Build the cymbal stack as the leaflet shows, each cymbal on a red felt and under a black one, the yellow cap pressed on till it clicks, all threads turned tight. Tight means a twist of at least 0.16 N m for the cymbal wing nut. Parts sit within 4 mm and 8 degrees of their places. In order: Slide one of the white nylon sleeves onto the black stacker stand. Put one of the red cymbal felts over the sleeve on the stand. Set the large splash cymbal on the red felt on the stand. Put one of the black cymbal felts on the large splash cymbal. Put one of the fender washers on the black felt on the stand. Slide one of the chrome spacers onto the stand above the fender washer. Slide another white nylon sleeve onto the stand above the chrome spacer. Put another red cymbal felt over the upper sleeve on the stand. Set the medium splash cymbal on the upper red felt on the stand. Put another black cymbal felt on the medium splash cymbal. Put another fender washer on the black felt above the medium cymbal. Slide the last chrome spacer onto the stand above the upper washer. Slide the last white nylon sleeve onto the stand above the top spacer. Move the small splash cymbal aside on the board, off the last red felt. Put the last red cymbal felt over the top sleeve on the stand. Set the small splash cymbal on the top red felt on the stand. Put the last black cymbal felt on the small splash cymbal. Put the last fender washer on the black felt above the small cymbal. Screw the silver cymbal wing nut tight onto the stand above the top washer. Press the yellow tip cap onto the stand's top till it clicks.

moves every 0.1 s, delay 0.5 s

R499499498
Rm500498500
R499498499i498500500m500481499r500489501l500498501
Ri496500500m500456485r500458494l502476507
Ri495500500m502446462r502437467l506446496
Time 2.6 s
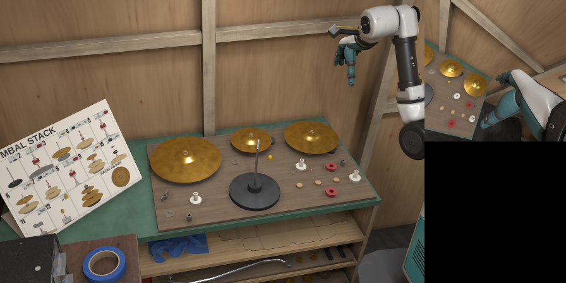C539 R596668539500600500489500599096t515488623i521606624m504606625r487607622l472604602e636679476

Rm502460457r503451448l507440468
Ri498500500m502484470l505463455
Rl501490466
Rm500499494l500500486
Rm500500496r500500495l500501494
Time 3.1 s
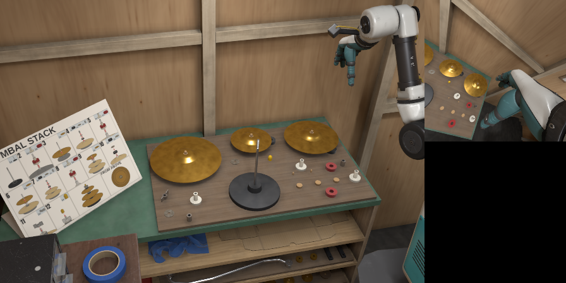C539 R596668539500600500489500599091t515488623i519605624m504582622r487589622l472597606e636679476

R500495498m500500497
R500488497r500500498e501490498
R499479497501500500500r500500499e501480496
R499472497e501472495
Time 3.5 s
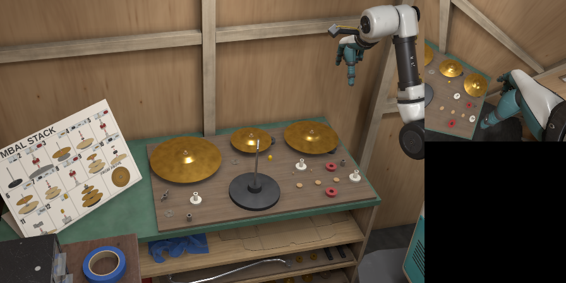C539 R596667539500600500489500599072t515488623i515605624m506544579r490540571l479538566e636679476

R499473497e502471496
R499472498500501499500e502470496
R499473498501501499500e501472496
R499476497501500500500e500478497
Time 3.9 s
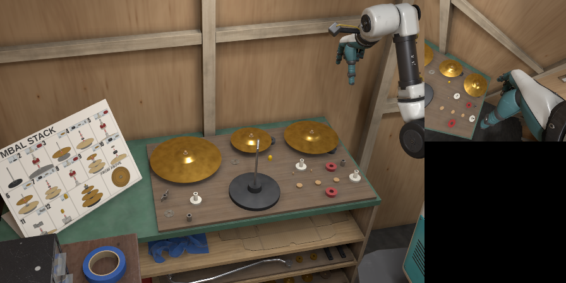C539 R597666539500600500489500599072t515488623i515606624m506544575r490540567l479539560e636677476

R500484497e500486498
R500493498
hold
hold
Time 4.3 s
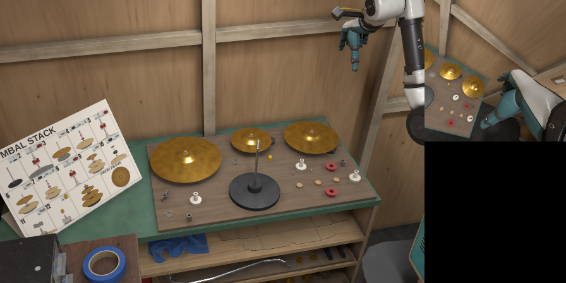C539 R596655538500600501489499599072t515488623i515606624m506544575r490540566l479539560e636665474

hold
hold
B500501502
B500505511
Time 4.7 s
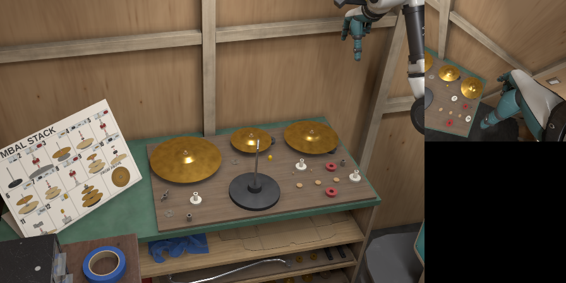C539 R597647538500600502489498599072t515488623i515606624m506544575r490540566l479539560e636658473

B500510524
B500516538
B500521550
B500525560
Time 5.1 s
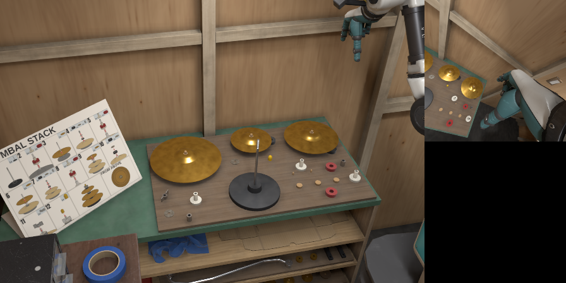C539 R596648538500600502489498599072t515488623i515606624m506544575r490540566l479539560e636658473

B500529569
B499531573
B499532577
B499532578
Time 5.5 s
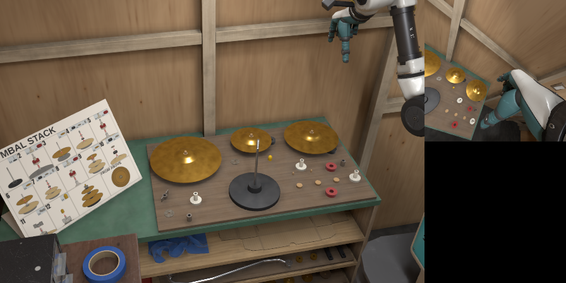C539 R588647536500600502485498599072t515488623i515606624m506544575r490540566l479539560e627658473

B499532575
B499530570
B499526562
B500522554
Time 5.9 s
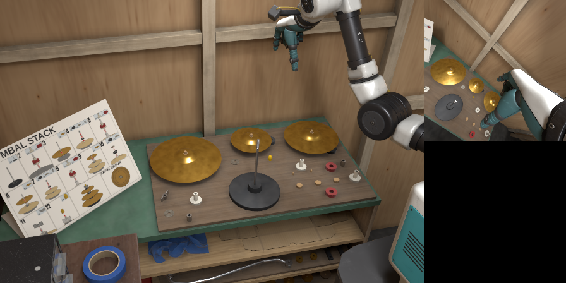C539 R545647522500600502464498593072t515488623i515606624m506544575r490540566l479539560e600658469

B500517542
B500512530
B500506515
hold
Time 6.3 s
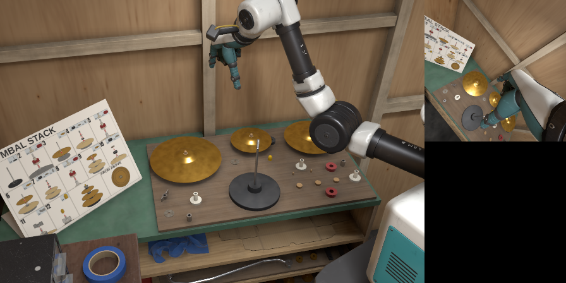C539 R505647497500600502445498583072t515488623i515606624m506544575r490540566l479539560e570658458

hold
hold
hold
hold
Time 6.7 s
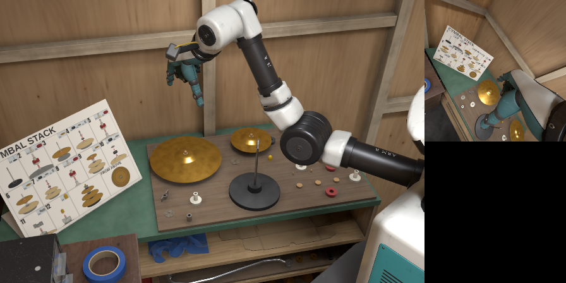C539 R484647479500600502434498575072t515488623i515606624m506544575r490540566l479539560e554658449

R499499499500501500500t500501500i500499500
R496502509502504503500t500512501i500489501
R493506521503508505500t500512501i500487501
R492508527504511506500t500514501i500485501
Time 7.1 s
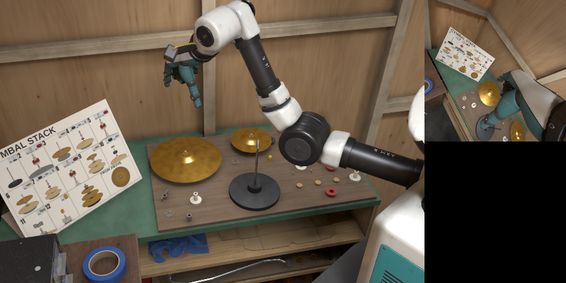C539 R484647478499600502434498575072t515488623i515606624m506544575r490540566l479539560e553658448

R493508528504511507500t500513500i500486500
R493508526505510507500t500513500i500487500
R493507525505510507500t500513500i500488500
R494506526505510507500t500511500i500489500
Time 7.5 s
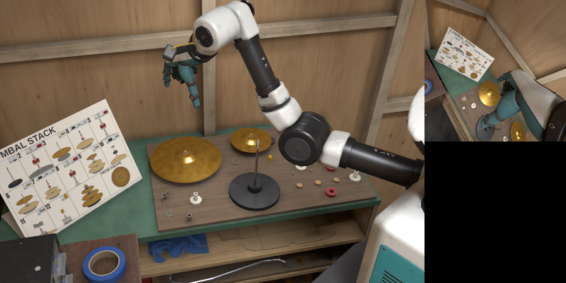C539 R483648480498600503436496576066t515492624i515601625m506544575r490540566l479539560e554659449

R495507526506509507500t500510500i500495500
R496508526506509507500t500502500i500496500
R496508525506508507500t500502500
R497507525506508507500t500502499i500496499
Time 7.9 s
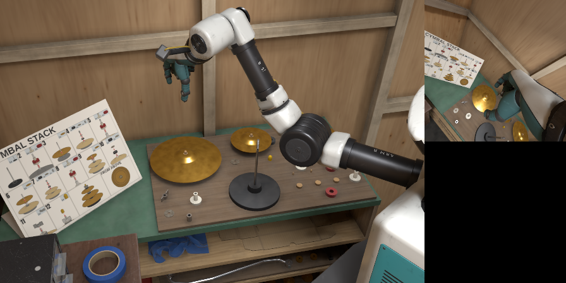C539 R479652492489599509449487585038t515509624i515582625m506544575r490540566l479539560e555661451

R497507525506508507500t501513497i501487497m500500497r500501498l500501498
R498506525507507507500t500504500i500497500m500500499r500501500l500500499
R498507524507506507500t501509499i501492499m500500498r500501498l501500498
R499507523507506507500t499494502i499507502m500500502r500500501l501500501
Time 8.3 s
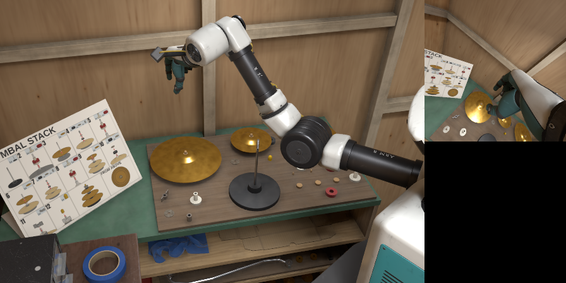C539 R476655504481597518463476590022t515521624i516573625m506544574r490540566l479539560e556664452

R499507522507505507500i499506501l500500501
R499507522508505507500
R500507522508504507500t500498500
R500508520507503507500
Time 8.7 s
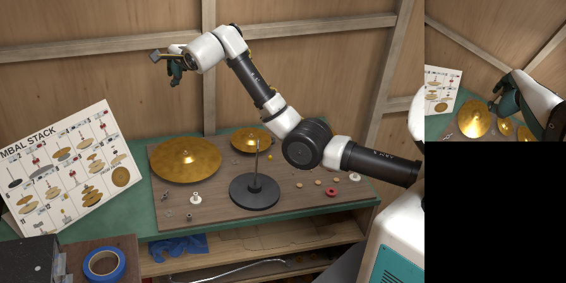C539 R474659516474592529476465591010t516528623i516564624m506544573r490540565l478539559e557667454

R500508519507503507500
R500507518508503507500
R499508517508502507500
R499508516508501506500
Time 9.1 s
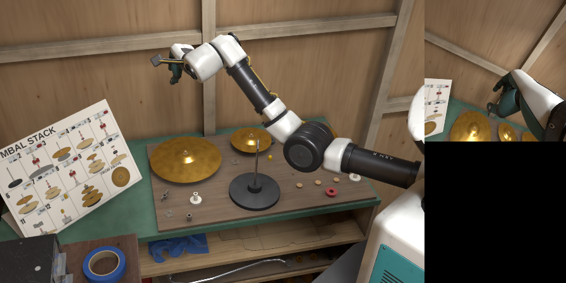C539 R473662527468586540487454588018t515523625i515570625m506544574r490540566l479539559e559670456

R500508515508500506500
R500509513507499506500
R500510512507498506500
R499510511507498506500
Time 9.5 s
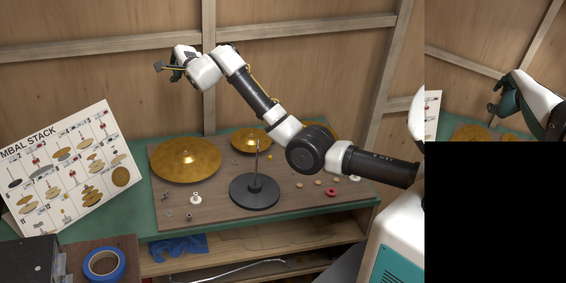C539 R473666537461578550496445583019t515523625i515570625m506544574r490540566l478539559e560674457

R499512509507497505500
R499511507506496505500
R499512506506496505500
R499513505506495505500
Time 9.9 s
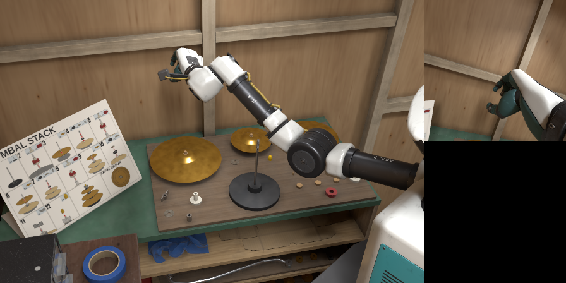C539 R472670544455568557501436577019t515523625i515570625m506544574r490540566l478539559e562677458

R498514503505494504500
R498515502504493504500
R499515500504493504500
R499516499504493503500
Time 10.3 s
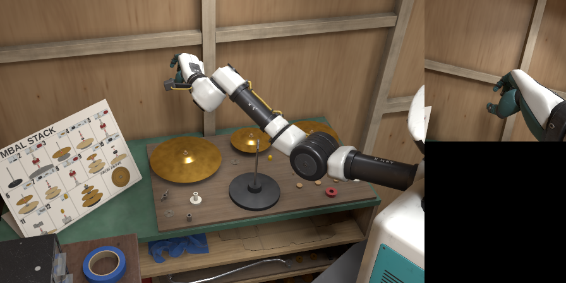C539 R471675549447559561504430571019t515523625i515570625m506544574r490540566l478539559e565681460

R498516497504492503500
R495508493504491503500
R493499490505491503500
R490490487506490503500
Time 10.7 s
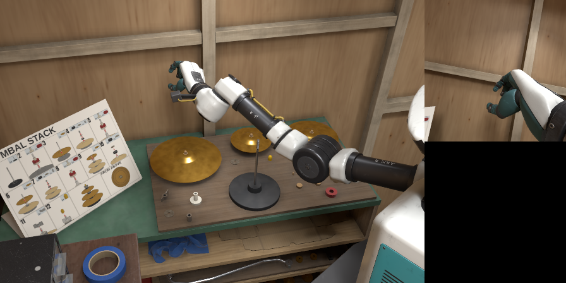C539 R470680551440552561503425566019t515523625i515570625m506544574r490540566l478539559e567684461

R489489484506490503500
R490486483506490503500
R490486482506490503500
R492486483506490503500
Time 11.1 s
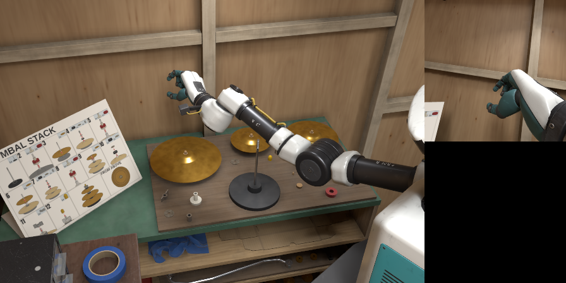C539 R468688551430545555499421562019t515523625i515570625m506544574r490540566l478539559e569687462

R492487482507490503500
R493487482507490503500
R493488480506490503500
R494491479506489502500
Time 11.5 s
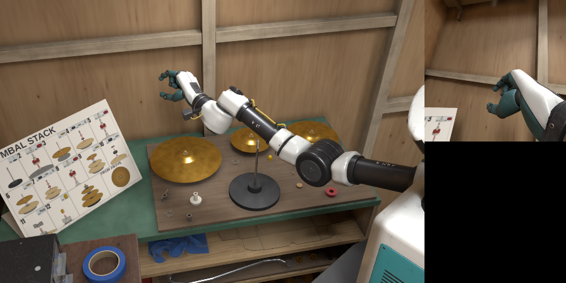C539 R463684545420537548494416554019t515523625i515570625m506544574r490540566l478539559e569687462

R495496478505489501500
R496506478503488499500
R497516478501488497500
R499522479500488495500
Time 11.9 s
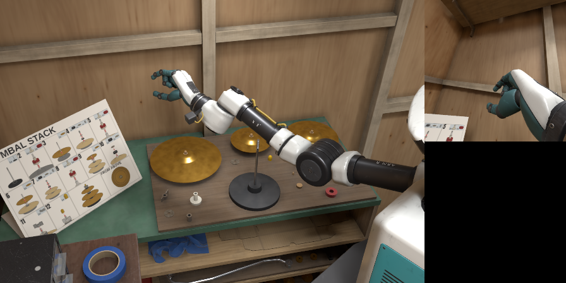C539 R459679538413529539491411545019t515523625i515570625m506544574r490540566l478539559e569687462

R500524479499488493500
R501525480498488492500
R502527482497489491500
R504528484495491489500
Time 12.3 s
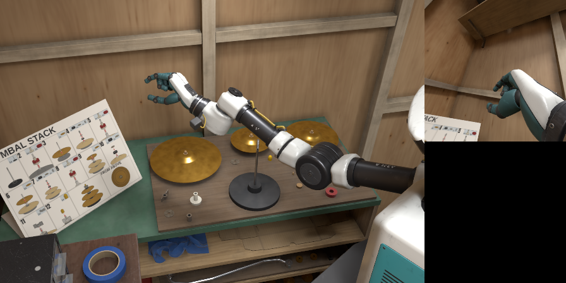C539 R456678529407525526485408537019t515523625i515570625m506544574r490540566l478539559e569689460

R506529485495492488500
R507528486494493488500
R508528488494494488500
R509528490493496487500
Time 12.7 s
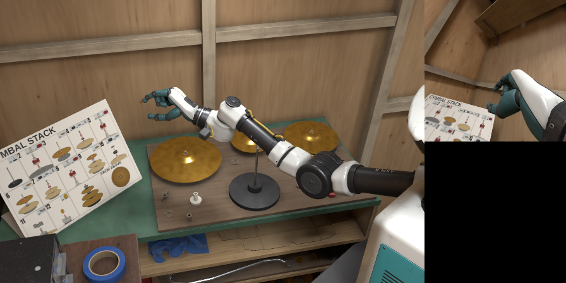C539 R456689521407534510471411534019t515523625i515570625m506544574r490540566l478539559e569694458

R510527492493498487500
R507515495496499491500
hold
R500498499
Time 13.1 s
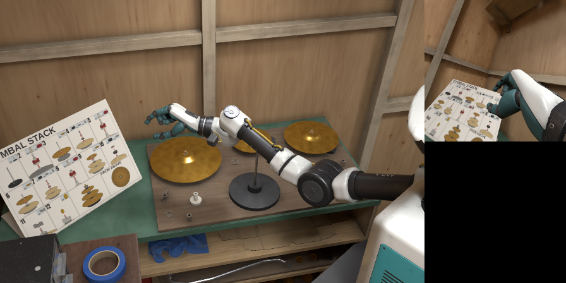C539 R459703515413549495452420536019t515523625i515570625m506544574r490540566l478539559e570699455

hold
hold
hold
hold
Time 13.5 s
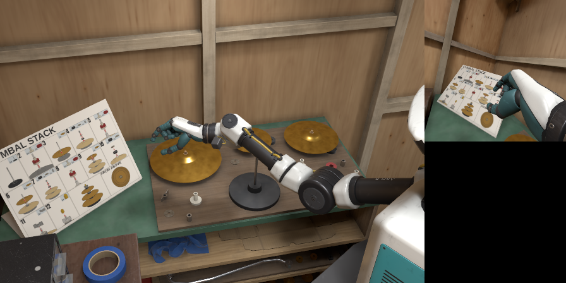C539 R463714512423562487438432540019t515523625i515570625m506544574r490540566l478539559e571702453

R500497497
R500496496
hold
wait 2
R502501498498501499500
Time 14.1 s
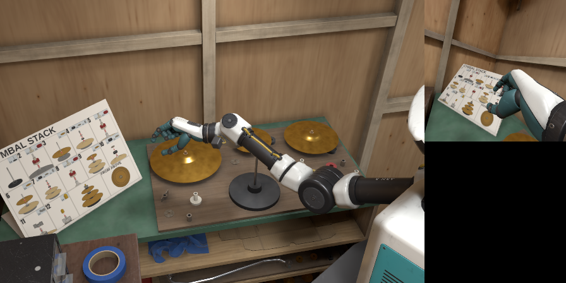C539 R463714512423563487438432540019t515523625i515570625m506544574r490540566l478539559e571702453

R504505499496502497500
R508512499494504493500
R511516500492505490500
R512520501492506487500
R513521504492507486500
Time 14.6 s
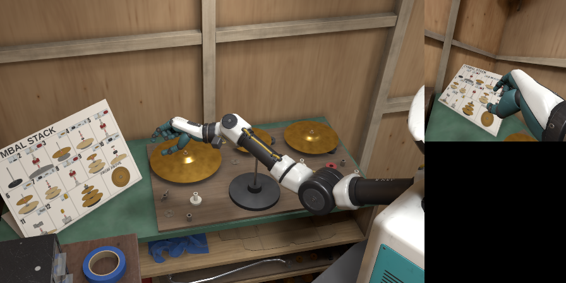C539 R463714511423563487438432540019t515523625i515570625m506544574r490540566l478539559e571702452

R515523504492508485500
R516525504492508485500
R517526502493508485500
R519527501493508485500
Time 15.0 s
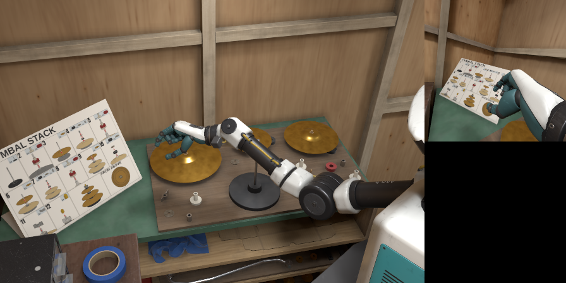C539 R466719512429568485434442548019t515523625i515570625m506544574r490540566l478539559e571705450

R520528498493508485500
R521529496493509485500
R522529493493509486500
R521527491494508488500
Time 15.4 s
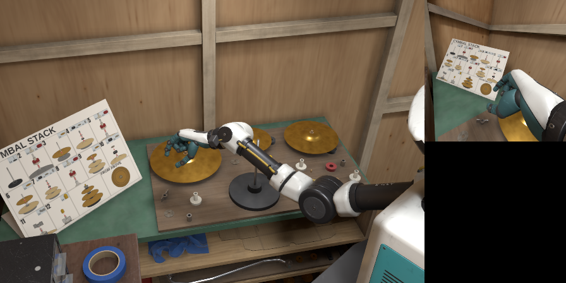C539 R473730514443580483430463561019t515523625i515570625m506544574r490540566l478539559e571706448

R516520493496506491500
R511514494497504494500
hold
R502501498
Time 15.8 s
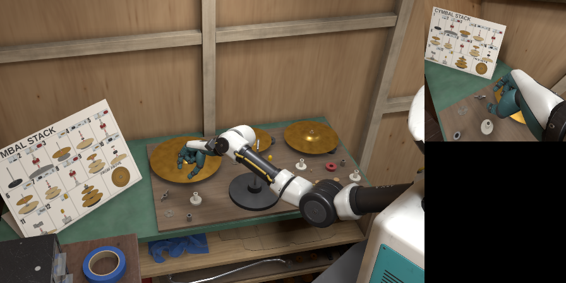C539 R482743514459589481433485573019t515523625i515570625m506544574r490540566l478539559e571708446

R500498499500500499500
hold
hold
R500502498
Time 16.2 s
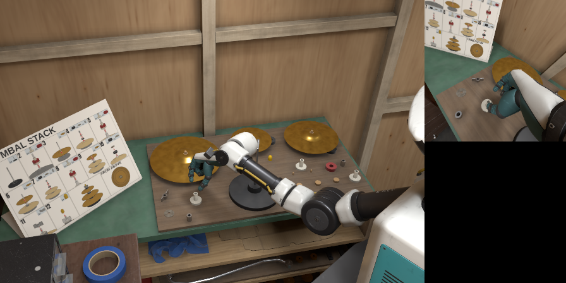C539 R489753512469592478439499579019t515523625i515570625m506544574r490540566l478539559e572711443

R500506498
R499512498
R499515498
R498516498
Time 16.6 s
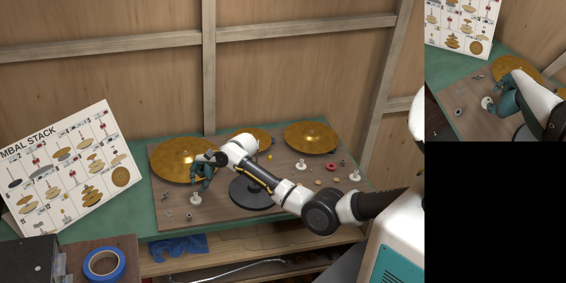C539 R490753511470593477439500579019t515523625i515570625m506544574r490540566l478539559e572711443

R497514497t500506500i500495500
R497509497
R498505497t500506500i500495500
Rt500505500i500495500
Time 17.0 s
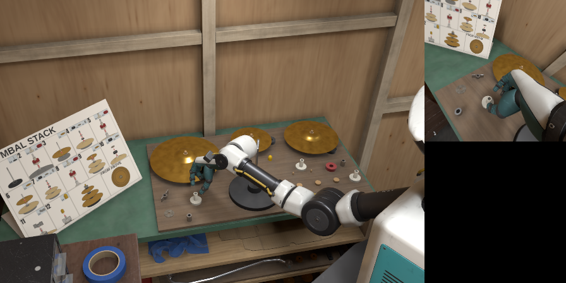C539 R490755511470593477439500579019t515523625i515570625m506544574r490540566l478539559e572711443

Rt500504500i500495500
Rt500505500i500495500
Rt500505500i500495500
Rt500505500i501495500
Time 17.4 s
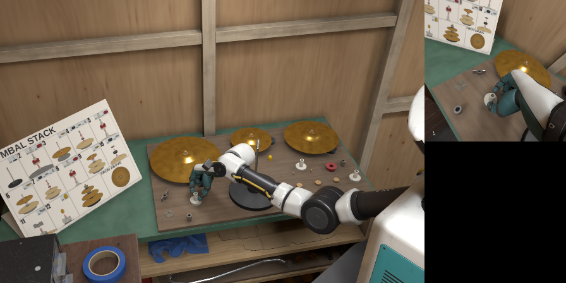C539 R488763511471593477439500579013t515527625i515567625m506544574r490540566l478539559e572710444

Rt500502499i500497499
Rt500506498i501494498m500500499r500500499l501500499
Rt501510496i502490496m500500497r500500497l501500497
Rt501512496i502489496
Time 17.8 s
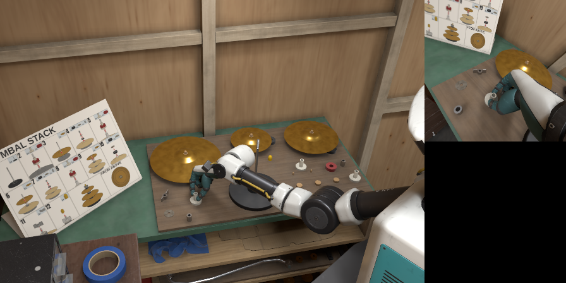C539 R488764510470593477439500579005t515533625i516561626m506544574r490540566l478539559e572710444

Rt501512496m500500497r500500497l501500497
Rm500500497r500500497
Rm500500497l500500498
Rm500500497r500500497l500500498
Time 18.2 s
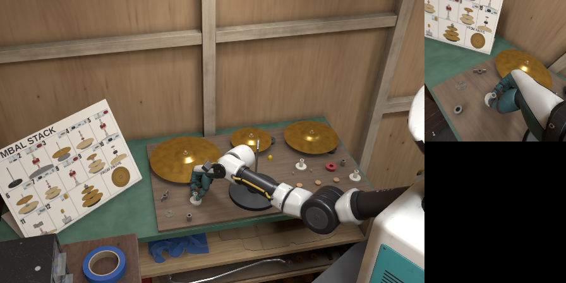C539 R488764510470593477439500579002t515534625i516559626m506544574r490540566l479539559e572710444

R500496499
R500493499m500500497r500500497l500501498
R501487499
R502481500m500500497r499501498l500501498
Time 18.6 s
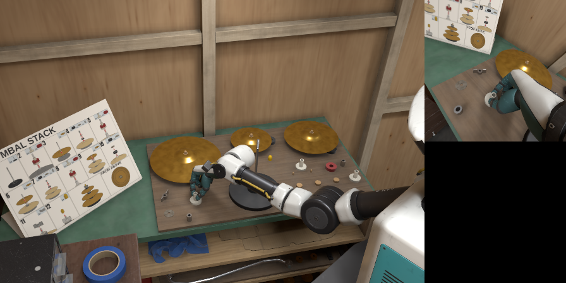C539 R488764510470593477439500579001t515535624i516558625m506544570r490540562l479539556e572710444

R505473502500499499500
R509466505500498498500m500501497l500501499
R514459509500497497500r500501499
R518454512500496497500
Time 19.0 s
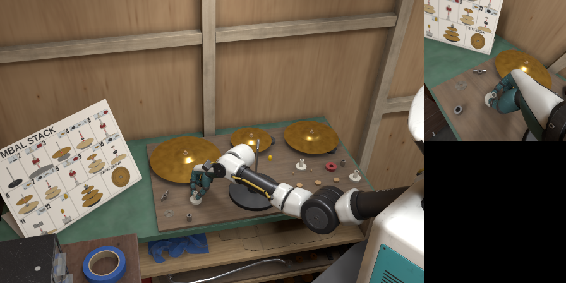C539 R488763510470593477439500579001t515535624i516558625m506544567r491540559l479540553e572710444

R521451513499495497500
R523452513499495497500t502511497r500502499
R526451512499496499500
R528452511499496501500
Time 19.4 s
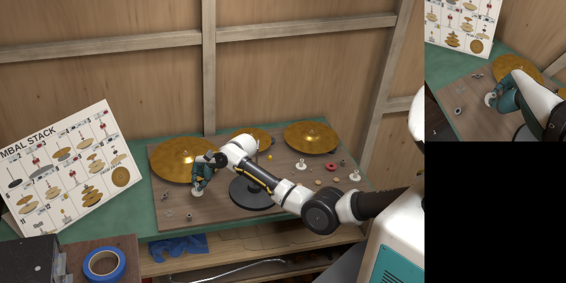C539 R490753512472593477438501579001t515535624i516559625m506544564r490541557l478541551e572710444

R531453510499496502500
R534456507499495502500
R538460504500494503500
R541464502500494503500
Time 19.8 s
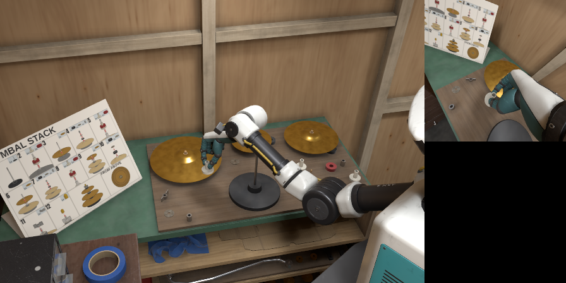C539 R499733518477594475434504575001t515535624i516559625m506545563r490542556l478541551e574707450

R544473497500493502500
R543481494500493501500
R534493492500494500500
R523503493500496500500
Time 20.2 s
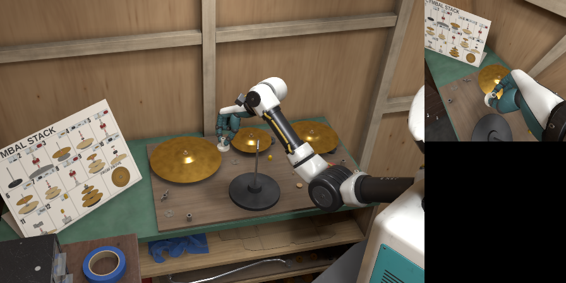C539 R512715522476593473430503571001t516535624i516559625m506545563r490543556l478541551e579705459

R511508495
R503508498
R500504499500499500500
hold
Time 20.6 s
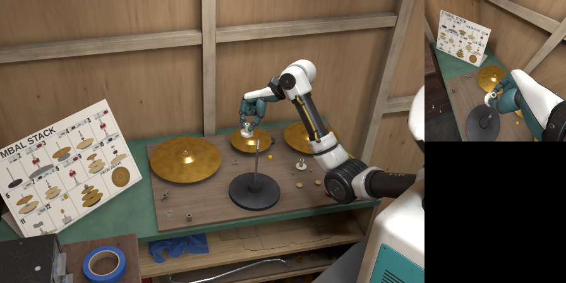C539 R530703522476593471423500564001t516535624i516559625m506545563r490543556l478541551e592708467

hold
hold
R500499498
R500501499
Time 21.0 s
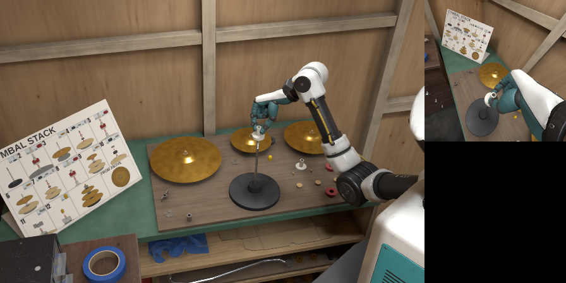C539 R536706521477593471421500561001t516535624i516559625m506545563r490543556l478541551e599711468

R500502499
R500503499
R500503499
R500504499
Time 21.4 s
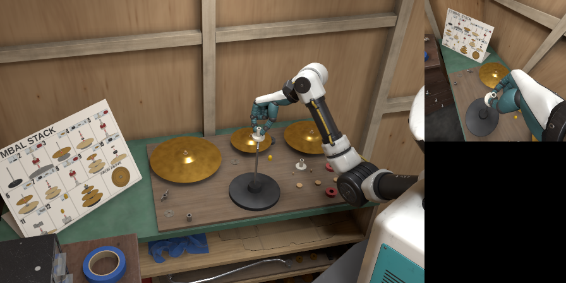C539 R536706521477593471420500561001t516535624i516559625m506545563r490543556l478541551e599711468

R500502498
R500500498
hold
hold
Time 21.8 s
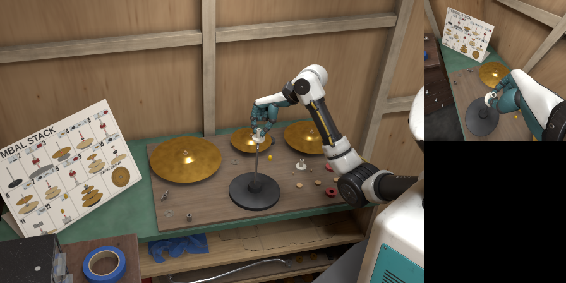C539 R536708521477593470420500561001t516535624i516559625m506545563r490543556l478541551e600712467

R500505498
R500512498
R500523498
R499532499
R500540499
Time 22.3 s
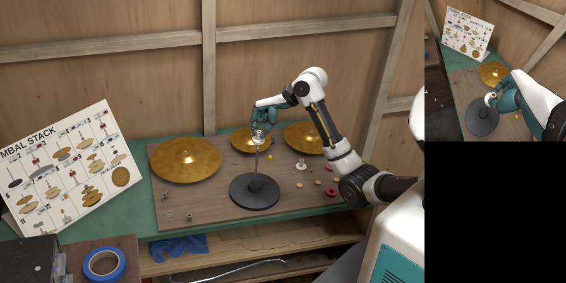C539 R536709521477593471420500561001t516535624i516559625m506545563r490543556l478541551e600713467

R500542499
R500542498500501500500
R500543498
R500542498
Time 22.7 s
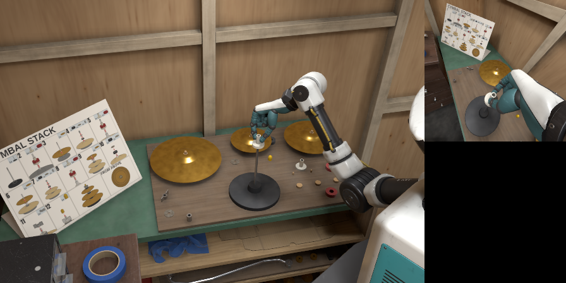C539 R536715521477593471421500561001t516535624i516559625m506545563r490543556l478541551e602715465

R500540498
R500532499
R500524499
R500515498
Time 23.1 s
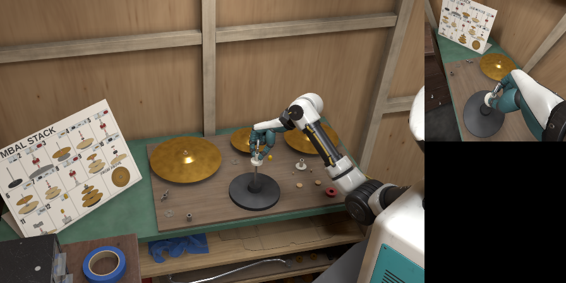C539 R536731521477593470420500561001t516535624i516558625m506545563r490543556l478541551e605721460

R500507498t500509497i501492497
Rt500503499i500497499
R500498499500500500500t500499500i500501500
Rt500497500i500503500
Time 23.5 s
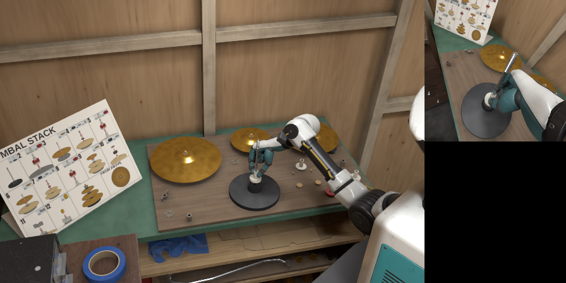C539 R536750521477593470421500561001t516535624i516559625m506545563r490543556l478541551e607725455

Rt500495500i500505500
Rt500490500i500510500m500499505r500498504l500500503
Rt499492500i499507500m500499504r500499503l500499503
Rm500499507r500498506l501498506
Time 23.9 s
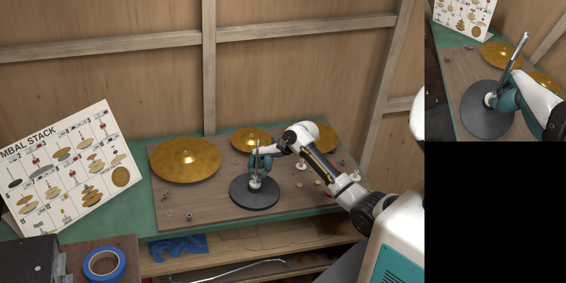C539 R536755521477593470421500561002t516535624i516559625m506545563r490543556l478541551e607726454

Rt500499500m500499507r500499504
Rm500498504r500500504l500500503
Rm500500502r500500502l500500502
Rm500501502r500500502l500500502
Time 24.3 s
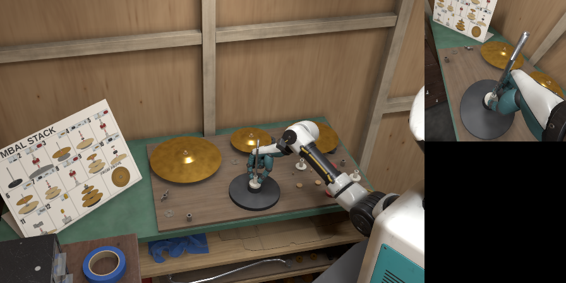C539 R536755521477593470421500561011t516529624i516565625m506545564r490543557l478541552e607726454

Rm500501502r500500502
Rr500500502
Rr500499501
hold
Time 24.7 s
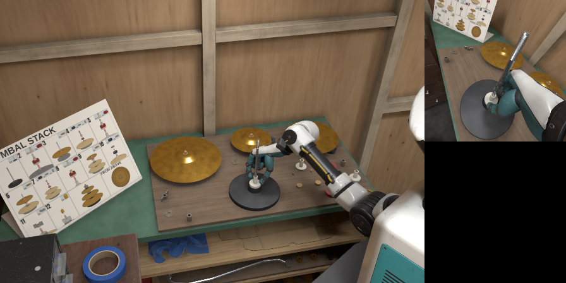C539 R536755521477593470421500561017t515524624i515569625m506543571r490541562l479539557e607726454

hold
R501496501
R504493504
R511487511
R518484517501501500500t500494500i500506500
R528485522502502499500t500488500i500512500
R537489524503503498500
R545494523504504498500
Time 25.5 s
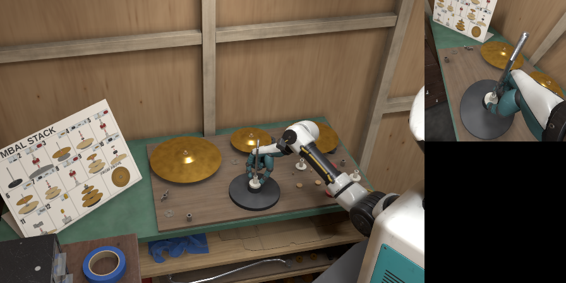C539 R537754521477593470421500561017t515524624i515569625m507543574r490540566l479539559e608726455

R549498520504505499500
R552501517502504500500
R553501516501504500500
R552504515499506501500
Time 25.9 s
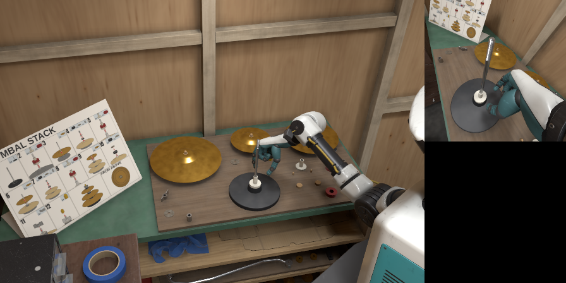C539 R544750529477593472422500562025t515519625i515575625m507543574r490540566l479539559e613723460

R552507513498509502500
R553510513497512502500
R552510513497514502500
R549510512498515501500
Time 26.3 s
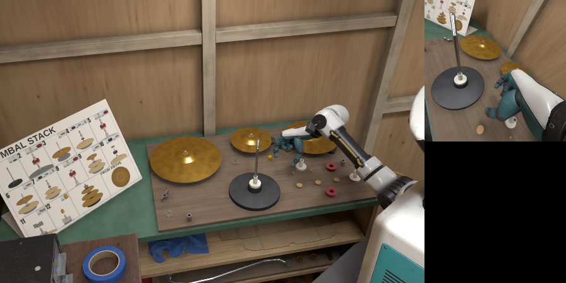C539 R564749539477595477426498567034t515513624i515581625m507543574r490540566l479539559e630721465

R546509511499515501500
R535506508499512500500
R522503505500508500500
R510501502
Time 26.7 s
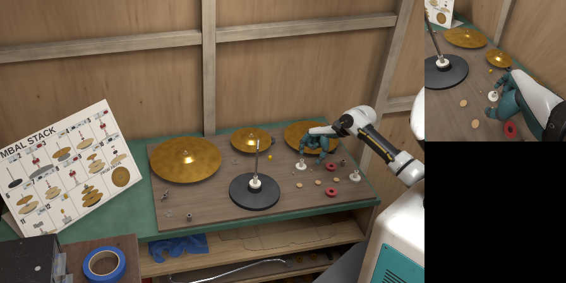C539 R586752546473594478434499576034t515513624i515581625m507543574r490540566l479539559e650715466

hold
hold
hold
hold
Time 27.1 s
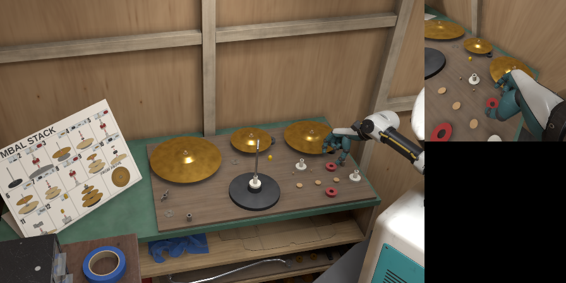C539 R605757551467593482451500587034t515513624i515581625m507543574r490540566l479539559e664709465

hold
hold
R499499499
hold
hold
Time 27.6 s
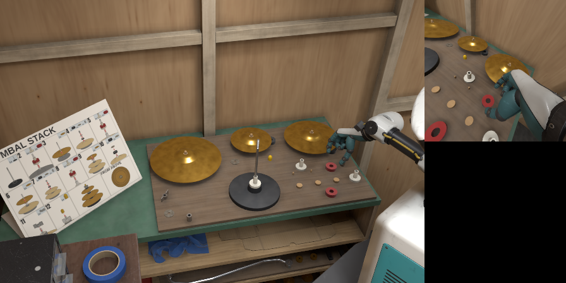C539 R607757552467593483454500589034t515513624i515581625m507543574r490540566l479539559e666708464

R500498499
hold
R500501499
R499505499
R498511498
R497515498
R497516498
R496513498t500507500i500495500
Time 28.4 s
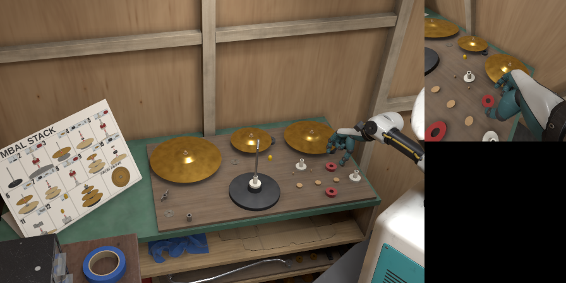C539 R607758552467593483454500589034t515513624i515581625m507543574r490540566l479539559e665709464

R497509498
R498505498t500506500i500495500
R499502498t500504500i500495500
Rt500504500i500495500
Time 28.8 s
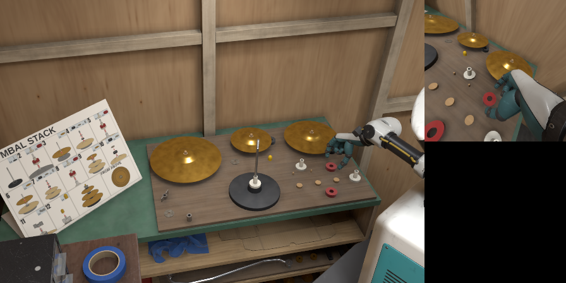C539 R607762552467593483454500589034t515513624i515581625m507543574r490540566l479539559e663711464

Ri500495500
Rt500505500i500495500
Rt500505500i500495500
Rt500503500i500498500
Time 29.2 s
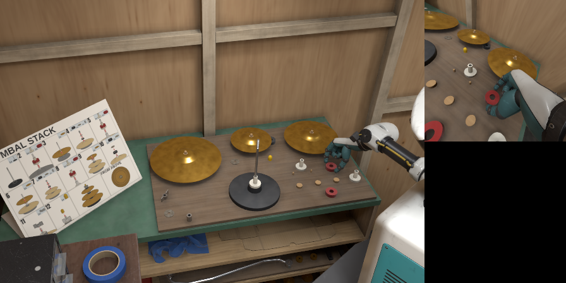C539 R606767552466593483454500589025t515519625i515576625m507543574r490540566l479539559e660714463

R499499499t500506499i501496499
Rt500511498i501491498m500500497r500500498l500500498
Rt500515496i501488497r500500497l501500497
Rm500500497r500500497
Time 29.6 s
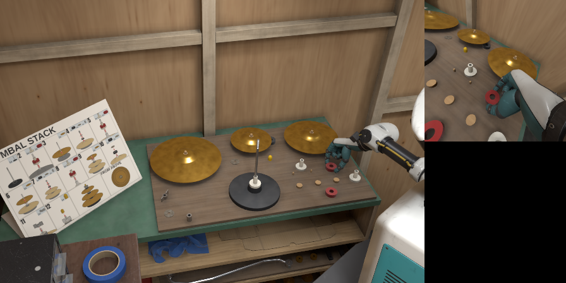C539 R606767551467593483454500589021t515521625i515570625m507543574r490540566l479539559e660714463

Rm500500497r500500497l501501498
R499497499t501508499i501493499m500500497r500500497l500500498
R500494499t501507499i501494499m500500497r500500497l500500498
R501487499m500500497r500501498l500500498
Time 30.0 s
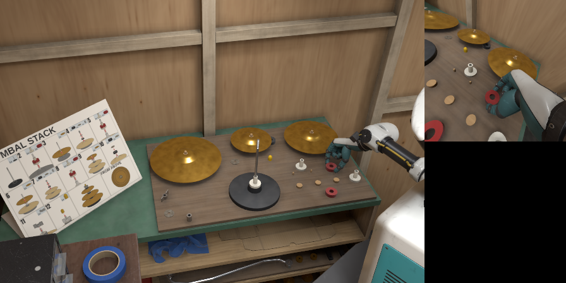C539 R606767551467593483454500589019t515522625i515569625m507543572r490540565l479539558e660714463

R501480499500500499500m500501498
R497475498499499499500l500501499
R490472497499497499500
R478470493499494497500
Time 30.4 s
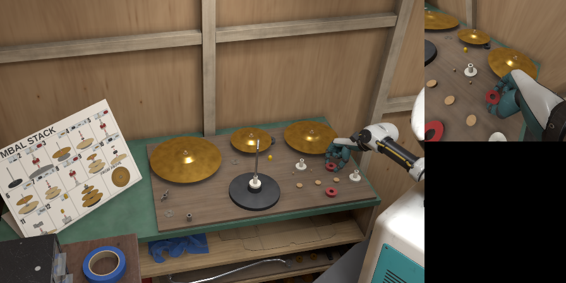C539 R605767551467593483454500589019t515523624i515569625m507544568r490540561l479540555e660714463

R467469490499491496500
R460468490499490496500
R458465492499491496500r499501499
R458462495500492497500
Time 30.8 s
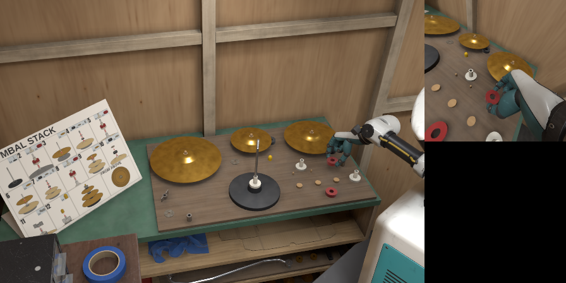C539 R605759551468593482453501588019t515523624i515569625m507544566r490541559l479540553e663711464

R459460496500492498500
R460460495500492499500
R460460494500493500500
R460461492500493501500
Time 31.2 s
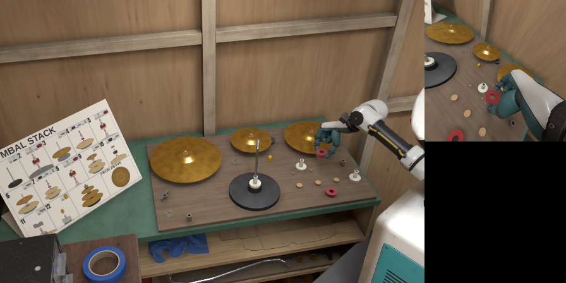C539 R592747548475594477443505582019t515523624i515569625m507544566r490541559l479541553e656712467

R460463489500492501500
R460465485500492502500
R459467481500492503500
R459470476500492503500
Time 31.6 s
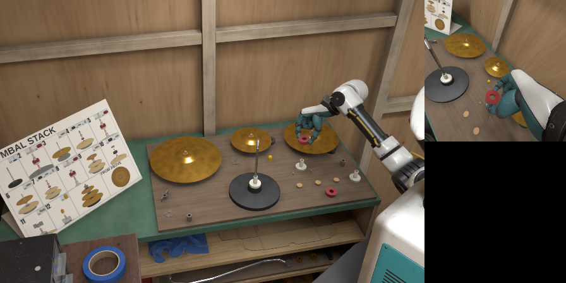C539 R575731546480595475434506575019t515523624i515569625m507544566r490542558l478541553e637712473

R460474472500492503500
R463481468500492503500
R467487467499493503500
R476496472499494502500
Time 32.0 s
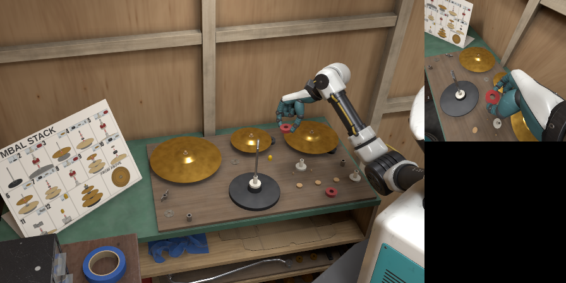C539 R558716541481594472426505567019t515523624i515569625m507544566r490542558l478541553e619709476

R485504480499496502500
R493509489
R497508496
R499504499
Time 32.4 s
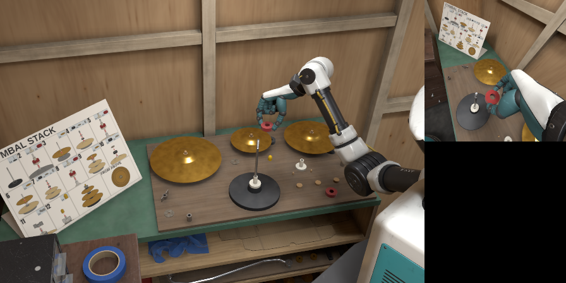C539 R541707528480593470418501558019t515523624i515569625m507544566r490542558l478541553e605707473

hold
hold
R500498498
hold
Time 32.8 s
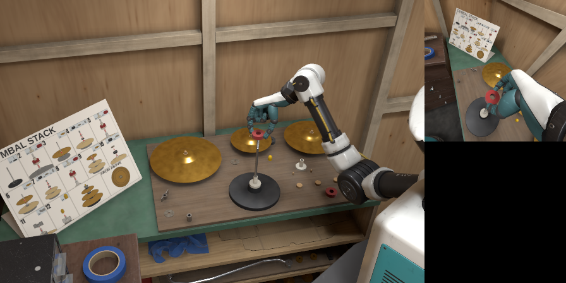C539 R536709522480593468416500554019t515523624i515569625m507544566r490542558l478541553e600710469

R501499498
R501502498501500500500
R501508498
R500516498
R500527498
R500537498
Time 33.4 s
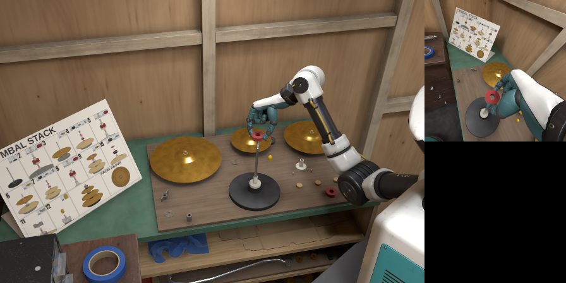C539 R536710522480592468416500554019t515523624i515569625m507544566r490542558l478541553e600711468

R500544498
R500547499
R500547499
R500543498
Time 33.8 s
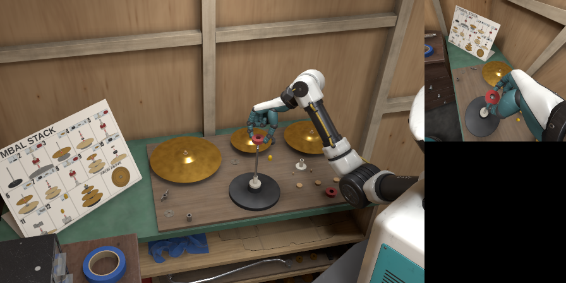C539 R536714521480593469416500554019t515523624i515569625m507544566r490542558l478541553e601713467

R500533498t502508499i501492498
R500520499t501506499i500493498m500500499
R500509499
Rm499500500
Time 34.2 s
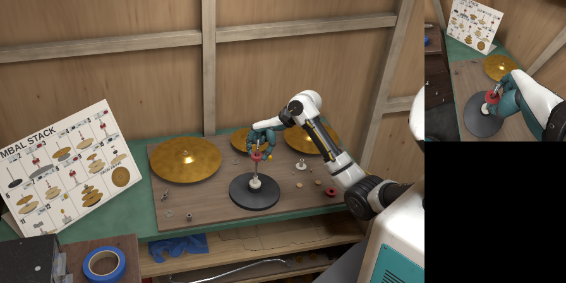C539 R536733521480593468416500554019t515523624i515569625m507544566r490542558l478541553e605719462

Rm500500501
hold
hold
hold
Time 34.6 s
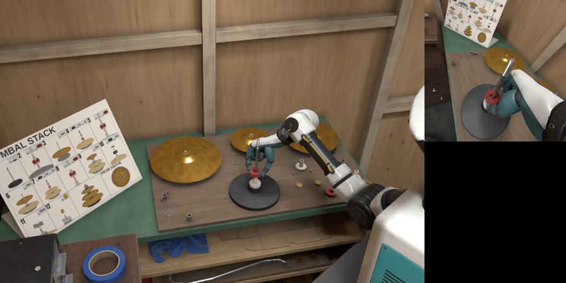C539 R536747521480593468416500554019t516522624i515569625m507544566r490542558l478541553e606723458

R500499498
R500501498
R500503499
R500504499
R500503499
R500501498
hold
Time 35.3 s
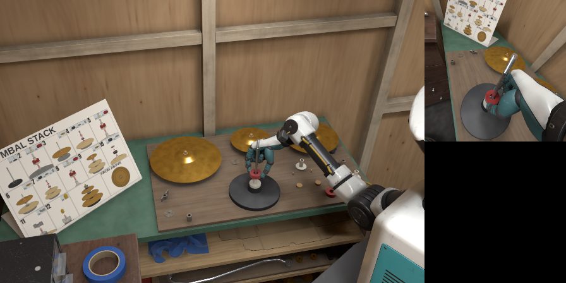C539 R536748521480593469416500554019t516522624i514569625m507544566r490542558l478541553e606723458

hold
hold
R500502499
R500506499
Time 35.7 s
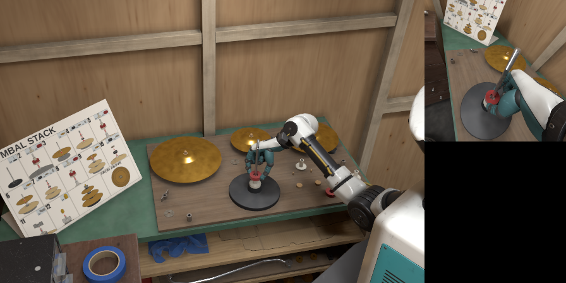C539 R536751521480593468416500554019t516522624i514569625m507544566r490542558l478541553e607723458

R500509499
R500510498t499507499i501493499
R500508498
R500504499t500505499i501495499
Rt501502500i500498500
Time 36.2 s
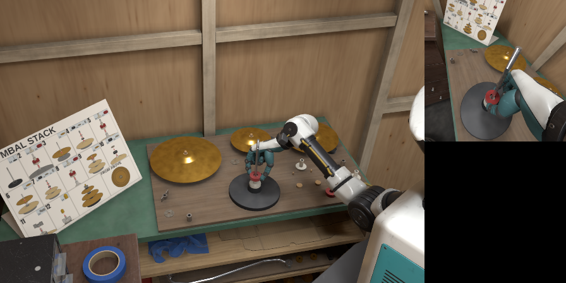C539 R536751521480593469416500554019t516522624i514569625m507544566r490542558l478541553e607723457

Rt501499500i500501500
Rt501497500i500503500
Rt501495500i500505500
Rt500492500i500509500m500499504r500499503l500500502
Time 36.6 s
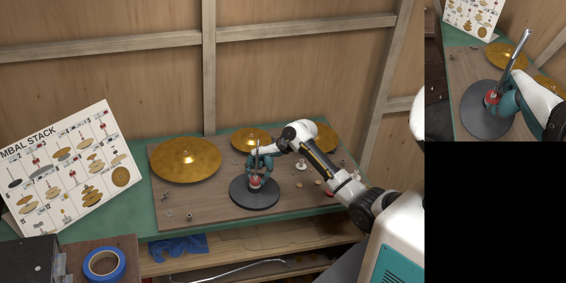C539 R536755521480593468416500554019t515522624i514569625m507544566r490542558l478541553e607724457

Rt499494500m500499505r500498503l500500503
Rm500500506r500498504
Rr500499503
Rm500500503l500500502
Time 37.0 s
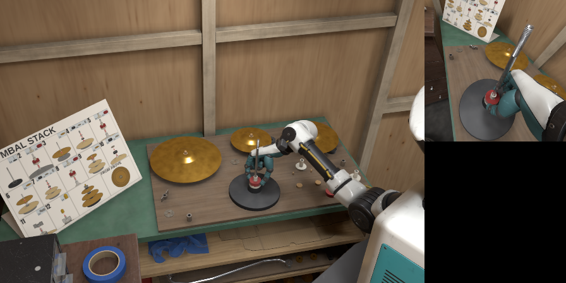C539 R536756521480593468416500554022t515521625i515571625m507544566r490542558l478541553e607724457

Rr500500502
Rr500500502
Rl500499501
Rr500501501
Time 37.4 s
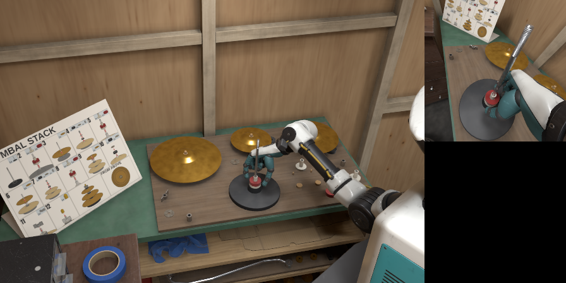C539 R536756521480593469416500554033t515514625i515579625m507544571r490540562l478541556e607724457

Rt500501500r500501501
Rl501500501
hold
Rl501499501
R501495501
R504492504
R508487511
R512483516
R511482516
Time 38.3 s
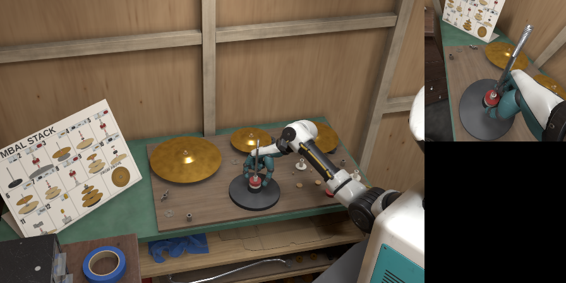C539 R536756521480593469416500554033t515514625i515580625m507543574r490540566l479540559e607724457

R509486512
R505492506
hold
R500498499
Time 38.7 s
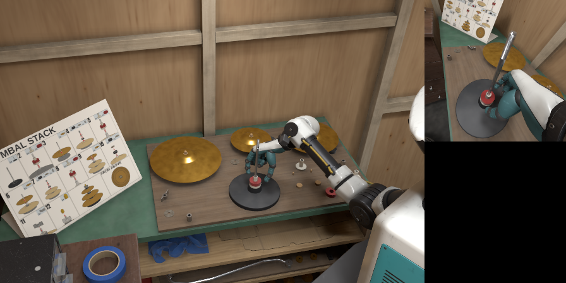C539 R538753525480593469416500554033t515514625i515580625m507543574r490540566l479539560e608723459

hold
hold
Rt500497501i501504501m499500505
Rt500489501i504512501m498505522
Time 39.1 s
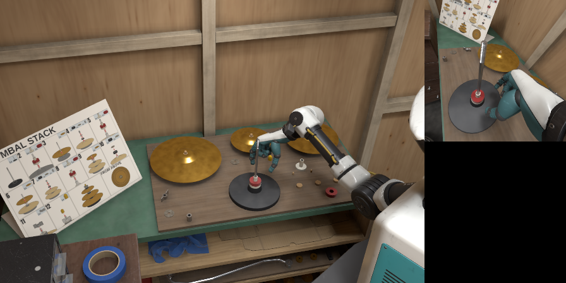C539 R542749530480593468416500554033t515514625i515580625m507543574r490540566l479539560e609719464

Rt500481500i506519500m498527543
Rt500479498i505517499m501552543
Rt500485497i503513498m502551526
Ri503507498m501536506
Ri503503499m500517500
Rt500499500
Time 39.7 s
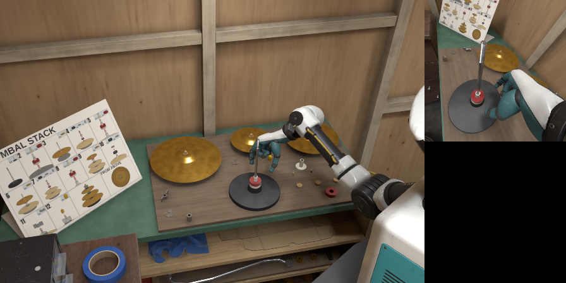C539 R542749530480593468416500554040t515509625i516585626m505543583r490540566l479539560e610719464

hold
hold
hold
R503498500501498499500t500505502i500492502m500494500
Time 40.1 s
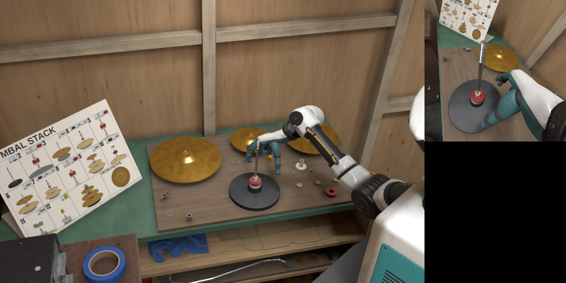C539 R542749530480593469416500554095t515489623i521604625m506595626r490540566l479539560e610719464

R507497503503496498500t500512502i500484502m500488500
R512496507506493496500t500512501i500486501m500488500
R517496510508491495500t500511500i500490499m500488500
R522495512509489494500i500491499m500488500
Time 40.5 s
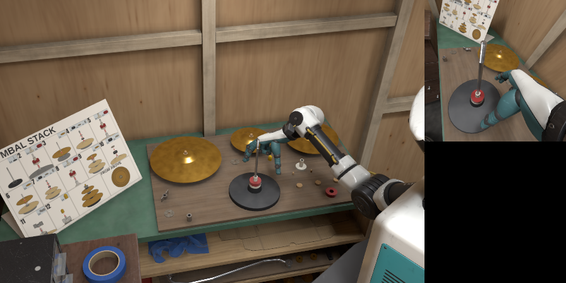C539 R542749530480593469416500554096t515488623i524606624m506606625r490540566l479539560e610719464

R524494513510488494500i500489500m500488500
R525493513510487494500t500503498i500488500m500488500
R525492514510486494500t500510500i500488500m500488500
R526492514509486493500t500512500i500495500m500489500
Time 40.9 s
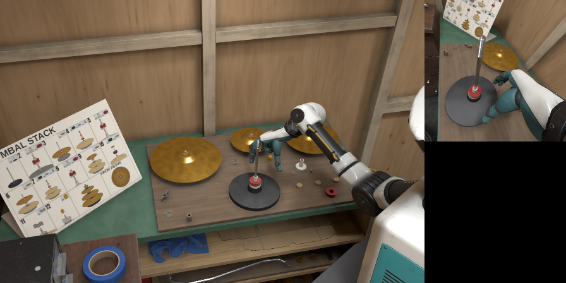C539 R545748532486595473412500547079t515498625i524590626m506594625r490540566l479539560e610718466

R526492514509487493500t500512500i500495500m500495500
R527491513509487494500t500511500m500497500
R527490512508486494500t500501500m500498500
R526489512508486495500t500504499i499496499m500496499r500500498l500500499
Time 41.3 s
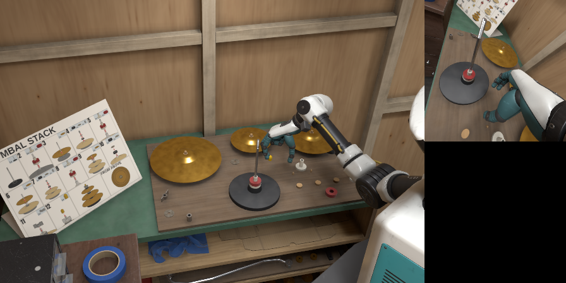C539 R556747539497599485405502531057t515506624i524577625m506579626r490540566l479539560e613715470

R523489510507488495500t500501500i500499500m500499500r500500499l500501500
R518492507505491496500t500507499i500498500m500498499l500500499
R511494504503494497500t500503500i500502500m500502500r500500501l500500501
R505496501
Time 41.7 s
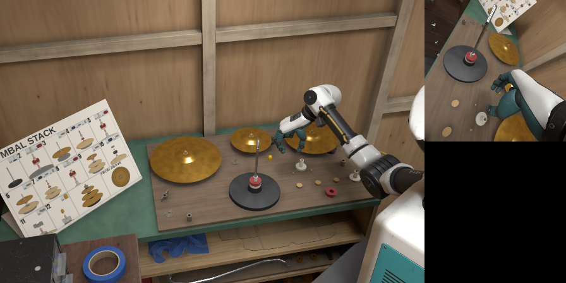C539 R568744546508600499401508512035t515520625i524570625m506571626r490540566l479539560e616710474

Ri500502500
R500498499500500500500
hold
hold
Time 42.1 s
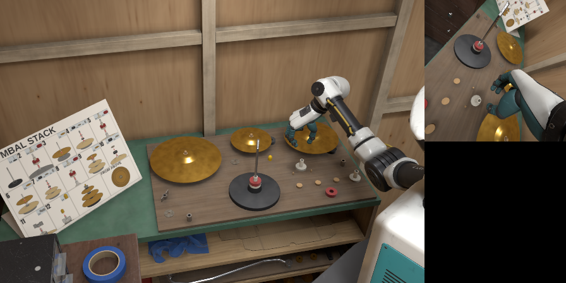C539 R577741551513599509401514497029t515524624i524568625m506568625r490540565l479539559e619707477

R500498498 B500500501
B501501506
B503502517
B505503529
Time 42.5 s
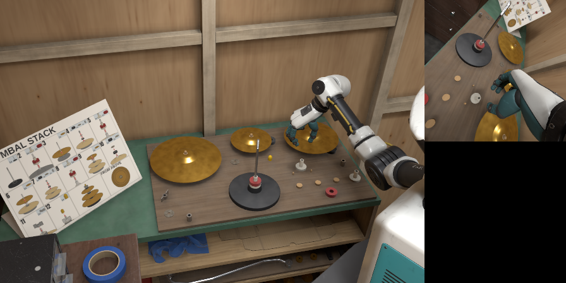C539 R577741552514598510401515496031t515524624i523570625m506570625r490540566l478539560e619706478

B506504541
B508505552
B510506561
B511507568
B511508574
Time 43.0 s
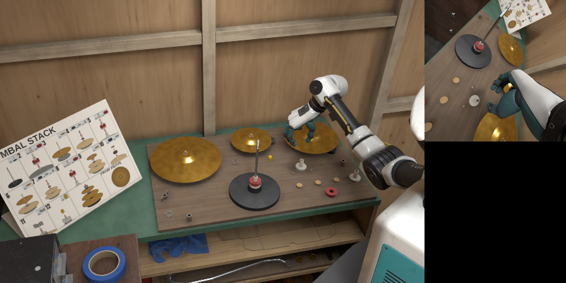C539 R573740551514599510401514494031t515524624i524570625m506570625r490540566l478539560e616706478

B512509577
B513509579
B512509578
B512508577
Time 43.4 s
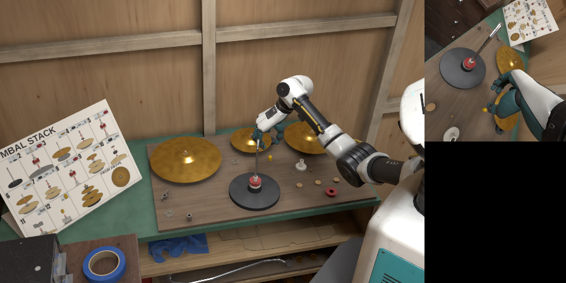C539 R544740547512599512403514480031t515524624i524570625m506570625r490540566l478539560e597706481

B511508572
B510507565
B509506557
B507505546
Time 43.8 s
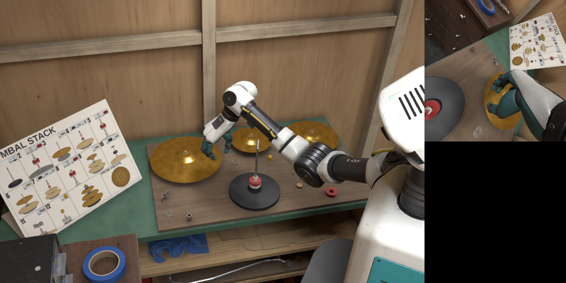C539 R501740533509598515410515459031t515524624i524570625m506570625r490540566l478539560e568706480

B506504536
B504502523
B502501511
hold
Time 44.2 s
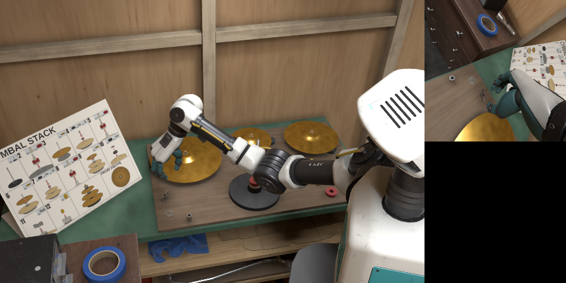C539 R465741510506598516421515440031t515524624i524570625m506570625r490540566l478539560e541706473

hold
hold
hold
hold
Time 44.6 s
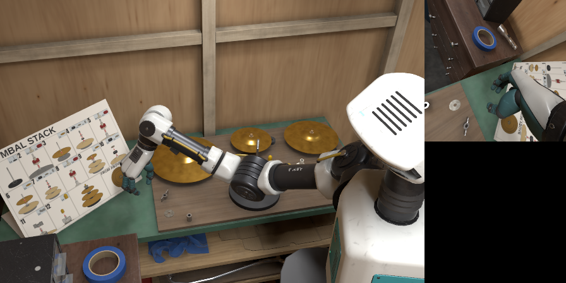C539 R448740495504598517428515432031t515524624i524570625m506570625r490540566l478539560e528706467

R505500500502498500500
R510503503503495499500
R517507506505491498500
R521508509507488497500
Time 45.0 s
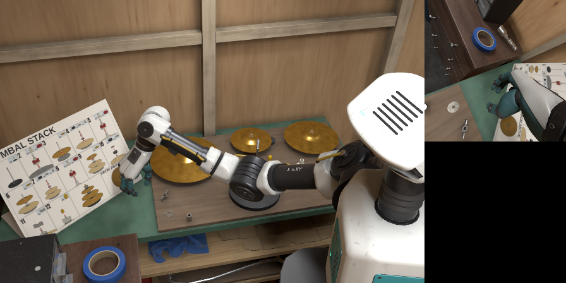C539 R448740495504599517428514432031t515524624i524570625m506570625r490540566l478539560e528706467

R524510511509485496500
R525509512509484496500
R525509513508484496500
R524508514508483496500
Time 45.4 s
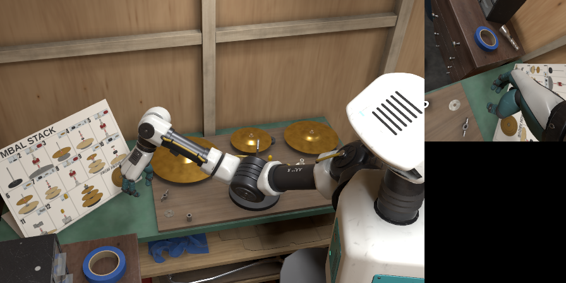C539 R449742496504598519431516430031t515524624i524570625m506570625r490540566l478539560e529707467

R522506515507483496500
R522505515507483495500
R522504516507483495500
R522504517506483496500
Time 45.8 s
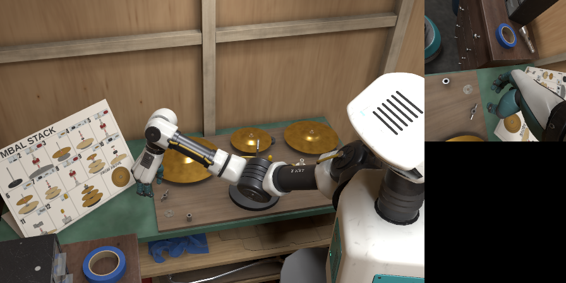C539 R458746501503595531447528420031t515524624i524570625m506570625r490540566l478539560e534709469

R523504518506483496500
R522503517506483496500
R523503516506483496500
R524503515506483496500
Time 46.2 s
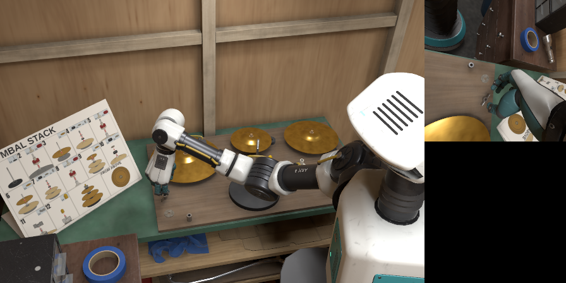C539 R467749508500591542470540413031t515524624i524570625m506570625r490540566l478539560e538711472

R524503514506484496500
R522502511506485496500
R517501508505489497500
R511500504503493498500
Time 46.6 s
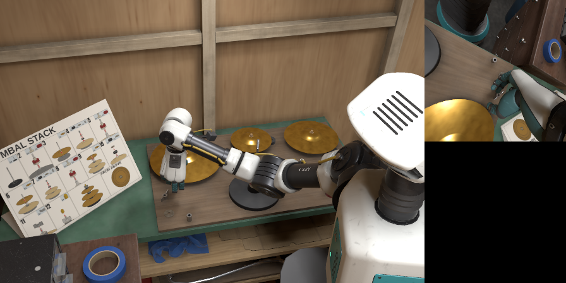C539 R476752517493587549495549413031t515524624i524570625m506570625r490540566l478539560e543711475

hold
R502498499500499500500
hold
hold
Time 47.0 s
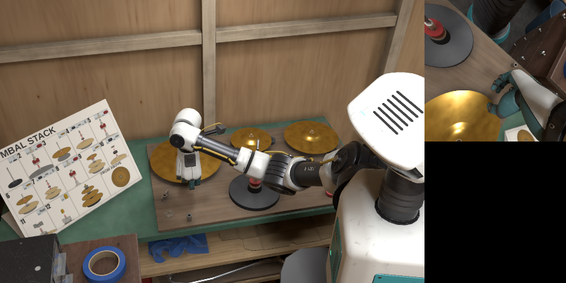C539 R485754523485583554518556419031t515524624i524570625m506570625r490540566l478539560e551712478

R500502501
R499506502
R498512505
R498516507
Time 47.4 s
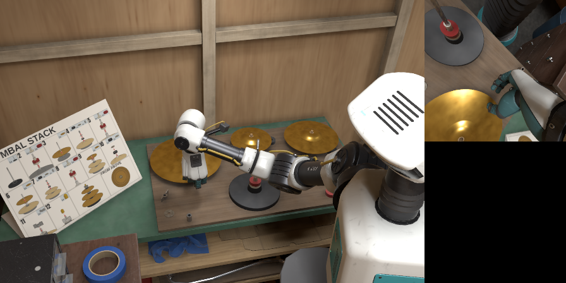C539 R488754525483582555524557422031t515524624i524570625m506570625r490540566l478539560e554713479

R498517509
R497514509
R497508511
R497502511502499501500
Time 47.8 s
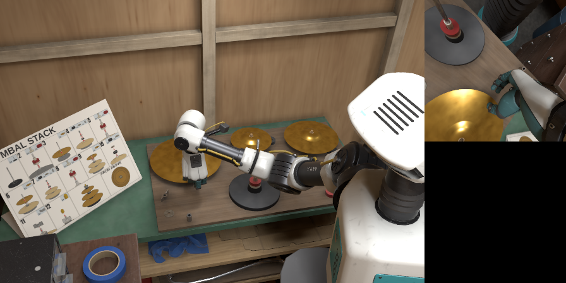C539 R488756525483582555524557422031t515524624i524570625m506570625r490540566l478539560e553713479

R498498508504500501500
R499495505507500502500
R500493502511500503500
R501491500515500505500i500499500
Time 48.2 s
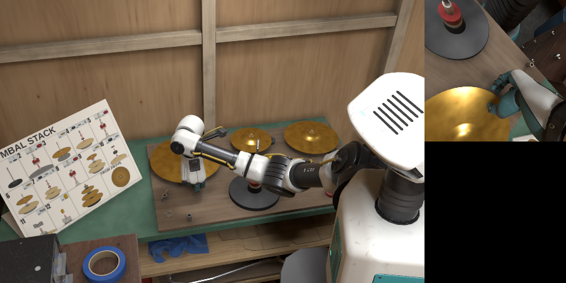C539 R486763529483582554524557421031t515524624i524570625m506570625r490540566l478539560e549713477

R501491497517500505500
R502490497518500505500
R501491497518500505500i500498500
R500492499518500506500
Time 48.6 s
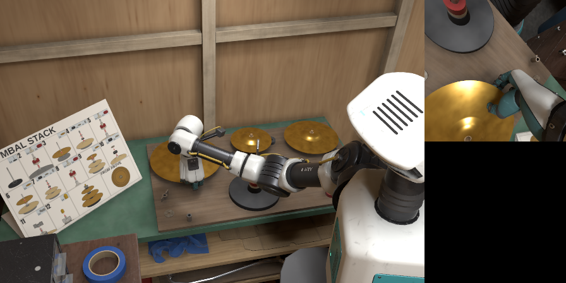C539 R485764534482579559524561425031t515524624i524571625m506570625r490540566l478539560e547712476

R500493500518500506500
R500494501518500505500
R500494502519500505500
R500494502518500505500
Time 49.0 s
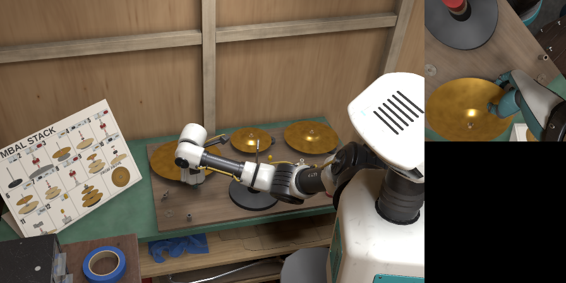C539 R485760534477562575519579441031t515524624i524571625m506570625r490540566l478539560e556718474

R500494502517499505500m501498500
R499494502515500505500t500504500m501500500
R500497500512500504500i500499500
R500498499508500502500
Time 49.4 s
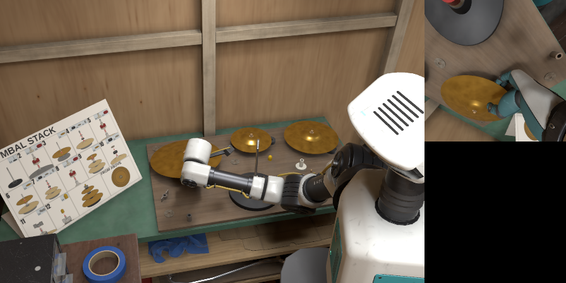C539 R484757535473539588511592463031t515524624i524570626m506571625r490540566l478539560e562724469

R500500499505499501500t500503501m499500500
R500500499503500501500t500503501
R501501499502500501500t500504500
R501501499502500501500t500506500
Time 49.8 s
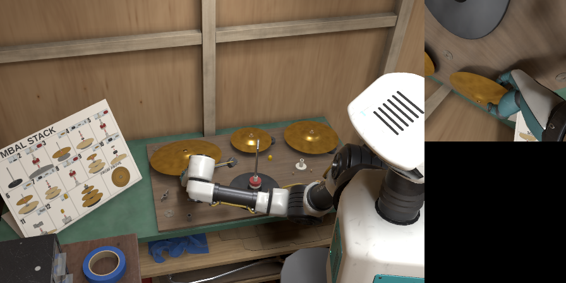C539 R484754536471514594504599486031t515525624i524571626m507571625r490540566l478539560e565728464

R501501499503500500500t500505500
R501501498503500500500t500505500
R500501498502500501500t500505500
R501501498502500501500t500505500
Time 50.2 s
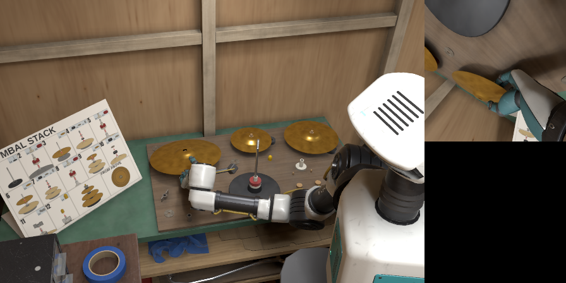C539 R484754537470506595502600495027t515529625i524571626m506572626r490540566l478539560e566730462

R501500499t499505500
R501500499i500499500m500499500
Rt501509497i499493499m500494499r500500499l501500499
Rt500502500i500494500m500495500r501500500l501500500
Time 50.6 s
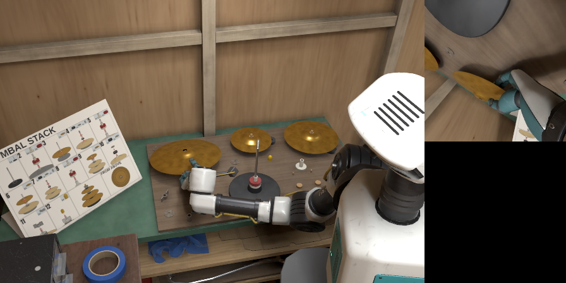C539 R484755536470502595501600498021t515535625i524570626m506572626r490540566l478539560e567731461

Ri500495500m500495500r500500501
Ri500501500m500496500r500500501
R500498499i500501500m500495500
Rm500495500
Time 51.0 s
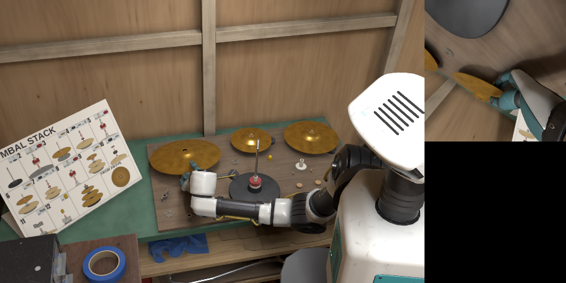C539 R484756536470500595500600500015t515541625i524570626m506572626r490540566l478539560e567731460

Rt501509496i500495499m500496498r500500499l500500499
Rt503522489i498488496m500491495r500500497l500500497
Rt504531482i498483494m499485492
R500496499i498484494m499485493r500500497l501500497
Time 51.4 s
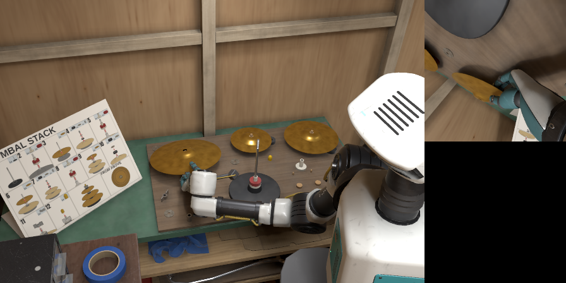C539 R484756536470500595500600500007t515543625i524565626m506565625r490540567l479539560e567731460

R500493499501500500500r500500497l501500497
R501489499502500501500m500485493r500500497
R501483498504500501500r500500497l500500498
R501477498505500501500r500500497l500500498
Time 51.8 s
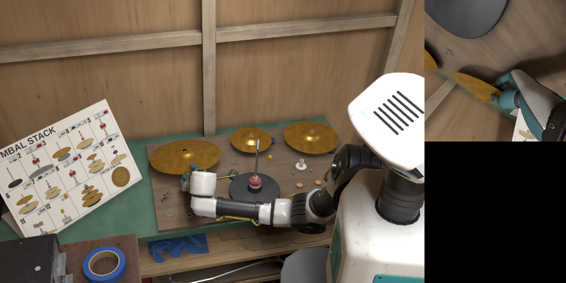C539 R484756536470500595500600500000t516549622i523562625m506563625r490540565l479539559e567731460

R500471498505500502500
R501468498506500502500r500501498l500501498
R502464499507501502500
R503461499508502502500
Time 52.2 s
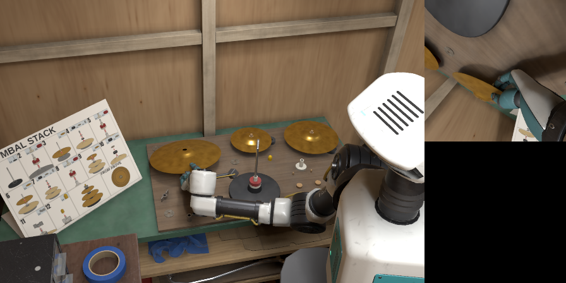C539 R484755536470499595500600501000t516550622i524562625m506562624r490540561l479539555e567731460

R505456498508504502500r499501499l500501499
R509453498507506502500
R514449497506509502500
R518449495505511502500r500501499l500501499
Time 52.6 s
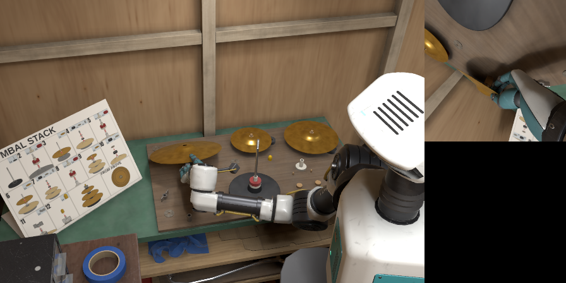C539 R484744536470492595498600507000t516549622i524561624m507562624r491540558l479540553e568730462

R520452493505512503500
R520457492504511503500
R517467493503509502500
R512477495503506501500
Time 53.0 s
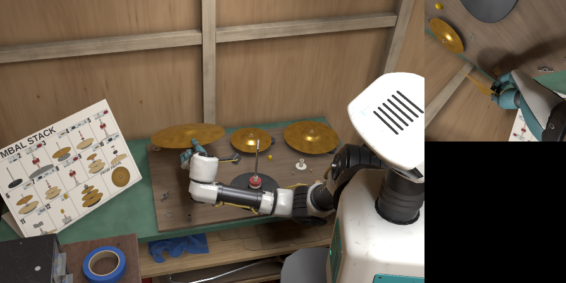C539 R486727536475483595496599516000t516549622i524561624m507562624r490541557l478541551e568728465

R506488497
hold
hold
hold
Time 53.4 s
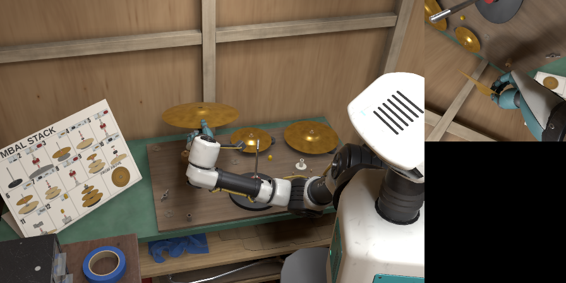C539 R494710534489478597496598521000t516549622i524561624m507562624r490542556l478542551e566725469

B498502500
B491509500
B481518499
R504494495502501501500 B472526498
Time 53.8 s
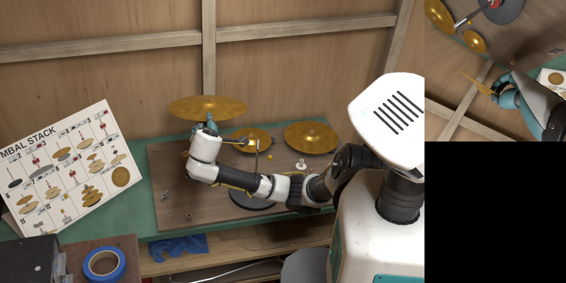C539 R498702533496477597496597523000t516549622i524561624m507562624r490542556l478542551e565724470

B466533497
R503496497502500500500 B462537497
B462537497
B464535498
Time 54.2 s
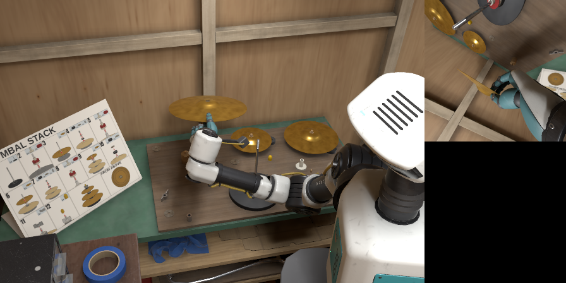C539 R499703532496477597496597523000t516549622i524561624m507562624r490542556l478542551e566724469

B470529498
R498500502 B477522498
B487512499
hold
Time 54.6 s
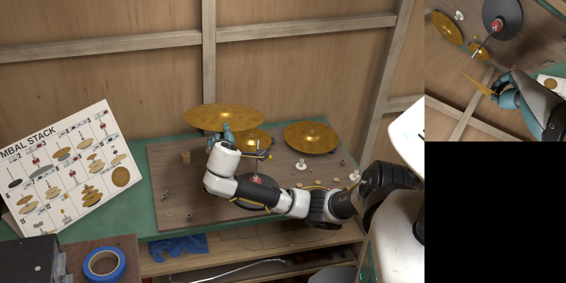C539 R513701517497476597496597524000t516549622i524561624m507562624r490542556l478542551e578724454

hold
hold
hold
hold
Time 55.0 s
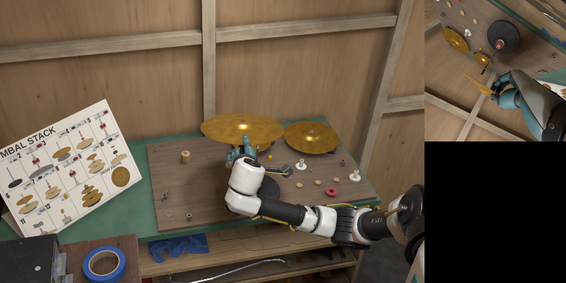C539 R526701503498476597496597524000t516549622i524561624m507562624r490542556l478542551e590724440

hold
hold
hold
hold
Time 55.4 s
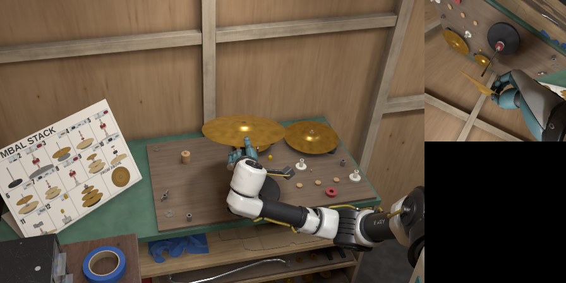C539 R525703503498477597497597523000t516549622i524561624m507562624r490542556l478542551e591724439

hold
R506496494500501500500
R512495489500503499500
R517497484499504498500
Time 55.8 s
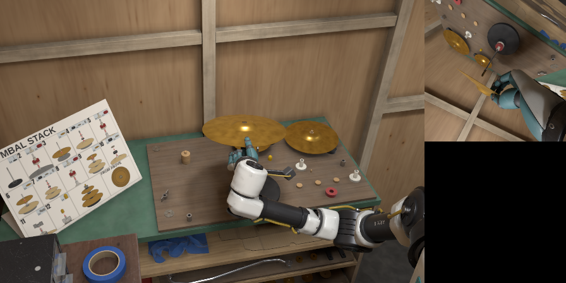C539 R526702502498476597496597524000t516549622i524561624m507562624r490542556l478542551e591724439

R519501483498505498500
R515507486498504499500
R509511491
R505511495501501500500
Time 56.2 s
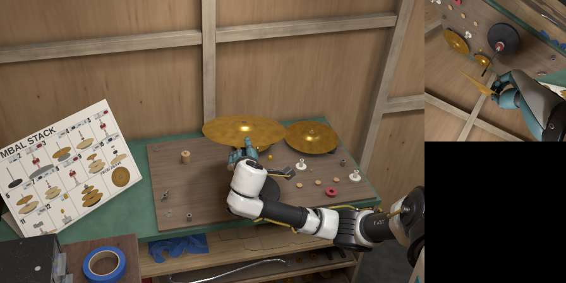C539 R526702502498477597497597523000t516549622i524561624m507562624r490542556l478542551e592724439

R502507498
R500503499
hold
hold
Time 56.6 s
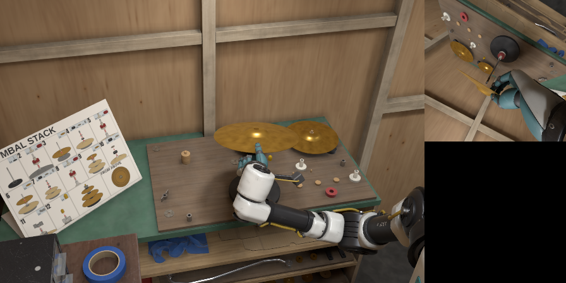C539 R533704496503481598500598519000t516549622i524561624m507562624r490542556l478542551e594726438

hold
R500499499
R500501499
R500504498501501499500
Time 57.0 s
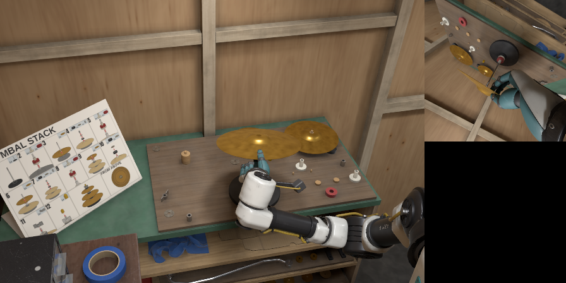C539 R535708495504481598500598519000t516549622i524561624m507562624r490542556l478542551e596727436

R501506498
R501507499501500500500
R501507499
R500505499
R500503499
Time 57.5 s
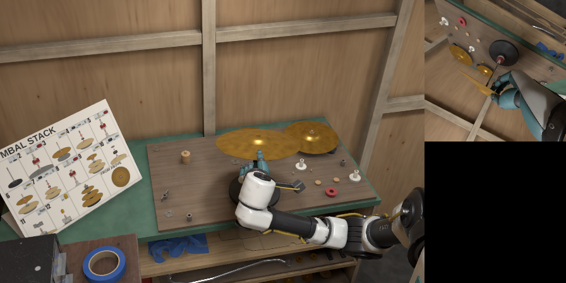C539 R534709495504481598500598519000t516549622i524561624m507562624r490542556l478542551e597727436

hold
hold
hold
R501502499
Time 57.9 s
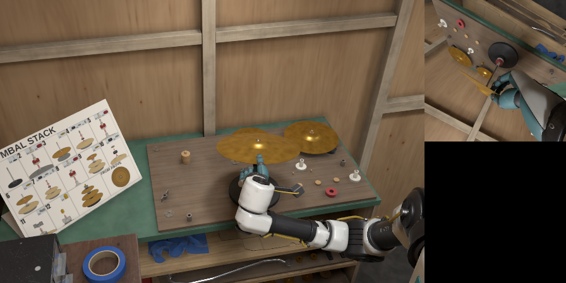C539 R535712495504481598501598519000t516549622i524561624m507562624r490542556l478542551e597728434

R501508499
R500518499
R500525499
R501530499
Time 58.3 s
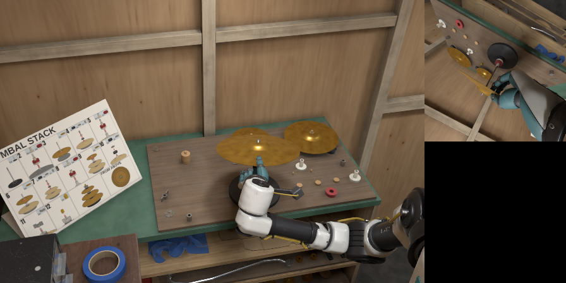C539 R534714495504481598501598519000t516549622i524561624m507562624r490542556l478542551e598729433

R501532499
R501533499
R501534499
R501532500
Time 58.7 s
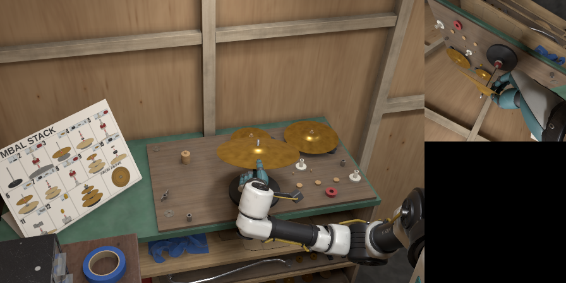C539 R534718495504481598501598519000t516549622i524561624m507562624r490542556l478542551e599730432

R501530500
R501524499
R500517498
R500510498
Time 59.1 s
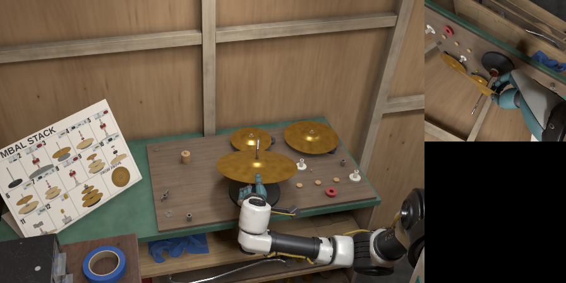C539 R535733495505481598501598519000t516549622i524561624m507562624r490542556l478542551e602733427

R500505498
R501502497
R501501496
R500500497
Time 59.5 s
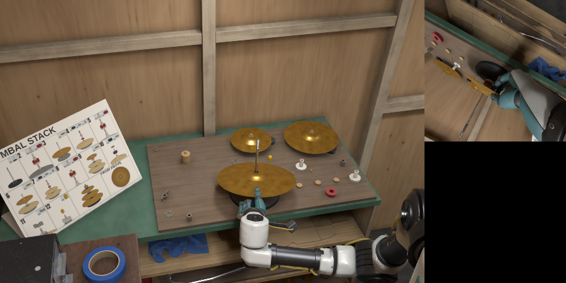C539 R535746496505481598501598519000t516549622i524561624m507562624r490542556l478542551e603735423

R500500498
R500500499
hold
hold
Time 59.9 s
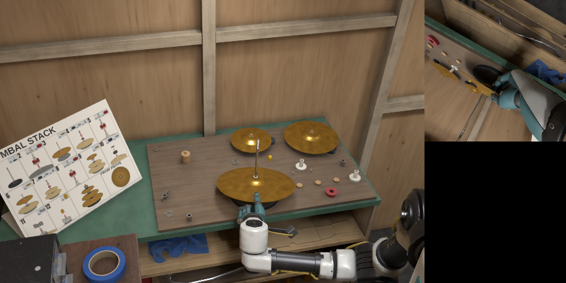C539 R535750495504481598501598519000t516549622i524561624m507562624r490542556l478542551e603735421

hold
R501498499500500500500t502515493i498492497m499493497
Rt501500500i500499500m500499500
Rt500498500i500502500m500502500
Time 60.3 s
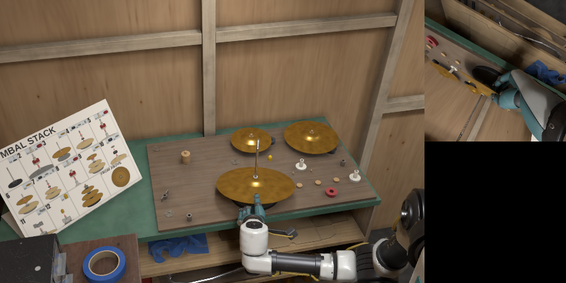C539 R535751495504481598501598519000t516549622i524561624m507562624r490542556l478542551e602735421

R500498499t500496500i501504500m500504500
Rt499482500i500511500m500511500r500499502l500499501
Rt499479501i500513500m500513500r500497503l501498505
Rt499483501i499513500m500509500r500499506l500499504
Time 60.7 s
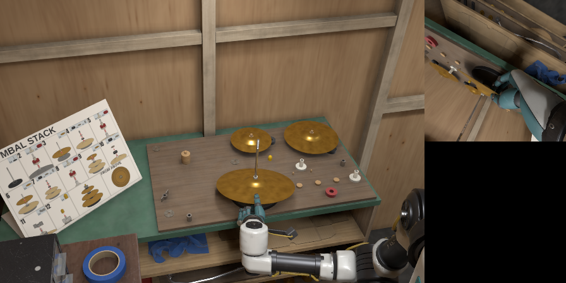C539 R535751495504482598501598518000t516549622i524561624m506562624r490542556l478542551e603735421

Ri499508500m500504501r500500504l501498504
Ri499502501m500501501r500499503l500499504
Rt500498501i500494501r500500502l501499504
Ri500490500r500500502l500500502
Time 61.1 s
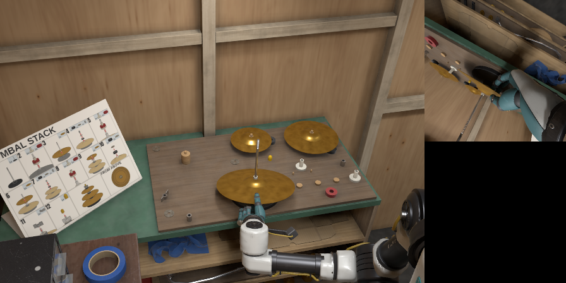C539 R535751495504481598501598519011t516542623i524568625m506568624r490542557l478542551e603735421

Ri500491500m500498500r500500502l500500502
R500499499498500500500i500493500m500496500r500500502l500500501
R500500498494500500500i500495500m500493500
R500500498490500501500i500496499m500494500
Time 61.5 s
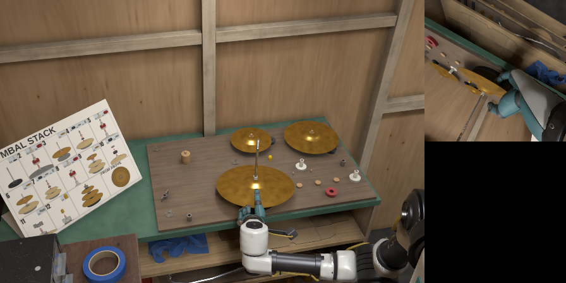C539 R535751495504481598501598519039t515525624i523580625m507578625r490540562l479539556e603735421

R500501498486500501500
R500502498484500501500r500500501
R500503499483500501500
R500503499482500501500
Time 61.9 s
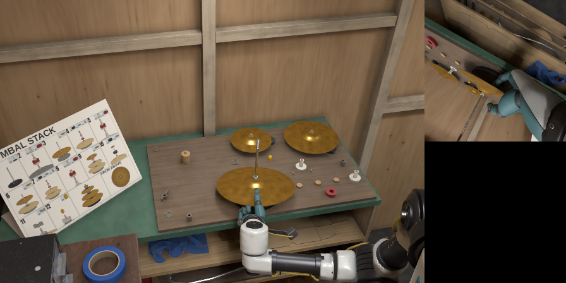C539 R535752495504482598501598518035t515524625i524571626m506576626r490540565l478539559e603735421

R500503499482501501500i501500500
R499502498482501501500i500501500
R499502497483500501500
R499501494485500501500
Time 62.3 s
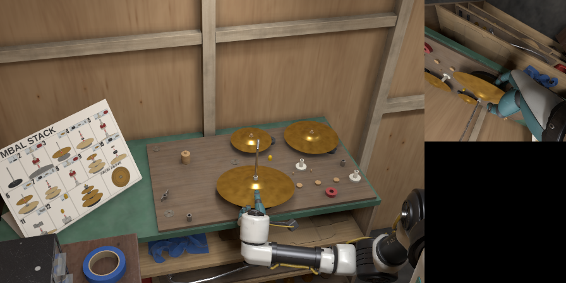C539 R535753495504501600500600499030t515524625i524568625m506570625r490540566l478539559e603734425

R500502491487500501500
R500501488490500501500
R500500486492500501500
R499499487494500500500
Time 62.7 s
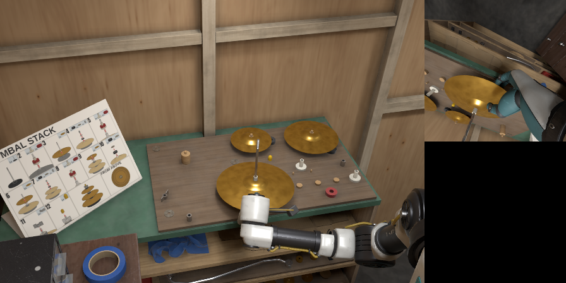C539 R535757494505527596499596473031t515524625i524569625m506570625r490540566l478539559e603729433

R499499490496500500500
R499499494
R500499497
hold
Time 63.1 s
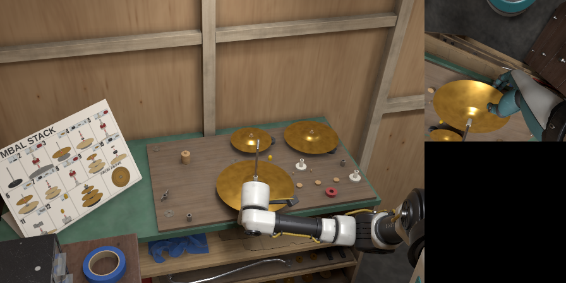C539 R535759491504544590498590456031t515524625i524570625m506570625r490540566l478539559e604726438

hold
R500494498499500500500
R500489496497500500500
R499482494495500500500
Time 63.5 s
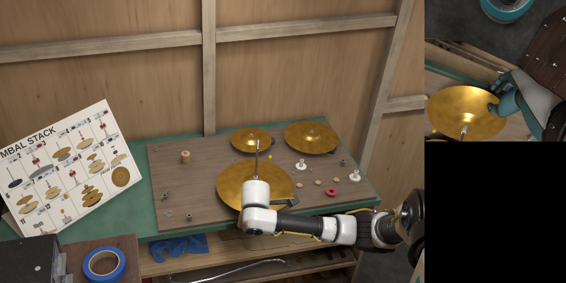C539 R535759487504550587498587450031t515524625i524569625m506570625r490540566l478539559e604726439

R499478492493501500500
R499480493494501501500
R500485495496500501500
R500492497498500500500
hold
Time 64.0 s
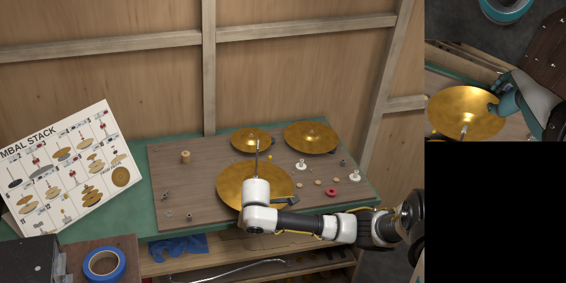C539 R535757486504552586498586448031t515524625i524569625m506570625r490540566l478539559e604725440

R500499499
hold
Ri500501500
Rt515507500i501511501m500505501r500500501
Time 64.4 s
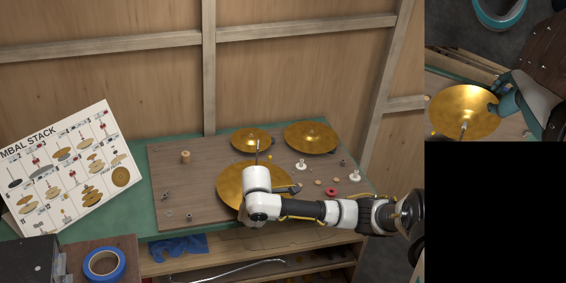C539 R534751483503558581497581442031t515524625i524569625m506570625r490540566l478539559e605719447

Rt540525492i502536497m500526504r500498514l500499506
Rt550544477i503557484m499557495r496524546l496508530
Rt535557461i502554476m498569479r493575547l487543543
Rt501558456i500532480m498547479r493604511l479574523
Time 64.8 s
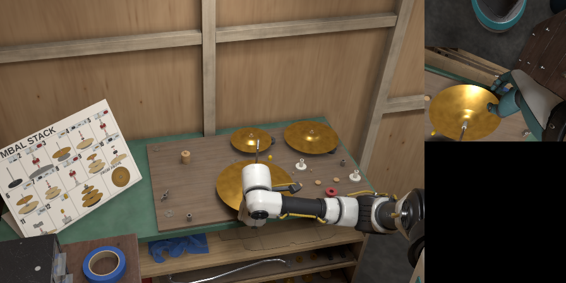C539 R534750483504559581497581441031t515524625i524569625m506570625r490540566l478539559e605718447

Rt487538471l485568498
Rt489515489i500508493m499509492r500524487l492535487
Rt495501501i501501499m500496503r500501499l499512492
Rt497492510i502492507m500449520r501477514l501495504
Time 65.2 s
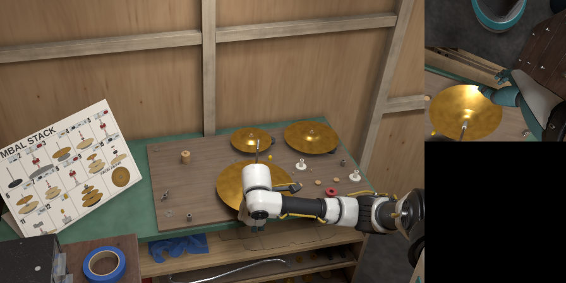C539 R535750483504559581497581441045t564556611i526617617m506614627r488549602l479542581e605718447

Rt490486515i502478517m501402499r504426510l508460514
Rt481481515i502475517m501407456r507403471l517426493
Rt478485510m500448442r506431444l517434461
Rt486491503i500490505r503476450l520469454
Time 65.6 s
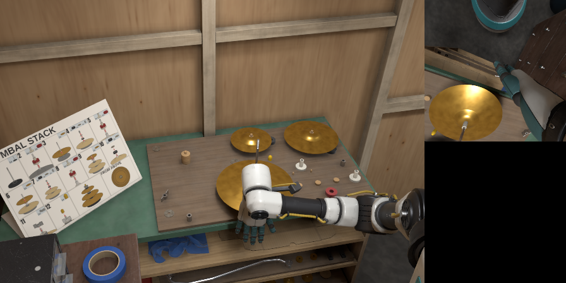C539 R535750483504559581497581441028t559602575i527641600m504650606r483638604l458615592e605718447

Rt495497499i500495502l506496472
Rt499497500m500500494l500500491
Rm500501495r500500498l500500497
R499498499498502500500r500501497l500500497
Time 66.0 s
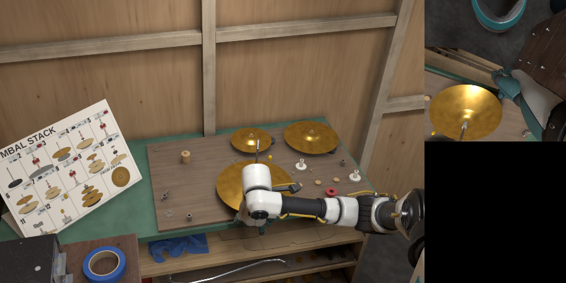C539 R535750483504559581497581441000t543585592i529617618m505543590r489545597l464550596e605718447

R499498499496504501500
R498497498494508502500
R498497497492511502500
R498496496490513502500
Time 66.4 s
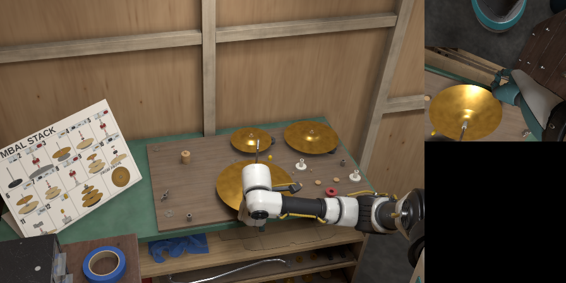C539 R535750483504559581497581441000t533579593i529610621m505540566r490537562l479538557e605718447

R498494496489514501500
R498492495489515501500
R499491495489515501500
R499489494489515501500
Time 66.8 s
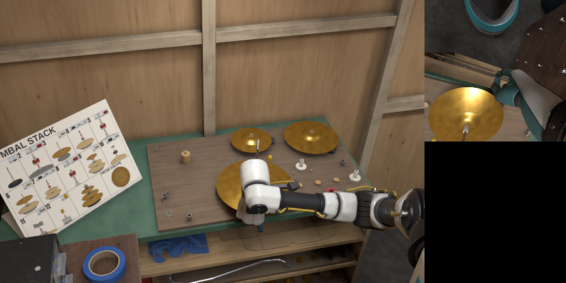C539 R534750483508563577493578438000t533578594i529610621m505540564r490538559l478538555e604716449

R499488494489515500500
R499487494490514500500
R500487493491512499500
R500489494493509499500
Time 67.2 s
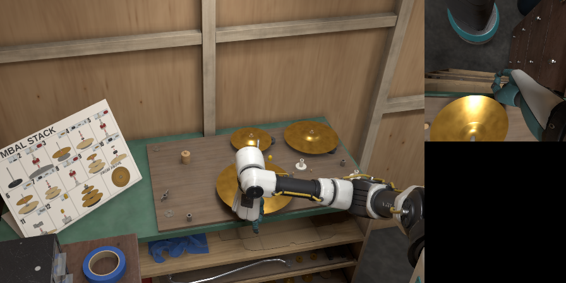C539 R534749481521574564478567429000t533578594i529610621m505540564r490538559l479538555e601711454

R500492496495506500500
R500495498497504500500
hold
R500499499500500500500
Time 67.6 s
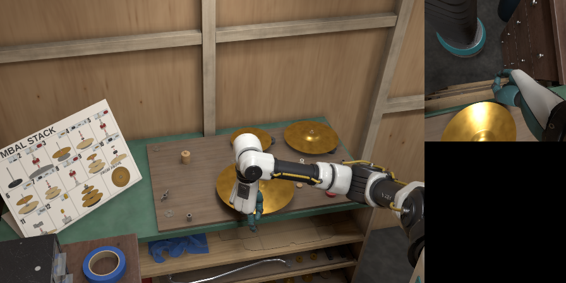C539 R534744478534583544461555426000t533578594i529610621m505540564r490538559l479538555e601704459

hold
hold
B500497498
B499492494
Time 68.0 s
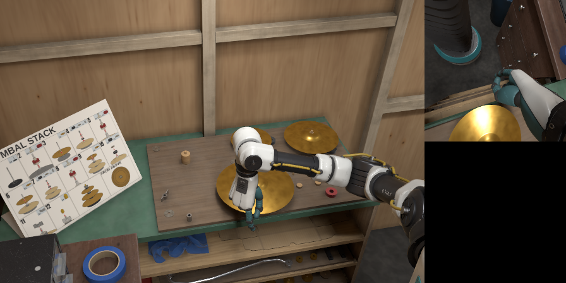C539 R534742476538585535455551426000t533578594i529610621m505540564r490538559l479538555e600700462

R501499500 B499487489
B498481484
B498476480
B497471475
B497467472
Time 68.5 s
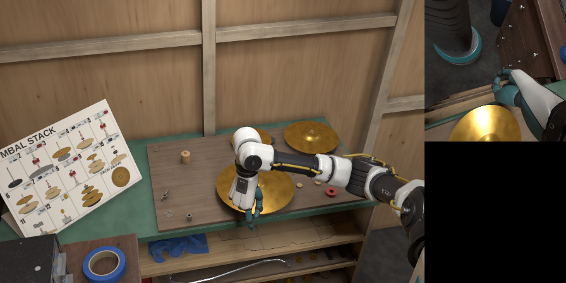C539 R534742477538585536455551426000t533578594i529610621m505540564r490538559l479538555e600700462

B496462469
B496459466
B496457463
B495453461
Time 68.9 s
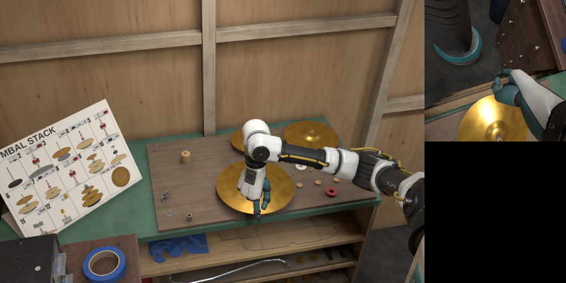C539 R542742487540585534452551428000t533578594i529610621m505540564r490538559l479538555e607700469

B495452460
B495452459
B495451459
B494451459
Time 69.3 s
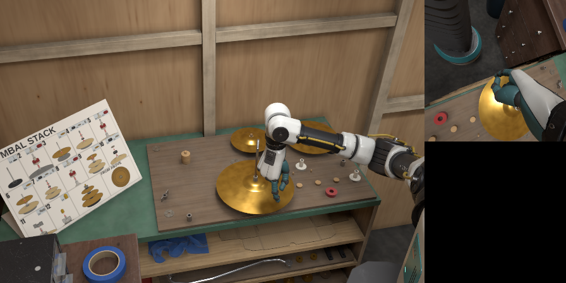C539 R559742507542585530446551433000t533578594i529610621m505540564r490538559l479538555e622700483

B494452460
B495454461
B496457464
B496460466
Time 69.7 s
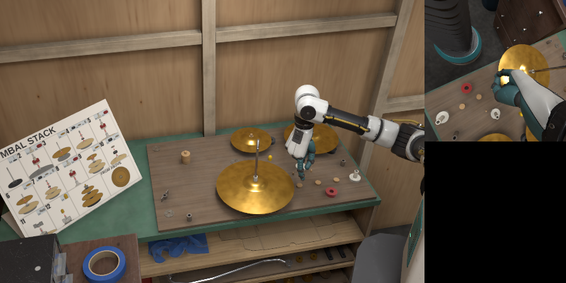C539 R583742530546585525438551440000t533578594i529610621m505540564r490538559l479538555e643700499

B496463469
B497467472
B498472477
B498476481
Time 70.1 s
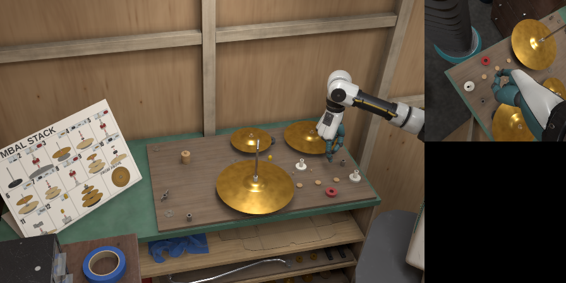C539 R611742551548585519432551447000t533578594i529610621m505540564r490538559l479538555e667700513

B498482485
B499487489
B499493494
hold
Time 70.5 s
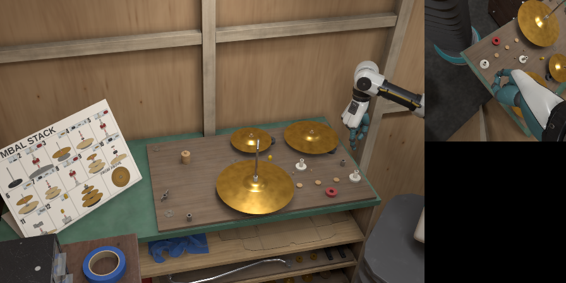C539 R634742565550585515427551454000t533578594i529610621m505540564r490538559l479538555e686700522

hold
hold
hold
hold
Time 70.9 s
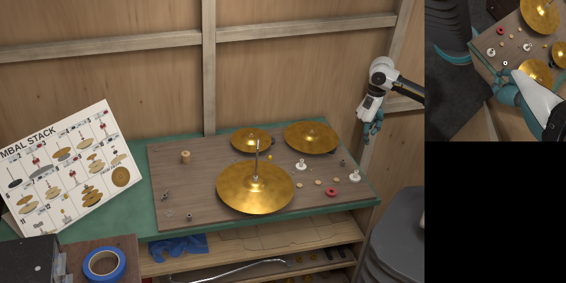C539 R645742570550585513425551457000t533578594i529610621m505540564r490538559l479538555e696700526

hold
hold
hold
R500499498499503500500
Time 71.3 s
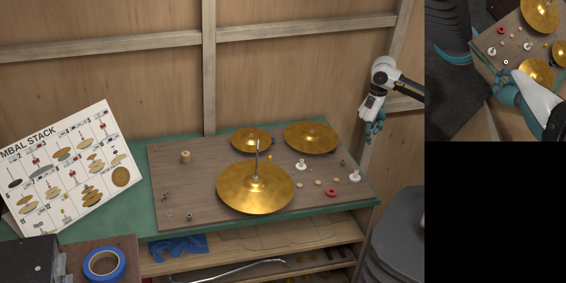C539 R647742571551585512425551458000t533578594i529610621m505540564r490538559l479538555e697700526

R500499498498506501500
R500500497496510501500
R500500496494513501500
R500500495493516501500
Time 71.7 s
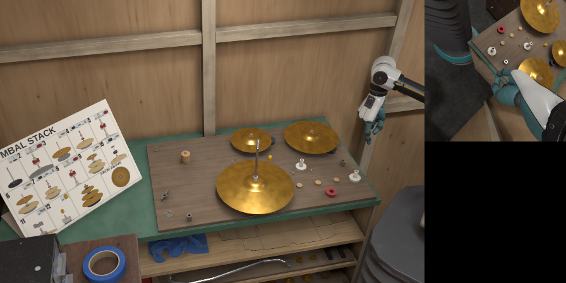C539 R647742571551585512425551458000t533578594i529610621m505540564r490538559l479538555e697700526

R501500496493517501500
R501499496493518501500
R500499496492518501500
R500498497492517500500
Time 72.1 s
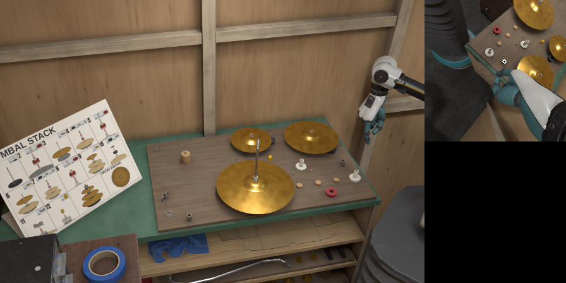C539 R647743570551586503420548464000t533578594i529610621m505540564r490538559l479538555e698699526

R500498498492517499500
R500498498493517499500
R500498497493517499500
R500497498492518499500
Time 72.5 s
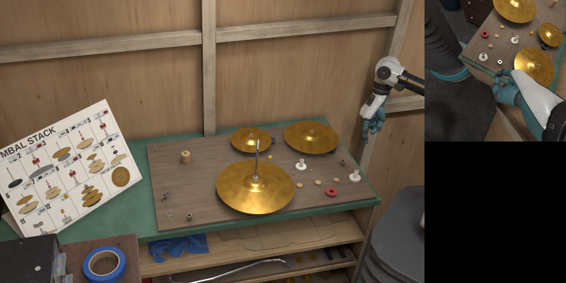C539 R647743568548586481413544480000t533578594i529610621m505540564r490538559l479538555e700696527

R500497499492518499500
R500497499492518499500
R500497499492517498500
R499497500492517498500
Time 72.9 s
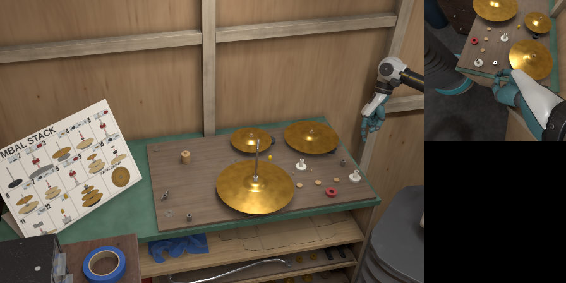C539 R647743567542583463410544495000t533578594i529610621m505540564r490538559l479538555e701694528

R498498500492517498500
R499498500491516498500
R499498500491516498500
R498497501491517497500
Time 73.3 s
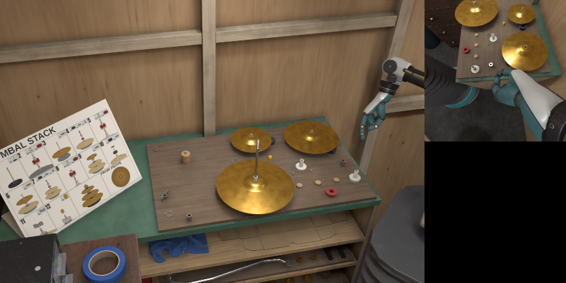C539 R647742566530575441413547516000t533578594i529610621m505540564r490538559l479538555e702691528

R498497501491517497500
R497497501491516498500
R497498501491516498500
R497498502491516497500
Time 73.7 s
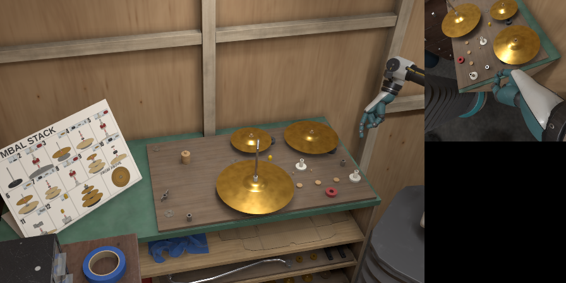C539 R646741566516566426420552530000t533578594i529610621m505540564r490538559l479538555e703690528

R497499503491516497500
R496499503490516498500
R496499503490517498500
R496499503490516498500
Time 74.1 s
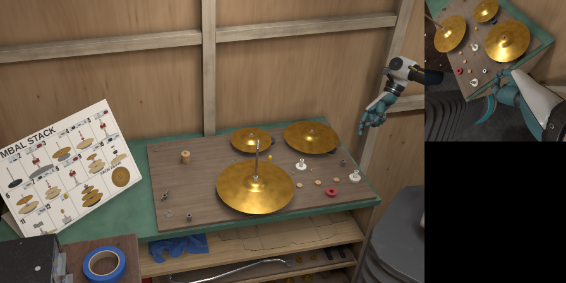C539 R644740566499555416431560540000t533578594i529610621m505540564r490538559l479538555e703689528

R496499503490516498500
R495499503489516498500
R496500503489515498500
R495500503489515498500
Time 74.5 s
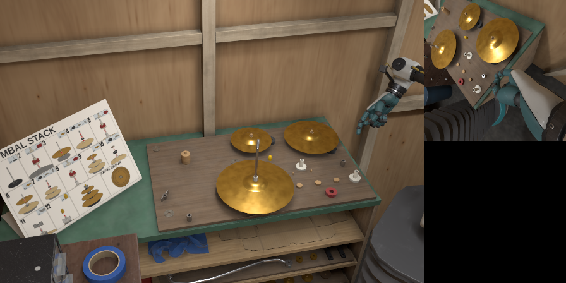C539 R642740568480543412444569546000t533578594i529610621m505540564r490538559l479538555e704689528

R494500504489515498500
R494500504489515499500
R494501504489516499500
R494502504489516499500
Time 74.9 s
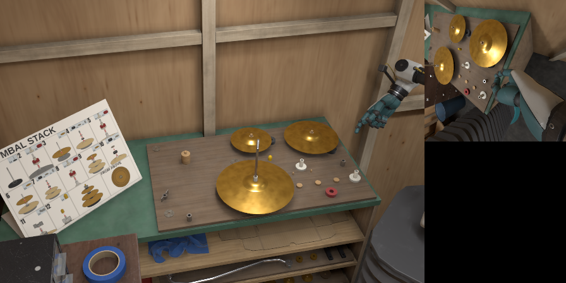C539 R640740570460530413457578546000t533578594i529610621m505540564r490538559l479538555e704689528

R494501505489515499500
R493501505488515499500
R493502505488515500500
R493502504488514500500
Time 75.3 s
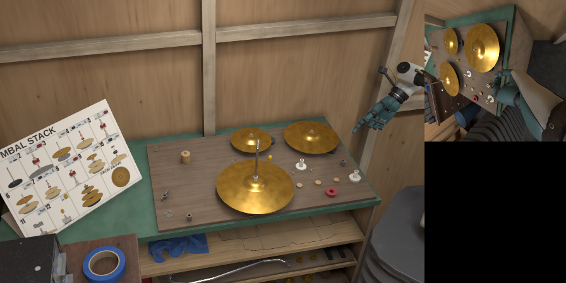C539 R636740572442517420469586541000t533578594i529610621m505540564r490538559l479538555e704690528

R493502504488514500500
R493502505487515500500
R493502505487514501500
R493502505487514501500
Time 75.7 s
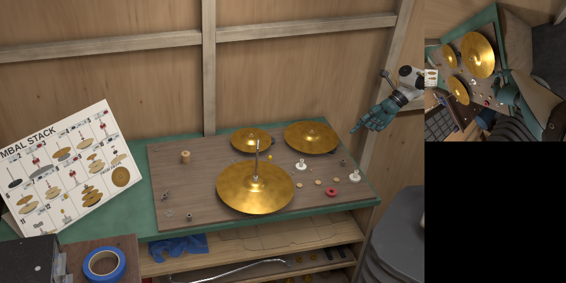C539 R633741575426505433479593531000t533578594i529610621m505540564r490538559l479538555e705691527

R493503505488514501500
R493503504488514501500
R493502504489513502500
R495501503491509501500
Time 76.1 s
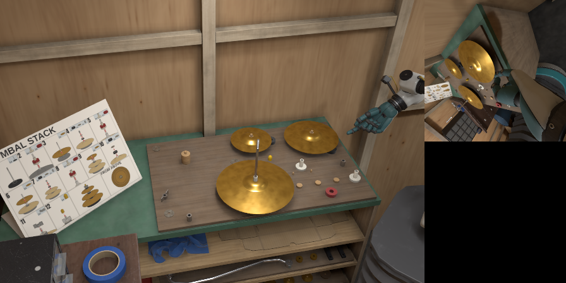C539 R630743578414494450484597517000t533578594i529610621m505540564r490538559l479538555e705692526

R497500501494506501500
R498499500
hold
hold
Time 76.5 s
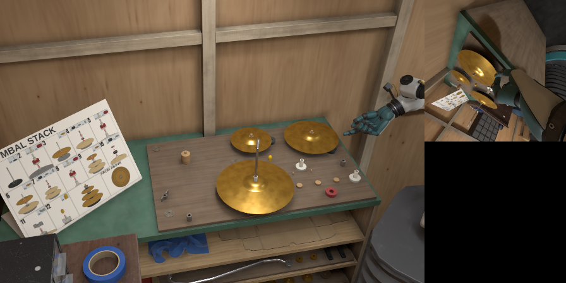C539 R627744582406486470484599502000t533578594i529610621m505540564r490538559l479538555e706694525

hold
R500502499
R500506499
R499512498
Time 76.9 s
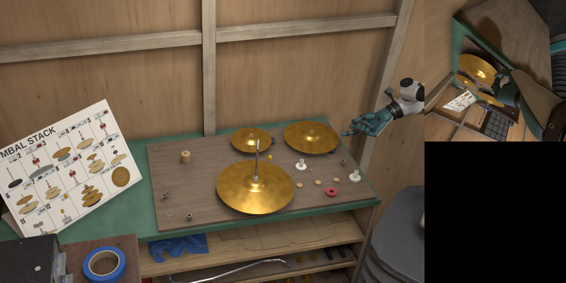C539 R625745583404482479483598496000t533578594i529610621m505540564r490538559l479538555e706695524

R498516498
R496515498
R491511497
R487505496
R483500496
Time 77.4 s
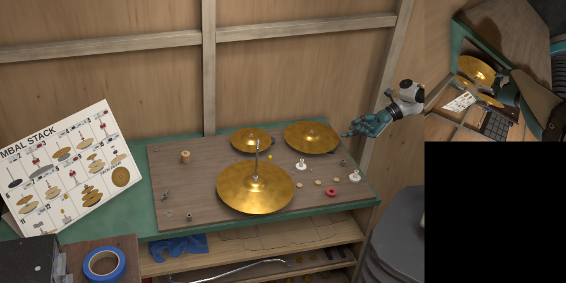C539 R625747583404483479483598496000t533578594i529610621m505540564r490538559l479538555e705696524

R482498495
R482498495
R482498495
R482498495
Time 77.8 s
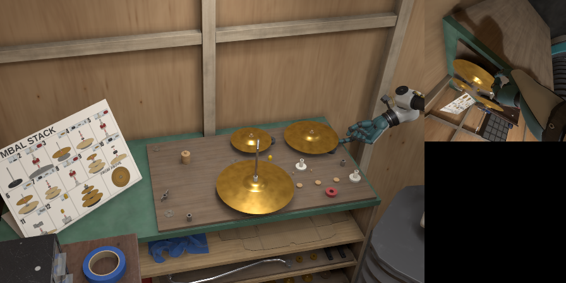C539 R623753583404482478483598496000t533578594i529610621m505540564r490538559l479538555e701702522

R483498495
R485498496
R489498495i499499501
R494498493
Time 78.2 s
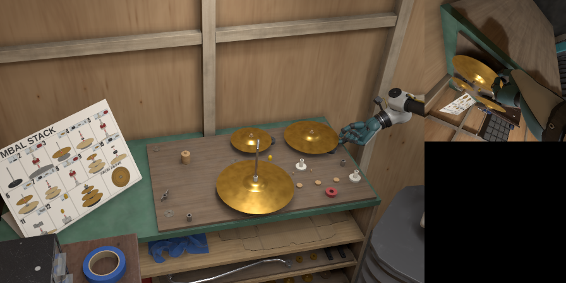C539 R616753581404482478483598496000t533578594i529610621m505540564r490538559l479538555e698705522

R499498489
R502498485
R503499482
R504498481
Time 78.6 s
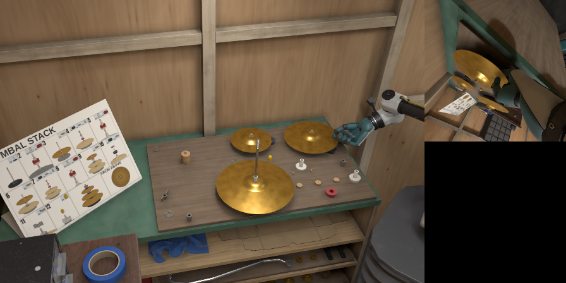C539 R609753580404483479483598496000t533578594i529610621m505540564r490538559l479538555e695708521

R504498481i501501500
R503498481
R503499483
R503499486
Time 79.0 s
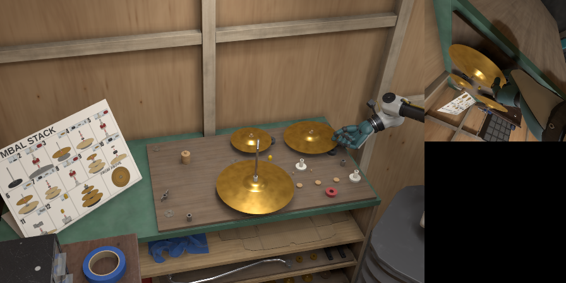C539 R609753575404483479483598497000t533578594i528609622m505540564r490538559l479538555e699708519

R505499493
R508498499
R512495503
R513492504
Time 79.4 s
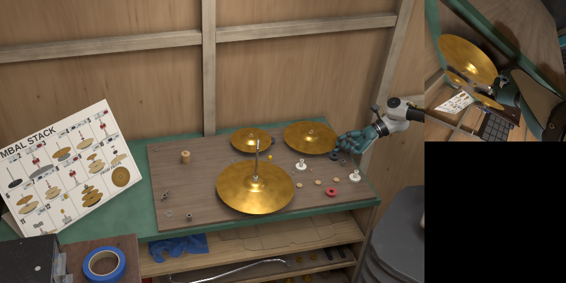C539 R610753567404482479483598496000t533578594i529610622m505540564r490538559l479538555e706704518

R510483504
R506477502
R502477500
R500483499
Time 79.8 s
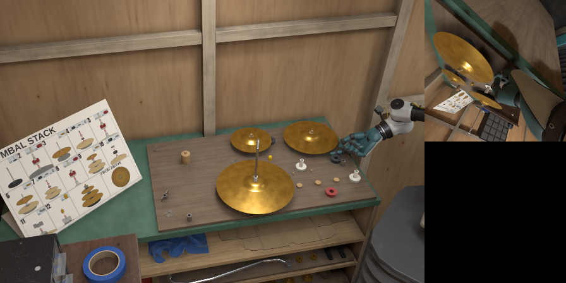C539 R613753565404482479483598497000t533578594i529610622m505540564r490538559l479538555e710701518

R499490498
hold
hold
hold
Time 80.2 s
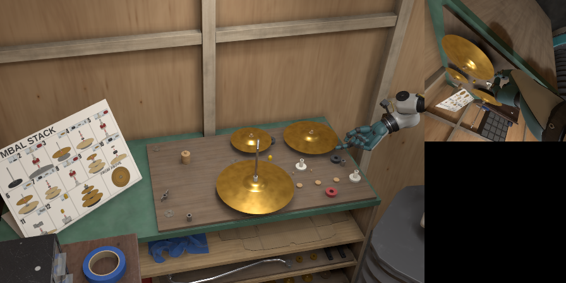C539 R617746567404483479483598497000t533578594i529610622m505540564r490538559l479538555e713691521

Rt500499502i499499500
Rt498485516i495499501m500500502
Rt494456530i491498501m500501505r500500501l500500501
Rt487429528i491496502m501502507r500502505
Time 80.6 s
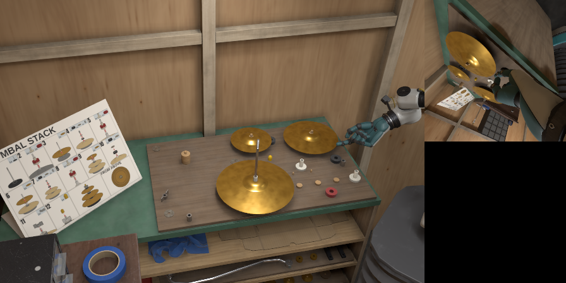C539 R617743567404483479483598496000t533578594i529610622m505540564r490538559l479538555e714685523

Rt486430512i492496501m501501506r500501504l500501504
Rt488452499i495498501m500502505
Rt494477495i497499500m500502504r500501503l501501503
hold
Rr500501501
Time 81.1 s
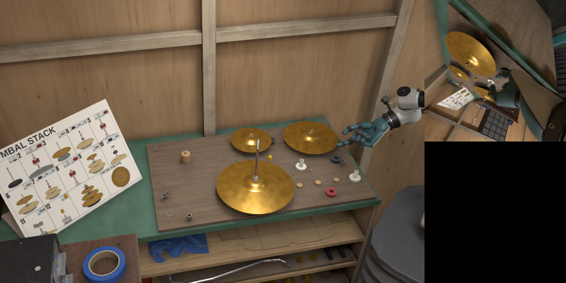C539 R617743567404482479483598496010t530550619i522609623m506541567r490538560l478538555e714685523

Rr500501501
hold
hold
hold
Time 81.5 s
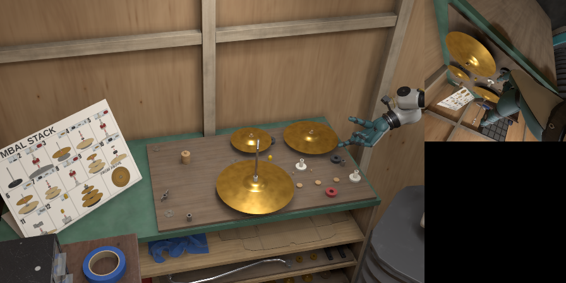C539 R617743567404482479483598496069t516490624i516606624m506543574r491539565l479539559e714685523

R499498500502499498500t500512502i500488502
R499499500505498497500t500517502i500482502
R498499500509496496500i500484501
R497500500512494495500t499510500i499488500
R496500500514492494500t499509499i499496500
R495500500515492494500t500504499i500495500
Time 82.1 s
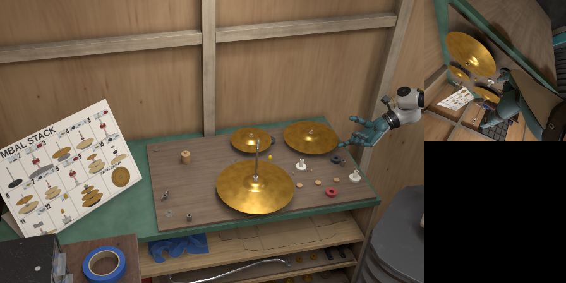C539 R617743567404482479483598496071t516488623i515605624m506544574r491540566l479539559e714685523

R494499499515492494500t500503500
R494498499516491494500t500503500i501496500
R493497499516491495500t500514499i501487499m500500497r499500498l500501498
R493497499515491495500t500503500i500496500m500500499r499500500l500500501
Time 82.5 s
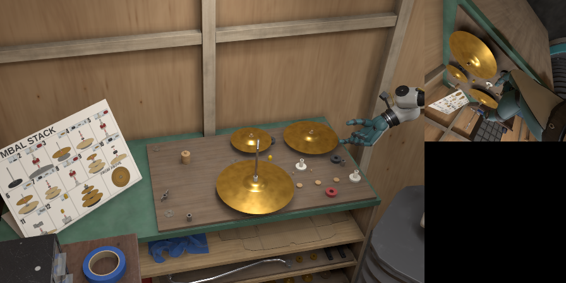C539 R617744567405491471488599507044t515505625i515586625m506544574r491540566l479539559e714685524

R492497499515491495500t500498500i500504500m500500501l500500501
R492496499516491495500r500500501
R491496497515491494500m500500501
R491496498515491494500
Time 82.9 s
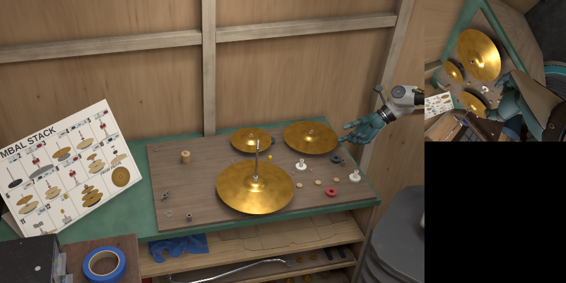C539 R615745567409506459494596528036t515511624i515581626m506544574r491540566l479539559e713685524

R490496498516492494500
R490497498516492494500
R490496498516493494500
R490496499516495494500
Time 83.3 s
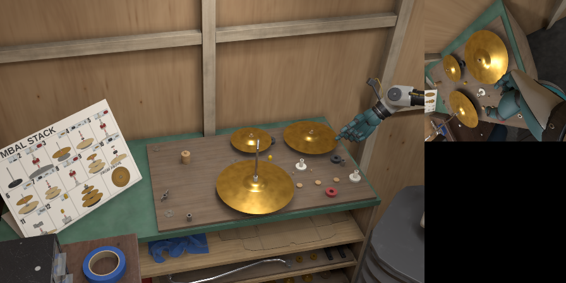C539 R612745566416523450495587549033t515514624i515580625m506544574r490540566l479539560e712688523

R489497500517497493500
R489498500517498493500
R491498500517500493500
R493499499516503492500
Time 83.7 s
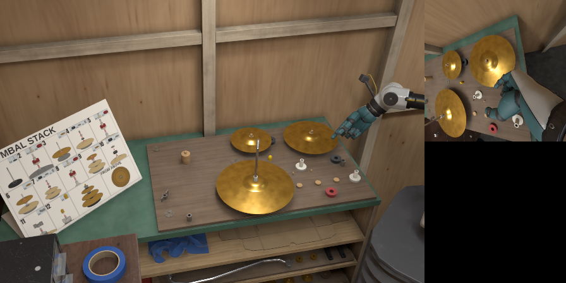C539 R609745566426541448495574567034t515513624i515581625m506544574r490540566l479539560e710694522

R495501498515506493500
R497504498514508494500
R501507496514509494500
R505510494514510494500
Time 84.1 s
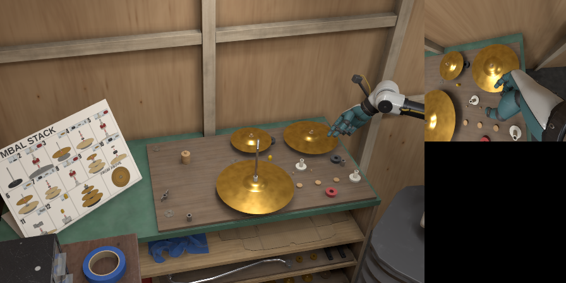C539 R605744566433560456496557582034t515513624i515581625m506544574r490540566l479539560e705705518

R510513491513511495500
R514516489513510495500
R517516487514508495500
R518517486513506495500
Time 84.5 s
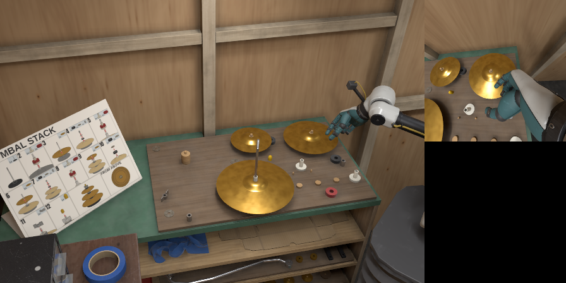C539 R604746567438574475507537593034t515513624i515581625m506544574r490540566l479539560e697718509

R514513488510504496500
R509509491507502497500
R504504495504501499500
hold
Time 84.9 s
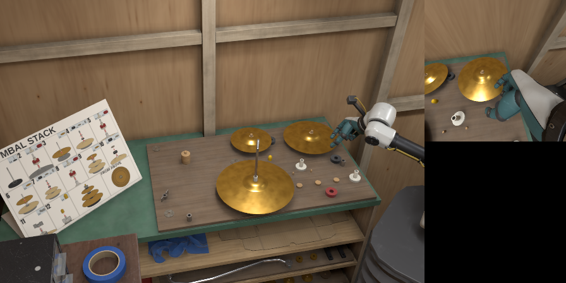C539 R608752565441581499523518596034t515513624i515581625m506544574r490540566l479539560e692730493

hold
hold
hold
R499499500
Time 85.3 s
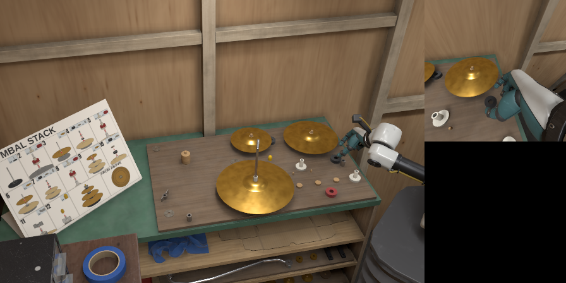C539 R614757561447583516530501595034t515513624i515581625m506544574r490540566l479539560e694734479

hold
hold
R499498500
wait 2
R499502500
R498506500
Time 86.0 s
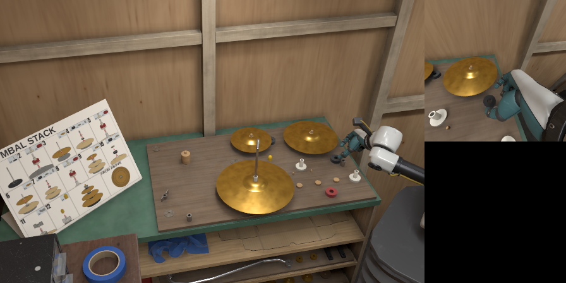C539 R615758561447583517530500595034t515513624i515581625m506544574r490540566l479539560e694734478

R497512500
R496515500
R495515501
R495513501t500506500i500495500
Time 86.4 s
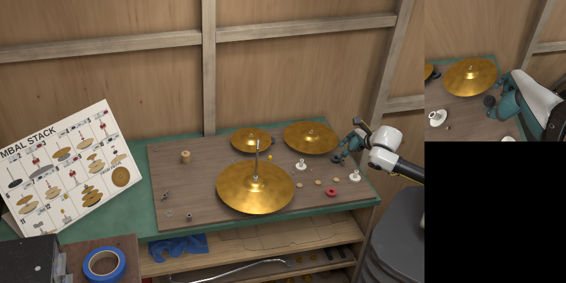C539 R615758561447583517530500595034t515513624i515581625m506544574r490540566l479539560e694734478

R495509501
R496506500i500495500
Rt500504500i500495500
Rt500504500i500495500
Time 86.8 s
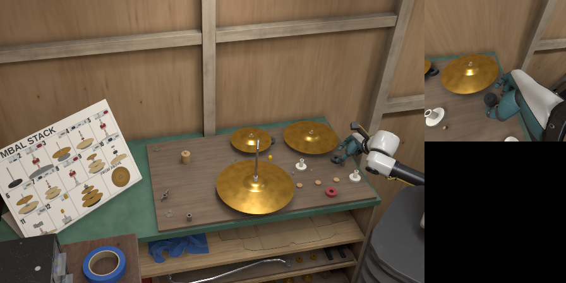C539 R614764561447583517530500595034t515513624i515581625m506544574r490540566l479539560e692735477

Ri500495500
Rt500504500i500495500
Rt500505500i500495500
Rt500504499i500497499
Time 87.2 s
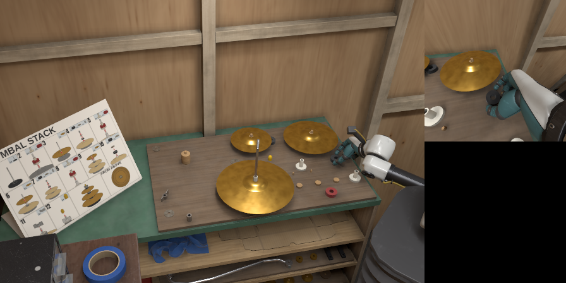C539 R612768562447583517530500595026t515519624i516576625m506544574r490540566l479539560e689737475

Rt500509498i500493498m500500497r500500498l500500498
Rt500513497i501488497r500500497
Rm500500497r500500497l501500497
Rt500513497i501487497m500500497r500500497
Rm500500497r500500497l501501497
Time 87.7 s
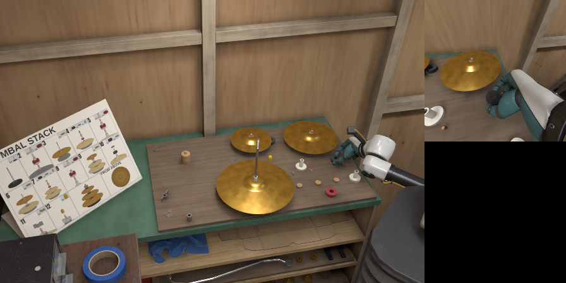C539 R612768562446583517530500595022t515520625i516571626m506544574r490540566l479539560e689737475

R499497500i502487497m500500497r500500497
R499495500
R500489499m500500497r500501497l500500498
R502484498
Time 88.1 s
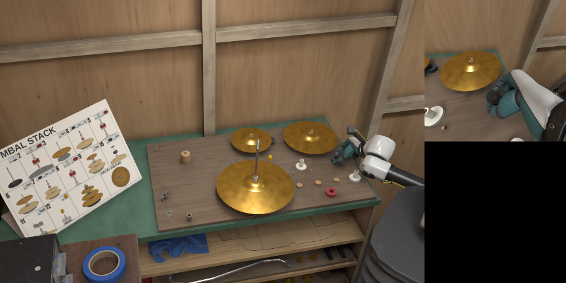C539 R612768562447583517530500595019t515522624i515570625m506544571r490540563l479539557e689737475

R503479498501498499500t501512498m500500497r500501497l500500498
R503476498501496498500
R500475500500493498500m500501498r500501498l500501499
R495475502500489498500
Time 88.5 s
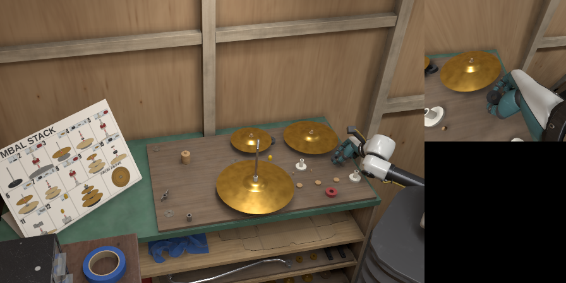C539 R612767562447583517530500595019t515523624i515570625m506544568r490540560l479540554e689737475

R490477504500485498500
R486478505500483497500
R483478506500483497500
R482477507500482498500
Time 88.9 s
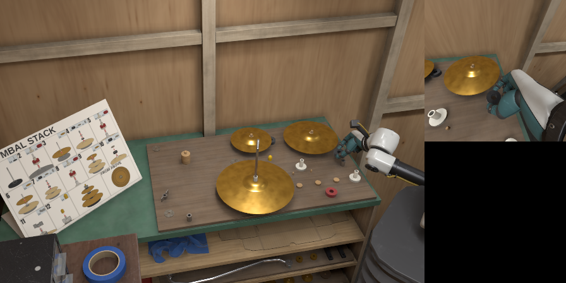C539 R613759561447583516528499596019t515523624i516569625m506544564r490541557l479540552e693735478

R483476507499482498500
R485476507499482498500
R488476506499484498500
R491479504500486498500
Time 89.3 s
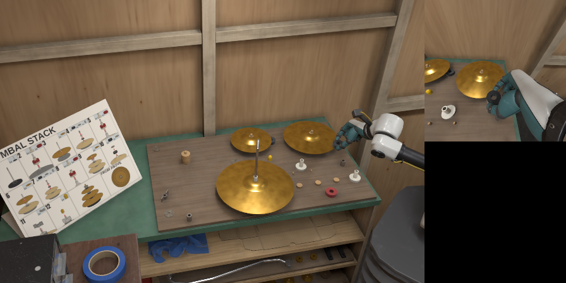C539 R610750562448585506508499600019t515522624i516569625m506545563r490542556l478541552e697730489

R493483502500489498500
R496489500500492499500
R498494500
hold
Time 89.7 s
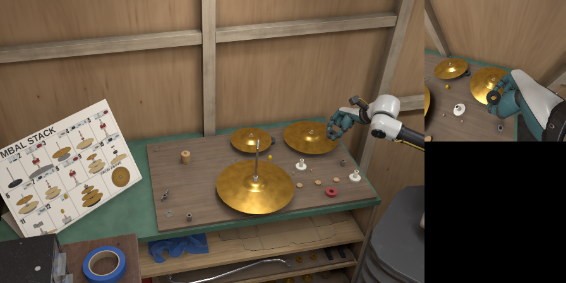C539 R603741565451587492482499598019t515522624i516569625m506545563r490542556l478541552e698722504

R499498499500500500500
hold
B500500501
B503502509
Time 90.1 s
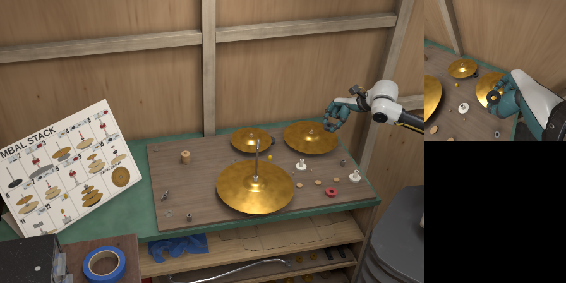C539 R601734566455588483466501594019t515522624i516569625m506545563r490542556l478541552e699715512

B508506525
B513510542
B517513556
B519516565
B520517568
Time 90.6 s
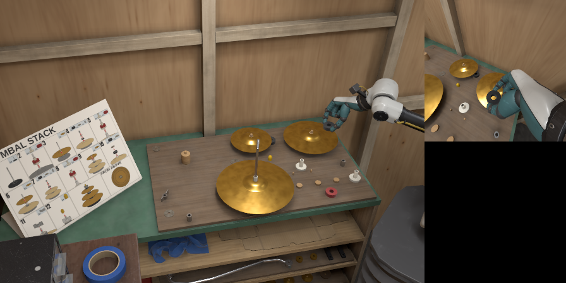C539 R601734566456588483465501594019t515522624i516569625m506545563r490542556l478541552e699714513

B519516564
Rt502513497i501488497m500500499r499501499l500501499 B517514557
B513510544
B508506526
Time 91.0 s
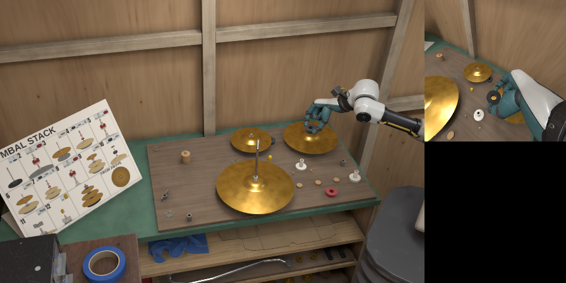C539 R579734560457588478455500589019t515522624i516569625m506545563r490542556l478541552e683715518

hold
hold
hold
hold
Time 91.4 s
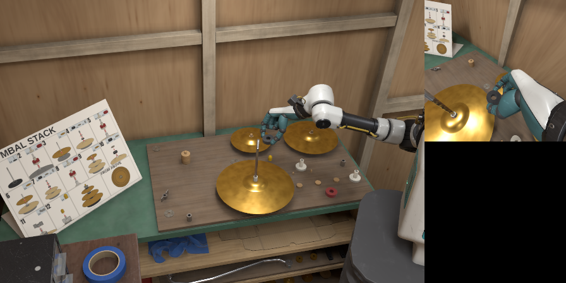C539 R544734545463588471439501579019t515523624i516569625m506545563r490542556l478541551e654714524

hold
R496497498500498499500
R495494498500495499500
R492488498499490499500
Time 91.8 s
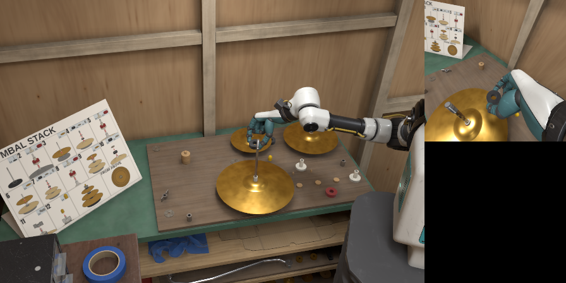C539 R536734541464588469436501576019t516523624i515569625m506545562r490543555l478542551e648713525

R490482499499486499500
R490475499499484499500
R490470499499483500500
R493465497498483501500
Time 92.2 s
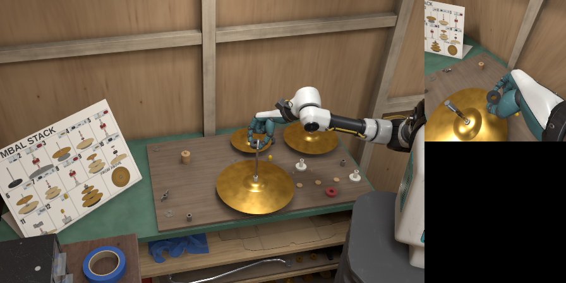C539 R536734541465588469435501576019t516523624i515569625m506545562r490543555l478542551e647714524

R496463495498483501500
R500465490498482501500
R502469485497482502500
R504476479497483502500t500512497
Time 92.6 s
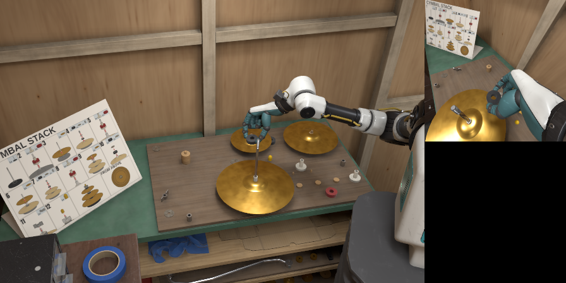C539 R533727540472588462422503563019t516523624i515569625m506545562r490543555l478542551e642709529

R505483474497483502500
R505490470497483502500
R504496471497485502500
R503504477498489502500
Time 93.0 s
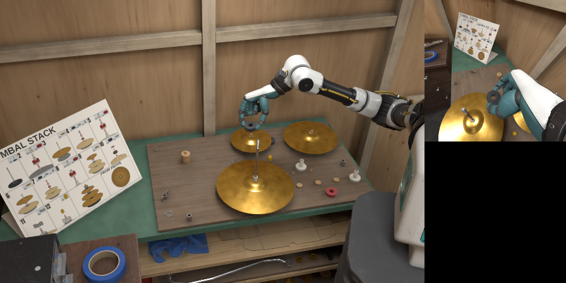C539 R531713538482587453409503541019t516523624i515569625m506545562r490543555l478542551e637700536

R502509484499493501500
R502510492499496500500
R501507497
R500503499
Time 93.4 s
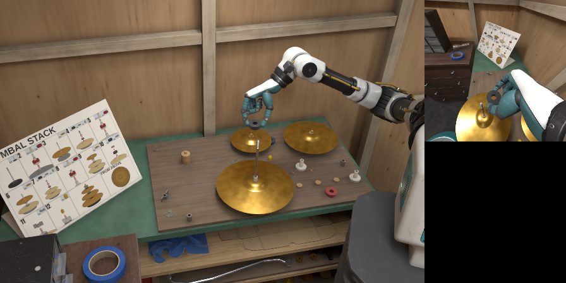C539 R534706528493584447401502516019t515523624i515569625m506545562r490543555l478542551e636696538

hold
hold
hold
hold
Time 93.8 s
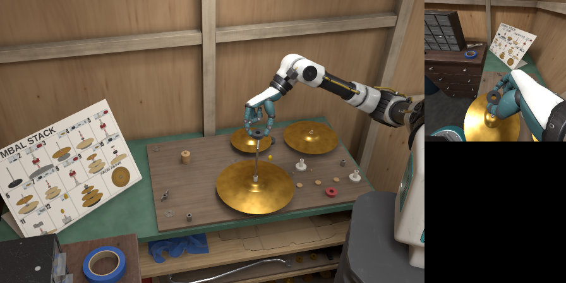C539 R535709521498583444400501504019t515523624i515569625m506545562r490543555l478542551e635699537

R500500498
R500502498
R500508498
R500515498
R500527498
R500537498
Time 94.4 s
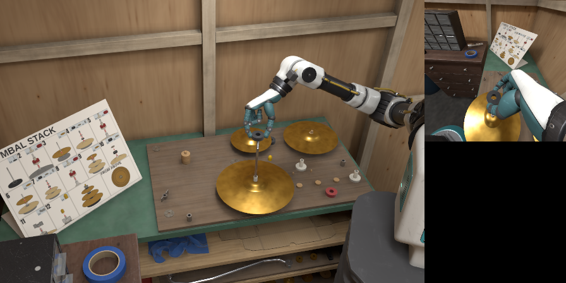C539 R535710521498583444400501504019t515523624i515569625m506545562r490543555l478542551e635699537

R500545499
R500548499
R500547499
R500544499
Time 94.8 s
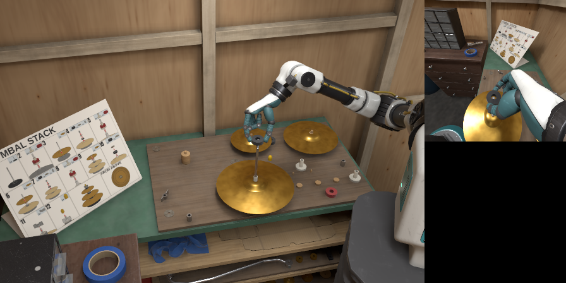C539 R535716521498583444400500504019t515523624i515569625m506545562r490543555l478542551e636701535

R501533499
R501521499
R500509499
hold
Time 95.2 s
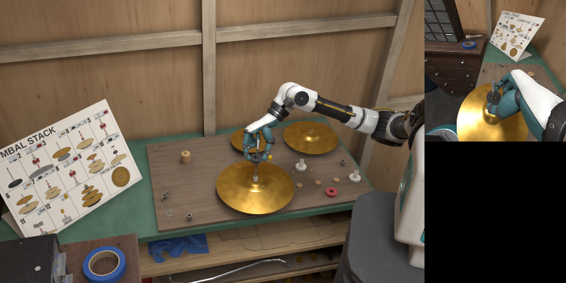C539 R535735521498583444400501504019t515523624i515569625m506545562r490543555l478542551e637711528

R500499499501500501500
hold
hold
hold
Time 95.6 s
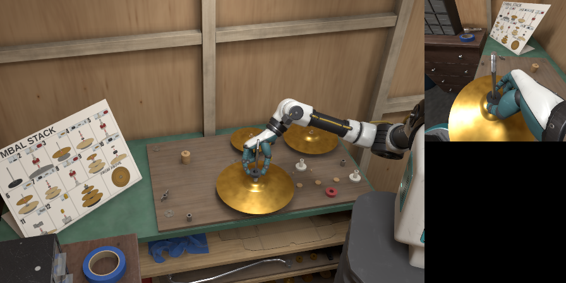C539 R535748521498583444400501504019t515523624i515569625m506545562r490543555l478542551e636718522

hold
R500498498
hold
hold
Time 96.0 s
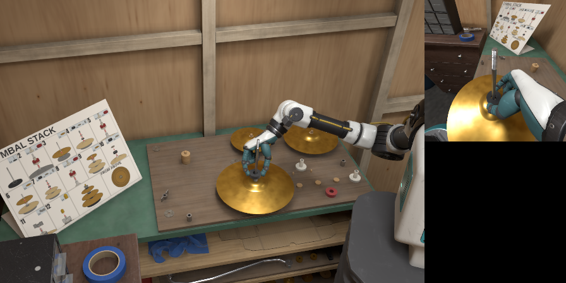C539 R535749521497583444400500504019t515523624i515569625m506545562r490543555l478542551e636719521

hold
hold
R501499499
R501500499
R501502499
R500503499
R500504499
R500503499
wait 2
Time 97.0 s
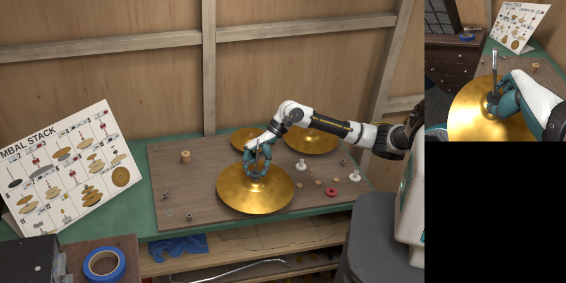C539 R536749521497583444400500504019t515523624i515569625m506545562r490543555l478542551e637719521

hold
R500499499t500512498i502487497
R500500499500500499500
R500501499
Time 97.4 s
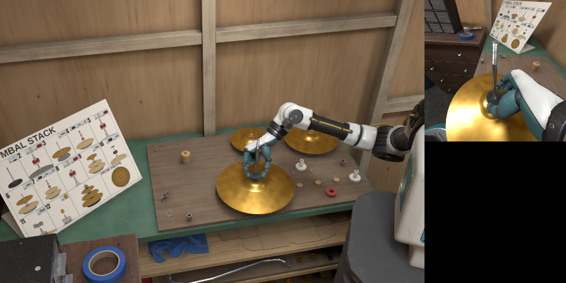C539 R536751521497583444400500504019t515523624i515569625m506545562r490543555l478542551e636719520

R500502499
R500502499
R500501499t501510498i501491498
Rt500503500i500497500
Rt500499500i500501500
Rt500497500i500503500
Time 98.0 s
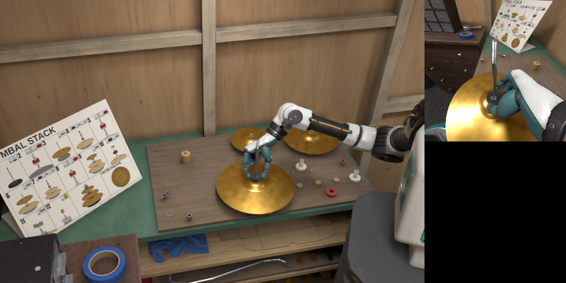C539 R536752521498583444400500504020t514522624i516569625m506545562r490543555l478542551e636720520

Rt500495500i500505500
R500499498t501492500i500509500m500499505r500499504l501498503
Rt501494500i500507500m500499506l500499503
Rm500500507r500498507l501498506
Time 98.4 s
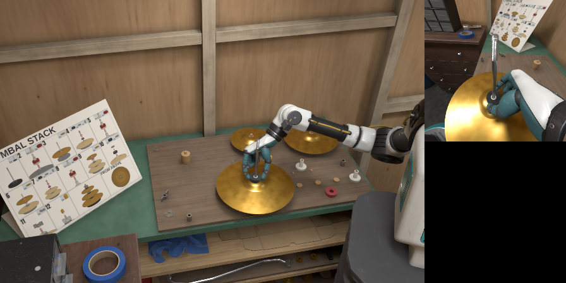C539 R536753521498583444400501504020t514522624i516570625m506545562r490543555l478542551e636720520

Rm500500506r500499503l500499504
Rm500500505r500500502l500500503
Rr500500502l500500502
Rt500501500m500500502
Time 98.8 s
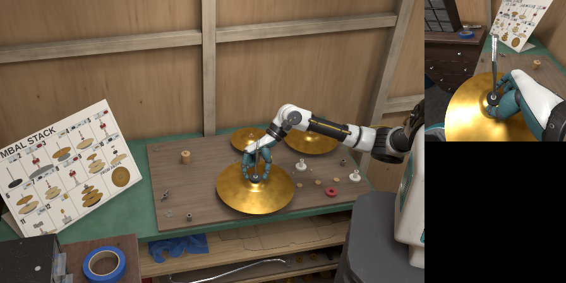C539 R536753521498583444400501504029t514516624i515576625m507544564r490542556l478541551e636720519

Rr500500502
Rr500500502l501500501
hold
hold
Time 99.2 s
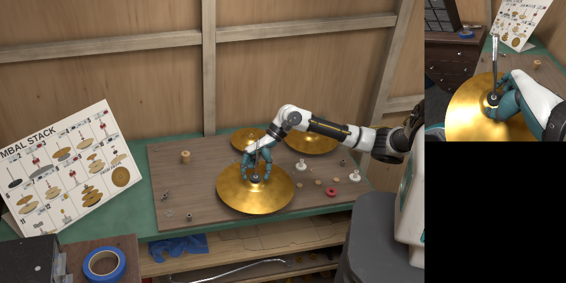C539 R536753521498583444400501504033t515513624i515580625m506544572r490541562l478540557e636720519

R500496502r500500501l500499501
R501492506
R501486514
R501483519
R501484520
R501487515
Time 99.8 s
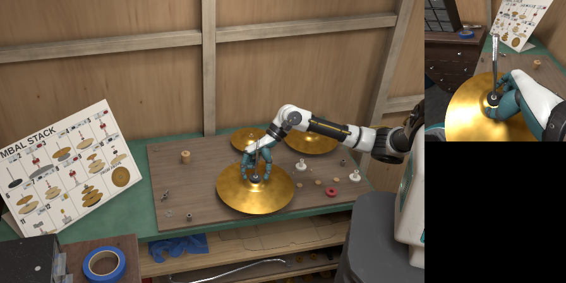C539 R536753521498583444400501504033t515514624i516580625m506544574r490541565l479540559e636720519

R501492508
hold
hold
hold
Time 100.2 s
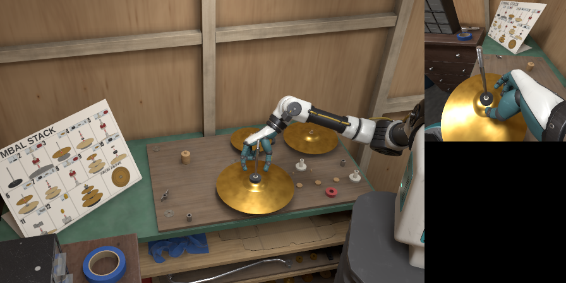C539 R536748527498583444400501504033t515514624i516580625m506544574r490541566l478539560e635716524

Rt500499500i500502500
Rt499494501i499508501
Rt499485501i499517501
Rt500479499i500519499
Rt501481498i501516497
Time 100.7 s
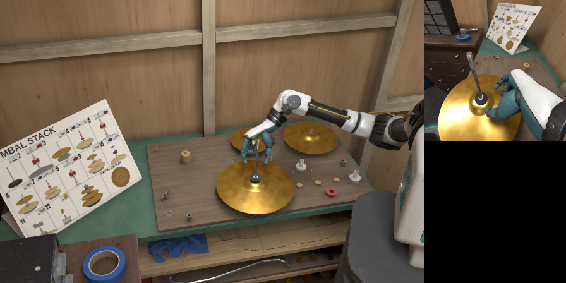C539 R536745531498583444400501504033t515514624i516580625m506544574r490541566l478539560e635713527

hold
hold
hold
hold
R496497498502499500500t500515501i500489501
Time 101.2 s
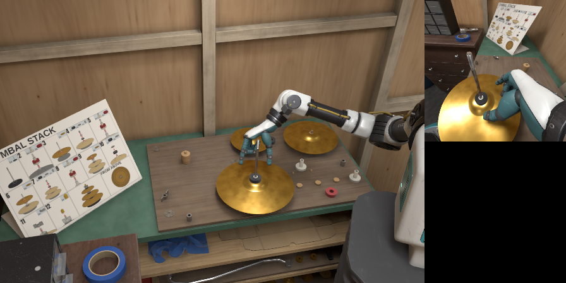C539 R536745531498583444400501504056t514499625i515598626m506544574r490541566l478539560e635713527

R490496497505499500500t500516501
R480494497510498499500t500513498i500488500
R470491497513498498500t500509493i500487489
R459488498513500498500t500511485i500486484
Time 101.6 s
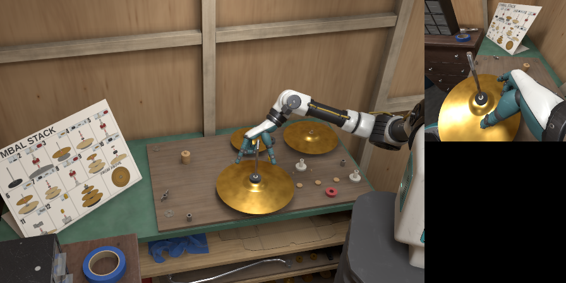C539 R536745531498583444400501504072t515488623i516606624m506544574r490541566l478539560e635713527

R452487499512503499500t501510485i501489485
R448487498511505500500t500507490i500497492
R447489496509505500500t500504496i500497498
R447492491508505499500t500503498
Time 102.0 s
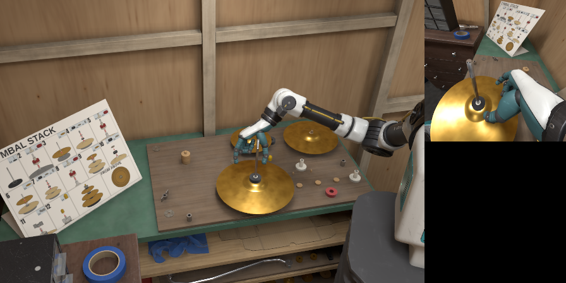C539 R530744530500588452400501502048t515505623i516591625m506544574r490541566l478539560e629716524

R448495486508505499500t500501499i501495499l501501499
R449500480508505499500t500501500i500499500l501500500
R451505475508505499500
R456511470509505498500
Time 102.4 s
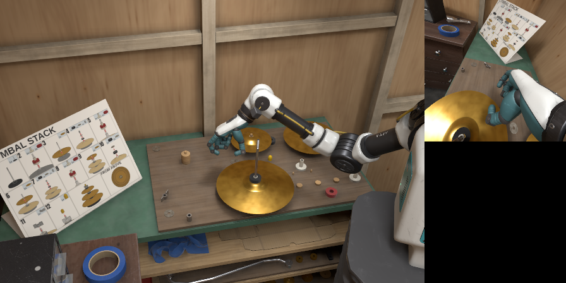C539 R510740530499594467400501507029t516517608i516577608m506544574r490541566l478539560e604721511

R461517467509504498500
R466523464510504499500
R472528462510503500500
R480532462510502500500
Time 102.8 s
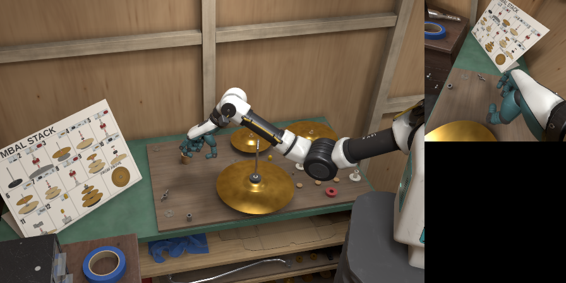C539 R488740524499597476401502514025t516519607i516574607m506544574r490541566l479539560e581715497

R487531465508502500500
R493525472506502501500
R497517481504501501500
R499509491
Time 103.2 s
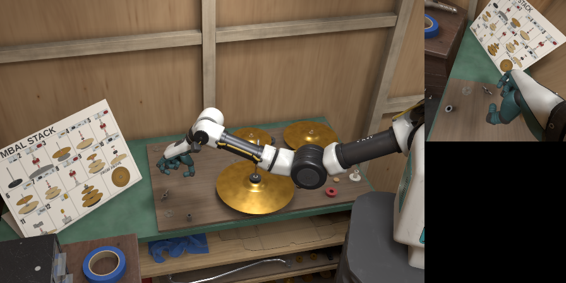C539 R472748511500599489402503520025t516519607i516575608m506544574r490541566l479539560e568708481

R500502496
hold
hold
hold
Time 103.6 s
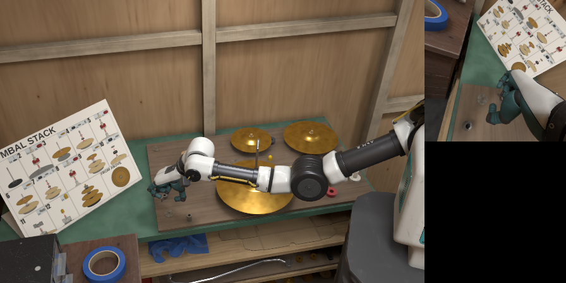C539 R467759498500600499402500522025t516519607i516575608m506544574r490541566l479539560e566707470

hold
hold
R502499499
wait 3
R501501499
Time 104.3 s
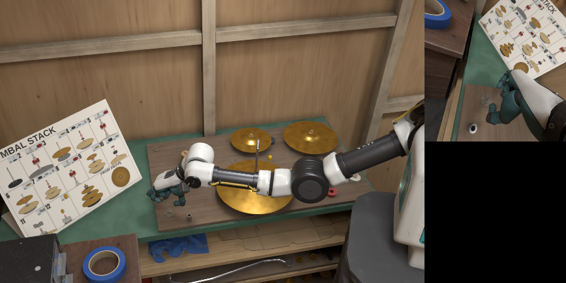C539 R467761497500600500402500522025t516519607i516575608m506544574r490541566l479539560e566708468

R501505499
R501511499
R500515499
R501517499501500500500
R501514499
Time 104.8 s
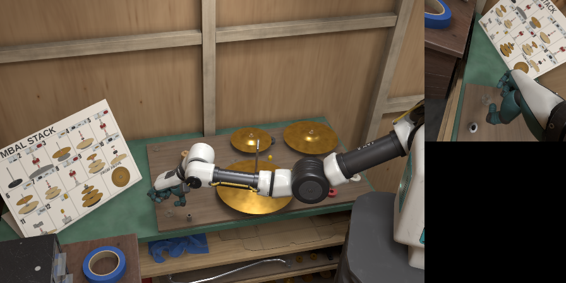C539 R467761497500600500402500522025t516519607i516575608m506544574r490541566l479539560e566708468

R501510499
R500505499
R501501499
hold
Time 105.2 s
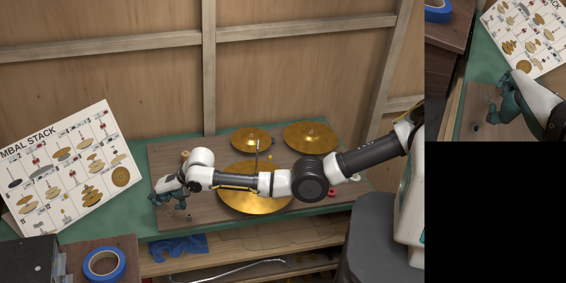C539 R467765497500600500402500522025t516519607i516575608m506544574r490541566l479539560e566707469

hold
hold
hold
R500499499
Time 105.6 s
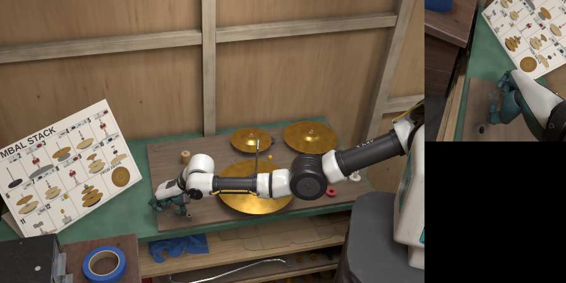C539 R467772497500600500402500522025t516519607i516575608m506544574r490541566l479539560e565706469

R500500499
R501500499
Rt501504500i501495500
R502501498
hold
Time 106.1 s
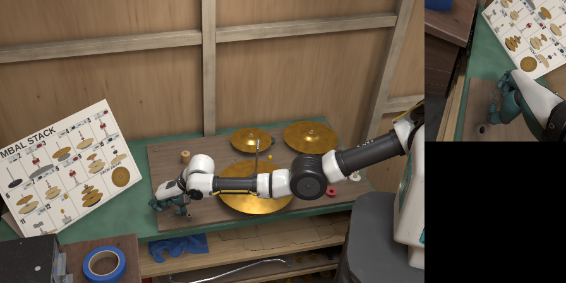C539 R467772497500600500402500522025t516519607i516575608m506544574r490541566l479539560e565706469

Ri500495500
hold
Rt500503500i500495501
Rt501504500i501495501
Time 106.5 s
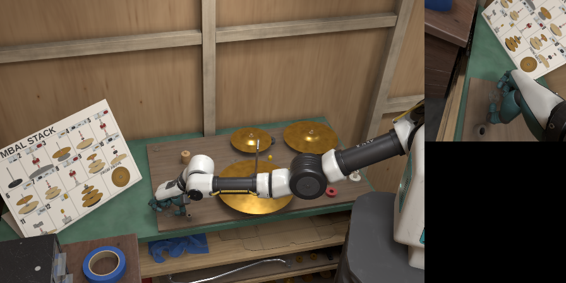C539 R467772497500600500402500522022t516521607i517573608m506544574r490541566l479539560e565706470

hold
Rt501503500i501495500
Rt500500499i500498499
Rt499502498i500496498m500500499r500500498l500501498
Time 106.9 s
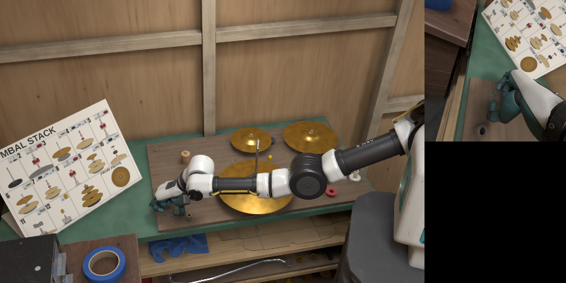C539 R467772497500600500402500522018t517523607i517568607m506544574r490541566l479539560e565706470

Rt500505498i501494497m500500497r500500497l500500497
Rr500500497l501500497
Rm500500497r500500497l501500497
Rt500504498m500500497r500500497
Rm500500497r500500497l500500498
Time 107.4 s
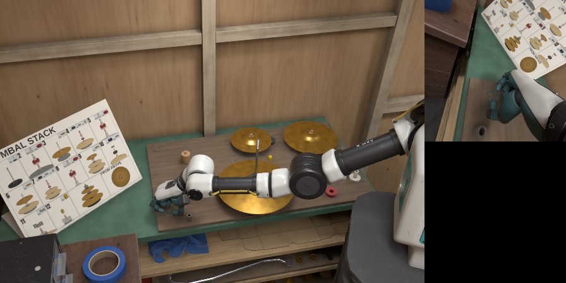C539 R466772497499600500402499522014t517525607i518566608m506544574r490541566l479539560e564705470

Rm500500497r500500497l500500498
hold
Rm500500497r500501497l500501498
R501498499
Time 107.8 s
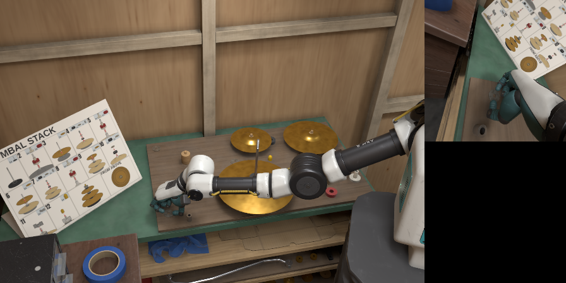C539 R467772497500600500402500522014t517526607i518566608m507544571r490540563l479539556e565705470

Rm500500497l500501498
R501496498
R502489498m500501498r500501499l500501499
R502481499499500500500
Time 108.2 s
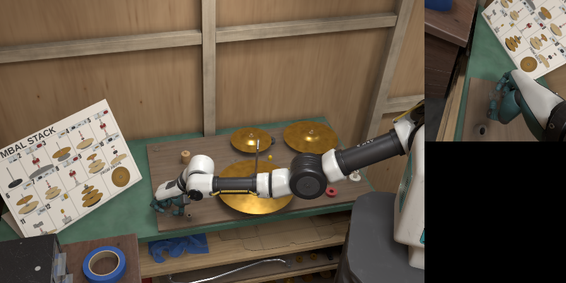C539 R467772497500600500402500522014t517526607i518566608m507544567r490540559l479539554e564705470

R504474503
R508471508498501500500r499501499l500501500
R516471518496502500500
R523470526494503501500
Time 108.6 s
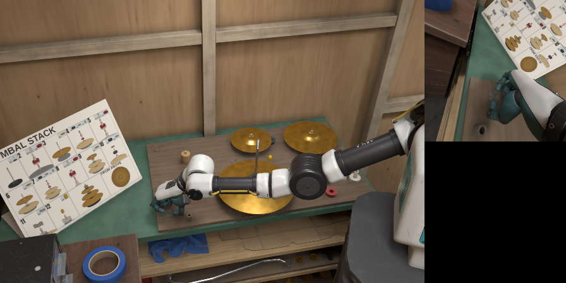C539 R467772497500600500402500522014t518526607i518566608m507544564r490541557l478541551e565706469

R529469531493502501500
R531466531493500501500
R531462528493498501500
R531459524495497501500
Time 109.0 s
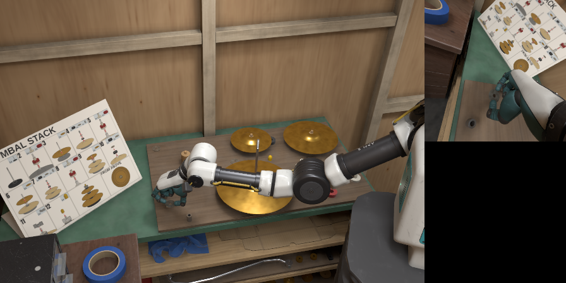C539 R469761499500600498403500523014t518526607i518566608m507545563r490542556l478542551e567709469

R533458522497496501500
R534458520498495501500
R536459518499494501500
R537461516500493502500
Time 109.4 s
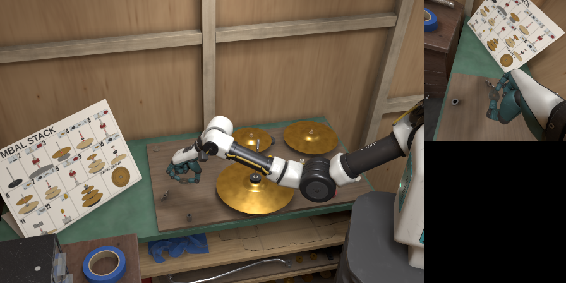C539 R481748512498599488403501525014t518526607i518566608m507545563r489543556l478542551e574716477

R541464512502493502500
R544466508503492501500
R547470502505491500500
R548475496506490499500
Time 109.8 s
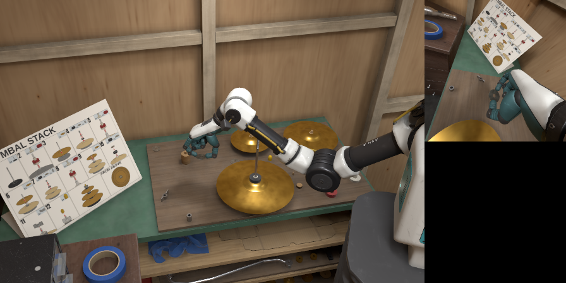C539 R494732522497599484402500518014t518526607i518566608m507545563r489543556l478542551e581719489

R548482488506489498500
R545489484506488497500
R535499484505490497500
R523506488503493498500
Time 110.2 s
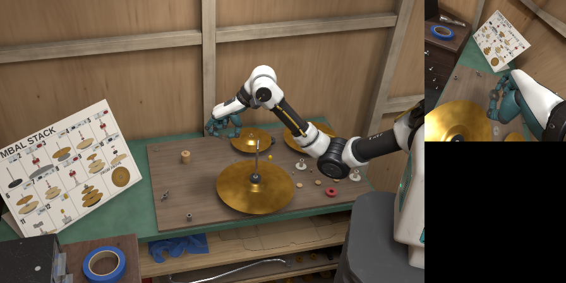C539 R512717527495599488400496507014t518526607i518566608m507545563r489543556l478542551e593720504

R511509493
R503508497
R500504498
hold
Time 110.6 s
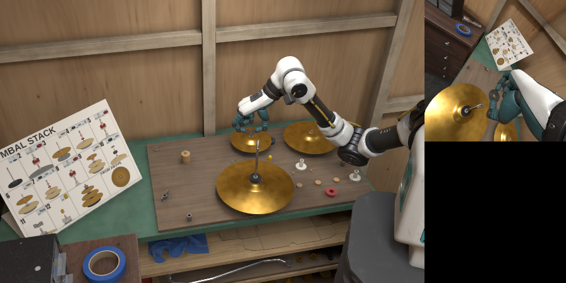C539 R531712523499600498400499491014t518526607i518566608m507545563r489543556l478542551e610719517

hold
hold
hold
R499499499
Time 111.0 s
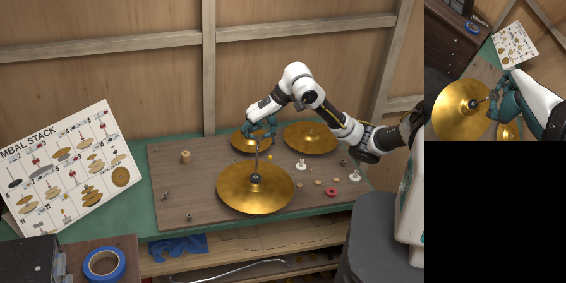C539 R536715521500600499401500487014t518526607i518566608m507545563r489543556l478542551e619719519

hold
hold
R500498499501500500500
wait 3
R500500499
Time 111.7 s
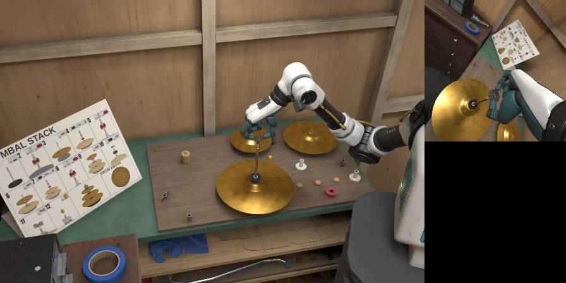C539 R536716521500600499401500487014t518526607i518566608m507545563r489543556l478542551e619719519

R500501499
R500503499
R500503498
R500504498
R500503498
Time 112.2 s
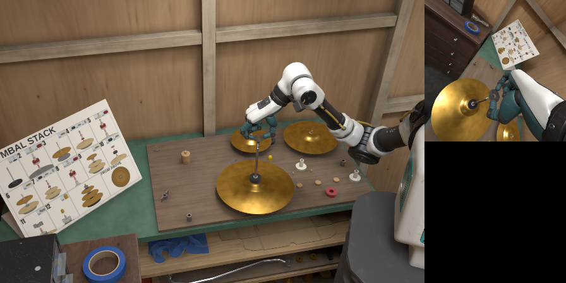C539 R536716521500600500401500487014t518526607i518566608m507545563r489543556l478542551e619719519

hold
hold
hold
R500501499498500500500
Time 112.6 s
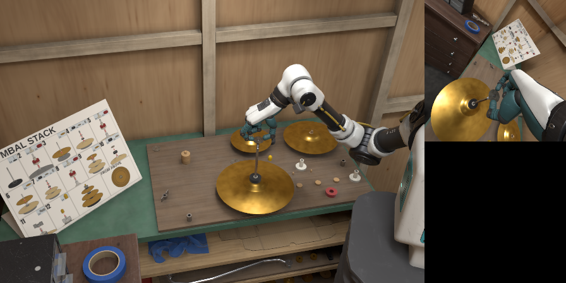C539 R536717521500600500401500487014t518526607i518566608m507545563r489543556l478542551e619720518

R500504500495500499500
R500509500490500499500
R499514500486500499500
R500520501485500499500
R500524500487500499500
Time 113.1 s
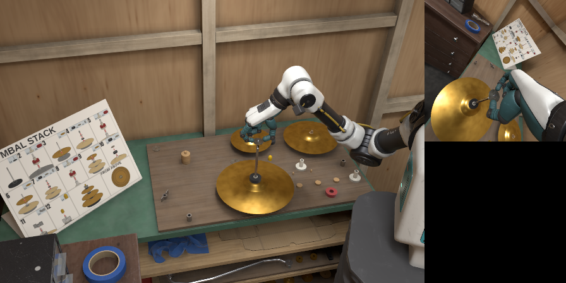C539 R536718521500600500401500487014t518526607i518566608m507545563r489543556l478542551e620721518

R500531499491500499500
R499536499
R500540499498500500500t498504498i501494498
R500540499
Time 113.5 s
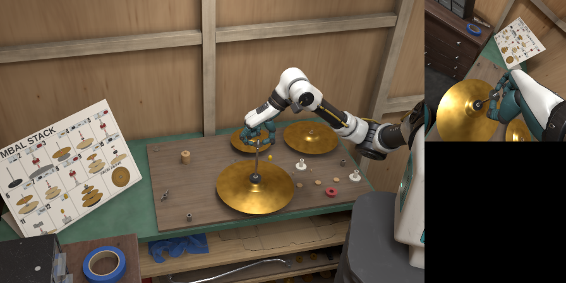C539 R536723521502599487401500487014t518526607i518566608m507545563r489543556l478542551e625717522

R500536499
R500528499
R500518499
R500509499501500500500t500503498i500495498
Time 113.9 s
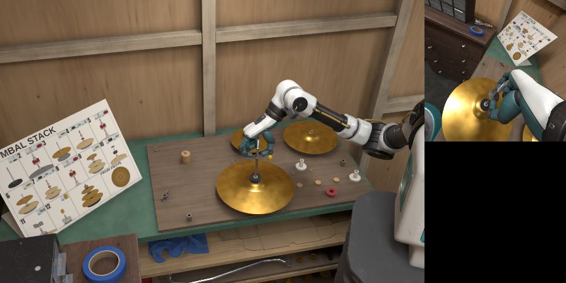C539 R535736521504596473401500487014t518526607i518566608m507545563r489543556l478542551e630719521

R500502499t500501499i500498499
Rt500499500i500501500
Rt499496500i500503500
Rt499494502i500506500
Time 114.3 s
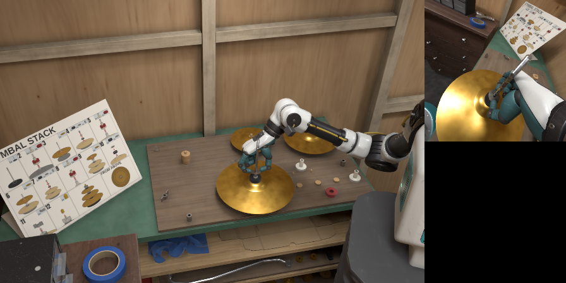C539 R535751521504596472401500487014t517526607i518566608m507545563r489543556l478542551e631724514

Rt499494500i499508500m500499505r500500503l501498503
Rt500496499m500498507r500499504l500499503
Rm500498507r501498507l500499504
Rm500500506r500499504
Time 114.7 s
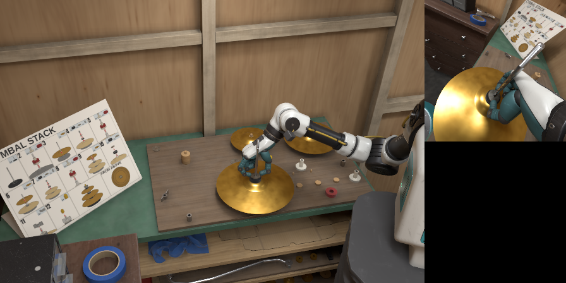C539 R536754521504596473401500487014t517526607i518566608m507545563r489543556l478542551e631726513

Rr500501503l501498504
Rm500501503r500500502
Ri500500499r500500502l501499503
hold
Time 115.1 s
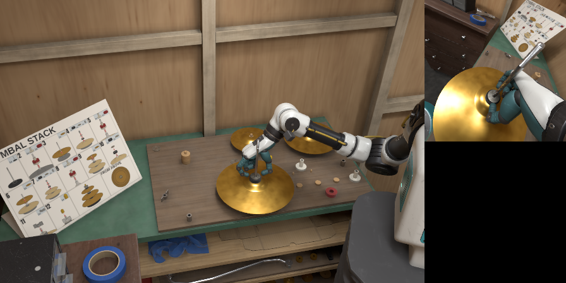C539 R535754521504596473401500487025t516519607i517574608m507543567r489542559l478541553e631726513

Rr500499501
Rr500499501
hold
R500496502r500500501
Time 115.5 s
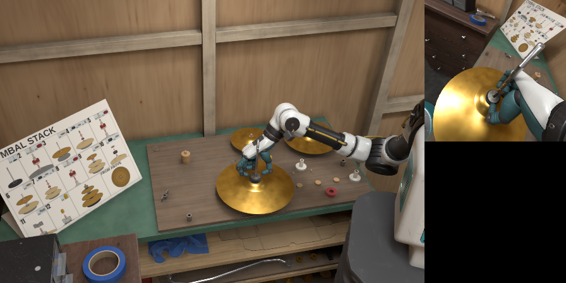C539 R535754521504596473401500487026t516518606i517575608m507543574r490541564l478539558e631726513

R500492506
R498487513
R498483519
R498483520
R498487516
R499493508
R500496502
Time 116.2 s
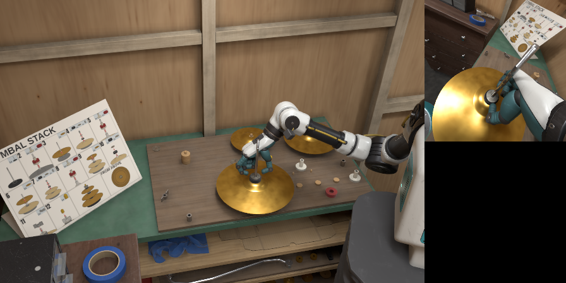C539 R535753522504596473401500487026t516518606i517575607m507544574r490540566l479539559e631725514

hold
R500498498
Ri499500501
Rt501499504i499503506
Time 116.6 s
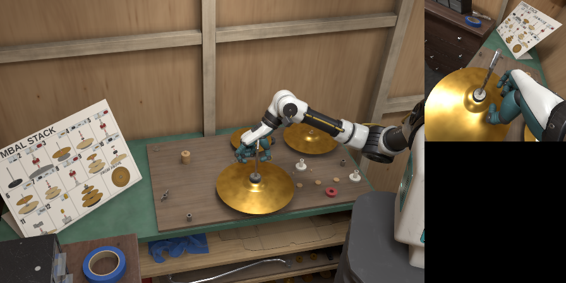C539 R534747530504596473401500487026t516518606i517575607m507544574r490540566l479539559e629719520

Rt503491513i498512515
Rt501481516i499523515
Rt499474511i500525508
Rt499479504i501515501
Rt499490500i501506499
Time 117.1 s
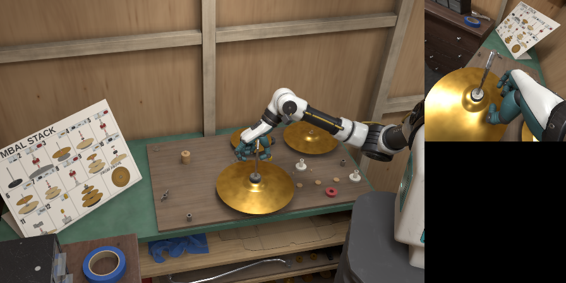C539 R534746531504596473401500487026t516518606i516575607m507544574r490540566l479539559e629719521

Rt498496499
hold
hold
hold
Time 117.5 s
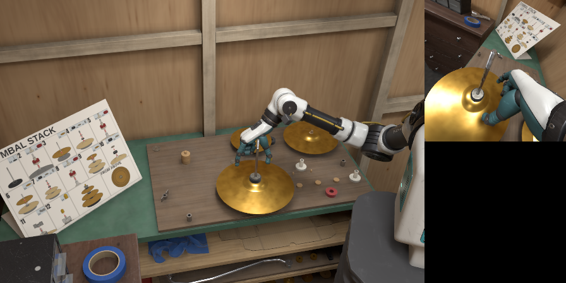C539 R534746531504596473401500487063t517495624i515603624m507544574r490540566l479539559e629719521

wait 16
B499501495
B498503484
B496505469
B494507455
B492509443
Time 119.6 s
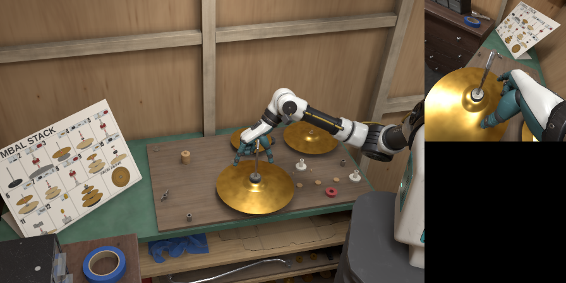C539 R534746531504596473401500487072t515488623i515606623m507544574r490540566l479539559e629719521

B491511434
B491512428
B490513425
B490513425
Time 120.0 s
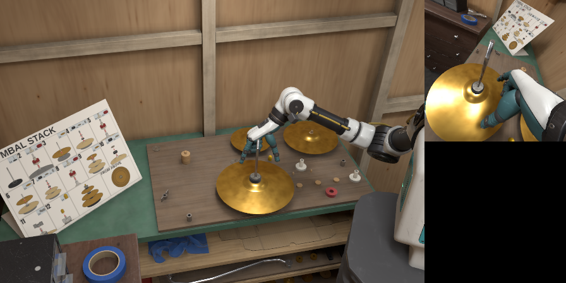C539 R542747535502596473400500493072t515488623i515606623m507544574r490540566l479539559e634719519

B491512430
B492510437
B493508447
B495507460
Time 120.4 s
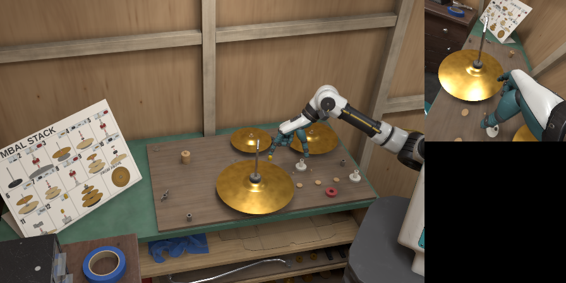C539 R568746542497596473401500513072t515488623i515606623m507544574r490540566l479539559e654719510

B496505474
hold
hold
hold
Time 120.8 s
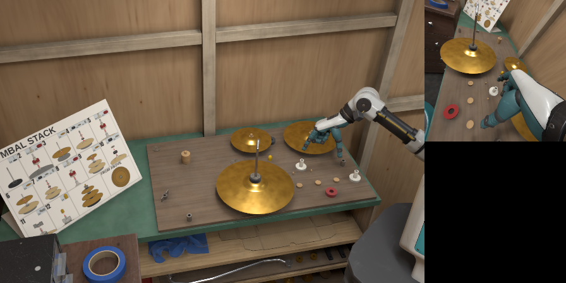C539 R593746545492596474405500530072t515488623i515606623m507544574r490540566l479539559e674719496

hold
hold
hold
hold
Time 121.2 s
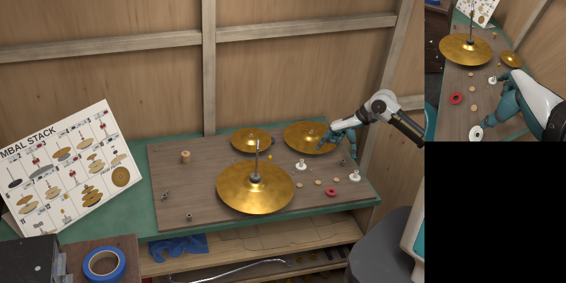C539 R604746544489596475408500538072t515488623i515606623m507544574r490540566l479539559e681719489

hold
hold
hold
hold
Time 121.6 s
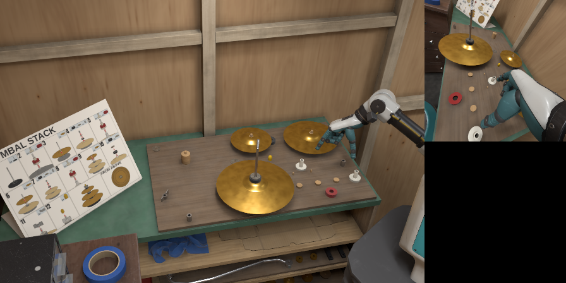C539 R604746545490596474407500538072t515488623i515606623m507544574r490540566l479539559e681719489

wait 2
R502501501498502501500t500515502i500484502
R505505504496504502500t500518502i500482502
R510510508493507504500t500515501i500485501
R515513512491509505500t500511500i500488500
R519514515490512506500t500512500i500488500
R521513517490514507500t500513500i500489500
R521511517491514507500t500511500i500490500
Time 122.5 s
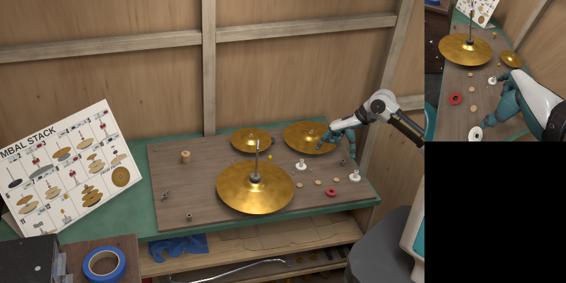C539 R604747545489596474408500539066t515491624i515601625m507544574r490540566l479539559e681719489

R520509516492513506500t500508500i500495500
R515505512495510504500t500502500i500496500
R511503508497507502500
R505501503t500504499i500493499m500500499r500500499l500500499
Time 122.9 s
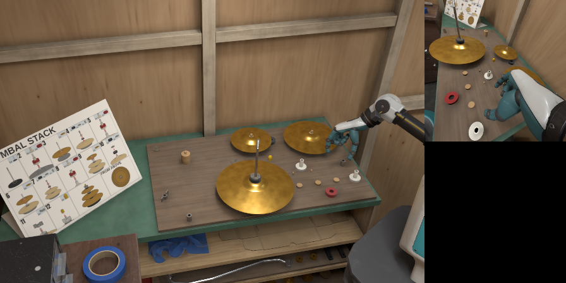C539 R609752550479591464414500550036t515511625i515581626m507544574r490540566l479539559e686715490

R502499501t500502500i499500500m499500500r500499500l500500501
R500498500500500500500t500501500r500500501l500500501
Rm500500501r500500501
R499499498i500501500
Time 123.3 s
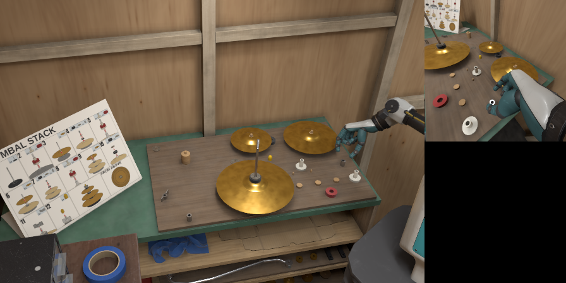C539 R617756557464584459424500565021t515522625i515572626m507544574r490540566l479539559e692711491

R499502498
R499505498
R498510498
R497514497
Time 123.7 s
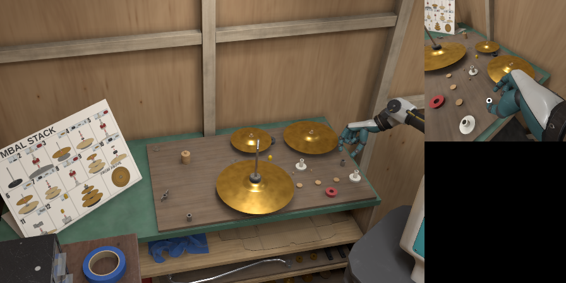C539 R618757558462583459426500567018t515523625i515570626m506544574r490540566l478539560e692710491

R496516495
R496513495t500506500i500494500
R496509495
R497504496t500505500i500494500
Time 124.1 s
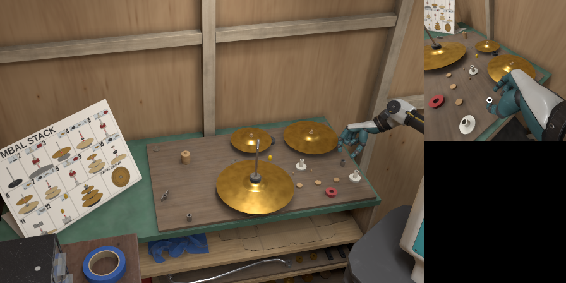C539 R618758558462583459426500567019t515523625i515571626m506544574r490540567l478539560e692711491

R499501497t500505500i500494500
Rt500504500i500494500
Rt500504500i501494500
Rt500505500i501494500
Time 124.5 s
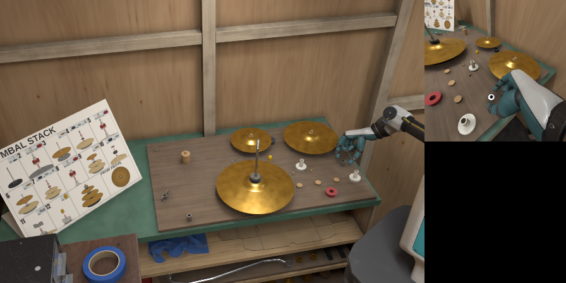C539 R617765557462583458426500567017t515524625i515570626m506544574r490540567l478539560e688715489

Rt500501499i500498499
Rt500505498i500494498m500500499r500500499l500500499
R499499499t501510497i502490496m500500497r500500497l501500497
Rt501512496i502488496
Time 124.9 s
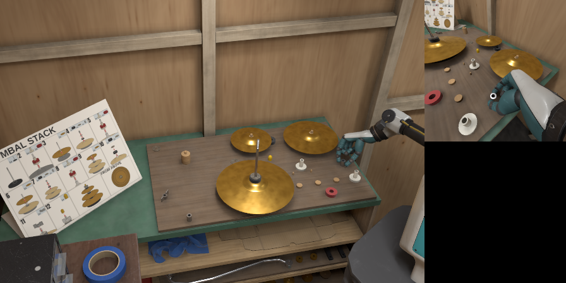C539 R616766556462583459426500567008t515530625i515562626m506544574r490540567l478539560e688716489

Ri502489496m500500497r500500497l501501497
Rm500500497r500500497l501500497
Rm500500497r500500497l501500498
R500496499m500500497r500500497l500500498
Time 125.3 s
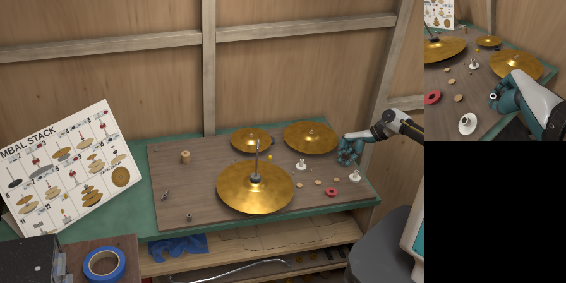C539 R616766556462583459426500567004t515532624i516559626m506544574r490540566l478539560e688716489

R500493499
R501488500m500500497r500501497l500500498
R501483501
R499476501500499500500m500500497r500501498l500501498
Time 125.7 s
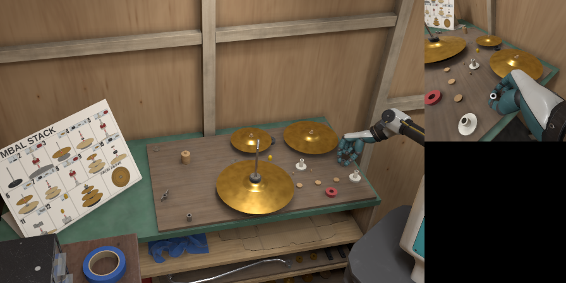C539 R616767556462583459426500567003t515533624i516558625m506544570r490540562l479540556e688716489

R494472500500497499500
R482470496501492498500t502512497m500501497r500501498
R471470492501488497500
R461469489501487498500r499501499l500501499
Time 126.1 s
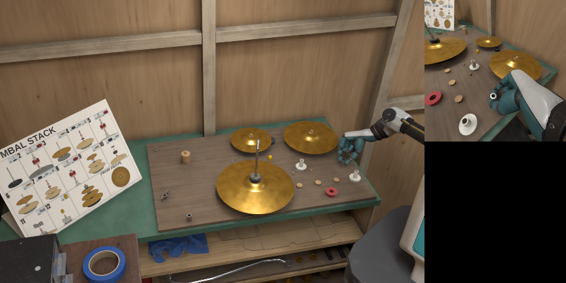C539 R617764556462583459426500567003t515533624i516558625m507544567r490540559l479540554e689715489

R456470489501487498500
R454470489501487498500
R454470489501488498500
R454469488501490499500
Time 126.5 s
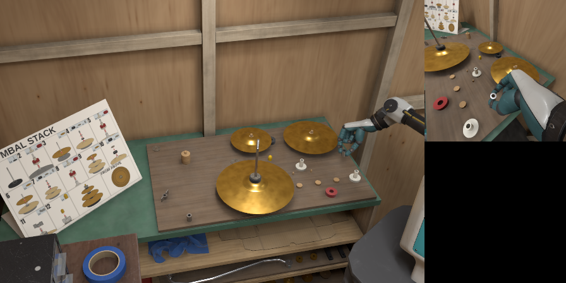C539 R615756556465583458424501565003t515533624i516558625m507544564r490541557l479540552e689712492

R456469487501491500500
R457469486501491500500
R457470484500492500500
R457470482500493500500
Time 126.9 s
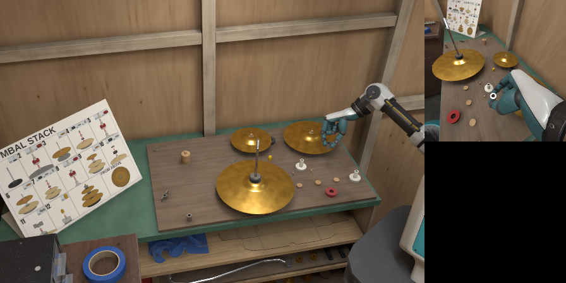C539 R597742551477585453412503548003t515533624i516558625m507545563r490542556l478541551e670716496

R458470480500493500500
R459470479500494500500
R459472477500495501500
R459472475499496501500
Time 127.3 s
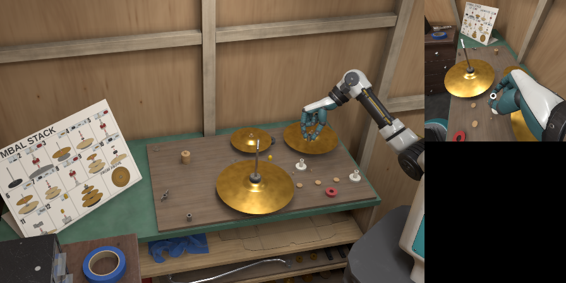C539 R578730546484586451406503535003t515533624i516558625m507545563r490542556l478541551e648715498

R461474474499498501500
R462478473498499502500
R465484474498500503500
R473493480498501502500
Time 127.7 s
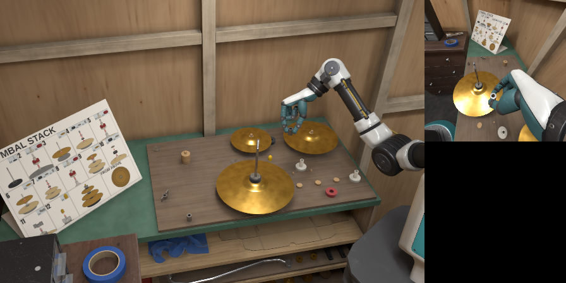C539 R561718538489586449403503525003t515533624i516558625m507545563r490542556l478541551e628710497

R482502487
R491507493
R498507497500500501500
R500504498
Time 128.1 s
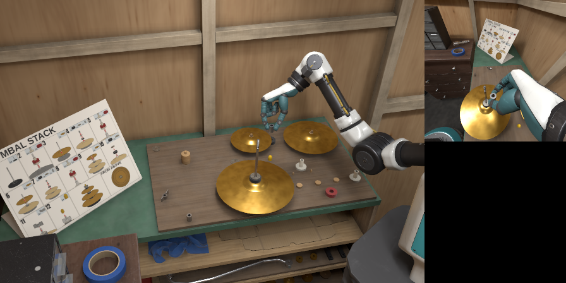C539 R544708528490584447402501521003t515533624i516558625m507545563r490542556l478541551e613705492

hold
hold
hold
hold
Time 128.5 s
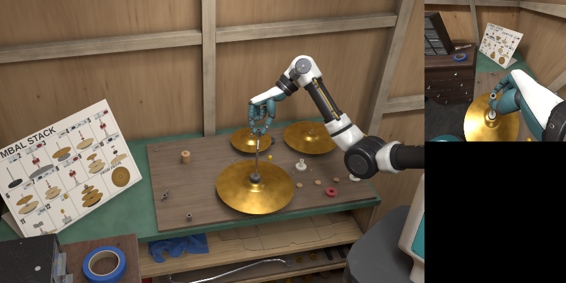C539 R535708522488583446402500522003t515533624i516558625m507545563r490542556l478541551e607704487

R500498498
R501498498
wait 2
R500498498
hold
R500499498
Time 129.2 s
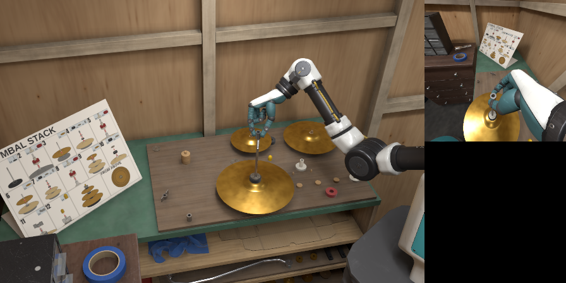C539 R535709522487583446402499522003t515533624i516558625m507545563r490542556l478541551e608705486

R500501499
R500502499
R501503498t503511497r500501500
R500504498
R500504499
R500503499
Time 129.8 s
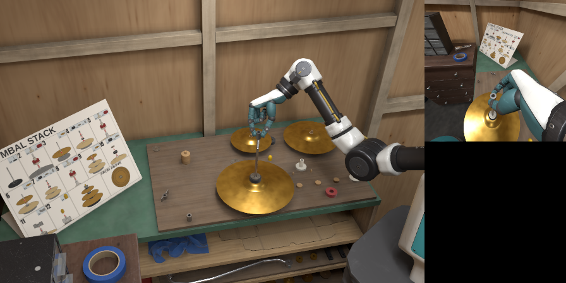C539 R536710521487583446402499522003t515533624i516558625m507545563r490542556l478541551e608706486

hold
hold
R500498498
hold
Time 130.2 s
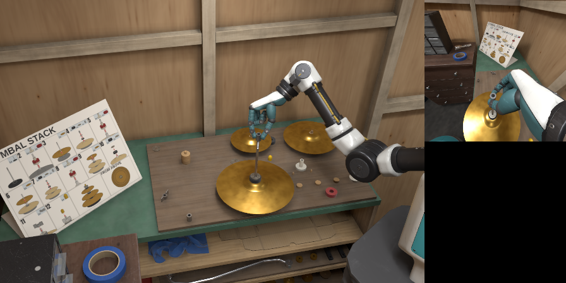C539 R536712521488583446402499522003t517533624i516558625m507545563r490543556l478541551e608707486

R500501498500500499500
R500507498
R500517498t500511496
R500528498
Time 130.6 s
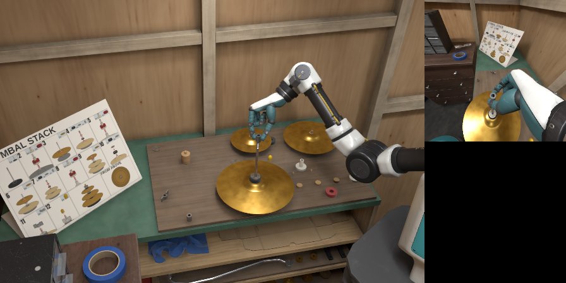C539 R536713522488583446402500522003t517533624i516558625m507545563r490543556l478541551e609707486

R500536499
R500541499
R500542499
R500541498
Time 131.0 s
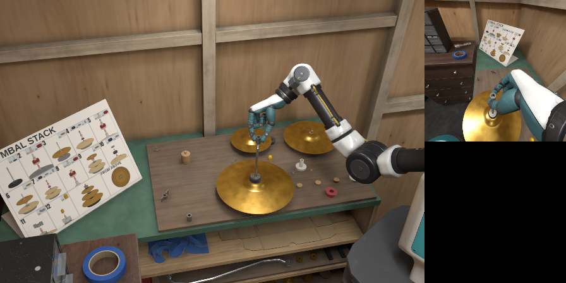C539 R536715521488583446402500522003t517533624i516558625m507545563r490543556l478541551e609707485

R501537498
R500529498
R500520499
R500510499
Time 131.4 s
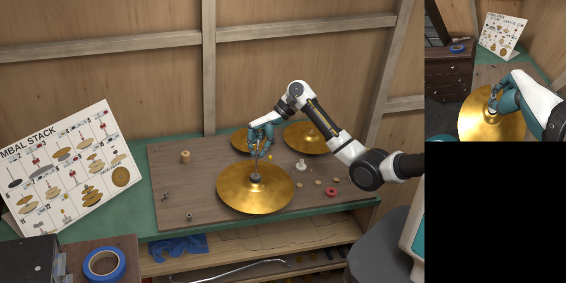C539 R536731521488583445402500522003t516533624i516558625m507545563r490543556l478541551e611712483

Rt501506499i501494499
R500499498t500501500i500499500
Rt500498500i500502500
Rt500496499i499504499
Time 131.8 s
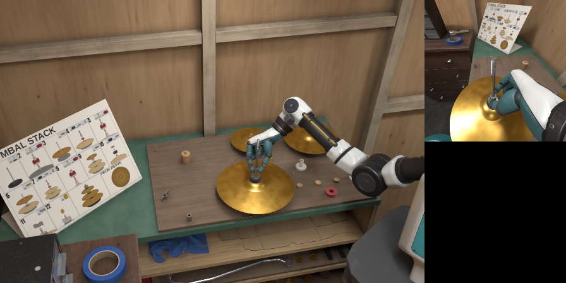C539 R536745521488583445402501522003t516533624i516558625m507545563r490543556l478541551e613715481

Rt500491500i499511499m500500502r500499502l500499501
Rt500491500m500497504r500499504l501497503
R500498499t500495500i500506500m500500505l501498505
Rt500499500m500500506r500499506
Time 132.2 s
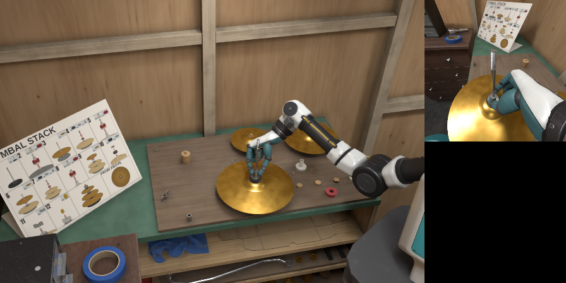C539 R536748521488583446402500522005t516532624i516559626m507545563r490543556l478541551e613715481

Rm500500506r500499505l500500502
Rm500500505r500499505l500501503
Rr500500502
Rm500500502r500500501l500500502
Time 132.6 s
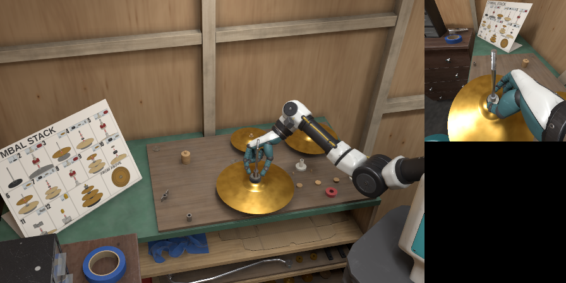C539 R536748521488583446402500522017t515524624i515569625m507543566r490542559l478539553e613715481

hold
Rl501500501
Rl501500501
R500497500
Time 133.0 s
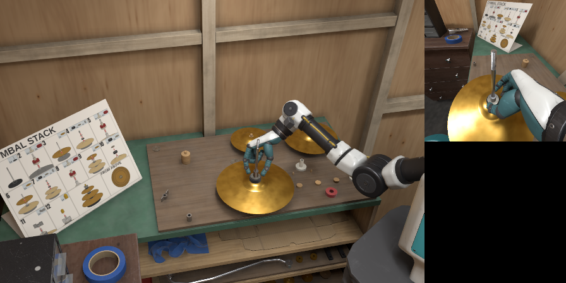C539 R536748521488583446402500522018t515524624i515570625m507544572r490540565l478539557e613715481

R501495502
R503491508
R506486515
R514486520t500499500i500501500
R524490521
R536497517
R544503511500500499500
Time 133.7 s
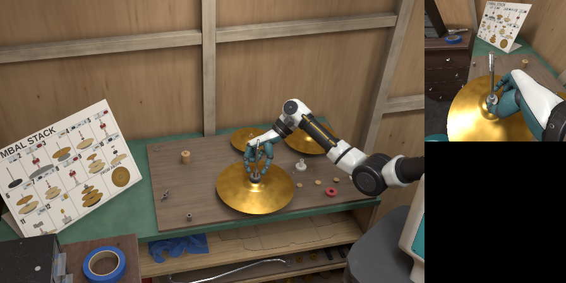C539 R536747522488583446402500522018t515524624i515570625m507543574r490540566l479539559e613715481

R549508506500498499500
R551508505500497499500
R552506505500496499500
R551505506499495499500
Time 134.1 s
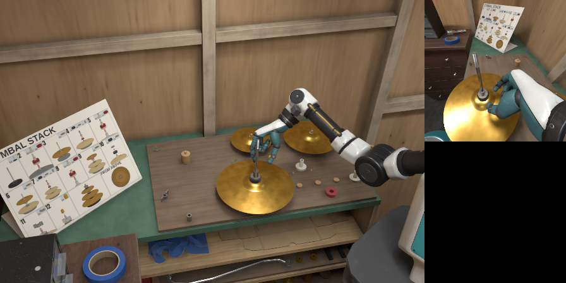C539 R543743531488583446402500522019t515523624i515571625m507543574r490540566l479539559e616712488

R551504507499495500500
R551503508498495501500
R552501508498496501500
R553501508499497502500
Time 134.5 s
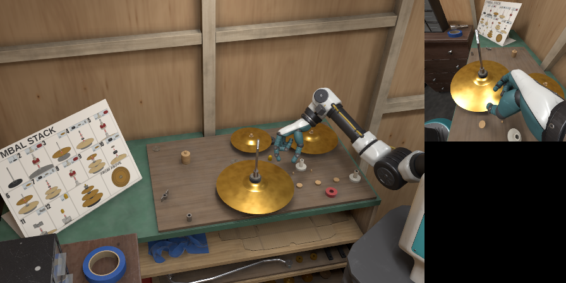C539 R564746535491584446402501519019t515523624i515571625m507543574r490540566l479539559e632718491

R552503507
R552504505500500502500
R550506502500501501500
R547508498500502500500
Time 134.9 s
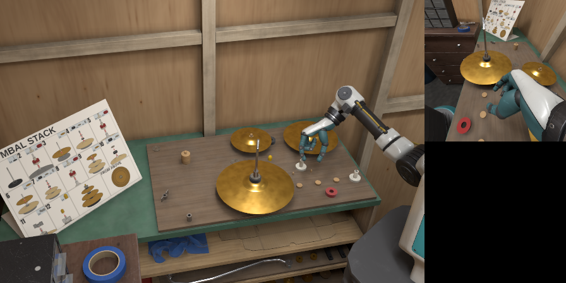C539 R586748539494583444401501512019t515523624i516571625m507543574r490540566l479539559e649718495

R537507494500502499500
R526506493
R514503495501501499500
R506501497
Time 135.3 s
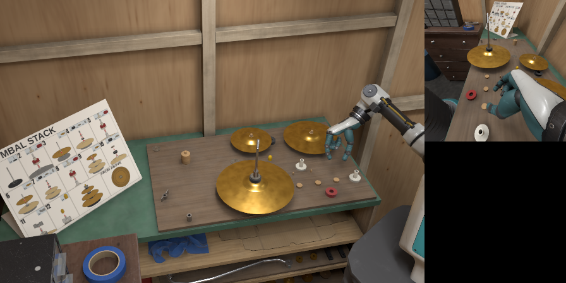C539 R608750543493582444401499511019t515523624i515571625m507543574r490540566l479539559e668715497

R501499499500500499500
hold
R499498499
R500500498
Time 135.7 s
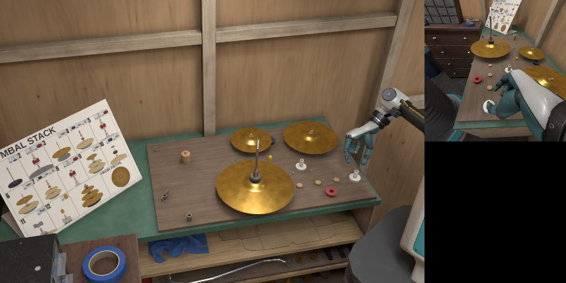C539 R622754541492582444401499513019t515523624i515571625m507543574r490540566l479539559e684711496

R500503498
R499508498
R499513497
R499515495
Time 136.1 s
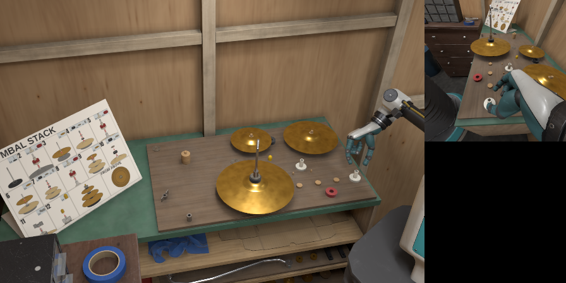C539 R623754541493583444401500513019t515523624i515571625m507543574r490540566l479539559e685711495

R499515494
R499511494t500504500i500496500
R499507495
R499502496
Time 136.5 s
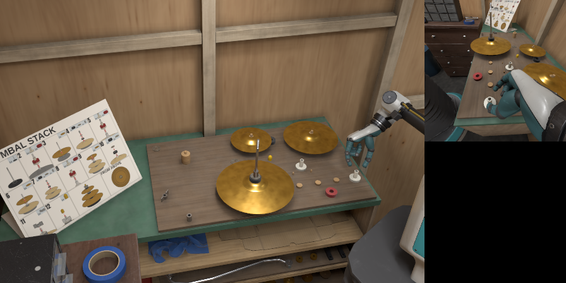C539 R623757541493583444401500513019t515523624i515571625m507543574r490540566l479539559e685712495

Rt499503500i499496500
hold
Rt500503500i500496500
Rt500503500i500495500
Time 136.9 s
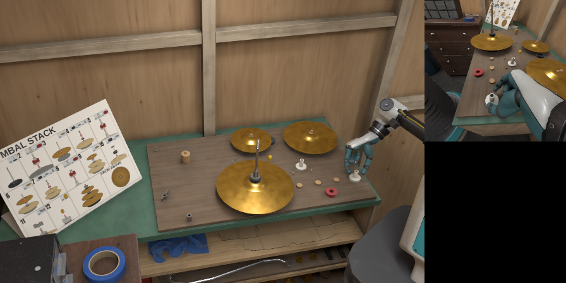C539 R623763539493583444401500513016t515525624i516569625m507543574r490540566l479539559e683714493

hold
Rt500503500i501495500
Rt500503500i501495500
Ri501495500
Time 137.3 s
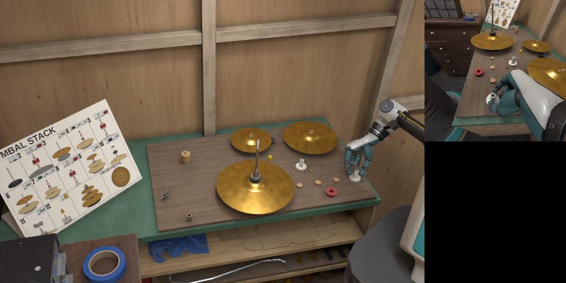C539 R623764538493583444401500513011t515528624i515565625m507543574r490540566l479539559e683715492

Rt500499500i500498500
Rt500503499i500496498
Rt501508498i501492497m500500497r500500497l500500498
Rt501512497i502490496
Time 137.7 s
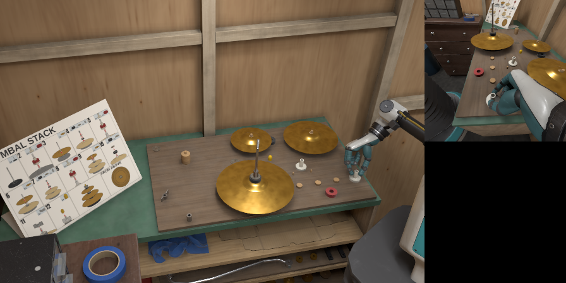C539 R623764538493583444401500513005t515532624i516559625m507543574r490540566l479539559e683715492

Rm500500497r500500497l501500497
Rt501511497m500500497r500500497
R500496499m500500497l501501498
R500491499m500500497r500500497l500500498
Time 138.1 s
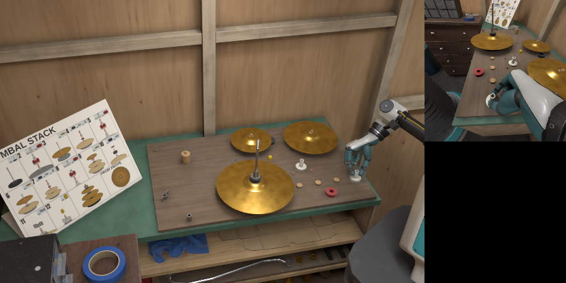C539 R623764538493583444401500513003t515532624i516557625m507544574r490540566l479539559e683715492

R500485501m500500497l500500498
R498479503m500500497r500501497l500500498
R493474505500499499500
R482472505500498498500m500500497r500501498l500501498
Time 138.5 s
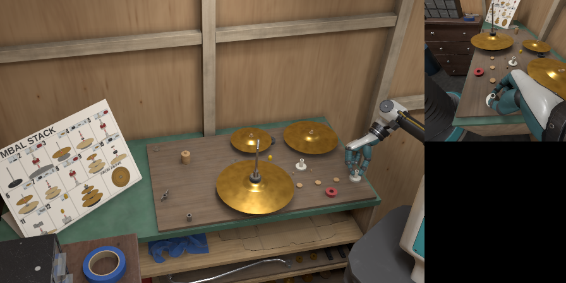C539 R623764538493583444401500513002t515533624i517556625m507544569r490540562l479539556e683715492

R469472504501497497500
R460473502501497497500
R455472500500497497500m500501499r499501499l500501499
R454471499500498498500
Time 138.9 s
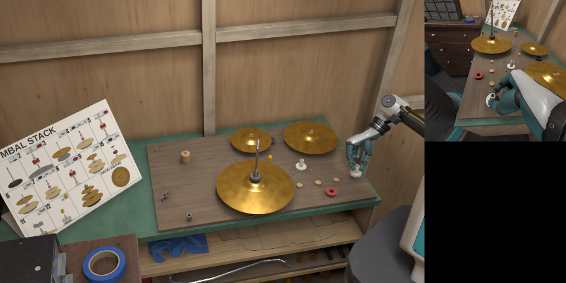C539 R622757540493583444401501513002t515533624i517556625m507544566r490541558l479540553e685713494

R453469498501499499500
R455469496
R456468494501500499500
R457467493
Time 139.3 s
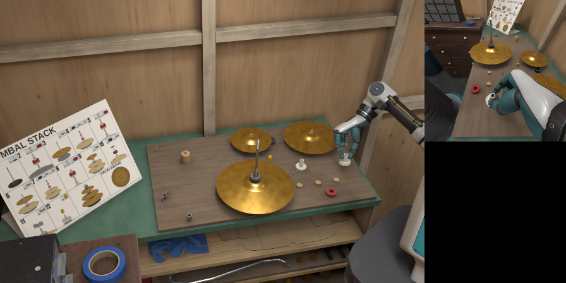C539 R609746541498583445401504509002t515533624i517556625m507544563r490541557l478541552e674714497

R456466492501501500500
R457467490501501501500
R458467488501501501500
R459467486501502501500
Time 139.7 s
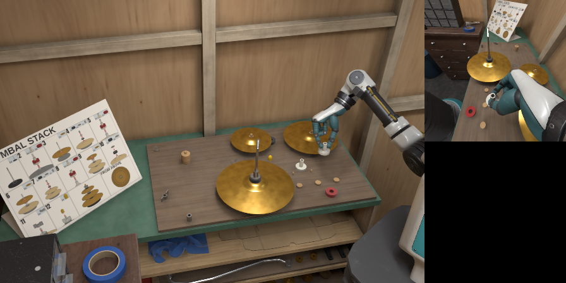C539 R590734540501584445400506508002t515533624i517556625m507545563r490542556l478542551e654714500

R458467485501503502500
R458469483500503502500
R458471481500503502500
R459476479500504502500t503511496i501491497r500501499
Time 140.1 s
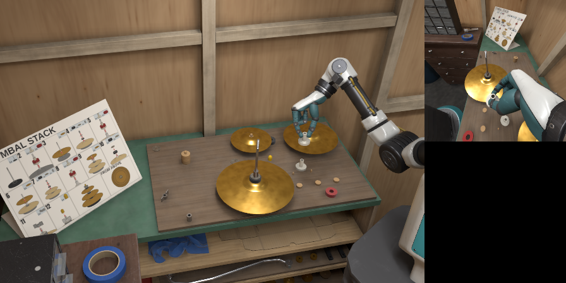C539 R572721537500584446401506509002t515533624i517556625m507545563r490542556l478542551e636710500

R459482479499506503500
R464492481499506503500
R475503486499504502500
R486508491499503501500
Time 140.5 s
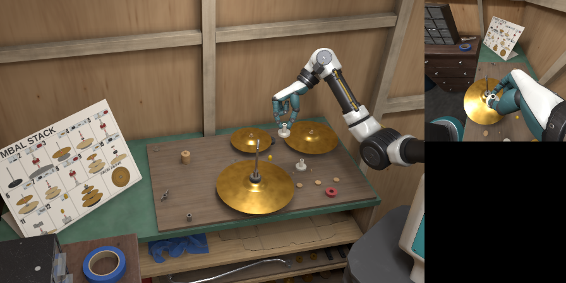C539 R554708531496584446401504513002t515533624i517556625m507545563r490542556l478542551e620705497

R494509496t500510498
R499506498
hold
hold
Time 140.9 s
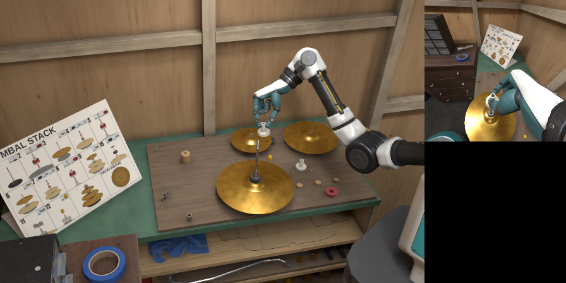C539 R538703523489583446402500520002t516534623i516557625m507545563r490543556l478542551e608702490

hold
R499500498
R499501499
R499503500
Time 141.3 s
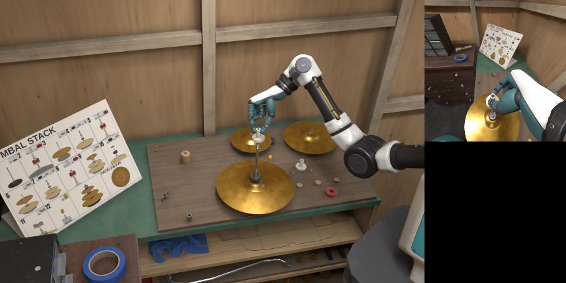C539 R535706522488583445402500522002t516534624i516557625m507545563r490543556l478542551e607704487

R500503499
R500504499
R500503498
R500502498
hold
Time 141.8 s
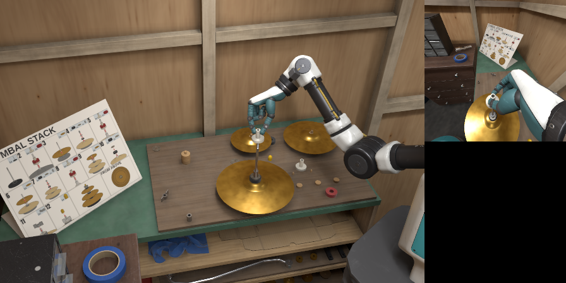C539 R535707521488583445402500522002t516534624i516557625m507545563r490543556l478542551e607704487

hold
hold
R500504499
R500510499
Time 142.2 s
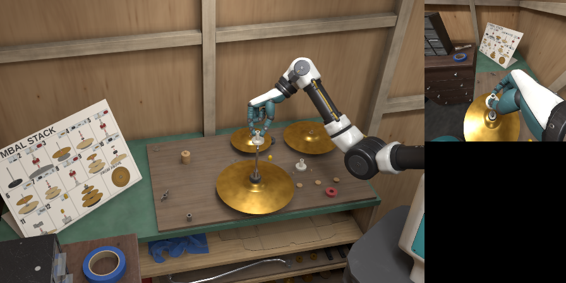C539 R535709522488583445402500522002t516534624i516557625m507545563r490543556l478542551e607705487

R500519498
R499527498
R499535499
R499537499
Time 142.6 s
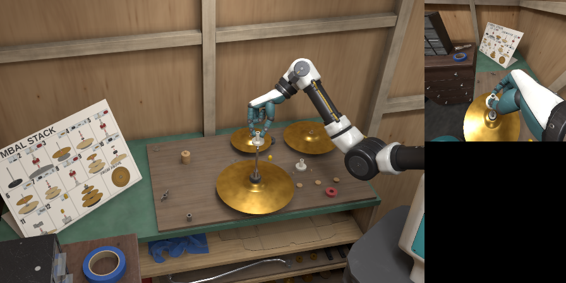C539 R535710522488583445402500522002t516534624i516557625m507545563r490543556l478542551e607705487

R499537499
R499534499
R499527499
R500520498
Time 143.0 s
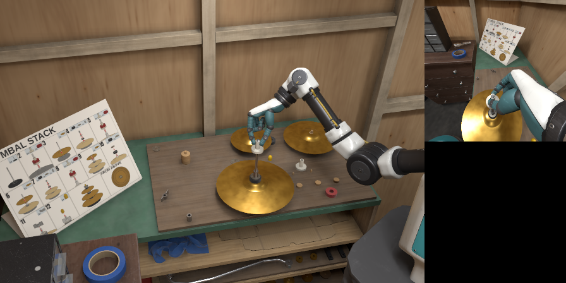C539 R535718522488583445402500522002t516533624i516556625m507545563r490543556l478542551e609708485

R500511498
R499505499t500509497i501495498
R499501499t500503499i500498499
Rt500499500i500501500
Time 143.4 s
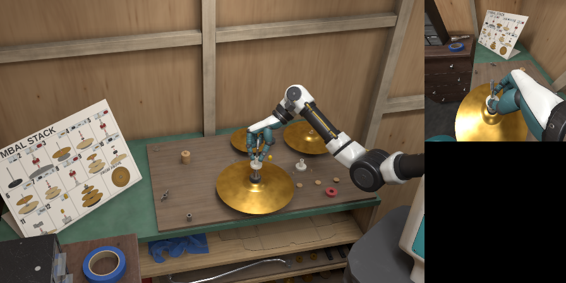C539 R535735522488583445402500522003t516532625i516556625m507545563r490543556l478542551e611712483

Rt500497500i500503500
Rt499495500i499505500
Rt499492500i499512501m500499505r500499504l501498502
Rt499494500m500499504l501497503
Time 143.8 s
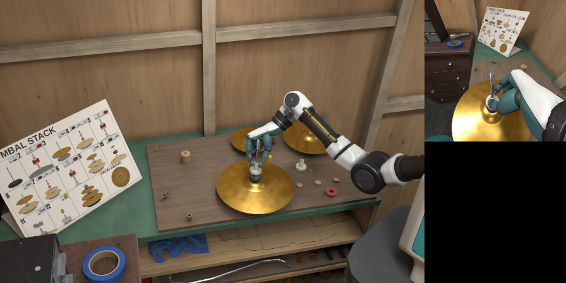C539 R535739522488583445402500522003t516532625i516555625m507545563r490543556l478542551e612713482

Rt499499500m499499507r500498507l500499504
Rm499500504r500500504l500499503
Rm500501504r500500504
Rm500500502r500500502l501500502
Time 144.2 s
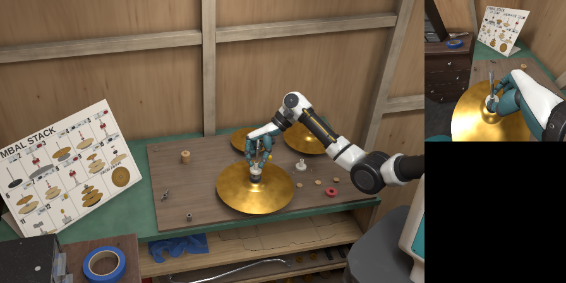C539 R535740522488583445402500522010t516527625i516559625m507545563r490543556l478542551e612713482

Rm500500502r500500502l501500502
Rm500500502r500500502
Rm500500502l500500502
Rm500500502r500499501
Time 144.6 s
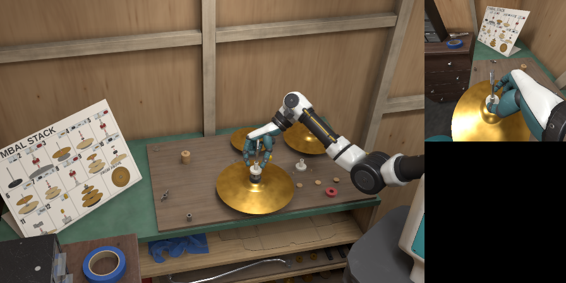C539 R535740522488583445402500522017t515524625i515569626m506544570r490541563l478539556e612714482

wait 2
R501496501
R502493505
R505488512
R510486518501499500500t500495500i499505500
R519492518502499500500t500488500i499512500
R528501512502500499500
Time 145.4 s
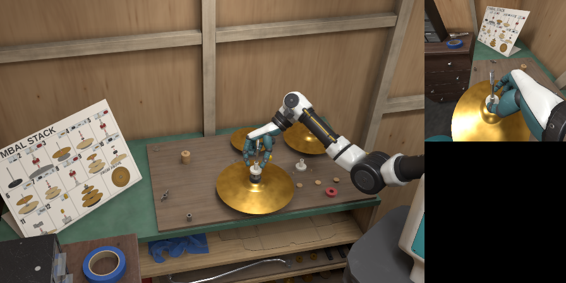C539 R535740522488583445402500522017t515524625i515569626m506544574r490540566l478539559e612714482

R538511503503500499500i500507500
R546516497504499499500
R550517492505498499500
R551514491505498499500
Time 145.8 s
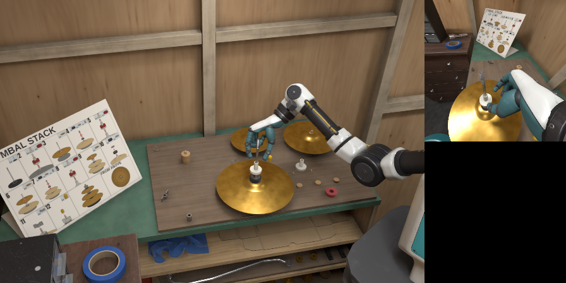C539 R538736528488583446402500521021t515522625i515572626m506544574r490540566l478539559e613710486

R552513490505498499500
R551513490504498499500
R550514489504499499500
R549516489504501499500
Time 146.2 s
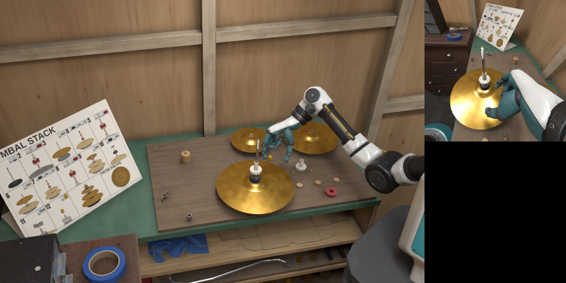C539 R555741530490586450402500520034t515513625i515581626m506544574r490540566l478539559e624718487

R546518488504502499500
R542518488504502499500
R530513490
R519509493501501499500
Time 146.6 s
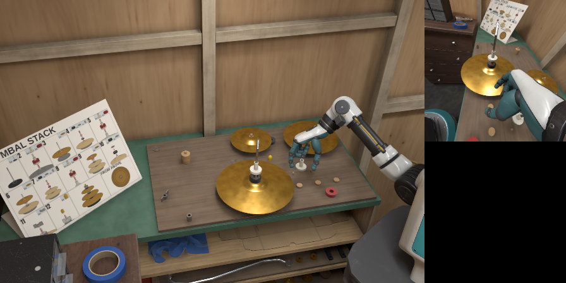C539 R577748527492590457402499518034t515513625i515581626m506544574r490540566l478539559e646727484

R509504496
hold
hold
hold
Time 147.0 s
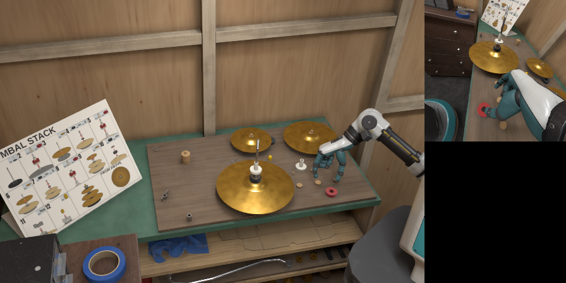C539 R596755523492592463402499521035t515513625i515581626m506544574r490540566l478539559e672728479

hold
hold
R500500500
hold
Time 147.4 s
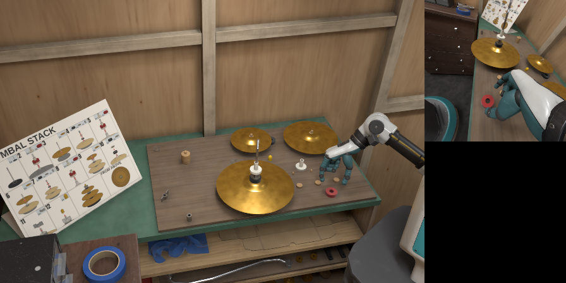C539 R599757522492593463402500521035t515513625i515581626m506544574r490540566l478539559e680727478

R499499500
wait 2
R499502498
R499506498
R499511497
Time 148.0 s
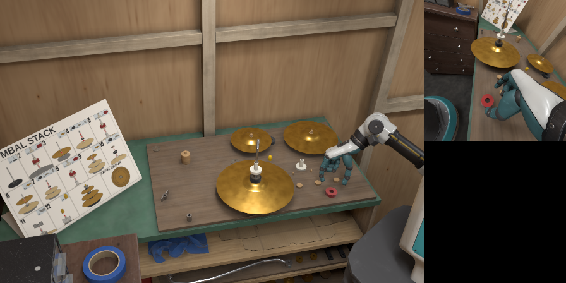C539 R600758522492593463402500521035t515513625i515581626m506544574r490540566l478539559e680727478

R499515497501500500500
R499516496
R499514495t500507500i500495500
R499509496
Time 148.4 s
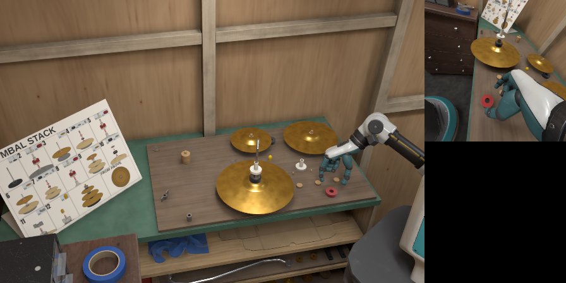C539 R599758522492593463402500521035t515513625i515581626m506544574r490540566l478539559e679727478

R499505497t500507500i500495500
R499502498t500505500i500494500
Rt500504500i500494500
Rt500505500i500493500
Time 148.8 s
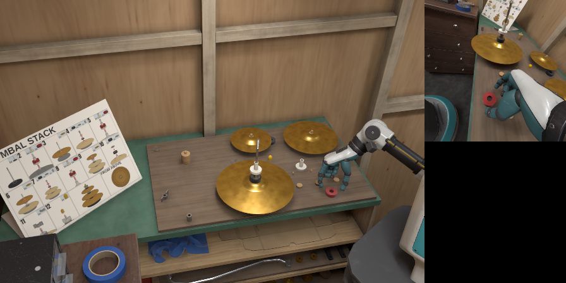C539 R599764521492593463402500521035t515513625i515581626m506544574r490540566l478539559e678729475

Rt500506500i500493500
Rt500502499i500497499
Rt500508498i501494498m500500499r500500499
Rt501513497i502489497m500500497r500500497l501501498
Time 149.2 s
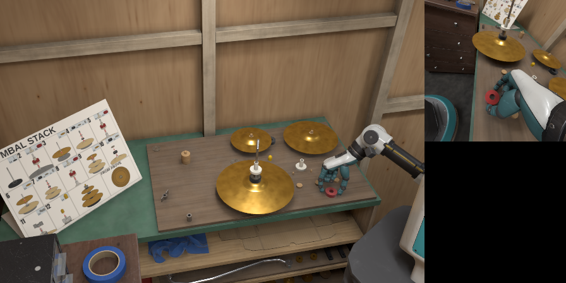C539 R599767520492593464402500521024t515520625i515575626m506544574r490540566l478539559e677730473

Rt501517497i502487497
Rm500500497r500500497l501501497
Rt501515497m500500497r500500497
R499499499m500500497l500500498
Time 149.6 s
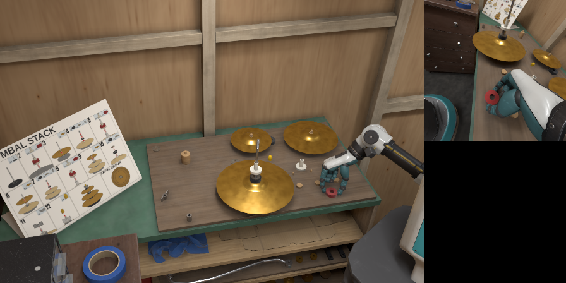C539 R599767520492593464402500521021t515520625i515570626m506544574r490540566l478539559e677730473

R499498499m500500497r500500497l500500498
R499495499
R500487500t500511498i500492498m500500497r500501497l500501498
R499480502t500507499i500495499m500500497l500501498
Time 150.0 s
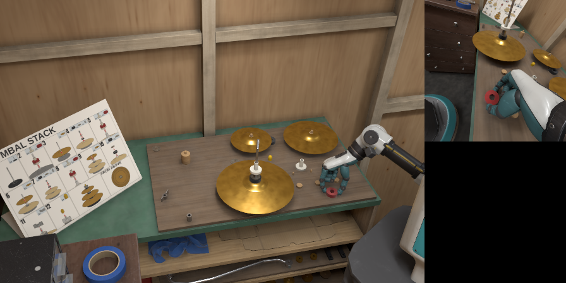C539 R599767520492593464402500521020t515521625i516568625m506544571r490540563l479540557e677731473

R495473503500501501500m500501498r500501499
R489469503501500502500i501494499r500501500
R478466503502500502500m500500501l500500501
R468464503502500503500
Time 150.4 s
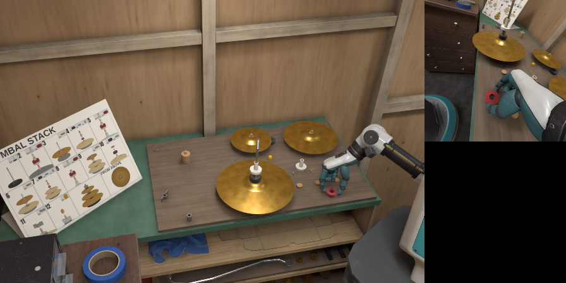C539 R599767520492593464402500521019t515522625i516569625m507544567r490540560l479540554e677730473

R462463504502500503500
R461462506503501503500
R462461509503501503500
R463460511502501502500
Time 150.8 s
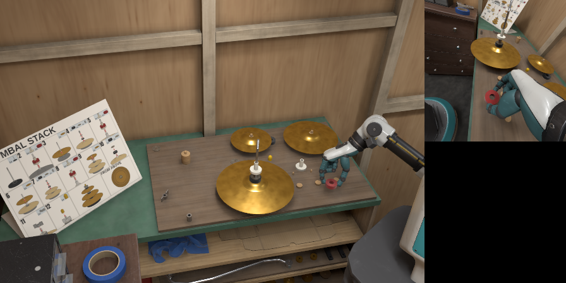C539 R597757522491593464402498522020t515522625i515569625m507545565r490541558l478541552e678728477

R463458512502502501500
R463458512
R463459510500501499500
R462459507499502498500
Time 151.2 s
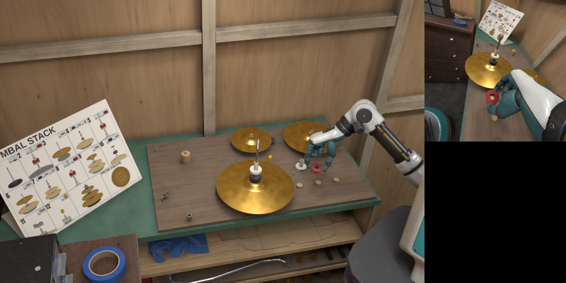C539 R582742524486594467403493522020t515522625i515569625m507544566r490542558l478541553e660730480

R460463501499502497500
R458468494498502497500
R458475485497502497500t500508499i501493499
R461483479497503497500t500507499
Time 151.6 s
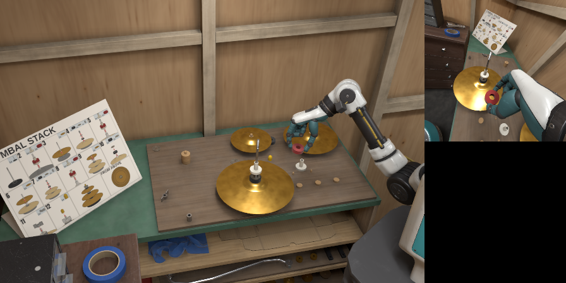C539 R566726529484594470403491524020t515522625i515569625m507544566r490542558l478541553e638724485

R469494480498503498500
R480503484499502499500
R491508491
R497508496
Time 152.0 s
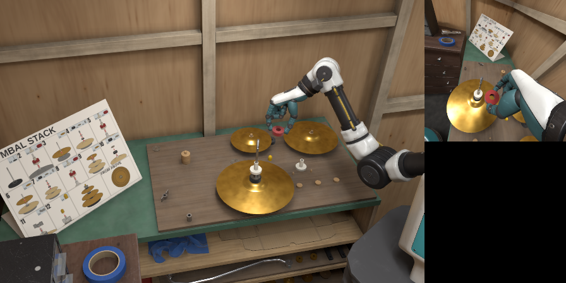C539 R549710530487594467404495526020t515522625i515569625m507544566r490542558l478541553e615712487

R500504499
R500501498
hold
hold
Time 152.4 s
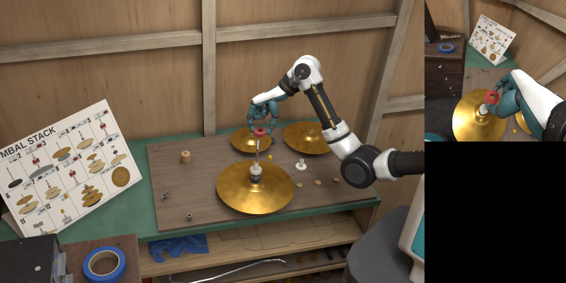C539 R536708522489593464405500530020t515522625i515570626m507544566r490542558l478541553e603707480

hold
R500498499
hold
hold
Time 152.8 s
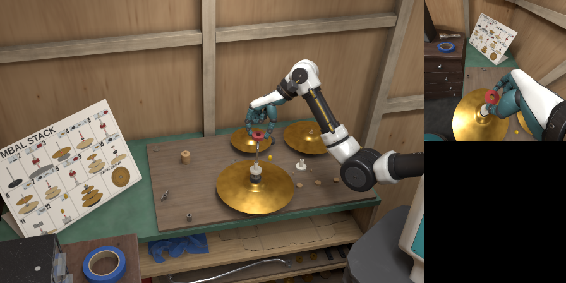C539 R536710522488593464405500530020t515522625i515570626m507544566r490542558l478541553e603708478

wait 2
R501501499
R501506499
R501513499
R500522499
R500530499
R500536498
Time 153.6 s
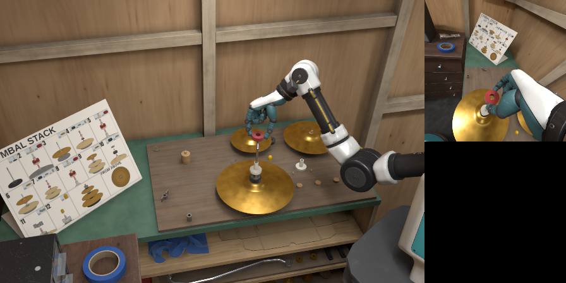C539 R536710522488593464405500530020t515522625i515570626m507544566r490542558l478541553e603708478

R500536498
R500529498
R500518499
R500508499
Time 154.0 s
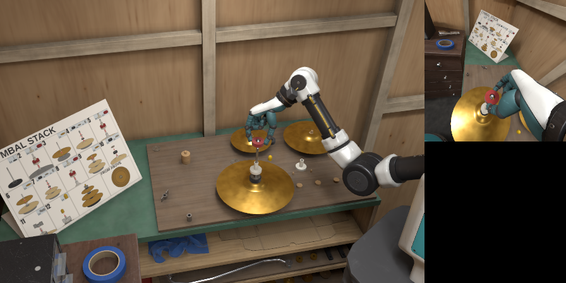C539 R536718522489593464405500530020t515522625i515570626m507544566r490542558l478541553e605711477

hold
hold
R499498498
hold
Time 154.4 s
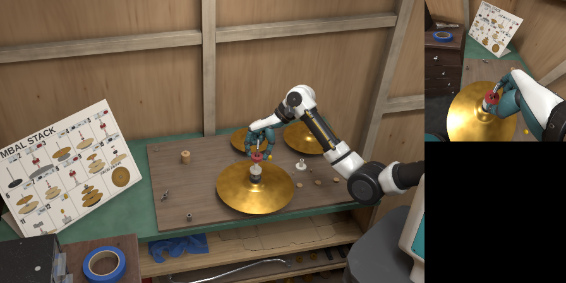C539 R536732522488593464405500530020t515522625i515570626m507544566r490542558l478541553e608716474

R499499498
R500501498
R500503498
R500504499
R500503499
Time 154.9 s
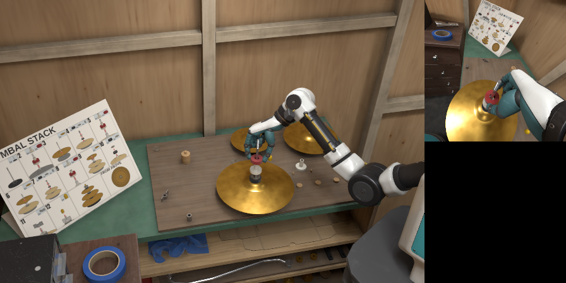C539 R536733522488593464405500530020t515522625i515570626m507544566r490542558l478541553e609717474

R500502499
hold
hold
hold
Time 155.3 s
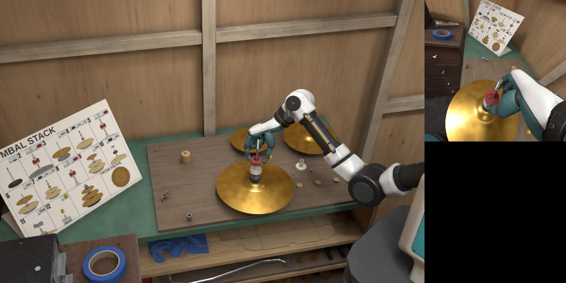C539 R536735522488593464405500530020t515522625i515570626m507544566r490542558l478541553e609717473

R500502498500501499500
R500506498
R500509498
R501509499
R501507499
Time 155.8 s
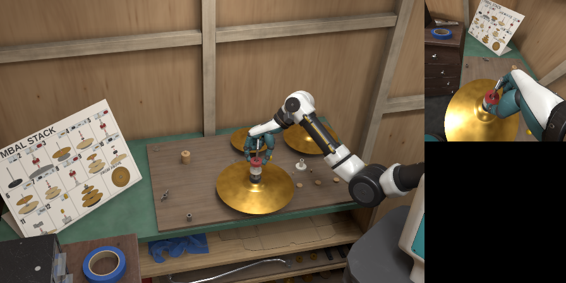C539 R536736522488593464405500530020t515522625i515570626m507544566r490542558l478541553e609717473

R500504499t500505499i501495499
Rt500502500i500498500
Rt500499500i500501500
Rt500497500i500503500
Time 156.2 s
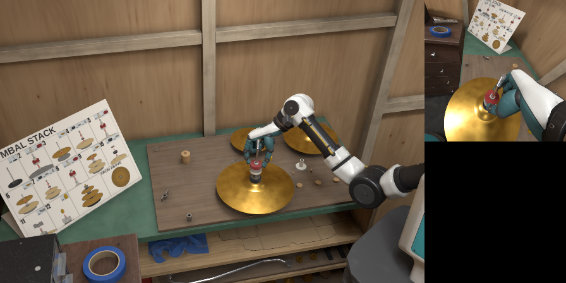C539 R536739522489593464405500531020t515522625i515570626m507544566r490542558l478541553e609718472

Rt500495500i500505500
Rt500491500i500510500m500499504r500499503l501499502
Rt500494500i500507500m500500506r500499505l501498503
Rt500497500m500500506r500500504l500499502
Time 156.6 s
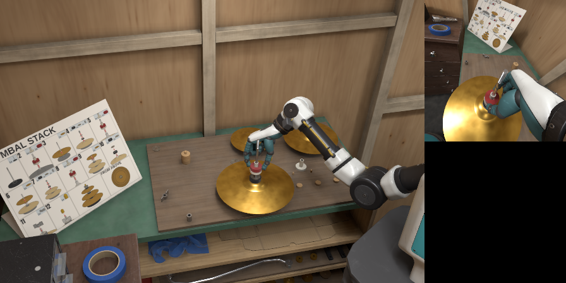C539 R536741522489593464405500531021t515521625i515570626m507544566r490542558l478541553e610719472

Rm500500504r500501503l500500502
Rt500501500m500500503r500500502l500500502
Rr500499503
Rr500499502l500500502
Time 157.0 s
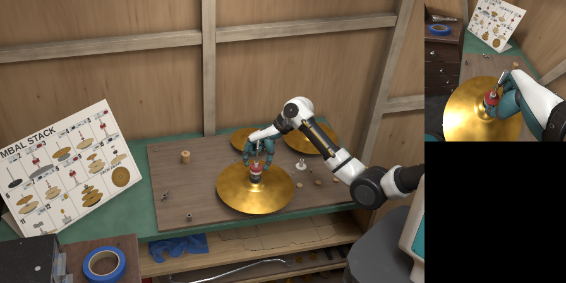C539 R536741522489593464405500531031t515514625i515578626m507543568r490541560l479540554e610719472

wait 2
R501496501
R502492505l501499501
R505486512
R507483518500499500500
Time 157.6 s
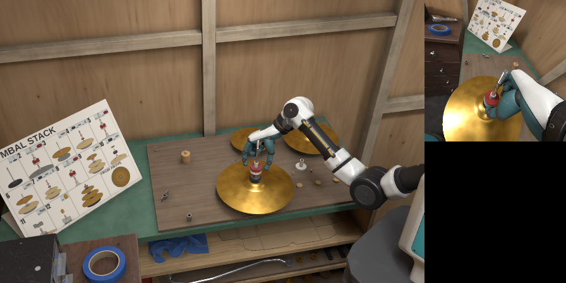C539 R536741522489593464405500531033t515514625i515580626m507544574r490540566l478540558e610718472

R507484519
R505487515
R503491507
hold
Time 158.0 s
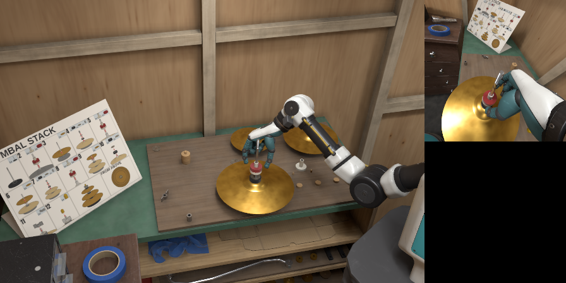C539 R536739524489593464405500531033t515514625i515580626m507544574r490540566l479539559e610718473

hold
hold
hold
hold
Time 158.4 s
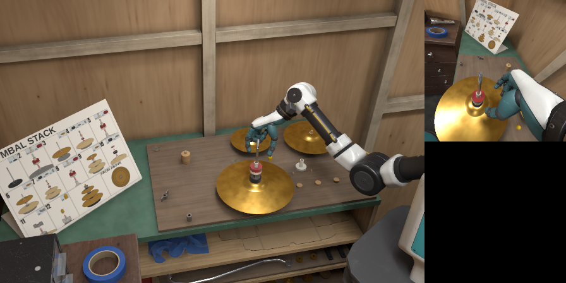C539 R539734531489593464405500530033t515514625i515580626m507544574r490540566l479539560e611714481

Rt500499500i500501500m500500501
Rt500494501i502508501m499501512
Rt500485501i505517501m498514535
Rt500479499i506519500m499537546
Rt500481497i506516497m501557535
Rm502547514
Rm501527502
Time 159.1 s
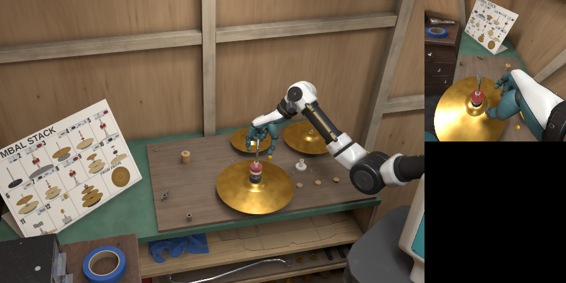C539 R539734531489593464405500530033t515514625i515580626m507544574r490540566l479539560e611713481

Ri501504499
hold
hold
R502499501499503500500t500516502i501487501m500489500
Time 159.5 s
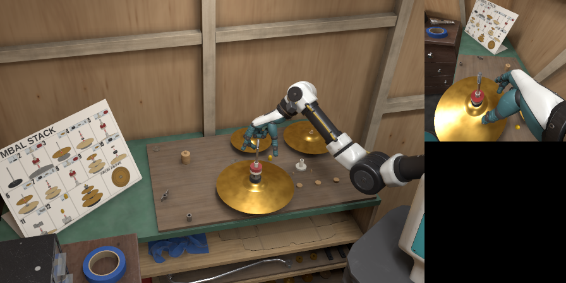C539 R539734531489593464405500530082t515493624i521600626m505579624r490540566l479539560e611713481

R506499504499506499500i500486501
R512500507498510497500t500514500i500488500m500489499
R516499510496513496500t500509500i500490500m500489500
R519500513495516496500t500510500i500488500m500488500
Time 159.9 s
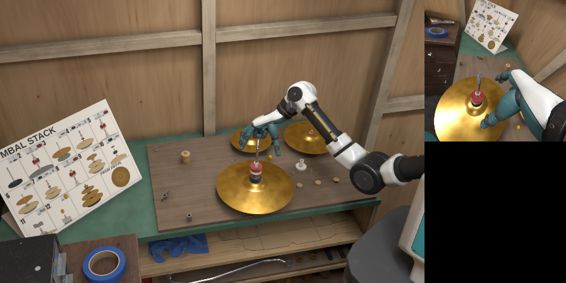C539 R539734531489593464405500530096t515488623i523605624m506606626r490540566l479539560e611713481

R520500514495517496500t500514500i500488500m500488500
R519500514495517496500i500489500m500488500
R520500514495517496500t500509500i500490500m500488500
R520500514495518496500t500502500i500495500m500495500
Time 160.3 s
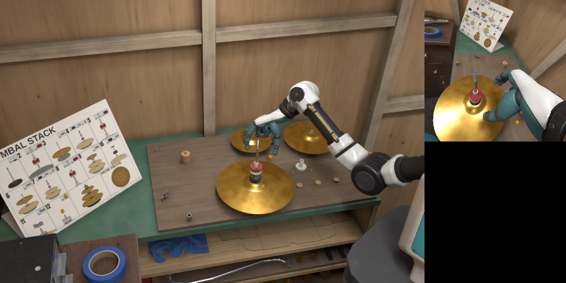C539 R541734533488592464407502536077t515502625i524592626m506596626r490540566l479539560e613714481

R520500514495518496500t500503500i500496500m500495500
R519500515495517496500t500501500m500499500
R519500515495517496500t500506499i500496499m500496499r500500499l500500499
R519500515494517496500t500503499i500499499m500498499r499500500l500501500
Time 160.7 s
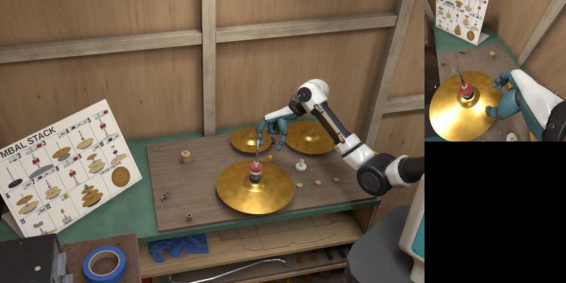C539 R549734540484590460419512558045t515518625i524577626m506579625r490540566l479539560e618717483

R520500515494517496500t500501500i500501500m500499500
R520500515494518496500r500500501
R519500514495518497500
R519501514494517497500l500499500
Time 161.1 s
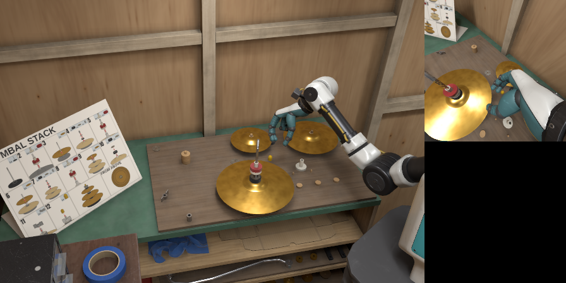C539 R556735545479588458435520574035t515521625i524571626m506572625r490540566l479539560e623718485

R519501514494517497500
R519501515494517497500
R519501514494517497500
R519501514494517497500
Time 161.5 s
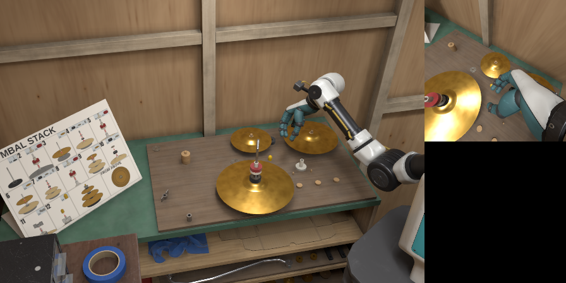C539 R565736554472586457461531586031t515524624i524570625m506570625r490540566l479540560e627717489

R519501513494518497500
R519502512494518497500
R519502512494517498500
R519502512495517498500
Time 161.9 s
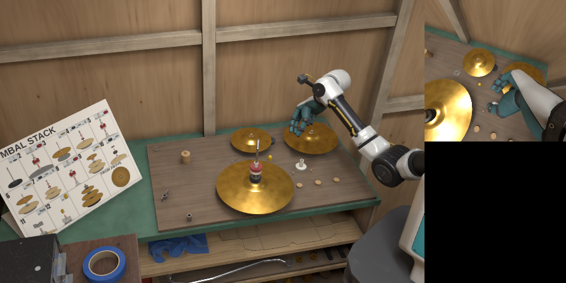C539 R573737560465583457485540590031t515524625i524570625m506570625r490540566l478539560e630716492

R519502511495518498500
R519503510494518498500
R519503509494517498500
R518503508494517498500
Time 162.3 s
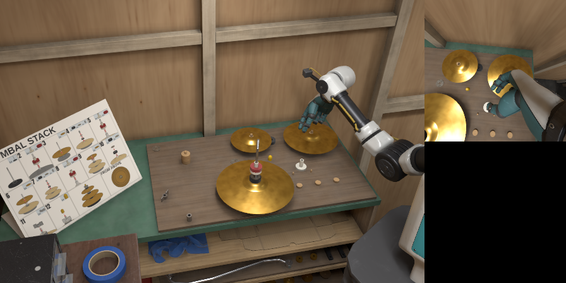C539 R581738567457581459510549587031t515524625i524570625m506570625r490540566l478539560e633714495

R519503508495518498500
R519504507495518498500
R519505506495518498500
R518504505495518498500
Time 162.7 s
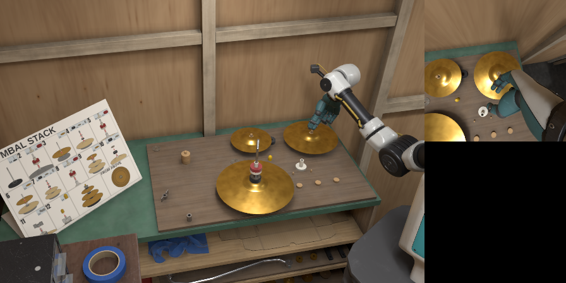C539 R589740573450579465533555577031t515524625i524570625m506570625r490540566l478539560e636712498

R517504504495518498500
R517505504495517498500
R518506504495518498500
R517505503496518498500
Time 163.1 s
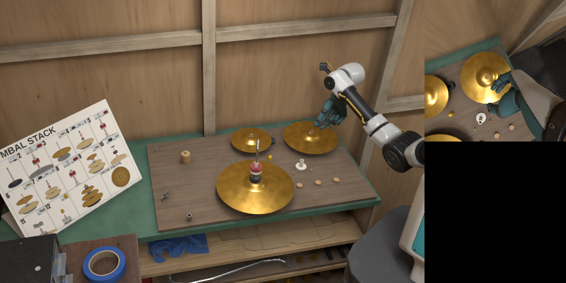C539 R596742577444578472552560561031t515524625i524570625m506570625r490540566l478539560e639710501

R517505501497518498500
R517506500497518498500
R517507500497518498500
R516507500496518497500
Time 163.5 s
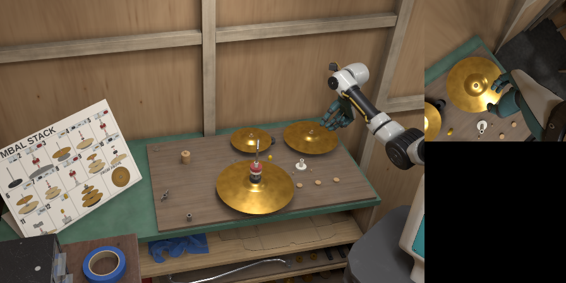C539 R604745580440578482567562540031t515524625i524570625m506570625r490540566l478539560e641709502

R516507499497518497500
R515506499498517498500
R514507497498516498500
R510504498498512498500
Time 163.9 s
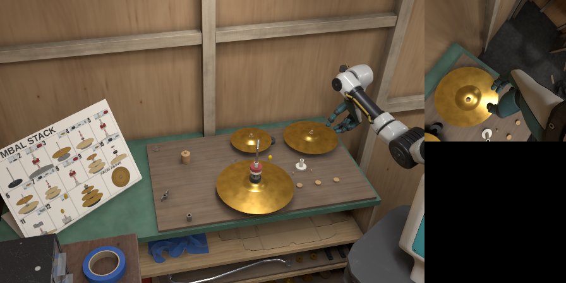C539 R611748582438579494577562517031t515524625i524570625m506570625r490540566l478539560e644709503

R506502498499508499500
R503500498
R501499498
R500498498500500500500
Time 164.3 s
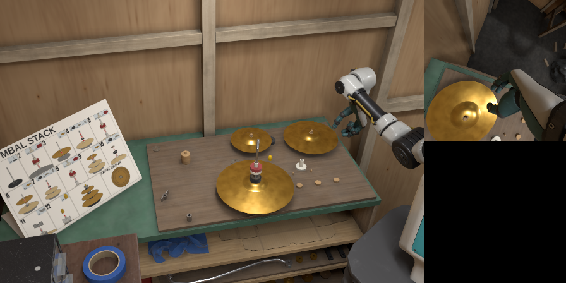C539 R618752583441581506580559494031t515524625i524570625m506570625r490540566l478539560e646709503

hold
R499499499
R498501499
R496505499
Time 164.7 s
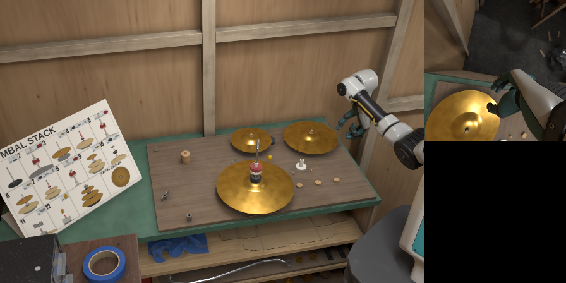C539 R621754583444582512580558482031t515524625i524570625m506570625r490540566l478539560e647709503

R493511500
R491516501
R489515501
R488513501
R488507501
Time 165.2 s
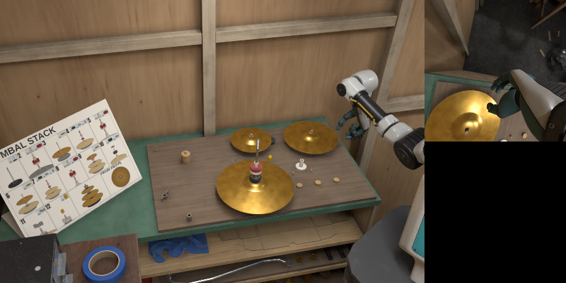C539 R621755583444582512580558482031t515524625i524570625m506570625r490540566l478539560e647709503

R489502501
R490497501502501503500
R493495500502501507500
R498492499503500512500
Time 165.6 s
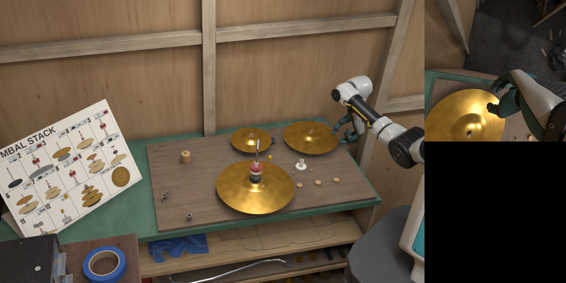C539 R617761584444582512580558482031t515524625i524570625m506570625r490540566l478539560e642708503

R502490499504500515500i500499500
R502489498505500517500
R501489498505499518500
R501491498504499519500
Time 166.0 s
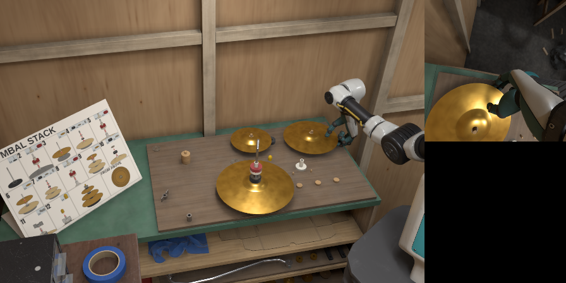C539 R612764585443581513579559482032t515524625i524570625m506570625r490540566l478539560e638706503

R500492498504500519500
R498493499504500518500i500499500
R498494499504500518500
R497494499505500519500i500499500
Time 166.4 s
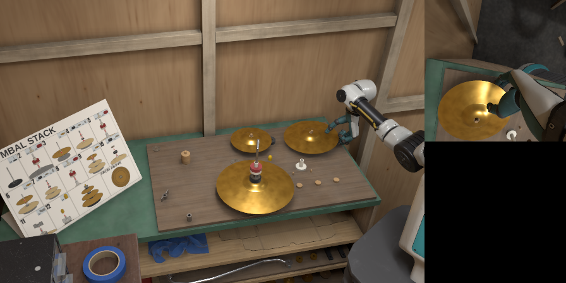C539 R611760586428567517565574485032t515524625i524571625m506570625r490540566l478539560e649712501

R498495499505499518500t500506500m500495500
R498495499504499517500m501500500
R498496499504500515500t500506500i500499500
R498497499503501511500t500505500m500501500
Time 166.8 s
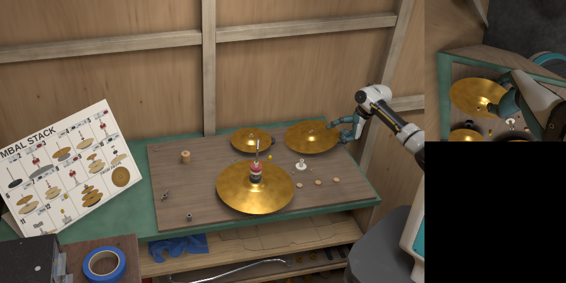C539 R610757586413545520543590490032t515524625i524570625m506570625r490540566l478539560e664714499

R498499499502500507500t500504500
R498499500501500504500t500505500
R498500499501500503500t500505500
R498501499501500503500t500504500
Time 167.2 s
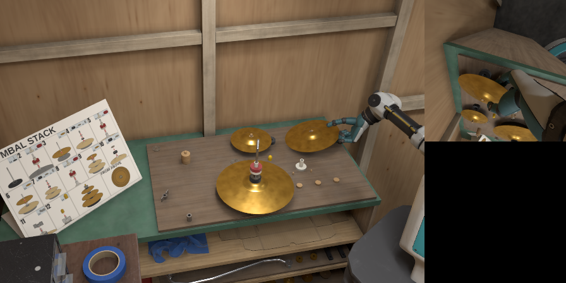C539 R609755586404519521519598496027t515528625i524570626m506569626r490540566l478539560e673714497

R498501499501500502500t500505500
R498501499501500502500t500504500
R498501499501500502500t500504500
R498502500500500502500t500501499i500498499m500498499
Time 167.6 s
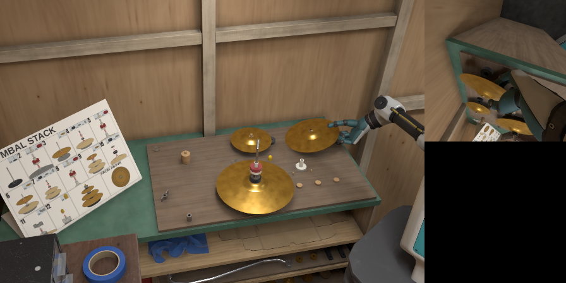C539 R609754586403507522507600498023t515533625i524570626m506571626r490540566l479539560e676714496

R498501499500500502500t501507497i499494499m500495498r500500499l500501499
R498500499t502517493i499490498m500490497r500500497l501500498
Rt503525487i498486496m499486495r500500497l501500497
R498499499t502520489i499488496r500500497l501501497
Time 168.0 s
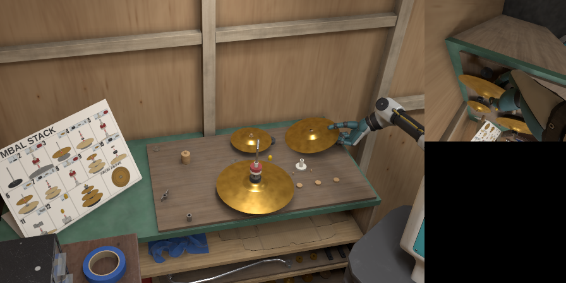C539 R609755586402503522503600499016t515539625i524570626m506571626r490540566l479539560e676714496

Rt502518490i499488496m499491497r500500497l501500497
Rm500492497r500500497l500500498
Ri498488496r500500497l500500498
Rm500491497r500501497l500500498
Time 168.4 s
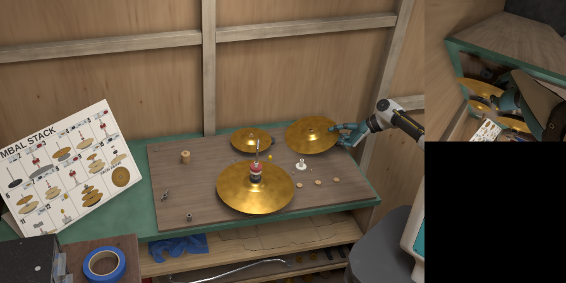C539 R609756586402501522501600500008t516544623i523566625m506569625r490540565l478539559e676714496

Ri498487496l500501498
hold
Rt502518490r499501498l500501499
R499497498501500501500
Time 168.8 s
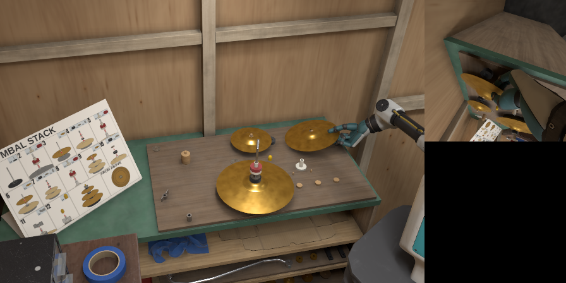C539 R609756586402501522501600500000t517551620i524563624m506563623r490540561l479539555e676714496

R499494498
R499490499r500502499l500501499
R499484499500500502500
R500478498501500503500
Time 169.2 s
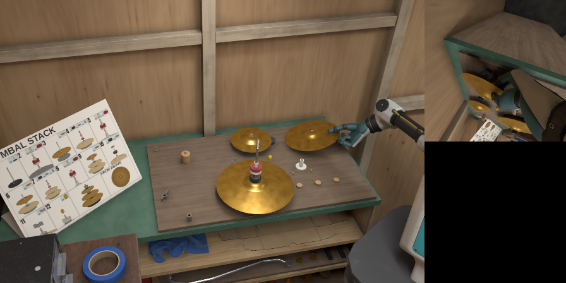C539 R609756586402501522501600500000t517551620i523563624m506563624r491541558l479540553e676714496

R501473498501500504500
R501469498501500504500
R500467498501500506500
R498465496502498506500
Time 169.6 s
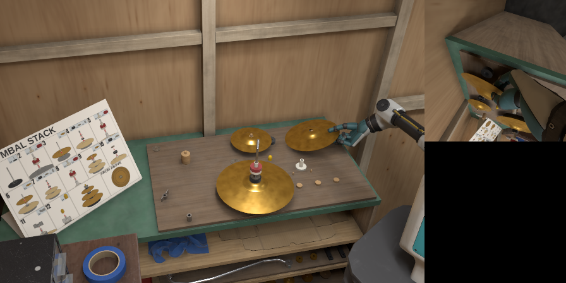C539 R609755586402500522500600500000t517551621i523563625m506563624r490542556l478541552e677714496

R496466491501495506500
R493467484500492506500
R490468477499487505500t501520489
R488469471499484504500
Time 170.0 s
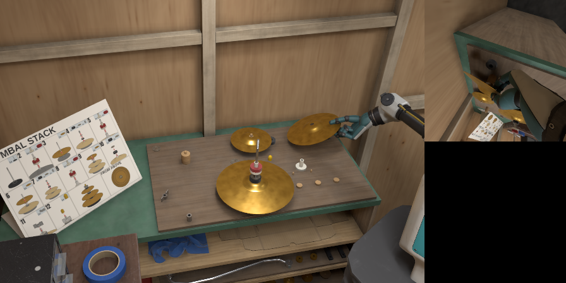C539 R609745586403496522496600501000t517550621i523563625m506563624r490543556l478542551e682712496

R488470468500482503500
R489472467500482503500
R492473468500483503500
R494476471500485503500
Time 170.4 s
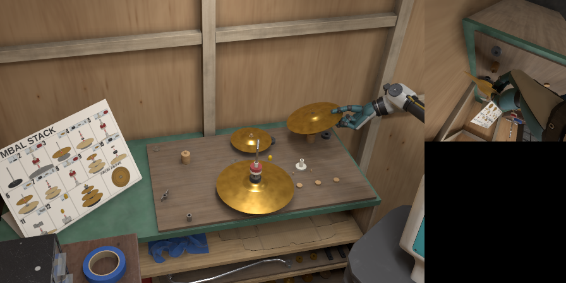C539 R608731582402488516488599501000t517550621i523563625m506563624r490543556l478542551e688707497

R497482478500488502500
R498487484500492501500
R499493491500496501500
R499496496
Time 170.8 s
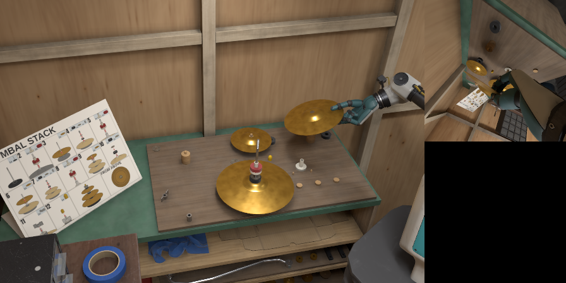C539 R603720569402484492484599496000t516549621i523563625m506563624r490543556l478542551e691702499

hold
hold
B502502500
B509508500
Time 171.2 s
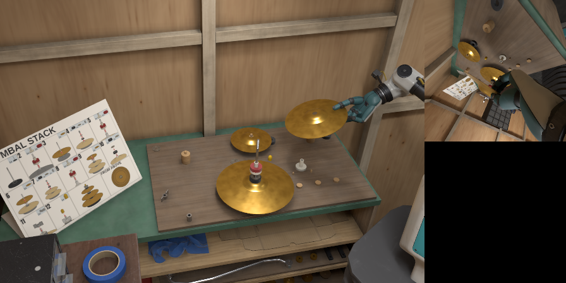C539 R602713560405482477483598493000t516549621i523563625m506563624r490543556l478542551e693700500

B519517500
B528526499
B536534499
B542538500
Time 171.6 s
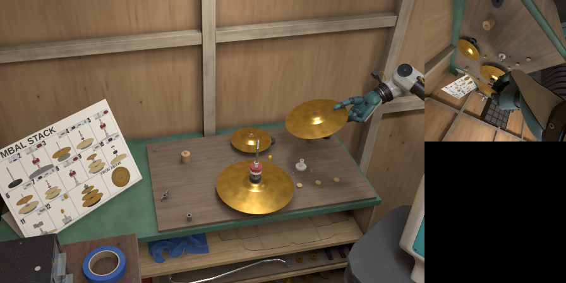C539 R602712558405481475483598492000t516549621i523563624m506563624r490543556l478542551e693700500

B545541500
B545541499
B542539499
B538535499
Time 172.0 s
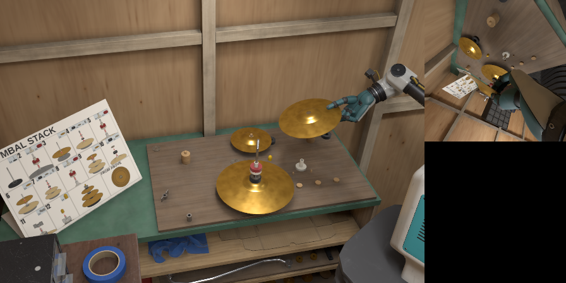C539 R594712559405481475482598493000t516549621i523563624m506563624r490543556l478542551e683700501

B531528500
B522520500
B512511500
hold
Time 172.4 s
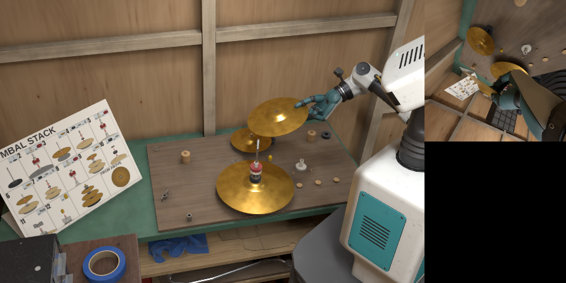C539 R570712561405481475483598493000t516549621i523563624m506563624r490543556l478542551e659700503

hold
hold
hold
hold
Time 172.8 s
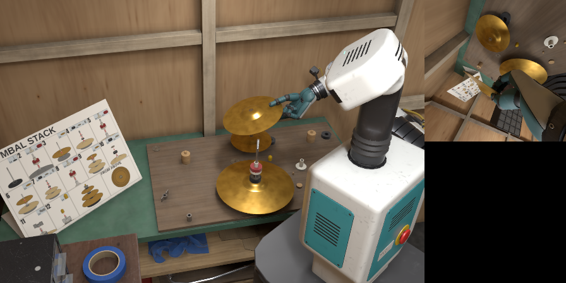C539 R549712563405482475483598493000t516549621i523563624m506563624r490543556l478542551e641699504

hold
hold
R501498499
hold
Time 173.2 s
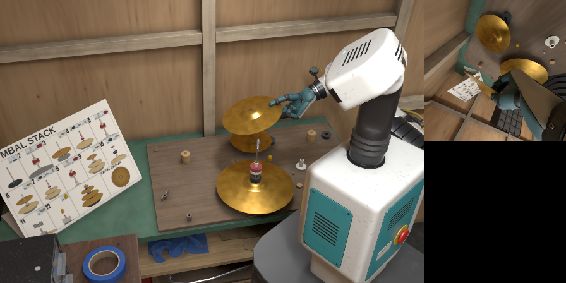C539 R550712563405481475482598493000t516549621i523563624m506563624r490543556l478542551e640699504

hold
R499492495500498500500
R499485491500495500500
R500474484501491500500
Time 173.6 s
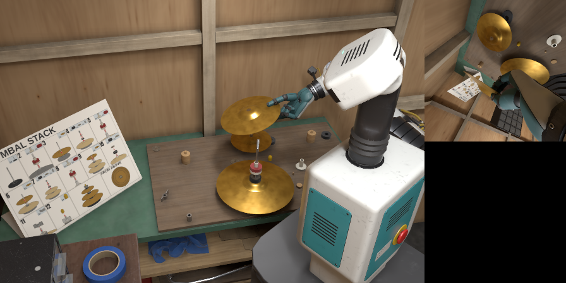C539 R548712563405481475483598493000t516549621i523563624m506563624r490543556l478542551e639700504

R500468478501487501500
R501467472500484500500t502521488i499488496
R501473468500483500500
R500486464501483500500
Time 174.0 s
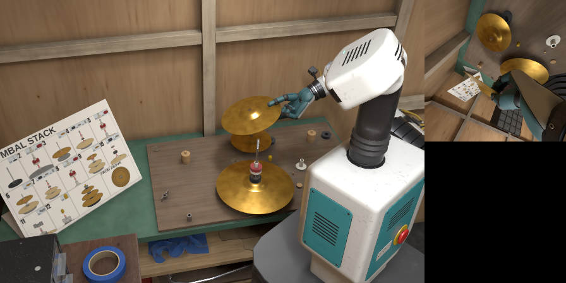C539 R549711563405481474483598492000t516549621i523563624m506563624r490543556l478542551e639699505

R498500462501483500500
R497513465501486500500
R497521470502489501500
R498523479502493501500
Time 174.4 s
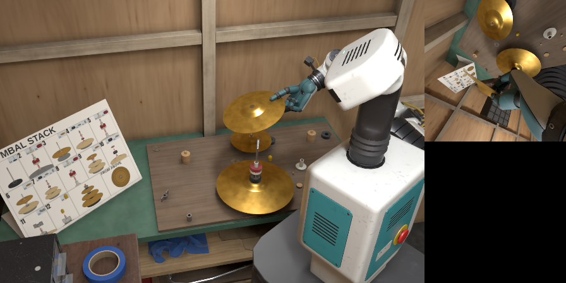C539 R549700554411482458485598490000t516549621i523563624m506563624r490543556l478542551e640695507

R498521488501496500500
R499515495
R499509498
R499503499
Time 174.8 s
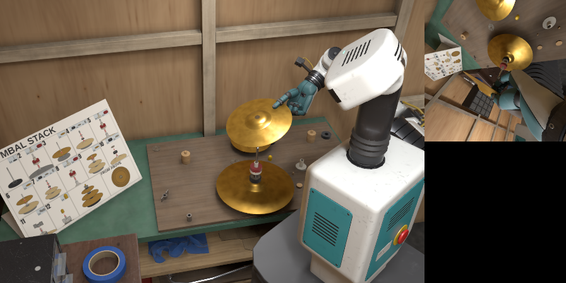C539 R550700539423484439488599488000t516549621i523563624m506563624r490543556l478542551e640696506

hold
hold
R500498498
hold
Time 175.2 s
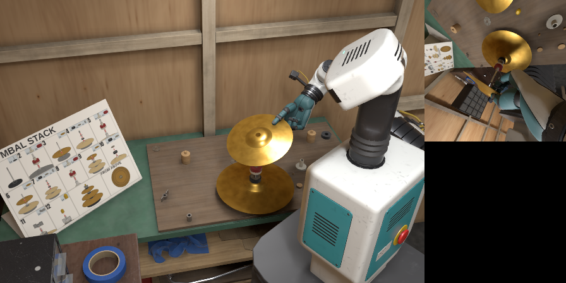C539 R549709533427484433489599489000t516549621i523563625m506563624r490543556l478542551e639701504

R500499498
R500500498
R501502497
R501503497
R500505498
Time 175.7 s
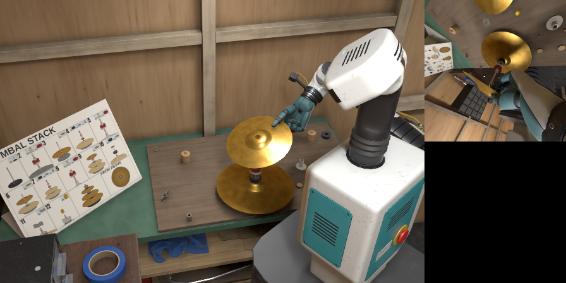C539 R549710533427485433489599489000t516549621i523563624m506563624r490543556l478542551e638702504

R499506499
R500505499
R500503498
hold
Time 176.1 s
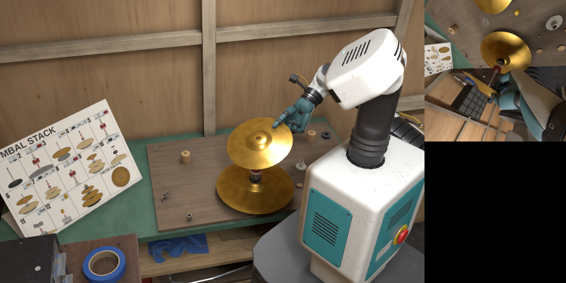C539 R550711532427485433489599489000t516549621i523563624m506563624r490543556l478542551e639702503

hold
hold
hold
hold
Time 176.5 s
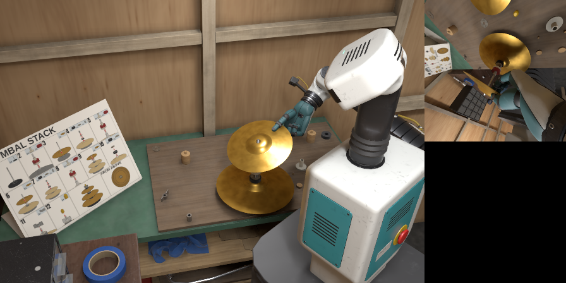C539 R550714532427485433489599490000t516549621i523563624m506563624r490543556l478542551e639703502

R499498499
hold
R499498498
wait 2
R499503499
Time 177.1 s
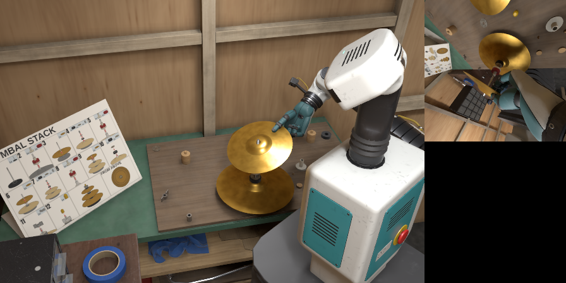C539 R550715532427485433489599490000t516549621i523563624m506563624r490543556l478542551e639703502

R499509498
R499518498
R499525498
R498530497
R498529497500500501500
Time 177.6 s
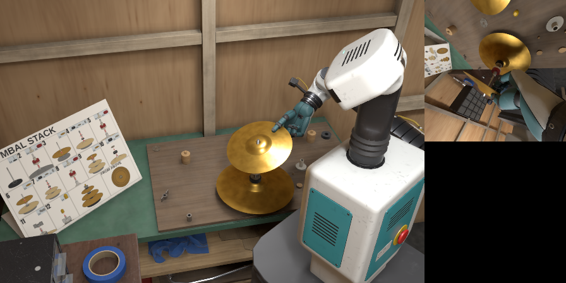C539 R549715532427485433489599490000t516549621i523563624m506563624r490543556l478542551e639703502

R499525498
R499518498
R500511499
R501506499
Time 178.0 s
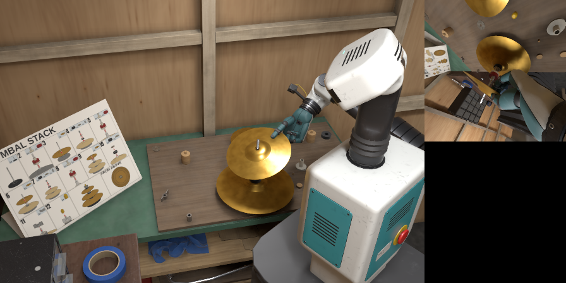C539 R549722532427485433489599489000t516549621i523563624m506563624r490543556l478542551e636707500

R501502500
R501501500
R501501500
R500501499
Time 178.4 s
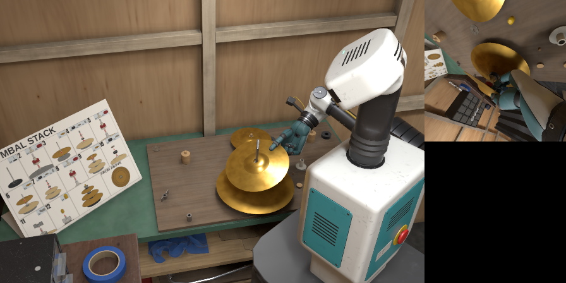C539 R549734532427484433488599489000t516550621i523563624m506563624r490543556l478542551e633713497

R499500498
R499499498
hold
hold
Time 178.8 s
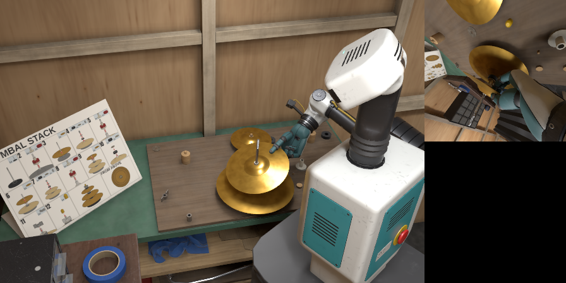C539 R549736532427484433488599489000t516550621i523563625m506563624r490543556l478542551e632714497

hold
R500498499500500500500t501511494i499494498m500496498
Rt500499500i500499500m500499500
Rt500498500i500502500m500502500
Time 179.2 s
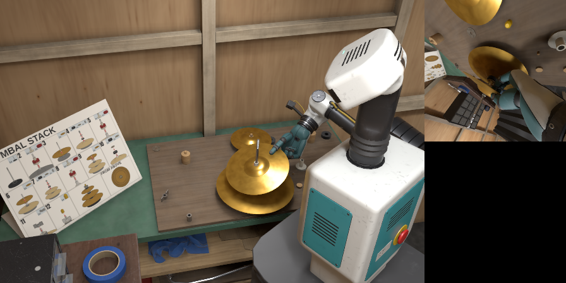C539 R549737532427484433488599490000t516550621i523563625m506563624r490543556l478542551e631714497

Rt500497500i500504500m500504500
Rt499483501i500511500m500511500r500499502l500499501
R499499498t499479502i500512500m500512501r500497503l500500503
Rt499483502i500511500m500507501r500498506l500499503
Rt500491501i500507500m500503501r500499504l501498506
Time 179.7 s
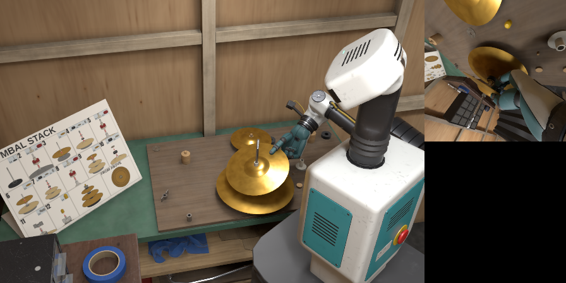C539 R549737532427484433488599490000t516548621i523563625m506563624r490543556l478542551e631714497

Rt500496501i500497501m500497501r500500504
Ri500491501m500494501r500500504l500500503
Rm500494500r500500504l500500502
R499498499m500495499r500500505
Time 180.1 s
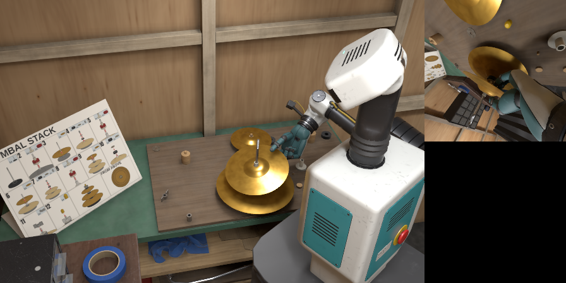C539 R549737532427484433488599489018t516538622i523571625m506571624r490542557l478541552e631714497

R501500500501500498500m500496499r500500505
R502501501503500496500
R503503502505500495500r500500501
R504504503506500494500r500500498
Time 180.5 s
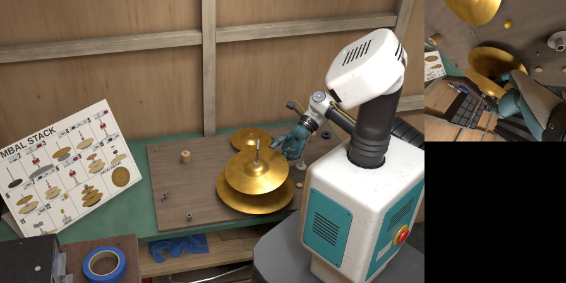C539 R550737532427484433488599489036t515525624i523577625m506575626r490540562l479539558e631714497

R505505503507500493500
R505504503507500492500t500499500r500500498
R506504505506500493500m499500500
R508503507505500494500
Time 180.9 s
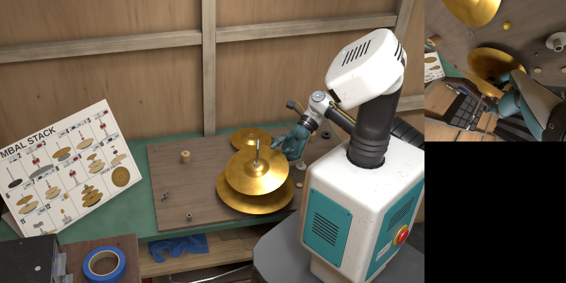C539 R550738532427487433491599491030t515524624i523570626m506569625r490540569l478539559e631714497

R510502508505500495500
R511500509504500495500m501501500
R510500508m501501500
R508499506502500498500
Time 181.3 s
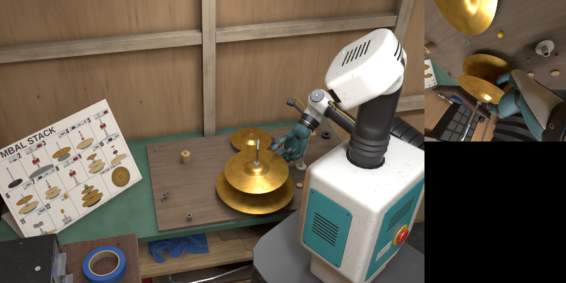C539 R552741534427501432500600501030t515524624i523570626m506569625r490540567l478539559e632714497

R504499502
hold
R500499499
hold
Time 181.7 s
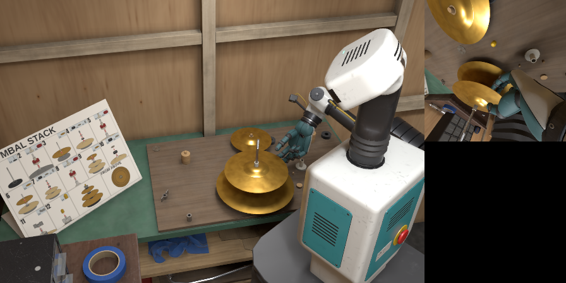C539 R556743538427511433508599508031t515523624i523570626m506569625r490540566l478539559e632713498

hold
R501493500501500499500
R502488501502501497500
R504481502504501496500
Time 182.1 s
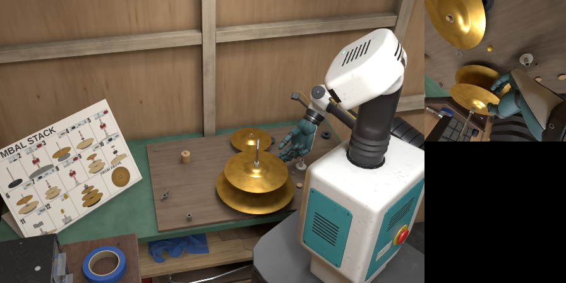C539 R558743540427514433510599509031t515523624i523570626m506570625r490540566l478539559e633712498

R505477503504500495500
R504479503504500496500
R503485502503500497500
R501492500
hold
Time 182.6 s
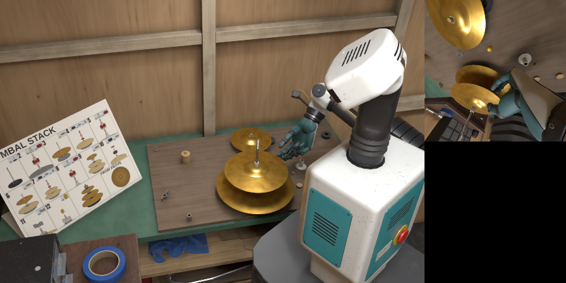C539 R559741541427516433512599511031t515523624i523570626m506570625r490540566l478539559e634711499

hold
hold
Rt500499500i500502500m500499500
Rt500492502i499510502m499493496
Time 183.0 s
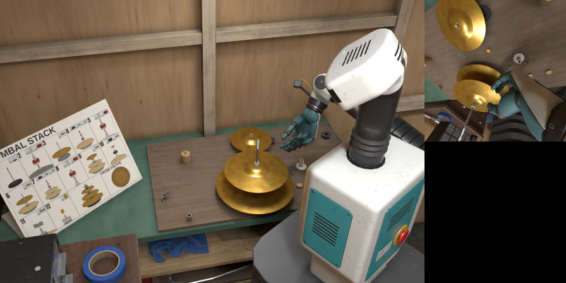C539 R560734542428524435518597516031t515523624i523570626m506570625r490540566l478539559e637706501

Rt500479501i496523501m499478478
Rt500471499i496529498m499478463
Rt500473497i495523497m498484462
Ri495514497m500496476
Ri495505498m501498490
Ri497501499m501499494
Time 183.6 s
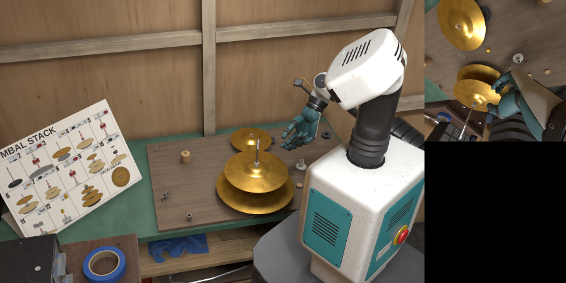C539 R560734542428524435518597516032t515523625i523571626m506569625r490540566l478539559e637706501

Rm501499495
R501499501502500499500t500511502i500491501
R504501504504499499500t500512501i500489500
R510503509507498498500t500514501
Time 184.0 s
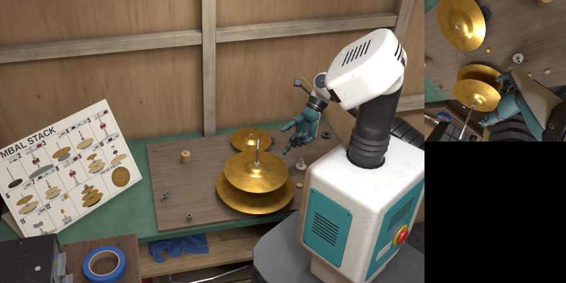C539 R560734542428524435518597516070t515489623i518604624m505544581r490540566l478539559e637706501

R516505515512498497500t500510500i500496498
R520506520515498497500t500512500i500492499
R523507522517496496500t500504500i500495500
R526506524518495495500t501513500i501485500m500500498r500500498l501500498
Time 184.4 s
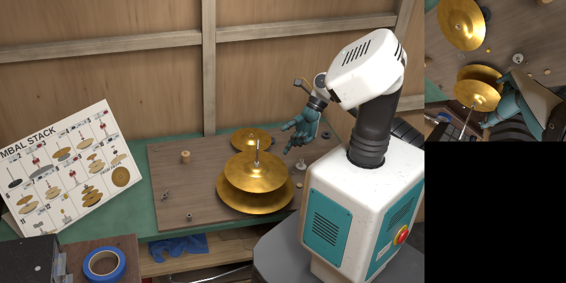C539 R561734543428525435518597517065t515490624i515598626m506543574r490540566l478539559e637706501

R527505524518495495500t500503500i500497500m500501500r500500499l501500500
R529504526517495496500t500499500i500499500m500500501
R530504526517494496500t499498500r500500501
R531504527517494496500l500500501
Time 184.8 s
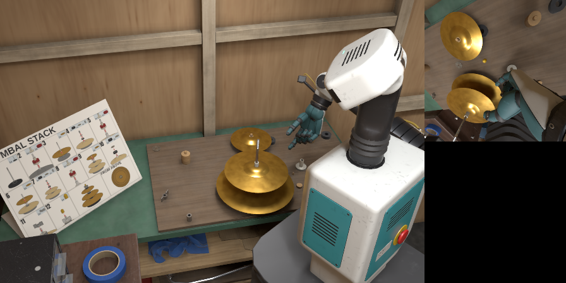C539 R567737549431537438520592532043t515507625i515587625m506543574r490540566l478539559e639704501

R531504527517494496500
R531505528518494496500
R529506527518495497500
R528508526518496497500
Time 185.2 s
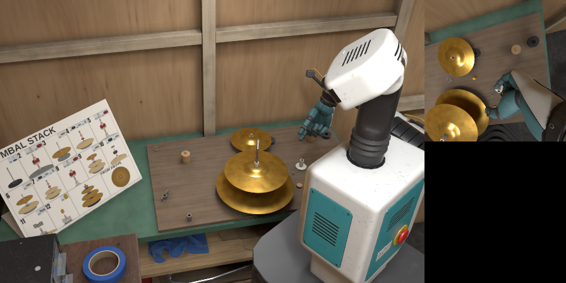C539 R579741561439556444522580556034t515513625i515580625m506544574r490540565l479539559e643700501

R526509525518496497500
R522510523518496497500
R519511520518496496500
R516512517518495496500
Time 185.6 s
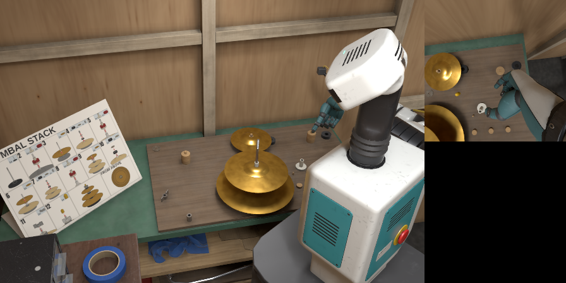C539 R592744574447572455519562576034t515512625i515580625m506543574r490540566l479539560e648696501

R513512515518495496500
R510511512517495496500
R507509508516495495500
R505507505513496496500
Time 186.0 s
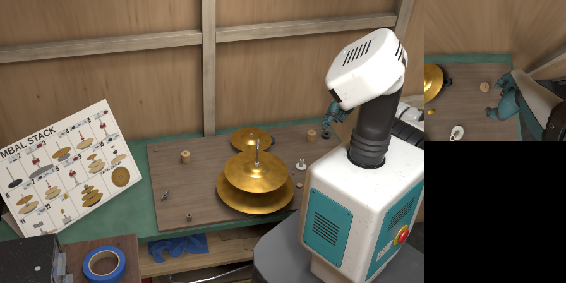C539 R603749586452583471515540590034t515512625i515580625m506543574r490540566l479539560e652693500

R502505503509497498500
R501502501505498499500
hold
hold
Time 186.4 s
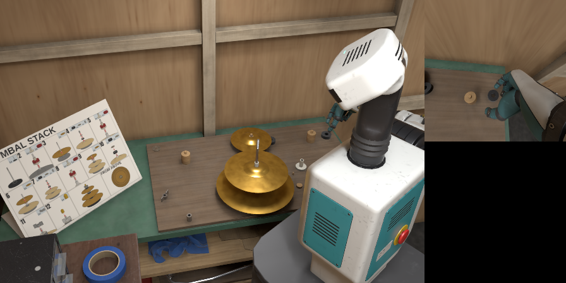C539 R610754594459591490509515598034t515512625i515580625m506543574r490540566l479539560e653696497

R499498499
hold
hold
R499501499
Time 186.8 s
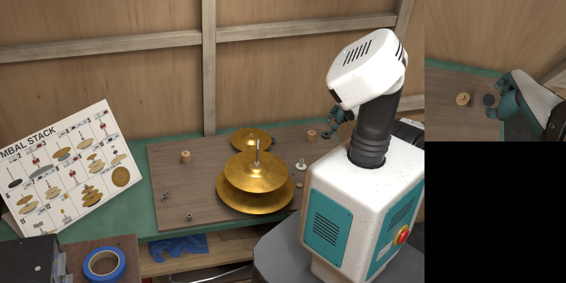C539 R611757596462593501505501600034t515512625i515580625m506543574r490540566l479539560e654698494

R499506500
R498511500
R498515501
R496516500
R495514500t501505500i500495500
R496509499501500499500
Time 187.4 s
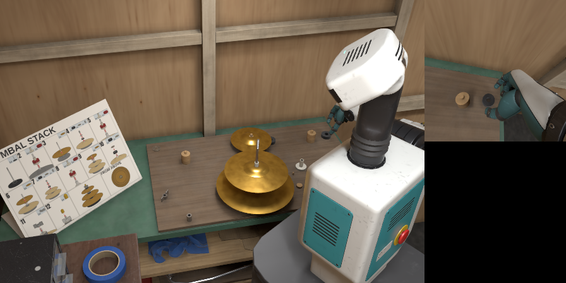C539 R611758596462593501504500600034t515512625i515580625m506543574r490540566l479539560e653699494

R498505499i500495500
Rt500505500i500495500
R499498499i500495500
Rt500505500i500495500
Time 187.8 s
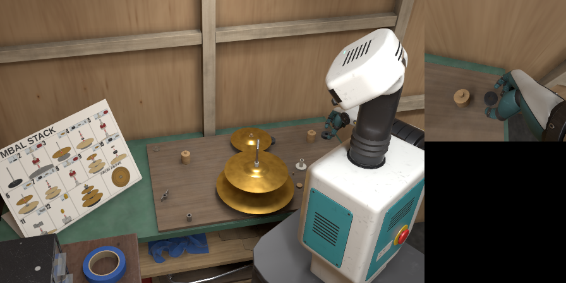C539 R610765597462593501504501600034t515513625i515580625m506543574r490540566l479539560e648705494

Rt500506499i500495500
Rt500506499i500495500
Rt499502500i499495500
Rt499504499i500495499m500500499r500500499
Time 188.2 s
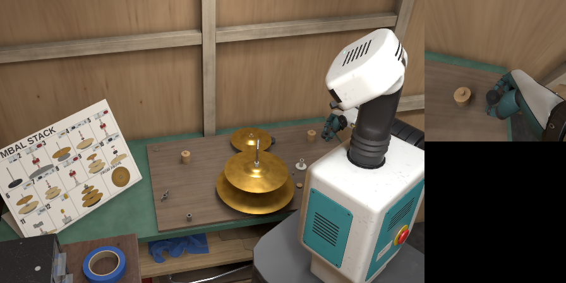C539 R610767597463593502504500600025t516518625i515573625m506543574r490540566l479539560e645708494

Rt500509498i501491497m500500497r500500497l500500498
Rt501514497i502488496
Rm500500497r500500497l501500497
Rt501514497m500500497r500500497
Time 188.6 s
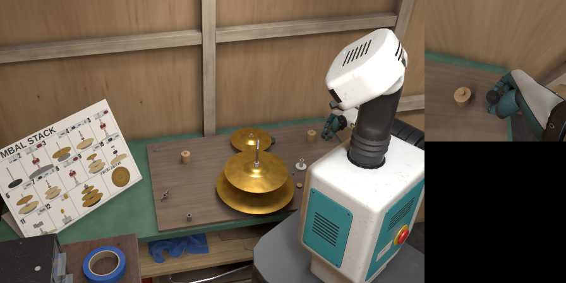C539 R610767597463593502504500600019t516522624i515569626m506543574r490540566l479539560e645708494

R499496499i501488497m500500497r500500497l501501497
R500493499m500500497r500500497
R501487498
R501481498i502488497m500500497r500501497l500500498
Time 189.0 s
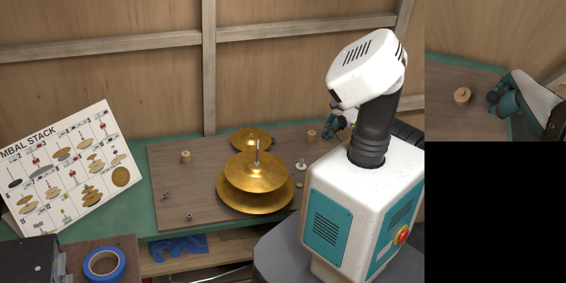C539 R610767597463593502504500600018t515522624i515567625m506543572r490540564l479539558e645708494

R498474496499499500500
R492470494498497500500m500500497l500500498
R479468489496494499500m500501498r499501498l500501498
R468469485494492498500
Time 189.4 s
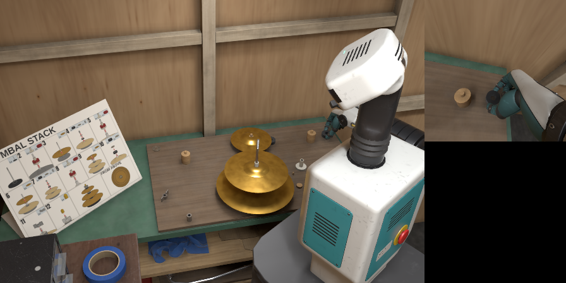C539 R610766597463593502504500600018t515523624i515568625m507543568r491540560l479540555e646707494

R461469481494490497500
R458469478494488496500m500501499r500502499l500501499
R457469476495487496500
R459469474496487497500
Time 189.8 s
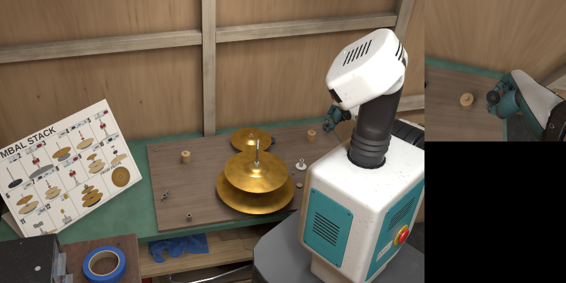C539 R608756595463593499502502600018t515523624i515568625m507543565r491541558l479540552e652700495

R460469473498487498500
R460469472499486498500
R460470471500486499500
R461471470500486499500
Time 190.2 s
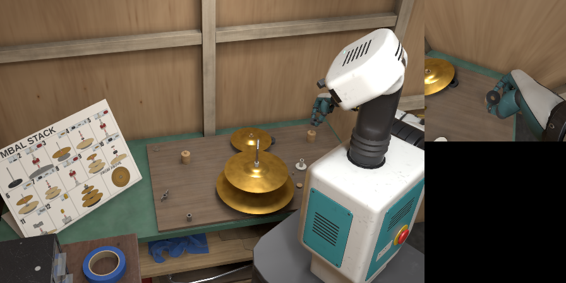C539 R592743587469594486487510599018t515523624i515568625m507545563r490543556l478542551e651697497

R461472468501485500500
R461472467502485502500
R463474466502486503500
R464475464502485503500
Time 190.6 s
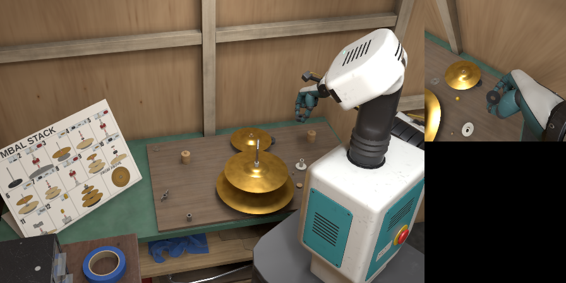C539 R575731575476595479468513594019t515523624i515568625m507545563r490543556l478542551e646700500

R465477462502485504500
R466478459501485505500
R469481456500485505500
R472483455500485505500
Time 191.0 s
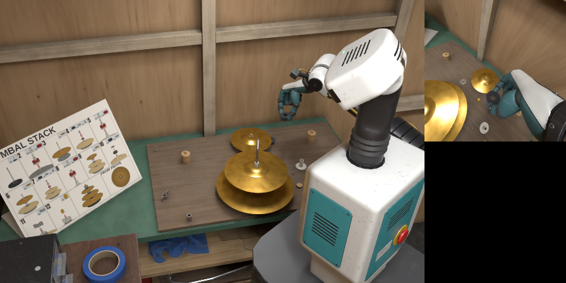C539 R560720561480595477449510586019t515523624i515568625m507545563r490543556l478542551e637706501

R476486453500486504500
R480490455499487504500
R486498464499489503500
R492506475499493502500
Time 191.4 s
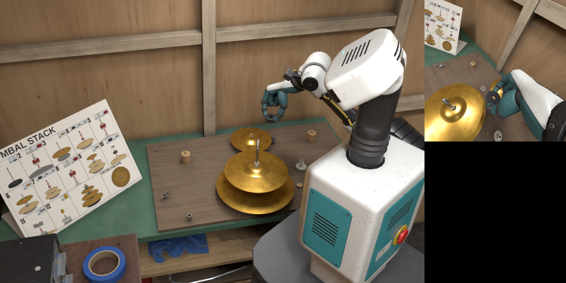C539 R546711545479594475432505573019t515523624i515568625m507545563r490543556l478542551e626712501

R496509486499496501500
R498508494
R499504499
hold
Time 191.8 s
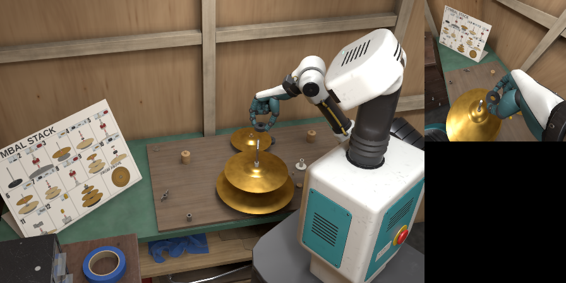C539 R537706528479593471420501560019t515523624i515568625m507545563r490543556l478542551e616719498

hold
hold
R499500498
R499502499
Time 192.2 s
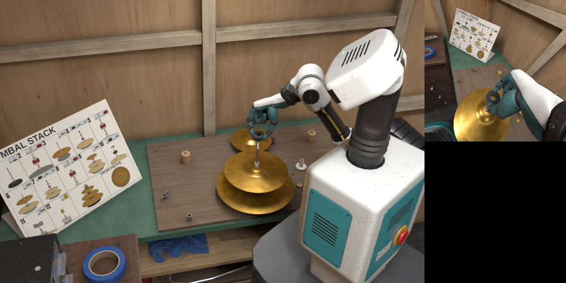C539 R536710521480593468416500554019t515523624i515568625m507545563r490543556l478542551e614722494

R499507499
R499512499
R499522499
R499530499
R499536499
R499536499
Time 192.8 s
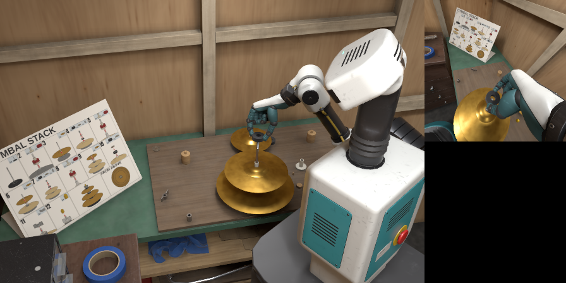C539 R536711521480593468416500554019t515523624i515568625m507545563r490543556l478542551e614723493

R500528499
R500518498
R499509499
hold
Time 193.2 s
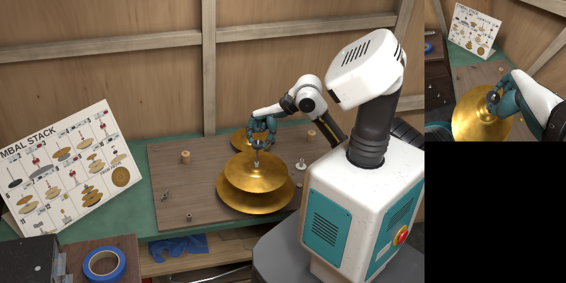C539 R536720521480593468416500554019t515523624i515568625m507545563r490543556l478542551e616727487

hold
hold
hold
hold
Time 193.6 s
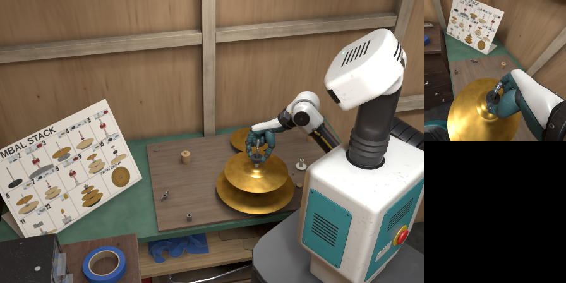C539 R536733521480593468416500554019t515523624i515568625m507545563r490543556l478542551e617731479

R500500499
R499502499
R499504499
R499504499
R499498499
hold
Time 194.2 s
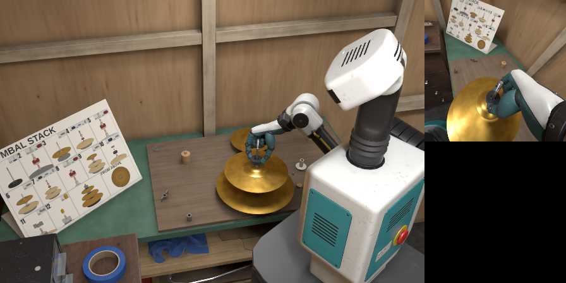C539 R535734521480593468416500554019t515523624i515568625m507545563r490543556l478542551e616732479

hold
hold
hold
R500499499
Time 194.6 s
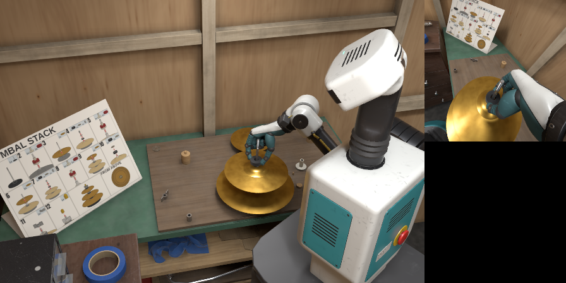C539 R535735521479593468416500554018t516523624i515568625m507545563r490543556l478542551e616732478

hold
hold
R500499499501500499500
R500500500
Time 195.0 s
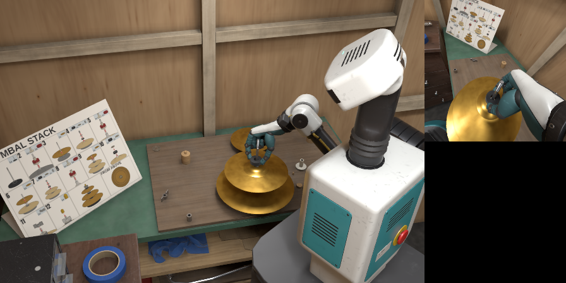C539 R535734521480593468416500554018t515523624i515568625m507545563r490543556l478542551e616732478

R499500499
R498500499
R498500498
R499500497
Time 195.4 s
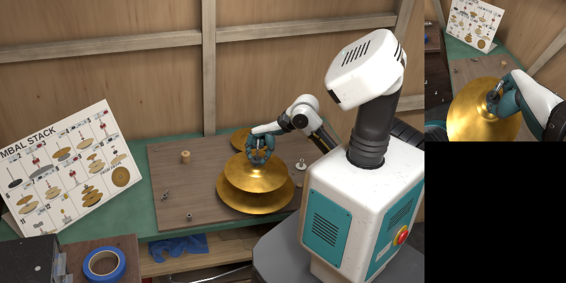C539 R535734521480593468416500554018t515523624i515568625m507545563r490543556l478542551e616732478

R500500497
R501500498
R502500499
R501500500
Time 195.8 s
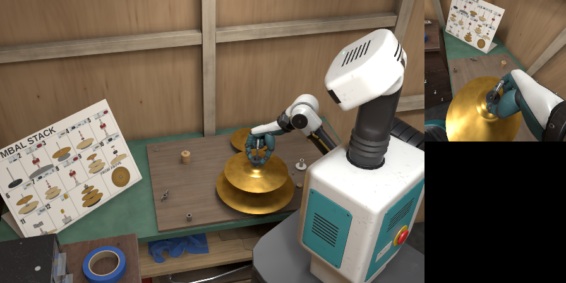C539 R535734521480593469416500554018t516523624i515568625m507545563r490543556l478542551e615732478

R499499501
hold
R498500499
R498501498
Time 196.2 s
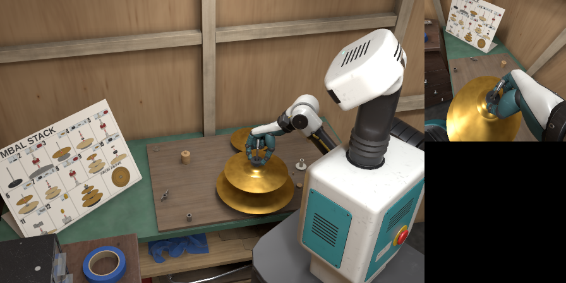C539 R536735521481593469416500554018t515523624i515568625m507545563r490543556l478542551e616732478

R499502498
R499502499
hold
R499499499
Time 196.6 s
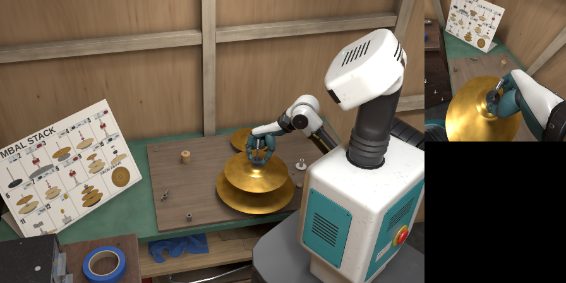C539 R536735521480593469416500554018t515523624i515568625m507545563r490543556l478542551e616732478

hold
hold
hold
R499500499
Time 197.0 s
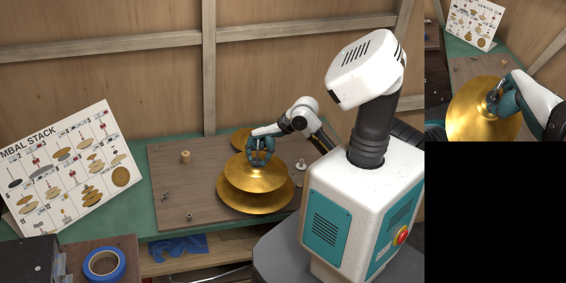C539 R536736521480593469416500554018t515523624i515568625m507545563r490543556l478542551e616733477

R499501499
R500501499
R500501499
R499501499t500510498i502490498
R499501499t500503500i501497500
Rt500499500i500501500
Rt500497500i499503500
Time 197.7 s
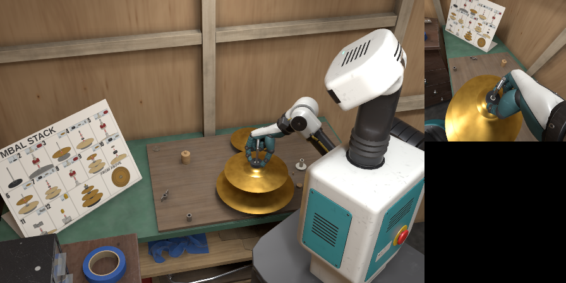C539 R536737521480593469416500554018t515523624i515568625m507545563r490543556l478542551e616733476

Rt500495500i499505500
Rt500491500i500510500m500499505r500498504l500498504
Rt500494500m500500506l500499503
Rm500500506r500498507l501498505
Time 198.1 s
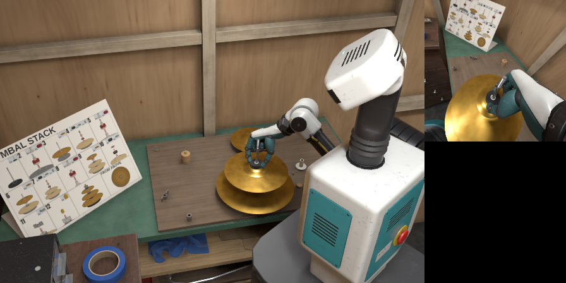C539 R536738521480593469416500554020t515522624i515569625m507545563r490543556l478542551e616733476

Rm500500506r500500504
Rm500499505r500500502l500500502
Rr500500502l500500502
hold
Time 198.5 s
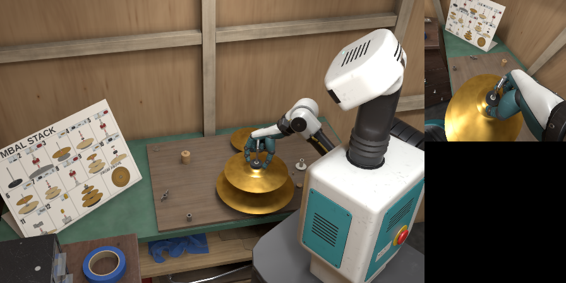C539 R536738521480593469416500554030t515515624i515577625m507544566r490542558l478541553e616733476

Rr500500502l500500502
Rr500500502l500500502
Rm500500501
hold
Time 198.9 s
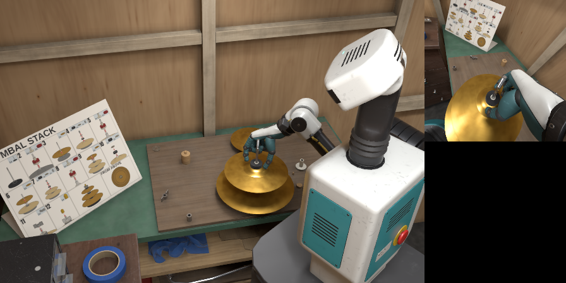C539 R536738521480593469416500554033t515514624i515580625m507544573r490541563l478540557e616733476

hold
R501496501
R503492504
R507487511500500501500
R511483516
R511483517
R508487513
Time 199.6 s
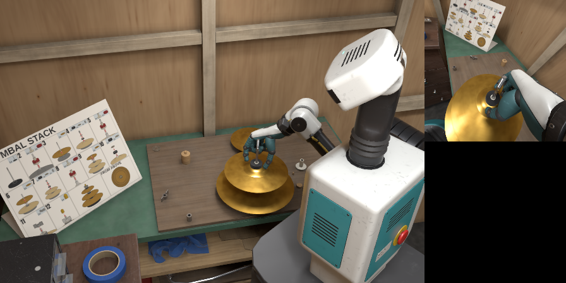C539 R536738521480593469416500554033t515514624i515580625m507544574r490541566l478539559e616733476

R504492507
hold
hold
hold
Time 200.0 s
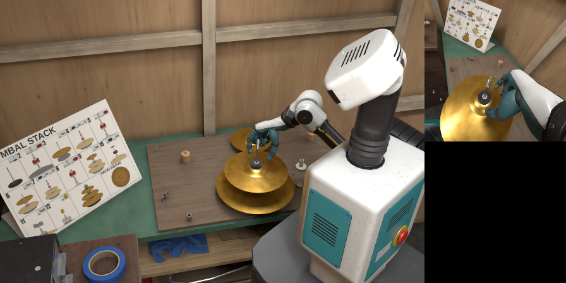C539 R539732527480593469416500554033t515514624i515580625m507544575r490541566l478539559e623728483

hold
hold
R500500499
hold
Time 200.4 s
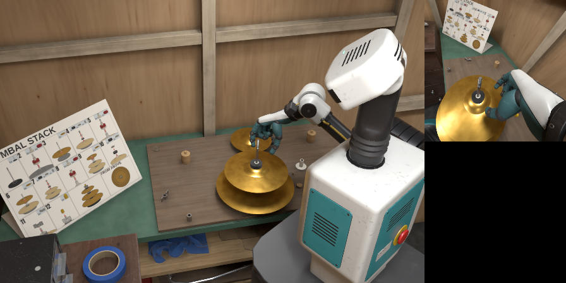C539 R541730530480593469416500554033t515514624i515580625m507544575r490541566l478539559e628722489

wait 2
Rt500499500i500501500
Rt500494501i500508501
Rt500485501i500517501
Rt500479499i500521498
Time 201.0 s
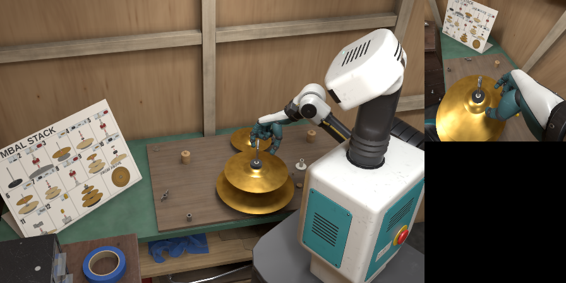C539 R541730530480593469416500554033t515513624i515580625m507544575r490541566l478539559e628722488

Rt500481498i500516497
hold
hold
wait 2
R498502504501498499500t500515502i500489502
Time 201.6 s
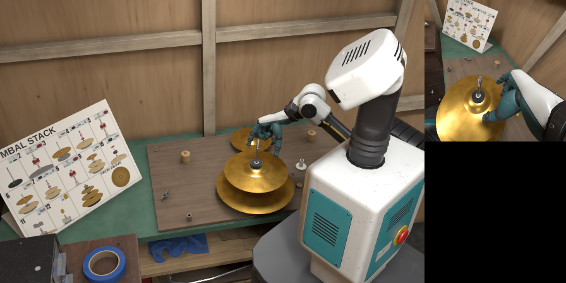C539 R541730530480593469416499554061t515495625i515600625m507544575r490541566l478539559e628722488

R497506511504496498500t500517500
R496511522507493497500t500514498i500487500
R495514531508490496500t500509492i500489492
R492515537509487496500t501511485i500489487
R489515539509486496500t501509486i501489484
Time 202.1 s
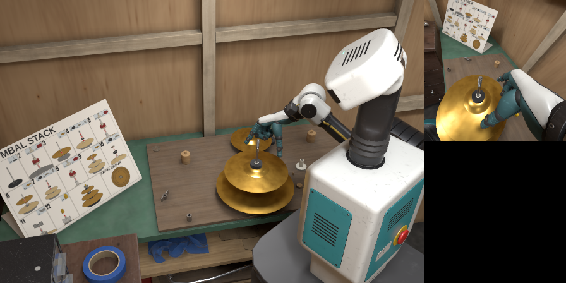C539 R541730530480593469416500553071t515488623i515605624m507544574r490541566l478539559e628722488

R485516536508485497500t501506493i501494494
R482517531508484498500t500506496i501495495m500500499r500500499l501500499
R478521525508483498500t500502498m499500500r500499500l501500500
R475525518509484499500t500502498
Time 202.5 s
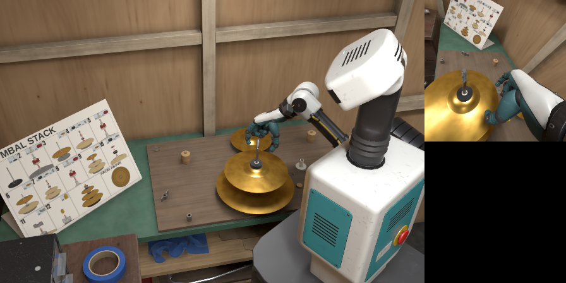C539 R540736541487596476410499543041t515508619i515585621m507544575r490541566l478539559e619724490

R474531509510485499500r500500501
R475533502510486498500
R481527497508490498500m501500500
R488518496506494499500
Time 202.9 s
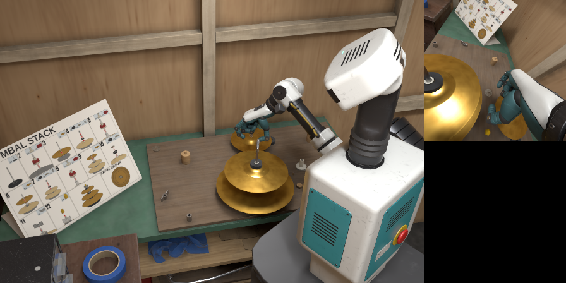C539 R533744556495599484402499521027t516518608i516576609m507544574r490541565l479539559e601722496

R495509497
hold
R501498499501500500500
hold
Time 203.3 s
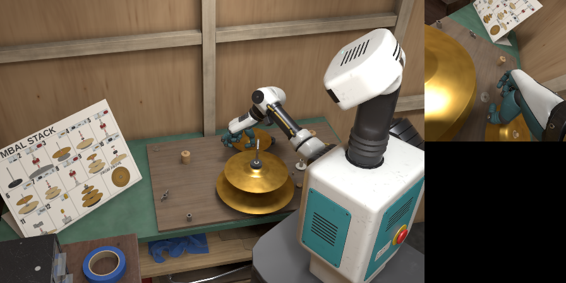C539 R523758560500600496400500499025t516519606i516575607m506544574r490540566l479539559e585719496

R500499498
R500502498
R500506499
R500511499
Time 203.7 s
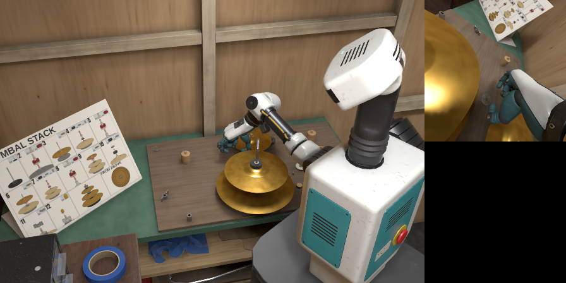C539 R520761560500600499400500496025t516519606i516575607m507544574r490540566l479539559e582720494

R500515499
R500516498
R500514498
R500510498
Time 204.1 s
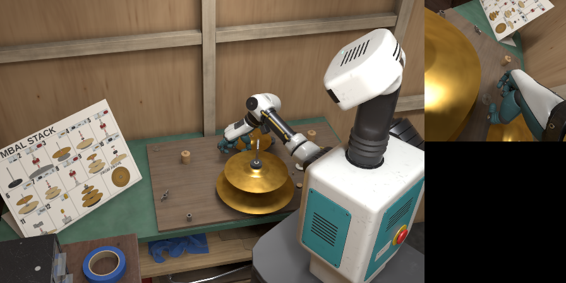C539 R521763559500600500400500496025t516519606i516575607m507544574r490540566l479539559e582720494

R500505499
R500501499
hold
hold
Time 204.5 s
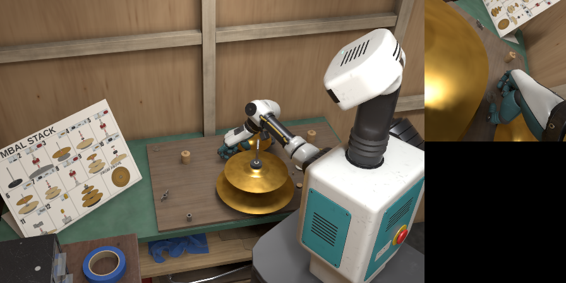C539 R521769560500600500400500496025t516519606i516575607m507544574r490540566l479539559e581720493

hold
hold
hold
R500497498
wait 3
R500499499
hold
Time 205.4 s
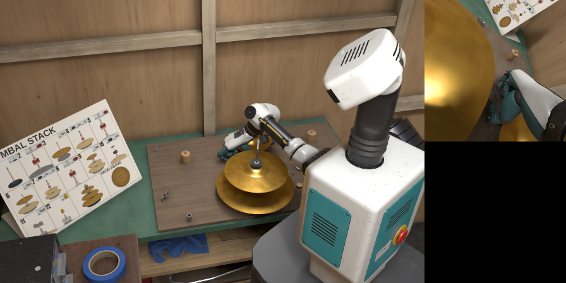C539 R521772560500600500400500496025t516519606i516575607m507544574r490540566l479539559e581720493

R500500499
R500500499
Rt501504500i501495500
hold
hold
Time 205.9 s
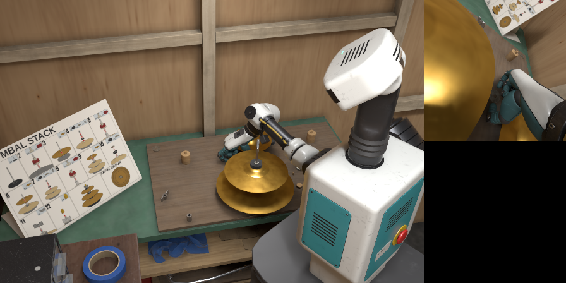C539 R521772559500600500400500496025t516519606i516575607m507544574r490540566l479539559e581721493

Ri500496501
R501500498i500496501
Rt500503500i500496501
Rt500503500i501495500
Rt500504500
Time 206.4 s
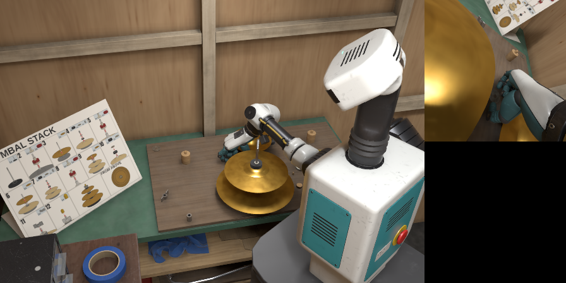C539 R521772560500600500400500496021t517522606i517572607m507544574r490540566l479539559e581720493

Rt500503500i500495500
Rt500500499i500498499r500500499
Rt500503498i501495498m500500497r500500497l500500498
Rt500504498i501494498
Rm500500497r500500497l500500497
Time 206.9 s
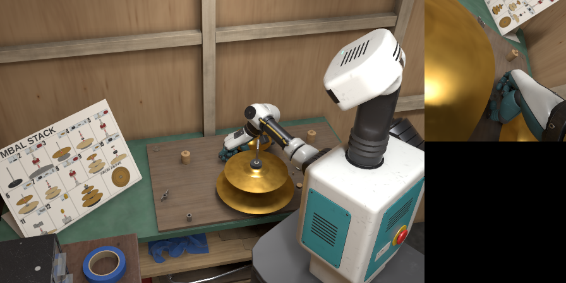C539 R520772559500600500400500496015t517525606i517568608m507544574r490540566l479539559e581720493

Rt500505498m500500497r500500497
Rm500500497r500500497l501500498
Rm500500497r500500497l501501498
hold
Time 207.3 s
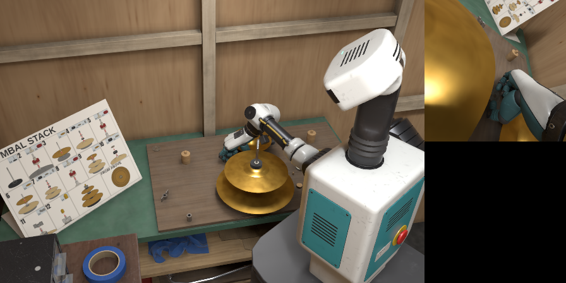C539 R521772559500600500400500496015t517525606i517567607m507544574r490540565l479539559e581720493

Rm500500497r500500497l500500498
hold
R500498499m500500497r499501498l500500498
hold
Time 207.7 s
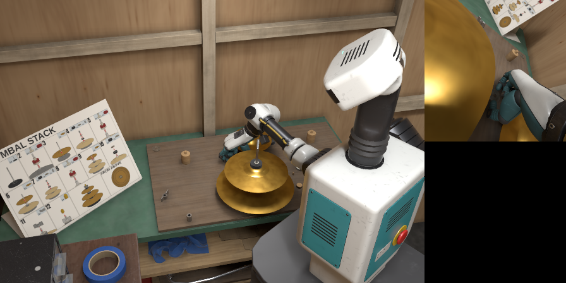C539 R521772559500600500400500496015t517526607i517567607m507544569r490540561l479540556e581720493

R500494499m500501498
R500487499m500501498r500501499l500501499
R500480499t500504499
R500476498t500502499i501496498m500500501r500502499
R500477498i501497499m500500502r500501501l500500501
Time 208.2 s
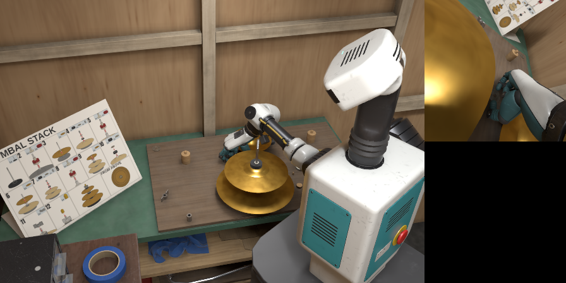C539 R521772559500600500400500496015t517526606i517567608m507544565r490540558l479540553e581720493

R500482499m500499503r500500502l500499502
R500489500m500499503r500499503
R500495499l501500502
hold
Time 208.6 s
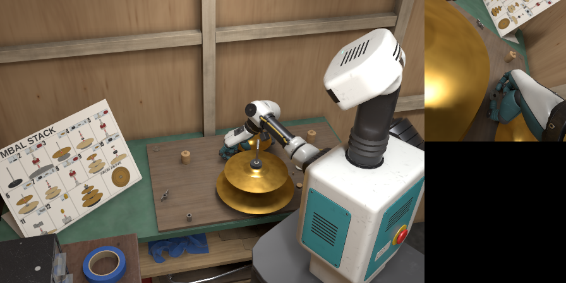C539 R521768560500600500400500496015t517526607i517567608m507545563r490541557l478541552e581720493

hold
R500497498
R500492499e501494501
R500484499e500485501
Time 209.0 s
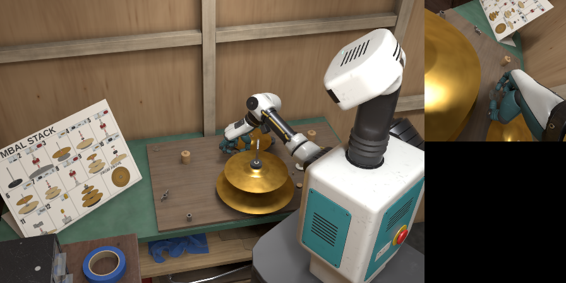C539 R521761559500600500400500496015t518526607i518567608m507544566r490542559l478540553e582720494

R500476499e500477501
R500472499e500475500
R500476498e500476500
R500478498e500477500
R500480498e500477500
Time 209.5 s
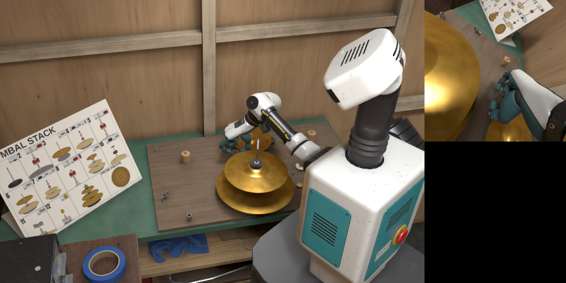C539 R521760559500600500400500496015t518526607i518567608m507544567r490542560l479541554e582720494

R500484499e500478500
Re500485500
hold
hold
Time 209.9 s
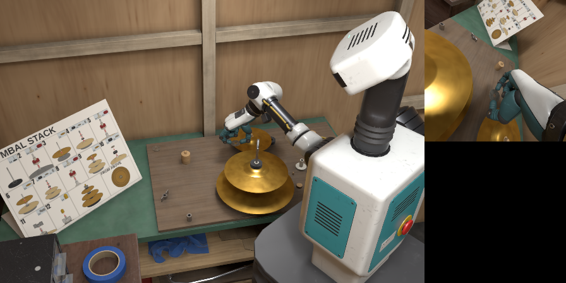C539 R521750560500600500400500496015t518526607i518567608m507544567r490542560l479541554e582710494

hold
hold
R502492494501499499500
R504486489501498498500
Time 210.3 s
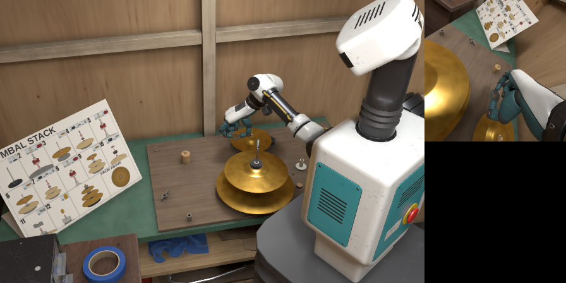C539 R521744560500600500400500496015t518526607i518567608m507544567r490542560l479541554e582702494

R507477483500497497500
R510469478500497496500
R512462475499497497500i500496498m500500501l500499500
R513458474497498498500
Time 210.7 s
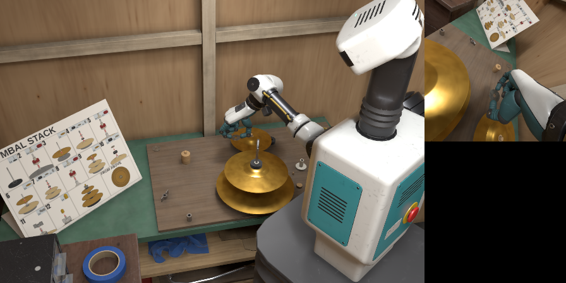C539 R521745559500600500400500496015t518526607i518567608m507544567r490542560l479541554e582702494

R514457472497500500500i501495498m500500499r500500499l500500499
R513460469497501501500t499503499m500501498r500501498l500501498
R512465465498502501500t499504498i501494497m500500497
R511470460499502501500m500500497r500501498l500501498
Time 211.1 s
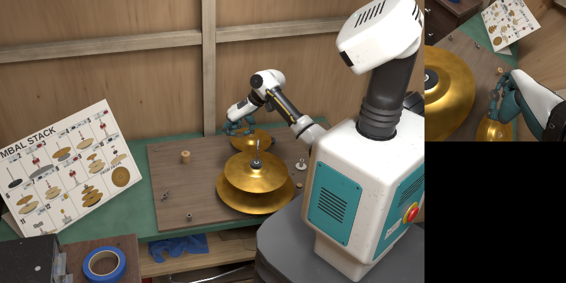C539 R524736553504600501400504492015t518526607i518567608m507544567r490542560l479541554e584705491

R510479458500502502500t500505498m500501498
R509487459501502503500r499501498
R507497468501502502500m500501499
R504505478501501502500
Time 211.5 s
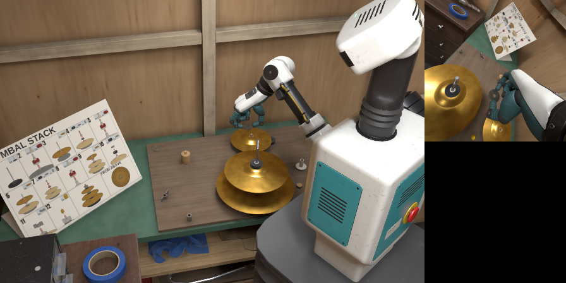C539 R530720542505600499400504491015t518526607i518567608m507544566r490542559l478541553e591707490

R501508489
R499507496t500503499i501495498
R499504499t500501499i501497499m500499502r500499501l501500501
Rt499501499m500499503r500499502l501499502
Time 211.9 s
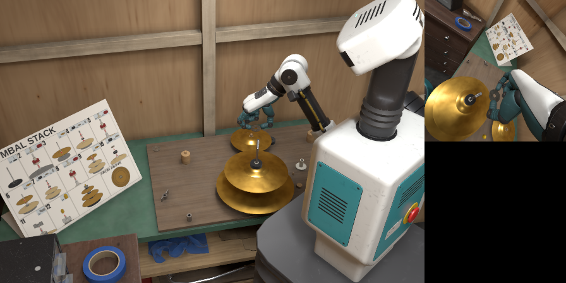C539 R535711526501600500400501495015t517526607i517567608m507545563r490543557l478542551e598712484

Rm500499503r500499503
Rm500500502l501499502
hold
R499500500
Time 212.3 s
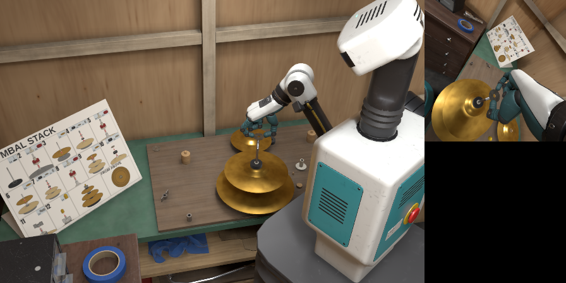C539 R536714521500600501400500496015t517526607i517567608m507545563r489543556l478542551e601715479

R499502501
R499503500
R499503499m500499501r500500501
R499504499
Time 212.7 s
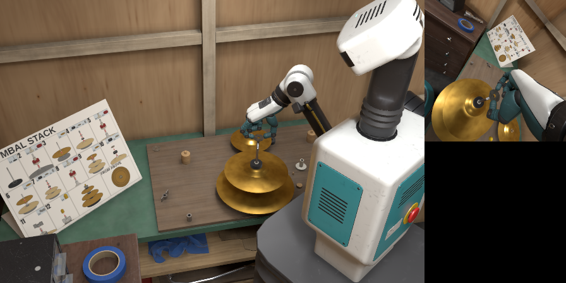C539 R536715521500600500400500495015t517526607i518567608m507544566r490542559l479541553e601715479

R499504499
hold
hold
hold
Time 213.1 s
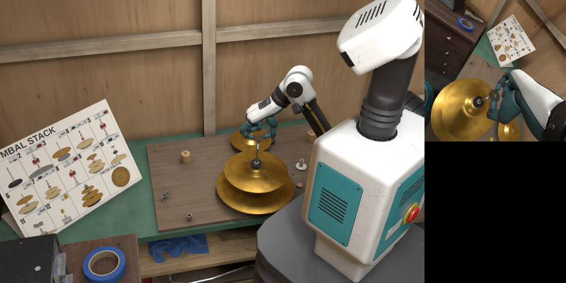C539 R536716521500600500400500495015t517526607i518567608m507544566r490542559l479540554e601716478

R500501499498500499500
R500503499495500499500
R499507500491500500500
R499512500488501500500
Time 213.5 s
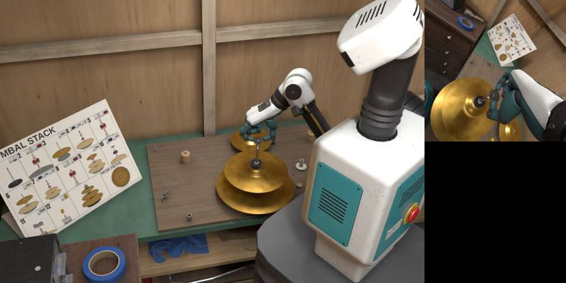C539 R536718521500600500400500496015t517526607i518567608m507543567r490542560l479540554e601716477

R500516501487501500500
R500519501487500500500
R499524500490500500500
R499527499493500500500t500502499i500497499
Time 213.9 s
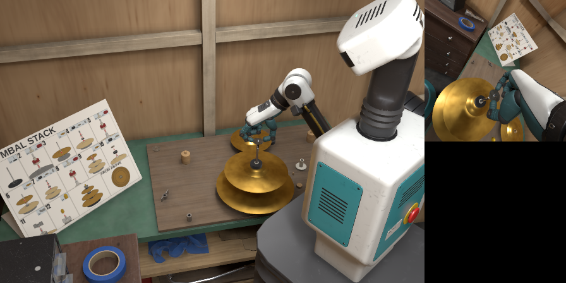C539 R536719521501600497400500495015t517526607i518567608m507543567r490542560l479540554e602716478

R499526498
R500521499
R500514499
R500506499
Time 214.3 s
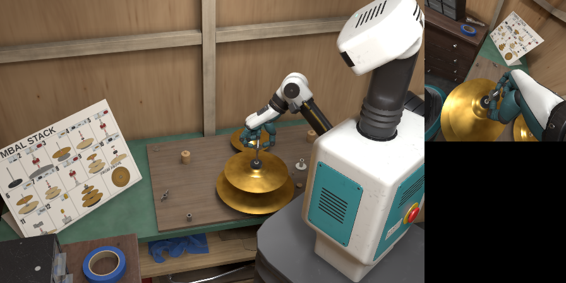C539 R536726521501598479400500496014t517526606i518566608m507543567r490542560l479540554e606714481

Rt500501500i500499500
Rt500499500i500501500
Rt500496500i500503500
Rt499494501i499506500
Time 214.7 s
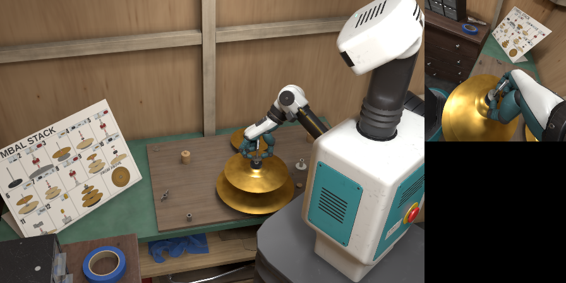C539 R536737521501596472400500496014t517526607i517566608m507543567r490542560l479540554e606715479

Rt499494500i499507500m500500503r500500502l500500502
Rm500500505r500498503l500500503
Rm500500505r500498503
Rr500499503l500500502
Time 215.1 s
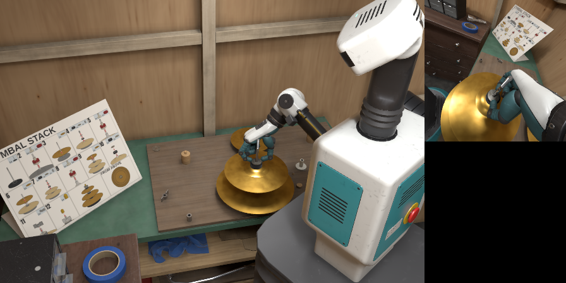C539 R536739521501596473400500496014t517526607i517567608m507543567r490542560l479540554e606716478

Rm500500502
Rr500500502l500500501
hold
Rr500500501
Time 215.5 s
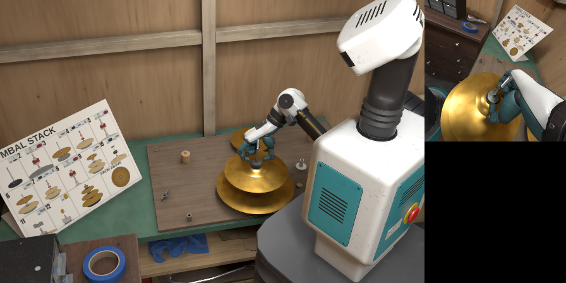C539 R536738521501596473400500496024t516519607i516574608m507543570r490541562l478540556e606716478

Rl501499501
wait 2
R499496501
R499493505
R499487514
R499483520
R499484519
R500487515
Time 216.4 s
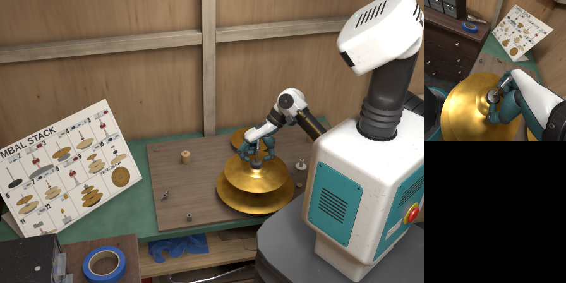C539 R536738521501596473400500496025t516519606i516575608m507543574r490540566l479539559e606716478

R500492508
hold
hold
hold
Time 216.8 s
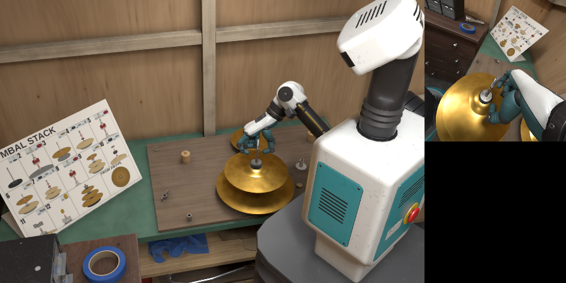C539 R535734527501596473400500496025t516519606i516575608m507543574r490540566l479539559e605713484

Rt501500501i500501502
Rt501496508i498507510
Rt501486516i498519516
Rt499475515i499524512
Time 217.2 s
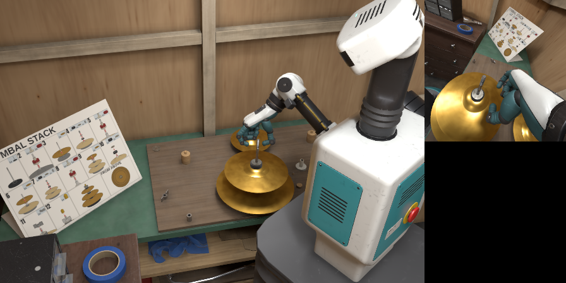C539 R535731531501596472400500496025t516519606i516575608m507543574r490540566l479539559e604710487

Rt499476508i501518505
Rt500485501
Rt499493498i501505499
Rt499497499
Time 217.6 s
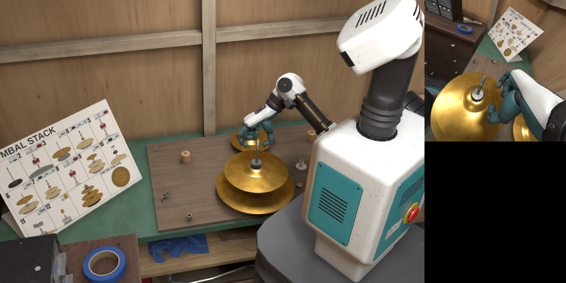C539 R535731531501596473400500496030t517516612i515580616m507543574r490540566l479539559e604710487

hold
hold
hold
hold
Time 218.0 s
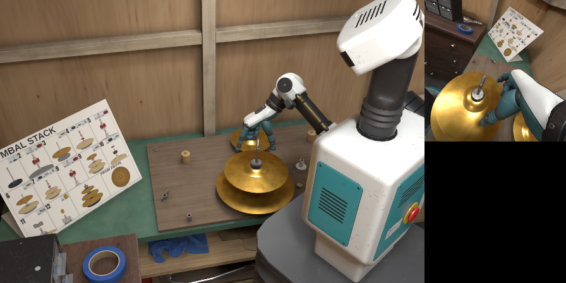C539 R535731531501596473400500496068t516490624i515603625m507543574r490540566l479539559e604710487

hold
R493498502500498501500t500513501i500485502
R484498505499496502500t500517501i500482502
R471496507497494505500t500515501i500485501
R461495507495493506500t500513500i500488500
R454495501493494506500t500514500i500488500
R450497494492495506500t500513500i500488500
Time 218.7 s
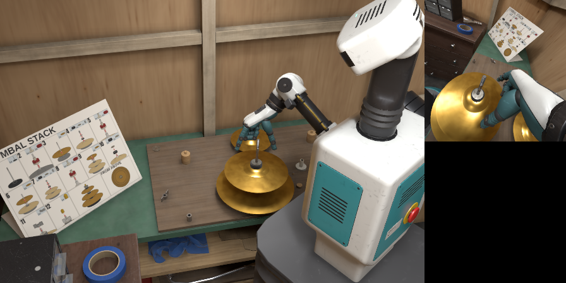C539 R535731531501596473400500496072t515488623i515606623m507543574r490540566l479539559e604710487

R451501485492496504500t500511500i500489500
R454506479492497502500t500507500i500495500
R459512473492497500500t500502500i500497500
R462516469493498498500t500498500
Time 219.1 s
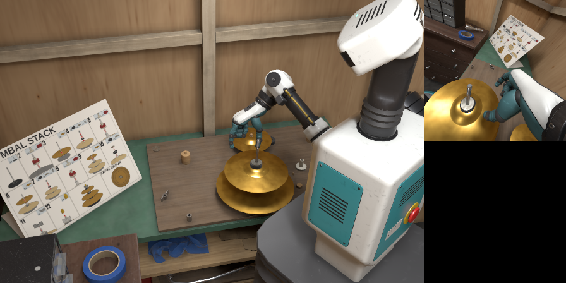C539 R524730534498595468401494488043t515507625i515586626m507543574r490540566l479539559e591707491

R466521465494499497500t500503499i500494499m500500499r500500499
R471525463496499495500t499500500i500499500m500500501r500501500
R477528461497498494500t500505499i500496499m499500500
R481529460498498494500t500501500i499502500m500500501r500500501
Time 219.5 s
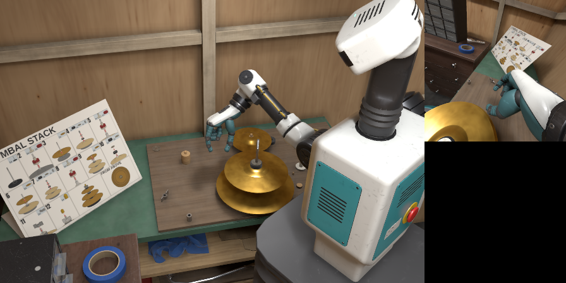C539 R504731528495590456402486483021t515521624i516572626m507543574r490540566l479539559e573701490

R485529462499499494500
R488527464499499494500
R492520472500499496500
R495513481500499497500t500499500
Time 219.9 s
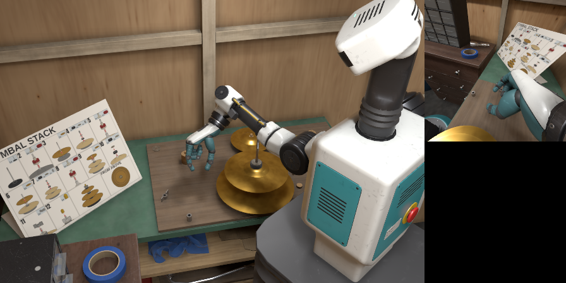C539 R490740514501585447402489482018t515522624i516568625m507543574r490540566l479539559e561699484

R498506491
hold
hold
hold
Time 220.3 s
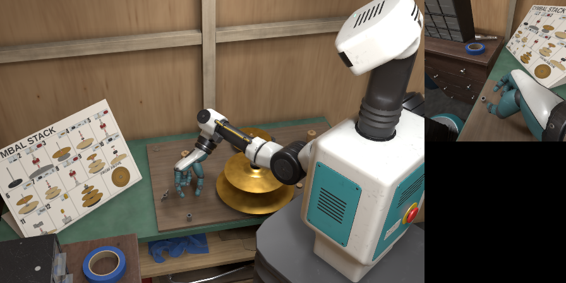C539 R483753498510583445402498479018t515524624i515570625m507543574r490540566l479539559e555699475

R500501498
R500505498501500500500
R501511497
R501514496
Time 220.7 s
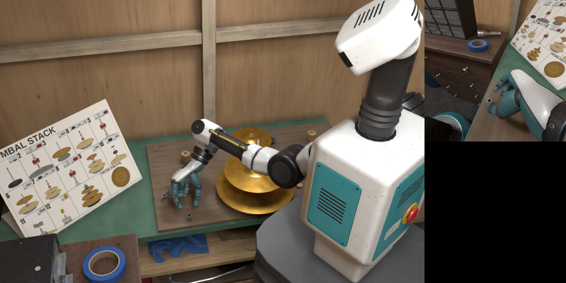C539 R482757493513583445402500478019t515523624i515570625m507543574r490540566l479539559e553699472

R501515495
R501513494t500504500i500496500
R501509494
R501505495t500504500i500496500
Rt500503500i500496500
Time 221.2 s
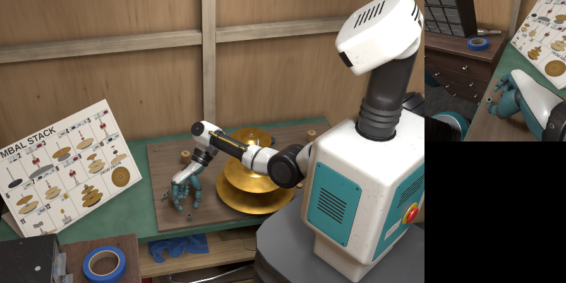C539 R482760493513583446402501478019t515523624i515570625m507543574r490540566l479539559e553699472

Rt500503500i500496500
R500498498t500503500i501496500
Rt500503500i501495500
Rt500503500
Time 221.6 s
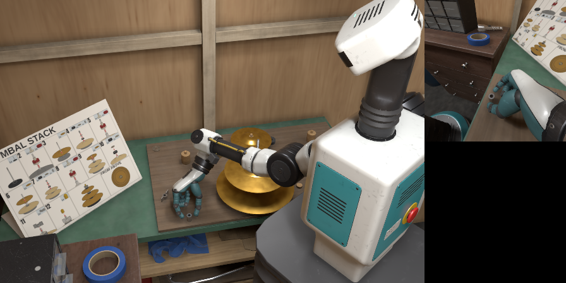C539 R483766491512583446402500478015t515525624i515568625m507543574r490540566l479539559e553699473

Rt500503500i500496500
Rt500498500i500495500
Rt500501500i500499500
Rt501506499i501495498m500500499r500500498l500500499
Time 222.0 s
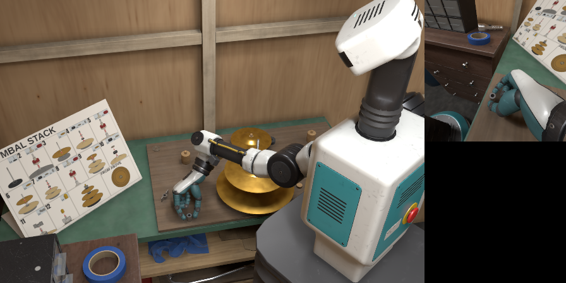C539 R483766491512583446402500478010t515529624i515564625m507543574r490540566l479539559e553699472

R500499499t501512497i501493497m500500497r500500497l500500497
Rt501512497i502491497r500500497
Ri502490497m500500497r500500497l501501497
Rm500500497r500500497
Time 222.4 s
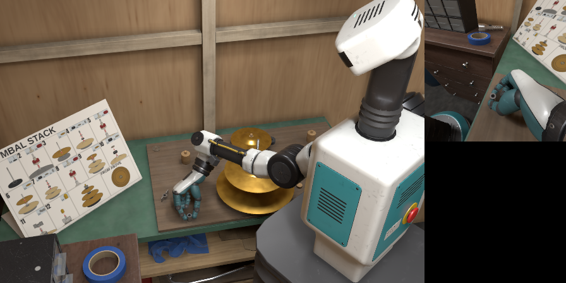C539 R483766490512583446402500478005t515531624i516559626m507543574r490540566l479539559e553699472

R500498499t500510497i501489496m500500497r500500497l501501498
R500497499m500500497r500500497l500500498
R500494499
R500488500m500500497r500501497l500500498
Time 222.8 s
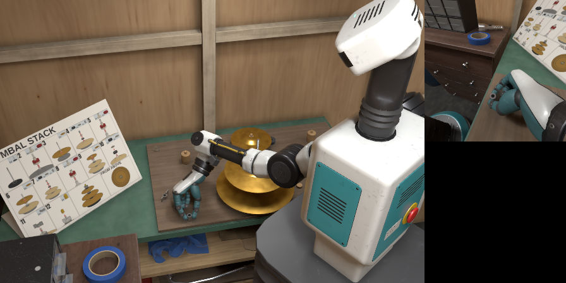C539 R483766491512583446402500478003t516533624i516558625m507543572r490540564l479539557e553699472

R500481502
R502475508t501511497i502490497m500500497l500501498
R505472514m500500497r500501499
R512470523499500499500
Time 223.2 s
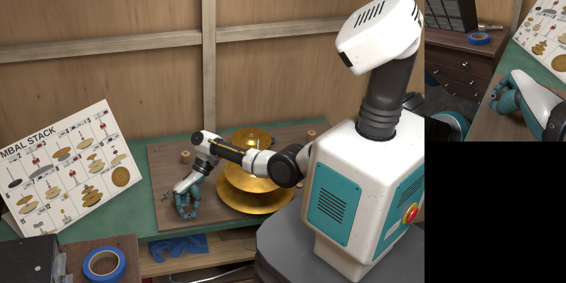C539 R483766491512583446402500478003t515533624i516558625m507544568r490540560l479540554e553699472

R519468529498501498500m500501498r499501499l500501499
R524467532498502498500
R525465532498502499500
R526462531498502500500r500501499
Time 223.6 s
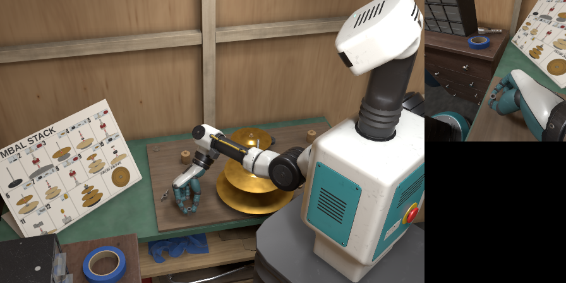C539 R483760492512583446402500478003t515533624i516558625m507544565r490541558l479541552e554701471

R527462528498503501500
R529461525499504502500
R531460522499504502500
R533459518500503503500
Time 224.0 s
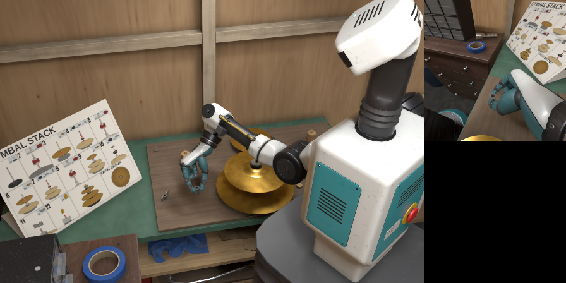C539 R489749502513582444402502480003t515533624i516558625m507544563r490542557l478542551e558700478

R535459514500503503500
R538462507500504502500
R540465502500504501500
R542470495501504499500
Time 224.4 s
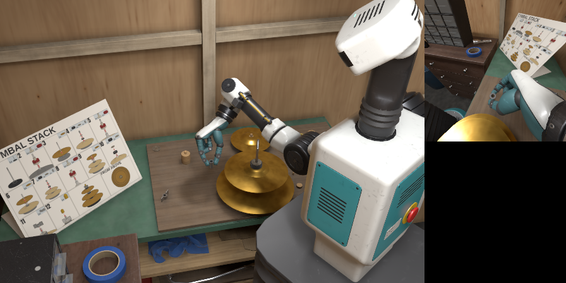C539 R501731517509581442401500485003t515533624i516558625m507545562r490543556l478542551e567700487

R540478491501503498500
R531490491501502497500
R522501493500502497500
R510507495
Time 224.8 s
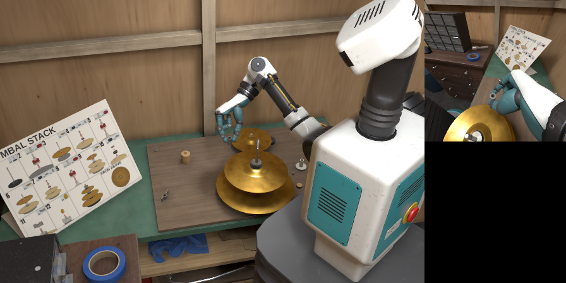C539 R514717524504582442401497489003t515533624i516558625m507545562r490543556l478542551e582702494

R503507497
R500504499
hold
hold
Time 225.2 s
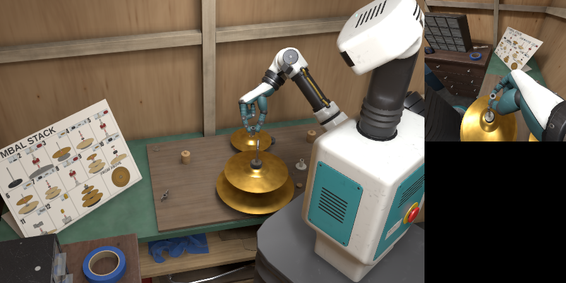C539 R533706522502583445400499495003t515533624i516558625m507545562r490543556l478542551e601702498

hold
R500499499
R500501499
R500502498
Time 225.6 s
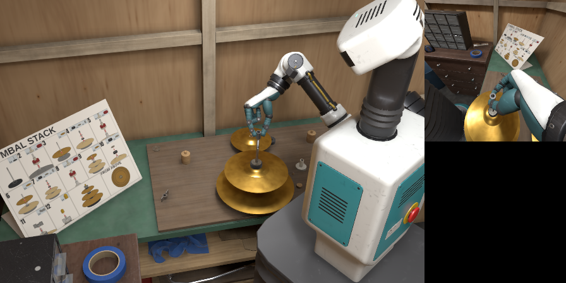C539 R535709521503583444400500496003t515533624i516558625m507545562r490543556l478542551e605703497

R500503498
R500503499
R500504499
R499503498
hold
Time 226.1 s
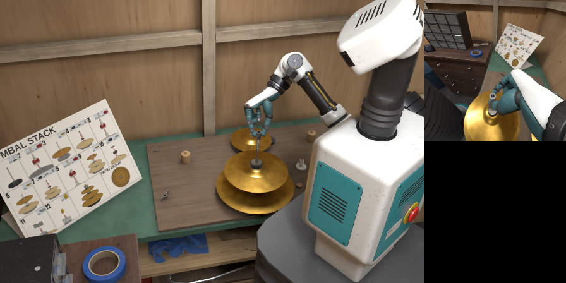C539 R535710522503583444400500496003t515533624i516558625m507545562r490543556l478542551e605703496

hold
hold
R500503499
R500509499501500500500t502511497
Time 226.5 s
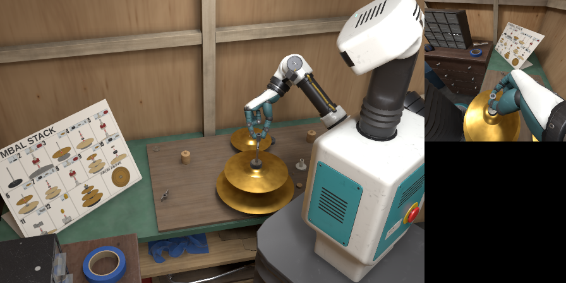C539 R536712522503583444400500496003t515533624i516558625m507545562r490543556l478542551e606704496

R500518498
R500526498
R500530499
R500530499
R499525499
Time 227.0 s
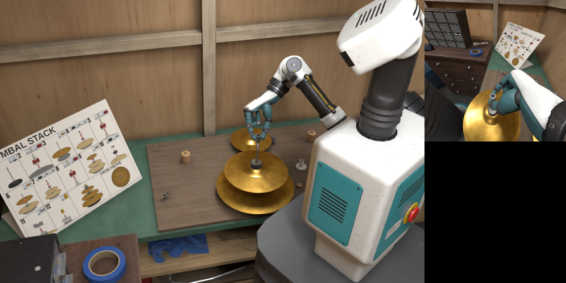C539 R535713522503583444400500496003t515533624i516558625m507545562r490543556l478542551e605704495

R500518499
R500510499
R500504498t501508498i501492497
Rt500503499i500497499
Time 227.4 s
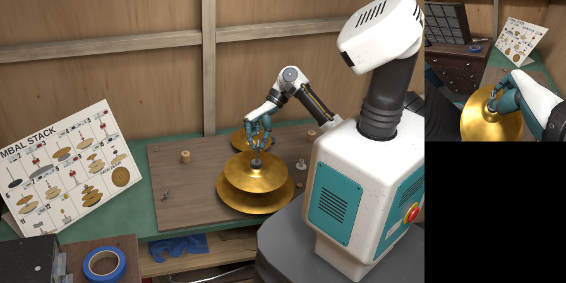C539 R536724522503583444400500496003t516533624i516558626m507545562r490543556l478542551e605707491

R500499499t500499500i500501500
Rt500497500i500503500
Rt500495500i500505500
Rt499490500i499511500m500499505r500500503l500498504
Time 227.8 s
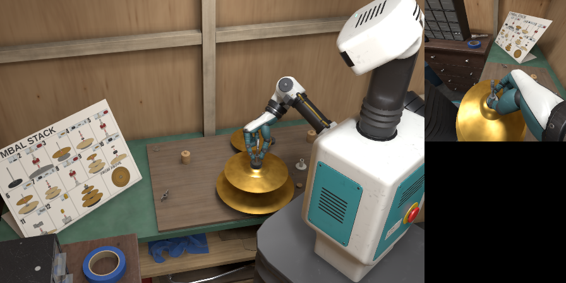C539 R536732522503583444400500496003t516533624i516558626m507545562r490543556l478542551e604709489

Rt499494500i499509500m500499504r500499503l500499503
Ri499505500m499499509r500498507l501498506
Rm499500506r500499503l501500503
Rm500500506r500500502l500500503
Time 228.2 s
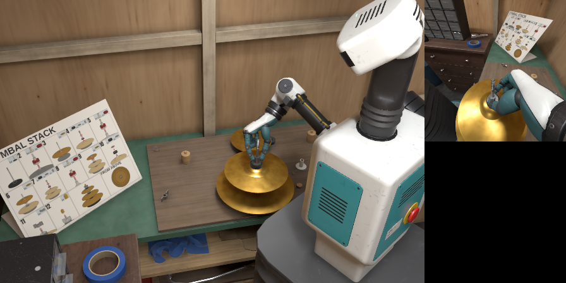C539 R536733522503583444400500496006t516531624i516560626m507545562r490543556l478542551e604710488

Rm500500502r500500502l500500502
Rm500500502
Rr500500502
Rr500500502l501500501
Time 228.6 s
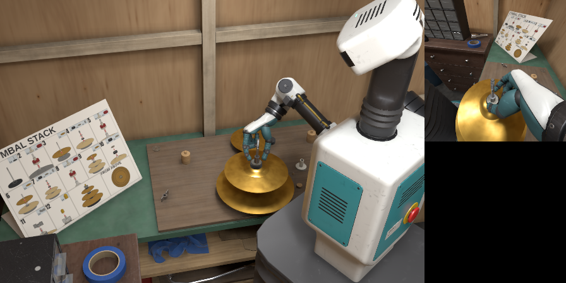C539 R536733522503583445400500496018t515523624i515570626m507543568r490541560l478540554e604710489

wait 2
R499496501r500499501l500499501
R499493504
R500489512
R503486519500501500500t500499500i500501500
R509489526500504500500
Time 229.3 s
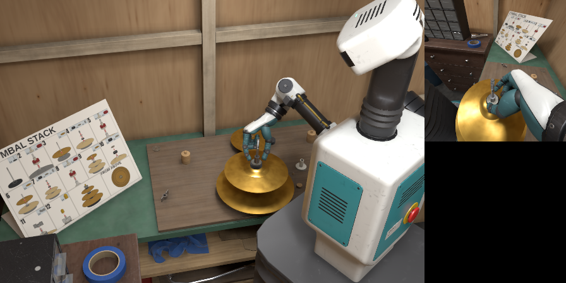C539 R536733522503583445400500496018t515523624i515570626m506543574r490541565l479540559e604710489

R517496529501508499500
R528506528502512498500
R536513524502515498500
R541517520503516498500
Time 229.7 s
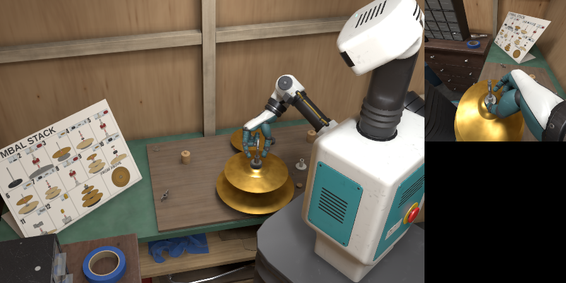C539 R535731524503583445400500496018t515523624i515570626m506543574r490540566l479539560e603708491

R541518517505516499500
R539519513506516499500
R538520510506517499500
R536522509506517499500
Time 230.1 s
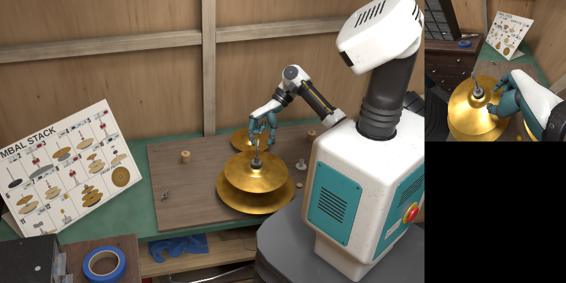C539 R542730537498584445400502506019t515523624i515571626m506543574r490540566l479539560e609703497

R534523509506516499500
R531523510506515498500
R529521510505514498500
R522516508504511498500
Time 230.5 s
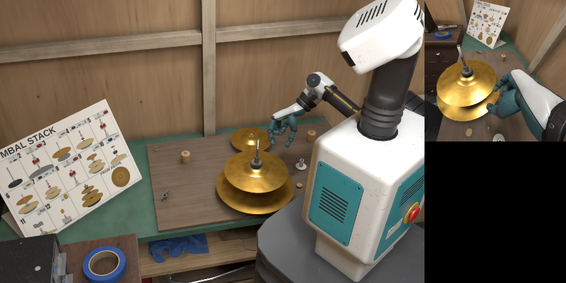C539 R559738545487587452405502530019t515523624i515571626m506543574r490540566l479539560e630699495

R514510506503507498500
R507504503
R501500500501501500500
R499499499
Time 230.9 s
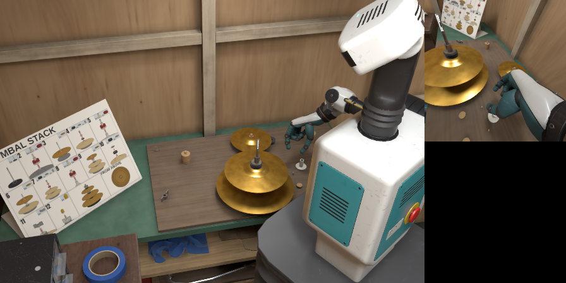C539 R573748550479591464414501551019t515523624i515571626m506543574r490540566l479539560e647693490

hold
hold
R499502499
R499506498
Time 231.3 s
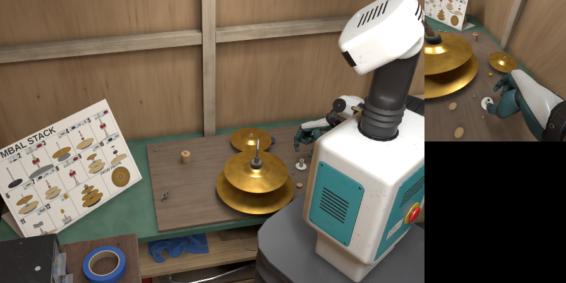C539 R580754554477593470420500561019t515523624i515571626m506543574r490540566l479539560e651691488

R498511498
R498514498500500499500
R497516497
R497514496t500505500i500494500
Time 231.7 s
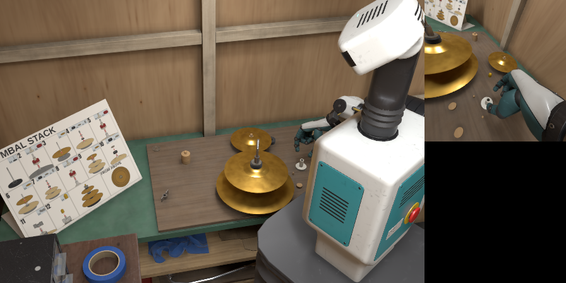C539 R580754554477593470421499561019t515523624i515571626m506543574r490540566l479539560e652690488

R497510497
R497505498t500505500i500494500
R499502498t500504500i500494500
Rt500504500i500494500
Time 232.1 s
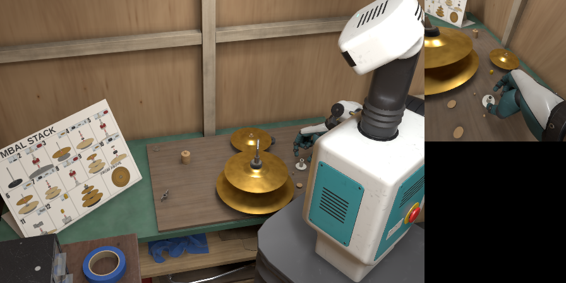C539 R580759553477593470421500561019t515523624i515571626m506543574r490540566l479539560e649694486

Rt500504500i501494500
R499498500t500504500i501494500
Rt500504500i501494500
Rt499500500
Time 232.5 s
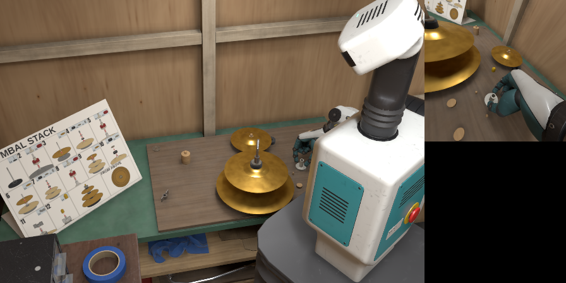C539 R579764552477593470421500561011t515528624i515565626m506543574r490540566l479539560e646698485

Rt500505499i500494498l500500499
Rt501509497i501491496m500500497r500500497l501500498
Rt502513496i502489495l501500497
Ri502490496m500500497r500500497
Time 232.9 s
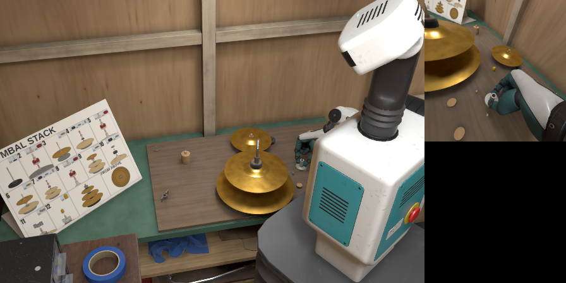C539 R579764552477593470421500561004t515532625i516558626m506543574r490540566l479539560e646698484

Rt501513496i502488496m500500497r500500497l501500497
Rm500500497r500500497
Rm500500497r500500497l501501498
Rm500500497r500500497l500500498
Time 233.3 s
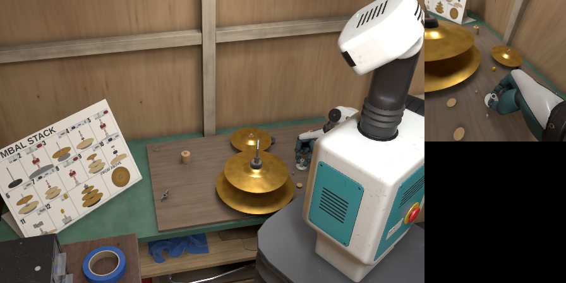C539 R579764552477593470421500561002t515532624i516556626m506543572r490540564l479539558e646698485

hold
Rt501512497m500500497r500501498l500501498
R498498500
hold
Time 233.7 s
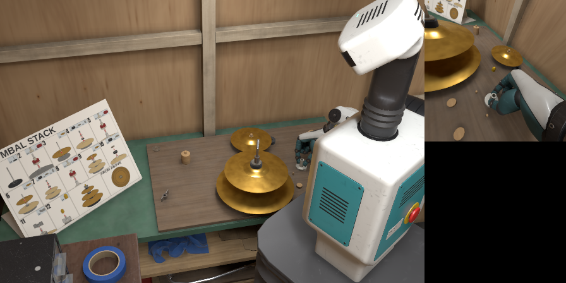C539 R579764552477593470421500561002t515533624i516556626m506543568r490540560l479539555e646698485

R499499499m500501498r499501499l500501499
hold
R500498499
R499496499r500501499l500501499
R499492500
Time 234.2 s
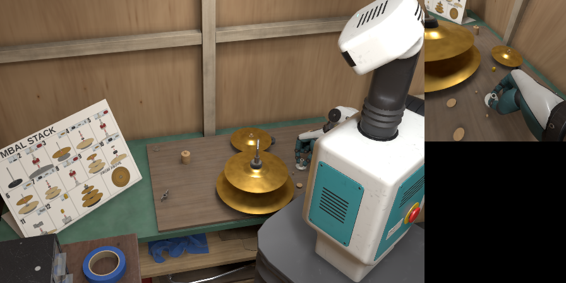C539 R579764552477593470421500561002t515533624i516556626m506544565r490540558l479540552e646698485

R500486500
R500479500
R497473500500498500500
R491470497499495500500
R481467494498491500500
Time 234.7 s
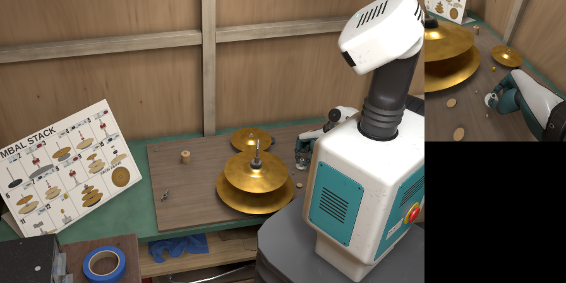C539 R579764552477593470421500561002t515533625i516556626m506545563r490541557l478541551e646698485

R473465491498487500500
R469462489498486500500
R468459487499485500500
R470457487500485500500
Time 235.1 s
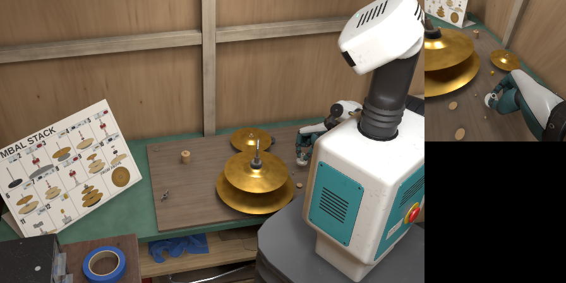C539 R578756553478593470420500560002t515533625i516556626m506545563r490542556l478542551e650693486

R472455486501486501500
R474455484501486502500
R475457482501486502500
R474458479502487501500
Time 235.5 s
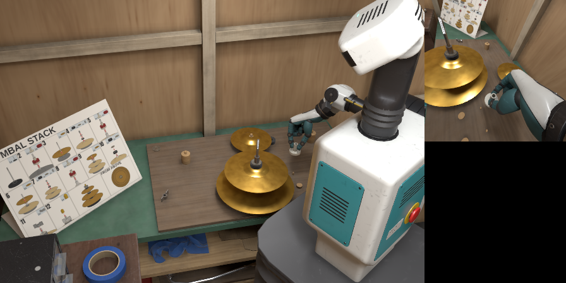C539 R569742549483592465411501546002t515533625i516556626m506545563r490542556l478542551e646693491

R472461475501487501500
R470465472501487500500
R468472470500489500500
R468480470500491499500
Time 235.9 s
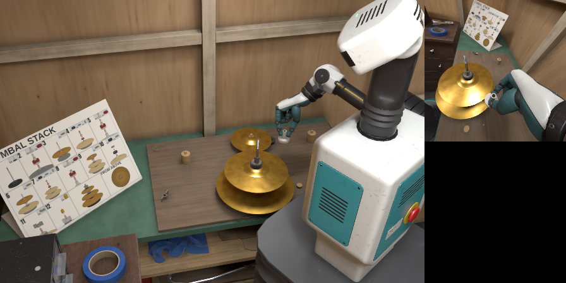C539 R558724543490592463404500527002t515533625i516556626m506545563r490542556l478542551e637693496

R473491474499493499500
R480501480499495499500
R489507488499497499500
R496508495
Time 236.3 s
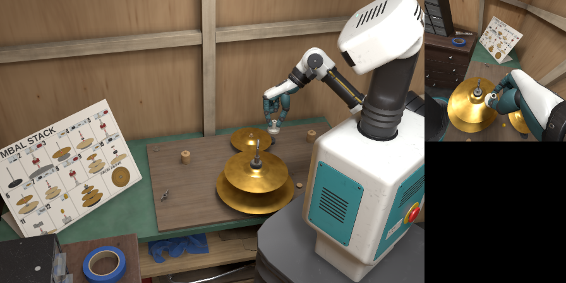C539 R547708533496593464400498507002t515533625i516556626m506545563r490542556l478542551e624697500

R499506498
hold
hold
hold
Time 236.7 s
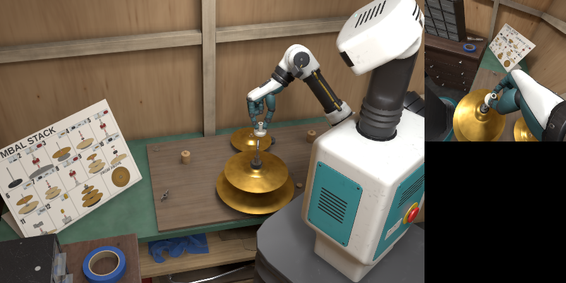C539 R537704523500593463400499498002t515533625i516556626m506545563r490542556l478542551e607703496

R500499499
R501500499
R501502499
R501503499t502513496i502489496r500501500
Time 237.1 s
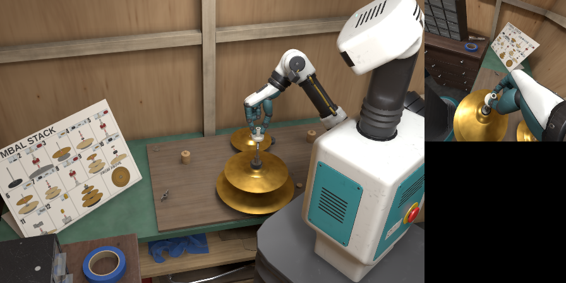C539 R535707521502593462400500496002t515533625i516556626m506545563r490542556l478542551e604705494

R500504498
R500504498501500500500
R499503499
R499500499
hold
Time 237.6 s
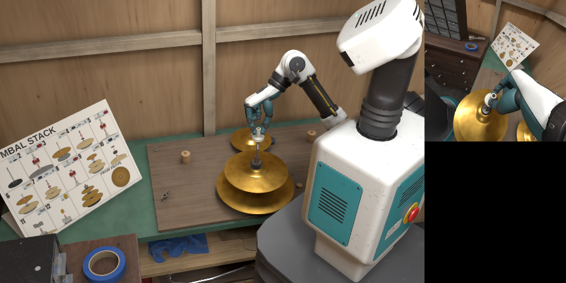C539 R535708522502593462400500496002t515533625i516556626m506545563r490542556l478542551e605705494

hold
hold
R500504499
R500511499
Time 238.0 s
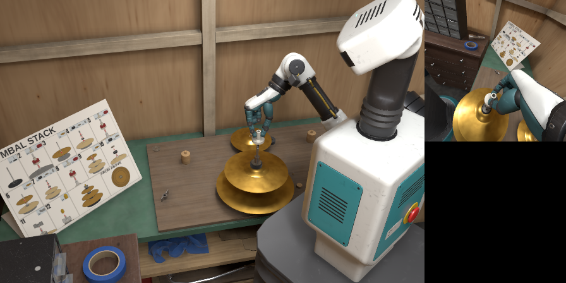C539 R535710522502593463400500496002t515533624i517556626m506545563r490543556l478542551e605706493

R500520498
R499525498
R499526499
R500521499
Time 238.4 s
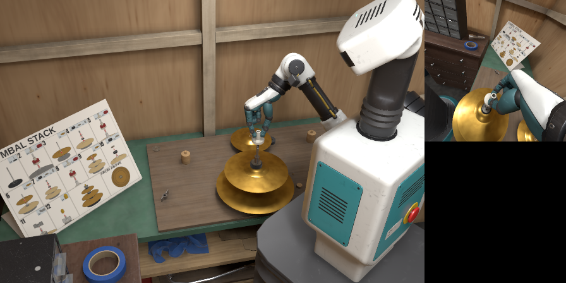C539 R535710522501593463400500496002t516533624i517556626m506545563r490543556l478542551e605706493

R500513499
R499506499500500500500t501509497i501491497
Rt500503499i500497499
Rt500499500i500501500
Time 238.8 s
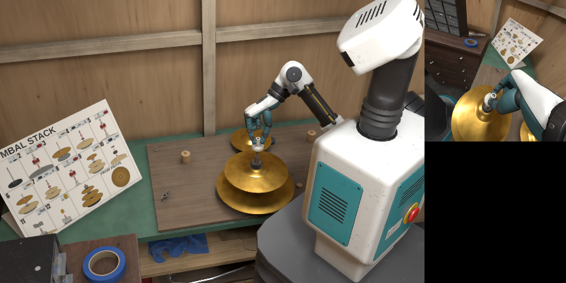C539 R535718521502593463400500496002t516533624i517556626m506545563r490543556l478542551e606709489

Rt500497500i500503500
Rt500495500i500505500
Rt500490499i499513499m500500502r500499502l500498504
Rt499494500i499510500m500499507r500498506l500499503
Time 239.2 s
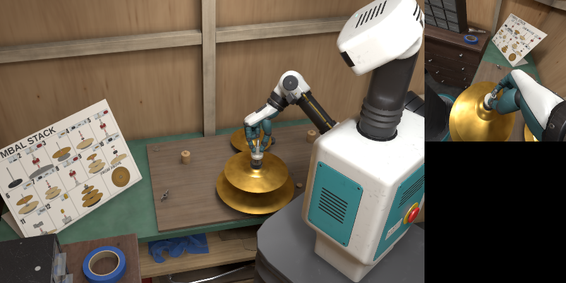C539 R535725521502593463400500496002t516533624i517556626m506545563r490543556l478542551e606711487

Rt499498500m500499505r500500505l501498506
Rm500500506r500499503l500500503
Rm500500505r500500502l500500503
Rm500500505r500500502l500500502
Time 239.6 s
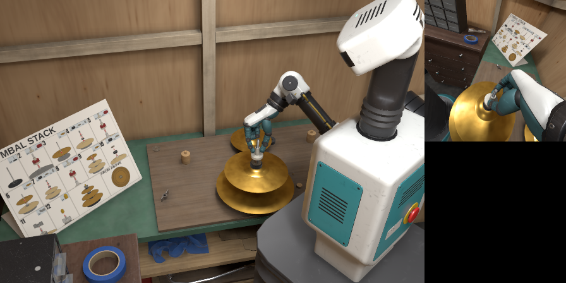C539 R535725521501593463400500496007t516530625i516559626m506545563r490543556l478542551e606711487

Rm500500502r500500502
Rm500500501r500500502
Rr500500502l501500501
Rr500500502
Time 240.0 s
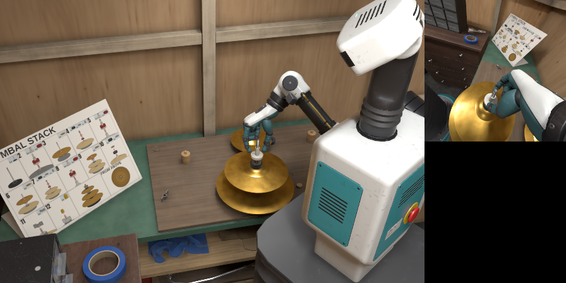C539 R535725522501593463400500496017t515524624i516569626m506544569r490541562l478540556e606711487

Rr500499501l500499501
R500496501l500499501
R500493505
R499487513
R499483520
R499483520
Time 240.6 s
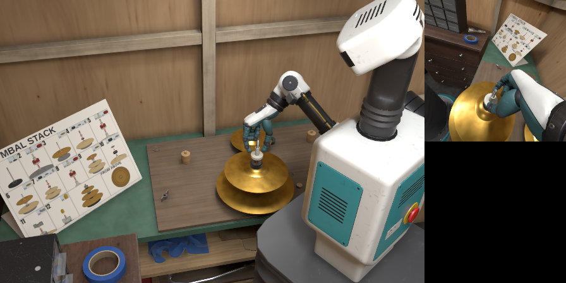C539 R535725522501593463400500496017t515525624i515569626m507543574r490541565l479540559e606711487

R499487515
R499492508
hold
hold
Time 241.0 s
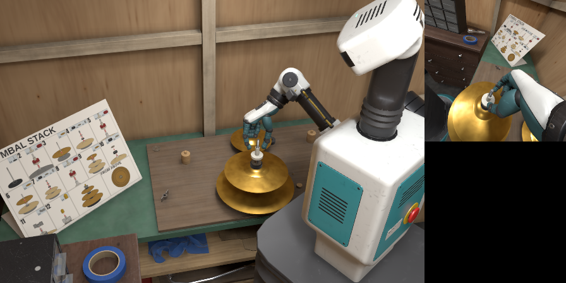C539 R535722524501593463400500496017t515525624i515569626m507543574r490540566l479539560e605709489

hold
hold
hold
R500499498
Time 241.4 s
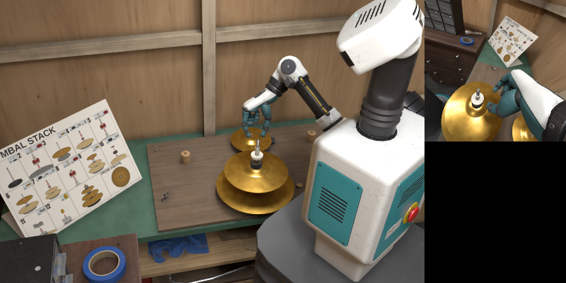C539 R535717532501593462400500496017t515525624i515569626m507543574r490540566l479539560e602705495

hold
hold
hold
Rt500499500i500501500m500500501
Rt500492502i501510502m499501510
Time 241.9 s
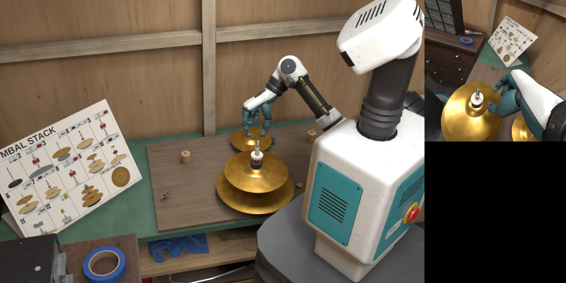C539 R535717532501593463400500496017t515525624i515569626m507543574r490540566l479539560e602705495

Rt500479502i503523502m498514535
Rt500470500i507530499m498542547
Rt500473497i506524496m500554537
Rt500483497i505513497m502546515
Rm502526501
Rm501511499
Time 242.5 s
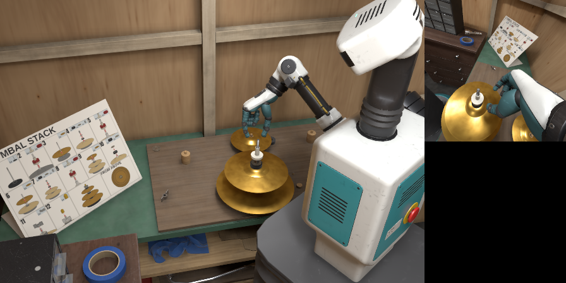C539 R535717531501593463400500496025t515519626i516576627m506543581r490540566l479539560e602705495

hold
hold
hold
hold
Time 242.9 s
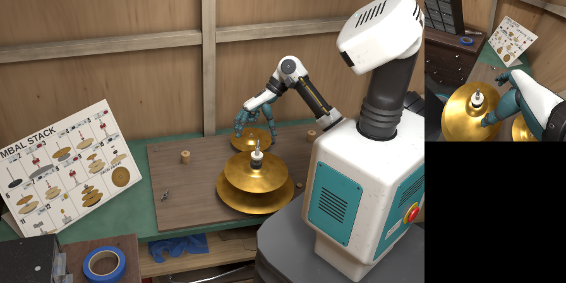C539 R535717531501593463400500496094t515490624i523603625m505596626r490540566l479539560e602705495

hold
R501499500500503499500t500506501i500496501m500496500
R501501502499506498500t500516501i500485501m500488500
R502503505497510497500t500515501m500488500
R503505508496513496500t500512500i500489500m500488500
R504506510496516495500t500513500i500489500m500488500
R503506511496517494500t500514500i500489500m500488500
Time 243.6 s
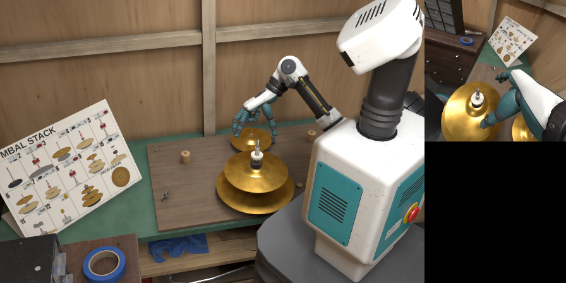C539 R535717531501593463400500496096t515488623i524605624m506606625r490540566l479539560e602705495

R504507511496518494500t500513500i500489500m500488500
R503506511496518495500t500510500i500488500m500488500
R504506511496518495500t500503500i500495500m500489500
R504505511496517495500t500502500i500494500m500495500
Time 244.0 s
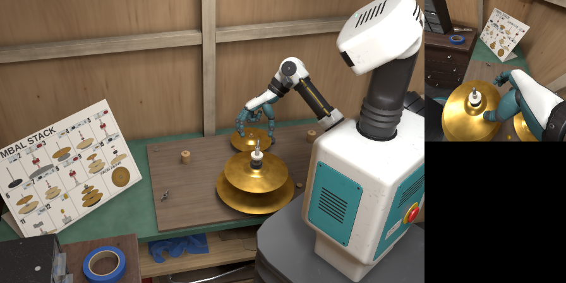C539 R536719534500591458401505512069t515506624i524589626m506591625r490540566l479539560e604705495

R504506511495517495500t500499500i500498500m500500499
R504506511495518495500t500504499i500495499m500499499r500500499l500500499
R504506511496518495500t500503500i500499500m500498500r500500501l501500500
R505505511496517495500t500503499i500498499r500501500
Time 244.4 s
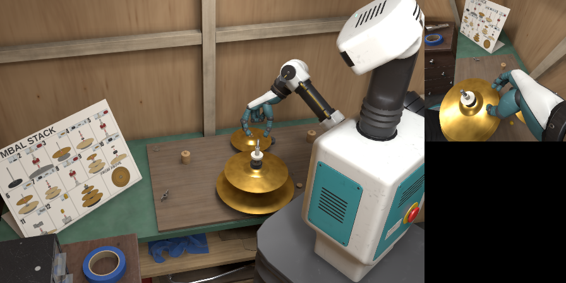C539 R537723540495588453408515537038t515521625i524573626m506575625r490540566l479539560e605705494

R504505511495517496500t500507499i500497500m500497500r500501498l500501498
R504505511495518496500t500499500i500501500m500499500r499500500l500501500
R504506511495518495500t500498501r500499501
R505506510495518495500l500499501
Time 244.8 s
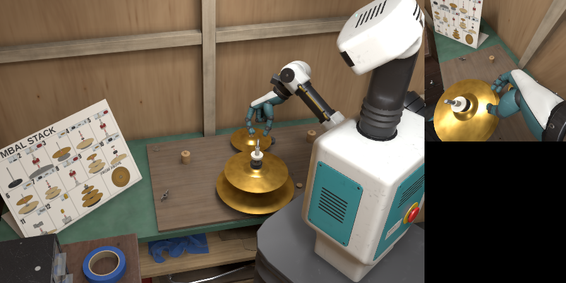C539 R539726545489585449422525557032t515523624i524569625m506572625r490540565l479539559e606706494

R504505510495518496500
R505505510495518496500
R504504510495517496500
R504505510495517496500
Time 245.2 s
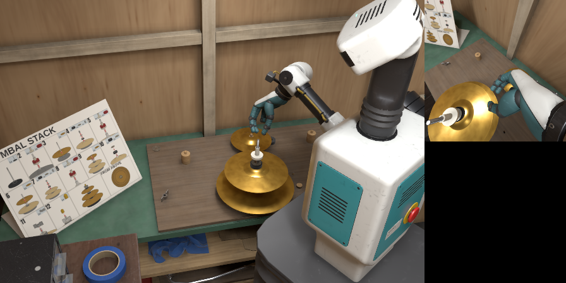C539 R540729550481582446441534573028t515526624i524568625m506569625r490540565l479540559e606706494

R504505509495518496500
R505505509495518496500
R504505508495517496500
R504505508495518496500
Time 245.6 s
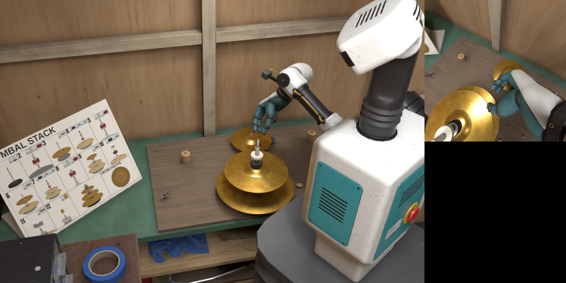C539 R542732555472579446464543583031t515524625i524570625m506569625r490540566l479539560e604706494

R504505508495518497500
R505505508495518497500
R505505507495517497500
R505505506495517496500
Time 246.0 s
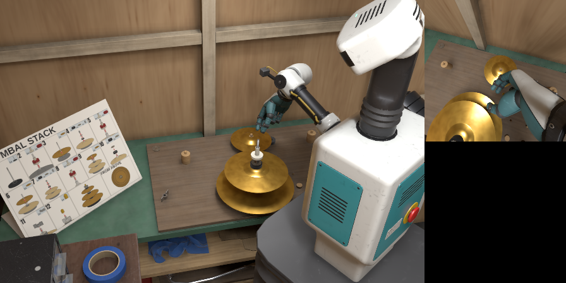C539 R543734559464577448486550585031t515524625i524570625m506569625r490540566l479539560e602705494

R505505507495518496500
R504506507495518497500
R504506506496518497500
R505505505496518497500
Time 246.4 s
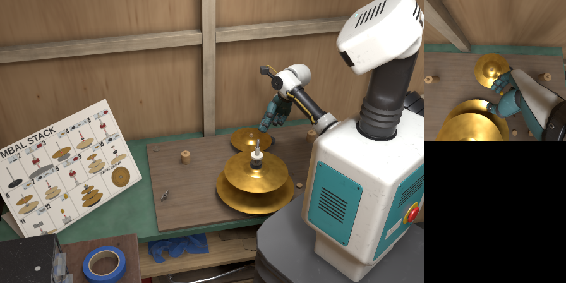C539 R545737564453575454513558580031t515524625i524570625m506569625r490540566l479539560e600705495

R506505505496518497500
R506505505496518497500
R506506505496518497500
R505506505496518497500
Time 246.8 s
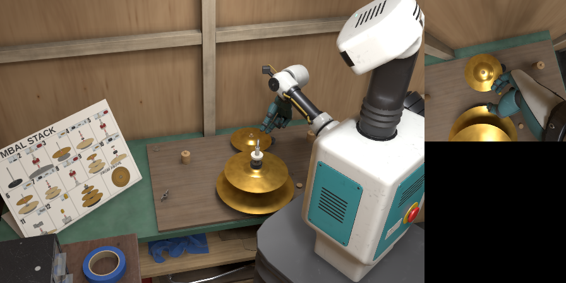C539 R546740568446574461536563569031t515524625i524570625m506569625r490540566l479539560e597704495

R506506504496519497500
R506505504496519497500
R507506503496518496500
R507506503497518496500
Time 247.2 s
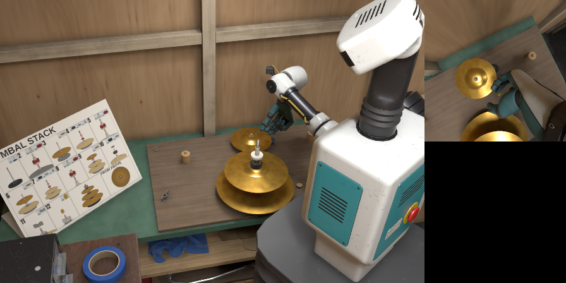C539 R548743571440575472555564553031t515524625i524570625m506569625r490540566l479539560e595703496

R508506503497518497500
R508505504497518497500
R509505503498519497500
R508506502498519497500
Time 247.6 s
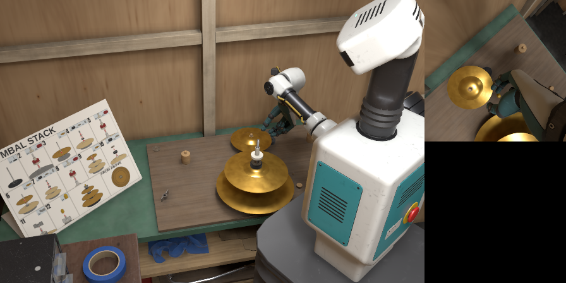C539 R551747574437576484570564532031t515524625i524570625m506569625r490540566l479539560e593702497

R508506501498518497500
R508505501498516497500
R507503501499512498500
R504501500499508499500
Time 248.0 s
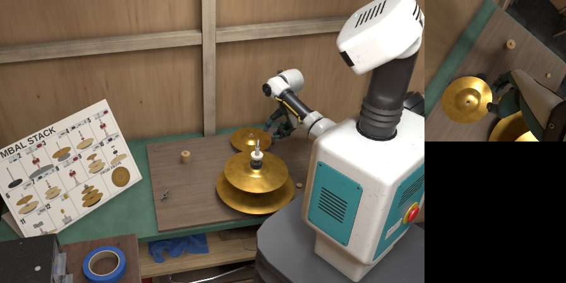C539 R554750577439579497578561508031t515524625i524570625m506569625r490540566l479539560e591701498

R502500499
hold
hold
hold
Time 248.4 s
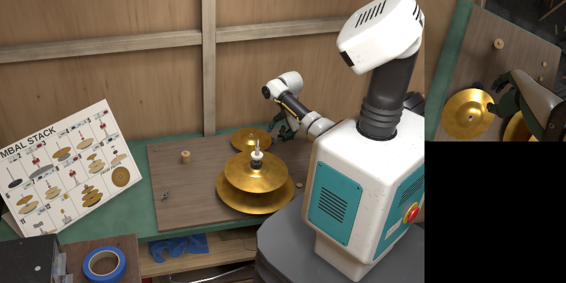C539 R558753578443581510580558487031t515524625i524570625m506569625r490540566l479539560e590700499

hold
R498501499
R496505499
R493511500
R490515501
R489515502
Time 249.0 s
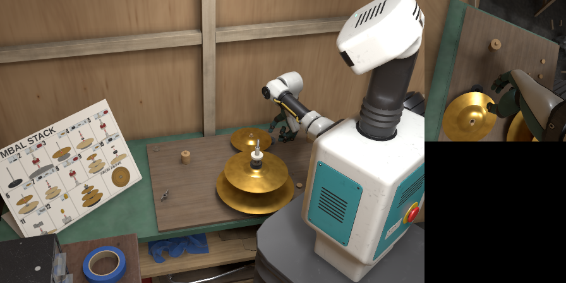C539 R559754579444582512580557482031t515524625i524570625m506569625r490540566l479539560e589699499

R488511502
R488506501
R488501501501500500500
R491497501502500504500
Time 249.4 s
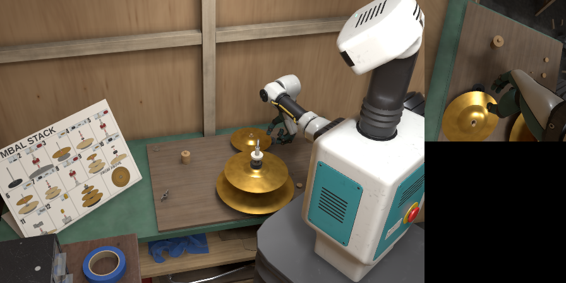C539 R557758579444582512580558482031t515524625i524570625m506569625r490540566l479539560e587698499

R494494500502501508500
R499492499503501512500
R501490498504500515500
R503490498505499517500
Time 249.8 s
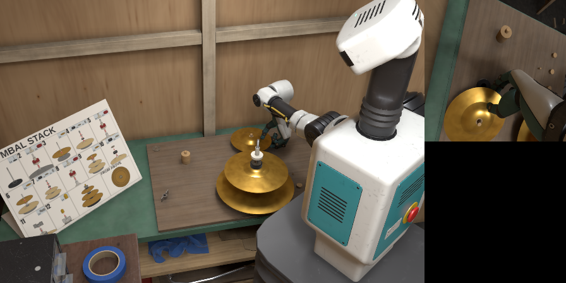C539 R552763580444582512580557482031t515524625i524570625m506569625r490540566l479539560e580694501

R502490498505499518500
R502491498504500519500
R502492498504500519500
R502494498504500518500
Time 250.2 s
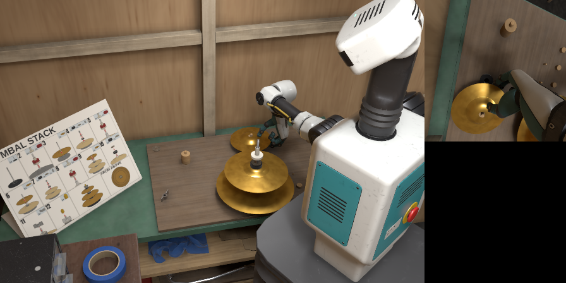C539 R549761581436575515573566483031t515524625i524570625m506570625r490540566l479539560e584696500

R502495498505499518500
R501496498505499518500
R502496498504500518500t500506500m500495500
R501496498504500517500
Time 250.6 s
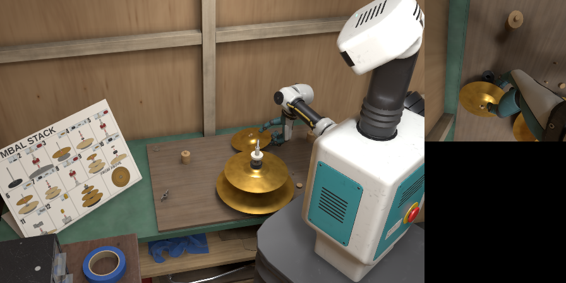C539 R549757581417553519551585488031t515524625i524570625m506570625r490540566l479539560e598703496

R501497499504500515500t500506500m500495500
R502498499503500510500t500505500m500501500
R502499499502500506500t500504500
R501500498501500504500t500505500
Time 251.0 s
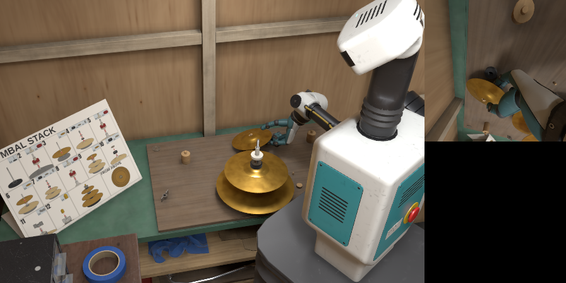C539 R549755581406528521527596494031t515524625i524571625m506570625r490540566l479539560e611705494

R500501498501500503500t499505500m500501500
R500501498501500502500t499505500
R500501499500500502500t500505500
R500501499500500502500t500505500
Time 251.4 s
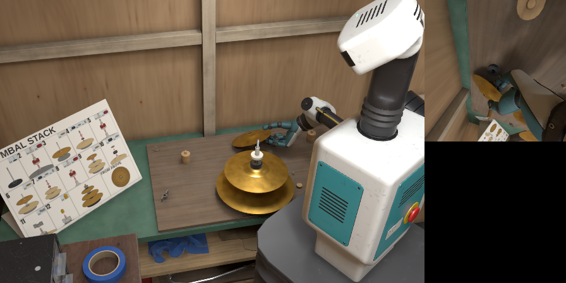C539 R550754581403509522509600498022t515532625i524571625m506567625r490540566l479539560e617705493

R500501499501500502500t500505500
R500501498501500502500t500505498i500497500m500496499r500500499
R500500498500500502500t500502500i500496500m500495500r500501500
R500500498i500495500m500495500
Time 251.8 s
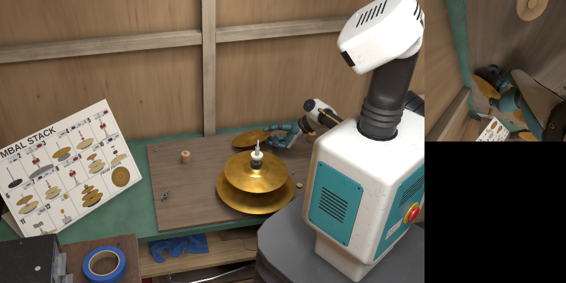C539 R550755581403505522505600500017t515538625i524570625m506568625r490540566l479539560e618705493

Ri500495500m500496500
Ri500495500m500495500
R500498499501500501500i500495500m500495500
Ri500495500m500495500
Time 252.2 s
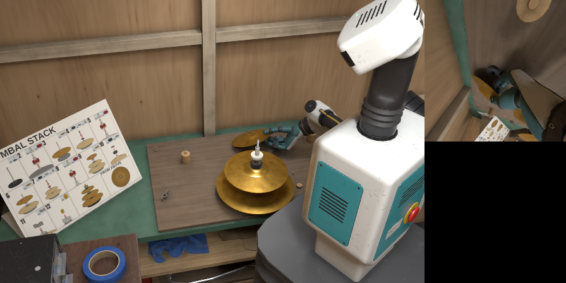C539 R550756581402501522501600500008t515544624i524569625m506566625r490540566l479539560e618704493

R500498499500500500500i500499500m500495500
Ri500501500m500498500
Rt501508497i499496499m500498499r500500499
Rt502516493i499491497m500495496r500500497l501501498
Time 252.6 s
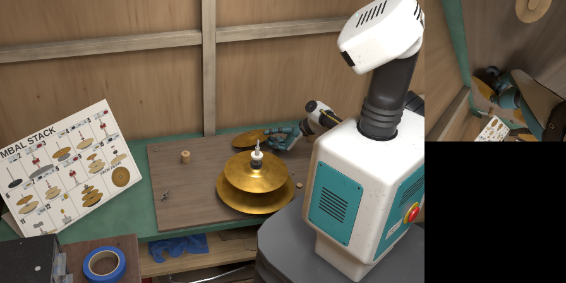C539 R550756581402501522501600500003t515543625i524562625m506560625r490541566l479539560e617704494

Rt502520491i498489496m499492495
Rt502518492m499491496r500500497l501500497
Ri498491497m499491496r500500497l500500497
R500497498
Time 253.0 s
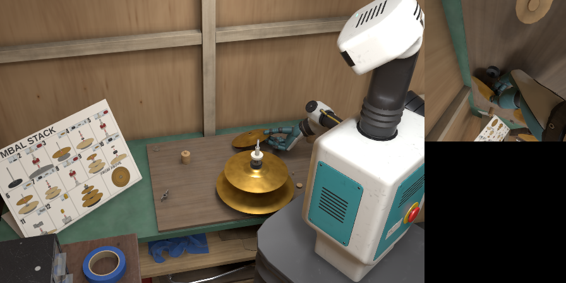C539 R550756581402500522500600500001t515542625i524561626m506557626r490541566l479539560e617704494

Rr500500497l500500498
Rl500501498
Rr500500497l500501498
hold
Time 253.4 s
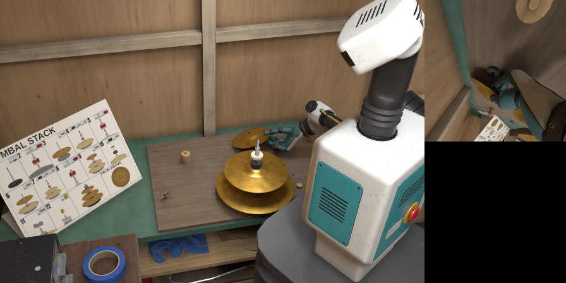C539 R550756581402500522500600500000t515545624i523559625m506557625r490541563l479539557e617704494

Rt502517492r499501498l500501498
R500495499
R500491498501500502500
R500486498501500503500r500501499l500501499
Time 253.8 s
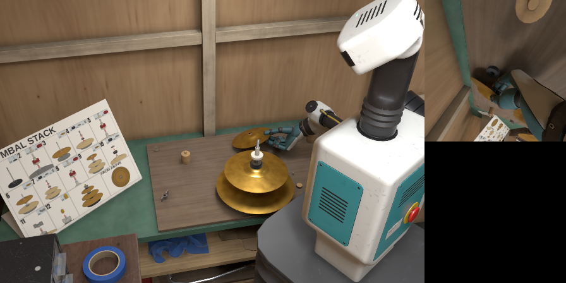C539 R550756581402500522500600500000t515545624i523559625m506557625r491540559l479540553e618704493

R500480498501500505500
R500473499502499506500
R500469499502499507500
R502468498502500507500
R505469498502501507500
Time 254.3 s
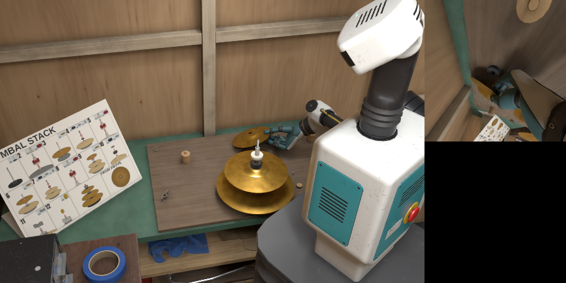C539 R550755581402499522499600500000t515545624i523559625m506557625r490541557l478541552e619704493

R515475498501501506500
R527485498500502504500
R540495497501504502500
R548503496501506501500
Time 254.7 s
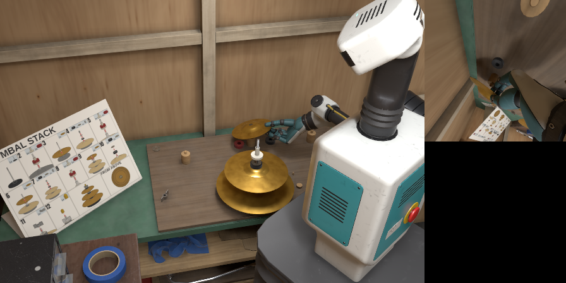C539 R550745581403491521492600502000t515545624i523559625m506557625r490542556l478542551e624703493

R553507496501507500500
R554509496501508499500t501517493i499492497r500501499
R553509496501509499500
R552509497500511499500
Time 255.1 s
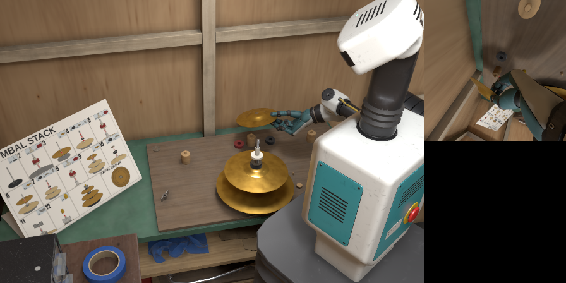C539 R557735581404484524484599503000t515545624i523559625m506557625r490542556l478542551e635698493

R549509499499512498500
R545509499498512498500
R533511499498509498500
R520515499499506499500
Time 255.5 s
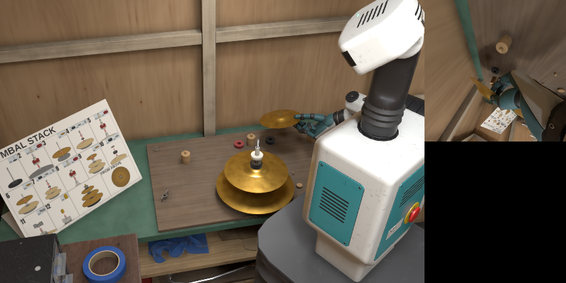C539 R579738580407484533485599506000t515545624i523559625m506557625r490542556l478542551e651688491

R509516499499503500500
R502512500
R499506500
hold
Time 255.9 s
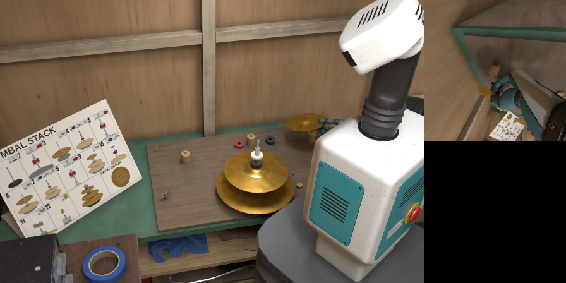C539 R600743581413487548489599507000t515545624i523558625m506557625r490543556l478542551e660678489

hold
hold
R499499499
R499501499
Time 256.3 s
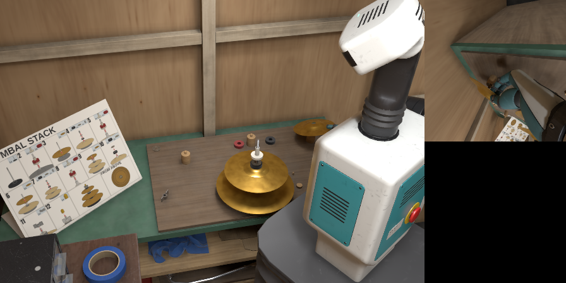C539 R606750581416488553490599506000t515545624i523558625m506557625r490543556l478542551e659682488

R499504498
R498505498
R498507498
R498507499
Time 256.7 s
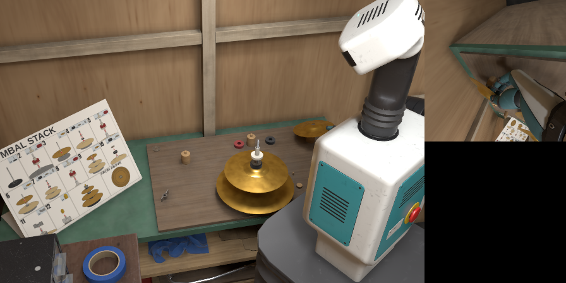C539 R606751581416488553490599506000t515545624i523558625m506557625r490543556l478542551e658683488

R499508499
R499508499t501513495i499494498m500493497
R499506499t500504499i500498500m500498499
R499503499t500499500i500501500m500501500
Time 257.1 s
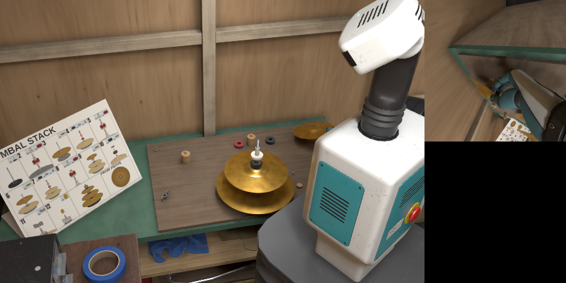C539 R606753581416489553490599506000t515545624i523558625m506557625r490543556l478542551e657685487

Rt500497500i500503500m500503500
R499499499500500499500t500496500i500505500m500505500
R499499499499500497500t500480499i500514500m500516500r500498504l500498503
R499499499497500495500t500483500i500510500m500518500r500499503l500499503
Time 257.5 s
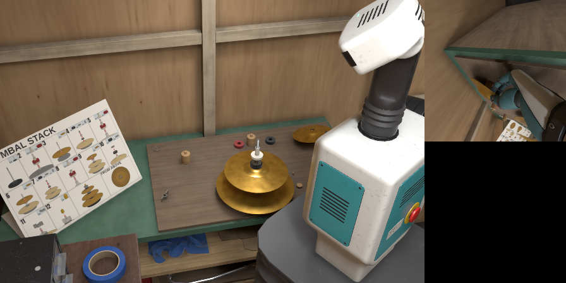C539 R606757581416488553490599506000t515544624i523558625m506557625r490543556l478542551e654688487

R499500499494500492500i500504500m500520500r500498506l501498505
R500502498491501488500m500518501r500499504l501499503
R501503498490501485500m500518501l500500502
R501502497489500484500m500517501r500500502l500500502
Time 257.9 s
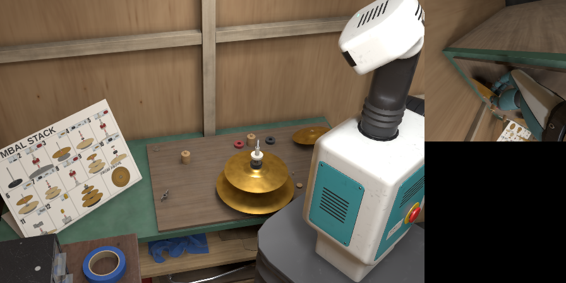C539 R606758581416489553490599506004t514541624i524562625m506558624r490543556l478542551e653689487

R500501498489500484500m500516501r500500502
R500501499489501483500r500500502
R498500500490501483500r500500502l500500502
R497498500490501484500m500504500r500500502
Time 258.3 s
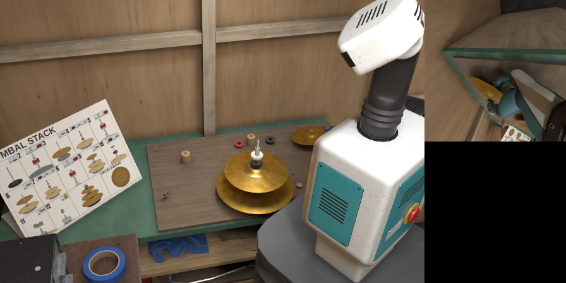C539 R604757582415498553499600501029t514525624i524570625m506567623r490541561l478540555e655687487

R497497500490501484500m500501501
R498497500489500483500m500498501l501499501
R500499498489500483500m500490500
R503500496489500484500m500488500
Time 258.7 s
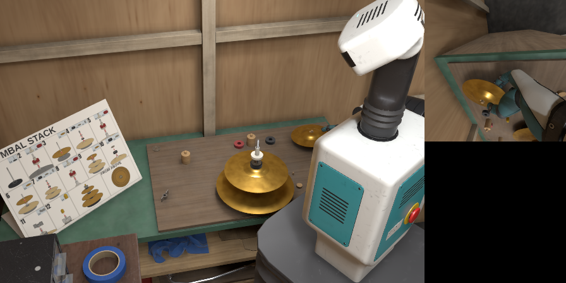C539 R604758582419529551525596484036t514524624i524570625m506580625r490540564l478540558e654688487

R506501494490500485500
R508502494491500486500
R507502495493500489500
R504500496496500493500
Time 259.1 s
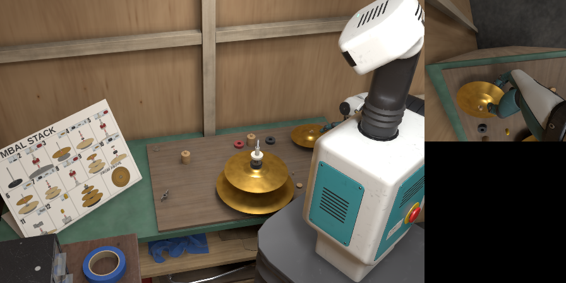C539 R604759582429555545546584471037t514524624i524570625m506582626r490540566l478539559e647693490

R501499497498500496500
hold
hold
R500495498
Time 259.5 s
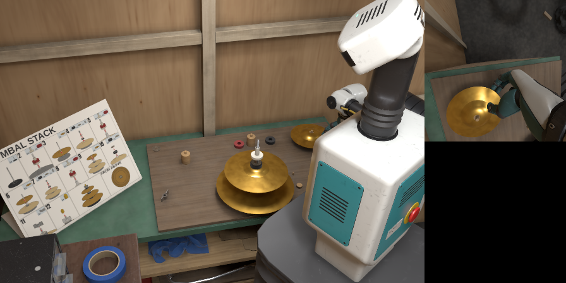C539 R608761580444575535563566460031t514524624i524570625m506571626r490540566l479539560e636697494

R502491497
R505485496
R506481495
R507479494
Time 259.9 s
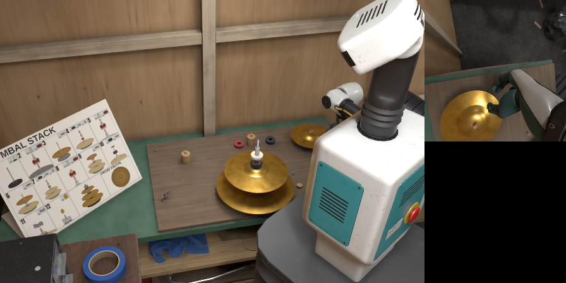C539 R609762579449580532568560457031t514524624i524570625m506570626r490540566l479539560e632698495

R507480494
R505484495
R502489496
R500493498
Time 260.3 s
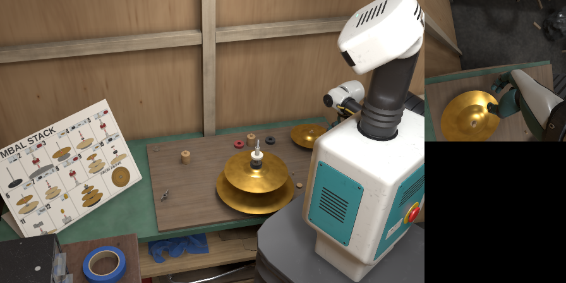C539 R610759578449580532568560457031t514524624i524570625m506570626r490540566l479539560e636697494

hold
hold
R500499499
hold
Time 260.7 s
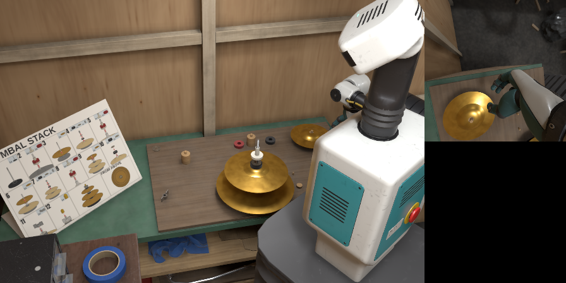C539 R613752576449580532568560457031t514524624i524570625m506570626r490540566l479539560e644691494

Rt500496501i499505501m500496497
Rt500485502i497517502m499483486
Rt500473501i496525501m499476470
Rt501470498i495528498m500481461
Rt501479496i494519496m501490468
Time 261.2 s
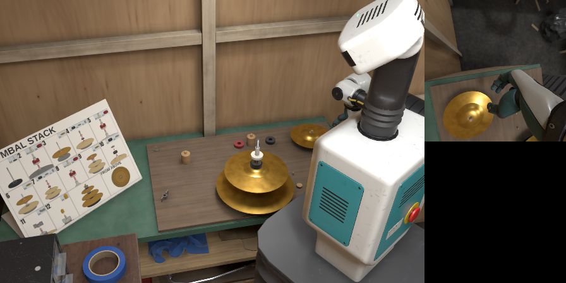C539 R613751576449580532568560457031t514524624i524570625m506570626r490540566l479539560e645690494

hold
Rt500496499m501498493
Rm500501496
hold
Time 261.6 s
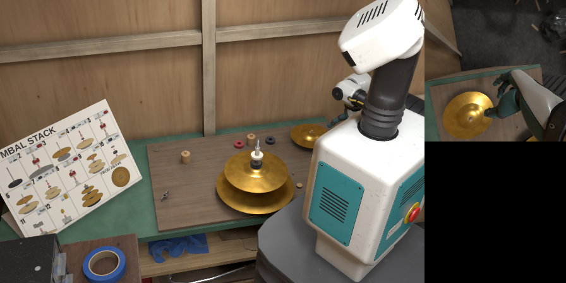C539 R613751576449580532568560457052t514503626i520591627m505548602r490540566l479539560e646690494

hold
hold
hold
hold
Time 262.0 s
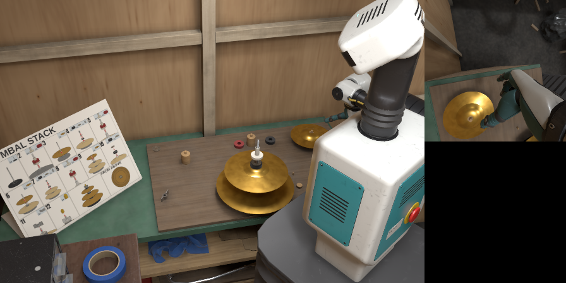C539 R613751576449580532568560457071t515488623i515605623m506542577r490540566l479539560e646690494

R499498500501498500500t500507501i500488502
R499497502502495499500t500512501i500482502
R498496505504490498500t500514501i500484501
R497496507505486498500t500513500i500488500
R496495508505483498500t500513500i500495500
R495495508505482498500t500506500i500495500
R494494508505482498500t500505500
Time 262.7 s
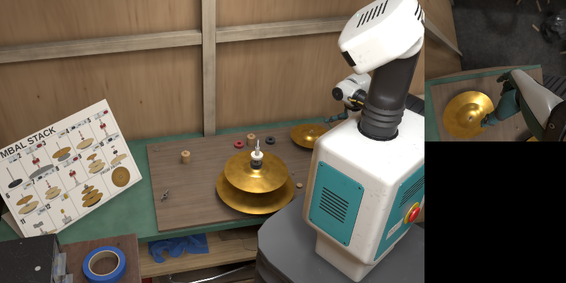C539 R613751576449580532568560459064t515492624i515598625m506544575r490540566l479539560e646690494

R493494507505482497500i500497500m500500499
R493494507506482497500t500509499i500491499m500500498r500500498l500501498
R492495507506482497500t500502500i500496500m500500499r499500500l500500499
R491494506505482497500t500499500i500502500m500500501r500500501
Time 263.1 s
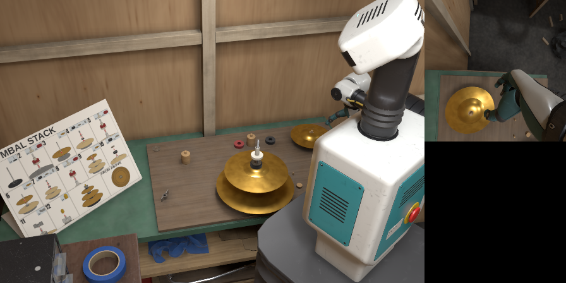C539 R612749579445579526577560479040t515509624i515584625m506544575r490540566l479539560e644690494

R490494506504482497500r500500501l500500501
R490495506504482497500
R488494506505482498500
R488494505505482498500i500501500
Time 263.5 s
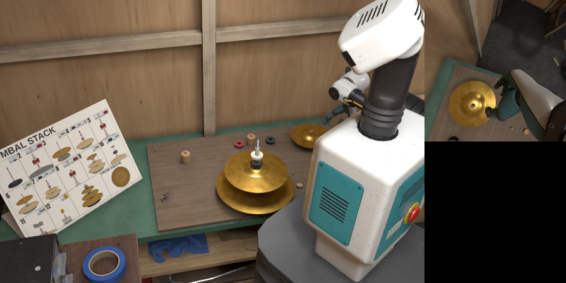C539 R609748583442580517581558505030t515515624i515576625m506544573r490540565l479539559e642692495

R487494505504482497500
R486495505504482497500
R485495505505482497500
R484495504505482498500
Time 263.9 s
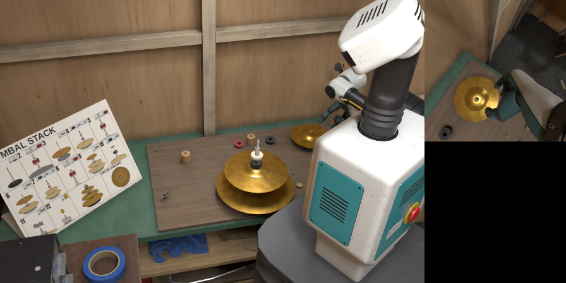C539 R605746585442581506579554530034t515513624i515580625m506544574r490540566l479539560e639693496

R483495504504482498500
R482495504504482498500
R480496504505482498500
R480496503505482497500
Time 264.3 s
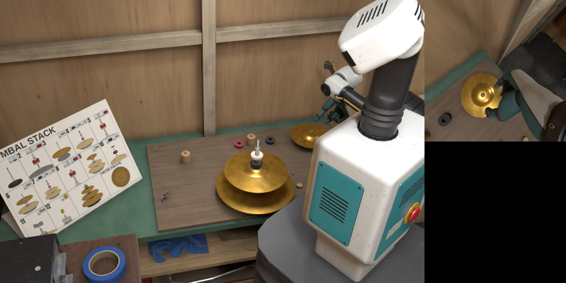C539 R600744587445583496569549553035t515512624i515581625m506544575r490540566l479539560e635694497

R479496503505482498500
R478497503505482498500
R476498502505482498500
R475498502506482498500
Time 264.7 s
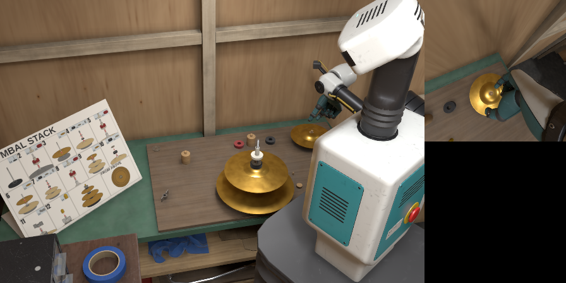C539 R593743589450585487554543573035t515512624i515581625m506544575r490540566l479539560e629696498

R474498502506482498500
R473499501506482498500
R472500501506482498500
R471501499506482498500
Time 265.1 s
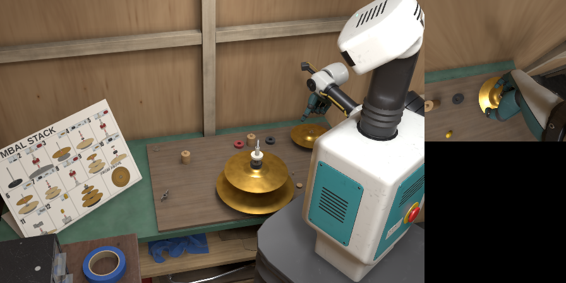C539 R584743590457588480533536587035t515512624i515581625m506544575r490540566l479539560e622697500

R470502499506482498500
R469503498506483498500
R467503497507483499500
R466505496507482498500
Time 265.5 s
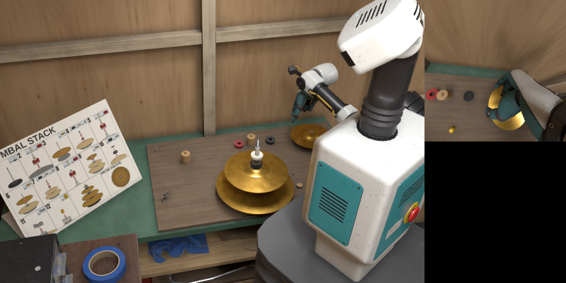C539 R573743591465591477509528596035t515512624i515581625m506544575r490540566l479539560e614698501

R466506495507482498500
R465507493508483498500
R464509492508483498500
R463510490508483497500
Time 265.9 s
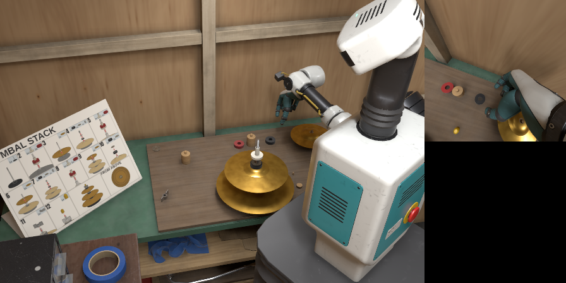C539 R561745591474594477485519597035t515512624i515581625m506544575r490540566l479539560e604699501

R464511489508484497500
R465511488508485497500
R468511487507485497500
R475508489506488498500
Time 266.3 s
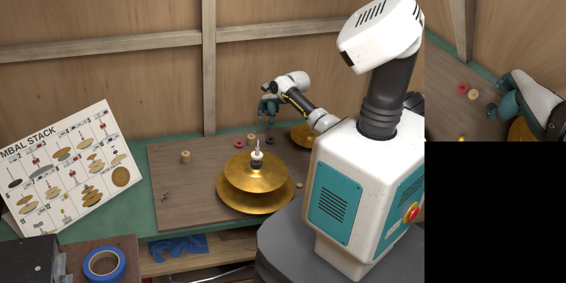C539 R546749589482597482460510591035t515512624i515581625m506544575r490540566l479539560e594699501

R485505492504493499500
R493501495502497500500
R498499498501499500500
hold
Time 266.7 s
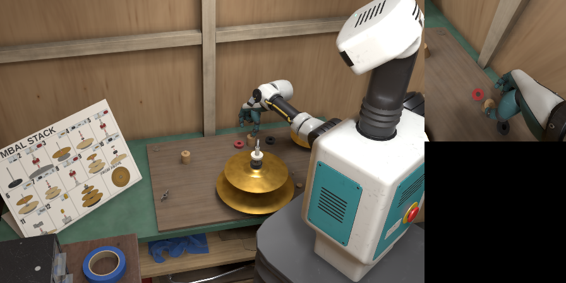C539 R531755585490599489440503580035t515512624i515581625m506544575r490540566l479539560e583698498

hold
R499501498
R499505498
R500511498
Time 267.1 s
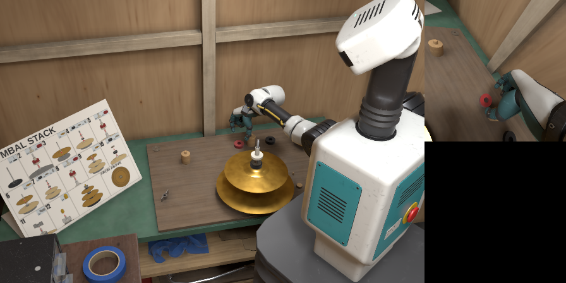C539 R526757583492599493433500574035t515512624i515581625m506544575r490540566l479539560e578698497

R500514498
R500516497
R499514497t500505500i500495500
R499509497
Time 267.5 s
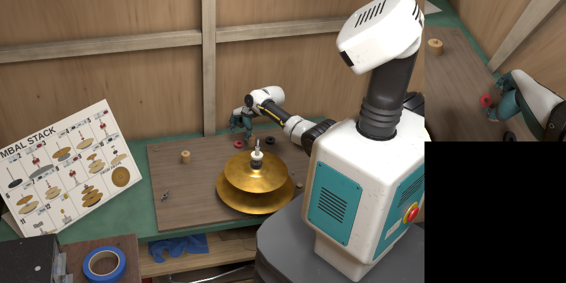C539 R526758583492599493433500574035t515512624i515581625m506544575r490540566l479539560e578698497

R499504498t500505500i500495500
Rt500504500i500496500
Rt500504500i500496500
R501498498i500496500
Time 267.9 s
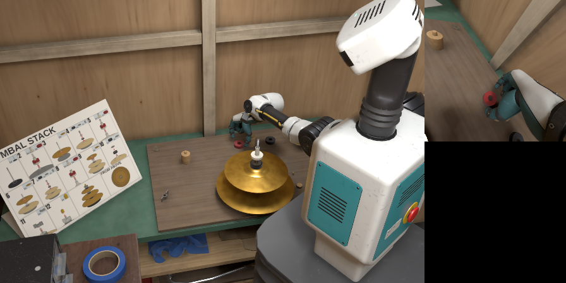C539 R526765583492599493433500574035t515513624i515581625m506544575r490540566l479539560e576696498

Rt500504500i500496500
Rt500504500i500496500
Rt500501500i500501500
Rt500503499i500496499m500500499
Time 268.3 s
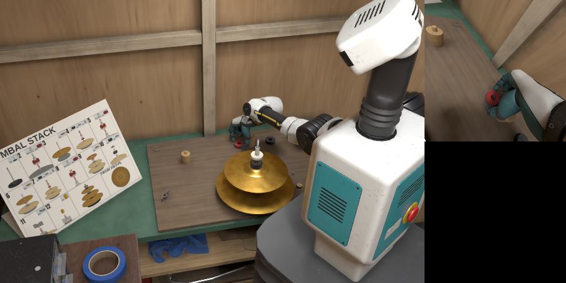C539 R525767583492599493433500574025t515519624i515575625m506544574r490540566l479539560e575694498

Rt500508498i501491498m500500497r500500497l500500498
Rt500512497i501487497l501500497
Rt501512498m500500497r500500497
Ri501488498m500500497r500500497l501501497
R500496498t501507499i501492499m500500497r500500497
R500493499t500504500i500495500m500500497r500500497l500500498
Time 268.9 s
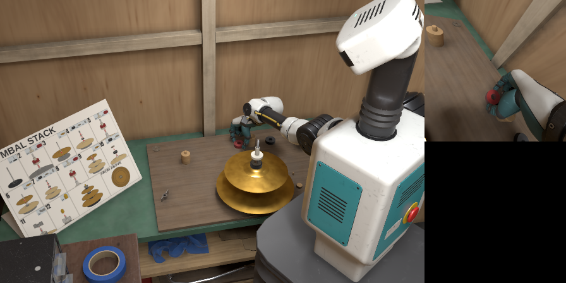C539 R525767582492599493433500574022t515521624i515573625m506544574r490540566l479539560e575694498

R500487499m500500497r500501497l500500498
R501480498m500500497l500501498
R501474495499498500500i501495499
R502467491498497500500
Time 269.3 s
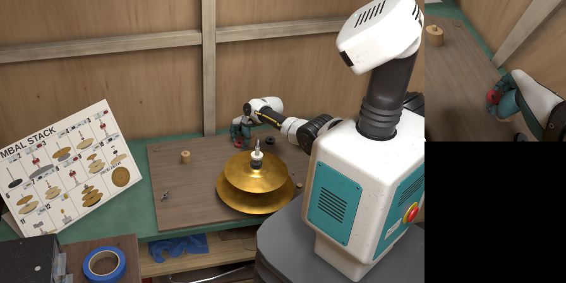C539 R525767582492599493433500574019t515523624i515570625m506544570r490540562l479540556e575694498

R502463484496494499500t500506499r500501500
R502461476495490499500t501508498i501493498
R501458471495487499500t501509498i501492498m500501499r499501499l500500499
R500456467496486499500t501510498i501491498m500501498r499501498
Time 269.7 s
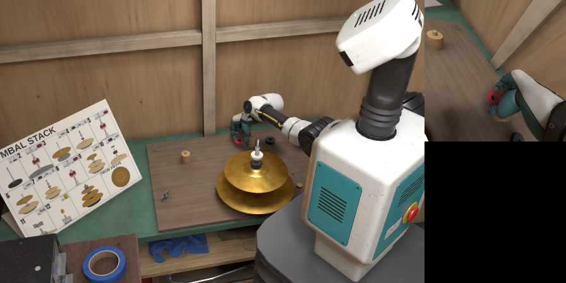C539 R525763582492599493433500574021t515522625i515571626m506544566r490541559l479540553e577697497

R500455466497486499500t501511498i501489498l500501499
R501455465498486500500t500512497i501488497l500501499
R502456464500486500500m500500499r500501499
R503457462501486501500t501513497i502487497
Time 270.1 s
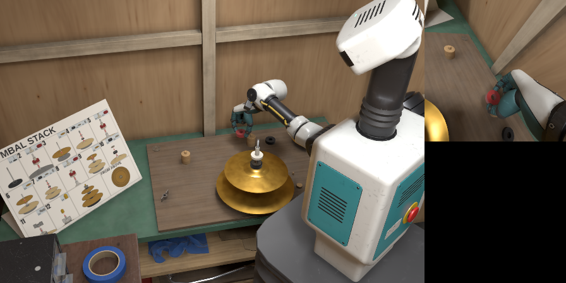C539 R526749576494599488427504568020t515522624i515570625m506544565r490542558l479541553e582701495

R504460460501486501500
R505464457501485502500
R506469454501484502500
R508474452501484502500
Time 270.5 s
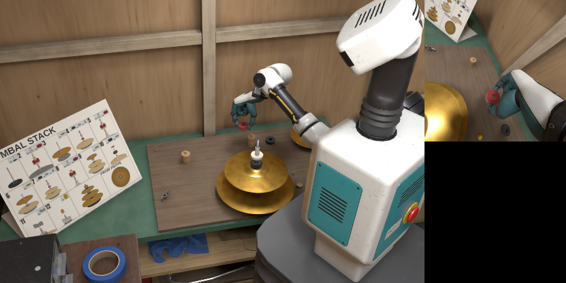C539 R527731563498599484415506552020t515523624i515570625m506545564r490542557l478542552e587704493

R510480452501484502500
R510487454501485501500
R508497464500488501500
R505505475499492501500
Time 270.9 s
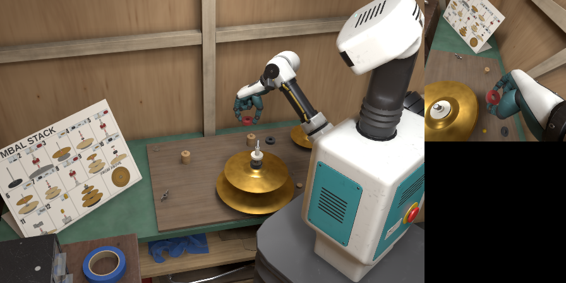C539 R529715546499599487406503534020t515523624i516570625m506545563r490543556l478542551e591707491

R502508487499496500500
R500508495t501509499i500492499
Rt501506499i499495499
Ri500495499m500500502r500499501l501499501
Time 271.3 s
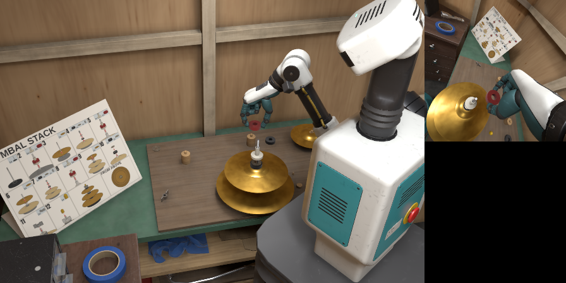C539 R534707527499600490401500512020t515523624i516570625m506545563r490543556l478542551e599710487

R499499499t501505499i501494499r500499502
Rl501499502
hold
hold
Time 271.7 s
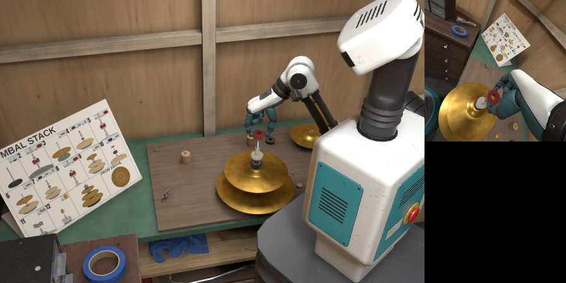C539 R536709521500599490400500505020t515523624i516570625m506545563r490543556l478542551e602713484

R499499499m500499501
hold
R499499499
R499499499
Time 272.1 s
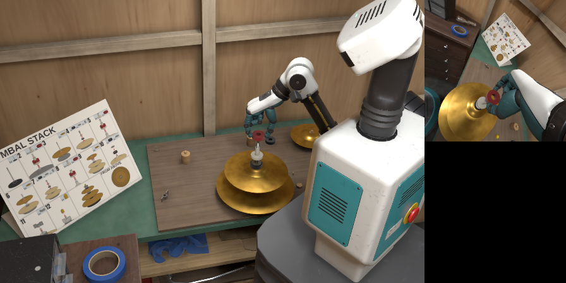C539 R536710521500599490400500505020t516522624i515571625m506545565r490542558l479541553e602713484

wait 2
R499499498
R499501498
R500504498500499500500
R500507498
R500512498
R499514498
R499512498
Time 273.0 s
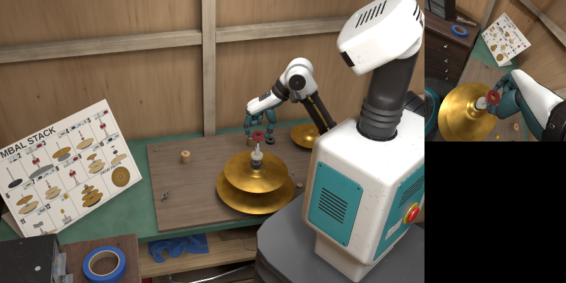C539 R535710521500599490400500505020t516522624i515571625m506544566r490542558l479541553e602713483

R499509499
R499505499
Rt499506499
hold
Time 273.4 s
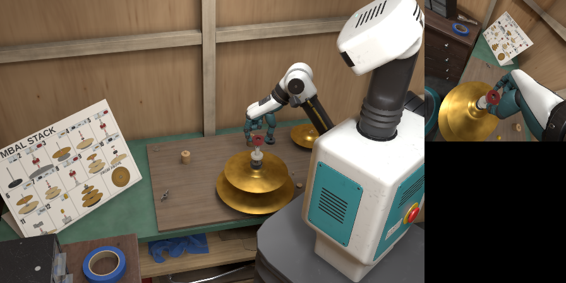C539 R536715521500599489400500504020t516522624i515571625m506544566r490542558l479541553e603714481

hold
hold
hold
R500500499
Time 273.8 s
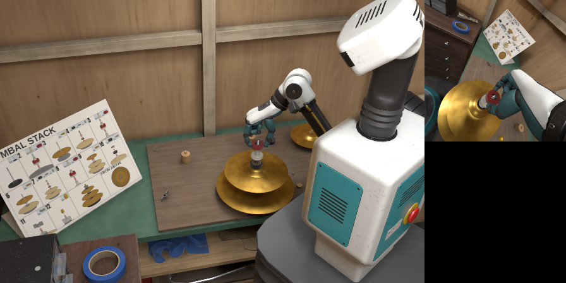C539 R536719520500599489400500504020t516522624i515571625m506544566r490542558l479541553e603715479

R500502499
R500504499
R499504499
R499503499
hold
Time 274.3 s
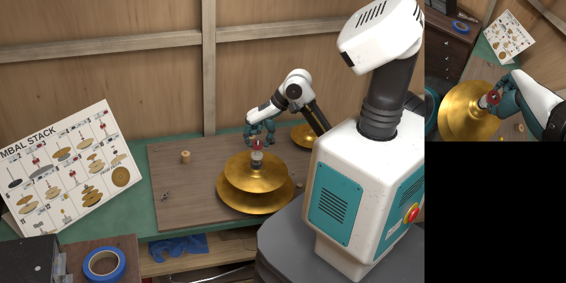C539 R536719520500599489400500504020t515522624i515571625m506544566r490542558l479541553e603715479

hold
hold
R499502499
R499506499
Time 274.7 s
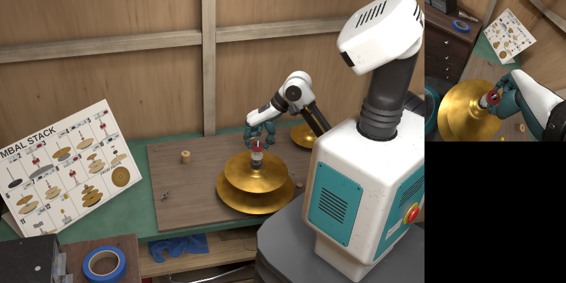C539 R536721521500599489400500504020t515522624i515571625m506544566r490542558l479541553e604716478

R499509499
R500509499
R500507498t501506500
R499504498t501504500i500495499
R499501499t500502500i500498500
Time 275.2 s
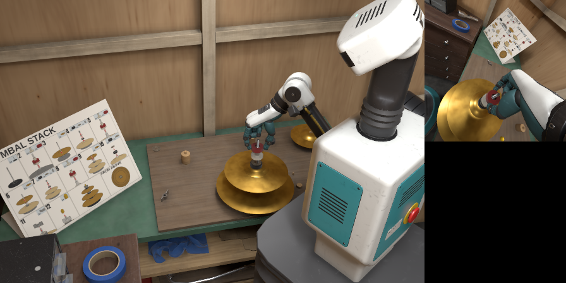C539 R536722521500599489400500504020t515522624i515571625m506544566r490542558l479541553e604716477

Rt500499499i500501500
Rt499497499i500503500
Rt500495500i501505500
Rt500492500i500508500m500500504r500500502l500499502
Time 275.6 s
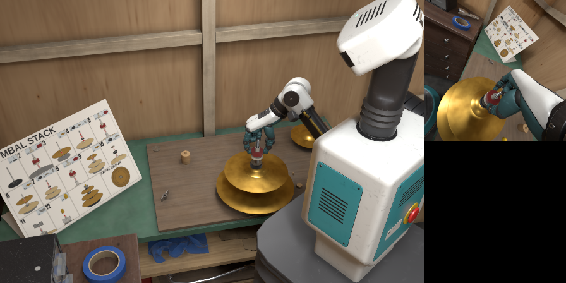C539 R536726520500599489400500504020t515522624i515571625m506544566r490542558l479541553e605717475

Rt500495500m500500506
Rt500497500m500500506
Rm500500504r500500502l500500502
Rm500500503
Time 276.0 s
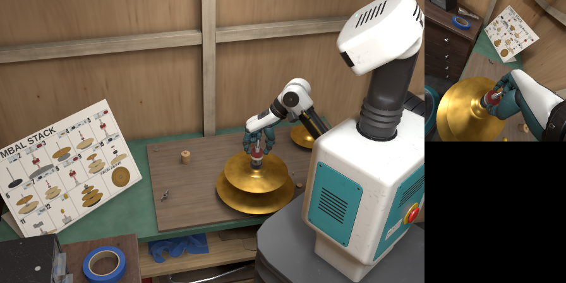C539 R536726521500599489400500504023t515520624i515572626m506544566r490542558l479541553e604717475

Rr500500502l500500502
Rr500500502l500500502
Rr500500502
Rr500500502l501500502
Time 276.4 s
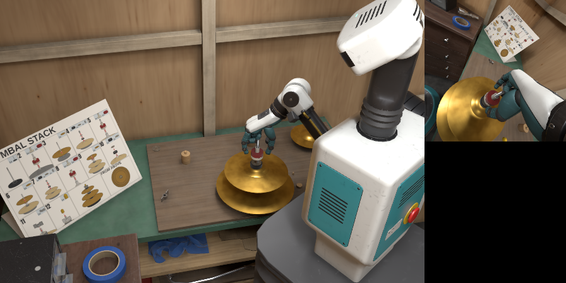C539 R536726521500599489400500504033t515514624i515580626m506544572r490542560l478540555e604717475

hold
Rr500499501
Rl500499501
Rr500499501
R499496499r500499501
R499491499
R500483499
R500475499
R500467499
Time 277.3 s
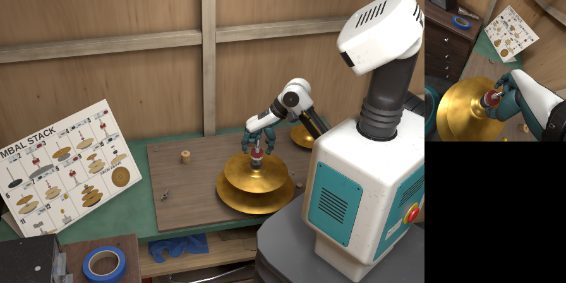C539 R536726521500599489400500504033t515513624i515580626m506544574r490541565l479539560e604717475

R499463499
R499468498
R499477498
R499487499
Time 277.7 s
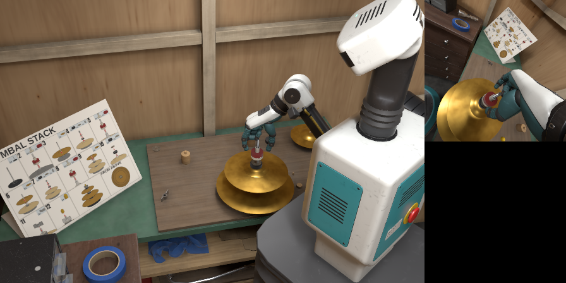C539 R536722521500599490400500504033t515513624i515580626m506544574r490540566l478539560e604716476

hold
hold
hold
Ri500501500m500500501
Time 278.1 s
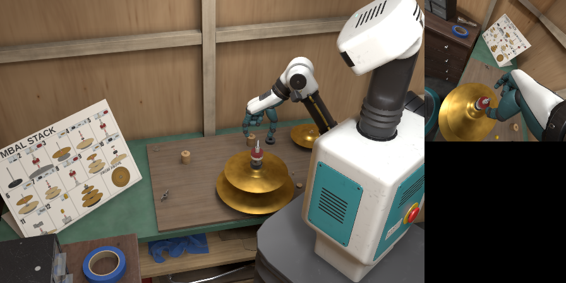C539 R536709520500599490400500504033t515513624i515580626m506544574r490540566l478539560e602713484

Rt500494501i502508501m499501512
Rt500485501i505517501m499514535
Rt500479500i506518500m499537546
Rt501481498i504515498m501557535
Ri504509498m501547515
Rm501527502
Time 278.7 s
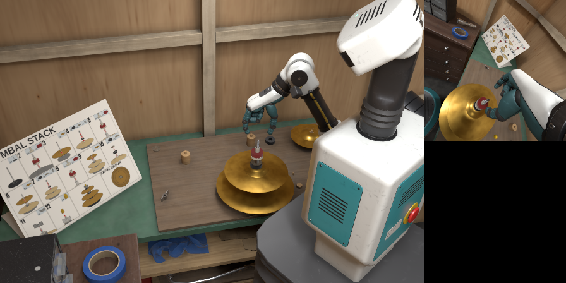C539 R536707521500599489400500504033t515513624i515580626m506544574r490540566l478539560e601712485

hold
hold
R501500501500503500500t500511501i500488500m500489499
R502501505499507499500t500516502i500488501
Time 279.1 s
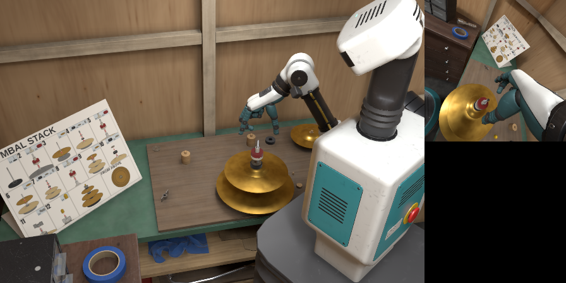C539 R536707521500599489400500504083t515492624i521601626m505579624r490540566l478539560e601712485

R504504510497511498500t500515501i500489500m500489500
R506506514496514498500t500511500i500490500m500488500
R508507516495517497500t500510500i500489500m500488501
R509507516495518497500t500512500i500490500m500488500
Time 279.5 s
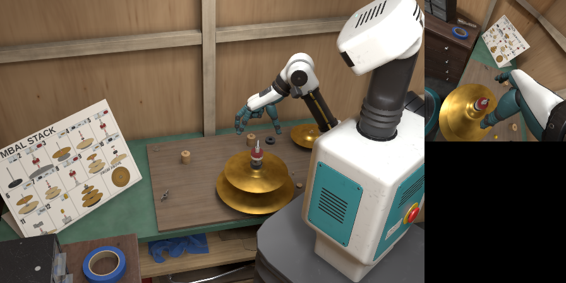C539 R536707521500599489400500504096t515488623i523604625m506606626r490540566l478539560e601712485

R509507516495518497500t500511500i500489500m500488500
R509507516495518497500t500509500i500488500m500488500
R510506516495519497500t500508500i500494500m500495500
R510506515495518497500t500503500i500496500m500495500
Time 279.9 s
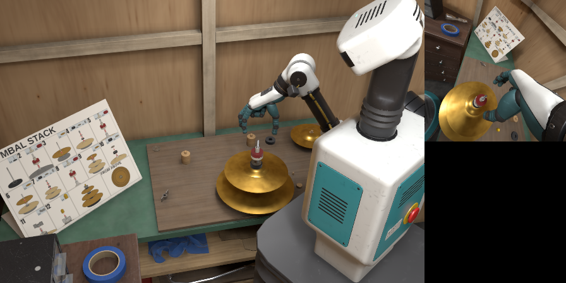C539 R537709525500599486402503519070t515505625i523589626m506591625r490540566l478539560e604711486

R511506514495518497500t500503500
R511506514494519497500t500503499i500496499m500496499r500500499l500500499
R512506514494519497500t500502500i500499500m500499500r500501500
R512505514495518498500r500500501
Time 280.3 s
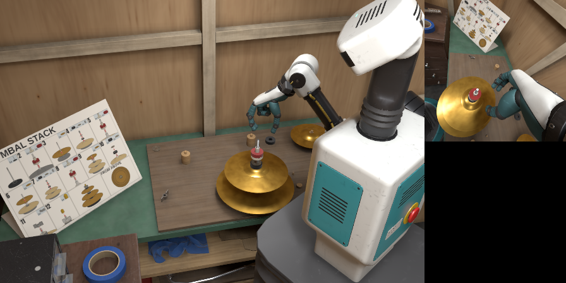C539 R541712532500597478410509543041t515518625i523574626m506575626r490540566l478539560e608710488

R512505514495518498500r500500501l501500500
R511505513495518498500
R511505512495518497500
R512505512495518498500
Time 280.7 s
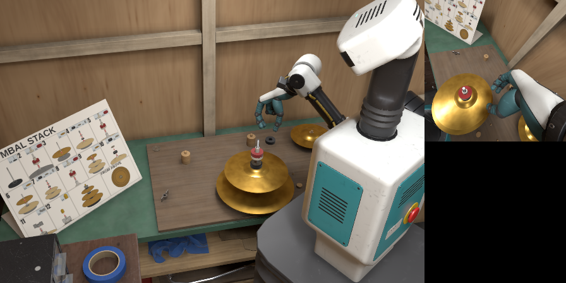C539 R546715538497595470426518565031t515523625i523570626m506570625r490540566l478539560e612709489

R512505512495518498500
R513505511495518498500
R512504511495518498500
R512504511495518498500
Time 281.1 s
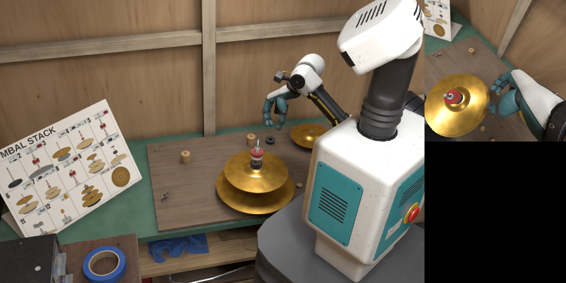C539 R551718545491593464446526580031t515524625i523570626m506570626r490540566l479539559e615707491

R513505511495519498500
R513505510495519499500
R513505510495519499500
R513504510495518499500
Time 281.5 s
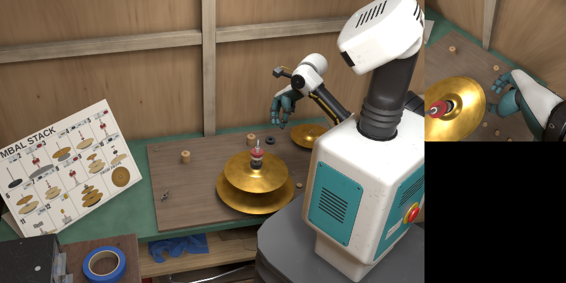C539 R555721549484590460467533588031t515524625i523570626m506570626r490540566l479539559e618705492

R513505510495518499500
R513505509495518499500
R514505509496519498500
R514505509496519498500
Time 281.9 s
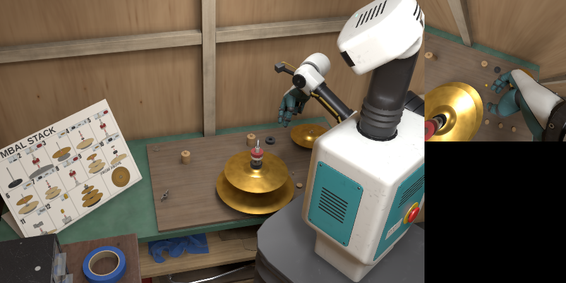C539 R561723555474587459496542591031t515524625i523570626m506570626r490540566l479539559e620704493

R514505508495519499500
R514505508495519499500
R514505508496518499500
R514506508496518499500
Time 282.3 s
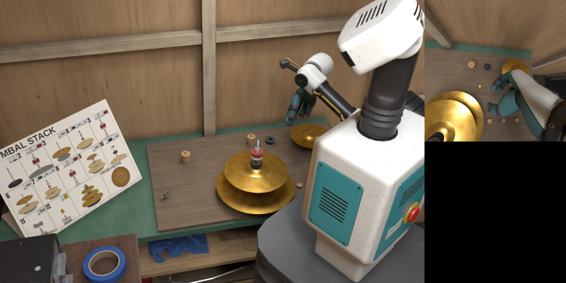C539 R566726560464585460520548585031t515524625i523570626m506570626r490540566l479539559e622702495

R515506508496519499500
R515506507496519499500
R515506507496519499500
R515506506496518499500
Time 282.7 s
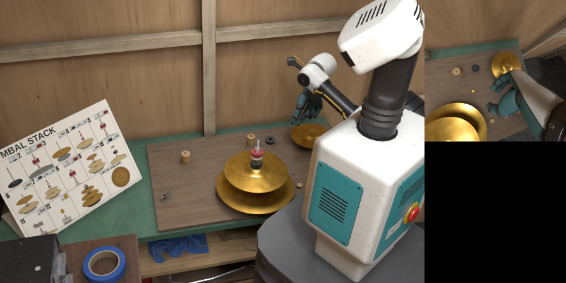C539 R572729564455583466543553573031t515524625i523570626m506570626r490540566l479539559e624701496

R516506506496518499500
R516507506496519499500
R516507505496519499500
R516507505496519499500
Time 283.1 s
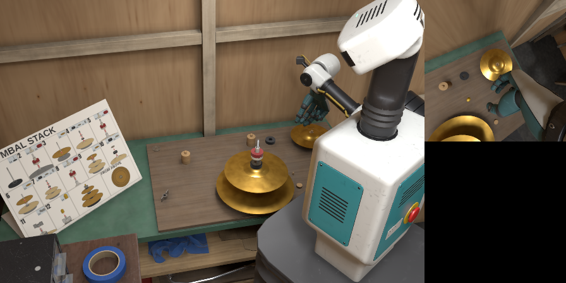C539 R578732569448581474562557555031t515524625i523570626m506570626r490540566l479539559e625699497

R517507504496519499500
R516507504496518499500
R516507504497518499500
R515506503497517499500
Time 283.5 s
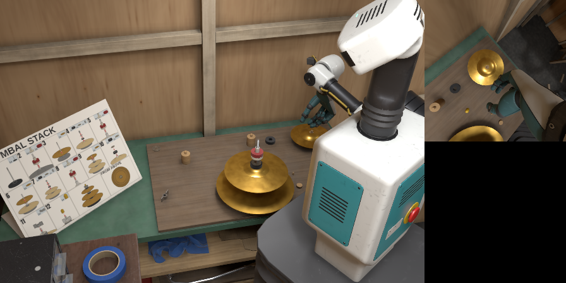C539 R584736572443581484574559532031t515524625i523570626m506570626r490540566l479539559e626697498

R511505501498513499500
R507502501499508500500
R503500500499504500500
hold
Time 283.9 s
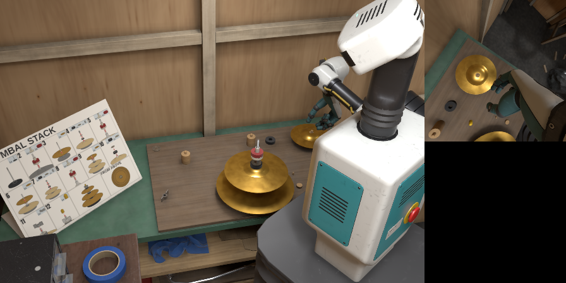C539 R591739575441581495581559507031t515524625i523570626m506570626r490540566l479539559e627696499

hold
hold
B499498500
B495492500
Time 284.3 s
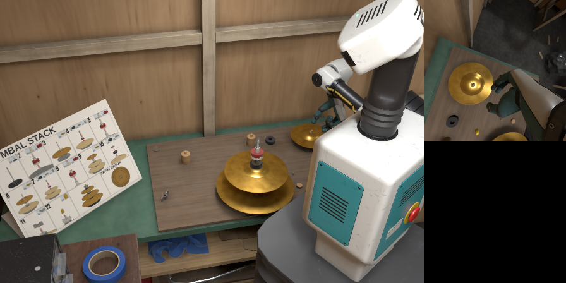C539 R596742577442581504581558489031t515524625i523570626m506570626r490540566l479539559e628695500

B490483499
B486477498
B485474498
B486476499
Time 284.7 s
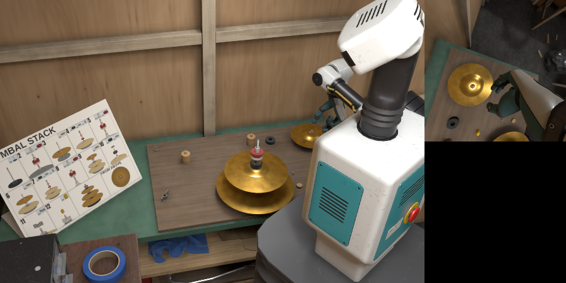C539 R597742577442581504581558488031t515524625i523570626m506570626r490540566l479539559e628695500

B489481499
B493490499
hold
hold
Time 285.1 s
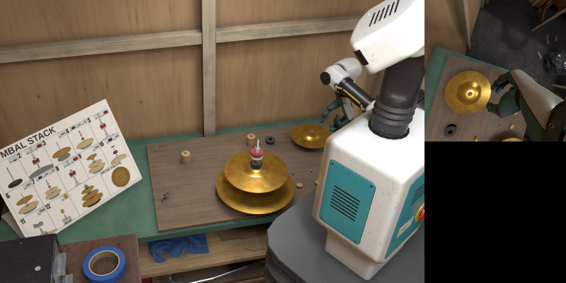C539 R606742579442581504581558487031t515524625i523570626m506570626r490540566l479539559e635695501

hold
hold
hold
hold
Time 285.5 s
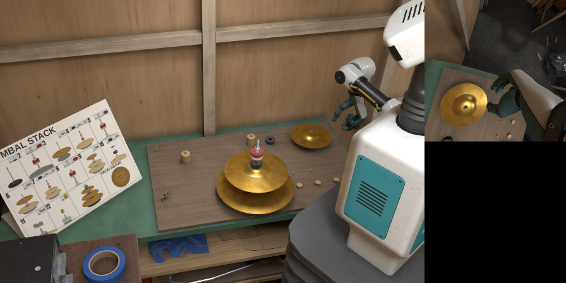C539 R615742580442581504580558487031t515524625i523570626m506570626r490540566l479539559e645695503

hold
hold
R499498498
hold
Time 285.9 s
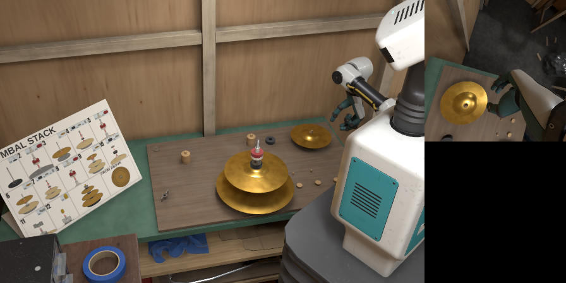C539 R613742580442582504581558487031t515524625i523570626m506570626r490540566l479539559e644695503

R500499499
R500504501501503500500
R500510502501506500500
R501518503502509499500
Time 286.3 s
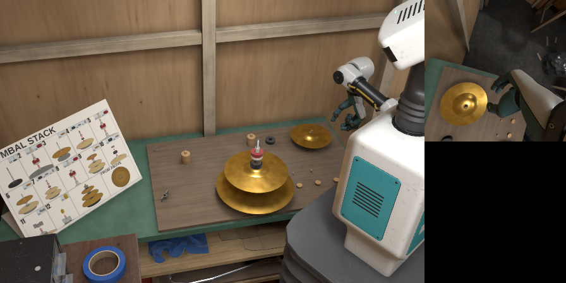C539 R614742580442581504581558487031t515524625i523570626m506570626r490540566l479539559e644695503

R502523503502510499500
R501521502502509499500
R500513501502507499500
R500505500
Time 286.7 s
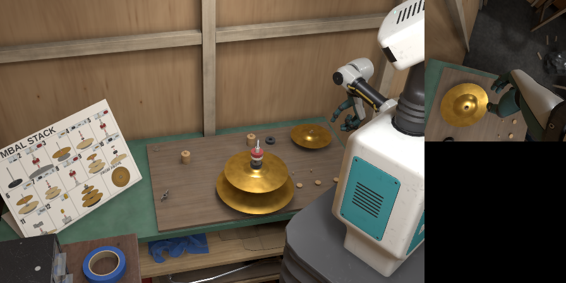C539 R614744581442581507580558485031t515524625i523570626m506570626r490540566l479539559e644695503

R500501499
hold
hold
hold
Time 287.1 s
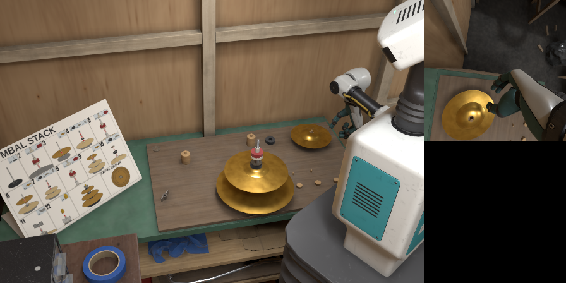C539 R614753583445582516578558477031t515524625i523570626m506570626r490540566l479539559e640698501

hold
hold
R501497499
hold
R500498499
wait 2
R499500499
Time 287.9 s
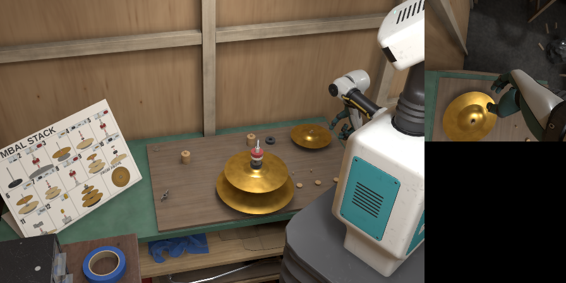C539 R615754583445582517578557476031t515524625i523570626m506570626r490540566l479539559e639699501

R497503499
R494508500
R491514501
R489516502
R488514503
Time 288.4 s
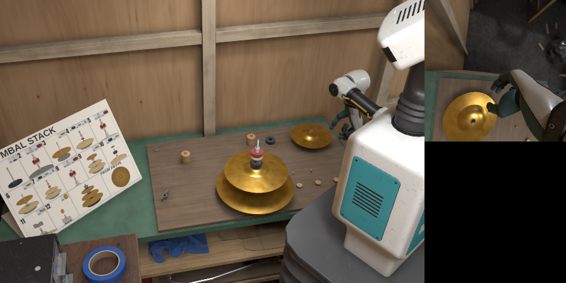C539 R615754583445582517578557476031t515524625i523570626m506570626r490540566l479539559e639699501

R487508503
R487503503
R490498502501500503500
R493495501502500506500
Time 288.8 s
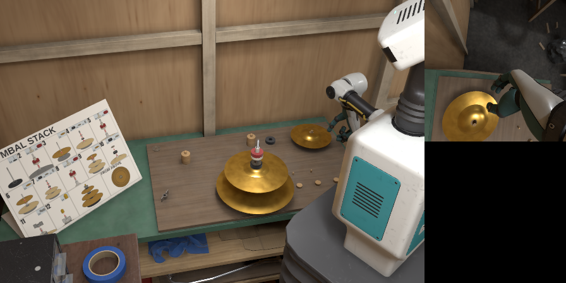C539 R613758584445582517578557475031t515524625i523570626m506570626r490540566l479539559e635700501

R497494499504501510500t499499500
R499491499505501514500
R502490498506500516500
R502489498506499517500i500499499
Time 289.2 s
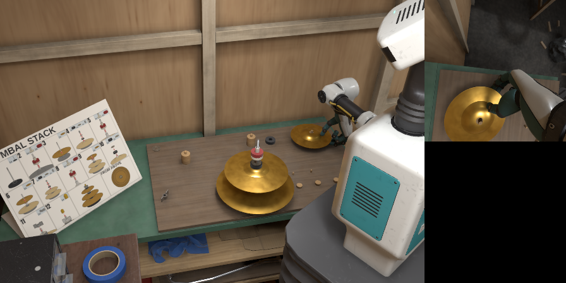C539 R607763586445582517578557475030t515524625i523570626m506570626r490540566l479539559e627700503

R502490497506499518500
R502491498506500518500i500499499
R502493498506500518500
R501495498506499518500
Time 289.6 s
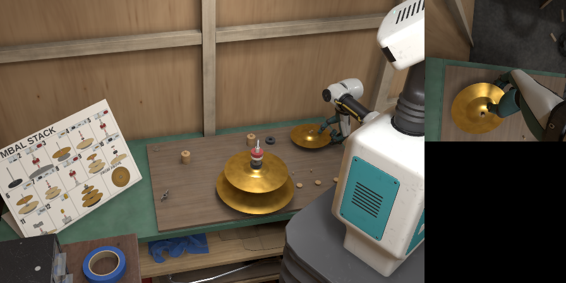C539 R605761586435573521569569478031t515524625i523571626m506570626r490540566l479539559e634700501

R501496498506499518500i500500501
R502496499506500518500t500502500i500501501m500498500
R502496499506500517500t500506500i500496501m500494500
R502497498505500515500i500494500m500497500
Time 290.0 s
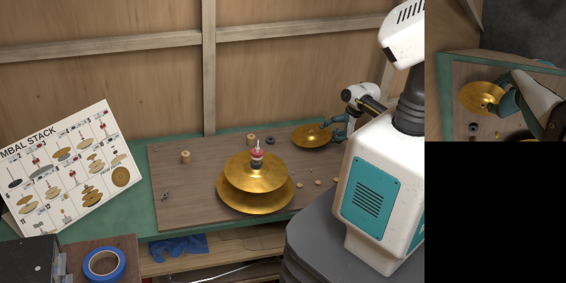C539 R605757586419552526550585484031t515524625i523570625m506570626r490540566l479539559e650697498

R500498498504500511500t500506500i500493500m500501500
R500499499503500507500t500505499i500493499m500502499
R500499499502500505500t500505499i500498499
R500500499501500503500t500504500
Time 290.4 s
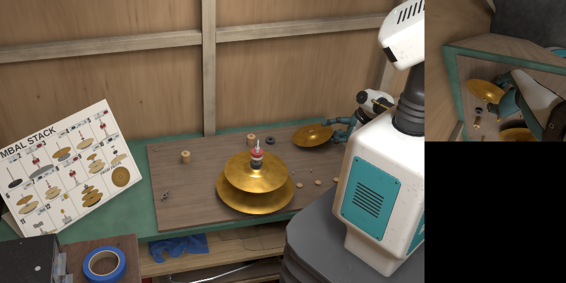C539 R605755586408527529525596492031t515524625i524570626m506570626r490540566l479539559e659693496

R499501498500500502500i500501500
R499501498500500502500t500503500
R499500498501500502500t500504500
R500501499501500502500t500504500
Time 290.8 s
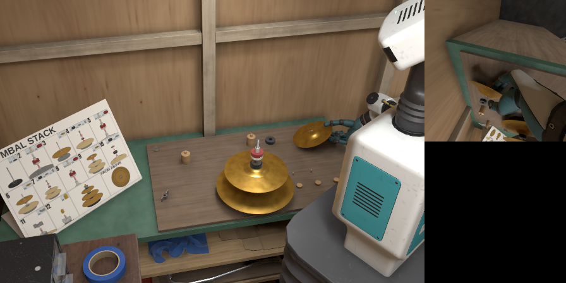C539 R606754586405509530508600498020t515531624i524564626m506568626r490540566l479539559e660692496

R500501499501500502500t500504500
R499500498501500502500t500504500
R499500498t500504500
R500500498500500501500t500501499i500498499m500499500r500500499
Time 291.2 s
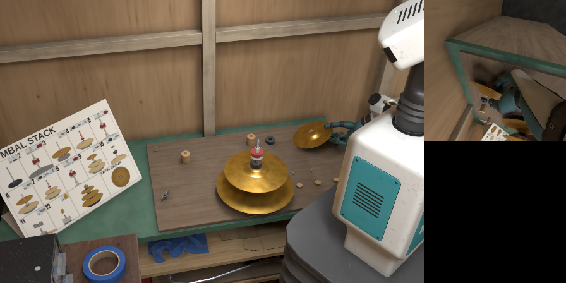C539 R606755586405504530504600499016t515535624i524565626m506568625r490540566l479539559e659693496

Rt501508497i499493499m500495499r500500498l500501499
Rt501514494i499490498m500492498r500500497l500500497
Rt502516493i499490497m500491497r500500497l501500497
Rr500500497l501500497
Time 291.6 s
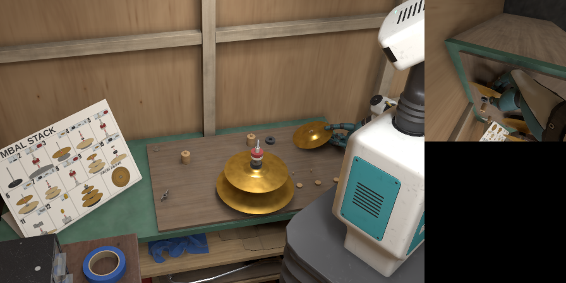C539 R606756586405501530501600500011t515540624i524564626m506568625r490540566l479539559e658693496

Ri498491497r500500497
Rr500500497l500500498
Rr500500497l500500498
Rl500501498
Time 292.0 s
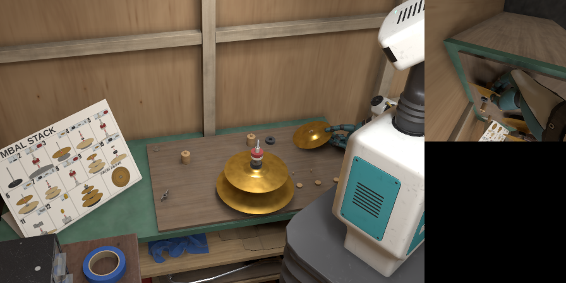C539 R606756586405500530500600500000t516547622i523560625m506564624r490540565l479539558e658694496

Rr500501497l500501498
R499495499500500501500
R499492499501500502500
R499485498501500503500r499501499l500501499
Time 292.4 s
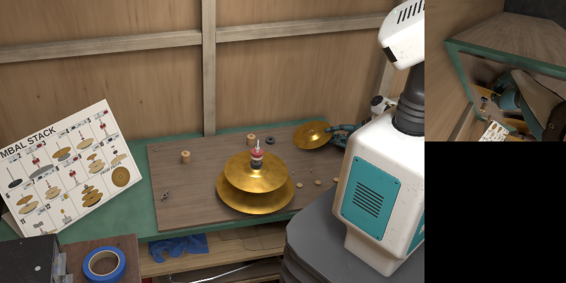C539 R606756586405500530500600500000t516548622i523560625m506563624r490540561l479539555e658694496

R500479498502500504500
R500473498502500506500
R500469498502500507500r500501499l500501499
R498466498503499507500
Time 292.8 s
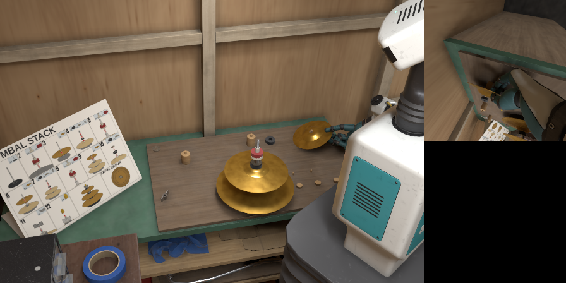C539 R606755586405499530499600500000t516548622i523560625m506563624r490541557l479540552e658693496

R495466496503498506500
R487467492502495505500
R477471486501490504500
R467473480501486504500
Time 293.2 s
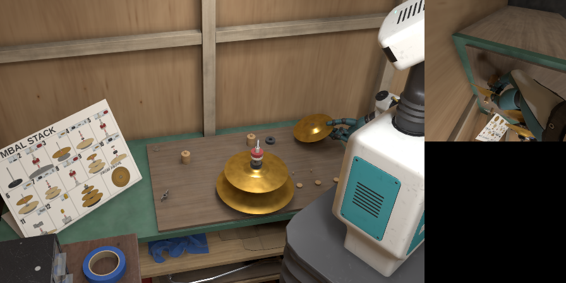C539 R606747586405492530493600502000t516547622i523560625m506563624r490542557l478541551e663690496

R460475476501484503500
R458474475501484502500
R458473474500484502500
R459472474500484502500
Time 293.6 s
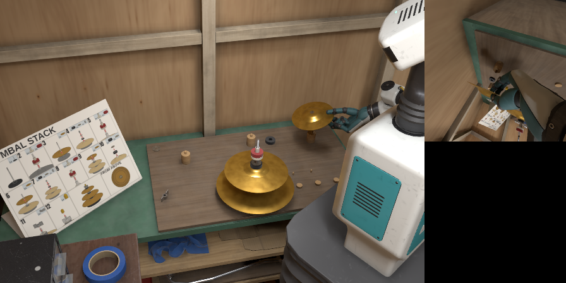C539 R603733583405484525485599504000t516547622i523560625m506563624r490542556l478542551e670682496

R461471473500484502500
R461470473499485502500
R461470472499485502500
R462471470499486501500
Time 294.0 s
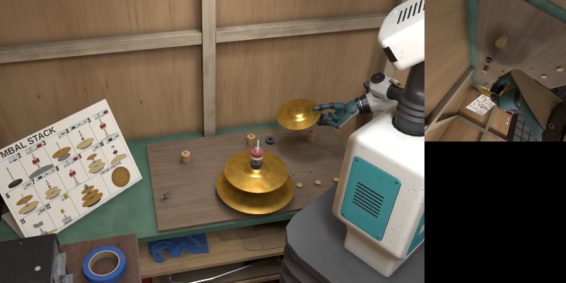C539 R587723573402480503480598501000t516547622i523560625m506563624r490542556l478542551e669681497

R463473467500487500500
R466479462500487500500
R470487458500488500500
R475497457501491499500
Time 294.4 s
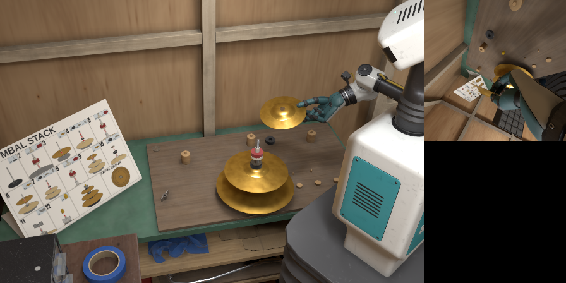C539 R571711560404478482478597495000t516547622i523560625m506563624r490542556l478542551e665684499

R481506458501493499500
R488513467501495500500
R494518478
R497517489
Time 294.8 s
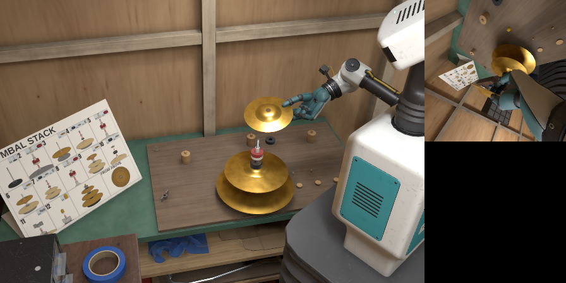C539 R556702545410478464480597491000t516547622i523560625m506563624r490542556l478542551e657690500

R499512495
R499507498
hold
hold
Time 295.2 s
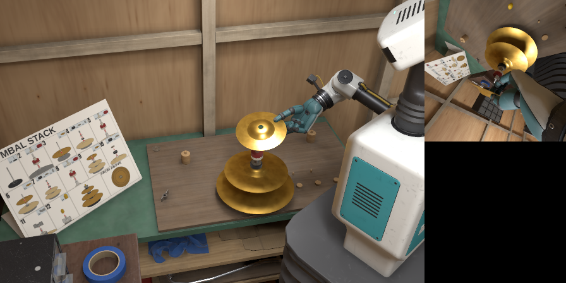C539 R550704531413479456481598490000t516547622i523560625m506563624r490542556l478542551e654697495

hold
R499499500
R498501500
R497503501
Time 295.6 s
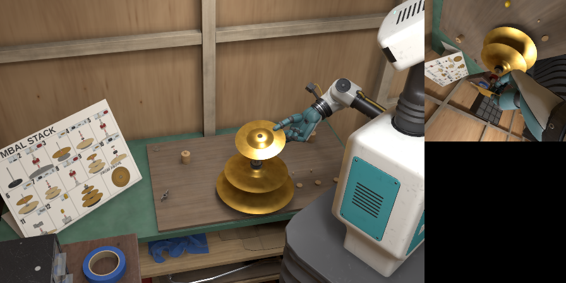C539 R550711528413479455481598490000t516547622i523560625m506563624r490542556l478542551e653700492

R497505501
R498506500
R498507500
R499507499
R499506499
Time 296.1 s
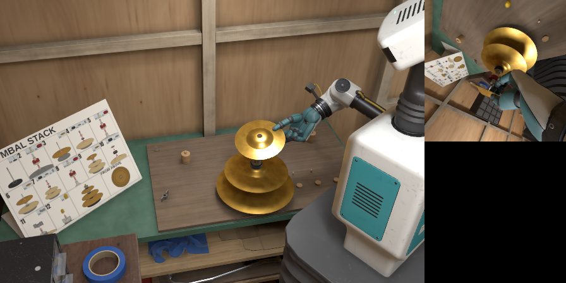C539 R549711528413479455481598490000t516547622i523560625m506563624r490542556l478542551e653701492

R499504499
R499502499
hold
R500500499
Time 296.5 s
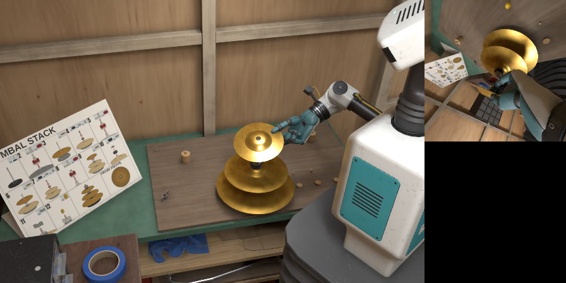C539 R549714529413479455481598490000t516547622i523560625m506563624r490542556l478542551e650703491

hold
hold
R499501497
R499505496
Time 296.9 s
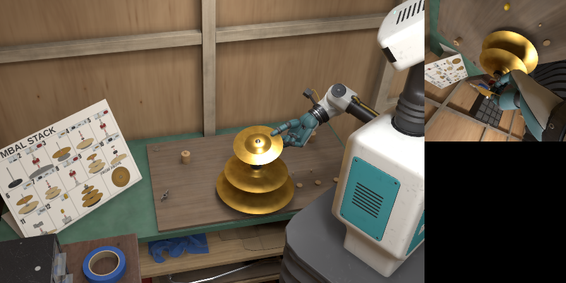C539 R548717529413479455481598490000t516547622i523560625m506563624r490542556l478542551e649704490

R499509496500499500500
R499510497
R499508498
R500506500
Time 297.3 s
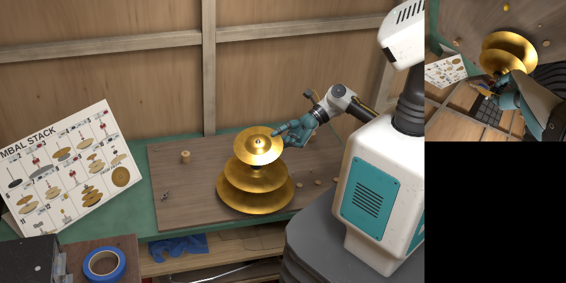C539 R549717529413479455481598490000t516547622i523560625m506563624r490542556l478542551e649704490

R500503501
R500501501
R500501500
R500501500
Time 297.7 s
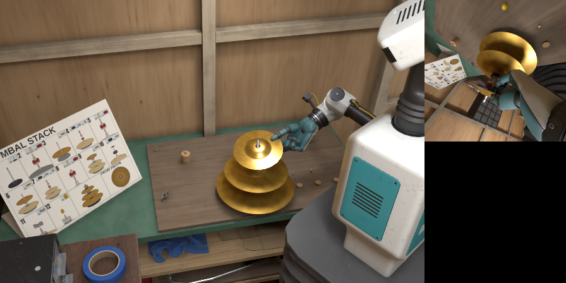C539 R548721528414479454481598490000t516547622i523560625m506563624r490542556l478542551e648706488

R499501499
R499500498
hold
hold
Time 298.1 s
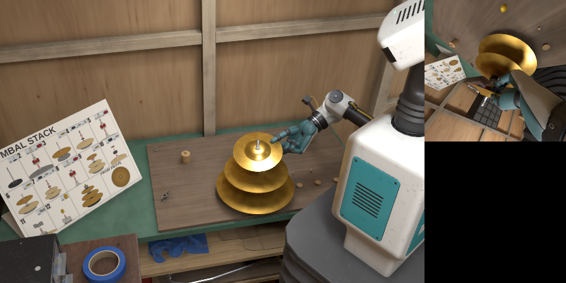C539 R549723528414479454481598490000t516547622i523560625m506563624r490542556l478542551e647706488

hold
Rt501506498i500495499m500498500
Rt500499500i500499500m500499500
Rt500498500i500502500m500502500
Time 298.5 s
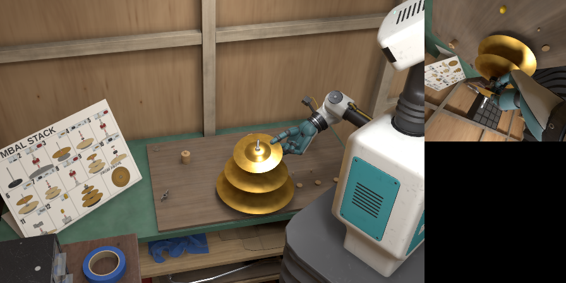C539 R549724528414479454481598490000t516547622i523560625m506563624r490542556l478542551e647707488

Rt500497500i499504500m500504500
Rt500484501i500511500m500512501r500499502l500499501
R499499499500500499500t500481501i500512500m500510501r500497503l501497503
Ri500511499m500504500r500499506l500499504
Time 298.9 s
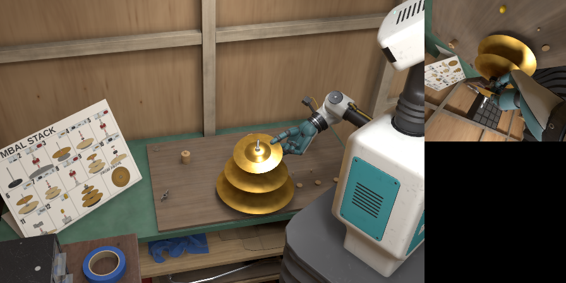C539 R549724528414479454481598490000t515546622i524560625m506563624r490542556l478542551e647707487

Rt500492500i500507499m500496500r500499504l500499503
Rt500497501i500502500r500500503l501499505
Rt500498501i501495501r500500502
Ri500493501m500498501r500500502l501500504
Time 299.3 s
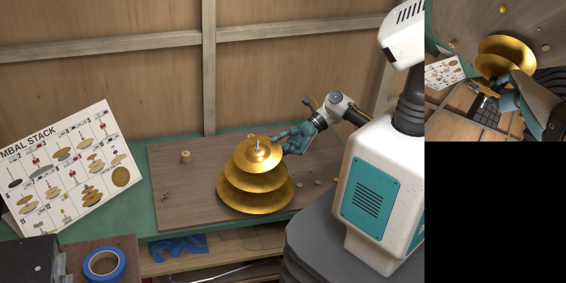C539 R549724528414479454481598490018t515536623i523568625m506571625r490542557l478541551e647707487

Ri500495500r500500502l500500502
R500499499501500498500r500500502
R500499499503500495500r500500502
R501500499504500492500
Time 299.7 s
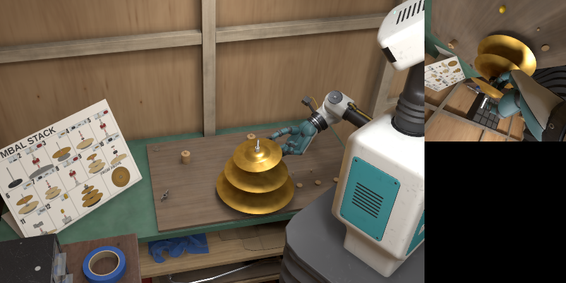C539 R549724528413480454482598490033t515525624i523576625m506570625r490540562l479539557e646707487

R500500500505500490500m500500499
R500500500506500489500
R501500500506500489500
R504500501505500490500
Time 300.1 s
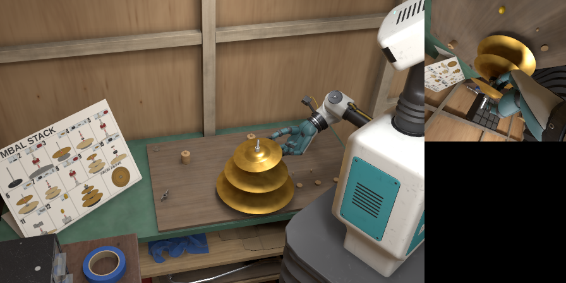C539 R549724528413482454484598491031t515524625i523570625m506569626r490540565l479539559e646707487

R507500503504500492500
R510500505503500494500
R512500506503500495500
R512500505502500496500
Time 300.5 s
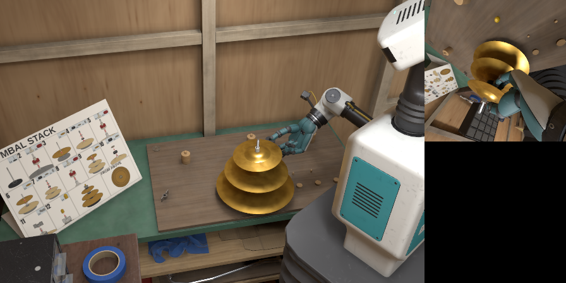C539 R549726528412498453498600499031t515524625i523570625m506570625r490540566l479539560e645707487

R509500503501500497500
R505499501
hold
hold
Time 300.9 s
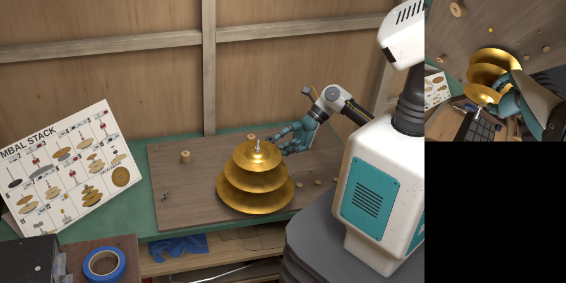C539 R553727530412510454509599505031t515524625i523570625m506570625r490540566l479539560e645707488

hold
hold
R499499500
hold
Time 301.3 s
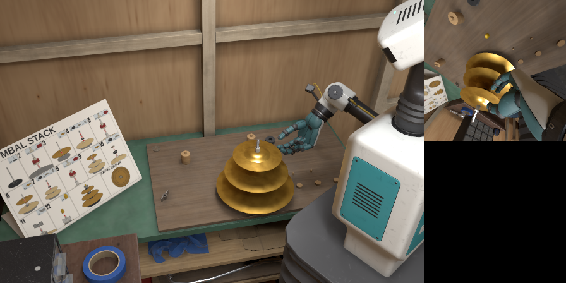C539 R556727532412514454513599506031t515524625i523570625m506569625r490540566l479539560e648705489

hold
R499499499
Rm500501500
hold
R499498499
R501494500501500499500
R502489500502500497500
R505482501503500495500
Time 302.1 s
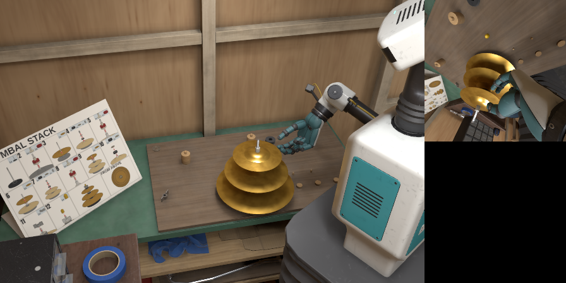C539 R556728532412514454512599506031t515524625i523570625m506570625r490540566l479539560e648705490

R506477502503500494500
R505479502503500495500
R503486501502500497500
R501492500501500498500
hold
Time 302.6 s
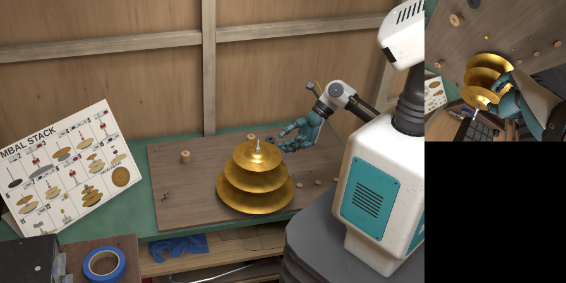C539 R557725532413517454515599508031t515524625i523570625m506570625r490540566l479539560e648704490

hold
hold
Rt500499500i500502501m500499500
Rt500491501i499510502m499492496
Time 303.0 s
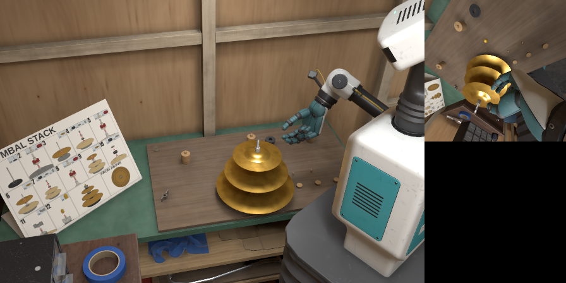C539 R559718534414524455521597512031t515524625i523570625m506570625r490540566l479539560e651700494

Rt500479502i496523502m499476477
Rt500471500i496529499m500476462
Rt500474497i494523496m502486462
Ri495512496m501498476
Rt500493498m500499489
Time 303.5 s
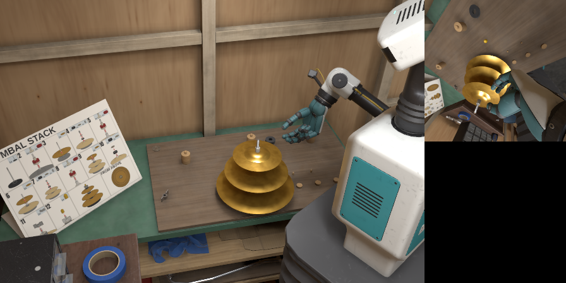C539 R559718534414525455522597511032t515523625i523572626m506570625r490540566l479539560e650700494

Rm500499494
hold
hold
hold
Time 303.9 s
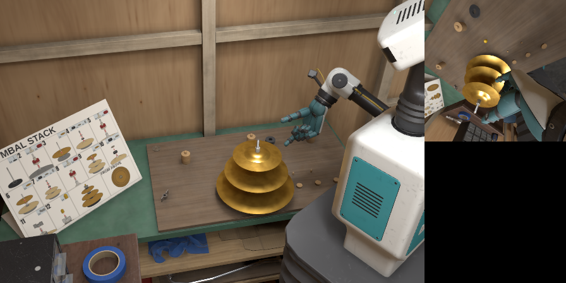C539 R559718534414525455522597511062t515495625i519601626m506544587r490540566l479539560e650700494

hold
hold
R501501503502499500500t500502500i500496501
R502504507505497500500t500511501i499482502
R504508513510495501500t500515501i500482502
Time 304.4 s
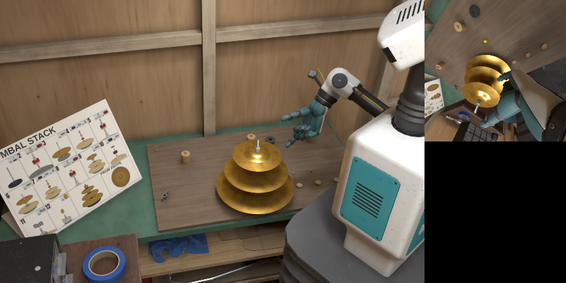C539 R559718534414525455522597511071t515488623i515605623m506543574r490540566l479539560e650700494

R506512519513494501500t500514501i500486501
R508515524516493500500t500513500i500491500
R507515526517493500500t500506500i500497500
R506514527517493500500t500506500i500497500
R505514527517493499500t500502500i500498500
R504514527518493499500t501508500i501491499m500500498r500500498l500500499
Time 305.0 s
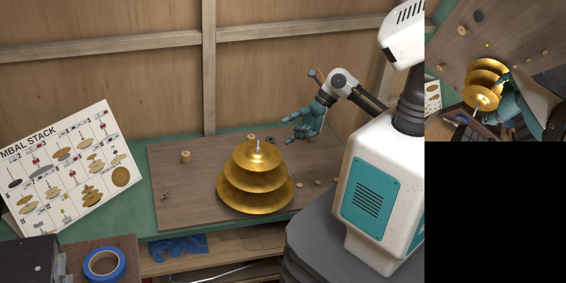C539 R560720537416527454520596519053t515498624i515590626m506543574r490540566l479539560e650700494

R502513527517493499500t500502500i500498500m500501500r500501500l501500500
R501513528517492499500t500510499i500491499m500500498r500500499l500500499
R499513527518492499500t500498500i500504500m500500501r500500501l500500501
R498513525518492498500t500497500
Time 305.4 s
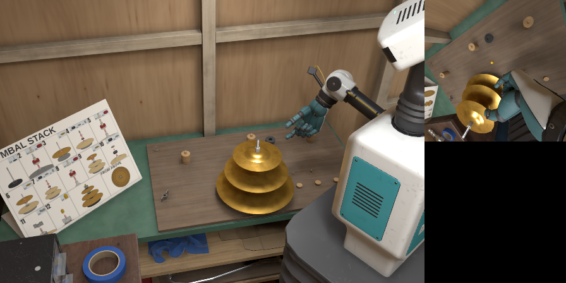C539 R563727548420537452516589543039t515509624i515583626m506543574r490540566l479539560e646702494

R496513524517492498500i500506500
R495513523517492498500
R494512521517492498500
R493512520517492499500
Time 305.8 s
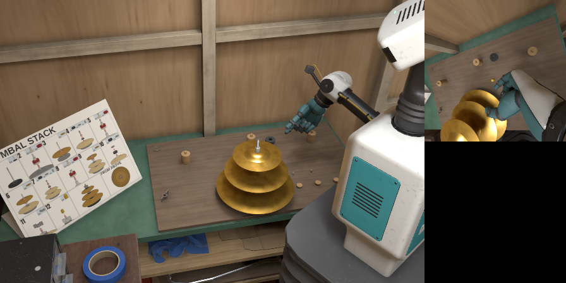C539 R565734560426550454510575565029t515516624i515576625m506544573r490540565l479539559e639704495

R492513519517492499500
R492513517517493498500
R492513515518493498500
R493513514518493498500
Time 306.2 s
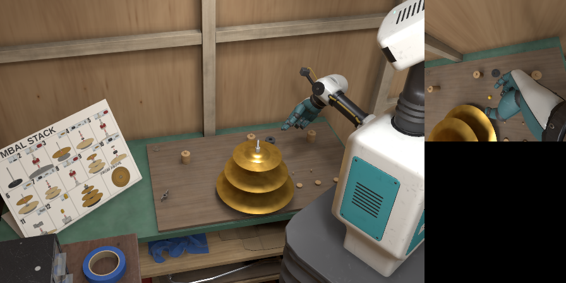C539 R564741571433562459502557582034t515513624i515581625m506544574r490540566l478539560e631705496

R494514512517493498500
R495513511517494498500
R497513509515495498500
R498510506512496498500
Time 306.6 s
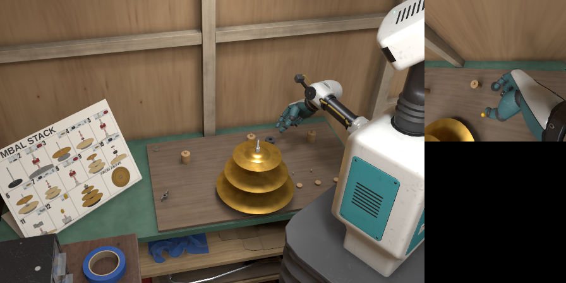C539 R561748580439572467492536593034t515513624i515581625m506544574r490540566l478539560e624705497

R499505504508498499500
R499501501504499500500
hold
hold
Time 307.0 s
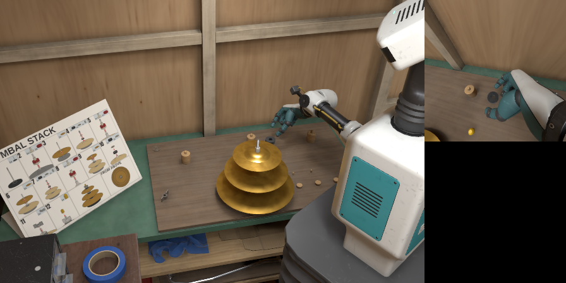C539 R559754586444580480482512598034t515513624i515581625m506544574r490540566l478539560e619706496

hold
hold
hold
R500497498
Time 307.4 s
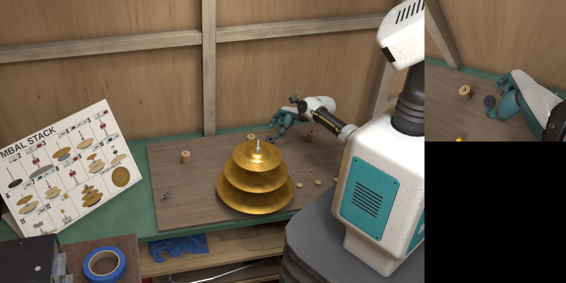C539 R558758589446583487478501598034t515513624i515581625m506544574r490540566l478539560e617706496

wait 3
R500501498
R500505498
R499510498
R497514498
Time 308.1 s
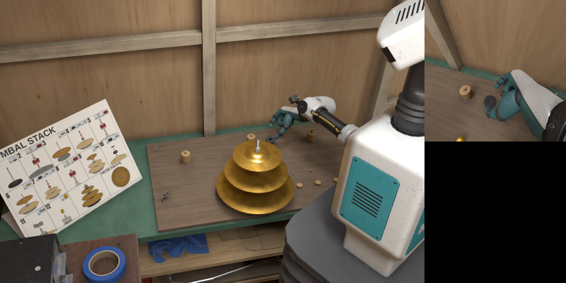C539 R558758589445583487478500598034t515513624i515581625m506544574r490540566l478539560e617706496

R495515498
R495513498t500506500i500495500
R496508497
R497504497t500506500i500495500
R498501498t500504500i500496500
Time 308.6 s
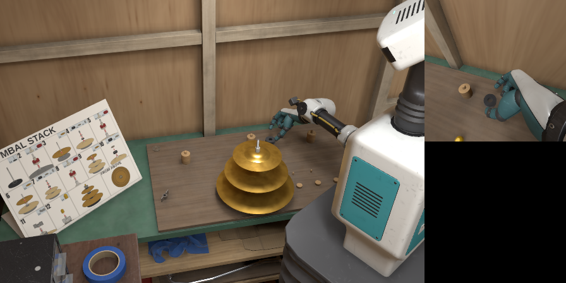C539 R558761589445583487478500598034t515513624i515581625m506544574r490540566l478539560e616706496

Rt500504500i500496500
Ri500496500
Rt500504500i500496500
Rt500505500i500496500
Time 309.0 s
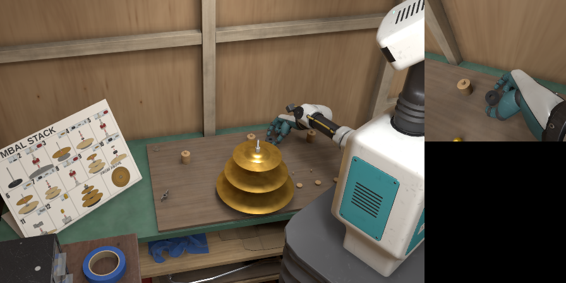C539 R556767589445583487478500598030t515515624i515578625m506544574r490540566l478539560e613705497

Rt499505500i499496500
Rt499506500i499496500
Rt499505499i500497499l500500499
Rt500509498i501493498m500500498r500500498l501501498
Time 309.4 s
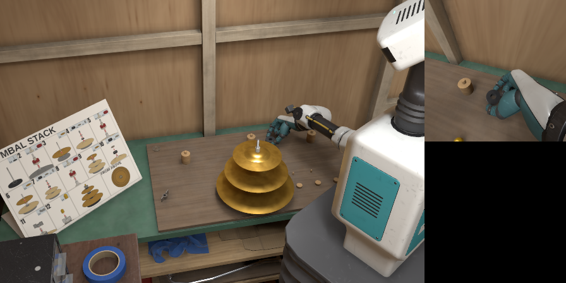C539 R556768588445583487478500598024t515519625i515573625m506544574r490540566l478539560e612705497

Rt500514496i502488497m500500497r500500497l501500497
Rt500512497i501491498m500500497r500500497l501500497
R500496499t500509498i501492498m500500497r500500497
R500494499501501500500t500505499i501496499m500500497r500500497l500500498
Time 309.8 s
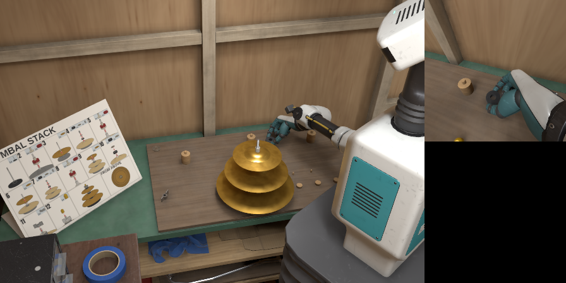C539 R556767588445583487478501598020t516521625i515569626m506544574r490540566l478539560e612705497

R502488499m500500497r500500497l500500498
R503482498t500505499m500500497r500501498l500501498
R502475496500498500500m500500497
R499472492500495499500
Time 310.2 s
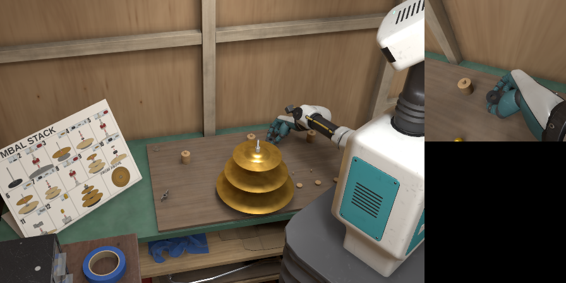C539 R556768588445583487478501598018t516523624i515569625m506544571r490540563l479539557e612705497

R492468485499492499500i500494499r499501499l500501499
R486466478499488499500t500507499i500493499m500501499
R481463473499485498500t500508499i501491499r500501498l500501498
R479460470499483497500t500510498i501490498m500501498r500501498
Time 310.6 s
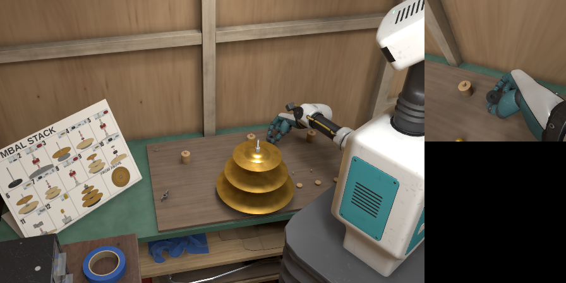C539 R556764589445583488479500598018t515523624i516569625m506544568r490540560l479540554e614706496

R480458468499482497500t501511498i502489498r500501498
R483457469499482497500t501512497i502488497l500500499
R487456469500482498500m500500499r500501499
R488456468500482498500
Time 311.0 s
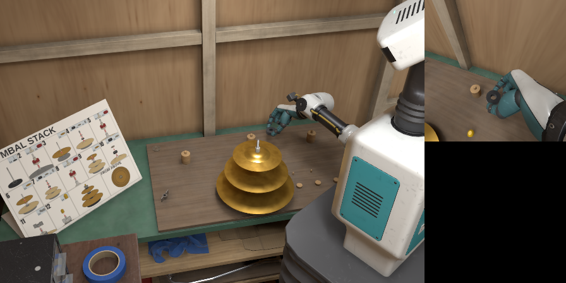C539 R554752583448584482469501595018t515523624i515569625m506544565r490541559l478541553e619708494

R489458466500482498500
R488460463499481498500
R488464459499481500500
R487468457499481501500
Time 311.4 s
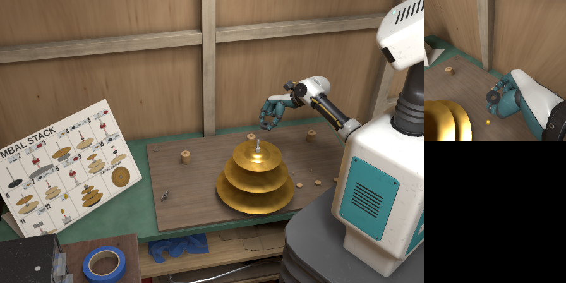C539 R547735570458586470447503585018t515523624i516568625m506545564r490542557l478542552e619707494

R487475454498482502500
R487480452498482503500
R488487452497483504500
R490492454497484505500
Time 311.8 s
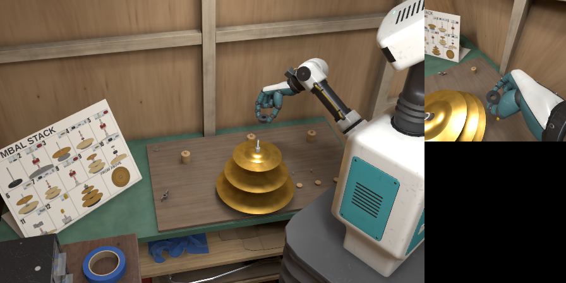C539 R543719556470587461427505568018t515523624i516568625m506545563r490543556l478541551e617706496

R492500464498488504500
R495506476498492503500
R497508488t502510498i501491497
R499508495t501506499i500495498
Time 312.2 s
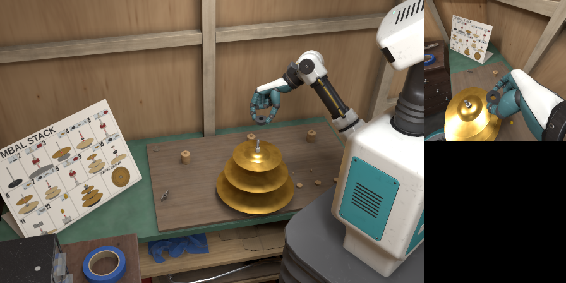C539 R539708537478586454412504548018t515523624i516568625m506545563r490543556l478541551e613707494

R499505498t501505499i500496499m500500501r500500501l501500501
Rm500500502r500499501
Rr500499502
Rm500499502l500499501
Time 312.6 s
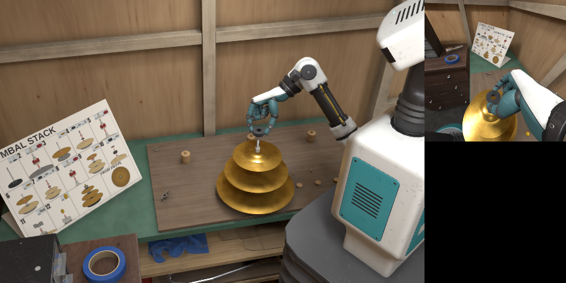C539 R536708522483584448405500532018t515523624i516568625m506545563r490543556l478541551e611711489

hold
R500499499
R500501499
R500504499500499500500
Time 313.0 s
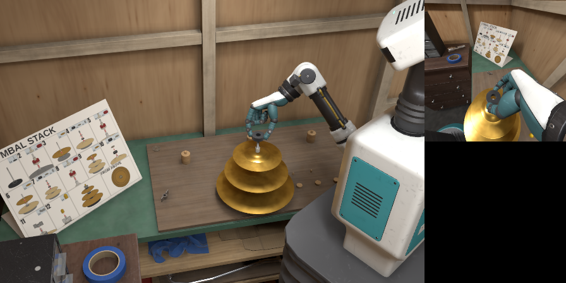C539 R536711521483583447405500531019t516523624i515570625m506545564r490543557l478541552e611712488

R500508498t500504500i501494499
R500511498
R500513499
R500512499
R500509499
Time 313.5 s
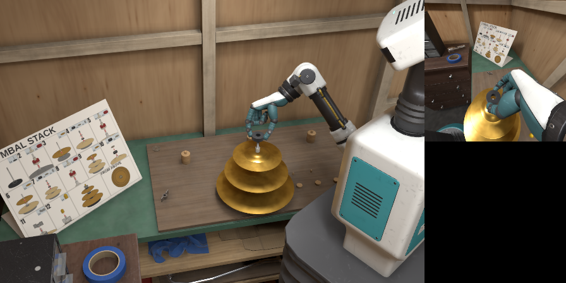C539 R536711521483583447405500531018t516523624i515570625m506544566r490542558l478540553e612712487

R500504499
hold
hold
hold
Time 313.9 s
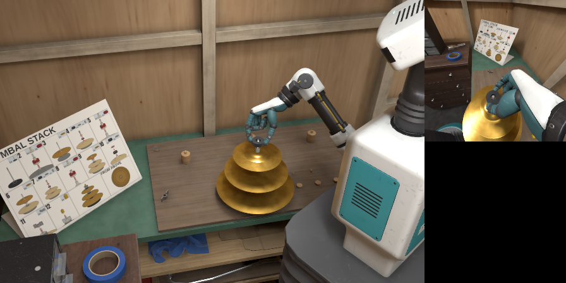C539 R536716521483583446405500530019t516522625i516569625m506544566r490542558l478540553e612713486

hold
R500500499
R500501499
R500502498
R499503498
R499504498
R500503499
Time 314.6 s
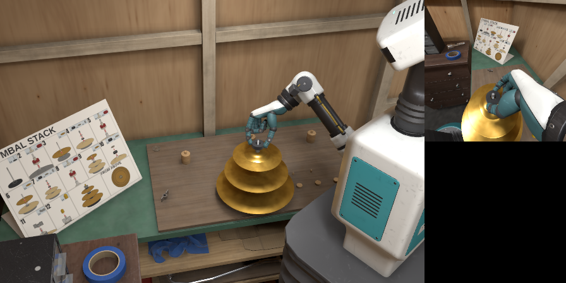C539 R536719521483583447405500530019t516522625i516569625m506544566r490542558l478540553e613713485

hold
hold
hold
R499499498
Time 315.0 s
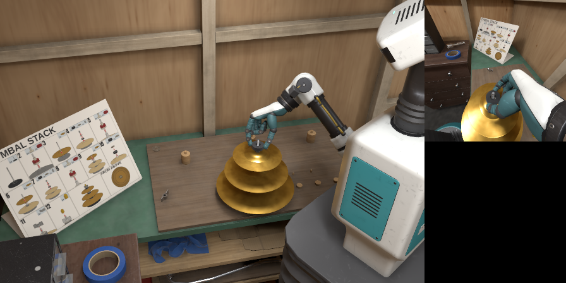C539 R536720521483583447405500530019t516522625i516569625m506544566r490542558l478540553e613714484

R499500498
R499501499
R500501499
R500501499
R500501499i500497499
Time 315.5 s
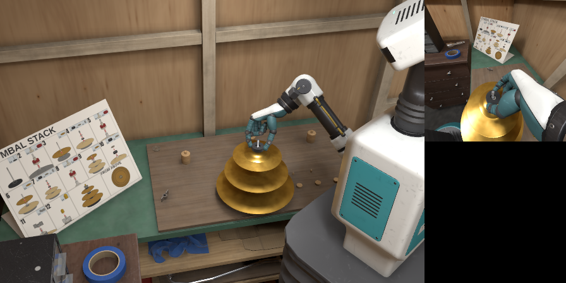C539 R536721521483583447405500530019t516522625i516569625m506544566r490542558l478540553e613714484

Rt500501500i500499500
Rt500499500i500501500
Rt500496500i500503500
Rt500495500i500505500
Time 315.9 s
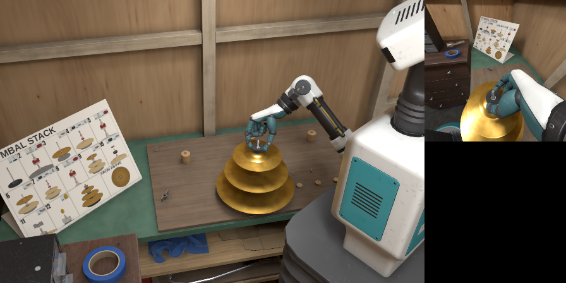C539 R536722521483583447405500530019t516522625i516569625m506544566r490542558l478540553e613714483

Rt500492499i500509500m500500504r500500502l500500502
Rt500494500m500500506
Rm500500506l501498503
Rm500500504r500500502l501498503
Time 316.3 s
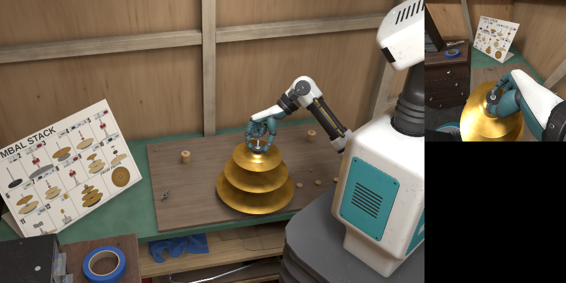C539 R536723521483583447405500530021t516521625i515570625m506544566r490542558l478540553e613714483

Rm500500503l501499503
Rr500500502
Rr500500502l500500502
Rt500501500
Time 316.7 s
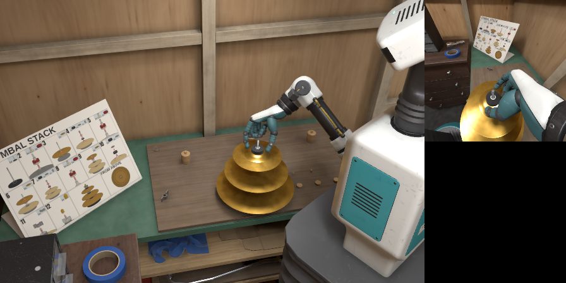C539 R536723521483583447405500530033t516514624i515579625m506544570r490542560l478540555e613714483

Rr500500502
hold
Rr500499501
Rr500499501
hold
R499496498r500499501
R499493498
R500486499
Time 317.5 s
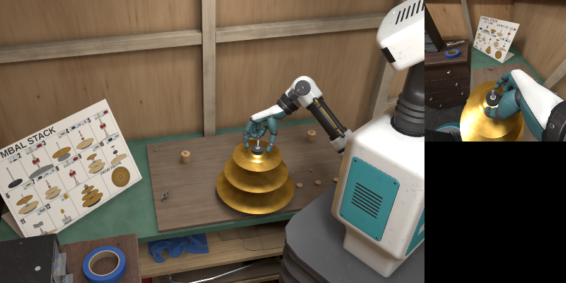C539 R536723521483583447405500530033t516514625i515579625m506544574r490541565l479538559e613714483

R500479499
R500472498501500500500
R500469498
R500473499
R499481499
R499490498
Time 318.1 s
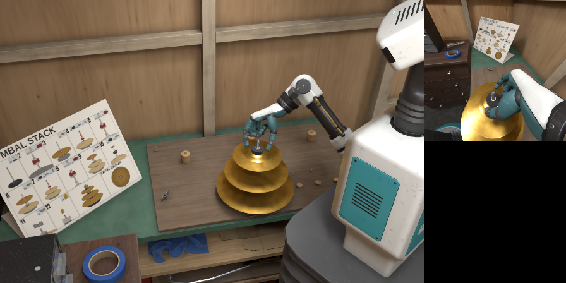C539 R536721521483583447405500530033t516514625i515579625m506544574r490540566l479538559e613714484

hold
hold
hold
hold
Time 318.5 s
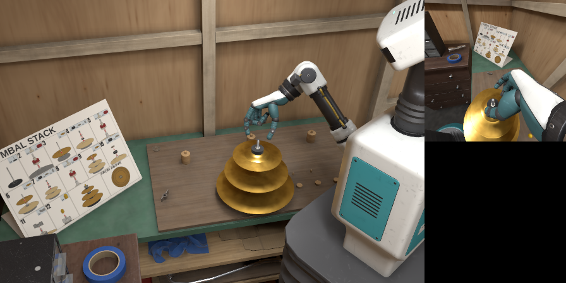C539 R536710521483583447405500530033t516514625i515579625m506544574r490540566l479538559e611711488

R500499499
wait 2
Rt499500500
Rt499497500i499504501
Rt499490501i499513502
Rt500481500i500520500
Rt500479498i501519497
Rt501485497i501512497
Rt500492498
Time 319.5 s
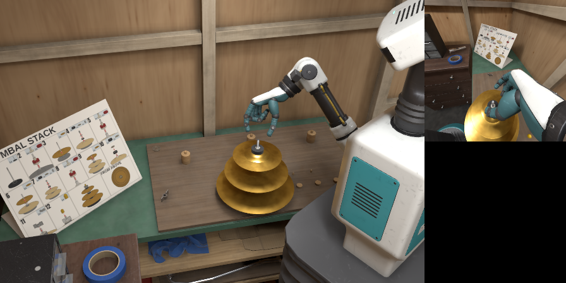C539 R536707521483583447405500530033t515514625i515580625m506544574r490540566l479538559e611710489

hold
hold
hold
B501501505
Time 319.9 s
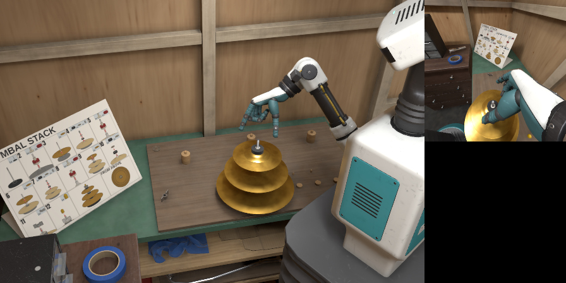C539 R536707521483583447405500530065t515493624i515602625m506544574r490540566l479538559e611710489

B503502514
B506503524
B509505534
B511506543
B513508552
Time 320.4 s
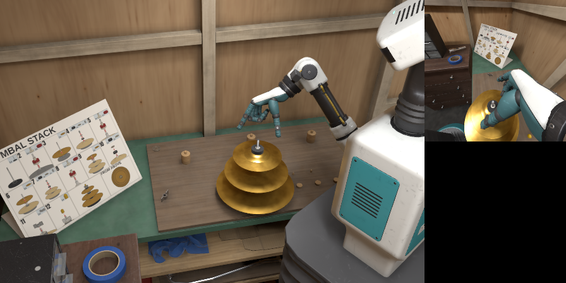C539 R536707521483583447405500530072t515487623i515606624m506544574r490540566l479538559e611710489

B515509560
B516510567
B517511572
B519512578
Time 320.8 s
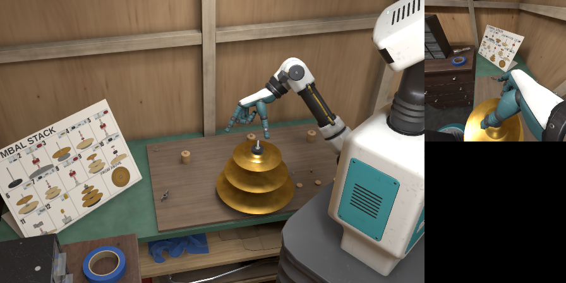C539 R525707518487583446403499522072t515487623i515606624m506544574r490540566l479538559e603710491

B520512581
B520512582
B520513583
B519513582
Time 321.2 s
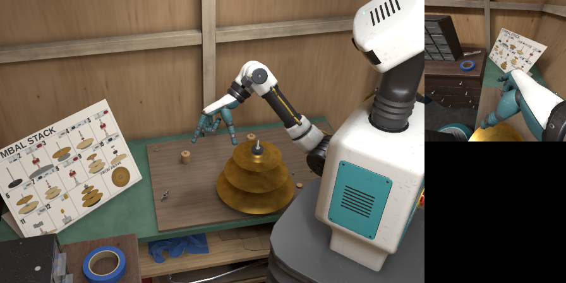C539 R499707506497583445400500504072t515488623i515606624m506544574r490540566l479538559e583710495

B519513580
B519512577
B518511574
B516510568
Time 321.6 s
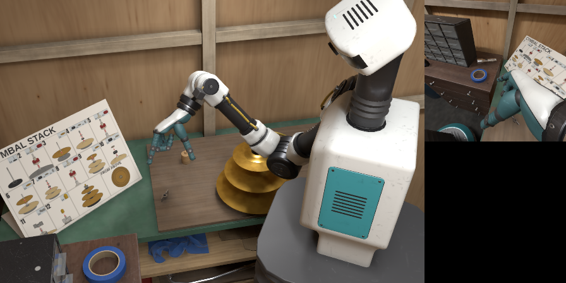C539 R473707488509583445401500483072t515488623i515606624m506544574r490540566l479538559e554710493

B515509562
B513508554
B511507545
B509505536
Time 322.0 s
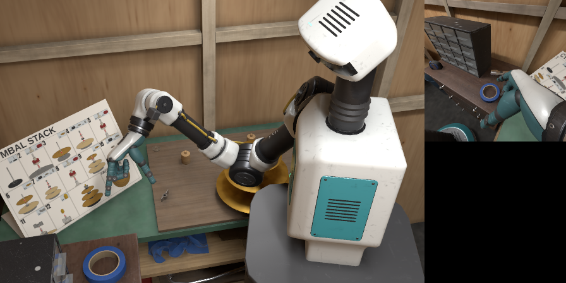C539 R446707457523583450409500458072t515488623i515606624m506544574r490540566l479538559e527710485

B506503526
B504502516
hold
hold
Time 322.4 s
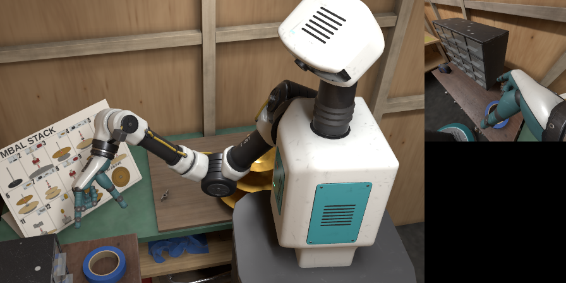C539 R434707434531583454418500443072t515488623i515606624m506544574r490540566l479538559e507710475

R501498499t500503501i500499501 B500500500
R502494499499498500500t500516501i500489501
R504489499497495501500i500489502
R507481501495491501500t501512498i500488500
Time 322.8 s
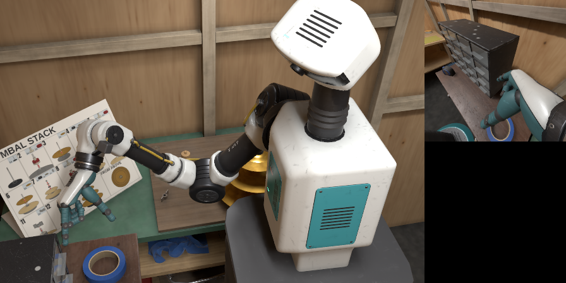C539 R430707425534583457422500438072t515488623i515606624m506544574r490540566l479538559e499710470

R510474504494488501500t500508493i500488490
R515472510494487498500t501511485i500488487
R519475517495488495500t501510485i501489484
R522485525498492492500t501508490i501493492
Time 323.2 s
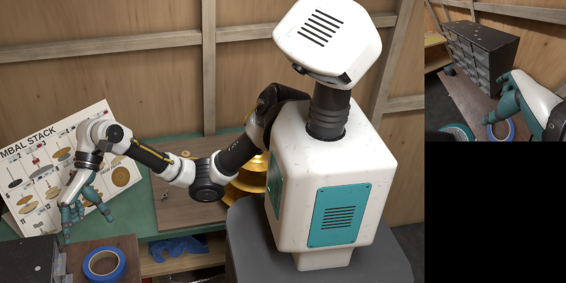C539 R431706425535583456423499436058t515498625i515598625m506544574r490540566l479538559e498710470

R522496531502497489500t499503498i500497497m500500499r500500499l500501500
R519507531506502487500t499501499i500498499m499500500r499500500l500501501
R516514529509506486500t500502499
R513519527511508487500m500500501r500500501
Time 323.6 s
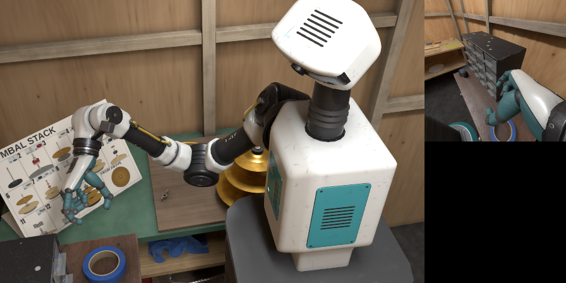C539 R435696428543579456435494424034t516513614i515581614m506544574r490540566l479538559e495705479

R511521525512509489500
R509523524512510490500
R509523524512511490500
R509523525512511491500
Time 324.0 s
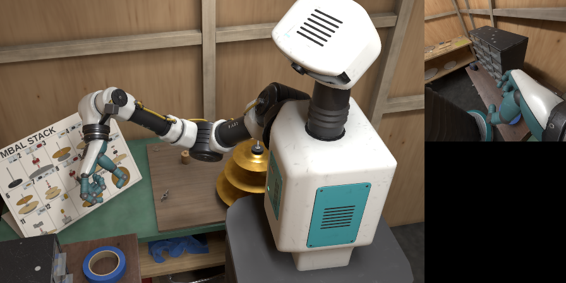C539 R444696441556573461436508423027t516517608i516576608m506544574r490540566l478539559e499698495

R509523524513511492500
R509523524513511492500
R509522524513511492500
R509522526514511493500
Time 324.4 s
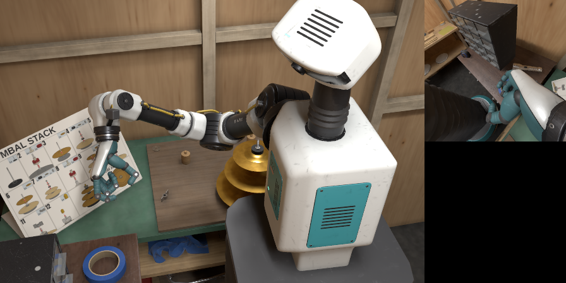C539 R448705453563569464430531436025t516519607i516575608m506544575r490540566l478539560e506696503

R510522526514511494500
R511522527514511494500
R511522527514511495500
R511521528515511495500
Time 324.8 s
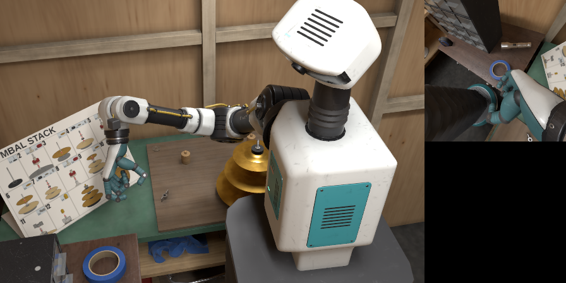C539 R452716464565568466426550456025t516519607i516575608m506544575r490540566l478539560e512694509

R511520529515511496500
R511520531515510497500
R512520532515510497500
R513520533516510497500
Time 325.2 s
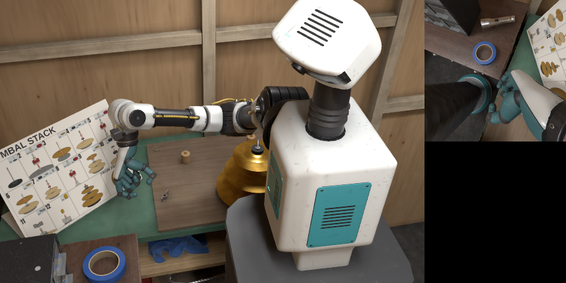C539 R456726475566568469425563480025t516519607i516575608m506544575r490540566l478539560e519692513

R513519535516509498500
R513518537517509499500
R513517539517508500500
R514518542517506501500
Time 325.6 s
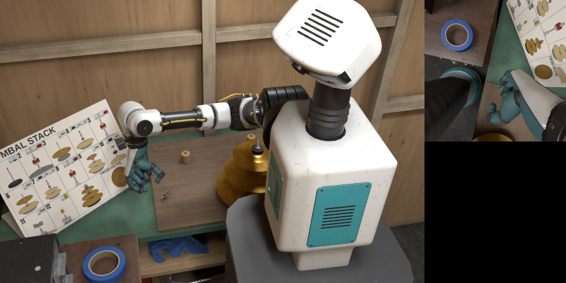C539 R460735489565571473428569506025t516519607i516575608m506544575r490540566l478539560e525689517

R514518544517505502500
R512517546516504502500
R510516546514502503500
R508517548512499504500
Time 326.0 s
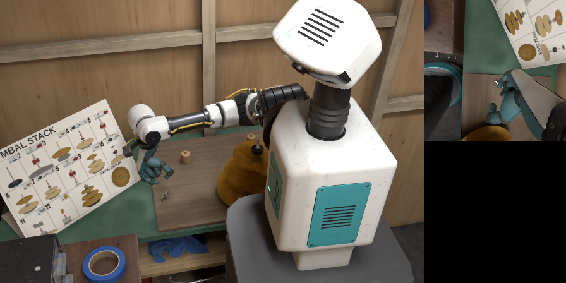C539 R465744505564575481432566532025t516519607i516575608m506544575r490540566l478539560e531686520

R505517548509496505500
R501517547504495507500
R496516546500493509500
R490514544497492511500
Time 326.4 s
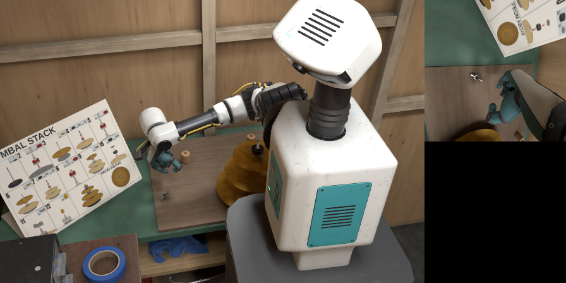C539 R470752525561579494433555551025t516519607i516575608m506544575r490540566l478539560e536682523

R485510539495493513500
R480505534495494516500
R478501529495495518500
R477496526497496519500
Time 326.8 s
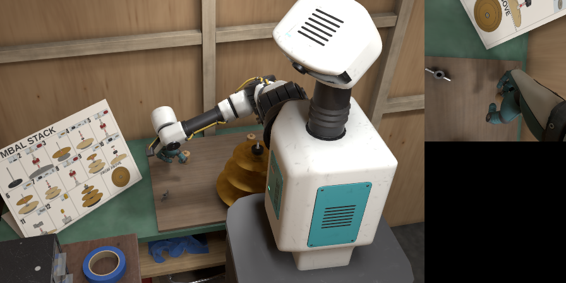C539 R471760546554584505427544552025t516519607i516575608m506544575r490540566l478539560e539679525

R477493525498498519500
R478490523499499519500
R480490519499500517500
R485491514500501513500
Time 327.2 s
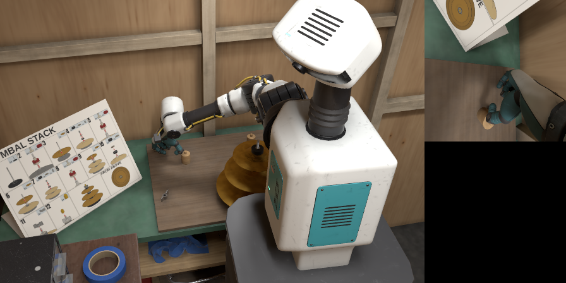C539 R463765563536593503415532541025t516519607i516575608m506544575r490540566l478539560e537678525

R490494508500501509500
R496496503
R499497499501500502500
hold
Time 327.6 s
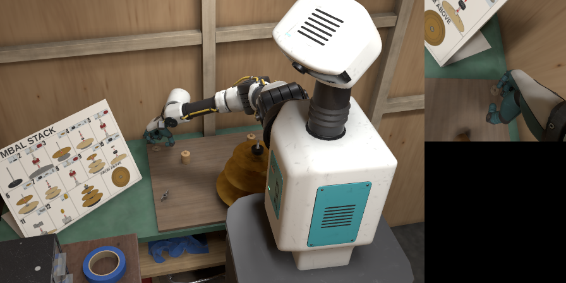C539 R453763573511599500408510538025t516519607i516575608m506544575r490540566l478539560e533679525

hold
hold
hold
R500497497
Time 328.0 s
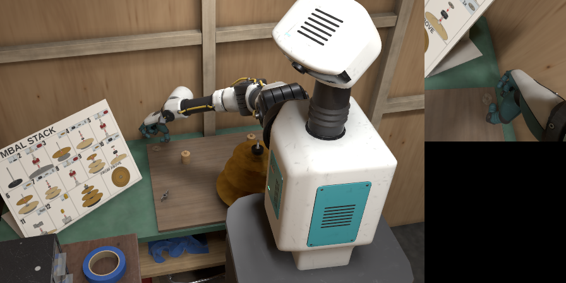C539 R449761577500600500408500538025t516519607i516575608m506544575r490540566l478539560e530680524

R500497496
hold
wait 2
R501501498
R501505498
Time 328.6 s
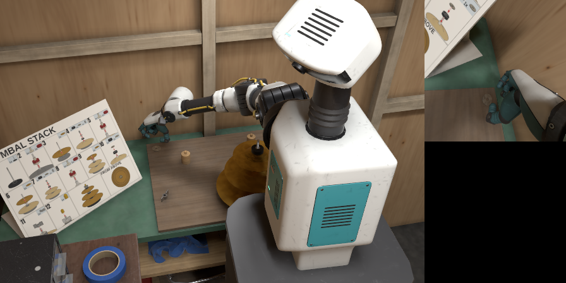C539 R448761577499600500408499538025t516519607i516575608m506544575r490540566l478539560e531680524

R501511498
R500514498
R501516497500500499500
R501515497
R500510498500500500500
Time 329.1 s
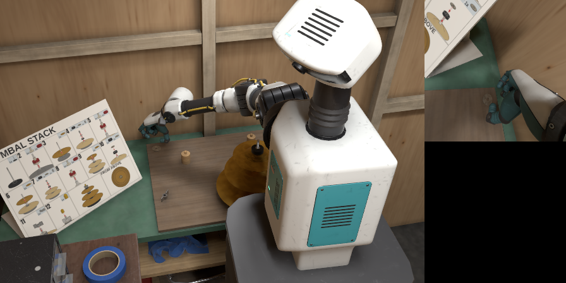C539 R448762577500600500408499538025t516519607i516575608m506544575r490540566l478539560e531680524

R500505498
hold
hold
hold
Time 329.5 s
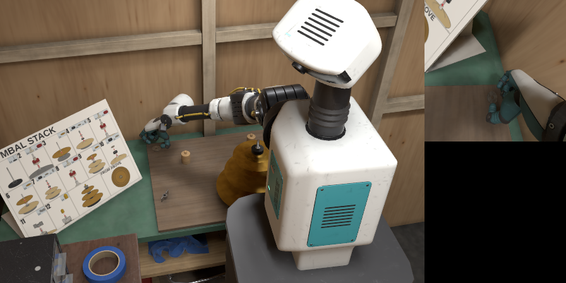C539 R449769577500600500408500538025t516519607i516575608m506544575r490540566l478539560e527686520

R501497497
hold
R501498498
R501499498
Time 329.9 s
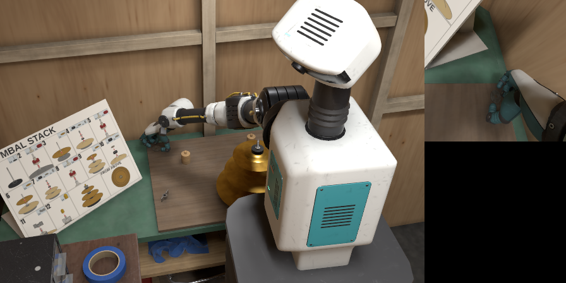C539 R448772577500600500408500538025t516519607i516575608m506544575r490540566l478539560e523688517

hold
R501499497t501504500i501495500
hold
R501499497
Ri500495500
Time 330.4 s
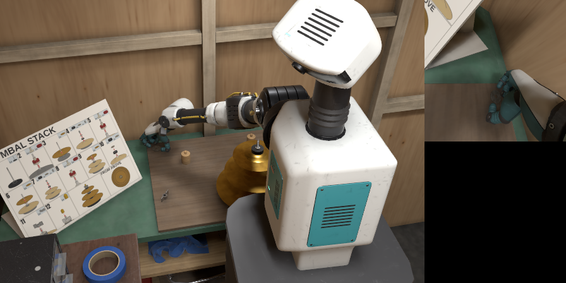C539 R448772577500600500408500538025t516519607i516575608m506544575r490540566l478539560e523688517

Ri500495500
R502499497t500503499i500495500
Ri500495500
Rt500504500
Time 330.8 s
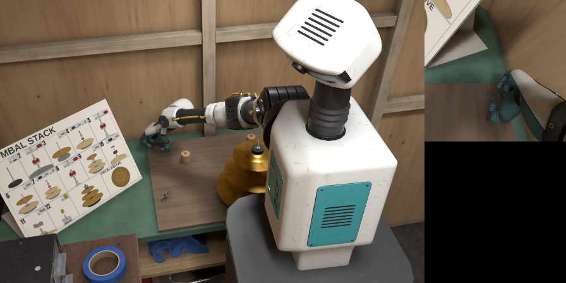C539 R448772577500600500408500538021t517522607i517572608m506544575r490540566l478539560e523689517

R501499497t500503500i500495500
R502500497t500501499i500498499m500500499r500500499l501500499
R502500497t500503498i500496498m500500497r500500497l501500498
Rt500505498i501495498l501500497
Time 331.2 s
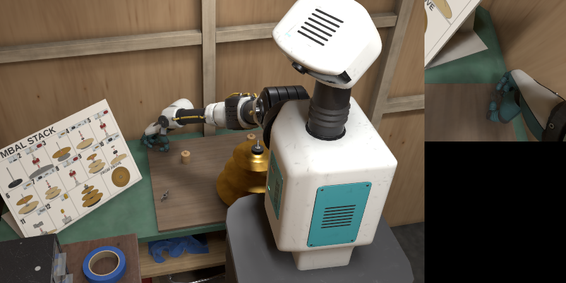C539 R448772577500600500408500538017t517524607i517567607m506544575r490540566l478539560e522689517

Rm500500497r500500497
Ri501494498m500500497r500500497l500500497
R501499497m500500497r500500497
hold
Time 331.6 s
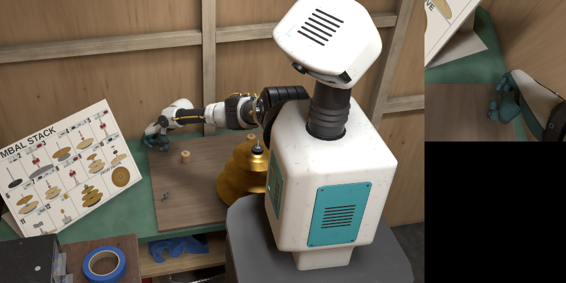C539 R448772577500600500408500538014t517525607i517566608m506544574r490540566l479539560e522689517

Rm500500497r500500497l500501498
hold
Rm500500497r500501497l500501498
R500497497
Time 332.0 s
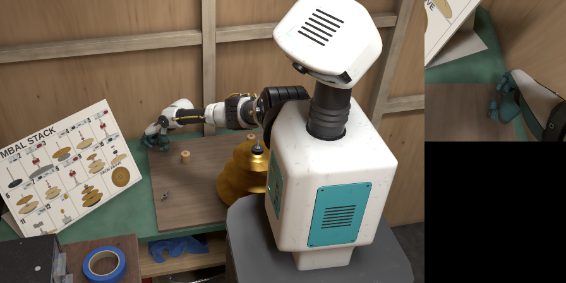C539 R448772577500600500408500538014t517526606i517566607m506544570r490540562l479540556e522689517

R501497497m500500497l500501498
R501495498m500501498r500501499
R502489498
R501481498
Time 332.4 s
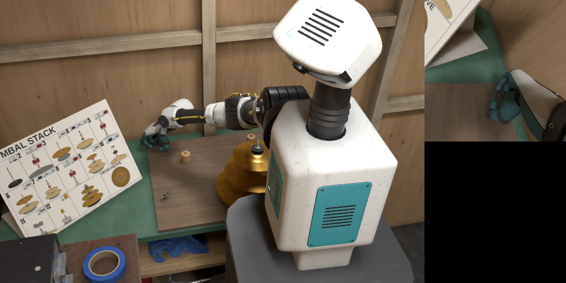C539 R448772577500600500408500538014t517526607i517566607m506544567r490540559l478541553e522689517

R502476498500499500500m500501499r499501499
R502473496500498500500
R503476493500495499500
R503481491500491499500
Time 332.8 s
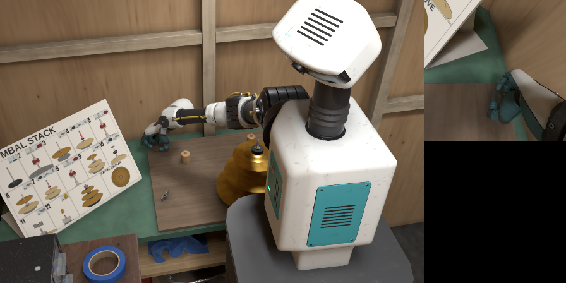C539 R448772577500600500408500538014t517526607i517566608m506544563r490541557l478542551e523689517

R503485489499488500500
R504488488499486500500
R504489488500485500500
R504489488500485500500
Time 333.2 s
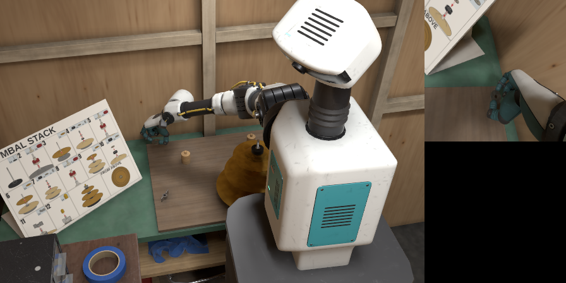C539 R449763576500600500407500536015t517526607i517566608m506546563r490542556l478542551e530682523

R504489487500485500500
R505489487499485500500
R505489488499485500500
R504489488500486500500
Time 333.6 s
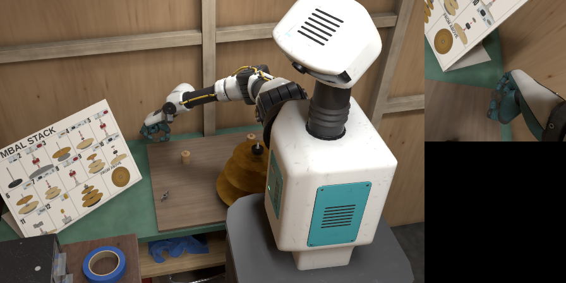C539 R450758573501600500402501521015t517526607i517566608m506546562r490542556l478542551e532672528

R504490488500486500500
R504490488500487500500
R503492491499490500500
R503494493499494500500
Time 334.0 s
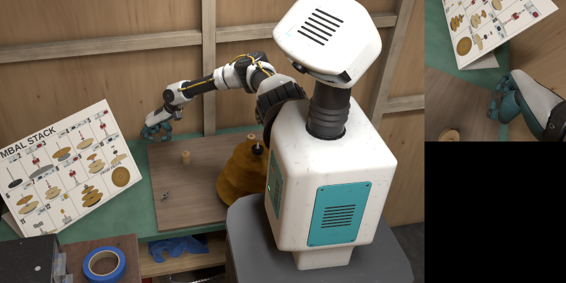C539 R452754568500600500400500497015t517526607i517566608m506546562r490542556l478542551e531663531

R502496496500497500500
hold
hold
hold
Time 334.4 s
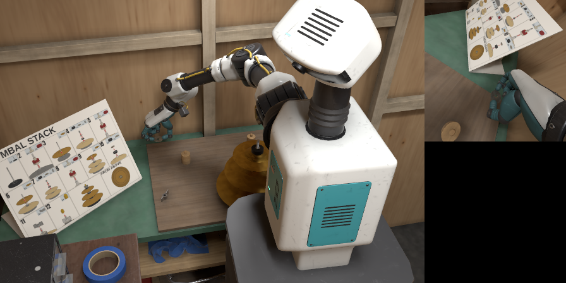C539 R453752565500600500402500479015t517526607i517566608m506546562r490542556l478542551e529658532

hold
R502497498
hold
R502496498
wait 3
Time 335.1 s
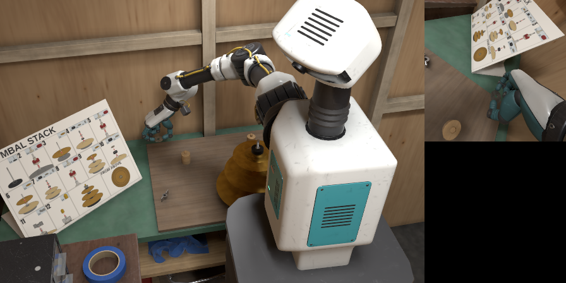C539 R453751563500600500404500474015t517526607i517566608m506546562r490542556l478542551e529658532

B499501497
B496503488
R502497498 B491507475
R504496498500500500500 B486512462
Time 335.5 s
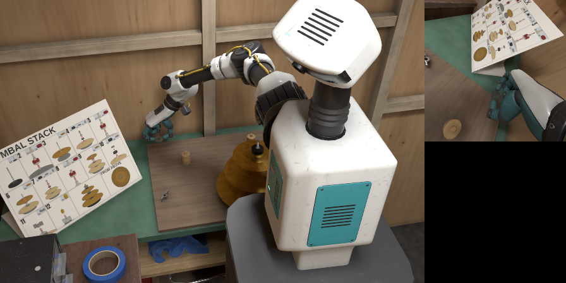C539 R454751564500600500404500474015t517526607i517566608m506546562r490542556l478542551e529657532

R505495497 B481516449
B479518440
B476521432
B474523426
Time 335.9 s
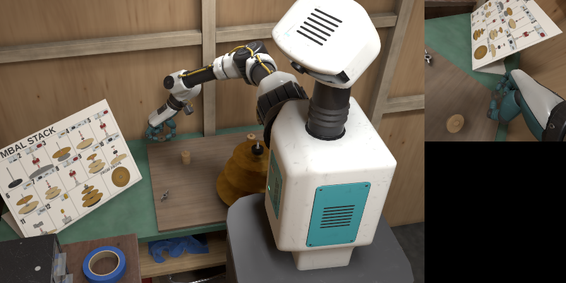C539 R458751565500600500403500476015t517526607i517566608m506546562r490542556l478542551e531657532

B473524423
B473524422
B474523425
B476521430
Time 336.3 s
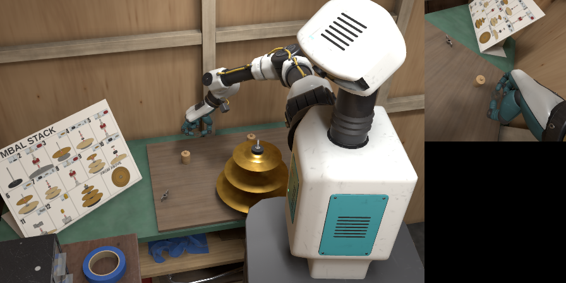C539 R493751571501600500400500491015t517526607i517566608m506546562r490542556l478542551e557656528

B478519437
B481517445
B485513458
B489509470
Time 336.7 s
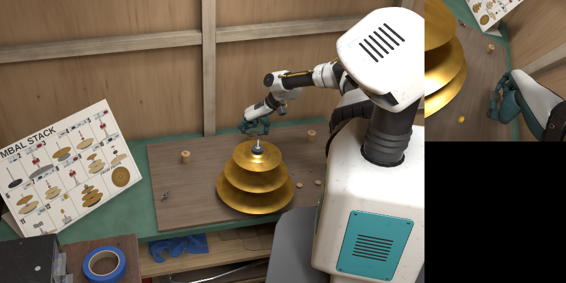C539 R544751571500600499401500514015t517526607i517566608m506546562r490542556l478542551e595657514

B494505484
hold
hold
hold
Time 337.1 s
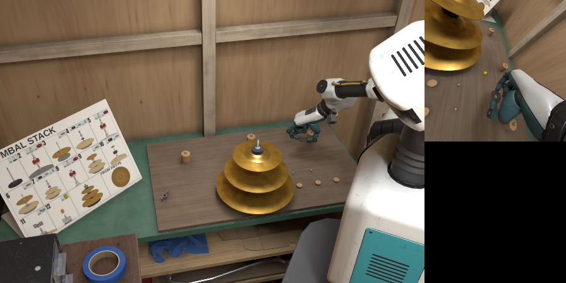C539 R583750562500600500405500531015t517526607i517566608m506546562r490542556l478542551e625657497

hold
hold
hold
R496494496500498500500
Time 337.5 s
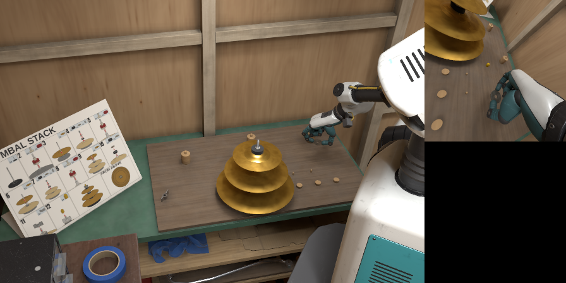C539 R591750559500600500406500535015t517526607i517566608m506546562r490542556l478542551e634658490

R490492495499495500500
R481486494499490500500
R473480492499486501500
R468473491500484501500
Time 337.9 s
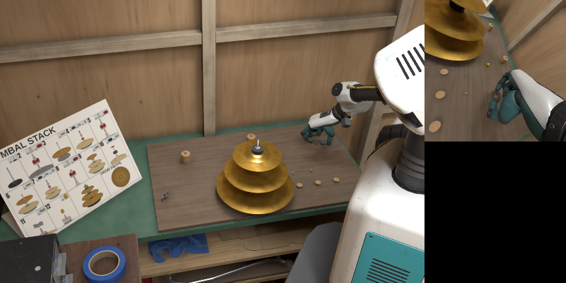C539 R591751560500600499406500535015t517526607i517566608m506546562r490542556l478542551e633657490

R466468491500483501500
R465464491501482501500
R465462489501482501500
R466462487501482501500
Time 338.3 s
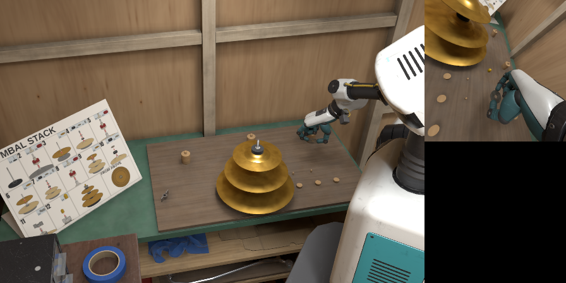C539 R585747558500600498403500525015t517526607i517566608m506546562r490542556l478542551e633658490

R467461485502482501500
R468463481502482501500
R469466477502482500500
R470471473501482500500
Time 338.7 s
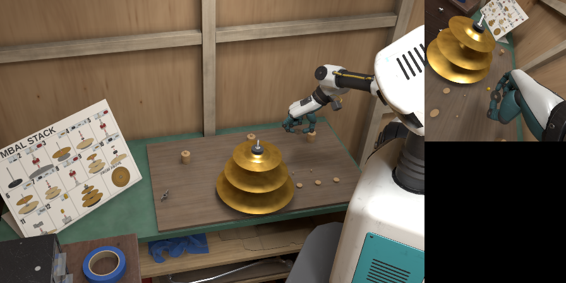C539 R571734555499600499400499500015t517526607i517566608m506546562r490542556l478542551e630658492

R471476469500483500500
R471481465500482499500
R471487462500483499500
R472493460499484499500
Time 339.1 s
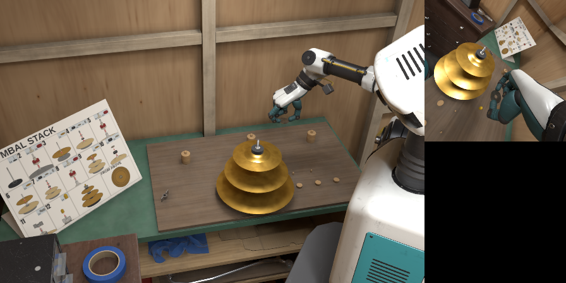C539 R557719549498600501404499473015t517526607i517566608m506546562r490542556l478542551e627658493

R476499462499485499500t500505497i501494499r500501499
R483506469499489499500
R489511479499493499500
R495511489
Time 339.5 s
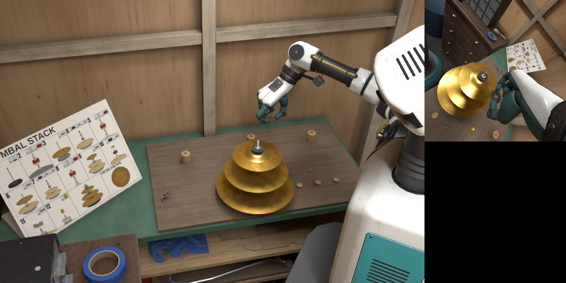C539 R545710536499600502414500449015t517526607i517566608m506546562r490542556l478542551e621664493

R498508496
hold
hold
hold
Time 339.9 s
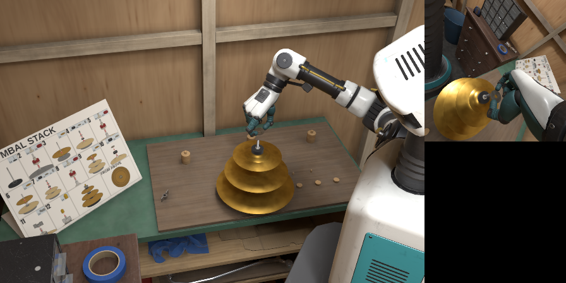C539 R536711521500600501425501434014t517527606i517567609m506546562r490543556l478542551e615674492

hold
hold
R500499499
R500500500
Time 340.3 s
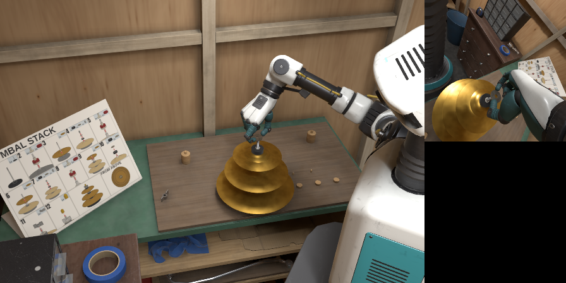C539 R535715520500600500426500433014t517527606i517567609m506546562r490543556l478542551e613678490

Ri501492496
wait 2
R501499499
R502500498
R502502498
R501503498
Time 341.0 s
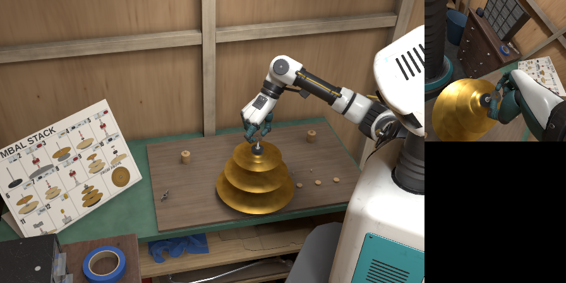C539 R535715520500600500426500433014t517527606i517567609m506546562r490543556l478542551e612678490

R500504499
R500504499t499503499
R500503499
hold
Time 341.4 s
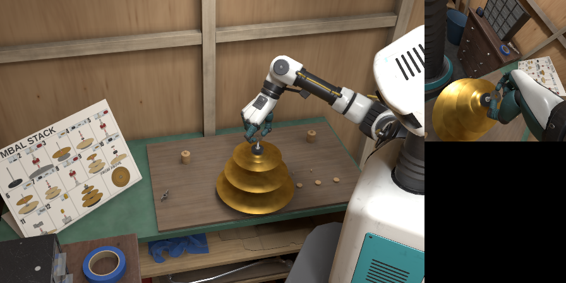C539 R536715520500600500426500433014t517527606i517567609m506546562r490543556l478542551e613678490

hold
hold
hold
R500502499
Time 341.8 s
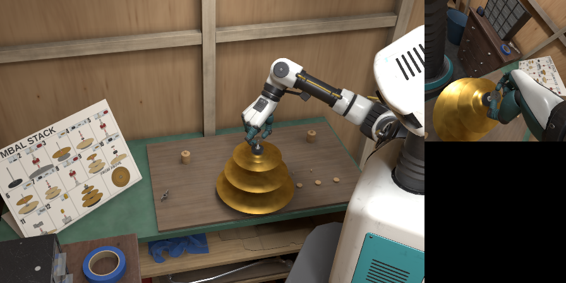C539 R536718520500600500426500433014t517527606i517567609m506546562r490543556l478542551e613679490

R500506499
R500511499
R499512499
R499509499
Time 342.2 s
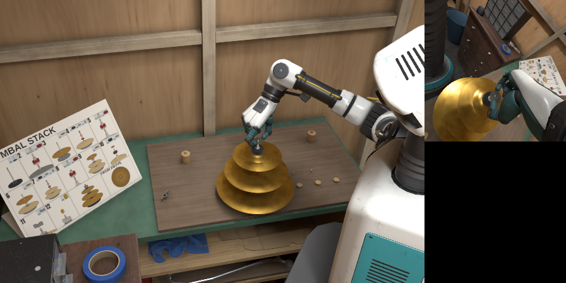C539 R536718520500600500426500433015t517526607i517566608m506546562r490543556l478542551e613679490

R500504499i501495498
Rt500501499i500498499
Rt500499500i500501500
Rt499496500i499503500
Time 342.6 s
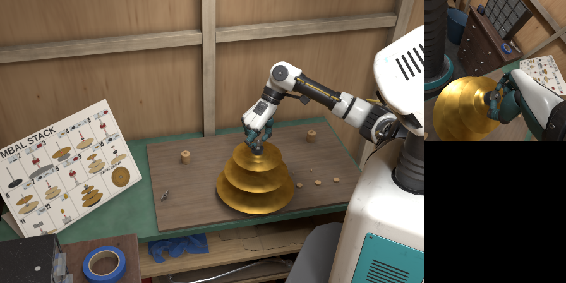C539 R536721520500600500426500433015t517526607i517566608m506546562r490543556l478542551e613680489

Rt499494502i499506500
Rt499494500i499508499m500501504r500498504l501498502
Rm500499506r500499503l501497503
R500499498500499501500m500498509r500498506l500498505
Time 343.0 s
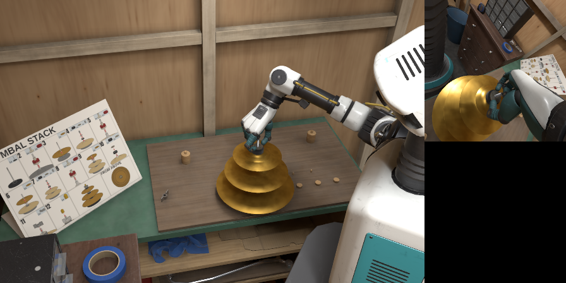C539 R536724520500600500426500433015t517526607i517566608m506546562r490543556l478542551e612682488

Rm500498513
R501501497500500500500m500499513l501500503
Rm500500510r500500502l501500502
Rm500501505r500500502
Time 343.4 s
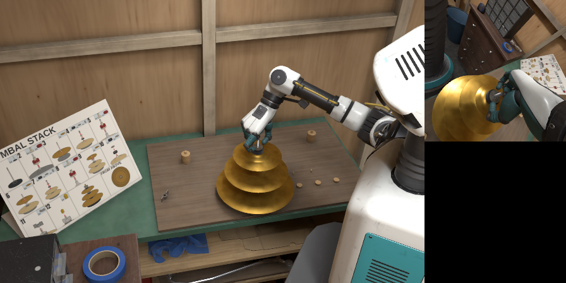C539 R536724521500600500426500433023t517520608i517572608m506546562r490542557l478541552e612682488

Rm500500504r500500502l500500502
Rm500500504r500500502
Rm500500503r500500502
R500498498m500501501
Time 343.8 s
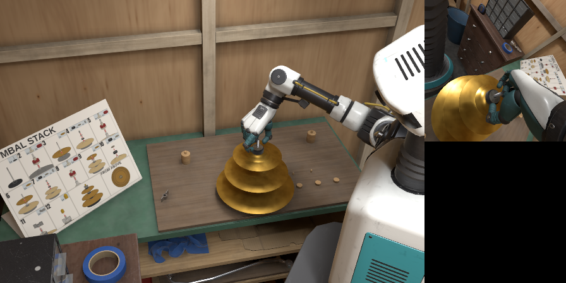C539 R536724521500600500427500432025t516519607i516575607m506543574r490540562l478539556e612682488

R500495498m500501499
R500489498m500500498
R500479498m500500497
R501472498m500499497
R501472498m500500495
R500478499
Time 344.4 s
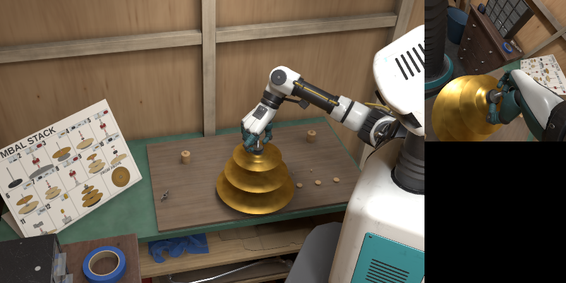C539 R536724521500600500426500432025t516519607i516575607m506543582r490540566l479539559e612682488

R500487499m500500497
hold
hold
hold
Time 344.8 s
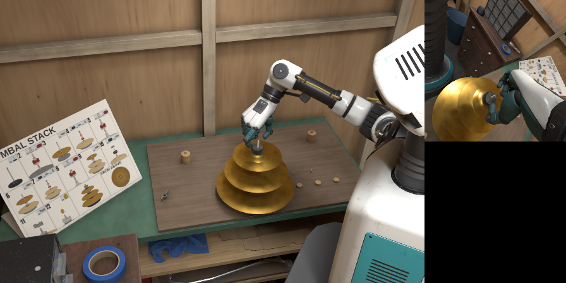C539 R536719520500600500426500432026t516519607i516575607m506544579r490540566l479539559e613678490

Rt500500501i500501503
Rt501496508i499507511
Rt501486515i498518516
Rt500476515i499523513
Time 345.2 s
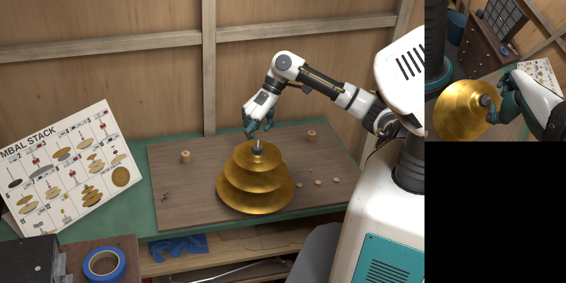C539 R536711520500600500426500432025t516519607i516575607m506543574r490540566l479539559e614675491

Rt500475508i500517505
Rt499484501i501510499
Rt498493499
Rt498497499
hold
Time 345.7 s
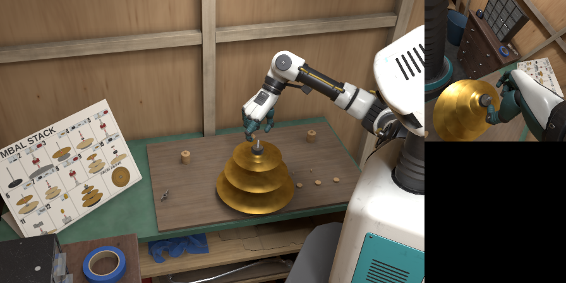C539 R536711520500600500426500432036t517513616i515585620m506543574r490540566l479539559e614675491

hold
hold
hold
hold
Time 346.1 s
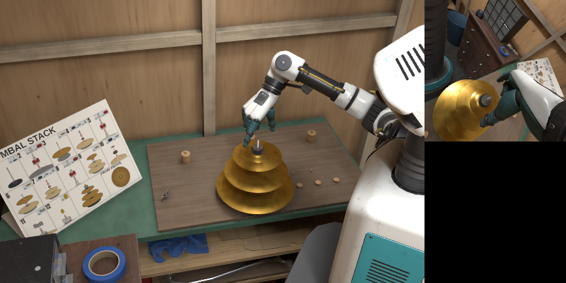C539 R536712520500600500426500432070t516489623i515604624m506543574r490540566l479539559e614675491

R496499504502502500500t500509502i500493502
R491499510503505500500t500517502i500482502
R484501518504509501500
R477504524505513502500t500511500i500488500
R470507525505516503500t500509500i500489500
R465508523503517504500t500510500i500488500
R461511518501517504500t500510500i500488500
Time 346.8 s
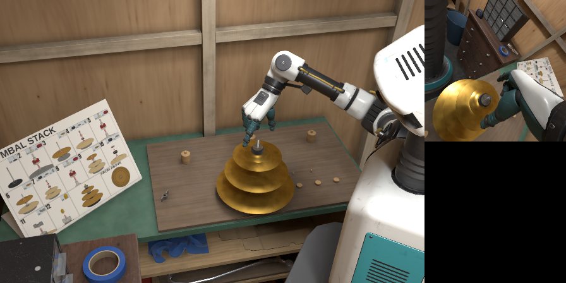C539 R536712521500600501426500433069t515489623i515604624m506543574r490540566l479539559e613676491

R458513513499518504500t500509500i500495500
R455516507498518504500t500508500i500496500
R454518503497518503500t500501499i500494499m500500499r500500499
R453520498496518503500t500503500i500498500m500501500r500500501
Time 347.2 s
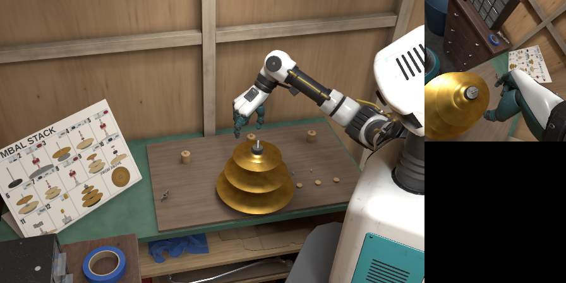C539 R528713529498600506417502444044t515506625i515586625m506543574r490540566l479539559e602683489

R453521493496517502500t500503499i500497499r500501500
R455522488496517501500t501508499i501494499m500500498r500500498l500501498
R455524485496517500500t500501500i500501500m500500501r500499500l500500501
R457526481497516499500m500500501r500500501
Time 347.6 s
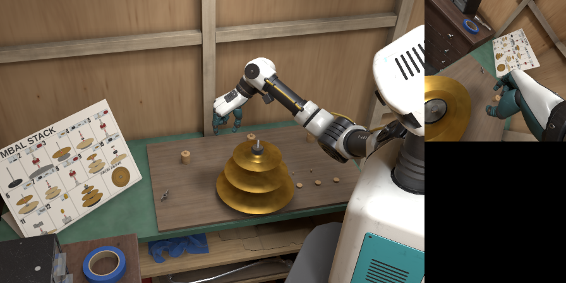C539 R509720537494600505405496470025t515519625i515574626m506543574r490540566l479539559e584689485

R460527478498516499500r500500501l501500501
R464529475499516498500
R467531473500516497500
R472531472502515496500
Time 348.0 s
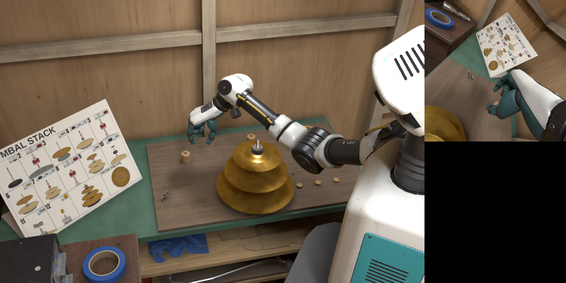C539 R489729534493600500400493495018t515523624i516568625m506544573r490541565l478539559e567692477

R477530473503514496500
R485524479503511497500
R491515486502508499500
R497506493
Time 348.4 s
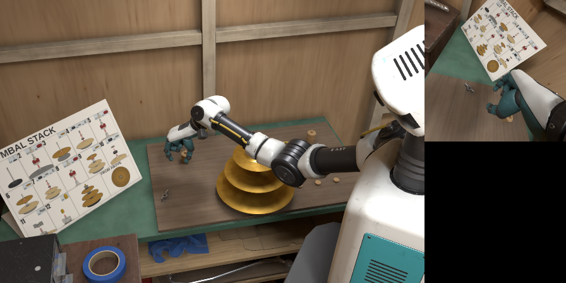C539 R472742525495600496402495518020t515522624i515571625m506544574r490540566l479539560e553693466

R500501496501501500500
hold
hold
R501501499
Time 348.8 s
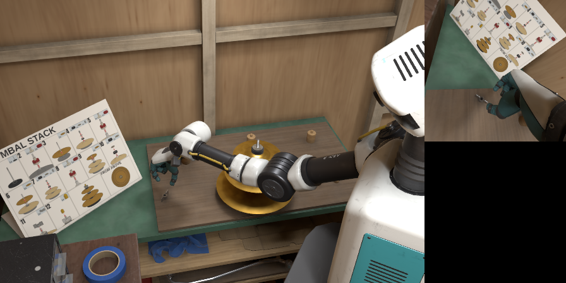C539 R463754515500600499407500537020t515522624i515571625m506544574r490540566l479539559e544694455

R501506499
R501511499
R501515499
R501516499
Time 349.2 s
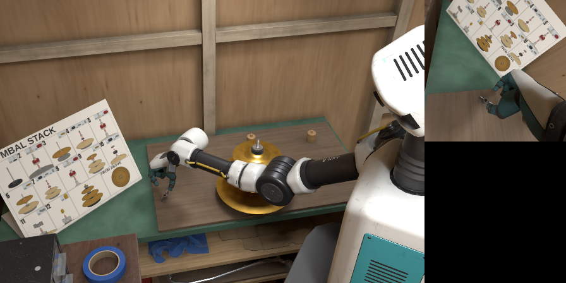C539 R462756514500600500408500540020t515522624i515571625m506544574r490540566l479539559e544695453

R501514499t500506500i500496500
R501509498
R501505498t500506500i500496500
R501501498t500505500i500496500
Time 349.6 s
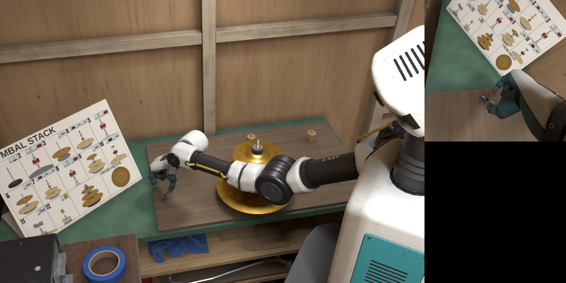C539 R462759514500600500408500540020t515522624i515571625m506544574r490540566l479539559e543694454

Rt500504500i500496500
Rt500504500i500496500
Rt500505500i500496500
Rt500505500i500496500
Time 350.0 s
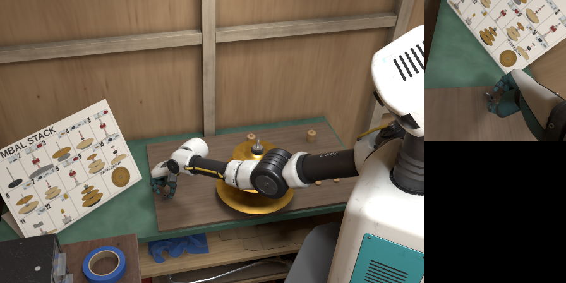C539 R462766514500600500408500540015t515526625i515569625m506544574r490540566l479539559e540690455

Rt500503500i500495500
Rt500504499i500496499
Rt500509497i501491497m500500497r500500498l500500498
Rt501515495i502487495r500500497
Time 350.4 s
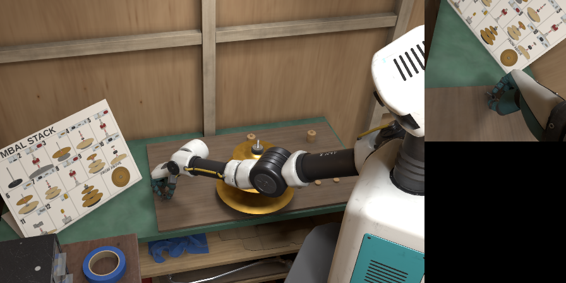C539 R462767514500600500408500540008t515531625i516564625m506544574r490540566l479539559e540689455

Ri502487495m500500497r500500497l500500497
Rt501513496i502488496m500500497r500500497
Rt501508497i501493498m500500497r500500497l501501498
Rt501507498i501495499m500500497r500500497l501501498
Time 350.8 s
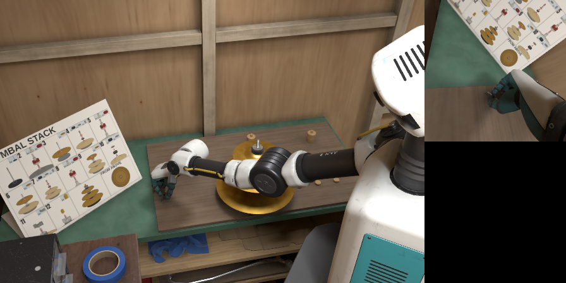C539 R462767514500600500408500540004t515534625i515562626m506544574r490540566l479539559e540689455

Rm500500497r500500497l500501498
Ri501494498m500500497r500501498l500500498
Ri501493498m500500497l500501498
hold
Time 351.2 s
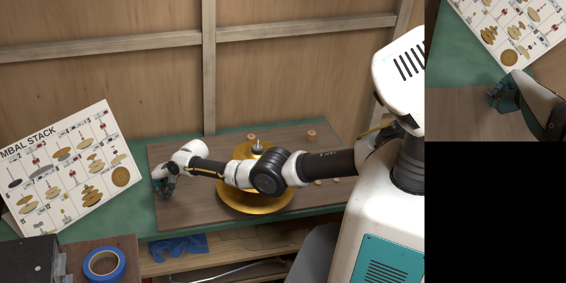C539 R462767514500600500408500540002t515535624i516560625m506544570r490540562l479539556e540689455

R501497499r500501499
hold
hold
hold
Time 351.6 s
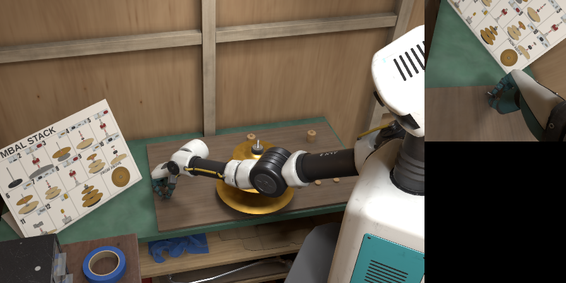C539 R462767514500600500408500540003t515535624i516561625m507544566r490540559l479540553e540689455

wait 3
R501496498
R501493498
R501487498
R501480498
R503473499500499500500
R506467500499497500500
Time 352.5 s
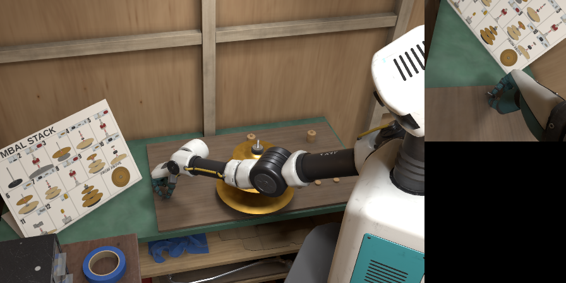C539 R462767514500600500408500540003t515535624i516561625m507544565r490541558l479541552e540689455

R510461502499493501500r499501500
R514456503498489502500t502509497i501491497r499501499
R517451504497485503500t502510497i501490497m500500499l500500499
R519448504497483504500t502512496i502488496m500501498r500501498
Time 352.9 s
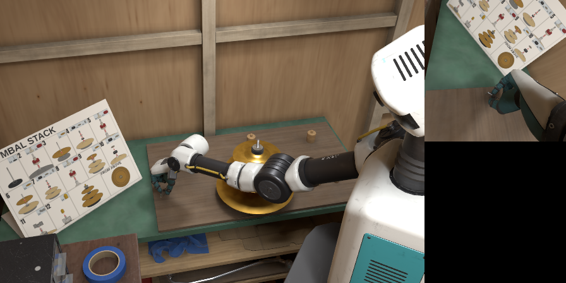C539 R462761514500600500408500540003t515535624i516561625m507544565r490541558l479541552e542693454

R520447505497483505500t501513496i502487496
R522449504497484506500t501514495i502486495
R524452502498485507500
R525457499499486507500
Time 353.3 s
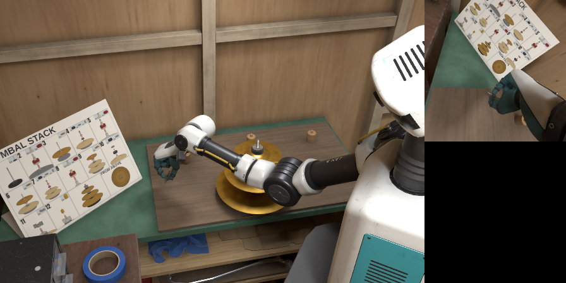C539 R466747515498600499405499531003t515535624i516561625m507544565r490542558l479541552e549698456

R520468497500489505500
R513479497500493504500
R507489497499496502500
Rt501509497i501490497
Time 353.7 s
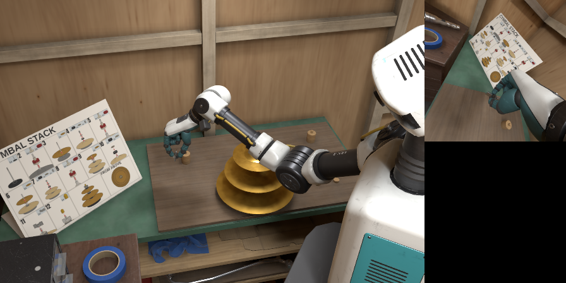C539 R475724517491599494401491506002t515535624i516560625m507545563r490543556l478541551e558697466

Rt501506499i501494499
Rm500499501r500500501
Rl500500501
Ri501493498m500499502 B496497500
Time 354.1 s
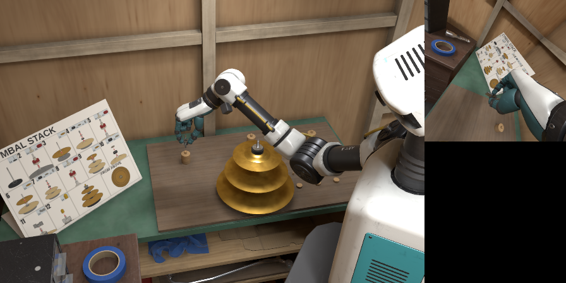C539 R482713517485599493402484492002t515535624i516560625m507545563r490543556l478541551e567696473

B490491499
B482485499
B476480499
B471476499
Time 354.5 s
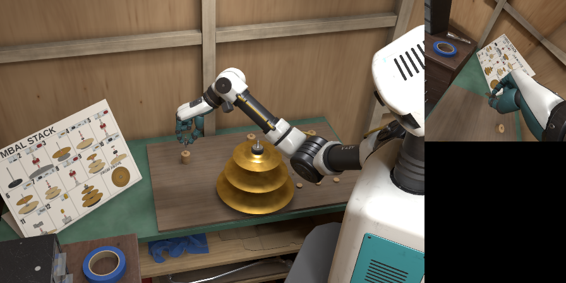C539 R482712517485599492402484491003t515535625i516561626m507545563r490543557l478541551e568695474

B469473499
B468472499
B469474498
B472477498
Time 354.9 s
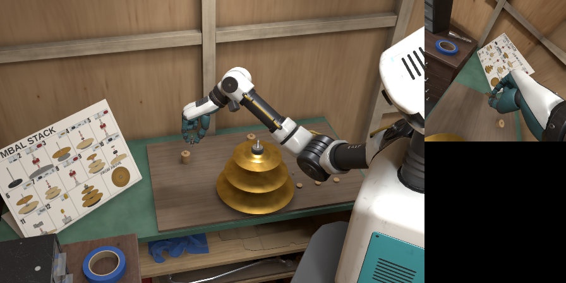C539 R488713518485599492402485491003t515535625i516561626m507544565r490543557l478541552e574695476

B477481499
B484486500
B491492500
hold
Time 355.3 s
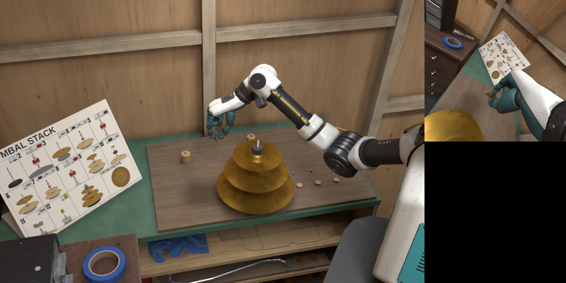C539 R507712523485598492402484492003t515535625i516561626m507544565r490543557l478541552e590695479

hold
hold
hold
hold
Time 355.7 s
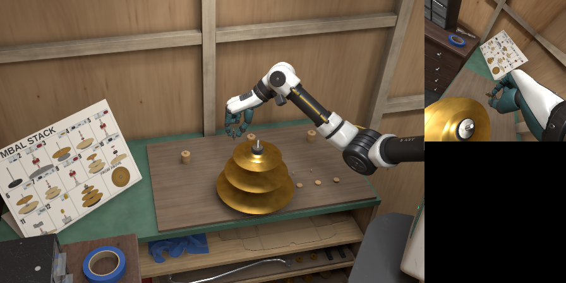C539 R519712525484598492402484492003t515535625i516561626m507544565r490543557l478541552e602695481

hold
hold
hold
hold
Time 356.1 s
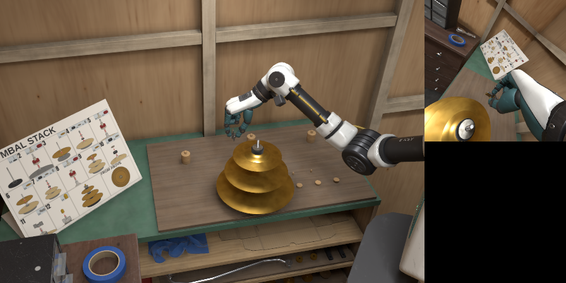C539 R518713525485599492402484492003t515535625i516561626m507544565r490543557l478541552e603695482

hold
R505495497502498499500
R510490494503496497500
R517483492504492495500
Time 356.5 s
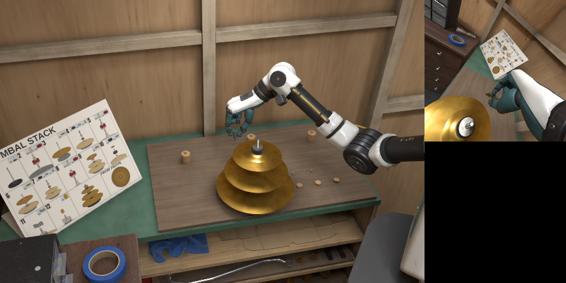C539 R519712525485598492402484492003t515535625i516561626m507544565r490543557l478541552e604695482

R522478491504488493500i501492498
R526479491504485493500
R527486492503484493500t500509497i501491497m500501499
R524500494502487495500t501510497i502490497r500500499l501500499
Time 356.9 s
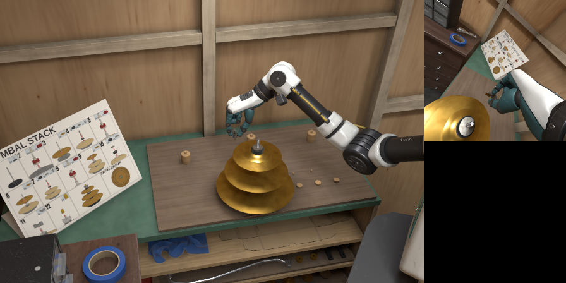C539 R519712525486599493402485490003t515535625i516561626m507544565r490543557l478541552e604695482

R518510495502491497500t501512496i502488496m500501499
R511514496t501510497i501490497m500500499l500500499
R504510497t500506498i500494498
Rt501506498m500500501l500500501
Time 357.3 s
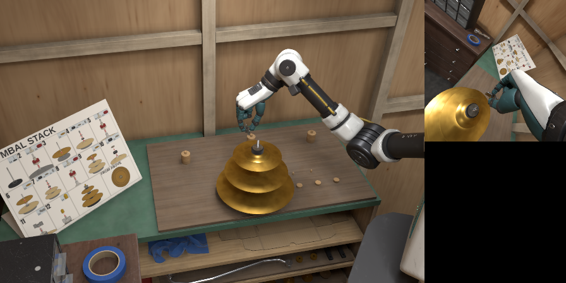C539 R529704522496600498404495472003t515535625i516561626m507544565r490543557l478541552e606693485

Rr500500501
hold
hold
R501499498
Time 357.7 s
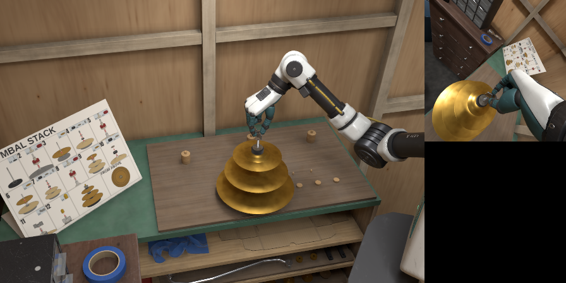C539 R536709521500600500407500462003t515535624i516560626m507545563r490543557l478541551e612694487

R501501498
R501502497
R501503497
R500504498501499500500
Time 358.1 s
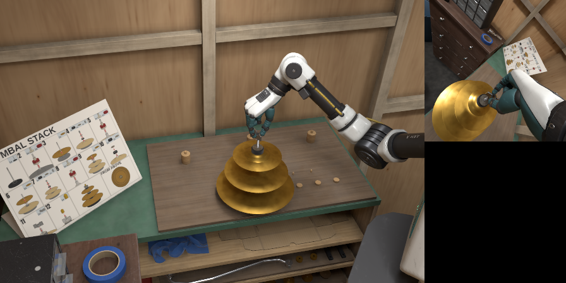C539 R536710521500600500407500462003t515535624i515561625m507545564r490543557l478541552e612694486

R500504499
R500504499
R500504499
R500504499
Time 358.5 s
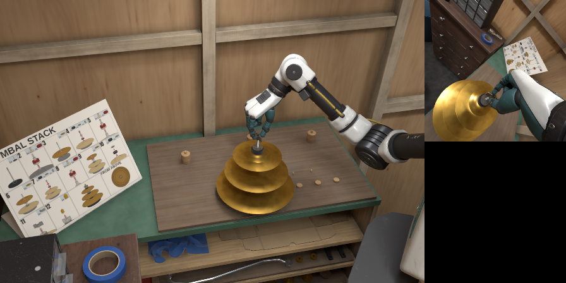C539 R536711520500600500407500462003t515535624i515561625m507545564r490543557l478541552e613695486

R500497499t499507498i501493498
Rt498508498i501492498
R500496499
Rt499508498m500500499r500500499
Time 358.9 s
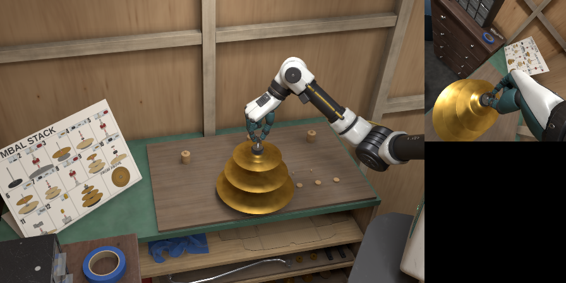C539 R536713520500600500408500461003t516534624i515561625m507545564r490543557l478541552e613695485

Rl501500499
hold
Rt500507498i501494498
R500498499500501500500m500500501l500500501
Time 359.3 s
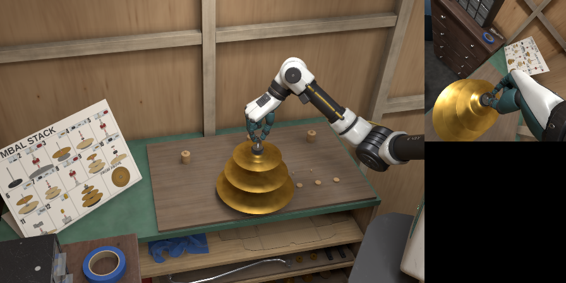C539 R536713520500600500408500461003t516534624i515560625m507545564r490543557l478541552e613696485

R500499500r500500501
R500501500
R500502499t500508498i501493498
R500498499t499510497i501491497
Rt499511497i501490497m500500499r500500499l500500499
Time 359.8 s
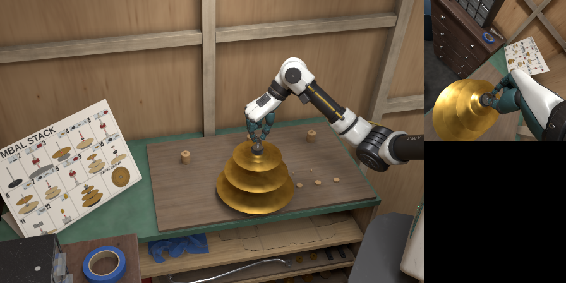C539 R536713520500600500408500461003t515534625i516560625m507545564r490543557l479541551e613696485

hold
Rr499501498
Rm500500499
hold
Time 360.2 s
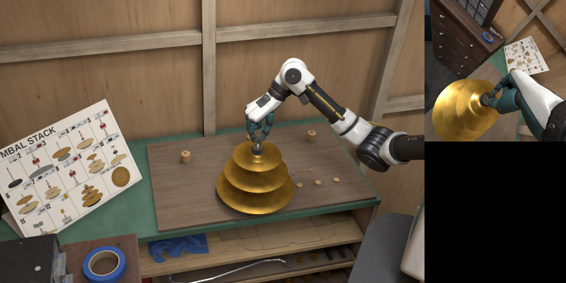C539 R536714520500600500407500462003t516534625i516560625m507545564r490542558l478541552e613696485

Rt500511496i502489496
Rt500513496i502488496
R499498499t500515495i503486495
R499500499i502486495
R499502499
R499504499t500514495
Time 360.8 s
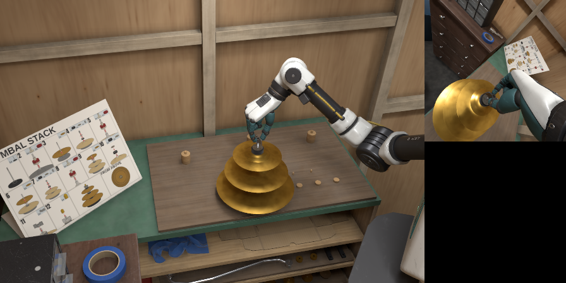C539 R536713521500600500407500462003t516534625i516560625m507545563r489543556l478541551e613696485

R500498499
hold
R499497500
hold
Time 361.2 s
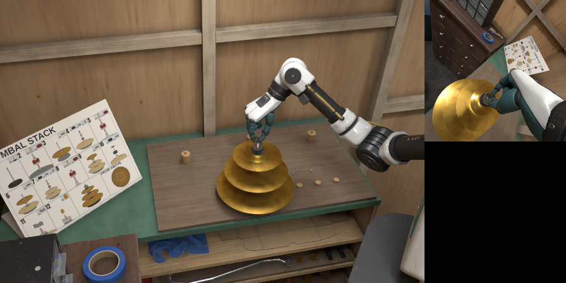C539 R536713520500600500407500462003t516535624i516560625m507545563r489543556l478541551e613696485

hold
hold
hold
R499498500500499500500
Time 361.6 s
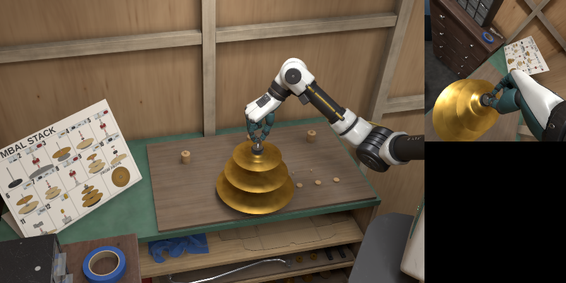C539 R536713520500600500407500462003t516534624i516559625m507545563r489543556l478541551e613696485

R499499500
R499501500
R499503500
R500498499
hold
R499498500
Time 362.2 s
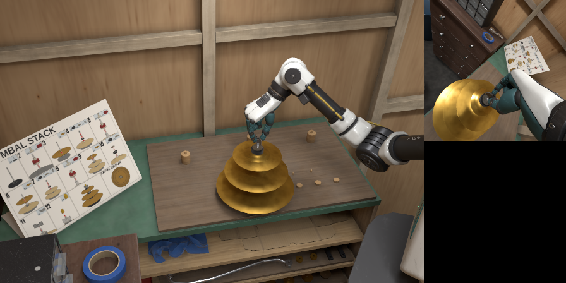C539 R536713520500600500408500462003t516534624i516559625m507545563r489543556l478541551e613696485

hold
hold
hold
hold
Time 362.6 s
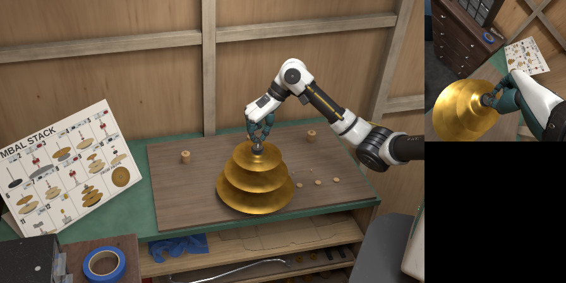C539 R536714520500600500408500461003t516534624i516559625m507545563r489543556l478541551e613696485

R500499499
hold
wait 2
Rt499515495i502487496
hold
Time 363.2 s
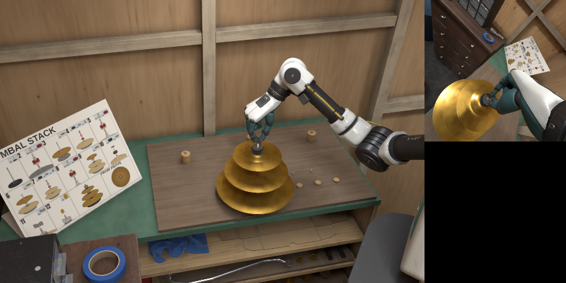C539 R536713520500600500408500461003t516534624i516559625m507545563r489543556l478541551e613696485

hold
hold
R500499499
R500499498
hold
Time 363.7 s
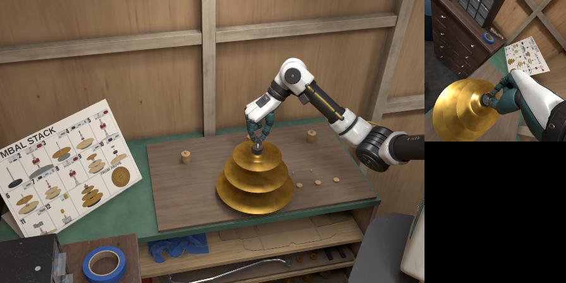C539 R536714520500600500408500461003t515534624i516560625m507545563r489543556l478541551e613696485

R500499499500500499500
hold
hold
hold
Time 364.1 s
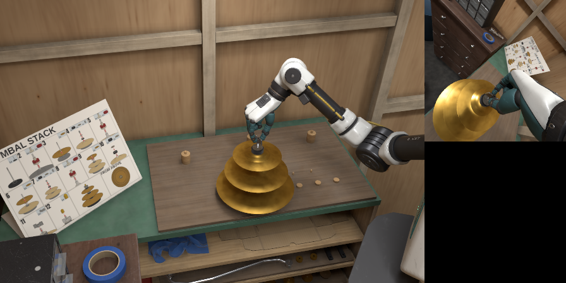C539 R536713520500600500408500461002t515535624i516560625m507545563r489543556l478541551e613696485

hold
hold
R500500498
R500502498
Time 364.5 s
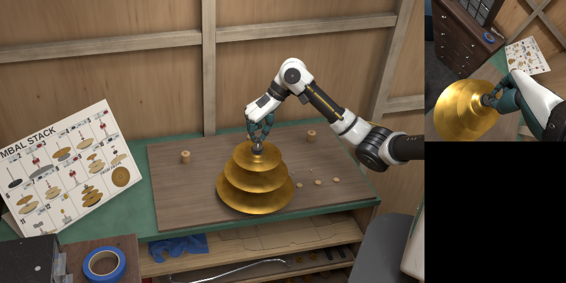C539 R536714520501600500408501461002t514535624i516560625m507545563r489543556l478541551e612696485

R500503499t502514495
R500503499t502510497i501491497
R500504499t502512497i502490497
R500504499t501510497i501491497
R500503499t501507498i501494498
R500503498m500500501r500499501
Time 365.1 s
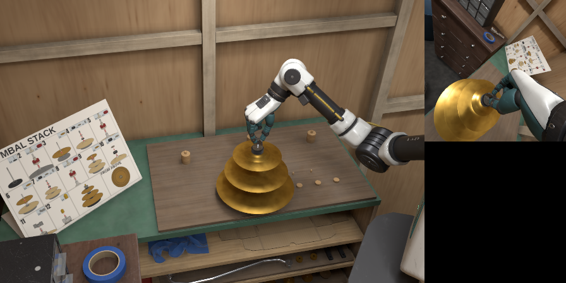C539 R536714520501600500408501461002t514535624i516560625m507545563r489543556l478541551e613696485

R500502498l501500501
Rt500508498m500500502
R500500499t500510498i501492498m500500501
Rt500511497i501491497m499500500r500501499l500500499
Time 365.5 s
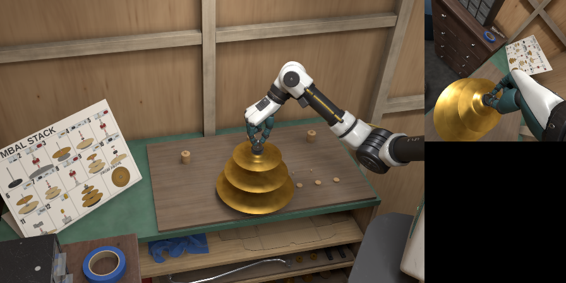C539 R536717520501600500408501461003t515534624i516560625m507545563r489543556l478541551e613697484

Rt501512496i502490496m500500499
R500499499t501513496i502489496
Rm500500499
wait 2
R500498499
hold
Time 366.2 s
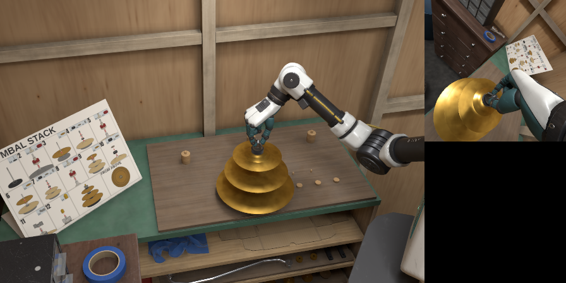C539 R536717520501600500408501461002t515535624i516559625m507545564r490543556l478541551e613697484

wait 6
Rt501510497i501491498
Rt500504499i500497499
Rt500499500i500501500
Rt500497500i500503500
Rt500495500i500504500
Rt500483500i500516500m500500502r500500503l501498502
Rt500486500i500513500m500499507r500498506l501498506
Ri499508500m500499509r500499504l500500504
Rm500499507r500497504l500500502
Rm500500504r500498504l500500502
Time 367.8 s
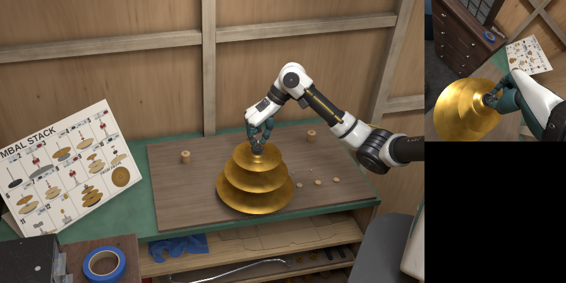C539 R536717520501600500408501461005t515533625i516562625m507545563r490543556l478541551e613697484

Rm500500502
R499500498501500497500t500501500
R498502498503500493500t500501500m500500501r500501501l501500502
R495503498505500488500r500501501
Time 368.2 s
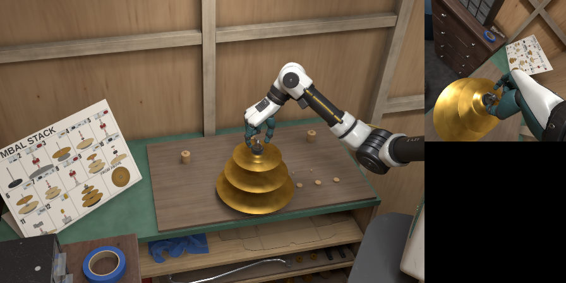C539 R536717520501600500408501461026t515518625i516575625m507544569r490542561l478540556e613697484

R494503497506500486500
R494502490506500486500
R495501483506500487500
R493500481504500492500
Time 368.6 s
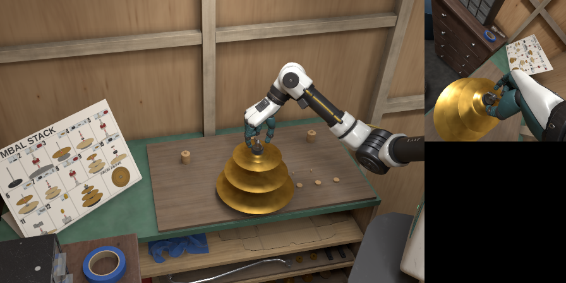C539 R536717520502600500408502461027t515517625i515575625m507543573r490540565l478540557e612697484

R489498483
R485498490
R482498496
R482498503
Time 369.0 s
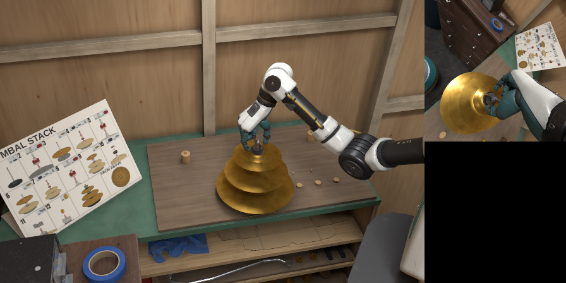C539 R534719519520598508410521462026t515518625i515575625m507543574r490540566l479540559e599697478

R484498509t500504499
R491498514t498505499
R497498517t496505499
R505498517t495503499
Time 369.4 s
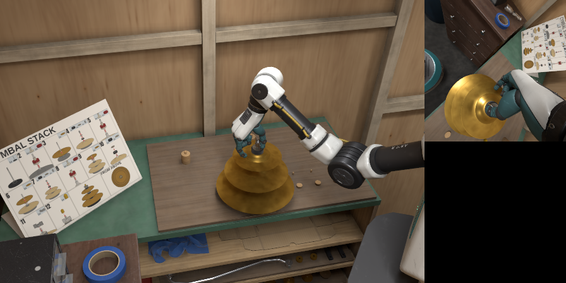C539 R531720513527596511412529463029t515515625i515575625m507543574r490540566l479540559e591698471

R512498515t494501500
R517499508t495498500
R520499501
R519499493t498495501
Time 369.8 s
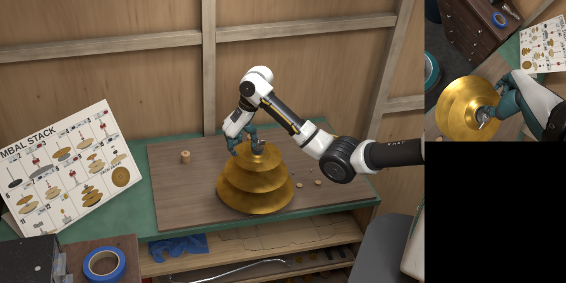C539 R525720516527596511412529463027t519517624i515575625m507543574r490540566l479540559e585692472

R516499488t500494501
R510499483t501494501
R504499481t503494501
R496499481t504496501
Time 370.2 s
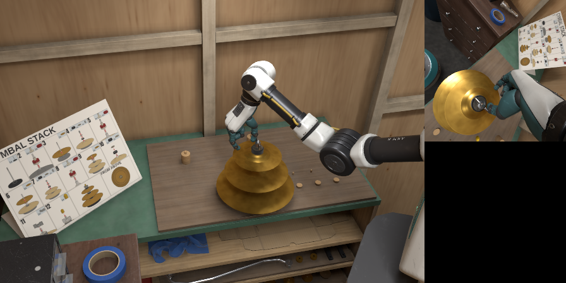C539 R528720523527596511412529463021t514523623i515575625m507543574r490540566l479540559e587691476

R489498483t506498501
R484498489t506501500
R481498495t505503500
R482498503t504505499
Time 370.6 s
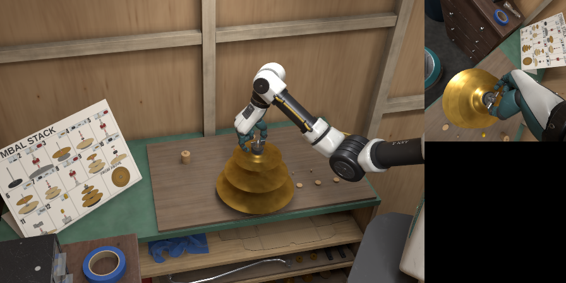C539 R534720519527596511412529463025t510519624i515575625m507543574r490540566l479540559e594696475

R484498509t502507499
R491498514t499508499
R497498517t495508500
R504498518t494506500
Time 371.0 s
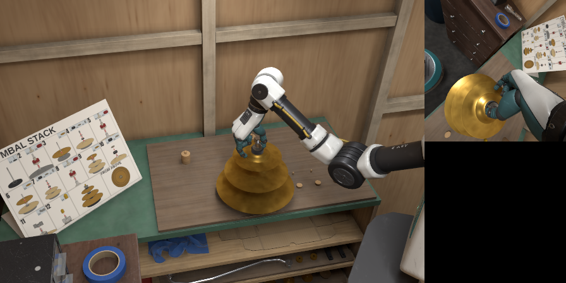C539 R531720513527596511412529463032t514512625i515575625m507543574r490540566l479540559e591698471

R511498516t492503500
R517498509t493499500
R520498502t495497500
R520498494t497494500
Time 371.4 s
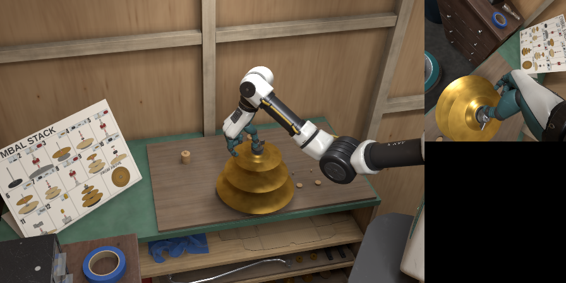C539 R525720515527596511412529463030t521514624i515575625m507543574r490540566l479540559e585693472

R517499489t499493500
R510499483t501493501
R503498481t503494501
R496498481t504496501
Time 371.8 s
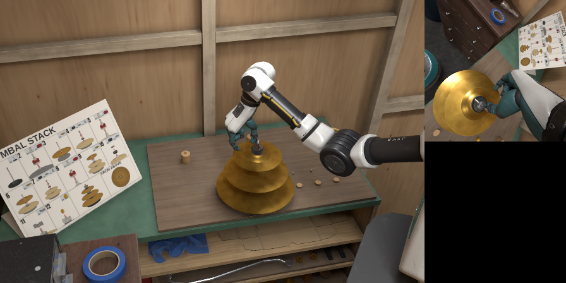C539 R528720522527596511412529463020t515525624i515575625m507543574r490540566l479540559e587691475

R490499483t505498500
R484498489t506500500
R481498495t505503500
R482498503t504505500
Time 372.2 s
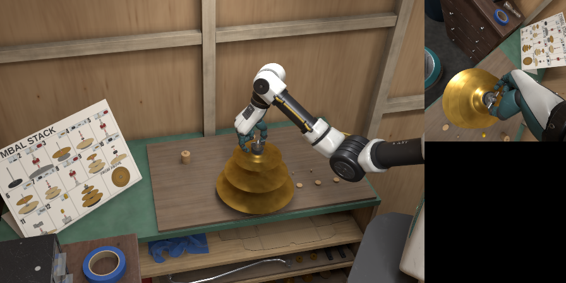C539 R534720519527596511412529463025t510519624i515575625m507543574r490540566l479540559e594696475

R485498509t502507500
R491498515t500508500
R496498518t495508499
R505498518t494506499
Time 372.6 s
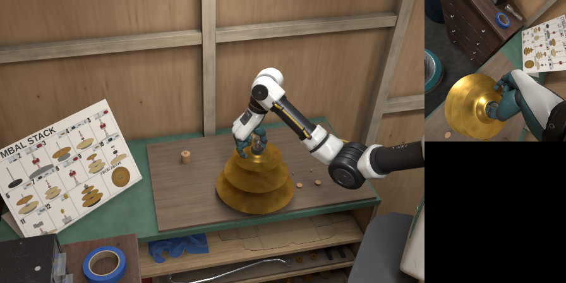C539 R531720513527596511412529463032t513512624i515575625m507543574r490540566l479540559e591698471

R511498516t492503499
R517498509t493500500
R520498502t494497501
R520498494t496494501
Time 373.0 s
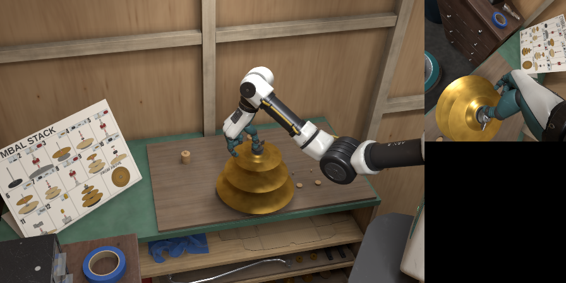C539 R525721515527596511412529463030t522514625i515575625m507543574r490540566l479540559e585693472

R517498489t499493501
R510499483t501493501
R504498481t503494501
R496498481t505495500
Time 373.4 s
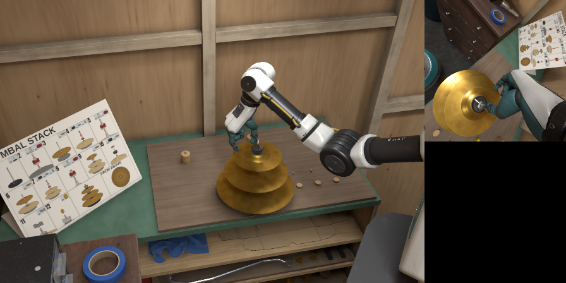C539 R528720522527596511412529463020t515525623i515575625m507543574r490540566l479540559e588691475

R489498484t506498500
R484498489t506500500
R482498495t505503500
R487498498t504505500
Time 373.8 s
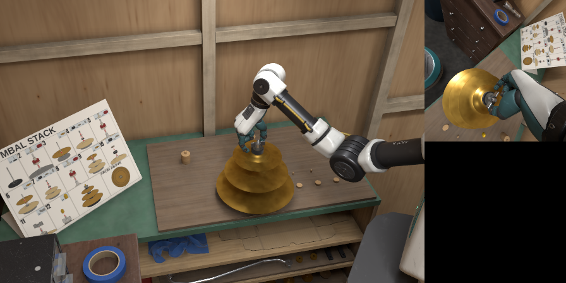C539 R534720519527596511412529463025t510520624i515575625m507543574r490540566l479540559e594696475

Rt502507500
Rt500508500
Rt499508499
Rt498507499
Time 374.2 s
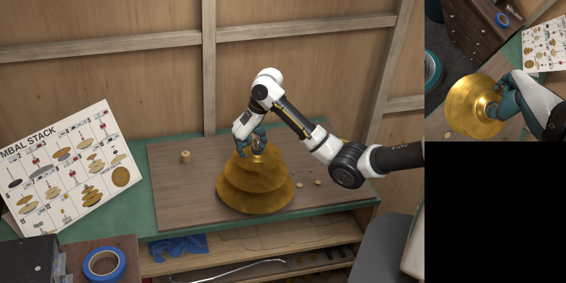C539 R531721513527596511412529463032t514512625i515575625m507543574r490540566l479540559e591698471

Rt497506499
R498498500
R493498505t497504500
R490498511
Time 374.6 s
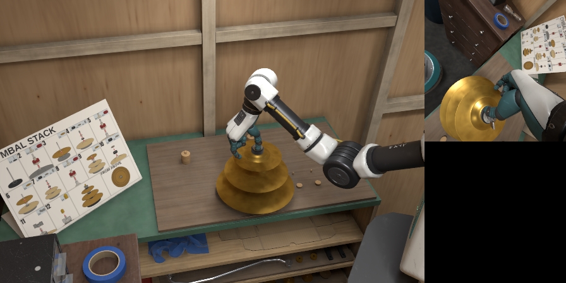C539 R528720513527596511412529463029t518515625i515575625m507543574r490540566l479540559e588696470

R493497515t497503500
R500498517
R508498516t496499499
R513498512t496497500
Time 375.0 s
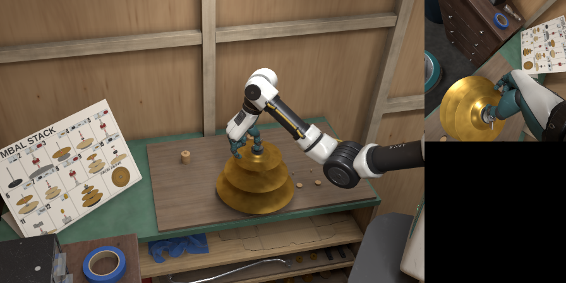C539 R527720513527596511412529463025t517519624i515575625m507543574r490540566l479540559e588696470

R518498506t496495500
R520498499t497494500
R518498491t499493500
R514499485t501493501
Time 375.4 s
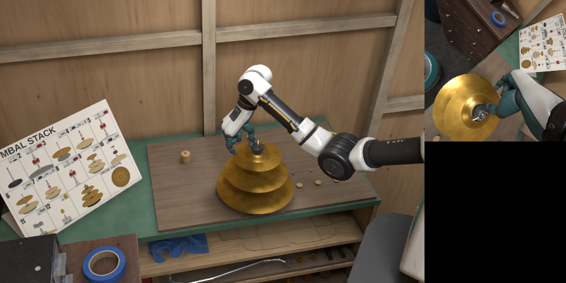C539 R524720519527596511412529463021t517523624i515575625m507543574r490540566l479540559e585691473

R508499482t502494501
R501498481t503495501
R493498481t504497501
R488498485t505500500
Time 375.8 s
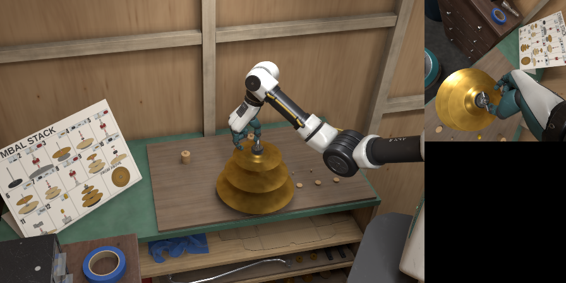C539 R529720523527596511412529463021t513523624i515575625m507543574r490540566l479540559e590692476

R484498492t506502500
R484498497t505505500
R489498499t504506500
Rt502508500
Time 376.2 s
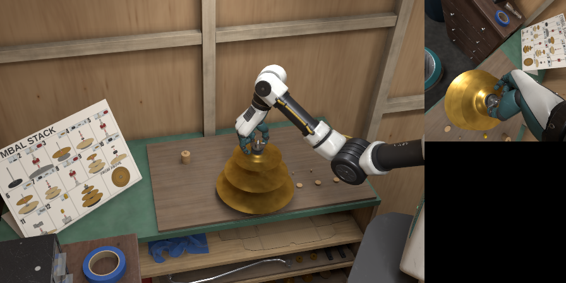C539 R534720517527596511412529463029t511515624i515575625m507543574r490540566l479540559e594698474

Rt500508499
Rt498508499
Rt497507499
Rt497506499
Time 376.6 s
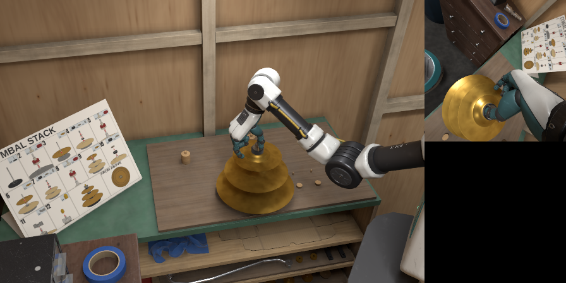C539 R529720514527596511412529463033t516511625i515575625m507543574r490540566l479540559e589697471

R499498499
R498498501t497505500
R496498502t497504500
R496498503t497503500
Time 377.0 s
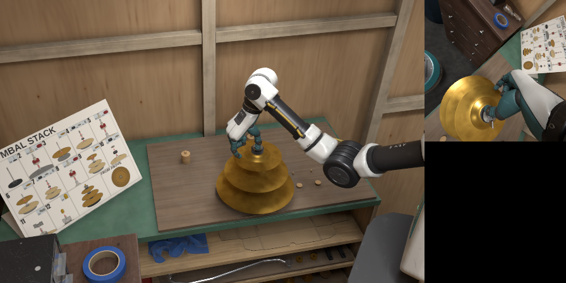C539 R528720513527596511412529463028t518517624i515575625m507543574r490540566l479540559e588696470

R496498504t497502500
R497498504
R497498504t496501500
R499498505t496500500
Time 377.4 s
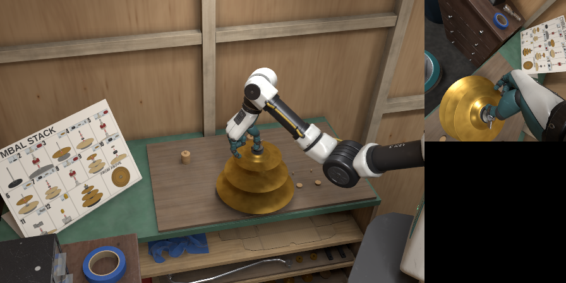C539 R527720514527596511412529463025t517519624i515575625m507543574r490540566l479540559e588696470

R500498506t496499499
R501498506t495498499
R501498505t495497500
R502498504t496496500
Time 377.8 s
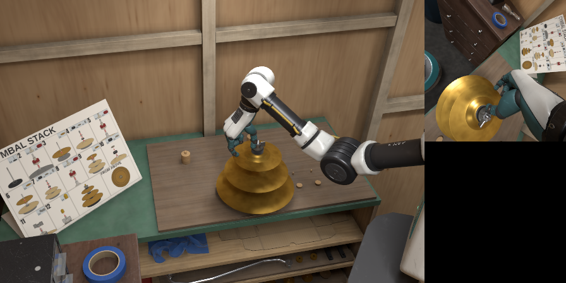C539 R526720515527596511412529463024t516521624i515575625m507543574r490540566l479540559e586694471

R503498504t497495500
R504498504t498495500
R504498504
R505498503t499495501
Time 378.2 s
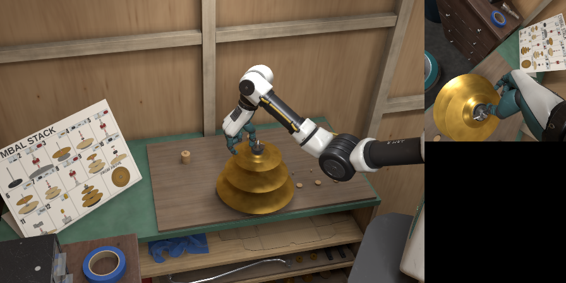C539 R525720518527596511412529463022t515522624i515575625m507543574r490540566l479540559e585692473

R506498502
R507498502t500494501
R507498501
R507498499t501495500
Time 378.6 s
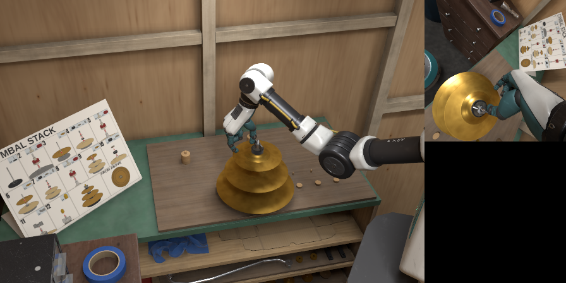C539 R526720520527596511412529463024t513520624i515575625m507543574r490540566l479540559e586691474

R507499498
R507499498t502496500
R507498497
R506498496t503497500
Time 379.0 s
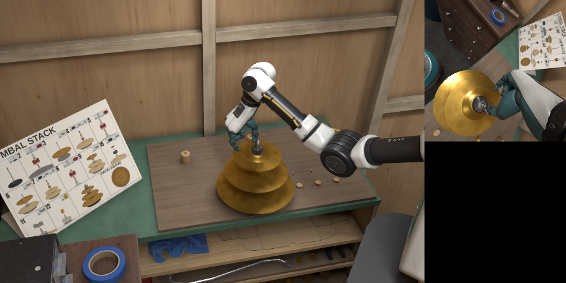C539 R527720522527596511412529463025t513519624i515575625m507543574r490540566l479540559e587691475

R506498496t503498500
R506498495
R505498494
R504498493
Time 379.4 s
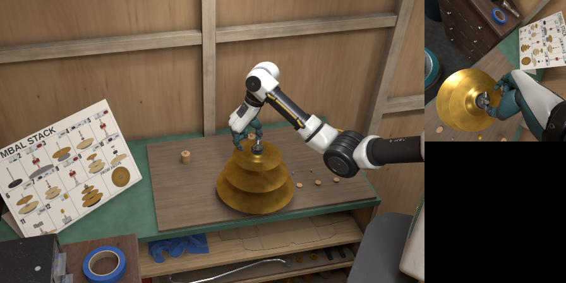C539 R530720522527596511412529463028t513517624i515575625m507543574r490540566l479540559e589692476

R504499493t503499500
R503499493
R502498493t504500501
R501498492t504501501
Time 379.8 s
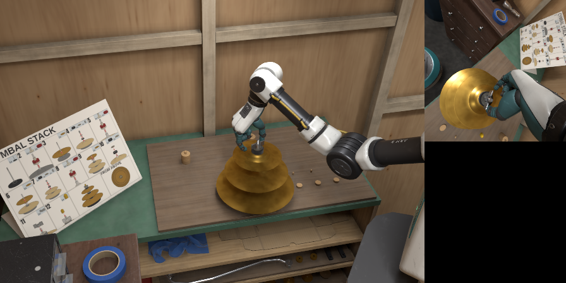C539 R532720521527596511412529463028t514517624i515575625m507543574r490540566l479540559e592694476

R500498492
R499498492t503502500
R498498492t503503500
R498498492
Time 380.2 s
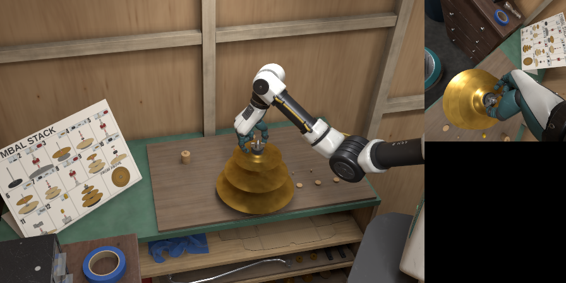C539 R534720519527596511412529463028t514516624i515575625m507543574r490540566l479540559e594696475

R497498493
R496498494501500500500t503504499
R495498494
R494498494t503505499
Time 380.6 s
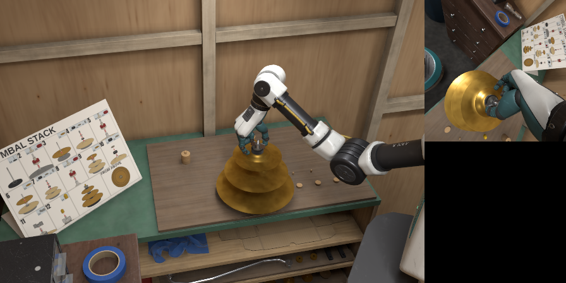C539 R534720517527596511412529463029t515516625i515575625m507543574r490540566l479540559e594697474

R500498498
Rt503508499
hold
Rt501506500
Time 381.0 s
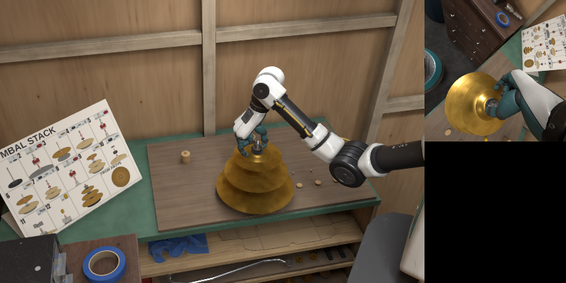C539 R533720515527596511412529463029t515515625i515575625m507543574r490540566l479540559e593698472

Rt501506500
Rt501506500
Rt500505500i500499500
R500495497t499501500i500495500
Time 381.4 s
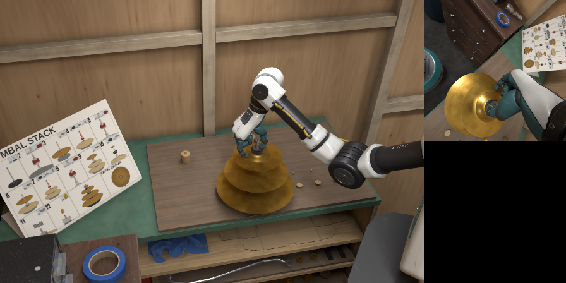C539 R532720514527596512412529463028t516517624i515575625m507543574r490540566l479540559e593698472

R500491497t499500500
R499485498500501500500i500495500
R499479498501502501500i500495500
R499475498502505502500i500495500
R500475498503509504500t500506499i500496499
R499475499503513505500t500506500i500498500
R498476500503516507500t500506500
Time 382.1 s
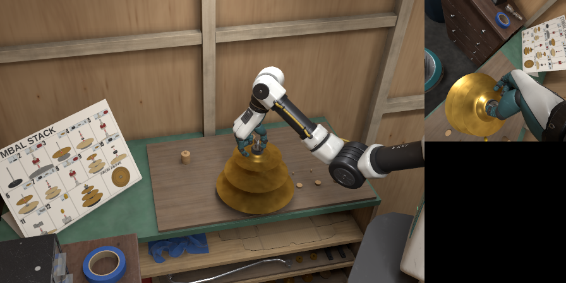C539 R532719514527596512412529463026t515516625i515572625m507543574r490540566l479540559e593698472

R497479502502517508500t500504500
R498484504501517508500t500505500
R499490507500517507500t500504499i500495499
R501496509500517507500t500509498i501490498m500500497r500500497l500500498
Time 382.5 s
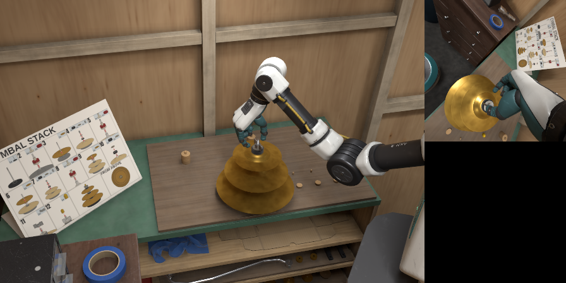C539 R532710514525596512408527470021t515518624i515566625m507543574r490540566l479540559e592697473

R504504510499517507500t500501500i500501500m499500500r500499500l500499501
R508511509498517507500m500500501r500500501
R510515506498516508500m500500502
R512518503498514507500
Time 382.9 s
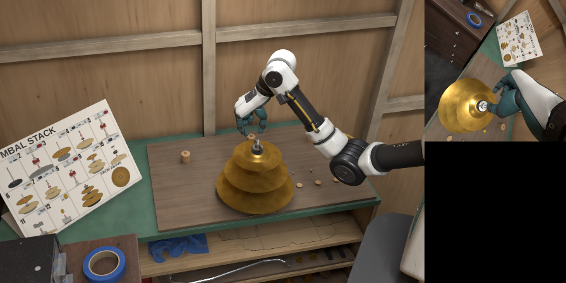C539 R530702515517598510402517494014t515525624i515566625m507543574r490540566l479540559e594697474

R511519500498511506500
R507517499498507504500
R504515498499504502500
R501514498
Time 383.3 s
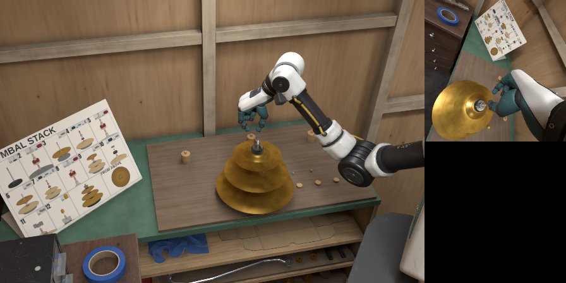C539 R531704519509600504402508519009t515529624i516563625m506543574r490540566l478539559e601700475

R500511498
R500507499
R501503499
hold
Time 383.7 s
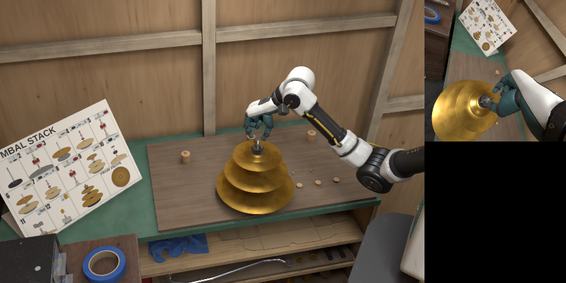C539 R535712521500600500406500534011t515528624i515565625m506543574r490540566l478539560e613706475

R500498499
hold
hold
hold
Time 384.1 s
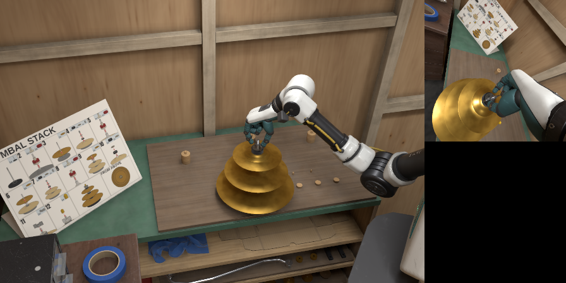C539 R535718520500600500407500536011t515528624i515565625m506543574r490540566l478539560e615707473

hold
R500499498
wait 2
R500498499500501500500
R500498499500508500500
R500498500500515500500
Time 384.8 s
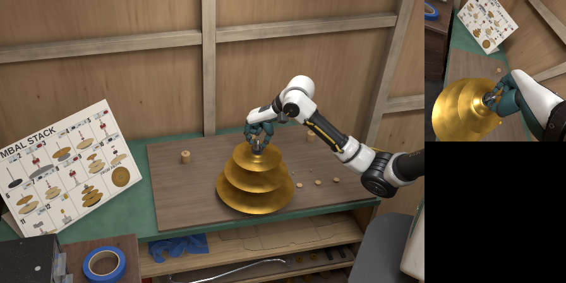C539 R535718520500600500407500536011t515528624i515565625m506543574r490540566l478539560e615707473

R500498499500519500500
R500498498501520500500
R500498498501520500500
R500498498500520500500
R500498498500520500500
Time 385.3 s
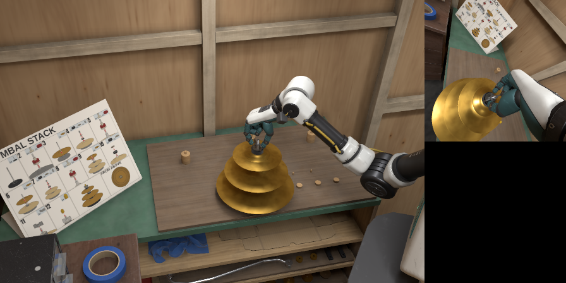C539 R535718521500600500408500540011t515528624i515565625m506543574r490540566l478539560e615708472

R500499498500520499500
R500499498500520499500t503501500
R500498498500520500500t504501500
R500498499500521500500t505501500i499500500
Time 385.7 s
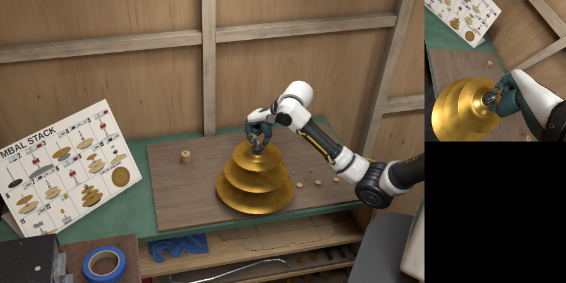C539 R535718521500600500423500564012t514528624i515565625m506543574r490540566l478539560e609711465

R500499499501520499500i499500500
R500499498501520499500t506501500
R500498498500520500500t507501500
R500498498500521500500t507501501
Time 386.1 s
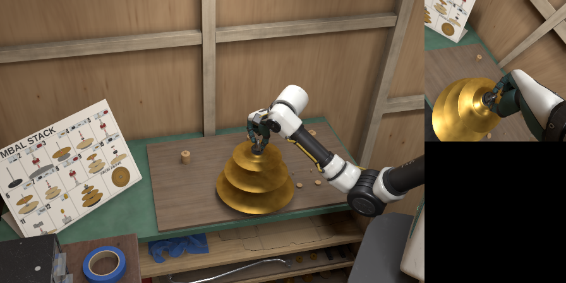C539 R536718521500600500445500583012t512527624i516566625m506543574r490540566l478539560e603712459

R499499498500521500500t507501501
R499499498500521500500t508501500
R500499498500519500500i499500500
R500499499500515500500t509501500
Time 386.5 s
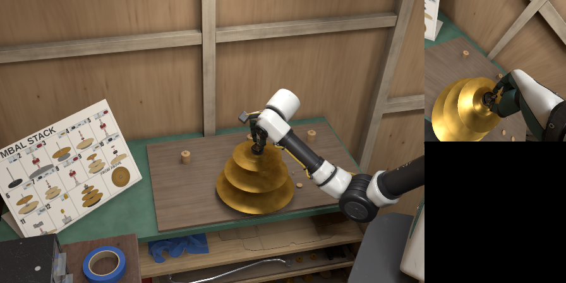C539 R536718521500600500471500596012t512527624i515566625m506543574r490540566l478539560e596711454

R499498499500510500500
R499498498500508500500t510501500i499499500
R500499498500507500500t510502500
R499499498500507500500t511502500
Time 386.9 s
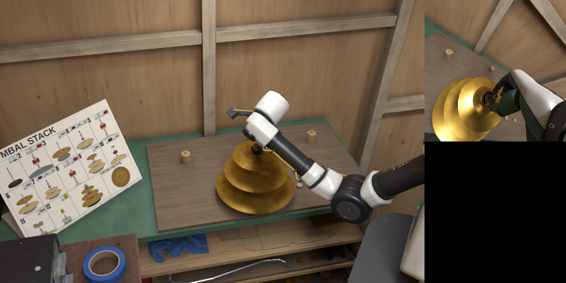C539 R536718521500600500500500600012t512528625i515566625m506543574r490540566l478539560e590708452

R499499498500507500500
R499499499500507500500t511502500
R500499499500507500500t512502500
R500499499500508500500
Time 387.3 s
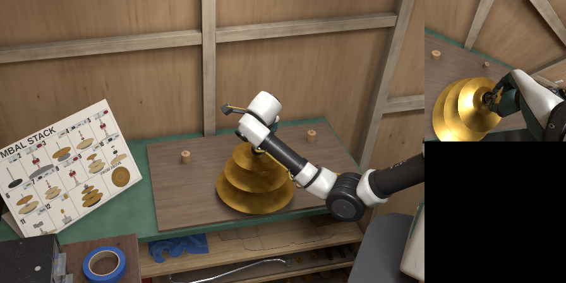C539 R536718521500600500517500599013t513527624i515566626m506543574r490540566l478539560e587706451

R500498499500499500500
Rt512502499
Rt512502499i499498499
hold
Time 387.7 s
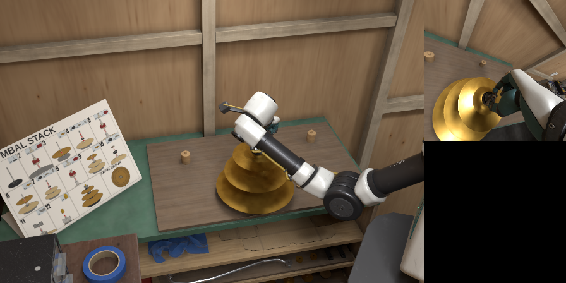C539 R536718521500600500526500597012t513528624i515566626m506543574r490540566l478539560e585705451

hold
R499498499500498500500t511497499i499504499
R499498499500495500500i499505499
R499498499500490500500t511496500i499505500
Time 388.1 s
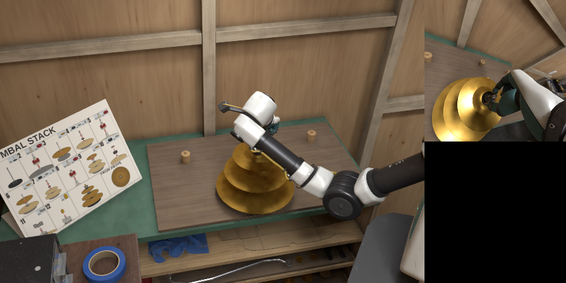C539 R536718521500600500527500596012t515528625i515566626m506543574r490540566l478539560e585705451

R498496499500487501500t510496500i499505500
R497492499500487501500t508497500
R498487500500489500500t501499500i500502500
R500480504500492500500t495507499i501496500m500500499r500500499l500501499
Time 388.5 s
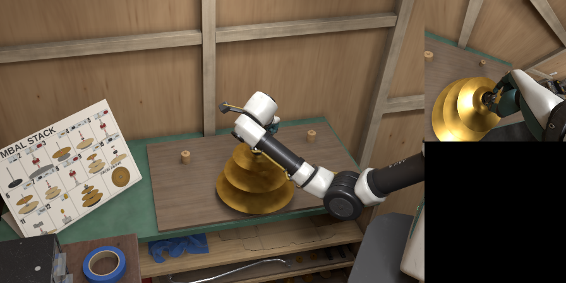C539 R536718521500600500524500597013t516527624i515567625m506543574r490540566l478539560e585705451

R502475509500493500500t493512498i502491499m500500497r500500497l501500498
R504476519501491499500t496515497i502486498m500500497l501500497
R506479528501488498500t497497501i499501501m500500501r500500501l500500501
R506487532500485497500i499506502
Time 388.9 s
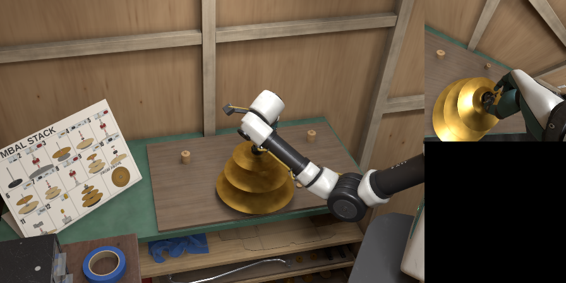C539 R536717521500600500507500600023t523520624i514572624m506543574r490540566l478539560e588707452

R504495533500482497500
R503504531499481496500
R502511527498482496500
R502518525498482496500
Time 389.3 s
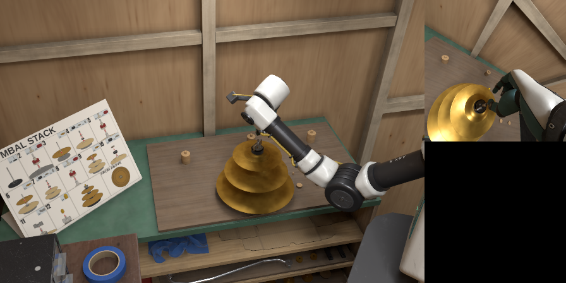C539 R536708527501600501495499600004t517533622i516562623m507543572r490540564l479539558e588704458

R503524523498482497500
R504530521497481498500
R506536519496482499500
R509542517497482500500
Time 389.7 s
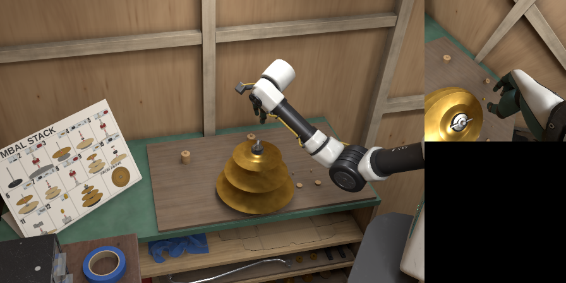C539 R538708541507600500469502595017t515524624i515570626m507543574r490540566l478539560e593700470

R511546515497483501500
R514549512498484503500
R517549510499485505500
R521546509501486507500
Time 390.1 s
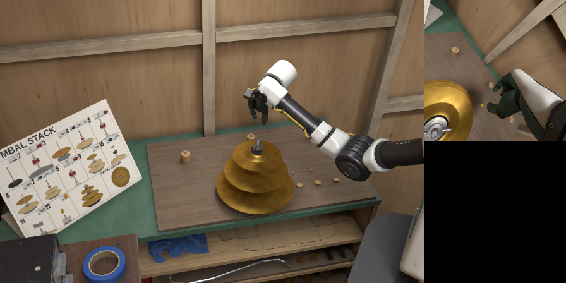C539 R539719551512599498446508583017t515524624i515570626m507543574r490540566l478539560e598697477

R522540508502488508500
R519530505503492507500
R513518503503495505500
R507507500
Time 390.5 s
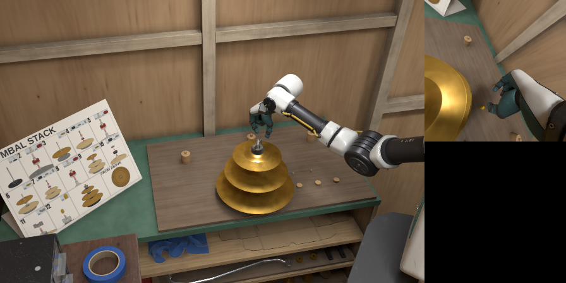C539 R544739558511599496427511567017t515524624i515570626m507543574r490540566l478539560e605696481

R503501499
hold
hold
R500501498
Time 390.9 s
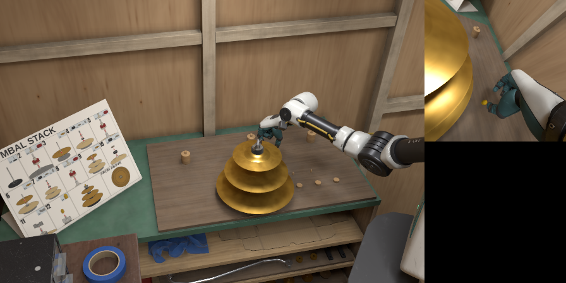C539 R551755562502600499417502556017t515524624i515570626m507543574r490540566l478539560e614698483

R500505498
R500511498
R500515498
R500516498500499501500
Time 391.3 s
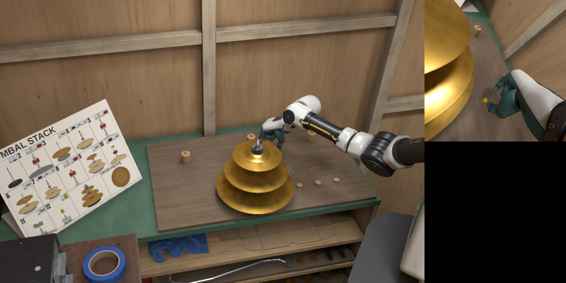C539 R552756562500600500416500554017t515524624i515570626m507543574r490540566l478539560e616699483

R500514498t500505500i500494500
R501510498500500500500
R500505498t500505500i500494500
Rt500504500i500494500
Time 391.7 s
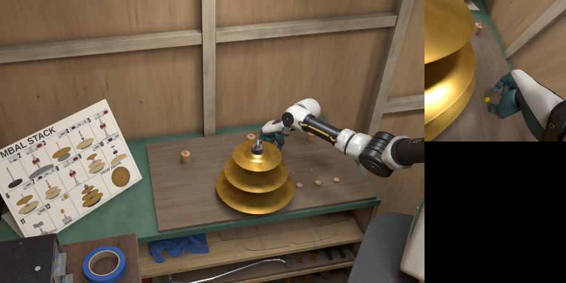C539 R552760562500600500416500554017t515524624i515570626m507543574r490540566l478539560e615699483

Rt500504500i500494500
Rt500504500i501493500
Rt500504500i501493500
Rt500501500i500497499
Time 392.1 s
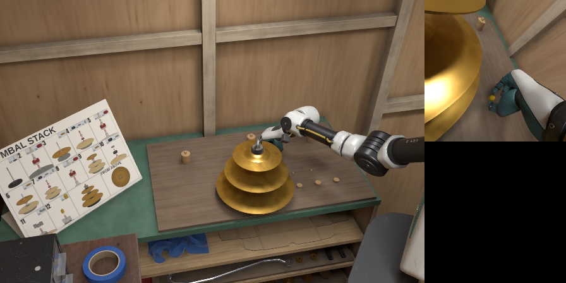C539 R552766562500600500416500554011t515528624i515565626m507543574r490540566l478539560e612698483

Rt501506498i501493497m500500499r500500499l501500499
Rt501512496i502488495m500500497r500500497l501500497
Rt502515495i503486495
Rm500500497r500500497l501500497
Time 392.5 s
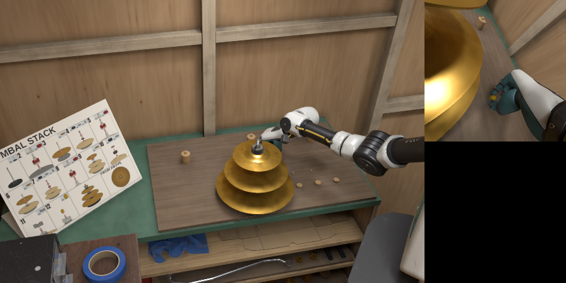C539 R552767562500600500416500554004t515532625i516558626m507543574r490540566l478539560e611697483

Rt501515496i502486495m500500497r500500497l501500497
Rm500500497
Rt502514496m500500497r500500497l500500498
R501497499
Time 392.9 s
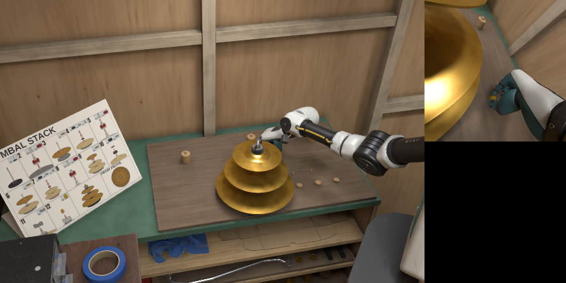C539 R552767562500600500416500554002t515533624i516556626m507544572r490540564l479539558e611697483

R501495499i503485494m500500497r500501497l500500498
R501490498
R501484498m500500497r500501498l500501498
R500476497500499500500
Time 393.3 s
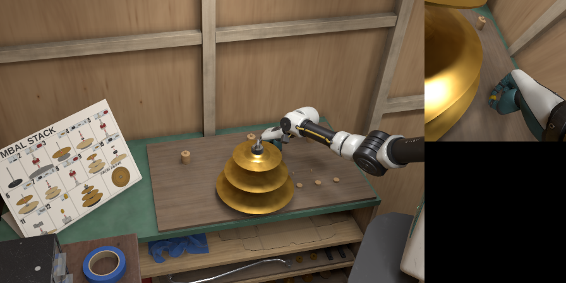C539 R552767562500600500416500554002t514534624i516557626m507544568r490540561l479539555e611697483

R499468496500498499500
R498462494500495498500t503514495m500501499r499501499l500501499
R495456490500492497500
R492453484499489496500
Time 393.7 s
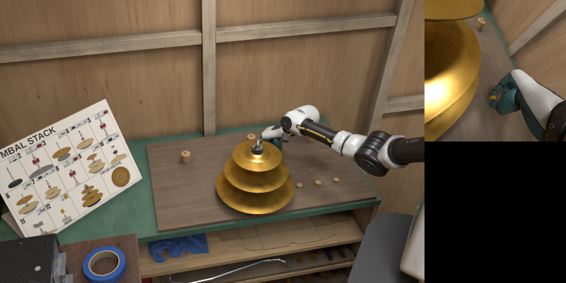C539 R552765562500600500416500554002t515533624i517556626m507544565r490541558l479539553e612698483

R491451480497487496500i501486495r500502499l500501500
R489451476496485497500
R489452473495484498500
R489454470496484499500
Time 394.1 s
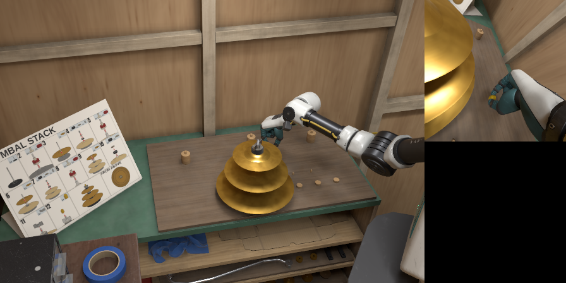C539 R551751561502600500413501550002t515533624i517556626m507544563r490542557l478541551e617698484

R489456467497484499500
R488459464498483500500
R485463461499483502500
R484469459500484504500
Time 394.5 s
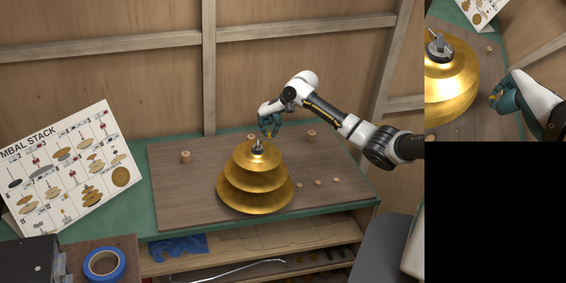C539 R548734554507600498406507535002t515534624i516557626m507545563r490543556l478542551e618696487

R483475458501486505500
R485485464501489505500
R488496473501492505500
R493504484500495503500
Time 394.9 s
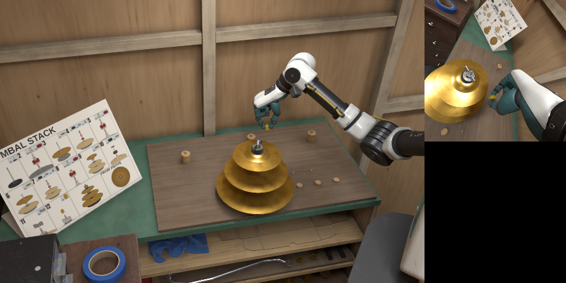C539 R543715539508600497401509509002t516534624i516557626m507545563r490543556l478542551e616693488

R497507493
R499506497
hold
hold
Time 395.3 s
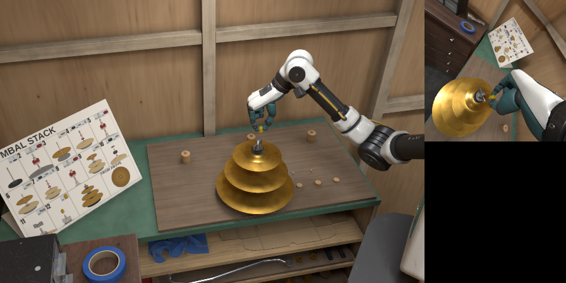C539 R536706523502600500401502490002t516534624i516557626m507545563r490543556l478542551e614695486

hold
R500499499
R500500499
R501502499
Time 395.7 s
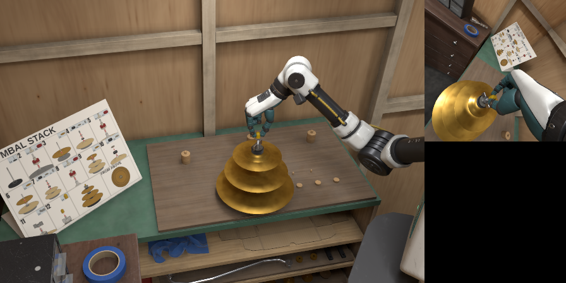C539 R535710521500600500401500487002t516534624i516557626m507545563r490543556l478542551e615698484

R501503499
R501503499
R500503498
R500498498
hold
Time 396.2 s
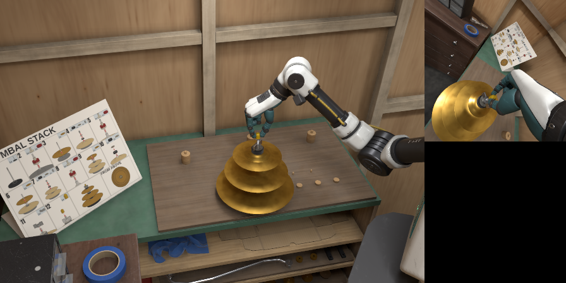C539 R535710521500600500401500487002t516534624i516557626m507545563r490543556l478542551e614698484

hold
hold
hold
hold
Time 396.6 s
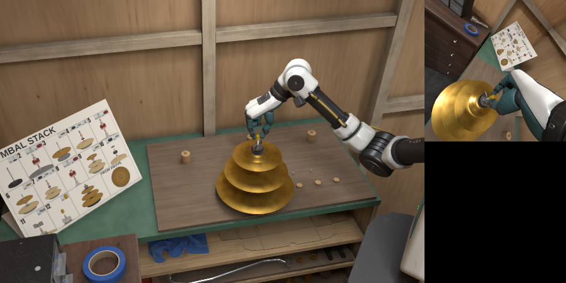C539 R535711521500600500401500487002t516534624i516557626m507545563r490543556l478542551e615698483

hold
R500499499
hold
R500499499
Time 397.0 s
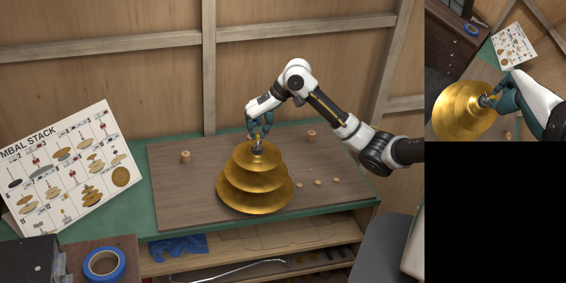C539 R535711521500600500401500487002t516534624i516557626m507545563r490543556l478542551e615698483

R499499498
hold
R500499497
R501499497
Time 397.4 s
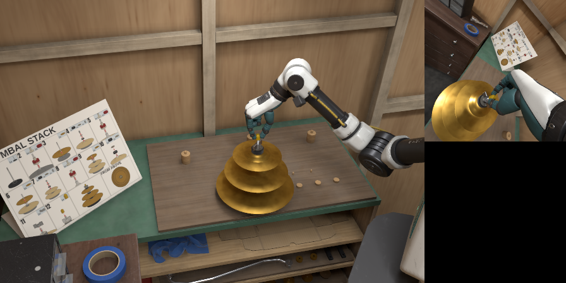C539 R535711521500600500401500487002t516534624i516557626m507545563r490543556l478542551e615698483

R502500497
R502500498
R502500500t501513496i503485494
hold
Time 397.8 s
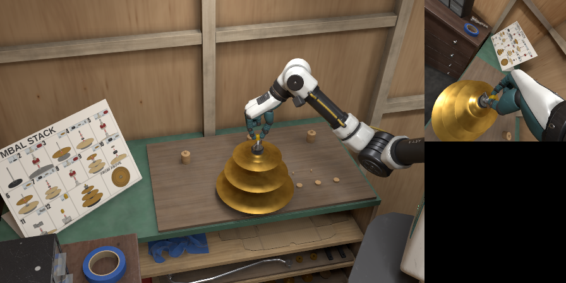C539 R535711521500600500401500487002t516534624i516557626m507545563r490543556l478542551e614698483

R501500501
R500500500
R500501498
R500503497
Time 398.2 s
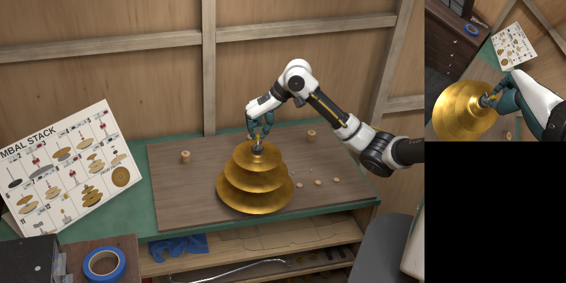C539 R535711520500600500401500487002t516534624i516557626m507545563r490543556l478542551e615699483

R500504498
R500498499500500500500
hold
R500496499
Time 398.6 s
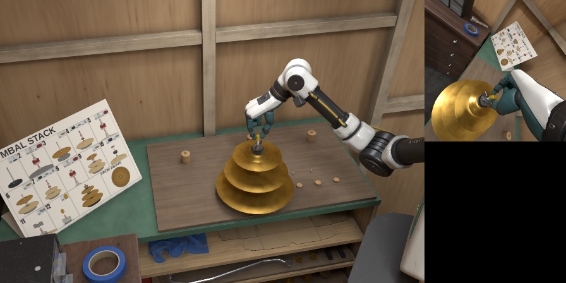C539 R535711521500600500401500487002t515534624i517557626m507545563r490543556l478542551e615698483

hold
hold
hold
Rt502509498i500490497
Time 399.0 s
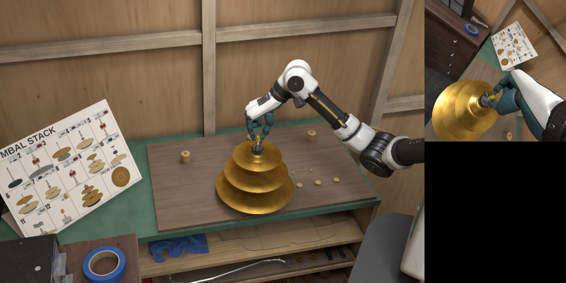C539 R535712521500600500401500487002t515533624i517556626m507545563r490543556l478542551e615699483

R500497498t502506499i500494498
R500495498m500500501r500499501
R500495499l501499501
R500495499t500507498r500499502
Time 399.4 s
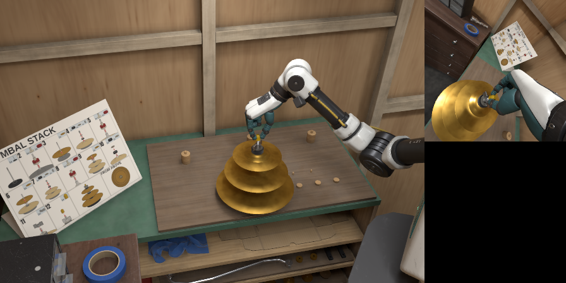C539 R535711521500600500401500487002t515533624i517556626m507545563r490543556l478542551e615699483

R500496498
hold
hold
hold
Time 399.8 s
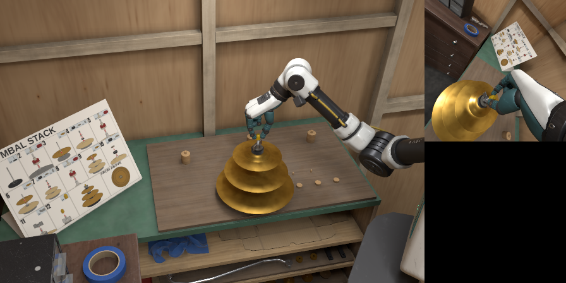C539 R535711521500600500401500487003t517533625i516557626m507545564r490543556l478542551e615698483

hold
R501499499
R501501499501499500500
R501503499
R500503498500500500500
R500503498
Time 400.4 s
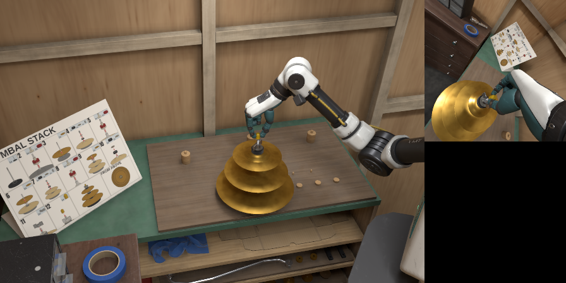C539 R535710520500600500401500487003t516533624i516557626m507545564r490542558l478541552e615698484

R500498499t500507498i501492498m500500501l500500501
Rt500509497i501491497r500500499l500501500
Rm500500499r500501499
R500499498t501508498r500501498l500501499
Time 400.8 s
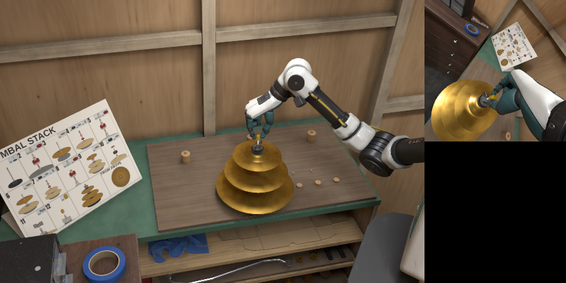C539 R535711521500600501401500486003t516533624i516557626m507545564r490542558l478541552e615698483

hold
hold
Rt501507498i501494498
Rr500500501l501499500
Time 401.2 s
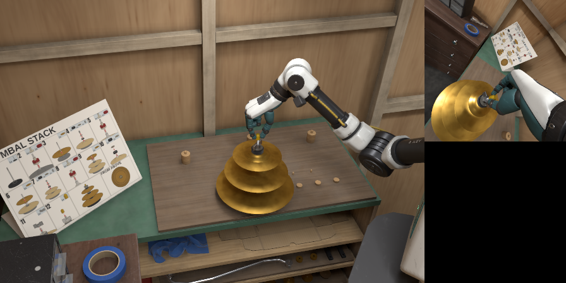C539 R535711521500600500401500487002t516533624i516557626m507545565r490542557l478541552e615698483

R501499500m500500501l501499501
R500499500t500507498r500499501
R499499498
R499499496
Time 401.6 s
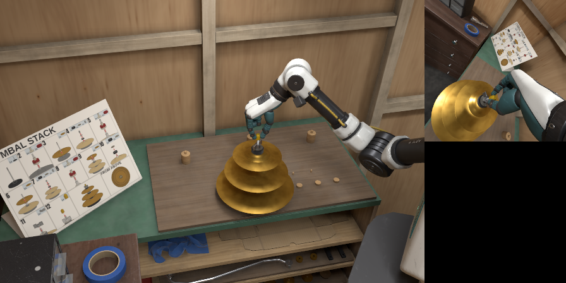C539 R535711521500600500401500487003t516533624i516556626m507545563r490543556l478542551e615698483

R500499496i501492497
R501499497i501493498
R502499497
R503500498t501508498i501492497
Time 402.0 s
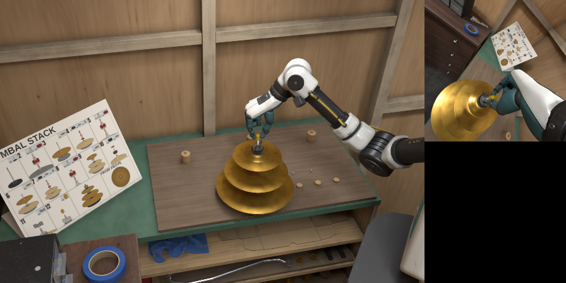C539 R535711521500600500401500487003t516533624i516557626m507545564r490542557l478541552e615698483

R503500500t501506499i501492498
R502498501i501493498
R500498502
R498498501m500500501
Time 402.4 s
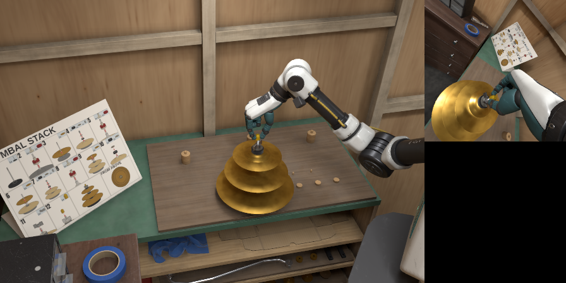C539 R535711520500600500401500487003t515533624i516557626m507545564r490542557l478541552e615699483

R497498500
R498498498
R498498497t500507498
R499499496t500509497i501492497m500500499
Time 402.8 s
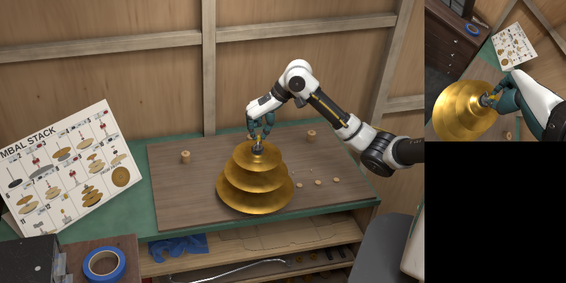C539 R536712521500600500401500487003t516533624i516557626m507545564r490542557l478541552e616699483

R501499496t500511497i501491497r500501499
Rt501513496i502490496m500500498l500501499
R501500500t500509497i501492497
R501501501t501507498i501494498
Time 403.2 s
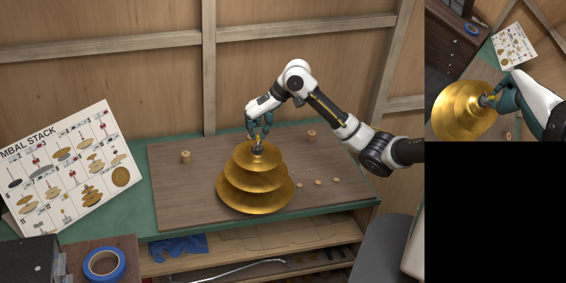C539 R535712521500600500401500487003t516532625i516557626m507545565r490542557l478541552e615698483

R501502500m500500501l500499501
Rr500499501
R500500499t499507498
Rt499509497i501492497l501500500
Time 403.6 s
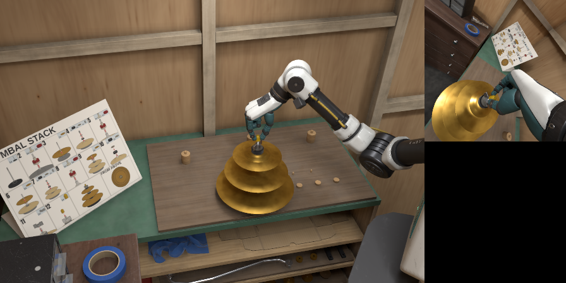C539 R535712520500600500401500487002t515533624i516556625m507545564r490543557l478542552e615699483

Rt499510497i501490497r499501499
Rt500512496i502489496m500500499l500501499
Rt500514496i502487495
Ri502486495r500500499
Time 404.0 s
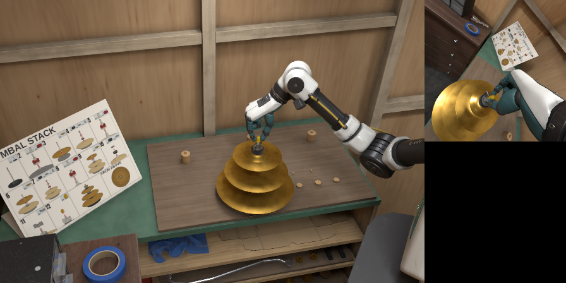C539 R535713520500600500401500487003t516533624i516557626m507545564r490542557l478541552e616699483

R500500500t500514496
R500502500
hold
R500498499
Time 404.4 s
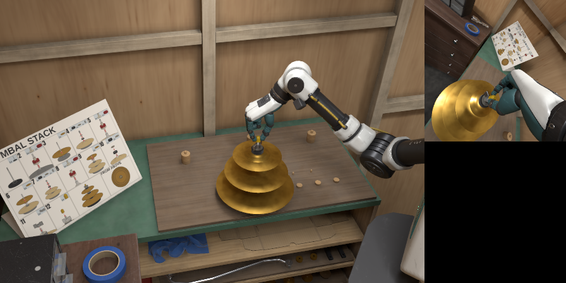C539 R535713520500600500401500487002t516533624i516556625m507545564r490543557l478542552e616699483

R500498500
hold
hold
hold
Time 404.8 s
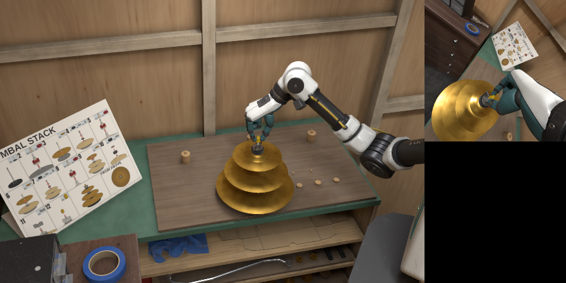C539 R535713520500600500401500487002t516533624i516556626m507545563r490543556l478542551e616699483

hold
R500500500499501500500t500517494i503483493
R500501500t500522492i504479491
R500502500i504478490
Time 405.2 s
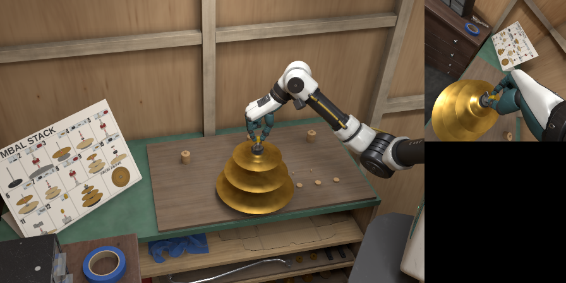C539 R535713520500600500401500487002t516533624i516556626m507545563r490543556l478542551e616699483

R500503500
R500504500
R500504500
R500505500
R500505500
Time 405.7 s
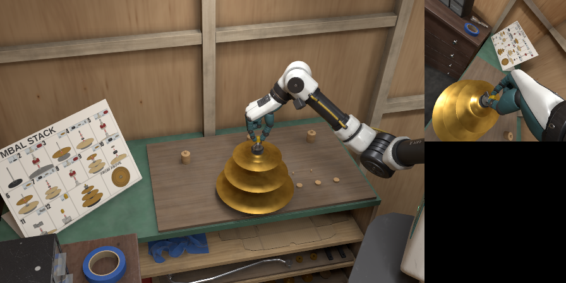C539 R535713520500600499401500487002t516534624i516556625m507545563r490543556l478542551e616699483

R500506500
hold
hold
hold
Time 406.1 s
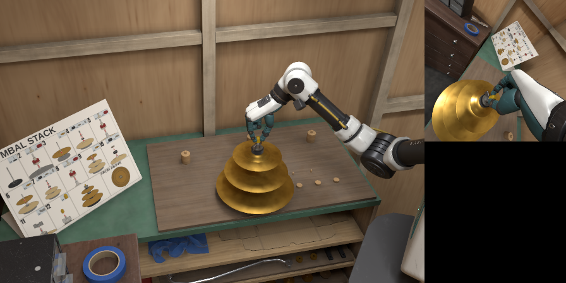C539 R535714520499600500401499488001t516534624i518555625m507545563r490543556l478542551e616699483

R499503500
R500501500
R500500500t502522492
R500498500
R500497500
R500496500
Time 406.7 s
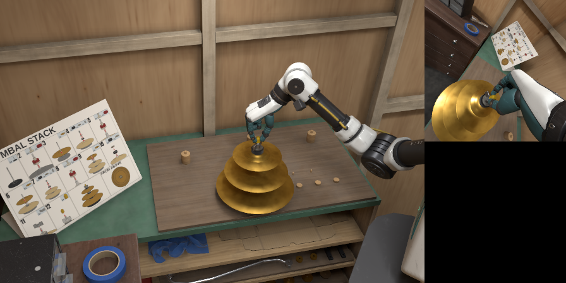C539 R535714520499600500401499488001t515534624i518555625m507545563r490543556l478542551e616699483

hold
R500496500
hold
hold
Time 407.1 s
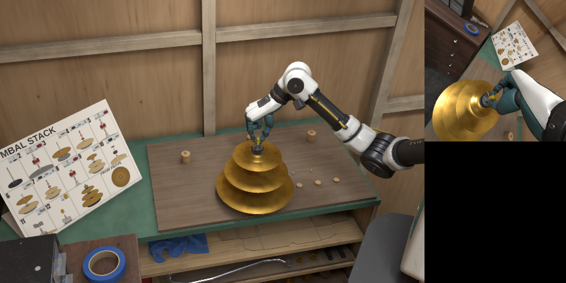C539 R535713520500600499401500488001t516534624i518555625m507545563r490543556l478542551e616699483

hold
R500498499
Rt502523491i502479491
hold
R500498499
Rt501514495i500486494
R500497499t500502499i499498499
R500496499t500498500i500502500
R500496500t500497500i501503500
Rt500493500i500509500m500500502r500499501l500499501
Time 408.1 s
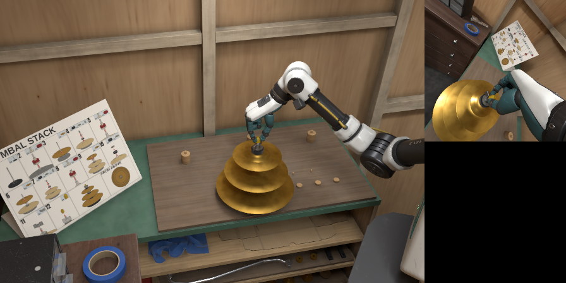C539 R535713520500600499401500488001t516534624i519556626m507545563r490543556l478542551e616699483

Rt499481500i498522499m500499505r500498504l500500503
Rt499485500i498517499m499498507l500499504
Rt499492500i498509500m499499507r500499507l502497504
Rm500500505l501498504
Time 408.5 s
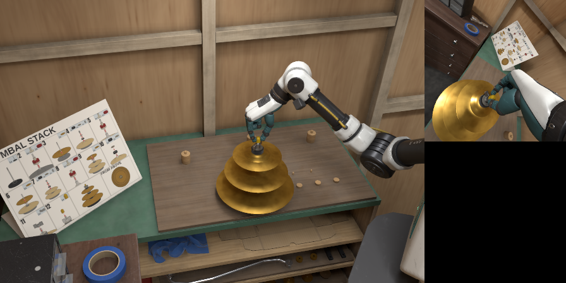C539 R535713520500600499401500488004t516532624i518558626m507545563r490543556l478542551e616699483

R500498498t500501500i499500500m500501503r500500504l501499503
Rr500500502
Rm500500501l500500502
Rr500500501
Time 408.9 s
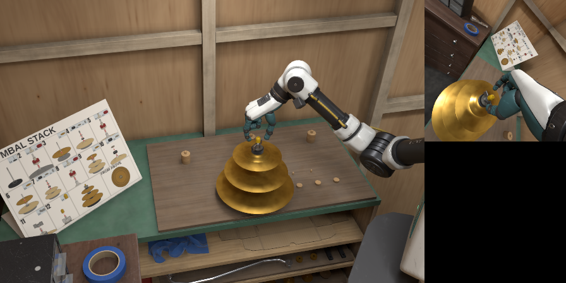C539 R535713521500600499401500488024t516520624i517573626m507544567r490541559l478541553e616699483

hold
R500498498501500500500
R500497498
R501493499
R501485499
R501478497
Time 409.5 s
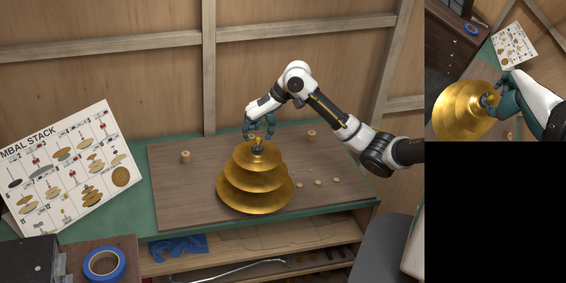C539 R535713521500600499401500488029t515516624i515577625m506544574r490540566l478539559e615699483

R503472493
R507469486
R512468478
R516470472
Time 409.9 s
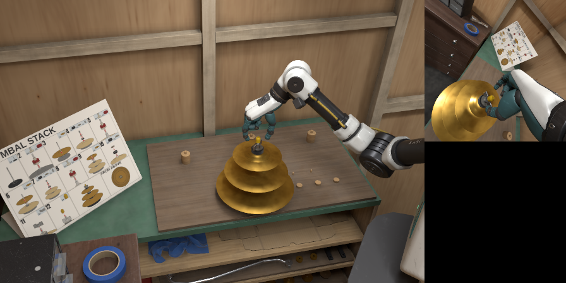C539 R535712521500600500401500488029t515516624i515577625m506543574r490540566l478539560e615699483

R518472468
R516477471
R512482478
R507489486
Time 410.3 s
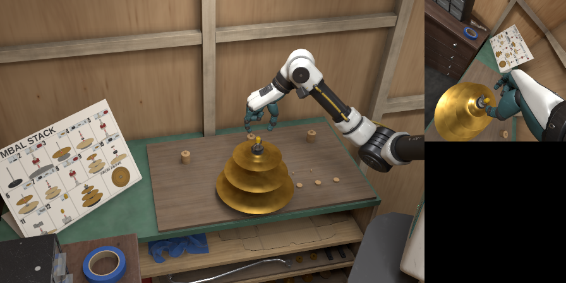C539 R536702518500600500401500488029t515516624i515577625m506543574r490540566l478539560e615696486

hold
R500498497
hold
hold
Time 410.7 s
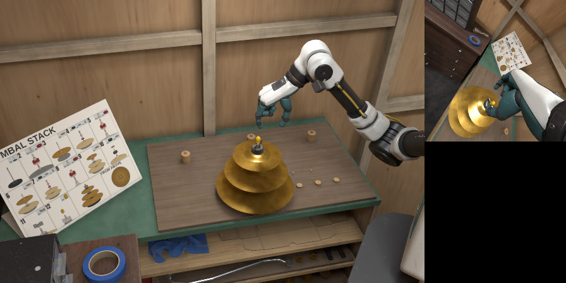C539 R544690507500600501401500488029t515516624i515577625m506543574r490540566l478539560e623694489

hold
hold
hold
hold
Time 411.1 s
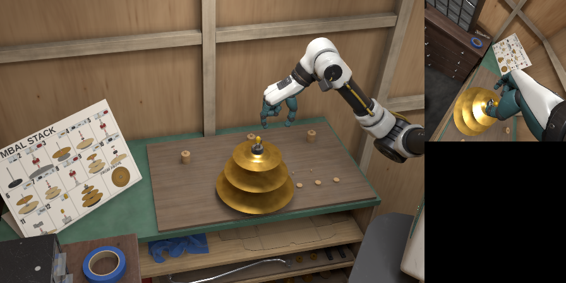C539 R546688503500600500401500488029t515516624i515577625m506543574r490540566l478539560e626692491

hold
hold
hold
hold
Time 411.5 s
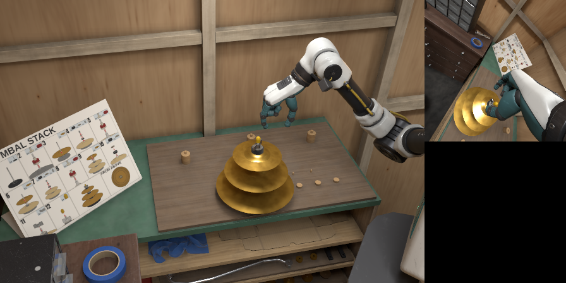C539 R546688503500600500401500488029t515516624i515577625m506543574r490540566l478539560e626692491

hold
hold
hold
hold
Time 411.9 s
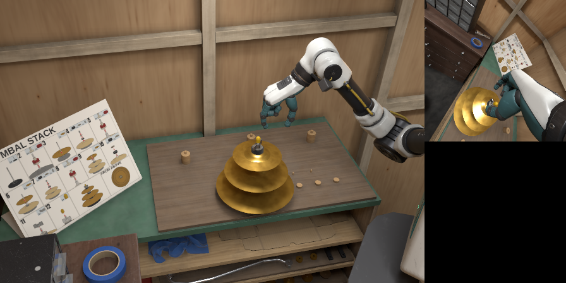C539 R546688504500600500401500488029t515516624i515577625m506543574r490540566l478539560e626692491

done
